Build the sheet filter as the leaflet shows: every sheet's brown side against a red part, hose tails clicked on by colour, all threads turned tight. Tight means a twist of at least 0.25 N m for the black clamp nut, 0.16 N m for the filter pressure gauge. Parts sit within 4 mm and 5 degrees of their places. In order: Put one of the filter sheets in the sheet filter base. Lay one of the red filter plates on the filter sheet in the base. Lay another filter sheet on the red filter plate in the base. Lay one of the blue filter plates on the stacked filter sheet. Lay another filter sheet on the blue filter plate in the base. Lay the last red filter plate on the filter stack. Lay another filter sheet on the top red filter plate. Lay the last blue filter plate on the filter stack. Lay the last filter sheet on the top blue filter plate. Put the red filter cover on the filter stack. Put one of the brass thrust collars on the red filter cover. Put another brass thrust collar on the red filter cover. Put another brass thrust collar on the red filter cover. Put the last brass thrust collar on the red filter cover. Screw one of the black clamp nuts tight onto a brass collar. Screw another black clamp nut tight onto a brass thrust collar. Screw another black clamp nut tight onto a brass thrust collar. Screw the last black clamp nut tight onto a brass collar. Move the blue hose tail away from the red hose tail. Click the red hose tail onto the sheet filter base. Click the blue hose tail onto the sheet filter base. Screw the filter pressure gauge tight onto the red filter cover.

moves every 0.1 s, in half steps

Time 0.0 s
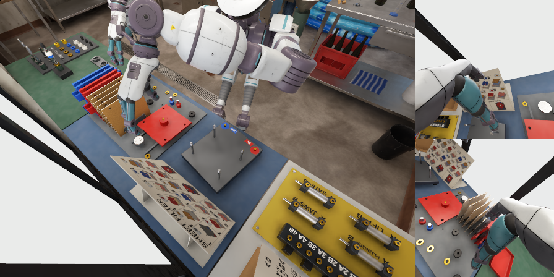C556 R402630461499600500468500405119t521486652i530630654m506630655e383647571 L449611350500600500533500595119t522514652i530370654m506370654e566598379

hold
R500496500 L500496500
R500490500e499496496 L500488502e490510498
R500480500e497488493 L500476502e486512497
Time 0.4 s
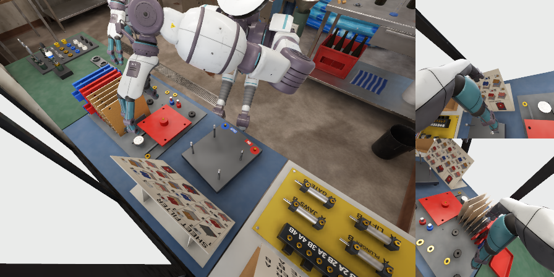C556 R402628461499600500468500405119t521486652i530630654m506630655e383647570 L449609350500600500533500595119t522514652i530370654m506370654e565599379

R500470500e497478493 L500468500e486504499
R502460502e497470493 L502460500e485494501
R502452500e497462493 L502452502498500500500e485484503
R502446500e497454493 L500446502e482476507
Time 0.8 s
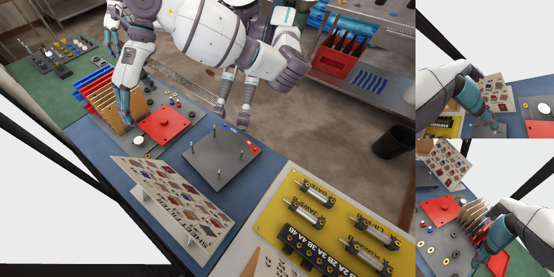C556 R402617461499600500468500405119t521486652i530630654m506630655e382638568 L449598350500600499533501594119t522514652i530370654m506370654e561596380

R500446500e497454493 L500446500e484472507
R500448500498500500500e499456496 L500450500e486472508
R500454500e500458500 L500454500e491470506
R500456500e500458500 L500456500e491470506
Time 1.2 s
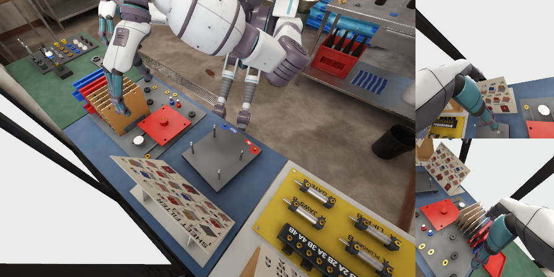C556 R402608461500600500468499405119t521486652i530630654m506630655e382631568 L449589350500600499533501595119t522514652i530370654m506370654e559592381

R500456500e500456500 L500454500e493466507
R500454500e500454500 L500454500e493466507
R500454500e500454500 L500452500e492464509
R500452500e500454500 L500452500e492464509
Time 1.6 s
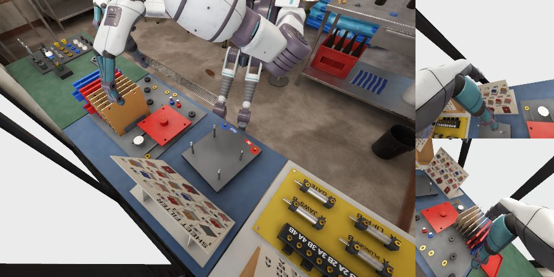C556 R402598461500600500468499405119t521486652i530630654m506630655e382621568 L449578350500600499533501594119t522514652i530370654m506370654e557584383

R500450500e500452500 L500448500e492462509
R500450500e500452502 L500450502e494462511
R502452500500500502500e502452502 L500452502e494462511
R502454502e501454504 L500456500498500500500e496464509
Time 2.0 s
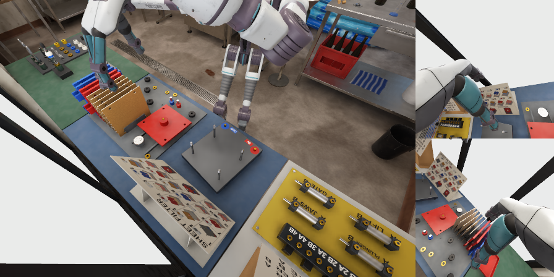C556 R402587461499600499467499405119t521486652i530630654m506630655e382610568 L449568350500600499533501594119t522514652i530370654m506370654e556576385

R500460500e501460504 L500458500e496468509
R500466500e501464504 L502464500e496472509
R500466500e503464507 L500464502e498470512
R500460500e504458509 L500460502e495466513
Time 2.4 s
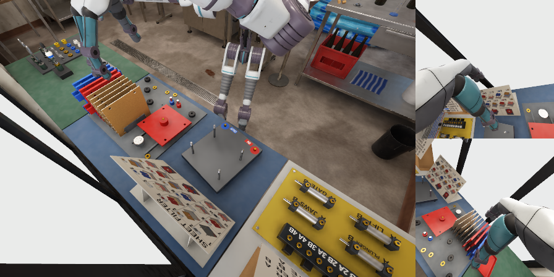C556 R402580462499600499467499405119t521486652i530630654m506630655e382602569 L449559351500600498533502594119t522514652i530370654m506370654e555569387

R500460500e504456509 L500460502e495466517
R502458500e504452511 L500460500e492468519
R500460500e504452511 L498462498e492470521
R500470498e504458511 L499474496e492476521
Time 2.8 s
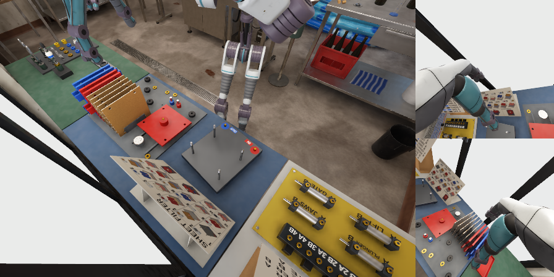C556 R402571462499600500467499406119t521486652i530630654m506630655e383591571 L449551350500600499533501594119t522514652i530370654m506370654e553561392

R499482496e506466513 L499488496502500500500e496484522
R499492496500500498500 L499498496e493496517
R499502496 L499510494e491510506
hold
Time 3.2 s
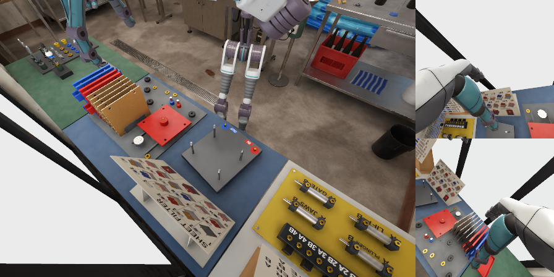C556 R402571461500600500467500406119t521486652i530630654m506630655e384586573 L449553349500600500533500594119t522514652i530370654m506370654e551562395

L498498498500500500500
R500492500500500502500
hold
hold
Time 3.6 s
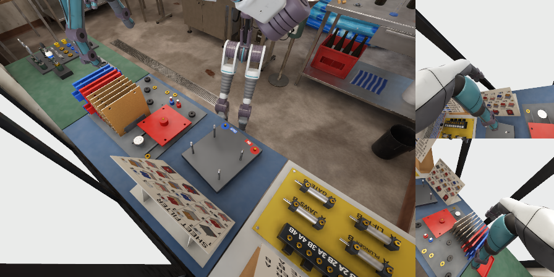C556 R402570461499600501467500406119t521486652i530630654m506630655e384585572 L448552349500600500533500594119t522514652i530370654m506370654e551561395

B501503496
B503508491
B505514485
B507519480
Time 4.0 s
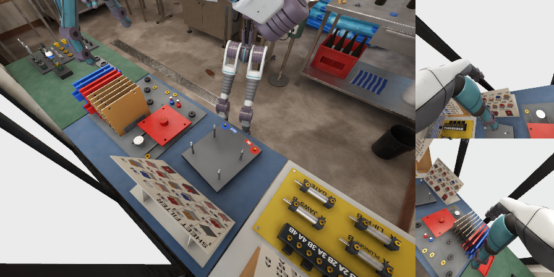C556 R402570463499600500464500407119t521486652i530630654m506630655e387585574 L445552350500600500536500593119t522514652i530370654m506370654e551561393

B509523475
B510527471
B511530467
B512533463
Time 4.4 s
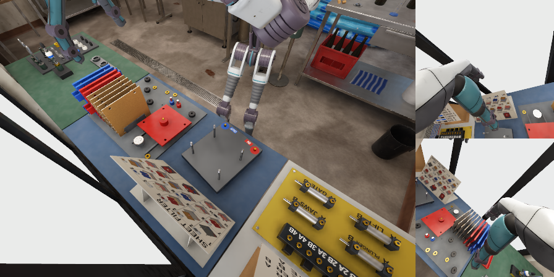C556 R408570469499600500455500411119t521486652i530630654m506630655e405585582 L439551353500600500546500589119t522514652i530370654m506370654e547561383

B514535461
B514536460
B514537459
B514537459
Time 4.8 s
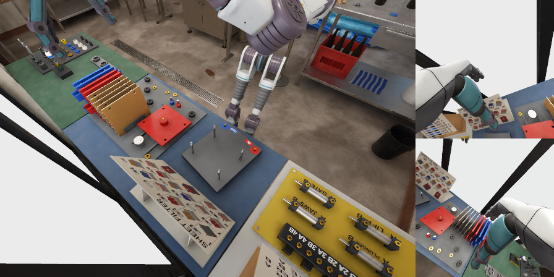C556 R413570475499600500446500416119t521486652i530630654m506630655e420585587 L432551356500600500555500584119t522514652i530370654m506370654e543561376

B514536460
B514534462
B513532464
B511529468
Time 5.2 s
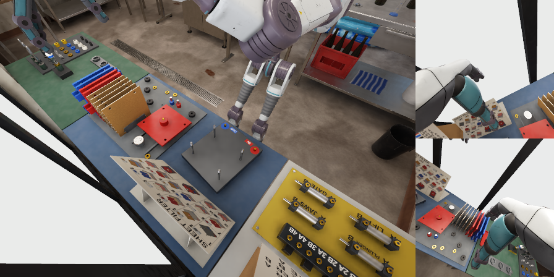C556 R420570480499600500437500423119t521486652i530630654m506630655e439585591 L425551360500600500564500577119t522514652i530370654m506370654e538561367

B509526472
B508521476
B506517481
B504512487
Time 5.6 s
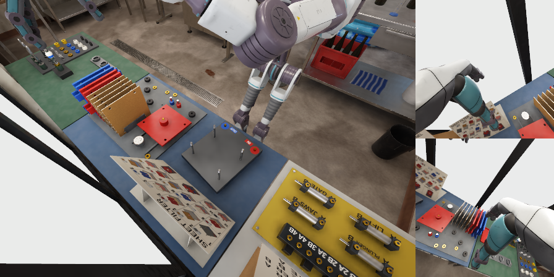C556 R424570483499600501432500427119t521486652i530630654m506630655e452585593 L421551362500600500569500573119t522514652i530370654m506370654e533561362

B502507493
hold
hold
R500502502t500501500i500499500m500499500 L500502502t500499500i500501500m500501500
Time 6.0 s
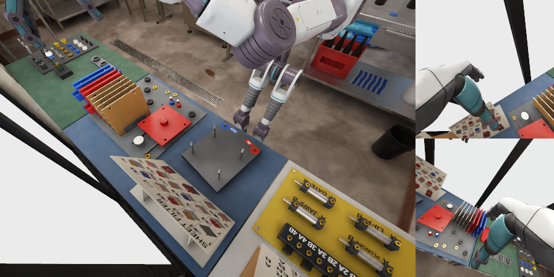C556 R424570483499600501431500428119t521486652i530630654m506630655e454585593 L421551363500600500569500572119t522514652i530370654m506370654e533561361

R500504502t500504501i500496501m500495500 L500504502t500496501i500504501m500505500e507492493
Rt500507501i500493501m500492500 Lt500493501i500507501m500508500
Rt500509501i500491501m500490500 Lt500491501i500509501m500510500
Rt500510500i500490500m500490500 Lt500490500i500510500m500510500
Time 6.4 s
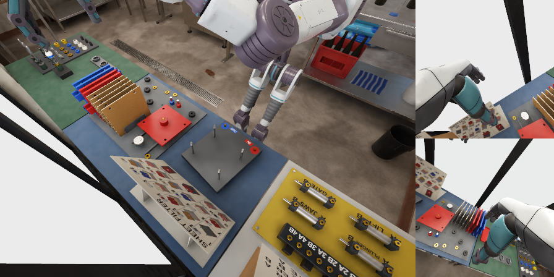C556 R424570483499600501431500428101t522497653i530618655m506619654e454586593 L421552363500600500569500572101t522503653i530382655m506381654e534560360

Rt500511500i500490500m500490500 Lt500489500i500510500m500510500
Rt500511500i500490500m500489500 Lt499489500i500510500m500511500
Rt500511500i500490500m500489500 Lt500489500i500510500m500511500
Rt500511500i500490500m500489500 Lt500489500i500510500m500511500
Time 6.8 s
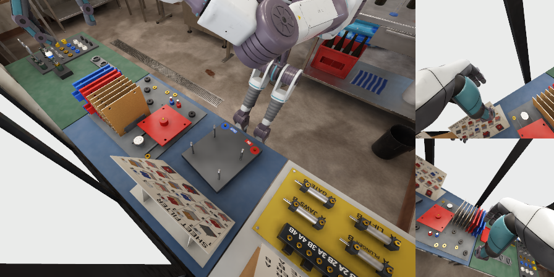C556 R424571484499600501431500428077t522509653i530606655m506607654e454586593 L421552363500600500569500572077t521491653i530394655m506394654e534560360

Rt500511500i500490500m500489500 L500500500t500489500i500510500m500511500
Rt500510500i500490500m500489500 Lt500490500i500511500m500511500
Rt500509500i500489500m500489500 Lt500491500i500511500m500511500
Rt500509500i500489500m500490500 Lt500491500i500511500m500510500
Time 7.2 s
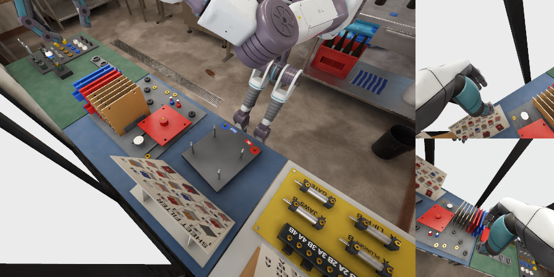C556 R424570483499600501431500428051t522522653i530593655m506592655e454586593 L421552363500600500569500572050t521478653i530407655m506408654e534560361

Rt500509500i500489500m500490500 Lt500491500i500511500m500510500
Rt500509500i500489500m500489500 Lt500491500i500511500m500511500
R498500498t500510500i500489500m500489500 Lt500490500i500507500m500505500
R497500495498500502500t500510500i500493500m500495500 Lt500491500i500506500m500505500
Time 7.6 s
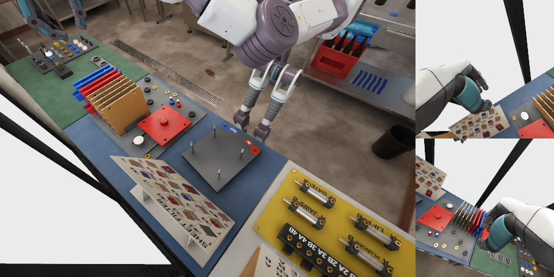C556 R424570483499600500431499428023t522535653i530578655m506578655e454586593 L421552363500600500569500572026t521465653i530420655m506419655e534560361

R493498493t500510500i500494500m500495500 Lt500494498i500507498m500503499
R490498490495500503500t500502499i500496499m500498499 Lt500501500i500502500m500501500
R487498485495500505500t501514496i500487496m500492498 Lt500499500m500502500
R483498482493500507500t500501500i500499500m500498500 Lt501491498i500506498m500503499
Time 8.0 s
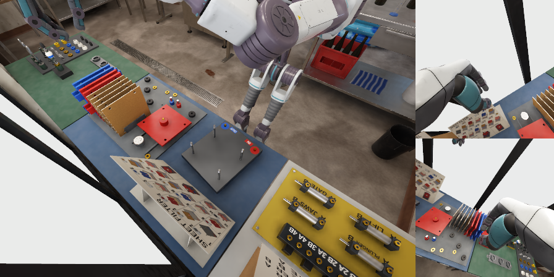C556 R421570480496600496431494428005t522545651i530569653m506573653e454585593 L421552363500600500569500572018t522462653i530424654m506422654e534560361

R479496480490498508500t500505499i500497499m500499500 Lt500501500i500499500m500501500
R478496477490498508500t501515495i500491497m500495498e497510495 Lt500501500i500499500
R474494475490500510500t499498501i500503501m500501501e495508493 Lt499503501i500496501
R471492470488500512500i500507502m500502501e495508493
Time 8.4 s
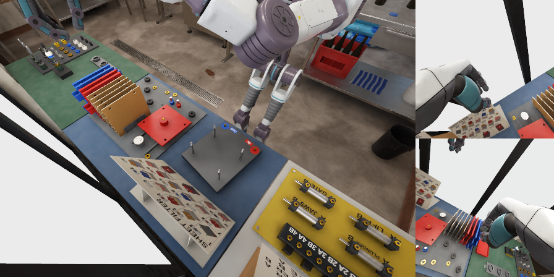C556 R416569475490599490432486428003t522548651i530569653m506572654e454586592 L420552363500600500569500572020t522463653i530423654m506422654e534560361

R470490468488498512500e496508497
R468490467485496513500e496508491
R466486465485496515500e495510493
R464488463484498517500e495512493
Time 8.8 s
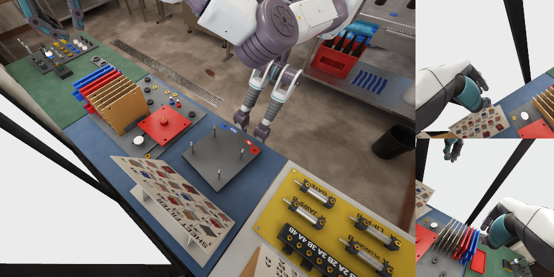C556 R408566467480596481436472428012t521542653i530574654m506574654e453586591 L421552363500600500569500572020t521462653i530422654m506422654e534560361

R463484460484496519500e494512491
R463482460484496521500e495512493
R463482458483494523500e494516491
R462478456481494525500e495514493
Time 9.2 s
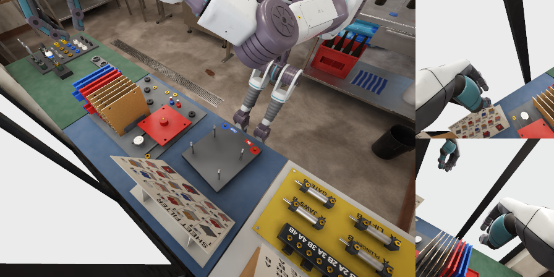C556 R400562458467589469444455430012t521542653i530574654m506574654e451587589 L421552363500600500569500572020t521462653i530422654m506422654e534560361

R464476456481494527500e494514489
R468474455482492529500e492516486
R470472454484490530500e490516486
R472472454484488531500e492514488
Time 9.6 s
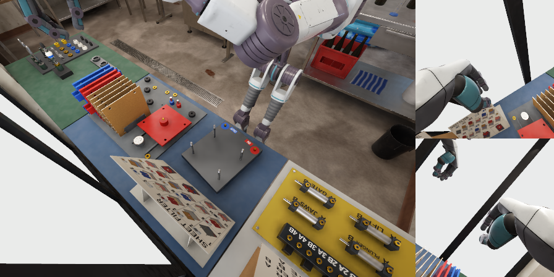C556 R392556448452577457460437433012t521542653i530574654m506574654e450588587 L421552363500600500569500572020t521462653i530422654m506422654e534560361

R477472453483488533500e492516488
R483470452483486535500e491516484
R491470449485486536500e489512484
R497474451485484538500e489510482
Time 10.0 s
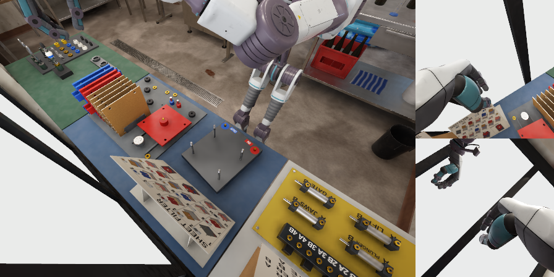C556 R388548436439555443488422439012t521542653i530574654m506574654e447590583 L421552363500600500569500572020t521462653i530422654m506422654e534560361

R504476450487482538500e490508486
R511478451488480540500e492504488
R522484451490476541500e492502488
R531492453490474541500e491502484
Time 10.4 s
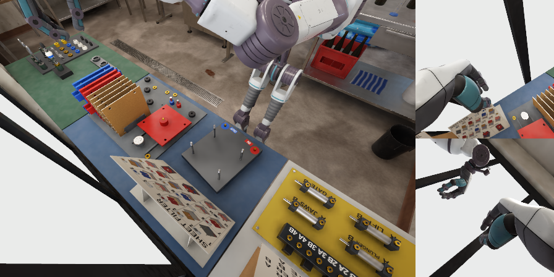C556 R391543427436534431517419444012t521542653i530574654m506574654e446590581 L421552363500600500569500572020t521462653i530422654m506422654e534560361

R539496455492474543500e492500488
R548506454494472544500
R555512458496470544500
R562524461498468544500e490494486
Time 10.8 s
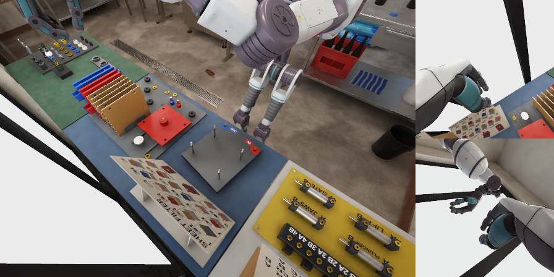C556 R401544417444511418553429454012t521542653i530574654m506574654e444590578 L420552363500600500569500572020t521462653i530422654m506422654e534560361

R567530468500466545500e490494486
R570536475502464545500e490490486
R568536485503464545500e490486486
R560532495505466548500e492484490
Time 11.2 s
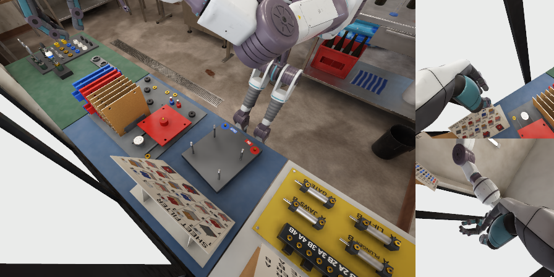C556 R417550411464497407583453470012t521542653i530574654m506574654e442588575 L420552363500600500569500572020t521462653i530422654m506422654e534560361

R550526506505470550500e493482493
R538520513506474552500e495476495
R525516519508476554500e495476495
R513514527510480555500e495478493
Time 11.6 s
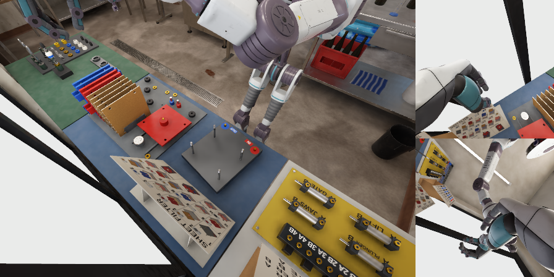C556 R425555414485491402598490486012t521542653i530574654m506574654e441584574 L421552363500600500569500572020t521462653i530422654m506422654e534560361

R500514531512482555500e498478500
R491514535514484554500e500476502
R483518537516488554500e498478498
R474522538518490554500e498478498
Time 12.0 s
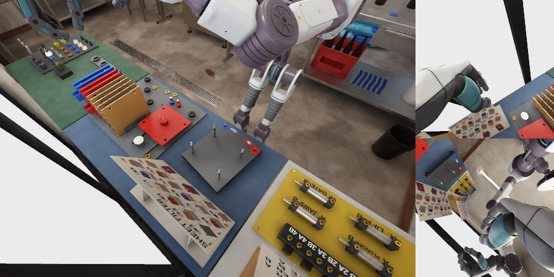C556 R424559422498498400595531497012t521542653i530574654m506574654e441579575 L421552363500600500569500572020t521462653i530422654m506422654e534560361

R466522538520490553500e497478495
R460524537522490553500e494478489
R455524534524490556500e492480486
R452520529524490556500e492478486
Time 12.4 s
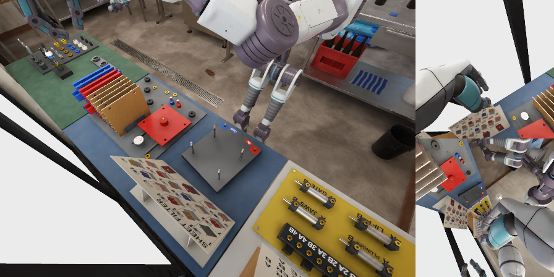C556 R415565430503514401575565512012t521542653i530574654m506574654e440575574 L420552363500600500569500572020t521462653i530422654m506422654e534560361

R450518525526490556500e488478477
R450512519526490556500e487476473
R451508513528488556500e486472469
R454508507528486554500e484470464 L500502500
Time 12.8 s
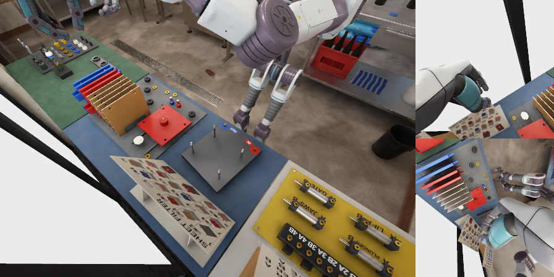C556 R405569435503534406542585532012t521542653i530574654m506574654e438570569 L421552363500600500569500572020t521462653i530422654m506422654e534560361

R457504500529486550500e483468460
R463508493531486549500e482466454
R472514485534484545500e484464454
R485518475534482543500e486454448
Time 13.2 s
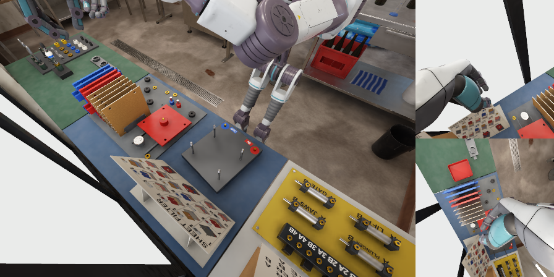C556 R397572434498555417507583555012t521542653i530574654m506574654e435563560 L420551363500600500569500572020t521462653i530422654m506422654e534560361

R496528467537480540500e486452444
R507536463538478536500e487458442
R509536463537478532500e490456445
R510536467535480529500e494454448
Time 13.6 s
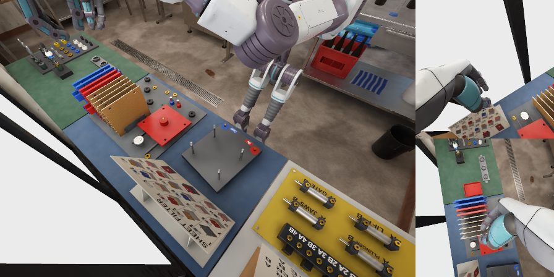C556 R397580428494575434478563574012t521542653i530574654m506574654e432554549 L421552363500600500569500572020t521462653i530422654m506422654e534560361

R509530475533480529500e498452455
R505524483531482528500e502452460
R502520488531484528500e504452460
R501516494532484526500e505452462
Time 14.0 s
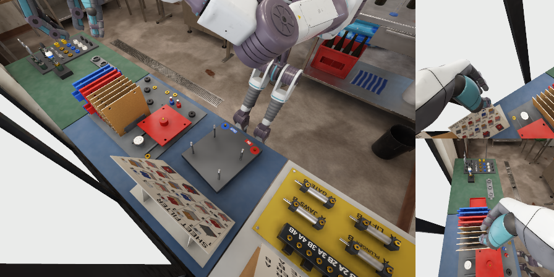C556 R398586425485586452457538582012t521542653i530574654m506574654e432544540 L421552363500600500569500572020t521462653i530422654m506422654e534560361

R496510497532484524500e507454465
R494506501530486524500e506458467
R491502502528488524500e512456470 Le500496500
R493498507526490521500e514454472
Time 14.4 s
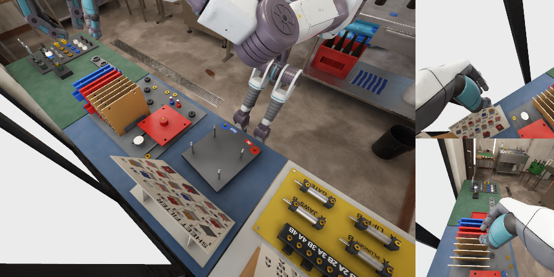C556 R396587426474592470444511582012t521542653i530574654m506574654e434534533 L420552363500600500569500572020t521462653i530422654m506422654e534559361

R492496511526492521500e514458472
R490488508524492521500e514460480
R490490510523492519500e514464480
R489490512521494516500e514466480
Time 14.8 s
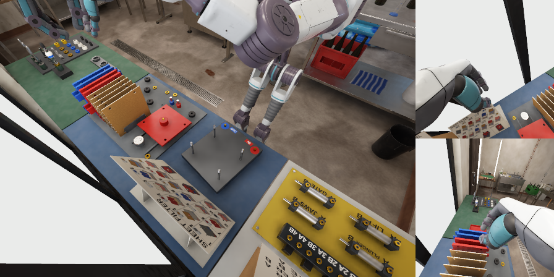C556 R393585429462591484439488578012t521542653i530574654m506574654e437526528 L421552363500600500569500572020t521462653i530422654m506422654e534560361

R491490513519494516500e513470484
R491488513517496516500e513472486
R492488511518496514500e513472484
R492486511516496513500e512476488
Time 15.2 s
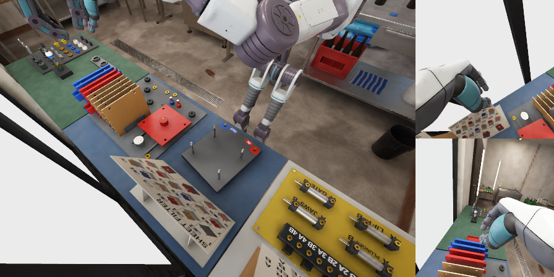C556 R390582433452588496439470573012t521542653i530574654m506574654e440518524 L420552363500600500569500572020t521462653i530422654m506422654e534560361

R494488509512498511500e509482494
R494490509511498508500e510482492
R494488509511498508500
R497490507509498508500
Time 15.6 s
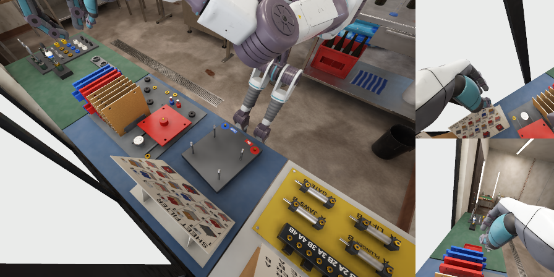C556 R389580435447585501439462570012t521542653i530574654m506574654e442515524 L420552363500600500569500572020t521462653i530422654m506422654e534560361

R497496506505500505500
R497496504504500503500
R498498502
R500498500502500500500
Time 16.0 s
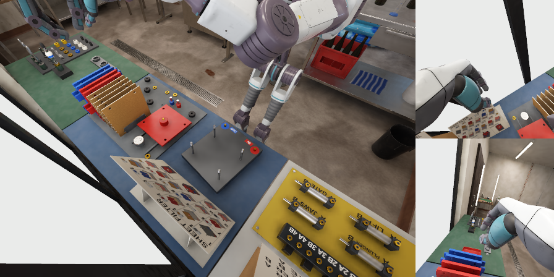C556 R389579435446584503440459569012t521542653i530574654m506574654e442515523 L420552363500600500569500572020t521462653i530422654m506422654e534560361

hold
R500500500
hold
R498504500 L502502498
R495522495501500496500e486524497 L520514494500502498500e523502476
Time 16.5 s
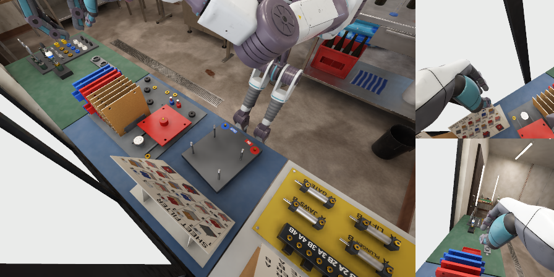C556 R389579435446584503440459569012t521542653i530574654m506574654e442515523 L421552363500600500569500572020t521462653i530422654m506422654e534560360

R492544490502500490500e475540491 L544528484500504498500e553500447
R487574483505500485500 L566542472500506498500e581498426
R484594477506500481500 L582550467503508496500e603490418
R484608477507500477500 L592556465505508495500e607496423
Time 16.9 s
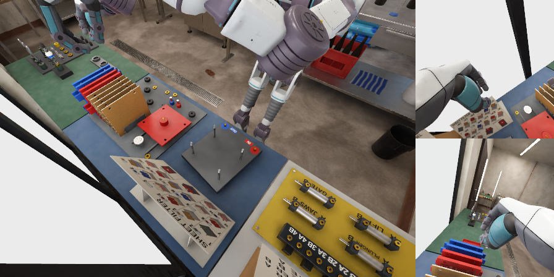C556 R386594433455589506436463568012t521542653i530574654m506574654e437523518 L433560359501600499572500569020t521462653i530422654m506422654e549559347

R484614479507500475500 L594558465505508495500e599522431
R483614482507500475500 L589554470503510494500e591540442
R481616484507500473500 L587558470503510494500e585548449
R479608480507500475500 L587556470503508494500e586548455
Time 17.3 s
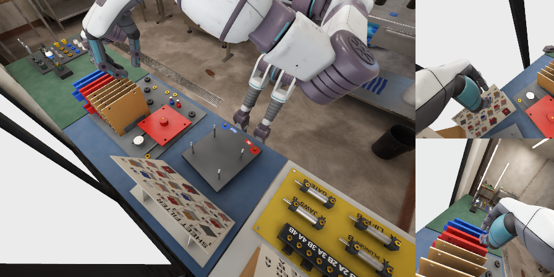C556 R383619429473596511430473566012t521542653i530574654m506574654e433533509 L452572352504600500577497564020t521462653i530422654m506422654e569566333

R480600476504498478500 L592556469503508494500e589546460
R484576477503498486500 L592556467503508494500e592544465
R486548479502500492500e491540474 L592558467503508494500e594542469
R492522486e492530488 L592556469503508494500e594540475
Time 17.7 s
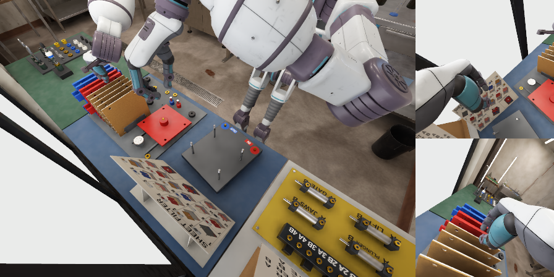C556 R380635424484598514427479565012t521542653i530574654m506574654e430543500 L471584345507600501580494560020t521462653i530422654m506422654e588576326

L592556469503508494500e598540480
L589556470503510494500e599536484
L589556470503510494500
R500502500 L589558470503508494500
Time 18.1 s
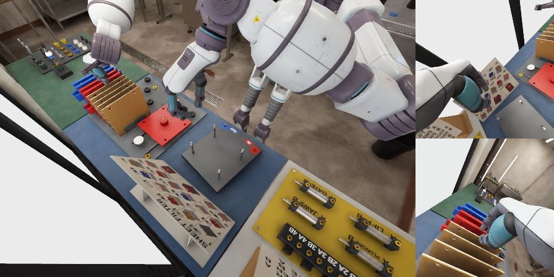C556 R379637424485598514427479565012t521542653i530574654m506574654e430545500 L490596338510599502584490554020t521462653i530422654m506422654e610584322

L588556468503508494500
L585560470503508494500
L581564471501508496500
L574572474501508496500
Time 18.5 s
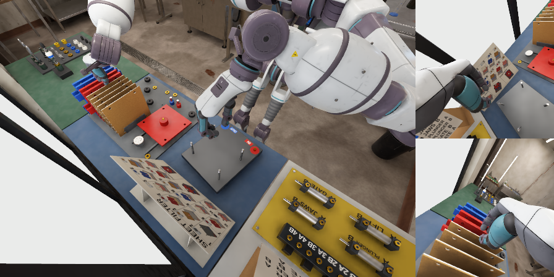C556 R379637423484598514427479565012t521542653i530574654m506574654e430545500 L508609331513599502586487549020t521462653i530422654m506422654e631590322

L568580476503508494500
L563586480503506496500
L557586480
L546572482500502498500
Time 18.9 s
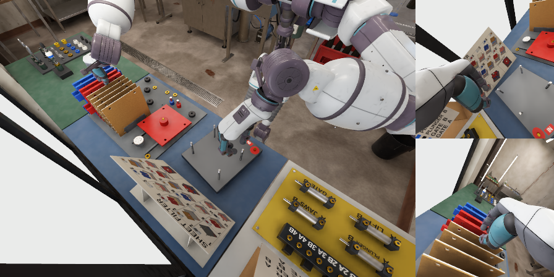C556 R379637423484598514427479565012t521542653i530574654m506574654e430545500 L524629326516599503588485545020t521462653i530422654m506422654e652597327

L535554488
L518530493
hold
L500500500
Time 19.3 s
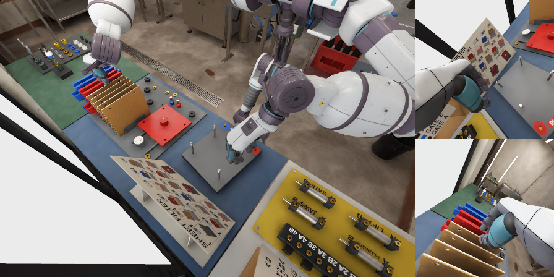C556 R379636423484598514427479565012t521542653i530574654m506574654e430545500 L527634325516599503588484544020t521462653i530422654m506422654e655598328

hold
hold
hold
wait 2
L498500498
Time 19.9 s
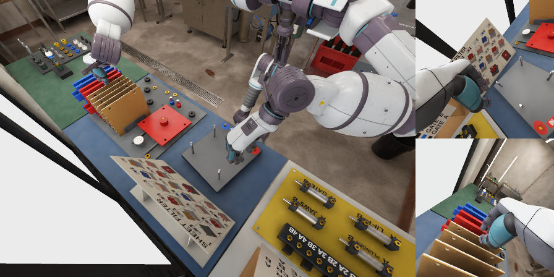C556 R379637423484598514427479565012t521542653i530574654m506574654e430545500 L527634325516599503588484544020t521462653i530422654m506422654e655598328

hold
hold
hold
R496512501
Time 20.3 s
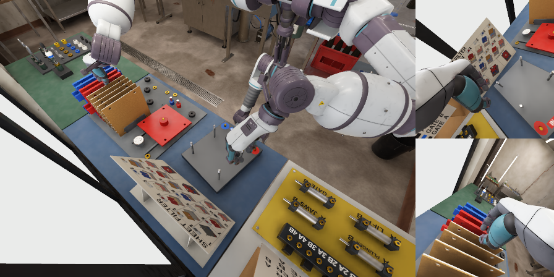C556 R379637423484598514427479565012t521542653i530574654m506574654e430545500 L527634325516599503588484544020t521462653i530422654m506422654e655598328

R492526500500498500500
R494532501
R498528502
R500524500
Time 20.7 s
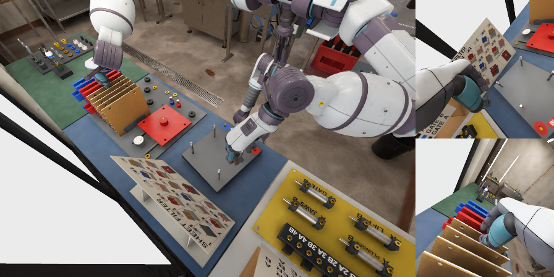C556 R378643424484598514427479565012t521542653i530574654m506574654e429547499 L527634325516599503588484544020t521462653i530422654m506422654e655598328

R502522500e494524499
R502514500
hold
hold
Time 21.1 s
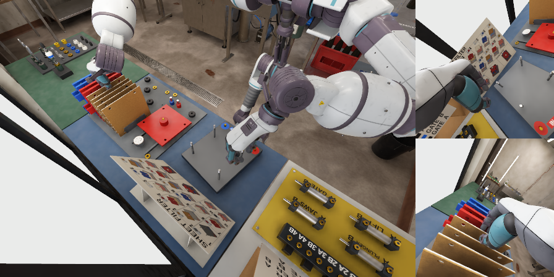C556 R378645424484598514427479565012t521542653i530574654m506574654e429550499 L527634325516599503588484544020t521462653i530422654m506422654e655598328

hold
R500502498t500502500i500499500m500499500
R500504498t500505500i500495500m500495500
R500504500
R500504500t500504500i500495500m500495500
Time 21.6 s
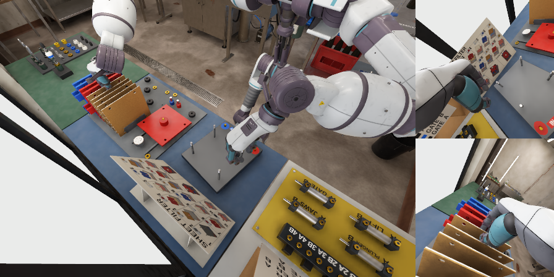C556 R378646423484598514427479565004t521546653i530570655m506570654e429551499 L527634325516599503588484544020t521462653i530422654m506422654e655598328

R500502500t500504500i500495500m500495500
R500500500t500499500i500495500m500495500
Rt501504498i500497498m500499499
R498496502498500498500t502516494i500491496m500497497
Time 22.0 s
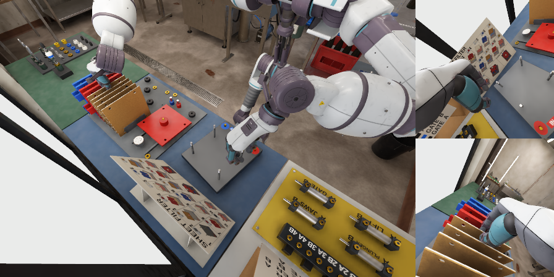C556 R378646423484598514427479565001t521546653i530566655m506567655e429551499 L527634325516599503588484544020t521462653i530422654m506422654e655598328

R498474502495500493500t503527489i499487493m500495496
R498448502490500490500t503527489i499484493m501493496
R497426504487500485500
R497414506487500483500m501492496
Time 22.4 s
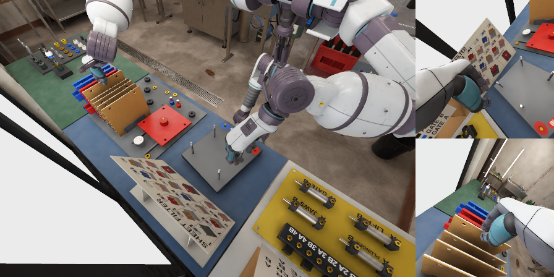C556 R378636424491599508425488566000t521549652i530567654m506568654e429547506 L527634324516599503588484544020t521462653i530422654m506422654e655598328

R498398502490500488500
R500388500e512454521
R500382498e517446509
R500380498
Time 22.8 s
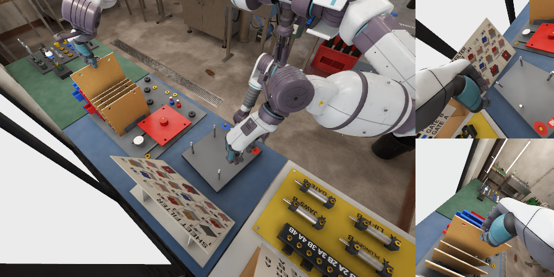C556 R378613424496600503425495566000t521549652i530567654m506568654e431538512 L527634325516599503588484544020t521462653i530422654m506422654e655597328

R500382500
R502384500
R518394499495502495500
R543416498489502486500
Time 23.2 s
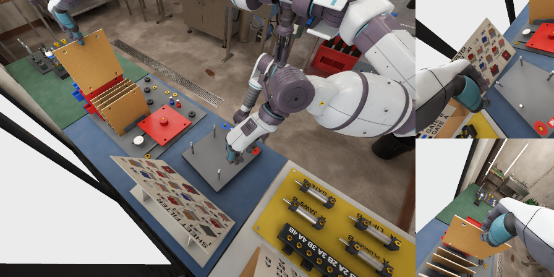C556 R380589424498600501425498566000t521549652i530567654m506568654e434530514 L527634325516599503588484544020t521462653i530422654m506422654e655597328

R576466496478502475500e505492540
R602514497470502468500
R615542498464504463500
R616548498463504460500
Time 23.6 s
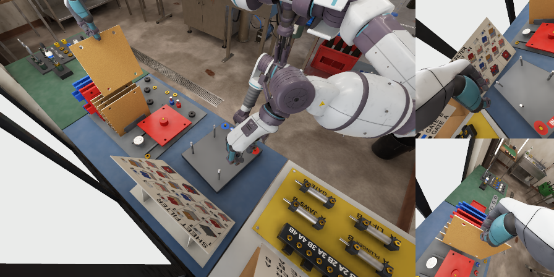C556 R401588421518597481429526565000t521549652i530567654m506568654e434532525 L527634324516599503588484544020t521462653i530422654m506422654e655597328

R616554492463504458500
R613562485461502458500e491556566
R608570478461502458500e493562560
R605574471461504458500e494564554
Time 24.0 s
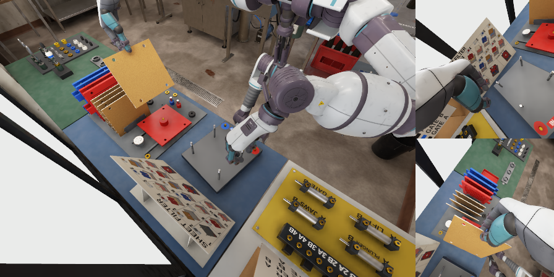C556 R426600417542579456442561554000t521549652i530567654m506568654e432544539 L527634325516599503588484544020t521462653i530422654m506422654e655598328

R598580466461504458500e494568544
R593590461461502458500e493572535
R590594458461502458500e493574525
R588592454461504458500e494570519
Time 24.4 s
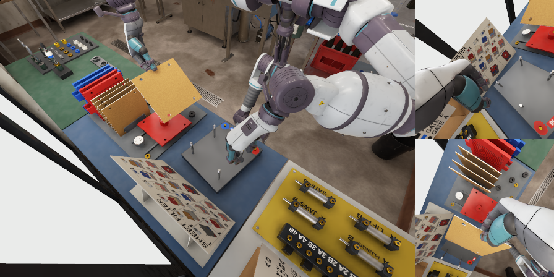C556 R446615407560550437464587534000t521549652i530566654m506568653e430558546 L527634325516599503588484544020t521462653i530422654m506422654e655598328

R588596454463504460500e494572511
R591594452464504463500e493572497
R593594453468504467500e491572482
R591594450473504470500e489572463
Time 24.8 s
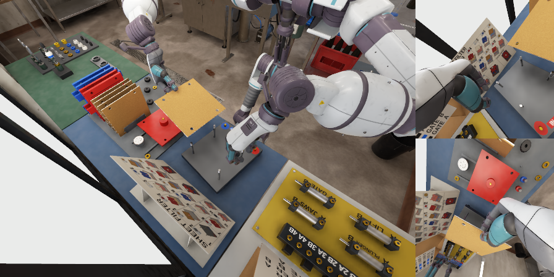C556 R465633396567516427489599511000t521549652i530566654m506568653e429572544 L527634325516599503588484544020t521462653i530422654m506422654e655597328

R587584439483504482500e484552434
R579576428493502493500e484532405
R574562414e486520383
R564550409e493512378
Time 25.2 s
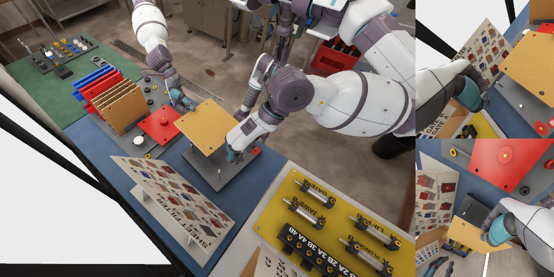C556 R482648381567505426497600503000t521549652i530566654m506568653e425580525 L527634325516599503588484544020t521462653i530422654m506422654e655597328

R551542426500502500500e497508398
R533526447
R515516476
R505504493
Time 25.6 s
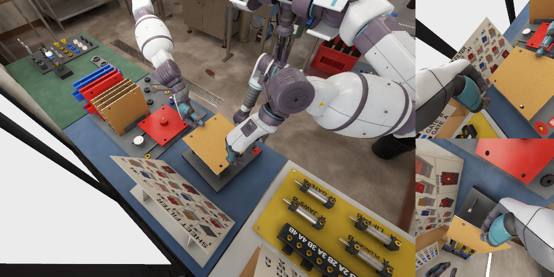C556 R489654368567505426497600503000t521549652i530566654m506567653e425582509 L527634324516599503588484544020t521462653i530422654m506422654e655598328

hold
hold
R500502500
hold
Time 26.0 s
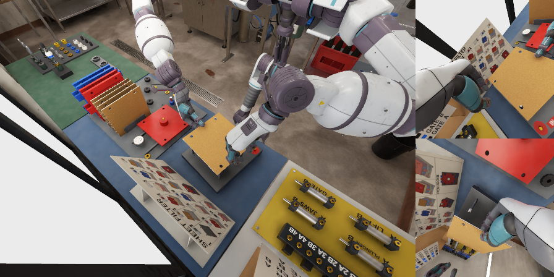C556 R489654369567505426497600503000t521549652i530566654m506567653e425582509 L527634325516599503588484544020t521462653i530422654m506422654e655598328

hold
hold
R498514500498500498500
R496528499497500495500
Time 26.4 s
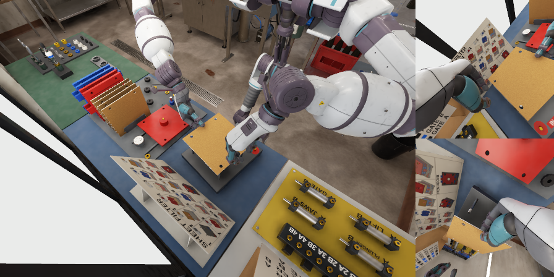C556 R489655368567504426497600503000t521549652i530566654m506567653e425583509 L527634325516599503588484544020t521462653i530422654m506422654e655598328

R494534499497502495500
R492528498497502495500
R496516499
hold
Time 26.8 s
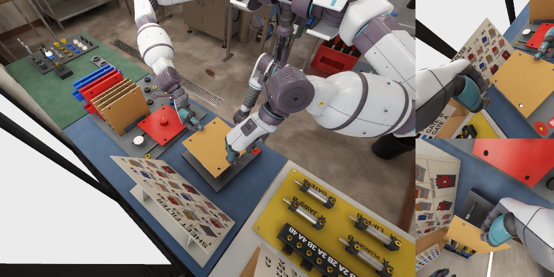C556 R488661368566501425500600502000t521549652i530566654m506567653e426590510 L527634325516599503588484544020t521462653i530422654m506422654e655598328

hold
hold
hold
hold
hold
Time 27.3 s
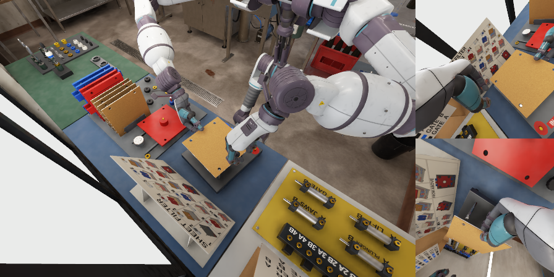C556 R488661368566501425500600501000t521549652i530566654m506567653e426590510 L527634325516599503588484544020t521462653i530422654m506422654e655598328

R500506498
R500510498
R500516500
R500518500
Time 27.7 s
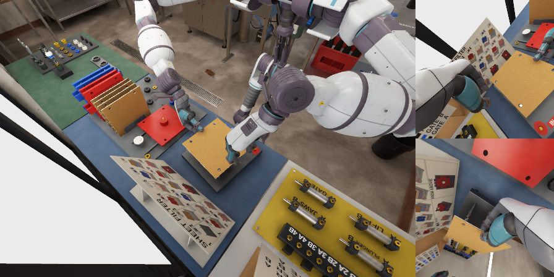C556 R488663368566501425500600501000t521549652i530566654m506567653e426591510 L527634325516599503588484544020t521462653i530422654m506422654e655598328

R502520500
R502516500
R500510500
hold
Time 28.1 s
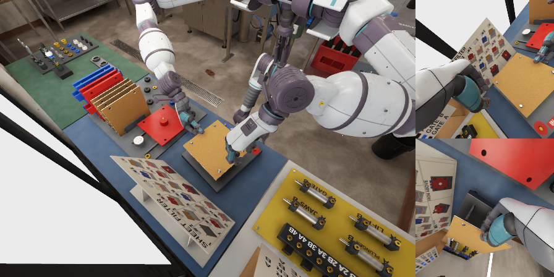C556 R488666368566501425500600501000t521549652i530566654m506567653e426593509 L527634325516599503588484544020t521462653i530422654m506422654e655598328

hold
hold
R500508500507500505500t504522492i500487495m500494498
R500516500514500513500t503519493i500488495m500495498
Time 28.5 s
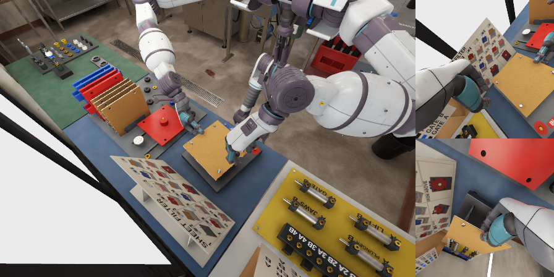C556 R488668368566505425497600505000t521549653i530567654m506568654e426589506 L527634325516599503588484544020t521462653i530422654m506422654e655598328

R502520498519500518500t503517494i499490496m500496498e499422441
R502524498521500518500t502516494m500496498e503420431
R500522498521498518500t502515495i499491497
R502526500521498518500t502514495m500496499
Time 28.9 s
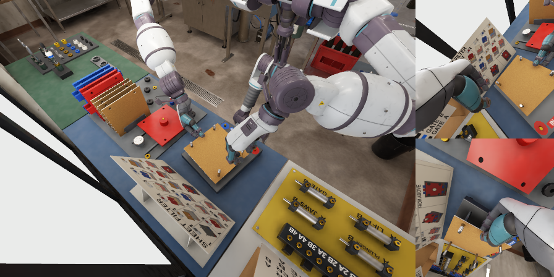C556 R488673368565522427486598517000t521549653i530567654m506568654e426577496 L527634325516599503588484544020t521462653i530422654m506422654e655598328

R500522498521500520500i500491497e514448438
R500522498521500520500t502513496e514470450
R500520498519500518500m500496498e509492463
R500518498515500515500t502512496i499492497e507504473
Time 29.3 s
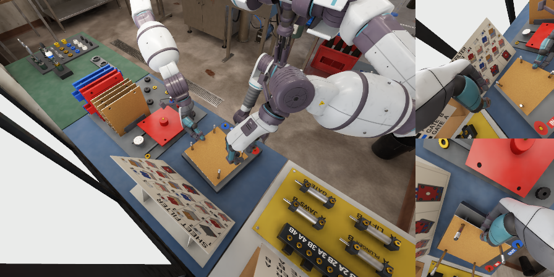C556 R488678368561540432474592530000t521549653i530567655m506569654e428571486 L527634324516599503588484544020t521462653i530422654m506422654e655597328

Re503506484
R498502500504500503500m500498499
hold
R500502500
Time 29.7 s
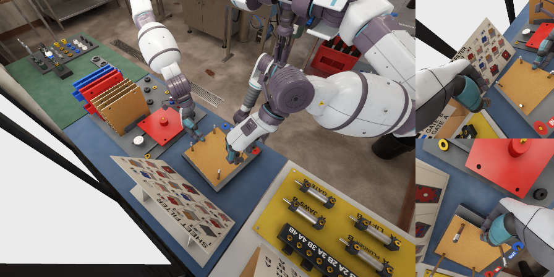C556 R488679368559545433471589534000t521548653i529567655m506568654e429571484 L527634325516599503588484544020t521462653i530422654m506422654e655598328

Rt501510497i500494498m500498499
Rt500503499i500498499m500499499
R500504502t500499500i500501500m500501500
R497504504
R495504507i500501500m500502500
R487506514t500500499i500501500m500503500
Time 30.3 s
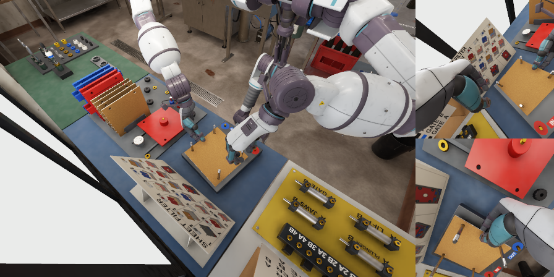C556 R488679368559545433470589534002t521546653i529569655m506567654e429571484 L527634325516599503588484544020t521462653i530422654m506422654e655598328

R477504524500500500500t500498499i500503500m500506500
R460490541502500502500t500495499i500507500m500512501
R443466550505500505500t500494500
R431432550513498515500t500496501m500504501
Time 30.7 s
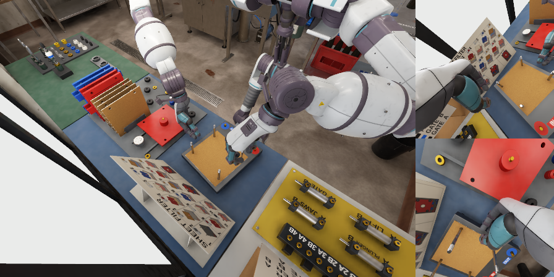C556 R480677376558548434469588536014t521541652i529574654m506577654e427569494 L527634324516599503588484544020t521462653i530422654m506422654e655598328

R425408543522496523500e506412534
R424394534525496527500m500499500e510410524
R423392530529496528500e508434524
R420398534531496528500e511436514
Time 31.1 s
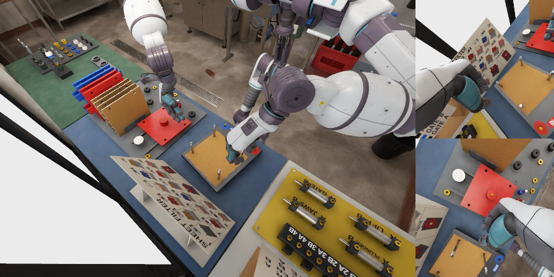C556 R464657385549568445453573550017t521539653i529576655m506577655e428553501 L527635325516599503588484544020t521462653i530422654m506422654e655598328

R412394534529496530500
R407408539530496532500
R400426544534496533500e515450499
R394442545534496533500e509474496
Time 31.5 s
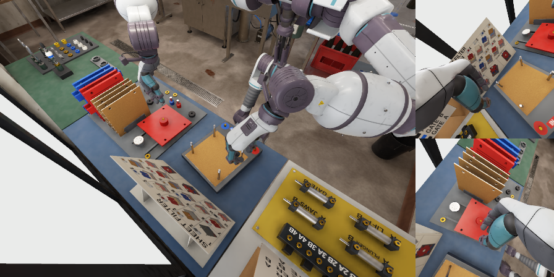C556 R443639395532587463438549562017t521539653i529576655m506577655e431539503 L527634325516599503588484544020t521462653i530422654m506422654e655598328

R387458546534496533500e507480493
R383472549534496535500e502498492
R382478551534496535500e500504490
R382482551534496535500e505490483
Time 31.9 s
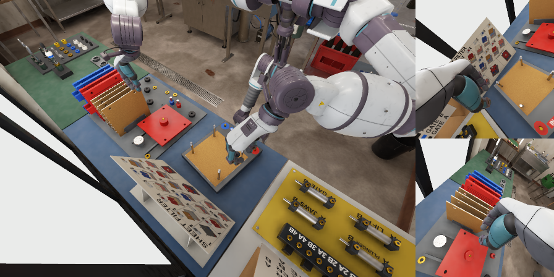C556 R418632407511598487429517568017t521539653i529576655m506577655e432538503 L527634325516599503588484544020t521462653i530422654m506422654e655598328

R382482551532496535500e510478478
R384488551532496535500
R384494551530496532500
R384508551525498527500e491528494
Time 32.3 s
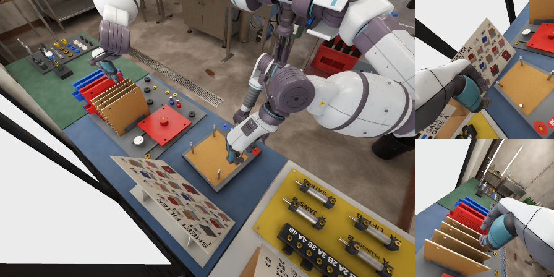C556 R392629419488599509427485566017t521539653i529576655m506577655e433536499 L527634325516599503588484544020t521462653i530422654m506422654e655598328

R391522548520498522500e485544505
R412528542513498515500
R440522527508498510500e491528506
R471512513e493522505
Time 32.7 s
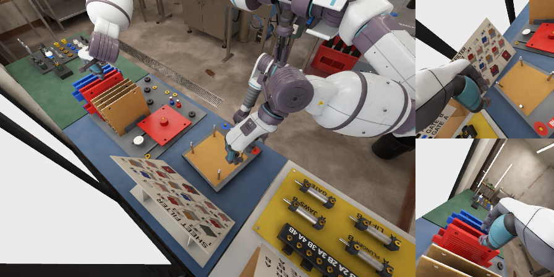C556 R373633429478595520429470563017t521539653i529576655m506577655e430543501 L526634325516599503588484544020t521462653i530422654m506422654e655598328

hold
R500498498
hold
hold
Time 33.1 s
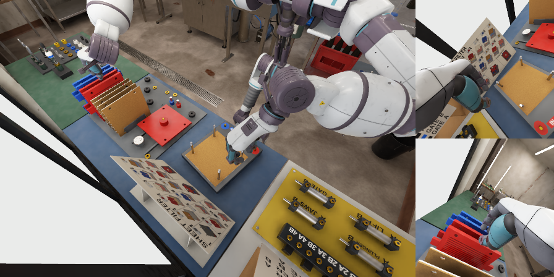C556 R372634429477595520429469563017t521539653i529576655m506577655e430544501 L527634325516599503588484544020t521462653i530422654m506422654e655597328

hold
R502522498
R505540497
R504548499
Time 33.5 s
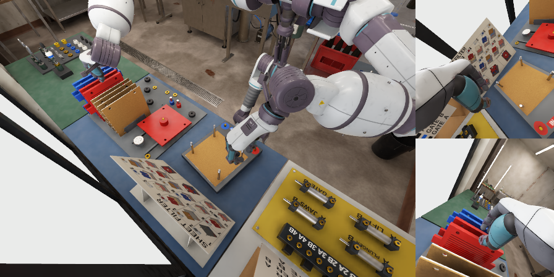C556 R373638429477595520429469563017t521539653i529576655m506577655e430546500 L527634325516599503588484544020t521462653i530422654m506422654e655597328

R500538498
R500534500e492532498
R500530500e491540506
R500520502e493528507
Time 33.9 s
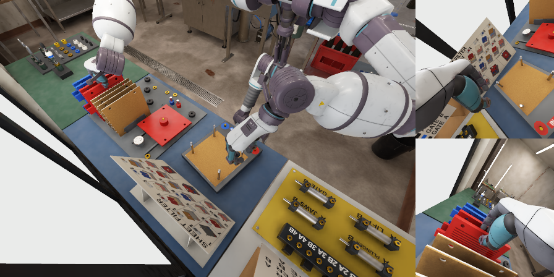C556 R373646429477595521429469563017t521539653i529576655m506577655e428553499 L527634325516599503588484544020t521462653i530422654m506422654e655598328

hold
R502502500
hold
hold
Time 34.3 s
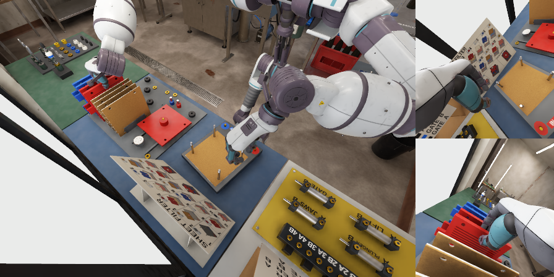C556 R373646429477595520429469563017t521539653i529576655m506577654e428554500 L527634325516599503588484544020t521462653i530422654m506422654e655598328

hold
hold
R500502500
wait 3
R500502500t500504500i500496500m500496500
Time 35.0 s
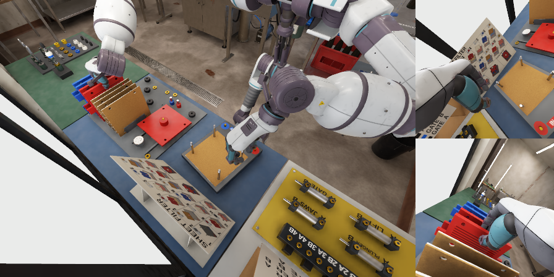C556 R373647429477595520429469563017t521539653i529576655m506577654e428554500 L527634325516599503588484544020t521462653i530422654m506422654e655598328

Rt500505500i500495500m500495500
R500504500t500505500i500495500m500495500
R500504500i500494500m500495500
Rt500502499i500498499m500499499
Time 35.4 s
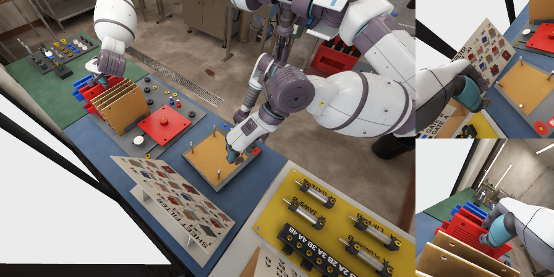C556 R373647429477595520429469563008t521543654i529572655m506572655e428554500 L527634325516599503588484544020t521462653i530422654m506422654e655598328

R498500502t501511496i500493497m500497498
R498498502t502521493i500488495m500495497
R500492500t503526490i500483493m501492496
R500474500493500493500
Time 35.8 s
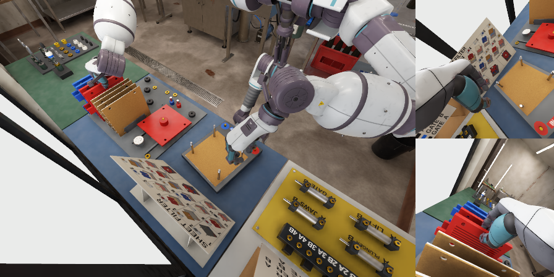C556 R373647429477595521429469563006t521545653i530571655m506572654e428554500 L527634325516599503588484544020t521462653i530422654m506422654e655598328

R498454502487500485500t503524491m501491496
R495438507478500475500
R495428507475500471500m500492497
R495406505482502478500
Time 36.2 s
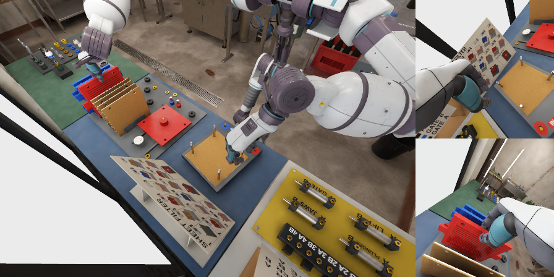C556 R372636429492599507425490566005t522545653i530570654m506570654e428550512 L527634325516599503588484544020t521462653i530422654m506422654e655598328

R498388502
R500378498e513450515
R501376496e515448507
R503374496e516450503
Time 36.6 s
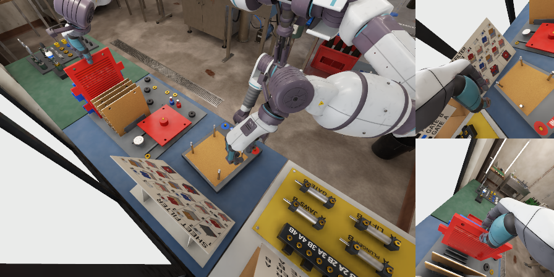C556 R372611429496600503425495567005t521545653i530569654m506570654e430541516 L527634324516599503588484544020t521462653i530422654m506422654e655598328

R504380499498500498500e515456505
R523392494490500490500e514460513
R550414483478502477500
R581454473464502463500
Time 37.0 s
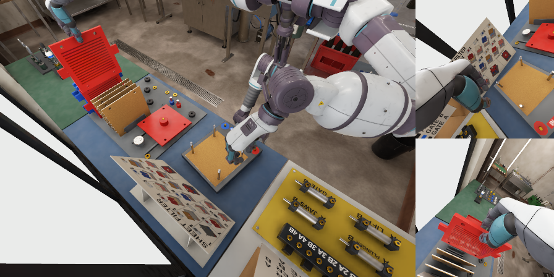C556 R378589427504600495426506567005t521545653i530569654m506570654e433533519 L527635325516599503588484544020t521462653i530422654m506422654e655598328

R603476461454502452500
R614504459449502445500
R614518459446504441500e490550561
R612532460443504438500t503526490m500494497e490566571
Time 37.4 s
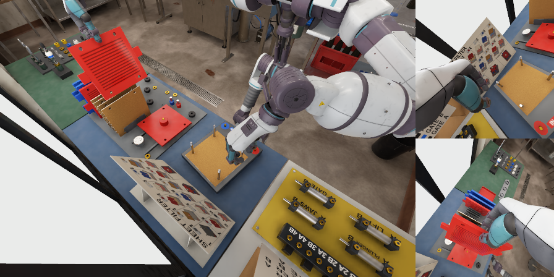C556 R402587416537584461438554557005t521544653i530569654m506570653e431541530 L527634325516599503588484544020t521462653i530422654m506422654e655598328

R612548460441504438500e491584578
R607576464441502438500e493598578
R601584464441502438500e499600577
R592588467444504440500i499487495e502596562
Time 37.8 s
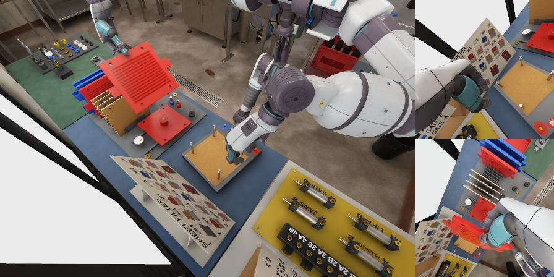C556 R429601405565533432475594522005t521544653i530568653m506570653e430563548 L527634325516599503588484544020t521462653i530422654m506422654e655598328

R585590472449504445500e505584548
R581588471454504452500e504574531
R581590469461504458500e500574510
R586592468466504465500e498576498
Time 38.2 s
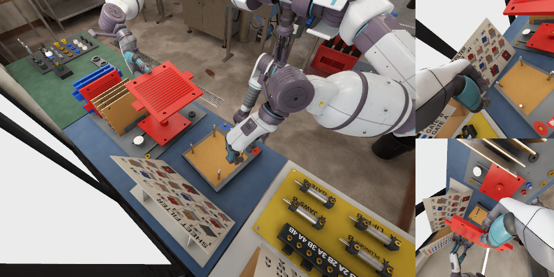C556 R444615398568495427503600495005t521544653i530569654m506570653e430574551 L527634325516599503588484544020t521462653i530422654m506422654e655598328

R590594464473504472500e497574483
R595596463481502480500m500496499e494568466
R597594462490502488500
R598590456
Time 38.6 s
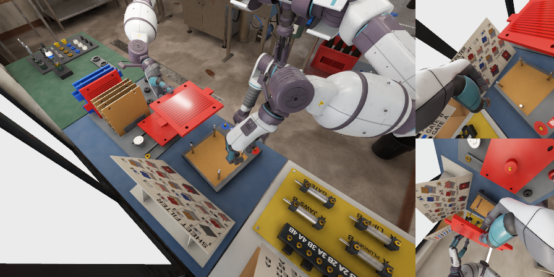C556 R462634390565475428516597481005t521544653i530569654m506570653e429588544 L527634325516599503588484544020t521462653i530422654m506422654e655598328

R597584449
R597578439e493546419
R591566428e494542405
R579550430e497536410
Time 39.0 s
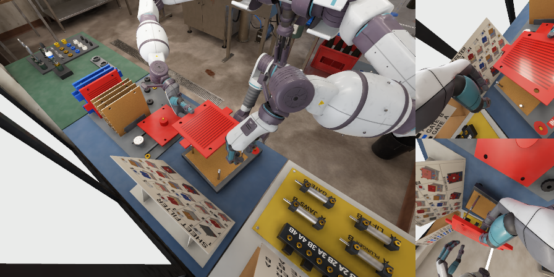C556 R481649377565475428516597481005t521544653i530569654m505570653e427597527 L527634325516599503588484544020t521462653i530422654m506422654e655597328

R560538444e501530429
R537520464e503518454
R519508485e502510478
Rt503528489e501506494
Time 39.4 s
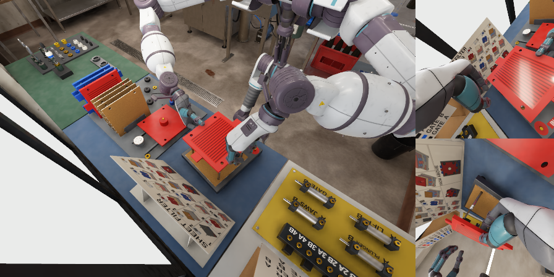C556 R490655368565475428516597481006t521543653i530569654m505570653e427601516 L527634324516599503588484544020t521462653i530422654m506422654e655597328

hold
R500498500498500498500
hold
hold
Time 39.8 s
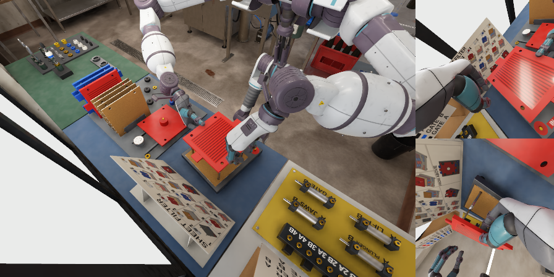C556 R490655368565475428517597481005t521544653i530569654m505570653e428602516 L527634325516599503588484544020t521462653i530422654m506422654e655598328

hold
hold
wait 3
R500498498
hold
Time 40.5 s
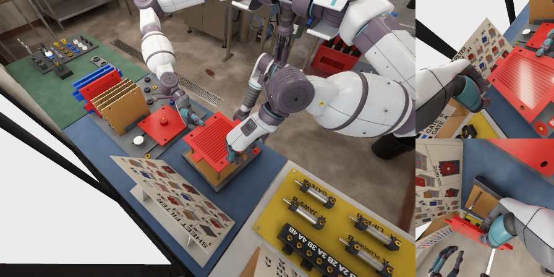C556 R490655368565475428517597481005t521544653i530569654m505570653e428602516 L527634325516599503588484544020t521462653i530422654m506422654e655598328

hold
hold
R498510500500502500500
R496520499502502502500
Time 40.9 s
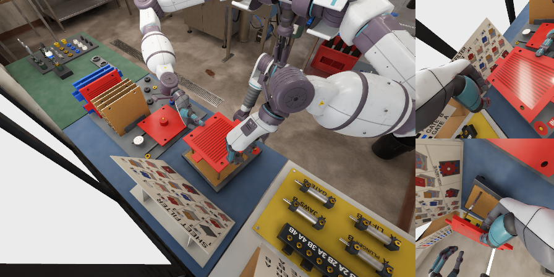C556 R490656368564475428516597482005t521544653i530569654m505570653e428602516 L527634325516599503588484544020t521462653i530422654m506422654e655597328

R496524497504502503500
R494520497502504500500
R496512497500502500500
hold
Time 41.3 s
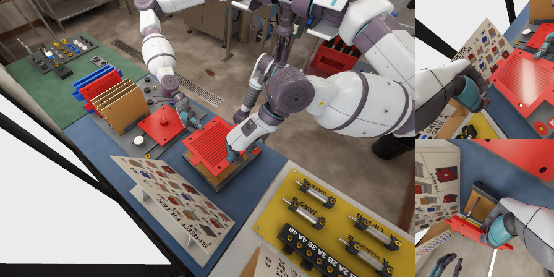C556 R489661368563478426515598484006t521544653i530569654m505570653e428602515 L527634324516599503588484544020t521462653i530422654m506422654e655598328

R502498500500500500500
hold
hold
hold
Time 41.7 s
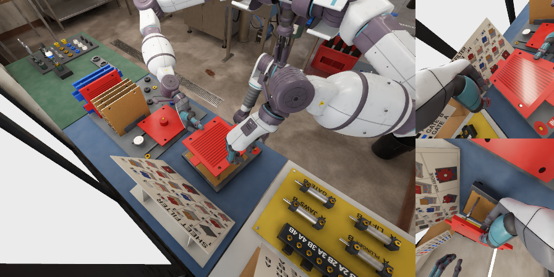C556 R489661368564479426514598484005t521544653i530569654m505570653e427601514 L527634325516599503588484544020t521462653i530422654m506422654e655597328

R500504500
R502510502502500500500
R502516502
R502516500
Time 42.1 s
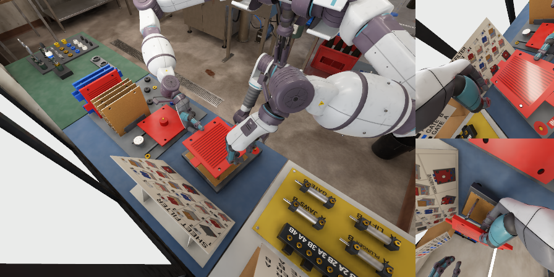C556 R489663368564480425513598485005t521544653i530569654m505570653e427601514 L527634325516599503588484544020t521462653i530422654m506422654e655597328

R502520500498500498500
R500518500
R500512500
hold
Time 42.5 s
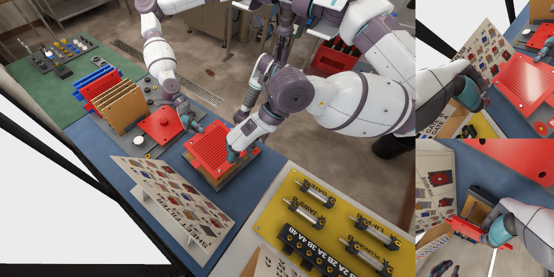C556 R489667368564480425514598485006t521544653i530569654m505570653e428605514 L527634325516599503588484544020t521462653i530422654m506422654e655598328

hold
hold
hold
hold
R500504500507500505500t502526490i499489496m501497499e491454474
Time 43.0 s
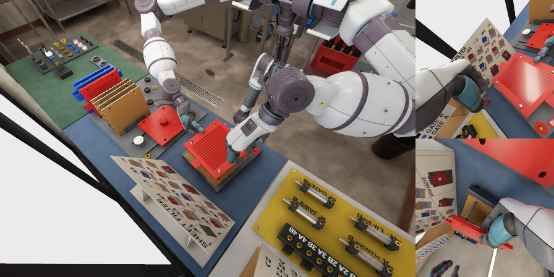C556 R489667368564480425514598485006t521544653i530569654m505570653e428604514 L527634325516599503588484544020t521462653i530422654m506422654e655597328

R502512500515500515500t502523491i499491497m501497500e485412450
R502514500521500520500t502522492i499492497m501498500e488392435
R502518500524500521500t502520493i499493498e496386424
R504518501526500523500e506374407
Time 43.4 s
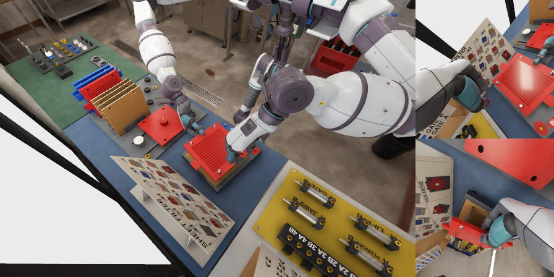C556 R489670368564498424502600499006t521545653i529569654m506572655e426584501 L527634325516599503588484544020t521462653i530422654m506422654e655598328

R504518501526498523500t502518494i500493498
R502520500526498523500
R502518500526500523500t502516494
R500514502524500521500t502515495
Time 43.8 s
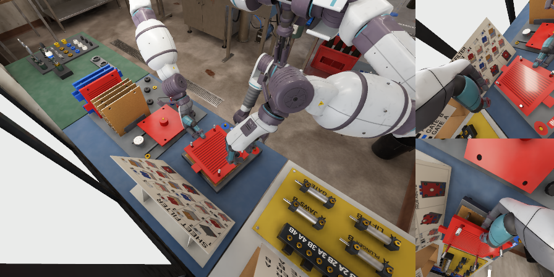C556 R489675367563522425486598516006t521546653i530571655m507573655e432557479 L527634324516599503588484544020t521462653i530422654m506422654e655598328

R500512502521500518500e551420416
R500512502517500518500t502513495i499490496m500494497e535454444
R498512502517500516500e529470455
R498516502517500516500e526478458
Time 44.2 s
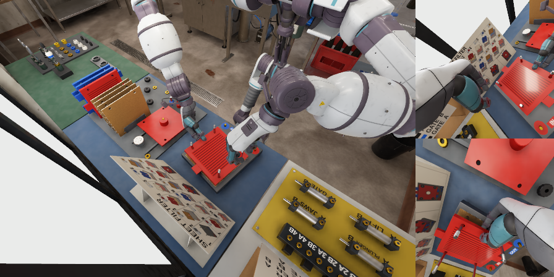C556 R489678367559538429475592529005t521545652i529571655m507571655e439546466 L527635325516599503588484544020t521462653i530422654m506422654e655598328

R498510502512500511500t502515495i500492497m500498498e517486475
R497510504e506498489
Re501502496
Re501504496
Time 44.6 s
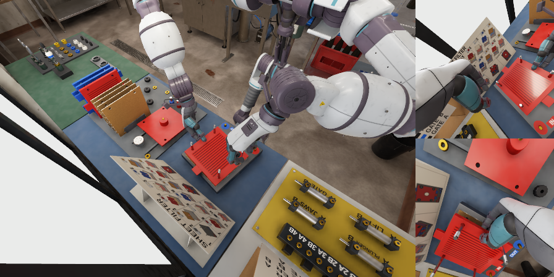C556 R490678367557545431471589534005t521545652i529571655m506571655e442543462 L527634325516599503588484544020t521462653i530422654m506422654e655598328

Re500502498
Re498506502
R497510504502500502500t501514496e498506502
Rt501506498i500496499m500499499e495510503
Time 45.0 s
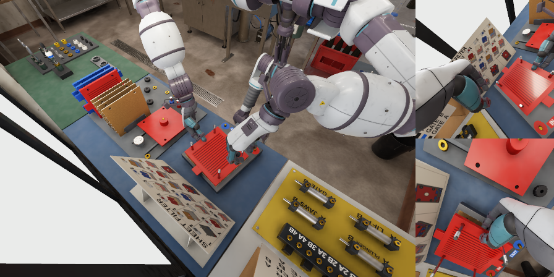C556 R490678367557545432470589534005t521545652i529571655m506571655e442543463 L527634325516599503588484544020t521462653i530422654m506422654e655598328

R495510505t500499500i500501500m500501500
R493510507
R493508507t500501500m500503500e487518516
R489508512t500501499i500502500m500504500e476528532
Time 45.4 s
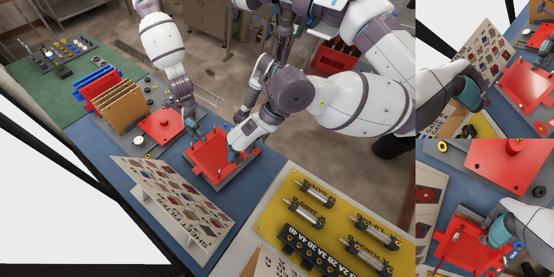C556 R489679367557546432470589535009t521541653i529572655m506569655e441545464 L527634325516599503588484544020t521462653i530422654m506422654e655598328

R482510521t500502499m500505500e469536547
R465502536501502496500i500501500m500506501e456540581
R449484551501506494500t501506499m500508502e450546613
R446456547507524485500i500501500m500504501e447552638
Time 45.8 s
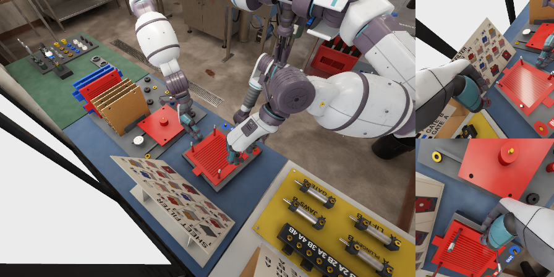C556 R483678374556546431472589537011t521543652i529573655m506574655e433552479 L527634324516599503588484544020t521462653i530422654m506422654e655598328

R448428535515546474500t500500501m500502500e456556644
R452414527523562466500m500500499e468556632
R451404521526570460500e484524607
R450402519527574456500t500499500i501500500e495488578
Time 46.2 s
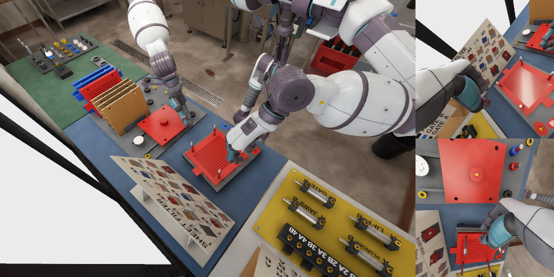C556 R471661381534547419511584553012t521543653i529574655m506575655e426561506 L527634325516599503588485544020t521462653i530422654m506422654e655598328

R450400517527574456500m499500500e502466562
R448406518527574456500e506464554
R442412517527574456500
R433432520529574457500
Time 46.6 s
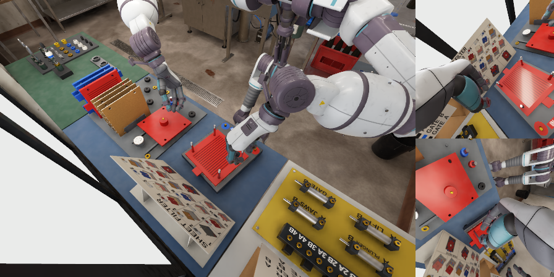C556 R458642385505556418564562546012t521542653i530574655m505575655e427553519 L527634325516599503588484544020t521462653i530422654m506422654e655597328

R422450522529574457500
R414462522528576459500e506482534
R410470521528576459500e507480528
R408474521526574458500e503496525
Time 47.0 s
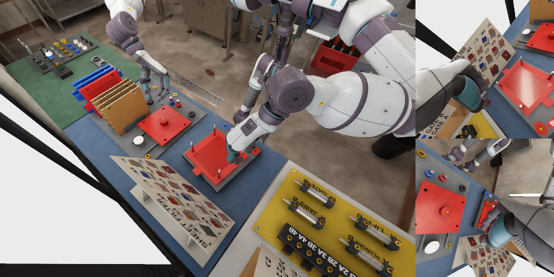C556 R439633391484574435595530510012t521542653i530574655m505575655e428549525 L527634325516599503588484544020t521462653i530422654m506422654e655598328

R406474523526574458500e500512522
R406486525528574459500e499508514
R404486522528574461500e500506510
R406502523525568464500e497516506
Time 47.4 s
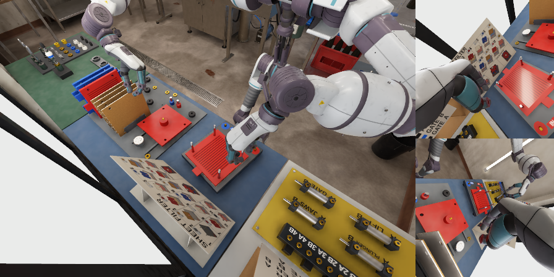C556 R417630399483592465589500455012t521542653i530574655m505575655e428552529 L527634325516599503588484544020t521462653i530422654m506422654e655597328

R410518521520558469500
R422526522514538480500
R440520517505516493500
R463514511
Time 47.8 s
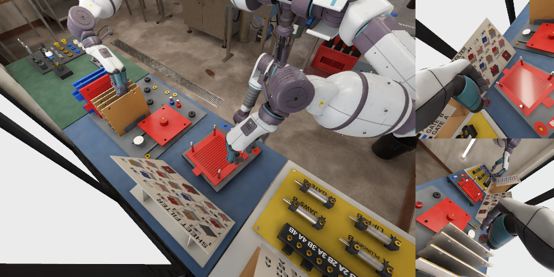C556 R402634404488596476576493435012t521542653i530574655m505575655e428555529 L527634325516599503588484544020t521462653i530422654m506422654e655598328

hold
hold
R502500500
hold
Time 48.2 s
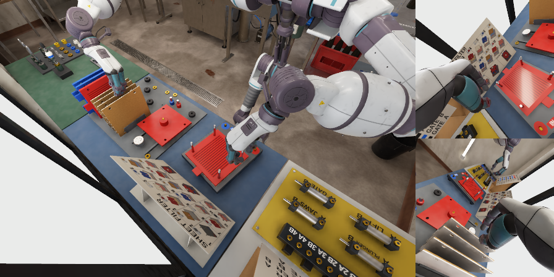C556 R401634404487596476576494435012t521542653i530574655m505575655e428555529 L527634325516599503588484544020t521462653i530422654m506422654e655598328

hold
R496520497509502494500
R495536495514502489500
R495544493512500492500
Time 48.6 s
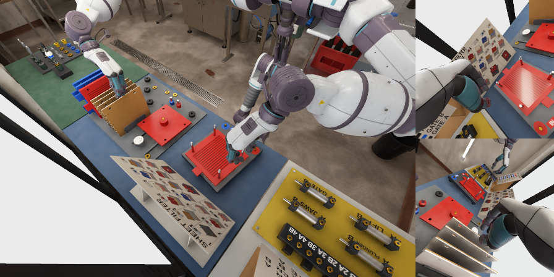C556 R401638404492598481575494434012t521542653i530574655m505575655e427556524 L527634325516599503588484544020t521462653i530422654m506422654e655598328

R497538495
R500532500502500500500
R500526502
R500516502
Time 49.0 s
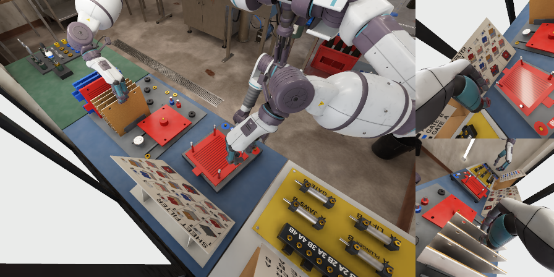C556 R400646404493598484575495434012t521542653i530574655m505575655e426559521 L527634325516599503588484544020t521462653i530422654m506422654e655598328

R500506500
hold
hold
R500502500t500501500i500498500m500498500
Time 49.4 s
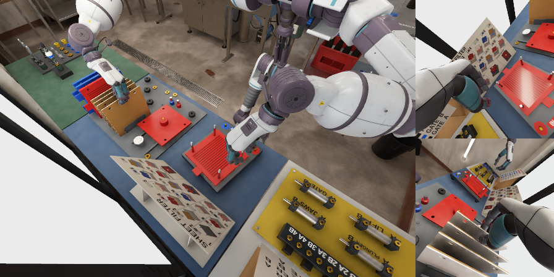C556 R400646403492598484575495434012t521542653i530574655m505575655e426559521 L527634324516599503588484544020t521462653i530422654m506422654e655598328

Rt500504500i500495500m500495500
R500504500m500495500
R500504500t500504500i500495500m500495500
R500502500t500504500i500495500m500495500
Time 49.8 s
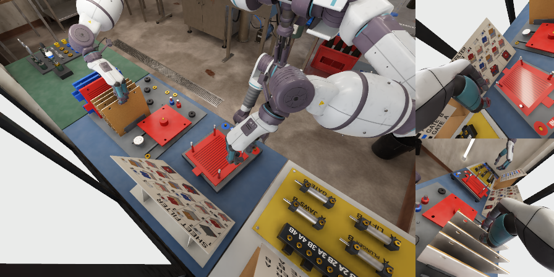C556 R400647404492598484575495434003t521546653i530569655m505569655e426559521 L527634325516599503588484544020t521462653i530422654m506422654e655598328

R500498500t500504500i500495500m500495500
R500496500t500504499i500497499m500498499
R500492500t502515495i499491496m501496497
R500466500t503525490i499485493m501493496
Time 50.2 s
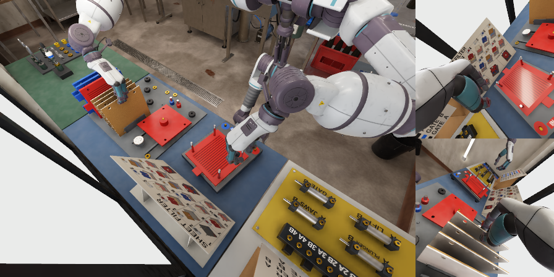C556 R400646403492598484575495434000t521547653i530567655m506567655e426559521 L527634325516599503588484544020t521462653i530422654m506422654e655598328

R500436500t503526488i499483492m501492495e506468509
R506402503498498502500t503527489i499482492m501490495e509456518
R517392507493490507500t503526489e512454533
R547416519480470521500
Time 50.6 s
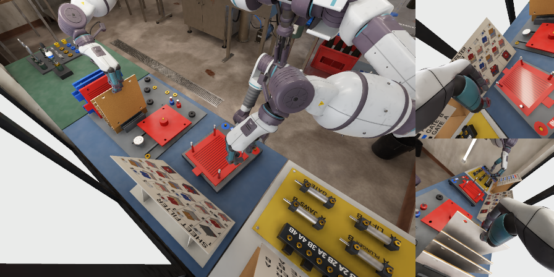C556 R402628404491598481577495437000t522549653i530566654m506567654e428551526 L527634324516599503588484544020t521462653i530422654m506422654e655598328

R577452531465450534500
R594478539456438540500
R598482541453434544500
R600486542453432544500
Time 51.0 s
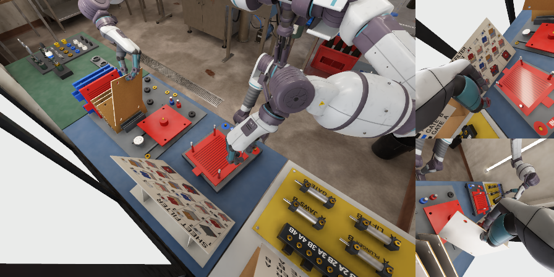C556 R420620410478582448596509473000t522549653i530566654m507567654e431555547 L527634325516599503588484544020t521462653i530422654m506422654e655598328

R599488537451432544500e523542590
R596492533451432544500e524538576
R594496528453432544500
R589512515453432544500
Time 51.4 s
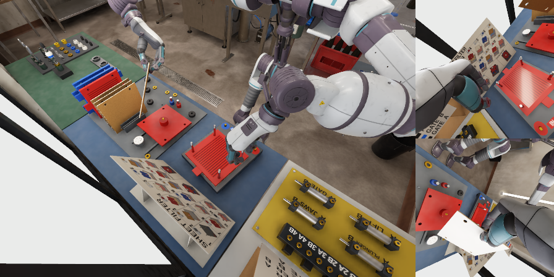C556 R441617415489552415591540512000t522549653i530566654m507567654e436564564 L527634325516599503588484544020t521462653i530422654m506422654e655597328

R582526497453432544500
R576544478453430544500
R571556461453432544500
R569568448453432544500e472520435
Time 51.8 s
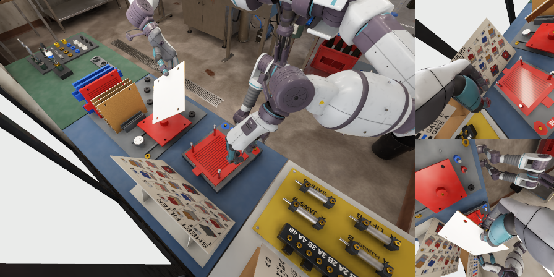C556 R461625409528519406554578531000t522549653i530566654m507567654e434571559 L527634325516599503588484544020t521462653i530422654m506422654e655598328

R566572441451432545500e468524421
R565576435451434545500e469534408
R567574429453436544500e471542399
R568572419458444539500e472540379
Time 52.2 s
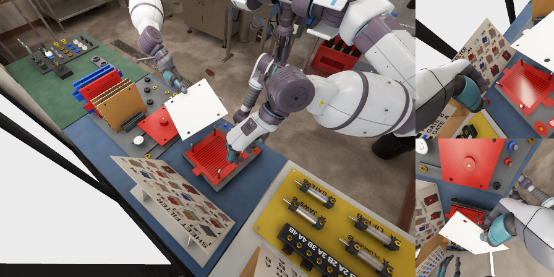C556 R477640396566505425511598516000t522549653i530566654m507567654e427579537 L527634325516599503588484544020t521462653i530422654m506422654e655598328

R565570405465454532500
R556560391480472521500
R546548389490488510500
R536536409e502516394
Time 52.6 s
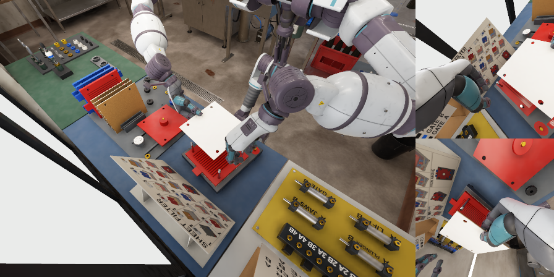C556 R488651377579505439496600504000t522549653i530566654m507566654e425586516 L527634324516599503588484544020t521462653i530422654m506422654e655598328

R523524435
R508510467
R502506490
hold
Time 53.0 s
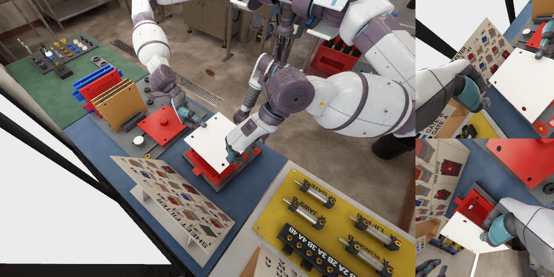C556 R491655368578505438496600504000t522549653i530566654m507566654e426587506 L527634325516599503588484544020t521462653i530422654m506422654e655598328

hold
hold
hold
hold
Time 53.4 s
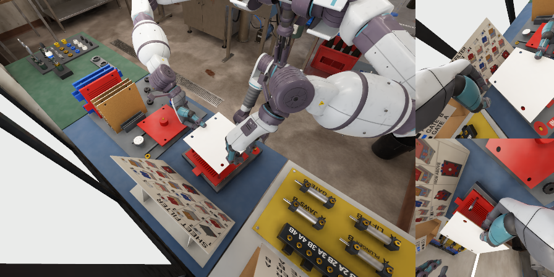C556 R491655368578506438496600504000t522549653i530566654m507566654e426587506 L527634325516599503588484544020t521462653i530422654m506422654e655598328

hold
R498512500500502500500
R494524497498504502500
R494530497498504502500
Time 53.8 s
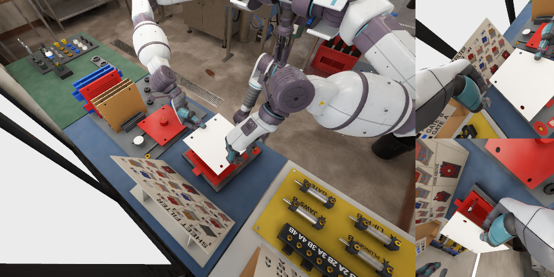C556 R490657368577506437495600503000t522549653i530566654m507566654e426588506 L527634325516599503588484544020t521462653i530422654m506422654e655598328

R494526497
R498516498500502500500
hold
R500498500
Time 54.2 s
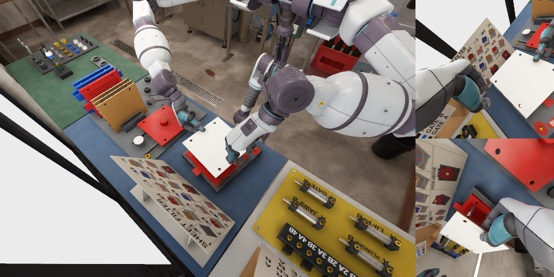C556 R489661367576506436495600503000t522549653i530566654m507566654e426590505 L527634325516599503588484544020t521462653i530422654m506422654e655598328

hold
hold
hold
R500506500
R500512502
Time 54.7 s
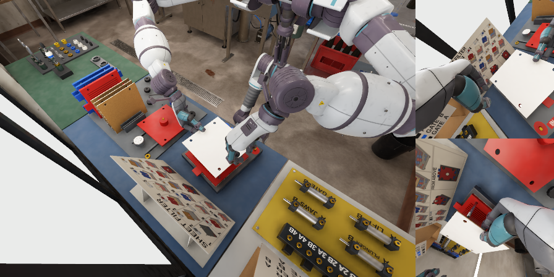C556 R489661367576506436495600503000t522549653i530566654m507566654e426590505 L527634325516599503588484544020t521462653i530422654m506422654e655598328

R502516502
R500518500
R500520500
R500518500
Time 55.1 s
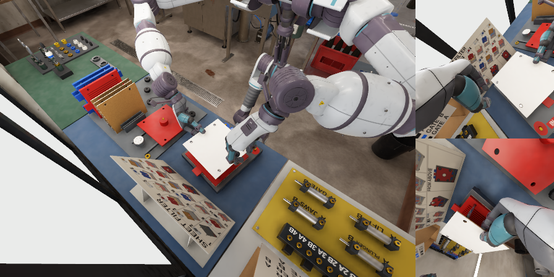C556 R489665367576506436495600503000t522549653i530566654m507566654e426592505 L527634325516599503588484544020t521462653i530422654m506422654e655598328

R500510500
hold
hold
R502510500509500508500t504525490i499484493m500492496
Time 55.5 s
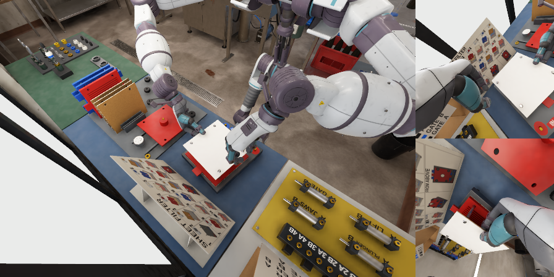C556 R489667367576507436495600504000t522549653i530566654m507566654e426592503 L527634325516599503588484544020t521462653i530422654m506422654e655598328

R502518498517500516500t503521492i499486495m500493497e498442455
R501520496521500520500t503519493i499488495e501426441
R500524498522500523500t503517494i499489496m500494498
R500524500524500523500
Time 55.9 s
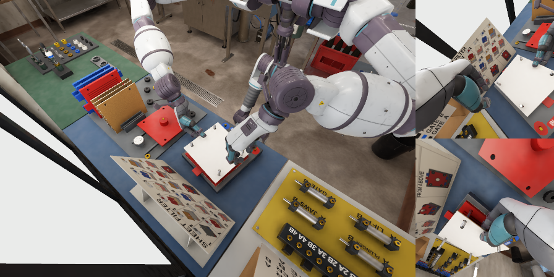C556 R490672367574524438483597517000t522548653i530566655m506567655e427581494 L527634324516599503588484544020t521462653i530422654m506422654e655598328

R500522500524500521500t502516494i499490496
R500520498523500521500t502515495m500495497
R500518498519500518500t502514495i499490496
R500510500
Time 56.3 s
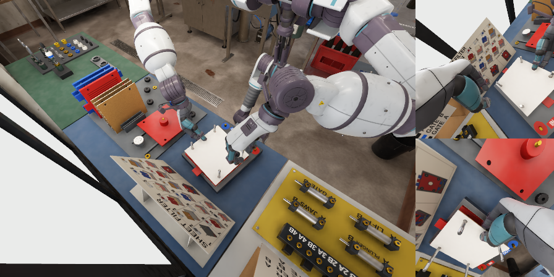C556 R490677367569544443469589532000t521549653i530567655m505568655e430569480 L527634324516599503588484544020t521462653i530422654m506422654e655598328

hold
R500502502502500502500i500491496
Rt503513496
hold
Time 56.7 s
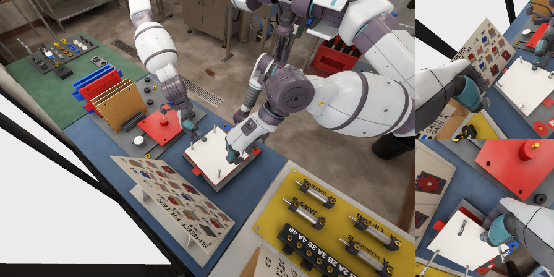C556 R490677367569546443468589533000t522548653i530567654m505568655e430568480 L527634325516599503588484544020t521462653i530422654m506422654e655598328

Rt502510497i499493498m500495498
R498500502t500504499i500498499m500499499
Rt500500499i500501500m500501500
R497500504t500499500
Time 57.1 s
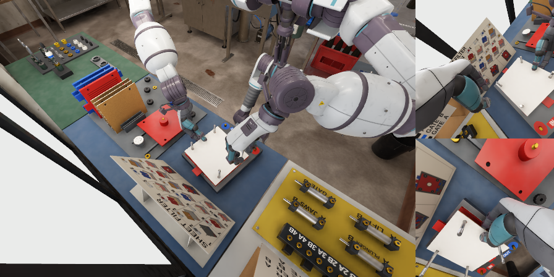C556 R489677367569546444468589533001t521546653i531568655m505568655e430568480 L527634325516599503588484544020t521462653i530422654m506422654e655598328

R495500505i500501500m500501500
R489504512i500501500m500502500
R480502521t500498500i500503500m500504500
R465490536t500493500i500508500m500508500e489492545
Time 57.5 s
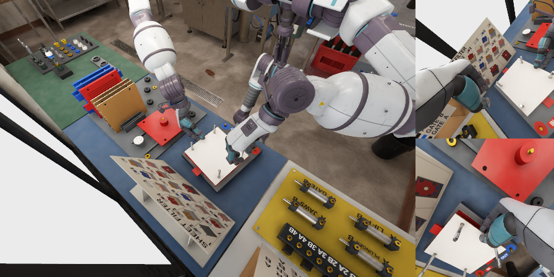C556 R486678370569546444468589533006t521545653i531570655m505572655e429569483 L527634324516599503588484544020t521462653i530422654m506422654e655598328

R450474549502500502500m500506500e486478561
R433448552509498508500t500497500i499505500e490454563
R423428550513498515500i499501500e494454564
R417408541515498519500e497450567
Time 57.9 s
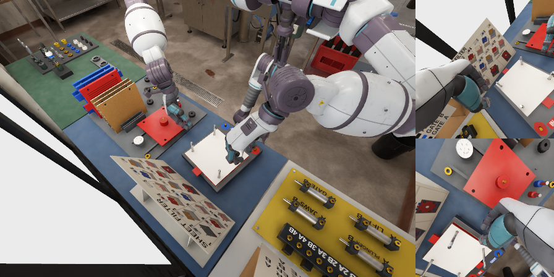C556 R469663383564556448460583539016t521540653i530576655m505577655e427559500 L527634325516599503588485544020t521462653i530422654m506422654e655597328

R416410543518500522500e502446553
R414410543518500522500e506438542
R412408542518498522500e511432539
R408414545518498522500e509450538
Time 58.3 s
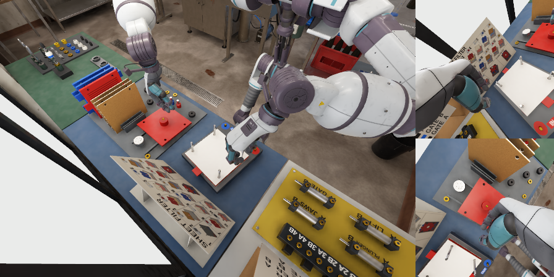C556 R453647392556570455449572548016t521540653i530576655m505577655e428549507 L527634324516599503588484544020t521462653i530422654m506422654e655598328

R403420547520498524500e505472540
R398440552520500524500e504482531
R392446551520500524500e508472524
R390462554522498525500e503488525
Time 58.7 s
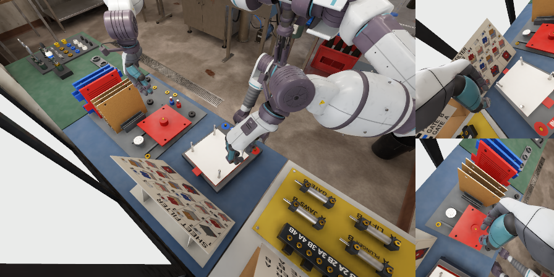C556 R431635404543584465439555557016t521540653i530576655m505577655e430543516 L527634325516599503588484544020t521462653i530422654m506422654e655597328

R387478558522498525500e498508520
R385480555519500526500e501498516
R385484555519500526500e499504514
R387488558521500527500e496516511
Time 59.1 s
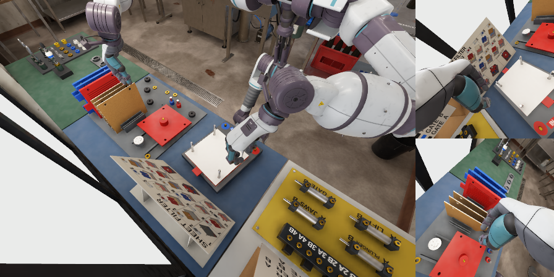C556 R406632417528594479431535563016t521540653i530576655m505577655e429544520 L527634325516599503588484544020t521462653i530422654m506422654e655598328

R385482557521500527500
R385484557521500527500
R385488557521500527500
R385492555519498526500e497514506
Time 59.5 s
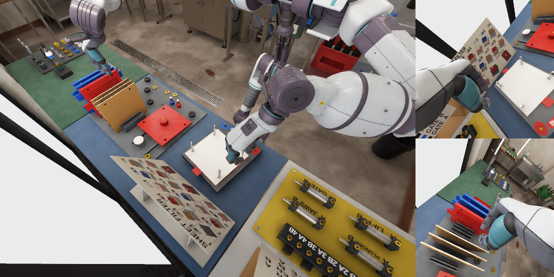C556 R378628432508600495426510566016t521540653i530576655m505577655e429546522 L527634325516599503588484544020t521462653i530422654m506422654e655598328

R385498555517498526500e495520505
R389512558514500521500
R396522553511500516500e493530505
R419522541e491540506
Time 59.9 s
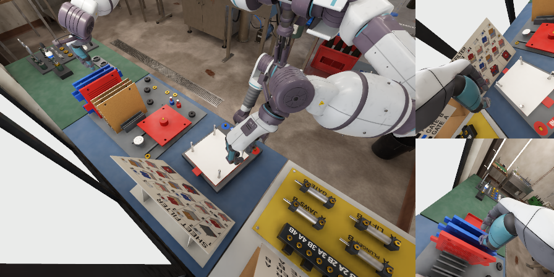C556 R359631443499600503426497567016t521540653i530576655m505577655e428550524 L527634325516599503588484544020t521462653i530422654m506422654e655598328

R444520528503500507500e493532505
R471512513
R491504502
hold
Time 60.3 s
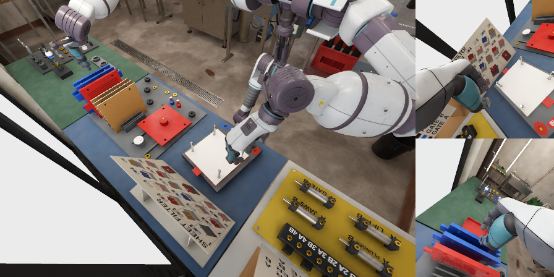C556 R353633446497600503426495567016t521540653i530576655m505577655e427554524 L527634325516599503588484544020t521462653i530422654m506422654e655598328

hold
hold
hold
hold
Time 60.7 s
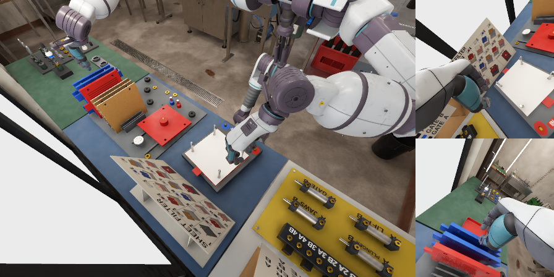C556 R353633446496600503426495567016t521540653i530576655m505577655e427554524 L527634325516599503588484544020t521462653i530422654m506422654e655598328

R500522502
R497540504
R497548504
R498538500
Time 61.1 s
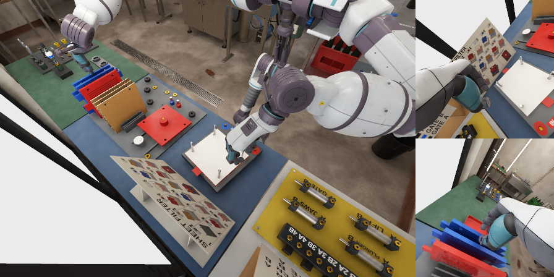C556 R353641446497600504426495567016t521540653i530576655m505577655e427557524 L527634325516599503588484544020t521462653i530422654m506422654e655598328

R500534500
R500528500
R500518500500498500500
R500508500
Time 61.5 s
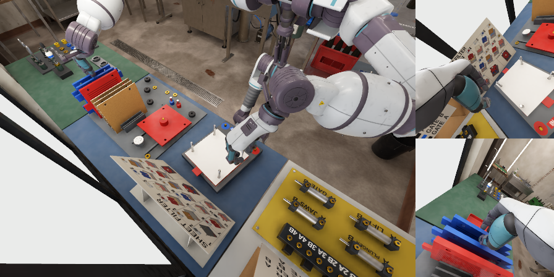C556 R353646446496600504425495566016t521540653i530576655m505577655e426559523 L527634325516599503588484544020t521462653i530422654m506422654e655598328

hold
hold
Rt500501500i500498500m501497499
R500502500t500504500i500495500m501494499
R500504500t500504500i500495500
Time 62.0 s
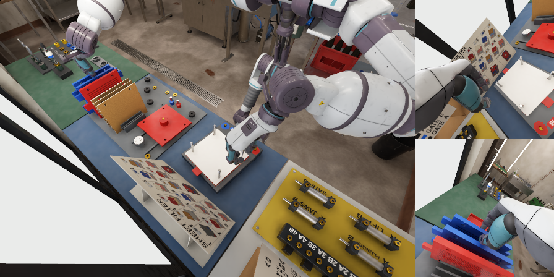C556 R353646446496600504425495566010t521542653i530573655m506573654e426559523 L527634325516599503588484544020t521462653i530422654m506422654e655598328

Rt500504500i500494500m500495500
Rt500499500i500494500m500501500
R500498500t501505498i500497498m500499499
R500498500t502516495i500492496m500496498
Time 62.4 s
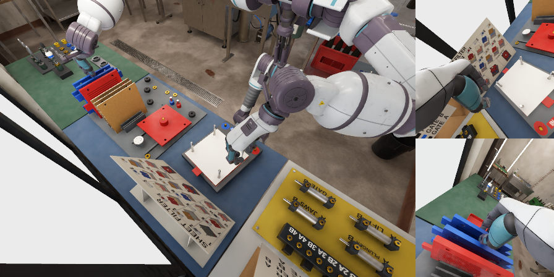C556 R353646446496600504425495566008t522543653i530570655m506571654e426559523 L527634325516599503588484544020t521462653i530422654m506422654e655598328

R500492500t503525491i500487494m500493497
R500464500t502525491i499485494m500493497
R500434500i499484494m500492497
R500400498
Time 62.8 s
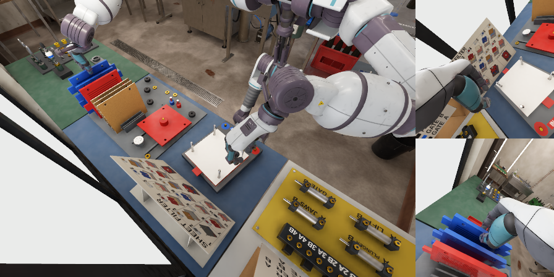C556 R352638446496600504425495566005t521545653i529570654m505571654e427557525 L527634324516599503588484544020t521462653i530422654m506422654e655598328

R502382500t503523491e510450510
R502372498
R500372498502500500500
R498374498
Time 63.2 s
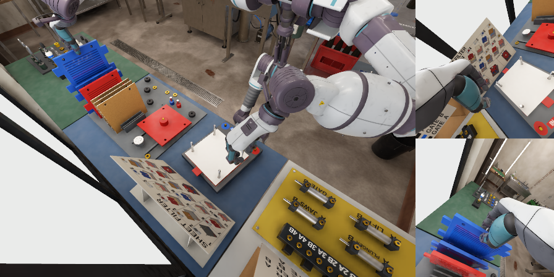C556 R353611446496600504425495566005t521545653i529570655m505571654e429547527 L527634325516599503588484544020t521462653i530422654m506422654e655598328

R498374500
R502376500
R513380498496502497500e515452497
R553418492485502485500
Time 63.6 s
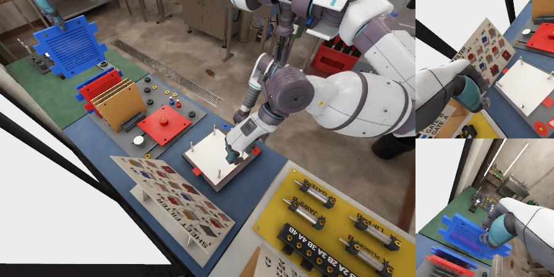C556 R355586446498600501425498567005t521545653i529570655m505571654e432538527 L527634325516599503588484544020t521462653i530422654m506422654e655598328

R593460483473502472500
R616498482466502463500
R624514481463502460500
R626524479461502458500e502532564
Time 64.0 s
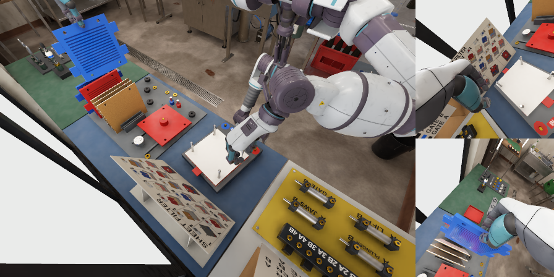C556 R381585440522595476430532563005t522545653i529570655m505570654e433540538 L527634325516599503588484544020t521462653i530422654m506422654e655597328

R627528476462502456500e503536560
R626532471462502456500e503542558
R622542469460502456500e504552562
R617552461458502455500e505556558
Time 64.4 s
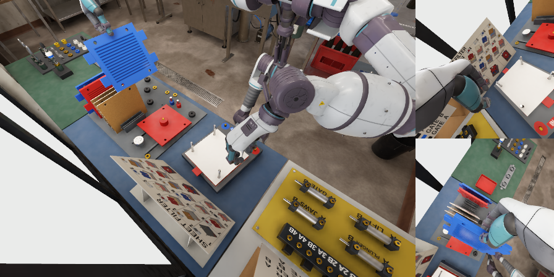C556 R408592432547574451445567550005t522545653i529570655m505570654e434549550 L527634324516599503588484544020t521462653i530422654m506422654e655598328

R612564458458502455500e505558550
R607576453460502456500
R602584448460504456500
R598588444460504456500
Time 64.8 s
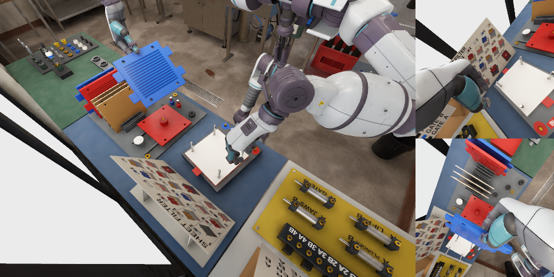C556 R433608418564536432473593524005t522544653i529570654m505569653e434564559 L527634325516599503588484544020t521462653i530422654m506422654e655598328

R598590444460504456500e501554516
R598590444459504458500t501525491
R596590443459504458500
R599592442461504460500
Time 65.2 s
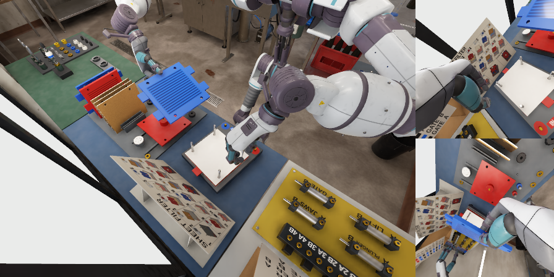C556 R451623407568502427498600500006t521543653i529569654m505569653e433572559 L527634325516599503588484544020t521462653i530422654m506422654e655597328

R599592440464504463500e484558458
R597588439471504470500e482558444
R597588439480504478500e484572434
R596580433488502488500e486576424
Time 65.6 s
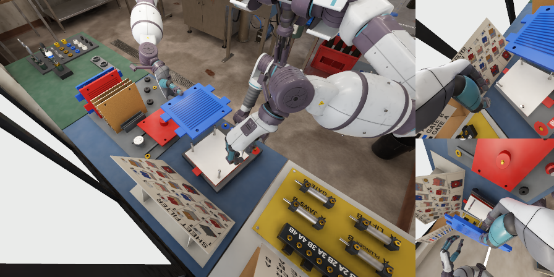C556 R471640393565476428516597482005t521543654i529569654m505569653e430585547 L527634324516599503588484544020t521462653i530422654m506422654e655598328

R592576424e487566408
R581562410498502498500e488552392
R571552404e493542387
R554542421e498536406
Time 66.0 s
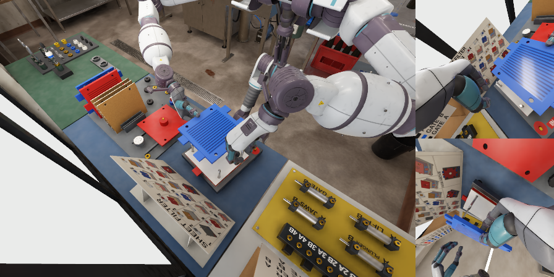C556 R487652374565475429517597481006t521543654i529569654m505569653e427597525 L527634325516599503588484544020t521462653i530422654m506422654e655598328

R537528444e502526435
R519516473e502514466
hold
R502502502
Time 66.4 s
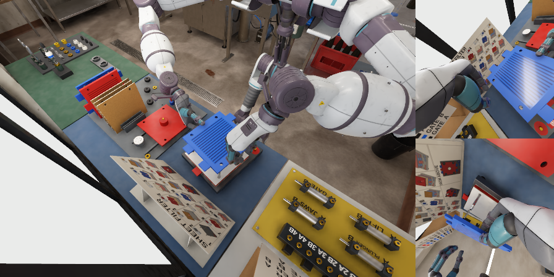C556 R490655369565475428516597481006t521543654i529569654m505569653e427599516 L527634325516599503588484544020t521462653i530422654m506422654e655597328

hold
hold
R500500498498500498500
hold
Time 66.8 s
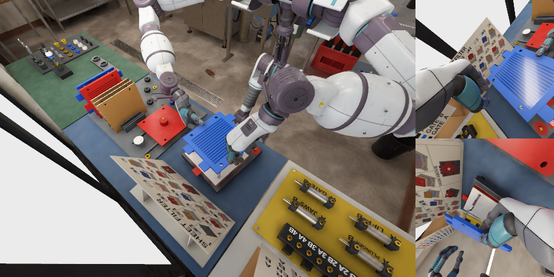C556 R490655368565475428517597481006t521543654i529569654m505569653e427599516 L527634324516599503588484544020t521462653i530422654m506422654e655597328

hold
hold
R498512500t502527489i500487494
R496524497498500500500
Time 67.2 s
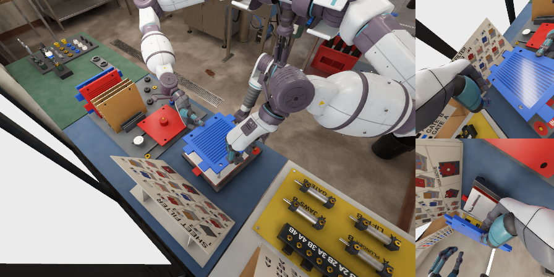C556 R489658368565475428516597481005t521543653i530569654m505569653e428602515 L527634325516599503588484544020t521462653i530422654m506422654e655598328

R494528497
R494522497
R496514497498500500500
hold
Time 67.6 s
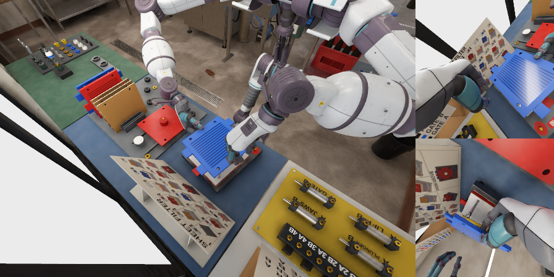C556 R488661368565475428516597481005t521544653i530569654m505569653e428604515 L527634325516599503588484544020t521462653i530422654m506422654e655598328

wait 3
R500498500
hold
hold
R500498500498496502500
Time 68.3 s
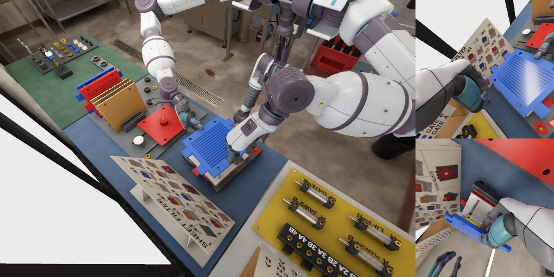C556 R488661368565475428516597481005t521544653i530569654m505569653e428604515 L527634325516599503588484544020t521462653i530422654m506422654e655597328

R500496500498492502500
hold
hold
hold
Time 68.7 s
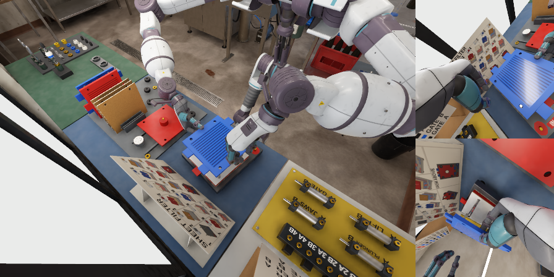C556 R489661368568476431515597481005t521544653i530569654m505569653e428604514 L527634324516599503588484544020t521462653i530422654m506422654e655597328

hold
hold
R500504500498502500500
R500512500500502502500
R500516500
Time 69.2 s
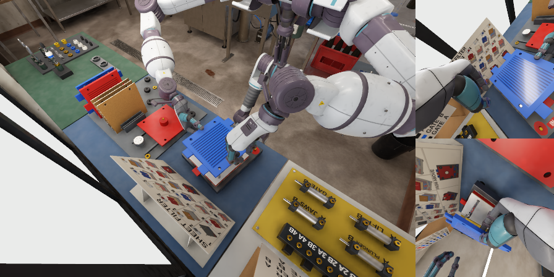C556 R488662368567477430514597481005t521544653i530569654m505569653e428604514 L527634325516599503588484544020t521462653i530422654m506422654e655598328

R500516500
R500518500
R500518500
R502512500
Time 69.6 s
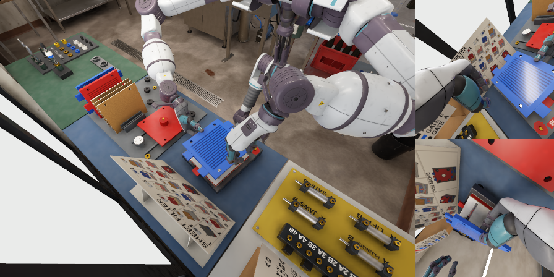C556 R488666368568477430514597482005t521544653i530569654m505569653e429607514 L527634325516599503588484544020t521462653i530422654m506422654e655597328

hold
hold
R500502500507500505500t501524490i499488496m501494497
R500506500516500513500t501522492i499490497m501495498
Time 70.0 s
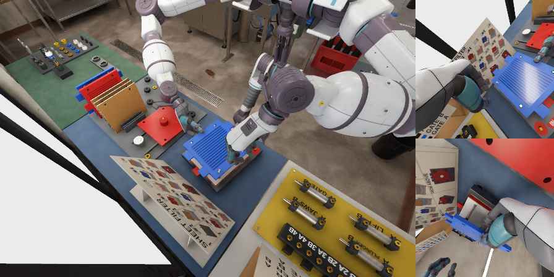C556 R488668368568480429512598484006t521544653i530569654m506569653e428605513 L527634325516599503588484544020t521462653i530422654m506422654e655598328

R500506500521500520500t500520492i499491497m501496498
R502510500524500523500t500519493i500491497e489380431
R500510500526500523500t500517494i500492497e497374420
R500510500528498526500i500492498m500496499e508376414
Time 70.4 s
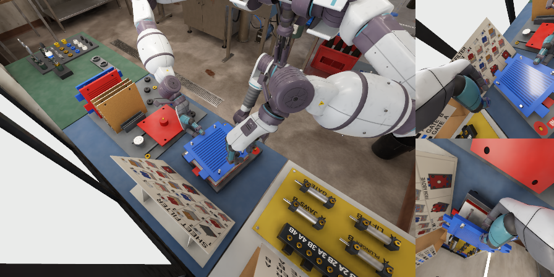C556 R489670368569502427498600500006t521544653i530570654m506571654e426582500 L527634325516599503588484544020t521462653i530422654m506422654e655598328

R500512498528498526500t500515495e521372402
R500510500526500525500e538364389
R502512500528500524500t501514496m500494497e551366384
R500508500528498524500e562378388
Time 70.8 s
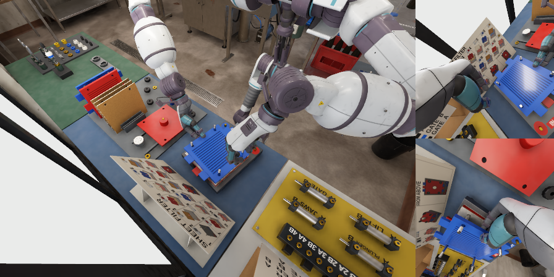C556 R489673367566527430481596519006t520546652i530570655m506572655e432555478 L527634324516599503588484544020t521462653i530422654m506422654e655598328

R500508502524498523500e564404402
R498506500519500520500t501512496m500492496e547438434
R498504502512500511500
Re509494487
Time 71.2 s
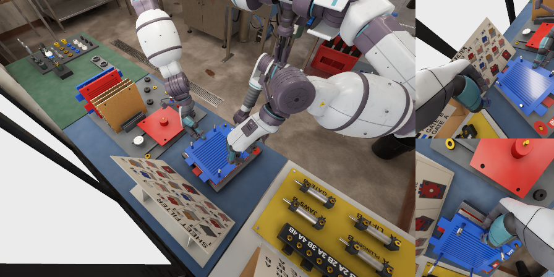C556 R489675367562544435469590531006t520546652i530572655m506572655e441542465 L527634324516599503588484544020t521462653i530422654m506422654e655598328

Re505494493
Re502496498
Re500500500
Re500498502
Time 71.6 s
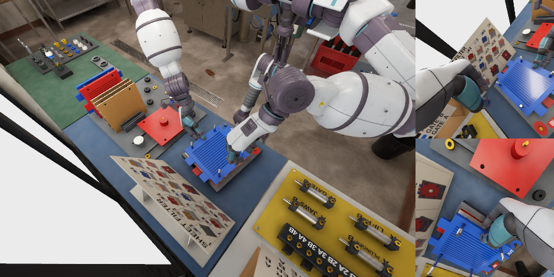C556 R489675367562544435469590531006t520545652i530571655m505572655e442541464 L527634324516599503588484544020t521462653i530422654m506422654e655598328

R500502502502500502500t501509497i500493497m501495497e500500500
R498500502t500503499i500498499m500498499e497502504
R497500504t500499500i500501500m500501500e494506509
R497502506e492510511
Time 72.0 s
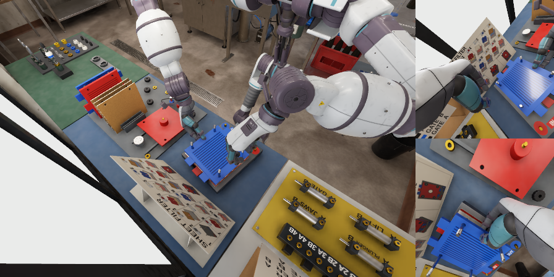C556 R488676368562545436468589532009t520543653i530573655m506573655e441542465 L527634325516599503588484544020t521462653i530422654m506422654e655597328

R495500505i500501500m500502500e489510516
R489504514t500499500i500501500m500501500e480522529
R479500523m500502500e472524548
R462486538502500502500i500501500e463524578
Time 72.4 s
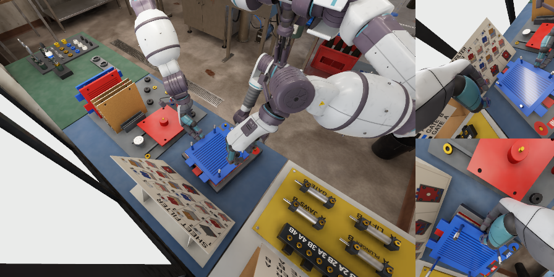C556 R486676370562545436468589532011t520543653i530574656m506574655e437545471 L527634324516599503588485544020t521462653i530422654m506422654e655597328

R448468549505500505500i500501500e455528607
R432434546512498512500t501500500i500501499e464510613
R423408538519498520500m500499500e476500601
R423392530524496525500e484500584
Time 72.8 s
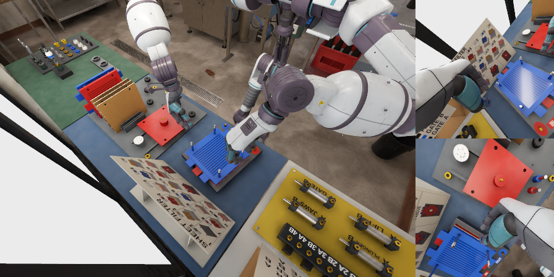C556 R472664380558556440461583539012t521543653i530575655m506575655e430548493 L527634325516599503588485544020t521462653i530422654m506422654e655597328

R423394528525496527500t500499501i500499500e490500563
R417396529527498528500i500499500e501474539
R408402531527498530500e513444517
R403418536529496530500e515446507
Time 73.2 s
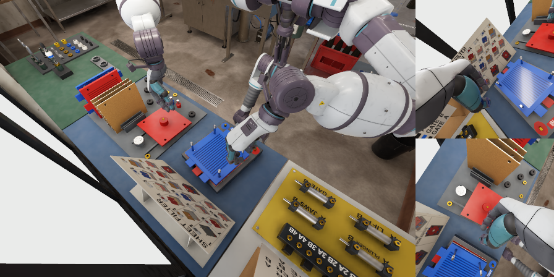C556 R454643388545576454445564553012t521541654i530574655m506574655e430543503 L527634325516599503588484544020t521462653i530422654m506422654e655598328

R397430539529496530500e509470504
R388448542531496530500
R383468545530498532500e503492493
R382472542530498532500e502498492
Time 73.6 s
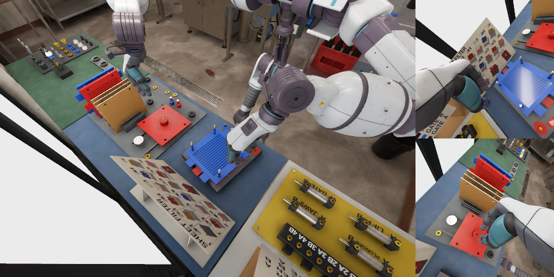C556 R430632399527592472433539563012t521542654i530574655m506574655e432538504 L527634325516599503588484544020t521462653i530422654m506422654e655598328

R381478544530496532500e505492487
R381480544530496532500e510478480
R383486545530498532500e506490481
R388504544527498530500e494520487
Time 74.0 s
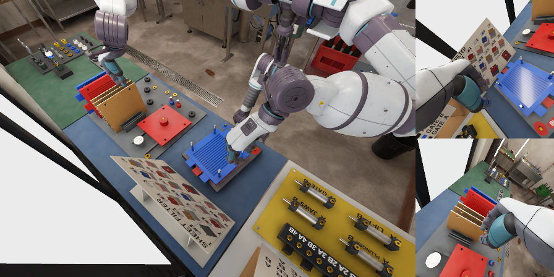C556 R404628410506600494426509567012t521542654i530574655m506574655e432536502 L527634325516599503588484544020t521462653i530422654m506422654e655598328

R392522540522498525500e489534492
R414528534511498514500e492524500
R440524525
R471510513
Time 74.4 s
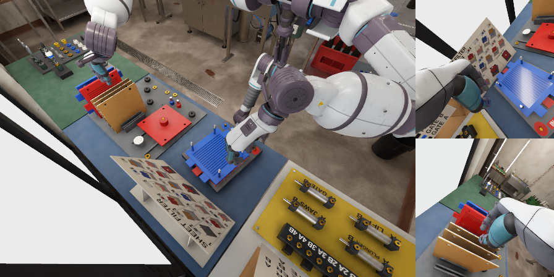C556 R385633418496600504425494566012t521542654i530574655m506574655e431542503 L527634325516599503588484544020t521462653i530422654m506422654e655598328

R493502503
R502500498502500502500
hold
hold
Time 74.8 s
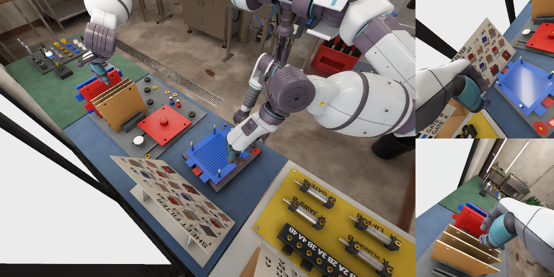C556 R384633419495600504426493566012t521542654i530574655m506574655e431542502 L527634325516599503588484544020t521462653i530422654m506422654e655598328

hold
R494520501498500498500e493524507
R490540500e486548508
R489550502498500498500
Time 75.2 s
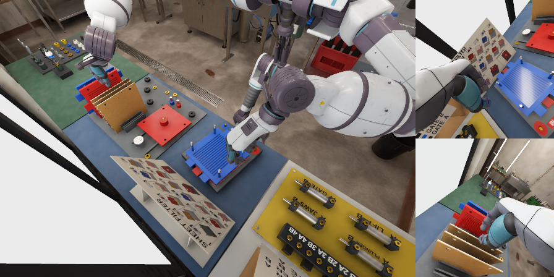C556 R383638419496600504425494566012t521542654i530574655m506574655e429547503 L527634325516599503588484544020t521462653i530422654m506422654e655598328

R494542501
R498534500
R502530500
R502518500
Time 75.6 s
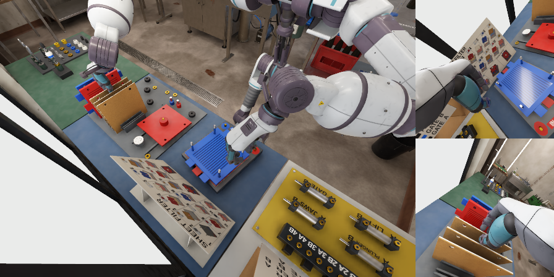C556 R382646419496600503425495566012t521542654i530574655m506574655e428551502 L527634325516599503588484544020t521462653i530422654m506422654e655598328

hold
hold
hold
R500502500t501505500i500497500m500496500
Rt501506500i500495500m500495500
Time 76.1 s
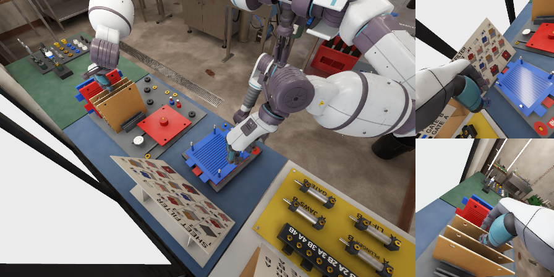C556 R382647419496600503425495566011t521543654i530573655m506573655e428552502 L527634325516599503588484544020t521462653i530422654m506422654e655598328

R500504500t500506500i500495500m500494500
Rt500506500i500495500m500494500
Rt500503500i500495500m500498500
R500498500t501506498i500497499m500498499
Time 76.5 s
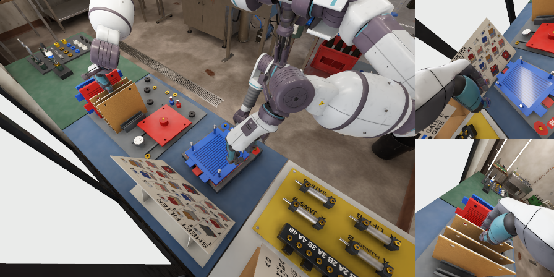C556 R382647419496600503425495566000t521547654i530568655m505568656e428552502 L527634325516599503588484544020t521462653i530422654m506422654e655598328

R500498500500500498500t502517494i499491496m501495497
R498492500t503527489i499485493m501491495
R498468500t503528488i499483493m501490495
R500438500t503528488i499482493m501489495
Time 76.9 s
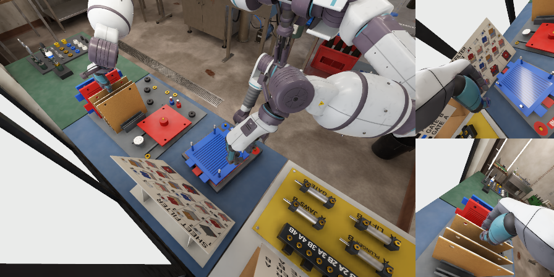C556 R382644419497600503425495566000t521550653i529567654m506568655e428551503 L527634324516599503588484544020t521462653i530422654m506422654e655598328

R502408500
R500388500i500482492
R500380500m500490495e513448515
R500380498e517444509
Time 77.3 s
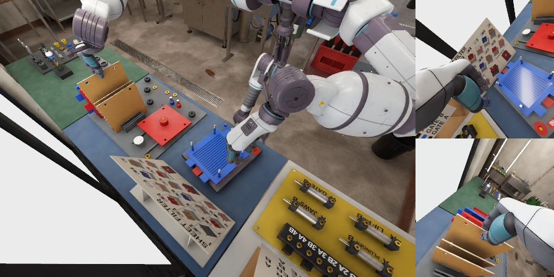C556 R382622419497600503425496566000t521550653i529567655m506567655e430542507 L527634325516599503588484544020t521462653i530422654m506422654e655598328

R500380498
R498380498
R500380500
R508388500498500498500
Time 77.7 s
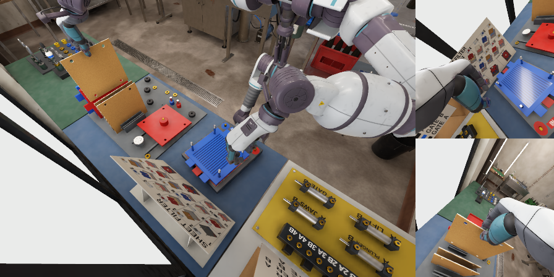C556 R382596419497600503425496566000t521550653i529567654m506567655e434532509 L527634325516599503588484544020t521462653i530422654m506422654e655598328

R541428500486502487500e509474528
R577482503475502473500e496502552
R599530505466502465500e486528571
R605558504463504460500
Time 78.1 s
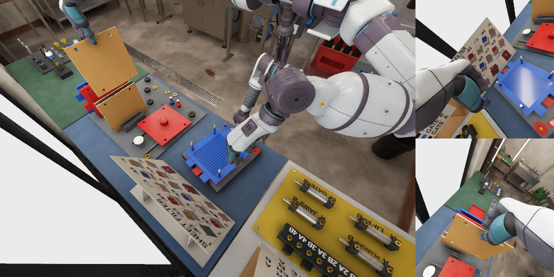C556 R397589418512598487427518566000t521550653i529567654m506567655e434531519 L527634324516599503588484544020t521462653i530422654m506422654e655598328

R608570500461504458500
R609572496462504456500
R610576491460502456500e490566573
R611578483460502456500e493566568
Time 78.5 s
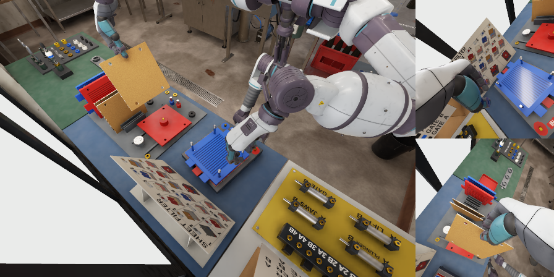C556 R421604415538583460439555557000t521550653i529567654m506567655e431544534 L527634325516599503588484544020t521462653i530422654m506422654e655598328

R608580476459504458500e495570560
R604582469459504458500e495574548
R601584462460504456500e495574536
R600588458460504456500e495574526
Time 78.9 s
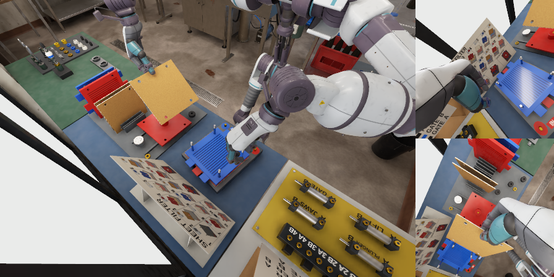C556 R444619407558554439461584538000t521550653i529567654m506567655e430558544 L527634325516599503588484544020t521462653i530422654m506422654e655598328

R599588454459504458500e495574515
R597586451461504460500e494574501
R599586450464504463500e493576484
R600586448470504468500e490574466
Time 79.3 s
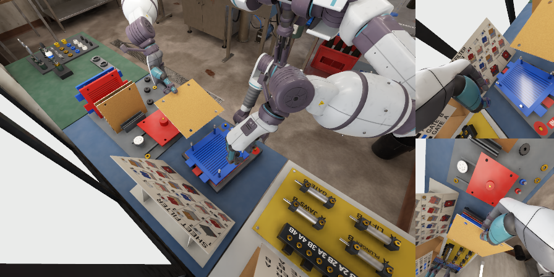C556 R465635396567519428487598513000t521550653i529567654m506567655e428573543 L527634325516599503588484544020t521462653i530422654m506422654e655598328

R595580439480504478500e487558439
R589574428490502488500e485540408
R578558413
R566552409
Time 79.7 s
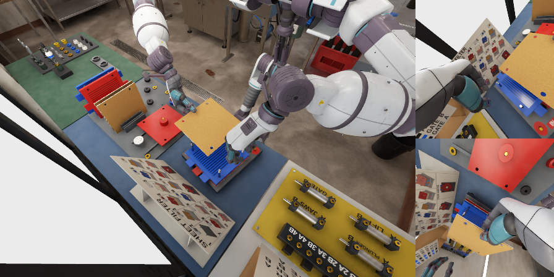C556 R482649380567504426497600503000t521550653i529567654m506567655e425582525 L527634325516599503588484544020t521462653i530422654m506422654e655597328

R551540424
R535528448
R517514475
R505506493
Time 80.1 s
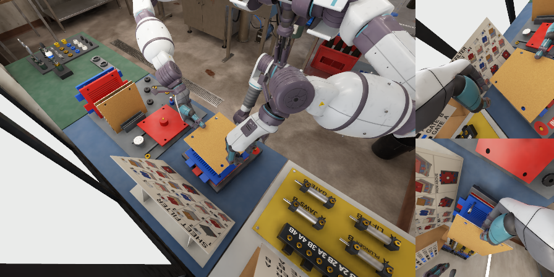C556 R490655368567505426497600504000t521550653i529567654m506567655e425584509 L527634324516599503588484544020t521462653i530422654m506422654e655598328

hold
hold
hold
hold
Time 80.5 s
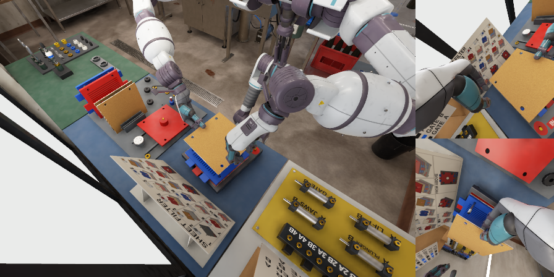C556 R490655368567505426497600504000t521550653i529567654m506567655e425584509 L527634325516599503588484544020t521462653i530422654m506422654e655598328

hold
hold
R498510500498502502500
R494522497495502503500
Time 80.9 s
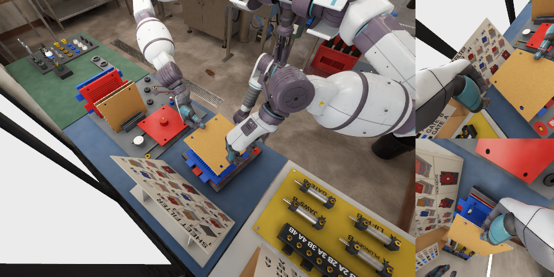C556 R490657368566505425496600503000t521550653i529567654m506567655e425584508 L527634325516599503588484544020t521462653i530422654m506422654e655598328

R493526495495502503500e501510494
R493522495e501508494
R496512497498500502500e501504496
hold
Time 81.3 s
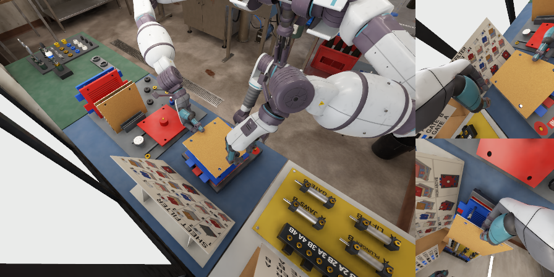C556 R488661367566504425494600500000t521550653i529567654m506567655e425586507 L527634324516599503588484544020t521462653i530422654m506422654e655598328

hold
hold
hold
hold
R500506502
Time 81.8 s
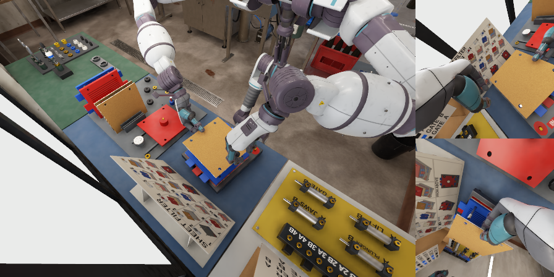C556 R488660367566504425494600500000t521550653i529567654m506567655e425586507 L527634325516599503588484544020t521462653i530422654m506422654e655598328

R500512502
R500516502
R500518500
R500518500
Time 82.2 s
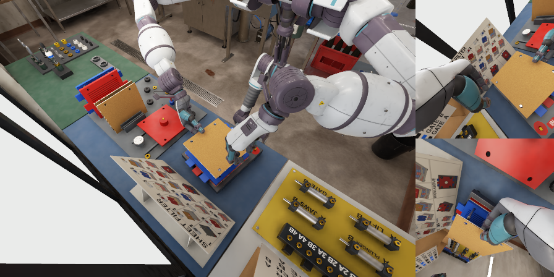C556 R488664367566504425494600500000t521550653i529567654m506567655e426588507 L527634325516599503588484544020t521462653i530422654m506422654e655598328

R500518500500500498500
R500512500
hold
hold
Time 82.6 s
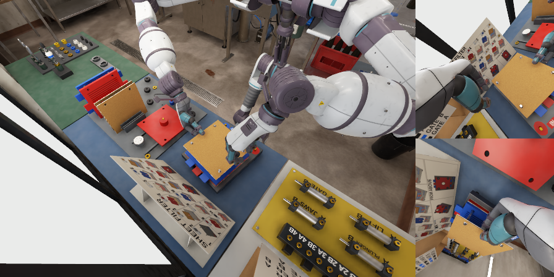C556 R488666367566504425495600500000t521550653i529567654m506567655e426591507 L527634325516599503588484544020t521462653i530422654m506422654e655598328

hold
hold
R500504500507500507500t502524491i500485494m501491496
R500510500515500515500t502521492i500486494m501492496
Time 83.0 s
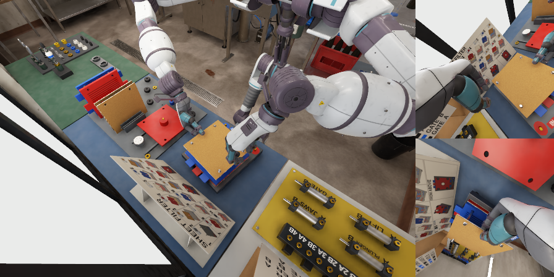C556 R488667367566506425493600502000t521550653i530567654m506567655e426588506 L527634325516599503588484544020t521462653i530422654m506422654e655598328

R500510498523500521500t501519493i500488495
R502514498526500523500t501518494i499489496m500493497
R500514498526500523500t501517494i499490496
R498514498526500523500t501516494e513452441
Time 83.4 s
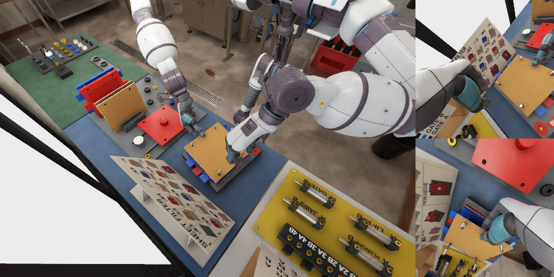C556 R489670367563528428479596519000t521549653i530568655m506567655e427571492 L527634324516599503588484544020t521462653i530422654m506422654e655597328

R498512498522500523500m500494497
R498508500517500518500t501515495
R498502500510500510500
Rt501514495
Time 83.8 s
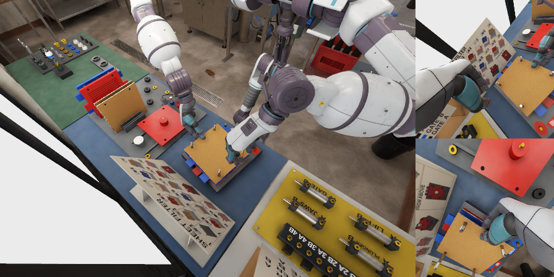C556 R489673367559544432468590530000t521549653i529568655m505568655e429565484 L527634324516599503588484544020t521462653i530422654m506422654e655598328

Ri500489496
hold
Rt500511497i500492497m501495498
Rt500504499i500497499m500498499
R497500504t500499500i499500500m500501500
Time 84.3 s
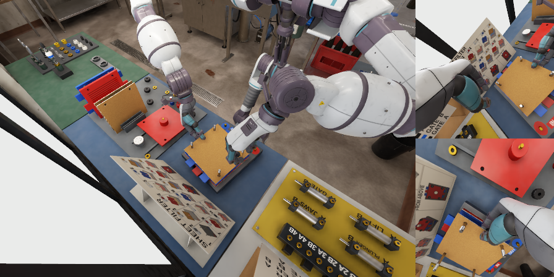C556 R489673367559545433467589531000t521549654i530569655m505568656e429565483 L527634325516599503588484544020t521462653i530422654m506422654e655598328

R497500506i500501500
R495502507m500501500
R487502516t500500499i500501500
R477500526t500498499i500503499m500503499
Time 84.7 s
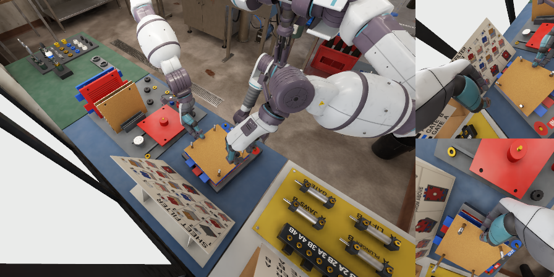C556 R486673369559545433467589531003t521547653i530571655m505570656e428565488 L527634324516599503588484544020t521462653i530422654m506422654e655598328

R458484539504500503500t500493500i500507499m500507499e486506561
R442464550507498505500t500493500m500507499e485500581
R425436553513498515500i500503500m500504500e492464572
R415416549522498523500e503428545
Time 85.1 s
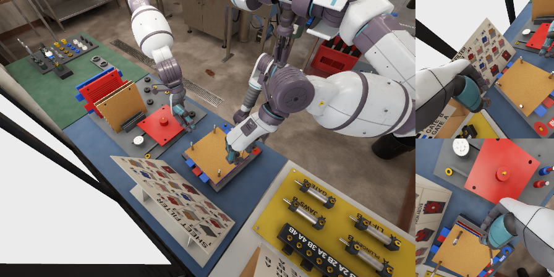C556 R475667379556551435463586536016t521541653i530577654m505577655e426563500 L527634325516599503588484544020t521462653i530422654m506422654e655598328

R412400542527498528500m501500500
R413402540531498528500
R407408541531498528500
R400414542531496528500e514442511
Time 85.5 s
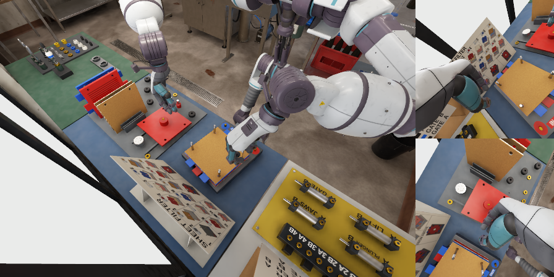C556 R453645390543576451445565552016t521540653i530576654m506577655e430543507 L527634324516599503588484544020t521462653i530422654m506422654e655597328

R395426547533496531500e511460508
R389440550532498533500e512462500
R386454551534498533500e507480497
R384468553534498535500e503492496
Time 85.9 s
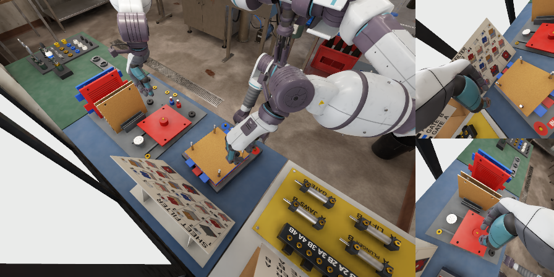C556 R432634401527591468434542562016t521540653i530576654m506577655e431539508 L527634325516599503588484544020t521462653i530422654m506422654e655597328

R382480553534498535500e503494486
R378478552534498535500e500502490
R380482554534498533500e498508487
R380484554534498535500e503496486
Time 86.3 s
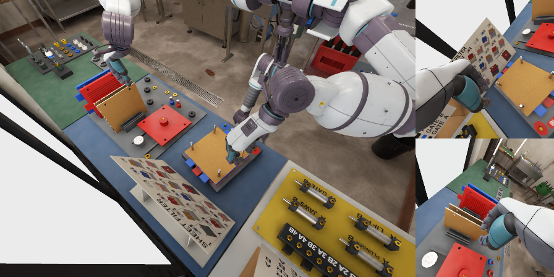C556 R406630414506600492427509568016t521540653i530576654m506577655e431540508 L527634324516599503588484544020t521462653i530422654m506422654e655598328

R380488554532498535500e507486477
R382496555530498532500e504494480
R384508553527498528500e496516491
R391518550520498522500e487540504
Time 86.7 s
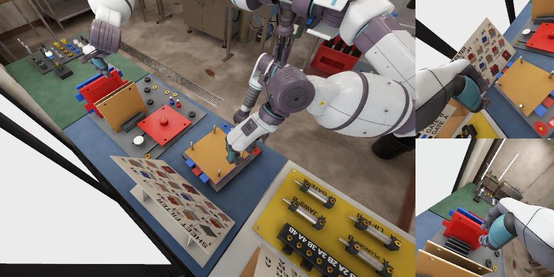C556 R380629427485598514427479565016t521540653i530576654m506577655e431540505 L527634324516599503588484544020t521462653i530422654m506422654e655597328

R412528542513498517500e487540504
R437524531508498512500e493524505
R469512514
hold
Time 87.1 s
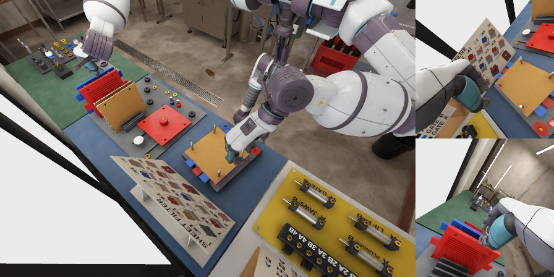C556 R366634435478595521429470563016t521540653i530576654m506577655e429546506 L527634325516599503588484544020t521462653i530422654m506422654e655598328

hold
hold
hold
hold
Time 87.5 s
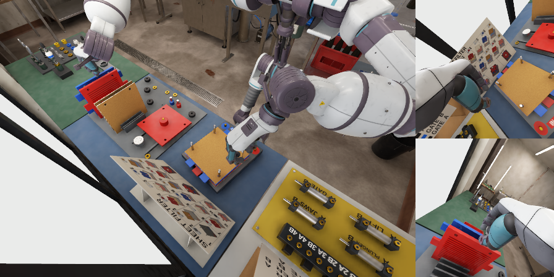C556 R366633434477595521429469563016t521540653i530576654m506577655e429545506 L527634325516599503588484544020t521462653i530422654m506422654e655598328

hold
hold
R500520498e494522499
R500540498500502500500e490544500
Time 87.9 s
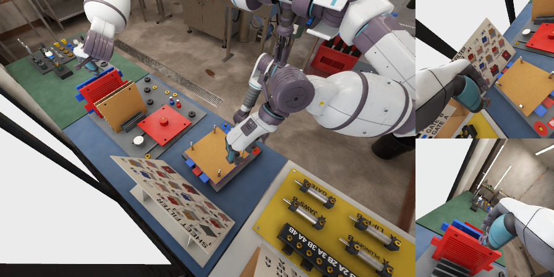C556 R366634434477595520429469563016t521540653i530576654m506577655e429547506 L527634325516599503588484544020t521462653i530422654m506422654e655597328

R498550500e491544496
R496540499
R500536500
R502530500
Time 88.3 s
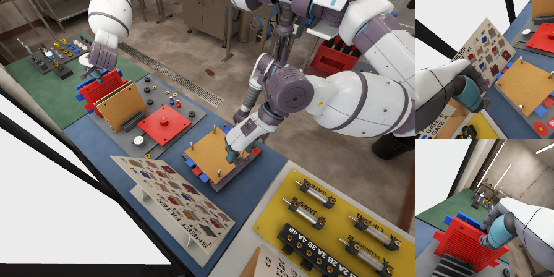C556 R366644434477595521429469563016t521540653i530576654m506577655e427554505 L527634325516599503588484544020t521462653i530422654m506422654e655597328

R502516500
hold
hold
R500502500t500501500i500499500m500498500
R500504500t500504500i500496500m500495500
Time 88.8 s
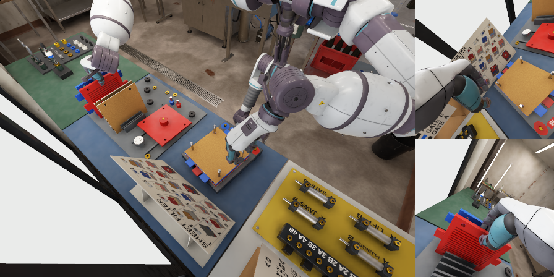C556 R366646434477595521429469563016t521540653i530576654m506576655e427555504 L527634325516599503588484544020t521462653i530422654m506422654e655597328

R500504500m500495500
Rt500504500i500496500m500495500
Rt500499500i500495500m499500500
R500500500t500499500i500499500m500499499
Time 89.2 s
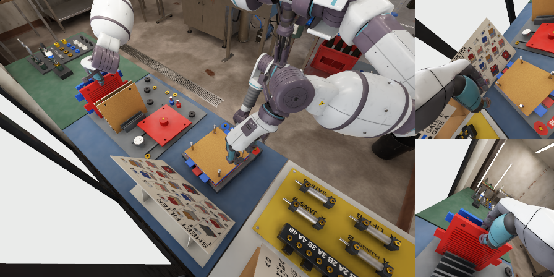C556 R366647434477595521429469563009t521542653i530572655m506572655e427555504 L527634325516599503588484544020t521462653i530422654m506422654e655597328

R500498500t501509497i500495498m500496498
R500494500498500500500t502520494i500490496m501493497
R498474502493500493500t503526490i499486494m500491496
R496452501487500485500
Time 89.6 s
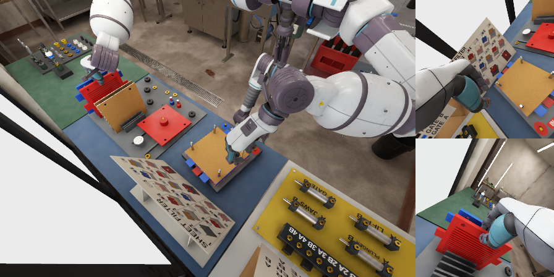C556 R366645434479596519428472564006t522545653i530570654m506571654e427555506 L527634324516599503588484544020t521462653i530422654m506422654e655598328

R495436505478500475500i499486494
R497426507475500471500t503524491
R497404506482500478500
R498384500e511454527
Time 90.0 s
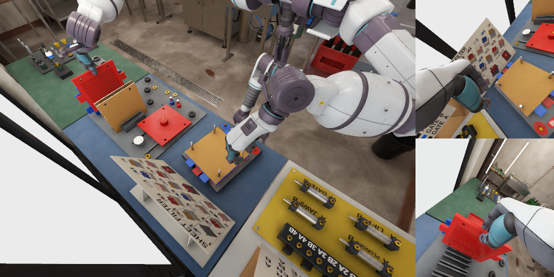C556 R366629435496600504426494566005t521544653i529570653m505570654e428550518 L527634325516599503588484544020t521462653i530422654m506422654e655597328

R500374498e513448509
R503372496e513452505
R500370498e515452505
R504378499498500498500e516454503
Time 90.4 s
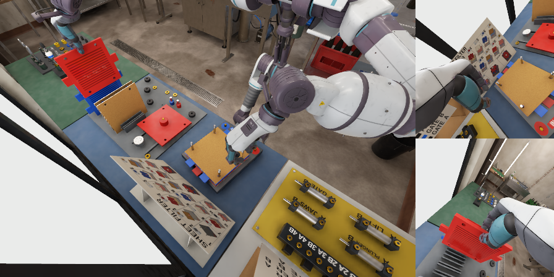C556 R366602434496600503425495566005t521544653i529570653m505570653e431539520 L527634324516599503588484544020t521462653i530422654m506422654e655597328

R531400490487502485500e512466511
R562422475473502472500
R590456464461502460500
R610484458453504450500
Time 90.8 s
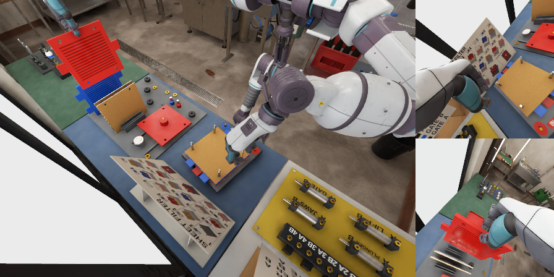C556 R378586429513598485427520566005t522544653i529569653m505569653e433535525 L527634324516599503588484544020t521462653i530422654m506422654e655598328

R617506455449504445500e492540551
R617518455446502443500e492552562
R617534455444502440500e493564568
R614552457443504438500e493580570
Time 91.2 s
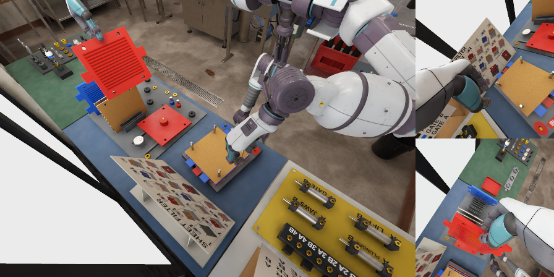C556 R405588417547574451446568550005t522544653i529569653m505569653e431545537 L527634325516599503588484544020t521462653i530422654m506422654e655598328

R610568458441504438500t501526490m501495498e496592573
R605586461441502438500e499598567
R599590462442504440500
R597596464448504443500e504584542
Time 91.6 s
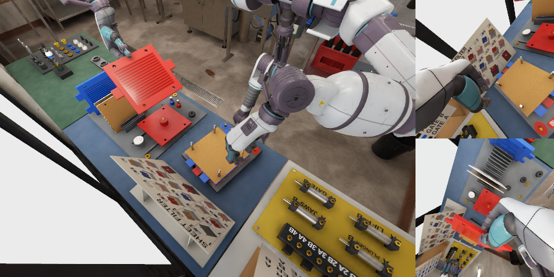C556 R428602406567524430481597515005t521543653i529569653m506569653e431564550 L527634325516599503588484544020t521462653i530422654m506422654e655597328

R595598463455504451500i501489496m500495499e502576523
R595596461459504458500e499574506
R597598460468504465500e496574489
R599598460477504473500e495572475
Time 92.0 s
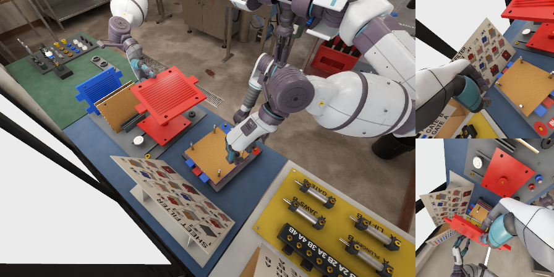C556 R447620397567483427511599487006t521543653i530568653m506569654e430579551 L527634325516599503588484544020t521462653i530422654m506422654e655598328

R602594458485502485500e493562462
R602594457493502493500e491554449
R603588451e490550437
R603584442e490550427
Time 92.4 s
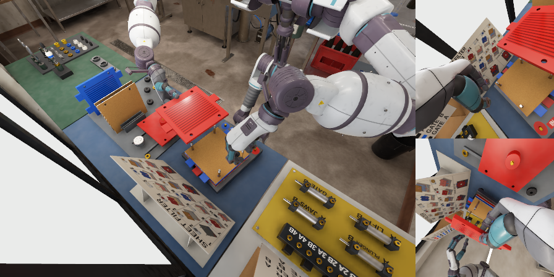C556 R468638387565474428517597481005t521543653i530568653m506569654e428590541 L527634325516599503588484544020t521462653i530422654m506422654e655597328

R598576433e492548413
R592562424e494544403
R574544433e498534414
R555534449e500528435
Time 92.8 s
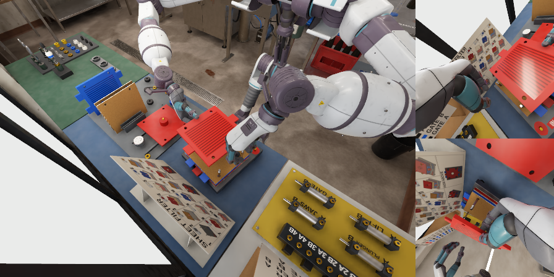C556 R486652372565475428517597481005t521543653i530569653m506570654e427599522 L527634324516599503588484544020t521462653i530422654m506422654e655598328

R530516473e503514464
R514508492e503508486
R502502500498500498500e502506498
hold
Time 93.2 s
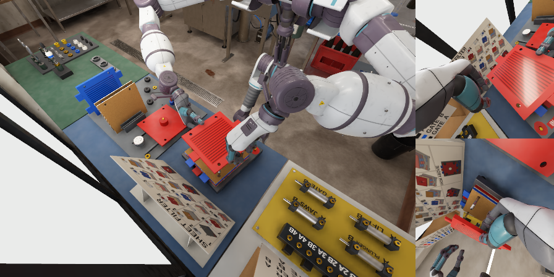C556 R489654369565474428517597481005t521543653i530568653m506570654e427600517 L527634325516599503588484544020t521462653i530422654m506422654e655597328

hold
hold
hold
hold
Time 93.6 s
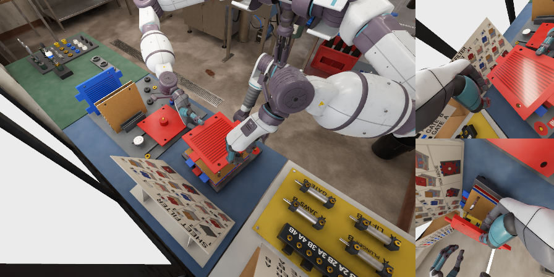C556 R489654368565474428517597481005t521543653i530569653m506570654e427600516 L527634324516599503588484544020t521462653i530422654m506422654e655597328

R498512500
R496526497498496500500
R495532495498496502500
R495526495500496502500
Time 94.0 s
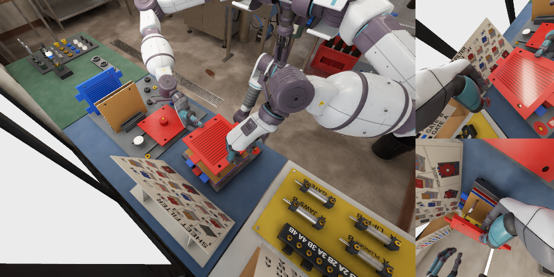C556 R489659368566475430517597481006t521543653i530569653m506570654e428603515 L527634325516599503588484544020t521462653i530422654m506422654e655598328

R498516498
hold
hold
hold
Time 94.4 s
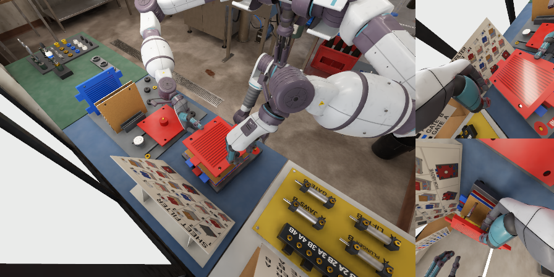C556 R489661368567476430516597482005t521543653i530569653m506570654e428604514 L527634325516599503588484544020t521462653i530422654m506422654e655597328

Rt502527489i499490496
hold
hold
R498504500498498500500
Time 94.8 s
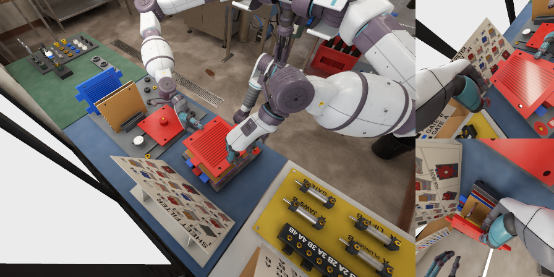C556 R489661368567476430516597482005t521544653i530569653m505570654e428604514 L527634324516599503588484544020t521462653i530422654m506422654e655597328

R498510502
R498516502
R500518500
R502518500
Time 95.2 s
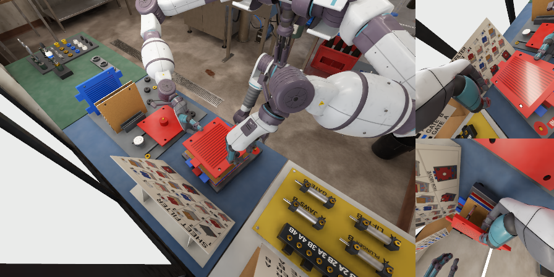C556 R488664368568476431516597482006t521544653i530569653m505570654e429606514 L527634325516599503588484544020t521462653i530422654m506422654e655597328

R502516500
R500510500
hold
hold
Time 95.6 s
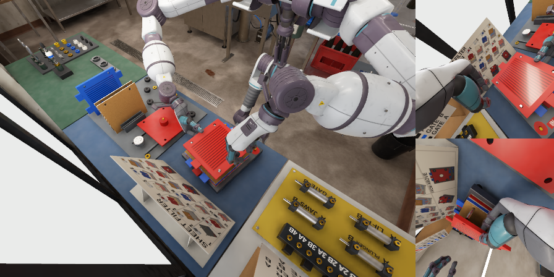C556 R488667368568476431516597482005t522544653i530569653m505570654e429608514 L527634325516599503588484544020t521462653i530422654m506422654e655597328

hold
R502500500509500508500t501524491i500491498m501495498
R502502500517500516500t500521492i500493498
R500500498523498521500t500520493i500494499m501496499
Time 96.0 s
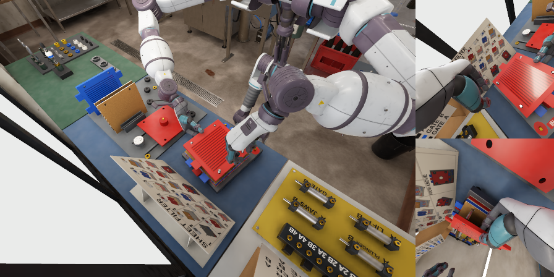C556 R488667368569487429509599490006t521544653i530570654m506570654e427600511 L527634325516599503588484544020t521462653i530422654m506422654e655597328

R502506500524498523500t500519493e487386439
R500504500526500523500t500517494i500494498e495382432
R502504500528500524500m500495498e505382423
R500502498528500526500t500515495
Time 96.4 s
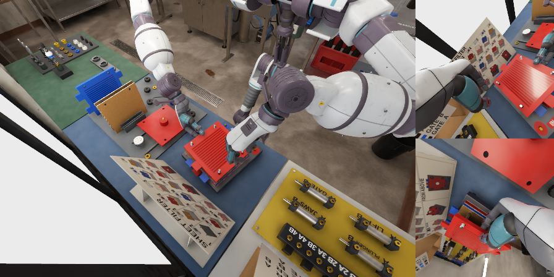C556 R488669368569511429492599509006t521545652i530571654m506571655e426576497 L527634325516599503588484544020t521462653i530422654m506422654e655598328

R500504500526498525500e531370404
R498504500528498526500t500514495e541380404
R498504500528500524500e546396409
R498504500524500521500t501512496e541424426
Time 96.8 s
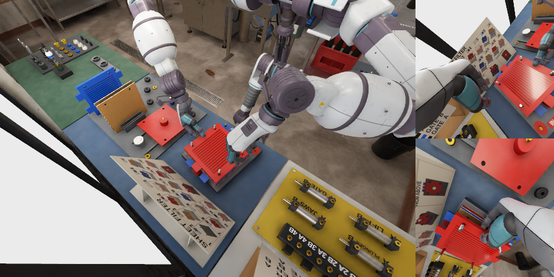C556 R489671367566536433476593527005t521547652i530572655m506573656e433552478 L527635324516599503588484544020t521462653i530422654m506422654e655598328

R498502500521500520500i499492497m500492496e533446447
hold
R497500504505500505500
hold
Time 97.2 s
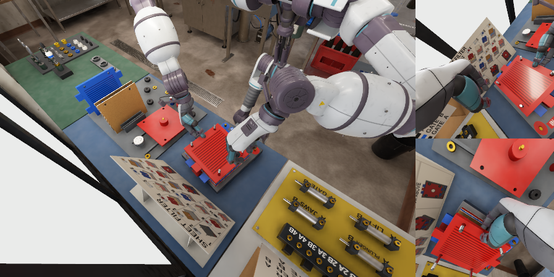C556 R489672367563545436470589533006t521547652i530573655m506573656e438545471 L527634325516599503588484544020t521462653i530422654m506422654e655598328

hold
Rt501509497i500494498m500494497
R497500504t500503499i500498499m500498499e494510509
R495502505t500499500i500501500m500501500e489516516
R492502509e488516518
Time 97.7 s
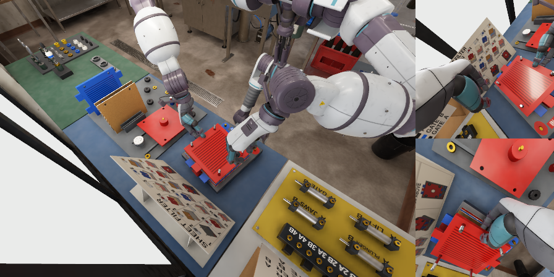C556 R488672368562545436470589534009t520545652i530574655m506574656e436547473 L527634325516599503588484544020t521462653i530422654m506422654e655598328

R487504514i500501500m500501500e482524531
R480500521t500500499e474532550
R466490538502504498500e466540579
R452472550505512493500t500499501m500501499e460544611
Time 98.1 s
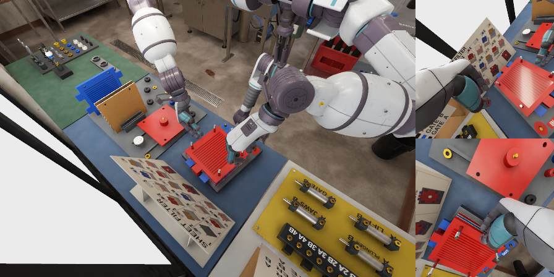C556 R484672373562546436470589535010t520545651i530575655m505575656e432553482 L527634324516599503588484544020t521462653i530422654m506422654e655598328

R442446546512534482500t501498501m500500499e463548627
R439430539520554471500t501498501e476528614
R439414531525568464500
R440408525530572461500
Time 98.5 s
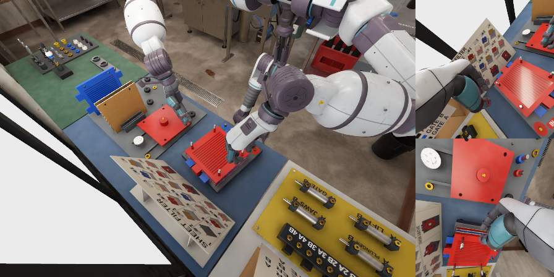C556 R470658381545545423502586551012t521543653i530575655m506575655e427556506 L527634325516599503588485544020t521462653i530422654m506422654e655598328

R440410525530574459500
R436410524530576459500e507464558
R432422526530576459500m500499500e505482560
R426436526530576459500t500499501e504496556
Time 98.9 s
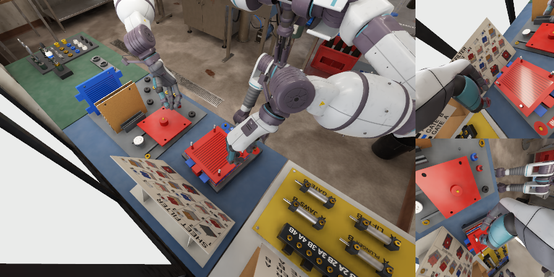C556 R455639387514553417556566551012t521543653i530575655m506575655e428550520 L527634324516599503588484544020t521462653i530422654m506422654e655598328

R419456529530576459500e503498545
R413468528528576459500m500500499e503504539
R411478528528576459500e501514537
R409476527530574461500
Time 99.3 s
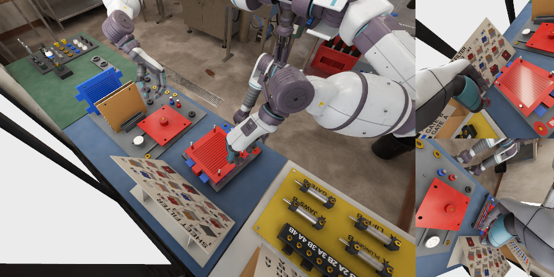C556 R436633394489570430592534519013t521542654i530575655m506574654e428551529 L527634325516599503588484544020t521462653i530422654m506422654e655598328

R407476527530574461500e502506523
R407480527530576461500e501508518
R405486527530576461500e500508512
R404486524528574463500e499506504
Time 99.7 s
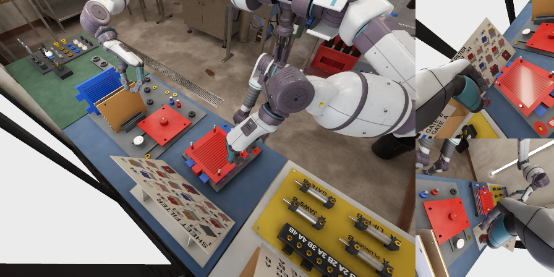C556 R416629402481588456595505469013t521542654i530575655m506575654e429552533 L527634325516599503588484544020t521462653i530422654m506422654e655598328

R408508525527566466500e498510498
R412520526521554474500e498506491
R428526523513532484500
R445522520505512495500
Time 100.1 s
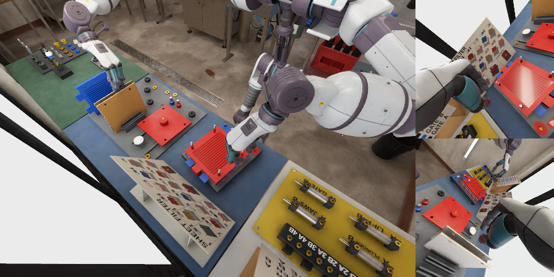C556 R397633409488597477576494435013t521542654i530575655m506575654e428555531 L527634325516599503588484544020t521462653i530422654m506422654e655598328

R471510511
R491502504
R502500500500500502500
hold
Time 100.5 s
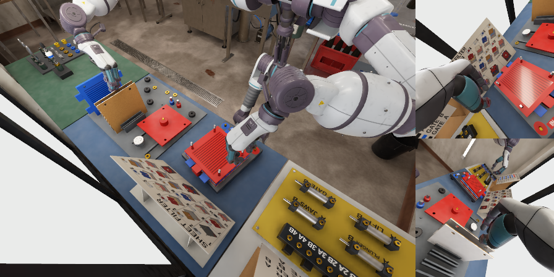C556 R394633410487596477576494435013t521542654i530575655m506575654e428555531 L527634325516599503588484544020t521462653i530422654m506422654e655598328

hold
R498502500
R498504500
R499522494507500495500
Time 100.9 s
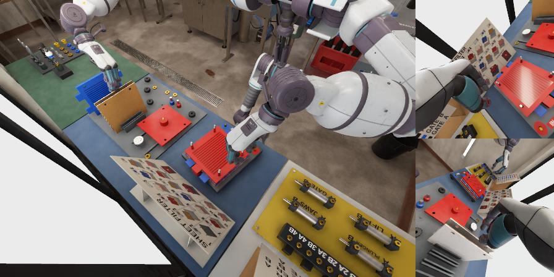C556 R394634410487596477576494435013t521542654i530575655m506575654e428555531 L527634325516599503588484544020t521462653i530422654m506422654e655598328

R500540488512502490500
R500546488510500492500
R498542491505500497500
R498534498
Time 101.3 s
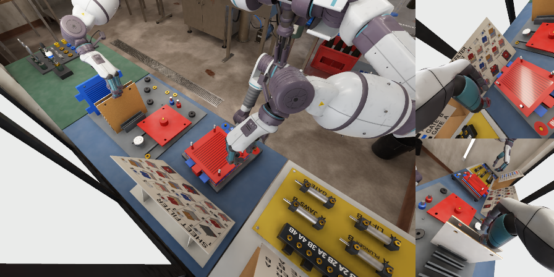C556 R394643408492598483575495434013t521542654i530575655m506575654e426558524 L527634324516599503588484544020t521462653i530422654m506422654e655598328

R502530502
R502518502500500500500
hold
hold
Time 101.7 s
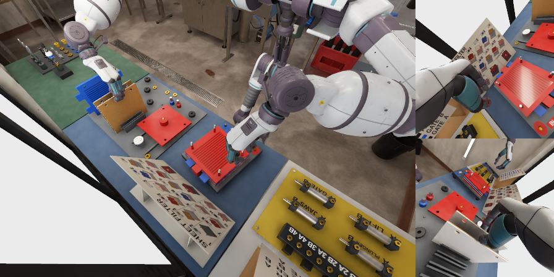C556 R394647408492598483575495434013t521542654i530575655m506575654e426560523 L527634325516599503588484544020t521462653i530422654m506422654e655598328

hold
hold
Rt500505500i500496500m500497501
R500502502t500506500i500494500m500495501
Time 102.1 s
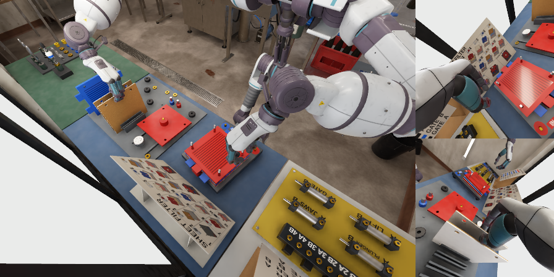C556 R394647408492598483575495434009t521544654i530573655m506573655e426560523 L527634325516599503588484544020t521462653i530422654m506422654e655598328

R500504500t500506500i500494500m500495500
R500504500t500506499i500494499m500493499
Rm500497499
R500498500t502515494i499490496m501495497
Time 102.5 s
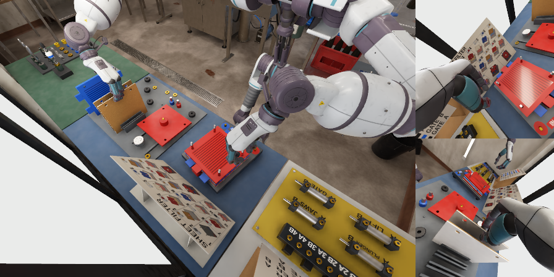C556 R394647408492598483575495434000t521548654i530568655m505568655e426561523 L527634325516599503588484544020t521462653i530422654m506422654e655598328

Rt503525490i499485493m501493496
R500492500t503527488i499483492m501492495
R500470500m500491496
R500442500
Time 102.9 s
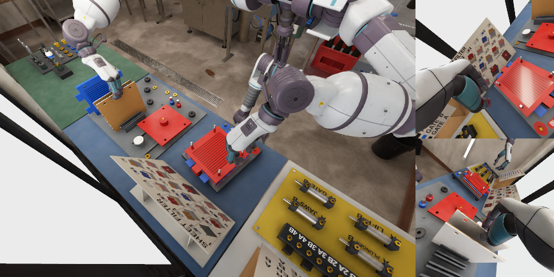C556 R394643408492598483575495434000t521550653i529567654m506568654e426560523 L527634325516599503588484544020t521462653i530422654m506422654e655598328

R502410500e510456514
R511396504497494504500i500483493e511450518
R539414511484476517500
R569446523470458529500
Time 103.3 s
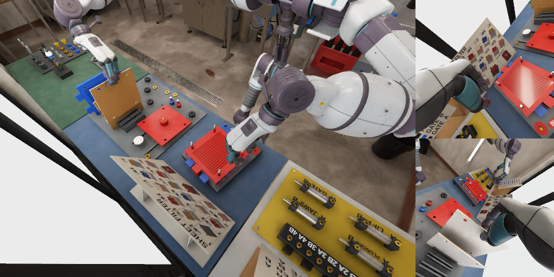C556 R400625409486596475583497444000t521550652i531567654m505568654e428551530 L527634324516599503588484544020t521462653i530422654m506422654e655597328

R589472533461446535500
R595478537456440540500
R597486535455436542500
R598488533456436540500
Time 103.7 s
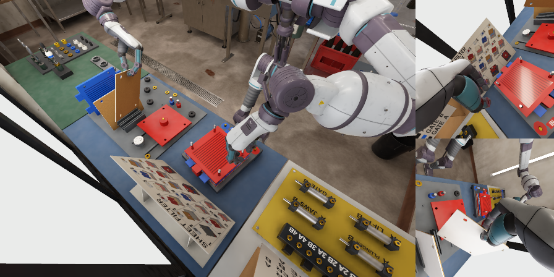C556 R422619415479573435598518488000t521550652i531567654m505568654e434560557 L527634325516599503588484544020t521462653i530422654m506422654e655598328

R598490531456436540500e525540582
R594492528456436540500e525532570
R590498519456436540500
R586510508456436540500
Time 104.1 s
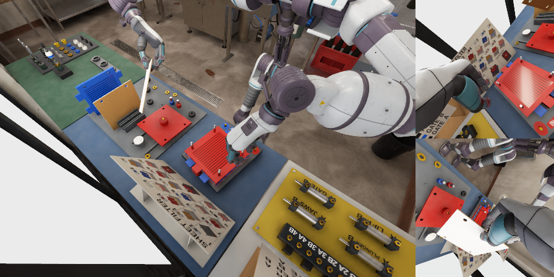C556 R440617418493546412587545517000t521550652i531567654m505568654e438565567 L527634325516599503588484544020t521462653i530422654m506422654e655597328

R581528493456436540500
R576538476454438540500
R573552459454438540500
R571564447455436542500e471514439
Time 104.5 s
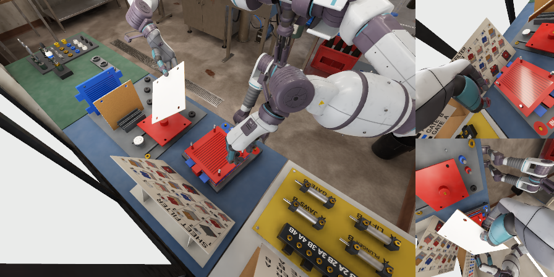C556 R458625412526519405556577531000t521550652i531567654m505568654e437571566 L527634325516599503588484544020t521462653i530422654m506422654e655597328

R571568440455436542500e466516420
R569570436455438542500e466524412
R568570432455440542500e468532402
R569568426458444539500e470538390
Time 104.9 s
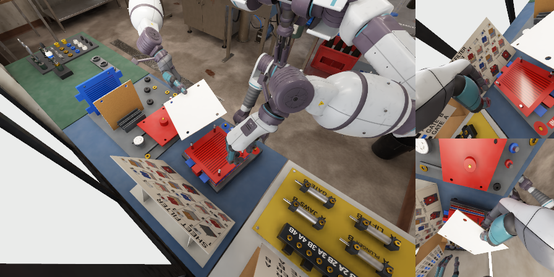C556 R474639398563505423515597519000t521550652i531567654m505568654e429576547 L527634325516599503588484544020t521462653i530422654m506422654e655598328

R565562415465454534500e476538379
R561560404473464525500e482536372
R553552396483480515500e490530370
R544544397493494507500
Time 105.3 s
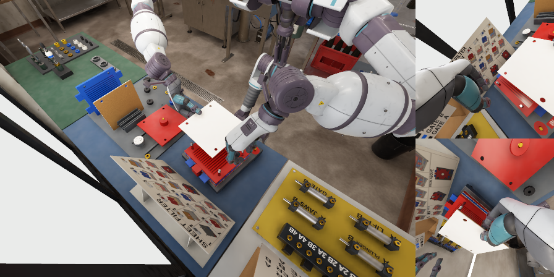C556 R487651379579504439497600503000t521550652i531567654m505568654e425584521 L527634325516599503588484544020t521462653i530422654m506422654e655598328

R530530416
R519522443
R508510471
R502502490
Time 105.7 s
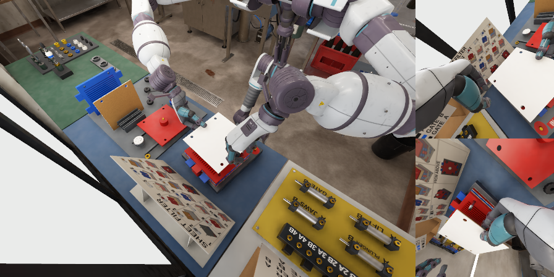C556 R491655368579504438497600503000t521550652i531567654m505568654e426587506 L527634324516599503588484544020t521462653i530422654m506422654e655598328

hold
R498500500
hold
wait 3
R498510500502500502500
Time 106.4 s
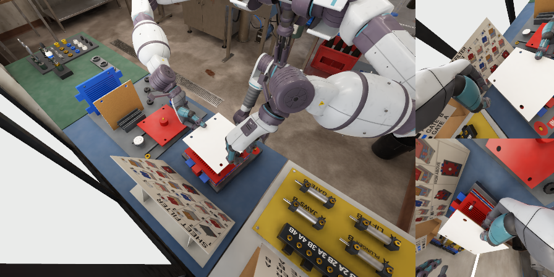C556 R491655368578505438496600503000t521550652i531567654m505568654e426587506 L527634325516599503588484544020t521462653i530422654m506422654e655598328

R496522497501500504500
R497526495501502504500
R497524495503502505500
R498514498
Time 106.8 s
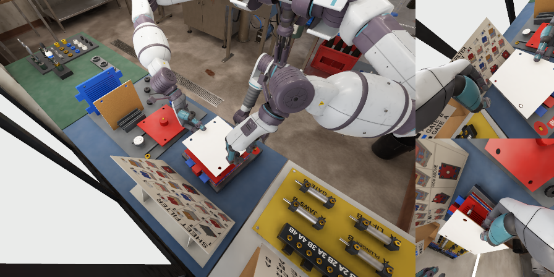C556 R490660367578508437493600505000t521550652i531567654m505568654e426587504 L527634325516599503588484544020t521462653i530422654m506422654e655598328

Rt503525490i498482492m501490495
hold
hold
hold
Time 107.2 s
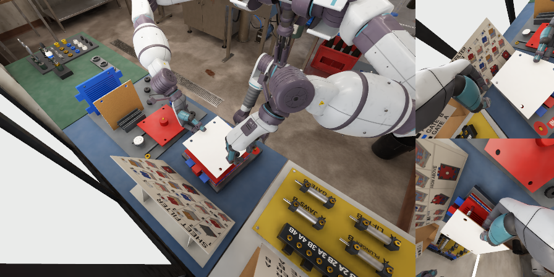C556 R490661367577509437493600505000t521550653i529567654m505567654e426587503 L527634325516599503588484544020t521462653i530422654m506422654e655597328

hold
R502504500498502502500
R502510502496502501500
R502516502496502501500e500504500
R500520500
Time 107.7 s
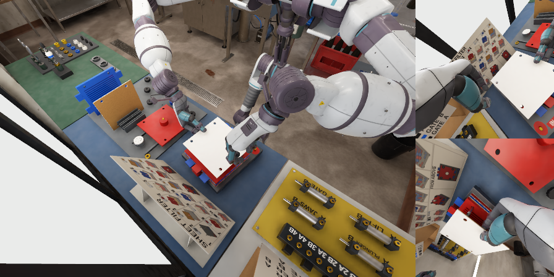C556 R490663367577508436492600503000t521550653i529567654m505567654e426588504 L527634325516599503588484544020t521462653i530422654m506422654e655598328

R500520500
R498518500
R500510500
hold
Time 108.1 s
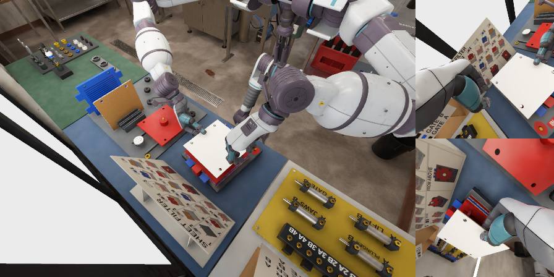C556 R490666367577508436492600503000t521550653i528567654m505567654e426590503 L527634325516599503588484544020t521462653i530422654m506422654e655598328

hold
hold
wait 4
R500498500
R500494500
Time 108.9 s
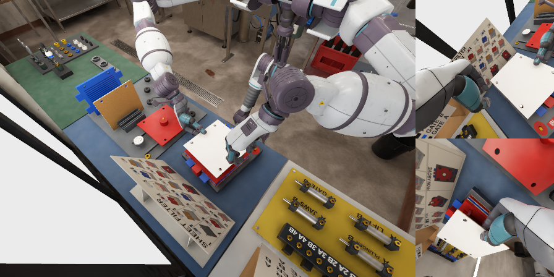C556 R490666367577508436492600503000t521550653i528567654m505567654e426589503 L527634325516599503588484544020t521462653i530422654m506422654e655598328

R500490500
R500488500502500500500
R500488500
R500486498504500503500
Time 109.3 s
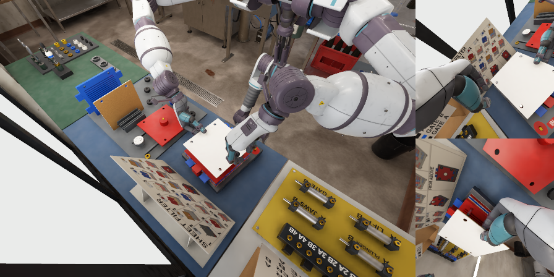C556 R490664367577509436492600504000t521550653i528567654m505567654e426588503 L527634325516599503588484544020t521462653i530422654m506422654e655598328

R498486500503500505500
R498486498505500505500
R500490500507500505500
R500486500507500507500
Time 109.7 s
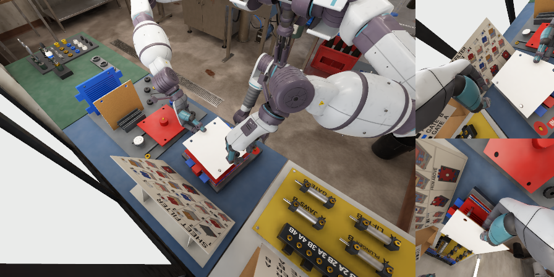C556 R490661367576514436488599507000t521550653i528567654m505567654e426582501 L527634325516599503588484544020t521462653i530422654m506422654e655598328

R498488500507500507500
R498492500505500505500
hold
hold
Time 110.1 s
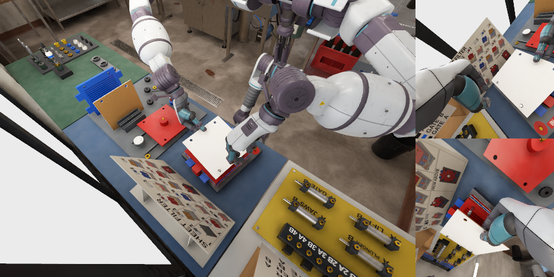C556 R490659367575519437485598511000t521550653i528567654m505567654e426577499 L527634324516599503588484544020t521462653i530422654m506422654e655598328

hold
R498500502t502525490m501492496
hold
hold
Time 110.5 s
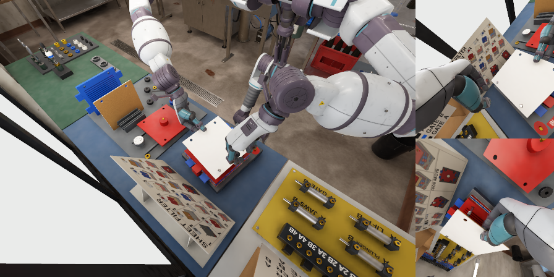C556 R490659367575519437485598511000t521550653i528567654m505567654e426577499 L527634325516599503588484544020t521462653i530422654m506422654e655598328

R498506502496500497500
R498514502491500494500
R498518502489500492500
R498516502491502492500
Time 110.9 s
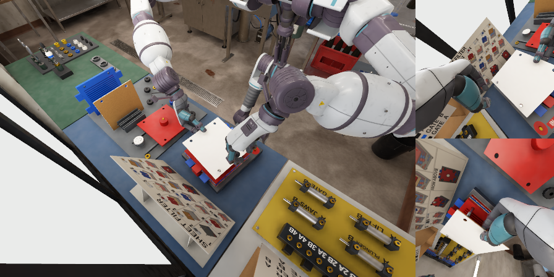C556 R490662367576513436488599506000t521550653i528567654m506567654e426583502 L527634325516599503588484544020t521462653i530422654m506422654e655598328

hold
R500504502496500499500
hold
hold
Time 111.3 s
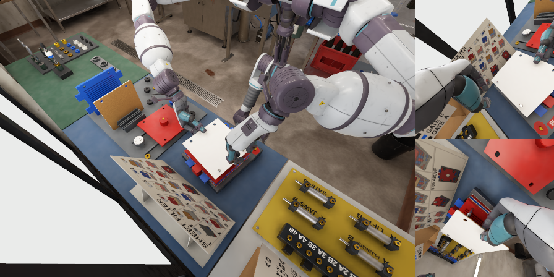C556 R490663367576510436489599503000t521550653i528567654m506567654e426586503 L527634324516599503588484544020t521462653i530422654m506422654e655598328

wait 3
R498500502
R498502502
R498506502
R497506504
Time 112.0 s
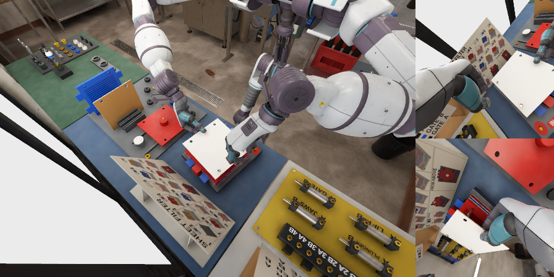C556 R490663367576510436489599503000t521549653i528567654m506567654e426586503 L527634325516599503588484544020t521462653i530422654m506422654e655598328

R498506502
R498506502
R497506504
R498506502
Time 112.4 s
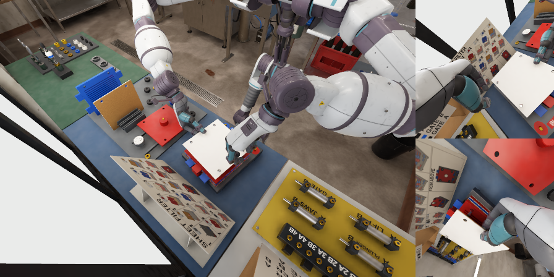C556 R490665367576510436490599503000t521550653i528567654m506567654e426587503 L527634324516599503588484544020t521462653i530422654m506422654e655598328

R498506502
hold
hold
hold
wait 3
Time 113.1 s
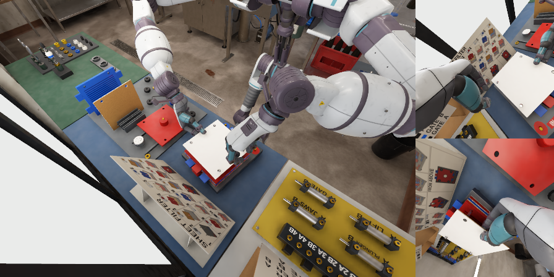C556 R490666367576510436490599503000t521550653i528567654m506567654e426588503 L527634325516599503588484544020t521462653i530422654m506422654e655598328

R500504502511500508500t501522491i501485494m501493496
R500506500521500518500t501519493i501487495m501494497
R500506498528500526500t500517494i500488496
R500510498529500528500t500515494i499490496m500494497
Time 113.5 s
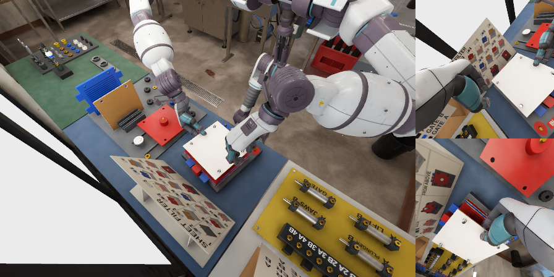C556 R490668367573529438477596518000t521550653i530567655m506568654e426577495 L527634325516599503588484544020t521462653i530422654m506422654e655598328

R500508500528500526500t500514495e520416427
R500506500523500521500e521432435
R498504500514500513500t500513496i500490496
hold
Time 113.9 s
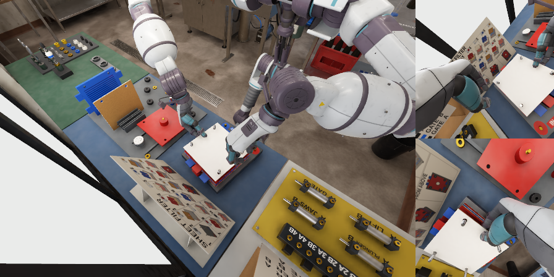C556 R490670367569545443466589530000t520549653i530568655m505569655e430563482 L527634324516599503588484544020t521462653i530422654m506422654e655598328

R498498502i500491496m501494497
Rt501513496
Rt500509497i499493498m500495498
Rt500503499i500497499m500498499
R497500504t500499500i500499500m499500500
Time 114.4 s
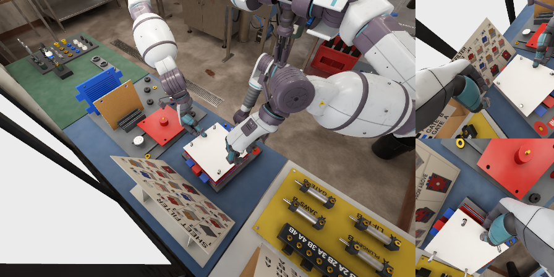C556 R490670367569545443466589530000t521548653i531568655m506569655e430563482 L527634324516599503588484544020t521462653i530422654m506422654e655598328

R495500505i500501500m500501500
R495500507t500500499
R489502512t500500499i500501499m500501499
R482502521t500498499i500503499m500503499
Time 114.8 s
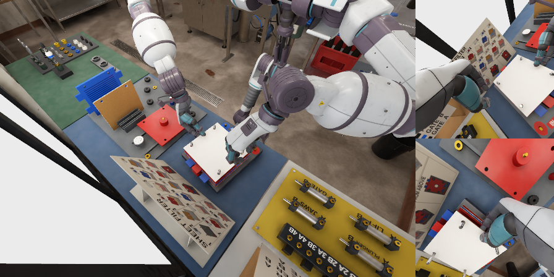C556 R488670369569545443466589530004t521546653i531570655m505571655e429563484 L527634325516599503588484544020t521462653i530422654m506422654e655598328

R464490538502498502500t500493500i500507499m500507499
R445472551503498505500m500505500
R427448553506500509500i499504501
R415430551513500515500e495460570
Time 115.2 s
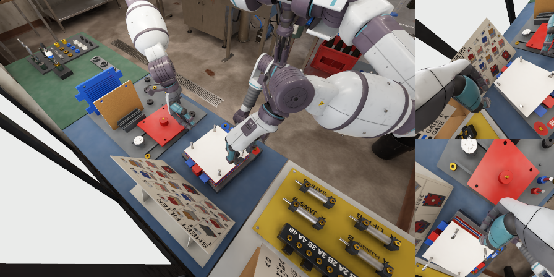C556 R475663380566551445462586534016t521540653i530577655m505576654e427560496 L527634325516599503588484544020t521462653i530422654m506422654e655598328

R410418546519500520500e501454559
R408416543520500522500i500499500e507442548
R406416543520500524500e511436539
R403422547520498524500e509448536
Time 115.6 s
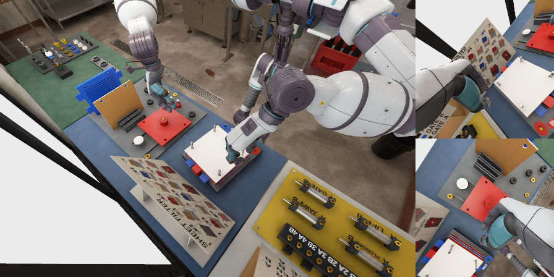C556 R455646391556568453449573545016t521540653i530576655m505576654e428548508 L527634325516599503588484544020t521462653i530422654m506422654e655597328

R399430548520498524500e505474538
R391438550522500525500e504482531
R388452554521500527500e508472522
R386468553523500527500e503488515
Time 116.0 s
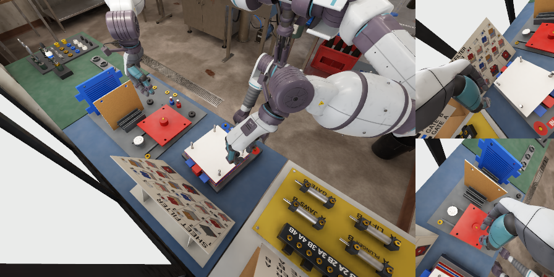C556 R432635403543583464438556554016t521540653i530576655m505576654e430543516 L527634325516599503588484544020t521462653i530422654m506422654e655598328

R384472553523500529500e499504516
R384482555523500527500e500500510
R384484555521500527500e498508510
R384480555521500528500e498508510
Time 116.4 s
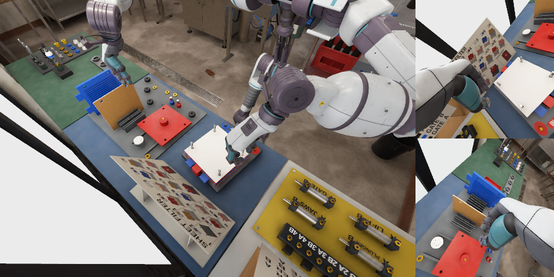C556 R407631416527594478429534562016t521540653i530576655m505576654e429544520 L527634324516599503588484544020t521462653i530422654m506422654e655598328

R385486557523500529500
R385486555523500529500
R384488553521500527500
R384494553519500526500e494520499
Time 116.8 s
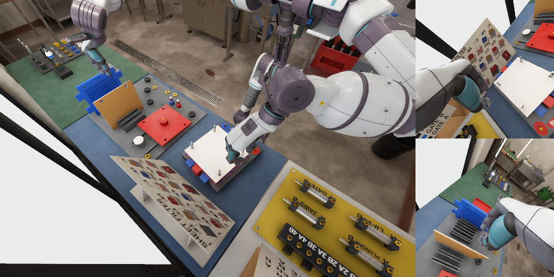C556 R382628429509599494425511565016t521540653i530576655m505576654e429544521 L527634325516599503588484544020t521462653i530422654m506422654e655598328

R386510553516500521500
R394524553513500517500
R415524541510500514500e493530503
R442520527e493536507
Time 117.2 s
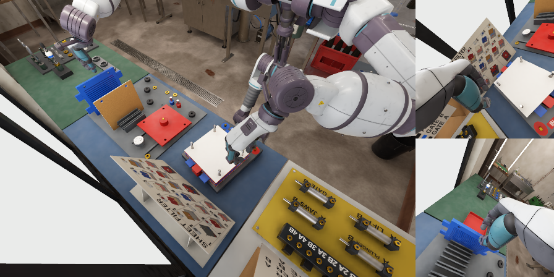C556 R361632439499600502425498566016t521540653i530576655m505576654e428550522 L527634325516599503588484544020t521462653i530422654m506422654e655598328

R471512513e495524505
R491506504
hold
hold
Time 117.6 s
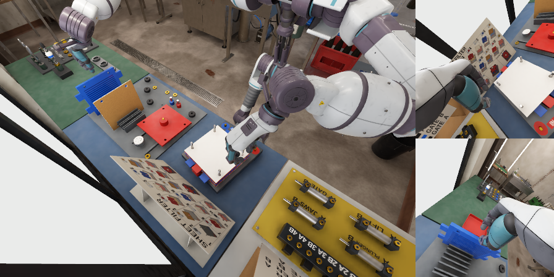C556 R359633441498600502425497566016t521540653i530576655m505576654e427553523 L527634325516599503588484544020t521462653i530422654m506422654e655598328

hold
hold
hold
R502522498
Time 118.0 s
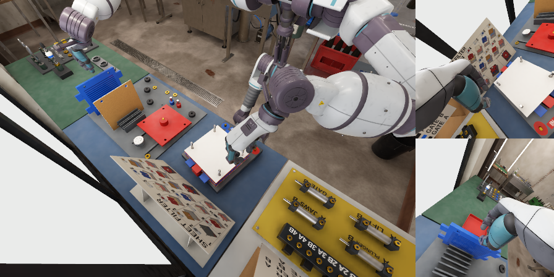C556 R359633441498600502425497566016t521540653i530576655m505576654e427553523 L527634325516599503588484544020t521462653i530422654m506422654e655598328

R503542496500502502500
R503548496
R500538498
R500534500
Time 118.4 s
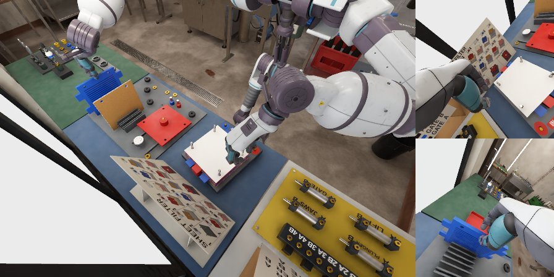C556 R359643440497600503425496567016t521540653i530576655m505576654e427557521 L527634324516599503588484544020t521462653i530422654m506422654e655598328

R500530500
R500518500
R500506500
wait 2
R500502500t501500500i500497500m500498500
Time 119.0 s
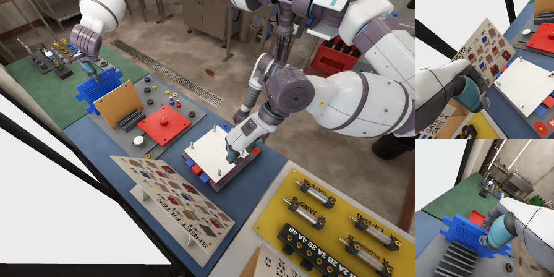C556 R359646440497600502425496567016t521540653i530576655m505576654e426558520 L527634325516599503588484544020t521462653i530422654m506422654e655598328

R500504500t501504500i500494500m500495500
R500504500i500494500
Ri500494500m500495500
Rt500499500i500498499m500495500
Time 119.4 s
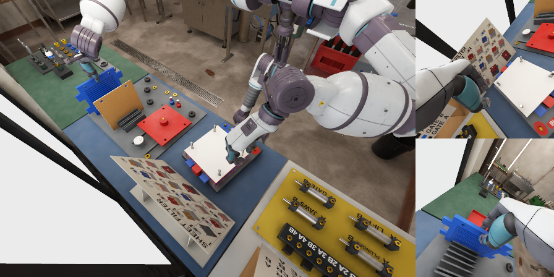C556 R359647440497600502425496567008t522542653i530571655m505571655e426559520 L527634325516599503588484544020t521462653i530422654m506422654e655598328

Ri500499499m500498500
R500498500t501509498i500493498m501498499
R500492500t502520494i500487496m501496497
R500466500t503527490i499483493m501493496
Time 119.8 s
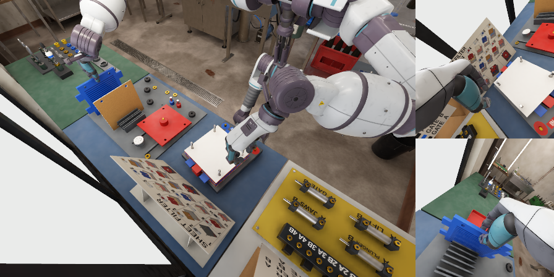C556 R359646440497600502425496567006t522543653i530569655m506570654e426559520 L527634325516599503588484544020t521462653i530422654m506422654e655598328

R500434500t502525491
R500402500t502525491i499482493m500492497e508458512
R502384500
R502374498
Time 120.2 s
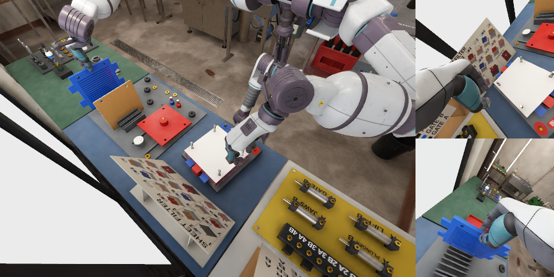C556 R359628440497600502425496567005t521544653i530568655m506569655e428551523 L527634325516599503588484544020t521462653i530422654m506422654e655598328

R500372498
R500376500
R500376500e513452496
R500376500e516446493
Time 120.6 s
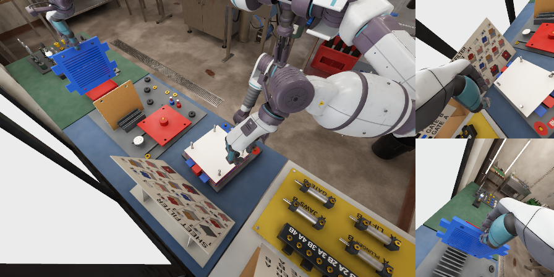C556 R359602440497600502425496566005t521544653i531568655m506570655e430542524 L527634325516599503588484544020t521462653i530422654m506422654e655598328

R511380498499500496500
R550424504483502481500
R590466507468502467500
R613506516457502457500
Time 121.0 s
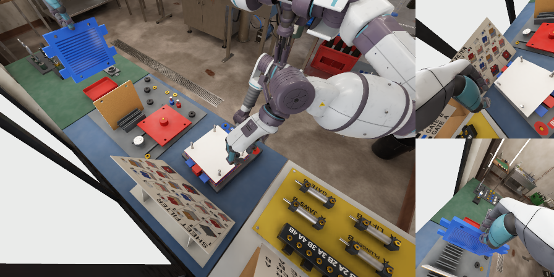C556 R370584439509599490426513566005t521543653i531568655m506569655e433537531 L527634324516599503588484544020t521462653i530422654m506422654e655598328

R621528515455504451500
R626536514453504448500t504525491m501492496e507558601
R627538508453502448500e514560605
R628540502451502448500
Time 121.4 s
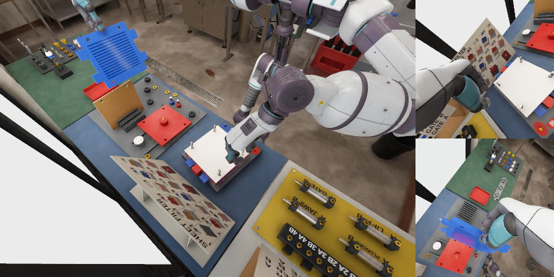C556 R397590440539582458439557555005t521543653i531567655m506569654e434549552 L527634325516599503588484544020t521462653i530422654m506422654e655597328

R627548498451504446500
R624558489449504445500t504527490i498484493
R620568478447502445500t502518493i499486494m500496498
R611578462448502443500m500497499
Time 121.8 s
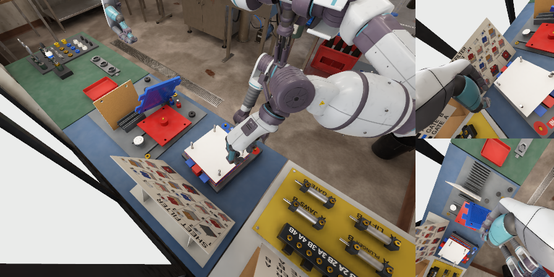C556 R425600436562543434468590529000t521552651i530564654m506563651e439564570 L527634325516599503588484544020t521462653i530422654m506422654e655597328

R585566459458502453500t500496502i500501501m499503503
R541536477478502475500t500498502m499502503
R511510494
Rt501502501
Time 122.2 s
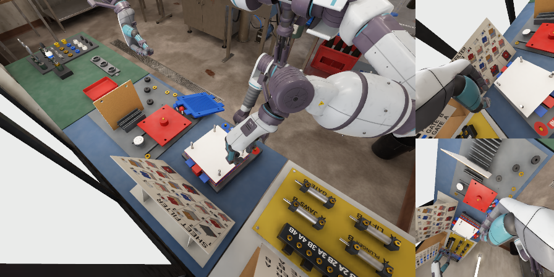C556 R436607430567517428487599511000t521549653i530565655m505565654e441570575 L527634324516599503588484544020t521462653i530422654m506422654e655597328

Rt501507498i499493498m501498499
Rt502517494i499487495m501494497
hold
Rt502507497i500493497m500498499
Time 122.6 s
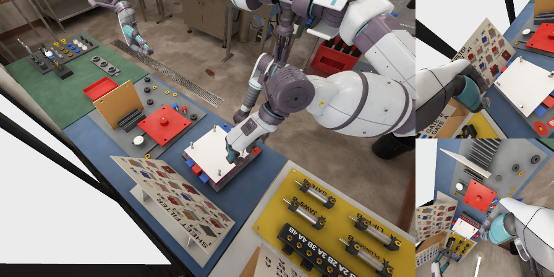C556 R436607430567517428487599511000t520552652i530564655m506562653e441571575 L527634325516599503588484544020t521462653i530422654m506422654e655597328

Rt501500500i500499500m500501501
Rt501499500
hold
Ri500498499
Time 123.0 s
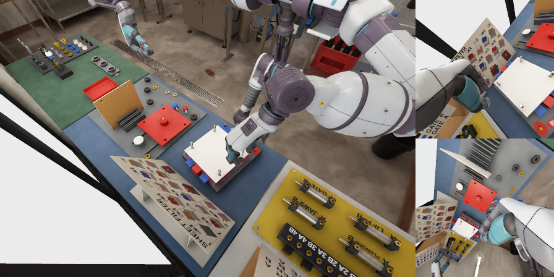C556 R436607430567517428487599511000t520549653i530564655m506563654e441571575 L527634325516599503588484544020t521462653i530422654m506422654e655597328

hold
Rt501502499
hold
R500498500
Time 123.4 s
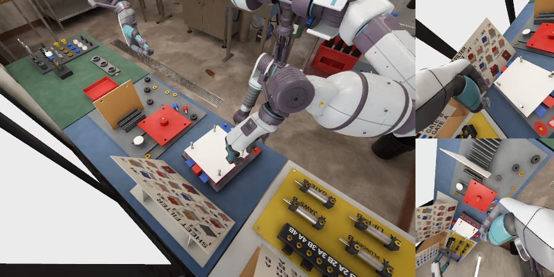C556 R436607430567517428487599511000t521550652i530564655m506563654e441571575 L527634325516599503588484544020t521462653i530422654m506422654e655597328

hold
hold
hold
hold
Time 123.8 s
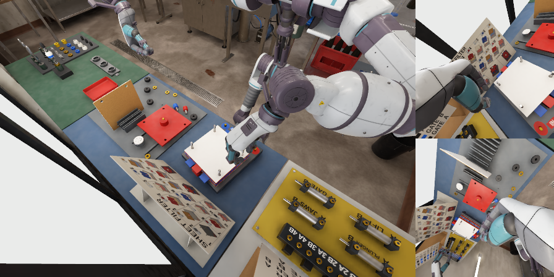C556 R436607430567517428487599511000t521549652i530564655m506563654e441571575 L527634325516599503588484544020t521462653i530422654m506422654e655597328

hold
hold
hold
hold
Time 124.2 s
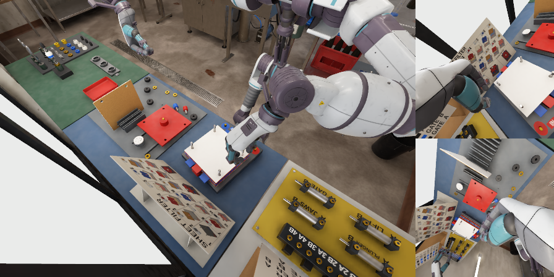C556 R436607430567517428487599511000t521549652i530564655m506563654e441571575 L527634325516599503588484544020t521462653i530422654m506422654e655597328

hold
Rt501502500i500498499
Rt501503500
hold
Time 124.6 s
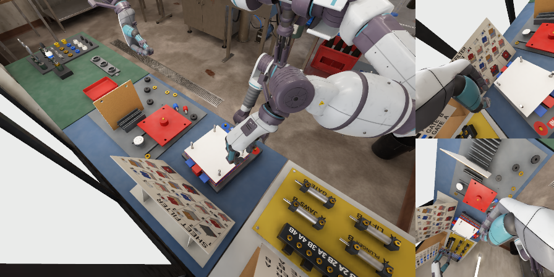C556 R436607430567517428487599511000t521550653i530564654m506563654e441571575 L527634325516599503588484544020t521462653i530422654m506422654e655597328

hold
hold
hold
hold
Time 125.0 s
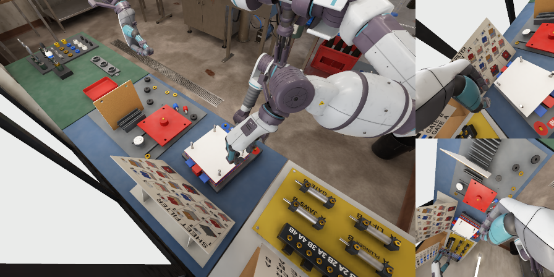C556 R436607430567517428487599511000t521550653i530565655m506563654e441571575 L527634325516599503588484544020t521462653i530422654m506422654e655597328

hold
hold
R504502503511502498500t501501500m500501500
R509502506523506494500t501496500i500504500m500507500
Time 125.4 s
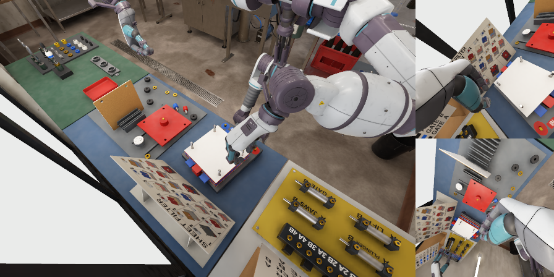C556 R436607431567518428488598514000t521550653i530565655m506563654e441570574 L527634325516599503588484544020t521462653i530422654m506422654e655597328

R515502505534508490500t501487501i500514501m500515501
R519502506541508488500t501484500i500517500m500518500
R519504506545510486500t500487500i500514500
R517504505547510487500
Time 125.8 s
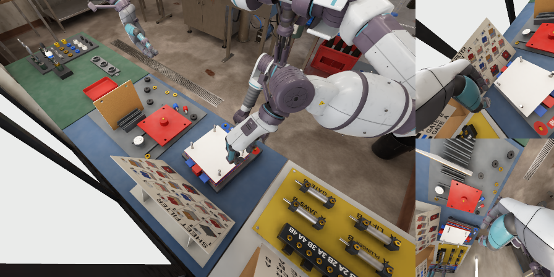C556 R440609432564532430499591541025t521535653i530581655m506581654e438567568 L527634325516599503588484544020t521462653i530422654m506422654e655597328

R519504506547508487500e479470449
R519504506545508488500e480466443
R519504506545508488500e482472446
R519504506543508488500
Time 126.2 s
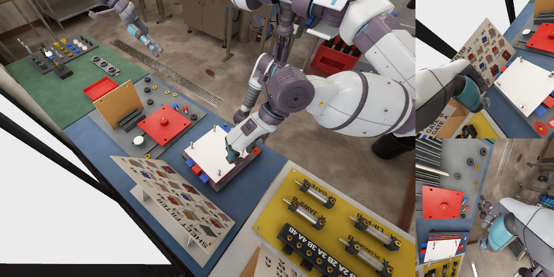C556 R444610434564548439511573568030t521533653i530583655m506583654e434561557 L527634325516599503588484544020t521462653i530422654m506422654e655597328

R514506503537506489500
R510504502526504491500
R506502501515502497500
hold
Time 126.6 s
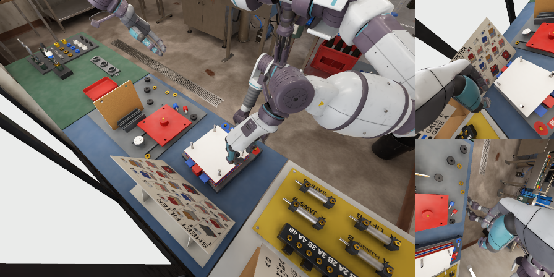C556 R446611435564555447518557580030t521533653i530583655m506583654e432559550 L527634324516599503588484544020t521462653i530422654m506422654e655597328

R502498502500500500500
R500500500
hold
hold
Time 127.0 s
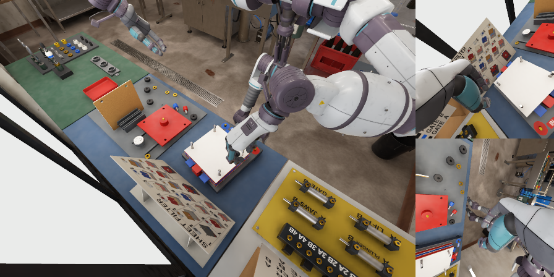C556 R446611435564555447518557580030t521533653i530583655m506583654e432559550 L527634325516599503588484544020t521462653i530422654m506422654e655597328

R500500500
hold
hold
hold
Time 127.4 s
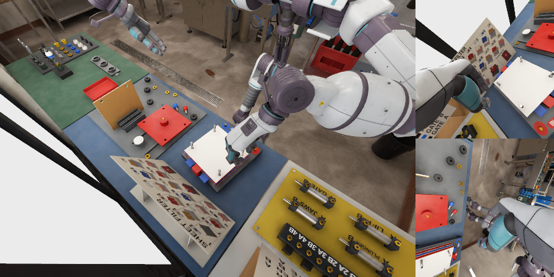C556 R446611435564555447518557580030t521533653i530583655m506583654e432559550 L527634325516599503588484544020t521462653i530422654m506422654e655597328

B498500500
B491500500
B480500500
B469500500
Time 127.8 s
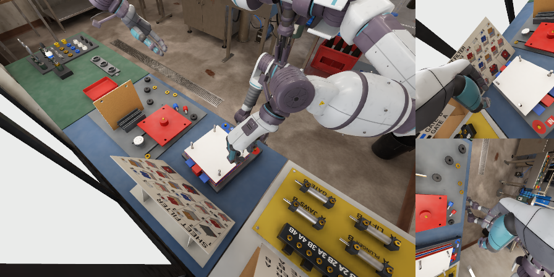C556 R448612436565555447518556581030t521533653i530583655m506583654e434559553 L529635326517599503588484544020t521462653i530422654m506422654e657597331

B459500500
B451500500
B444500500
B439500500
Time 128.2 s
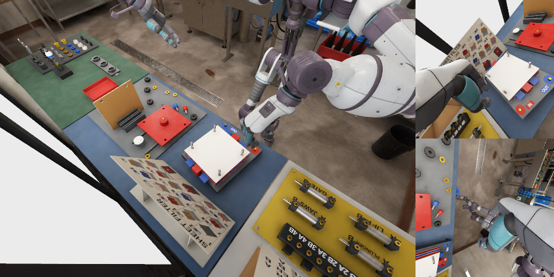C556 R462611452565555447518557580030t521533653i530583655m506583654e448559567 L543634342516599503588484544020t521462653i530422654m506422654e671597345

B435500500
B432500499
B430500499
B431500500
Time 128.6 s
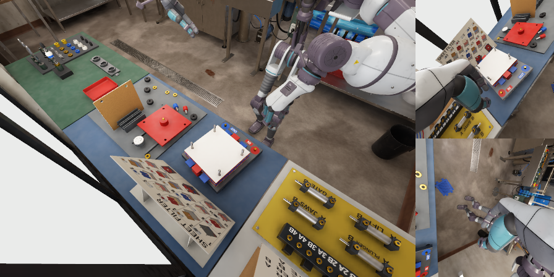C556 R482611473564555447518557580030t521533653i530583655m506583654e468559588 L563634363516599503588484544020t521462653i530422654m506422654e691597366

B434500500
B439500500
B444500500
B451500500
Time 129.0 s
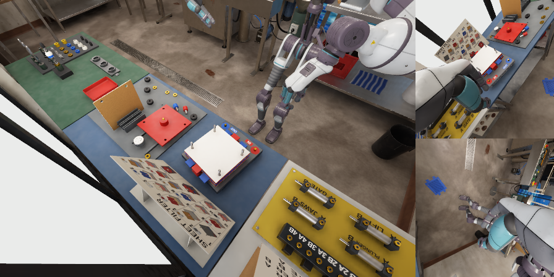C556 R501611493564555447518557580030t521533653i530583655m506583654e487559608 L582634382516599503588485544020t521462653i530422654m506422654e710597385

B459500500
B469500500
B479500500
B489500500
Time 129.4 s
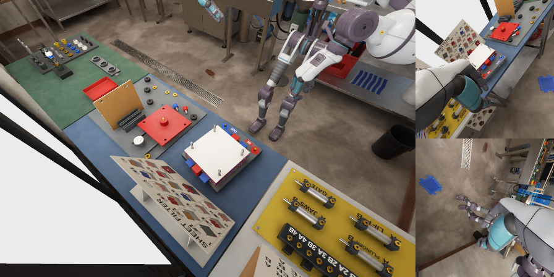C556 R512611503564555447518557580030t521533653i530583655m506583654e497559618 L592633393516599502588485544020t521462653i530422654m506422654e720597396

hold
hold
hold
hold
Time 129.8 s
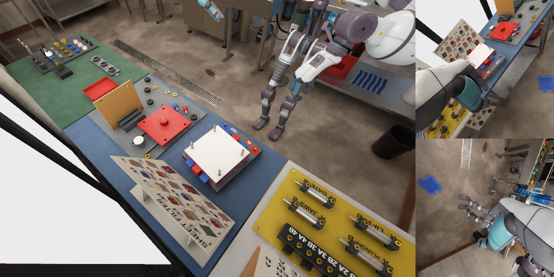C556 R511611503564555447518557580030t521533653i530583655m506583654e497559618 L592634392516599503588484544020t521462653i530422654m506422654e720597396

hold
hold
hold
hold
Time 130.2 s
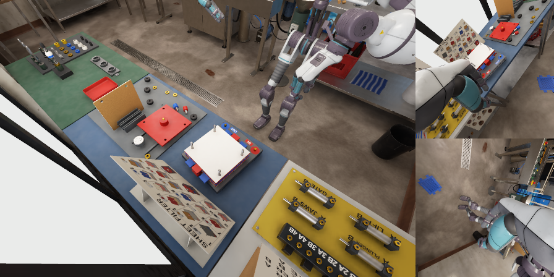C556 R512611503564555447518557580030t521533653i530583655m506583654e497559618 L592634393516599503588484544020t521462653i530422654m506422654e720597396

hold
hold
B500501499
B500504490
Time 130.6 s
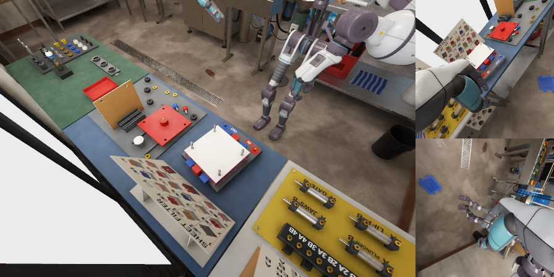C556 R511611503564555447518557580030t521533653i530583655m506583654e497559618 L592634393516599503588484544020t521462653i530422654m506422654e720597396

B500509475
B500515458
B500521445
B501525436
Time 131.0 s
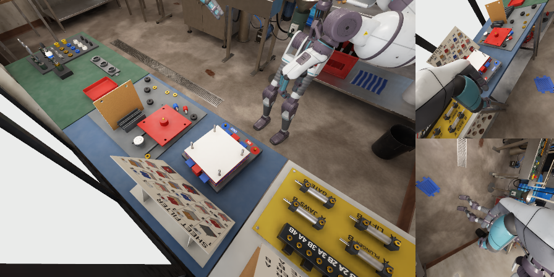C556 R511611515558555440527557578030t521533653i530583655m506583654e509559631 L579634397516599501593484534020t521462653i530422654m506422654e707597386

B501526431
B501526430
B501525434
B500521443
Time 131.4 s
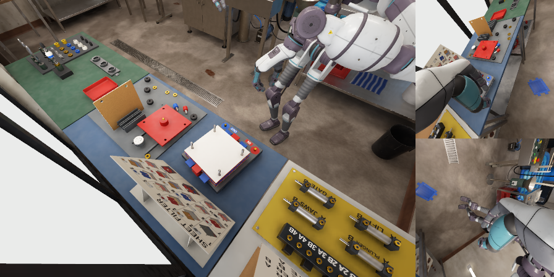C556 R514611537545555429542557571030t521533653i530583655m506583654e536559651 L557634407516599498598484514020t521462653i530422654m506422654e679597370

B500516456
B500510472
B500505488
hold
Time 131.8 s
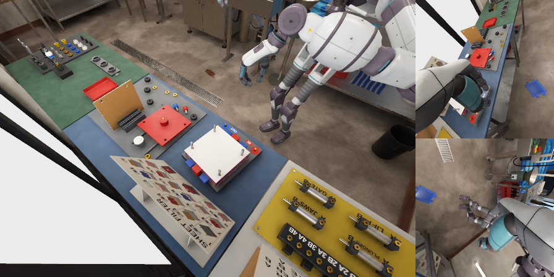C556 R517611546538555425548557566030t521533653i530583655m506583654e549559658 L547634413516599496599484505020t521462653i530422654m506422654e665597365

hold
hold
hold
hold
hold
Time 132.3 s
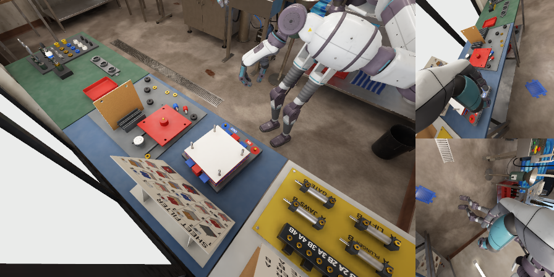C556 R517611546538555426548557567030t521533653i530583655m506583654e549559657 L547634413516599496599484505020t521462653i530422654m506422654e666597365

Li500499500
Lt500505502i500492502m500504497
Lt499521503i497475503m501518483
Lt500538502i494462501m501522462
Lt501541498i493461497m502517451
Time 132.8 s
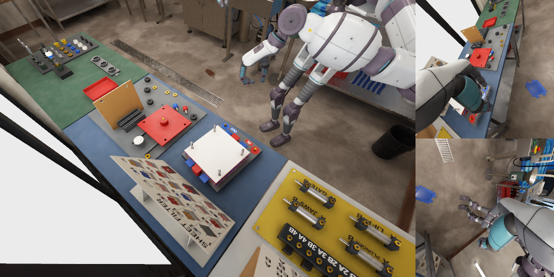C556 R517611546538555426548557567030t521533653i530583655m506583654e549559657 L547634413516599496599484505044t521483656i527397658m507440634e666597365

Lt501531496i495474495m501505460
hold
Lm500500492
hold
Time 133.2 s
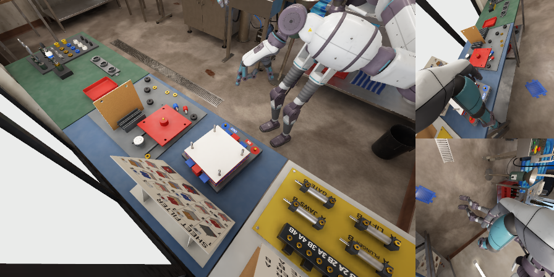C556 R517611546538555426548557567030t521533653i530583655m506583654e549559657 L547634413516599496599484505085t522513652i522371653m508445594e666597365

hold
R497524493497502504500t500501500i500499500m500501500 L499510526502514500500t500492502i500508502
R495552485494504509500m500499500 L497522557504530501500t500488502i500512502
R494578477491506513500 L496536583504544503500t500486501i500514501
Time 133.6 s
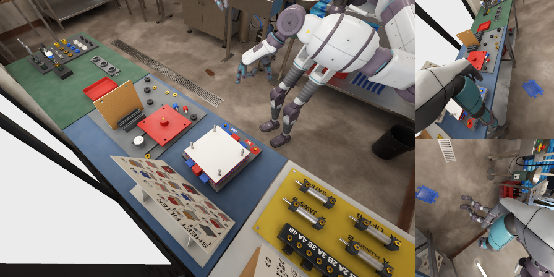C556 R516618544534555424547560564029t521534653i530583655m506583654e549562658 L547637420515599495598485491070t522504654i522381655m508446593e663600366

R491588472489508516500e503522507 L494538597506550503500t499488500i499511500
R491596472488510518500 L494542603506554503500t499490500i499510500
R491596472488510518500 L494540603506556503500t500490500i500510498
R492600470488510518500 L496546603507556503500t501491497i501510492
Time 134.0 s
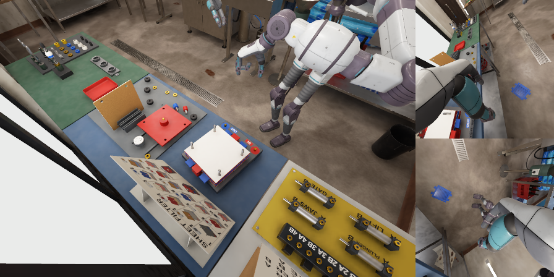C556 R514636538525552418543569558028t521534653i530582655m506582654e549566658 L546645439511599493589487457052t521492653i521394654m508446593e657606369

R490598469488510520500e496526499 L494542603507554503500t501490491i502510487e449534521
R492596470490510519500 L494542603508554502500t502490485i503509484e443534524
R493592472490510519500 L496542603508556502500t502491484i501504492e437538529
R494578478491508515500 L496544603507556503500t501496490i501503494e434542534
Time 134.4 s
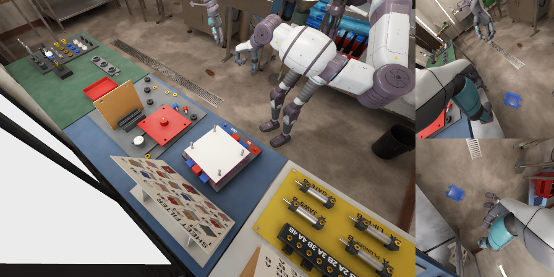C556 R511656531513549414537579550028t521534653i530582655m506582654e547572657 L545654461507600494565491424032t524478639i524407638m508446593e645614374

R495554485494506511500 L494542603506554503500t500497494e431542542
R498526491 L494540603506554503500e428540547
R501508496 L496542603507554503500t501499499e427538553
R502504500500502500500 L497544601508554502500t500499500
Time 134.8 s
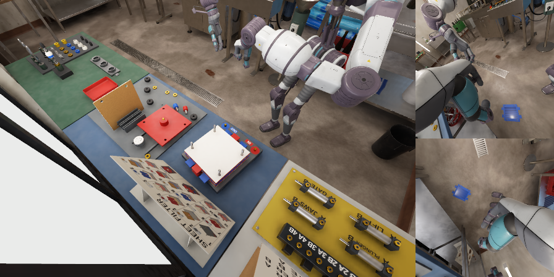C556 R510664529509547412534582547028t521534653i530582655m506582654e546575656 L544663484502600497529496404028t524476633i525408635m508446593e629622384

L496540595506552501500
L495532578504544503500
L497524558504532503500
L498512532502516500500t500501500
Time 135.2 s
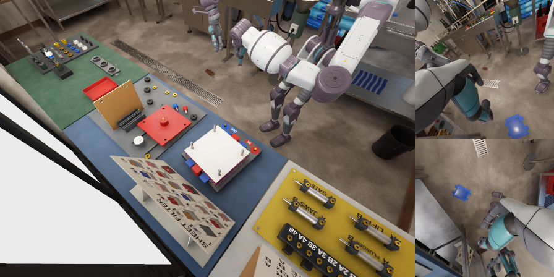C556 R510664529508546412534582546028t521534653i530582655m506582654e546575656 L543670501500600500497500400027t524475633i525408635m508446593e616629395

hold
hold
hold
hold
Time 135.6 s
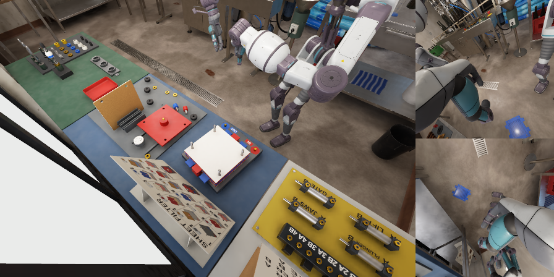C556 R510664529508547412534582546028t521534653i530582655m506582654e546575656 L543671502500600500495500400028t524475633i525408635m508446593e615629396

R500506502e501512504 L500506500
R500516500e501528506 L502514500e500524500
R502526500e500544508 L502524500e500540502
R500524498500500500500e500550508 L500526500502500498500e498548502
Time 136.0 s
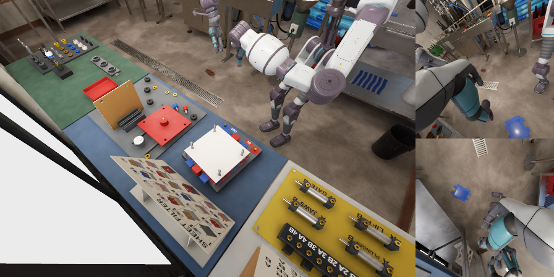C556 R510667529508547412534582547028t521534653i530582655m506582654e546580657 L544674502501600500495500400028t524475633i525408635m508446593e615634397

R500532500500500498500e500558510 L500532500e496556501
R500538500e498564510 L502538500e492564500
R500542500e500570512 L500540500e490568500
R500544500e500572510 L500546500e492570500
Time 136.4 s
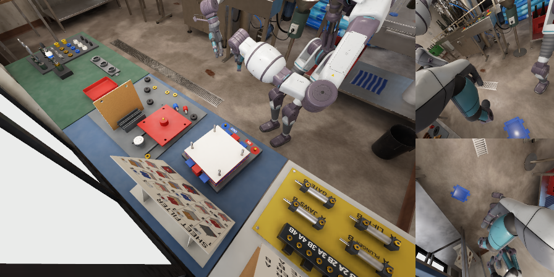C556 R511676529509547412535581547028t521534653i530582655m506582654e546593659 L544682503502600501495501400028t524475633i525408635m508446593e615647397

R500550500e500572508 L500550500e493570503
R500548500e501568506 L500550500e493568503
R500548500e501566506 L500548500e493566503
R498542500e501560506 L500542500e493560503
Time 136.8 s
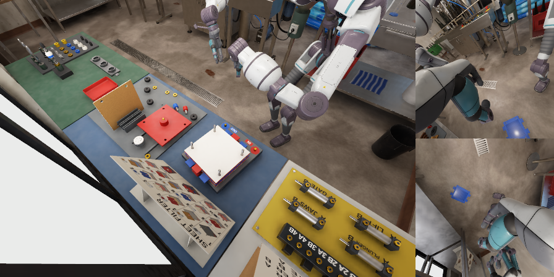C556 R511688529509547412535581547028t521534653i530582655m506582654e546612660 L544694503501600501495501400028t524475633i525408635m508446593e613666397

R498540500e501556504 L500540500e493556503
R500538500e501554504 L498538500e494552501
R500540500e501554504 L500542500e494552501
R500542498e501554504 L500542500e495554503
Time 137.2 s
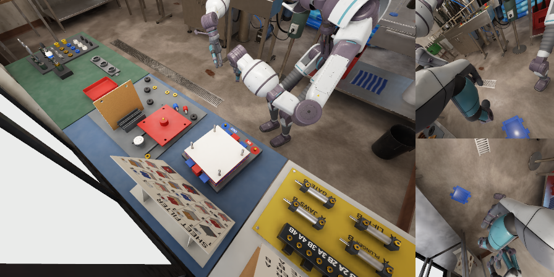C556 R511695529509547412535581547028t521534653i530582655m506582654e546620661 L544702503501600501495501400028t524475633i525408635m508446593e613674397

R498542498e502552502 L500542500e497554504
R498540500e501550504 L498540500e495550503
R500542500e501550504 L498542500e496550501
R500544500e501552504 L500544500e498552502
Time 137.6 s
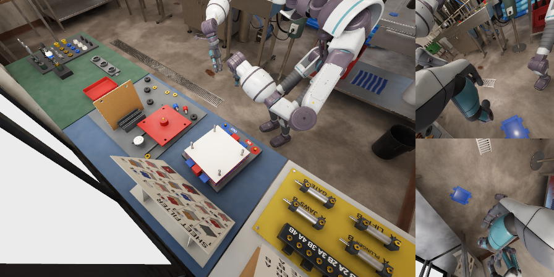C556 R510705529509547412535581547028t521534653i530582655m506582654e546634662 L544712503501600501495501400028t524475633i525408635m508446593e612688397

R500542500e501550504 L500542500e498550502
R500544500e502550502 L500544500e498550502
R500542500500500502500e502550502 L500544500e498550502
R500546500e502550502 L500546500e498550502
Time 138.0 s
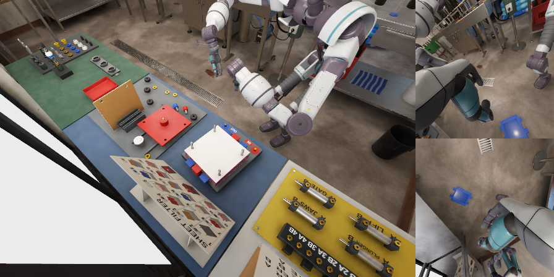C556 R510713529509547412535581547028t521534653i530582655m506582654e546642662 L544720503501600501495501400028t524475633i525408635m508446593e612696398

R498546500e502550502 L500544500498500502500e498550502
R500544500e502550502 L500544500e498550502
R500544500e502548502 L498544500e498550502
R500544500e500548502 L498542500e498548502
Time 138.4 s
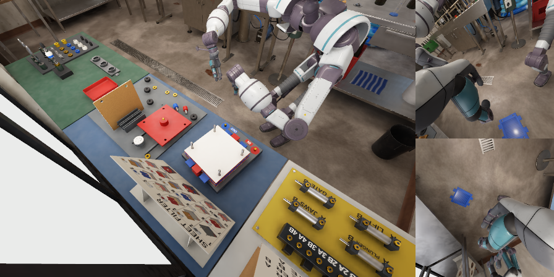C556 R510723529509547412534581547028t521534653i530582655m506582654e546653662 L543730502501600500495500400028t524475633i525408635m508446593e611707398

R498540498e500546502 L500540500e498546502
R500538500e500544502 L500538500e498544500
R500538500e500544502 L500540500e498546500
R500542500e500546502 L500542500e498548500
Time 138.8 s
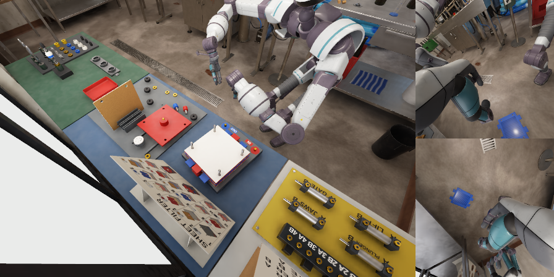C556 R510731529509547412534581547028t521534653i530582655m506582654e546663662 L543738502501600500495500400028t524475633i525408635m508446593e611717398

R500542498e500546502 L500542500e496548499
R500542500e500546502 L500542500e496548499
R498540500e500546502 L500542500e496548499
R500540500e500544502 L500538500e494548499
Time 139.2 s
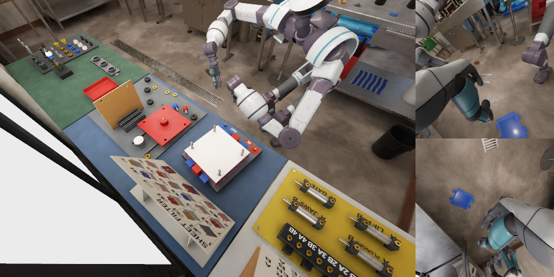C556 R510741529509547412534581547028t521534653i530582655m506582654e545675663 L543748502501600500495500400028t524475633i525408635m508446593e610729398

R500540500e499546504 L500540500e494550499
R500542500e499550504 L500542500e494552499
R500544500e499550504 L498544500e494552499
R500542500e499548504 L498540500e492550498
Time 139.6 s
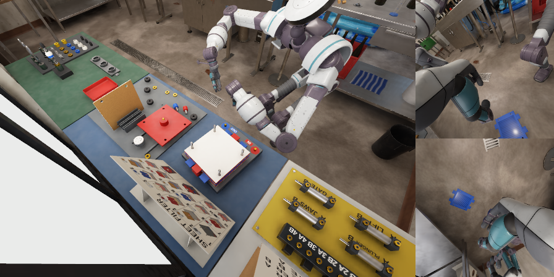C556 R510749529509547412534581547028t521534653i530582655m506582654e545683663 L543756502501600500495500400028t524475633i525408635m508446593e609738398

R498540500498502500500e499546504 L500540500e492550498
R498538500e499546504 L502538500e492552498
R500538500e499550504 L500540500e492552498
R500536500e500550502 L500538500e490550498
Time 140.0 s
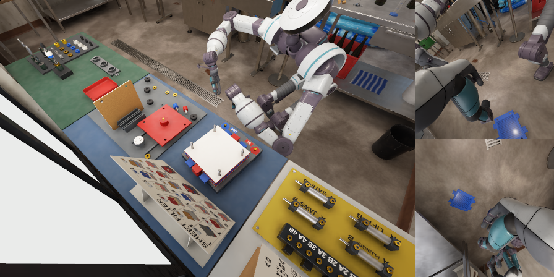C556 R510757529508547412535582546028t521534653i530582655m506582654e545693664 L543764502501600500495500400028t524475633i525408635m508446593e607749398

R500532500e498546502 L500532500e488548498
R500526500e497542504 L500524500e486544497
R500518500e500534502 L500518500e490534498
R500512500500500502500e502524502 L500512500e496520499
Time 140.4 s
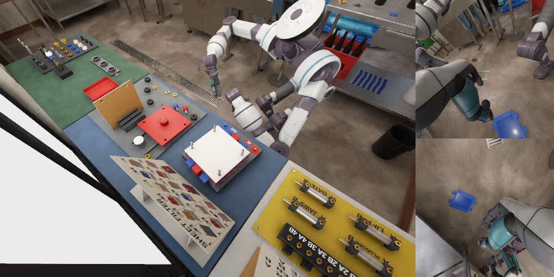C556 R510763529508547412535582546028t521534653i530582655m506582654e544702664 L543770502501600500495500400028t524475633i525408635m508446593e605758397

Re502514500 L500506500e500508500
hold
hold
R500502500
hold
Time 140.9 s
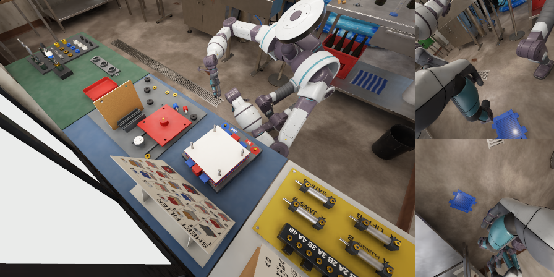C556 R510764529508547412534582546028t521534653i530582655m506582654e545704665 L543771502501600500495500400028t524475633i525408635m508446593e605759397

R500502500
R500520500 L498520500500502502500
R500548500 L498550502
R498576500 L496578501500500500500
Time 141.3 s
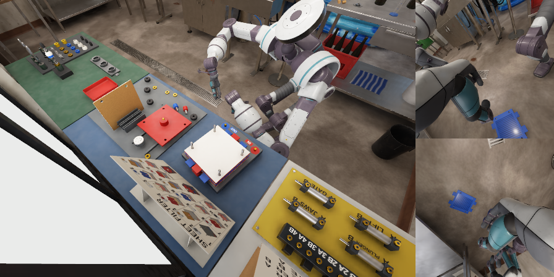C556 R510770529508547412534582546028t521534653i530582655m506582654e545705664 L543778503500600500494500400028t524475633i525408635m508446593e606760398

R498594500 L496596501
R500602500 L496606501
R500606502500500500500 L495608503
R498606500 L497608504
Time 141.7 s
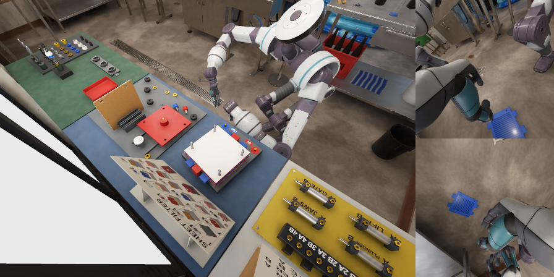C556 R509792529509546412534582546028t521534653i530582655m506582654e545714662 L542800503501600500495500400028t524475633i525408635m508446593e614767400

R498608500e498542481 L497610504
R500606500 L496610501
R500606502 L496608501
R500606502 L496608501
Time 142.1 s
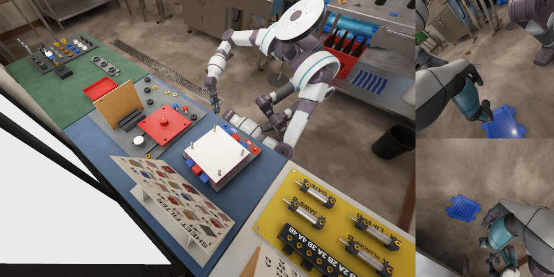C556 R509815529509546412534582546028t521534653i530582655m506582654e545724657 L541823503501600500495500400028t524475633i525408635m508446593e620772404

R498606500 L495608503
R498606500 L495610503
R500608502e502550470 L495608503
R500606502e500550467 L496608501
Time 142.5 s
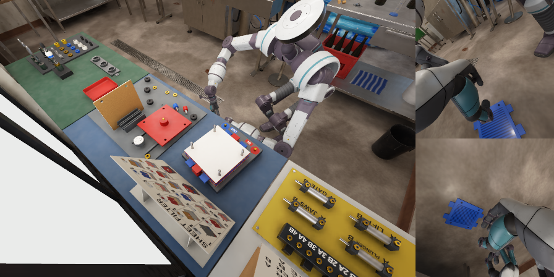C556 R509838529509546412534582546028t521534653i530582655m506582654e546735651 L540847504501600500494500400028t524475633i525408635m508446593e623778411

R498606500e503552464 L495608503
R500606500500500500500 L497610504
R498604500 L496608501
R500604500 L496608501
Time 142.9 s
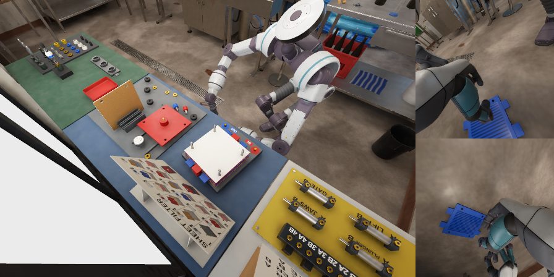C556 R508860529509545411534582546028t521534653i530582655m506582654e547747643 L539870505501600500494500400028t524475633i525408635m508446593e623782419

R498602500 L495608503e490518541
R498588502 L496602501499500504500e488516542
R500568500 L496592501e487514544
R498538500 L498578502
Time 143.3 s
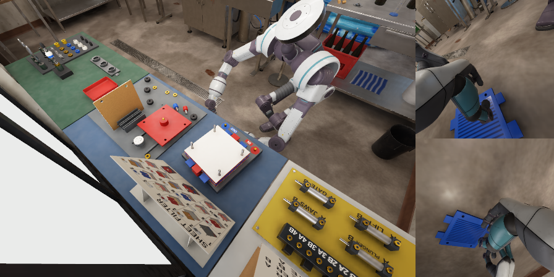C556 R508877529509546411534582546028t521534653i530582655m506582654e549757634 L538891505500600500494500400028t524475633i525408635m508446593e620786429

L500564500
L500552500
L500546500
L502532500
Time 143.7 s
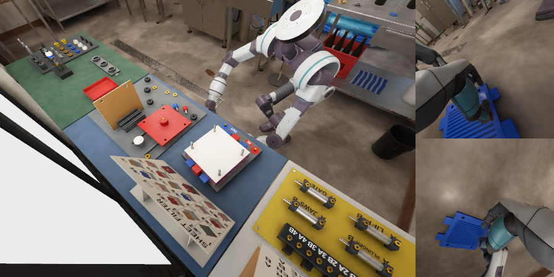C556 R508878529509546412534582546028t521534653i530582655m506582654e549758634 L538903505499600500494500400028t524475633i525408635m508446593e617788436

hold
hold
hold
hold
L510506502
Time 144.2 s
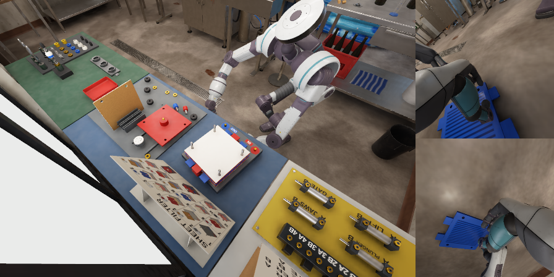C556 R508878529509546412534582546028t521534653i530582655m506582654e549758634 L538903505499600500494500400028t524475633i525408635m508446593e618788437

L520514502500500498500
L524518503
L520518502
L514518503
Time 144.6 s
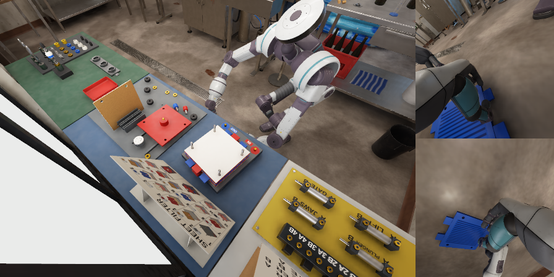C556 R508878529509546412534582546028t521534653i530582655m506582654e549758634 L543907506500600500494500400028t524475633i525408635m508446593e620790439

L506518501
L500512500
hold
hold
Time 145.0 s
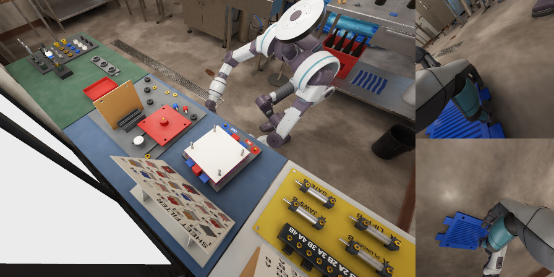C556 R508878529509546412534582546028t521534653i530582655m506582654e549758634 L543909506500600500494500400028t524475633i525408635m508446593e619790440

hold
hold
L500504500
L500506500500498500500
L500506500
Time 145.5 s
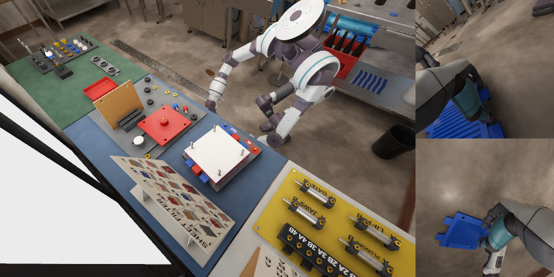C556 R508878529509546412534582546028t521534653i530582655m506582654e549758634 L543910506500600500495500400028t524475633i525408635m508446593e619790440

L500506500
L498506502
L500506502
L500506500
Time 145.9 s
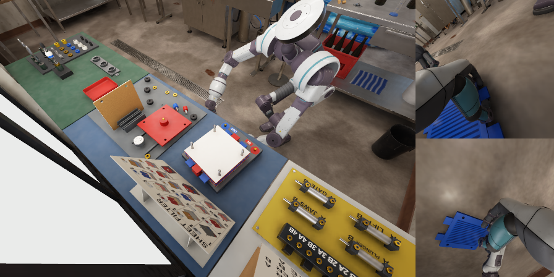C556 R508878529509546412534582546028t521534653i530582655m506582654e549758634 L543911506500600500495500400028t524475633i525408635m508446593e619790441

L500508498
L500508500
L500506500
L500506500
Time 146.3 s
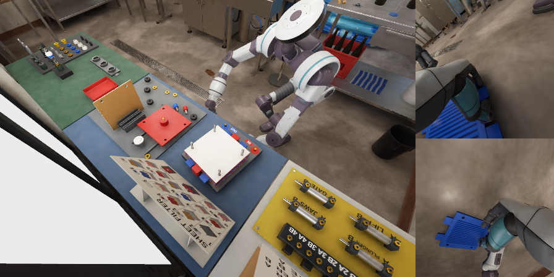C556 R508878529509546412534582546028t521534653i530582655m506582654e549758634 L543912506500600500495500400028t524475633i525409634m508446593e618790442

L500500500
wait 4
Li499499501
Lt500497500i500502501
Lt500495500i500504501
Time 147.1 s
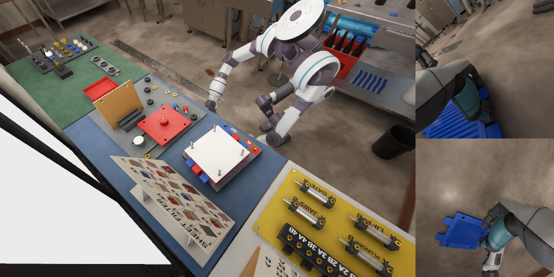C556 R508878529509546412534582546028t521534653i530582655m506582654e549758634 L543912506500600500495500400027t524475633i525409635m508446593e618790442

Lt500495500i500505500
Lt500496500i501505500
Li501505500
Lt500503500i500505500
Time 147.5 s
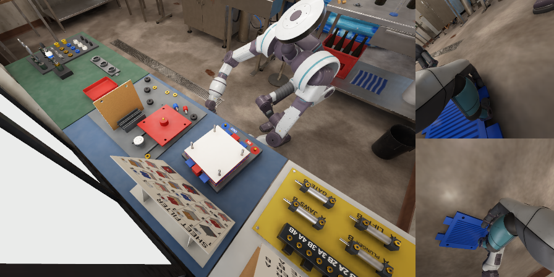C556 R508878529509546412534582546028t521534653i530582655m506582654e549758634 L543912506500600500495500400020t524470633i525414635m508446593e618790442

Li500505500
Li500505500
Lt500497499i500502499
Lt501493499i501504498m501500497
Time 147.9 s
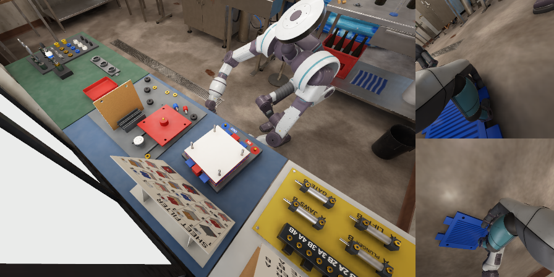C556 R508878529509546412534582546028t521534653i530582655m506582654e549758634 L543912506500600500495500400019t524472633i526418635m508446593e618790442

Lt501491498i501506497m501501496
Lm500500496
Lt500492498i501508497m500500496
L500502500m500500496
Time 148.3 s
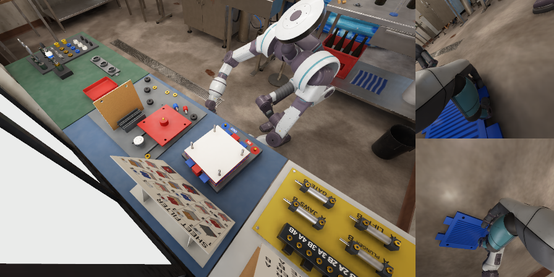C556 R508878529509546412534582546028t521534653i530582655m506582654e549758633 L543912506500600500495500400016t524469633i526418635m509446587e618790442

Lm500500496
Lm500500496
hold
Lm500500496
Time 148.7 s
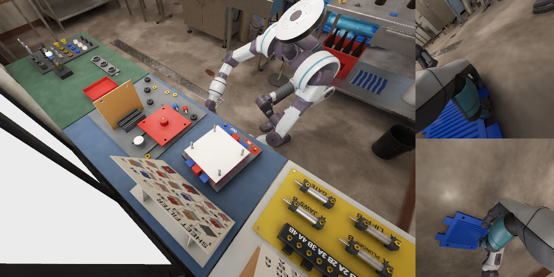C556 R508878529509546412534582546028t521534653i530582655m506582654e549758634 L543912506500600500495500400016t524468633i526418635m509446583e618790442

hold
hold
Lm500498498
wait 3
L500496500500500498500
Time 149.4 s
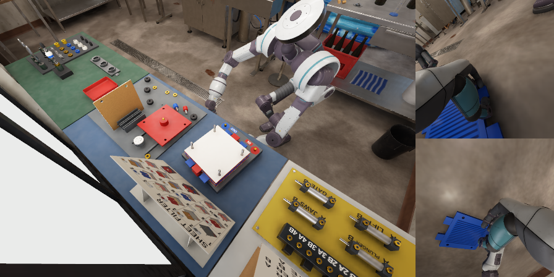C556 R508878529509546412534582546028t521534653i530582655m506582654e549758634 L543912506500600500495500400017t524468633i526418635m509444579e618790442

L500490500503500496500
L498484500505500495500
L498480500505500493500
L496476499506500491500
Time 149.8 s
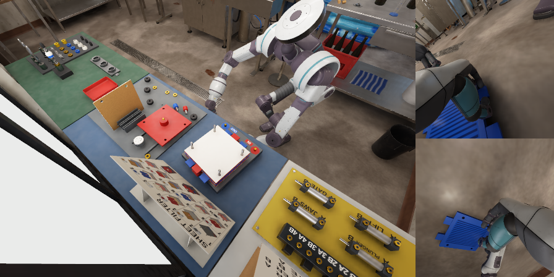C556 R508878529509546412534582546028t521534653i530582655m506582654e549758634 L543909506504600503495503400017t524468633i526418635m509444579e618790441

L496472497506500489500
L494468497509500487500
L494466497509500487500
L493464497509500487500
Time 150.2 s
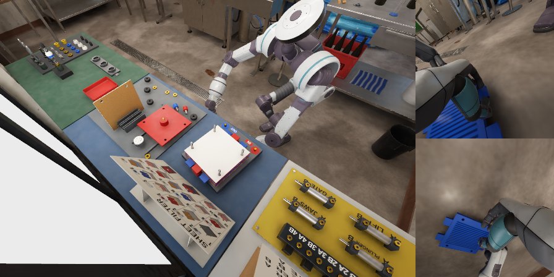C556 R508878529509546412534582546028t521534653i530582655m506582654e549758634 L543903505512599508496509400017t524468633i526418635m509444579e615788440

L493466495509500487500
L491468494509500487500
L491468494509500487500
L489466494509500487500
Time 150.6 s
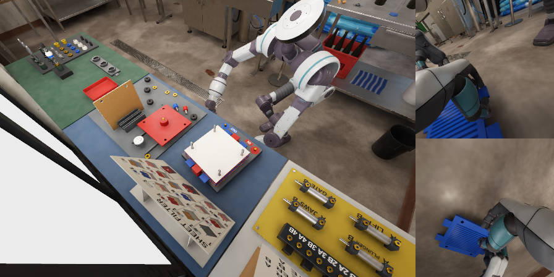C556 R508878529509546412534582546028t521534653i530582655m506582654e549758634 L541896505521597514497515401017t524468633i526418635m509444579e612787439

L489468494509500485500
L489468494509500485500
L489470492509500487500
L487470491509500487500
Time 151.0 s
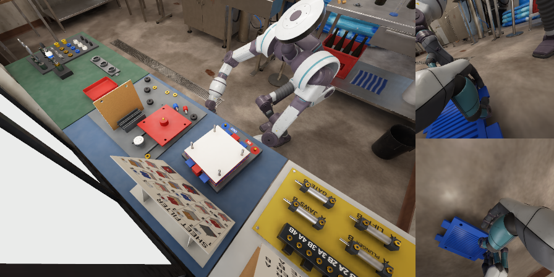C556 R508878529509546412534582546028t521534653i530582655m506582654e549758634 L540889503530593520499521402017t524468633i526418635m509444579e608785439

L489472492508500489500
L493482497505500493500
hold
hold
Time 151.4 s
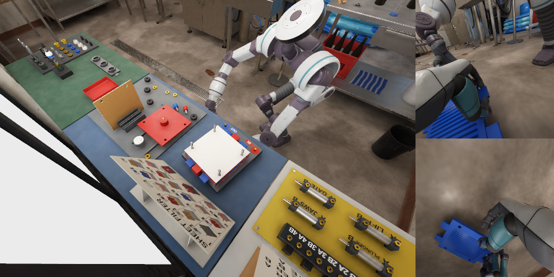C556 R508878529509546412534582546028t521534653i530582655m506582654e549758634 L538885503535590524500526403017t524468633i526418635m509444579e605784440

hold
hold
R503516494494502501500
R507532487487506502500
R511542484484508501500
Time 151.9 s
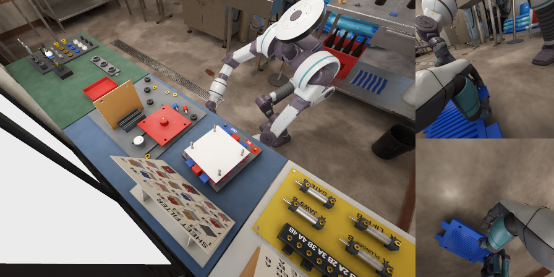C556 R508881528507542410534584542028t521534653i530582655m506582654e552761632 L538885503535591524500525403017t524468633i526418635m509444579e605784440

R509540483484508501500
R510534481485506501500
R506526481489506502500
R502516480
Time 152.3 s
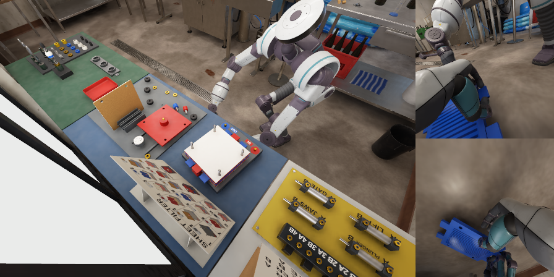C556 R510888524503533405535588531028t521534653i530582655m506582654e557768628 L538885502535591524500525403017t524468633i526418635m509444579e605784440

R500508478
R500504480500500500500
R501506482
R500504480
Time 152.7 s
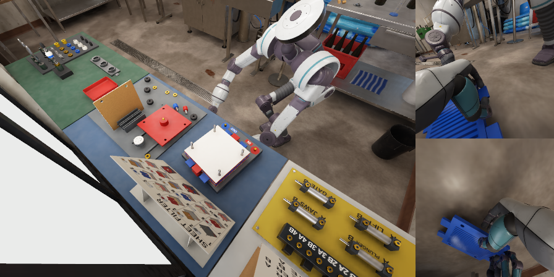C556 R510890520502532405535589530028t521534653i530582655m506582654e557770624 L538885503535591524500525403017t524468633i526418635m509444579e605784440

R500504480
hold
hold
R500500500
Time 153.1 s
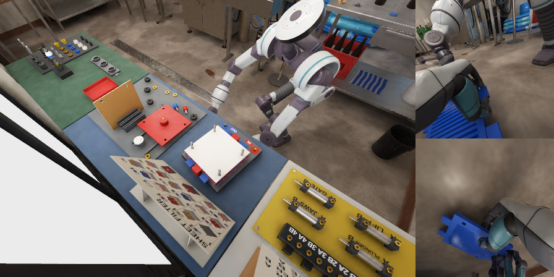C556 R510890517502532405535589531028t521534653i530582655m506582654e557771622 L538885503535591524500525403017t524468633i526418635m509444579e605784440

hold
Rt500501500i500498500m500499500
Rt500504500i500495500m500496500
Rt500504500
Rt500504500i500495500m500496500
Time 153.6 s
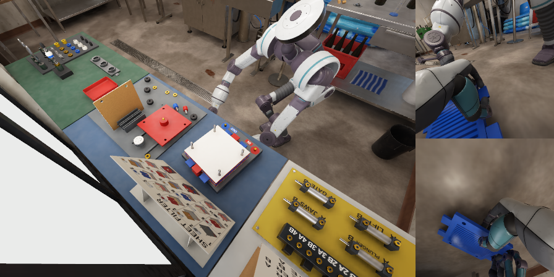C556 R510890517502532405535589531022t522537653i530578655m506579654e557771622 L538885503535591524500525403017t524468633i526418635m509444579e605784440

Rt500504500i500495500m500496500
Rt500504500i500495500m500496500
Rt500504500i500494500m500496500
Rt500504500i500494500m500496500
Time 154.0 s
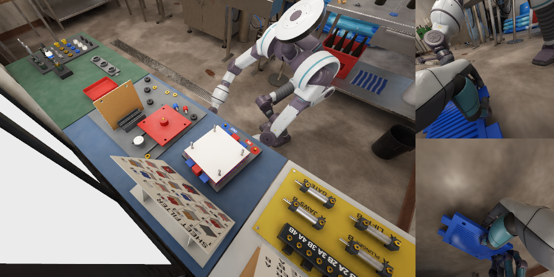C556 R510890517502532405535589531012t522541653i530573655m506574654e557771622 L538885503535591524500525403017t524468634i526418635m509444579e605784440

Rt500504500i500499499m500496500
Rt500501500m500496500
Ri499498499m500501500
Rt500509497i499491498m500498499
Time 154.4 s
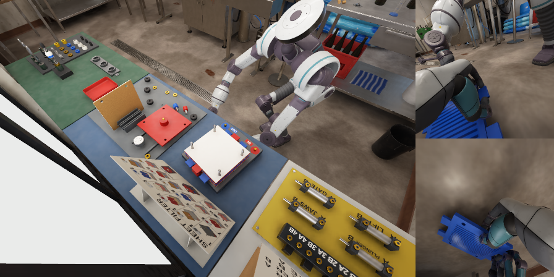C556 R510890517502532405535589531009t522543653i530572654m506572655e557771622 L538885502535590524500525403017t524468634i526418635m509444579e605784440

Rt502519494i499485496m500495498
Rt502525490i499482493m500492496
hold
Rt503525491i500482493m500492497
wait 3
Lt500495498i501507498
Lt500498499i500502499
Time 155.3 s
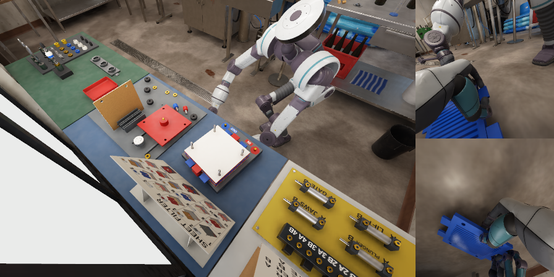C556 R510890517502532405535588531005t522545653i531569655m505570654e557771622 L538885502535590524500525403017t524468634i526417635m509444579e605784440

Lt500501500i500499500
hold
Lt500501500
Lt500503500i500497500m500501504
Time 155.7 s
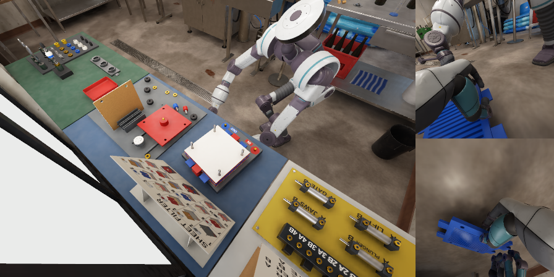C556 R510890517502532405535589531005t520544653i531568654m505571655e557771622 L538885503535591524500525403018t524469634i526416635m509444579e605784440

Ri499485493m501491495 Lt500506500i499493500m500502508
Lt500506500i499493500m500502509
Li499495500m500500509
Lt500501500
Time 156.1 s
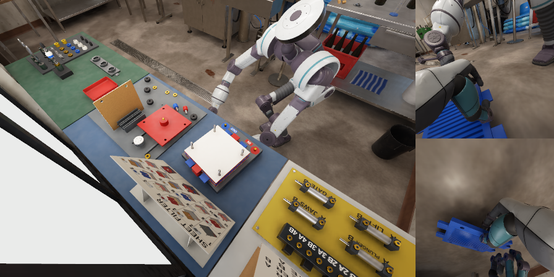C556 R510890517502532405535589531005t520544653i531567654m506572654e557771622 L538885502535591524500525403027t524475634i525409635m509446589e605784440

Lm500499504
Lm500500502
L500498500
hold
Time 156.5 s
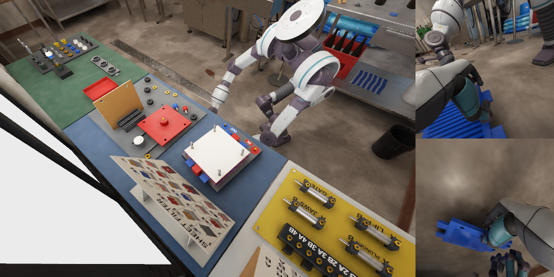C556 R510890517502532405535589531005t520544653i531567654m506572654e557771622 L538885502535591524500525403028t524475634i524408635m509446593e605784440

L502496498
Rt505526490i498486495 L509486496e513498476
L518474493
L522464492
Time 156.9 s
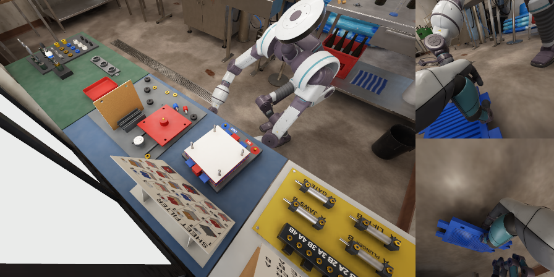C556 R510890517502532405535589531005t520544653i530568655m506572654e557771622 L541881501535591523500525403028t524475634i524408635m509446593e608784435

L526458493
L532448494
L539438497
L541430500
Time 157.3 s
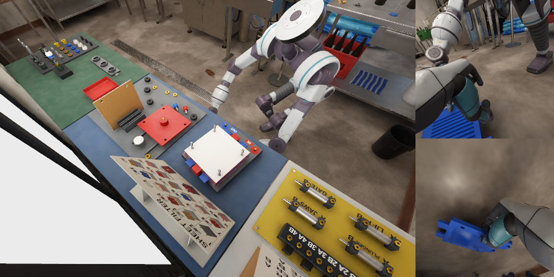C556 R510890517502532405535589531005t520544653i530568655m506572654e557771622 L548869500535591523500525403028t524475634i524408635m509446593e618784426

L542428502
L536438503
L528454503e524490470
Rt506526490 L516474503e507492483
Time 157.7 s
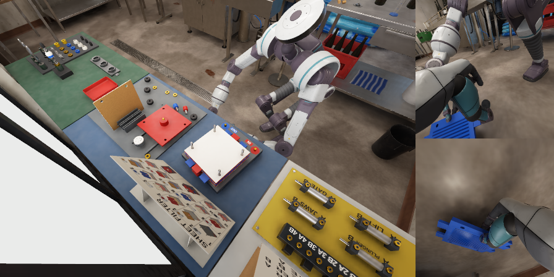C556 R510890517502532405535589531005t520544653i530568655m506572654e557771622 L555857501535591523500525403028t524475634i524408635m509446593e627782416

Le501498494
hold
hold
R500490500 L502482478496494499500
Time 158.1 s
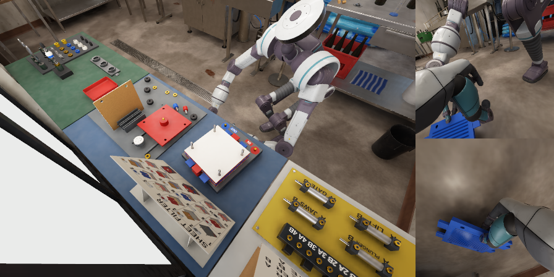C556 R510890517502532405535589531005t520544653i530568655m506572654e557771622 L555856501535591524501525403028t524475634i524408635m509446593e627782416

R500484500 L505466454494486499500
R500474502498498502500 L506454438492478500500
R500468502497498507500 L509450434492476500500
R500460500493496513500 L509446431490476500500
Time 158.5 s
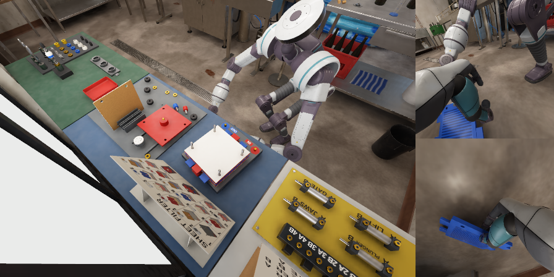C556 R510884517502531405531590530005t521544653i530568655m506571654e556769626 L556846487531592523516519403028t524475634i524408635m509446593e637778405

R500456500493496515500 L509448431490476498500
R498454502493496517500 L509448431490476498500
R498454500490494519500 L507446430492474500500
R500456500490494519500 L509448431492474500500
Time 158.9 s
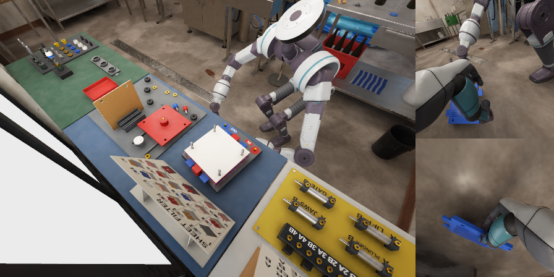C556 R509875517502527404518595527005t522543653i530568655m506570653e557764633 L557835472527594522534512407028t524475634i524408635m509446593e648770394

R500454500490496519500 L509448431490476498500
R502452500490496519500 L507448430490476498500e542450449
R500448502491496517500m500494498 L507446430490476500500
R500440502493496515500 L509448431490476500500
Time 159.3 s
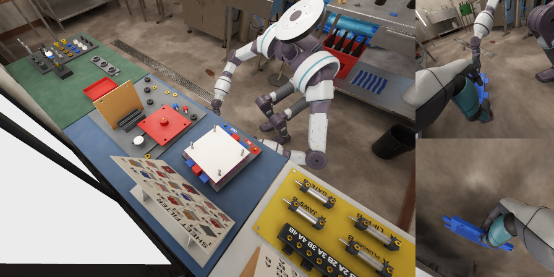C556 R509862517502523403503597523005t522543654i530568655m506570653e558757642 L559822455523595519552504415028t524475634i524408635m509446593e661757381

R500432502494496511500 L509448432492476498500
R500422502495498507500 L509448432492476498500
R497414504e487450536 L507446430490476500500
R497408506 L507446430490476500500
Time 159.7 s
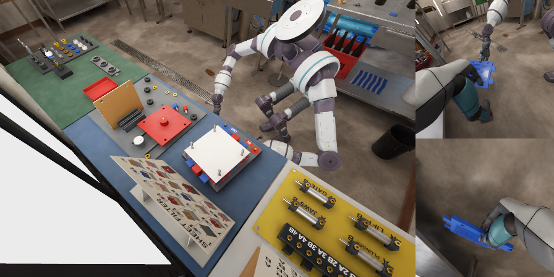C556 R509847518502522402500598522005t522543654i529568655m506570653e557750648 L560812442521596516565499424028t524475634i524408635m509446593e668749374

R497408504 L509448432490476500500
R499410504 L509450432490476500500
R497410504 L507448434490476500500
R497410504 L507456442492480498500
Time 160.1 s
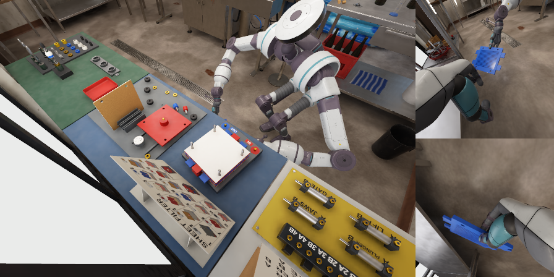C556 R509828519502522402500598522005t522543654i529568655m506570653e555739655 L562801428518597513578494437028t524475634i524408635m509446593e676735368

R497410504 L506466456494484499500
R497410504 L503482474
R497410504e490448522
R497410504e490446522
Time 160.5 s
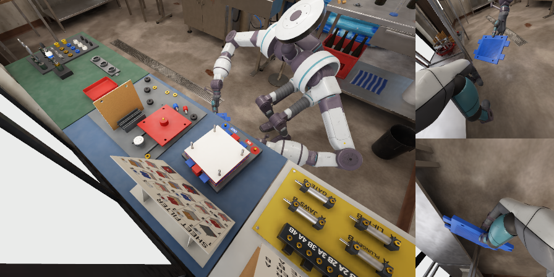C556 R508809520502522402500598522005t522543654i529568655m506570653e553729661 L562798423518598512581493442028t524475634i524408635m509446593e679730366

R499414504498498500500e494450521
R500424502e497458518 L500498500
R500440502e498466512
R498466502
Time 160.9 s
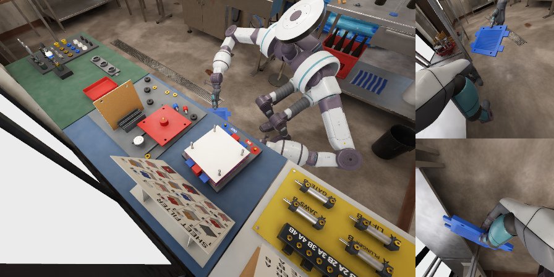C556 R508794520502522402500598522005t522543654i529568655m506570653e552720664 L562798423518598512581493442028t524475634i524408635m509446593e679730365

hold
hold
hold
hold
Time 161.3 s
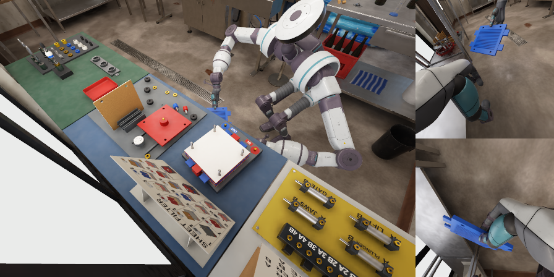C556 R508794520502522402500598522005t522543654i529568655m506570653e552719665 L562798423518598512581492442028t524475634i524408635m509446593e679730366

L524512511498496500500
R500498500496500499500 L551526522496492499500
L570534530496490499500
L574536530496490501500
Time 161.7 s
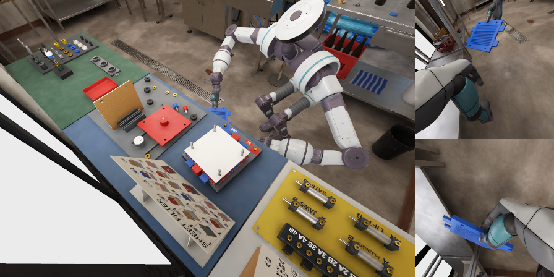C556 R508794520502521402500598521005t522543654i529568655m506570653e552719665 L575805428517598510585491447028t524475634i524408635m509446593e689723365

Rt503527489m500495498 L566532529496492501500
L552526524498494500500
L530514514
hold
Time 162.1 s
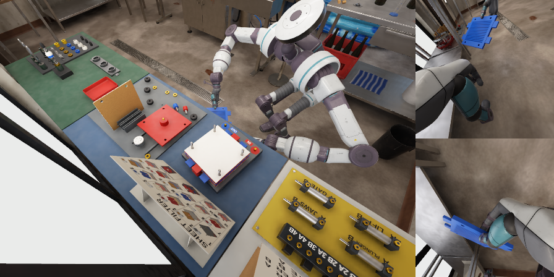C556 R508794520502521402500598521005t522543653i529568655m505570653e552719665 L582808431517598510586490450028t524475634i524408635m509446593e693719365

L500500500500500500500
hold
hold
hold
R500494498 L500496500
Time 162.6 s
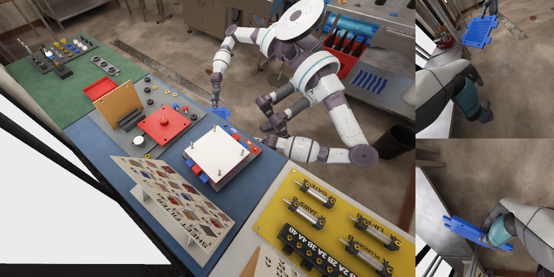C556 R508794520502521402500598521005t522543653i529568655m505570653e552719665 L582808431517598510586490450028t524475634i524408635m509446593e693719365

R500488498e506496501 L500490500e500488500
R500480500e510492500 L500482500e502482502
R500474502e512486500 L500474500e503480505
R502470500e512482500 L500470500e505480507
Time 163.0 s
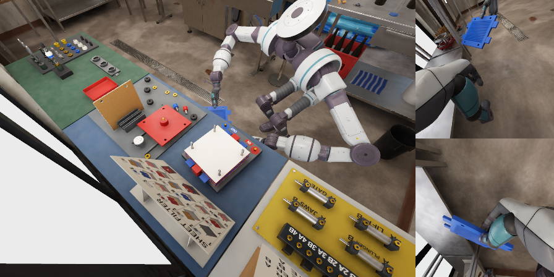C556 R508790520502521402500598521005t522543653i529568655m505570653e554717665 L582804431517598510586490450028t524475634i524408635m509446593e693716365

R500462500498500502500e512474500 L498464498e507472507
R500456500e513468498 L500458498e507468507
R500452500t503528489e512466500 L500452500500500502500e507464507
R500448500e510466500 L500450502e507462505
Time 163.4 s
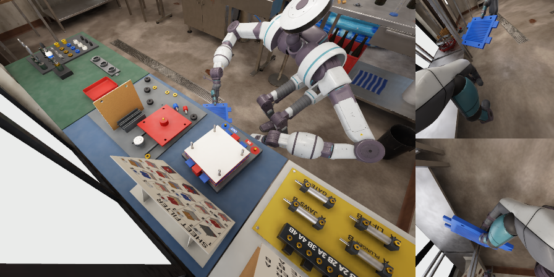C556 R508781520502520402499598520005t522543653i529568655m505570653e556711665 L582795431516598510586491450028t524475634i524408635m509446593e694709367

R500454500e510468500 L500456500e505466507
R500458500e511468498 L500458500e505468507
R498460498e509468498 L500460500e503468507
R500462500e509468498 L500462500e503468507
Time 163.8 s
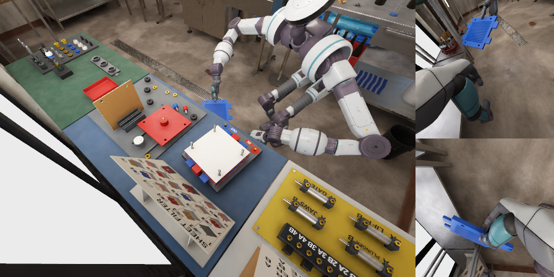C556 R508771520502520402499598520005t521543653i529568655m505570653e558704664 L582786431516598510586491450028t524475634i524408635m509446593e695701368

R500462500e509468498 L500462500e503468507
R500458500e509466498 L500460498e503466507
R500454500e508466500 L500458500e503464505
R502458500e508466500 L500460500e501468504
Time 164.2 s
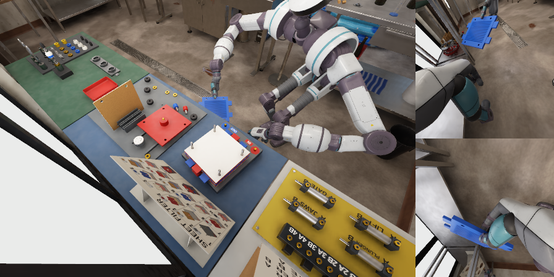C556 R508761520502520402499598520005t521543653i529568655m505570653e560695664 L582776431516598510586491450028t524475634i524408635m509446593e696692369

R500462500e506468499 L500462500e501470504
R500466500e507470497 L500466500e501470504
R500464500e507470497 L500466500e501468504
R500462500e506468499 L500464500e501468504
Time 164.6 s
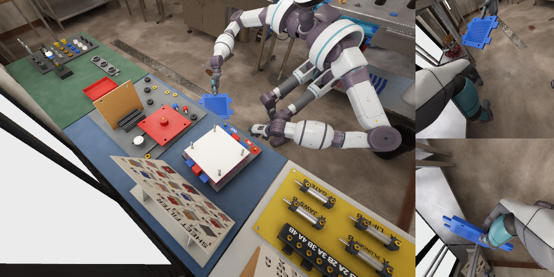C556 R508755520502520402499598520005t521543653i529568655m505570653e561690664 L581769431516598510586491450028t524475634i524408635m509446593e697687370

R500460500e506468499 L500460500e501468504
R500460500e506468499 L500460500e501466504
R500458500e504466499 L500460500e501464504
R500458498e504464499 L500460500e502466502
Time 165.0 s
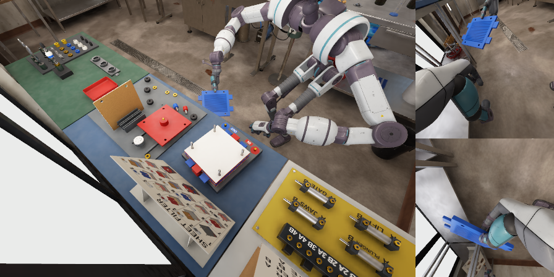C556 R508746520502520402500598520005t521543653i529568655m505570653e562683664 L581761431516598510586491450028t524475634i524408635m509446593e697680371

R500458498e504466499 L500460500e502466502
R500460500e504466499 L500460500e502466502
R500460502e504466499 L500460500e502464502
R500460500t502528489m501496499e504466499 L500460500e502464502
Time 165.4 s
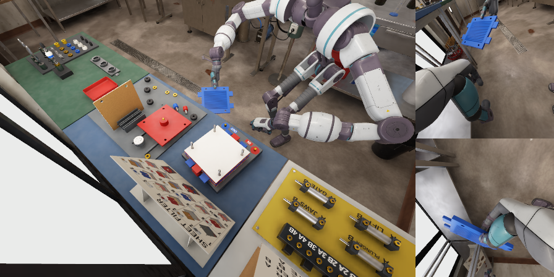C556 R507738520502520402499598520005t521543653i529568655m505570653e563675663 L581752431516598510586491450028t524475634i524408635m509446593e698673371

R500458500e504466499 L500460500e502464502
R500458500e504464499 L500460500e502464502
R500456500e504462499 L500456500e500462502
R500456500e504462499 L498456500e500462502
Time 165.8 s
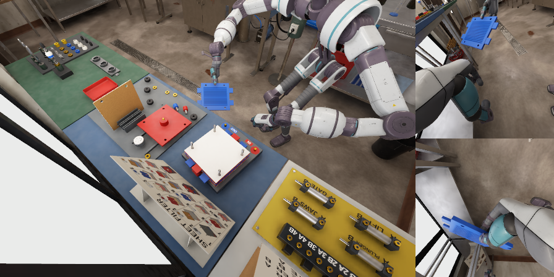C556 R507729520502520402499598520006t521543653i529568655m506571654e564668663 L581744431516598510586491450028t524475634i524408635m509446593e698665372

R500456500e504462499 L498456498e502462502
R500454500e504462499 L500456498e502460502
R500456498498500502500e504462499 L500458500e502460502
R500458498e504462499 L500460500e501462504
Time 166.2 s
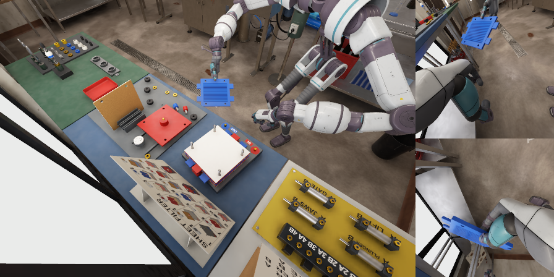C556 R507719520502520402499598520006t521543653i529568655m506571654e565659663 L581734431516598510586491450028t524475634i524408635m509446593e698656372

R500454500e504462499 L500456500498500500500e501460504
R500452500e504460499 L500454500e502458502
R500456500e505462497 L500456500e503460505
R500458500e507462497 L500460500e503462507
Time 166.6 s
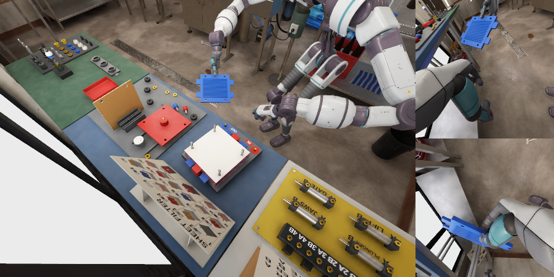C556 R507709520502520402499598520006t521543653i529568655m506571654e566649662 L581724431516598509586491450028t524475634i524408635m509446593e699646373

R500456500e507460497 L500456500e503460507
R500454500e507458497 L500456500e503458507
R502456500e509458496 L500456500e503458507
R502458500e509460496 L500458500e504460509
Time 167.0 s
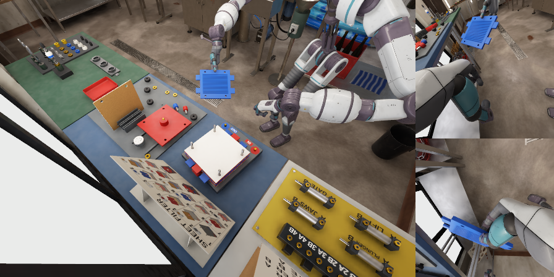C556 R507701520502520402499598520006t521543653i529568655m506571654e567642662 L581716431516598509586491450028t524475634i524408635m509446593e699639374

R500462500e511462494 L502462500e504462509
R502468500e512466492 L502470500e504466511
R502474500500500500500e512470492 L502476502e504472513
R504486503e509482494 L504484503e504482511
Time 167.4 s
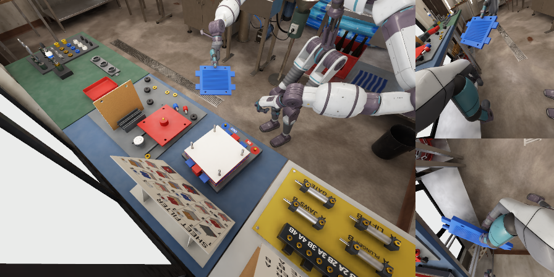C556 R507694520502520402499598520006t521544653i529568655m506571654e570635660 L581709431516598509586491450028t524475634i524408635m509446593e700632377

Re507492497 L504492501500500498500e503490507
R504500501498500498500 L506500501e502498502
R500496500
R500496500
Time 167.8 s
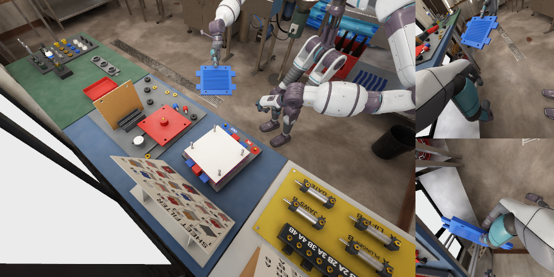C556 R508694520502521402500598521006t521544653i529568655m506571654e571634660 L582709431517598509586490450028t524475634i524408635m509446593e700631378

hold
hold
hold
Lt500501502i500498503m500500502
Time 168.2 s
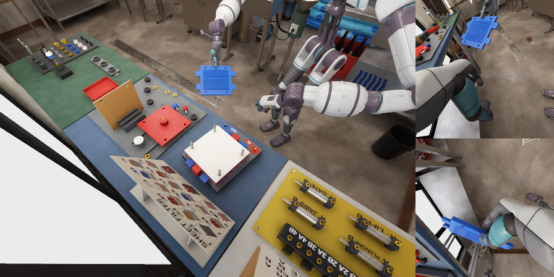C556 R508694520502521402500598521006t521543653i529568655m506571654e571634660 L582708431517598509586490450028t524475634i524408635m509446593e700631378

Lt501508512i500488514m499497519
Rt504528489i500486494m500494498 Lt501522518i502474518m498480544
Lt499532515i503473513m497441555
Lt498528506i505480504m498431538
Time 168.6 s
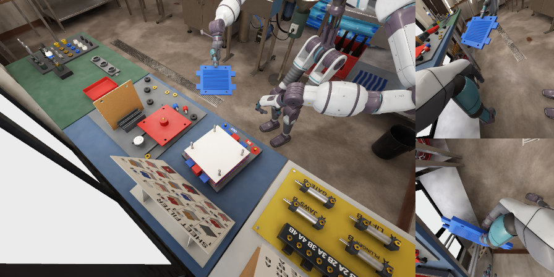C556 R508694520502521402500598521006t521543653i530568654m506571654e571634660 L582708431517598509586490450074t525497652i526382654m506423640e700631378

Lt497516500m500454514
Lt498506499i503494499m500476501
hold
hold
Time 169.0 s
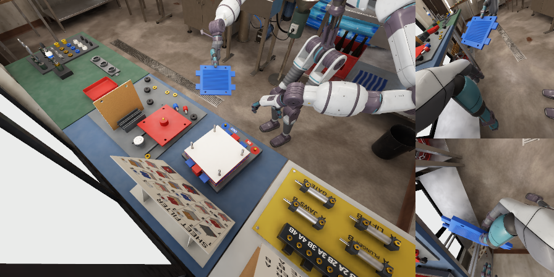C556 R508694520502521402500598521006t521543653i530568654m506571654e571634660 L582708431517598509586490450119t522513652i530370653m506371655e700631378

R500470500 L500472500t500497501i500507501m500506500
R500444500 L500444500t500494501i500511501m500511500
R500422500 L500418500t500491501i500512501m500512500
R502420498 L502412502t500490500i500510500m500510500
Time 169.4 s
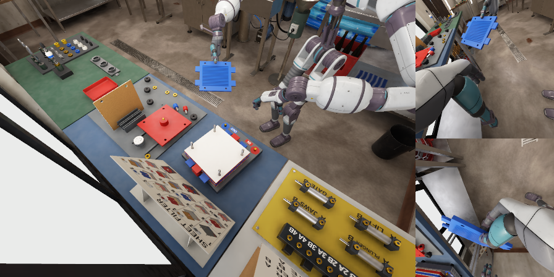C556 R508684520502521402500598521006t521543653i530568654m506571654e569630662 L582698431517598509586490450106t522507653i530381655m506381655e701626375

R505414495496498499500 L500404502t500490500i500510500m500510500
R508414491494494499500 L500406500t500490500i500510500m500510500
R515420485493492497500 L498406500t500489500i500510500m500511500
R520420479491490496500 L494406497500498498500t500489500i500511500m500511500
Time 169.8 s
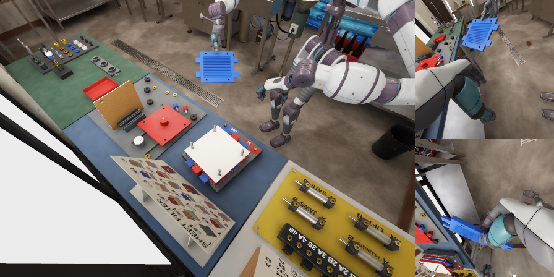C556 R510667518505518402501598518006t521543653i530568654m506571654e567624663 L582678431517598509586490450080t522494653i530394655m506394655e701618372

R527424475489488496500 L485406493498492500500t500489500i500511500m500511500
R528426471487486493500 L478410488496488499500t500489500i500511500m500511500
R530428469487486493500 L467416481494484499500t500490500i500511500m500511500
R531432467487486493500 L456422477492480498500t500490500i500511500m500511500
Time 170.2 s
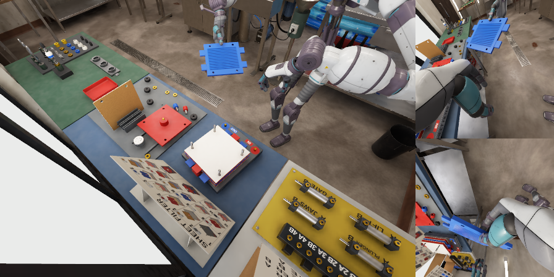C556 R517651512514511402503599512006t521543653i530568654m506571654e565623661 L577659429516598508590488458052t522480653i530409655m506408655e696615370

R531430467485486493500 L444430471490476500500t500490500i500510500m500511500
R531430467485486493500 L437436469490472500500t500490500i500506500m500507500
R530430469487486495500 L433442467488470500500t500490500i500506500m500505500
R530432469487486495500 L431446466485468501500t500501500i500502500m500501500
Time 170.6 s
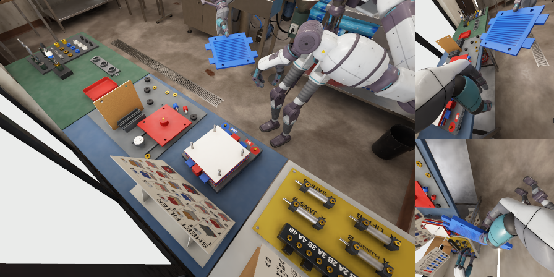C556 R524636505524502403507600504006t521543653i530568654m506571654e561625657 L564645422516599504596485477029t522468653i530419655m506419655e682617370

R525440474489488494500 L431448464485468501500t500497499i500505499m500504499
R520454479491490494500 L433450467485468501500t500499500i500502500m500502500
R512474488 L444456471488474500500t500495500m500502500
L457468480490480500500t500496500
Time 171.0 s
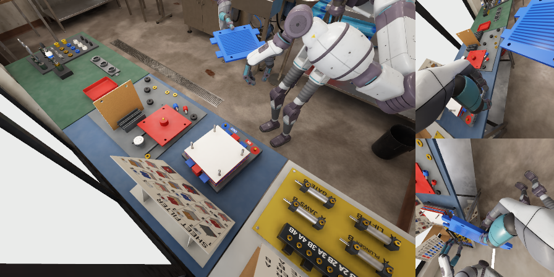C556 R528626501531496405510600499006t521543653i530568654m506571654e558626653 L551634415516599498599484500024t522466653i530422655m506421654e665618371

R500498500496500499500 L478482490i500502499m500501499
Lt500493498i500505498m500503499
R502498500 Lt499500500i500499500m500499500
Lt500497499i500501500m500501500
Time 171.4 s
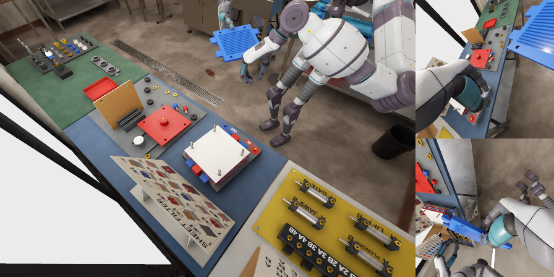C556 R528626501531495405510599498006t521543653i530568654m506571654e558626653 L548632414516599496599485505016t522461652i530425654m506423654e661618372

L500500500t501493498i500504499m500502499
Rt504529488i499487495 Lt501489497i500508498m500504499
Lt499503502i500496501m500498501 B502500501
B509499506
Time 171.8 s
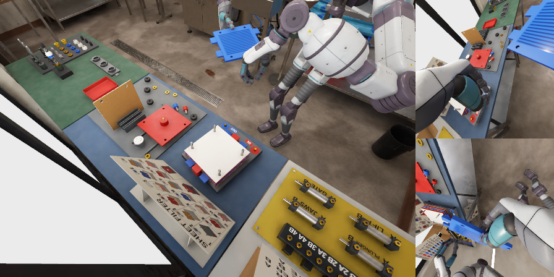C556 R528626501531495405510599498006t521544653i530568654m506571654e558626653 L548632413515599496599485505008t522455651i530428653m506425653e661618371

B520499512
B531499519
B540499525
B549499531
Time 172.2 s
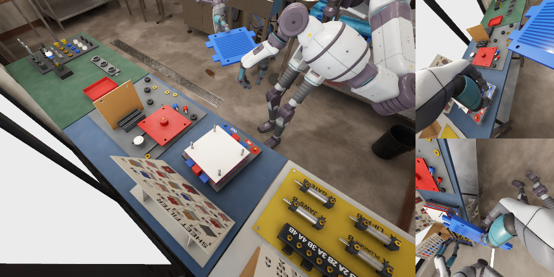C556 R520626490536495407510600499006t522544653i530569654m506571654e541626643 L544632404515599497598485510019t521462654i530422655m506422654e659618367

B556499535
B561498538
B565498541
B568499543
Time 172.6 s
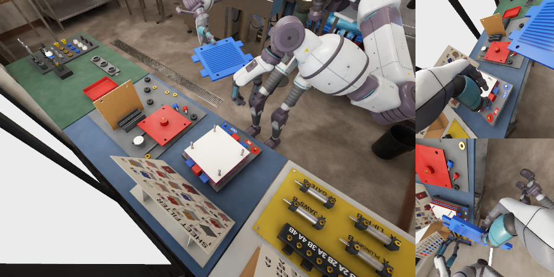C556 R502626464546495411510599500006t522544653i530569654m506571654e506626618 L535632381516599499597485521019t521462654i530422655m506422654e654618357

B569499543
B568499543
B565499541
B561499539
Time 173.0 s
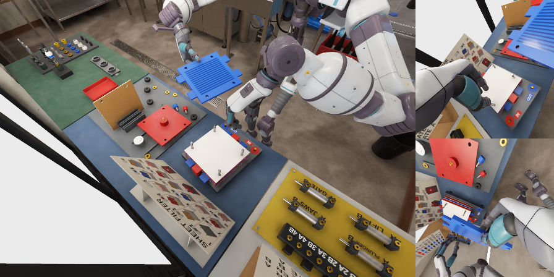C556 R485626431557495418510599501006t522544653i530569654m506571654e470626585 L528632353516599501593485533019t521462654i530422655m506422654e650618346

B556499535
B549499531
B541499525
B531499520
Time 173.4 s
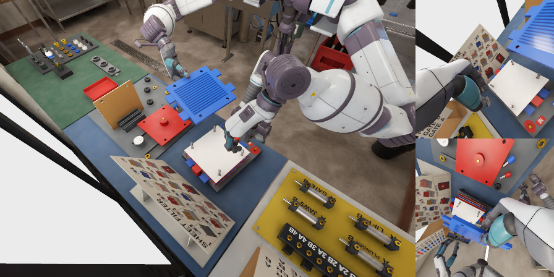C556 R475626406564495424510599502006t522544653i530569654m506571654e446626558 L526632332516599503589485542019t521462654i530422655m506422654e648618337

B521499514
B511499507
hold
hold
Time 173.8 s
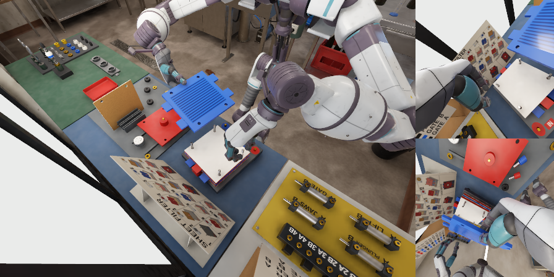C556 R473626399566495425510599503006t522544653i530569654m506571654e440626551 L526632327516599503588485544019t521462654i530422655m506422654e647618334

hold
hold
hold
hold
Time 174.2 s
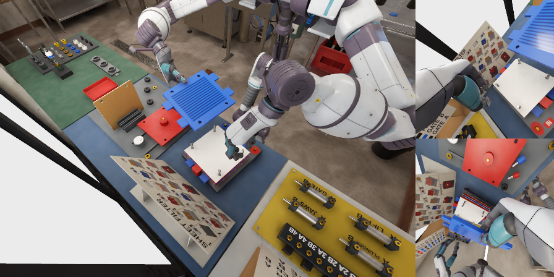C556 R474626400566495425510599502006t522544653i530569654m506571654e440626551 L526632327516599503588485544019t521462654i530422655m506422654e647618334

hold
hold
hold
hold
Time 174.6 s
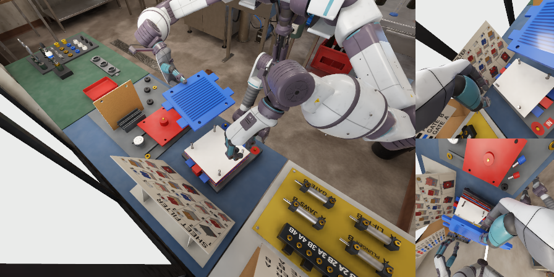C556 R474626400566495425510599502006t522544653i530569654m506571654e440626551 L526632327516599503588485544019t521462654i530422655m506422654e647618334

hold
Re491476504
Re482454509
Re482448511
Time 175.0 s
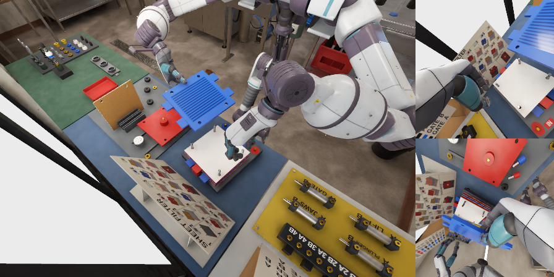C556 R474626399566495425510599502006t522544653i530569654m506571654e438621552 L526632327516599503588485544019t521462654i530422655m506422654e647618334

R502500502e484452507
Re485452505
Re487454504
Re483446503
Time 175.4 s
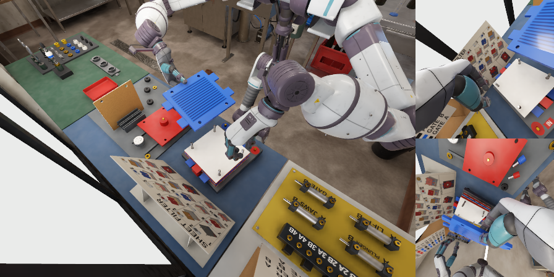C556 R474626399566495425510599502006t522544653i530569654m506571654e436615553 L526632327516599503588485544019t521462654i530422655m506422654e647618334

Re480428506
Re477412506
Re481422504
R500502502e490454500
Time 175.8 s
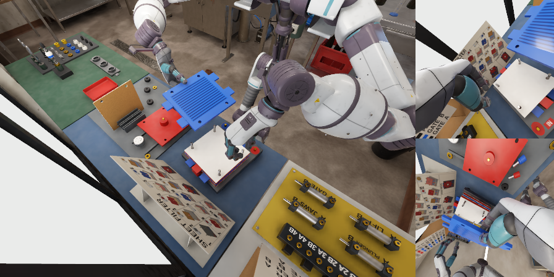C556 R474626399566495425510599502006t522544653i530569654m506571654e433603554 L526632327516599503588485544019t521462654i530422655m506422654e647618334

Ri499487495m500493497e492464498
Re493462497
Re493462497
Re494466497
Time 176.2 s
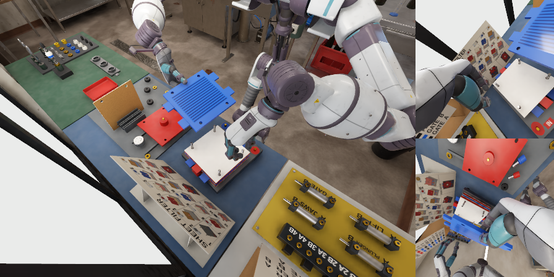C556 R474626399566495425510599502006t522544653i530569655m505571654e430593554 L526632327516599503588485544019t521462654i530422655m506422654e647618334

Re496468499
R502500500500498500500e495468495
Re494468497
Re495468495
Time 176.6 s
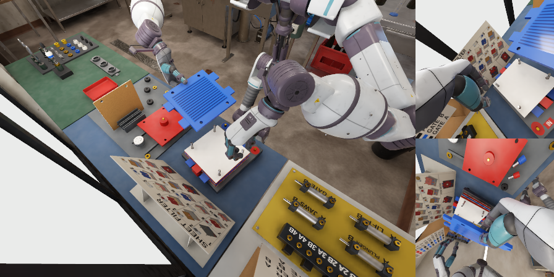C556 R474626399566495425510600502006t522544653i530569655m505571654e430588553 L526632327516599503588485544019t521462654i530422655m506422654e647618334

Re496468499
Re496468497
R500498502e497466495
Re497466495
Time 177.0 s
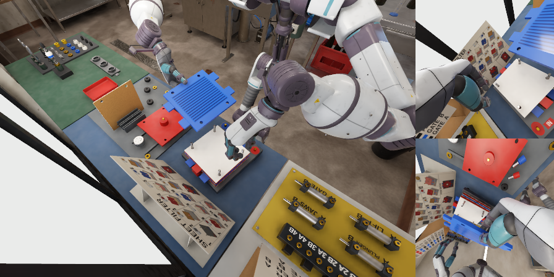C556 R474626399566495425510600502006t522544653i530569655m505571654e429580552 L526632327516599503588485544019t521462654i530422655m506422654e647618334

Re497468493
Re498466491
Re498468489
Re500468492
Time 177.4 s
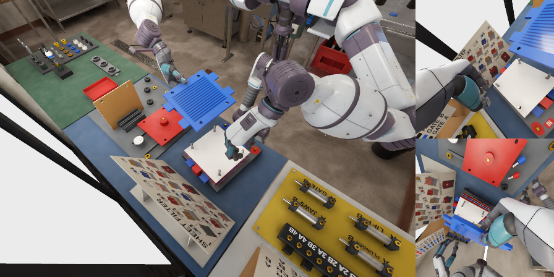C556 R474626399566495425510600502006t522544653i530569655m505571654e428573550 L526632327516599503588485544019t521462654i530422655m506422654e647618334

Re500468492
Re500466490
Re500468492
hold
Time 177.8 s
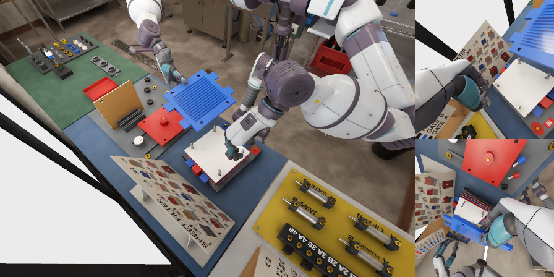C556 R474626399566495425510600502006t522544653i530569655m505570654e428566548 L526632327516599503588485544019t521462654i530422655m506422654e647618334

hold
hold
R510516480494500497500
R522534457491500494500e486522448
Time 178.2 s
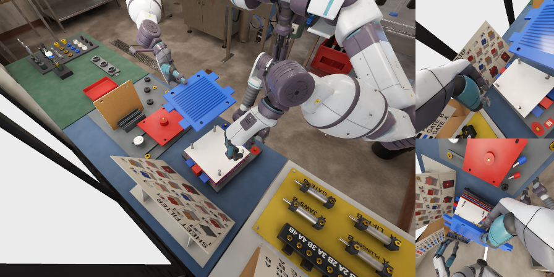C556 R474627398566494425510600501005t522544653i530569655m505570654e428566546 L526632327516599503588485544019t521462654i530422655m506422654e647618334

R530550441489500492500e482538433
R531552433487502491500e485556432
R534552431485502493500e489568433
R533556435485502493500e494578436
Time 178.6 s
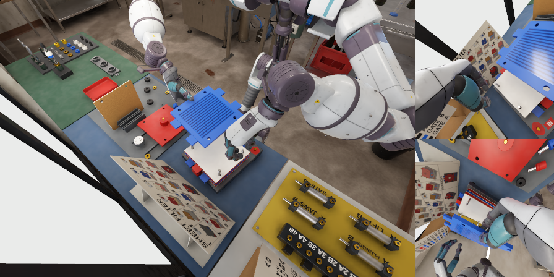C556 R481638384566485426514599493006t522544653i530569655m505570654e424576531 L526632327516599503588485544019t521462654i530422655m506422654e647618334

R532552441487500493500e499580441
R531548447489502494500
R529550455493502495500
R526544462494502497500t502529488
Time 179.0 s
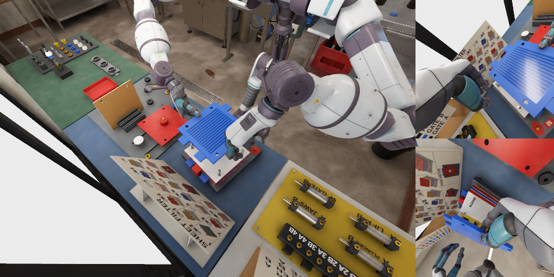C556 R487648373566478428518598487006t522544653i530569655m505570654e424590519 L526632327516599503588485544019t521462654i530422655m506422654e647618334

R524538472
R522534480
R512518488
R505506495
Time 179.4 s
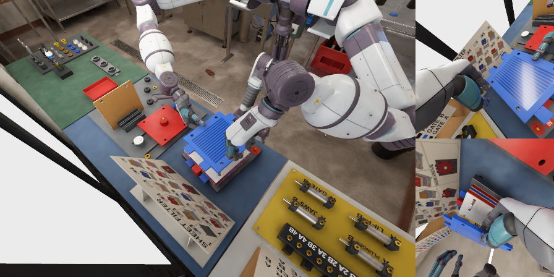C556 R491655368565477428518597486006t522544653i530569655m505571654e425597513 L526632327516599503588485544019t521462654i530422655m506422654e647618334

hold
hold
hold
R500498500498500498500
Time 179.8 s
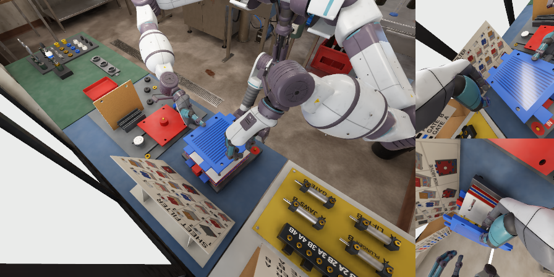C556 R491655368565478428518597486006t522544653i530569655m505571654e425596513 L526632327516599503588485544019t521462654i530422655m506422654e647618334

hold
hold
hold
R494512499503500505500
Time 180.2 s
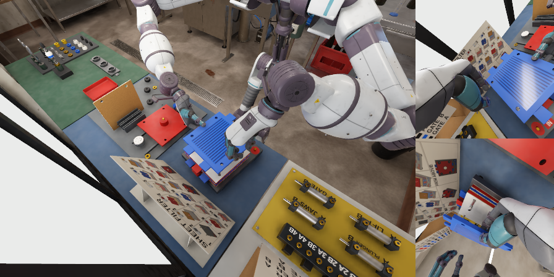C556 R491655368565477428518597486006t522544653i530569655m505571654e425597513 L526632327516599503588485544019t521462654i530422655m506422654e647618334

R488524498506500511500
R490518498
R498508500
hold
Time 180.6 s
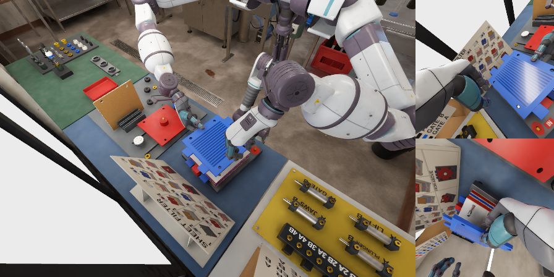C556 R489659367566483427513599489006t522544653i530569655m505571654e425594510 L526632327516599503588485544019t521462654i530422655m506422654e647618334

hold
hold
hold
hold
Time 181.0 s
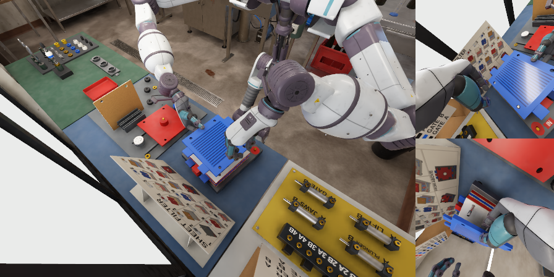C556 R489659367566483427513599489006t522544653i530569655m505571654e425593510 L526632327516599503588485544019t521462654i530422655m506422654e647618334

R502504498500502500500
R502510498
R502514498
R502516500
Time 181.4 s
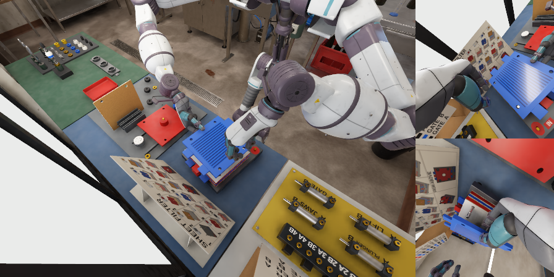C556 R490661367566484426512599489006t522544653i530569655m505571654e425594509 L526632327516599503588485544019t521462654i530422655m506422654e647618334

R500510500
hold
hold
hold
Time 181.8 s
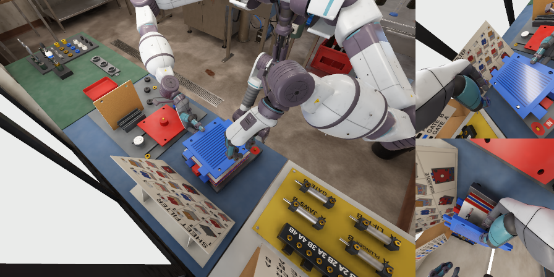C556 R489663367566484426512599489006t522544653i530569655m505571654e425595509 L526632327516599503588485544019t521462654i530422655m506422654e647618334

hold
hold
R500498502
R499498504500500502500
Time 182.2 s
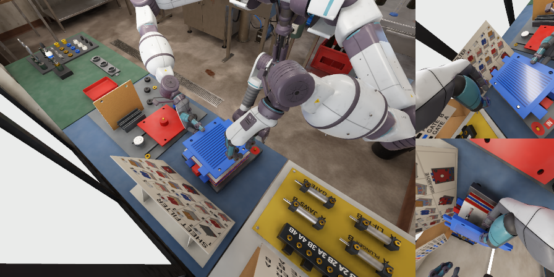C556 R489663367566484426512599489006t522544653i530569655m505571654e425595509 L526632327516599503588485544019t521462654i530422655m506422654e647618334

R497500504505500505500
R497500504511500508500
R497502504512500511500
R498502502512500512500
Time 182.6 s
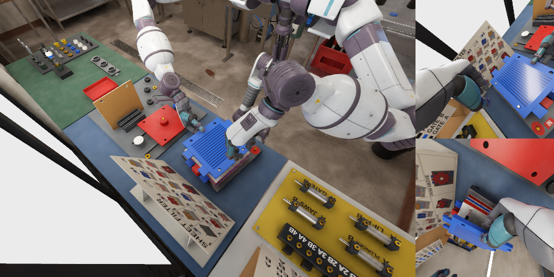C556 R489664367566494425505600497005t522545653i530570655m505571654e424585505 L527632327516599503588485544019t521462654i530422655m506422654e647618334

R500502502512500511500
R498502502512500511500t501527488m501492496
R497504504512500511500
R497502504510500510500
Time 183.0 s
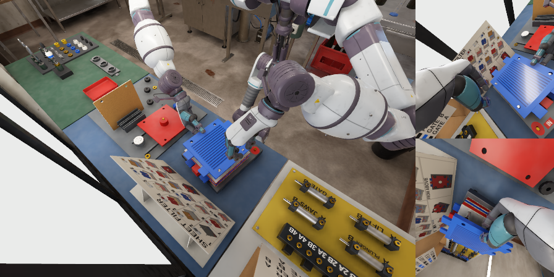C556 R489665367566505425498600505005t521546652i530571655m506572655e425571496 L526632327516599503588485544019t521462654i530422655m506422654e647618334

hold
hold
hold
hold
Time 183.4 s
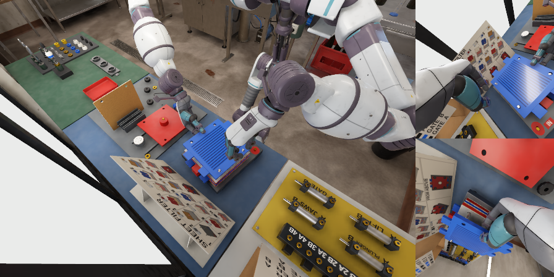C556 R489665367566508425496600507005t521547652i530571655m506572655e426567493 L526632327516599503588485544019t521462654i530422655m506422654e647618334

R497500504507500505500t501522492i499487496
R500502502514500513500t501520493i499488496m500492496
R500502502519498518500t501518494
R500506502523498521500t501516494m501492497
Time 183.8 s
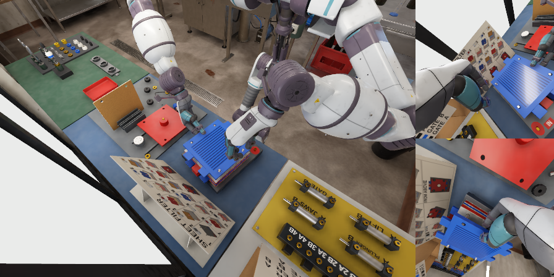C556 R489666367565521427487598517005t521546652i530571656m505572655e430554484 L526632327516599503588485544019t521462654i530422655m506422654e647618334

R500504502524500521500i500488496
R500504502524500523500t500515495i500489496m501493497e560410420
R498504502523500521500t500514495e548442440
R498504502517500516500m500492496e532466461
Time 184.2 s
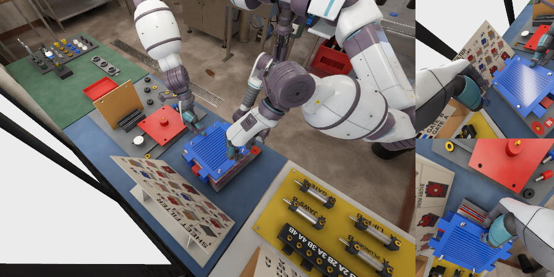C556 R490667367561541432474591532006t521547652i530572656m506573656e441536468 L527632327516599503588485544019t521462654i530422655m506422654e647618334

R496500501510500510500m500493496e518482479
hold
Rt500513496m500492496
hold
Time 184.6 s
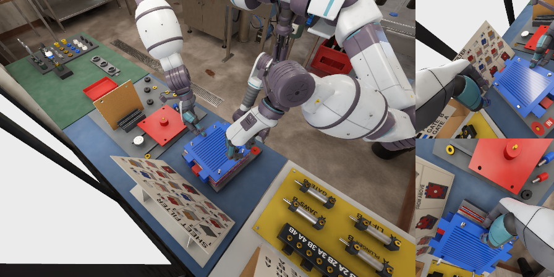C556 R490668367559545433471589534006t521546652i530572656m506572655e443534465 L526632327516599503588485544019t521462654i530422655m506422654e647618334

R497502504502500500500t500510497i500492497m500495497
R497500506t500504499i500497499m500498499
Rt500501500i500501500m500501500e494502509
R495500507t500500499e489510514
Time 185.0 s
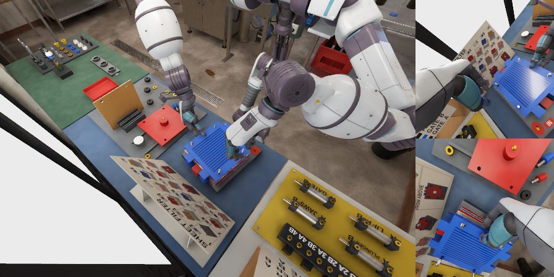C556 R490668367559546433471589535009t521544653i530573656m505573655e443534465 L526632327516599503588485544019t521462654i530422655m506422654e647618334

R492502509t500500499i500501500m500501500e484514519
R487502516i500501500m501501500e478518530
R479500524t500499500i500501500m501501500e468524549
R458480537502500502500m500501499e457522583
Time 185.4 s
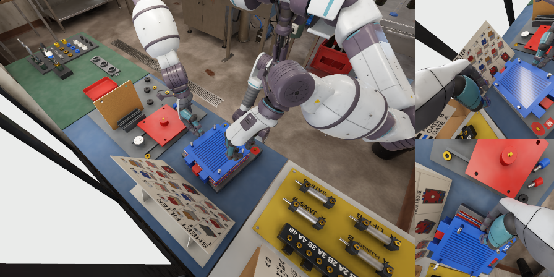C556 R484667373559547434470588536011t521543652i530574656m506576655e436539476 L526632327515599503588485544019t521462654i530422655m506422654e647618334

R442464550505498507500i500501499e453526607
R426434547513496515500m500499499e463512609
R415410539522496523500t501499501e475502597
R411398530527496528500e483504576
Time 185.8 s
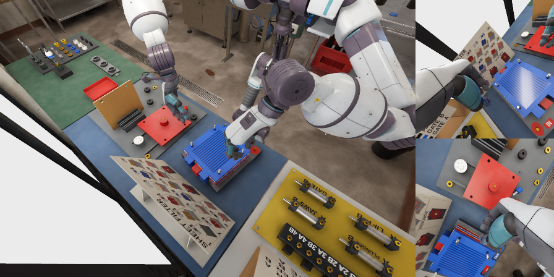C556 R469653382553561441460580545012t521542653i530575655m506575654e431540494 L526631328515599502588485544019t521462654i530422655m506422654e647618334

R409404529529496530500i500499500e487510557
R402414532531494530500e498488530
R392422534530494532500e503482517
R387438537532494533500
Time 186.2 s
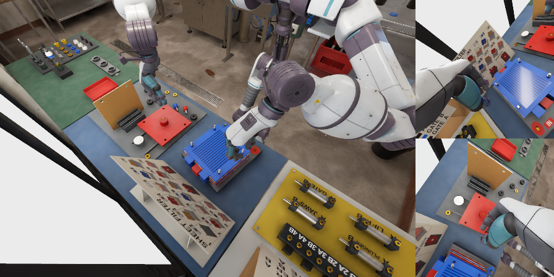C556 R447637391539582458442557558012t522542653i530574655m506575654e430539503 L526632327516599503588485544019t521462654i530422655m506422654e647618334

R384452541534494533500
R382464542534494535500e507486487
R380472542534494535500e503498484
R378480542534494535500e499510485
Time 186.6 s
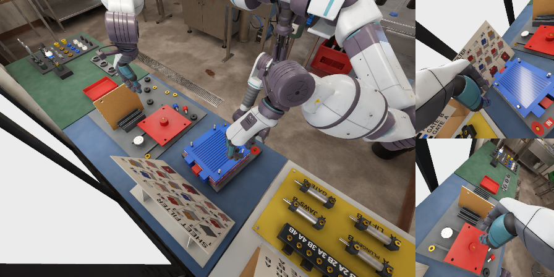C556 R420630402518597482430526566012t522542653i530574655m506575654e431536502 L527632327516599503588485544019t521462654i530422655m506422654e647618334

R378482540532494535500e502504480
R382504542530496532500e501508474
R391520538525496527500e501508476
R415526530517498518500
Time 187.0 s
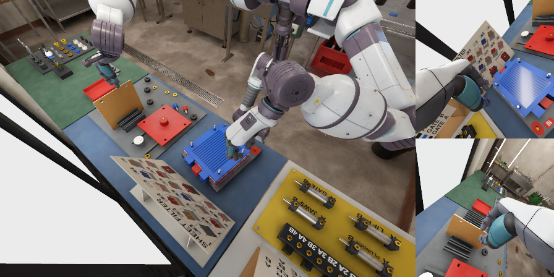C556 R395631411499600501425498567012t522542653i530574655m506575654e431538498 L526632327516599503588485544019t521462654i530422655m506422654e647618334

R439522523t500499500e493520505
R469514514e492522511
hold
hold
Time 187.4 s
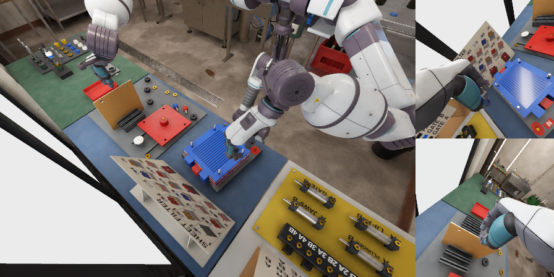C556 R389634414497600503426496567013t521541653i530574655m506575654e430541499 L526632327516599503588485544019t521462654i530422655m506422654e647618334

R503500496
hold
hold
R496522499
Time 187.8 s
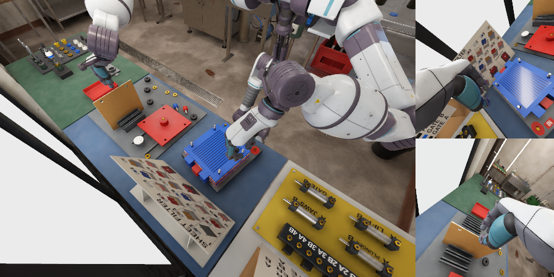C556 R389634414497600503426496567013t521541653i530574655m506575654e430541499 L526632327516599503588485544019t521462654i530422655m506422654e647618334

R494542499498498500500
R496550499
R498542500e491532502
R500534500e489540506
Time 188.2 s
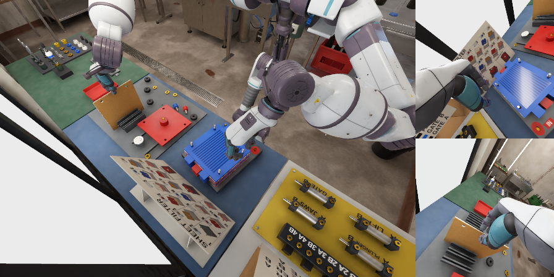C556 R388643414497600502425496566013t521541653i530574655m506575654e429547498 L526632327516599503588485544019t521462654i530422655m506422654e647618334

R502530500e491534504
R502520500
hold
hold
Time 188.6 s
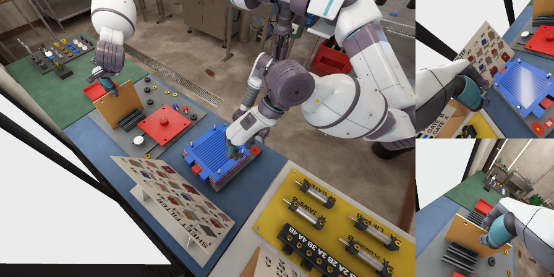C556 R389647414497600502425496566013t521541653i530574655m506575654e427551498 L526632327516599503588485544019t521462654i530422655m506422654e647618334

hold
R500502500t500502500i500497500m500499500
Rt500505500i500494500m500495500
R500504500i500494500
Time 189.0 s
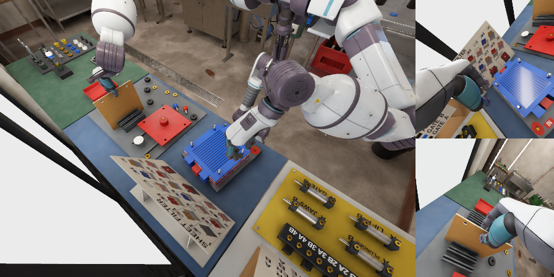C556 R389647414497600502425496566006t522544653i530570655m506572655e427551498 L526632327516599503588485544019t521462654i530422655m506422654e647618334

R500504500t500505500i500493500m500495500
R500502500t500504500m500495500
R500498500t500499500i499498499m500495500
R500496500t500505498i499494498m500499499
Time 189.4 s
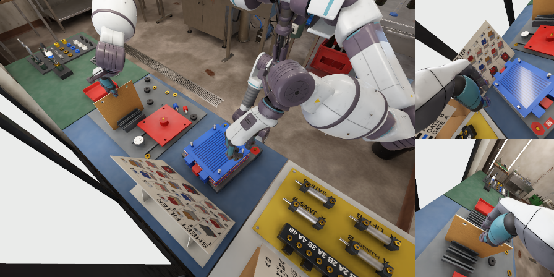C556 R389647414497600502425496566001t521545654i530566655m506567655e427551498 L526632327516599503588485544019t521462654i530422655m506422654e647618334

R500492500t502517494i499488495m500497497
R500470500t503527489i499483492m500495496
R500442500t503528489i499481492m500493497
R502412500498500500500
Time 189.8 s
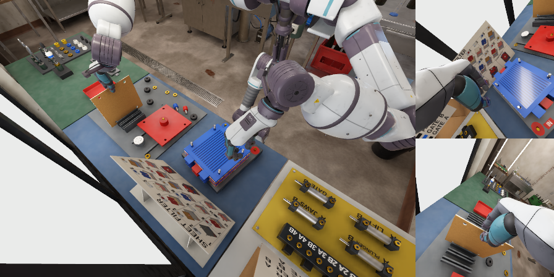C556 R389638414497600502425496566000t521548653i529566655m505567654e428549500 L526632327516599503588485544019t521462654i530422655m506422654e647618334

R512398500495502495500i500481492
R546410503485502483500m501493496
R582434506473502470500e500480575
R604458508465504461500e496498593
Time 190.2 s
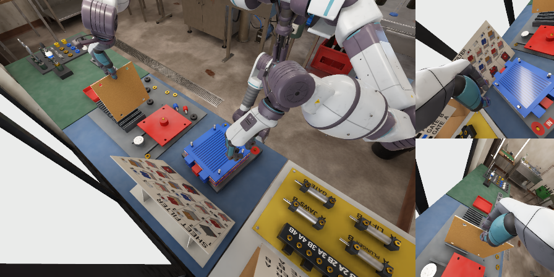C556 R402621413511599487427517566000t521548653i529565655m506567654e428542511 L526632327516599503588485544019t521462654i530422655m506422654e647618334

R615470506459504458500e495514599
R620490503458504453500e494534597
R621500495456504453500e495544589
R619516484456504453500e496554575
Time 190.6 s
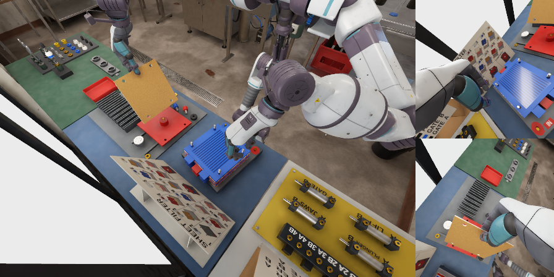C556 R428619411539582458440557556000t521548653i529565655m506567654e428547530 L526632327516599503588485544019t521462654i530422655m506422654e647618334

R619534476458502453500e496560562
R612548467458502453500e496566544
R606562459460504456500e496566534
R600574456461504458500e494572519
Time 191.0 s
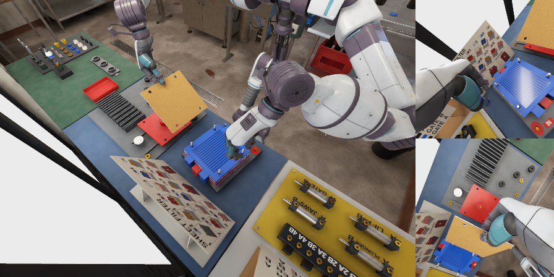C556 R452628402558552437463586536000t521548653i529565655m506567654e427560539 L526632327516599503588485544019t521462654i530422655m506422654e647618334

R599572452461504460500e494570509
R599580450463502460500e494574491
R596576443464502463500e493576474
R592570436470504468500
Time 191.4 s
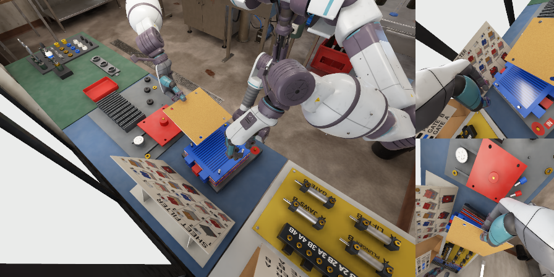C556 R473642390567518427487598512000t521548653i529565655m506567653e425574536 L526631327516599502588485544019t521462654i530422655m506422654e647618334

R587572429476504475500
R577560417485502485500
R566550413491502492500e498536396
R549538428e499516408
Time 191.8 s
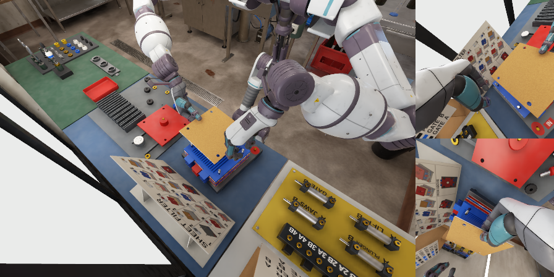C556 R487652373567504426497600502000t521548653i529565655m506567653e424587519 L526632327516599503588485544019t521462654i530422655m506422654e647618334

R534528450e503508433
R517516475e503504464
hold
hold
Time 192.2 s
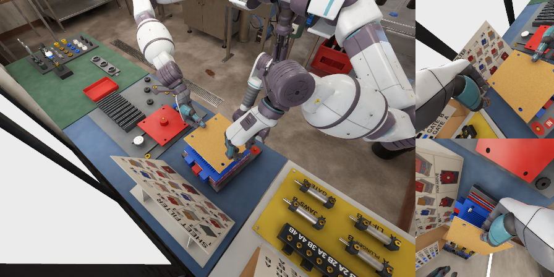C556 R490655368566504425497600503000t521548653i529565655m506567653e424588510 L526632327516599503588485544019t521462654i530422655m506422654e647618334

hold
hold
hold
hold
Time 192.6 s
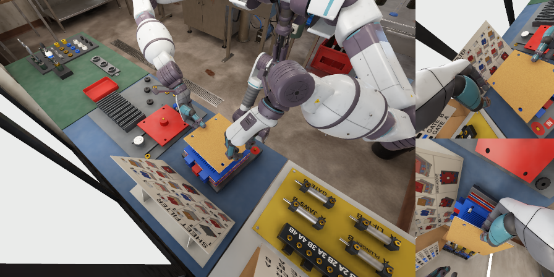C556 R490655368566504425497600503000t521548653i529565655m506567653e424588510 L526632327516599503588485544019t521462654i530422655m506422654e647618334

R500500500
R500500500500500498500m500494497
hold
hold
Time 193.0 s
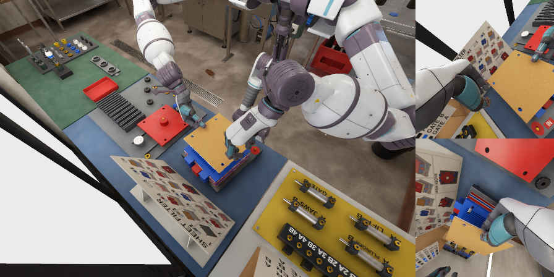C556 R490655368566504425498600503000t521548653i529565655m505567654e424588510 L526632327516599503588485544019t521462654i530422655m506422654e647618334

R494516497506504501500
R491528494512506500500
R493522495
R496510497504502501500
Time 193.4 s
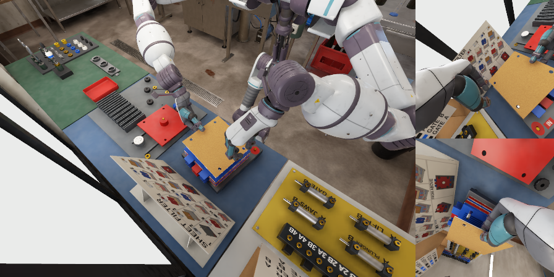C556 R489660367564508424498600509000t521548653i529565655m505567654e424587507 L526632327516599503588485544019t521462654i530422655m506422654e647618334

hold
R500498502
hold
hold
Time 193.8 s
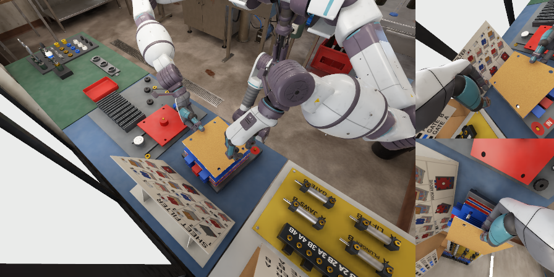C556 R489660367564509424497600509000t521548653i529565655m505567654e424587507 L526632327516599503588485544019t521462654i530422655m506422654e647618334

hold
R502506500500498498500
R502512500
R502516500498498498500
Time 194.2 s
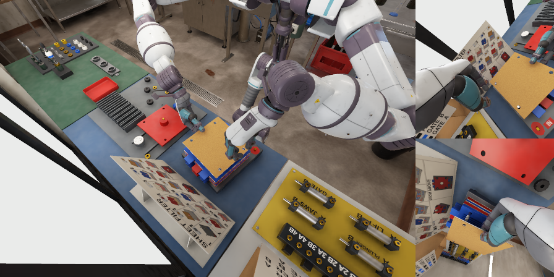C556 R489661367565508424498600509000t521548653i529565655m505567654e424588507 L526632327516599503588485544019t521462654i530422655m506422654e647618334

R500514500
hold
R500502500
hold
hold
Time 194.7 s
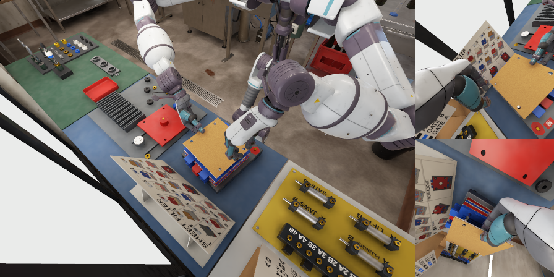C556 R489663367565507424499600509000t521548653i529565655m505567654e425590507 L526632327516599503588485544019t521462654i530422655m506422654e647618334

hold
R500500500500502500500
hold
hold
R500500500
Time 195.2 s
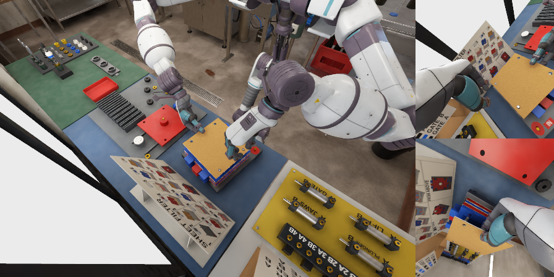C556 R489663367564507424499600509000t521548653i529565655m505567654e425590507 L526632327516599503588485544019t521462654i530422655m506422654e647618334

hold
hold
hold
hold
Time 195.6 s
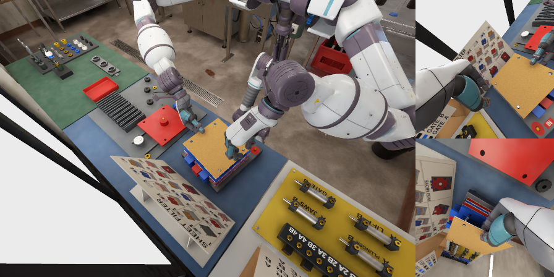C556 R489663367564508424499600509000t521548653i529565655m505567654e425590507 L526632327516599503588485544019t521462654i530422655m506422654e647618334

R500500502
R497500504504500503500
R497502504509500508500
R498502502512500512500
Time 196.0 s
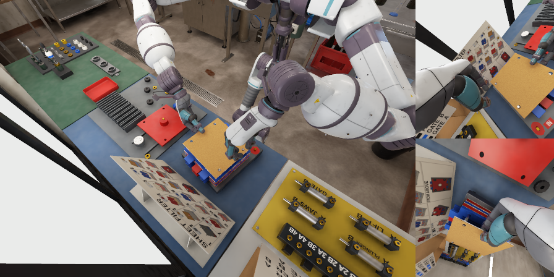C556 R489663367564511424496599511000t521548653i529565655m505567654e424587506 L526632327516599503588485544019t521462654i530422655m506422654e647618334

R498504502514500513500
R498504502514500513500
R498502502516500513500
R498502502516500513500
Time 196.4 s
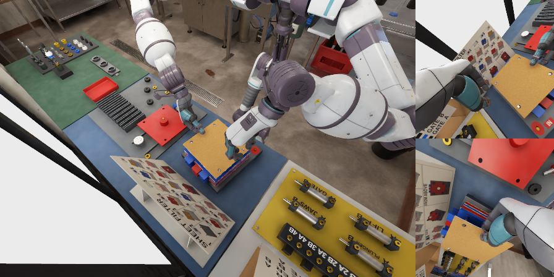C556 R489664367563524426487597521000t521548653i529565655m505568654e425579499 L526632327516599503588485544019t521462654i530422655m506422654e647618334

R498504502516500513500
R497504504512500511500
hold
R497504504502500502500
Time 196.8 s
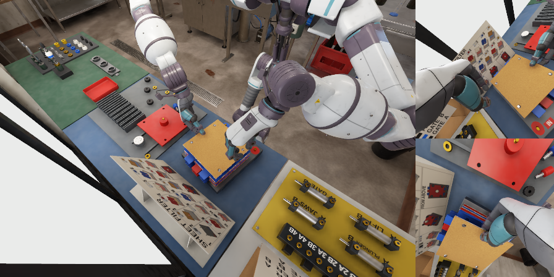C556 R489665367561534428481594529000t520548653i529565655m505568654e426573494 L527632327516599503588485544019t521462654i530422655m506422654e647618334

hold
hold
R498502502507500505500t502522491i500483493m501495498
R498504500512500511500t502520492i500485493
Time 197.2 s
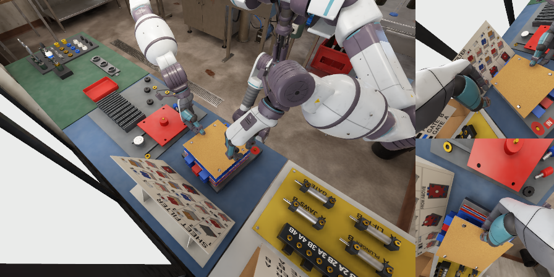C556 R489665367560536429480593530000t520548653i529566655m505568654e426573493 L526632327516599503588485544019t521462654i530422655m506422654e647618334

R500504500514500513500t502518493i500486494m501496498
R500504500512500512500t502516494i500487495
Rt501515495m500496498
R498504502i500488495
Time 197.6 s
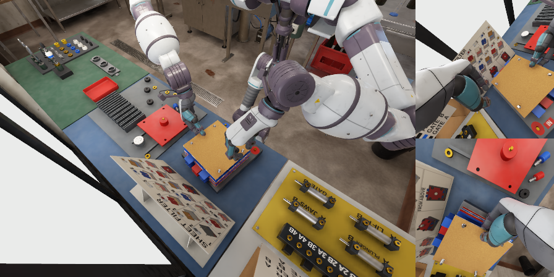C556 R489666367557546432473589537000t520548652i530566655m506568655e427568487 L527632327516599503588485544019t521462654i530422655m506422654e647618334

Rt501514495
hold
Rt501510497i500491497m500498499
Rt500504499i500497499m500499500
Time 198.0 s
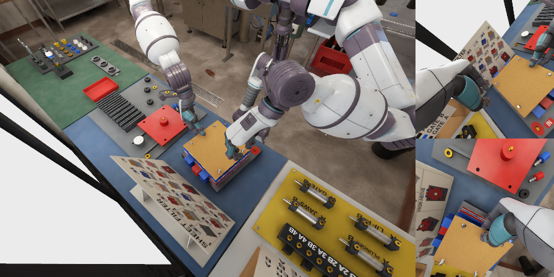C556 R489666367557546432473589537000t521548653i530566655m506568654e427568487 L526632327516599503588485544019t521462654i530422655m506422654e647618334

R497502504t500499500i499500500m500501500
R497502504i499500500
R495502505i500501500m500502500
R490504510t500500499m500502500
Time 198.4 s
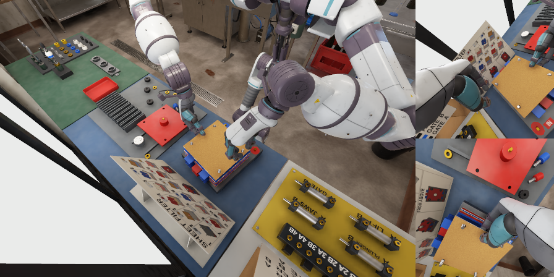C556 R488666368557546432473589537003t520545653i530568656m506569654e427568488 L526632327516599503588485544019t521462654i530422655m506422654e647618334

R482504519t500498499i500503499m500504500
R469494535500498502500t500493500i500509499m500507500e492492541
R454482546499492506500t501490501i500513499m500509500e489484559
R445468544495472517500t501489501i500512500m500510500e490478561
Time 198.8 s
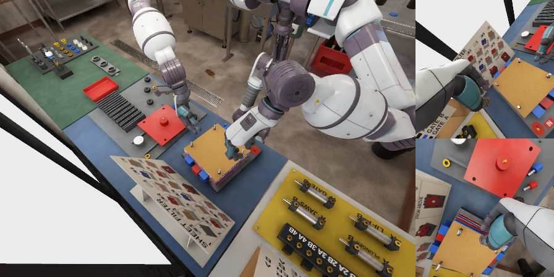C556 R482665374558547433470588536017t521539653i530576654m506576654e425566496 L526632327515599503588485544019t521462654i530422655m506422654e647618334

R440462535490450529500t501489500i500510500m500511500e494474552
R438452527487436538500t500489500i500509500m500511500e500466543
R439452523485430544500t500489500i500510500m500511500e501466539
R441454523485428546500t500489500i500511500m500511500e501468537
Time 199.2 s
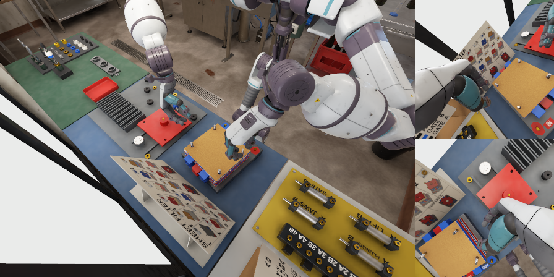C556 R469656382567559456438578509044t521526653i530589654m506590654e425560507 L526632327515599503588485544019t521462654i530422655m506422654e647618334

R442460526485426544500t500490500i500510500m500509500e501474537
R442474526485426544500t500494500e501482537
R444494528485428546500e501490535
R446512528485428544500e499502535
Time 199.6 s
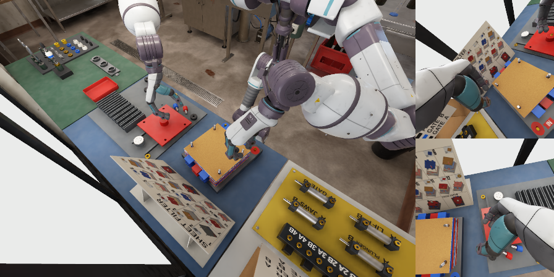C556 R455652391557581487423548457062t521517653i530599654m506599654e425556516 L526632327516599503588485544019t521462654i530422655m506422654e647618334

R448516527483426544500e499506536
R450524529483426544500e499510538
R450524529483428546500e500508541
R454524528485428546500e497532546
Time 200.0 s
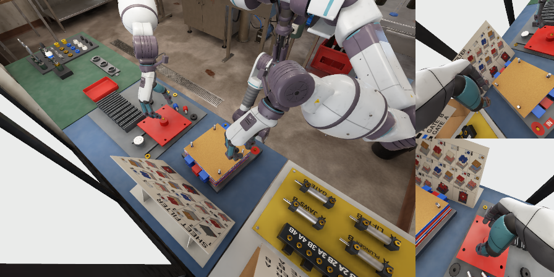C556 R445657396534594501443521421062t521516653i530599654m506599654e425557523 L526632327516599503588485544019t521462654i530422655m506422654e647618334

R460530527485430544500e497542546
R473546523487436538500
R488548510488446532500
R499558504494468519500
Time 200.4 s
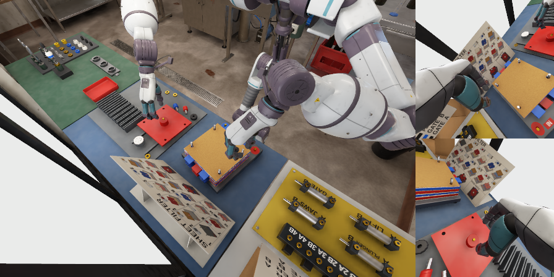C556 R437665401503600500482501402062t521516653i530599654m506599654e425564529 L526631327516599502588485544019t521462654i530422655m506422654e647618334

R502554502498488508500
R500530500
R500510500498500500500
hold
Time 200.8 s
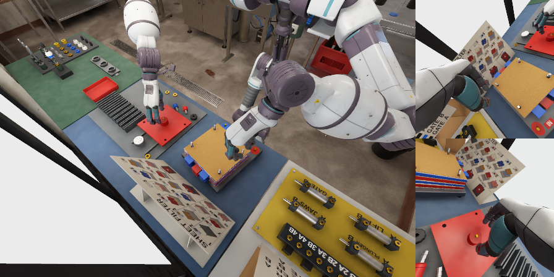C556 R437673401500600499488499401062t521516653i530599654m506599654e424568528 L526632327516599503588485544019t521462654i530422655m506422654e647618334

hold
hold
hold
R510516500
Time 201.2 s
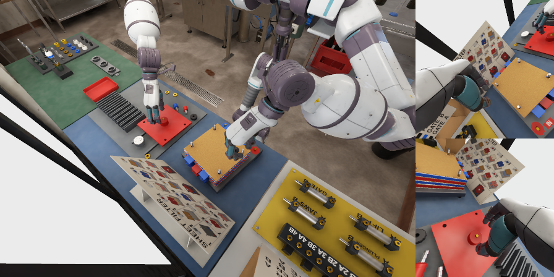C556 R437673401500600499488499401062t521516653i530599654m506599654e424568529 L526632327516599503588485544019t521462654i530422655m506422654e647618334

R518532501502500498500
R516540501
R508538500
R504538501
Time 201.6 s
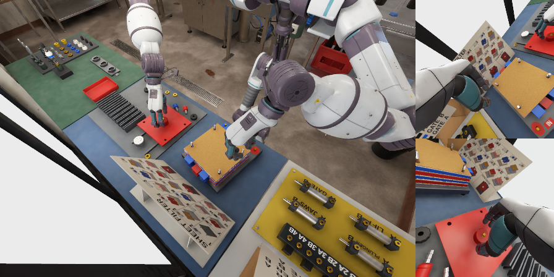C556 R440680401500600500488501401062t521516653i530599654m506599654e424573526 L526632327516599503588485544019t521462654i530422655m506422654e647618334

R502534500e500514490
R500518500
hold
hold
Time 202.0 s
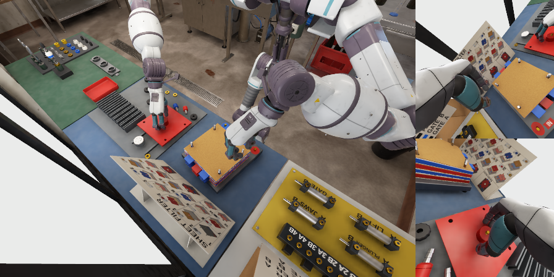C556 R440685401501600500488500401062t521516653i530599654m506599654e424575525 L526632327516599503588485544019t521462654i530422655m506422654e647618334

hold
R500500500t500504500i500498500m500498500
Rt500507500i500495500m500495500
hold
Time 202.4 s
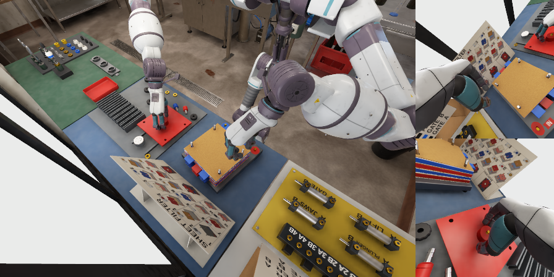C556 R440685401501600500488500401054t521521653i530596654m506596654e424575525 L526632327516599503588485544019t521462654i530422655m506422654e647618334

Rt500505500i500495500m500495500
Rt500504500i500495500m500495500
Ri500495500m500495500
Rt500503500i500495500m500495500
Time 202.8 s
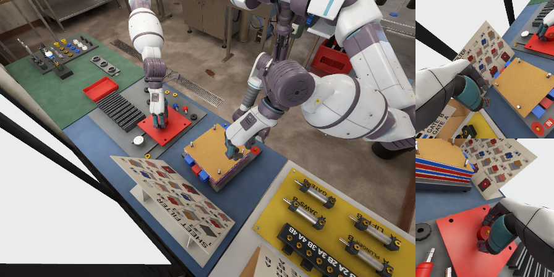C556 R440685401500600500488500401044t521526653i530590654m506590654e424575525 L526632327516599503588485544019t521462654i530422655m506422654e647618334

Rt500504500i500495500m500495500
Rt500504500i500495500m500495500
Rt500499500i500495500m500495500
Rt500508498i500496499m500498499
Rt502526493i499485496m500493497
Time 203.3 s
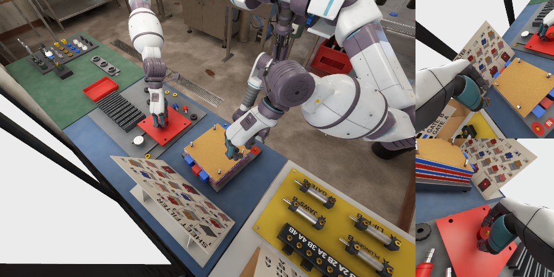C556 R441685401500600500488500401037t521528653i530585654m506585654e424575525 L526632327516599503588485544019t521462654i530422655m506422654e647618334

Rt504543485i499476491m501488495
Rt505546483i499472490m501486495
Rt504540486i500475492
Rt503533490i500479494m501489497
Rt503532490i499480494
Ri498481494
hold
R500498500
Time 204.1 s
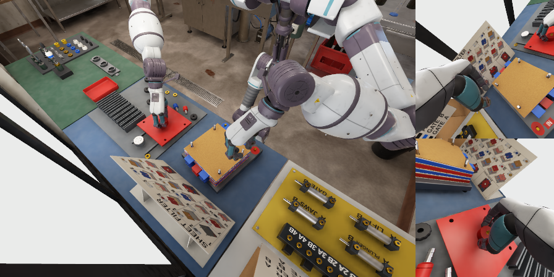C556 R440685401500600500488500401034t522530653i531583654m506585654e424575525 L526632327516599503588485544019t521462654i530422655m506422654e647618334

R500492500
R500480500
R500458498t504537488i499478493m501486495
R505430495t504541485i499475491m501484494
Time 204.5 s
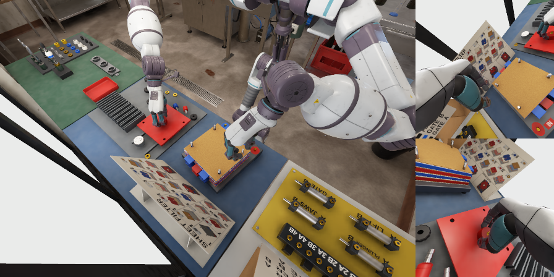C556 R440680401501600500488500401031t522533653i531580654m506587655e424573526 L526632327516599503588485544019t521462654i530422655m506422654e647618334

R523408486500502500500t504543483i499475491m501481492
R542386473502504500500i498477491e502446488
R560382463502504498500e504442470
R570390454502504498500e504446456
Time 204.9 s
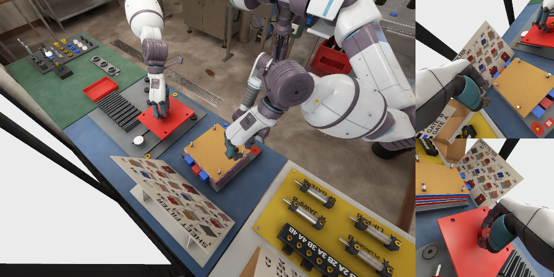C556 R450658395502600501485501401030t522533653i530580653m505586655e424564525 L526632327516599503588485544019t521462654i530422655m506422654e647618334

R577404448503504496500e505452442
R584416445503506496500e508454428
R593430439502506498500e511460412
R600446434502506498500e516464397
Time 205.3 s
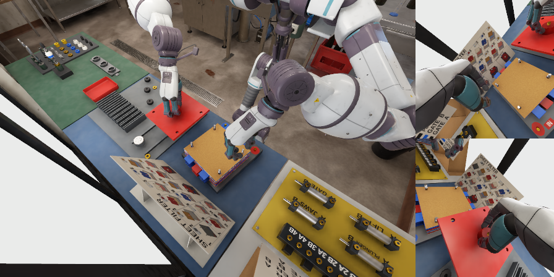C556 R468643382504600503481503402030t522533653i529580653m505586655e426554510 L526632327516599503588485544019t521462654i530422655m506422654e647618334

R605470433502506498500e520476386
R605482429500504498500e525486383
R604494424500504498500e529494379
R601504422500504498500e536502377
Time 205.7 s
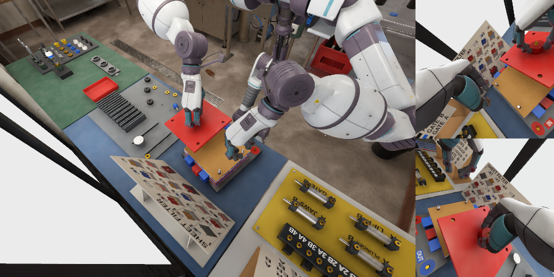C556 R490641366506600504478506403030t522533653i529580653m505586655e430551485 L526632327516599503588485544019t521462654i530422655m506422654e647618334

R592516422e541512380
R580526424e541518392
R558524440t504542482m501480491e536520417
R539516459e527514446
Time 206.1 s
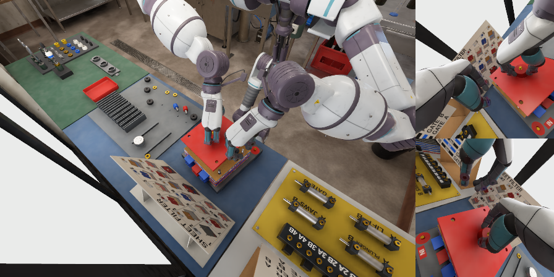C556 R506647351506600505477506403030t522533653i529580653m504586655e439555462 L526632327516599503588485544019t521462654i530422655m506422654e647618334

R518500481e513506476
Re503502493
R497494504
Rt503541483
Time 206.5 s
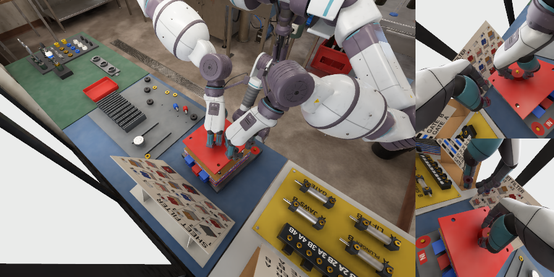C556 R507648350506600504477505403030t522533653i529580653m504586655e440556458 L526632327516599503588485544019t521462654i530422655m506422654e647618334

hold
hold
R504506499502498509500
R509518496505496517500
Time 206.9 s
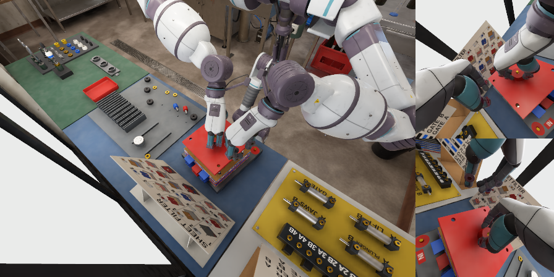C556 R507650350503600505478506403030t522533653i529580653m504586655e441556457 L526632327516599503588485544019t521462654i530422655m506422654e647618334

R511526494506496522500
R512522492506498520500
R507508495504498513500
hold
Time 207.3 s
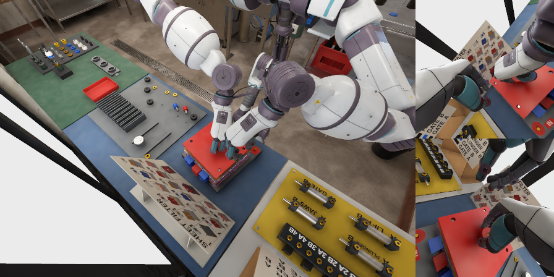C556 R508655348491599509479507402030t522533653i529580653m504586655e446556449 L526632327516599503588485544019t521462654i530422655m506422654e647618334

R499492504t502541483m503479491
hold
hold
hold
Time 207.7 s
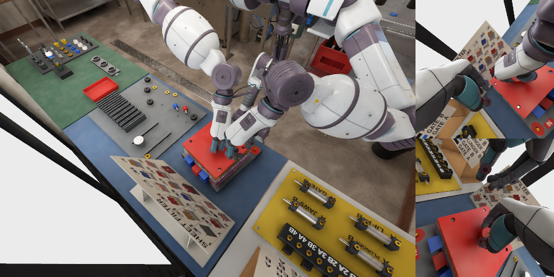C556 R508655349492599509479507402030t522533653i529580653m505587655e446556449 L526632327516599503588485544019t521462654i530422655m506422654e647618334

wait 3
R502492502
hold
hold
R504494503
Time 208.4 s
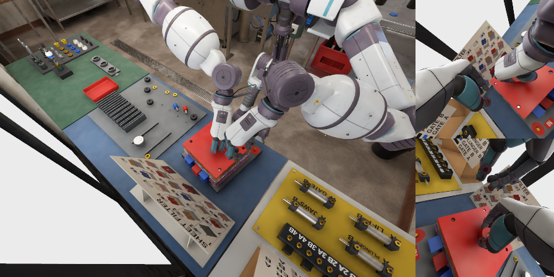C556 R508655349492599509479507402030t522533653i529580653m505587655e446556449 L526632327516599503588485544019t521462654i530422655m506422654e647618334

R504498501502502502500t501541483i500478492
R506502501503502505500
R506504501
R504504501
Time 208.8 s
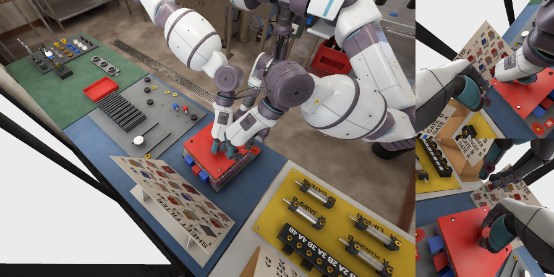C556 R509657349490599510477507403030t522533653i530580653m505587655e447556447 L526632327516599503588485544019t521462654i530422655m506422654e647618334

R502504500e503502496
R502504502e503502496
R502504502e503502496
R504504501e503502496
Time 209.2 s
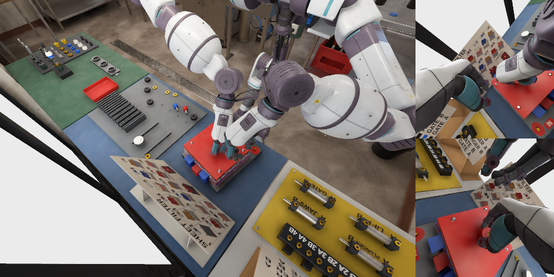C556 R509659349490599510477507403030t522533653i530580653m505587655e447558447 L526632327516599503588485544019t521462654i530422655m506422654e647618334

R504504501e503502496
R502504500e503502496
R502506502e500504498
R502504500e500502498
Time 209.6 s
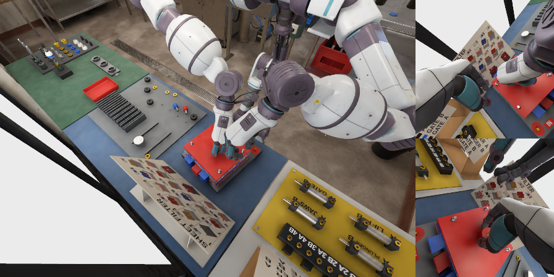C556 R509661349490599509477507403030t522533653i530580653m505587655e448559446 L526632327516599503588485544019t521462654i530422655m506422654e647618334

R502506500e503504496
R502506500e503504496
R502508500e503504496
R502494500502500500500t500542483i499480493m501479490
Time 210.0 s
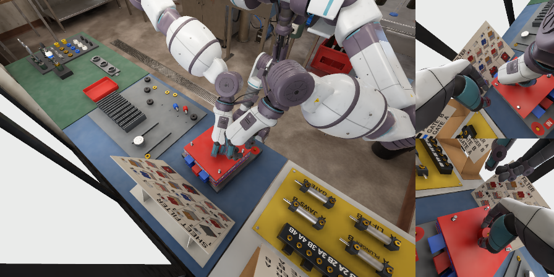C556 R509662349490599509477506403030t522532653i530579653m505586654e447560446 L526632327516599503588485544019t521462654i530422655m506422654e647618334

hold
hold
hold
hold
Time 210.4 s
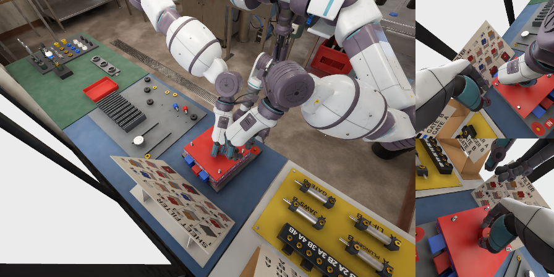C556 R509662349490599509477506403030t521533653i530579653m504586654e447560446 L526632327516599503588485544019t521462654i530422655m506422654e647618334

hold
hold
R500500498504498499500
R500504498
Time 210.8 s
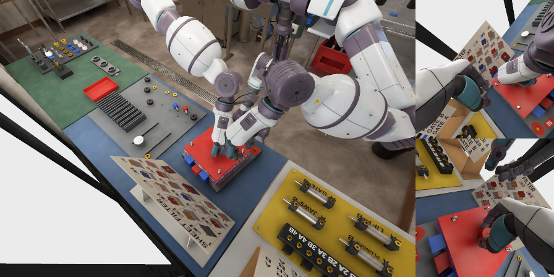C556 R509662348490599510478507403029t521532653i530578653m504586654e447560446 L526632327516599503588485544019t521462654i530422655m506422654e647618334

R500508500504500499500
hold
R500508500
R500494500500500502500
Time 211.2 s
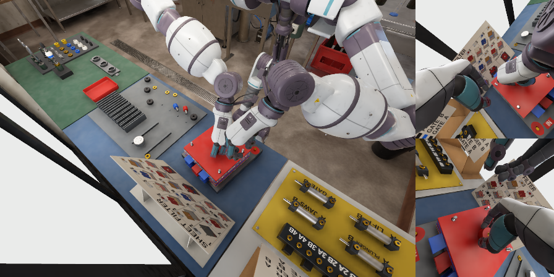C556 R509663348491599510477508403029t521532653i530578653m504586654e448561446 L526632327516599503588485544019t521462654i530422655m506422654e647618334

R502494500
R502496500502498500500
hold
hold
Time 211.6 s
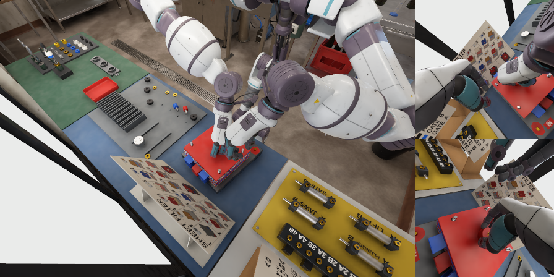C556 R509662349491599510477507403029t521533653i530578653m504586654e447560446 L526632327516599503588485544019t521462654i530422655m506422654e647618334

hold
R502502500t500524493i499489497m502487496 L515494485503508507500
R502500500t500502500i500499500m500499500 L533486468507518516500
R502498500t500499500i500501500m500501500 L555476449511528527500
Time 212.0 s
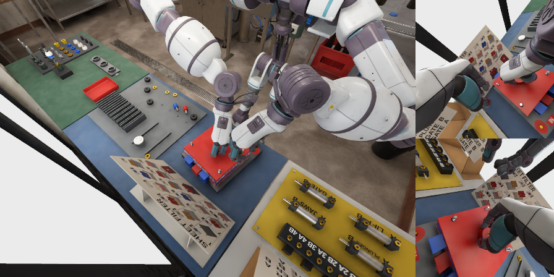C556 R509662349491599510477507403032t521531653i530579653m504587654e447560446 L530630323509599505593490536019t521462654i530422655m506422654e653616335

R502494500 L565474435512536533500
R502480500i500501500m500500499 L571472428514540535500
R500464500t500500499i500501500m500500499 L571476426513540537500
R498446502t500496499i500504500m500503499 L570484422515540538500
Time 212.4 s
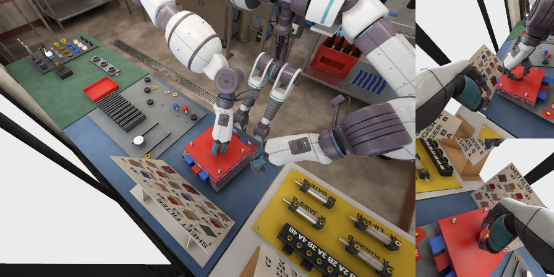C556 R509657349490599510478508403034t521531652i530581653m504588653e447558447 L544625308486598515599513507019t521462654i530422655m506422654e674612342

R498436502t500491500i500510501m501508501 L570494420515540538500
R498440500t500489501i500514501m501511501 L570502422514538535500
R498456498t500489501i500515501m501512501 L567506425513532529500
R498476498t500490500i500513500m501511500 L552508441509522518500
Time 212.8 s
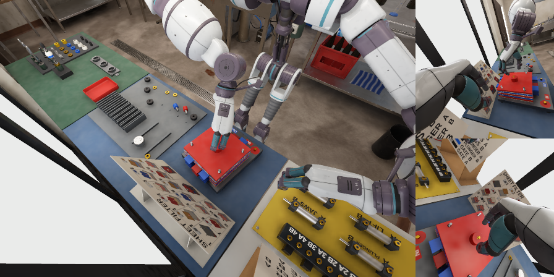C556 R509646349490599510478508403061t521518653i530597654m505602654e447551449 L558625293469590530592537486019t521462654i530422655m506422654e674617345

Rm501507500 L535504458
Rm501502500 L518502479500504500500
hold
Rm500498500
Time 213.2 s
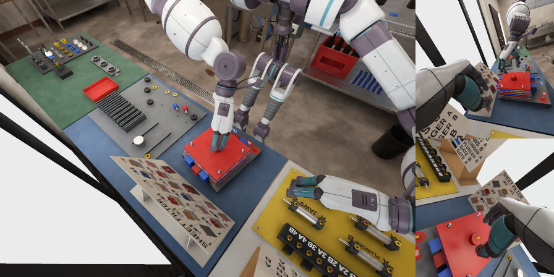C556 R509645349490599510478508403071t521513653i530603654m506606654e447550449 L561625289468590531591538483019t521462654i530422655m506422654e672619344

Rm500498500 L500500500500500500500
hold
Rm500499500 L500500500
hold
R498500500
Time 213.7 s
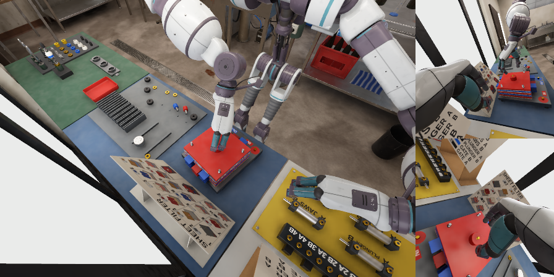C556 R509645348490599510478508403070t521513653i530603654m506604654e447550449 L561625289468590531591538483019t521462654i530422655m506422654e672619344

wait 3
Rt500499501i499502501m500499500
Rt500493502i497508502m500487497
Rt500484501i495517501m501461475
Rt500479499i493521498m502455452
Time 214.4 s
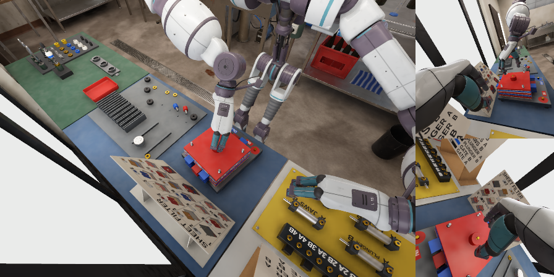C556 R509645348490599510478508403074t521505654i527613656m506584647e447550449 L561625289468590531591538483019t521462654i530422655m506422654e672619344

Rt500481498i494517497m502470448
Rm501489471
Rt501496499m501497490
Rm500500494
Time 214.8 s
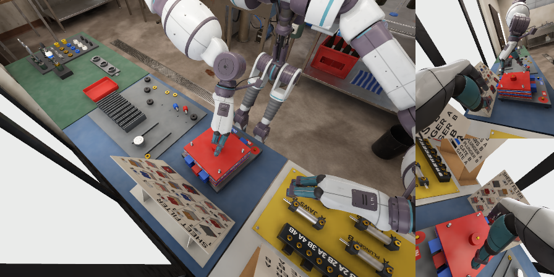C556 R509645348490599510478508403084t521487652i522628653m508554598e447550450 L561625289468590531591538483019t521462654i530422655m506422654e672619344

hold
R484500501498506500500t500503501i500497501
R454500505498516500500t500506501i500493501
R418500511496528499500t500509501i500490501e477498536
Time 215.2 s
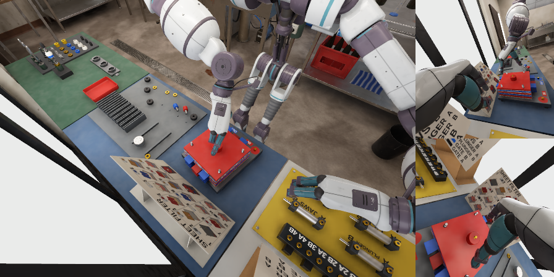C556 R505645349491599510473507404079t522489653i522624654m508555593e446551452 L561625289468590531591538483019t521462654i530422655m506422654e672619344

R387500515494538499500t500510500i500490500e470498549
R368502517494544499500t500510500i500491500
R362506516494548499500t500510500i500491500
R362518516494550501500t500511500i500490499
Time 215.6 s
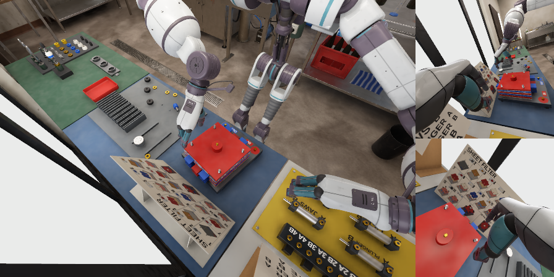C556 R475646353496600507441504420057t522504653i522609655m508555593e437553465 L561625289468590531591538483019t521462654i530422655m506422654e672619344

R369532515494550501500t500510499i500489493
R375552515494550501500t500510494i501489488
R383570514494550501500t501511486i502491484e488544512
R391586514494548501500t502510482i503492487e492552500
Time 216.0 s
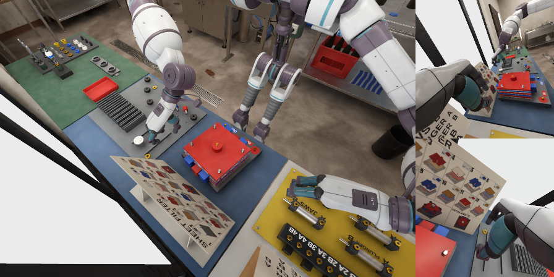C556 R452656356499600504418502443037t522517647i523595642m508555593e434560469 L561625289468590531591538483019t521462654i530422655m506422654e672619344

R400594513494546501500t502506486i502497493e495560495
R408600513496542501500t501506493i501497498
R413600510496534501500t500505498i500497500
R429590507496524501500
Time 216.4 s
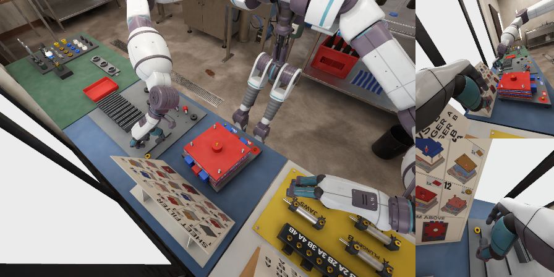C556 R431676359501600501405501470026t524526633i525590635m508555593e433573468 L561625289468590531591538483019t521462654i530422655m506422654e672619344

R450570507498514502500i500498500
R471542503498508502500
R490518500t500502499i500497499m500500499
Rt500501500i500499500m501500500
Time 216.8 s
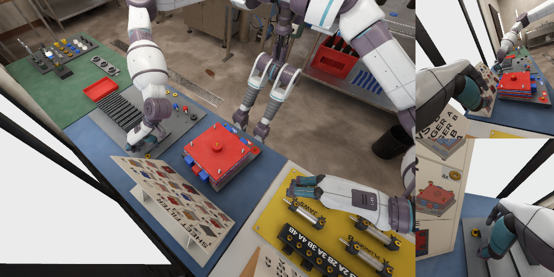C556 R423687360501600500403501478022t524528633i525587635m508555593e434580468 L561625289468590531591538483019t521462654i530422655m506422654e672619344

hold
Ri500501501m500500501
Ri500501500
hold
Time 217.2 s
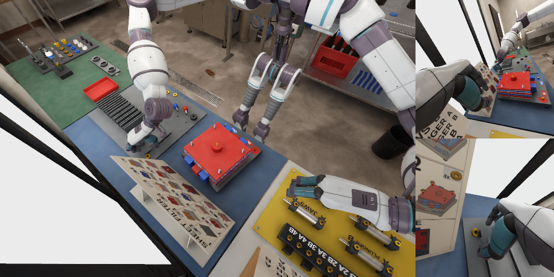C556 R424687360500600500403500477022t524529633i525587635m508555593e434580468 L561625289468590531591538483019t521462654i530422655m506422654e672619344

R501508494
R503522484
R504534478502498500500
R504534480
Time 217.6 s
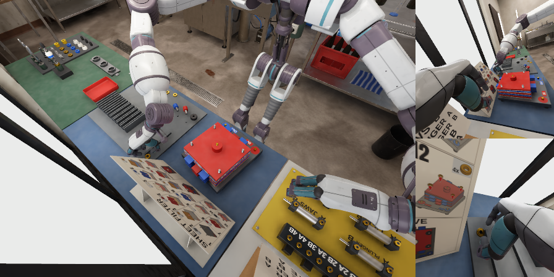C556 R424692357500600501403500476022t524529633i525587635m508555593e435583464 L561625289468590531591538483019t521462654i530422655m506422654e672619344

R503528486500500502500
R501526496
R500518500
hold
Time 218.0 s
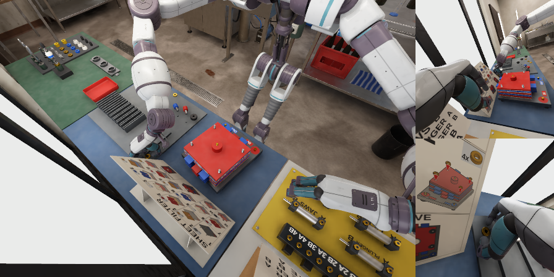C556 R424696356499600500403500477022t524529633i525587635m508555593e437587462 L561625289468590531591538483019t521462654i530422655m506422654e672619344

hold
R500502500
hold
Rt500503500i500497501
R500498502t500505500i500496501
R500496502i500496500
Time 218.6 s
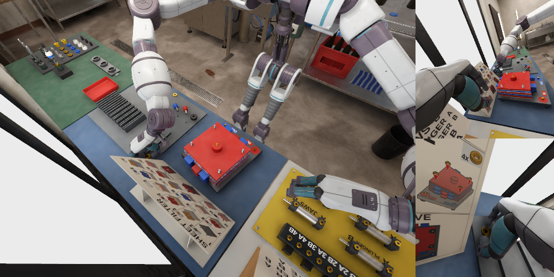C556 R424696356499600500403499477018t524531633i525585635m508555593e437587462 L561625289468590531591538483019t521462654i530422655m506422654e672619344

Ri501495500
R498498498t500502500i501495500
Ri501495500
Rt500502500i500495500
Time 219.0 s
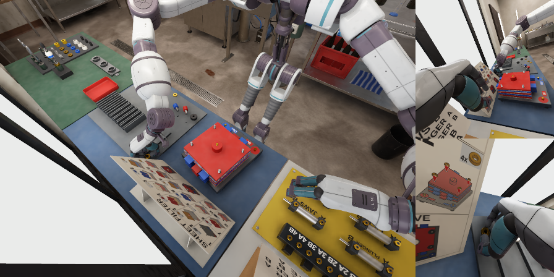C556 R424696356500600500403500477012t524535633i526579635m508555593e437586462 L561625289468590531591538483019t521462654i530422655m506422654e672619344

Rt500503500i500495500
Rt500503500i501495500
Rt500499499i500499499
Rt500502498i500497498m500500498
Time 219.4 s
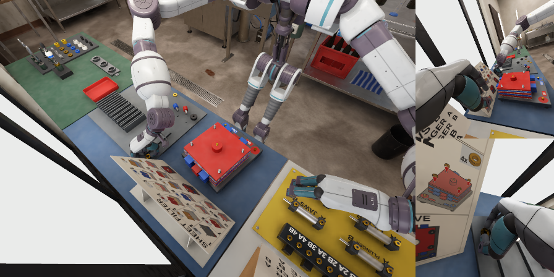C556 R424696356500600500403500477009t524536634i527576636m508555593e437586462 L561625289468590531591538483019t521462654i530422655m506422654e672619344

Ri500497498m500499496
R500500500t500504499i500496499
Rt500505499i501495498m500500496
R500498500i501494498m500500496
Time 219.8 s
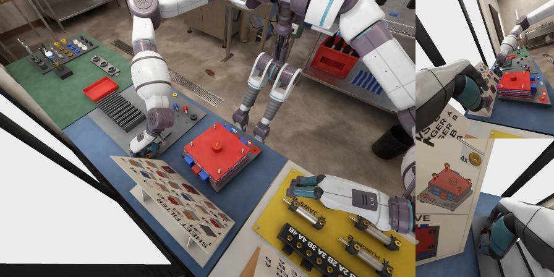C556 R424696356499600500403500477009t524536633i526576636m508554589e437586462 L561625289468590531591538483019t521462654i530422655m506422654e672619344

R500494500t500507498i501493497m500500496
R500486500t500506498i501494498m500500496
R506470499500498500500m500500496
R518450499500494500500m500500496
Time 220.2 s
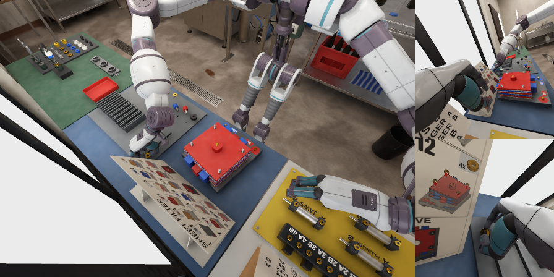C556 R424692356500600500403500476009t524536634i526575636m509554583e436584463 L561625289468590531591538483019t521462654i530422655m506422654e672619344

R541430498500488500500m500500496
R568414495500482500500e494438509
R591412493500476498500i501494497m500501498
R607420492502472498500t501507497i501493496m500502499
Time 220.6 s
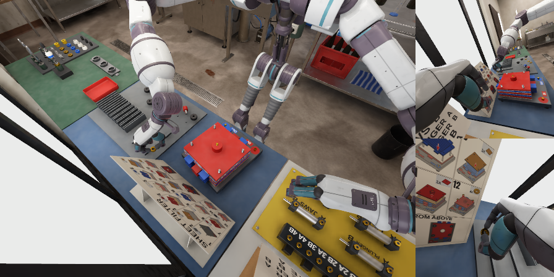C556 R438675355499600499407499464009t524536634i526575636m509554579e435573465 L561625289468590531591538483019t521462654i530422655m506422654e672619344

R616432492502470498500t501508497
R620436491500470498500
R624440491500470498500
R626446492500470498500
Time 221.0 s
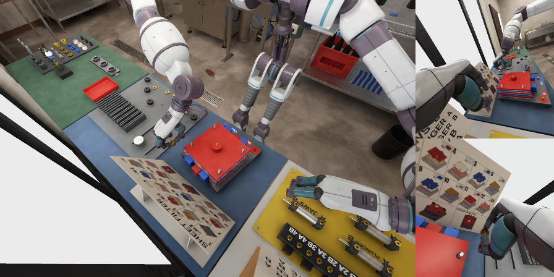C556 R466660352499600499418499442010t524536634i526575636m509556579e438562461 L561625289468590531591538483019t521462654i530422655m506422654e672619344

R628458492502470498500e525466464
R632470491502470498500e529474457
R637482488500468498500e532486449
R636500490500470498500e535500446
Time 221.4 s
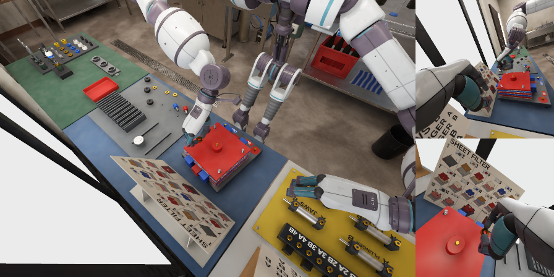C556 R491655350500600500431500427010t524536634i526575636m509556579e443559454 L561625289468590531591538483019t521462654i530422655m506422654e672619344

R632508491500472498500t500507497i501494497e540506440
R632510491500474498500e545508437
R620514492500480498500t501506498i501495498e544514439
R597508492498488500500t501505498i501496498e543510447
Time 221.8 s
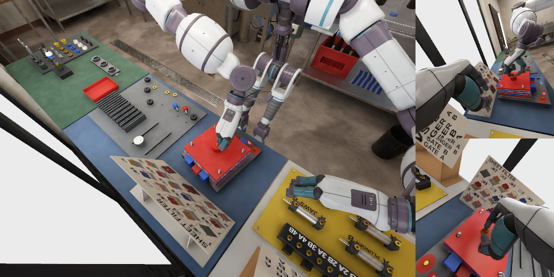C556 R519657348500600500446500416010t524536634i526575636m509556579e452560440 L561625289468590531591538483019t521462654i530422655m506422654e672619344

R568506495i501495498
R545506498t500504498i501496498
R523502498500500498500m500499501
R508500500m500499502
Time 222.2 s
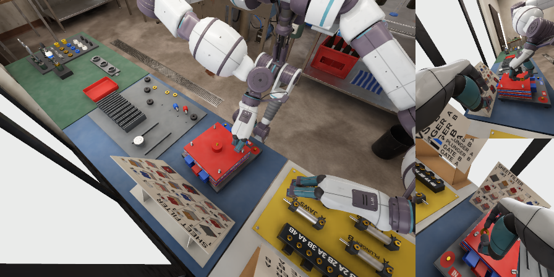C556 R530658347500600500448500415009t525536634i527575636m509556579e458561434 L561625289468590531591538483019t521462654i530422655m506422654e672619344

hold
hold
hold
hold
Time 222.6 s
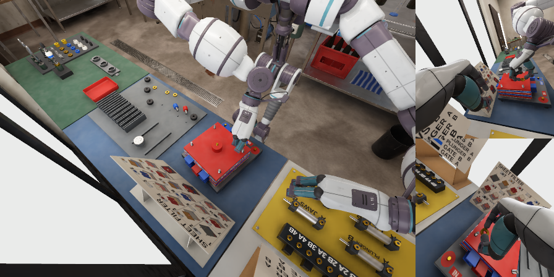C556 R530658347500600500448500415009t525536634i527575636m509555581e457562434 L561625289468590531591538483019t521462654i530422655m506422654e672619344

R504514491
R507528483
R507532487
R503524493
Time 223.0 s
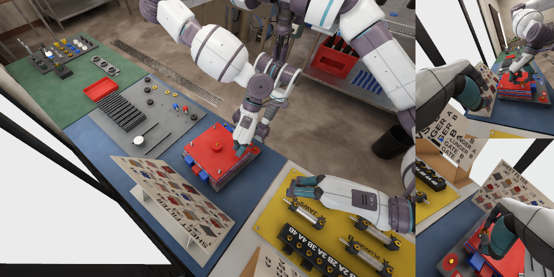C556 R531663344500600500448500415009t525536634i527575636m509555581e459565432 L561625289468590531591538483019t521462654i530422655m506422654e672619344

R502514498
hold
hold
hold
R500502500
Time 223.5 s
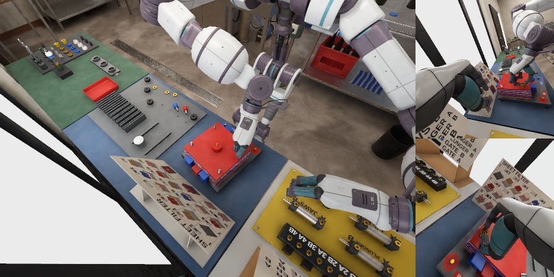C556 R531664345500600500448500415009t525536634i527575636m509555581e460566431 L561625289468590531591538483019t521462654i530422655m506422654e672619344

R500506500
R500508500
R500510500
R500510500
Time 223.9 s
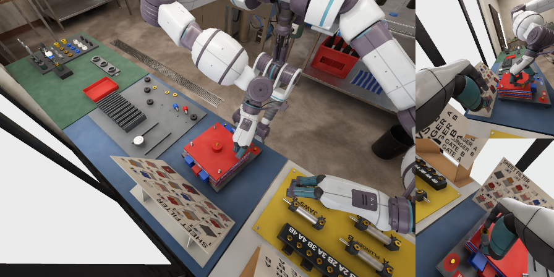C556 R531666345500600500448500415009t525536634i527575636m509555581e460567431 L561625289468590531591538483019t521462654i530422655m506422654e672619344

R500512500
R500512500
R500512500
R500512500
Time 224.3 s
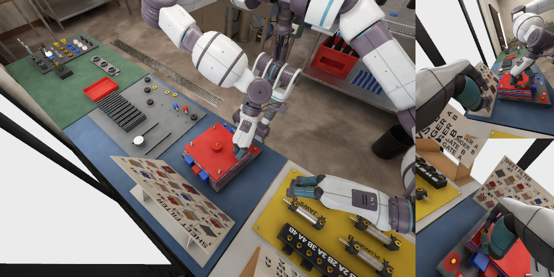C556 R531668344500600500448500415009t525536634i527575636m509555581e460569430 L561625289468590531591538483019t521462654i530422655m506422654e672619344

R500512500
R500512502
R498510502
R500500500t500505499i500495498
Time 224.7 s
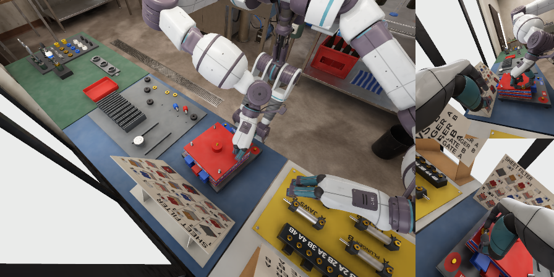C556 R531670344500600500448500415009t525536633i527576635m509555581e460570430 L561625289468590531591538483019t521462654i530422655m506422654e672619344

Rm500500499
hold
Rt501505498m500501498
hold
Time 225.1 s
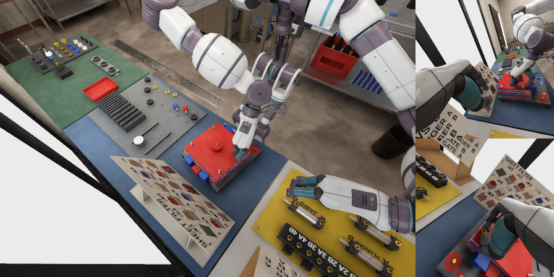C556 R531669344500600500448500415009t524536634i526576636m509555580e460570430 L561625289468590531591538483019t521462654i530422655m506422654e672619344

hold
R498500500
R498498500t500502499i500498499
R500496500t499500500i500501500
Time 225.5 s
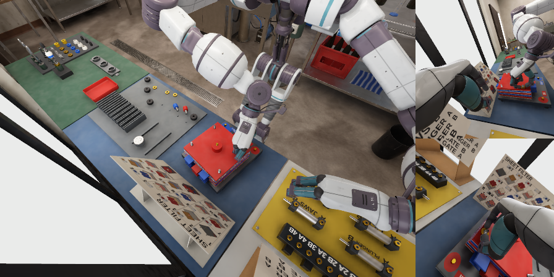C556 R531669344500600500448500415009t525536633i526576636m509556579e460570430 L561625289468590531591538483019t521462654i530422655m506422654e672619344

R500492500t500499500
R500480500
R497464504t500497500i499505500m500499505
R484446519500498500500t500494500i499508499m500500507
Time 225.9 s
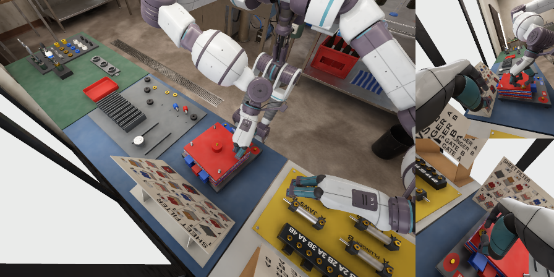C556 R531665345500600500448500415011t525535633i526578636m509556580e459567431 L561625289468590531591538483019t521462654i530422655m506422654e672619344

R468438539500496500500t500491501i499510499m500500507
R446454569500494500500t499495500m500500507
R427476594502492500500m500499506
R415490604502490498500t500501499m500499505
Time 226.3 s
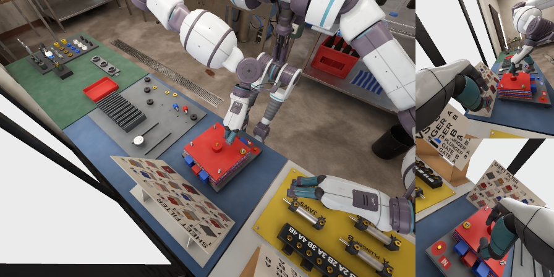C556 R521656358500600500451500413023t524528634i525587635m509555590e448559446 L561625289468589531591538483019t521462654i530422655m506422654e672619344

R415490604500490498500e425476626
R417490604502490500500m500500502
R419490605502490500500
R419498605502490500500
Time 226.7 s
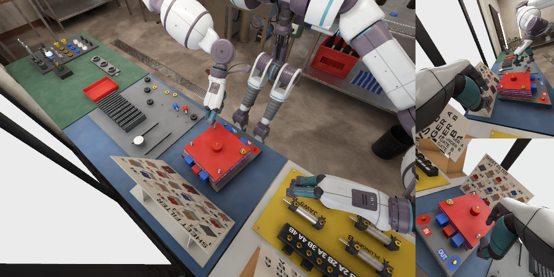C556 R503653381500600499458499409022t525529633i525588635m508554593e433555474 L561625289468589531591538483019t521462654i530422655m506422654e672619344

R417504604502492500500e454496654
R417512604502492500500e466500656
R417522602502490498500e477510661
R420530601502490498500e487520661
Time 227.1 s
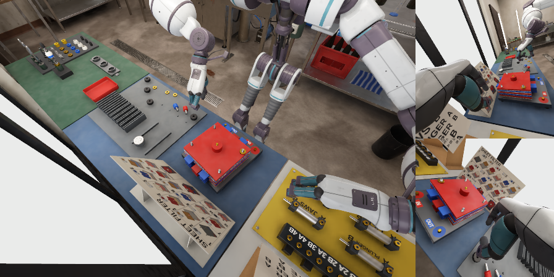C556 R486656403500600500465500406022t525529633i525588635m508555593e425556509 L561625289468589531591538483019t521462654i530422655m506422654e672619344

R422534599502490500500e498524660
R422538599500492500500e510526659
R420540597500492500500
R422542599502490500500
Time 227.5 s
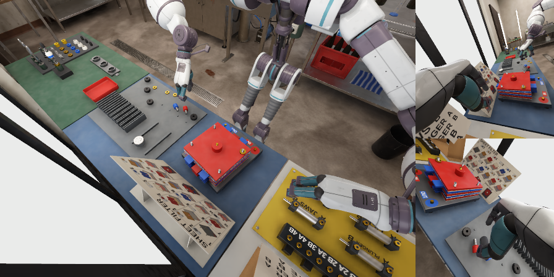C556 R467665427500600499472499404022t525529633i525588635m508555593e429564551 L561625289468589531591538483019t521462654i530422655m506422654e672619344

R422540597502490500500
R425542595502492498500e552552644
R428546590500492500500e559566636
R433556583500494500500e555560604
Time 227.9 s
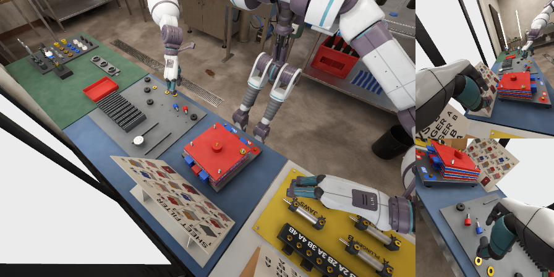C556 R453673445500600499478499402022t525529633i525588635m508555593e438573574 L561625289468589531591538483019t521462654i530422655m506422654e672619344

R441564574502496500500
R457564555
R471550533500498500500
R487532516
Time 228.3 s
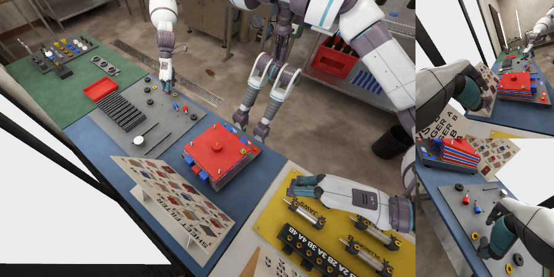C556 R443686457500600500480500402022t525529633i525588635m508555593e445579585 L561625289468590531591538483019t521462654i530422655m506422654e672619344

R495512505
hold
hold
hold
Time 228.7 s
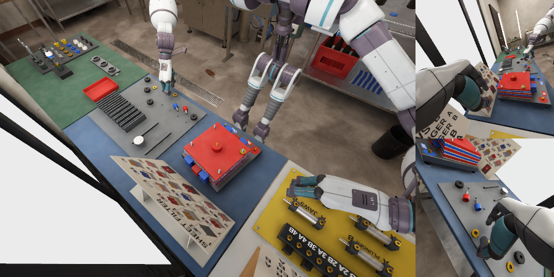C556 R443687458500600500480500402022t525529633i525588635m508555593e445579585 L561625289468590531591538483019t521462654i530422655m506422654e672619344

hold
R511514498e497508493
R521528496e494518489
R523534496
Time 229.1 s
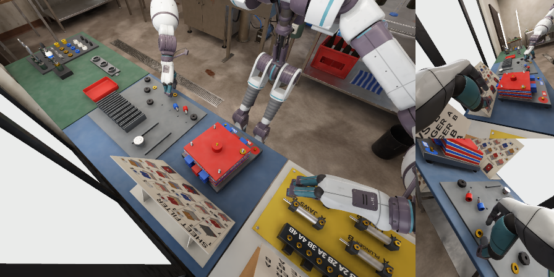C556 R446691458500600500480500402022t525529633i525588635m508555593e444581583 L561625289468590531591538483019t521462654i530422655m506422654e672619344

R517532497
R507526497
R504522501e497512493
R500512500e500512498
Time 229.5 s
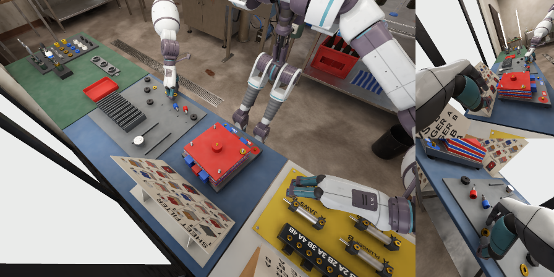C556 R447696457500600500480500402022t525529633i525588635m508555593e442583581 L561625289468590531591538483019t521462654i530422655m506422654e672619344

hold
hold
R500500500
hold
R500504500
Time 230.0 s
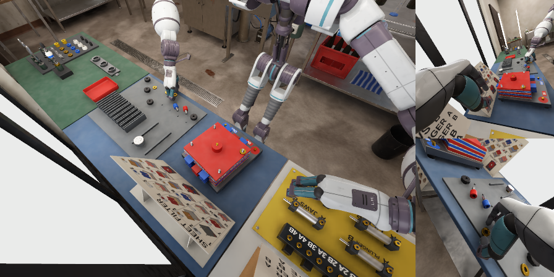C556 R447696457500600500480500402022t525529633i525588635m508555593e442584581 L561625289468590531591538483019t521462654i530422655m506422654e672619344

R500506500500502500500
R500508500
R500500500500500500500
hold
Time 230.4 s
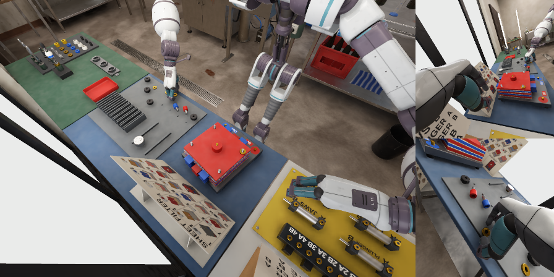C556 R447697457500600500480500402022t525529633i525587634m508555593e442584580 L561625289468590531591538483019t521462654i530422655m506422654e672619344

Ri500501501
Ri500501501
hold
Ri499501501
R500500500t500501500i500499501
R500498502t499505500i500496500
R500496502i501495500
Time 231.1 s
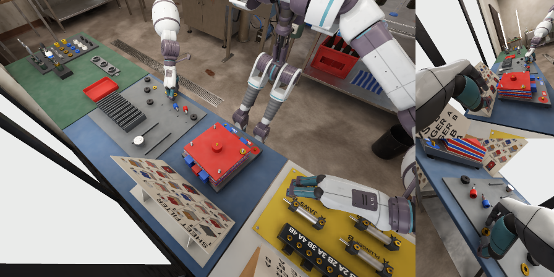C556 R447696458500600500480500402018t524531633i525585635m508555593e443584581 L561625289468590531591538483019t521462654i530422655m506422654e672619344

Rt500504500i501495500
Ri500495500
Ri500495500
Rt500502500i500495500
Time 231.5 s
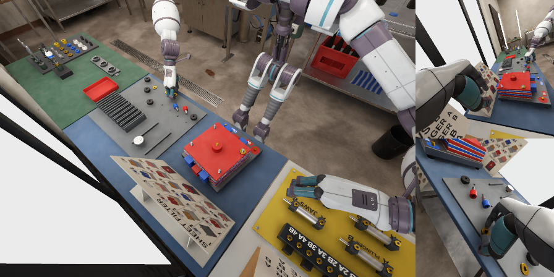C556 R447696458500600500480500402012t524534633i526579635m508555593e443584581 L561625289468590531591538483019t521462654i530422655m506422654e672619344

Rt500503500i501495500
Rt500504500i501495500
Ri501495500
Rt500501499i500498499m500500499
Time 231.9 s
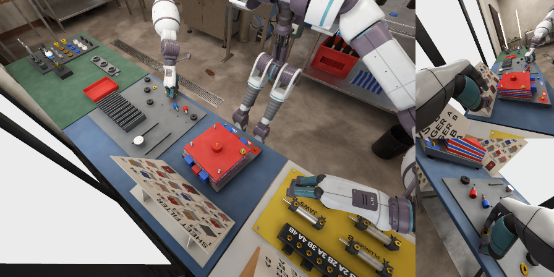C556 R447696458500600500480500402009t524536634i527575636m509555593e443584581 L561625289468590531591538483019t521462654i530422655m506422654e672619344

Rt501504497i501496497m500500496
Rt501507497i501494496
Rm500500496
R500498500t501508497i501492497m500500496
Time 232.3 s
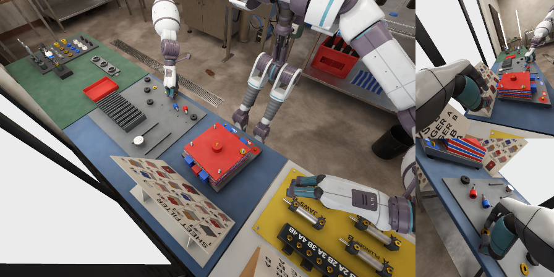C556 R447696458500600500480500402009t524536633i527576635m509555588e443584581 L561625289468590531591538483019t521462654i530422655m506422654e672619344

R500496500m500500496
R498490500m500500496
R500484498
R507468487502502500500m500500496
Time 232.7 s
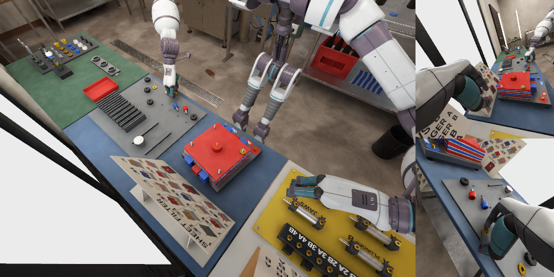C556 R447693457500600500480500402009t524536633i527576636m509555584e443583582 L561625289468590531591538483019t521462654i530422655m506422654e672619344

R514450472
R523432445500504500500m500500496
R533424425500506500500
R541428406500508500500e455490418
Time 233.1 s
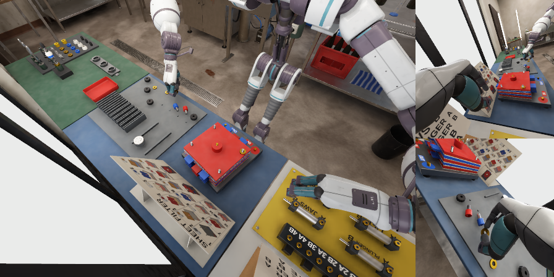C556 R453679445500600500476500403009t524536633i527576636m509555579e440582577 L561625289468590531591538483019t521462654i530422655m506422654e672619344

R547440395500508500500e447492392
R550452387500510502500e445494373
R551458385500510502500e452494360
R551460385500510500500e459494356
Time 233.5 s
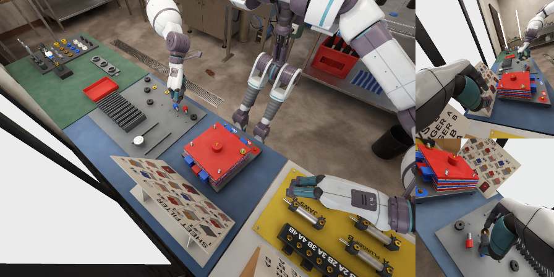C556 R463668421500600501469500405009t524536633i527576636m509555579e428580551 L561625289468590531591538483019t521462654i530422655m506422654e672619344

R553460386500510500500e469494354
R554464386500510500500e477494353
R551460384498508502500e490490351
R551464385500508502500e500488353
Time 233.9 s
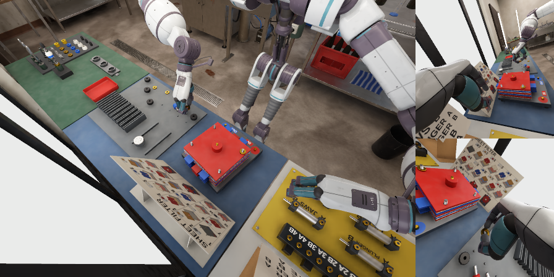C556 R474661396500600501462501407009t524536633i527576636m509555579e423578519 L561625289468590531591538483019t521462654i530422655m506422654e672619344

R551462385500510502500e510488355
R553466384498510502500e519488357
R555478384498510500500e527494361
R553484382498510500500
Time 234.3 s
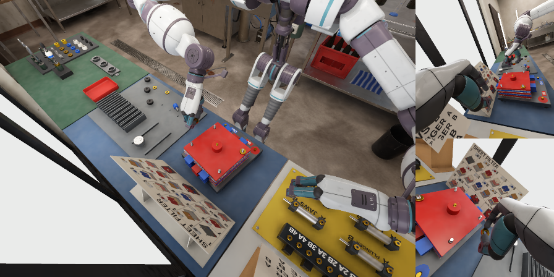C556 R485654371500600501455501410009t524536633i527576636m509555579e427576488 L561625289468590531591538483019t521462654i530422655m506422654e672619344

R554490380500510500500
R554502380500510502500
R553508382498508502500
R553512384498508502500
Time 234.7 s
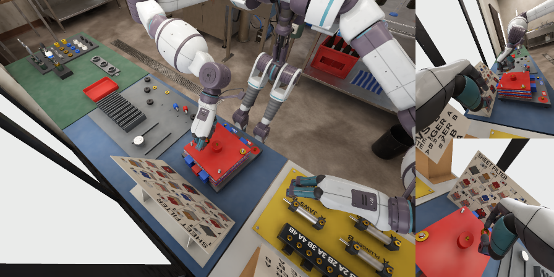C556 R496654345500600501449501414009t524536633i527576636m509555579e437578460 L561625289468590531591538483019t521462654i530422655m506422654e672619344

R550512387498506502500
R542512406
R530510430
R517506454
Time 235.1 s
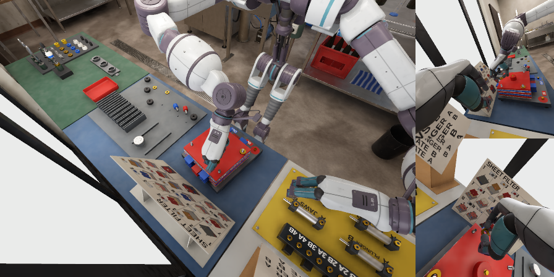C556 R504657326500600502448501415009t524536633i527576636m509555579e450581441 L561625289468590531591538483019t521462654i530422655m506422654e672619344

R509504473
R502502488
hold
hold
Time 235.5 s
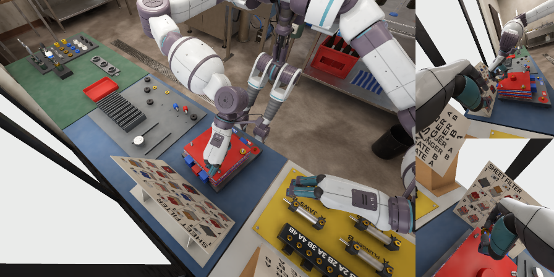C556 R505657324499600501448500415009t524536633i527576636m509555579e452581438 L561625289468590531591538483019t521462654i530422655m506422654e672619344

hold
hold
hold
R505512497
R507522493
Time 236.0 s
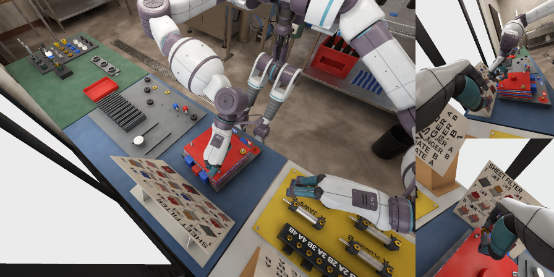C556 R505659324500600501448500415009t524536633i527576636m509555579e452582438 L561625289468590531591538483019t521462654i530422655m506422654e672619344

R507528493
R505524495
R503520496
R502516498
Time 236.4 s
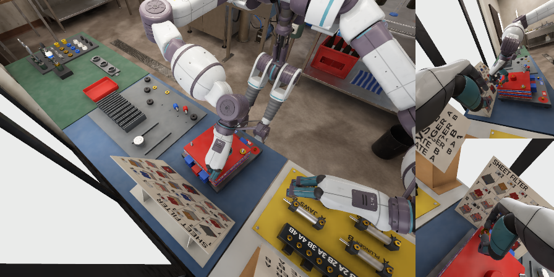C556 R506664322499600501448500415009t524536633i527576636m509555579e454585437 L561625289468590531591538483019t521462654i530422655m506422654e672619344

hold
hold
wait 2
R500502500
R500506500
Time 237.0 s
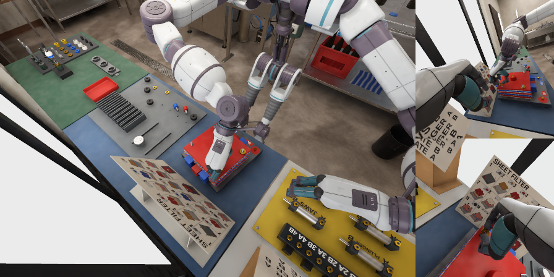C556 R506664322499600500448500415009t524536633i527576636m509555579e454586437 L561625289468590531591538483019t521462654i530422655m506422654e672619344

R500510500
R500510500
R498510500
R498512500
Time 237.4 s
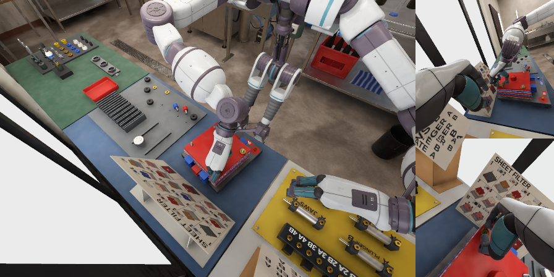C556 R506666322499600501448500415009t524536633i527576636m509555579e454587437 L561625289468590531591538483019t521462654i530422655m506422654e672619344

R500512502
R500510500
R500510500
R500512500
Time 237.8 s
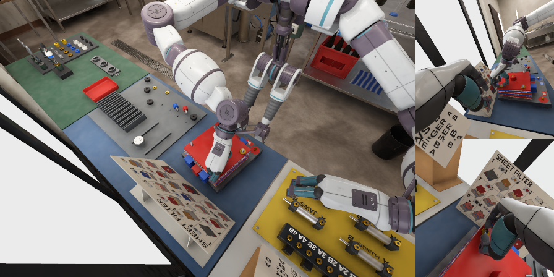C556 R506669322499600501448500415009t524536633i527575636m509555579e455588437 L561625289468590531591538483019t521462654i530422655m506422654e672619344

R500512500
R500500500
hold
hold
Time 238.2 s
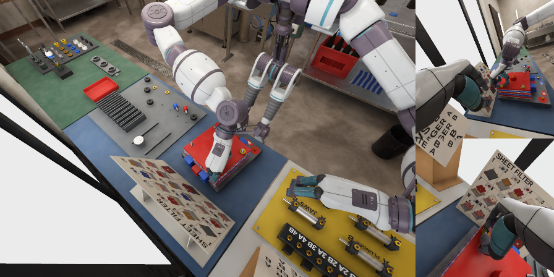C556 R506669323499600500448500415009t524536633i527575636m509555579e455589437 L561625289468590531591538483019t521462654i530422655m506422654e672619344

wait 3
Rt501507497m500501500
R500500500t500503499i500496498
R500498500t500499500i500500501m500499500
R500496500i500501500m500499500
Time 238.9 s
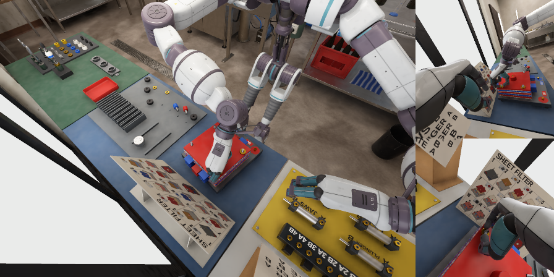C556 R506669323499600501448500415009t524535634i526575636m509555579e455588437 L561625289468590531591538483019t521462654i530422655m506422654e672619344

R500492500t500499500
R500478500t500498500i500504500m500500503
R497462504t500495500i499507500m500500507
R487444524t500493500i499510500m500500507
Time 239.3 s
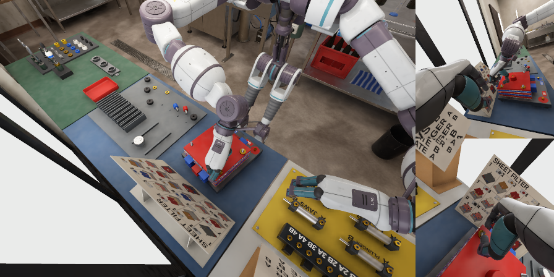C556 R505661324499600500448500415018t524530633i526583636m509554585e452584438 L561625289468589531591538483019t521462654i530422655m506422654e672619344

R472440550i499508499m500500508
R454456581t500498500m500500507
R441478607t500501500
R434490620m500500503
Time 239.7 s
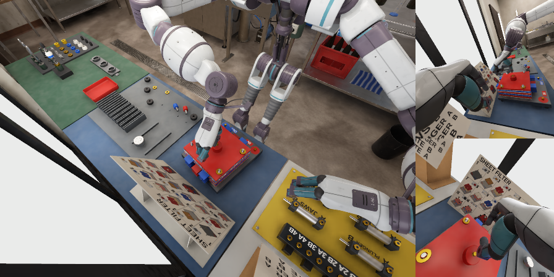C556 R496655342499600500448499415022t524528634i525587635m509554592e443579451 L561625289468589531591538483019t521462654i530422655m506422654e672619344

R434490620
R434492620502502498500
R436494620
R436498620
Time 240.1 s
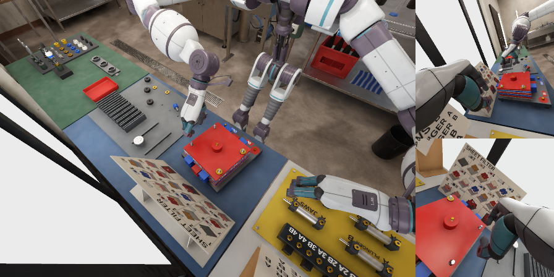C556 R483653367500600499447499415022t524529633i525587635m509554593e430577477 L561625289468589531591538483019t521462654i530422655m506422654e672619344

R434504620
R434512620e471496639
R435520618e481500643
R437526616e490506645
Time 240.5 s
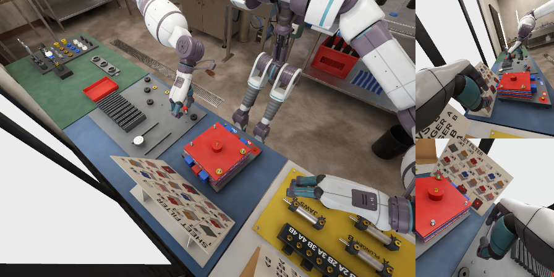C556 R469656392500600500447500415021t524529633i525587635m509554593e424577507 L561625289468589531591538483019t521462654i530422655m506422654e672619344

R439532615e498510646
R439536615e507508646
R437536614
R438532612500500498500
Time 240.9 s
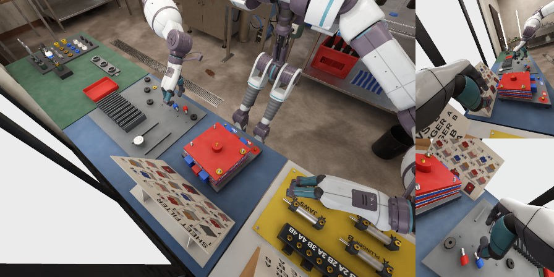C556 R456663417500600500447500415021t524529633i525587635m509554593e426579539 L561625289468589531591538483019t521462654i530422655m506422654e672619344

R439534615
R439534615
R439534615
R440538613
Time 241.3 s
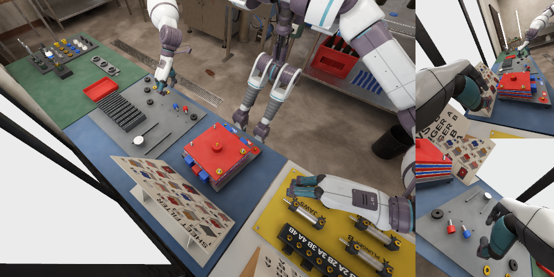C556 R444671442500600500447500415021t524529633i525587635m509554593e436581569 L561625289468589531591538483019t521462654i530422655m506422654e672619344

R440542609
R444556599
R451566586
R468562563
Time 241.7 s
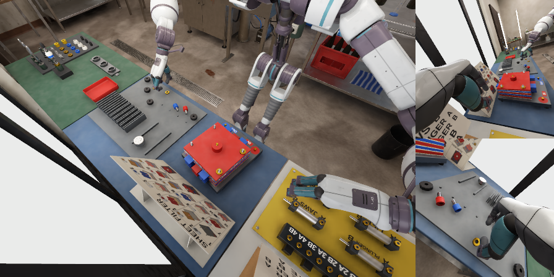C556 R433683462500600500447500415021t524529633i525587635m509554593e448581589 L561625289468590531591538483019t521462654i530422655m506422654e672619344

R481548537
R491528515
R497510504
hold
hold
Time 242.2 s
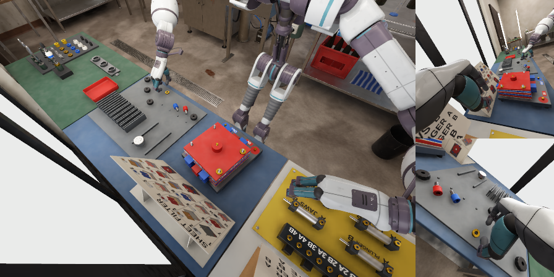C556 R431688466500600500447500415021t524529633i525588635m509554593e449582591 L561625289468590531591538483019t521462654i530422655m506422654e672619344

hold
R507514493
R516528489
R516534489
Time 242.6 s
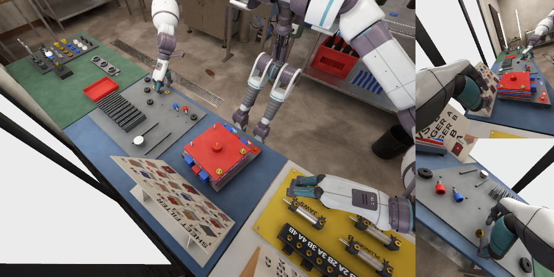C556 R434692464500600500447500415021t524529633i525588635m509554593e447583587 L561625289468590531591538483019t521462654i530422655m506422654e672619344

R512530492e484502479
R507528495500498500500
R500522498
hold
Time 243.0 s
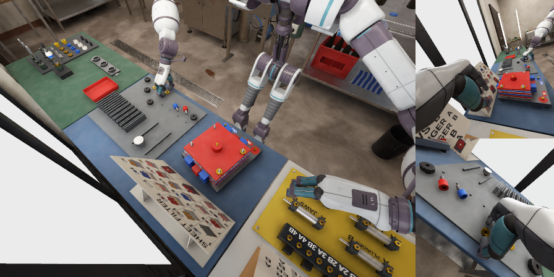C556 R434697463500600500448500415021t524529633i525587634m509554593e445583584 L561625289468590531591538483019t521462654i530422655m506422654e672619344

R500504500
hold
hold
R502498502t500503500i500497501
R502494502t500505500i500496501
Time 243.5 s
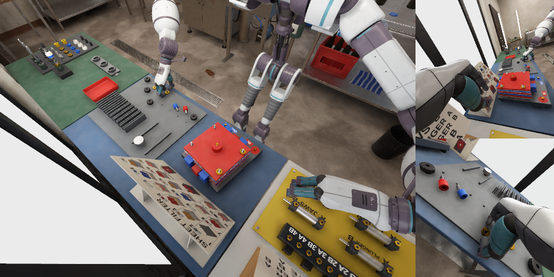C556 R434697464500600500448500415019t524530634i525586635m509554593e445583585 L561625289468590531591538483019t521462654i530422655m506422654e672619344

R500494500i500496501
Ri501495500
Rt500502500i501495500
Ri501495500
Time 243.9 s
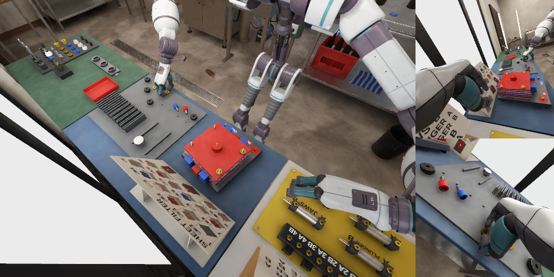C556 R434696463500600500448500415012t524535634i526580635m509554593e445583585 L561625289468590531591538483019t521462654i530422655m506422654e672619344

Rt500502500i500495500
Rt500503500i500495500
Rt500503500i501495500
Rt500499499i500499499
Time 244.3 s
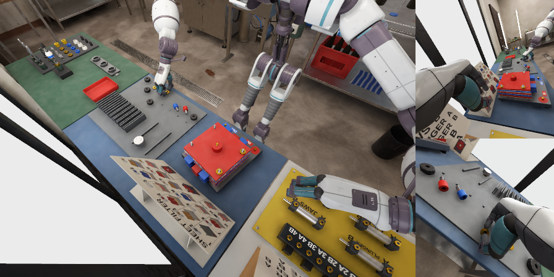C556 R434696463500600500448500415008t524536634i527575636m509554593e445583585 L561625289468590531591538483019t521462654i530422655m506422654e672619344

Rt500502498i500497498m500500499
Rt501505497i501495497m500500496
Rt501507497i501494497
R500498500t501505498i501496498m500500496
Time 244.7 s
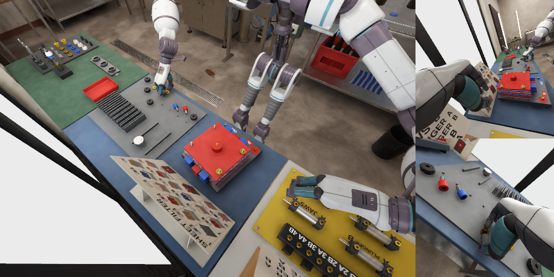C556 R434696463500600500448500415009t524536633i527575635m509554589e445583585 L561625289468590531591538483019t521462654i530422655m506422654e672619344

R500496500t500503499i500497499m500500496
R500488500m500500496
R502480498m500500496
R508460489m500500496
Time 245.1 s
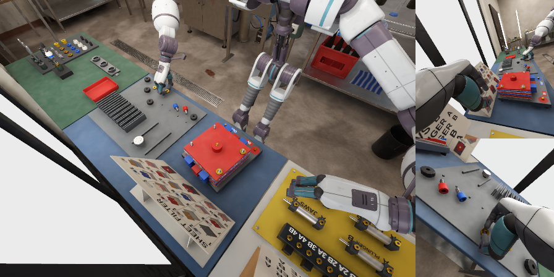C556 R435693463500600500448500415009t524536634i526575636m509554584e446583586 L561625289468590531591538483019t521462654i530422655m506422654e672619344

R519440475
R537420454
R551410435
R565414419m500501500
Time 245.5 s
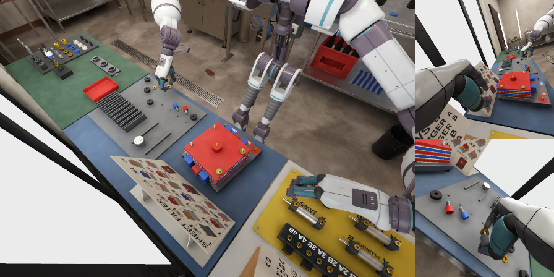C556 R443675452500600500448500415009t524536634i526575636m509554582e444581584 L561625289468590531591538483019t521462654i530422655m506422654e672619344

R571426408t500504498i501496498m500501499e446488410
R574434402m500501498
R576438403t500505498i501495498m500501498
R580444403500500500500t501506498i501494497
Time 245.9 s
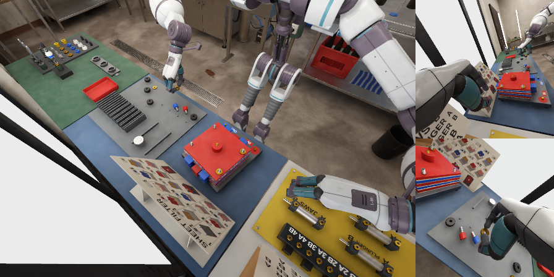C556 R459661431500600500448500415009t524536633i527575636m509556580e433579562 L561625289468590531591538483019t521462654i530422655m506422654e672619344

R580450401m500500499e455488351
R583460398t501506497m500500499e462484338
R584474394t501508497i501492497e474488326
R586490392e487500322
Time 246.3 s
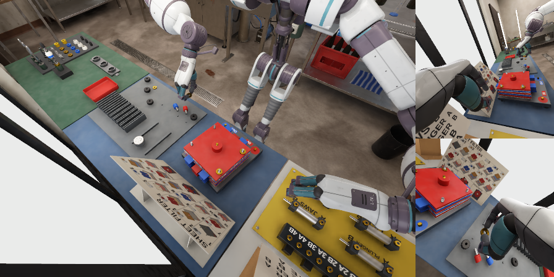C556 R477654409500600500448500415009t524536634i526575636m509556579e424577528 L561625289468590531591538483019t521462654i530422655m506422654e672619344

R586502390e499508325
R586510394498500502500e514516330
R581512397e524518342
R570510414e529514373
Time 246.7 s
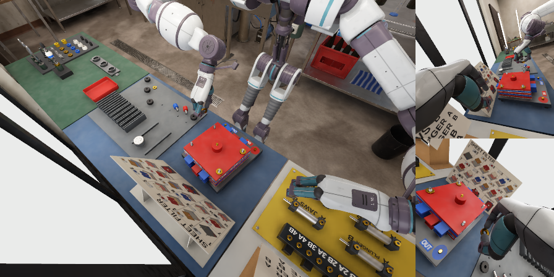C556 R494656386500600500448500415009t524536634i526575636m509556579e426579492 L561625289468590531591538483019t521462654i530422655m506422654e672619344

R555510435
R535502456498500500500
R521504476
R508502489t500506498i501494497
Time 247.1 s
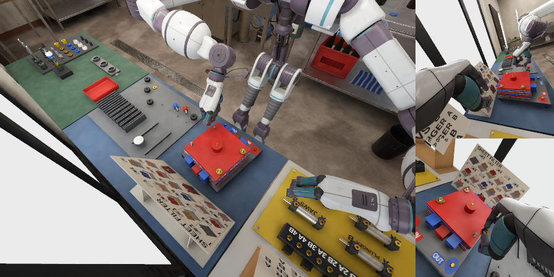C556 R501657378500600500448500415009t524536634i526575636m509556579e430581477 L561625289468590531591538483019t521462654i530422655m506422654e672619344

Rt501504499i501496498
Rm500500501
Rt501504498m500499502
hold
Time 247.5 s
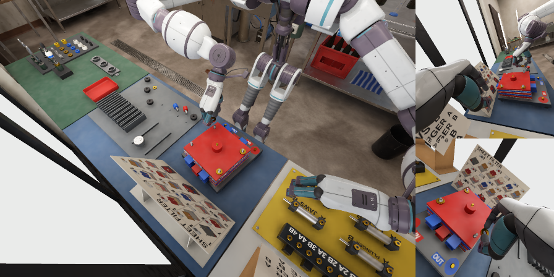C556 R501657378500600500448500415009t525536634i527575636m509555580e431581476 L561625289468590531591538483019t521462654i530422655m506422654e672619344

hold
R507512495
R512522492
R512526492
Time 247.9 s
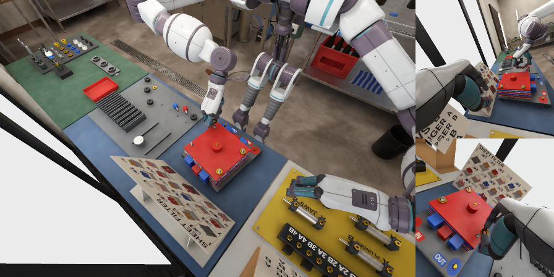C556 R503660377500600500448500415009t525536634i527575636m509555581e431583475 L561625289468590531591538483019t521462654i530422655m506422654e672619344

R507522493
R505518497
R502516500
hold
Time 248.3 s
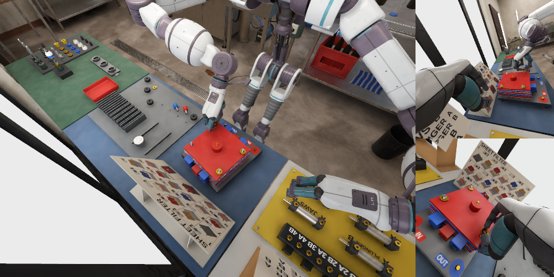C556 R503664376500600500448500415009t525536634i527575636m509555581e432586473 L561625289468590531591538483019t521462654i530422655m506422654e672619344

hold
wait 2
R500502500
R500506500
R500510500
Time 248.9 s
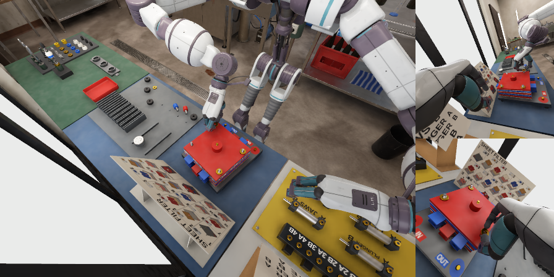C556 R503664376500600500448500415009t525536634i527575636m509555581e432586473 L561625289468590531591538483019t521462654i530422655m506422654e672619344

R500510500
R500510500
R500512500
R500514500t500504499i500495498
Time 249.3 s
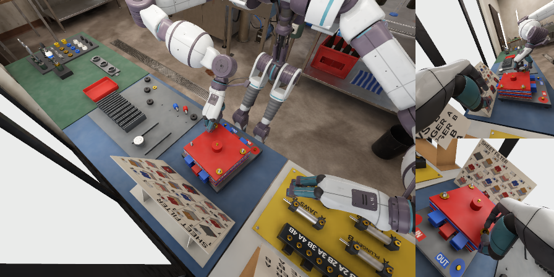C556 R503666376500600500448499415009t525536633i527576636m509555581e432587473 L561625289468590531591538483019t521462654i530422655m506422654e672619344

R500498500t500505498i501493497m500501499
Rt500506498
Rm500501498
Rt501506498
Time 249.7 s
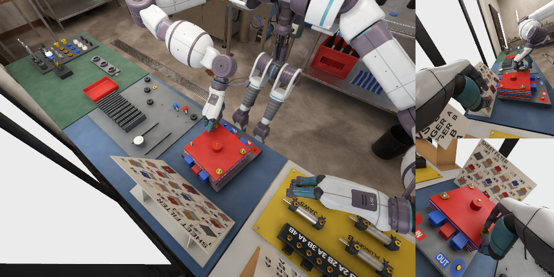C556 R503666376500600500448500415009t524536633i526575636m509556580e432587473 L561625289468590531591538483019t521462654i530422655m506422654e672619344

hold
hold
R500490500
R500480502
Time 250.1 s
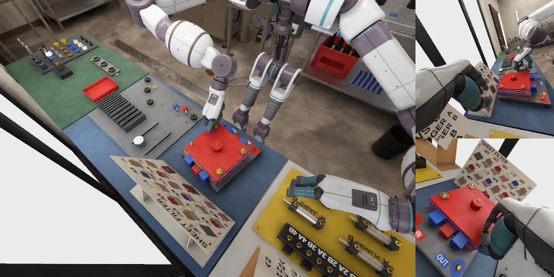C556 R503665376500600500448500415009t524536633i527575636m509556579e432587473 L561625289468590531591538483019t521462654i530422655m506422654e672619344

R498474502
R495476503
R491476504
R489478506
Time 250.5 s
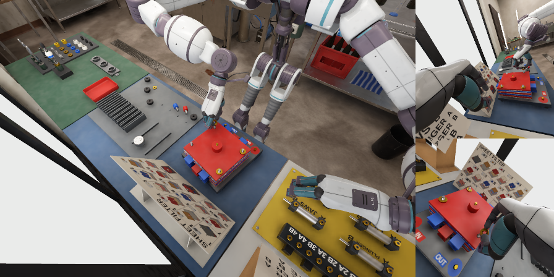C556 R502660377500600500448499415009t525536634i527575636m509556579e431584475 L561625289468590531591538483019t521462654i530422655m506422654e672619344

hold
R498496502
hold
hold
hold
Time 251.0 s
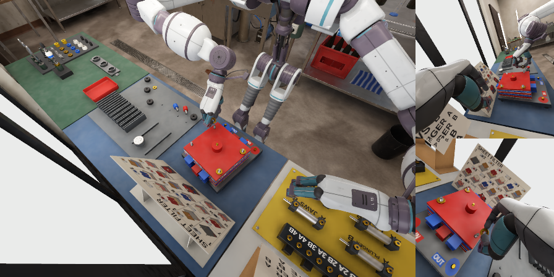C556 R501658377500600500448500415009t525536634i527575636m509556579e431583476 L561625289468590531591538483019t521462654i530422655m506422654e672619344

hold
R500504500496500489500
R500506500490500480500
R498508502485500475500
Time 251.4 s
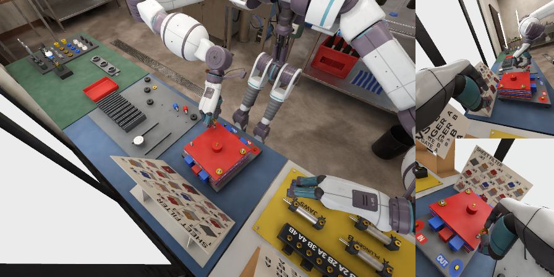C556 R502659377509599495448500415009t525536634i527575636m509556579e429585480 L561625289468589531591538483019t521462654i530422655m506422654e672619344

R500508500483500472500t500507498i501492497
R500510500481500470500t500508497i501492496
R500512500481500470500
R500512500483500472500
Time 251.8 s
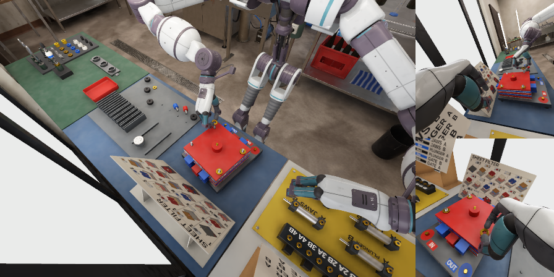C556 R503661376531593481448500415009t524536634i527575636m509556579e427595497 L561625289468590531591538483019t521462654i530422655m506422654e672619344

R500512500486500477500
R500516500490500486500
R500518500
hold
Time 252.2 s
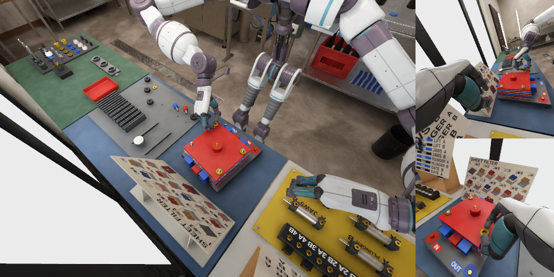C556 R503664376537590478448500415009t524536634i527575636m509556579e427599501 L561625289468590531591538483019t521462654i530422655m506422654e672619344

R500504498
hold
hold
hold
R500504500
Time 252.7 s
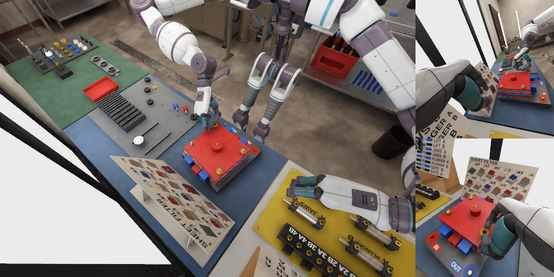C556 R503665376536590477448500415009t524536634i527575636m509556579e427600501 L561625289468590531591538483019t521462654i530422655m506422654e672619344

R500510500e500498498
R500512500
R500510500
R502514502
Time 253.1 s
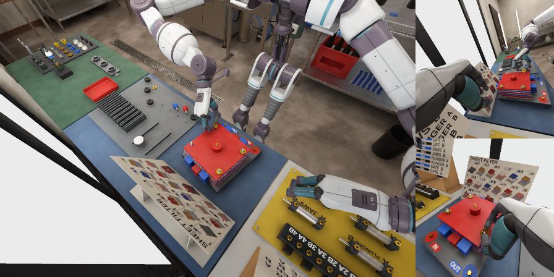C556 R503666376536590477448499415009t524536633i527575635m509556579e427600501 L561625289468590531591538483019t521462654i530422655m506422654e672619344

R500498500 L500500500
hold
hold
hold
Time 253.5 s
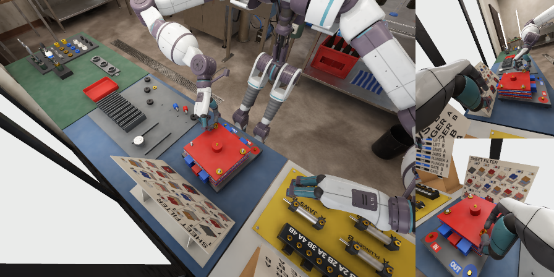C556 R503666376536590477448500415008t524537633i527573635m509556579e427600501 L561625289468590531591538483019t521462654i530422655m506422654e672619344

hold
hold
R502492500
R502482500502502500500
R500480500506502509500
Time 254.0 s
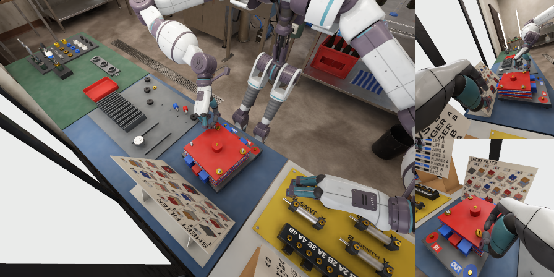C556 R503663376534592479447500415000t525543631i528567632m509556579e427597499 L561625289468590531591538483019t521462654i530422655m506422654e672619344

R500484500511500518500t500503499i500498500
R502490498514500523500t499497502i499503503m500498514
R502494498511500516500t499500503i499500504
Rt500503502i500498502
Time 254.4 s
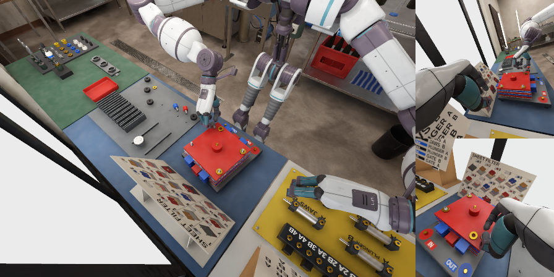C556 R503662376524596485447500415000t524543633i527568635m509554591e427593492 L561625289468590531591538483019t521462654i530422655m506422654e672619344

Rt500505501i500496501
Rt500502500i500503500
R502498500503496507500t500497500i499508500
R509498498508490514500t500492500i499511500
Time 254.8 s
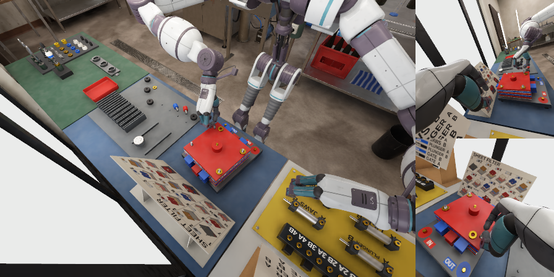C556 R503661377521597487449500414000t524545633i527572635m509554593e427592491 L561625290468590531591538483019t521462654i530422655m506422654e672619344

R516498493510484522500t500490500i498511500
R518498491513480529500t500489500i499511500
R516498493513480527500t500489500i499510500
R513496496510484522500
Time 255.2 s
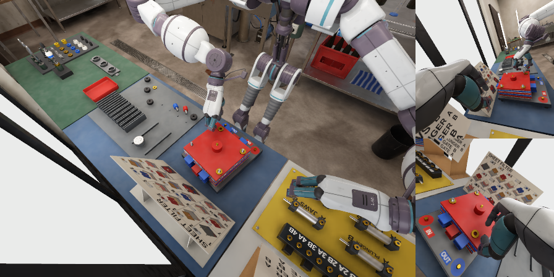C556 R505661375504600498461499408018t524531633i526585636m509554593e430586480 L561625289468590531591538483019t521462654i530422655m506422654e672619344

R506498499508492514500
hold
hold
R513514496
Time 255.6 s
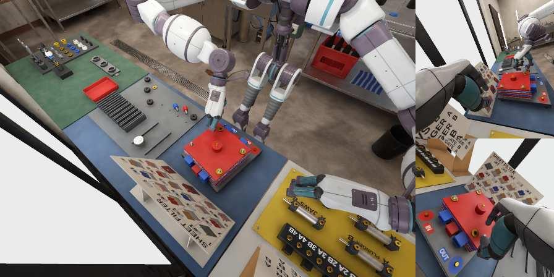C556 R506661375500600500463500407021t524529633i525587636m509554593e431584476 L561625289468590531591538483019t521462654i530422655m506422654e672619344

R522528492
R522536492
R513532494498498500500
R507528497
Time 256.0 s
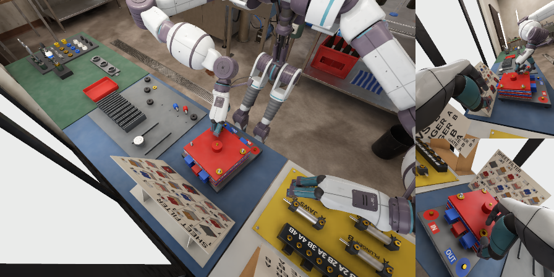C556 R510668374500600500464500407022t524529633i525587636m509554593e433588472 L561625289468590531591538483019t521462654i530422655m506422654e672619344

R502522500
R500512502
R500504500
hold
Ri499501500
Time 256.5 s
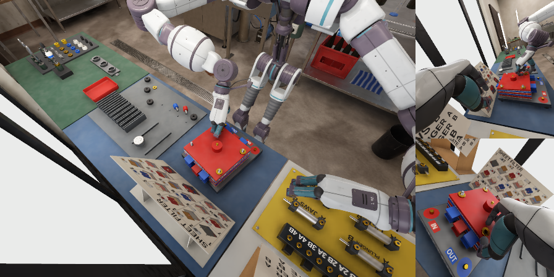C556 R510670374500600499464499407021t524529633i525587635m509554593e433590472 L561625289468590531591538483019t521462654i530422655m506422654e672619344

Rt500502500i500499500
R500498500t500505500i500495500
R500494500
Ri501495500
Rt500502500i501495500
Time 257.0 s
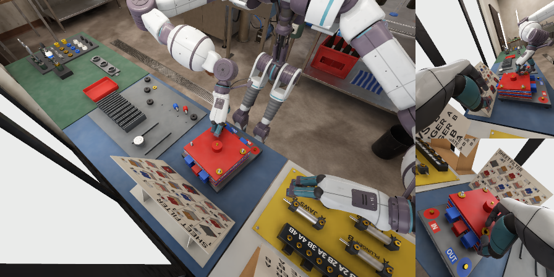C556 R510670374500600499464500407014t524533633i526582635m509554593e433590472 L561625289468590531591538483019t521462654i530422655m506422654e672619344

Ri501495500
Rt500502500i500495500
Rt500503500i500495500
Rt500504500i500495500
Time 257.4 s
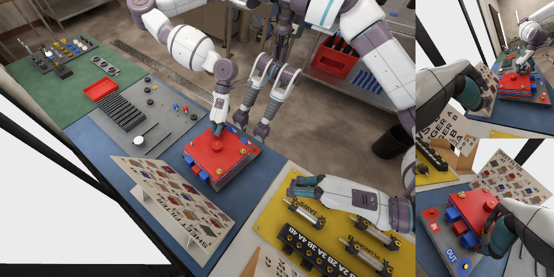C556 R510670374500600499464500407009t524536633i526576635m509554593e433590472 L561625289468590531591538483019t521462654i530422655m506422654e672619344

Rt500499500i500499500
Rt500502498i500498498m500500499
Rt501505497i501495497m500500496
Rt501507497i501494497
Rm500500496
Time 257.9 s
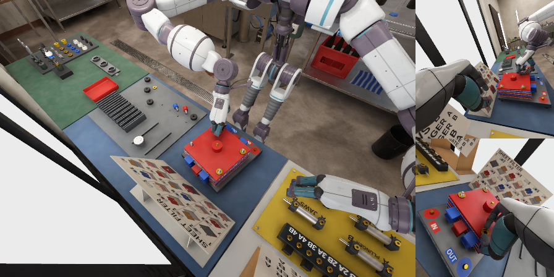C556 R510670374500600500464500407009t525536633i526575635m509554589e433590472 L561625289468590531591538483019t521462654i530422655m506422654e672619344

R500498500t500508497i501492497m500500496
R500494500m500500496
R500488500m500500496
R500480500500502500500
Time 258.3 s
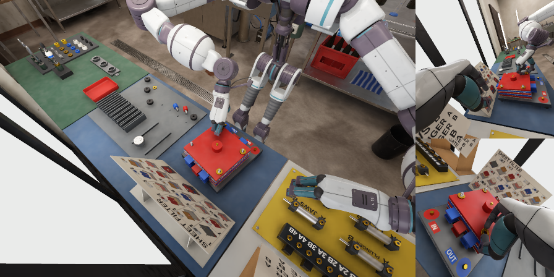C556 R510668374500600499464499407009t524536633i526575636m509554584e433589472 L561625289468590531591538483019t521462654i530422655m506422654e672619344

R498456502502510500500m500500496
R493438503502518500500e500460490
R478448508500524500500e496466501
R462474515500524500500m500501498
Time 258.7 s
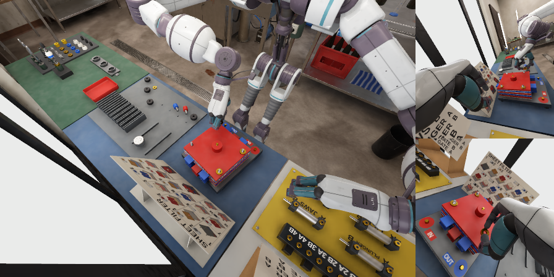C556 R508658375500600499453500412009t524536634i526575636m509554581e433583471 L561625289468590531591538483019t521462654i530422655m506422654e672619344

R460494517502516500500
R467498512
R482502507
hold
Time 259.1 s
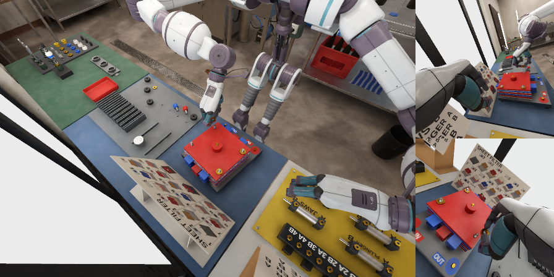C556 R501657378500600500447500415009t524536634i526575636m509555579e431582476 L561625289468590531591538483019t521462654i530422655m506422654e672619344

hold
hold
hold
hold
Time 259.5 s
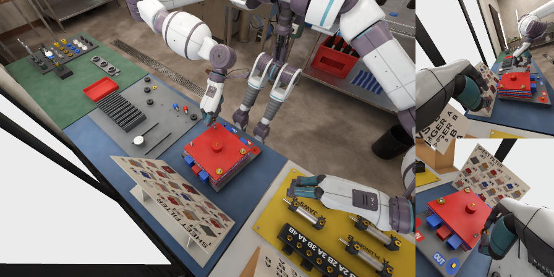C556 R502657377500600500447500415009t524536634i526575636m509555579e431582476 L561625289468590531591538483019t521462654i530422655m506422654e672619344

hold
hold
R507516495
R512530490
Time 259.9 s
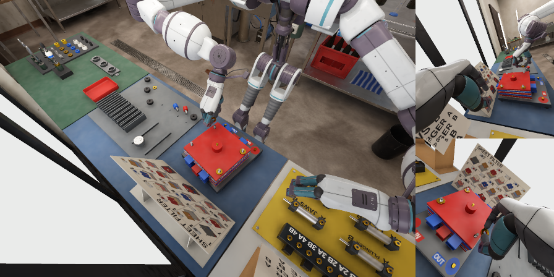C556 R502659377500600500447500415009t524536634i526575636m509555579e431585474 L561625289468590531591538483019t521462654i530422655m506422654e672619344

R510534492
R503524496
R500514500
hold
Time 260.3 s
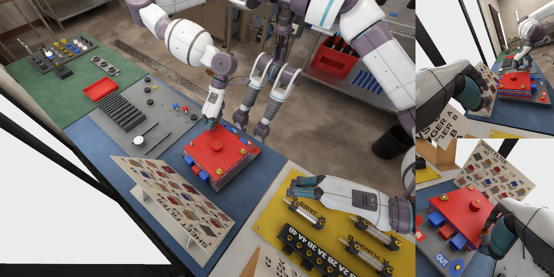C556 R503664376500600501447501415009t524536634i526575636m509555579e432587473 L561625289468590531591538483019t521462654i530422655m506422654e672619344

hold
R500500500
hold
R500504500
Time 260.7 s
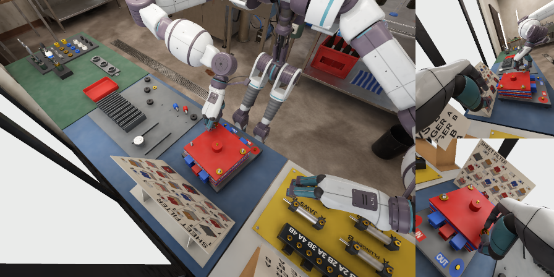C556 R503664376500600500447500415009t524536634i526575636m509555579e432587473 L561625289468590531591538483019t521462654i530422655m506422654e672619344

R500510500
R500512500
R500512500
R500512500
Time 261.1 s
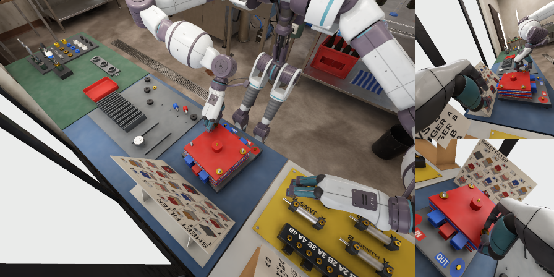C556 R503667376500600500447500415009t524536634i526575636m509555579e432588473 L561625289468590531591538483019t521462654i530422655m506422654e672619344

R500512500
R498512500
R500512502
R500512502
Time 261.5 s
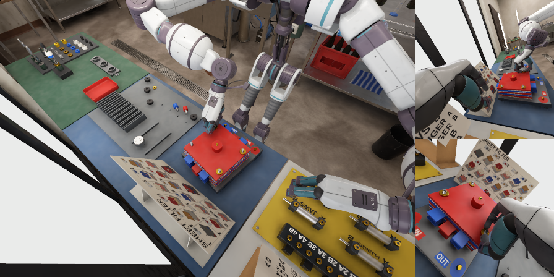C556 R503669376500600500447500415009t524536633i526575636m509555579e432590473 L561625289468590531591538483019t521462654i530422655m506422654e672619344

R500510500
R500510500
R500500500
hold
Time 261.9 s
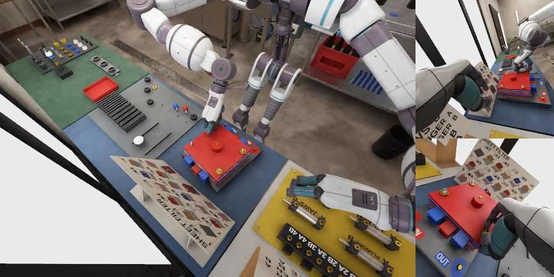C556 R503669376500600500447500415009t524536633i526575636m509555579e432590473 L561625289468590531591538483019t521462654i530422655m506422654e672619344

hold
hold
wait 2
R500498500t500506498i501494497
Rt500502499i500498499
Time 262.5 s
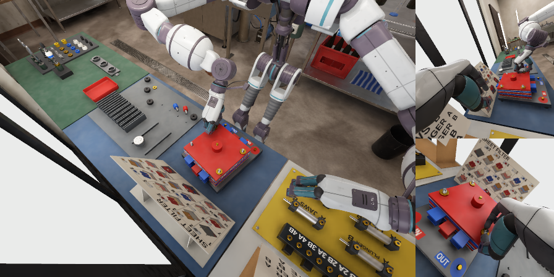C556 R503669376500600500447500415009t524536634i526575636m509555579e432590473 L561625289468590531591538483019t521462654i530422655m506422654e672619344

R500496500t500499500i500501500
R500492500
R500476500t500498500i500501500
R497458504500502500500t500497500i499506500m500499505
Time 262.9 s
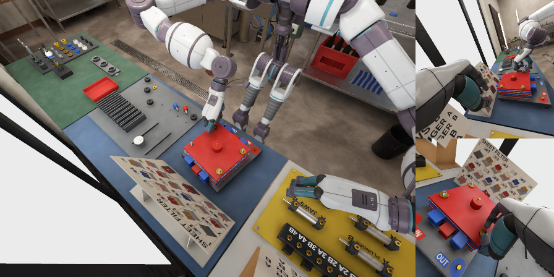C556 R503666376500600500447500415011t524534633i526576636m509555579e432589473 L561625289468590531591538483019t521462654i530422655m506422654e672619344

R479444523500516500500t500494500i499509500m500500507
R458440547500532500500t500492501i499510500m500500507
R435456575500550500500t500496500m500500507
R418474596500564500500i500503499m500499506
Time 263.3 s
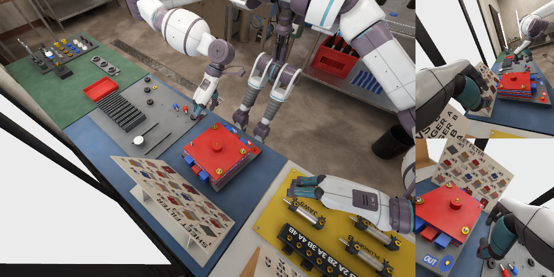C556 R493655388501600499426500433023t524527634i525587636m509554589e429584481 L561625289468589531591538483019t521462654i530422655m506422654e672619344

R411486605502570500500t500502499m500500505
R409488605502572502500e484498572
R411494603504572503500t500501500e485470566
R411502603504572503500e487432559
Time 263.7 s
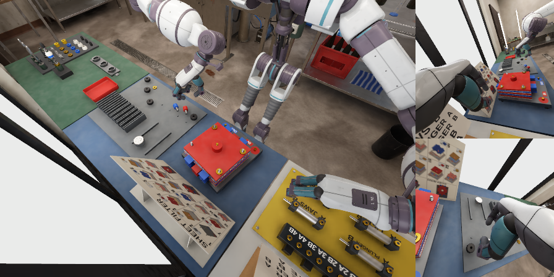C556 R474653410501600499402500479022t524529633i525588635m509555593e425582498 L561625289468590531591538483019t521462654i530422655m506422654e672619344

R411514603504570503500e490442561
R411524603504566501500e493482576
R411534603504554501500e496510597
R411538603502538502500e501516612
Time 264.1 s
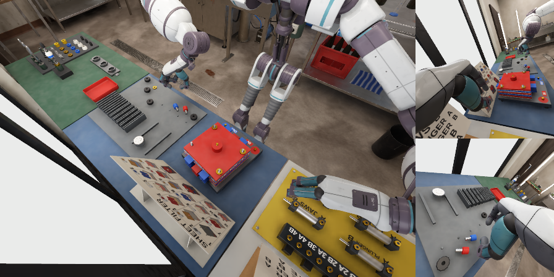C556 R456659432500600499402501521022t524529633i525588635m509555593e424576516 L561625289468589531591538483019t521462654i530422655m506422654e672619344

R413540603502522502500
R415540602502510500500
R416540600
R416540598
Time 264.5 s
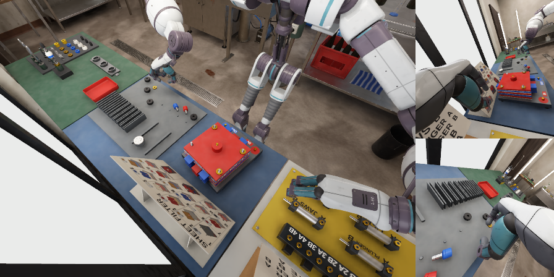C556 R438667454501600500404501528022t524529633i525588635m509555593e427579545 L561625289468589531591538483019t521462654i530422655m506422654e672619344

R416544598e541504628
R418548596e545502617
R426558590
R434568577
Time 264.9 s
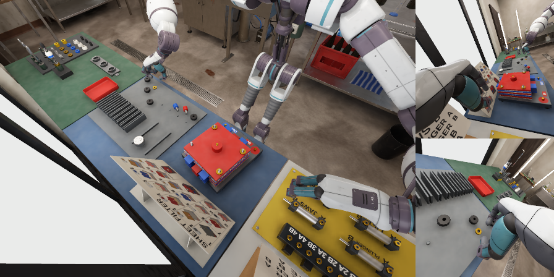C556 R421679474501600500404501528022t524529633i525588635m509555593e436580570 L561625289468590531591538483019t521462654i530422655m506422654e672619344

R453564554
R471552533
R487528514
R497510504
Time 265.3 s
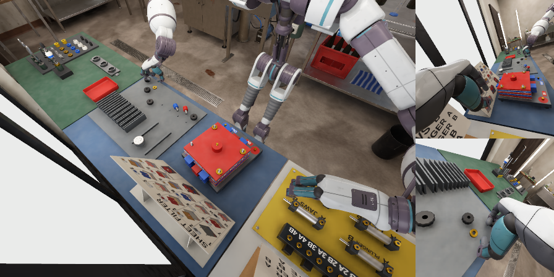C556 R416688481500600500404500528022t524529633i525588635m509555593e439582576 L561625289468590531591538483019t521462654i530422655m506422654e672619344

hold
hold
hold
hold
R497514485500502500500
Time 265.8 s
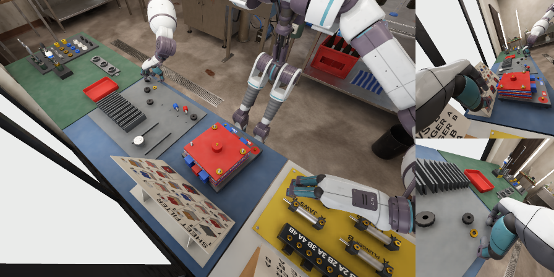C556 R416688480500600500404500528022t524529633i525588635m509555593e439583574 L561625289468590531591538483019t521462654i530422655m506422654e672619344

R497528473
R497534471
R496532479
R498528489e488504475
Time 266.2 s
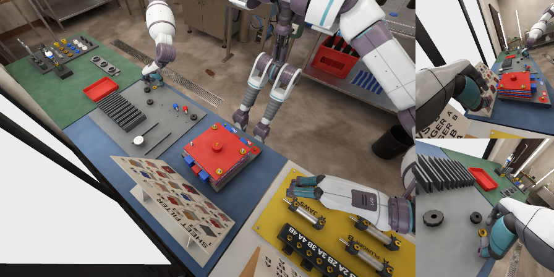C556 R415694475500600500404500529022t524529633i525588635m509555593e436585568 L561625289468590531591538483019t521462654i530422655m506422654e672619344

R500524498e493502484
R502514502e497500495
hold
hold
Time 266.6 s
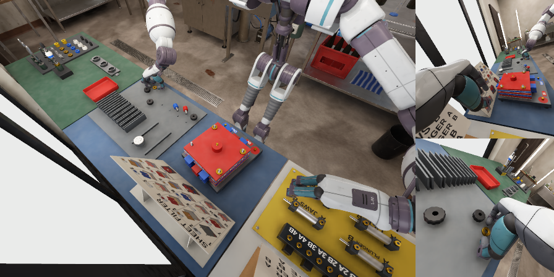C556 R415697475500600500404500529022t524529633i525587634m509555593e434585566 L561625289468590531591538483019t521462654i530422655m506422654e672619344

Ri499500501
R500500500t500501500i499499501
R500498500t500505500i500496501
R500496502i500495501
Ri500495500
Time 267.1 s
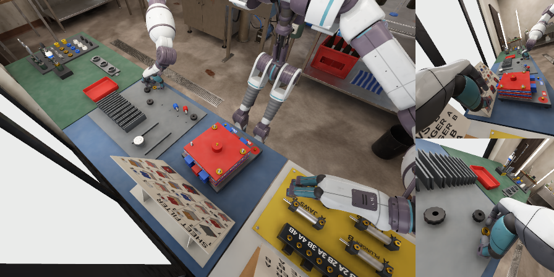C556 R415696475500600500404500529017t524533633i525584636m509555593e435585566 L561625289468590531591538483019t521462654i530422655m506422654e672619344

Rt500502500i501495500
Ri501495500
Rt500502500i501495500
Rt500503500i500495500
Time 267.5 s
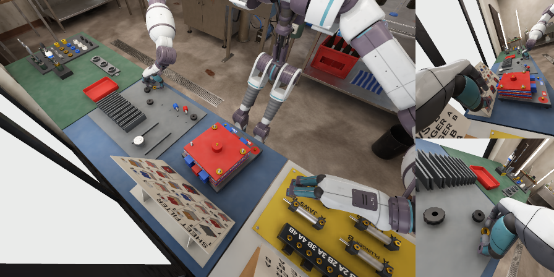C556 R415696475500600500404500529011t524535633i526578636m509555593e435585566 L561625289468590531591538483019t521462654i530422655m506422654e672619344

Rt500503500i500495500
Rt500499500i500499500
Rt500501498i500497498m500500499
Rt501503498m500500497
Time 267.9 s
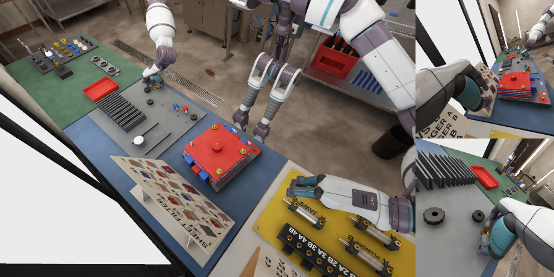C556 R415696475500600500404500529009t524535633i526575636m509555592e435585566 L561625289468590531591538483019t521462654i530422655m506422654e672619344

Rt501504498i501496498m500499496
Rt500505499i501495498m500500496
R500498500m500500496
R500496500t500506498i501494497m500500496
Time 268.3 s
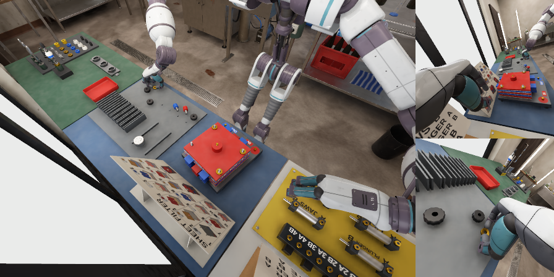C556 R415696475500600500404500529009t524536634i527575636m509555587e435585566 L561625289468590531591538483019t521462654i530422655m506422654e672619344

R500490500i501494498m500500496
R500482498t500504499i501496499m500500496
R507466487500496500500
R516448470500490500500m500501498
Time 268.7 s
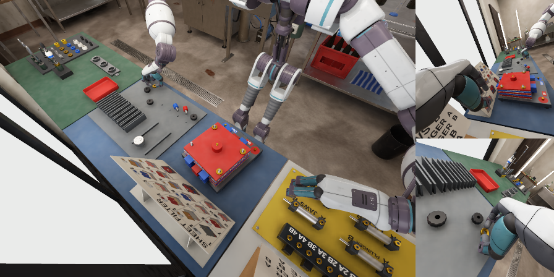C556 R416689472500600499403500526009t524536634i527575636m509555582e435583567 L561625289468590531591538483019t521462654i530422655m506422654e672619344

R527428446500480500500t500504498i500496498
R539418426500472500500
R548426407500466498500e479476451
R555440396500464498500i501495497
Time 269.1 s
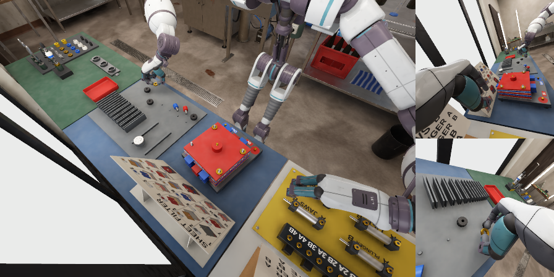C556 R424675457500600500400500506009t524536634i526575636m509555581e433580562 L561625290468590531591538483019t521462654i530422655m506422654e672619344

R558450391500462500500i501496498m500500499
R560454389500460500500
R558456389500458500500
R560458389500458498500e481476411
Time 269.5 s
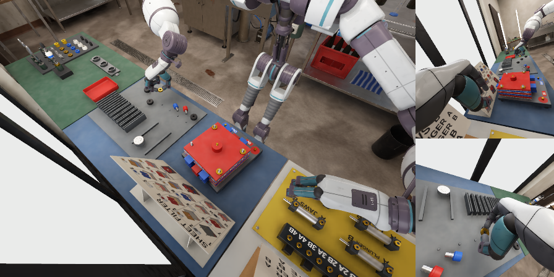C556 R437665433500600501403500476009t524536634i527575636m509555581e427577545 L561625289468590531591538483019t521462654i530422655m506422654e672619344

R560458387498460498500t501505498i501494497e483472407
R558458387498460498500t500506498m500500499e487470410
R558464387500460500500t500507498i501493497
R561466385498460500500t500508497m500500499
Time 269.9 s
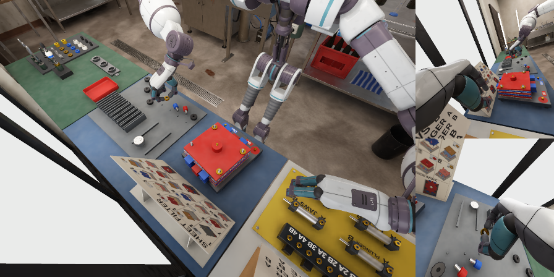C556 R449656408499600501414500449009t524536634i527575636m509555580e424571524 L561625289468590531591538483019t521462654i530422655m506422654e672619344

R563476384498458498500t500507497m500500499
R563488384498458498500e505488401
R562498381498460500500t501508497i502492496e509492398
R562508381498462500500e514500397
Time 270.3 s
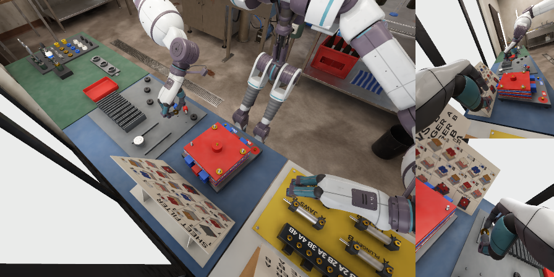C556 R463654383499600501433501425009t524536634i527575636m509555579e425568502 L561625289468590531591538483019t521462654i530422655m506422654e672619344

R561514383498466498500i501492496e517506399
R558516389498470498500e523510401
R548510407496482499500e525510413
R538510430
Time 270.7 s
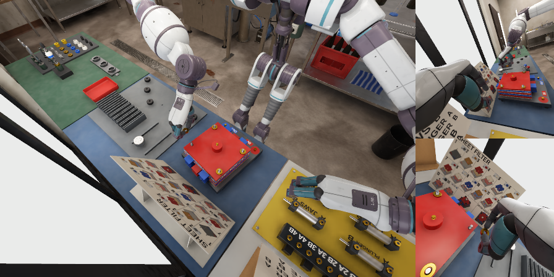C556 R475657360500600501448501415009t524536634i526575636m509555579e430570476 L561625289468590531591538483019t521462654i530422655m506422654e672619344

R525508454
R514504470t500507497i501493497
R505502487t500506497i501494497
R500502498t500504498i501496498
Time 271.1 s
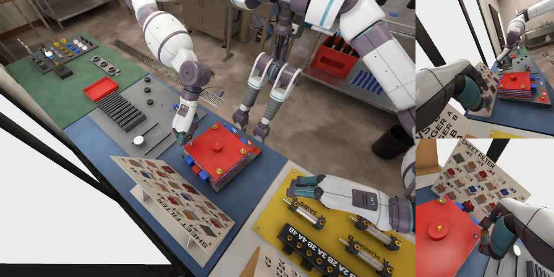C556 R477657355500600500447500415009t524536634i526575636m509555579e432571472 L561625289468590531591538483019t521462654i530422655m506422654e672619344

Rm500500501
Rm500500502
hold
hold
R505516495
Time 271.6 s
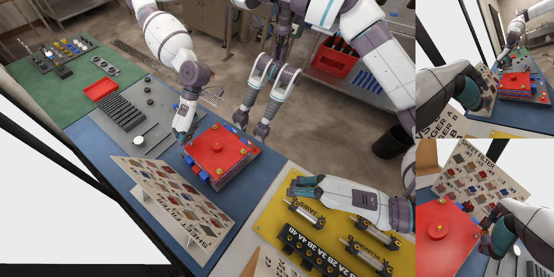C556 R477657356500600500447500415009t524536634i527575636m509555581e432571473 L561625289468590531591538483019t521462654i530422655m506422654e672619344

R510530492
R509534494
R505526497
R500514500
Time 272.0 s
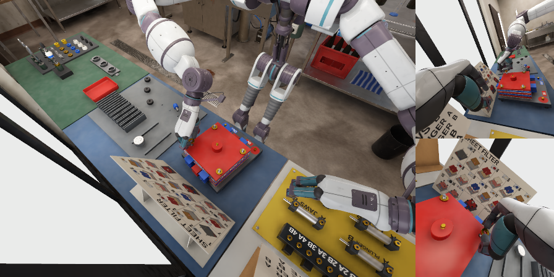C556 R478663354500600500447500415009t524536634i527575636m509555581e433575470 L561625289468590531591538483019t521462654i530422655m506422654e672619344

hold
hold
hold
hold
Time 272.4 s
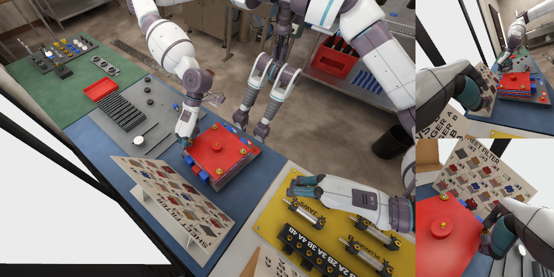C556 R478664354500600500447500415009t524536634i527575636m509555581e433575470 L561625289468590531591538483019t521462654i530422655m506422654e672619344

R500506498
R500510500
R500512500
R500512500
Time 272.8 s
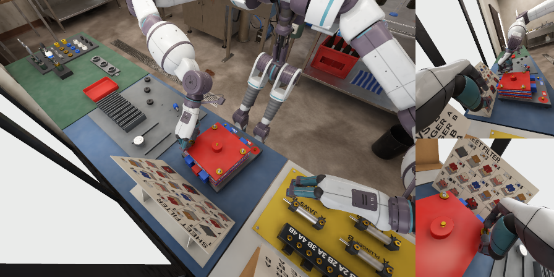C556 R478666354500600500447500415009t524536633i527575636m509555581e433576470 L561625289468590531591538483019t521462654i530422655m506422654e672619344

R502512500
R502510500
R502510500m500500501
R502512500i501495498
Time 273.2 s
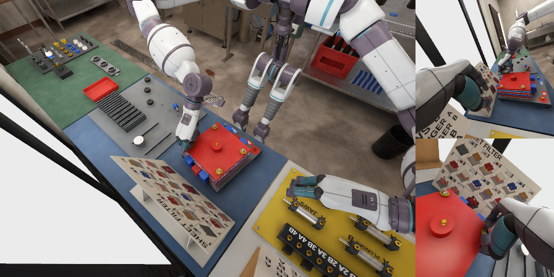C556 R478668354500600500447500415009t524536633i527575636m509555581e433578470 L561625289468590531591538483019t521462654i530422655m506422654e672619344

R502512500t500504498m500500499
R502512500t501505498i501494497m500500498
R502510500t501506498i501493497
R500500500t501507498i501492496
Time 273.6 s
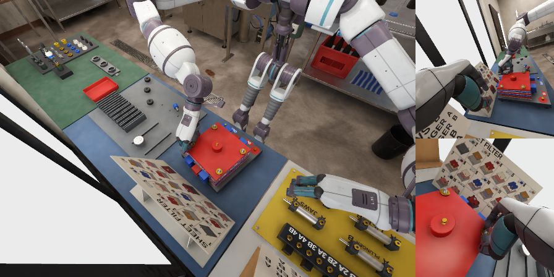C556 R478669354500600500447500415009t524536633i527576636m509555580e433579469 L561625290468590531591538483019t521462654i530422655m506422654e672619344

Rm500500499
hold
hold
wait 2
R502498500t500506498i501493497
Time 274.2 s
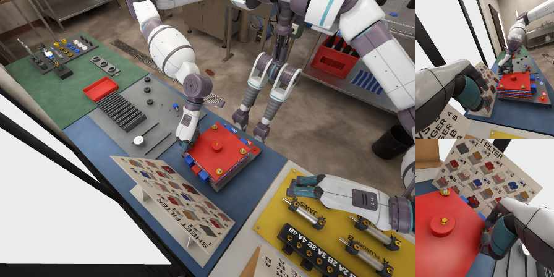C556 R478669354500600500447500415009t524536633i526575636m509555579e433579469 L561625289468590531591538483019t521462654i530422655m506422654e672619344

Rt500502499i500497499
R502496500t500499500i500501500
R502492500
R500474500t500498500i500501500
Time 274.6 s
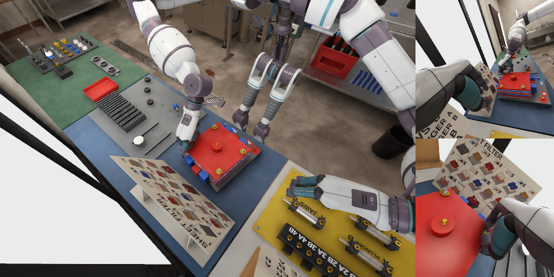C556 R479668354500600500447500415010t524536633i526576636m509555579e433578469 L561625289468590531591538483019t521462654i530422655m506422654e672619344

R500458500i500501500
R498446500t500496500i499506500m500499506
R498448502t501494500i499509499m500500507
R498466500i499508499m500500507
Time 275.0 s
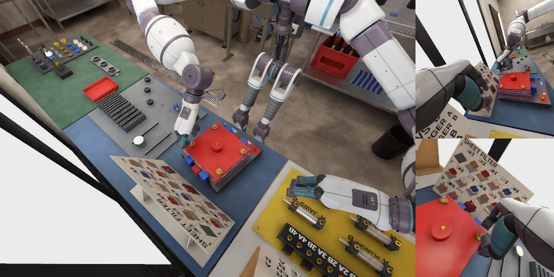C556 R478658354500600500447500415017t524531633i526582636m509555584e432573471 L561625289468590531591538483019t521462654i530422655m506422654e672619344

Rt500498500m500500507
Ri500502500m500499506
Rm500500505
hold
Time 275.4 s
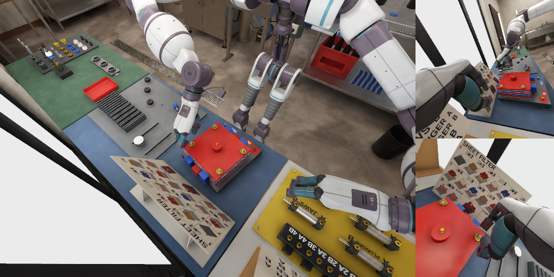C556 R478657354500600500447500415021t524529633i525586635m509554592e432572471 L561625289468590531591538483019t521462654i530422655m506422654e672619344

Rt501497505i500505507m499500506
Rt501486515i501518517m498506527
Rt500471519i502533518m498534552
Rt497464512i507531510m501565552
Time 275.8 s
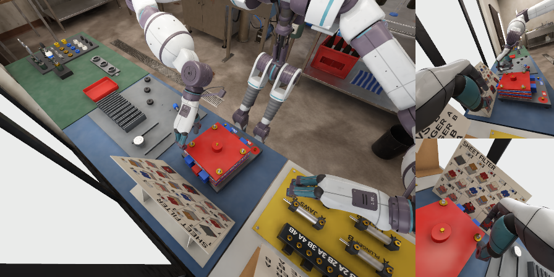C556 R479657354500600500447500415050t525514649i526608653m507562624e432572471 L561625289468590531591538483019t521462654i530422655m506422654e672619344

Rt498474504i506518502m502560531
Rt498487500i506510499m502542508
Rt499495499m501519500
hold
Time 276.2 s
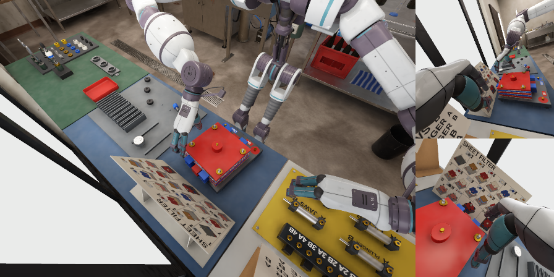C556 R478657354500600500447500415119t522488652i533629654m509627655e432572471 L561625289468590531591538483019t521462654i530422655m506422654e672619344

R499500506t500502501i500498501m500498500
R498496530500498500500t500506501i500495501m500492500
R495490560500496500500t500510501i500492500m500489500
R490484596500492500500t500511501i500491500m500489500
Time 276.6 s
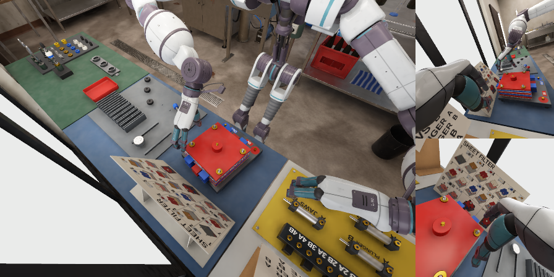C556 R478656363500600500449500414106t522494653i534621655m509620655e429570482 L561625289468589531591538483019t521462654i530422655m506422654e672619344

R487484622502490498500t500510501i500490500m500490500e468482614
R486498634502490498500t500506500i500490500m500490500e471490627
R486520634502488498500i500490500m500489500e477506630
R489554622502488498500t500501498i500490500m500489500e483526621
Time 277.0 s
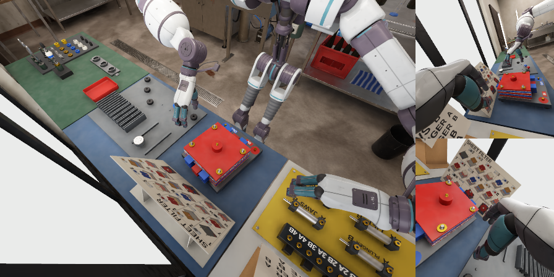C556 R476656387500600500456500410086t522503654i534610655m509608655e424570503 L561625290468590531591538483019t521462654i530422655m506422654e672619344

R489580608502490498500t500504499i500490500m500489500e492542606
R490592594502490500500t500508500i500489500m500489500e496548593
R492592582500492500500t500510500i500490500m500495500e501548578
R496580564t500511500i500496500m500496500
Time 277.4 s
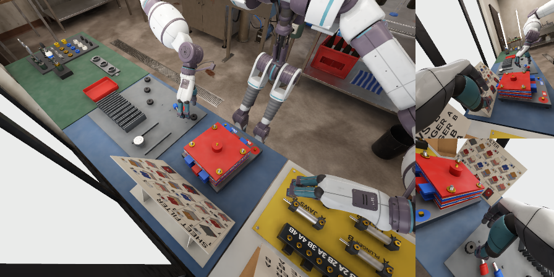C556 R474674408500600500462500407065t522510653i533596655m509595655e424580523 L561625289468590531591538483019t521462654i530422655m506422654e672619344

R496554540500498500500t500511500i500497500
R498530520t499500500i500498500
R499512506502500498500t500503500i500496499m500496499
Ri500499500m500499500
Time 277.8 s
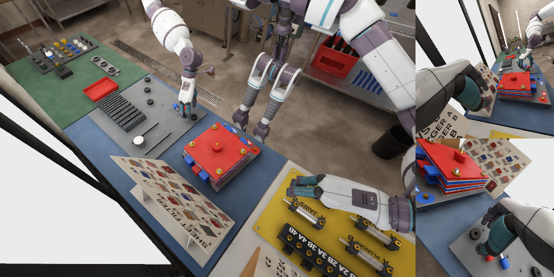C556 R474682414500600500463500407056t521517653i533592655m509593655e424584528 L561625289468590531591538483019t521462654i530422655m506422654e672619344

R500498498t500505500i500501500
Rt500503500i500501500m500501500
Rt500503500m500501500
hold
hold
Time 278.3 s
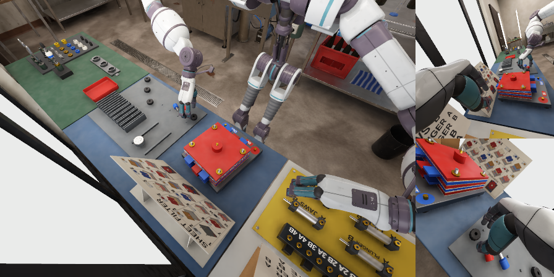C556 R474681414500600501463501407050t522522653i533593654m509593654e424584528 L561625289468590531591538483019t521462654i530422655m506422654e672619344

R509510494
R518520489498500502500
R518528489
R513530494
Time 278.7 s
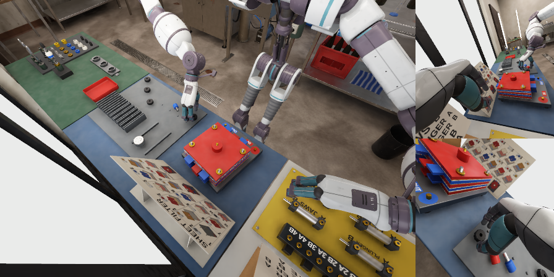C556 R476686412500600500463500407050t522523653i533593654m509593654e424587524 L561625289468590531591538483019t521462654i530422655m506422654e672619344

R507530497
R504528501
R500516500
hold
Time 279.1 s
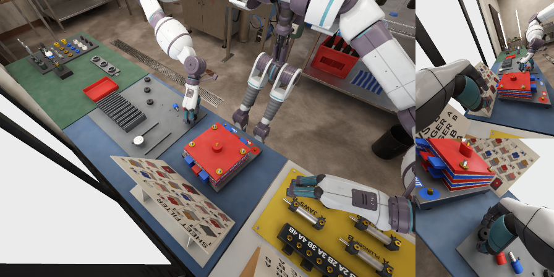C556 R477690412500600500463500407050t522523653i533593654m509593654e425591523 L561625289468590531591538483019t521462654i530422655m506422654e672619344

R500502500
hold
hold
hold
Rt500503500i500497500m500496500
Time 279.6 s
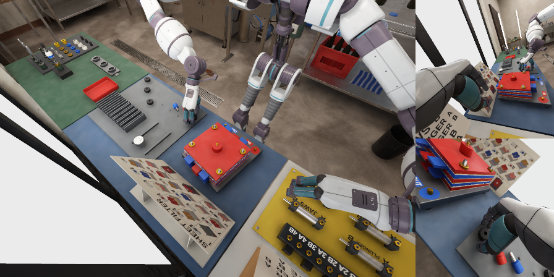C556 R477691412500600500463500407050t522523653i533593654m509593654e425591523 L561625289468590531591538483019t521462654i530422655m506422654e672619344

Rt500505500i500495500m500495500
Rm500495500
Rt500505500i500495500m500495500
Rt500504500i500496500m500495500
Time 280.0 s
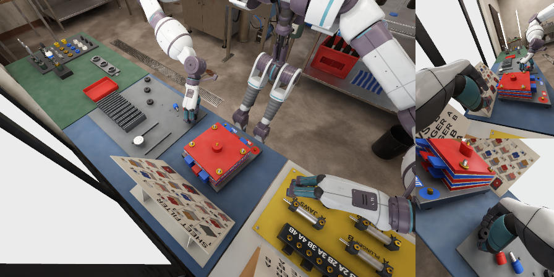C556 R477691412500600500463500407036t522529653i533586654m509585655e425591523 L561625289468590531591538483019t521462654i530422655m506422654e672619344

Rt499504500i500495500m500495500
Rt499505500i500495500m500495500
Rt499500500i500495500m500499500
Ri500495500
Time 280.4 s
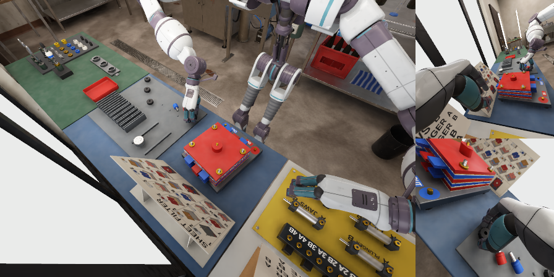C556 R477691412500600500463500407032t521529654i534581655m509583655e425591523 L561625289468590531591538483019t521462654i530422655m506422654e672619344

Rt500505499i500499500m500497499
Rt501512497i500498499m500495498
Rt502514497m500495498
Rt501512498i499496499m500495498
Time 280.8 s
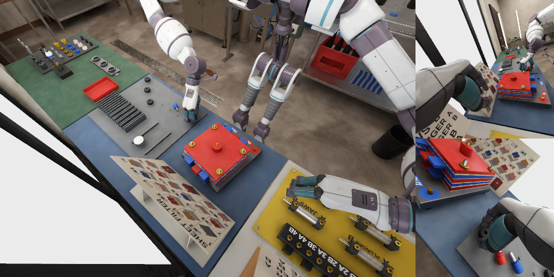C556 R477691412500600500463500407030t522532653i534582655m509583655e425591523 L561625289468590531591538483019t521462654i530422655m506422654e672619344

Rm500493498
hold
hold
R500490500i499495498
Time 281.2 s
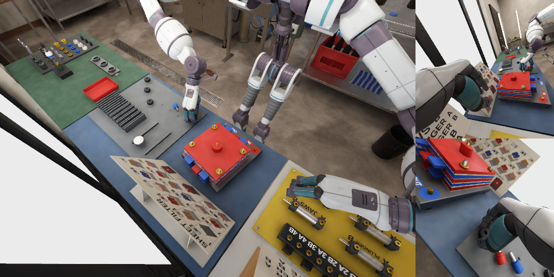C556 R477691412500600500463500407030t522532653i534581655m509583655e425591523 L561625289468590531591538483019t521462654i530422655m506422654e672619344

R500478498t500512497
R506458491500496500500e497468493
R516440483500494500500
R529414465500490500500t501513497i499494499m499493498
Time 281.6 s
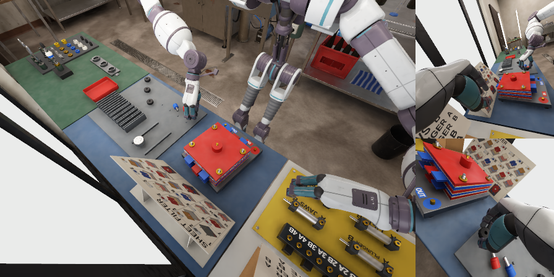C556 R479680409500600499466499406030t522532653i533581654m509583655e424585522 L561625289468590531591538483019t521462654i530422655m506422654e672619344

R540404449502486500500
R551400435502484500500t501514497m500492498e499434422
R559406428502484498500m500492497e505432409
R565418419500482500500e511440400
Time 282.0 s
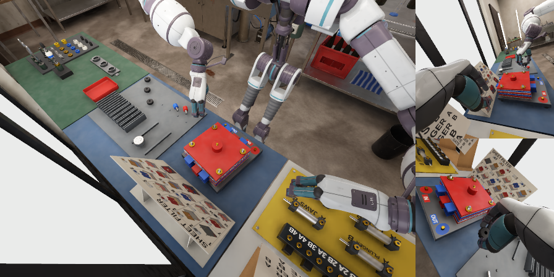C556 R491659395500600500477500403029t522532653i533581654m509582655e424573507 L561625289468590531591538483019t521462654i530422655m506422654e672619344

R570428414500480500500t500514497e518448394
R575448408500480498500e526462385
R580466401500482498500e533474380
R583486398500482500500e540490377
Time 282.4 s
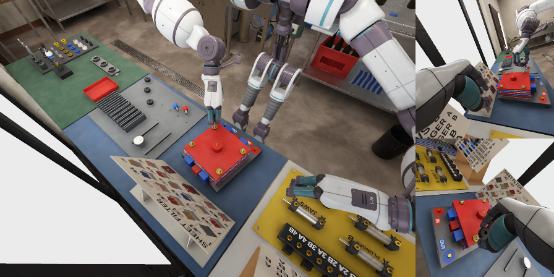C556 R507649374500600501491501400029t522532653i533581654m509582655e429564482 L561625289468590531591538483019t521462654i530422655m506422654e672619344

R583500398498482500500e548500379
R583512398498482500500
R578512403498484500500
R566510419498490500500
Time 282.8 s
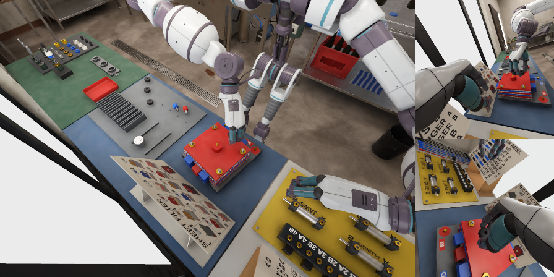C556 R524651353500600501504501400029t522532653i533581654m509582655e440564457 L561625289468590531591538483019t521462654i530422655m506422654e672619344

R550508440
R532506461
R517504475
R506502489
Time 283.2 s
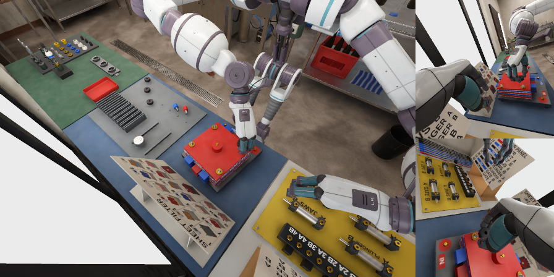C556 R530652345500600501504501400029t522532653i533581654m509582655e447566446 L561625289468590531591538483019t521462654i530422655m506422654e672619344

hold
hold
hold
hold
R508516500
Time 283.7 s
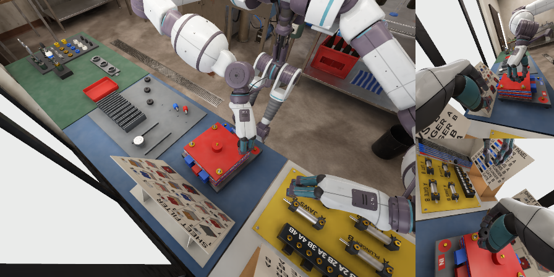C556 R530652345500600500504500400029t522532653i533581654m509582655e447567446 L561625289468590531591538483019t521462654i530422655m506422654e672619344

R516530499
R514534501e506518489
R504524499
hold
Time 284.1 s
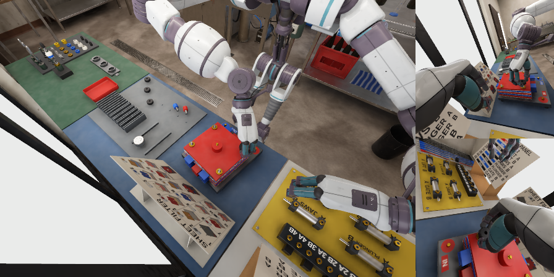C556 R532658345500600500504500400029t522532653i533581654m509582655e448570444 L561625289468590531591538483019t521462654i530422655m506422654e672619344

R500504502
Rt499514496
hold
hold
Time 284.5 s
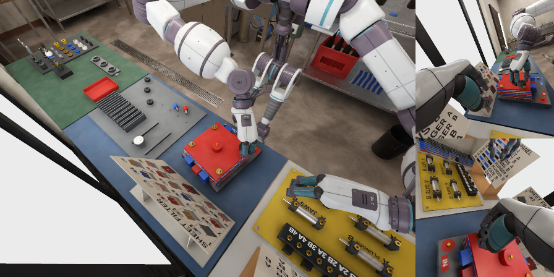C556 R532659345500600500504500400029t521532653i533581654m509582655e448571444 L561625289468590531591538483019t521462654i530422655m506422654e672619344

R500502498
R500506498
R500508500
R502508502
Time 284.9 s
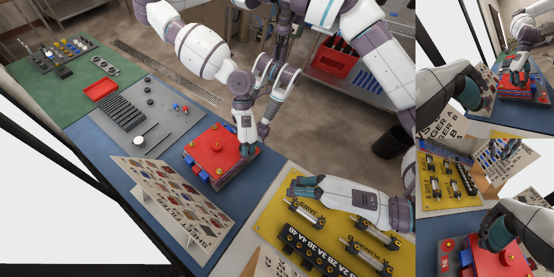C556 R532660345500600500504500400029t521532653i533581654m509582655e448572443 L561625289468590531591538483019t521462654i530422655m506422654e672619344

R502508500
R500508500
R500508500
R500506500
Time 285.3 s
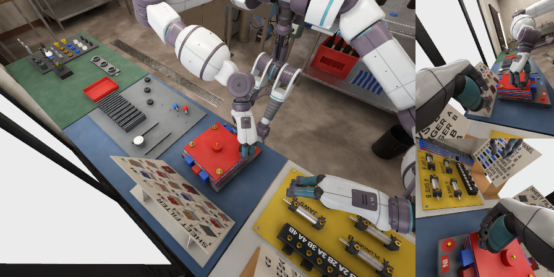C556 R532661345500600500504500400029t521532653i533580654m509582654e448573443 L561625289468590531591538483019t521462654i530422655m506422654e672619344

R500508500
R500500500
hold
hold
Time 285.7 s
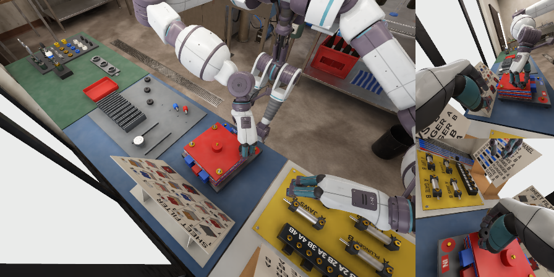C556 R532661345500600500504500400029t521532653i533580654m509582654e448573443 L561625289468590531591538483019t521462654i530422655m506422654e672619344

hold
hold
hold
R500500500500502500500
R500500500500514500500t501516496i500494498m500492497
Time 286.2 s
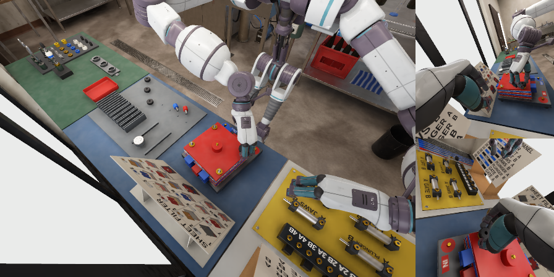C556 R532661345500600500502500400029t521532653i533580654m509582654e448573443 L561625289468590531591538483019t521462654i530422655m506422654e672619344

R500500500500532500500
R500500498500552500500m500491497
R500500498500570500500
R501500496500592500500
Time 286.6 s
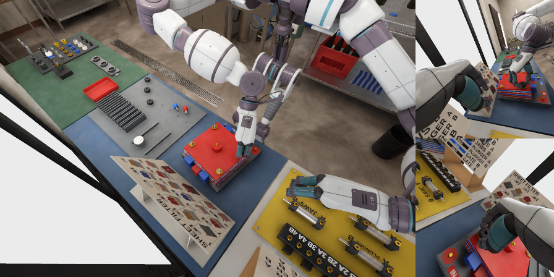C556 R532661345501600500461500408029t521532653i534580654m509582654e452577439 L561625289468590531591538483019t521462654i530422655m506422654e672619344

R501500496502612502500
R501500496502620502500
R501498496501620504500
R501498496501618504500t502517497
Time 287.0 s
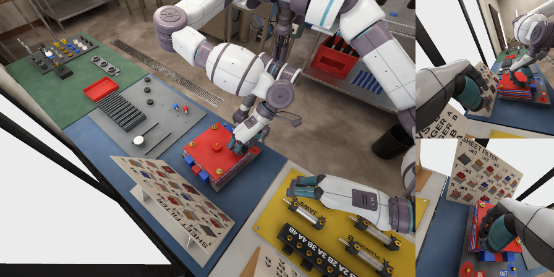C556 R532662344501600499405501470029t520532653i534580654m509583654e468586424 L561625289468590531591538483019t521462654i530422655m506422654e672619344

R498498498502616502500e584540445
R498500498502618502500e580486446
R498500498504620503500e573450449
R498500498504620503500e561458461
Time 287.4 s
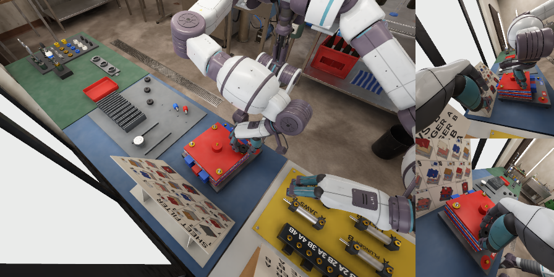C556 R532662344500600499416501554029t520532653i534580654m509583654e483586413 L561625289468590531591538483019t521462654i530422655m506422654e672619344

R498500500502620500500e539488477
R496498499500620500500
R498500500500620500500t503516496i498493498e499536506
R498500502502622498500
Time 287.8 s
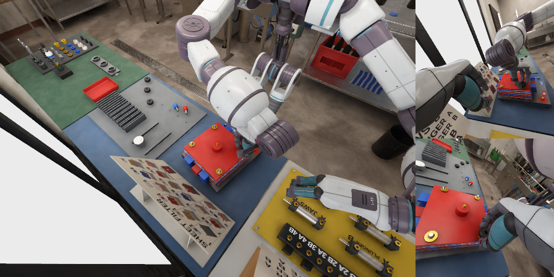C556 R532662344499600499488501599029t521533653i534581654m509583655e488589411 L561625289468590531591538483019t521462654i530422655m506422654e672619344

R498500502500622498500
R500500502500622498500
R500500502500622498500
R500500502500622498500
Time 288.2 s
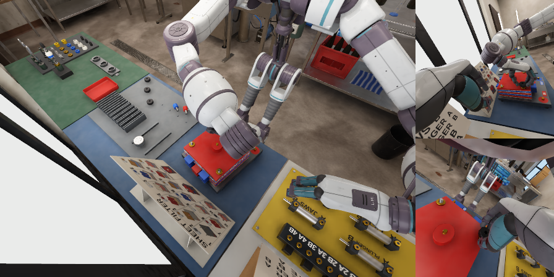C556 R531662345498600500569501572029t522533653i534581654m509583654e476596420 L561625289468590531591538483019t521462654i530422655m506422654e672619344

R500500502498620498500
R502500502498618498500
R502500502498614498500
R502500502497596495500
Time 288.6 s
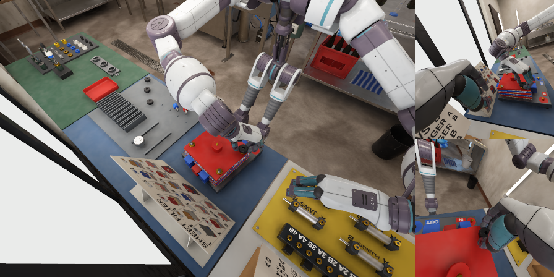C556 R532662345498600501600502497029t522532653i534580654m509583654e457599437 L561625289468589531591538483019t521462654i530422655m506422654e672619344

R502500500497572495500
R502500500499544496500e467486534
R502500500498520498500
hold
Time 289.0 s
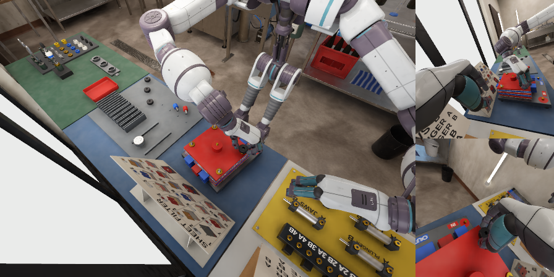C556 R532662345500600500595501470029t521532653i533580654m509582654e450597444 L561625289468590531591538483019t521462654i530422655m506422654e672619344

hold
R502500500498496498500t502515497i499494499m499492498
R500500500500492500500t501507499i500497500m500496499
R502500500500490500500t499500500i500501500m501500500
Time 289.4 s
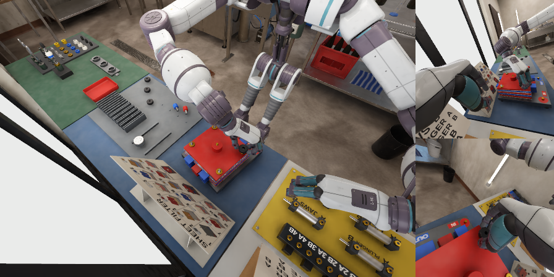C556 R532661345500600500596500473030t521532654i534581654m509583655e450597444 L561625289468590531591538483019t521462654i530422655m506422654e672619344

R502500500500484500500t500499500m501501500
R500500500500464500500
R500500500500442500500t500500499i500501500m500501500
R500500498500418500500t500499500i500502500m500502500
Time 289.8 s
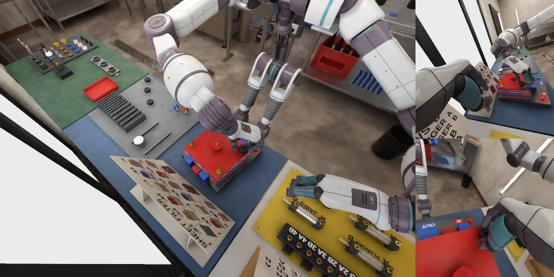C556 R532662345500600499599500514034t521529653i534582654m509585655e458599436 L561625289468590531591538483019t521462654i530422655m506422654e672619344

R500502498500398500500t500496500i500504500m500504499
R501500496502390500500
R503498496502388502500m500502500
R502498498502388502500t500500499i500502500
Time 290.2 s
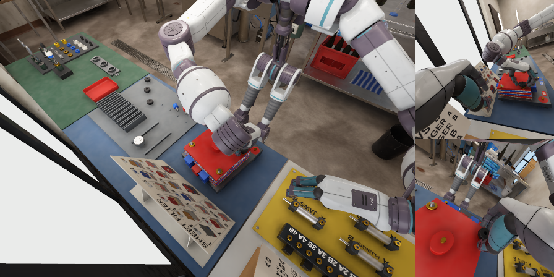C556 R532662345501600499565500576040t521526653i534585654m510588654e471598423 L561625289468590531591538483019t521462654i530422655m506422654e672619344

R500500500502388502500t500501500
R500498500501388504500i500502500
R500498498499388504500
R500498498499388504500
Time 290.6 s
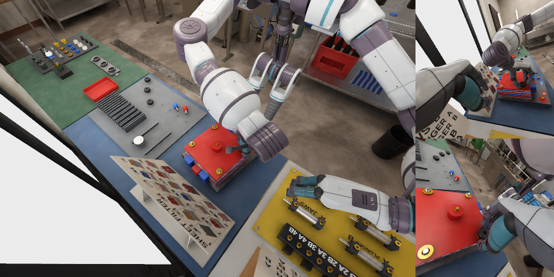C556 R532662345502600500489501599040t521527653i534587654m510588654e485591412 L561625289468590531591538483019t521462654i530422655m506422654e672619344

R498500500499388504500
R498500500500388502500
R498500500500390502500e487470504
R498500500498390502500e468494516
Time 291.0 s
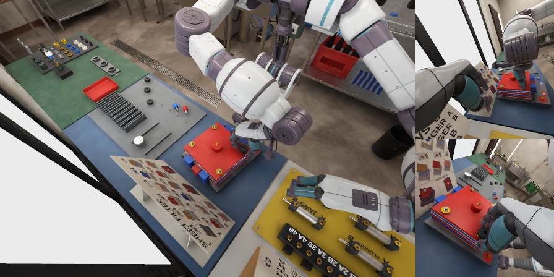C556 R532662345501600501420500560040t521527653i534588654m510588654e487583411 L561625289468590531591538483019t521462654i530422655m506422654e672619344

R498500500498388502500e452514529
R498498498498388500500e439524539
R500500500498388500500e427538551
R500500500496388499500e419530560
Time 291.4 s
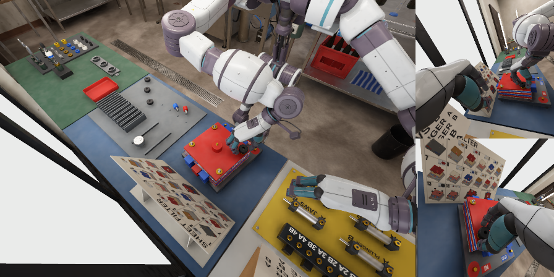C556 R532662345500600502402500482040t521527653i534588654m510588654e475588418 L561625289468589531591538483019t521462654i530422655m506422654e672619344

R498498498496388499500e416502567
R498498498498388498500
R500500500498388498500
R500500500499388496500
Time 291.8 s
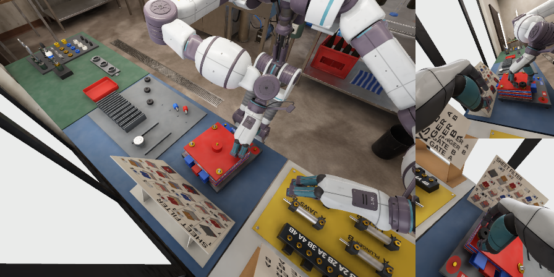C556 R532662344499600502446501416040t521527653i534588654m510588654e459584432 L561625289468590531591538483019t521462654i530422655m506422654e672619344

R498500500499392496500
R498498500497410495500
R498498500497434495500
R500498500499464496500
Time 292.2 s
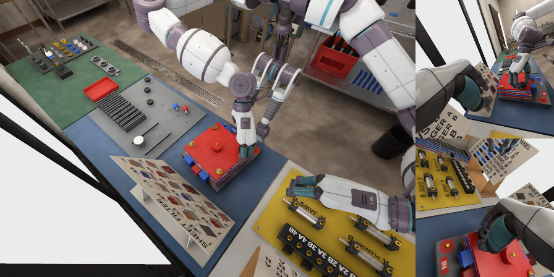C556 R531662344498600500502500400040t521527653i534588654m510588654e448578443 L561625289468590531591538483019t521462654i530422655m506422654e672619344

hold
hold
R500498500498500498500
hold
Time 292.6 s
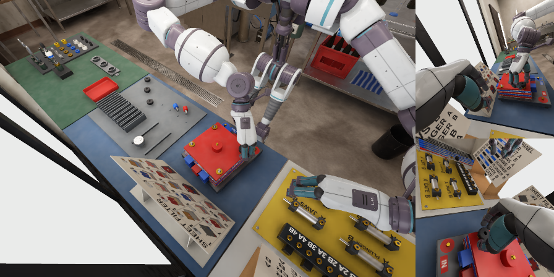C556 R532661344500600500504500400040t521527653i534588654m510588654e447577445 L561625289468590531591538483019t521462654i530422655m506422654e672619344

R498500500t500503500m500498500
R500502500500502500500t500506500i500497501m500495500
R500502500500506500500t500502500
R502500498500508500500t500500499i500496500m500495500
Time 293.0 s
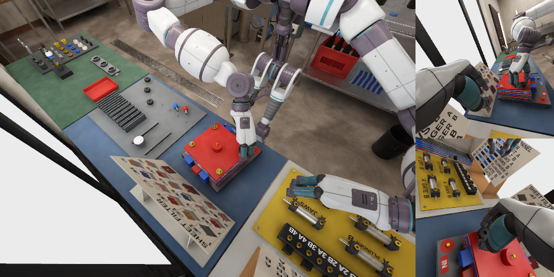C556 R532662344500600500501500400035t521529654i534585655m509584654e447578445 L561625289468590531591538483019t521462654i530422655m506422654e672619344

R500500498500508500500t500499500i500494500m500495500
R500500498500510500500i500494500m500495500
R500500500500514500500i500494500m499500500
R500500500500530500500i500494500
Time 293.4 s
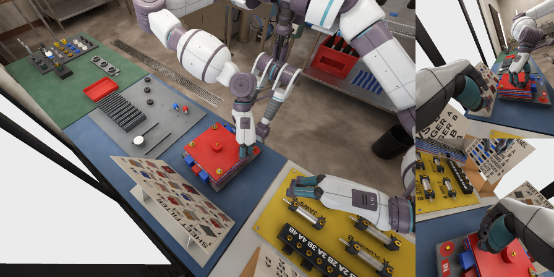C556 R532662344500600500492500400032t521527654i534579655m509581655e448579444 L561625289468590531591538483019t521462654i530422655m506422654e672619344

R500500502500552500500t501506499i500498499m500497499
R500500500502578502500t501513497i499495498m500494498
R500500500502600502500t502518496i498492497m500491497
R500500498500610502500t501517496i498491497
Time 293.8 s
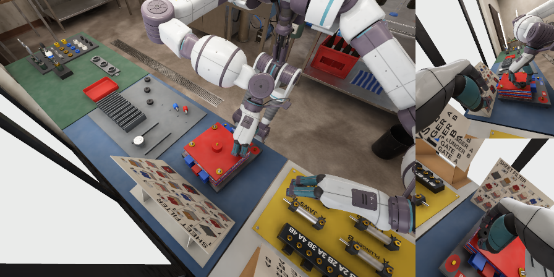C556 R532662344502600500436501423029t521530653i534579655m509580654e456584435 L561625289468590531591538483019t521462654i530422655m506422654e672619344

R500500498501612504500e584534424
R502498500501612504500t502517496e587530427
R502498498501612504500
R502498498502612502500e582510443
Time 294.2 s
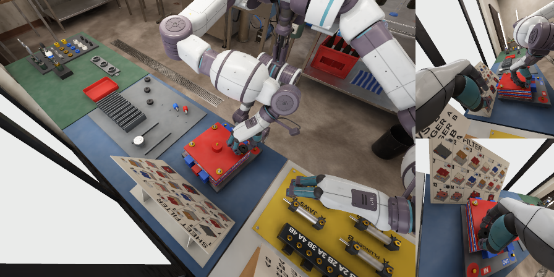C556 R532662345501600499400501505028t520531653i534579654m509580654e476593419 L561625289468590531591538483019t521462654i530422655m506422654e672619344

R502498500504612503500e578460444
R502500498504612503500e571440450
R502498498502612502500e556458462
R500498498502612500500e539488477
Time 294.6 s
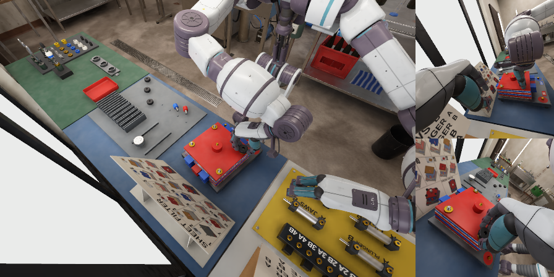C556 R532662345500600499429500570028t520531653i534579655m509580655e486585412 L561625289468590531591538483019t521462654i530422655m506422654e672619344

R500498498502612500500e522514490
R501498496500612500500
R500500498500612498500t504515497m499490497
R500500498500612498500
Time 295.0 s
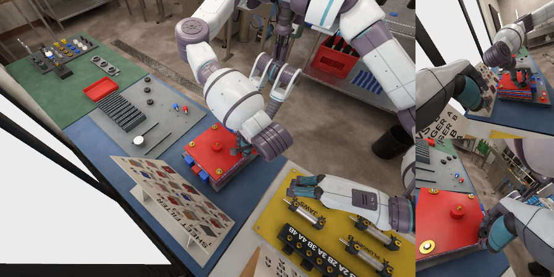C556 R532662345499600500502500600028t521531653i534580655m509580655e487591412 L561625289468590531591538483019t521462654i530422655m506422654e672619344

R501500496500612498500
R501500496498614498500
R498500498498614498500
R498500498498614498500t500515496i498489497
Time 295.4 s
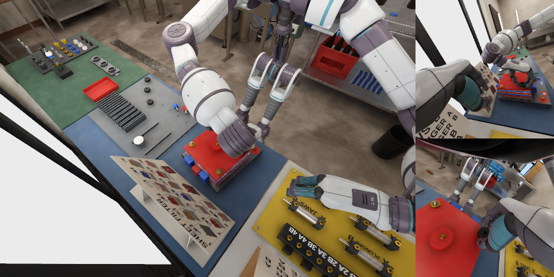C556 R532662345499600500575501566028t523531653i534580655m508579655e474598421 L561625289468590531591538483019t521462654i530422655m506422654e672619344

R498500498498612498500e408514578
R498500498498610498500
R498500498498608498500
R498500498496590497500
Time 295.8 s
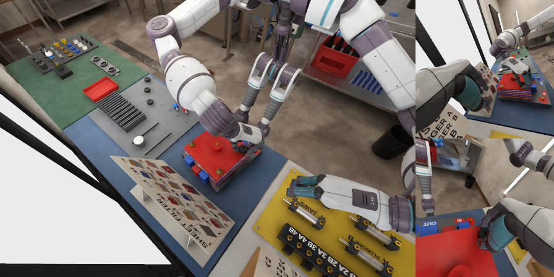C556 R532662344498600501600502493028t522530653i534579655m508579655e457599437 L561625289468589531591538483019t521462654i530422655m506422654e672619344

R498500498496568497500
R498500498496540497500
Rt501516497i499492498m500493497
hold
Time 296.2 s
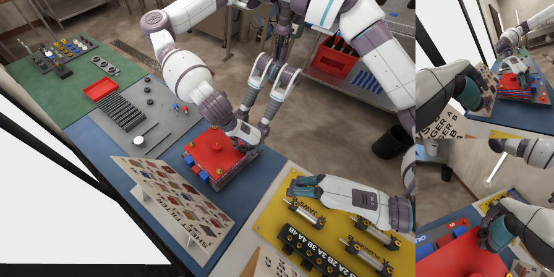C556 R532662344500600500595500470028t522530653i534579655m508579654e450597444 L561625289468590531591538483019t521462654i530422655m506422654e672619344

hold
R498500500500498500500t500509498i499495498m500496498
R498500500500494500500t500501500i500499500m500499500
R500500498500490500500t500499500i499500500m499500500
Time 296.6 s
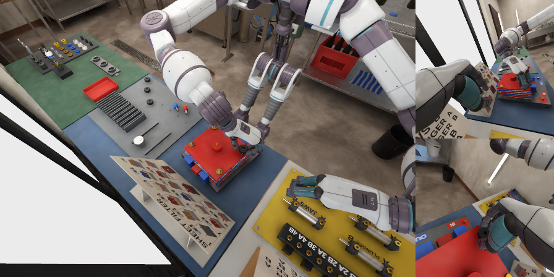C556 R532662344500600500596500473030t522530653i534580655m508580655e450598444 L561625289468590531591538483019t521462654i530422655m506422654e672619344

R500500500500484500500t500499500i499500500m500501500
R500500500500464500500t499499500i500500499
R498500500500442500500t499499500i500501500m500501500
R498500498502418500500t499495500i500504500m500504500
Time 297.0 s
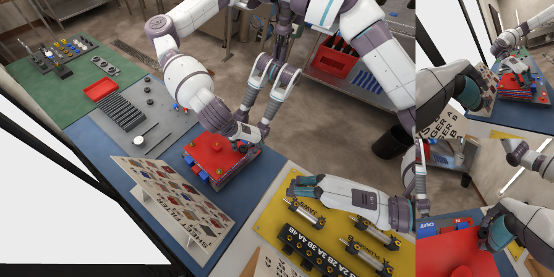C556 R532662344500600499600500505034t522528653i534583655m508582655e455600439 L561625289468590531591538483019t521462654i530422655m506422654e672619344

R500500498502398500500i500508500m500508500
R502500498502390500500t500498500i500507499m501508499
R502500498502388502500t500501500i500503500m501504500
R500498500500388502500t500503500m501500500
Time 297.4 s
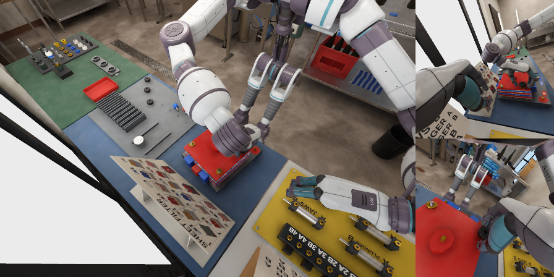C556 R532662344501600499566500575044t521525653i534589655m509590654e472598423 L561625289468590531591538483019t521462654i530422655m506422654e672619344

R500498500500388502500
R500498500501388504500m500499500
R500498500501390506500
R500500500499390504500
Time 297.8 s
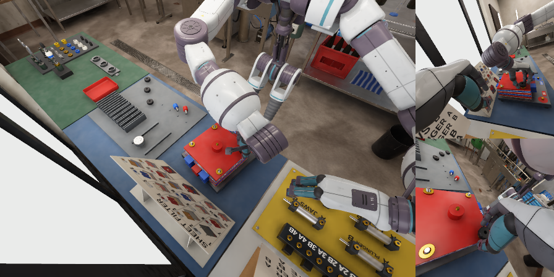C556 R532662344502600500490500599041t522527653i534589655m509589655e486591412 L561625289468590531591538483019t521462654i530422655m506422654e672619344

R500500500499388504500
R500500500499388504500
R498498500498388502500e485470505
R498500500498388500500e466496518
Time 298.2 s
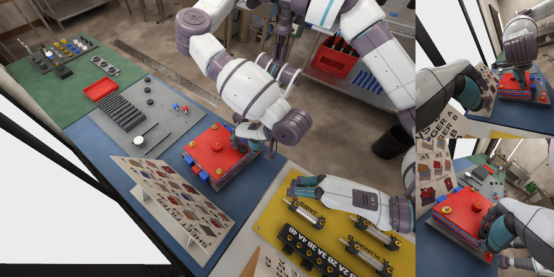C556 R532662344501600501420501560041t522527653i534589655m509588655e487583411 L561625289468589531591538483019t521462654i530422655m506422654e672619344

R498500502498390502500e450514529
R498500500498390502500e439522539
R500500500498388500500e427538551
R500498500496388499500e419522560
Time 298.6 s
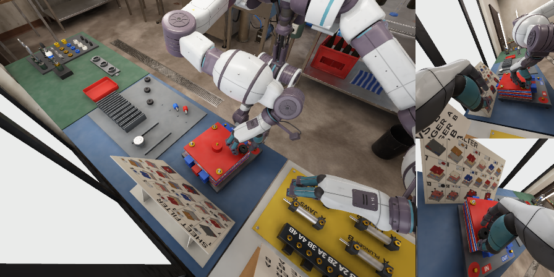C556 R532662344500600502402500482041t522527653i534589655m509588655e475588418 L561625289468589531591538483019t521462654i530422655m506422654e672619344

R500500500496388497500e414502565
R500498500496388497500
R500502500498388498500
R500498500498388498500e419468580
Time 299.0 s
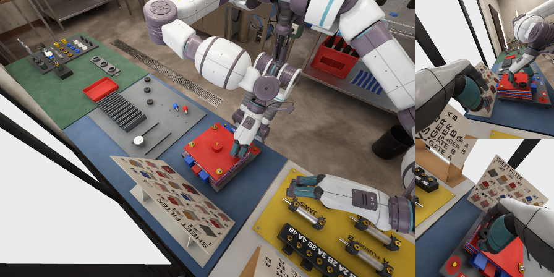C556 R532662344498600502446500416041t522527653i534589655m509588655e459584432 L561625289468589531591538483019t521462654i530422655m506422654e672619344

R500498502499392496500
R500498502497410493500
R500498500497434493500
R500500500499464496500
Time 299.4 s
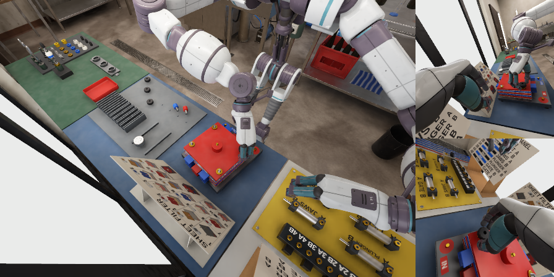C556 R531662344499600500502500400041t521527653i534589655m509588655e448579444 L561625289468590531591538483019t521462654i530422655m506422654e672619344

R502498498499488496500
hold
hold
hold
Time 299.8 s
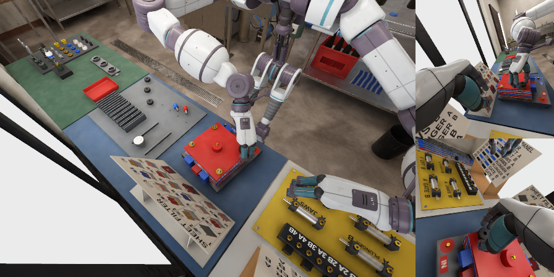C556 R532662344500600500504500400041t521527653i534589655m509588655e447579445 L561625289468590531591538483019t521462654i530422655m506422654e672619344

Rt500501500
R500500500500502500500i500495500m500496500
R500502500500504500500i500494500m500495500
R500502500500506500500i500494500m500495500
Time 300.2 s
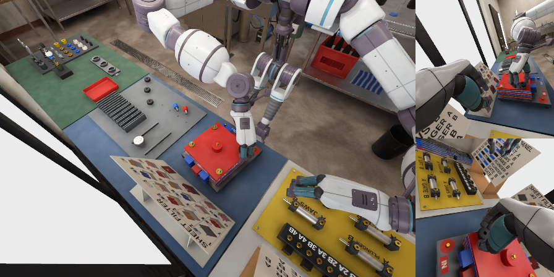C556 R532662344500600500502500400036t521527653i534584655m509584655e447579445 L561625289468590531591538483019t521462654i530422655m506422654e672619344

R500500500500506500500i500494500m500495500
R500498500500508500500i500494500m500495500
R500500500500512500500i500496500m500495500
R500500500500524500500t500503499i499497499m500499499
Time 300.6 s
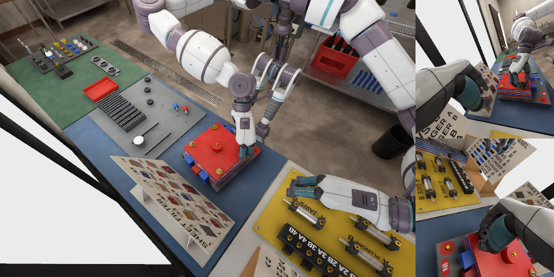C556 R532662344500600500494500400032t521527654i534580655m509580655e448580444 L561625289468590531591538483019t521462654i530422655m506422654e672619344

R500500502500540500500t501509498i499495498m500498498
R500500502500564502500t501515497i499493497m500495497
R502500500502590502500t502518496i498491497m499493497e554520439
R500498498502606502500t502516497
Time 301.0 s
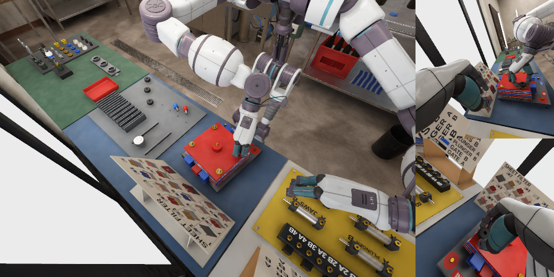C556 R532662344502600500444501417029t520530653i534579654m509580654e454584437 L561625289468590531591538483019t521462654i530422655m506422654e672619344

R500498498501612504500i498490498
R500498500501612504500e585530427
R500498500501612504500
R502498500502612502500m500494498e583532441
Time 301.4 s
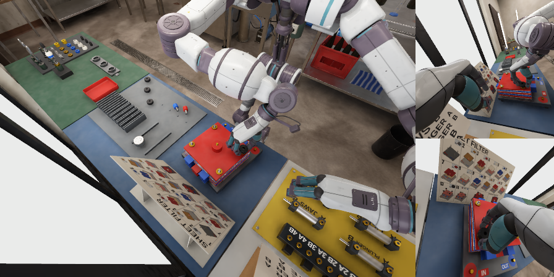C556 R531662345502600499400502496028t519530653i534578655m508579653e474594420 L561625289468590531591538483019t521462654i530422655m506422654e672619344

R502498500502612502500e578484442
R502500498504612503500e574446445
R502498498504612503500e566446456
R502498498502612502500t505516497e548474471
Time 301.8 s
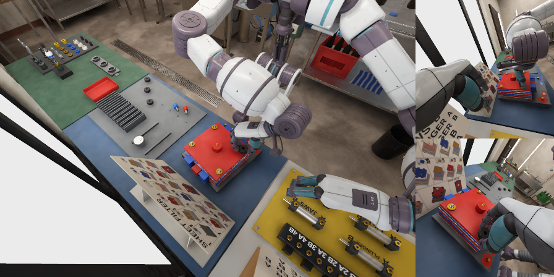C556 R532662345500600499422500563028t519531653i534579655m508580654e484586413 L561625289468590531591538483019t521462654i530422655m506422654e672619344

R500498498502612500500e530502483
R500500498502612498500
R500500498500612498500
R500498498500612500500
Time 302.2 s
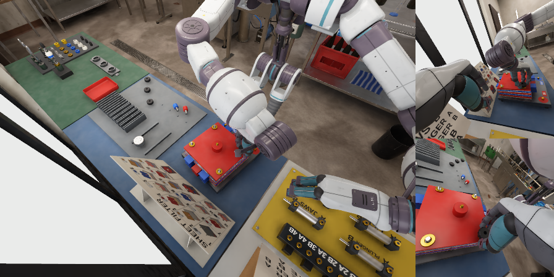C556 R532662345499600500503500600028t520531653i534579655m508580654e486593412 L561625289468590531591538483019t521462654i530422655m506422654e672619344

R500500498500612498500e460530529
R498500498500612498500
R498500498498614498500
R498500498498614498500
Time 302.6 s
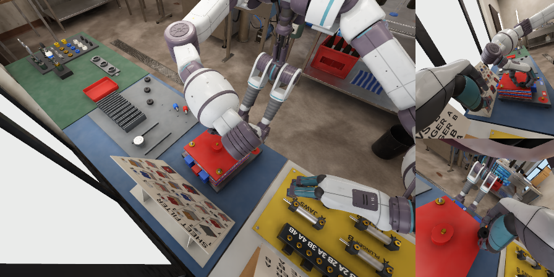C556 R532662345498600500568501573028t521531653i534579655m508580654e477597419 L561625289468590531591538483019t521462654i530422655m506422654e672619344

R498500498498614498500
R498500498498612498500
R498500500496610497500
R498500500496600497500
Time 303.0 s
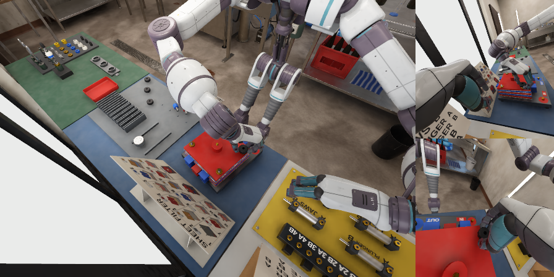C556 R532662344498600501600502501028t520531653i534579655m508580654e459600435 L561625289468589531591538483019t521462654i530422655m506422654e672619344

R498500500497580495500
R500500500497554495500
hold
R500500500
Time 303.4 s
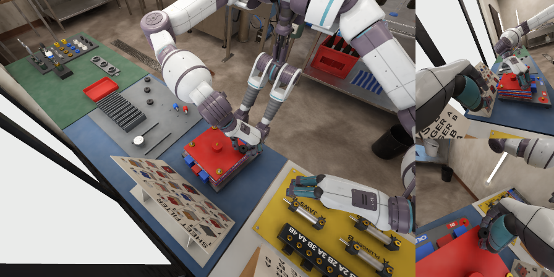C556 R532662344500600501595500470028t520531653i534579655m508580654e451598444 L561625289468590531591538483019t521462654i530422655m506422654e672619344

R500500500498502500500
hold
hold
R500500500500496500500t503509498i499494498m500497499
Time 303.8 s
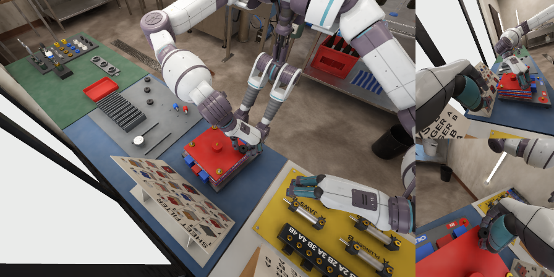C556 R532662344500600500595500470028t520531653i534579655m508580654e450598444 L561625289468590531591538483019t521462654i530422655m506422654e672619344

R500500500500494500500t500501500i500499500m500499500
R500500500500490500500t500499500i500501500m500501500
R500500500500484500500
R500500500500464500500t500499500i500501500m500501500
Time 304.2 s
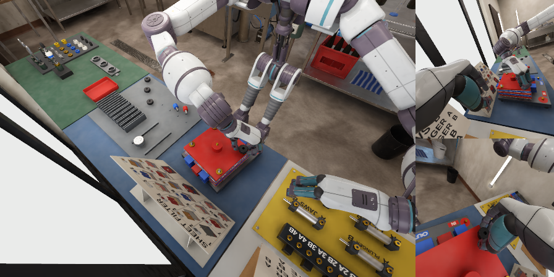C556 R532662344500600500598500480032t521529653i534581655m508581654e452599443 L561625289468590531591538483019t521462654i530422655m506422654e672619344

R498500500500442500500i500501500m500501500
R498500498500418500500t500496500i500504500m500505500
R500500498502400500500t500496500i499508499m500507500
R502498498502390500500t501498500i499508499m501507500
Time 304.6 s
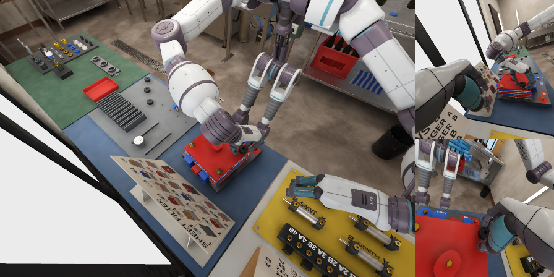C556 R532663345501600499591499542042t520525653i534587655m508587654e463600431 L561625289468590531591538483019t521462654i530422655m506422654e672619344

R502498498502388502500t501501500i500504499m501503500
R500498498500388502500t501502500i500499500
R500498500499388504500t500502500i500498500m500499500
R500498500501388504500i500499500
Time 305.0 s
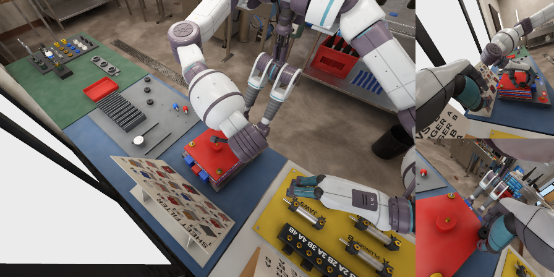C556 R532662345502600499531500595041t521527653i534588655m509589654e480595417 L561625289468590531591538483019t521462654i530422655m506422654e672619344

R500498500501388504500t500501500
R498500500499388504500
R498500500499388504500
R498500500499388504500
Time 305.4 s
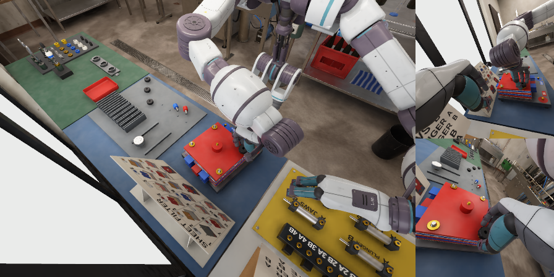C556 R532662345501600500451500587041t521528653i534588654m509588654e488587411 L561625289468590531591538483019t521462654i530422655m506422654e672619344

R498500502498390502500e485470503
R498498502498390502500e466494518
R498500500498388502500e452516529
R498498498498388500500e439522539
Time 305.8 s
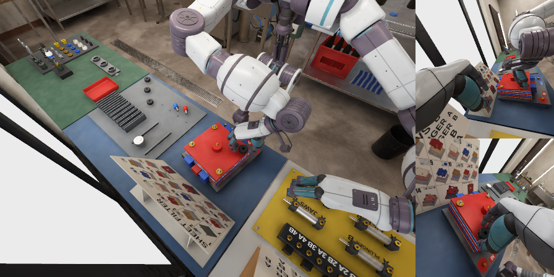C556 R532662344500600501403500523040t521528653i534588654m509588654e482585414 L561625289468589531591538483019t521462654i530422655m506422654e672619344

R500502500498388500500e427538551
R500500500496390499500e420522558
R500498500496390499500e414500565
R498498500496388497500
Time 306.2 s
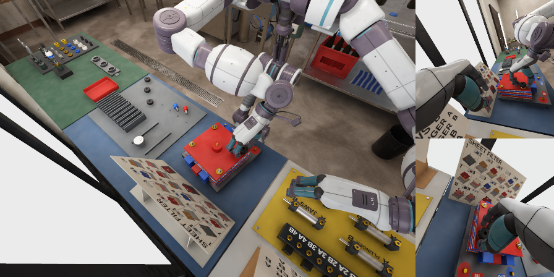C556 R532662344499600501417500445040t521528653i534588654m509588654e467588425 L561625289468589531591538483019t521462654i530422655m506422654e672619344

R500500500498388498500e414468577
R500498500498388498500
R500500502499392496500
R498500502497410493500
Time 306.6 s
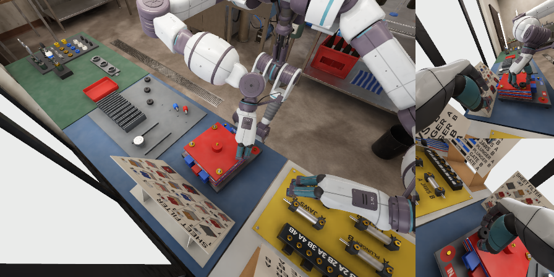C556 R532663345498600501481501402040t521528653i534588654m509588654e452581439 L561625289468590531591538483019t521462654i530422655m506422654e672619344

R498498500497434493500
R500498498499464496500
hold
hold
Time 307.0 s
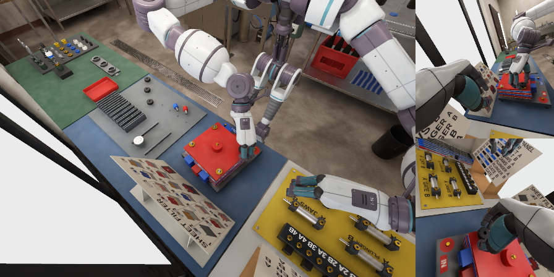C556 R532662344499600500504500400040t521528653i534588654m509588654e448578445 L561625289468590531591538483019t521462654i530422655m506422654e672619344

hold
R500500502500502498500t500502500i500499500m500499500
R500500502500506500500t500505500i500495500m500496500
R500500500500508500500t500505500m500496500
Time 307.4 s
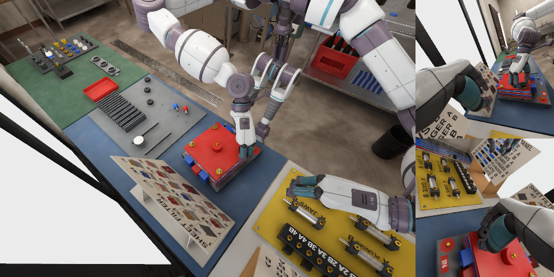C556 R531662345500600500501500400035t521530653i534585655m509586654e447579445 L561625289468590531591538483019t521462654i530422655m506422654e672619344

R500500498500508500500t500500499i500495500m500496500
R500500498500510500500t500499500i500495500m500496500
R500500500500514500500i500495500m500496500
R502498500500530500500i500501500m500496500
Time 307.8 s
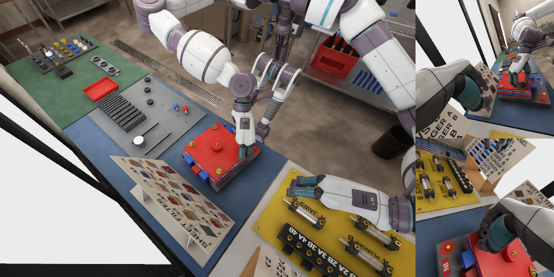C556 R531662344500600500491500400033t521528654i534581655m509582654e448580444 L561625289468590531591538483019t521462654i530422655m506422654e672619344

R502500502500552500500m500499500
R502500502500578502500t501508499i499496499m500498499
R502500500500598502500t501514497i499492498m500495498
R504500499500608502500t502517496i499489498m499493497
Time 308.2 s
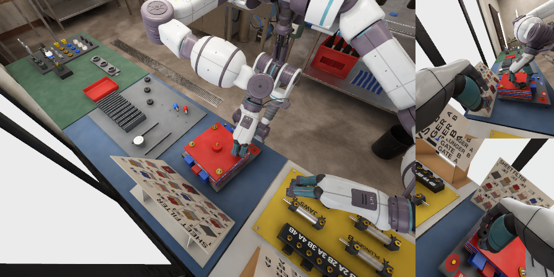C556 R532662345502600500436501423029t520531653i534581655m509581654e456585435 L561625289468590531591538483019t521462654i530422655m506422654e672619344

R504500499501612504500e586532423
R502498498501612504500t504517496m500492497e590526426
R504498499501612504500
R504498499504612503500e583512441
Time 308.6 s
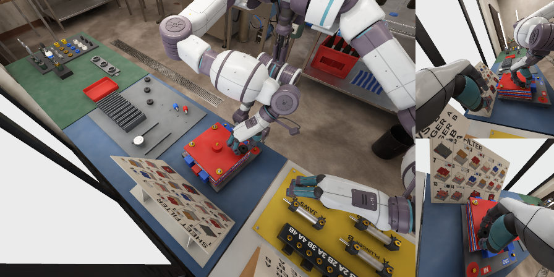C556 R532663345502600499400502505028t519532653i535581655m509581654e476593419 L561625289468590531591538483019t521462654i530422655m506422654e672619344

R504500499504610503500e578462442
R505500497504610503500e571442448
R503498496502612502500e558460462
R503498496502612500500e543488476
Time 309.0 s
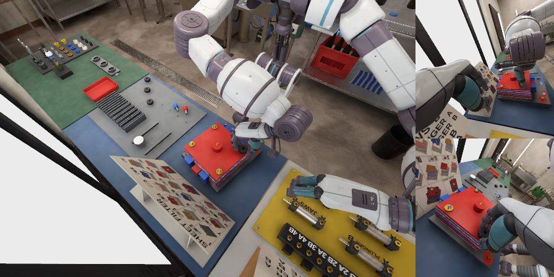C556 R532663345500600499427501569028t519532653i535581655m509581654e486586412 L561625289468590531591538483019t521462654i530422655m506422654e672619344

R503498496502612500500t505515496i498490497e525512488
R503500496502612500500
R501500496500612498500
R501498496500612498500
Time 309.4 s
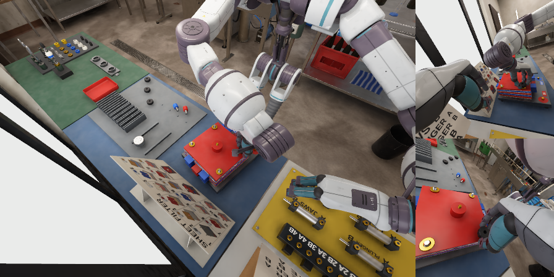C556 R532663345499600500500500600028t520533653i535582655m510581654e487591411 L561625289468590531591538483019t521462654i530422655m506422654e672619344

R501498496500608498500
R501498496500590498500
R500500498498570498500
R501498496498560500500
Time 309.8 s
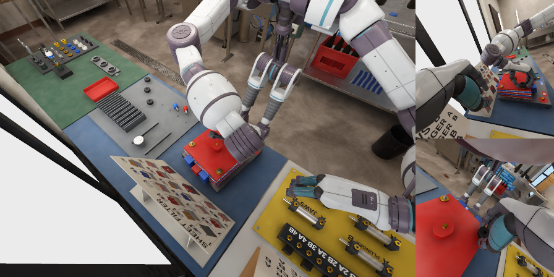C556 R532663344499600500557500582029t521532653i535581655m510581654e479597418 L561625289468590531591538483019t521462654i530422655m506422654e672619344

R501498496498560498500
R500500498498560498500
R498500498498556498500
R500498498500542498500
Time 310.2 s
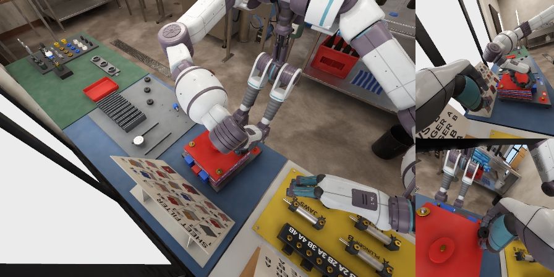C556 R532663344499600500585500553028t521532653i535581655m510581654e470600425 L561625289468590531591538483019t521462654i530422655m506422654e672619344

R500498498500528498500
R501498496498522500500t505516497i497489497
R500498498498520500500
R500498498498520498500
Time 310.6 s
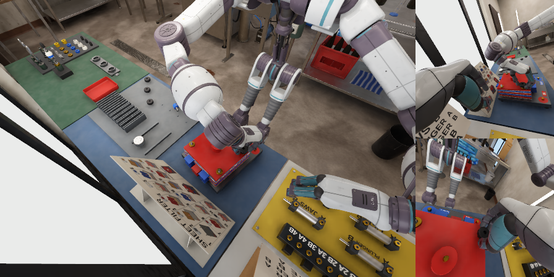C556 R532663344499600500592500539029t521531653i534581655m509580654e466601429 L561625289468590531591538483019t521462654i530422655m506422654e672619344

R500500498498520498500
R500500498500520500500e483494515
R500500498500520500500
R500500498500520500500
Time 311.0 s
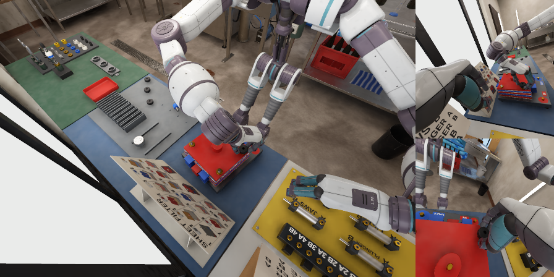C556 R532663344500600500597500525029t521531653i534581655m509580654e462601432 L561625289468590531591538483019t521462654i530422655m506422654e672619344

R498500498498520500500
R500500498498520500500
R500500498500520498500
R498500498500520498500m499494498
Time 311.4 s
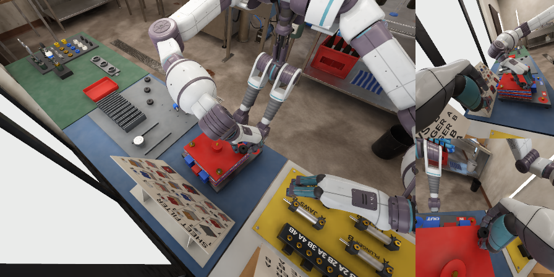C556 R532663344500600501599500512029t521531653i534581655m509580654e459601435 L561625289468590531591538483019t521462654i530422655m506422654e672619344

R500500498500520500500
R500500498498520500500
R500500498498520500500
R498500498500520500500
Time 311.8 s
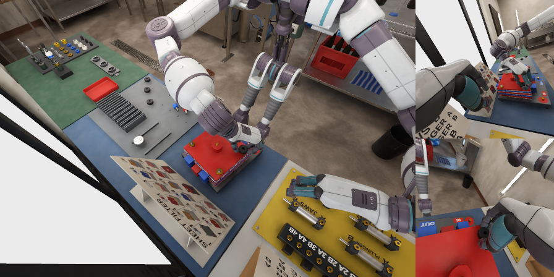C556 R532663344500600500600500498029t519531653i534581655m509580654e456601438 L561625289468590531591538483019t521462654i530422655m506422654e672619344

R500500498500520500500
R500500498500520500500
R500500500500492500500t508517496
hold
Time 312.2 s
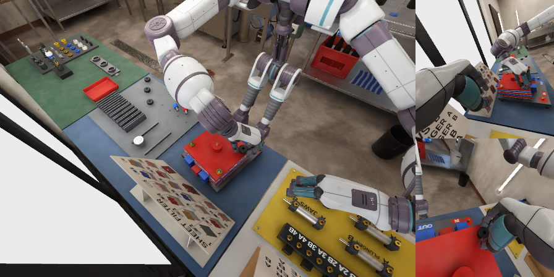C556 R532663344500600500600500496028t520531653i534581655m508578654e455600439 L561625289468590531591538483019t521462654i530422655m506422654e672619344

hold
hold
hold
R500500502500520500500t506526493i498484495m500492497
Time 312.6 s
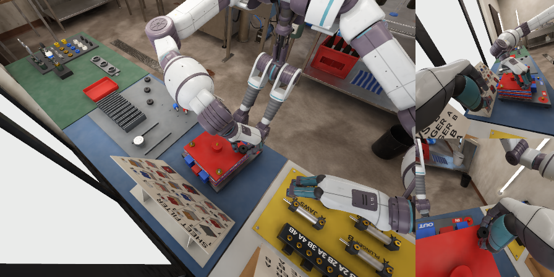C556 R532663344500600500600500495028t521531653i534581655m508578654e456601438 L561625289468590531591538483019t521462654i530422655m506422654e672619344

R500500502500536500500t507534489i497480493m500488495
R499500504500528500500t508535488i497480493
R500500502500512500500t511536488i497479493m499486495
hold
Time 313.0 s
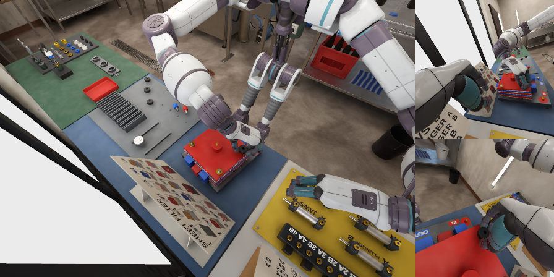C556 R532663344500600501598500479026t517533653i535580655m509578654e452600442 L561625289468590531591538483019t521462654i530422655m506422654e672619344

hold
R502500502500520500500
R500500502500538500500t514536488i495479493
R500500502500530500500
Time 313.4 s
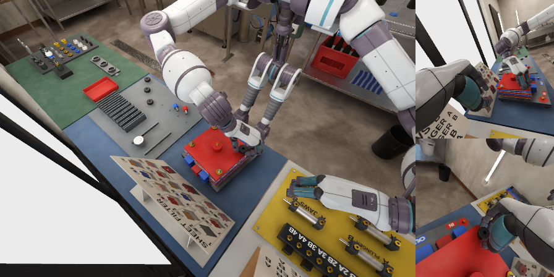C556 R532663344500600501593500464025t513533652i535579655m508578654e450598445 L561625289468590531591538483019t521462654i530422655m506422654e672619344

hold
Rt520536488
hold
Rt516528492i497485495m500489495
Rt505509499i499495499m500496499
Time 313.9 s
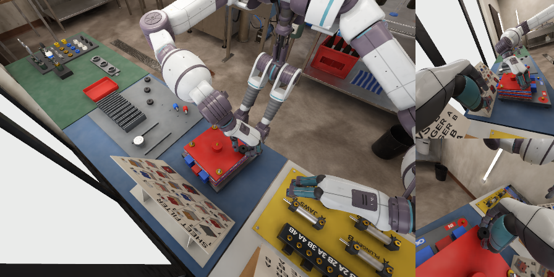C556 R532663344500600501593500464025t513533652i535579655m509578654e450598445 L561625289468590531591538483019t521462654i530422655m506422654e672619344

R500498502t500499500i499500500m499500500
R500496502i499501500m500501500
R500492500t501500500
R498474500t501500500i500501500m500501500
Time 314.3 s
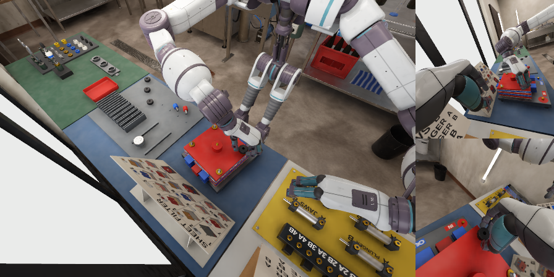C556 R532661344500600501593500462030t512530653i535581655m508580655e449597445 L561625289468590531591538483019t521462654i530422655m506422654e672619344

R495454503500498500500t501498500i500502500m500502500
R476444520500480500500t504495500i500507499m500507499
R451450542500460500500t506493500i499509499m500509499
R420470564500436500500t506493500i499510500m501510500
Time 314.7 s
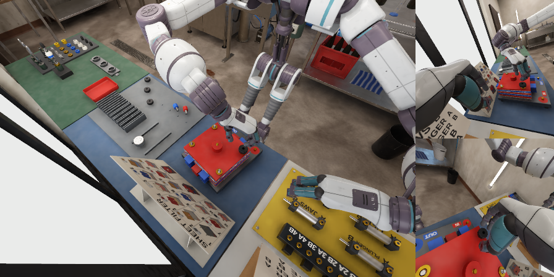C556 R525651350499600500598501481043t517525653i534589654m508588654e447593448 L561625289468589531591538483019t521462654i530422655m506422654e672619344

R401490581500418498500t504496500
R391500589502410498500t503499500
R391500591502408500500
R393500591504408501500
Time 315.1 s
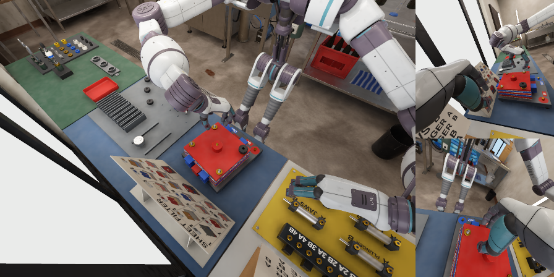C556 R503650369500600498589501545050t521523653i534593655m509593654e442594455 L561625289468590531591538483019t521462654i530422655m506422654e672619344

R393504591504408503500e483476523
R393508589504408503500e477436524
R391510589504408503500e477394526
R391518589504408503500e480376529
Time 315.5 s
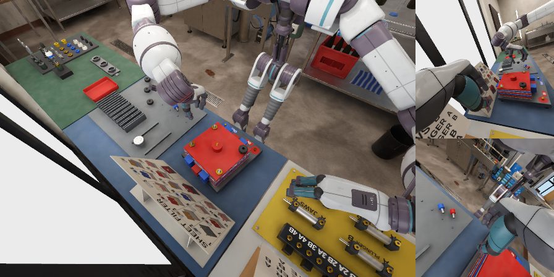C556 R480652389501600498542502591050t521523653i534593655m509593654e437582462 L561625289468590531591538483019t521462654i530422655m506422654e672619344

R393522589504408503500e486370532
R393528591506410503500e488386540
R393528591504410501500e482426562
R393528591502410500500e473460586
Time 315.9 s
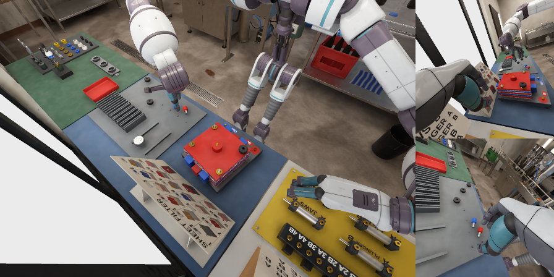C556 R458658407501600499477501597050t521523653i534593655m509593654e433560473 L561625289468589531591539483019t521462654i530422655m506422654e672619344

R392534593502410502500e465492609
R393534591502410502500e466502626
R395532590502410502500e471496641
R397532588500412502500e480490655
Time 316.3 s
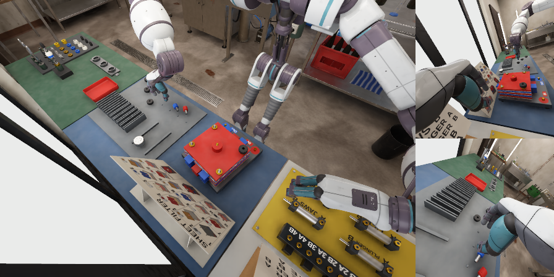C556 R436665427501600500422501563050t521523653i534593655m509593654e426558499 L561625289468589531591538483019t521462654i530422655m506422654e672619344

R402538587500416502500e488506669
R410550578498432502500e496550670
R421568570498452502500e502592657
R441568554500474502500e507590611
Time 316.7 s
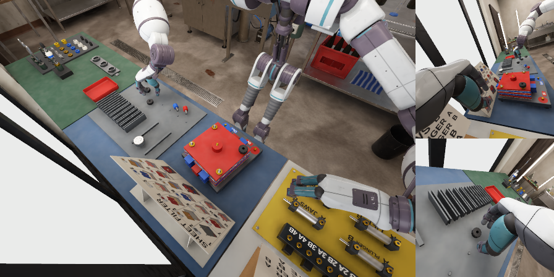C556 R418676443501600501403501524050t521523653i534593655m509593654e425568533 L561625290468590531591538483019t521462654i530422655m506422654e672619344

R461554533500490502500e507554558
R481528513e504520521
R497514504e500504502
hold
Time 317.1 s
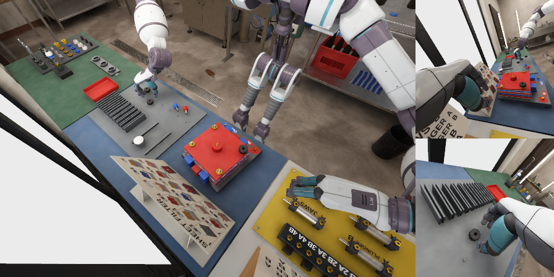C556 R415682446500600501402500522050t521523653i534593655m509593654e426574540 L561625289468590531591538483019t521462654i530422655m506422654e672619344

hold
hold
hold
R496510489500498500500
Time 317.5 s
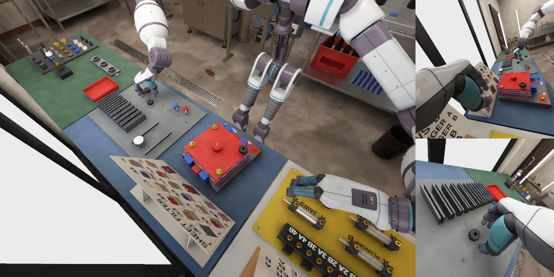C556 R414682446500600500402500522050t521523653i534593655m509593654e426574540 L561625289468590531591538483019t521462654i530422655m506422654e672619344

R494520478
R494528478498498500500
R494532487498498500500
R499532496
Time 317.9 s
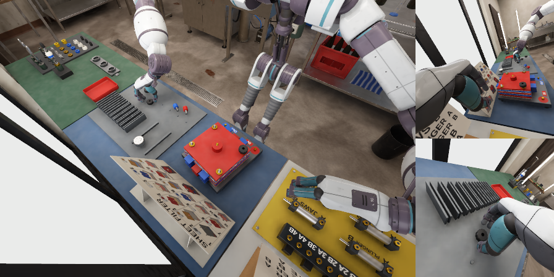C556 R413688442500600500402500520050t521523653i534593655m509593654e425577535 L561625289468590531591538483019t521462654i530422655m506422654e672619344

R500526500
R500516502
R500506500
hold
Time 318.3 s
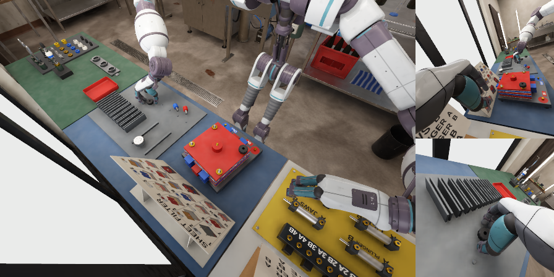C556 R413691442500600500402500520050t521523653i534593655m509593654e425578534 L561625289468590531591538483019t521462654i530422655m506422654e672619344

hold
Rt501502501i500498500m500498500
Rt501505501i500494500m500495500
hold
Rt500505500i500494500m500495500
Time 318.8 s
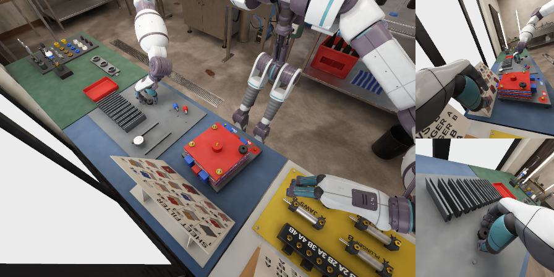C556 R413691442500600500402500520042t522527654i534588655m509589654e425578534 L561625289468590531591538483019t521462654i530422655m506422654e672619344

Rt500505500i500494500m500495500
Rt500505500i500494500m500495500
Rt500505500i500494500m500495500
Rt500500499i500499500m500495500
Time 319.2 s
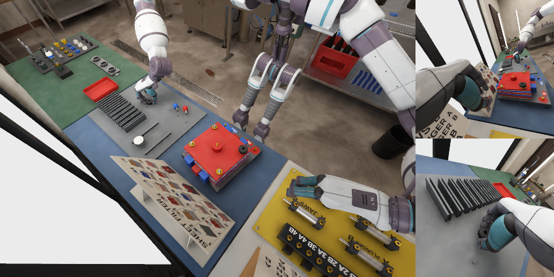C556 R413691442500600500402500520032t522530654i534583655m509583655e425578534 L561625289468590531591538483019t521462654i530422655m506422654e672619344

Rt500504499i500497499m500499500
Rt501510498i499495499m500498499
Rt501515497i499493498m499496498
Rt501512498i499495499m499496499
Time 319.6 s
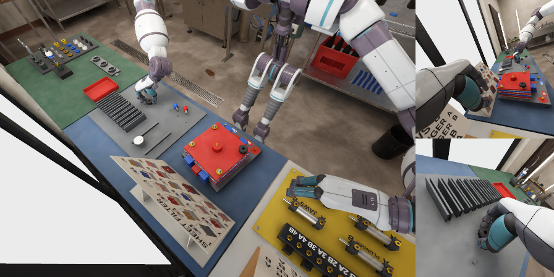C556 R413691442500600500402500520030t522532653i534582655m509582654e425578534 L561625289468590531591538483019t521462654i530422655m506422654e672619344

Ri499493498m500496498
hold
Rt500512497m500495498
hold
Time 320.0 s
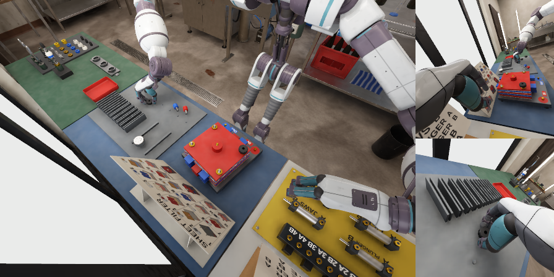C556 R413691442500600500402500520030t522532653i534582655m509582654e425578534 L561625289468590531591538483019t521462654i530422655m506422654e672619344

hold
R500488500
R502476498500498500500
R509454487500490500500
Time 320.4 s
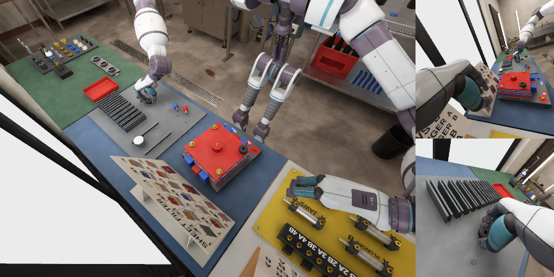C556 R413688442500600500402500520030t521532653i534582655m509582654e425577535 L561625289468590531591538483019t521462654i530422655m506422654e672619344

R519438473500478500500e502468509
R536418450500462500500e502458502
R552410431500450500500e501456494
R563418416502440498500t501513497i499493498e499460484
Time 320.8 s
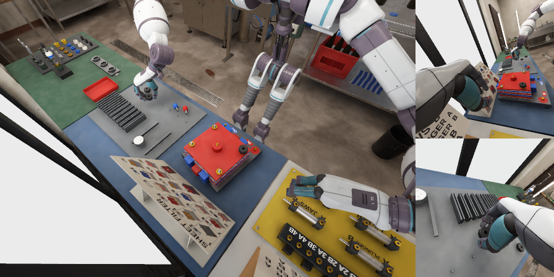C556 R420672432500600500400500494030t521532653i534582655m509582654e425570536 L561625289468590531591538483019t521462654i530422655m506422654e672619344

R569426407500434498500t501515497i499492498m500494498e499460473
R571436404500432498500e499462465
R574438400500432500500e500464459
R575436398498432498500e503462454
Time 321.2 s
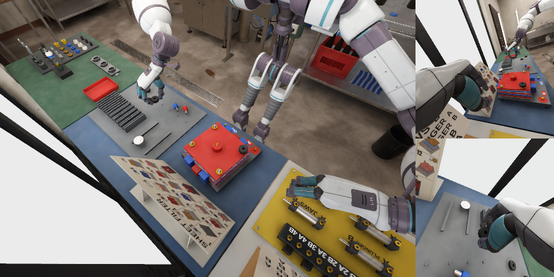C556 R435658412499600501415500448029t521532653i534582655m509582654e425561528 L561625289468590531591538483019t521462654i530422655m506422654e672619344

R575442398498430498500e504460448
R577462397498430498500e502468435
R580476391498430498500e503478423
R583496388499430496500e508482404
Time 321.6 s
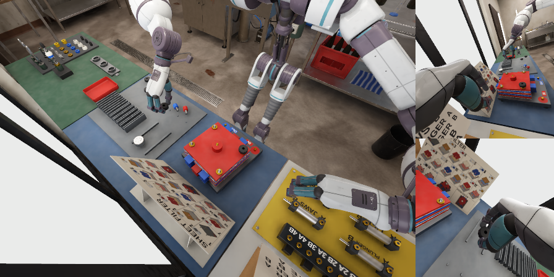C556 R452648390499600501452501412029t521532653i534582655m509582654e426554513 L561625290468590531591538483019t521462654i530422655m506422654e672619344

R581506385498432498500e512484396
R583514388498436498500e520486384
R582518394499444496500e524494385
R567510407496464497500e525500401
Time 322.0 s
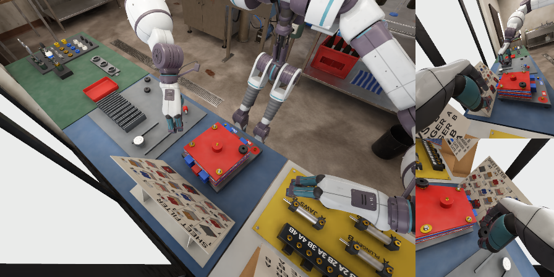C556 R469650366499600501497501400029t521532653i534582655m509582654e430550488 L561625289468590531591538483019t521462654i530422655m506422654e672619344

R552510429498484498500e521508423
R535508454498494498500e514512450
R520504471e510508469
R509504487
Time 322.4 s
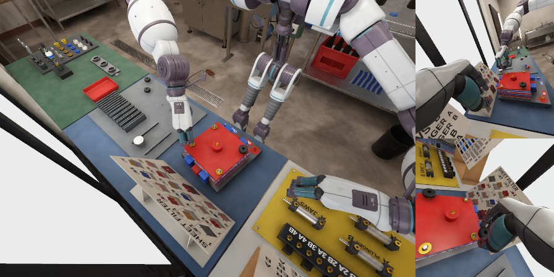C556 R477652354500600501505501400029t521532653i534582655m509582654e433551476 L561625289468590531591538483019t521462654i530422655m506422654e672619344

R503500496
hold
hold
hold
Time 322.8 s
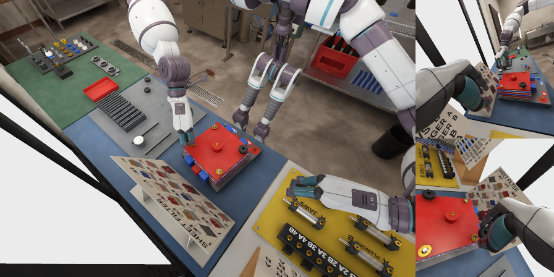C556 R477652354500600500505500400029t521532653i534582655m509582654e433551475 L561625289468590531591538483019t521462654i530422655m506422654e672619344

R506512501
R509522504
R511526506
R507522503
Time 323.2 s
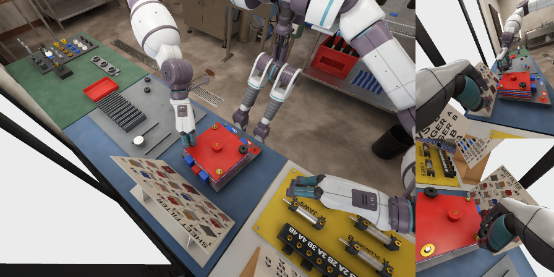C556 R479656355500600500505500400029t521532653i534582655m509582654e433554475 L561625289468590531591538483019t521462654i530422655m506422654e672619344

R504520503
R502516500
hold
hold
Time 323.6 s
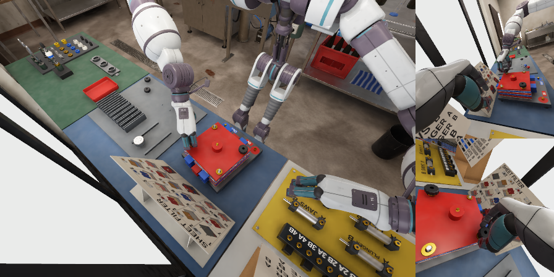C556 R479659355500600500505500400029t521532653i534582655m509582654e433556474 L561625289468590531591538483019t521462654i530422655m506422654e672619344

R500500500
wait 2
R500504500
R500506500
R500508500
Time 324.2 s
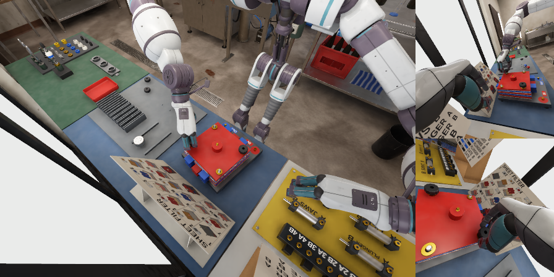C556 R479659355500600500505500400029t521532653i534582655m509582654e433557474 L561625289468590531591538483019t521462654i530422655m506422654e672619344

R500508502
R500510502
R502510502
R502508502
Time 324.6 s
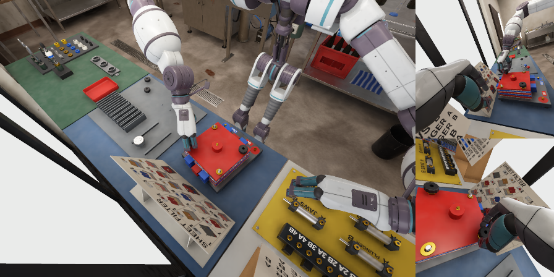C556 R479661354500600500505500400029t521533653i534582655m509583654e433558474 L561625289468590531591538483019t521462654i530422655m506422654e672619344

R500498500t502514497i498491498m500493498
R500498502
hold
L500500500
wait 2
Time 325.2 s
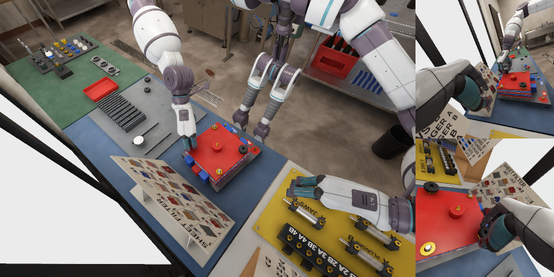C556 R479661354500600500505500400029t521533653i534582655m509583654e433558474 L561625289468590531591538483019t521462654i530422655m506422654e672619344

R502500502500516500500
R502500502500534500500t503515496i498489497m500492497
R502498500500554502500t503516496
R504498501500570502500
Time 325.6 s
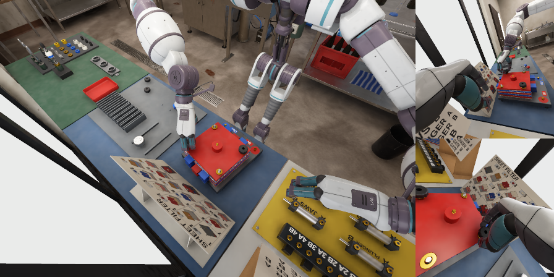C556 R479661355500600500482500402029t522533653i534582655m509583654e432562473 L561625289468590531591538483019t521462654i530422655m506422654e672619344

R504498499500590502500t502516496e520524449
R503498496500604502500
R503498496502612502500e547518405
R503498494502618502500
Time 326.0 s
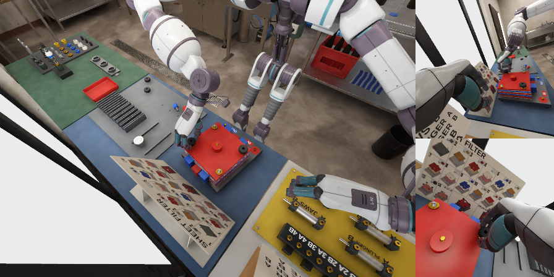C556 R480661354501600500422501438029t522533653i534582655m509583654e438568460 L561625289468590531591538483019t521462654i530422655m506422654e672619344

R503498494501620504500
R501496494501620504500
R501498494504620503500e568526409
R499498496504622503500e574482412
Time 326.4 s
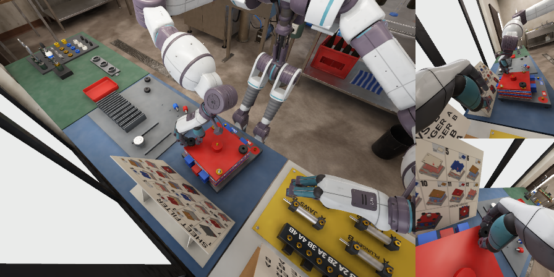C556 R479662354501600499402501521029t521533653i534581655m509583654e450575441 L561625289468590531591538483019t521462654i530422655m506422654e672619344

R499498496504622503500e574464421
R499496494504622503500
R497496495502620502500e535534466
R496498497502620500500e520534479
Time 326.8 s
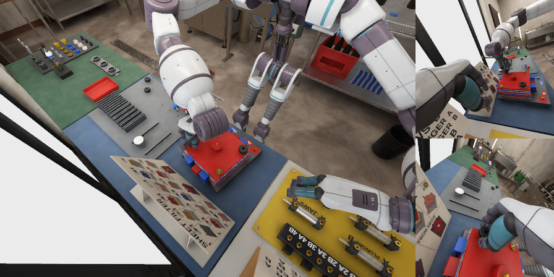C556 R479662354500600500455500589029t521534653i534582655m509584654e461575429 L561625289468590531591538483019t521462654i530422655m506422654e672619344

R494498499500620500500e508518491
R496496499500622500500
R496496499500622500500
R496498501500622500500e452524548
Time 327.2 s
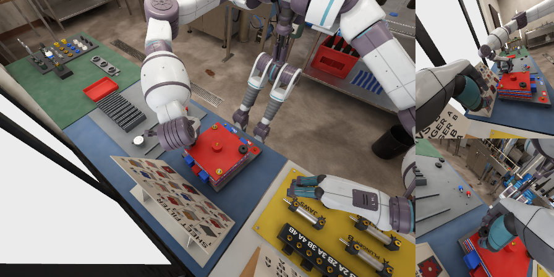C556 R479662354499600500540501592029t522534653i534582655m509583654e459580432 L561625289468590531591538483019t521462654i530422655m506422654e672619344

R496498501500620500500
R495498503498622498500
R497498504498622498500
R497498504498620498500e424490612
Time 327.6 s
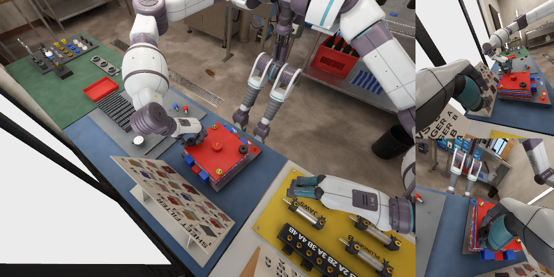C556 R479662354499600500596501527029t522533653i534582655m509583654e445583448 L561625289468589531591538483019t521462654i530422655m506422654e672619344

R499498504498600498500e438494602
R499498504496576497500
R499498504496544497500
hold
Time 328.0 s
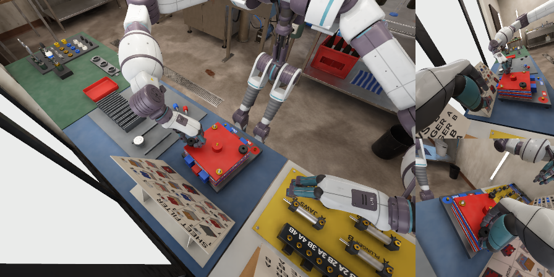C556 R479662354499600500596500471029t521533653i534582655m509583654e436581464 L561625289468589531591538483019t521462654i530422655m506422654e672619344

hold
hold
R500498502500498500500t503513497i499491498m500493498
R498498502500494500500t501506499i499496499m500497499
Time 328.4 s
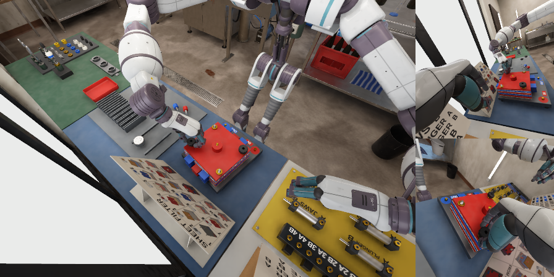C556 R479662354500600500596500471029t521533653i534582655m509583654e436581464 L561625289468590531591538483019t521462654i530422655m506422654e672619344

R498498502500490500500t500499500i499500500m500501500
R500498502500484500500i500501500
R500498502500466500500t500499500
R498500502500442500500t500499500i500501500m500501500
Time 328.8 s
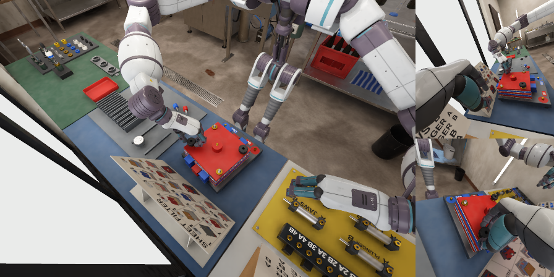C556 R479661355500600499599500485033t521532653i534584655m509586655e437582461 L561625289468590531591538483019t521462654i530422655m506422654e672619344

R500500498500416500500t500498500i500502500m500501500
R500500498502398500500t500496500i500505500m500504500
R501500496502390502500
R502500498502390502500m500502500
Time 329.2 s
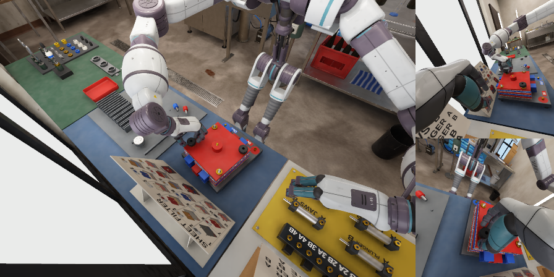C556 R479662355501600498580500560041t521528653i534588655m509590655e452584439 L561625289468590531591538483019t521462654i530422655m506422654e672619344

R502498498502388502500m500499500
R500498500502388502500e557472438
R500496498501388504500e546456452
R500498498501388504500e538434462
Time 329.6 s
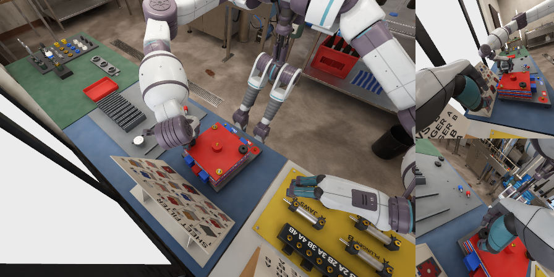C556 R479661355502600499520501598040t521528653i534589655m509588655e459579431 L561625289468590531591538483019t521462654i530422655m506422654e672619344

R500500500502388502500
R500498500500390502500e507440495
R500500500500390502500
R498498502498388502500
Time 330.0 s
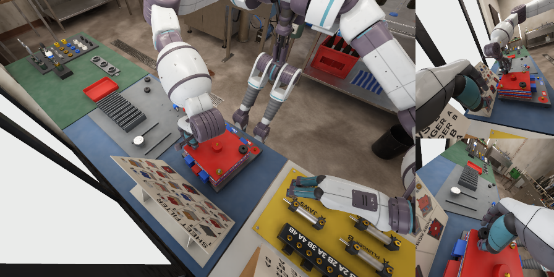C556 R479661354501600501442500582041t521528653i534589655m509588655e462567429 L561625289468589531591538483019t521462654i530422655m506422654e672619344

R500500502498388500500
R500498500498388500500e462458548
R500500500498388500500
R500500500498388500500e444472571
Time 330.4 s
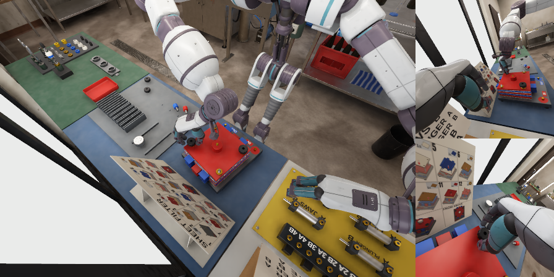C556 R479661354500600501401500513041t521527653i534589655m509588655e455558438 L561625289468589531591538483019t521462654i530422655m506422654e672618344

R502500500498388498500
R500500502498388498500
R500496500496388497500
R504500503497388495500
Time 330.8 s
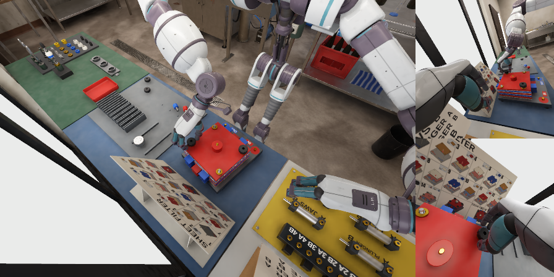C556 R479661354499600502423500436041t521527653i534589655m509588655e443553454 L561625289468589531591538483019t521462654i530422655m506422654e672619344

R502500502497392495500e457482583
R500498500497398495500
R502500500499414496500e481484545
R502500500499432496500e483504533
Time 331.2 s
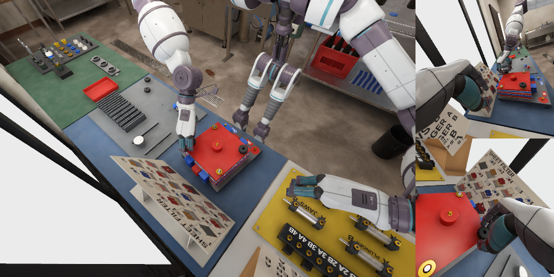C556 R479661354498600501485501401041t521527653i534589655m509588655e438549467 L561625289468590531591538483019t521462654i530422655m506422654e672619344

R502500500499456496500e488510522
R500496498
hold
hold
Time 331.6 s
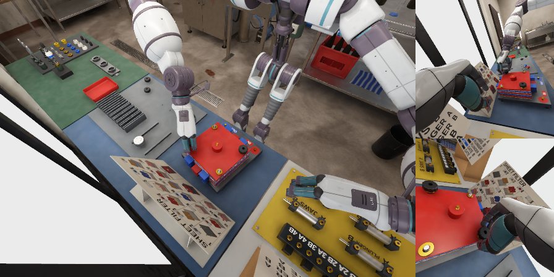C556 R479661354499600500504500400041t521527653i534589655m509588655e436550470 L561625289468590531591538483019t521462654i530422655m506422654e672619344

hold
hold
R500500500500502500500t500503500i500495500m500497500
R500498500500506500500t500506500i500493500m500495500
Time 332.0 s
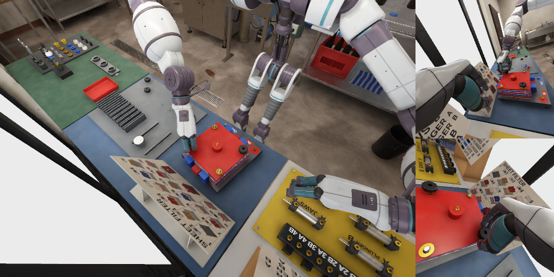C556 R479661354499600500503500400037t521529653i534586655m509587655e436550470 L561625289468590531591538483019t521462654i530422655m506422654e672619344

R500498500500508500500i500493500m500495500
R500500500500508500500t500501500i500493500m500495500
R500500500500510500500t500499500i500498499m500495500
R500500500500514500500t500504499i499496499m500499499
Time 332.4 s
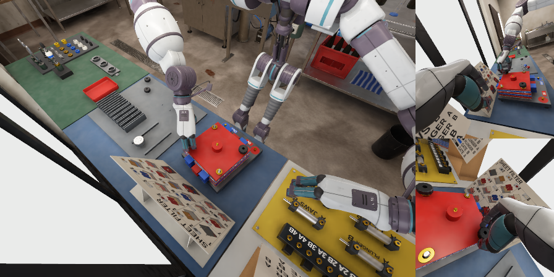C556 R479661354500600500496500400032t521529654i534581655m509582655e436552470 L561625289468590531591538483019t521462654i530422655m506422654e672619344

R500502500500530500500t501512497i499494498m500497498
R500500500500550500500t502517496i499491498m500495498
R500498500500574502500t502517496m500494498
R500498498500592502500t503517496i498490497m500493497e520524447
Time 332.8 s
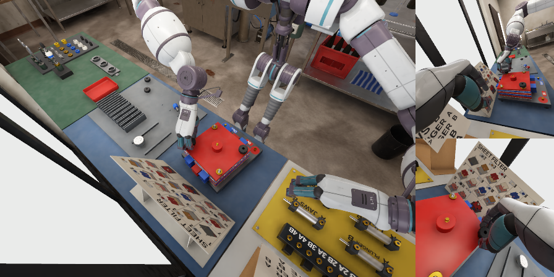C556 R479661354501600500455501411029t521532653i535581655m509582654e435558468 L561625289468590531591538483019t521462654i530422655m506422654e672619344

R503498496500604502500
R503498496501610504500m499494498
R501498496501612504500
R501498496501612504500e561526408
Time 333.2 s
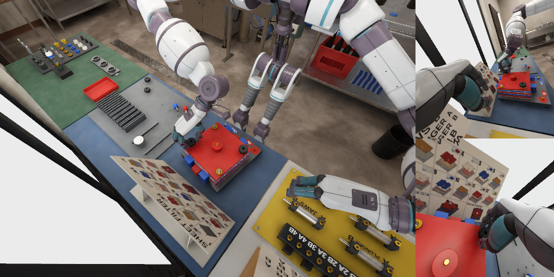C556 R479662354501600499404501471028t520532653i534580655m508581654e443563452 L561625289468590531591538483019t521462654i530422655m506422654e672619344

R501498496502612502500
R501498496504612503500
R501498496504610503500e556534429
R501498496504610503500e560502434
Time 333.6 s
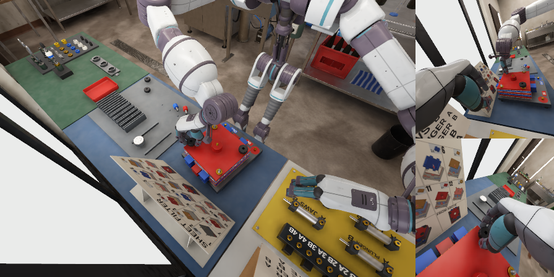C556 R479662354501600499413501550028t519532653i534580655m508581654e454571437 L561625289468590531591538483019t521462654i530422655m506422654e672619344

R501498496504612501500e558490444
R499498496502612500500t506517496e549488455
R499498496502612500500
R499496496500612500500e511532488
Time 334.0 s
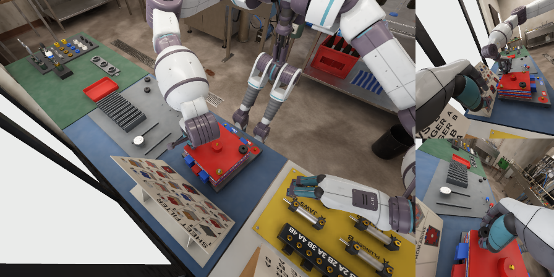C556 R479662354500600500478500598028t521533653i534581655m508582654e463571428 L561625289468590531591538483019t521462654i530422655m506422654e672619344

R497498495500612500500
R496498497500612500500
R498498498500612498500
R498498498498612498500
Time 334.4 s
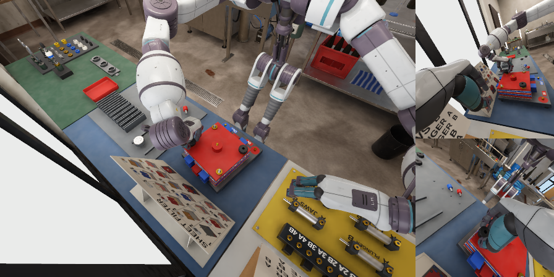C556 R479662354499600500556500583028t522534653i534582655m508582654e459579431 L561625289468590531591538483019t521462654i530422655m506422654e672619344

R496498499498614500500
R498498500498614500500
R498498500498612498500t502515497i498488497m500492498
R498498500496612497500
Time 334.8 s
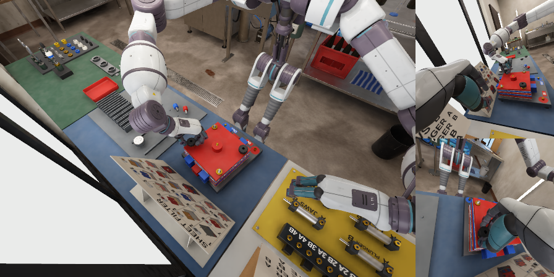C556 R479662354499600501599501515028t522533653i534582655m508582654e446581448 L561625289468589531591538483019t521462654i530422655m506422654e672619344

R500498500496596497500
R500498500496572497500
R500498500496542497500
hold
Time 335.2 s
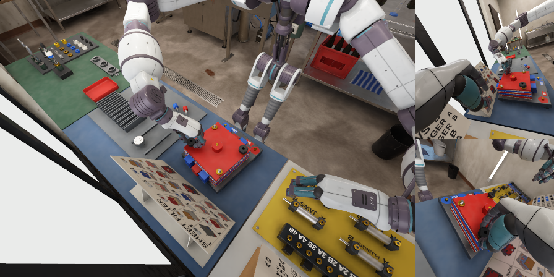C556 R479662354500600500595500470028t520533653i534581655m508581655e437578462 L561625289468590531591538483019t521462654i530422655m506422654e672619344

hold
Rt504515496i499490497m500494497
Rt503514497i499491498m500495498
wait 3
R500496500
hold
hold
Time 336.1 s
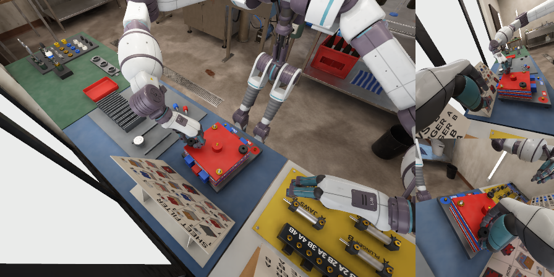C556 R479662354500600500596499470028t521532653i534581655m508581654e436578463 L561625289468590531591538483019t521462654i530422655m506422654e672619344

R500498500500498502500t503512497i498492498m500495498
R500498500500494502500t501505499i499497499m500498499
R500498500500490500500t499500500i501500500m500501500
R500498500500484498500t500499500i500501500
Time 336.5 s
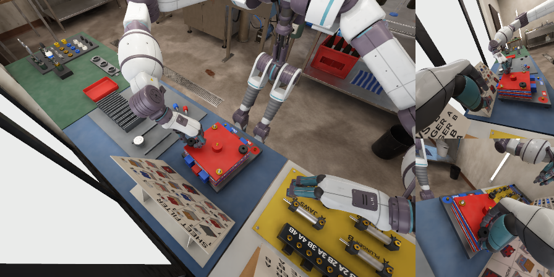C556 R479662354500600499597500476031t521531654i535582656m508583655e437578462 L561625289468590531591538483019t521462654i530422655m506422654e672619344

R500498500500466500500m500501500
R500498500500442500500t500499500i499501500m500501500
R498500498502418500500t500498500i500502500m500502500
R500502498502398500500t499494499i500506499m500505499
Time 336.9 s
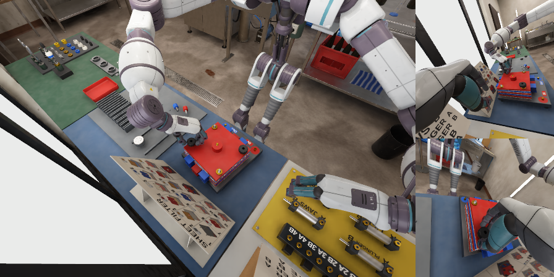C556 R479661354501600499597500523035t521529654i534585656m508585655e443581452 L561625289468590531591538483019t521462654i530422655m506422654e672619344

R500502498502390500500t500496500i500507499m500506500
R500500498502388502500t500499500i499504499m501503500
R500498500502388502500i499500500e566478423
R502498500502388502500
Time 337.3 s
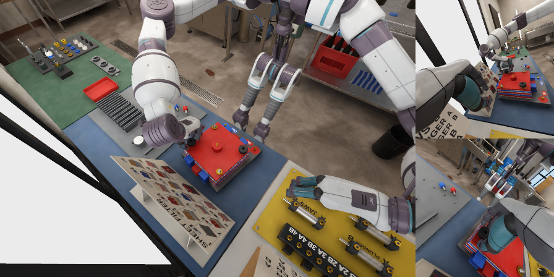C556 R479661354502600499549500587042t521527653i533590655m509589654e456581435 L561625289468590531591538483019t521462654i530422655m506422654e672619344

R500500500501388504500t500501500m500499500
R500498500499390504500i500499500
R500500500500390502500
R500500500500388502500e505450497
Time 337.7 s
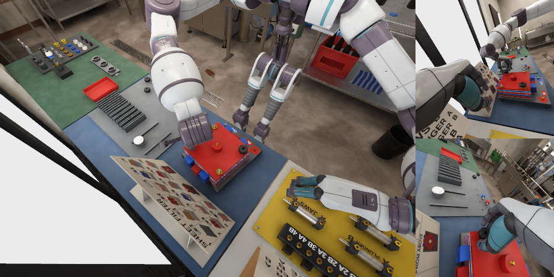C556 R479661354502600500470501595041t521528653i533588655m509588654e462574429 L561625289468590531591538483019t521462654i530422655m506422654e672619344

R500500500500388502500
R500498500500388502500
R500500502500388502500
R498500502498388502500e467440543
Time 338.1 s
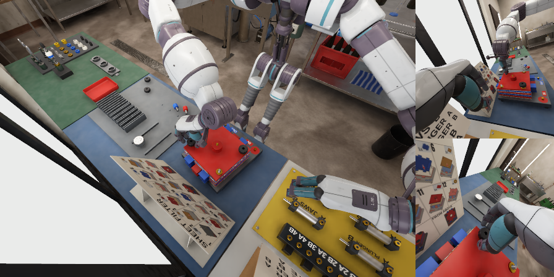C556 R479661354500600501409500543040t521528653i533588655m509588654e459563432 L561625289468589531591538483019t521462654i530422655m506422654e672619344

R498500502498388500500e457452555
R500500502498388498500e439484574
R502502500498388498500
R500500500496388497500
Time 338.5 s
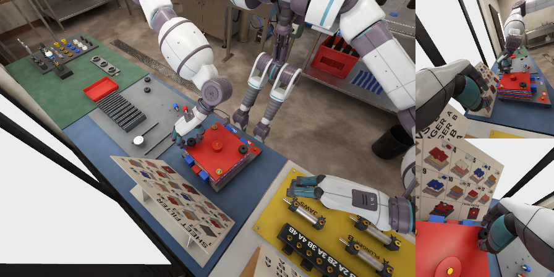C556 R479661353499600502407500463041t521527653i533588655m509588654e448557446 L561625289468589531591538483019t521462654i530422655m506422654e672619344

R500498500496388497500
R501500504498390498500
R501502504499394496500
R500502502499398496500t500502500e471476566
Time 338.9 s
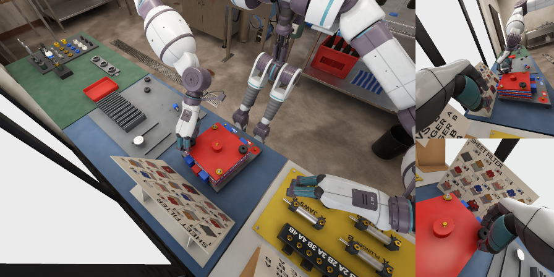C556 R479662354498600502461501408041t521527653i533588655m509588654e439553463 L561625289468590531591538483019t521462654i530422655m506422654e672619344

R500500500499412496500t500501500
R502498500499430496500e490486529
R502498500499458496500
R500500500499482496500
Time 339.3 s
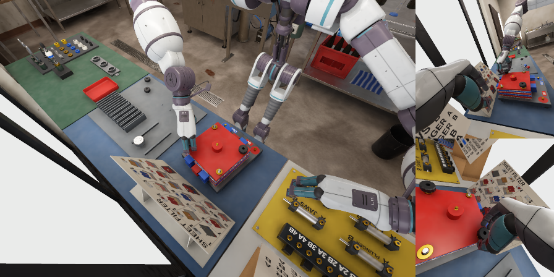C556 R479661354498600501503501400041t521528654i533588655m509588654e437549469 L561625289468590531591538483019t521462654i530422655m506422654e672619344

Re495506505
R500500500498500498500
hold
hold
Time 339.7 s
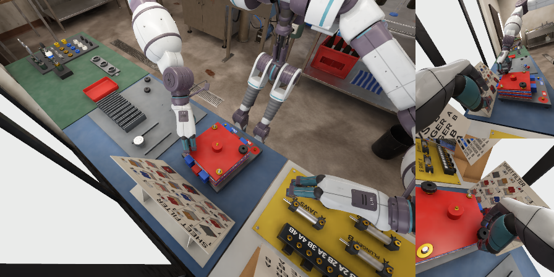C556 R479661353499600500504500400041t521527654i533588655m509588654e436550470 L561625289468590531591538483019t521462654i530422655m506422654e672619344

hold
hold
R502502500
hold
R500502500
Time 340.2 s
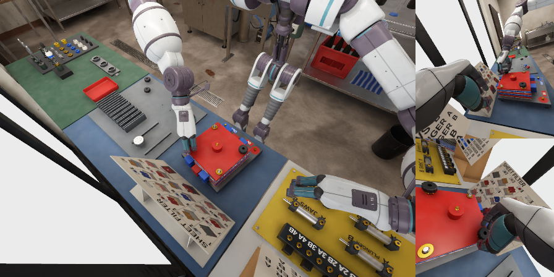C556 R479661354500600500504500400041t521527654i533588655m509588654e436550469 L561625289468590531591538483019t521462654i530422655m506422654e672619344

R500502500
hold
hold
R500500500500504500500t500503500i500497500m500498500
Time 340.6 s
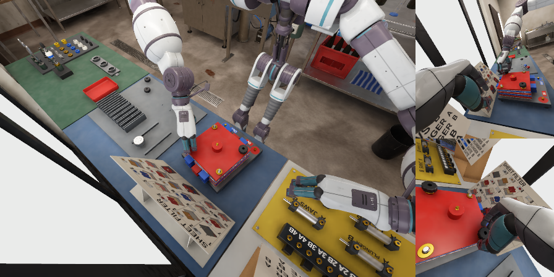C556 R479662354500600500504500400040t521528654i533588655m509588654e436551469 L561625289468590531591538483019t521462654i530422655m506422654e672619344

R500500500500506500500t500506500i500494500m500495500
R500500500500506500500t500501500m500495500
R500498500500508500500i500494500m500495500
R500500498500510500500i500494500m500495500
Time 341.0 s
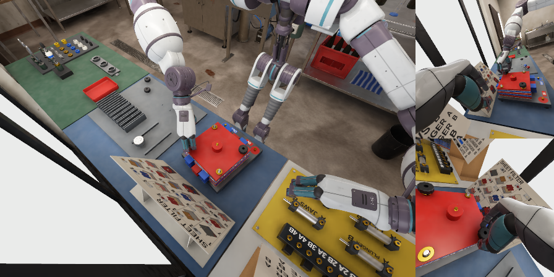C556 R479662354500600500498500400034t521528654i534582655m509582655e435552470 L561625289468590531591538483019t521462654i530422655m506422654e672619344

R500500498500516500500i500499500m500495500
R500500500500532500500t501503499i500498499m500500499
R500500502500550502500t501511498i500496499m500498499e502524488
R500500500500572502500t502516497i499493498m499495498
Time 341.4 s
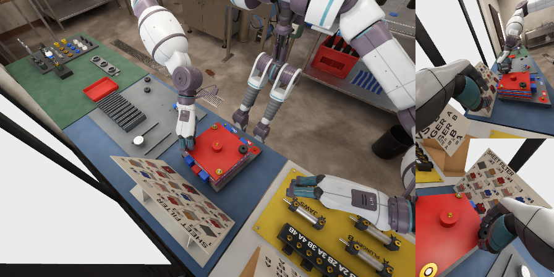C556 R479662354500600500470500405030t521530653i534580655m509581654e435556469 L561625289468590531591538483019t521462654i530422655m506422654e672619344

R500498498500592502500t502518496i499491497m499492497e523522445
R500500498500604502500
R501500496502610502500t502518496i498491498
R501498496501612504500i498491498e555522405
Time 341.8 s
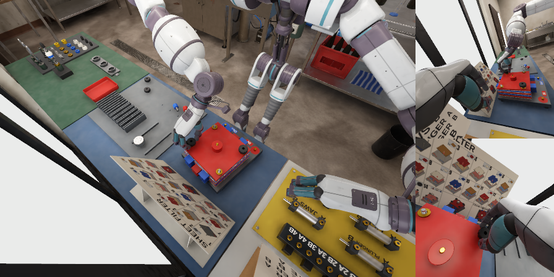C556 R479662354502600500412501452028t519531653i534579654m508579654e441562456 L561625289468590531591538483019t521462654i530422655m506422654e672619344

R500498498501612504500
R500498498504612503500t504518496
R501498496504612503500
R500498498504612503500e558532432
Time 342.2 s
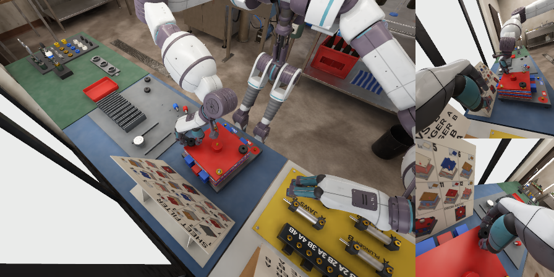C556 R479662354501600499405501532028t519531653i534579655m508580654e451570440 L561625289468590531591538483019t521462654i530422655m506422654e672619344

R500498498504612503500e561502436
R500498498502612502500e556492444
R500498498502612502500t506518496e545494456
R500498498502612500500e530508471
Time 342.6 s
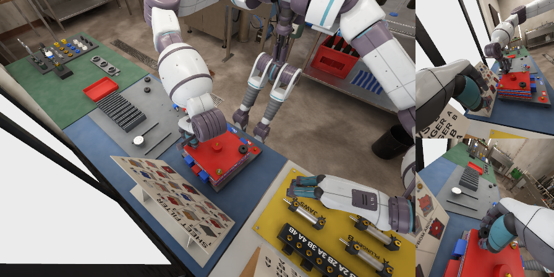C556 R479662354500600499459500591028t519531653i534580655m508580654e461570429 L561625289468590531591538483019t521462654i530422655m506422654e672619344

R501498496502612500500
R498498498500612498500
R498498498500612498500
R498500498500612500500e465524536
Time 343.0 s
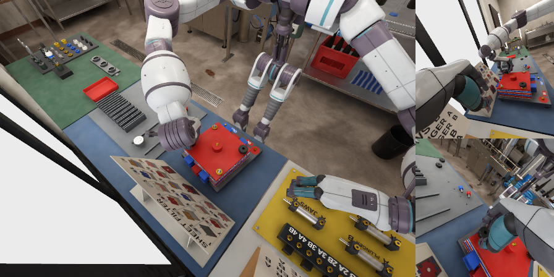C556 R479662354499600500539500592028t521532653i534581655m508581654e461577430 L561625289468590531591538483019t521462654i530422655m506422654e672619344

R500498498500614500500
R500498498498614500500e435524571
R500500500498612498500
R500500500496612497500
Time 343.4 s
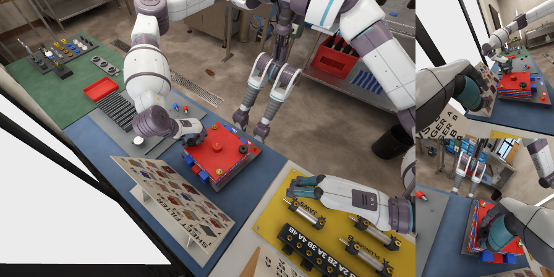C556 R479662354499600501594501534028t521532653i534580655m508580654e449581443 L561625289468590531591538483019t521462654i530422655m506422654e672619344

R500500500496612497500
R500498500496596497500
R500498500496572497500
R502498498498542498500
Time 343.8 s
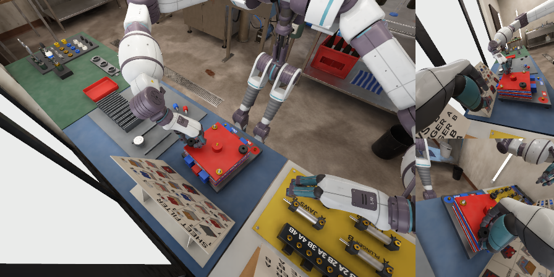C556 R479662354499600500596501473028t520532653i534580655m508580654e437579460 L561625289468590531591538483019t521462654i530422655m506422654e672619344

R502498498498518498500
hold
hold
R502498500498498500500t503514497m500494498
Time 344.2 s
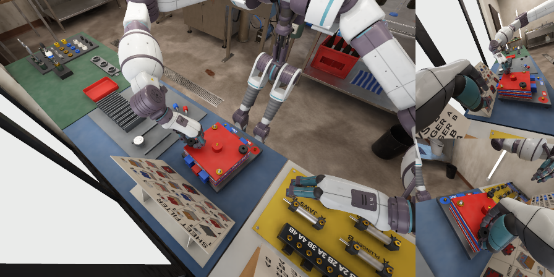C556 R479662354500600500595500470028t521531653i534580655m508580654e436579463 L561625289468590531591538483019t521462654i530422655m506422654e672619344

R502500500498494500500t501506499i499496499m500498499
R502500498500490500500t499500500i500501500m500501500
R500498498500484500500t500499500
R500500498500464500500i500501500m500501500e519502467
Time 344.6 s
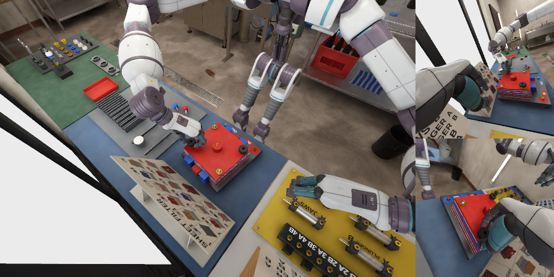C556 R479662354500600499598500480032t521529653i534582655m508581654e437579461 L561625289468590531591538483019t521462654i530422655m506422654e672619344

R500500500500442500500i500501500m500501500
R500500498500418500500t499499500i500502500m500503500
R500500498500398500500t499496500i500507500m500506500
R500500498502388502500i500507499m500506500
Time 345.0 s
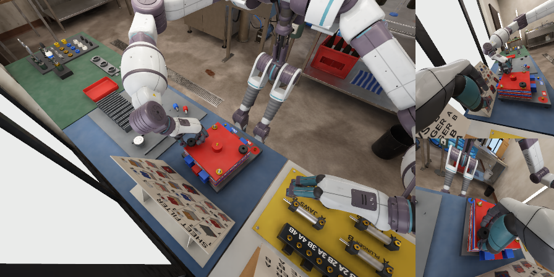C556 R479662354501600498591499542039t520527653i534586655m508586654e446582447 L561625289468590531591538483019t521462654i530422655m506422654e672619344

R500500498502388502500t501499500i500504500
R500498498502388502500t501502500i500501500
R498498500502388502500e559474438
R498498502502388502500
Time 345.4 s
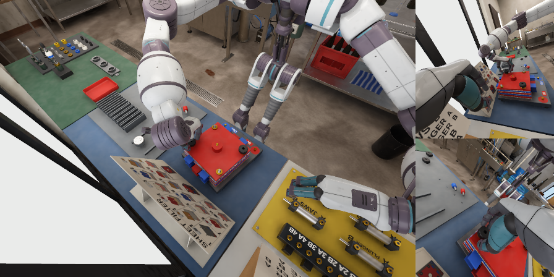C556 R479662354502600499531500595041t521527653i534589655m508589654e459580432 L561625289468590531591538483019t521462654i530422655m506422654e672619344

R498498500501388504500
R500502500501388504500
R500500500500386502500
R498500502500386502500e494442509
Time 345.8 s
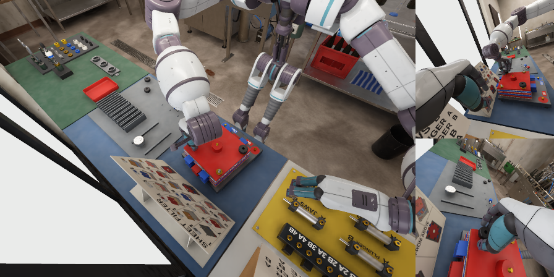C556 R479662354501600500451501587041t521528653i534589655m508589654e462572428 L561625289468589531591538483019t521462654i530422655m506422654e672619344

R498498502500388502500
R500498500500388502500
R500500500500388500500
R498500502500388500500
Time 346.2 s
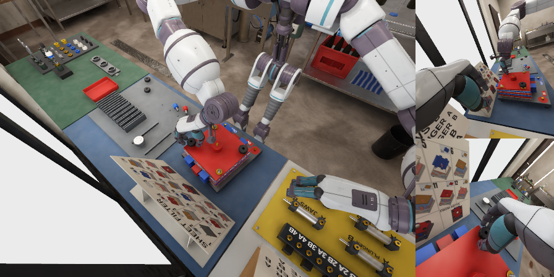C556 R479662354500600501401500513041t521528653i534589655m508589654e456558437 L561625289468589531591538483019t521462654i530422655m506422654e672619344

R498498502498388498500e437482575
R500498500498388498500
R498502502498388498500
R498498500496388497500
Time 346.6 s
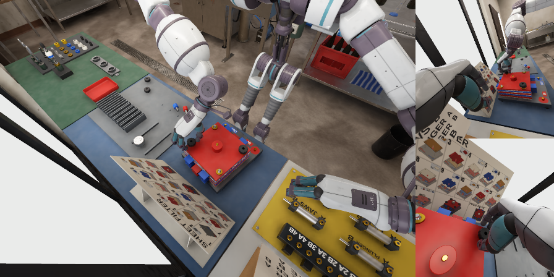C556 R479662354499600502417500445041t521527654i534589655m508589654e446556450 L561625289468589531591538483019t521462654i530422655m506422654e672619344

R500500502496388497500
R500500502498394498500e458482581
R500498502499400496500
R500498500499412496500e481484547
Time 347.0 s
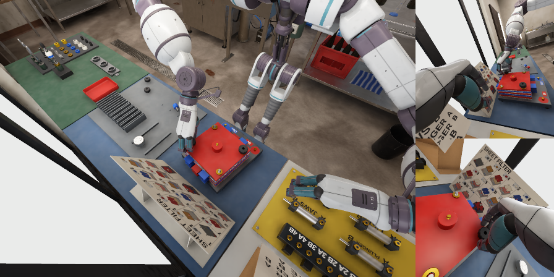C556 R479662354499600501478501403041t521527654i534589655m508589654e438551465 L561625289468590531591538483019t521462654i530422655m506422654e672619344

R500500500499430496500e483504535
R498498500498456498500e485512524
R498500500
hold
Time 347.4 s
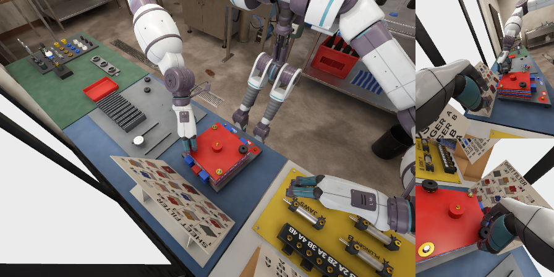C556 R479663354499600500504501400041t521527654i534589655m508589654e436552470 L561625289468590531591538483019t521462654i530422655m506422654e672619344

R498496498498500498500
hold
hold
R500500500500504500500t500502500i500498500
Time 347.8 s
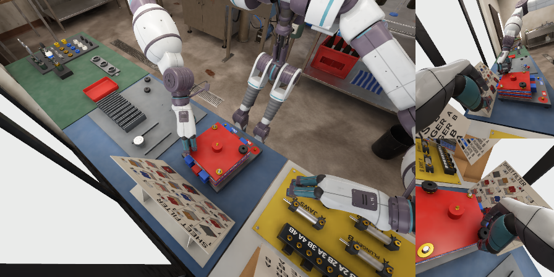C556 R479662354500600500504500400041t521528654i534589655m508589654e435552470 L561625289468590531591538483019t521462654i530422655m506422654e672619344

R500500500500506500500t500505500i500495500m501497501
R500500500500508500500t500506500i500494500m501496501
R500500500500508500500t500501500i500494500m500495500
R500500498500510500500i500494500m500494500
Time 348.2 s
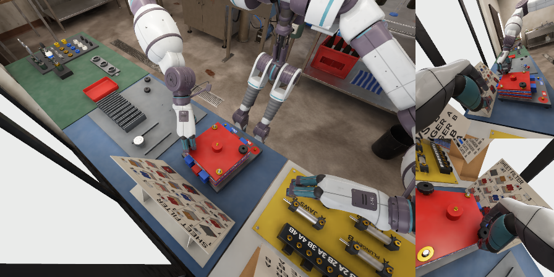C556 R479662354500600500498500400034t521529654i534582655m509584655e435553471 L561625289468590531591538483019t521462654i530422655m506422654e672619344

R500500498500514500500i500499500m500494500
R502502500500530500500m500495500
R502500500500550500500t501504499i499497499m500499499
R500500500500574502500t501510498i499494499m500497498e510526467
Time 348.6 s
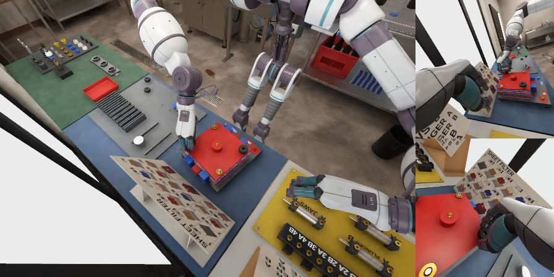C556 R479662354501600500470500405031t521529654i534581655m509580655e434558470 L561625289468590531591538483019t521462654i530422655m506422654e672619344

R500500498500592502500t502515497i499492498m500494497
R502498498500602502500t503519496i499490497m499492497
R502498498502608502500e548518411
R501498496501612504500
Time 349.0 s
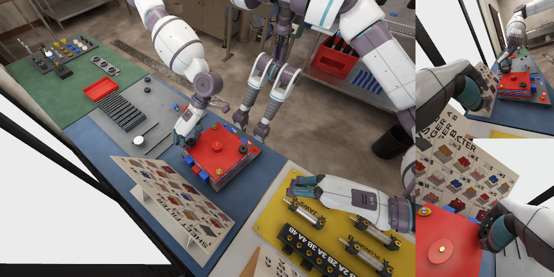C556 R479662354502600500413501451028t518531653i534579654m509579654e440563457 L561625289468590531591538483019t521462654i530422655m506422654e672619344

R501498496503612505500t505518496
R503498496503612505500i498492498
R503498496502612502500
R501498496502612502500e556532431
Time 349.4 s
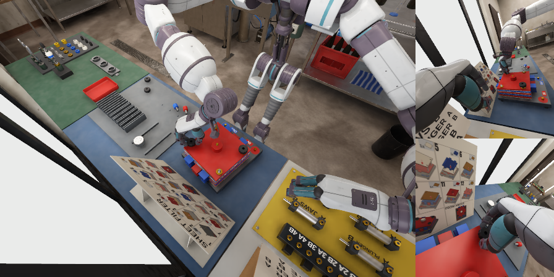C556 R479663354501600499405501530028t517531653i534579655m508580654e451571441 L561625289468590531591538483019t521462654i530422655m506422654e672619344

R500498498504610503500e564490431
R501498496504610503500t508518496e563476439
R501498496502612502500e549490455
R501498496502612500500
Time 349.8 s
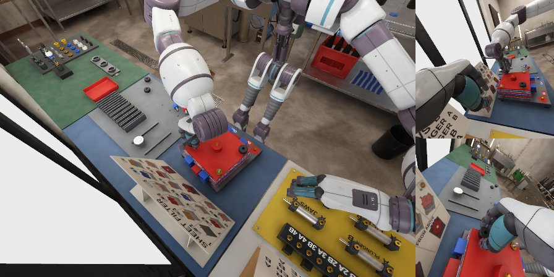C556 R479662354500600499456500590028t518532653i534580655m508581655e462570429 L561625289468590531591538483019t521462654i530422655m506422654e672619344

R499498496502612500500
R499498496500612500500e495540503
R499498496500612500500t508516497i498489497m500490497
R499498496500596498500
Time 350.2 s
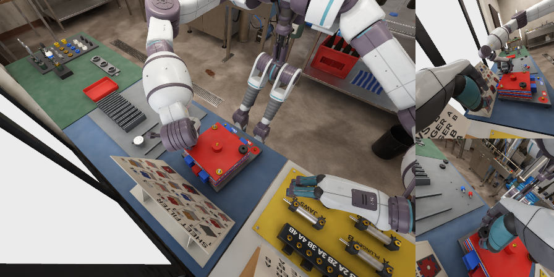C556 R479662354499600500534500594028t519533653i534581655m509581655e461578429 L561625289468590531591538483019t521462654i530422655m506422654e672619344

R498498498498574498500
R498498498498550500500
R498498498498532500500
R498498498500522498500
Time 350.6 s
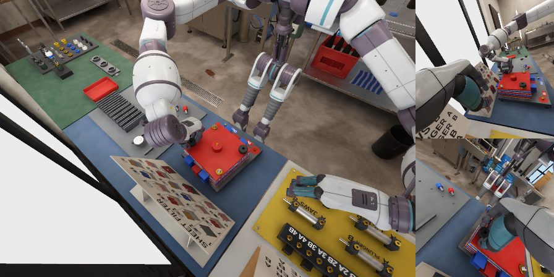C556 R479662354500600500562500578028t520532653i534581655m509581655e457581434 L561625289468590531591538483019t521462654i530422655m506422654e672619344

R499498496500520498500
R498498498498520500500
R498498498498522500500
R498498498498534500500
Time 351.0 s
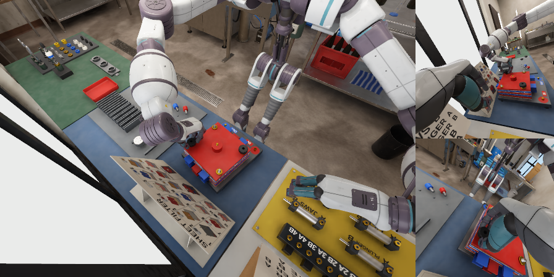C556 R479662354500600500573500568028t520532653i534581655m509581655e454582436 L561625289468590531591538483019t521462654i530422655m506422654e672619344

R498500498500548500500
R498498498500544500500
R498498498498532498500
R498498498498524498500
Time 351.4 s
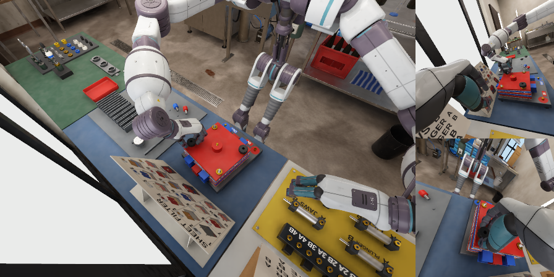C556 R479662354500600500589500546028t520532653i534581655m509580655e450583442 L561625289468590531591538483019t521462654i530422655m506422654e672619344

R498498498498520500500
R498498498498520500500
R498498498498522500500
R500500498500534500500
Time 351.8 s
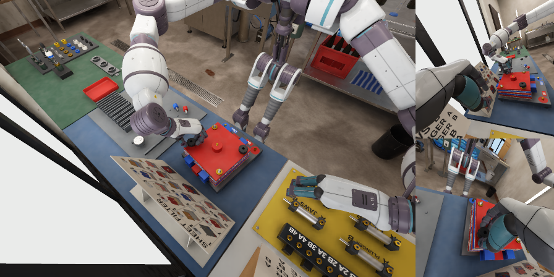C556 R479662354500600500595500532028t520532653i534581655m509580655e447583446 L561625289468590531591538483019t521462654i530422655m506422654e672619344

R500500498500548500500
R498500500498544500500
R498500500498530500500
R500500498500522500500
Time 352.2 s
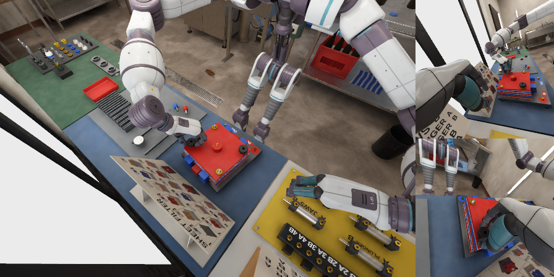C556 R479662354500600500600500506028t519532653i534580655m509580655e442582453 L561625289468590531591538483019t521462654i530422655m506422654e672619344

R500500498500500500500
hold
Rt509517496
hold
hold
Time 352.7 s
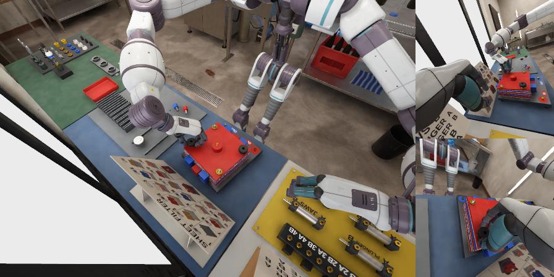C556 R479662354500600500600500508028t520531654i534580655m509580655e442582453 L561625289468590531591538483019t521462654i530422655m506422654e672619344

R500500500500504500500
R500500500500520500500t508526492i497485495m499488494
R500500500500534500500t509534488i496481493m499484492
R500500500500528500500t510535488i496481493m499484493
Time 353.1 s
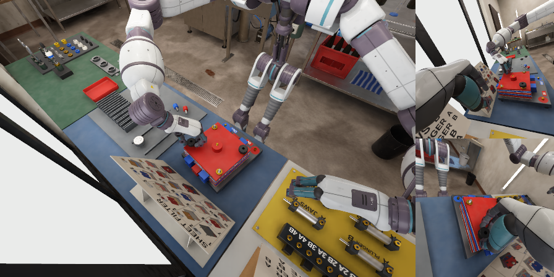C556 R479663354500600500600500494027t516532653i534579654m509580654e440582456 L561625289468590531591538483019t521462654i530422655m506422654e672619344

Rt513535488m499483493
Rm499482493
hold
Rt512527493i497486496m500486495
R501498496t504509499i499495499m500495499
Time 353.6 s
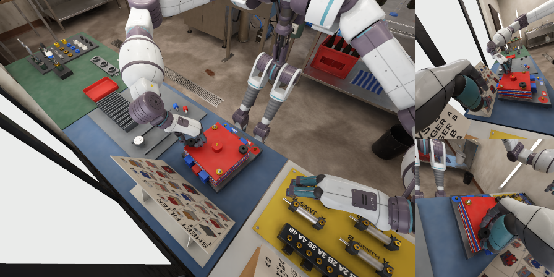C556 R479662354500600500600500493027t515532653i535579655m509581655e440582457 L561625289468590531591538483019t521462654i530422655m506422654e672619344

R501496496t500499500i500501500m499500500
Rm499500500
R498492498m500501499
R498474500t500500499i500500499m500502500
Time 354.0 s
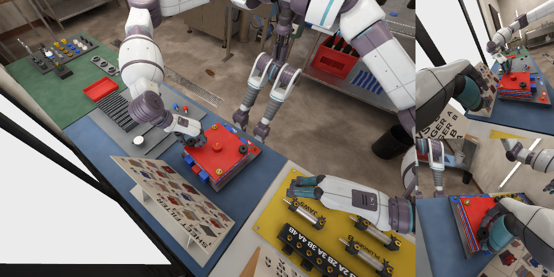C556 R479661354500600500600500491031t515530653i535582655m508581654e439581457 L561625289468590531591538483019t521462654i530422655m506422654e672619344

R497456506500498500500t500498500i500502500m500504500
R485446526500482500500t502495500i499507500m500507500
R468448551500462500500t504493500i499510500m501509500
R446468579500438500500t504494500i499509500m501508500
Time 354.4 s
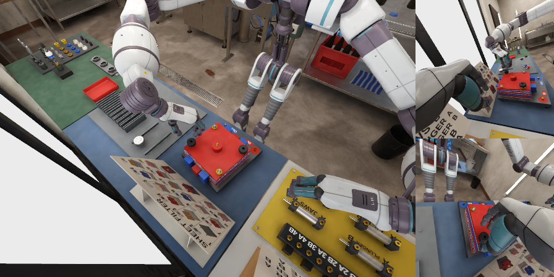C556 R475650361499600499599501510045t518525653i534589655m508590655e438576460 L561625289468590531591538483019t521462654i530422655m506422654e672619344

R429488602500420498500t503497500
R423500614502410498500t502499500
R422500617502408500500e483480537
R424502618504406501500e481474543
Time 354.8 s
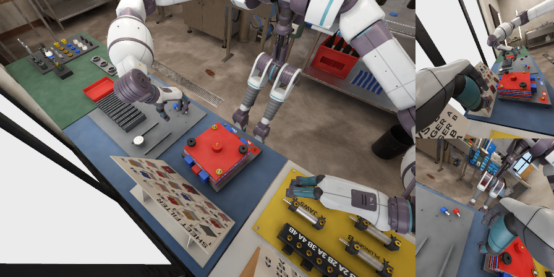C556 R459650385500600498573501568050t521523653i534593655m509593655e433574469 L561625289468589531591538483019t521462654i530422655m506422654e672619344

R424506618504408501500e480460549
R425518616504408501500e487430548
R425522616504408503500e487428559
R425526616504408503500e481456576
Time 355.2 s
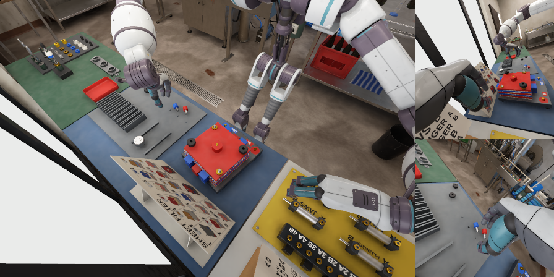C556 R444654410500600498514502599050t521523653i534593655m509593655e430562481 L561625289468589531591538483019t521462654i530422655m506422654e672618344

R426536618504408501500e478482595
R425532616502408500500e475498619
R425528614502408500500
R426536618502408502500
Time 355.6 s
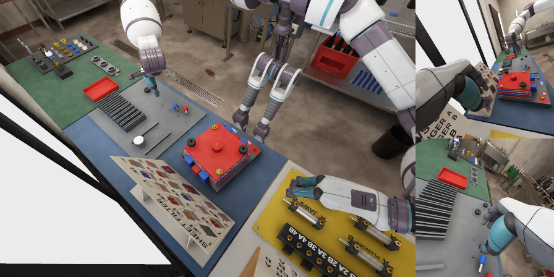C556 R428661434502600500449501586050t521523653i534593655m509593655e425561506 L561626289468589531591538483019t521462654i530422655m506422654e672619344

R427530614500408502500
R432530609500414502500
R438534602500422502500e525516676
R443546593500434502500e535546670
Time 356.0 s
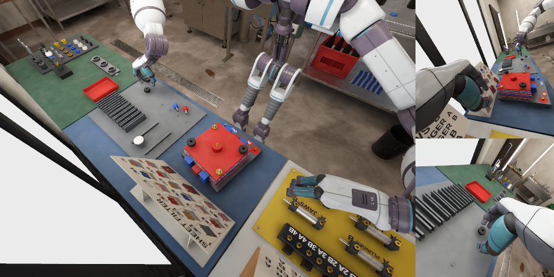C556 R414668456501600500409501542050t521523653i534593655m509593655e427563542 L561625289468589531591539483019t521462654i530422655m506422654e672619344

R447564587500446502500e544580661
R457572573500466500500e540582620
R468556551e528552568
R485536526498496502500
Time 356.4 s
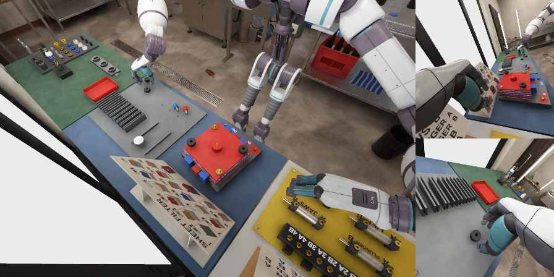C556 R406681470501600501403501522050t521523653i534593655m509593655e434576566 L561625290468590531591538483019t521462654i530422655m506422654e672619344

R496518509
R498500500500500502500
hold
hold
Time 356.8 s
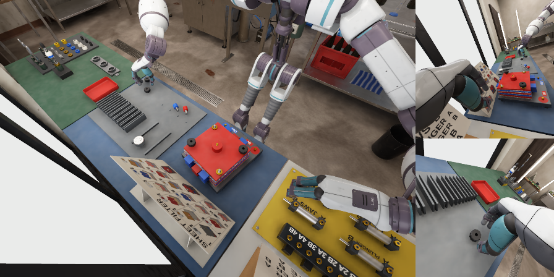C556 R406681470500600500402500522050t521523653i534593655m509593655e435577568 L561625289468590531591538483019t521462654i530422655m506422654e672619344

hold
R500502500
R501504496
R498514489500498500500
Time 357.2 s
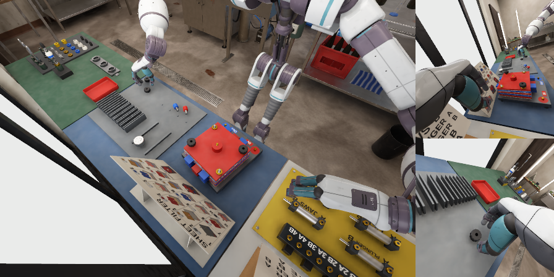C556 R406683469500600500402500522050t521523653i534593655m509593655e434578566 L561625289468590531591538483019t521462654i530422655m506422654e672619344

R495524483500496500500
R497530485
R498530491
R498530498
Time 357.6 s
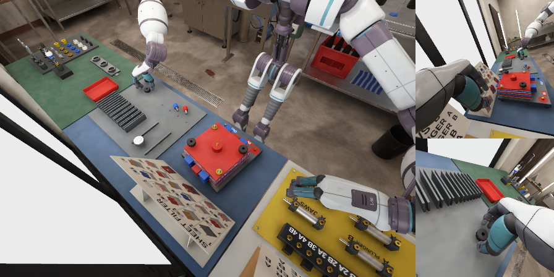C556 R405688467500600501402500520050t521523653i534593655m509593655e433579563 L561625289468590531591538483019t521462654i530422655m506422654e672619344

R500524500
R502514500
hold
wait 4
R498498500
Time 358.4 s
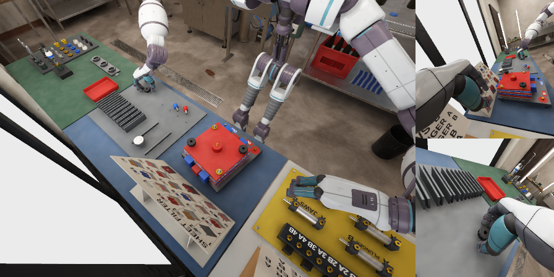C556 R405691467500600500402500520050t521523653i534593655m509593655e432580561 L561625289468590531591538483019t521462654i530422655m506422654e672619344

hold
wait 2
Rt501502501i500497500m500497500
Rt501505501i500495500m500495500
Ri500495500m500495500
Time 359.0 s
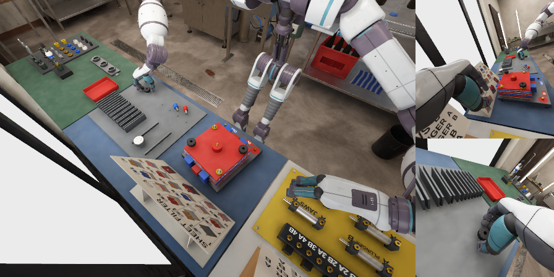C556 R405691467500600500402500520045t521525654i534590655m509591655e432580561 L561625289468590531591538483019t521462654i530422655m506422654e672619344

Rt500505500i500495500m500495500
Rt500505500i500495500m500495500
Rt500505500i500495500m500495500
Rt500505500i500495500m500495500
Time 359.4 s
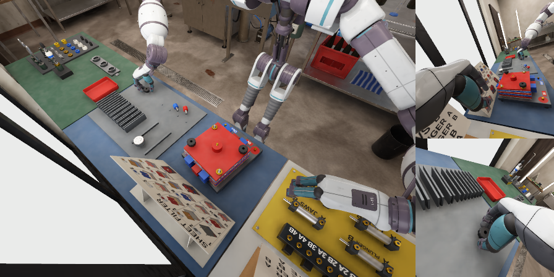C556 R405691467500600500402500520033t522531654i534584655m509584655e432580561 L561625289468590531591538483019t521462654i530422655m506422654e672619344

Rt500501500i500499500m500498500
Rt500506498i500498499m500498499
Rt501512497i499496498m500496498
Rt501516496i499493498m500494497
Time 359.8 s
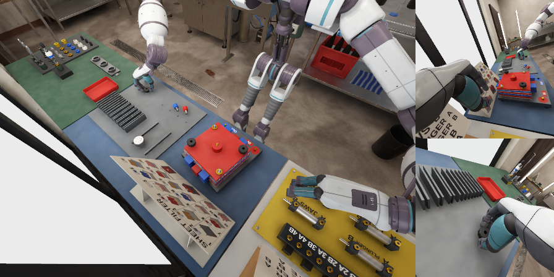C556 R405691467500600500402500520031t522532653i534583654m509583654e432580561 L561625289468590531591538483019t521462654i530422655m506422654e672619344

hold
hold
Rm500493498
hold
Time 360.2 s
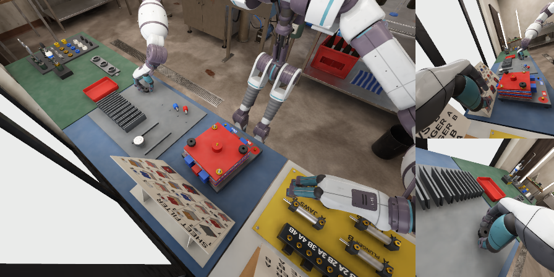C556 R405691467500600500402500520030t521533653i534583654m509583654e432580561 L561625289468590531591538483019t521462654i530422655m506422654e672619344

hold
R500490500
R501478496500498500500
R511462486498494500500
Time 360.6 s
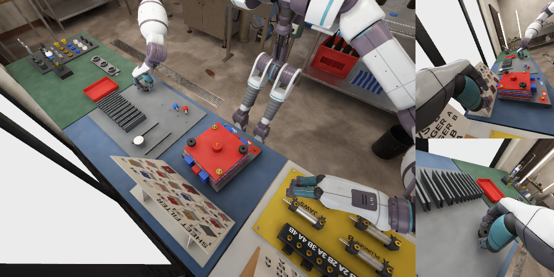C556 R405688467500600500402500519030t521533653i534583654m509583654e433579562 L561625289468590531591538483019t521462654i530422655m506422654e672619344

R524450470500490500500
R537434446500482500500
R551426426500474500500e489474473
R562434412500466500500e484472456
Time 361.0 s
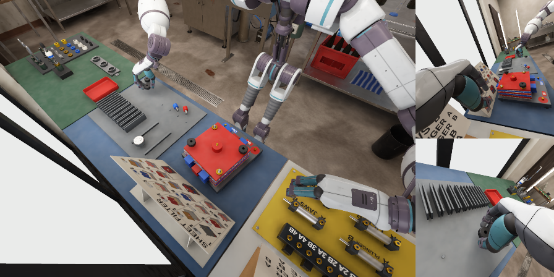C556 R414673454500600500400500504030t521533653i534583654m509583654e432576560 L561625289468590531591538483019t521462654i530422655m506422654e672619344

R568446403500462498500e481476441
R572458400500460498500e479478431
R573464398500458500500
R575468396500456500500
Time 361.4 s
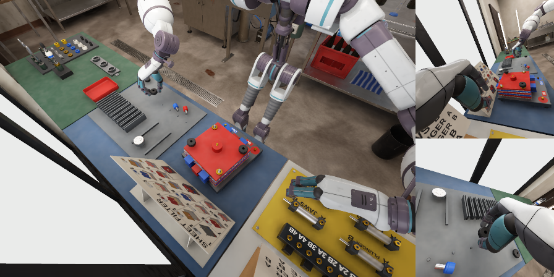C556 R429665432499600500403499474030t521533653i534583654m509583654e427571546 L561625289468590531591538483019t521462654i530422655m506422654e672619344

R575468396498456498500
R575468396498456498500e489476418
R573470398498456498500e492472417
R573468396498456498500e496472414
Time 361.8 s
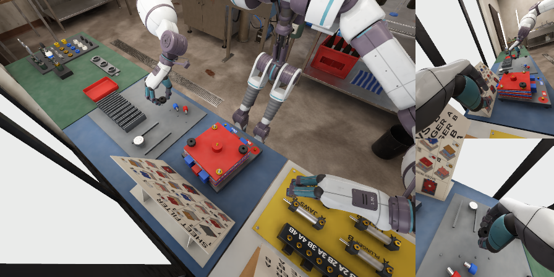C556 R445658410500600501417500444029t521533653i534582654m509583654e424566528 L561625289468590531591538483019t521462654i530422655m506422654e672619344

R575470396500458498500e499478410
R573466394498458500500e503476411
R573470396498456498500e507478412
R573472396498456498500t502513497e509480412
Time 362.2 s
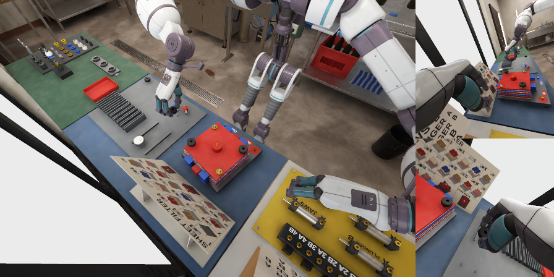C556 R461651387500600501439501421029t521533653i534582654m509583654e425561507 L561625289468590531591538483019t521462654i530422655m506422654e672619344

R573474394498456498500e513480409
R575484394498456498500e518486406
R576490392498456500500e525490403
R576498392498456500500e529498402
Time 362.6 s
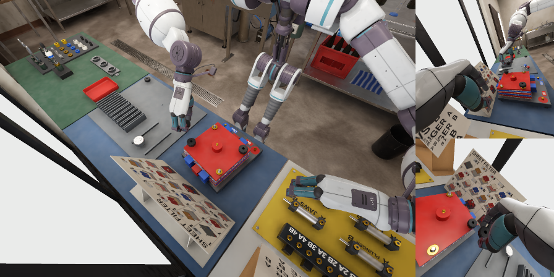C556 R477648365499600501468501405029t522533653i534582654m509583654e429557486 L561625289468590531591538483019t521462654i530422655m506422654e672619344

R574506392498458498500e533502401
R574512392498460498500e538506397
R574512392496462497500e542510400
R573510394496468497500
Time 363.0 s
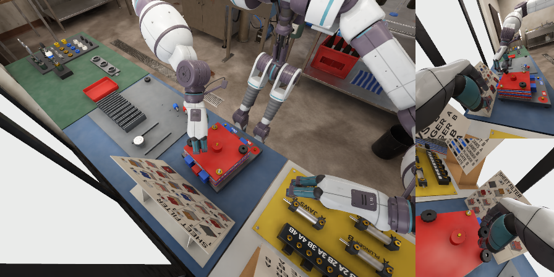C556 R493650342500600501497501400029t522533653i534582654m509583654e437557464 L561625289468590531591538483019t521462654i530422655m506422654e672619344

R571510398498478498500
R559508416498488500500
R545508435
R527504456
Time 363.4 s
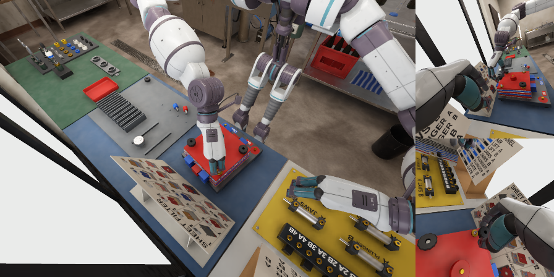C556 R504651325500600501505501400029t522533653i534582654m509583654e448561446 L561625289468590531591538483019t521462654i530422655m506422654e672619344

R515502474
R506500489
hold
hold
hold
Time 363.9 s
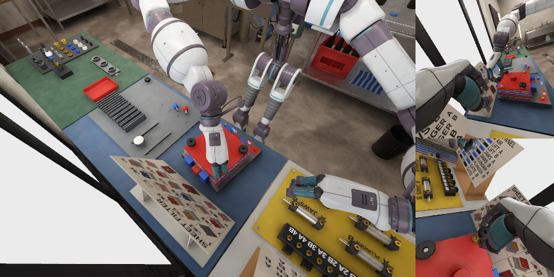C556 R506651323500600500504500400029t522533653i534582654m509583654e450562443 L561625289468590531591538483019t521462654i530422655m506422654e672619344

hold
R502512500
R506524501
R506528503
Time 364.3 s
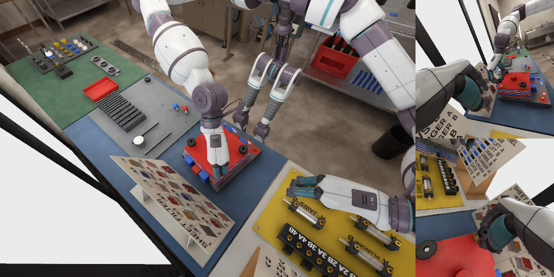C556 R507655323500600500504500400029t522533653i534582654m509583654e450563442 L561625289468590531591538483019t521462654i530422655m506422654e672619344

R504522503
R502518502e503506496
R502516500e503504496
R500508500e502502498
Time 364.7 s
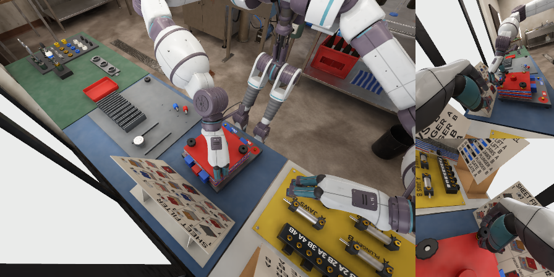C556 R507658323500600500504500400029t522533653i534582654m509583654e450565442 L561625289468590531591538483019t521462654i530422655m506422654e672619344

R500506500
hold
hold
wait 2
R500500500
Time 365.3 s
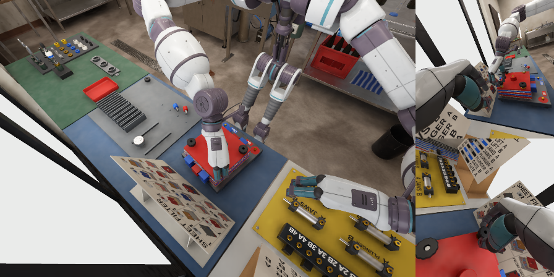C556 R507659323500600500504500400029t522533653i534582654m509583654e450565442 L561625289468590531591538483019t521462654i530422655m506422654e672619344

R500504500
R500506500
R500506502
R500506502
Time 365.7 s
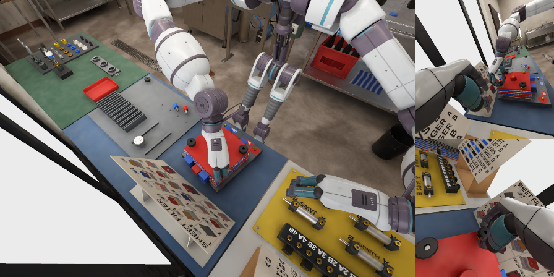C556 R507660323500600500504500400029t522533653i534582654m509583654e450566442 L561625289468590531591538483019t521462654i530422655m506422654e672619344

R500506500
R500508500
R500508500
R500506502
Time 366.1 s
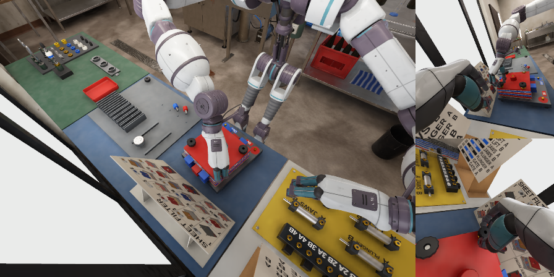C556 R507661323500600500504500400029t522533653i534582654m509583654e450567441 L561625289468590531591538483019t521462654i530422655m506422654e672619344

R500508502
R500510502
R500500500
hold
hold
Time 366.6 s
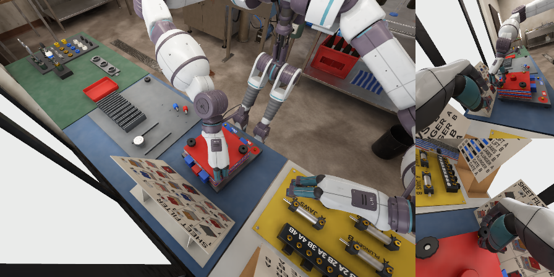C556 R507661323500600500504500400029t522533653i534582654m509583654e450567442 L561625289468590531591538483019t521462654i530422655m506422654e672619344

hold
hold
hold
R500500500500516500500t502514497i499493499m499493498
R500500500500534500500t503515496i499492498
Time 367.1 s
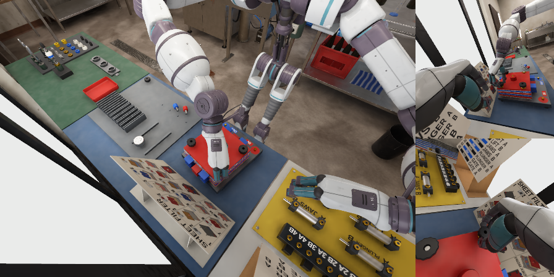C556 R507661323500600500500500400029t522533653i534582654m509583654e451567441 L561625289468590531591538483019t521462654i530422655m506422654e672619344

R500500500500552500500t503516496
R500500500500570500500
R502500498502590502500
R503500496502606502500e564508433
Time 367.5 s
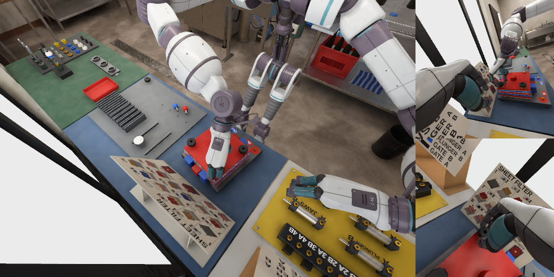C556 R507661323502600500452501412029t523533653i534582654m508582654e455570436 L561625289468590531591538483019t521462654i530422655m506422654e672619344

R501500496502610502500
R501498496501606504500
R501498496501604504500e577560437
R501498496502606502500
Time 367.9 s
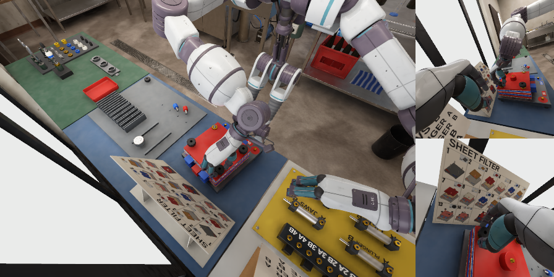C556 R507661323501600499404501472029t521533653i534582654m508582654e470577422 L561625289468590531591538483019t521462654i530422655m506422654e672618344

R499498496502608500500
R499498494504612503500
R499498494504618503500
R499500496504620503500e601518450
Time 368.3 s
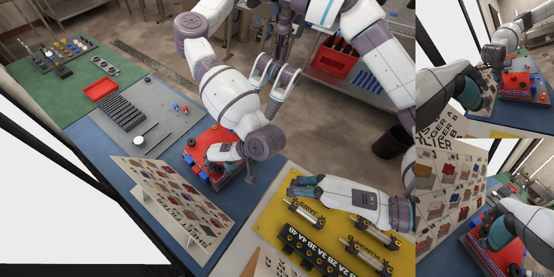C556 R507661323501600499415501552028t521533653i534581654m508582654e488588411 L561625289468590531591538483019t521462654i530422655m506422654e672618344

R498500498502620502500e599486454
R498500498502620502500e595480461
R496498497500620500500e585494472
R496498497500620500500
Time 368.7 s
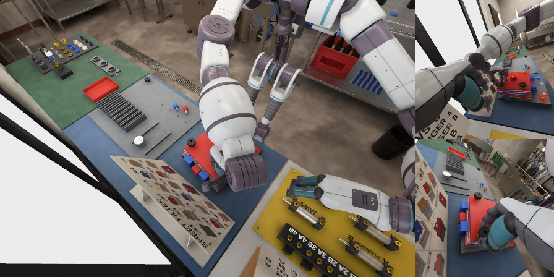C556 R507661322499600500486500599028t521533653i534582654m508582654e507586403 L561625289468590531591538483019t521462654i530422655m506422654e672619344

R496498497500618500500
R496500499500612500500e454510516
R496500501498606500500
R496500501498606498500t502514497i498491498m500492497
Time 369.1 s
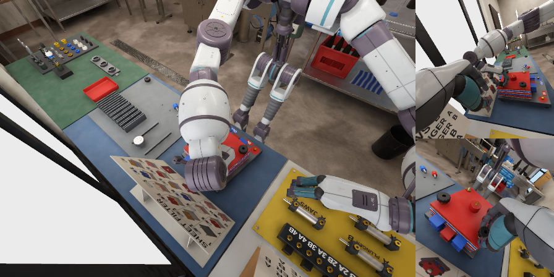C556 R507662322497600501564501577028t522534653i534582654m508582654e500589405 L561625289468589531591538483019t521462654i530422655m506422654e672619344

R496498501496606497500
R498500502496608497500
R498500502496612497500
R498498502497600495500
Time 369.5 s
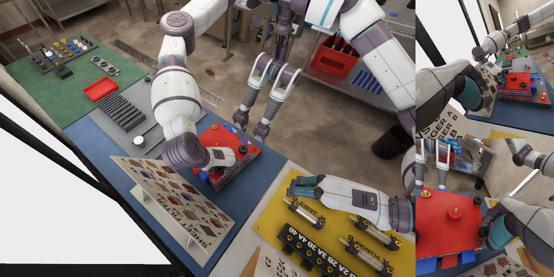C556 R507662323497600502600503509028t522533653i534582654m508582654e470588422 L561625289468589531591538483019t521462654i530422655m506422654e672619344

R498500502497578495500
R500500502497550495500
hold
hold
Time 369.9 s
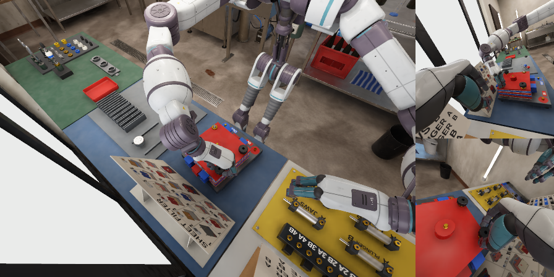C556 R507661323500600502595501470028t521533653i534581654m508582654e459587432 L561625289468590531591538483019t521462654i530422655m506422654e672619344

hold
R500500500500500500500
hold
hold
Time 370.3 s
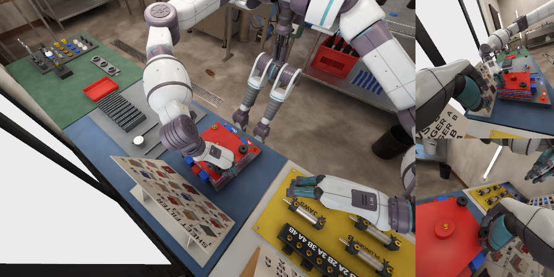C556 R507661323500600502595501470028t521533653i534581654m508582654e459587432 L561625289468590531591538483019t521462654i530422655m506422654e672619344

hold
hold
R500500500498496500500t502509498i499496499m500496499
R498500500496494499500t500501500i500499500m500499500
R498500500498490500500t500499500i500501500m500501500
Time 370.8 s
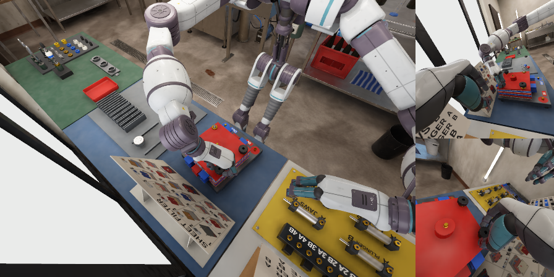C556 R507661323500600501596500473030t521532653i534582655m508583654e459587432 L561625289468590531591538483019t521462654i530422655m506422654e672619344

R500500500498484500500
R500500500500464500500t500499500i500501500m500501500
R500500500500442500500t500499500
R500500498500418500500t500496500i500504500m500504500
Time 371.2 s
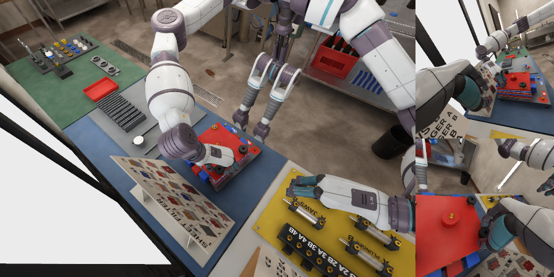C556 R506661323500600500600500505034t521531653i534584655m508585654e465589426 L561625289468590531591538483019t521462654i530422655m506422654e672619344

R500500498500398500500
R503498496500390500500m500503499
R505498497502388502500m501500500e654502418
R502498498501390504500
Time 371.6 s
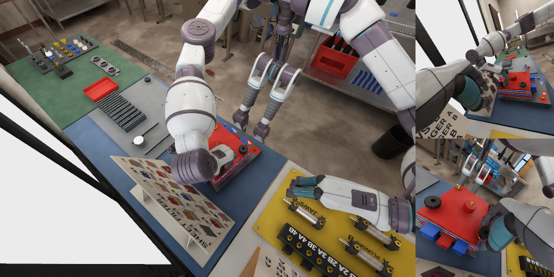C556 R507662323502600499558500581040t521528653i534588655m509588654e499591406 L561625289468590531591538483019t521462654i530422655m506422654e672619344

R504498501501392504500
R500496500499392504500
R498498502499390504500
R498500502501388504500e483474505
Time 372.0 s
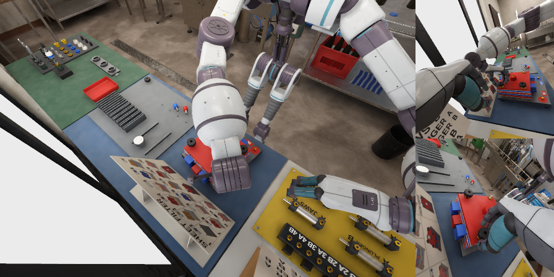C556 R507661323501600499492501600040t521528653i534588655m509588654e505587403 L561625289468590531591538483019t521462654i530422655m506422654e672619344

R498500500499388504500e455486514
R500500498500388502500e434498526
R498500498498388500500e423498532
R498500500498388500500e415502541
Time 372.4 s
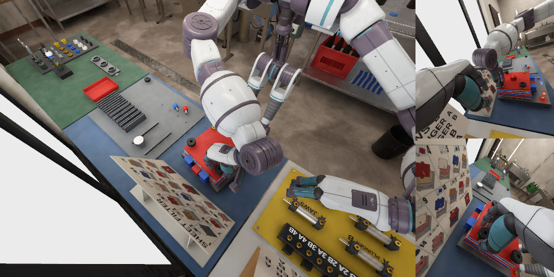C556 R507661323500600500421500561040t521528653i534588655m509588654e493585408 L561625289468589531591538483019t521462654i530422655m506422654e672619344

R498498500498388500500e409502548
R502502500498388500500e406516555
R500500498498388500500e402522565
R500498498496388497500
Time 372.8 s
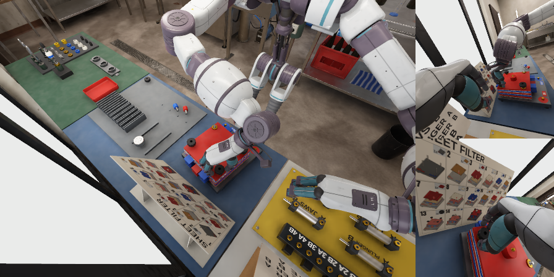C556 R507661323500600501401500484040t521527653i534588655m509588654e475588419 L561625289468589531591538483019t521462654i530422655m506422654e672619344

R500500500496388497500e407480572
R500498500498388498500
R502500502499388496500
R500500500499394496500
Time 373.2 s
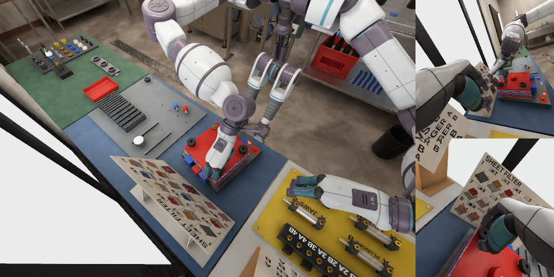C556 R507662323499600501444501417040t521527653i534588655m509588654e457583433 L561625289468590531591538483019t521462654i530422655m506422654e672619344

R500500500499400496500
R500500500499412496500
R500500500499428494500
R500498498497454495500
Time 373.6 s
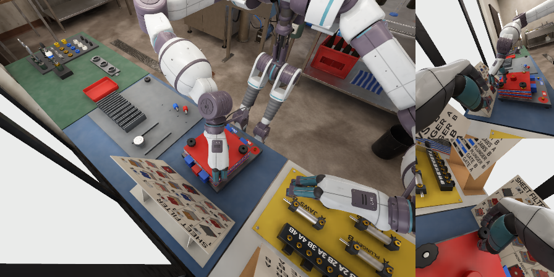C556 R507662323499600501499501400040t521527653i534588655m509588654e449580443 L561625289468590531591538483019t521462654i530422655m506422654e672619344

R500496498497480495500
R502498500
hold
Rt500501500i500499500
Rt500505500i500496500m500496500
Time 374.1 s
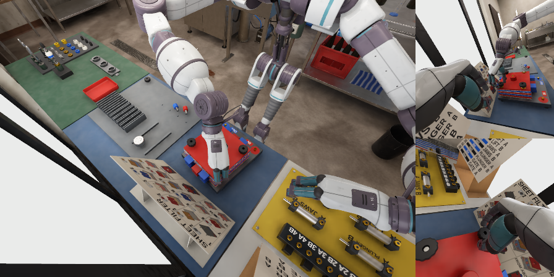C556 R507661322500600500504500400040t521527653i534588655m509588654e448580444 L561625289468590531591538483019t521462654i530422655m506422654e672619344

R500500500500504500500t500506500i500495500m500495500
R500500500500506500500t500501500i500495500m500495500
R500500500500508500500i500495500m500495500
R500500498500510500500i500499500m500495500
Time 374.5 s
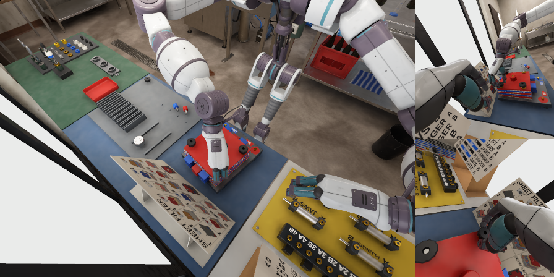C556 R507661323501600500500500400033t521529654i534582655m509582655e448580444 L561625289468590531591538483019t521462654i530422655m506422654e672619344

R500500500500512500500t501503500i499499500m500500499
R500500500500524500500t501510498i499497499m500498499
R500500500500542500500t502515497i499494498m500496498
R502500500500564502500t502514497
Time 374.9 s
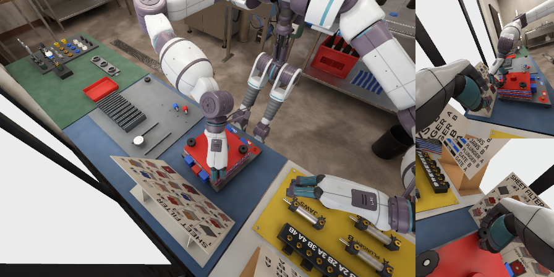C556 R507661323501600500481500402030t520531653i534581655m509581654e449581443 L561625289468590531591538483019t521462654i530422655m506422654e672619344

R502500498500586502500t502515497i499493498m500495498
R502500498502600502500t503517496i499492498m499494498
R502498498502608502500
R500498498501612504500
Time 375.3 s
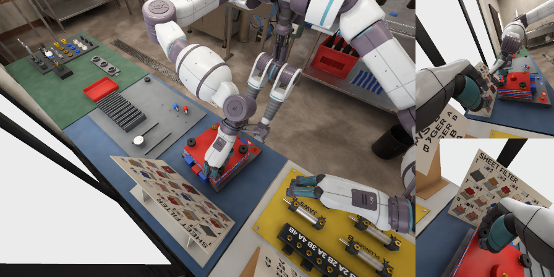C556 R507662323502600500423502436029t520531653i534581654m508581654e459585431 L561625289468590531591538483019t521462654i530422655m506422654e672619344

R500498498501614504500
R502498498501614504500
R503498496502612502500
R503498496504612503500
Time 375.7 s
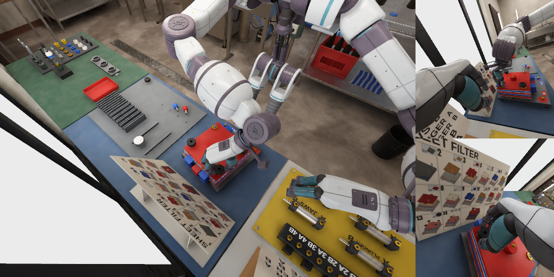C556 R507662323502600498403502524029t519532653i534581654m508581654e483594415 L561625289468590531591538483019t521462654i530422655m506422654e672619344

R502498498504612503500e599490442
R502500498504612503500e596452443
R500498498502612502500e593450451
R500498498502612502500e587472462
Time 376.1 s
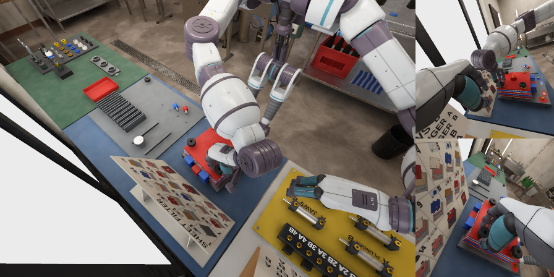C556 R507662323500600499451501587029t519532653i534581655m508581654e501586405 L561625289468590531591538483019t521462654i530422655m506422654e672619344

R500498498502612500500t505515497i498491498e579494470
R500498498500614500500
R500498498500612500500e528520493
R500500500500610500500
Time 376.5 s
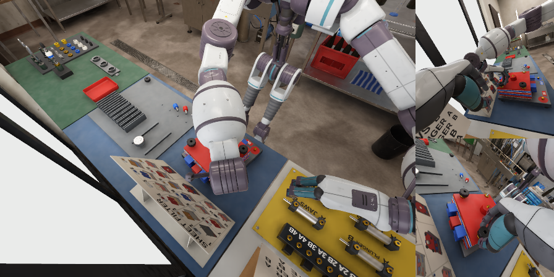C556 R507662323499600500522501598029t521533653i534582655m508581654e508589403 L561625289468590531591538483019t521462654i530422655m506422654e672619344

R500500500500608500500
R498500500500606498500
R498500500498606498500
R500500500498608498500
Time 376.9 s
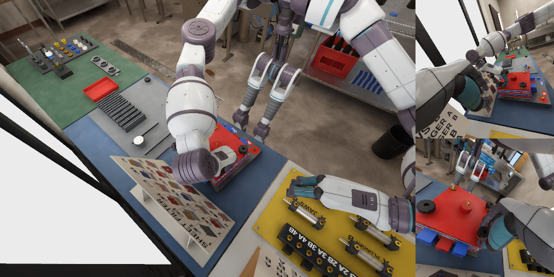C556 R507662322498600501590502544029t522532653i534582655m508580654e481591415 L561625289468590531591538483019t521462654i530422655m506422654e672619344

R500500500496610497500
R500500500496604497500
R502500502496586497500t501515496e401488581
R502500502496560497500
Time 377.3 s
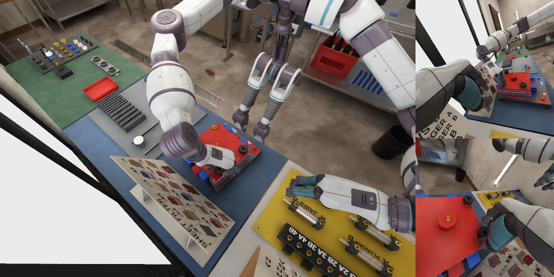C556 R507662322498600502598502483029t521532653i534581655m508580654e463589429 L561625289468590531591538483019t521462654i530422655m506422654e672619344

R502500500496530497500
R502500500
hold
hold
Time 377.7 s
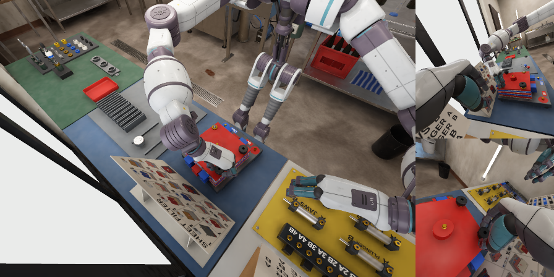C556 R507662322500600501595501469029t520531653i534581655m508580654e459588433 L561625289468590531591538483019t521462654i530422655m506422654e672619344

R502500500500496500500t502511498i499494498m500497499
R502500500500494500500t500502500i500499500m500499500
R502500498500490500500t500499500i500501500m500501500
R502500500500484500500
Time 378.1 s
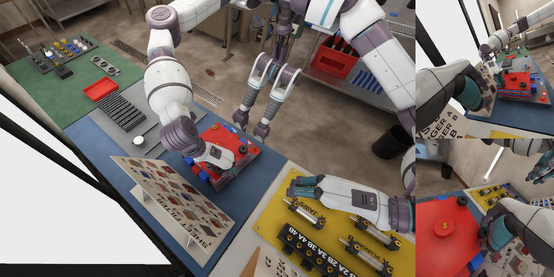C556 R507662322500600501596500473031t520530653i534582655m508580654e460589432 L561625289468590531591538483019t521462654i530422655m506422654e672619344

R502500500498464500500t500500499i500501500m500501500
R500500498498442500500t500500499i500501500m500502500
R500500498500416500500t500497500i500504500m500504500
R500500498502398500500t500496500i500507499m500506500
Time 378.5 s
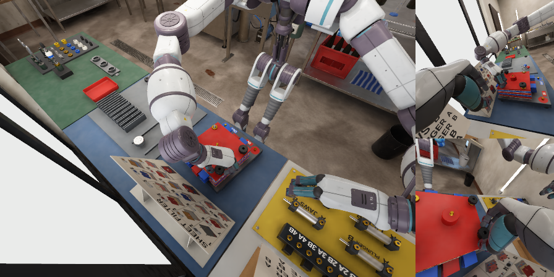C556 R507662322501600499597500523037t520528653i534585655m508584654e478591417 L561625289468590531591538483019t521462654i530422655m506422654e672619344

R502500498502392502500t501498500m501505500
R502498498502392502500t501501500i500502500e650498419
R502496500502392502500
R502498502501392504500
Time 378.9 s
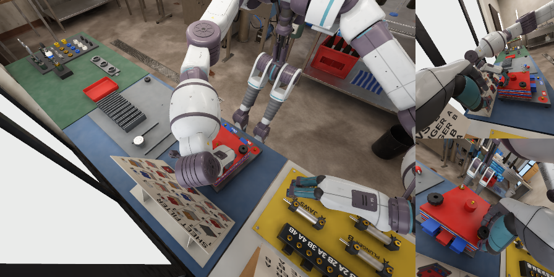C556 R507662322502600499560500580041t521527653i534589654m509588654e500591406 L561626289468590531591538483019t521462654i530422655m506422654e672619344

R500496502501392504500
R497498504501390504500
R498500502501388504500e481472504
R498500502500388502500e450478515
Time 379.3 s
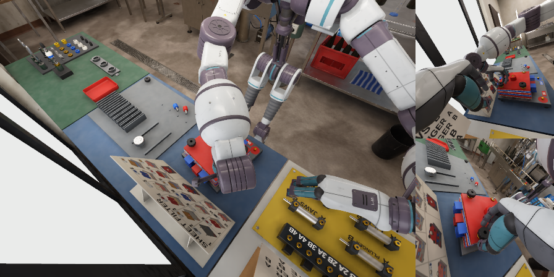C556 R507662323501600500484500599040t521528653i534588655m509588654e505586403 L561625289468590531591538483019t521462654i530422655m506422654e672619344

R498500500500388502500e432490526
R498500500500388502500e420500534
R500500500498388500500e415502539
R500498500498390500500e409508548
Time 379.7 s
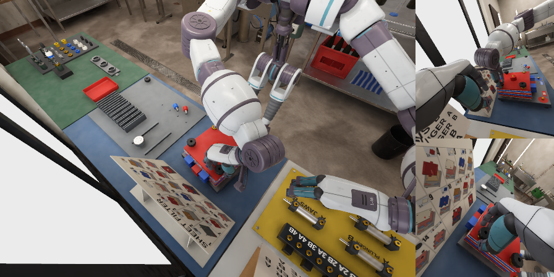C556 R507662323500600500416500555040t521528653i534588655m509588654e490585410 L561625289468589531591538483019t521462654i530422655m506422654e672619344

R498498500498390500500e405518557
R500502502498390498500e402532565
R498498500498388498500e403512571
R498500500498388498500e406498574
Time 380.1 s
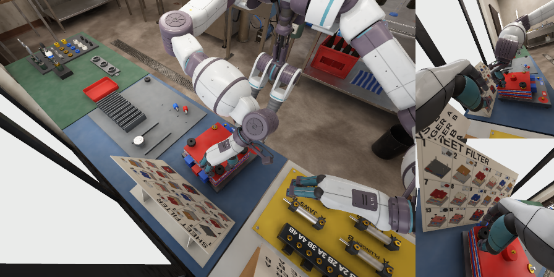C556 R507662323500600501403500476040t521528653i534588655m509588654e470589422 L561625289468589531591538483019t521462654i530422655m506422654e672619344

R498498500498388498500e410494578
R500502502498390498500
R500500500499394496500
R498500500499398496500
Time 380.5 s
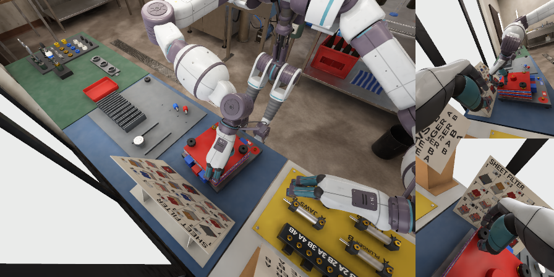C556 R507661323499600501450501413040t521528653i534588655m509588654e454586437 L561625289468590531591538483019t521462654i530422655m506422654e672619344

R498500500499410496500
R498500500499428496500
R498500500499452494500
hold
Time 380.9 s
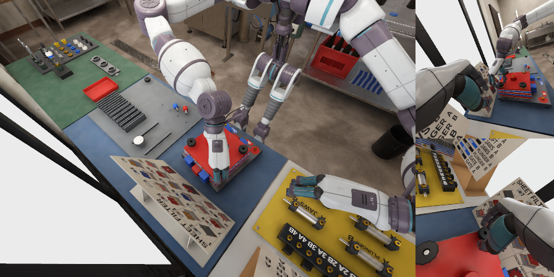C556 R507661323499600501502501400040t521528653i534588655m509588654e448584444 L561625289468590531591538483019t521462654i530422655m506422654e672619344

R498500500498496498500
hold
hold
R500500498500504498500t500503500i500497500m500497500
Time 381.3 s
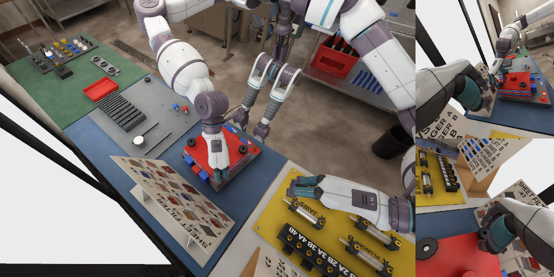C556 R507661323500600500504500400040t521528653i534588655m509588654e448584445 L561625289468590531591538483019t521462654i530422655m506422654e672619344

R500500498500506498500t500505500i500495500m500496500
R500500500500506500500i500495500m500496500
R500500500500508500500t500499500i500495500m500496500
R500500500500510500500i500495500m500496500
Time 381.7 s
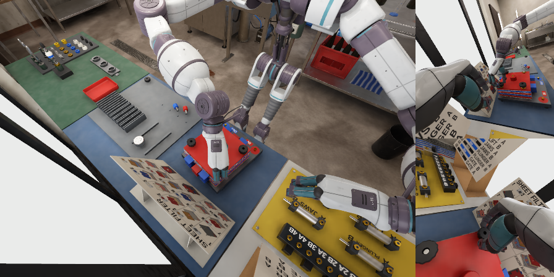C556 R507661323501600500499500400033t521529653i534583655m509583654e448584445 L561625289468590531591538483019t521462654i530422655m506422654e672619344

R502500498500516500500i500498500m500496500
R502500500500532500500i499500500m500496500
R500500500500550502500t501504500i499498500m500499500
R500500500500576502500t501510499i499494499m500497499
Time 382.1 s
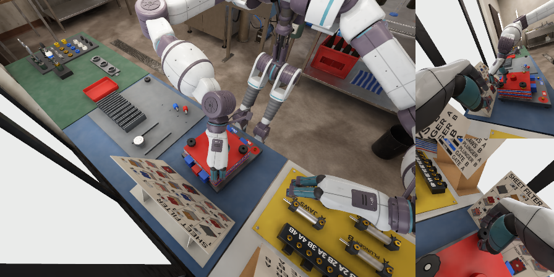C556 R507661322501600500476500403033t521528653i533581655m509581655e450585442 L561625289468590531591538483019t521462654i530422655m506422654e672619344

R502500500500596502500t502516497i499491498m499494497
R502500498500608502500t502516496m499493497
R502500498502612502500t502517496i499490497m500491497
R502498498502612502500
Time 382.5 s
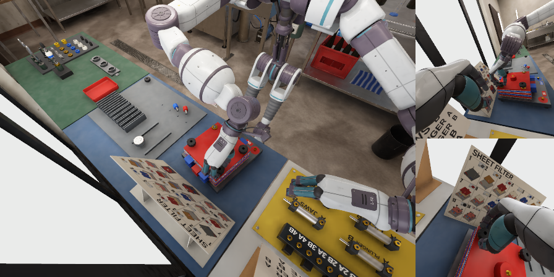C556 R507662323502600499411501454028t519531653i534579655m509580654e466591426 L561625289468590531591538483019t521462654i530422655m506422654e672619344

R502498498503612505500t503516497m500492498
R503498496503612505500t504516497
R503498496504612503500e602518436
R502498498502612502500e598486437
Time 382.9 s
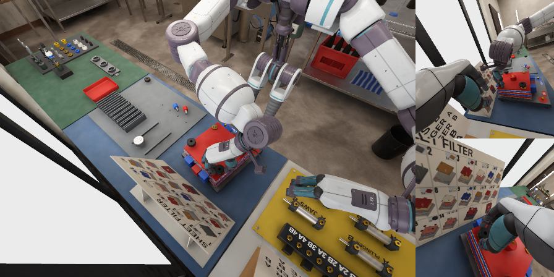C556 R507662323501600499403502524028t519531653i534579655m509580655e481595416 L561625289468590531591538483019t521462654i530422655m506422654e672619344

R502500498504612503500t506517497e597454439
R503500496504612503500e598448446
R503500496502612502500e594462455
R501500496502612502500e586482468
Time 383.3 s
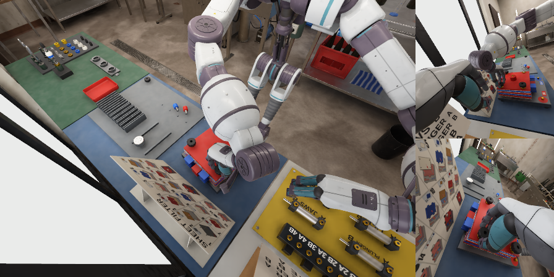C556 R507662323500600500452500587028t520532653i534580655m509581655e499587405 L561625289468590531591538483019t521462654i530422655m506422654e672619344

R501500496500612500500e572500475
R501500496500612500500
R499498496500612500500
R498500498500610500500t502514496i498488497
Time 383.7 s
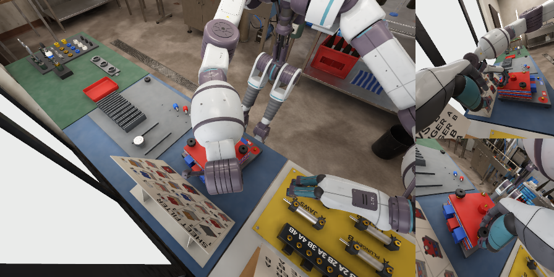C556 R507662323499600500541501591028t522533653i535581655m509581655e505590404 L561625289468590531591538483019t521462654i530422655m506422654e672619344

R498500498500608500500
R498500500498608498500e363500557
R498500500498608498500
R498500500498610498500
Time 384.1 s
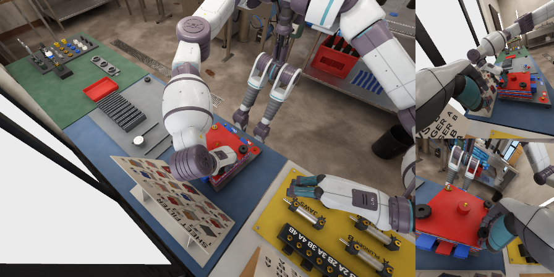C556 R507662322497600501593502536028t522531653i535580655m509580654e477590418 L561625289468590531591538483019t521462654i530422655m506422654e672619344

R498500500496612497500
R498500500496598497500
R498500500497574495500
R498500500497544495500
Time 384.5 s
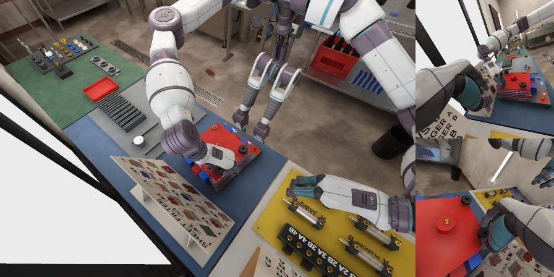C556 R507662322499600502597502478028t521531653i534579655m509580654e462588430 L561625289468590531591538483019t521462654i530422655m506422654e672619344

R500500500496520497500
hold
Rt503513498i498492498m500495498
Rt502511498i498493498m500496498
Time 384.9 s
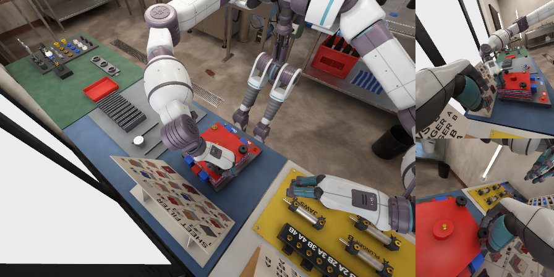C556 R507662322500600500595500469028t521531653i534579655m509579654e459588433 L561625289468590531591538483019t521462654i530422655m506422654e672619344

R498500500500498500500t501505499i499497499m500498499
R498500500500494500500t500500499i501500500m500499500
R500500500500490500500t500499500m500501500
R500500500500488500500i500500499
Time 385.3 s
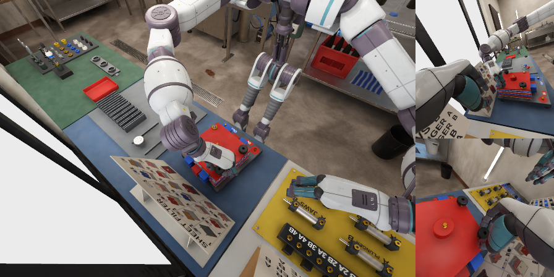C556 R507662322500600500596500473031t521529653i535581655m509581655e460589432 L561625289468590531591538483019t521462654i530422655m506422654e672619344

R500500500500472500500t500499500i499501500m500501500
R500500500500450500500t500498500i499502500m500502500
R500500500502424500500t500495500i500506500m500506500
R500500498502402500500t500497500i499508499m500508499
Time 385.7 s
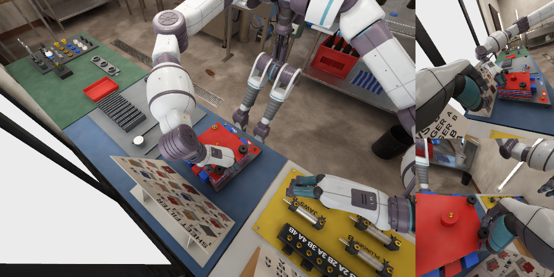C556 R507662323500600500600500508037t521527653i534584655m509584655e469591424 L561625289468590531591538483019t521462654i530422655m506422654e672619344

R503500496502392500500t500499500
R503498496500388502500t500502500i500502500m500502500e653504413
R502498500501390504500i500499500
R504500503501396504500m500498500
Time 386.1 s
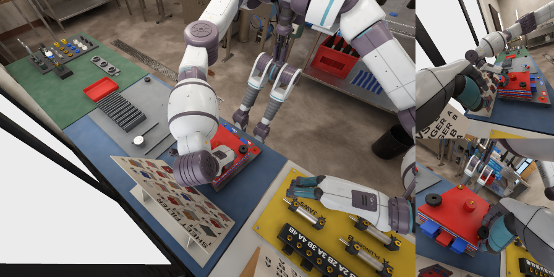C556 R507662322502600499563500578042t521527653i534589654m509590654e498592406 L561625289468590531591538483019t521462654i530422655m506422654e672619344

R502496500501396504500i500499500m500499500
R498498502501392504500e538470485
R498502502501390504500e488470500
R496500501499390504500e453478513
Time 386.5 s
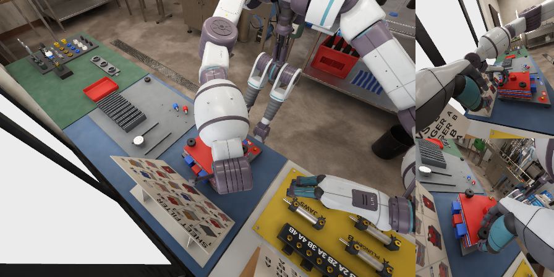C556 R507662323501600500490500599041t521527653i534588654m509589654e506586403 L561625289468590531591538483019t521462654i530422655m506422654e672619344

R500502500500388502500e434492524
R498498500498388502500e423494530
R500502500498390500500e416502537
R500498498498390500500e410508546
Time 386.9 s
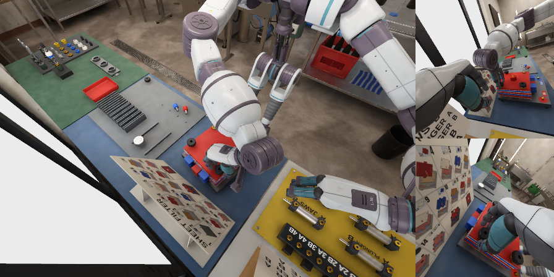C556 R507662323500600500420500560041t521527653i534588654m509589654e491585409 L561625289468589531591538483019t521462654i530422655m506422654e672619344

R500500500498390500500e406520553
R500502500498388498500e402530563
R498500500498388498500e404516567
R498500500498390498500
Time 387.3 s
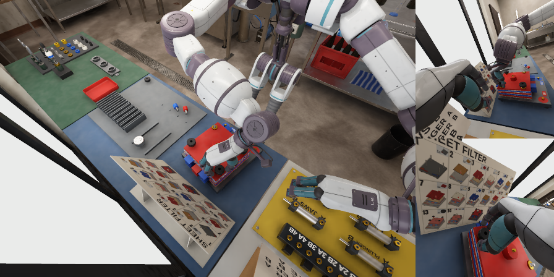C556 R507662322500600501402500481041t521527653i534588654m509589654e472589421 L561625289468589531591538483019t521462654i530422655m506422654e672619344

R500498500498390498500
R502502500498388498500
R500502500499392496500
R498502500499398494500
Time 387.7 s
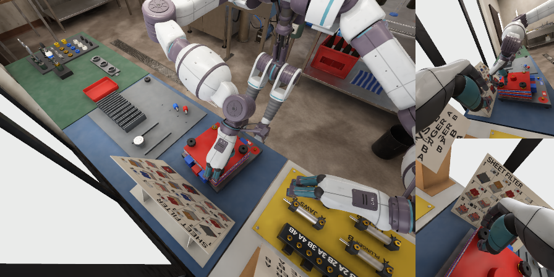C556 R507662322498600501446500416041t521527653i534588654m509589654e456583435 L561625289468589531591538483019t521462654i530422655m506422654e672619344

R498500500499406494500
R500500500499422494500
R500500498499444494500
R500500498499472496500
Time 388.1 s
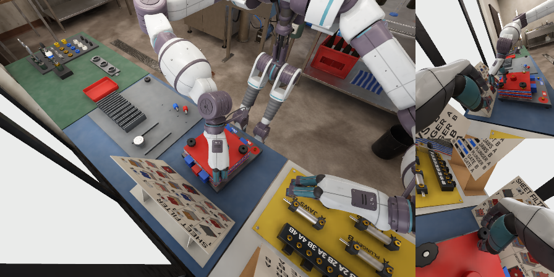C556 R507662322499600501501501400041t521527653i534588654m509589654e449581443 L561625289468590531591538483019t521462654i530422655m506422654e672619344

R500500498
hold
hold
R498500500498504498500t500502500i500498500m500498500
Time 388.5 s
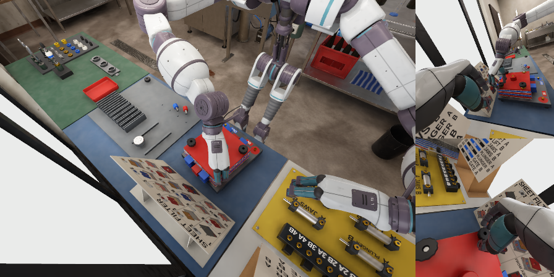C556 R507662322500600501504501400041t521527653i534588654m509589654e448581444 L561625289468590531591538483019t521462654i530422655m506422654e672619344

R500500500498506500500t500505500i500496500m500496500
R500500500500506500500t501500500i500496500m500496500
R500500498500508500500t500499500i500496500m500496500
R500500498500510500500i500496500m500496500
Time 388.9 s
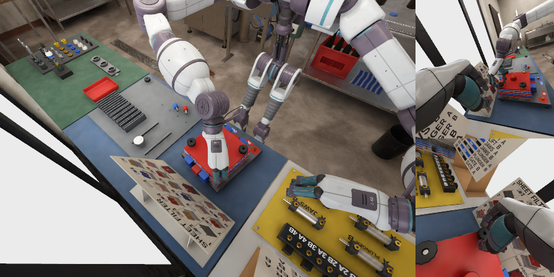C556 R507662322500600500499500400037t521527653i534584654m509584654e448581444 L561625289468590531591538483019t521462654i530422655m506422654e672619344

R502502500500516500500i500495500m500496500
R500500500500532500500i500495500m500496500
R500500500500550500500i500495500m500496500
R500500500502574502500t501505500i499499500m500499500
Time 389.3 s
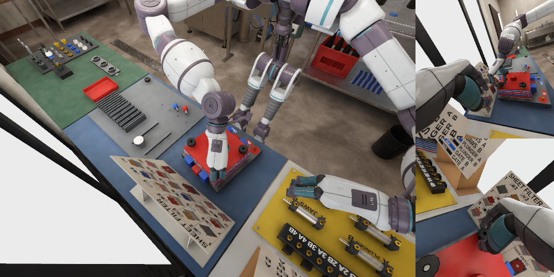C556 R507662322501600500477500403032t521527653i534579655m509580655e450582442 L561625289468590531591538483019t521462654i530422655m506422654e672619344

R500500500502594502500t501511498i499497498m500497498
R502500498500606502500t501516497i499494498m500494497
R500498498499610504500t502516497i499493498m500493497
R500498498501612504500t502517496i499492498m500492497
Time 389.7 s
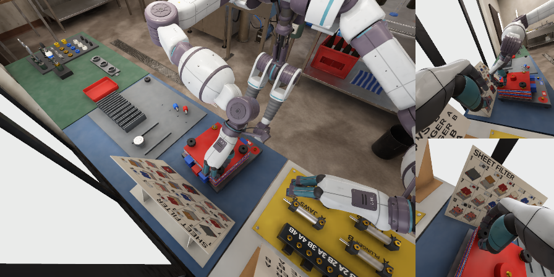C556 R507662322502600499417501444029t520530653i534578654m509580654e461586430 L561625289468590531591538483019t521462654i530422655m506422654e672619344

R502498498503612505500
R502496498504612503500t503516496
R502496498502612502500e599544442
R502498498502610502500e598516444
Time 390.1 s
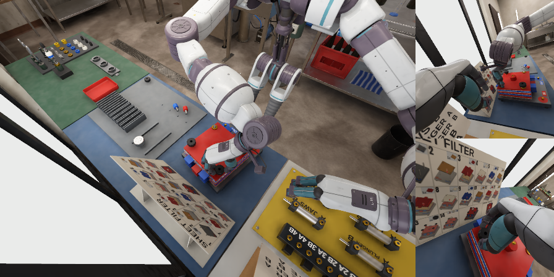C556 R507662323501600499405502532028t519531653i534578654m509580654e485595414 L561625289468590531591538483019t521462654i530422655m506422654e672619344

R502498498504610503500e597466441
R503498496504610503500e596446443
R503498496502612502500e592458455
R503498496502612502500t504515497m499491497e586478464
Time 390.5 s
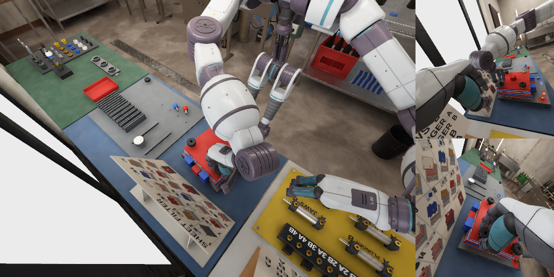C556 R507662323500600499449500586028t520531652i534579654m509581654e499587406 L561625289468590531591538483019t521462654i530422655m506422654e672619344

R503498496500610500500e575498472
R503498496500610500500
R501498496500608500500
R501498496500592498500t502513497i498489497m500489496
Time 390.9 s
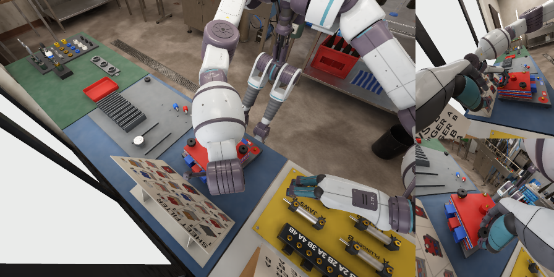C556 R507662323499600500527500596028t522532653i534580655m509581654e509590402 L561625289468590531591538483019t521462654i530422655m506422654e672619344

R501498496498572498500
R500498498498560500500e435496522
R498498498498558500500
R499498496498558498500
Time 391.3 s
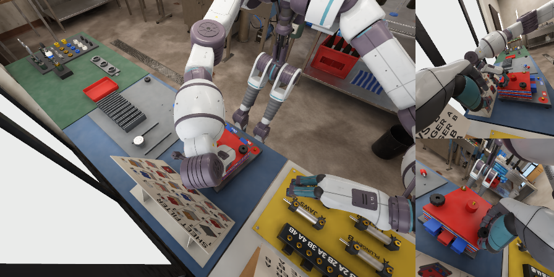C556 R507662323498600501569501573028t523532653i534580655m509580654e498590407 L561625289468590531591538483019t521462654i530422655m506422654e672619344

R499498496498558498500
R499498496498558498500
R498500498498558498500
R498500498498558498500t499514497m499491497
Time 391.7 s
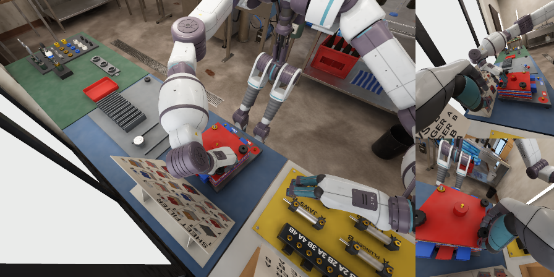C556 R507662323499600501592501538028t523531653i534580655m509580654e482591415 L561625289468590531591538483019t521462654i530422655m506422654e672619344

R498498498498558498500
R498500498496558497500e422494554
R498500498496558499500
R498500498498558500500
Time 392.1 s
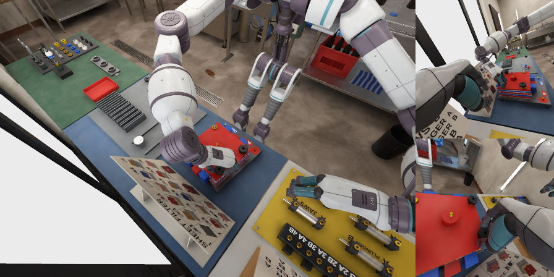C556 R507662323499600501600501497028t522531653i534579655m509579654e467590426 L561625289468590531591538483019t521462654i530422655m506422654e672619344

R498500498498556498500
R498500498498538498500
hold
hold
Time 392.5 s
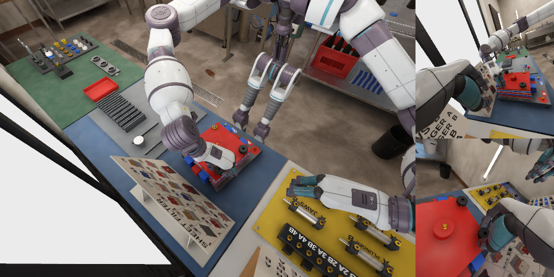C556 R507662323500600501595501470028t521530653i534579654m509579654e459588432 L561625289468590531591538483019t521462654i530422655m506422654e672619344

hold
R498500498498498500500t500509499i499495499m500496499
R498500498498494500500t500501500i500499500m500499500
R498500498500490500500t500499500i500501500m500501500
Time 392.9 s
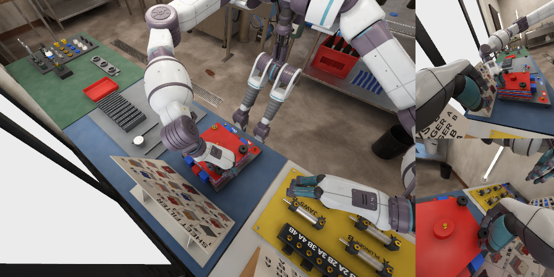C556 R507662322500600500596500472030t521530653i534579655m509580655e459589432 L561625289468590531591538483019t521462654i530422655m506422654e672619344

R498500498500484500500
R500500498500466500500t500499500i500500499m500501500
R500500498500442500500i500501500m500501500
R500500498500418500500t500496500i500504500m500505500
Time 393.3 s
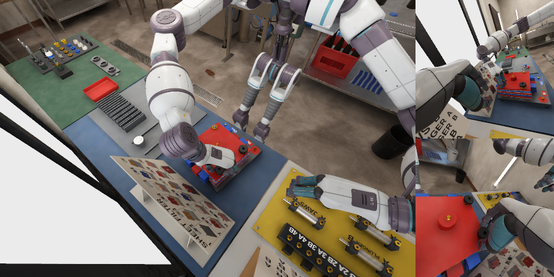C556 R507662322500600500600500497033t521528653i535582655m509581655e466590426 L561625289468590531591538483019t521462654i530422655m506422654e672619344

R500500498500402500500t500495500i499508500m500508500
R500500498502394502500t500498499i499507499m500507499
R502500498502392502500t500501500i499503500m500503500
R504498501502394502500t500503500
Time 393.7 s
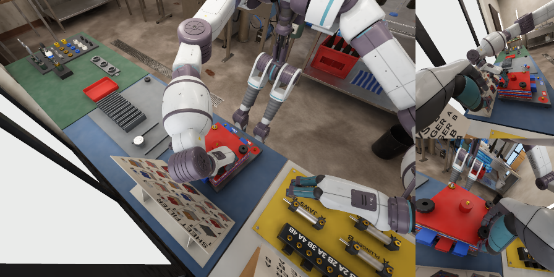C556 R507662322501600499575500566044t521525653i534590654m509589654e493591409 L561625289468590531591538483019t521462654i530422655m506422654e672619344

R502498502501396504500
R500496502501396504500i500499500
R500498500501394504500
R498500500499392504500e481476502
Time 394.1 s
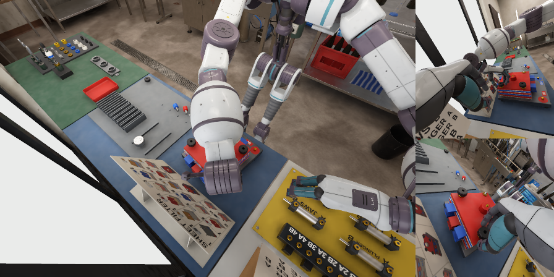C556 R507662322501600500498500600041t521527653i533589655m509589655e507587403 L561625289468590531591538483019t521462654i530422655m506422654e672619344

R498500502500392502500e446486516
R498498500500392502500e430494523
R498500500500392502500e423494528
R498500500498392502500e418500537
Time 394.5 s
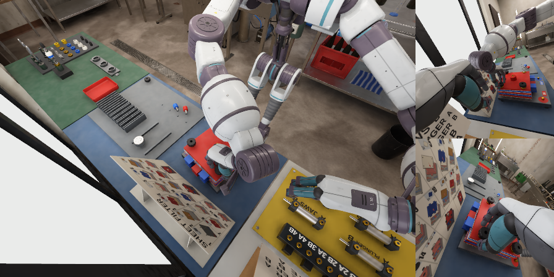C556 R507663322500600500434500575041t521527653i533588655m509589655e496586407 L561625289468590531591538483019t521462654i530422655m506422654e672619344

R500498500498394500500e414502545
R500498500498394498500e411512550
R500502500498394498500e405526559
R498502500498394500500e406518565
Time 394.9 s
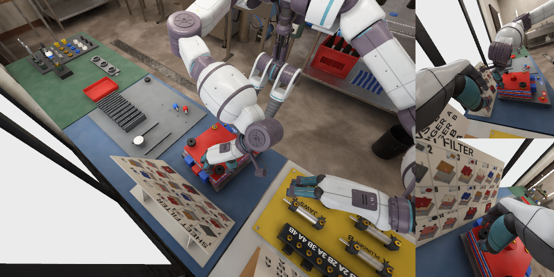C556 R507662322500600500400500505041t521527653i533588655m509589655e477588417 L561625289468589531591538483019t521462654i530422655m506422654e672619344

R498500500498396500500e410498566
R500500500498412498500e425498561
R502502502498432498500
R500502500498462498500
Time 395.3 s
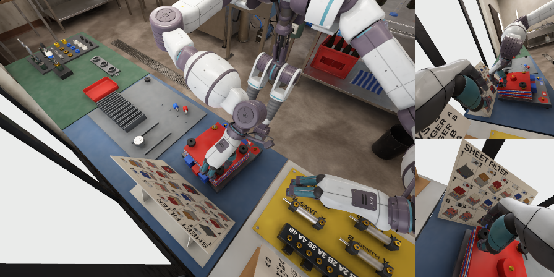C556 R507662322499600500417499444041t521527653i533588655m509589655e463588429 L561625289468590531591538483019t521462654i530422655m506422654e672619344

R500502500
Rt500501500
R500500498498500498500
hold
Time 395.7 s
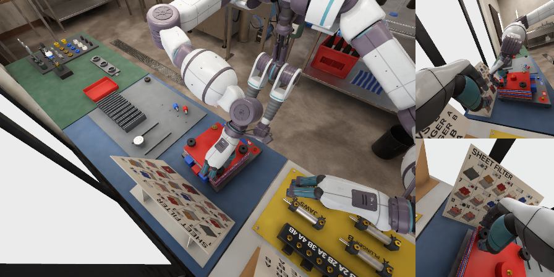C556 R507662322500600500421500439041t521527653i533588655m509589655e461587430 L561625289468590531591538483019t521462654i530422655m506422654e672619344

hold
R498502502500504500500i500498500m500498500
R498502500500506500500i500495500m500495500
R500502498500506500500i500495500m501495500
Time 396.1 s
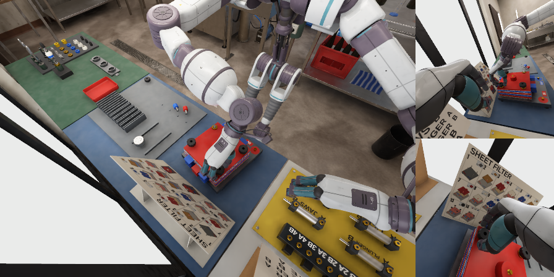C556 R507662322500600499420500440039t521527653i533586655m509587655e461588430 L561625289468590531591538483019t521462654i530422655m506422654e672619344

R500500498500508500500i500494500m501495500
R500500500500510500500i500494500m500495500
R500500500500516500500i500494500m500495500
R500500500500532500500i500494500m500494500
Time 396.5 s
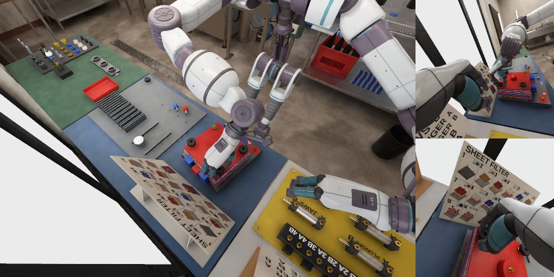C556 R507662322500600499415500447033t521527653i534579655m509581655e463588429 L561625289468590531591538483019t521462654i530422655m506422654e672619344

R500500500502548500500t500505499i500498499m500498499
R502500500502556500500t501512498i499497499m499496498
R502500500502560502500t502518497i499495498m499494497e550526465
R500500500500560502500t503517497i499493498m499492497
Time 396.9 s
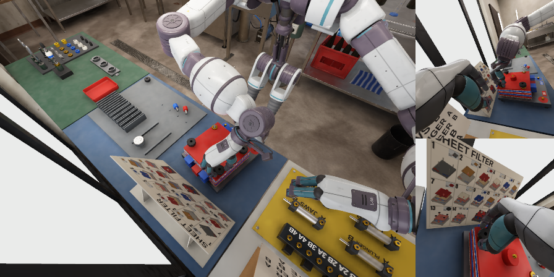C556 R507662322501600499401501483029t520530653i534578655m509581655e471592422 L561625289468590531591538483019t521462654i530422655m506422654e672619344

R500500500500560502500t503518496i499491497m500490496
R500498500502560502500
R500500500502562500500t504517496e555506468
R500500500502562500500e553494467
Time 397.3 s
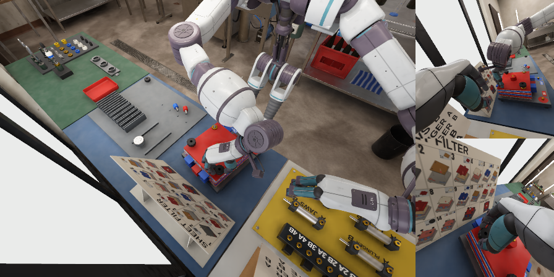C556 R506662323501600499404501527028t519530653i534577654m509580655e482596416 L561625289468590531591538483019t521462654i530422655m506422654e672619344

R500498500502560502500e551480467
R500500500502560502500e551468469
R500500500500560502500e550464471
R500500500500560500500e550468473
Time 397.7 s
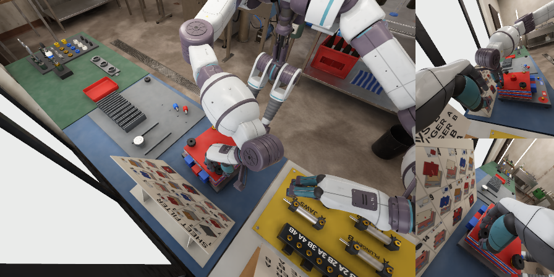C556 R506662323500600499425500566028t519530653i534577654m509581655e492590409 L561625289468590531591538483019t521462654i530422655m506422654e672619344

R500500500500560500500e548478475
R500500498502562500500e549484479
R500500498502562500500t506517497m499489496e546490482
R500500500500560500500e540496485
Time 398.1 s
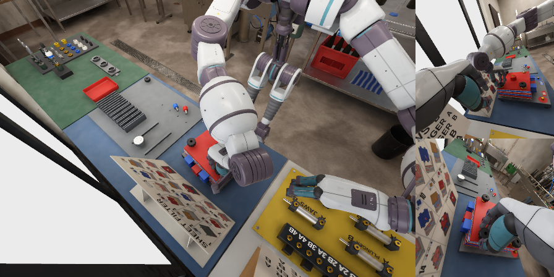C556 R506662323500600500461500592028t519531653i534577654m509581655e501587405 L561625289468590531591538483019t521462654i530422655m506422654e672619344

R502500500500560500500e535500488
R500500500500560500500
R500500498500560500500
R500500498500560500500
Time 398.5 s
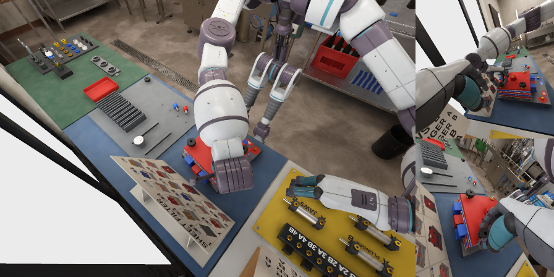C556 R507662323499600500504501600028t520531653i534578654m509581655e507588403 L561625289468590531591538483019t521462654i530422655m506422654e672619344

R500502498500558500500
R500500498500544500500
R500500498500530500500
R500502498500522500500t507516496i498490497
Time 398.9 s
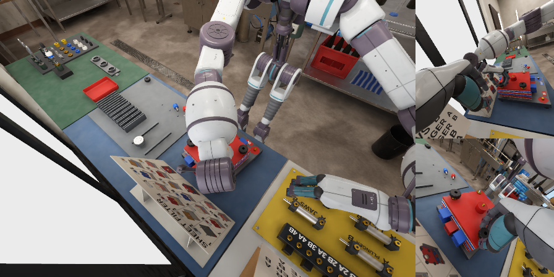C556 R507662323499600500536500593028t520531653i534578655m509581655e507591403 L561625289468590531591538483019t521462654i530422655m506422654e672619344

R500500498500522498500
R500500498500522498500
R498502500500520500500
R500500500500520500500
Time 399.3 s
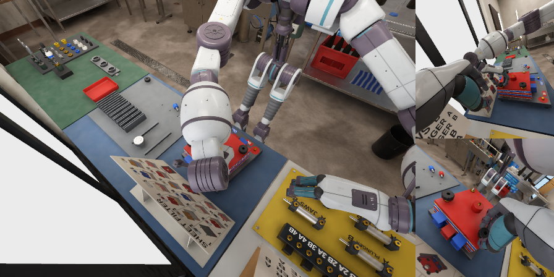C556 R507662323499600501550500587028t521531653i535578655m509581655e504591404 L561625289468590531591538483019t521462654i530422655m506422654e672619344

R500500498498520500500
R498500498498520500500
R498500500500520500500
R498500498500522500500
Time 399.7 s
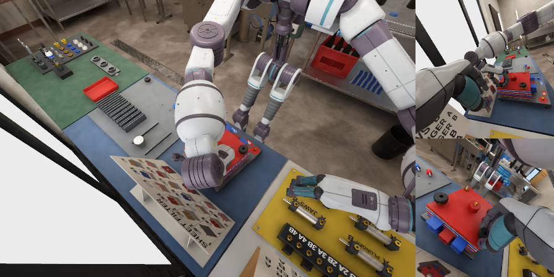C556 R507662323499600500561500579028t521531653i535578655m509580655e499592406 L561625289468590531591538483019t521462654i530422655m506422654e672619344

R498500498500524500500
R498502500498538500500
R500502500498550500500e431500531
R498500500498544498500
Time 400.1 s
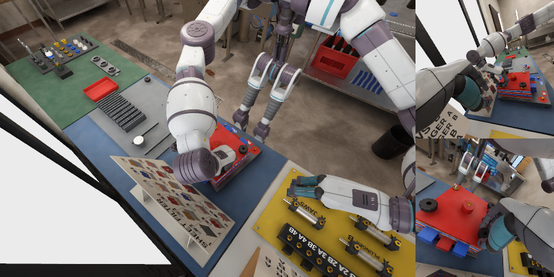C556 R507662323499600500580501560028t521531653i535578654m509580655e490592411 L561625289468590531591538483019t521462654i530422655m506422654e672619344

R498500500500530498500
R498500498500522498500
R500500498498522500500
R498500500498522500500
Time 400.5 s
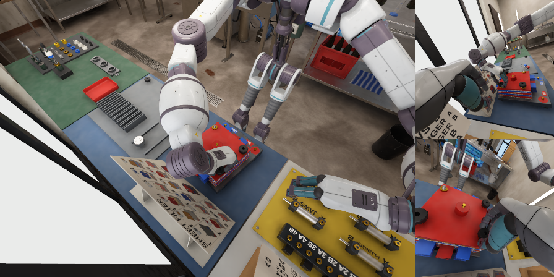C556 R507662323499600501590500544028t521531653i535578654m509580655e483592415 L561625289468590531591538483019t521462654i530422655m506422654e672619344

R498500500500524500500
R498502500500538500500
R500502498498552500500
R500502500498560500500
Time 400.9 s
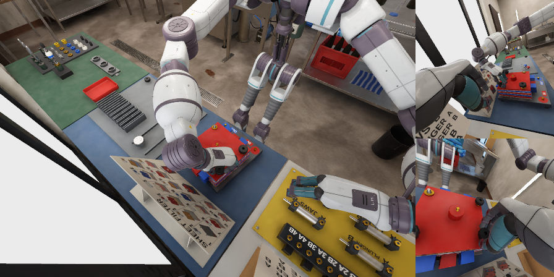C556 R507662323499600501598501520028t518531653i535577654m509580655e474593421 L561625289468589531591538483019t521462654i530422655m506422654e672619344

R498500500500482500500t511517497
hold
Rt505514497m500486495
Rt499516497m500489496
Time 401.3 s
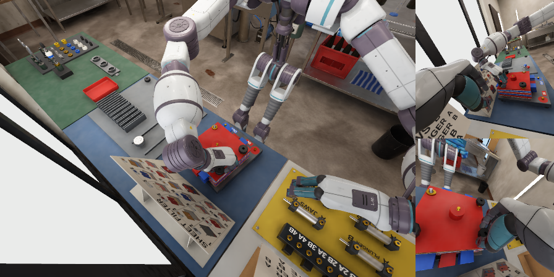C556 R507662323499600501596501527027t528531653i534577654m509580655e476593419 L561625289468589531591538483019t521462654i530422655m506422654e672619344

hold
R498500500500508500500t498524493i497487496m499486494
R500502498500526500500t500533489i496483494m499481491
R500502498500532500500t500533488
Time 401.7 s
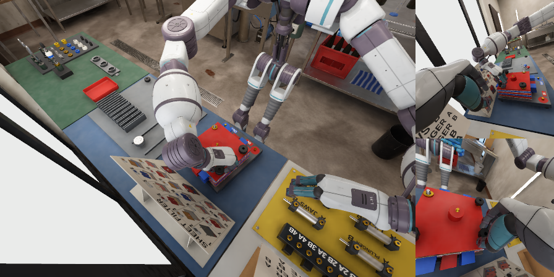C556 R507662323499600502598501520026t525532653i534576654m509580655e474593421 L561625289468590531591538483019t521462654i530422655m506422654e672619344

R498500498498520500500
R499500496498508498500m498479491
Rt505533489
R501500494500502500500
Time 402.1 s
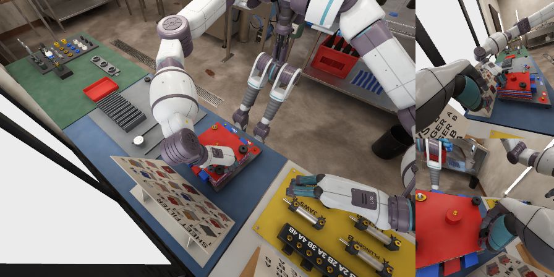C556 R507662324500600501599500511026t522532653i533576654m509581655e470594423 L561625290468590531591538483019t521462654i530422655m506422654e672619344

R501500494500508502500
R501502494500524502500
R501502494498530500500
R500500492498520500500
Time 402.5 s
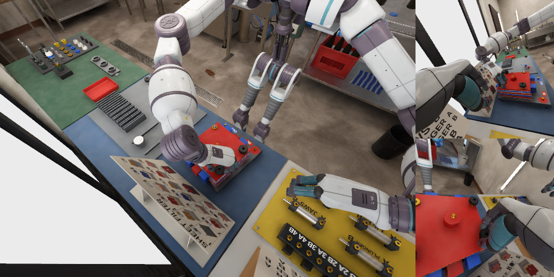C556 R507662324499600502600501499026t519532653i533575654m509582655e467593426 L561625290468590531591538483019t521462654i530422655m506422654e672619344

R500500492
Rt509534489i498487495m499477490
hold
Rt505519495i498493497m499487495
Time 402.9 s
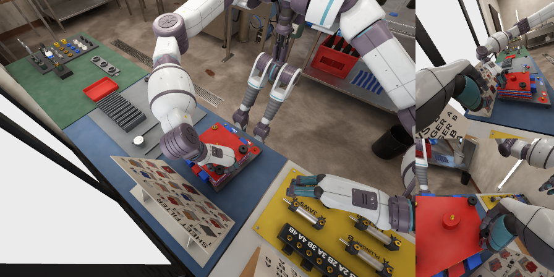C556 R507662324499600502600501497026t519532653i534574654m510582655e466593427 L561625290468590531591538483019t521462654i530422655m506422654e672619344

Rt500502500i499499500m499499500
R500498492t499500500i499500500m499500500
R500496492t500499500i499501500m499500500
R500486492m499500499
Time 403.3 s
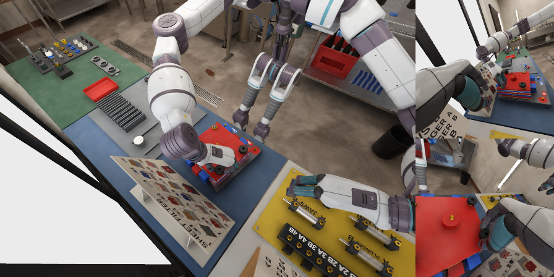C556 R507662324499600501600501496031t518529653i534578655m509584656e466593427 L561625290468590531591538483019t521462654i530422655m506422654e672619344

R499468494t500500499i499499499m500501499
R492450511500494500500t500497499i499502499m500504500
R474444542500478500500t501494500i500511500m500507500
R453456574500462500500t502492501i501514501m500508500
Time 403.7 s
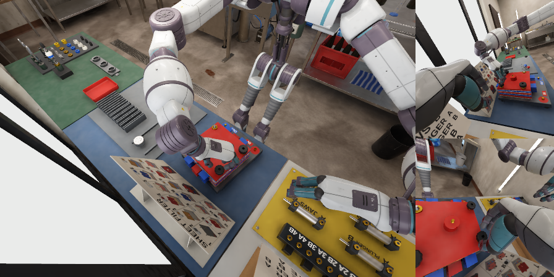C556 R505653326499600501600501503038t519527652i533582654m509588655e463588429 L561625289468589531591538483019t521462654i530422655m506422654e672618344

R434476599500448498500t502495501i501511501
R425494612500438498500t502498500
R424502618502436498500t501500500
R424500618504436501500i500501500
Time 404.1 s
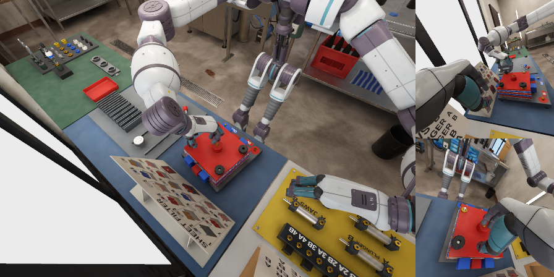C556 R491650349499600499590501543050t521522653i534592655m509593655e451586441 L561625289468590531591538483019t521462654i530422655m506422654e672619344

R424500618504436501500
R424504618502434500500e453476564
R424508618502434498500e455444565
R424508618504436501500e457438567
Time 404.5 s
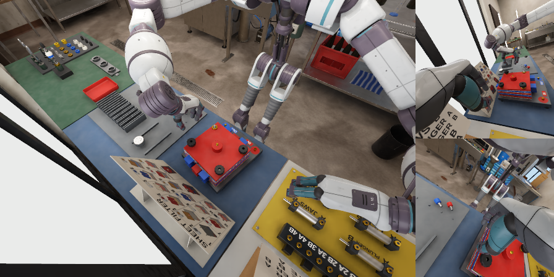C556 R475651374499600498561502579050t521522653i534593655m509593655e440580456 L561625289468589531591538483019t521462654i530422655m506422654e672619344

R424514618504436501500e459462574
R426520618504436499500e459484584
R424518618504436501500e460486590
R424520618504438501500e463486597
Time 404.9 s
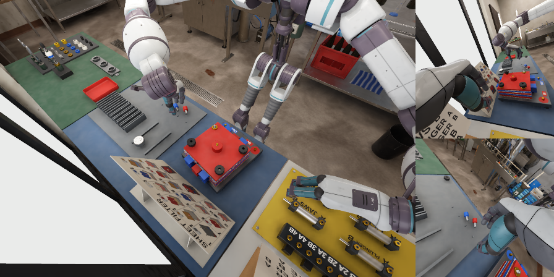C556 R460654399500600498519502598050t521522653i534593655m509593655e432574474 L561625289468589531591538483019t521462654i530422655m506422654e672619344

R426522618504438501500e465488605
R426518618502440500500e470486614
R426522618502440500500e475486621
R426522618502440500500e481486631
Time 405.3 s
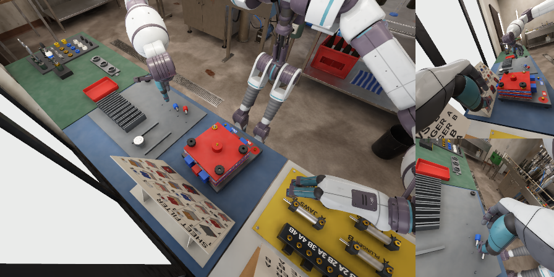C556 R444658424500600499475501597050t521522653i534593655m509593655e425572498 L561625289468589531591538483019t521462654i530422655m506422654e672619344

R426520618502440500500e489488641
R426520618502440500500e498492650
R426522618502438502500e508496660
R427522616502440502500e520500671
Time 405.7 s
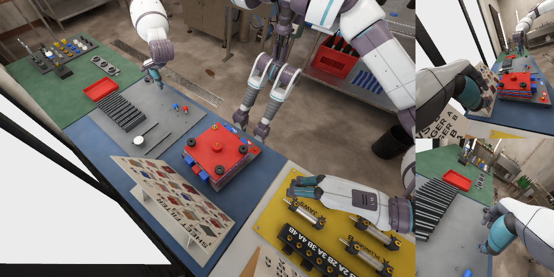C556 R429663449501600500435501576050t521522653i534593655m509593655e425570530 L561625289468589531591538483019t521462654i530422655m506422654e672619344

R429520615500442500500e537506678
R431520613500442500500
R434524611500444502500
R435530606500450502500
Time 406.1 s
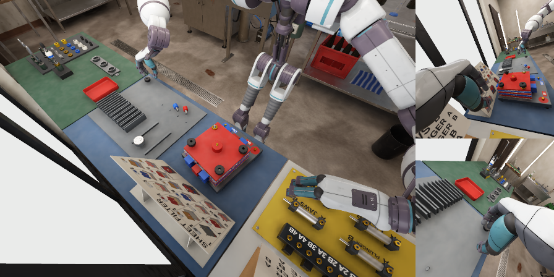C556 R414667473501600501410501543051t521522653i534593655m509593655e435573567 L561625289468589531591538483019t521462654i530422655m506422654e672618344

R438546598500460502500
R444560589500470502500
R459562565500482502500
R476550540
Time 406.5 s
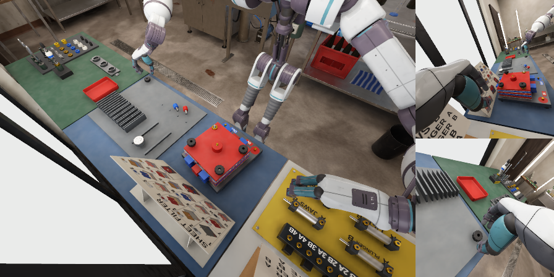C556 R403678491500600501402500522050t521522653i534593655m509593655e448578589 L561625290468590531591538483019t521462654i530422655m506422654e672618344

R489528516
R497510506
hold
hold
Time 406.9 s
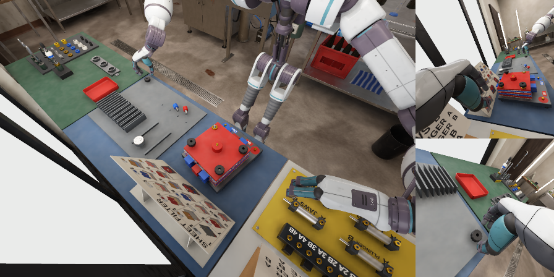C556 R402682493500600501402500521050t521522653i534593655m509593655e449579590 L561625289468590531591538483019t521462654i530422655m506422654e672618344

hold
hold
R498518491498498498500
R495536485
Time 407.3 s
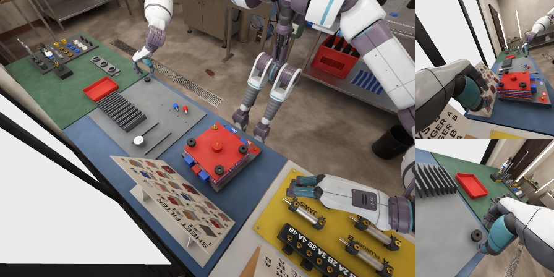C556 R402684492501600500402501521050t521522653i534593655m509593655e447579587 L561625289468590531591538483019t521462654i530422655m506422654e672618344

R496542487498498500500e484510477
R497538493e490512486
R500524500e495508493
Re498500498
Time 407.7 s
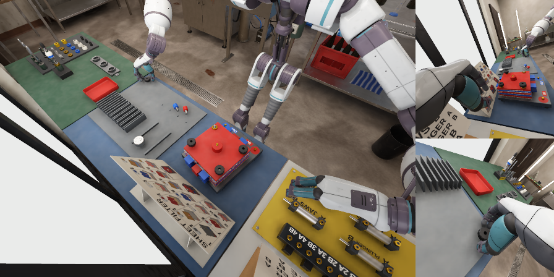C556 R401691491500600500402501520050t521522653i534593655m509593655e445581585 L561625289468590531591538483019t521462654i530422655m506422654e672618344

hold
hold
Rt500502500i500497500m500497500
Rt500506500i500494500m500494500
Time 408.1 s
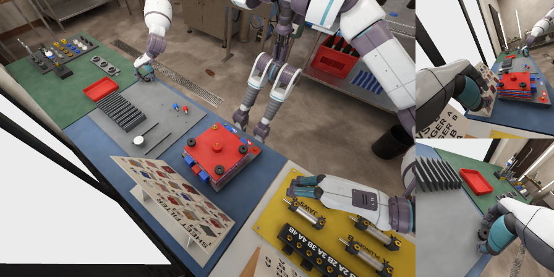C556 R401691491500600499402500520050t521523653i534592655m509592655e445581585 L561625289468590531591538483019t521462654i530422655m506422654e672619344

Ri500494500
Rt500505500i500494500m500494500
Rt500504500i500494500m500494500
Rt500504500i500494500m500494500
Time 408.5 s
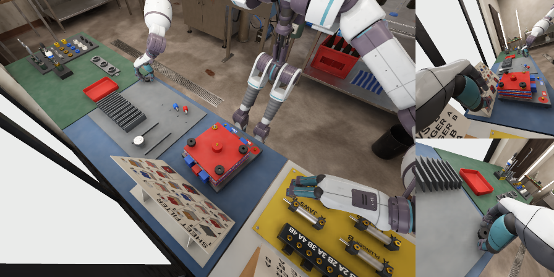C556 R401691491500600499402500520034t521529653i534583655m509584655e445581585 L561625289468590531591538483019t521462654i530422655m506422654e672619344

Rt500504500i500494500m500494500
Rt501500500i500494500m500499500
Rt500504499i500498499m500498499
Rt501510498i499497499m500496498
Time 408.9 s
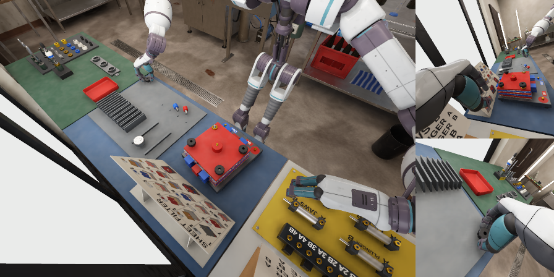C556 R401690491500600499402500520031t521529654i534580655m509581655e445581585 L561625289468590531591538483019t521462654i530422655m506422654e672619344

Rt501515497i499496498m500494497
Rt501511498m500495498
Rt501511497i499494498m500494498
Rt501512498
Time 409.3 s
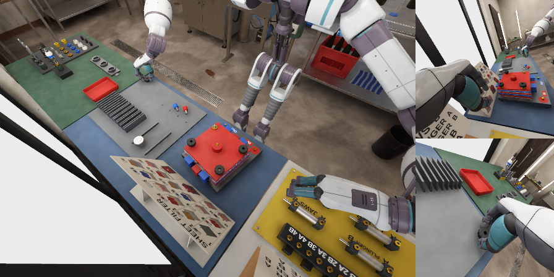C556 R401691491500600499402500520029t521531653i534580654m509581654e445581585 L561625289468590531591538483019t521462654i530422655m506422654e672619344

hold
hold
R500490500t501513497
R502478498500498500500i499494499
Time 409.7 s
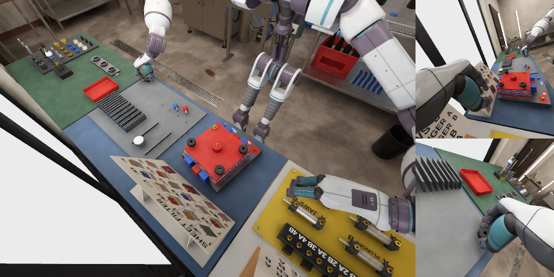C556 R401690491500600499402500520029t521531653i534580654m509581655e446581585 L561625289468590531591538483019t521462654i530422655m506422654e672619344

R513460486500494500500
R526444472500486500500t501513497i499493498m499493498
R544428451500476500500
R562424432500466498500
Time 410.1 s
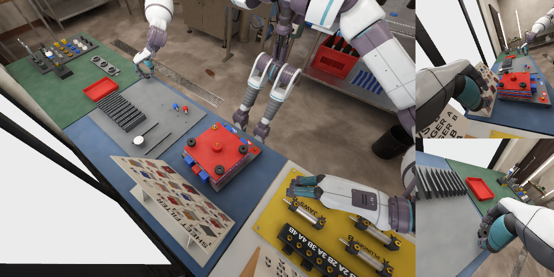C556 R407679485500600499400500510029t521532653i534580655m509581655e447580588 L561625289468590531591538483019t521462654i530422655m506422654e672619344

R573430416500458498500t501514496i499492498
R581444410500454500500t501515496m500493497
R586456404500452500500
R586464402500450498500t501515497
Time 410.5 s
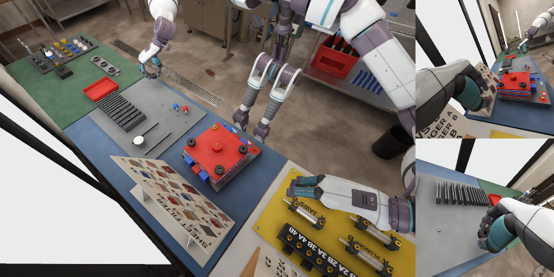C556 R423666466500600500403500477028t521532653i534580655m509581655e444578583 L561625289468590531591538483019t521462654i530422655m506422654e672619344

R586464402500448498500e465484440
R588464403498448498500
R586462402498450498500
R588466403500450498500
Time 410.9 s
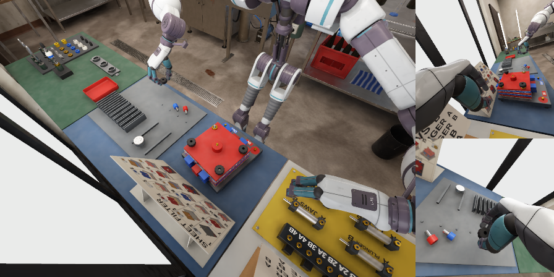C556 R441658445500600501418500443028t521531653i534580655m509581654e436575569 L561625289468590531591538483019t521462654i530422655m506422654e672619344

R586464401498448500500e464476414
R588466401498448498500
R588470401498448498500
R588476401498448498500
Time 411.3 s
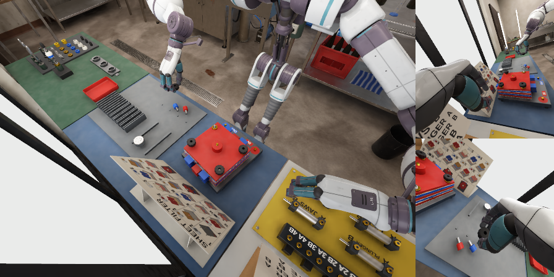C556 R460651424499600501445500416028t521531653i534580655m509581654e428571549 L561625289468590531591538483019t521462654i530422655m506422654e672619344

R589486399498450498500e478476384
R589494397498450498500e483476375
R591502397498448498500e490482370
R591512397500450498500e495490369
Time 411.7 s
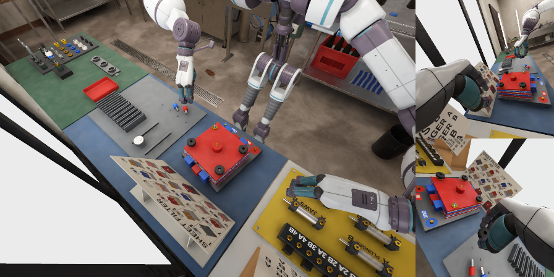C556 R479649402499600501480501402028t521531653i534580655m509581654e424566522 L561625289468590531591538483019t521462654i530422655m506422654e672618344

R589514399498458498500e506496363
R586512402498468498500e513498368
R573512418498482498500e515506389
R555508435e515510413
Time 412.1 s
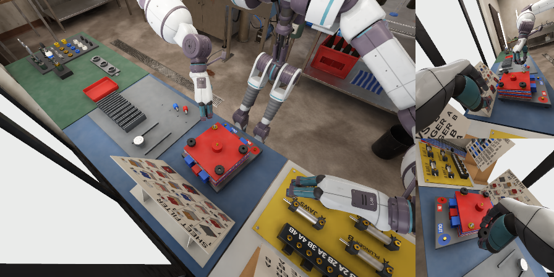C556 R496651382499600501504501400028t521531653i534580655m509581654e426565495 L561625289468590531591538483019t521462654i530422655m506422654e672618344

R537506458e511510443
R521504476498500500500
R509500487
hold
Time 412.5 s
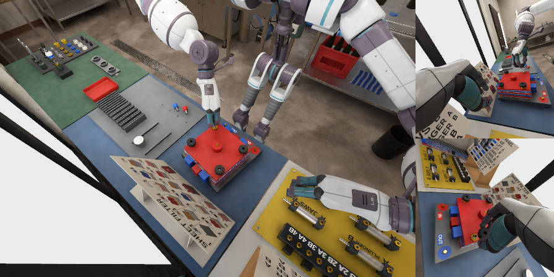C556 R502652376500600501504501400028t521531653i534580655m509581654e428566486 L561625289468590531591538483019t521462654i530422655m506422654e672619344

R500502500498500500500
R500500500
hold
hold
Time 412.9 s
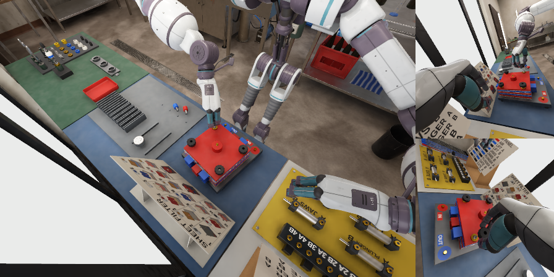C556 R502652376500600500504500400028t521531653i534580655m509581654e428567486 L561625289468590531591538483019t521462654i530422655m506422654e672619344

hold
R508514502
R514528501
R512532500
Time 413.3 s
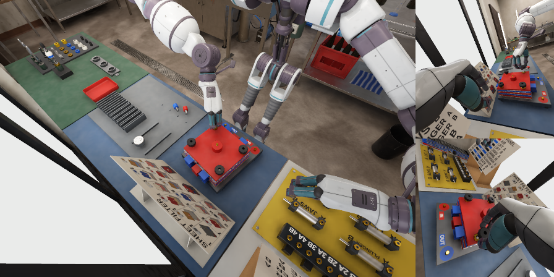C556 R504656376500600500504500400028t521531653i534580655m509581654e428569484 L561625289468590531591538483019t521462654i530422655m506422654e672619344

R504524501
R502514500
hold
hold
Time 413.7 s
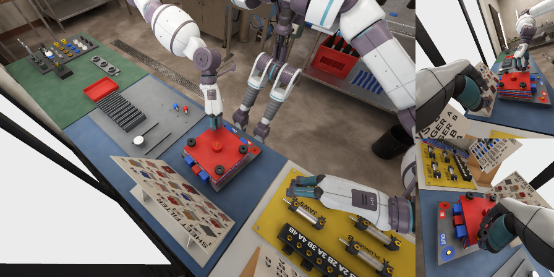C556 R504659376500600500504500400028t521531653i534580655m509581654e428572484 L561625289468590531591538483019t521462654i530422655m506422654e672619344

hold
hold
R498504500
R498506500
R500508502
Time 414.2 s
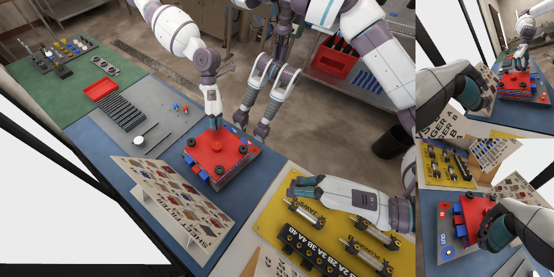C556 R504659376500600500504500400028t521531653i534580655m509581654e428572484 L561625289468590531591538483019t521462654i530422655m506422654e672619344

R500506500
R500508500
R500508500
R500508500
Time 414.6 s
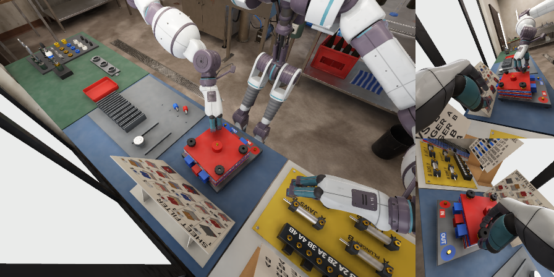C556 R504661376500600500504500400028t521532653i534580655m509581654e428573484 L561625289468590531591538483019t521462654i530422655m506422654e672619344

R500506500
R502508500
R500500500
hold
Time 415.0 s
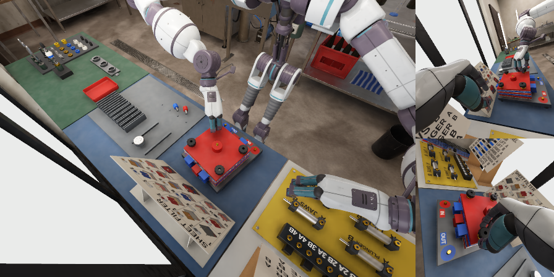C556 R504661376500600500504500400028t521532653i534580655m509581654e428574484 L561625289468590531591538483019t521462654i530422655m506422654e672619344

hold
hold
hold
hold
R500500500500516500500
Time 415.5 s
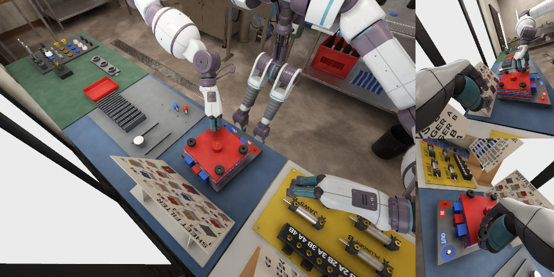C556 R504661376500600500504500400028t521532653i534580655m509581654e428574484 L561625289468590531591538483019t521462654i530422655m506422654e672619344

R500500500500534500500t502517496i498491498m500493498
R500500500500552500500m500492498
R500500500500570500500
R500500500500590502500e531534423
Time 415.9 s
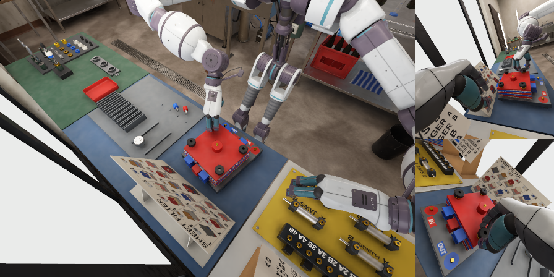C556 R504661376501600500461500408028t521532653i534580655m509581655e432582474 L561625289468590531591538483019t521462654i530422655m506422654e672619344

R500500498502606502500
R500500498502616502500
R500500498502618502500
R502498498501612504500
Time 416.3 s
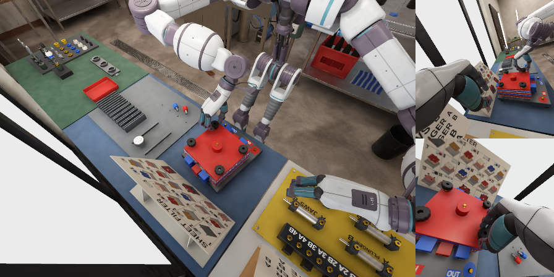C556 R504661376502600499409501458028t521531653i534579655m509581655e440590459 L561625289468590531591538483019t521462654i530422655m506422654e672619344

R502500500503602505500e557522413
R502500500504600503500e553458416
R500500500504604503500e549426424
R500500500504608501500e545414433
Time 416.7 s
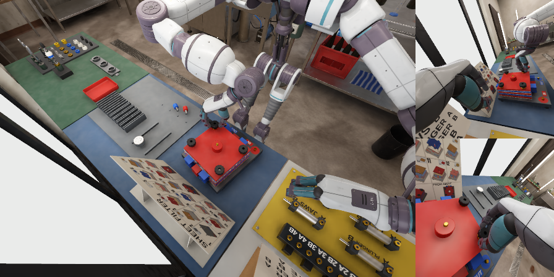C556 R504662376500600499405501532028t521532653i534580655m509581655e450586442 L561625289468590531591538483019t521462654i530422655m506422654e672618344

R500502500504614501500e544398441
R500502500502620500500e541390455
R500500500502622500500e520438481
R500500500500622498500
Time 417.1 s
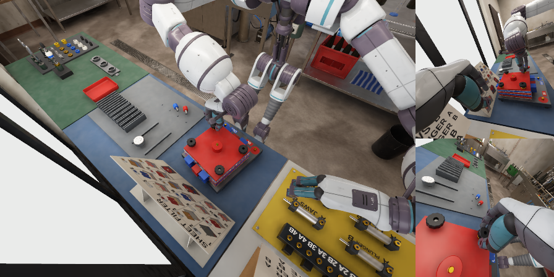C556 R504661376499600499463500593028t521532653i534580655m509581655e457568434 L561625289468590531591538483019t521462654i530422655m506422654e672618344

R500500500500620498500e467528532
R500500500500620498500
R500502500500622498500
R500502500498622498500e437534584
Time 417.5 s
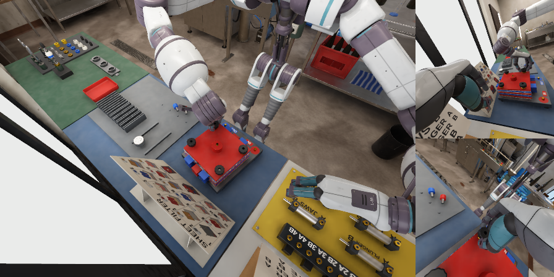C556 R504661376499600500548501588028t521532653i534580655m509581655e449574442 L561625289468590531591538483019t521462654i530422655m506422654e672619344

R500502502498622498500
R500502502498622498500
R500502502498622498500
R502502500498614498500
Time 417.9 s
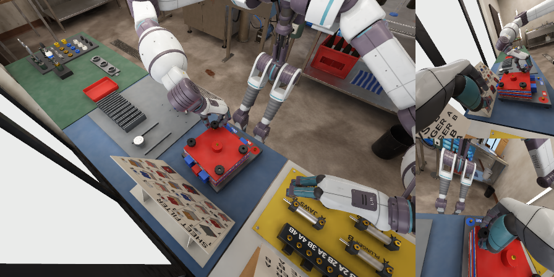C556 R504661376498600501598502518028t520531653i534579655m509581655e437576463 L561625289468590531591538483019t521462654i530422655m506422654e672619344

R502502502496590497500e464470579
R500500502496560497500
R500500502498530498500
Rt505518496
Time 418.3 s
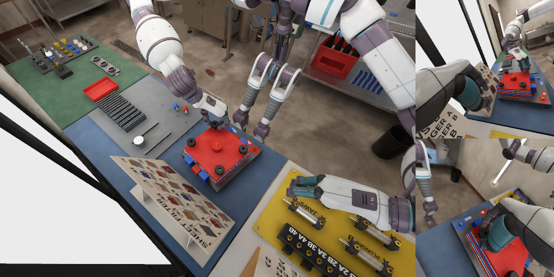C556 R504661376500600501596500470028t519531653i534579655m509581655e432570474 L561625289468590531591538483019t521462654i530422655m506422654e672618344

R500502500498502500500
hold
R502500502
R500500500500500500500
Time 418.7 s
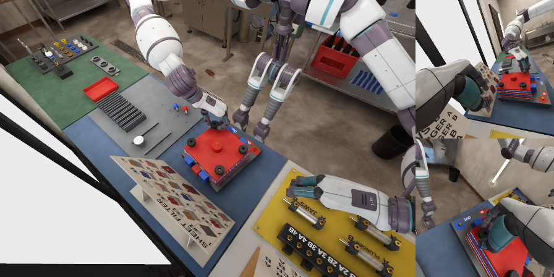C556 R504661376500600500595500470028t520531653i534579655m509581655e432570474 L561625289468590531591538483019t521462654i530422655m506422654e672618344

R500500500
hold
hold
R500500502500498500500t503513497i499494498m500494498
R502502502500494500500t501505499i500498499m500498499
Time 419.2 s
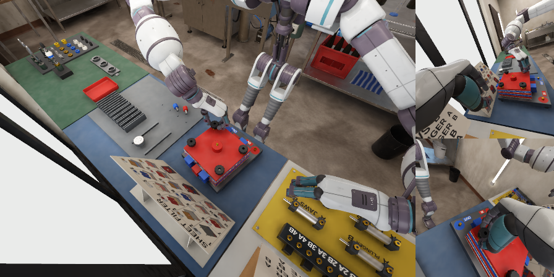C556 R504661376500600500596500470028t520531653i534579655m509581655e432571474 L561625289468590531591538483019t521462654i530422655m506422654e672618344

R502502502500490500500t500499500i500501500m500501500
R500502502500484500500
R500502502498464500500i500501500m500501500
R500500500498442500500t500499500i500501500m500501500
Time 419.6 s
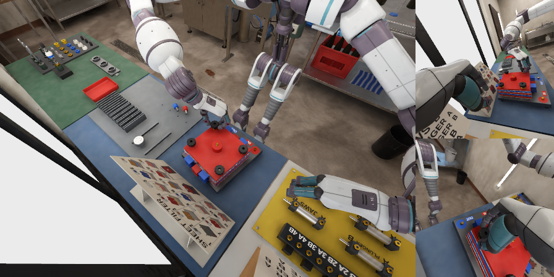C556 R504662376500600499600500491032t521529653i534581655m509583655e434575469 L561625289468590531591538483019t521462654i530422655m506422654e672618344

R500500498500416500500t500497500i500503500m500502500
R498500498502398500500t500494500i500507500m500507500
R501500496502390500500i500507500m500506499
R501500496502388500500t501499500i500504500m500503499
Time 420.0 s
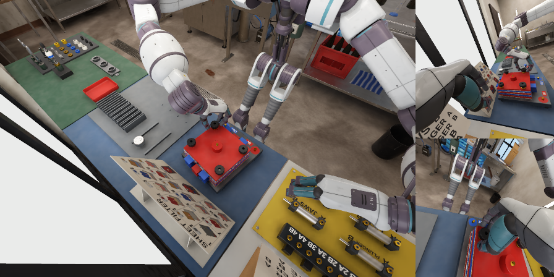C556 R504662376501600499586500552043t521524653i534587655m509588655e441578455 L561625289468590531591538483019t521462654i530422655m506422654e672618344

R500498498502388502500t501502500e562484410
R500498498500388502500t501504500
R500498498500388502500
R500502500502388502500
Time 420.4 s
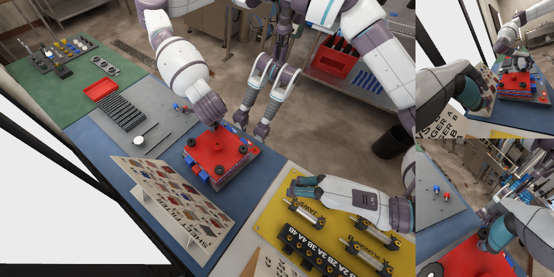C556 R504662376502600499520501598041t521527653i534588655m509589654e452576440 L561625289468590531591538483019t521462654i530422655m506422654e672618344

R500500498499388504500e539462457
R500498498499388504500
R500498500500388502500
R500498500500388502500
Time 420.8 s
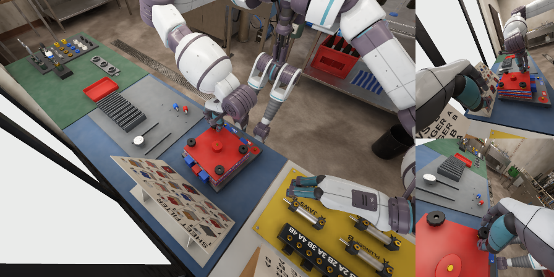C556 R504662376501600500442501581040t522528653i534588655m509589654e457568434 L561625289468590531591538483019t521462654i530422655m506422654e672618344

R498498500498388502500e498446508
R498500500498388500500
R498500500498388500500
R498498500498388500500
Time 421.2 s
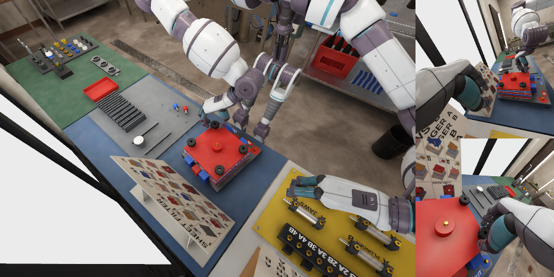C556 R504662376501600501401501513040t522528653i534588655m509589654e455558437 L561625289468589531591538483019t521462654i530422655m506422654e672619344

R500498500498388500500e450476568
R500498500498388498500
R500500500498388498500
R500500500496388497500
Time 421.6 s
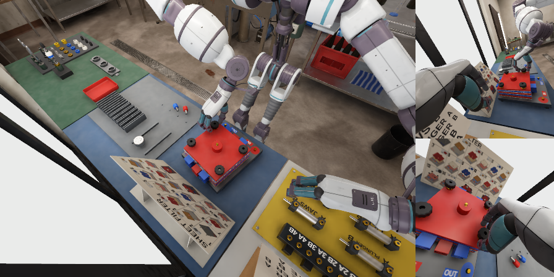C556 R504662376499600502423501436041t522528653i534588655m509589654e445552452 L561625289468589531591538483019t521462654i530422655m506422654e672618344

R502500500499388496500
R500498502499390496500
R498496502497410495500e464492579
R500498500497434495500e468514561
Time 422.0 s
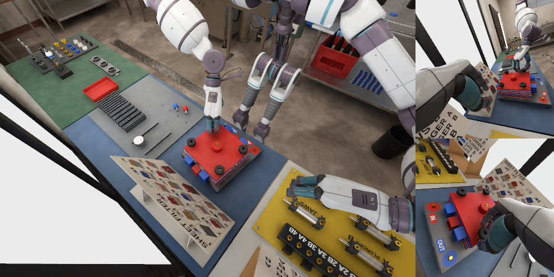C556 R504662376499600501488501401041t522528653i534588655m509589654e437547470 L561625289468590531591538483019t521462654i530422655m506422654e672618344

R500498500498464498500
Re491508517
R500498498498498498500
hold
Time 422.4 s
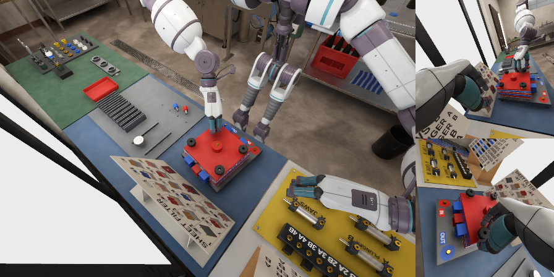C556 R504662376499600500504500400041t522528653i534588655m509589654e435549474 L561625289468590531591538483019t521462654i530422655m506422654e672619344

Rt500501500i500497500m500499500
R500500500500502500500t499500500i500494500m500496500
R500502500500506500500i500494500m500496500
R502500500500508500500i500493500m500496500
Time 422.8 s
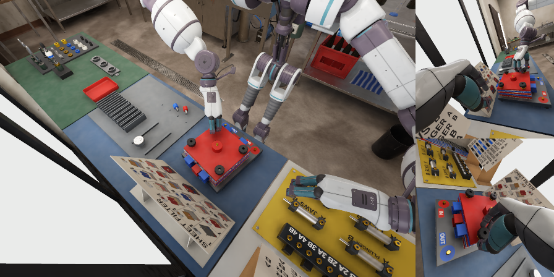C556 R504662376499600500502500400036t521528653i534583655m509586654e434550474 L561625289468590531591538483019t521462654i530422655m506422654e672618344

R500500500500508500500i500493500m500496500
R500500500500510500500i500499499m500496500
R500500500500514500500m500496500
R500500502500530500500t501501500m500496500
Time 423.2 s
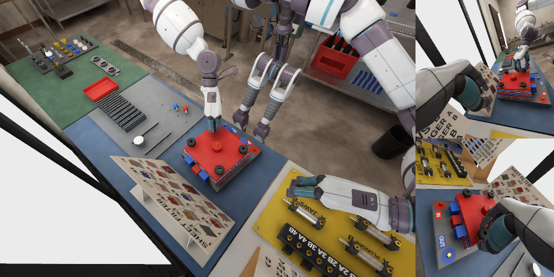C556 R504662375500600500494500400034t521527653i534581655m509581654e434552474 L561625289468590531591538483019t521462654i530422655m506422654e672619344

R502500502500550500500t501504500i499498500m500499500e507524473
R502500500500578500500t501510498i499495499m500498498
R502500498502600502500t501515497i499491498m500494497e534534417
R502502498502610502500t502517496m500493497
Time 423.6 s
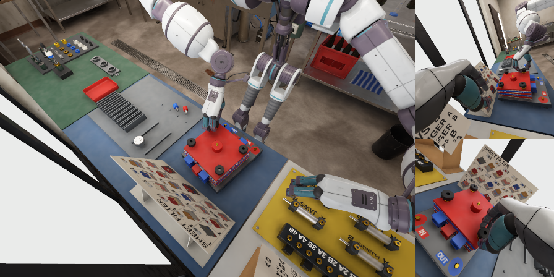C556 R504662376501600500444501417029t521531653i534580654m509580654e437559464 L561625290468590531591538483019t521462654i530422655m506422654e672618344

R503500496501612504500i499490498e552538398
R502500498501612504500m499493498
R503500496501612504500e555548415
R503500496502612502500e558518422
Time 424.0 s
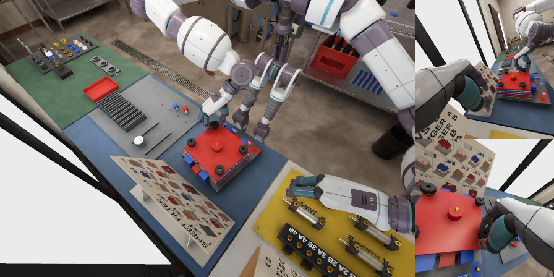C556 R504662376501600499401501485028t520531653i534579655m509580654e447569446 L561625289468590531591538483019t521462654i530422655m506422654e672618344

R503500496504612503500e563480427
R503500496504612503500e562460434
R501498496502614502500e543484455
R501500496502614500500
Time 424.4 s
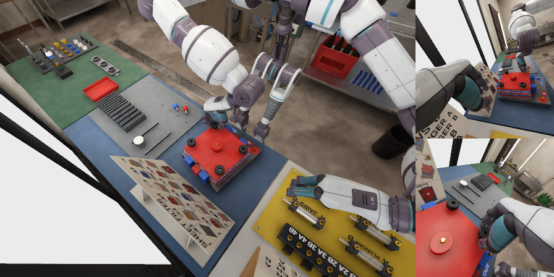C556 R504662376500600499422501562028t520532653i534579655m508581654e457565434 L561625289468590531591538483019t521462654i530422655m506422654e672618344

R501500496502612500500t505515497m500492497
R499500496500612500500e488540508
R499500496500612500500
R499500496500612498500
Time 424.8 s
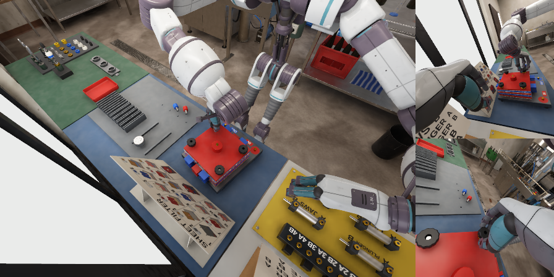C556 R504662376499600500492500600028t521532653i535580655m508581654e455573435 L561625289468590531591538483019t521462654i530422655m506422654e672619344

R499500496500614498500i498489497e458526549
R499500496498614498500
R498500498498612500500e442530578
R498500498498612500500
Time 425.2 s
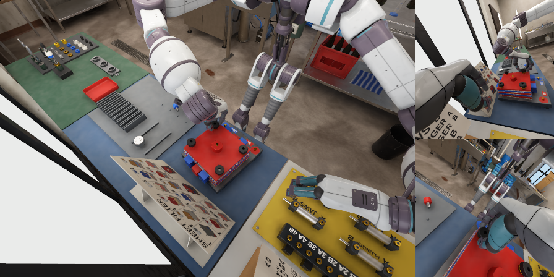C556 R504662376498600500575501566028t522532653i535580655m509580654e442580452 L561625289468590531591538483019t521462654i530422655m506422654e672619344

R498500498498614498500
R498500498498614498500
R498500500498610498500
R498500500496592497500 L500500500
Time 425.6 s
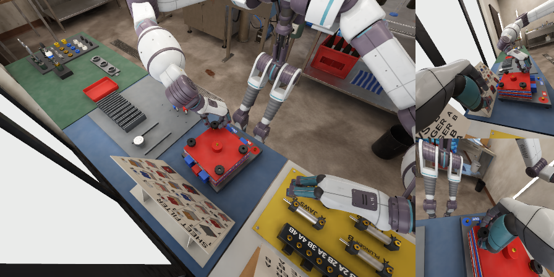C556 R504662376499600501600501501028t522532653i535580655m509580654e434579467 L561625289468589531591538483019t521462654i530422655m506422654e672619344

R498500500496566497500e475472558
R500500500498536498500
R500500500498514500500
Rt502515496m500494498
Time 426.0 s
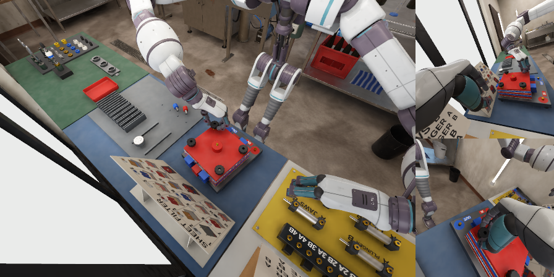C556 R504662376500600500595500470028t522531653i535579655m509580654e431575475 L561625289468590531591538483019t521462654i530422655m506422654e672619344

hold
Rt501512498i498492498m500496499
R498500500500496500500t500504499i499497499m500498499
R498500500500494500500t500499500i500501500m500500499
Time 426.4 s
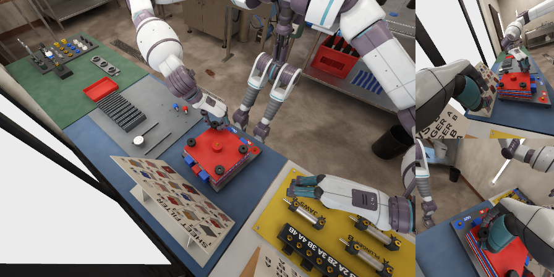C556 R504662376500600500596500471030t522530653i534580655m509580654e431575475 L561625289468590531591538483019t521462654i530422655m506422654e672619344

R500502500500490500500m500501500
R500500500500484500500t500499500
R498500500500464500500t500499500i500501500m500501500
R498500500500442500500t500497500i500503500m500503500
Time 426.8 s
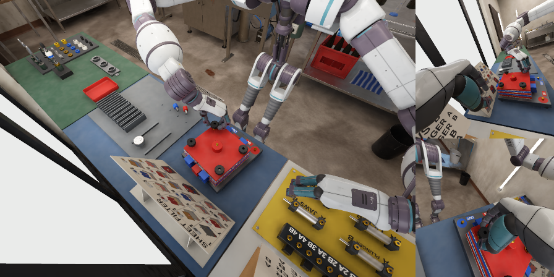C556 R504662376500600499600500491033t522529653i535583655m508582654e432577472 L561625289468590531591538483019t521462654i530422655m506422654e672619344

R500502498500418500500t500496500i500507499m500507500
R500500498500400500500t500498500i499508499m500507500
R500498498502390500500t500501500i499504499m500504500
R502500498502388502500i499500500
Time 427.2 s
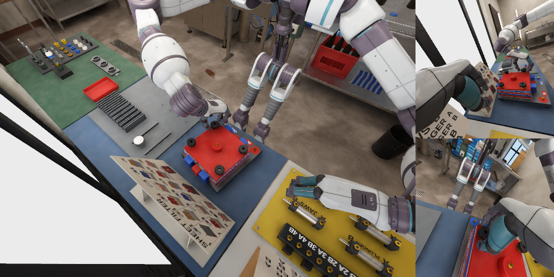C556 R504662376501600499580500560042t522527653i534590654m509589654e440582456 L561625289468590531591538483019t521462654i530422655m506422654e672619344

R502500498502388502500m500499500e562484410
R500500500502388502500
R500498500501388504500
R500500500501390504500
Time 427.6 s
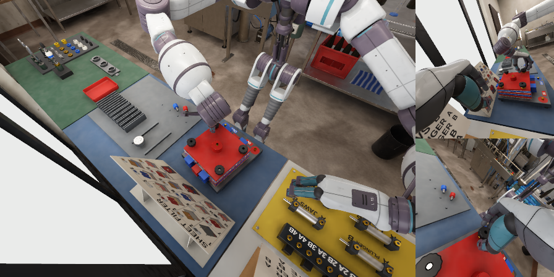C556 R504662376502600500510500599040t522528653i533588655m509588654e452579440 L561625289468590531591538483019t521462654i530422655m506422654e672618344

R500498498499390504500e537462458
R500500500500388502500
R500500500500388502500
R500500500500388502500e507450495
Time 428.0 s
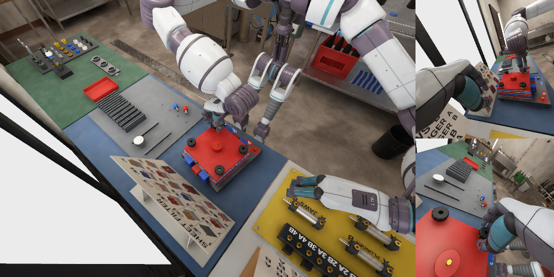C556 R504662376502600501434500575040t522528653i533588655m509588654e457571434 L561625289468590531591538483019t521462654i530422655m506422654e672618344

R498498500498388502500
R498500500498388502500
R500500500498388500500
R500498500498388500500e471442545
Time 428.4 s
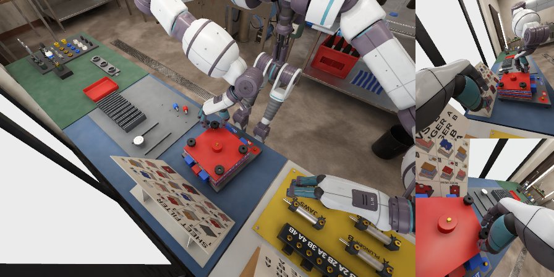C556 R504662375500600502400500503040t522528653i533588655m509588654e455561438 L561625289468589531591538483019t521462654i530422655m506422654e672618344

R500498502496390499500
R500500502496390497500t499500500
R500500502498388498500e449456586
R500498500498386498500
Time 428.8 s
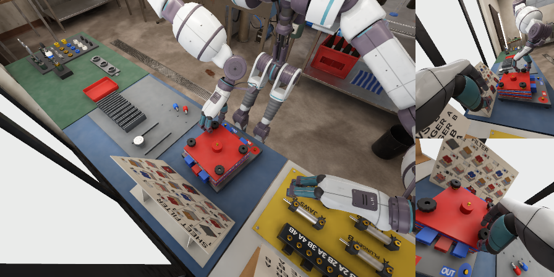C556 R504662375498600501438500422042t522526653i533588655m509588654e444548456 L561625289468589531591538483019t521462654i530422655m506422654e672618344

R500498500499388496500e451464596
R502500502499392496500t499502500
R500498502499410496500e463492576
R500496500499434496500e468512561
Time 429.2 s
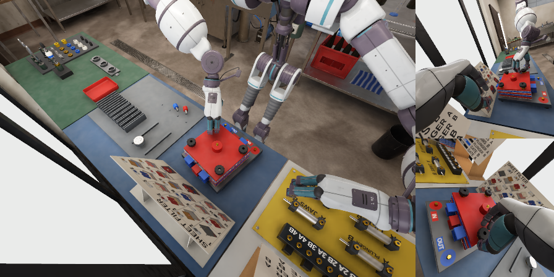C556 R504662375498600501493501400041t521527653i533588655m509588654e439544468 L561625289468590531591538483019t521462654i530422655m506422654e672618344

R500500500499464496500t500502500
hold
R502500500499498496500
hold
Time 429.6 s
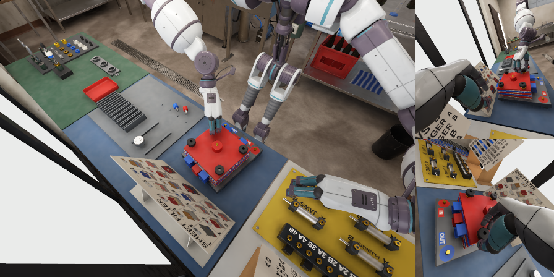C556 R504662375500600500504500400041t521527654i533588655m509588654e436546472 L561625289468590531591538483019t521462654i530422655m506422654e672618344

hold
hold
Rt501502499
hold
R502502500
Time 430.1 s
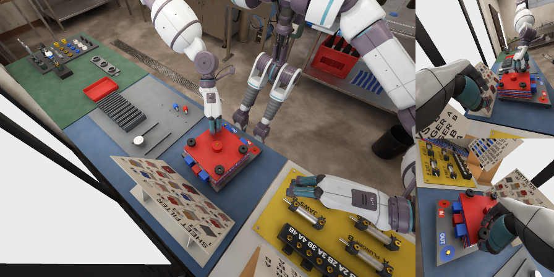C556 R504662375500600500504500400040t521528653i533588655m509588654e436546472 L561625289468590531591538483019t521462654i530422655m506422654e672618344

hold
hold
hold
R500500498500502500500t501499500i500497500m501497500e495512503
R500500498500506500500i500495500m501496500e491524506
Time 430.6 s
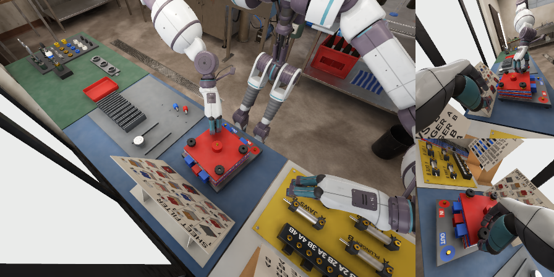C556 R504662375500600500503500400040t521527653i533588655m509588654e436547473 L561625289468590531591538483019t521462654i530422655m506422654e672618344

R500500498500508500500i500495500m500495500e491528506
R500498500500508500500t500499500i500495500m500495500e493526507
R500498500500510500500i500495500m500495500e493522505
R500500500500516500500i500495500m500495500e496518497
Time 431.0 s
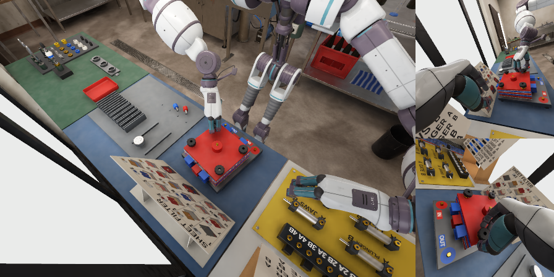C556 R504662375500600500497500400035t521526653i533581655m509581654e434552474 L561625289468590531591538483019t521462654i530422655m506422654e672618344

R500502500500530502500i500495500m500495500
R502500500500550502500t500503500i500499499m500499499
R502502502500578500500t501510499i499497499m500497499e518534448
R500500500500600500500t501516497i499494498m499495497
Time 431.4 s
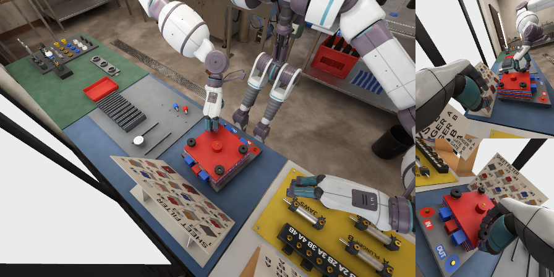C556 R504662375501600500461501408031t521528653i534579654m509580654e435559468 L561625289468590531591538483019t521462654i530422655m506422654e672619344

R500498498500610502500t501515497i499493498m499493497
R502500498501612504500t502516497i499491498m499491497e557532395
R502498498503612505500e562520398
R502498498503612505500
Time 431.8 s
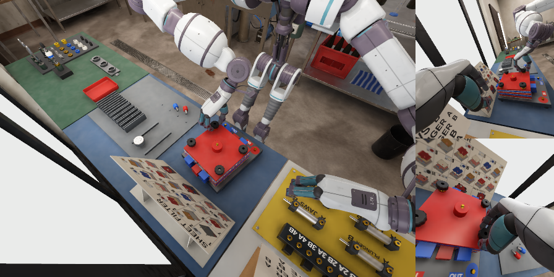C556 R504662376502600500406501465029t520529653i534577655m508579654e445566450 L561625289468590531591538483019t521462654i530422655m506422654e672618344

R502500498502612502500e556524423
R502500498502612502500e561484426
R504500499504612503500e559468436
R505500497504612503500e548476454
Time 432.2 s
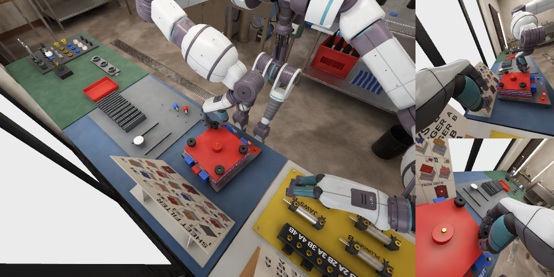C556 R504662376500600499416501554028t520530653i534578655m508580655e458565434 L561625289468590531591538483019t521462654i530422655m506422654e672618344

R503500496502612500500e528492471
R503500496502612500500
R503500496500614500500
R503500494500614500500e477534522
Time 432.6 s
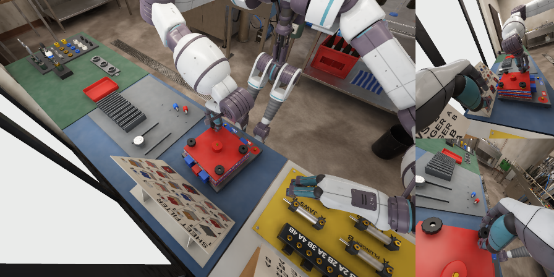C556 R504662376499600499473500596028t521531653i534579655m508580655e457569433 L561625289468590531591538483019t521462654i530422655m506422654e672619344

R503500494500612498500t502513497i498489497m500489496
R503500494500612498500
R501500494498614498500e445538565
R501500494498614500500
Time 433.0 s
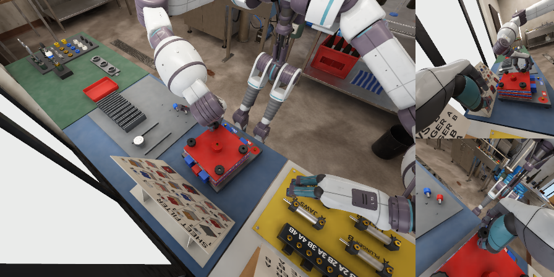C556 R504662376499600500552500585028t523531653i534580655m509580655e449575443 L561625289468590531591538483019t521462654i530422655m506422654e672618344

R499500496498614500500
R499500496498612498500
R499502496496612497500t499513497m500491496
R499502496496610499500e451476596
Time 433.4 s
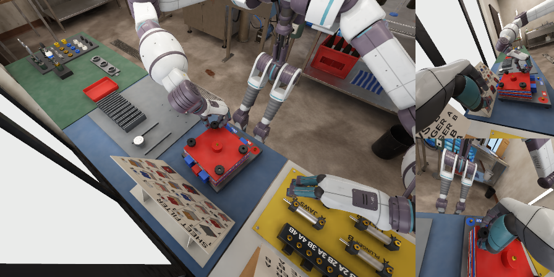C556 R504662376499600501598501520028t523530653i534579655m509579654e437576461 L561625289468589531591538483019t521462654i530422655m506422654e672619344

R499500496496592499500
R499500496496568497500
R499500496498536498500
R498500498498512498500
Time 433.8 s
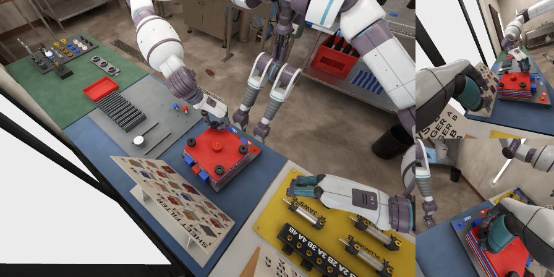C556 R505662376500600501595501470029t521529653i534578655m509579654e432570473 L561625290468590531591538483019t521462654i530422655m506422654e672618344

hold
hold
R498500498498498500500t500512498i499494498m500494498
R498500498498494500500t500504499i500498499m500498499
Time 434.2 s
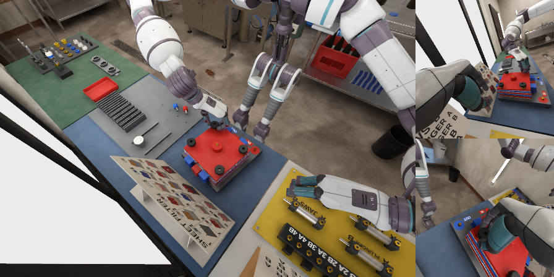C556 R504662376500600500595500470029t521529653i534578655m509579654e432571473 L561625289468590531591538483019t521462654i530422655m506422654e672618344

R498500498500490500500t500499500i500501500m500501500
R498500498500484500500
R498500498500464500500t499499500
R498500500500442500500t499499500i499500500m500501500
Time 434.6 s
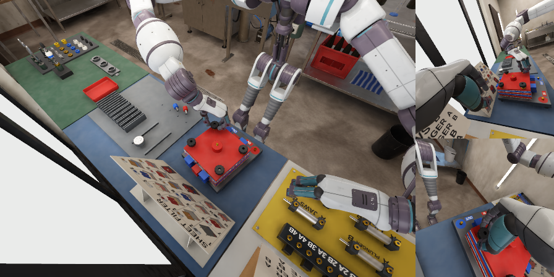C556 R504662375500600500599500485032t522528653i534580655m509580654e433573471 L561625289468590531591538483019t521462654i530422655m506422654e672618344

R500502500500418500500t500497500i500502500m500503500
R500502500500398500500t500495500i500506499m500508500
R498500498502390500500t500497500i500509499m500509500e556504401
R500498498502388502500t499500500i499507499m500505500
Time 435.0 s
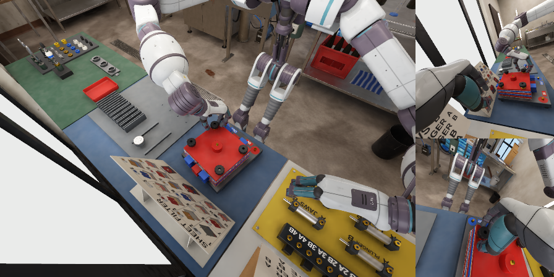C556 R504663376501600499586500552043t521524653i534587655m509588655e441578455 L561625289468590531591538483019t521462654i530422655m506422654e672618344

R502498498502388502500t500502500i500502500m500501500
R502498500502388502500t500503500
R500500500501390504500t500503500e556474433
R500500500499390504500i500499500
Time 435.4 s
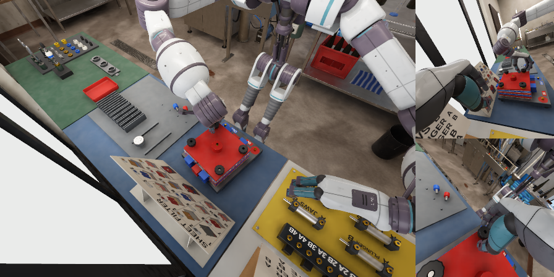C556 R504662376502600499521500598042t521526653i534589655m509589654e452575439 L561625289468590531591538483019t521462654i530422655m506422654e672618344

R500498500499388504500
R500500500500388502500e528460471
R500500500500388502500
R500500500500388502500
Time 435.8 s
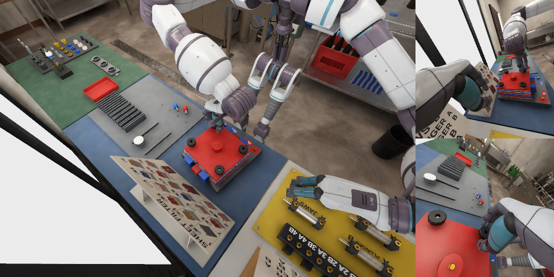C556 R504662375502600500442501582041t521527653i534588655m509589654e458568433 L561625289468590531591538483019t521462654i530422655m506422654e672619344

R498498502498390502500
R498498502498390502500e490442520
R500500502498388500500
R500500500498388500500
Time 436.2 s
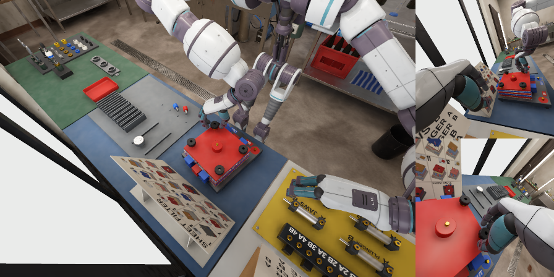C556 R504662375500600501401500513041t521528653i534588655m509589654e456557437 L561625289468589531591538483019t521462654i530422655m506422654e672618344

R500500500498388498500e446480569
R500498500496388497500
R500500502496388497500
R502498502496388497500
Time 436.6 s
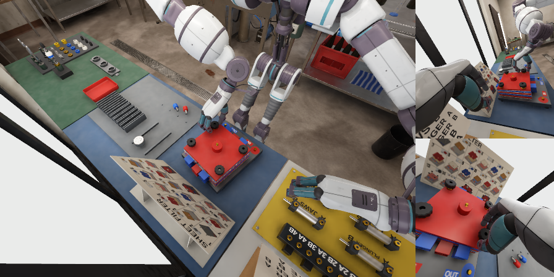C556 R504662375499600501423500436041t522527653i534588655m509589654e446552451 L561625289468589531591538483019t521462654i530422655m506422654e672618344

R502500502499388496500
R501500504499392496500
R500498502499410496500e465492577
R500498502499434496500t500501500e470512559
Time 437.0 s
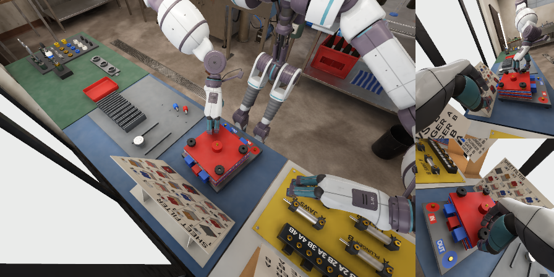C556 R504662375498600501487501401041t521527653i534588655m509589654e438547468 L561625289468590531591538483019t521462654i530422655m506422654e672618344

R500498500497464495500
hold
hold
R502500500500500498500
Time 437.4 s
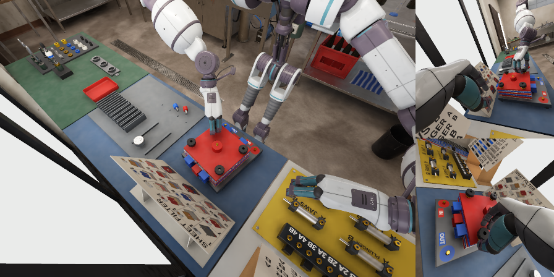C556 R504662375499600500503500400041t521527653i534588655m509589654e435549473 L561625289468590531591538483019t521462654i530422655m506422654e672618344

R502500500
hold
Ri500499500m500498500
R500500500500502500500i500495500m500495500
R500500500500506500500m500495500
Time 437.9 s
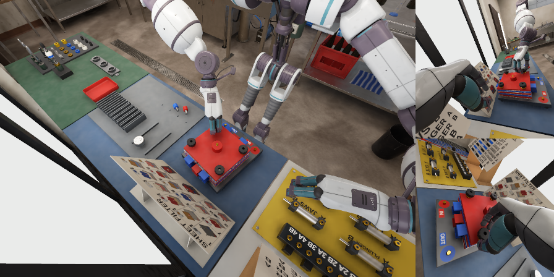C556 R504662375500600500503500400039t521527653i534587655m509586655e435548473 L561625289468590531591538483019t521462654i530422655m506422654e672618344

R500500500500508500500i500495500m500495500
R502500500500508500500i500495500m500495500
R500500500500510500500i500495500m500495500
R500500500500514500500i500495500m500495500
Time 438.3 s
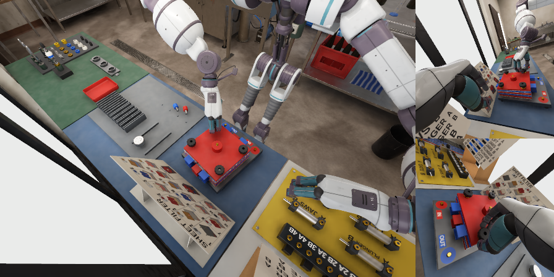C556 R504662375500600500496500400033t521527653i534580655m509581655e435550473 L561625289468590531591538483019t521462654i530422655m506422654e672618344

R500500500500530500500i500495500m500500499
R500500500500550500500t500507499i499498499m500497499
R500502502500578500500t501513498i499496499m499495498e516536448
R500502502500600502500t502518496i498494497m499491497
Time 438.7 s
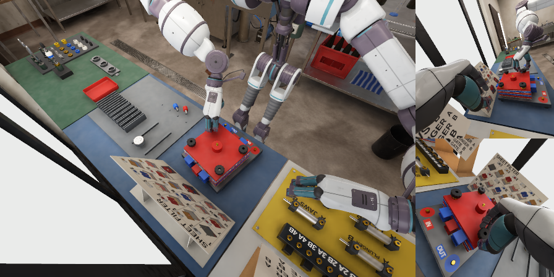C556 R504662376501600500452500412029t521530653i534579655m509580655e438558463 L561625289468590531591538483019t521462654i530422655m506422654e672619344

R500500500502610502500i499493498
R500500500502610502500t501516497i499491498m500490497e553538402
R502500500501610504500
R502500500501612504500
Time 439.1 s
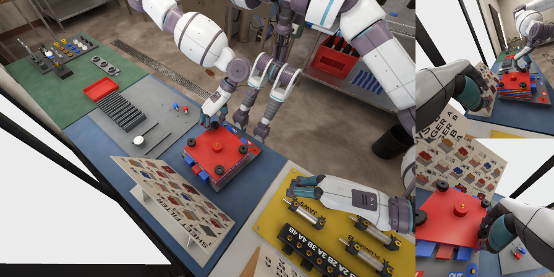C556 R504662376501600499407501464028t521530653i534578655m509579655e445565450 L561625289468590531591538483019t521462654i530422655m506422654e672618344

R504500503504612503500t502517496i498492497e553532427
R504500503504610501500e561482428
R504500501504610503500e559460436
R506500501502612502500e543480455
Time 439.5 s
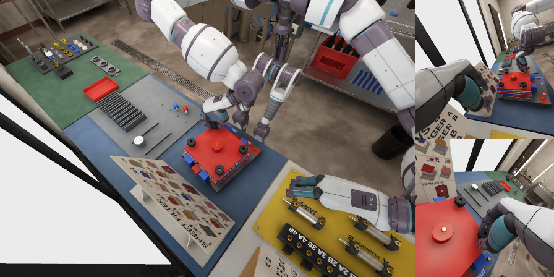C556 R504662376501600499410501544028t521531653i534578655m509580655e456565436 L561625289468590531591538483019t521462654i530422655m506422654e672618344

R506500501502612500500
R504500499502612500500
R504500499502612498500e491540506
R506500499500610498500
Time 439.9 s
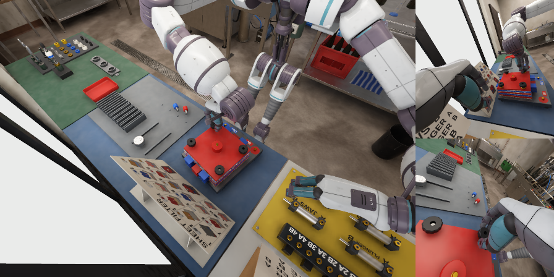C556 R504662376500600500471500596028t521531653i534579655m509580655e457571434 L560625289468590531591538483019t521462654i530422655m506422654e672619344

R506500499500610500500
R507500497500608500500
R507500497500590498500
R505500497498568498500
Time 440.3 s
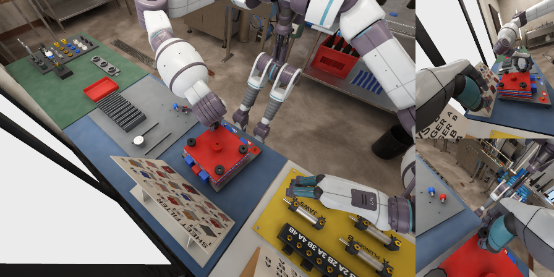C556 R504662376499600500544500590028t521531653i534579655m510580655e450577442 L560625289468590531591538483019t521462654i530422655m506422654e672618344

R505500497498546498500
R505500497498530498500
R505500497498520498500t503516497m499489496e488514518
R505500497498520498500
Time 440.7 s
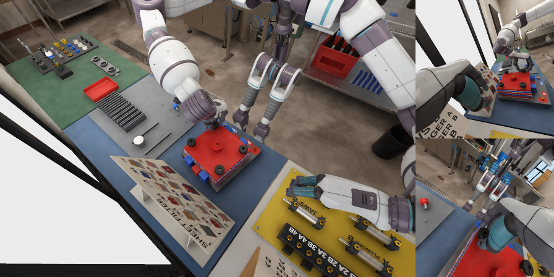C556 R504662376500600500565500576028t521531653i534579654m510580655e446579447 L561625289468590531591538483019t521462654i530422655m506422654e672618344

R505500497500520500500
R505500497500520500500
R505500495498520500500
R505500497498520498500
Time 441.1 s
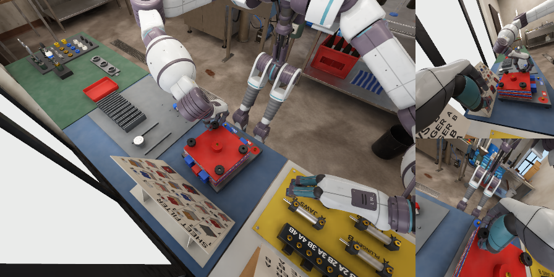C556 R504662376499600500575500566028t521530653i534578654m509579655e444580450 L561625289468590531591538483019t521462654i530422655m506422654e672618344

R503500496498520498500
R503500496500520500500
R505500495500520500500
R505500495498522500500
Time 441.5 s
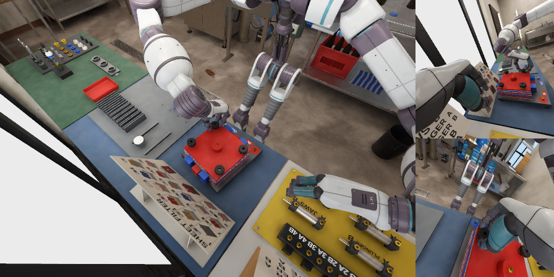C556 R505662376499600501583500555028t521530653i534578654m509579655e442580453 L561625289468590531591538483019t521462654i530422655m506422654e672618344

R503500496498536500500
R503500496498548498500
R503500496498540498500
R503500496498528498500t505518496m499491496
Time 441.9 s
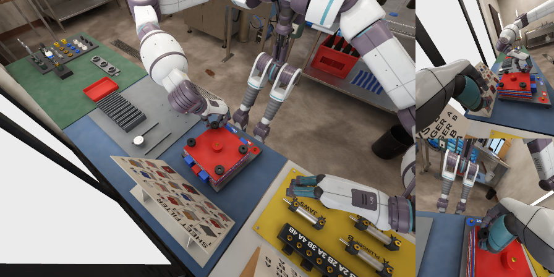C556 R505662376500600500595500531028t520530653i534578654m509579655e438580460 L561625290468590531591538483019t521462654i530422655m506422654e672618344

R503500494500522500500
R503500494500522500500
R503500496498520500500
R503500496498520498500
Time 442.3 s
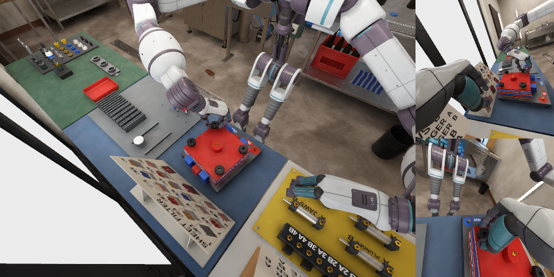C556 R505662376499600500599501515028t521529653i534578654m509578654e436580465 L561625289468590531591538483019t521462654i530422655m506422654e672618344

R503500496498520498500
R503500496498520500500
R503500496498520500500
R503500496498520500500
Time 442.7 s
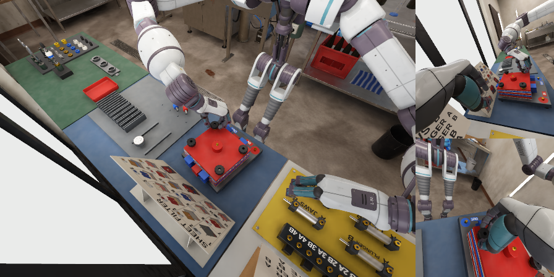C556 R505662376500600500600500503028t521529653i534578654m509578654e435579467 L561625289468590531591538483019t521462654i530422655m506422654e672618344

R503500496498520500500
R503502496500524500500
R501502496500536500500
R501500496498546500500
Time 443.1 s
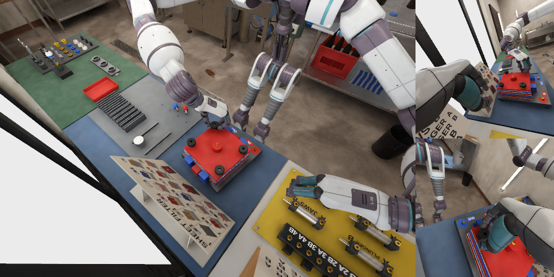C556 R505662376499600501599501484028t519529653i534577654m509578654e433577471 L561625289468590531591538483019t521462654i530422655m506422654e672618344

R500500500500500500500
Rt509519496
hold
hold
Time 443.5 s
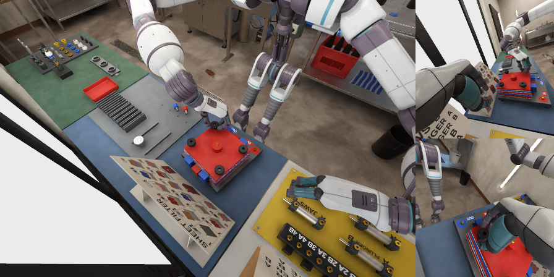C556 R505662375499600501599501484029t521529653i534579654m508578654e433577471 L561625289468590531591538483019t521462654i530422655m506422654e672618344

hold
R502500502500504500500
R502500500500520500500t507528492i498486496m500489495
R500500502500534500500t508536488i497482494m499485493
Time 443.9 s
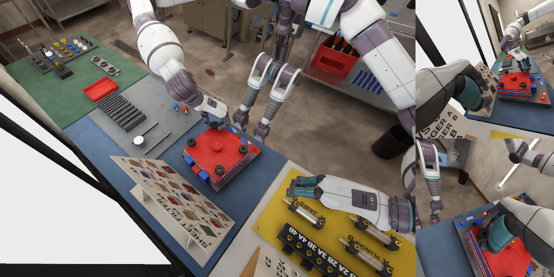C556 R505662375499600501598501479029t520529653i534578654m509578654e432576472 L561625289468590531591538483019t521462654i530422655m506422654e672618344

R502500502500528500500t509537488
R502500502t511536488m499484493
Rt513536488
hold
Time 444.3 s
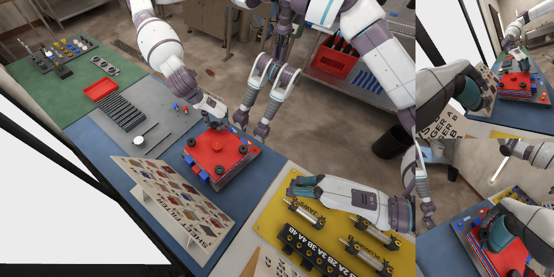C556 R504662376500600502595501468027t516530653i534577654m508577654e432575474 L561625289468590531591538483019t521462654i530422655m506422654e672618344

R502500500498504500500
R502500500498514500500t515536488i497482494
R502500500500524500500
R502500502500518500500
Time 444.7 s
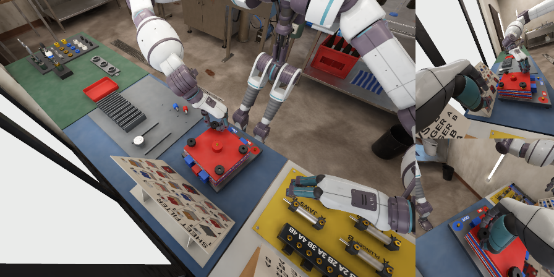C556 R504662375500600501592501460026t516531653i535577654m508577654e431573476 L561625289468590531591538483019t521462654i530422655m506422654e672618344

hold
Rt517536488
hold
R504500501500504502500t514528492i496486495m500488495
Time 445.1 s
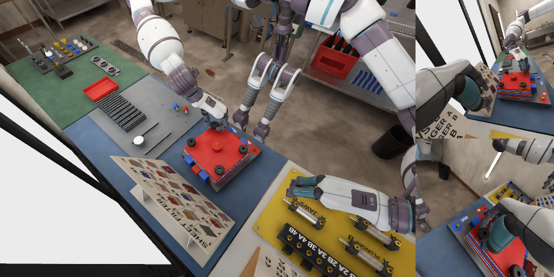C556 R504662375500600501591500458026t515531653i535577654m508577654e431573476 L561625289468590531591538483019t521462654i530422655m506422654e672618344

Rt505510499i499495499m500496499
R502498500t500499500i500501500m499500500
R502496502m500501500
R500492502t501500500i500501500
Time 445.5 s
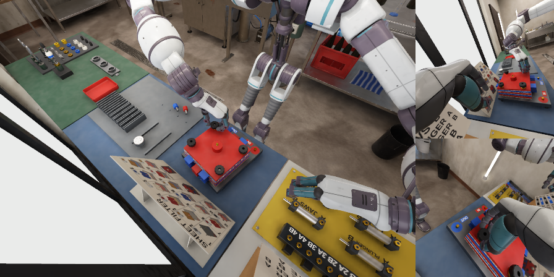C556 R505662375499600501590501457031t514527653i535578655m508579654e431572476 L561625289468590531591538483019t521462654i530422655m506422654e672618344

R500476502i500501500m500501500
R500458500t501499500i500503500m500503500
R500446500t503496500i500509500m500508500
R500448500t504496500i499510500m500509500
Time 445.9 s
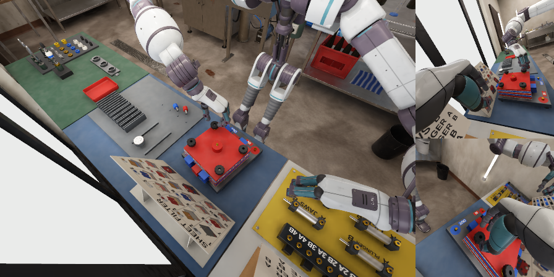C556 R505653376499600501590501457039t516525653i535584655m508585654e431568478 L561625289468590531591538483019t521462654i530422655m506422654e672618344

R498466500t505499500m501506500
Rt503501500i499503500
R500500500t502502500
R500500498
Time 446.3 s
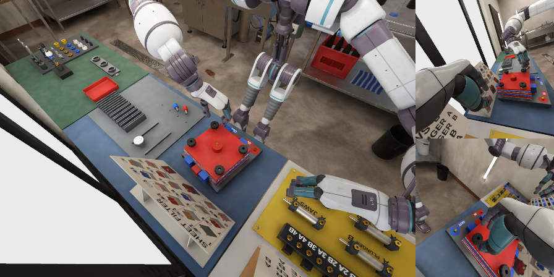C556 R505650376499600501590501457043t520526653i534589655m509589654e430566478 L561625289468590531591538483019t521462654i530422655m506422654e672618344

Rt501501500
hold
Rt501499501i500502501
Rt500491502i497512502m499489493
Rt500477502i495526502m498471472
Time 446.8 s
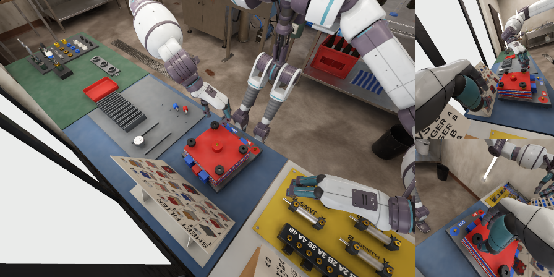C556 R505650376499600501590501457046t521524654i533594656m509586653e431566478 L561625289468590531591538483019t521462654i530422655m506422654e672618344

Rt500467499i491530499m499470455
Rt501470497i493526496m499482456
Ri495515496m501494470
Ri496506498m501497488
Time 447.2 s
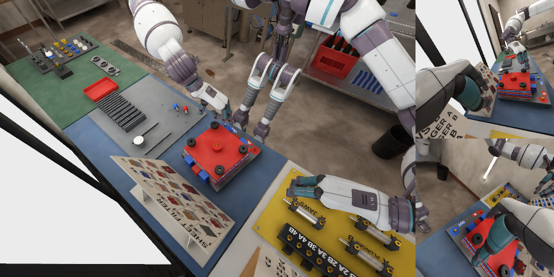C556 R505650376499600501590501457083t522488652i524628654m508555600e431566478 L561625289468590531591538483019t521462654i530422655m506422654e672618344

Rm501499493
hold
R490500510t499507501i499497501
R470500531500498500500t500511502i500494502
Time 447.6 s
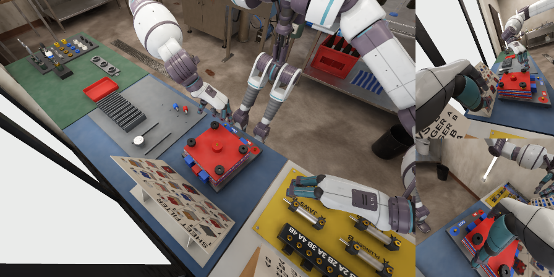C556 R504650376499600501590501457083t522488652i522629653m509555593e430566479 L561625289468590531591538483019t521462654i530422655m506422654e672618344

R445500555502488498500t500513501i500491502
R424500575502472498500t500511500i500490501
R410500587504460499500t500510500i500490500
R405504592506452499500t500509499i500491499e486516564
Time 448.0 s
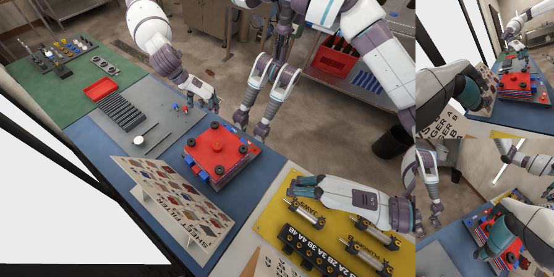C556 R489650391499600502596501473061t522504653i522615655m509554593e426570494 L561625289468590531591538483019t521462654i530422655m506422654e672618344

R407514590506448499500t500510500i500491500e491512549
R410530587508446500500t500511500i500490500e495516538
R415550581508446500500t500511500i500490500e498522522
R422570575508446500500t500510500i500489500
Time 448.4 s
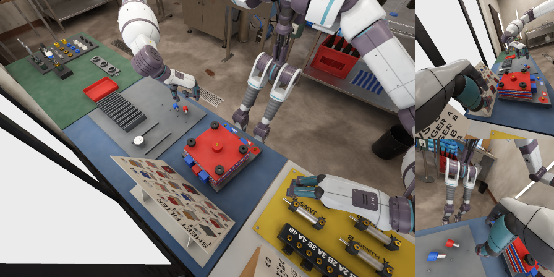C556 R471656410499600504599501511042t522517653i522603655m509554593e425574504 L561625289468590531591538483019t521462654i530422655m506422654e672618344

R430586570508450502500t500509500i500490500
R435588563508456502500t500508500i501490500
R447576553506468503500t500498500i500499500
R462560540504484503500t500506499i501490499m500500498
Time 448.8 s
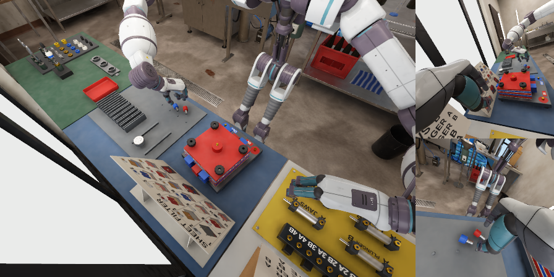C556 R457673424497600507591499541028t522525653i522592655m509554593e424581506 L561625289468590531591538483019t521462654i530422655m506422654e672618344

R477536524t500499500i500498500m500500499
R490516510t500503500i500495500
R497504504m500500501
Rt501515498i502485497m500500498
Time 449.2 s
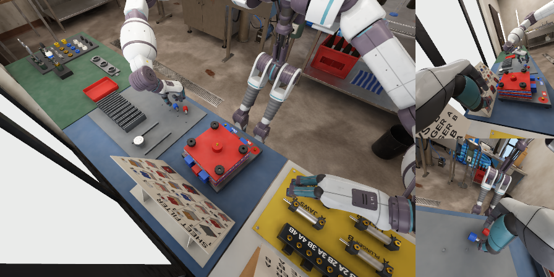C556 R454678427496600508591500542023t522527653i522587655m509554592e424583507 L561625289468590531591538483019t521462654i530422655m506422654e672618344

Rt500501500i500499500m500500501
Rt500501500i500501500
Rt499495501i499507501
hold
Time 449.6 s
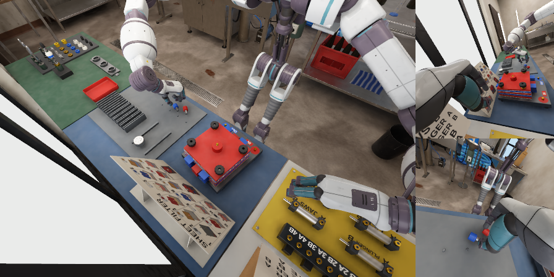C556 R454678427496600508591500542018t522531653i523584654m509554593e424583507 L561625289468590531591538483019t521462654i530422655m506422654e672618344

hold
R501504496511500506500t500499500i500502500
R502508492524498511500t500499500e506492438
R504510489532498514500e512492417
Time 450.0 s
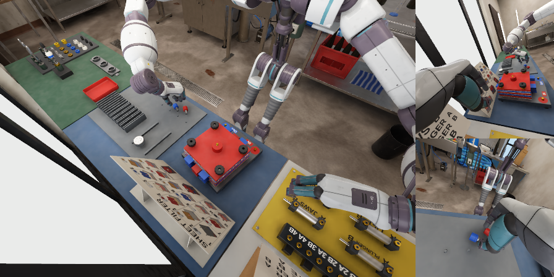C556 R454679427493598516590500543021t521529653i523587654m509554593e425582501 L561625290468590531591538483019t521462654i530422655m506422654e672618344

R502510488533500517500
R502510488535500519500
R503514493535498519500
R503516494531498516500
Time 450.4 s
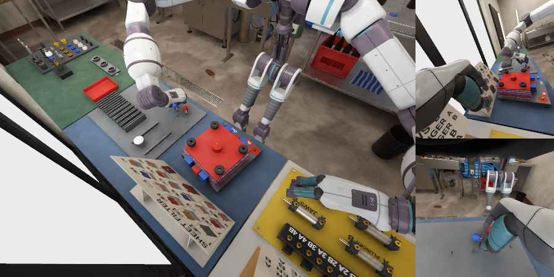C556 R454681426481589541590500543022t521529653i523587654m509554593e429583483 L561625289468590531591538483019t521462654i530422655m506422654e672618344

R500518498526500513500
R497526506517500509500
R493530513
R493530515
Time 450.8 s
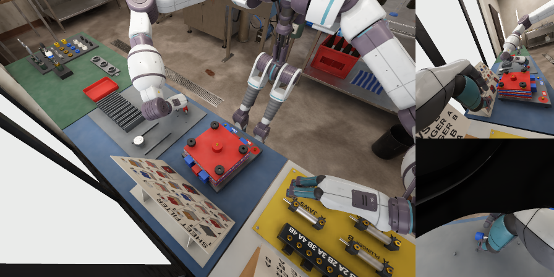C556 R453686427475582552590500543022t521529653i523587654m509554593e432587476 L561625289468590531591538483019t521462654i530422655m506422654e672618344

R493526515
R494522511
R496518509
R499510506
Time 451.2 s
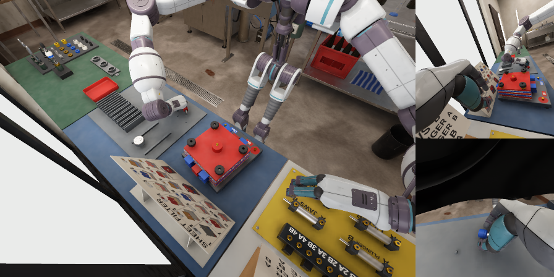C556 R452691430475582552590500543022t521529653i523587654m509554593e432589477 L561625289468590531591538483019t521462654i530422655m506422654e672618344

hold
hold
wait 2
Rt500504500i500498500
Rt500505500i500496500
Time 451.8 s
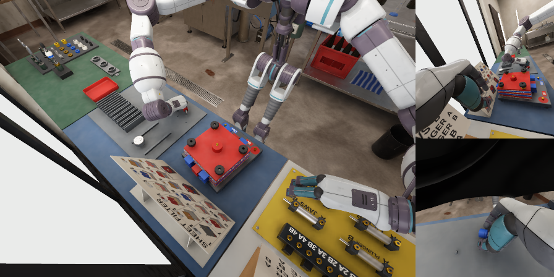C556 R452691430475582552590500543021t521530653i523587654m509554593e431589477 L561625289468590531591538483019t521462654i530422655m506422654e672618344

Rt500505500
Rt500504500i500496500
Rt500504500i500496500
Rt500504500i500496500
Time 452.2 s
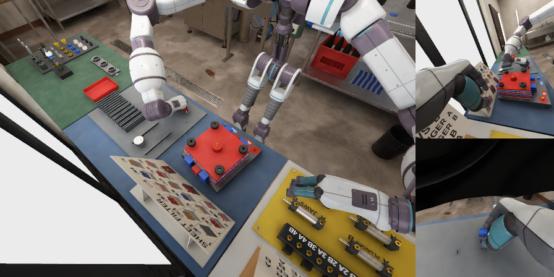C556 R452691430475582552590500543011t522537653i523581655m509554593e431589477 L561625289468590531591538483019t521462654i530422655m506422654e672618344

Rt500504500i501496500
Rt499500500i500501500
Rt500507498i501493498m500500498
Rt501515496i502485496m500499496
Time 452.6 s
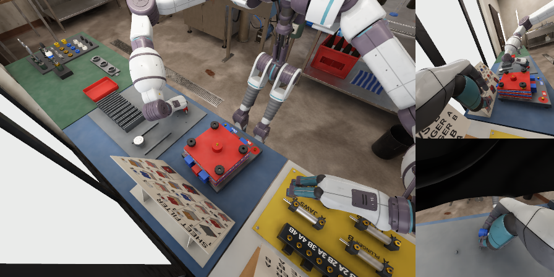C556 R452691430475582552590500543009t521538653i523580654m509554593e431589477 L561625289468590531591538483019t521462654i530422655m506422654e672618344

Rt502520494i503480494
Rm500500496
Rt503521493i503481494m500500496
Rm500500496
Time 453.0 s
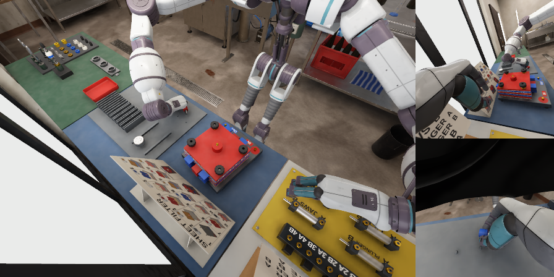C556 R452691430475582552590500543007t521539653i524579654m509554587e431589477 L561625289468590531591538483019t521462654i530422655m506422654e672618344

Rm500500496
Rt503520494m500500496
hold
R500492500m500500496
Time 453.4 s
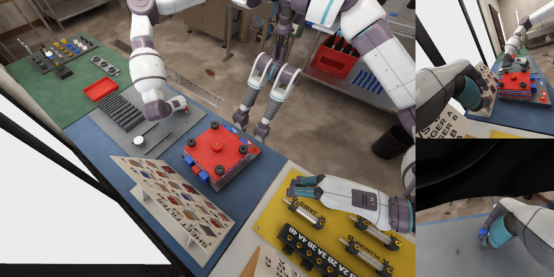C556 R452691430475582552590500543007t521539653i523579654m509554583e431589477 L561625289468590531591538483019t521462654i530422655m506422654e672618344

R498478500502500500500
R498456502498500500500
R497434506494500497500m500502498
R489434514481500490500
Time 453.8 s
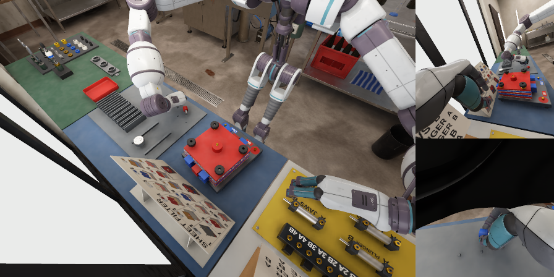C556 R451682431476583550590500543007t521539653i523579654m509555579e430584481 L561625289468589531591538483019t521462654i530422655m506422654e672618344

R483460525467500483500e471466598
R477484536457502478500e472480625
R474496540452502474500e478494636
R473496535450502474500
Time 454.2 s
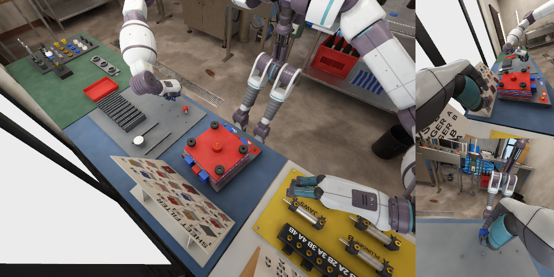C556 R448677436488597523590500543008t521539653i523579654m509556578e424579505 L561625289468589531591538483019t521462654i530422655m506422654e672618344

R477500536452500474500
R477500536452500474500
R477500536452500474500
R476502538450500474500
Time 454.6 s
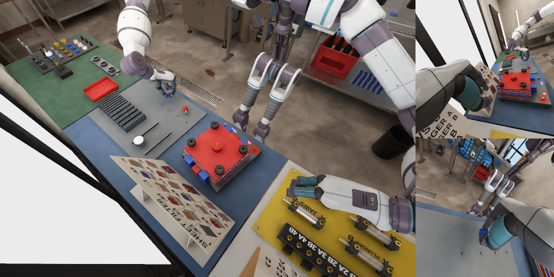C556 R443677443508598483590500543008t521539653i523579654m509556578e426583540 L561625289468589531591538483019t521462654i530422655m506422654e672618344

R475502536450500474500
R475504536452502476500
R477506534452502476500
R479508535452500474500
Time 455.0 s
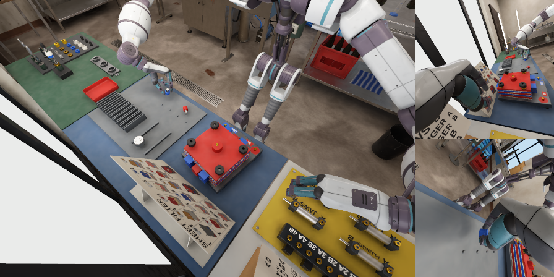C556 R439677448522586453590500543008t521539653i523579654m509556578e431586556 L561625289468590531591538483019t521462654i530422655m506422654e672618344

R477512532452500476500e522512555
R480522529457500480500
R483536523463500481500t504520494
R489550516474500487500
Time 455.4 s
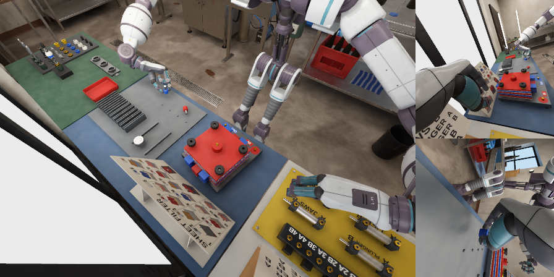C556 R435681454534563430590500543008t521539653i523579654m509556578e434590564 L561625289468590531591538483019t521462654i530422655m506422654e672618344

R495552507487500493500
R500538500496500499500
R502520498
hold
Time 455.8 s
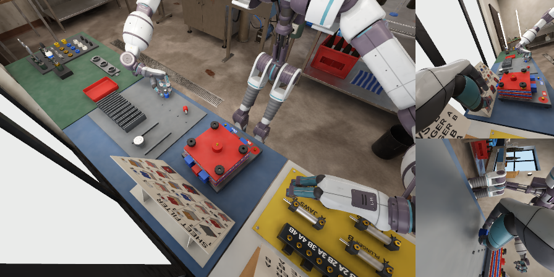C556 R435689454536557426590500543008t522539653i523579654m509556578e434594562 L561625289468590531591538483019t521462654i530422655m506422654e672618344

hold
hold
hold
hold
hold
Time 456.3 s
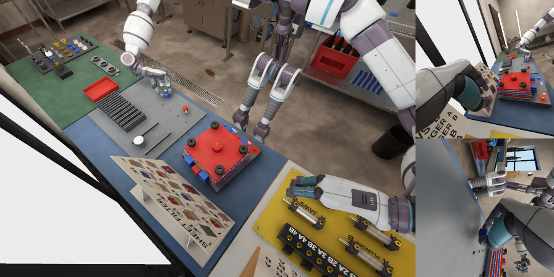C556 R435689454535558426590500543008t522539653i523579654m509556578e434594562 L561625289468590531591538483019t521462654i530422655m506422654e672618344

R500498500
hold
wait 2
R500502500
R500506500
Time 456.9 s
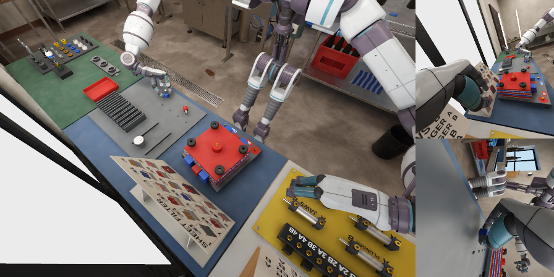C556 R435689454535558426590500543008t522539653i523579654m509556578e434594562 L561625289468590531591538483019t521462654i530422655m506422654e672618344

R500508500
R500508500
R498508502
R498508502
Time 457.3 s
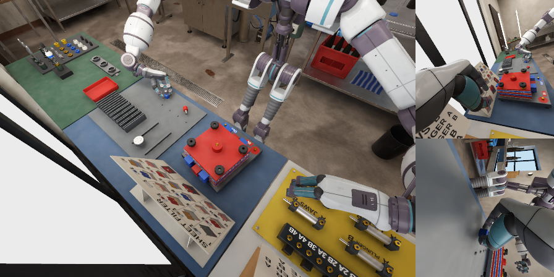C556 R435691454535558426590500543008t522539653i523579654m509556578e434595561 L561625289468590531591538483019t521462654i530422655m506422654e672618344

R500508500
R500508500
R500510500
R500510500
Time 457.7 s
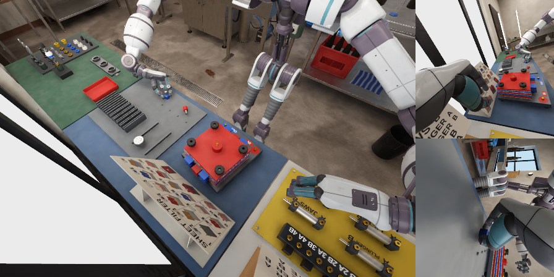C556 R434692454535557426590500543008t521540653i523579654m509556578e434596561 L561625289468590531591538483019t521462654i530422655m506422654e672618344

R500498500
hold
hold
hold
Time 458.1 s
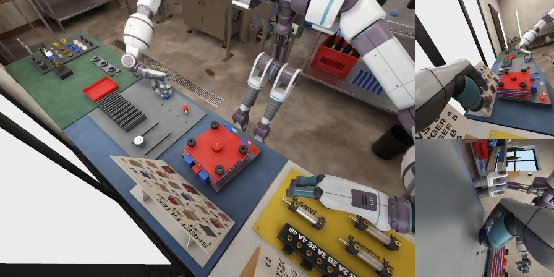C556 R434692454535558426590500543008t522539653i523579654m509556578e434595561 L561625289468590531591538483019t521462654i530422655m506422654e672618344

hold
hold
Rt502510497i502490497
Rt499500500i500499500
Rt500499500i500501500
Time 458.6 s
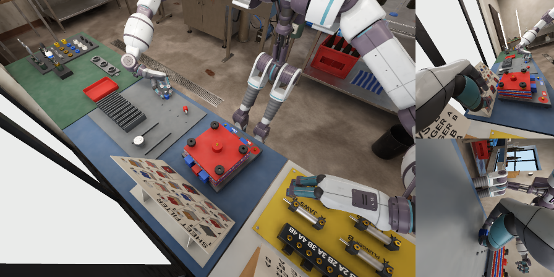C556 R434692454535558426590500543010t522538653i523580655m509556578e434595561 L561625289468590531591538483019t521462654i530422655m506422654e672618344

hold
Rt501500500i500501500
Rt501499500
Rt500495500i499505500m500500501
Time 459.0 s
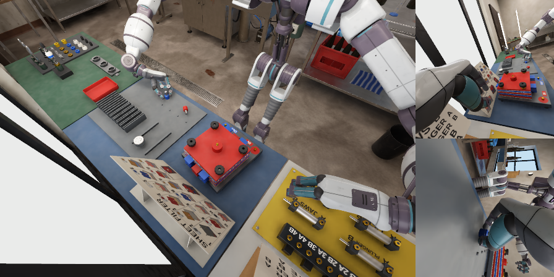C556 R435692454535558426590500543012t522536653i523581655m509556578e434595561 L561625289468590531591538483019t521462654i530422655m506422654e672618344

Rt500489500i499509500m500499506
Rt500492500m500499507
Rt499495500i499503500m500500507
Ri500499500m500500507
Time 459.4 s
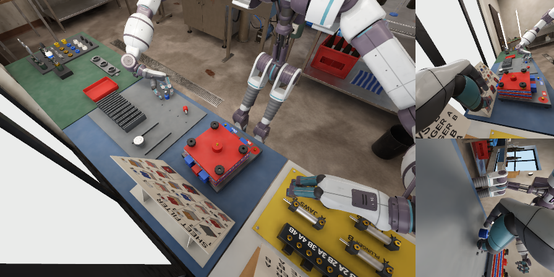C556 R435692454535558426590500543024t522528653i522589655m509555586e434595561 L561625289468590531591538483019t521462654i530422655m506422654e672618344

Rm500500506
Rm500500503
R500500502m499500502
R500498502m499500502
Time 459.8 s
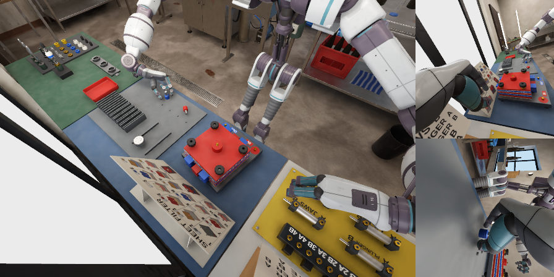C556 R434692455535558426590500543024t521527653i522588655m508555591e434595561 L561625289468590531591538483019t521462654i530422655m506422654e672618344

R497494506
R493484513m500500501
R490470522
R486450528
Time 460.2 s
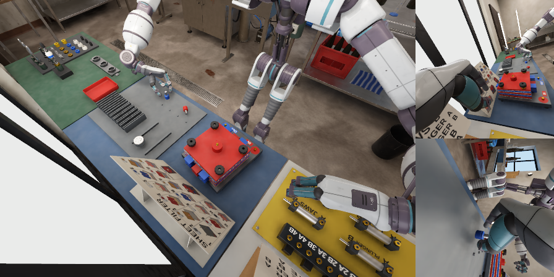C556 R433687458535558426590500543024t521527653i522588655m508555592e435594564 L561625289468590531591538483019t521462654i530422655m506422654e672618344

R487432524
R490426519
R494434511
R497454506
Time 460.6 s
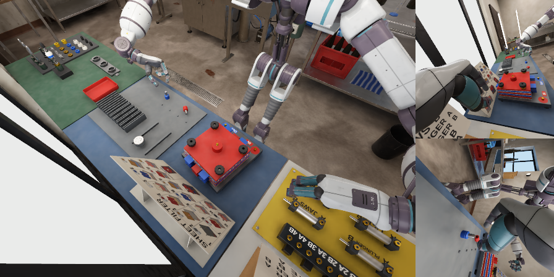C556 R431672462535558426590500543024t521527653i522588655m508555592e438588571 L561625289468590531591538483019t521462654i530422655m506422654e672618344

R498480502
R500496500
hold
hold
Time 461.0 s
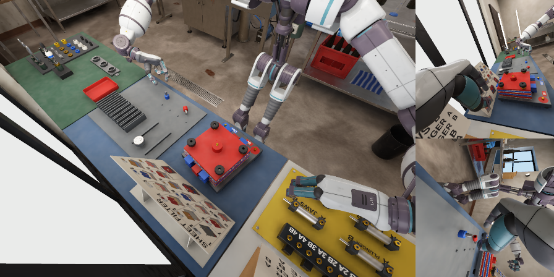C556 R431671462535558426590500543024t521527653i522588655m508555592e438587572 L561625289468590531591538483019t521462654i530422655m506422654e672618344

R516498483504500501500t500502500i500499500
R536496462511502504500t501507499i501494499m500500499
R552492441530506512500t500502500i500499500m500500501e484490468
R563490429548510517500t500505499i500496499m500499500e475482450
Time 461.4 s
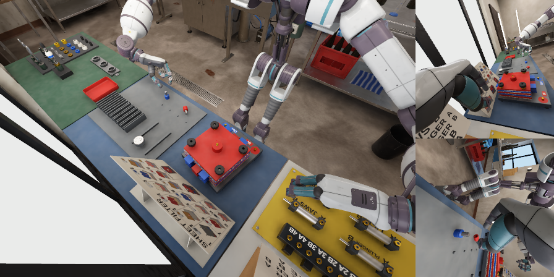C556 R439670453530570435592498540019t522531653i523586654m508554592e437587569 L561625290468590531591538483019t521462654i530422655m506422654e672618344

R571488418561512524500t499498500i499501500m500500501
R576494413566514525500t500498500
R574500410568514525500
R572512414570514526500e463516332
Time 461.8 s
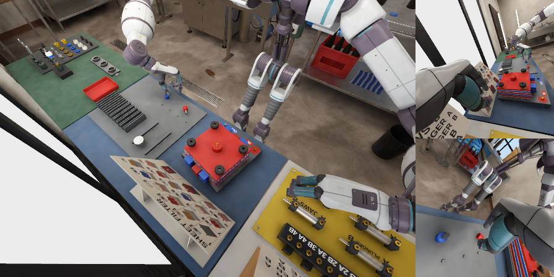C556 R454671436511596474595498530020t521530653i522586654m508554593e428584546 L561625289468590531591538483019t521462654i530422655m506422654e672618344

R566522419563514522500e477540333
R561532426553512518500e492536342
R547528444534508513500
R536518460515504507500
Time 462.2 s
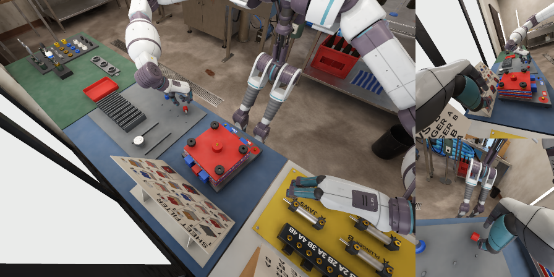C556 R465677423499600508597500522020t521530653i522586654m508554593e425590513 L561625289468590531591538483019t521462654i530422655m506422654e672618344

R521514484
R507506495500500500500
hold
hold
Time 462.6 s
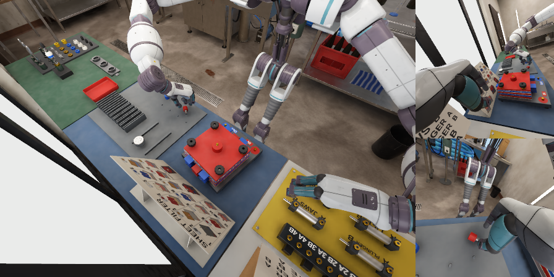C556 R467678422498600509597500522020t521530653i522586654m508554593e425591509 L561625289468590531591538483019t521462654i530422655m506422654e672618344

R500500500
hold
hold
hold
R498504498514502503500t500499500i500501500
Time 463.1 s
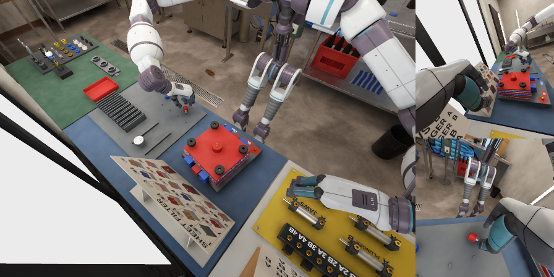C556 R467678421498600508597500522020t521530653i522586654m508554593e425591509 L561625289468590531591538483019t521462654i530422655m506422654e672618344

R500508492527502507500
R500510488533500508500
R500510488537500509500
R502512490539502510500
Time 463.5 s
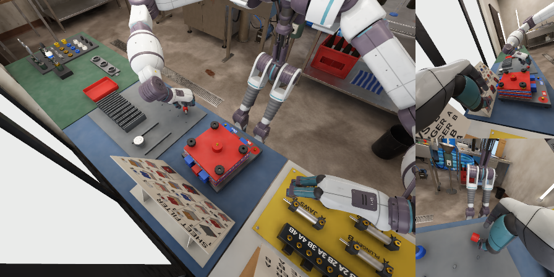C556 R466680421494595531598499521021t521529653i523587654m508555593e427592495 L561625289468590531591538483019t521462654i530422655m506422654e672618344

R502512490537502509500
R501516494533500508500
R500520498529500508500
R499526506519500506500
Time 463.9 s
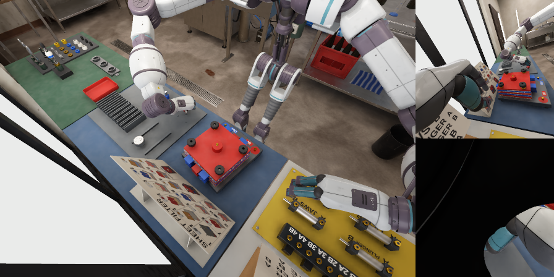C556 R466683421490584553598499520021t521529653i523587654m508555593e431595481 L561625289468590531591538483019t521462654i530422655m506422654e672618344

R496528511
R495528515
R497526516
R497522514
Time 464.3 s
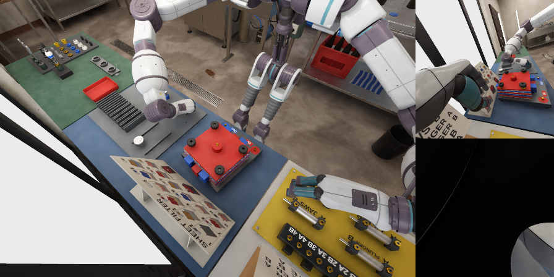C556 R466688423489582556598500520021t521529653i523587654m508555593e432598480 L561625289468590531591538483019t521462654i530422655m506422654e672618344

R498518510
R499510506
hold
hold
R500500500t500501500
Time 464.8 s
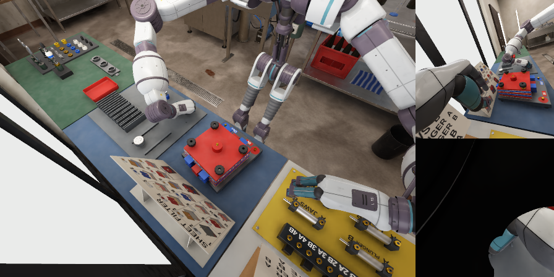C556 R465691425489582556598500520021t521529653i523587654m508555593e432599481 L561625289468590531591538483019t521462654i530422655m506422654e672618344

Rt500504500i500497500
hold
Rt500504500
Rt500503500i500497500
Rt500503500
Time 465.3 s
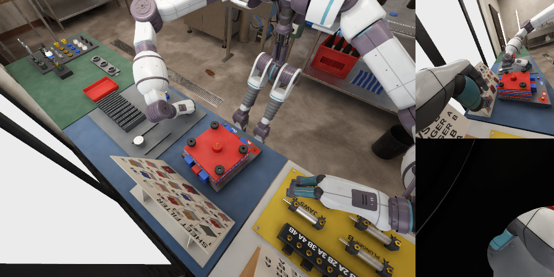C556 R465691425489582556598500520015t522534653i523584654m508555593e432599481 L561625289468590531591538483019t521462654i530422655m506422654e672618344

Rt500503500i500497500
Rt500503500i501497500
Ri500497500
Rt499503500i500497500
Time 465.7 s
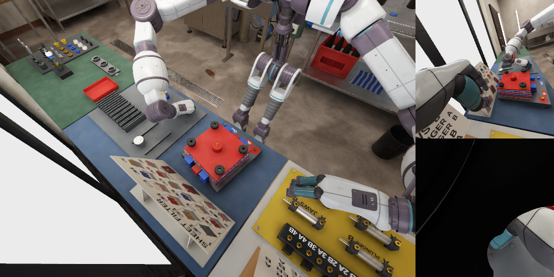C556 R465691425489582556598500520011t522537653i523581655m508555593e432599481 L561625289468590531591538483019t521462654i530422655m506422654e672618344

Rt500501500i500498500
Rt501509498i502491498m500500497
Rt502517495i503484495m500499496
Rt502519494i503482494m500500496
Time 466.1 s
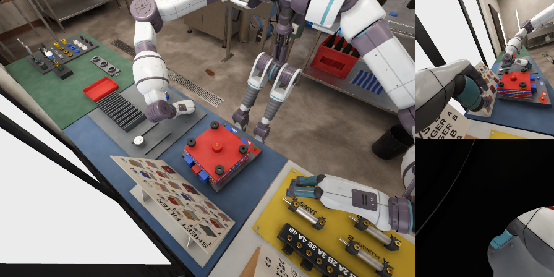C556 R465691425489582556598500520008t522538653i524579654m508554590e432599481 L561625289468590531591538483019t521462654i530422655m506422654e672618344

Rt502520494i503481494m500500496
Rt502517495i502484495m500500496
Rt501510497i500490497m500500496
Rt501508498i500493498m500500496
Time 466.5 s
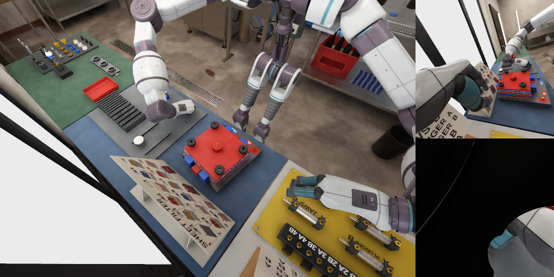C556 R465691425489582556598500520007t522539653i524578654m508554585e432599481 L561625289468590531591538483019t521462654i530422655m506422654e672618344

Rm500500496
R500498500m500500496
R500486500502500500500m500500496
R500468500500500500500
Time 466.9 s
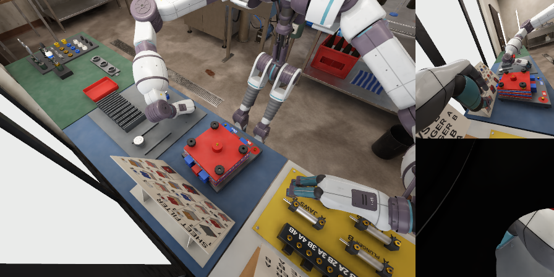C556 R465690425489582556598500520008t521538653i523579654m509555580e432599481 L561625289468590531591538483019t521462654i530422655m506422654e672618344

R500442500494502501500m500501498
R499428504486502499500e480452543
R498446512470504496500e473458574
R497476518456506494500t501510498i501490498e474476605
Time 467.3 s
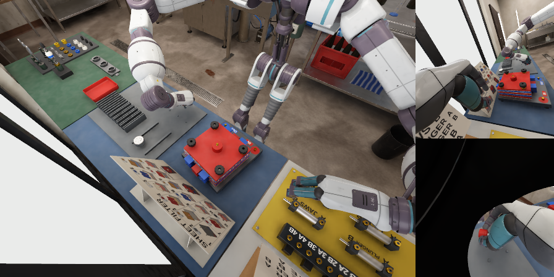C556 R465678425489588546598502519008t521538653i523579654m509556578e428590490 L561625289468589531591538483019t521462654i530422655m506422654e672618344

R496494522448508494500t502513497i502488497e478490624
R494496519446508494500t502515496i502486496e485494632
R496500520444508493500t502516495i502484495
R498502520444508493500t502518494i503482494
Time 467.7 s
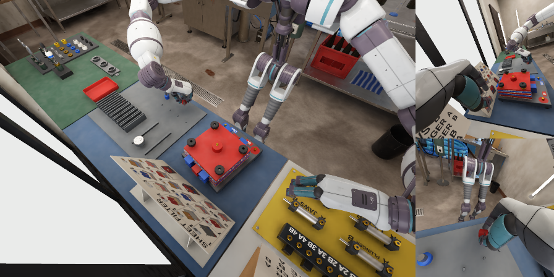C556 R465678428494599510599505512008t522539653i523579655m509556578e425589517 L561625289468589531591538483019t521462654i530422655m506422654e672618344

R499500518444508493500t502519494i503481494
R499502518446508494500t502519494i503480494
R496502520446508494500
R496504520444508493500
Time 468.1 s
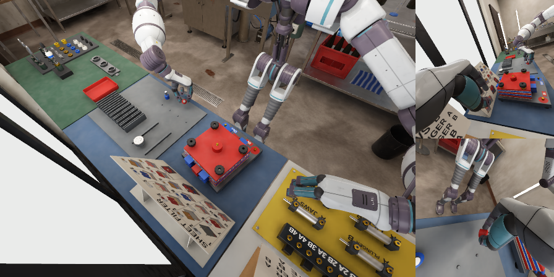C556 R464677430496596472600505504007t521540653i523578655m509556578e428591544 L561625289468589531591538483019t521462654i530422655m506422654e672618344

R499506518444506493500
R499508518444506493500
R499510516446508494500
R499516516448508496500
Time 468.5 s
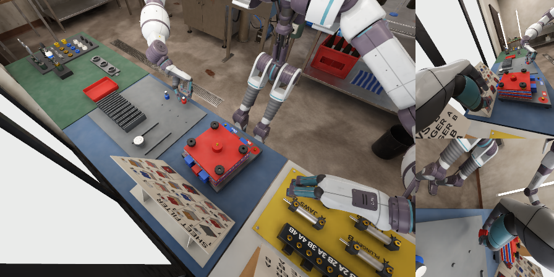C556 R464678432497578437600502498007t521540653i523578655m509555578e436593566 L561625289468589531591538483019t521462654i530422655m506422654e672618344

R500530512452506495500
R498544510462506497500
R497554506478504498500
R497552504e501520494
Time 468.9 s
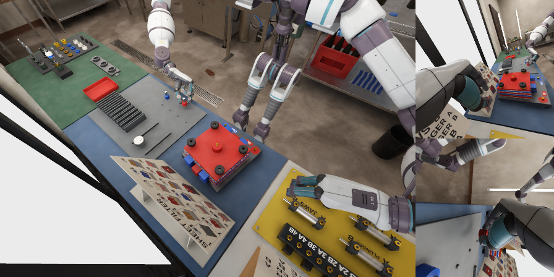C556 R463685433495559419600500494007t521540653i523578655m509555578e441597574 L561625289468590531591538483019t521462654i530422655m506422654e672618344

R500532500e498510491
Rt503517495i503482494e499502496
R502502500500500500500t503511497i502488496
Rt502508498i501492498
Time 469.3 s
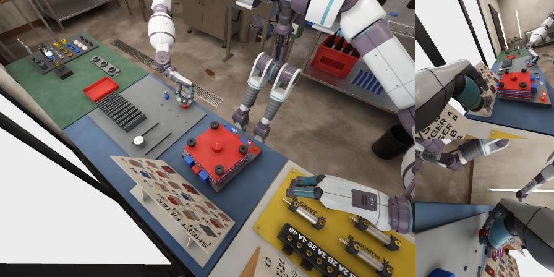C556 R463689433495558419600500494007t522539653i523578655m509555578e441599573 L561625289468590531591538483019t521462654i530422655m506422654e672618344

hold
hold
hold
R500504500
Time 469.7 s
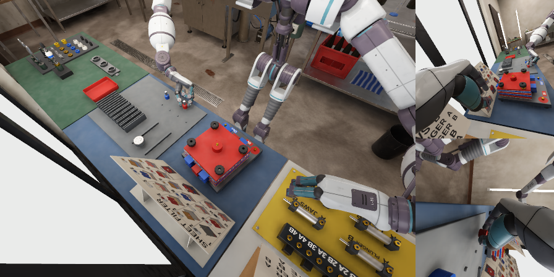C556 R463689433495558419600500494008t522539653i523579655m509555578e441599573 L561625289468590531591538483019t521462654i530422655m506422654e672618344

R500508500
R500508500
R500508500
R500508500
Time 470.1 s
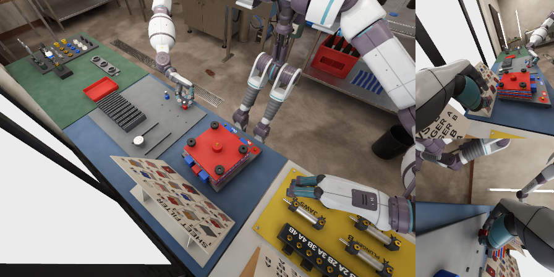C556 R463690433495558419600500494008t522539653i523579655m509555578e441600572 L561625289468590531591538483019t521462654i530422655m506422654e672618344

R500508500
R498508500
R500510500
R500510502
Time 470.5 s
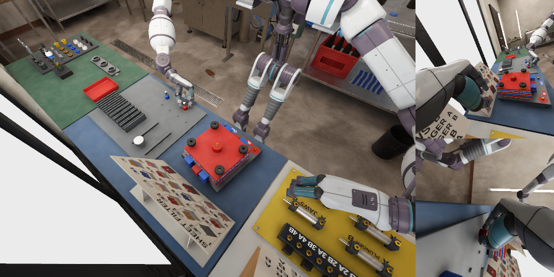C556 R463692433495558419600500494008t522539653i523579655m509555578e440601572 L561625289468590531591538483019t521462654i530422655m506422654e672618344

R500498502t502510498i502488497
Ri502489497
Rt503511497i502489497
Rt501511497
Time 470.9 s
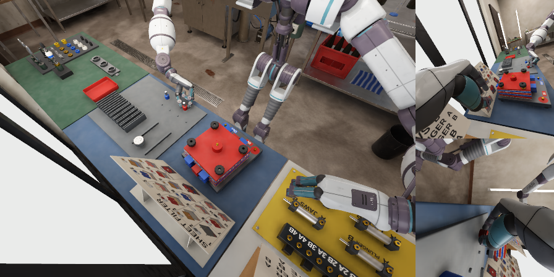C556 R463692433495558419600500494007t522539653i524578655m509555578e441600572 L561625289468590531591538483019t521462654i530422655m506422654e672618344

hold
R500500500
Rt501505499i501494499
Rt501500500i500499500
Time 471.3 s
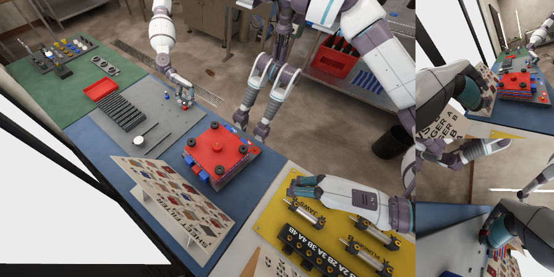C556 R463692433495558419600500494007t522539653i524578655m509555578e441600572 L561625289468590531591538483019t521462654i530422655m506422654e672618344

Rt500499500i500501500
hold
Rt500499500i500501500
hold
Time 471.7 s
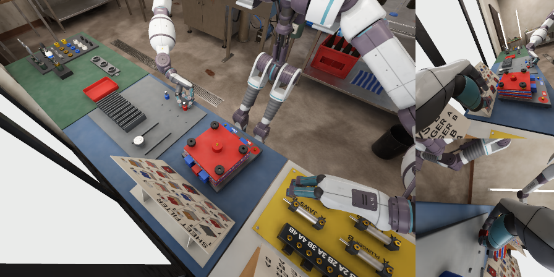C556 R463692433495558419600500494010t522537653i524580655m509555578e441600572 L561625289468590531591538483019t521462654i530422655m506422654e672618344

Rt500495500i499505500m500500501
Rt500491500i499508500m500499507
Rm500498509
Rt500495500m500498509
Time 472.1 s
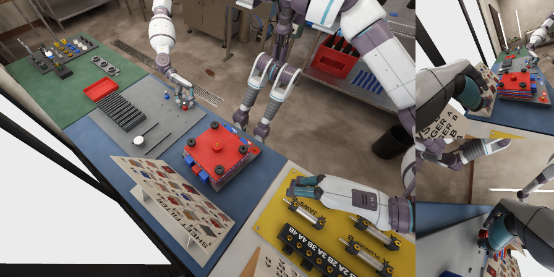C556 R463692433495558419600500494021t522529653i523588655m509554586e441600572 L561625289468590531591538483019t521462654i530422655m506422654e672618344

Rm500500507
Ri499500499m500501505
hold
hold
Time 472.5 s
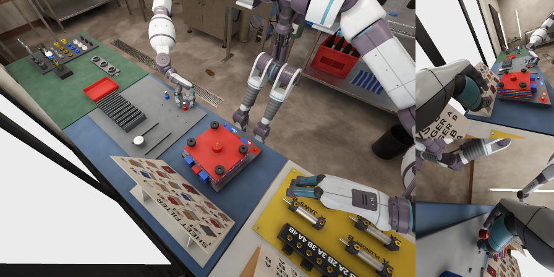C556 R463692433495558419600500494023t521528653i522588654m509554592e441600572 L561625289468590531591538483019t521462654i530422655m506422654e672618344

Rm500500501
hold
R499498504
R501494506
R501484515
R501468525
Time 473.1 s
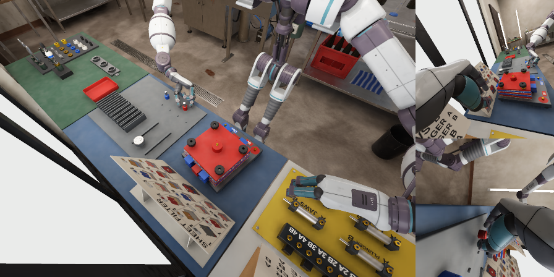C556 R463689436495558419600500494023t522528653i522588654m509554592e442597576 L561625289468590531591538483019t521462654i530422655m506422654e672618344

R502450531
R501434529
R502428521
R500432512
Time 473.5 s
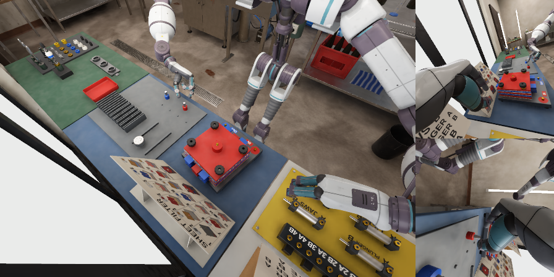C556 R464677441495558419600500494023t522528653i522588654m509554592e444591582 L561625289468590531591538483019t521462654i530422655m506422654e672618344

R501454506
R500478502
hold
hold
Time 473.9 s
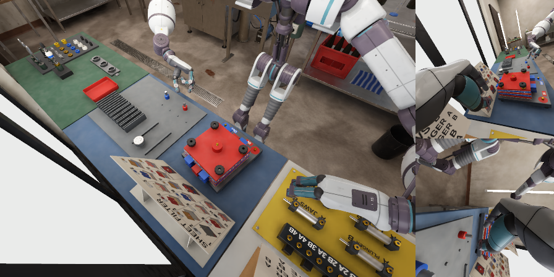C556 R464671441495558419600500494023t522528653i522588654m509554593e446588584 L561625289468590531591538483019t521462654i530422655m506422654e672618344

hold
Rt500498500i500502501m500500501
Rt500490502i501512502m499501512
Rt500475502i506526502m498518542
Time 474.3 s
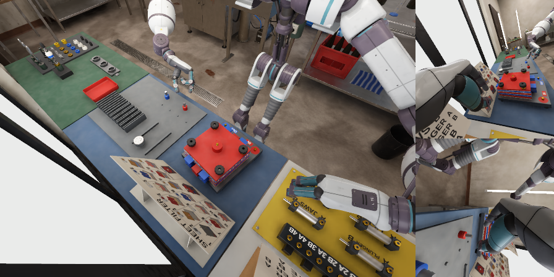C556 R464671442495558419600499494033t521522655i523597656m508554601e446588584 L561625289468590531591538483019t521462654i530422655m506422654e672618344

Rt500467500i510534499m499545556
Rt500470497i507526497m501569544
Rt500482496i506515497m502557518
Rm502533503
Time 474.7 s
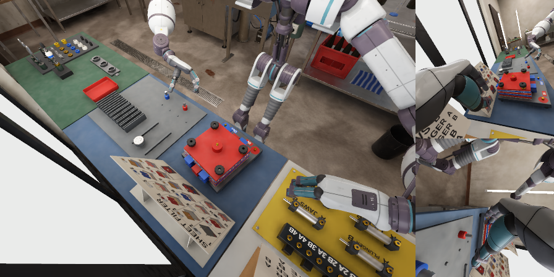C556 R464671441495558419600499494119t521488652i533630654m508623655e446588584 L561625289468590531591538483019t521462654i530422655m506422654e672618344

Rm501512499
hold
R498502500499494504500t500507501i500496501m500495499
R496504499498482510500t500510502i500493501m500491500
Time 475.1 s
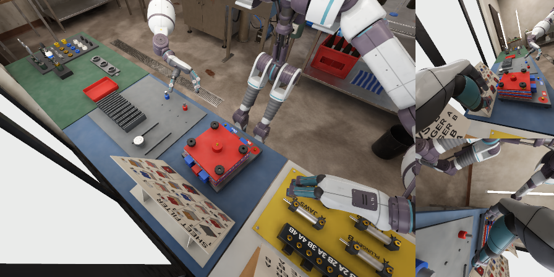C556 R464671442497558418600501497116t521491652i533627654m509627654e446588584 L561625289468590531591538483019t521462654i530422655m506422654e672618344

R494504497495466517500t500512501i500491500m500489500
R493506497493450525500t500511500i500491500m500489500
R491508496492438533500t500511500i500490500m500489500
R489510494490430539500t500511500i500490500m500489500e469518439
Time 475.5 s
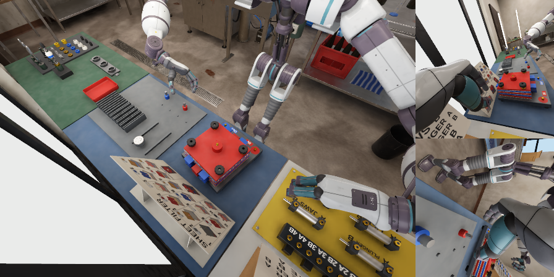C556 R463672441521554419588526540084t521507653i533613655m509611654e440592574 L561625289468590531591538483019t521462654i530422655m506422654e672618344

R489508492492424541500t500511500i500489500m500489500
R490506490492422541500t500511500i500490500m500489500
R490508490492422541500t500511500i500490500m500490500
R492508490492424541500t500510500i500489500m500490500
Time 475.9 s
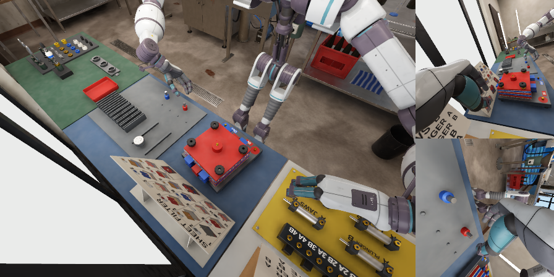C556 R462674440545559432549548573060t521519653i533601655m509599654e435595564 L561625289468590531591538483019t521462654i530422655m506422654e672618344

R492506488492424543500t500509500i500489500m500489500e474504432
R494506487492422543500t500507500i500489500m500495500e476498432
R494504487492422541500t500501500i500495500m500495500
R496504487490422541500t500502500i500496500
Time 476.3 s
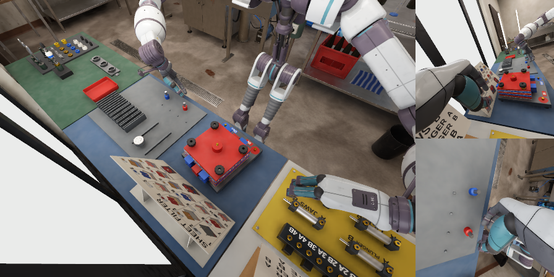C556 R462675439557570458487559580044t521526653i533590655m509590654e431595550 L561625289468590531591538483019t521462654i530422655m506422654e672618344

R500506488490422543500t500503500
R502504488490424543500t500499500i500499500
R502502488490424543500t500501500i500499500m500499500e491492464
R502504490490422541500e492490470
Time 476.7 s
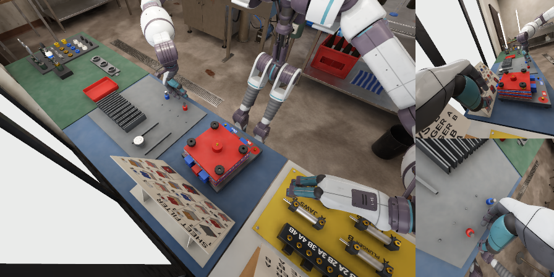C556 R461677437550585483431550552041t521527653i533588655m509588654e428595541 L561625289468590531591538483019t521462654i530422655m506422654e672618344

R504504491490422541500e494494478
R505506493490424541500e496498489
R505504493488424542500i500501500e500498498
R507506493488422540500e502498509
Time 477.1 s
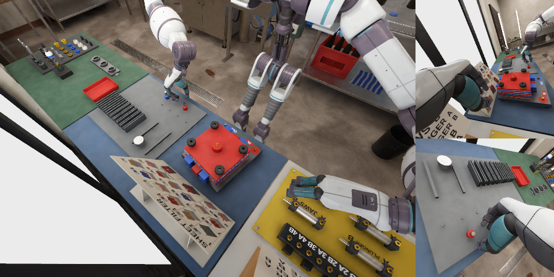C556 R461678436526597500403526500040t521528653i533588655m509588654e427594538 L561625289468590531591538483019t521462654i530422655m506422654e672618344

R507506495489426539500
R507508497490436533500
R507510497493450525500
R503510494495464517500
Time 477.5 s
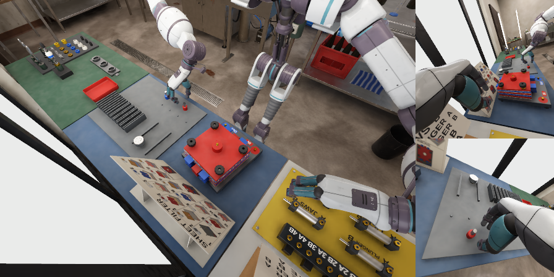C556 R461680435502600501410503456040t521528653i533589655m509588654e428595543 L561625289468590531591538483019t521462654i530422655m506422654e672618344

R501508496496478511500
hold
hold
hold
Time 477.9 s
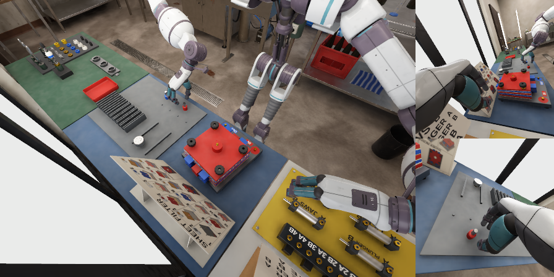C556 R461681435500600501412500452040t521528653i533589655m509588654e429595544 L561625289468590531591538483019t521462654i530422655m506422654e672618344

R509510487
R517518475498502500500
R519526473
R514528478
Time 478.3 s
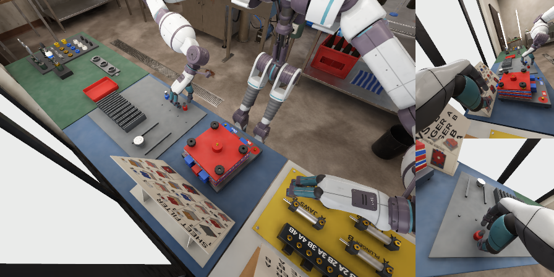C556 R464685431500600500412500453040t521528653i533589655m509588654e428598538 L561625289468590531591538483019t521462654i530422655m506422654e672618344

R509532487e498514477
R503530496e498508487
R500518502
R500508502
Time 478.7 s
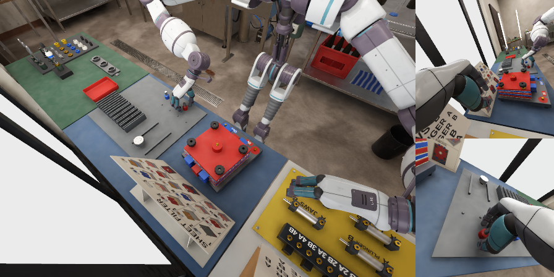C556 R464690430500600500412500453040t521528653i533589655m509588654e428601534 L561625289468590531591538483019t521462654i530422655m506422654e672618344

hold
R500500498
hold
hold
Rt500504500i500497500m500497500
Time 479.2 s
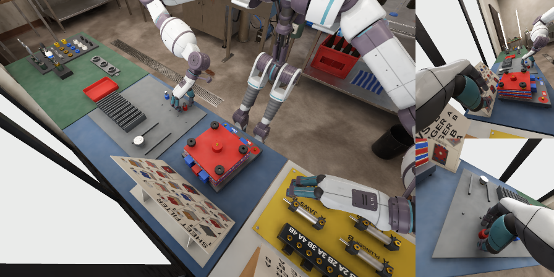C556 R464690429500600500412500453040t521528653i533589655m509588654e428601534 L561625289468590531591538483019t521462654i530422655m506422654e672618344

Rt500505500i500495500m500495500
Rt500505500
Rt500504500i500495500m500495500
Rt500504500i500495500m500496500
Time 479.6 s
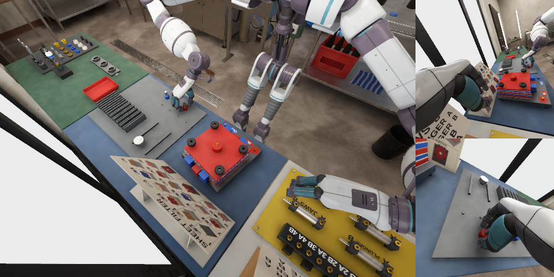C556 R464690429500600500412500453029t522533653i533583655m509583654e428601534 L561625289468590531591538483019t521462654i530422655m506422654e672618344

Rt500504500i500495500m500495500
Rt500504500i500495500m500495500
Rt500504500i500495500m500495500
Rt499500500i500495500m501500500
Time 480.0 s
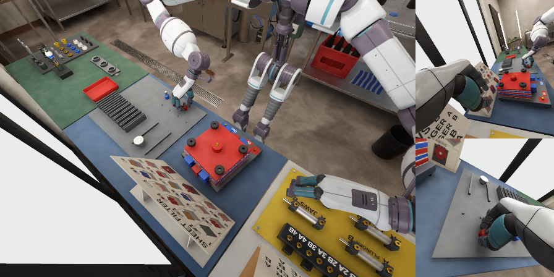C556 R464690429500600500412500453020t522537654i533577655m509577655e428601534 L561625289468590531591538483019t521462654i530422655m506422654e672618344

Ri500495500m500501500
Rt500506498i500498499m500497499
Rt502517496i499495498m499492498
Rt502517496
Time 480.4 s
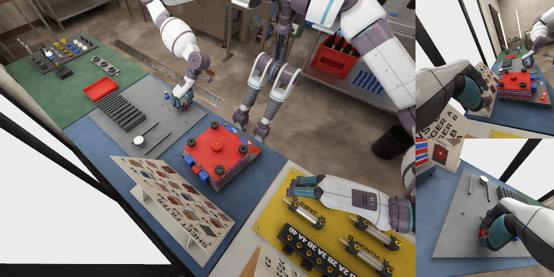C556 R464690429500600500412500453017t521538653i534575655m509577655e428601534 L561625289468590531591538483019t521462654i530422655m506422654e672618344

Rt502517495i499493497m499492496
Rt502518495i499492497m500491496
hold
Rt502518494i498492497m500490496
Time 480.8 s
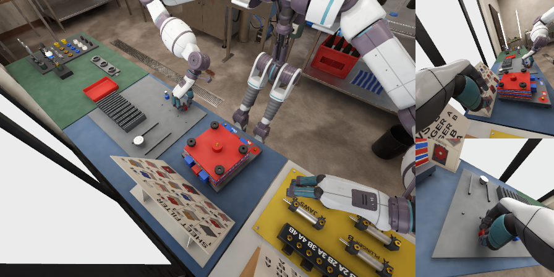C556 R464690429500600500412500453015t522540653i534574654m509576654e428601534 L561625289468590531591538483019t521462654i530422655m506422654e672618344

Rt502519494
Ri498491497
R500494500t502520494
R500486500t502520493m499489495
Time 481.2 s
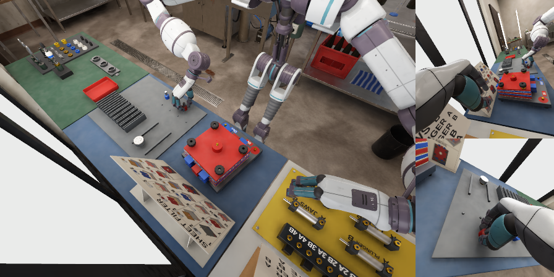C556 R464690430500600500412500453015t522540653i534574654m509576654e428600534 L561625289468590531591538483019t521462654i530422655m506422654e672618344

R505470497500494500500t502521493i498490497
R514452489500482500500
R529434475500466498500
R548416462500450498500t501522492i498489496m500488495
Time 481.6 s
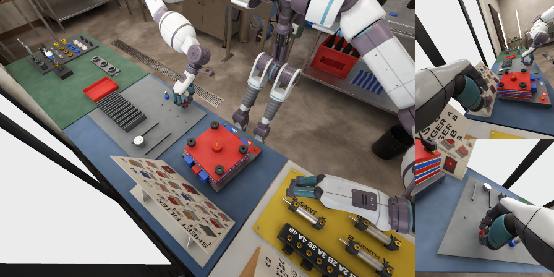C556 R467680427500600500419500442015t522540653i534574654m508576654e427596535 L561625289468590531591538483019t521462654i530422655m506422654e672618344

R566412454500434500500t502523492
R583424449500420500500t502524492i498488496e490446478
R594436447500414498500m499487495e490446466
R596440445500412498500e491446453
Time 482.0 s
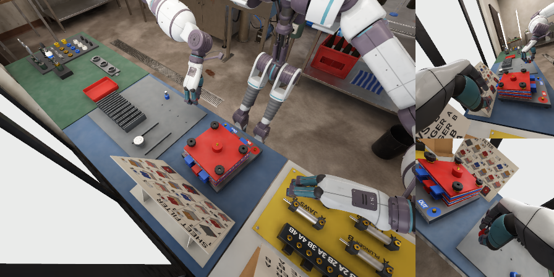C556 R487662415499600501469500405014t522540653i534574654m508576654e425582527 L561625289468590531591538483019t521462654i530422655m506422654e672618344

R596444443501410496500e492444437
R595450441501410496500e495438420
R594460435501418496500e499440398
R592474426499428496500e509450378
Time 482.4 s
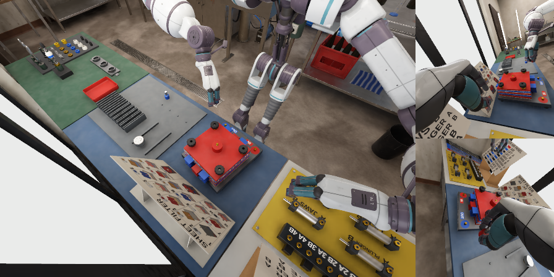C556 R504653403499600501524501403014t522540653i534574654m508576654e424572512 L561625289468590531591538483019t521462654i530422655m506422654e672618344

R591490418501448496500e518470363
R591496410500472498500e528490357
R595496406498488498500e535502358
R597500409e543512362
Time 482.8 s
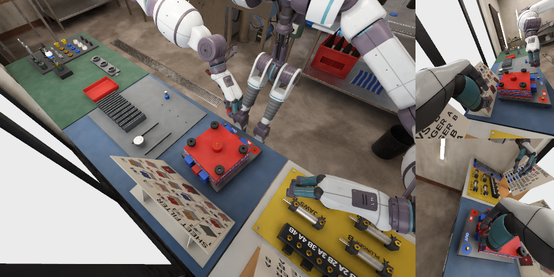C556 R523651385500600501548501412014t522540653i534574654m508576654e429568482 L561625289468590531591538483019t521462654i530422655m506422654e671618344

R595498408e552516367
R595500408e559516373
R584522412e560530389
R564560423e554552411
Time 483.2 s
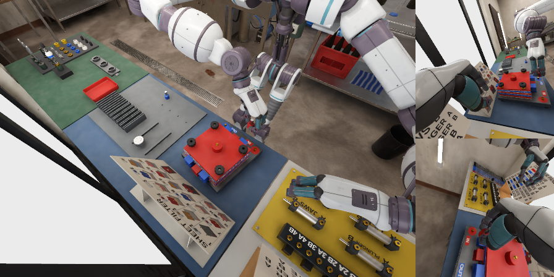C556 R543652365500600501548501412014t522540653i534574654m508576654e441571455 L561625289468590531591538483019t521462654i530422655m506422654e671618344

R538578440t501523492m500487494
R515578462
R502560480
R498542489
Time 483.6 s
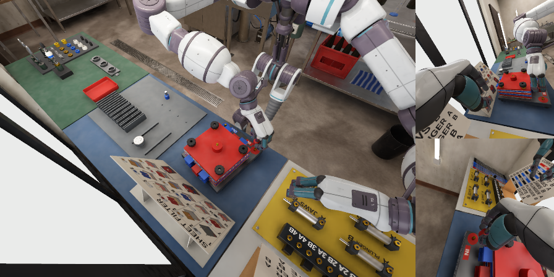C556 R547667356500600501548501412015t522540653i534574654m509576654e447582446 L561625289468590531591538483019t521462654i530422655m506422654e672618344

R499524494
R500510498
hold
hold
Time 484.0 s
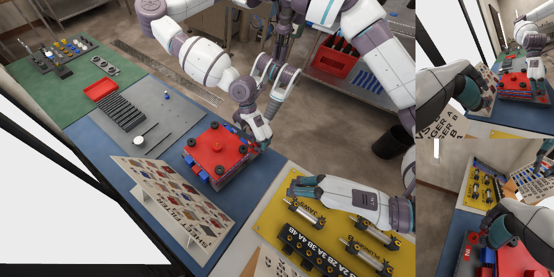C556 R548670355500600501548500412015t522540653i534574654m509576654e448585446 L561625289468590531591538483019t521462654i530422655m506422654e672618344

hold
hold
R506512503
R511522508
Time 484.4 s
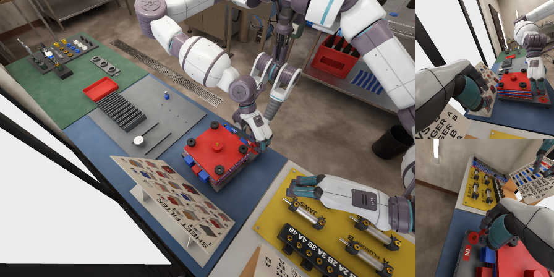C556 R548671355500600500548500412015t522540653i534574654m509576654e448586446 L561625289468590531591538483019t521462654i530422655m506422654e672618344

R511526508
R507520505
R504518503
R500516502
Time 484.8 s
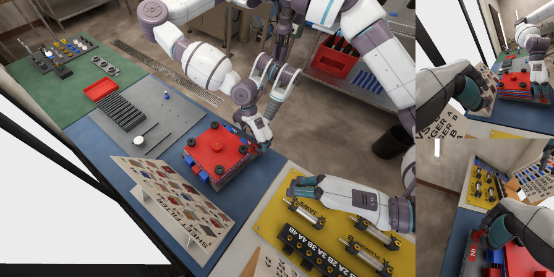C556 R549676357500600501548500412015t522540653i534574654m509576654e449590445 L561625289468590531591538483019t521462654i530422655m506422654e672618344

R500510500
R500504500
hold
hold
R500502500
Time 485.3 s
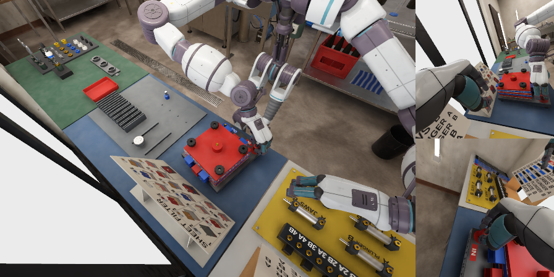C556 R549677357500600501548500412015t522540653i534574654m509576654e449591445 L561625289468590531591538483019t521462654i530422655m506422654e672618344

R500506500
R500510500
R500512500
R500512500
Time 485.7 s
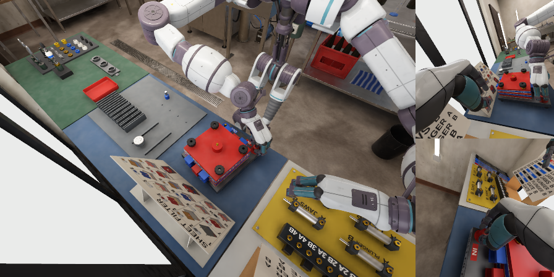C556 R549679357500600501548500412014t522540653i534574654m509576654e449592445 L561625289468590531591538483019t521462654i530422655m506422654e672618344

R500514500
R500516500
R500520500
R500496498
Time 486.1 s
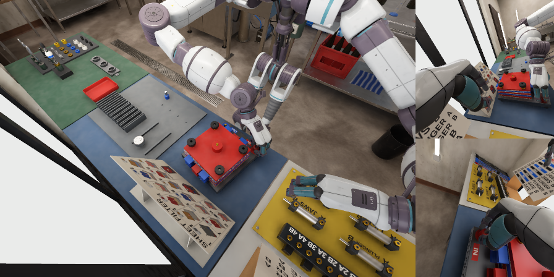C556 R549680357500600500548500412014t522540653i534573654m509575654e449593445 L561625289468590531591538483019t521462654i530422655m506422654e672618344

hold
hold
R500498500
hold
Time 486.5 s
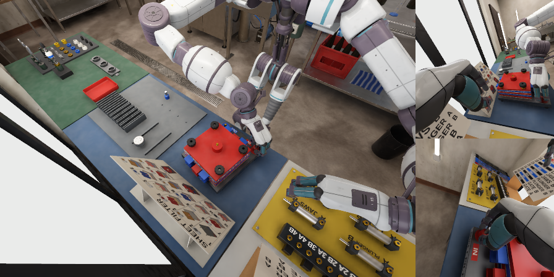C556 R549680357500600501548501412015t522540653i534573654m509576654e449592445 L561625289468590531591538483019t521462654i530422655m506422654e672618344

hold
R498500500t501529489i497487495m499485493
R498504500t501530489
R498508500i497486495
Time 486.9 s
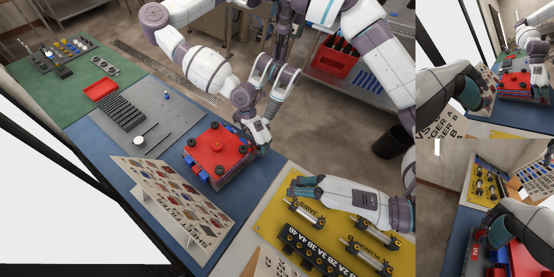C556 R549680357500600501548500412014t522540653i533573654m508576654e449592445 L561625289468590531591538483019t521462654i530422655m506422654e672618344

R498512500
R498516500t502530488
R498520500
R498522500
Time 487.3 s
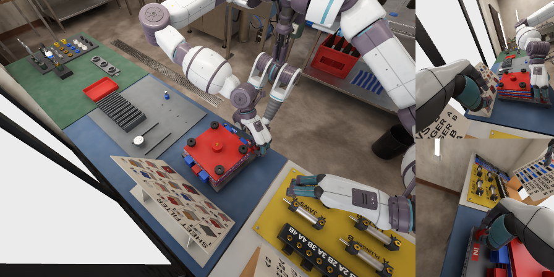C556 R549681357501600500548500412014t522540653i533573654m508575654e449593446 L561625290468590531591538483019t521462654i530422655m506422654e672618344

R498526500t503531488
R496530499
R496532499
R496534499
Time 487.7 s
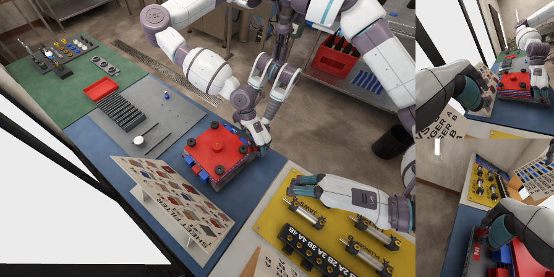C556 R550682357501600500548500412014t522539653i533572654m508575653e449595446 L561625290468590531591538483019t521462654i530422655m506422654e672618344

R496532499
R498502498500500500500 L499502496
R498500498502500500500
R498504498
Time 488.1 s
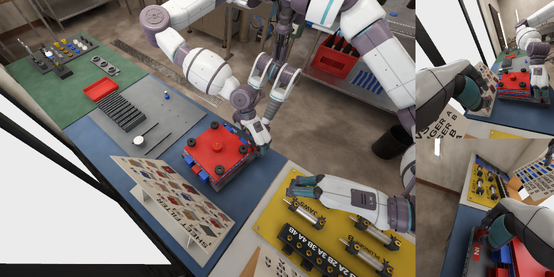C556 R550682357501600500548499412014t522539653i533572654m508575653e449595446 L561626289468590531591538483019t521462654i530422655m506422654e672619344

hold
hold
L500502500
hold
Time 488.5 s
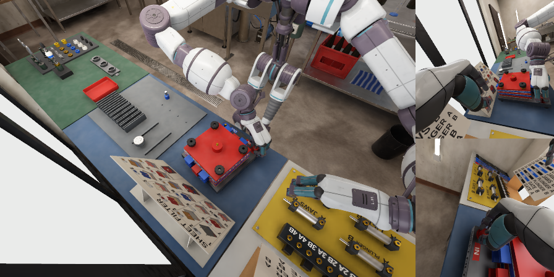C556 R550682357501600500548500412014t522540653i533573654m508575653e449595446 L561625289468590531591538483019t521462654i530422655m506422654e672618344

hold
R496500499502502500500
hold
R498498500
R498496500
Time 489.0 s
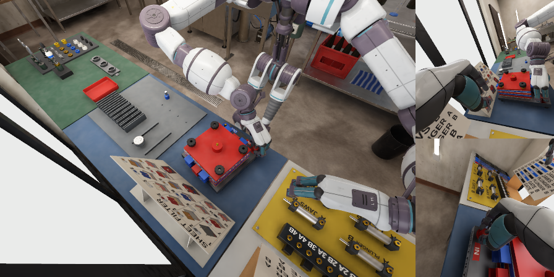C556 R549682357500600500548500412014t522540653i533573654m508575654e449595446 L561625289468590531591538483019t521462654i530422655m506422654e672618344

hold
hold
Rt502522493i499490497m500490496
R498494500t500507498i500497499m500497499
R498492500t500499500i499500500m500501500
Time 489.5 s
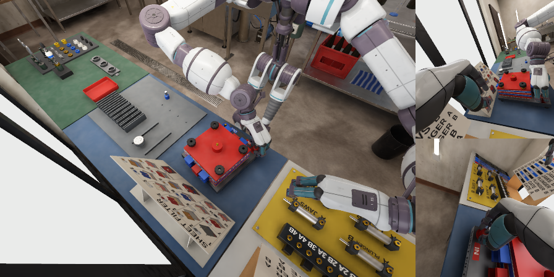C556 R549682357500600500548500412016t523539653i534574655m508576654e449594446 L561625289468590531591538483019t521462654i530422655m506422654e672618344

R498490500i499501500
R500474502
R502454502t500500499i500500499m500500499
R505428505t500497499i500502499m500503499
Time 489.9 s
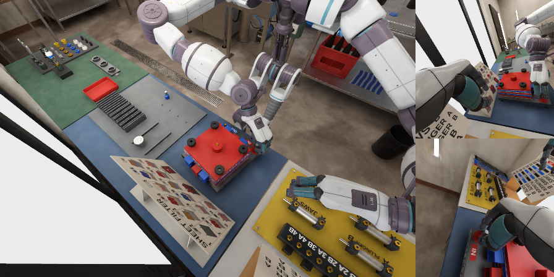C556 R550672357501600500547500412019t522538652i533576654m508578653e448588446 L561625289468590531591538483019t521462654i530422655m506422654e672618344

R507412507t499493500i500508500m500508500
R504402511500504500500t499491501i500512501m501511501
R497406516500514500500t499493501
R474436532502542500500
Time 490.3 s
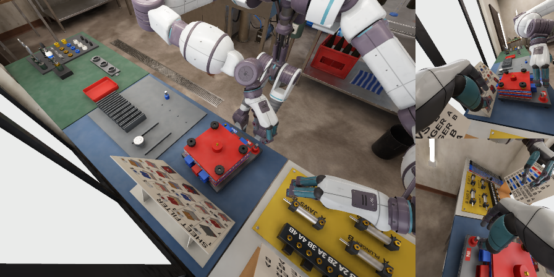C556 R550654360500600500540500408038t521529653i534587655m509588654e446579447 L561625289468589531591538483019t521462654i530422655m506422654e672618344

R449470545502568500500t500498500i500502500m500501500
R435492553500584500500e479518533
R430496556500590502500e488518522
R430498556502592502500
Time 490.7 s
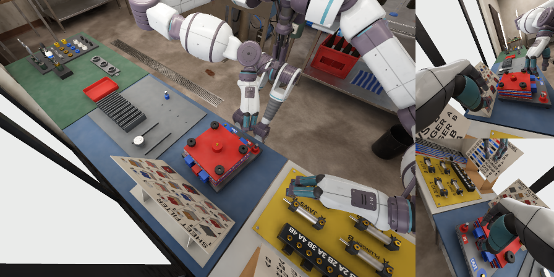C556 R536652372502600500480500402040t521528653i533588655m509588654e441581455 L561625289468590531591538483019t521462654i530422655m506422654e672618344

R432500556502592502500
R432500556501592504500
R430500558503594505500e510478480
R430502558503594505500e514424470
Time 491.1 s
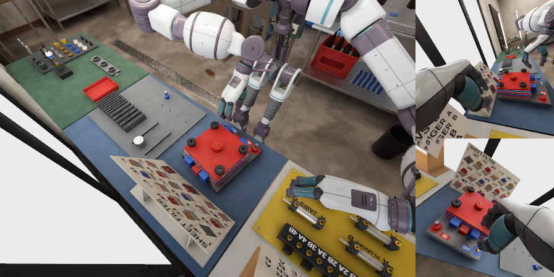C556 R520652386502600499417501444040t521528653i533588655m509588654e442579454 L561625289468590531591538483019t521462654i530422655m506422654e672618344

R430500558503592505500e516394470
R430500558504592503500e519390477
R430500558506592503500e519390485
R428500557506592503500e522388492
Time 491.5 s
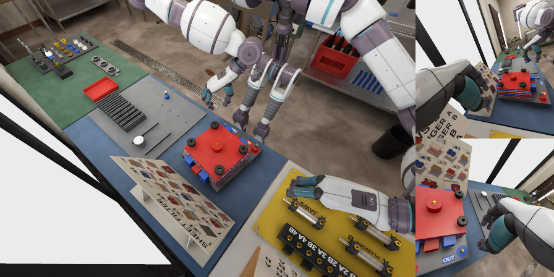C556 R507651397501600499400501499040t521528653i533588655m509588654e443562452 L561625289468590531591538483019t521462654i530422655m506422654e672618344

R427504559506592503500e522388500
R425512561504590503500e504428519
R421514562504582503500e477478546
R410526574504560501500e453510576
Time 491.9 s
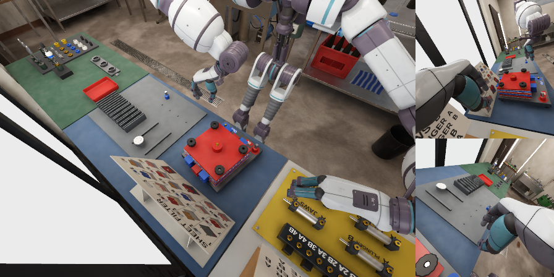C556 R491654410500600499418501557040t521528653i533588655m509588654e443547458 L561625289468589531591538483019t521462654i530422655m506422654e672618344

R399532582502536498500e447516598
R398530584502518500500
R403526581e451520615
R405528581e456526622
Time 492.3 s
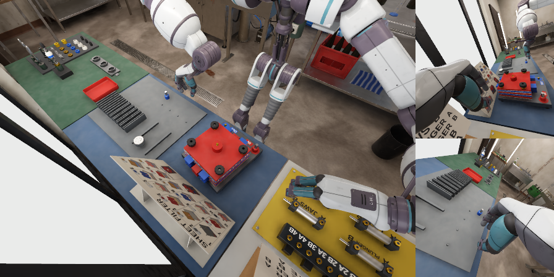C556 R470660428501600499425501566040t521528653i533588655m509588654e432551481 L561625289468590531591538483019t521462654i530422655m506422654e672618344

R403530583e463522627
R398534584e473516627
R398538584e482514623
R408550578e485540619
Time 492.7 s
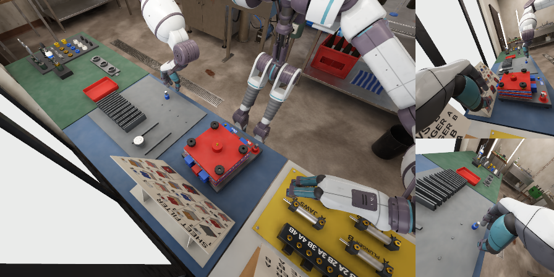C556 R449667446501600500425501566040t521528653i533588655m509588654e426555509 L561625289468589531591538483019t521462654i530422655m506422654e672618344

R419564570e487560608
R439566553e493566580
R459554531e498558553
R481532513500500502500e499534526
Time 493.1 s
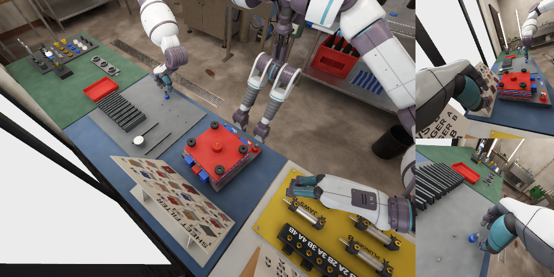C556 R437680456501600500425500566040t521528653i533588655m509588654e425567527 L561625289468590531591538483019t521462654i530422655m506422654e672618344

R495514503e500516508
Re500506502
hold
hold
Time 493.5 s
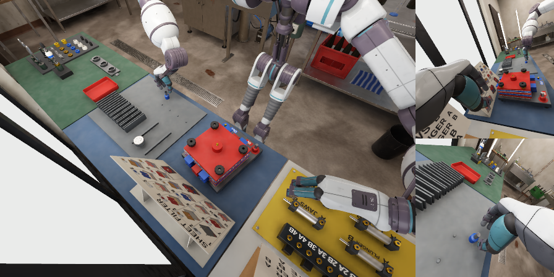C556 R437681456500600500425500566040t521528653i533588655m509588654e425569528 L561625289468590531591538483019t521462654i530422655m506422654e672618344

hold
R498510489
R498522479500502500500
R498530477
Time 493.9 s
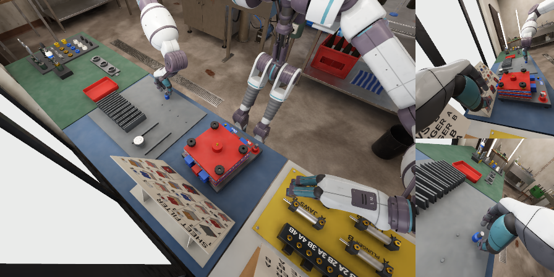C556 R437684453500600500425500567040t521528653i533588655m509588654e424570525 L561625289468590531591538483019t521462654i530422655m506422654e672618344

R499530484
R499530494
R500526500
R500516502
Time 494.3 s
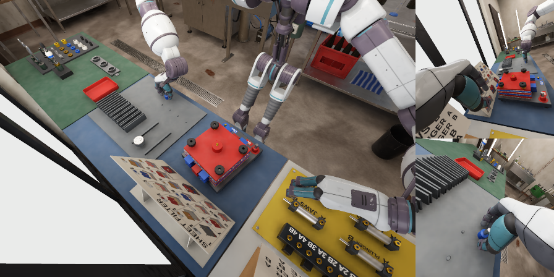C556 R437689452500600500425500567040t521528653i533588655m509588654e424574521 L561625289468590531591538483019t521462654i530422655m506422654e672618344

hold
hold
hold
Rt500504500i500496500m500497500
Rt500505500i500494500m500496500
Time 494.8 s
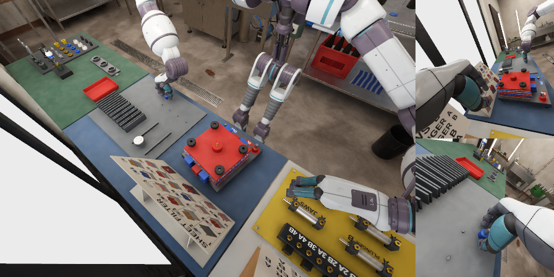C556 R437690452500600500425500567036t521530653i534586655m509587654e424574521 L561625289468590531591538483019t521462654i530422655m506422654e672618344

Rt500505500i500494500m500496500
Rt500504500i500494500m500496500
Rt500504500i500494500m500496500
Ri500494500m500496500
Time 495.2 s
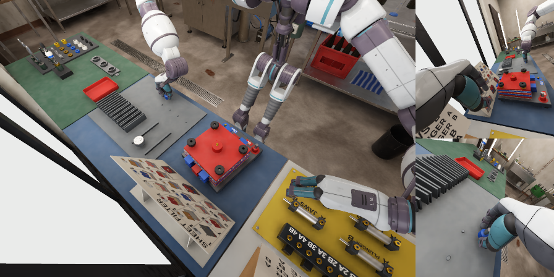C556 R437690452500600500425500567024t522535653i534578655m509582654e424574521 L561625289468590531591538483019t521462654i530422655m506422654e672618344

Rt500504500i500494499m500496500
Rt500504500i500494499m500496500
Rt500499500i500499500m500496500
Rm500496500
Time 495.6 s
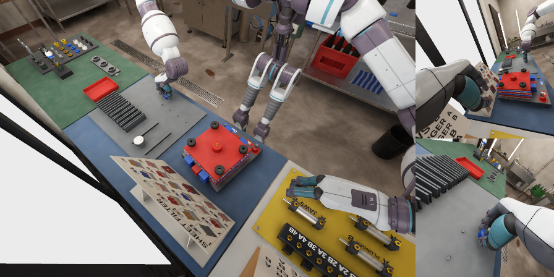C556 R437690452500600500425500567020t521536653i534575655m509577654e424574521 L561625289468590531591538483019t521462654i530422655m506422654e672618344

Rm500496501
Rt500503500i500498500m500501500
Rt501513497i499494498m500497498
Rt502521494i498490496m500494496
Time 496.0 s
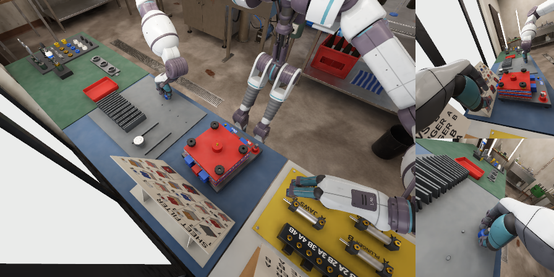C556 R437690452500600500425500567017t521537653i534574655m509576654e424574521 L561625289468590531591538483019t521462654i530422655m506422654e672618344

Ri498491497m500492497
Ri498490497
hold
hold
R500490500
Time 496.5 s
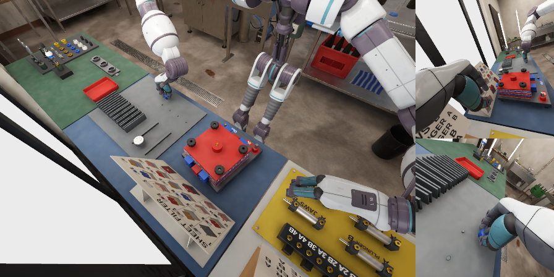C556 R437690452500600500425500567016t521539653i534574655m509576654e424574521 L561625289468590531591538483019t521462654i530422655m506422654e672618344

R502476498500504500500
R512456490500516500500e500480492
R524438480500534500500e501478476
R543426466500556500500t501518495i498489496m499491496e501480453
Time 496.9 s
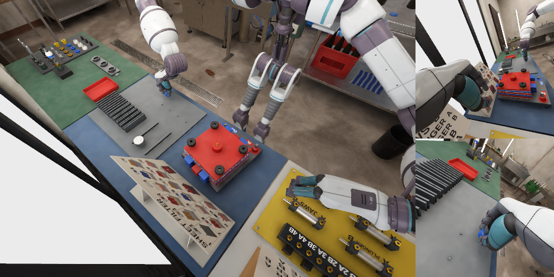C556 R439681450500600499434500575016t521539653i534574655m509576654e424571519 L561625290468590531591538483019t521462654i530422655m506422654e672618344

R562426455500574500500t502520494i498488496m499490496e502488435
R582448443502586498500t502523493i498486495m499489495e504504417
R594472437502592498500t502524492m500489495e506518414
R600486434502594498500e509526422
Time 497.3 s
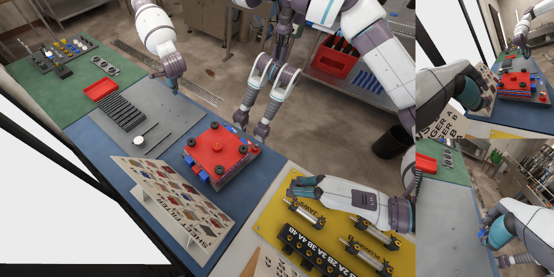C556 R455670439499600499488501599015t521539653i534574655m508575654e425571504 L561625289468590531591538483019t521462654i530422655m506422654e672618344

R600490434500594498500e508526438
R603488432500594498500e507524452
R607490433500596498500e506524467
R607488429498596498500e506520479
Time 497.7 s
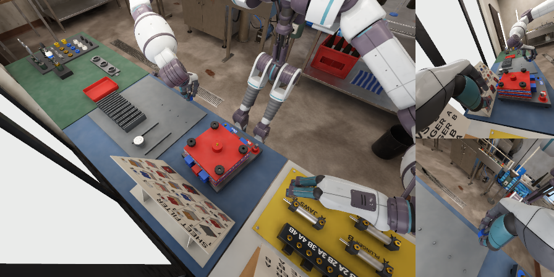C556 R477668425498600500555501584015t521539653i534574655m509574654e426576493 L561625289468590531591538483019t521462654i530422655m506422654e672618344

R607490429498596498500e502516488
R609492431498594498500e501514494
R607492429496590497500t505524492e502510492
R603498422496574497500e508506469
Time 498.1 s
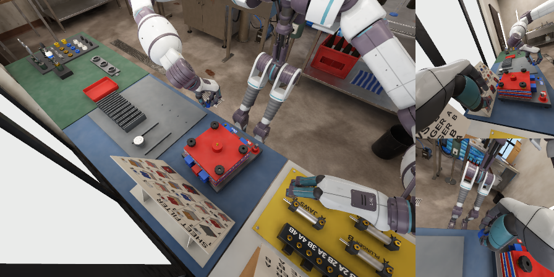C556 R499665409498600501595502531014t519539653i535574655m509574653e427577489 L561625289468590531591538483019t521462654i530422655m506422654e672618344

R597514417496554497500
R581522420496530497500
R558522432
R537518454t506524492i497486495
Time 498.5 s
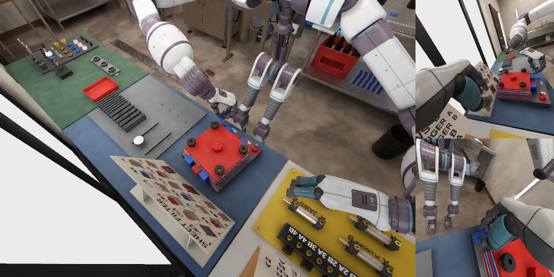C556 R517669391499600501600501506014t519539653i535574655m509574653e433581472 L561626289468590531591538483019t521462654i530422655m506422654e672618344

R523512474
R511506488
R503502496t505517495i497488496m499493497
Rt505516495i497489496m500494497
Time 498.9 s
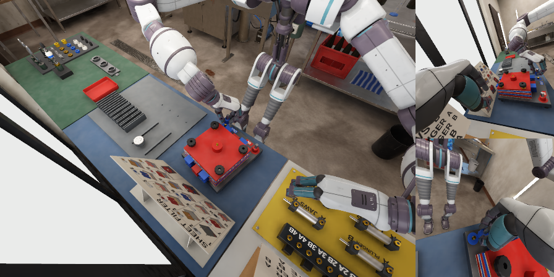C556 R519670389499600500600501506015t521539653i535574655m508573653e434582470 L561625289468590531591538483019t521462654i530422655m506422654e672618344

Rm500495498
hold
hold
hold
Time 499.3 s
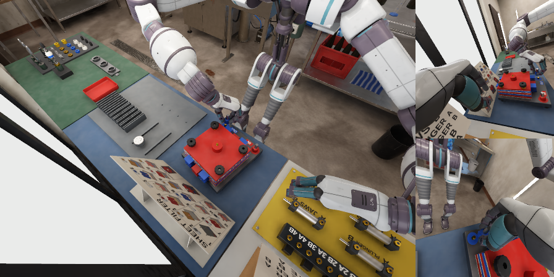C556 R519671389499600500600501506015t522539653i535575655m509573653e434582470 L561625289468590531591538483019t521462654i530422655m506422654e672618344

R497510506
R496520511
R496524511
R496522509
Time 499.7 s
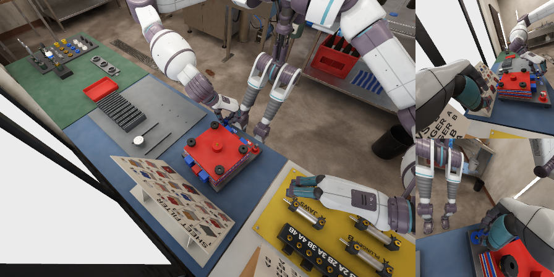C556 R518674391499600499600501506015t522539653i535575655m509573653e433584471 L561625289468590531591538483019t521462654i530422655m506422654e672618344

R499520506
R500516502
R500508498
hold
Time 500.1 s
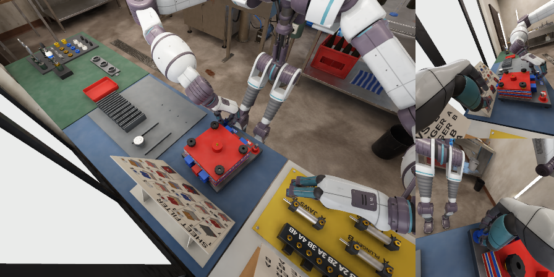C556 R518677391499600500600501506015t522539653i535575655m509573653e433586472 L561625289468590531591538483019t521462654i530422655m506422654e672618344

R500500500
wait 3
R500502500
R500506500t502516496i497487496
R502508500
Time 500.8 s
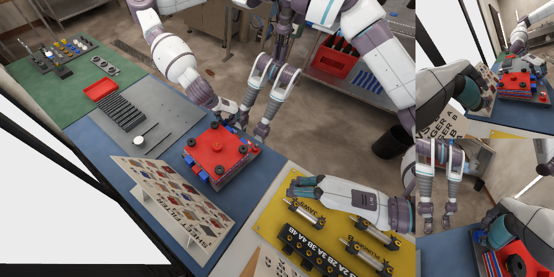C556 R518678391499600500600501506015t522539653i535575655m509573653e433586472 L561625289468590531591538483019t521462654i530422655m506422654e672618344

R502508500
R500510500
R500512500t503520494i497486495m500495498
R500512498t504522493i497485494m500494497
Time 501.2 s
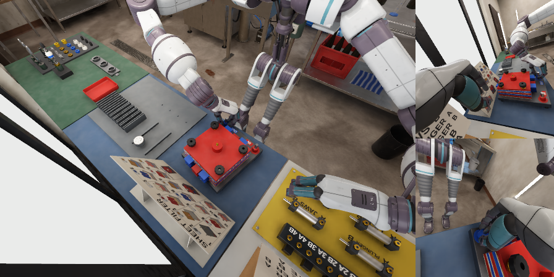C556 R518679391499600500600501506015t521539653i534574655m509573653e434587471 L561625289468590531591538483019t521462654i530422655m506422654e672618344

R500514498t504524492i497484494m500493497
R500514498
R502516500
R500500500t504524492
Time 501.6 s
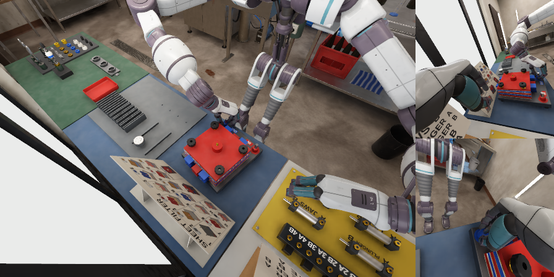C556 R518680391499600500600501506014t521539653i535573655m509573653e434588471 L561625290468590531591538483019t521462654i530422655m506422654e672618344

hold
hold
hold
hold
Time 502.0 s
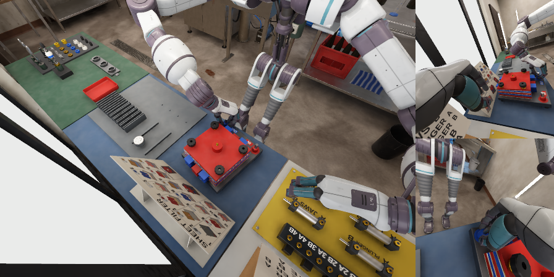C556 R518680391499600500600501506014t521539653i535574655m509573653e434587471 L561625289468590531591538483019t521462654i530422655m506422654e672618344

hold
Rt505522494i496486495m499494498
R500504498t505521494
R500508498t505525492i496484494m500493497
R500512498t505528490i496482493m500492496
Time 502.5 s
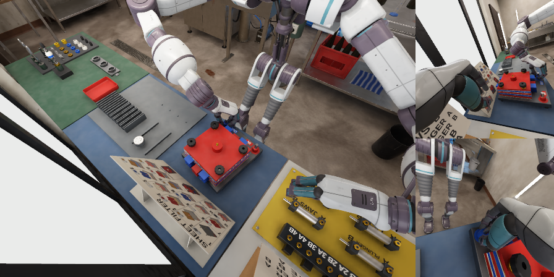C556 R518680391499600500600501506014t521539653i534574655m508573653e434588471 L561625289468590531591538483019t521462654i530422655m506422654e672618344

R500516498t506531488i496481492m500490496
R500520498
R500524500
R500528500t503531488i497484494m499489495
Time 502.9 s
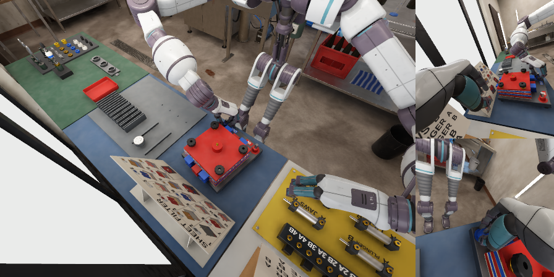C556 R518681391499600500600501506014t522539653i534574654m509572653e434588471 L561625290468590531591538483019t521462654i530422655m506422654e672618344

R500526500
R500528500
R500532498
R500532498
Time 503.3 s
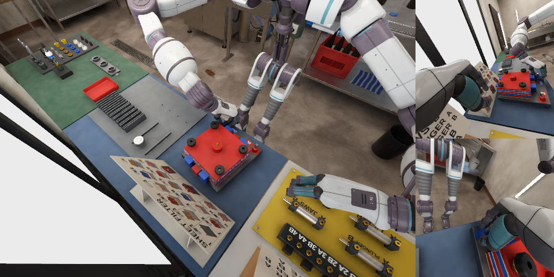C556 R518683391500600499600500506013t521539653i535573654m508570652e434590471 L561625290468590531591538483019t521462654i530422655m506422654e672618344

R498502498500500500500 L499502496
R500502498
L498500498
hold
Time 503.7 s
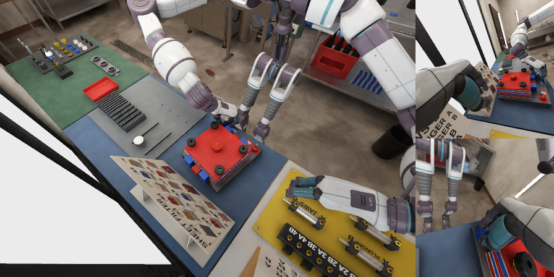C556 R518683391500600500600500506013t521539653i535574654m508571652e434590471 L561626289468590531591538483019t521462654i530422655m506422654e672619344

hold
hold
R502504500
R502502500
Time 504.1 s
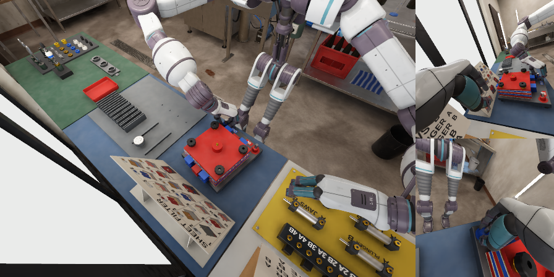C556 R518683391500600499600500506013t521539653i535574654m508571652e434590471 L561625289468590531591538483019t521462654i530422655m506422654e672618344

R502500500
R502498500
R502496500
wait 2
R502496500t502516495i498491497m500495497
R502494500t500499500i500499500m500499500
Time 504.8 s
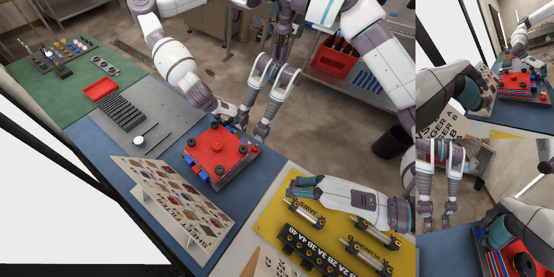C556 R518683391500600499600500506013t521539653i535574655m508571653e434589471 L561626289468590531591538483019t521462654i530422655m506422654e672618344

Ri500501500m500501500
R502490500
R502476500t500501500i500501500m500501500
R502458502t500500499i500501500m500501500
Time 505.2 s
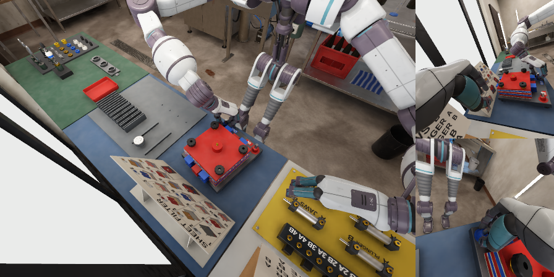C556 R518680391500600499600500506018t520536653i535576655m508572653e434588472 L561626289468590531591538483019t521462654i530422655m506422654e672618344

R505434505502500500500t500497499i500505499m500506500
R506416509t500493500i499509500m500511501
R505404507500496500500t501490501i499511500m501514501
R495408505500488500500t501490501i499511500m501513501
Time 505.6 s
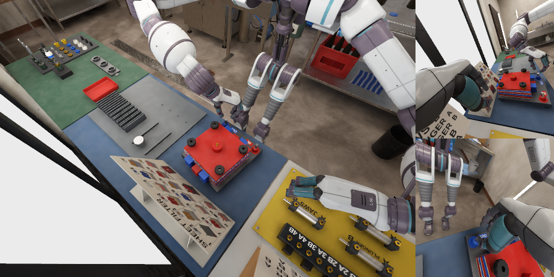C556 R519663392499600499600501507033t521530653i535585655m508583654e432578474 L561626289468590531591538483019t521462654i530422655m506422654e672618344

R470436498502464500500t501489501i499511500m501512501
R443466491502438498500t500489500i499511500m500512500
R423488485502420498500t500489500i500511500m500511500
R416496484502410500500t500494500i500507500e528494440
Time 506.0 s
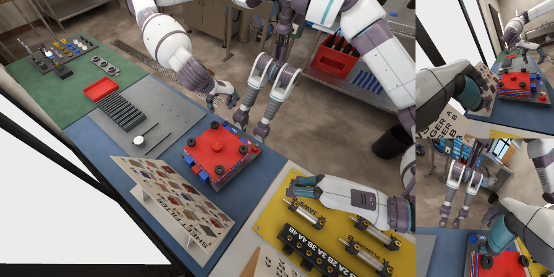C556 R509653392500600499589500545062t521517653i534599655m509599654e434576469 L561626289468590531591538483019t521462654i530422655m506422654e672619344

R414498481502408502500t500497500e530486439
R416498484502408502500e529484443
R415500486502408502500e528482450
R416498484501408504500e529442453
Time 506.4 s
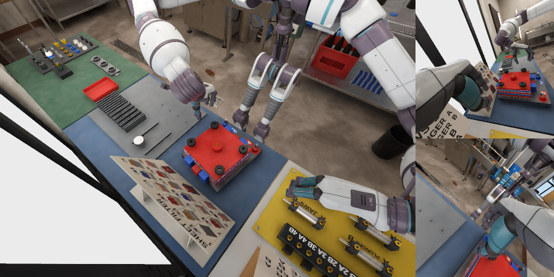C556 R491652389502600499542500591068t521514653i534602655m509602654e439573459 L561626289468590531591538483019t521462654i530422655m506422654e672618344

R414498483501410504500e535396454
R413500485501410504500e535392464
R415502486501408504500e521428486
R415508488502408502500e505462505
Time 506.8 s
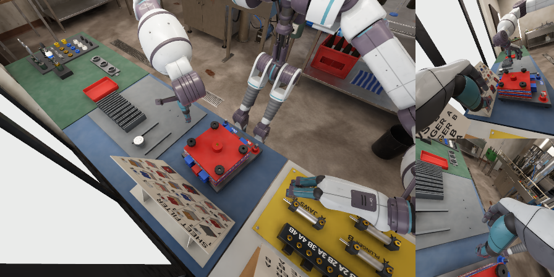C556 R473651385501600499476501597068t521514653i534602655m509602654e444555453 L561625289468590531591538483019t521462654i530422655m506422654e671618344

R414518490500408502500e492478519
R413518487498410502500e483478533
R415522486500408502500e475490546
R417524486500408502500e466500561
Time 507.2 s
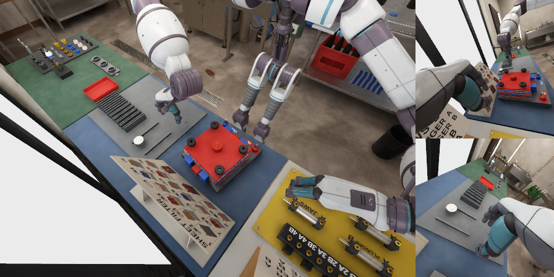C556 R455655383501600500421501562068t521514653i534602655m509602654e441551460 L561626289468590531591538483019t521462654i530422655m506422654e671619344

R417522486498408502500e464496572
R417522488496410501500e464492581
R415522488496410501500
R417524488498408500500e455530607
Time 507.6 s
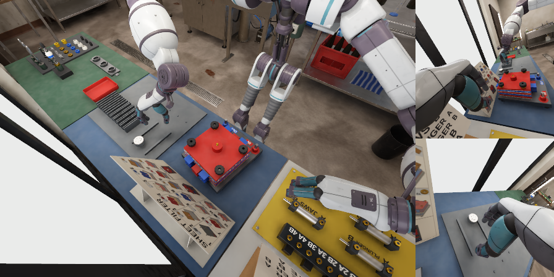C556 R437659380501600501400501500068t521514653i534602655m509602654e434550475 L561625289468589531591538483019t521462654i530422655m506422654e672619344

R415528488498408500500e456544612
R412534489496410499500e467540599
R413548487496422499500e474556583
R419564488496436499500e482564553
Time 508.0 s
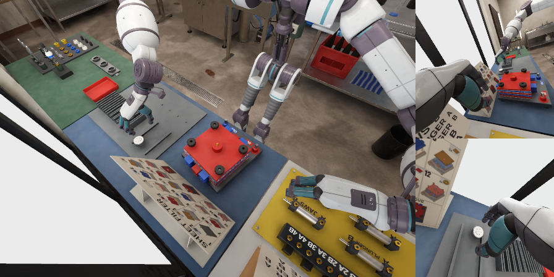C556 R418668377501600501423501436068t521514653i534602655m509602654e426563496 L561625289468590531591538483019t521462654i530422655m506422654e672619344

R436570492496458499500
R457552492496478499500
R478530498498490500500
R494512501
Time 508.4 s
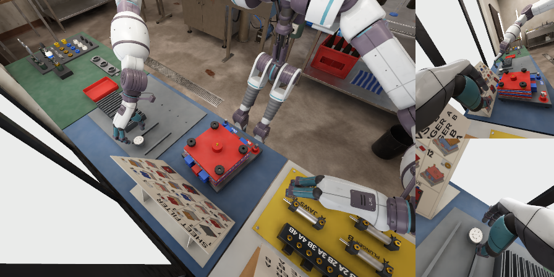C556 R410677376501600501434501425068t521514653i534602655m509602654e426567496 L560626289468590531591538483019t521462654i530422655m506422654e672619344

R500502502498500502500
hold
hold
hold
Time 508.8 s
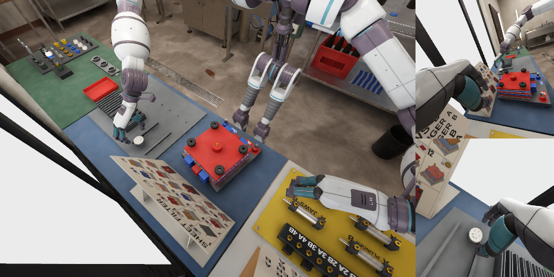C556 R410677376500600500434500425068t521514653i534602655m509602654e426567497 L561626289468590531591538483019t521462654i530422655m506422654e672619344

hold
hold
R506512491
R512524482
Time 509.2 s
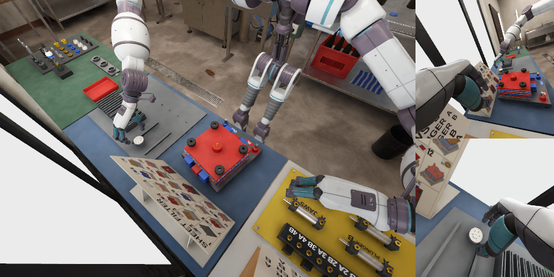C556 R410678376500600500434500425068t521514653i534602655m509602654e426568496 L561625289468590531591538483019t521462654i530422655m506422654e672618344

R512534482
R506534489
R503534496
R502530500
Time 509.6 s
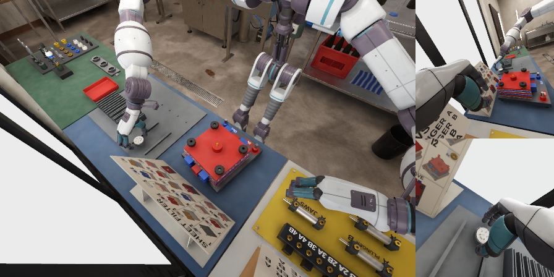C556 R412685373500600500434500425068t521514653i534602655m509602654e426573492 L561626289468590531591538483019t521462654i530422655m506422654e672619344

R500516500
R500508502
R500500500
hold
Rt500503500i500498500m500499500
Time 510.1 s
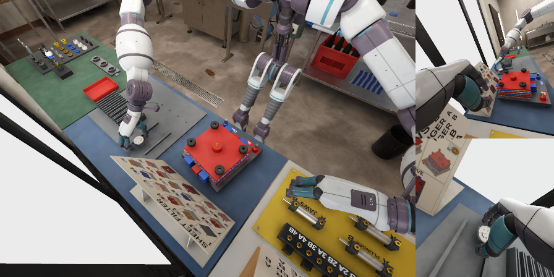C556 R412687373500600500434500425068t521514653i534602655m509602654e427574492 L561626289468590531591538483019t521462654i530422655m506422654e672618344

Rt500506500i500495500m500495500
Ri500495500
Rt500504500i500495500m500495500
Rt500504500i500495500m500495500
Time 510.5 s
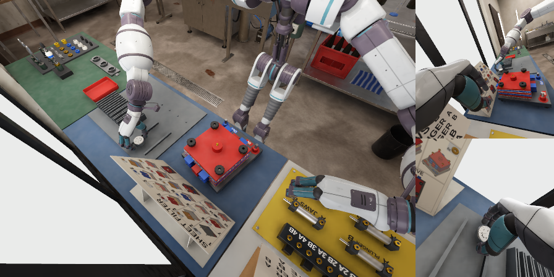C556 R412687373500600500434500425056t521520653i534596655m509596654e427574492 L561626289468590531591538483019t521462654i530422655m506422654e672619344

Ri500495500m500495500
Rt500499500i500495500m500496500
Ri500495500m500496500
Ri500495500m500496500
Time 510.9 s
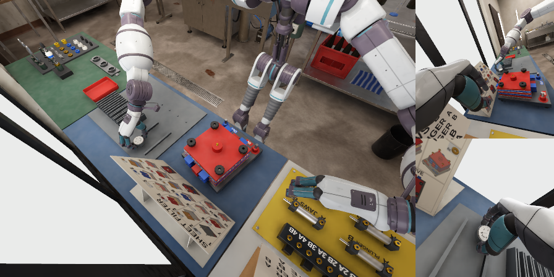C556 R412687373500600500434500425051t521520653i534590655m509591654e427574492 L561626289468590531591538483019t521462654i530422655m506422654e672619344

Ri500495500m500496500
Ri500495500m500496500
Ri500495500m500496500
Ri500499500m500495500
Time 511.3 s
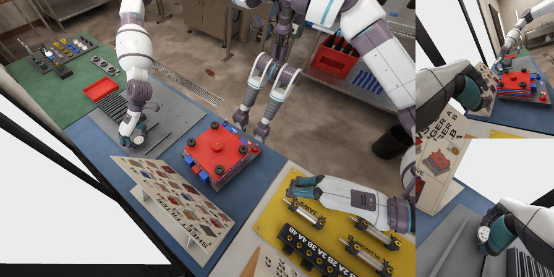C556 R412687373500600500434500425047t521518653i534585655m509587654e427574492 L561626289468590531591538483019t521462654i530422655m506422654e672619344

Rt500505500i500499500m501500500
Rt501512499i499497499m500499499
Rt501517497i499494498m500496498
Rt501516498i499493498m499494498
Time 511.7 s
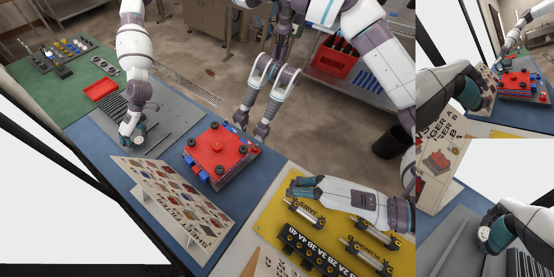C556 R412687373500600500434500425044t522521653i534585655m509587654e427574492 L561626289468590531591538483019t521462654i530422655m506422654e672619344

Rt501515498i499491498m500492498
hold
Rm500492498
Rt501516498
R500498500
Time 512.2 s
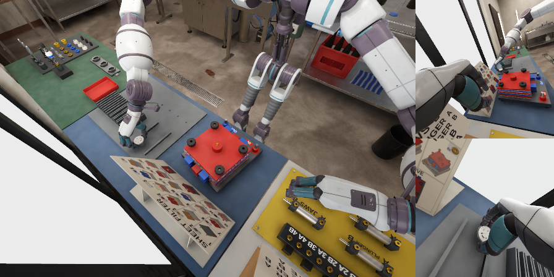C556 R412687373500600500434500425043t521521653i534584654m509586654e427574492 L561626289468590531591538483019t521462654i530422655m506422654e672619344

R500490500
R502478500
R511460498500496500500
R523444494502492500500e501458504
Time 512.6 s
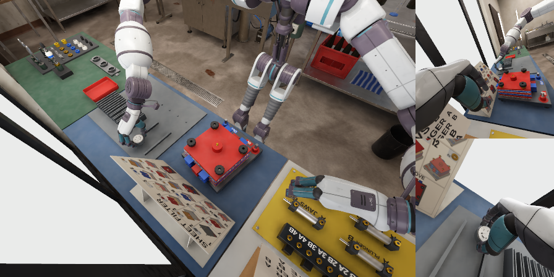C556 R413683373500600500435500424043t521521653i534584655m509586654e426572493 L561626289468590531591538483019t521462654i530422655m506422654e672619344

R543422488502486500500e503444505
R562406483500480500500e505436505
R577406480500476500500
R587412480502472498500
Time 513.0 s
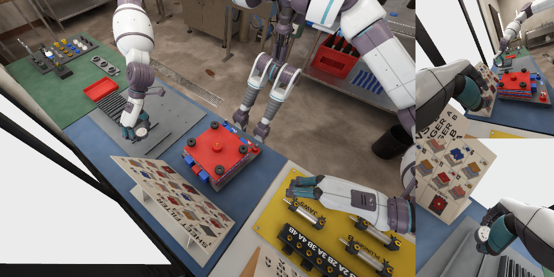C556 R425665369499600500445499416043t521521653i534584655m509586654e427559494 L561626289468590531591538483019t521462654i530422655m506422654e671618344

R594416477502470498500
R599420474500470498500
R605430471500470498500e515450476
R612440471500470498500e519454467
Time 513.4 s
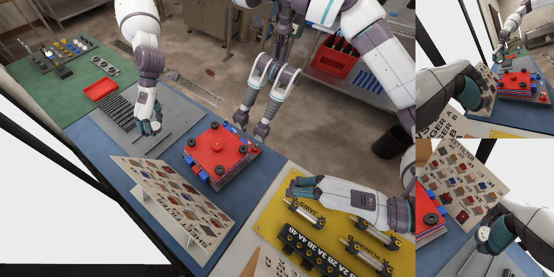C556 R446648364500600500465500406043t521521653i534584655m509586654e430549491 L561626289468590531591538483019t521462654i530422655m506422654e671618344

R618456470500468500500e518468461
R622472469500468500500e520476451
R624496471502470498500e522488439
R622500469500472498500e522496439
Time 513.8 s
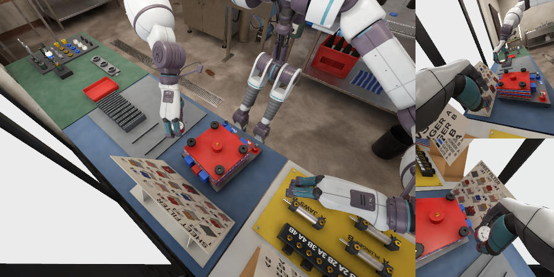C556 R471642357499600501487500401043t521521653i534584655m509586654e434543480 L561626289468590531591538483019t521462654i530422655m506422654e672619344

R622506469500474498500e525502434
R617516472500476498500e525510432
R596508476498484498500e525506442
R570506483
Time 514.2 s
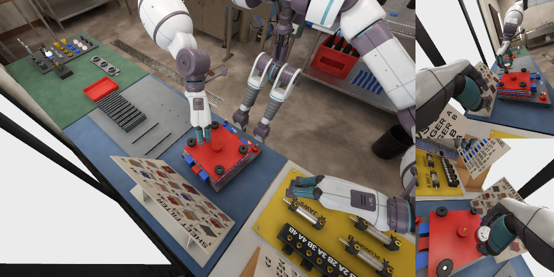C556 R495644351499600500504501400043t521521653i534584655m509586654e439544466 L561626289468590531591538483019t521462654i530422655m506422654e672618344

R547506489
R530504494
R513498496
hold
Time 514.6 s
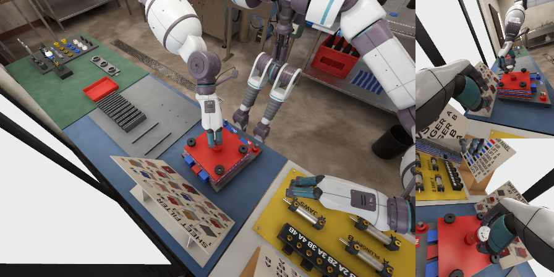C556 R503645349500600500504500400043t521521653i534584655m509586654e442545462 L561626289468590531591538483019t521462654i530422655m506422654e671618344

hold
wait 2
R508510500
R519520498
R521524498
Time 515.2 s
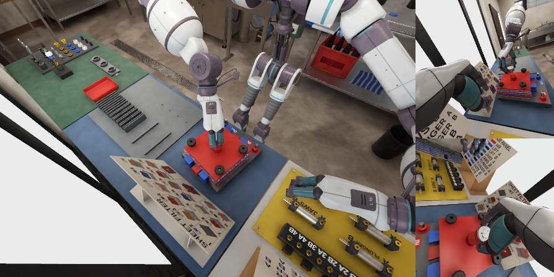C556 R504647349500600500504500400043t521521653i534584655m509586654e442547460 L561626289468590531591538483019t521462654i530422655m506422654e672618344

R515520499
R506518499
R502516500
R500510500
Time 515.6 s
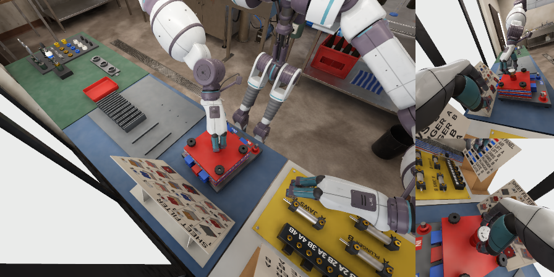C556 R506651348500600500504500400043t521521653i534584655m509586654e442550458 L561626289468590531591538483019t521462654i530422655m506422654e672618344

hold
hold
hold
R500500500
R500504502
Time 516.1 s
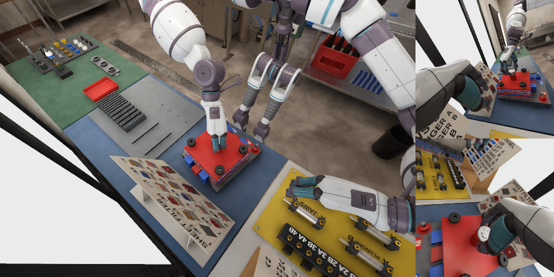C556 R506652348500600500504500400043t521521653i534584655m509586654e442551458 L561626289468590531591538483019t521462654i530422655m506422654e672618344

R500506502
R500506500
R500506500
R502506500
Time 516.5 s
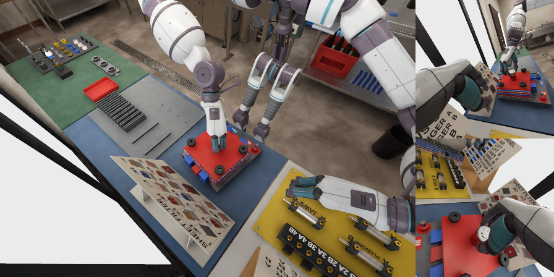C556 R506653348500600500504500400043t521522653i534584655m509586654e442551458 L561626289468590531591538483019t521462654i530422655m506422654e672618344

R502508500
R500500500
hold
hold
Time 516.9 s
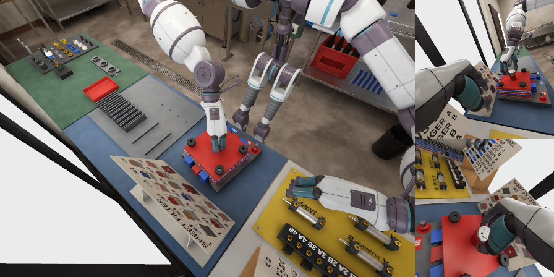C556 R506653348500600500504500400043t521521653i534584655m509586654e442552458 L561626289468590531591538483019t521462654i530422655m506422654e672619344

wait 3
R502500502
R501500504
R501500504
R501500506
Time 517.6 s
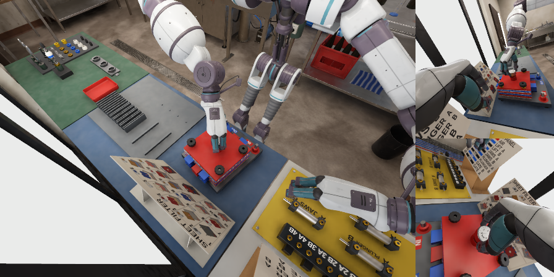C556 R506653349500600500504500400043t521522653i534585655m509587655e442552458 L561626289468590531591538483019t521462654i530422655m506422654e672618344

hold
hold
R502500502t501514498m499491497
R502500498
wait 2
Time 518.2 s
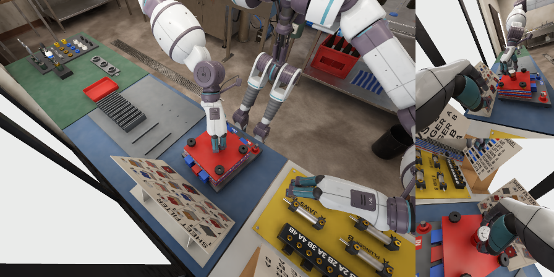C556 R506653348500600500504500400043t521522654i534585655m508586654e442552458 L561626289468590531591538483019t521462654i530422655m506422654e672618344

R500500500
hold
R500500500500502500500t501516497m500491497
R500500500500516500500t501517497
R500500500500532502500t501518497m500490497
R500500500500552502500
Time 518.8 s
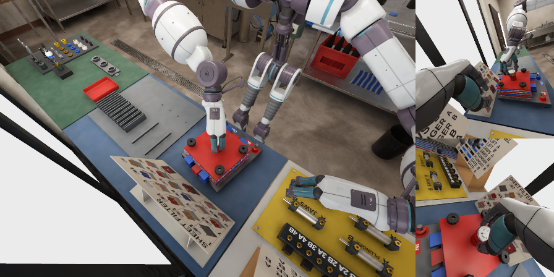C556 R506653348500600500492500400043t521522653i534584655m509586654e442553457 L561626289468590531591538483019t521462654i530422655m506422654e672618344

R500500498500570500500e522514461
R498500498500592500500
R498498500500610502500
R498498500501620504500e569518407
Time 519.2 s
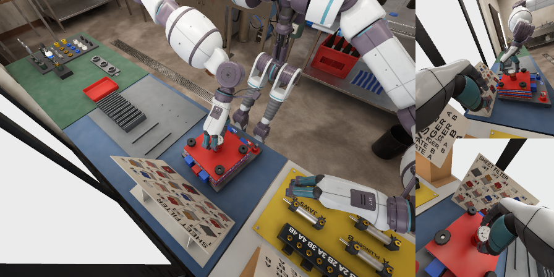C556 R506653349502600500434501425043t520522653i534584655m509586654e448557447 L561626289468590531591538483019t521462654i530422655m506422654e671618344

R500498500501622504500
R500498500502622502500
R500498500504620503500e572536424
R500498500504620503500t504518497e570530434
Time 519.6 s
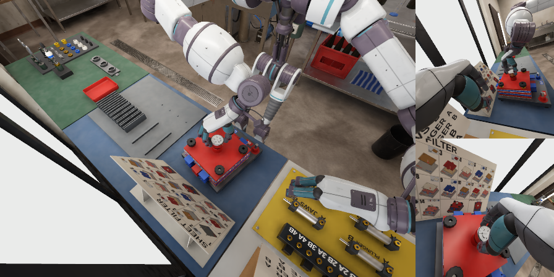C556 R505653349501600499400501504043t520522653i534584655m509586654e462564430 L561626289468590531591538483019t521462654i530422655m506422654e671618344

R502498500504620503500
R502496500502620502500
R502498498502620500500
R502498498502620500500e519550483
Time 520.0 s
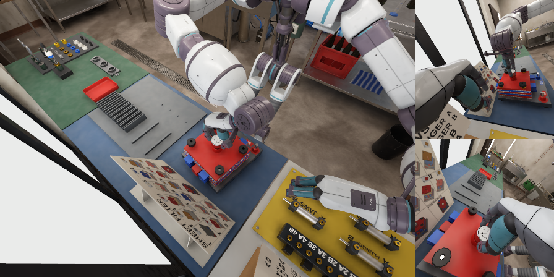C556 R505654350500600499440501580043t520522653i534585655m509587655e471575422 L561626289468590531591538483019t521462654i530422655m506422654e671618344

R502498498500622500500
R502498498500622500500e491512506
R502498498500620498500e476488520
R503498496500620498500
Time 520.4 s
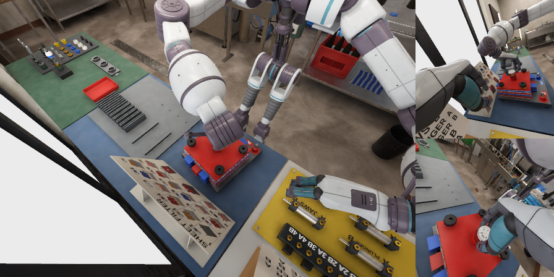C556 R506654350499600500523501597043t522523653i534585655m509587655e469578423 L561625289468590531591538483019t521462654i530422655m506422654e672618344

R502498498498622498500
R500498498498618498500
R501498496498614498500
R501498496498614500500
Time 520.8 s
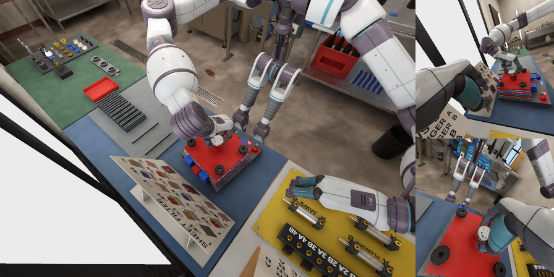C556 R507654350498600501589501546043t522523653i534585655m509587654e455581436 L561626289468590531591538483019t521462654i530422655m506422654e672618344

R500498498496616499500
R500498498496600497500
R500498498497574495500
R500498498496542497500
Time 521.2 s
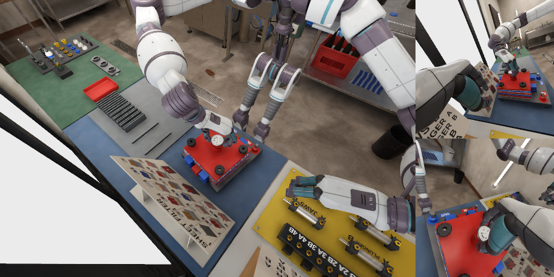C556 R507654349499600501597501477043t522522653i534585655m509586654e443578452 L561626289468590531591538483019t521462654i530422655m506422654e672618344

R500498500498518498500
R500498500
hold
Rt501515498i499492499m500492498
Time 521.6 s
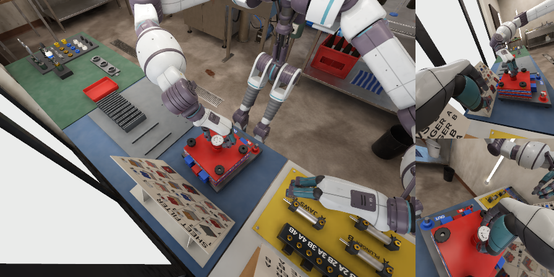C556 R507654349500600500595500470043t522522653i534584655m509586654e441578455 L561626289468590531591538483019t521462654i530422655m506422654e672618344

R500498500498498500500t500506499i500497499m500497499
R500498500500494502500t500499500i500500499m500500499
R500500500500490502500i500501500m500501500
R500500500500486500500t500499500
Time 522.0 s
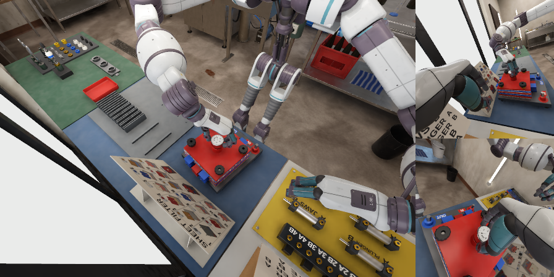C556 R507653349500600500597500475047t522520653i534586655m509587654e442578454 L561626289468590531591538483019t521462654i530422655m506422654e672618344

R500500500500470498500i500501500m500501500
R500500500500448500500t500498500i500502500m500502500
R500500498500422500500t499495500i500508500m500508500
R501500496500400500500t499493500i499514500m500510500
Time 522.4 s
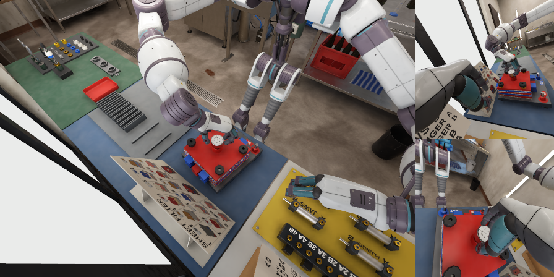C556 R506653349501600499598500519056t522516653i534592655m509593655e447582446 L560626289468590531591538483019t521462654i530422655m506422654e671618344

R503500496502390500500t499496500i500510500m500508500
R502500498502388502500t500501500i500504500
R500498500502388502500t500503500
R500498500501388504500t500503500
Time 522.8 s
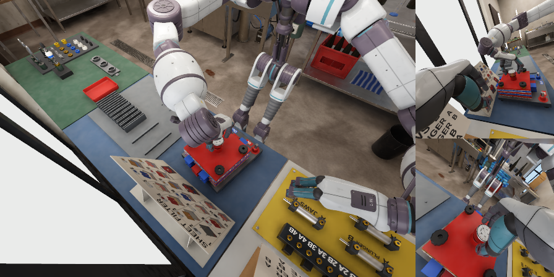C556 R507654349502600499544500590062t521516653i534599655m509599655e466581426 L561626289468590531591538483019t521462654i530422655m506422654e671618344

R500498500501388504500e562468445
R500498500502388502500
R498500500502386502500e529476477
R498498500499388504500e512488492
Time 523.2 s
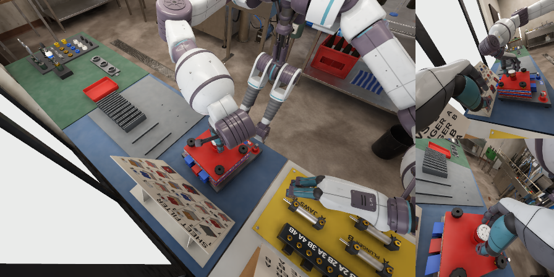C556 R506654349502600500473501596062t521517653i534599655m509599655e472577421 L561626289468590531591538483019t521462654i530422655m506422654e672619344

R500498500499390504500
R500500500500392502500e493444507
R498500500500392502500
R498498500498390500500
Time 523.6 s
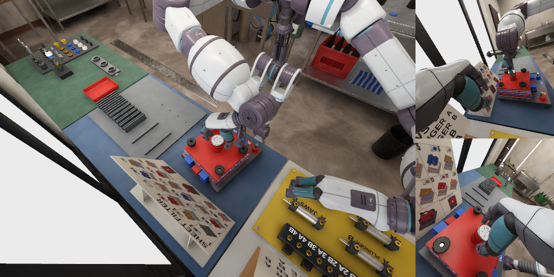C556 R506654349500600501412500548061t521517653i534599655m509599655e470568422 L561626289468589531591538483019t521462654i530422655m506422654e671619344

R498500502498388500500
R498500502498388500500
R498500502498388500500e439466562
R498498500498388498500
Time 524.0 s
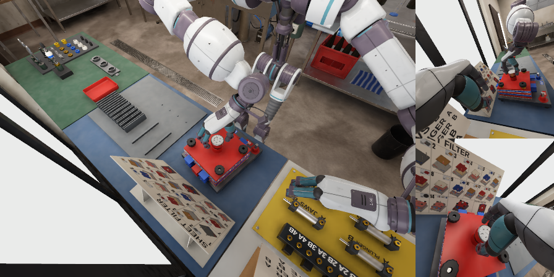C556 R506654349500600501405500468061t521517653i534599655m509599655e461558432 L561626289468589531591538483019t521462654i530422655m506422654e672619344

R500500500498388498500
R500498500498388498500
R500500502498390498500
R500500502499392496500
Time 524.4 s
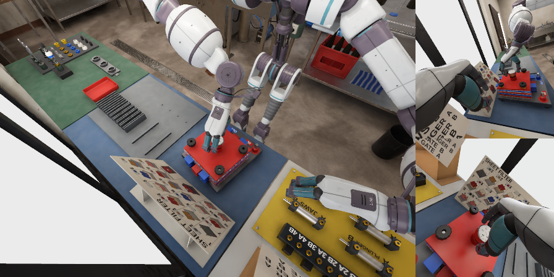C556 R506654349498600502468501405061t521517653i534599655m509599655e445553452 L561626289468590531591538483019t521462654i530422655m506422654e672619344

R500498500499406496500e463482564
R498498500499426496500
R500498498499454496500
R500502500499480496500
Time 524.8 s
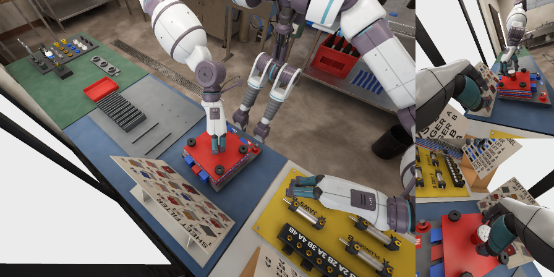C556 R506654349499600500504500400061t521517653i534599655m509599655e443550458 L561626289468590531591538483019t521462654i530422655m506422654e672618344

hold
hold
Ri500499500
R500500500500504500500t500504500i500496500m500496500
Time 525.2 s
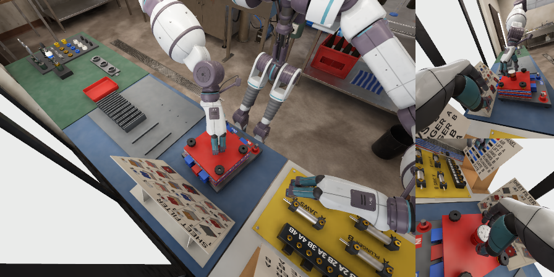C556 R506653349500600500504500400061t521517653i534598655m509598655e442550458 L561626289468590531591538483019t521462654i530422655m506422654e672618344

R500500498500506500500t500505500i500494500m500495500
R500500498500508500500t500505500i500494500m500495500
R500500500500508500500t500504500i500494500m500495500
R500500500500510500500t500504500i500494500m500495500
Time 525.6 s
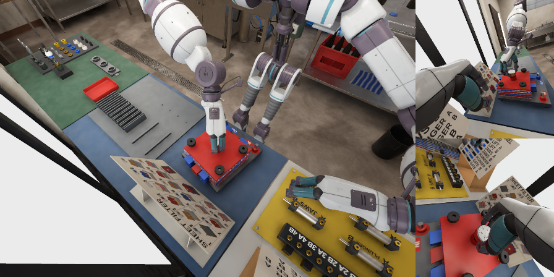C556 R506653349500600500498500400049t521522653i534590655m509592655e442551458 L561626289468590531591538483019t521462654i530422655m506422654e672618344

R500500500500516500500t500499500i500494500m500495500
R502500500500530500500i500498500m500495500
R502500500500550500500m500495500e513510474
R502500500500578502500t501503500i499497500m500499500
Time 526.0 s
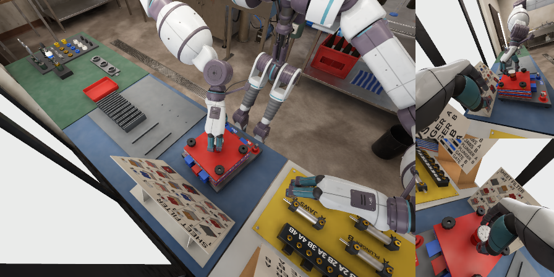C556 R506653349501600500461501408047t521520654i534588655m509588655e445554453 L561626289468590531591538483019t521462654i530422655m506422654e672618344

R500500500500600502500t501509499i499494499m500497499
R502500500500610502500t501515498i499491498m500494498e559516416
R502500500502612502500t501518497i499490498m500491497
R502500498503612505500i499491498
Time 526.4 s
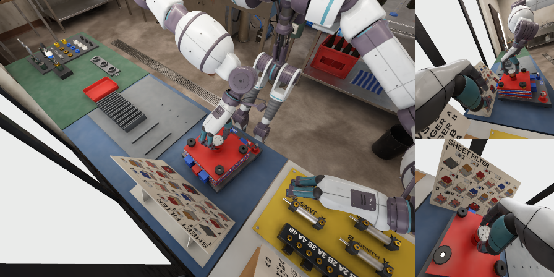C556 R506654349502600500406501465043t520523653i534586655m509588655e457559436 L561626289468590531591538483019t521462654i530422655m506422654e671618344

R502498498503612505500t502518497i499490498m499490497
R502498498502612502500
R502498498502612502500e565530439
R504498499504612503500
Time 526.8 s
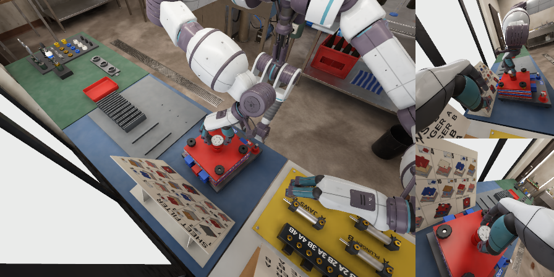C556 R506654349501600499406501535043t519523653i534586655m509588655e466565427 L560625289468590531591538483019t521462654i530422655m506422654e671618344

R505498497504612503500
R505498497502612500500
R503498496500612500500
R503498496500612500500e510544492
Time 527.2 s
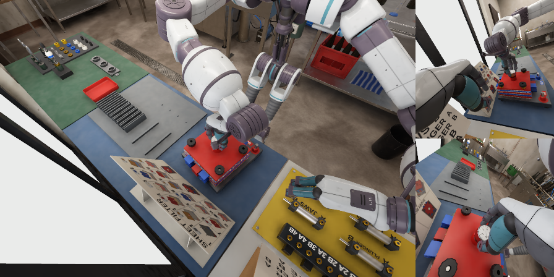C556 R506654349500600499463501593043t520525653i534587655m509589655e472576421 L560626289468590531591538483019t521462654i530422655m506422654e671618344

R503498496500612500500
R503500496500612498500t503515497i498488497m500488496e486504511
R501500494500612498500e471484523
R501500494500614500500
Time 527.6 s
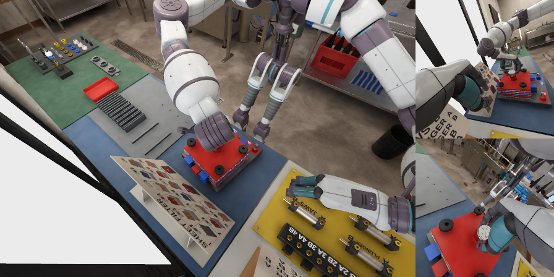C556 R506654349498600500552501586043t523525653i534587655m509589655e466579425 L561626290468590531591538483019t521462654i530422655m506422654e672618344

R501500496498614498500
R499500496498614498500e421526574
R499500496498614498500
R499500496496612497500
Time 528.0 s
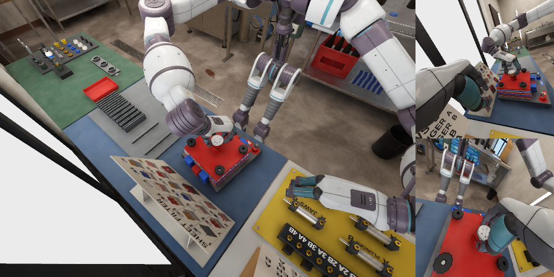C556 R506654349498600501598502520043t523524653i534587655m509588654e450582442 L561626289468590531591538483019t521462654i530422655m506422654e672619344

R499498496496608497500t499517497
R498498498496592497500
R498498498496568497500
R498498498496536497500
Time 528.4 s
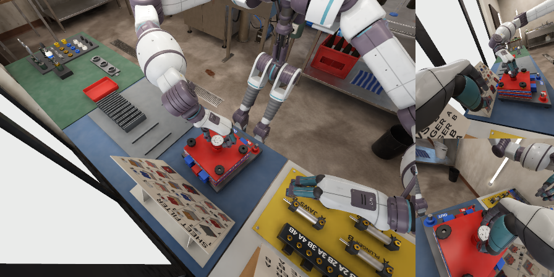C556 R506654349499600501596501472043t522523653i534586655m509587654e442578453 L561626289468590531591538483019t521462654i530422655m506422654e672619344

R498498498498512498500
hold
hold
R498500498498498500500t500509499i499495499m500495499
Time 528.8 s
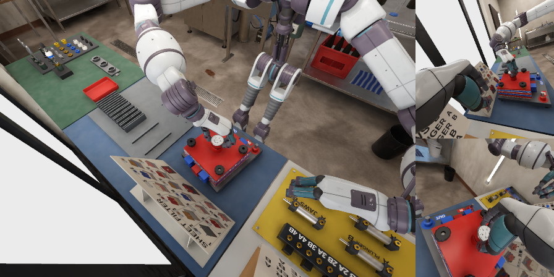C556 R506654349500600500595500470043t522523653i534586655m509587654e441578454 L561626289468590531591538483019t521462654i530422655m506422654e672619344

R496500497498494500500t499500500i500499500m500499500
R496500497500490500500t500499500i500501500m500501500
R498500498500484500500
R498500498500464500500t500499500i500500499m500501500
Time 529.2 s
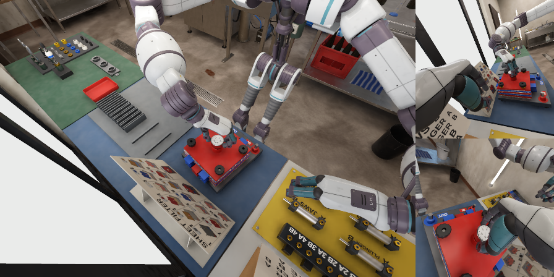C556 R506654349500600500598500480047t522521653i534589655m509589655e442579453 L561626289468590531591538483019t521462654i530422655m506422654e672619344

R498500498500442500500i500501500
R500500500500418500500t499496500i500504500m500505500
R498500498500400500500t499493500i499510500m500509500
R500500498502390500500t500495500i499511499m500509499
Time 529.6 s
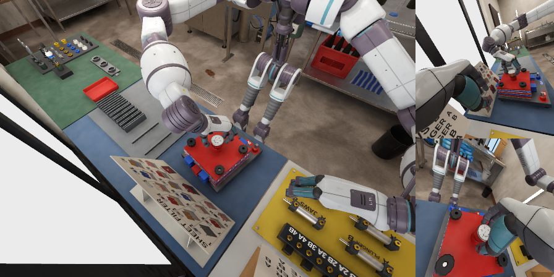C556 R506654349501600498591500542060t521517653i534597655m509596655e452583440 L561626289468590531591538483019t521462654i530422655m506422654e672618344

R502500498502388502500t500498500i500506500m500505500
R502498498502388502500t500501500i500501500m500501500
R502498500502388502500i500498500e574468435
R502500500501388504500
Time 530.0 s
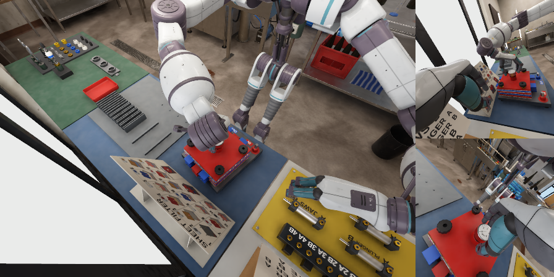C556 R506654349502600499531500595062t521516653i534599655m509599655e467581425 L561626289468590531591538483019t521462654i530422655m506422654e671618344

R500498500501388504500t500501500e543474466
R500502502502388502500e522496482
R498500500500388502500
R498496500497388504500e493472507
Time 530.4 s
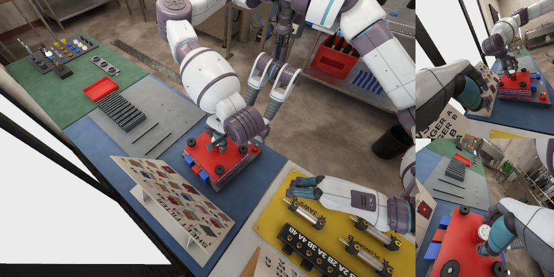C556 R506654349502600500451501587062t521517653i534599655m509599655e472577420 L561626289468590531591538483019t521462654i530422655m506422654e672619344

R498498500497388504500
R500502502500388502500
R500498500500388500500e459464535
R500500500498388500500
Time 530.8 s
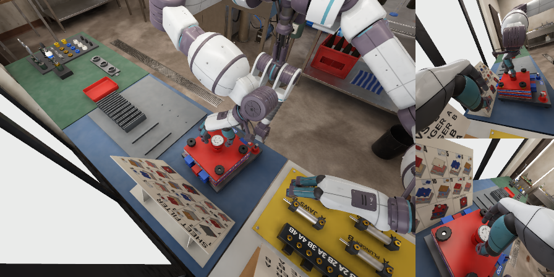C556 R506654349501600501403500523062t521517653i534599655m509599655e467569425 L561626289468589531591538483019t521462654i530422655m506422654e672618344

R498502500498388500500
R498498502498388500500
R500498502498388498500
R502500502499388496500
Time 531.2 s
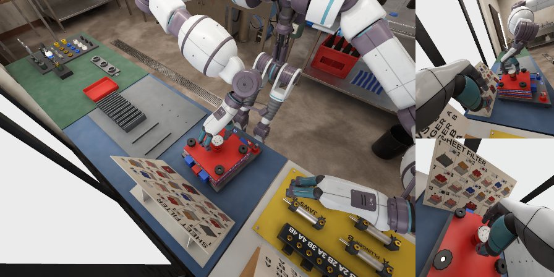C556 R506654349499600502417500444062t521517653i534599655m509599655e455560438 L561626289468589531591538483019t521462654i530422655m506422654e672618344

R502500502499388496500
R500500500497392495500
R500500500497398495500e451484576
R500500500499412496500
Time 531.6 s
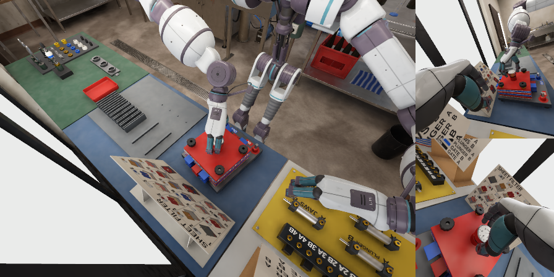C556 R506654349498600501479501402062t521517653i534599655m509599655e444556454 L560626289468590531591538483019t521462654i530422655m506422654e672619344

R500498500499432496500
R502498500499460496500
R502498500498484498500
R500500500498496498500
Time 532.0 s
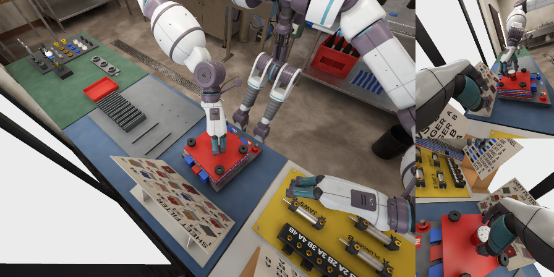C556 R506654348499600500504500400062t521517653i534599655m509599655e441553458 L561626289468590531591538483019t521462654i530422655m506422654e672618344

hold
hold
R500498500500504500500t500501500i500499500m500499500
R500498500500506500500t500504500i500495500m500495500
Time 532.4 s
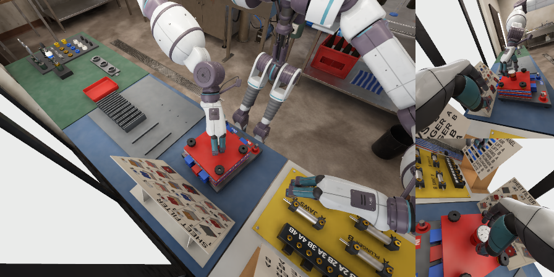C556 R506654349500600500503500400061t521517653i534598655m509598655e441554459 L561626289468590531591538483019t521462654i530422655m506422654e672618344

R502500500500506500500t500505500m500495500
R500500500500508500500t500505500i500495500m500495500
R500500500500510500500t500504500i500495500m500495500
R500500500500516500500t500499500i500495500m500495500
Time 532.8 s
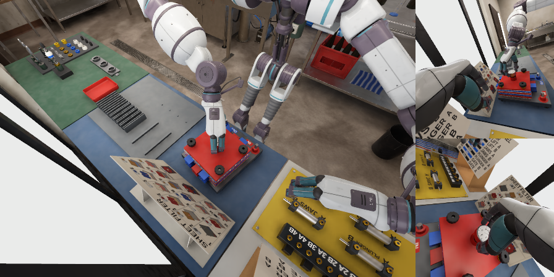C556 R506654349500600500496500400050t521521654i534591655m509591655e441555458 L561626289468590531591538483019t521462654i530422655m506422654e672618344

R500500500500532500500i500495500m500495500
R500500500500550500500i500495500m500495500e513510476
R502500500500576502500i500495500m500495500
R502500500500600502500t500504500i500499500m500498500
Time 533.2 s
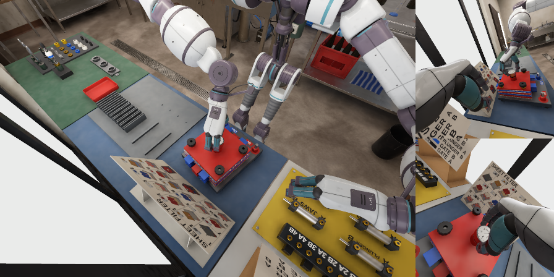C556 R506654349501600500453500412047t521520653i534587655m509587655e444557453 L561626289468590531591538483019t521462654i530422655m506422654e672618344

R500502500502612502500t501510499i499497499m500496498e559516416
R500502500502612502500t501516497i499494498m500494497
R502500500501612504500t502517497i499493498m500493497
R502500500501612504500t502518497i499492498m500491497
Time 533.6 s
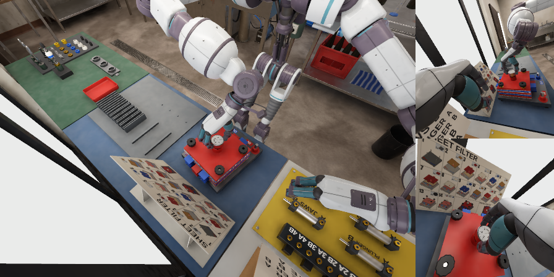C556 R505654349502600499403501475043t520523653i534586654m509587654e455563437 L561626289468590531591538483019t521462654i530422655m506422654e671618344

R502498500503612505500e569530428
R502498500504612503500e565528437
R502498498502612502500
R504498499502612502500
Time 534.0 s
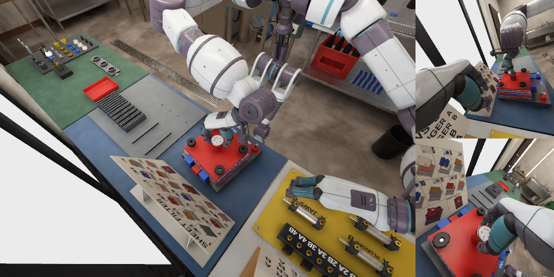C556 R506654350500600499422501562043t520523653i534586654m509587654e469574423 L561626289468590531591538483019t521462654i530422655m506422654e671618344

R504498499502612500500e536548472
R504498499502612500500e526534481
R503498496502612500500
R503498496502612500500e498528502
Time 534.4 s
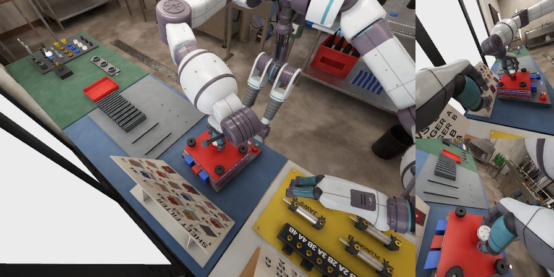C556 R506654350500600500482500598043t521524653i534587654m509587655e472580421 L561626289468590531591538483019t521462654i530422655m506422654e671618344

R502500498500612500500e486494510
R503500496500612500500e469486525
R503498496500612498500
R501500496498614498500t502515498i499489498m499489497
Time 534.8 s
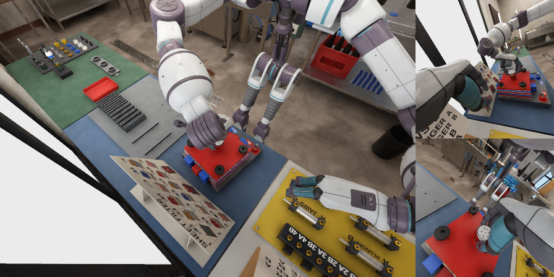C556 R506654350499600500560501580043t522524653i534587654m509587654e466580426 L561626289468590531591538483019t521462654i530422655m506422654e672619344

R501500496498614498500e424526575
R500500498498614498500
R500500498498612498500
R498500498498608498500
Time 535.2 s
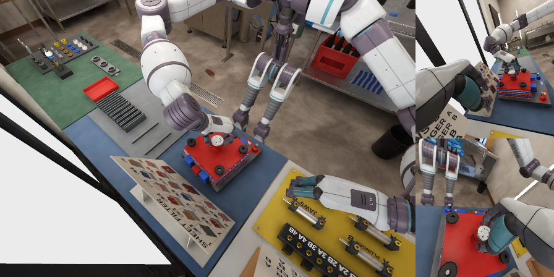C556 R507654349498600501599502511043t522523653i534586654m509586654e450583442 L561626289468590531591538483019t521462654i530422655m506422654e672618344

R498500498496590497500t500517497i498491498m500492498
R498500498496568497500
R500500498496538497500
hold
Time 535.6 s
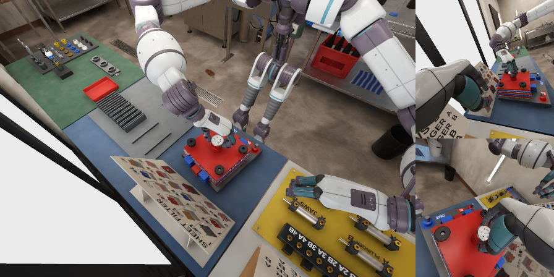C556 R506654349499600500595501470043t521523653i534586654m509586655e442579454 L561626290468590531591538483019t521462654i530422655m506422654e672618344

hold
hold
R500500498500498500500t500513498i499493499m500494498
R500500498500494500500t500504500i500498500m500498500
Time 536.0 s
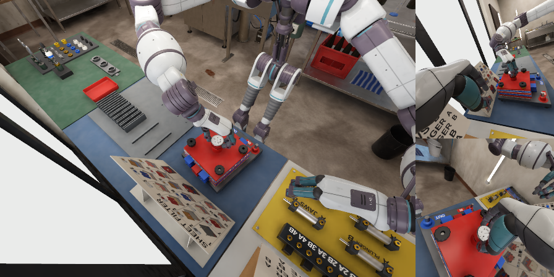C556 R506654349499600500596501471043t522522653i534586655m509586655e442579454 L561626289468590531591538483019t521462654i530422655m506422654e671618344

R500500498500490500500t500499500i500501500m500501500
R498500500500484498500
R498500500500464498500t499500500i500501500m500501500
R500500500500442500500t499500500i500501500m500501500
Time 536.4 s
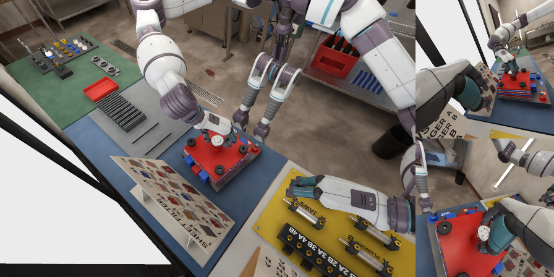C556 R506654349500600500600500491047t522521654i534588655m509588655e444582451 L561626289468590531591538483019t521462654i530422655m506422654e672618344

R500500498500416500500t500497500i500502500m500503500
R500502500500398500500t500494499i500509499m500509499
R500500498502390502500t500494499i499512499m500512499
R500498498502388502500t500497500i499509500m500508500
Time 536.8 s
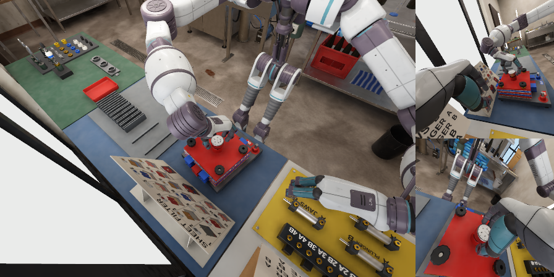C556 R506654349501600499580500560063t522515653i533599654m509598654e456584436 L561626289468590531591538483019t521462654i530422655m506422654e671618344

R502498500502388502500t500501500i500503500m500503500
R502498500502388502500i500499500e569462436
R500498500501388504500t500502500m500499500
R498498500499388504500
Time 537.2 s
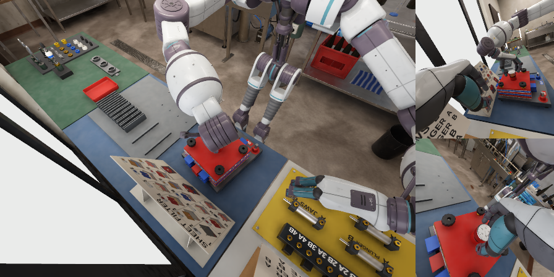C556 R506654349502600499510500600062t522517653i533599654m509599654e470579422 L561626289468590531591538483019t521462654i530422655m506422654e672619344

R500500502499388504500e523490484
R498498502499390504500e507494495
R498500500500392502500
R498500500500392502500e490438508
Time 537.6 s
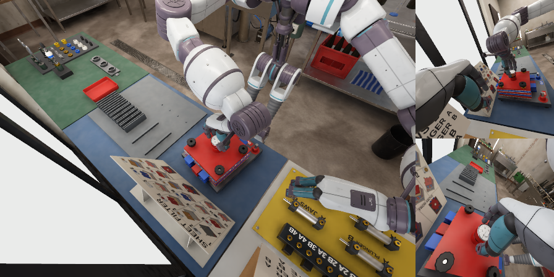C556 R506654349502600500435501576062t522517653i533599654m509599654e472575421 L561626289468590531591538483019t521462654i530422655m506422654e671619344

R498498500500390502500
R500498502498390502500
R500502502498390500500
R498500502498388500500e445458555
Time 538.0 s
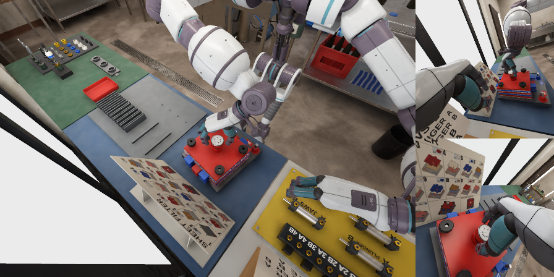C556 R506654349500600501400500504062t522517653i533599654m509599654e466562427 L561626289468589531591538483019t521462654i530422655m506422654e672618344

R498498502498388500500
R500500502498390498500
R500498500499390496500
R500500500499388496500
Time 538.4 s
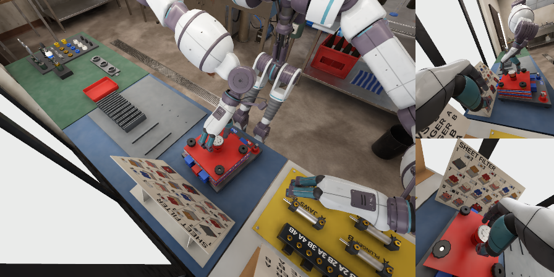C556 R506654349499600502429501430062t522517653i533599654m509599654e454555441 L561626289468589531591538483019t521462654i530422655m506422654e672618344

R500500502497390495500
R500500502499394496500
R498498502499410496500
R498498500497430495500e480478539
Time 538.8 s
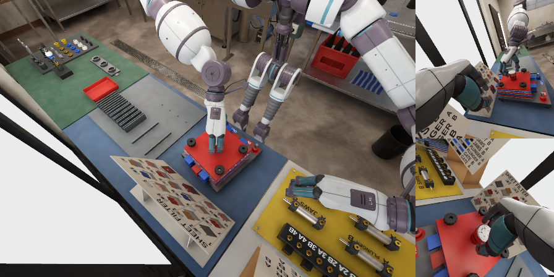C556 R506654349498600501492501400062t522517653i533599654m509599654e443552455 L560626289468590531591538483019t521462654i530422655m506422654e672618344

R500500500499458496500
hold
hold
R500500500
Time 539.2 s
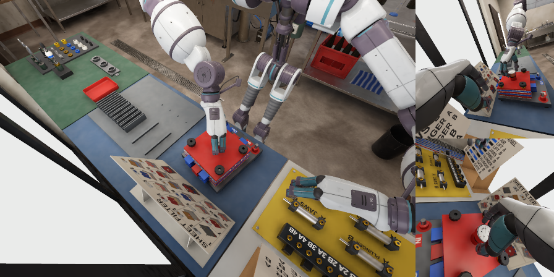C556 R506654349499600501504501400062t522517653i533599654m509599654e443549458 L561626289468590531591538483019t521462654i530422655m506422654e672618344

Rt500501500i500499500m500499500
R500500500498502500500t500504500i500496500m500495500
R500500500498506500500t500505500i500495500
R502500500500508500500i500495500m500495500
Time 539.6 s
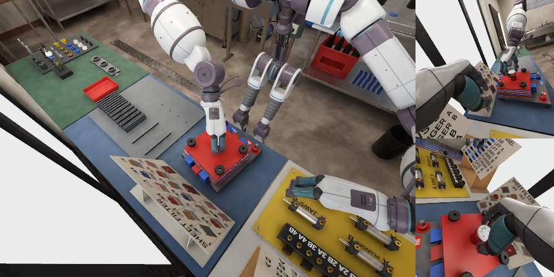C556 R506654349500600500501500400053t522521653i533595654m509594654e442550458 L561626289468590531591538483019t521462654i530422655m506422654e672618344

R502500500500508500500t500504500i500496500m500495500
R502500498500508500500t500503500i500496500m500495500
R500500500500512500500t500499500i500496500m500495500
R500498500500528500500i500496500m500499500
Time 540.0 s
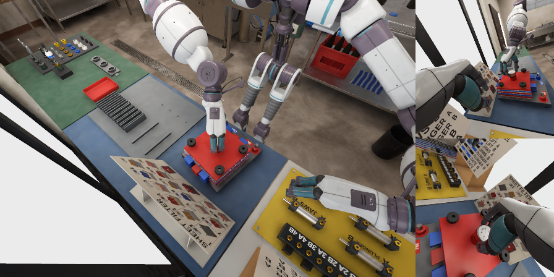C556 R506654349500600500493500400048t522522653i533590654m509590655e442551457 L561626289468590531591538483019t521462654i530422655m506422654e672618344

R500500500500546500500i500496500
R500502500500572500500t500502500i500501500m500499499
R500502500500596502500t500509499i500498500m500495499e541514435
R502500500502608502500t501515498i499495499m500493498
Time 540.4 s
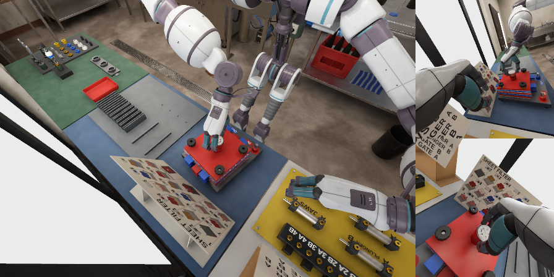C556 R506654349501600500440501420046t521523653i534589655m509589654e446555450 L560626289468590531591538483019t521462654i530422655m506422654e672618344

R504498499501610504500t502517498i499493499m500492498
R502498498501612504500
R503498496501612504500t502517497i500492498m500490497
R503498496502610502500e567538427
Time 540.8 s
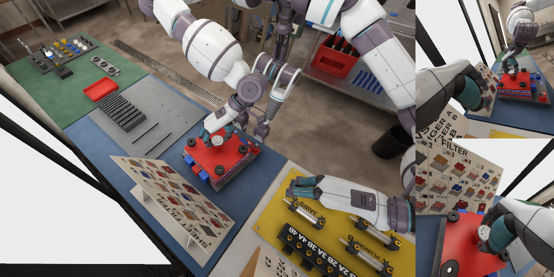C556 R506654350501600499401501490044t520524653i534588654m509589654e459562433 L561626289468590531591538483019t521462654i530422655m506422654e671618344

R503498496502610502500e570516434
R503498496504608503500e564512445
R503498494504604503500e546542460
R501498494502604502500
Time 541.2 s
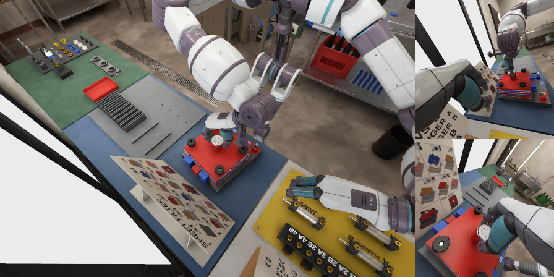C556 R506654349501600500422501563044t520525653i534589654m509589655e470568423 L561626289468590531591538483019t521462654i530422655m506422654e671618344

R501498496502606500500t504515497
R501498496500610500500
R501498496500610500500
R499498496502610500500
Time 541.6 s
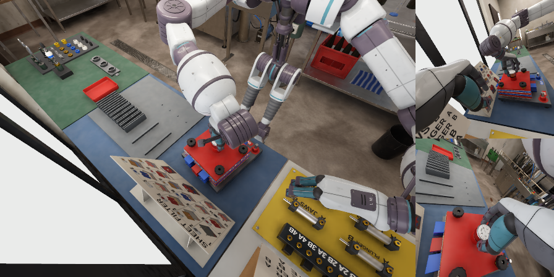C556 R506654349500600500501500600044t522525653i534590654m509589655e472582421 L561626289468590531591538483019t521462654i530422655m506422654e672618344

R499498496502610500500e479496516
R498498498500598500500e469478523
R498498498498578500500
R498498498498564498500
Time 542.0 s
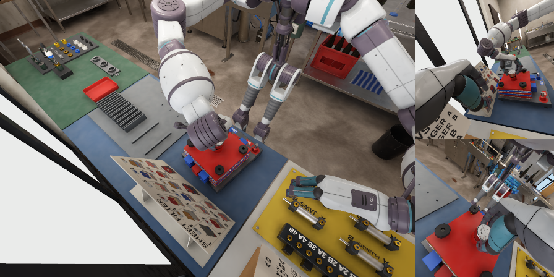C556 R506654349499600500553501585044t523525653i534590654m509589654e467579425 L561625289468590531591538483019t521462654i530422655m506422654e672618344

R498498498498558498500
R498498498498558498500
R498498498498558498500e457516543
R498498500498558498500
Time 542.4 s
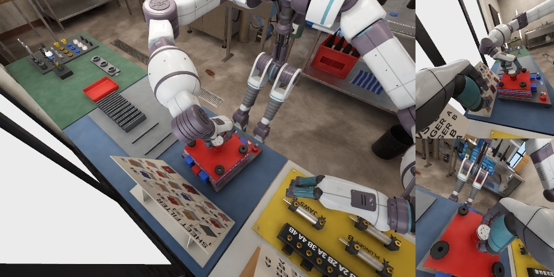C556 R506654349499600500583501555044t523525653i534589654m509588654e459582432 L561626289468590531591538483019t521462654i530422655m506422654e672618344

R498498500500558498500
R500498500500558498500
R500498500498558500500
R500498500498558500500
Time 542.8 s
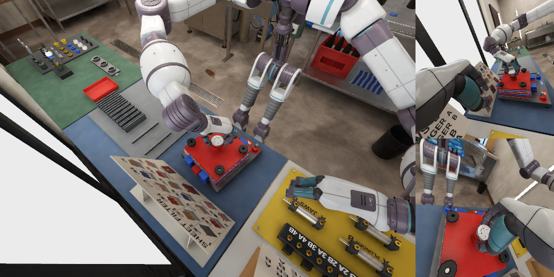C556 R506654349499600500599501511044t523524653i534589654m509588654e449582444 L561626289468590531591538483019t521462654i530422655m506422654e672618344

R500498500498558500500
R500498500498558498500
R500498500498558498500
R500498500498544500500
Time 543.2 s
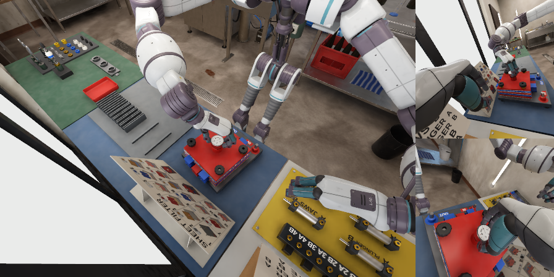C556 R506654349499600501597501475044t520524653i534588654m509588654e443580452 L561626289468590531591538483019t521462654i530422655m506422654e672618344

R500498500498522500500
hold
hold
R500500500500500500500t505517497i498494499
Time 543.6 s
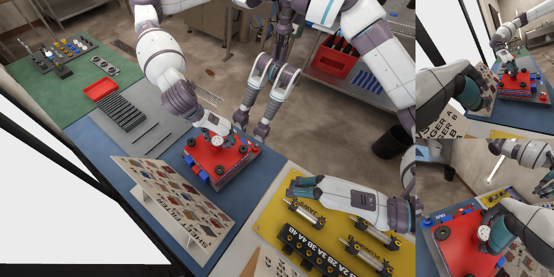C556 R506654349500600500596500470044t520524653i534588654m509588654e442579454 L561626289468590531591538483019t521462654i530422655m506422654e672618344

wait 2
Rt506517497i499493499
hold
R500500498500506500500t507524495i498490498m499487496
R500500500500516500500t508535491i498485496m499482494
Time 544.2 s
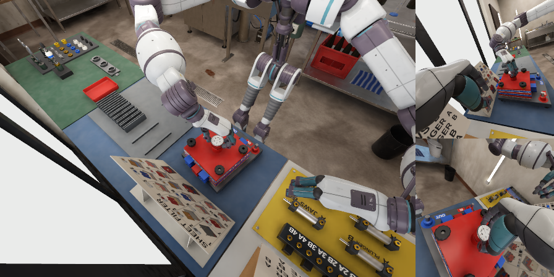C556 R506654349500600500595500470044t520524653i534587654m509588654e442578454 L561626289468590531591538483019t521462654i530422655m506422654e672618344

R500500500500522500500t507536491
Rt508536490i498484496m499481493
hold
hold
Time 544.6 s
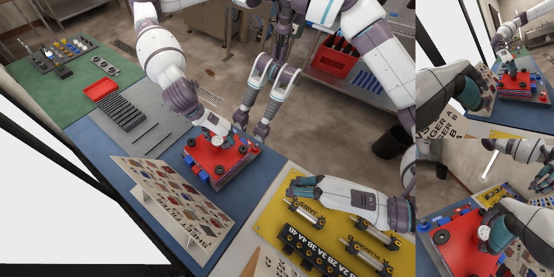C556 R506654349500600500592500462043t520524653i534587654m510588654e441577456 L561626289468590531591538483019t521462654i530422655m506422654e672618344

R502500500500514500500
R502500500500524500500
R502500500500518500500
R500500500
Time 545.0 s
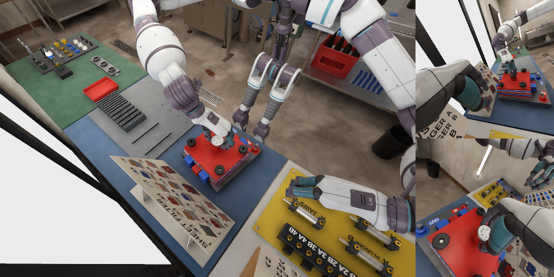C556 R506654349500600501588501453042t518524653i535586654m510588654e440575457 L561626289468590531591538483019t521462654i530422655m506422654e671618344

Rt512537490
hold
Rt510528494i498489498m498485496
Rt503510499i499496500m499495499
R500498500t500499500i500501500m501500500
R500496500500504500500m501500500
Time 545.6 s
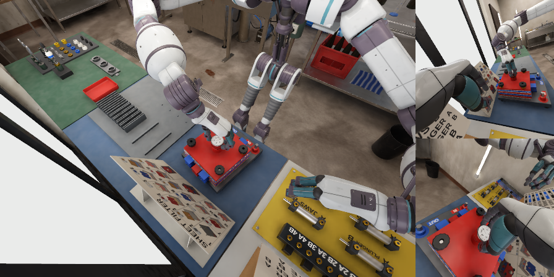C556 R506654349500600501588500453045t518523653i535587655m509589655e440575458 L561626289468590531591538483019t521462654i530422655m506422654e672618344

R500492500m501501500
R500476500t500500499i500501500
R498456502t500498500i500503500m500503500
R486438518t501495500i499507500m499506499
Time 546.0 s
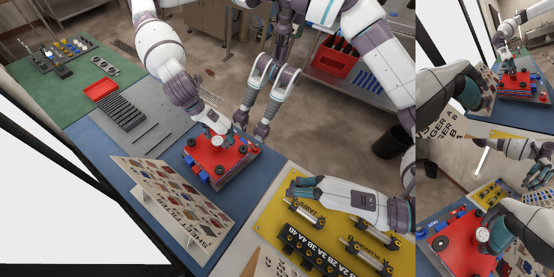C556 R506649349500600500587500451048t518522653i535589654m510591655e439572459 L561626289468590531591538483019t521462654i530422655m506422654e672618344

R474432538t502493500i499510500m499509499
R458440561t503492500i499511500m499510500
R446454581500500500500t502492500i500511500m500511500
R440462590t501491500i500511500m500511500
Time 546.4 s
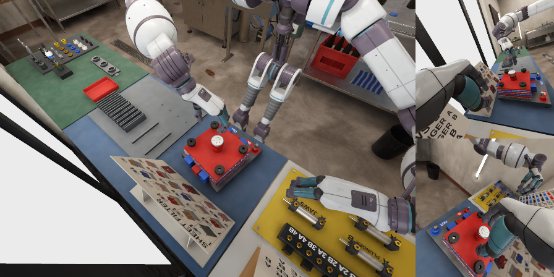C556 R496636363499600500587501451073t521511653i534604654m509605654e431564478 L561626289468589531591538483019t521462654i530422655m506422654e672618344

R438462590t501492500i500508500m500508500
R440464588t501495500
R440464588
R440464588
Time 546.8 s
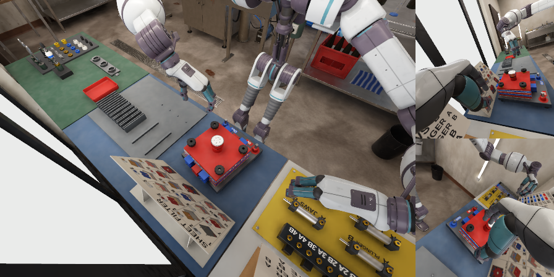C556 R486629380499600499587500451085t521505653i534610654m509611654e427562495 L561626289468589531591538483019t521462654i530422655m506422654e672618344

R441464584e488486595
R452470570
R465480552
R481490527
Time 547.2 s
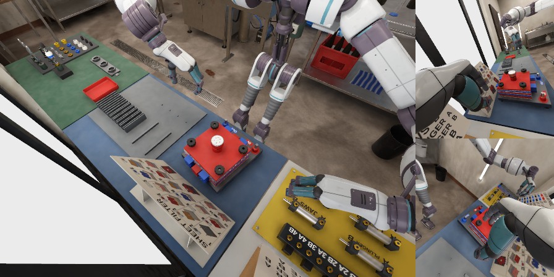C556 R475622397500600499587500451085t521505653i534610654m509611654e425560514 L561625290468590531591538483019t521462654i530422655m506422654e672619344

hold
hold
hold
hold
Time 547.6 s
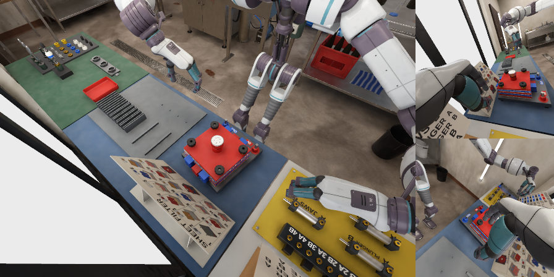C556 R475622396500600500587500451085t521505653i534610654m509611654e425560513 L561626289468590531591538483019t521462654i530422655m506422654e672618344

hold
hold
hold
hold
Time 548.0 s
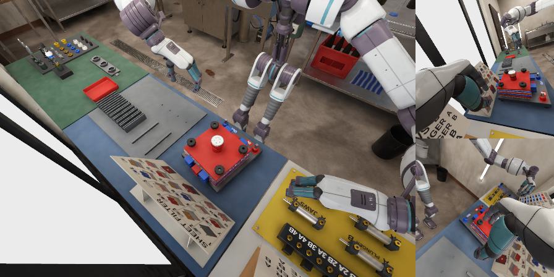C556 R475622397500600500587500451085t521505653i534610654m509611654e425560513 L561626289468590531591538483019t521462654i530422655m506422654e672618344

hold
hold
hold
hold
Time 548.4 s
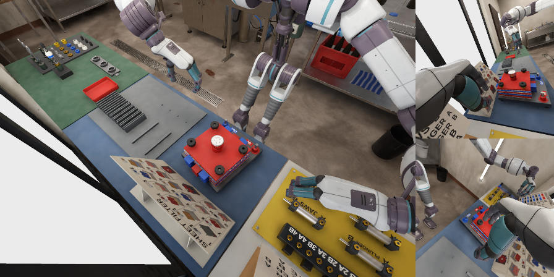C556 R475622397500600500587500451085t521505653i534610654m509611654e425560513 L561626289468590531591538483019t521462654i530422655m506422654e672618344

hold
hold
hold
hold
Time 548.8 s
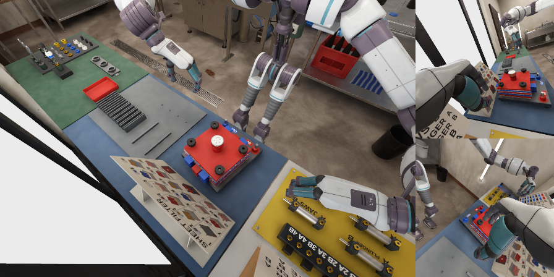C556 R475622397500600500587500451085t521505653i534610654m509611654e425560513 L561626289468590531591538483019t521462654i530422655m506422654e672618344

done
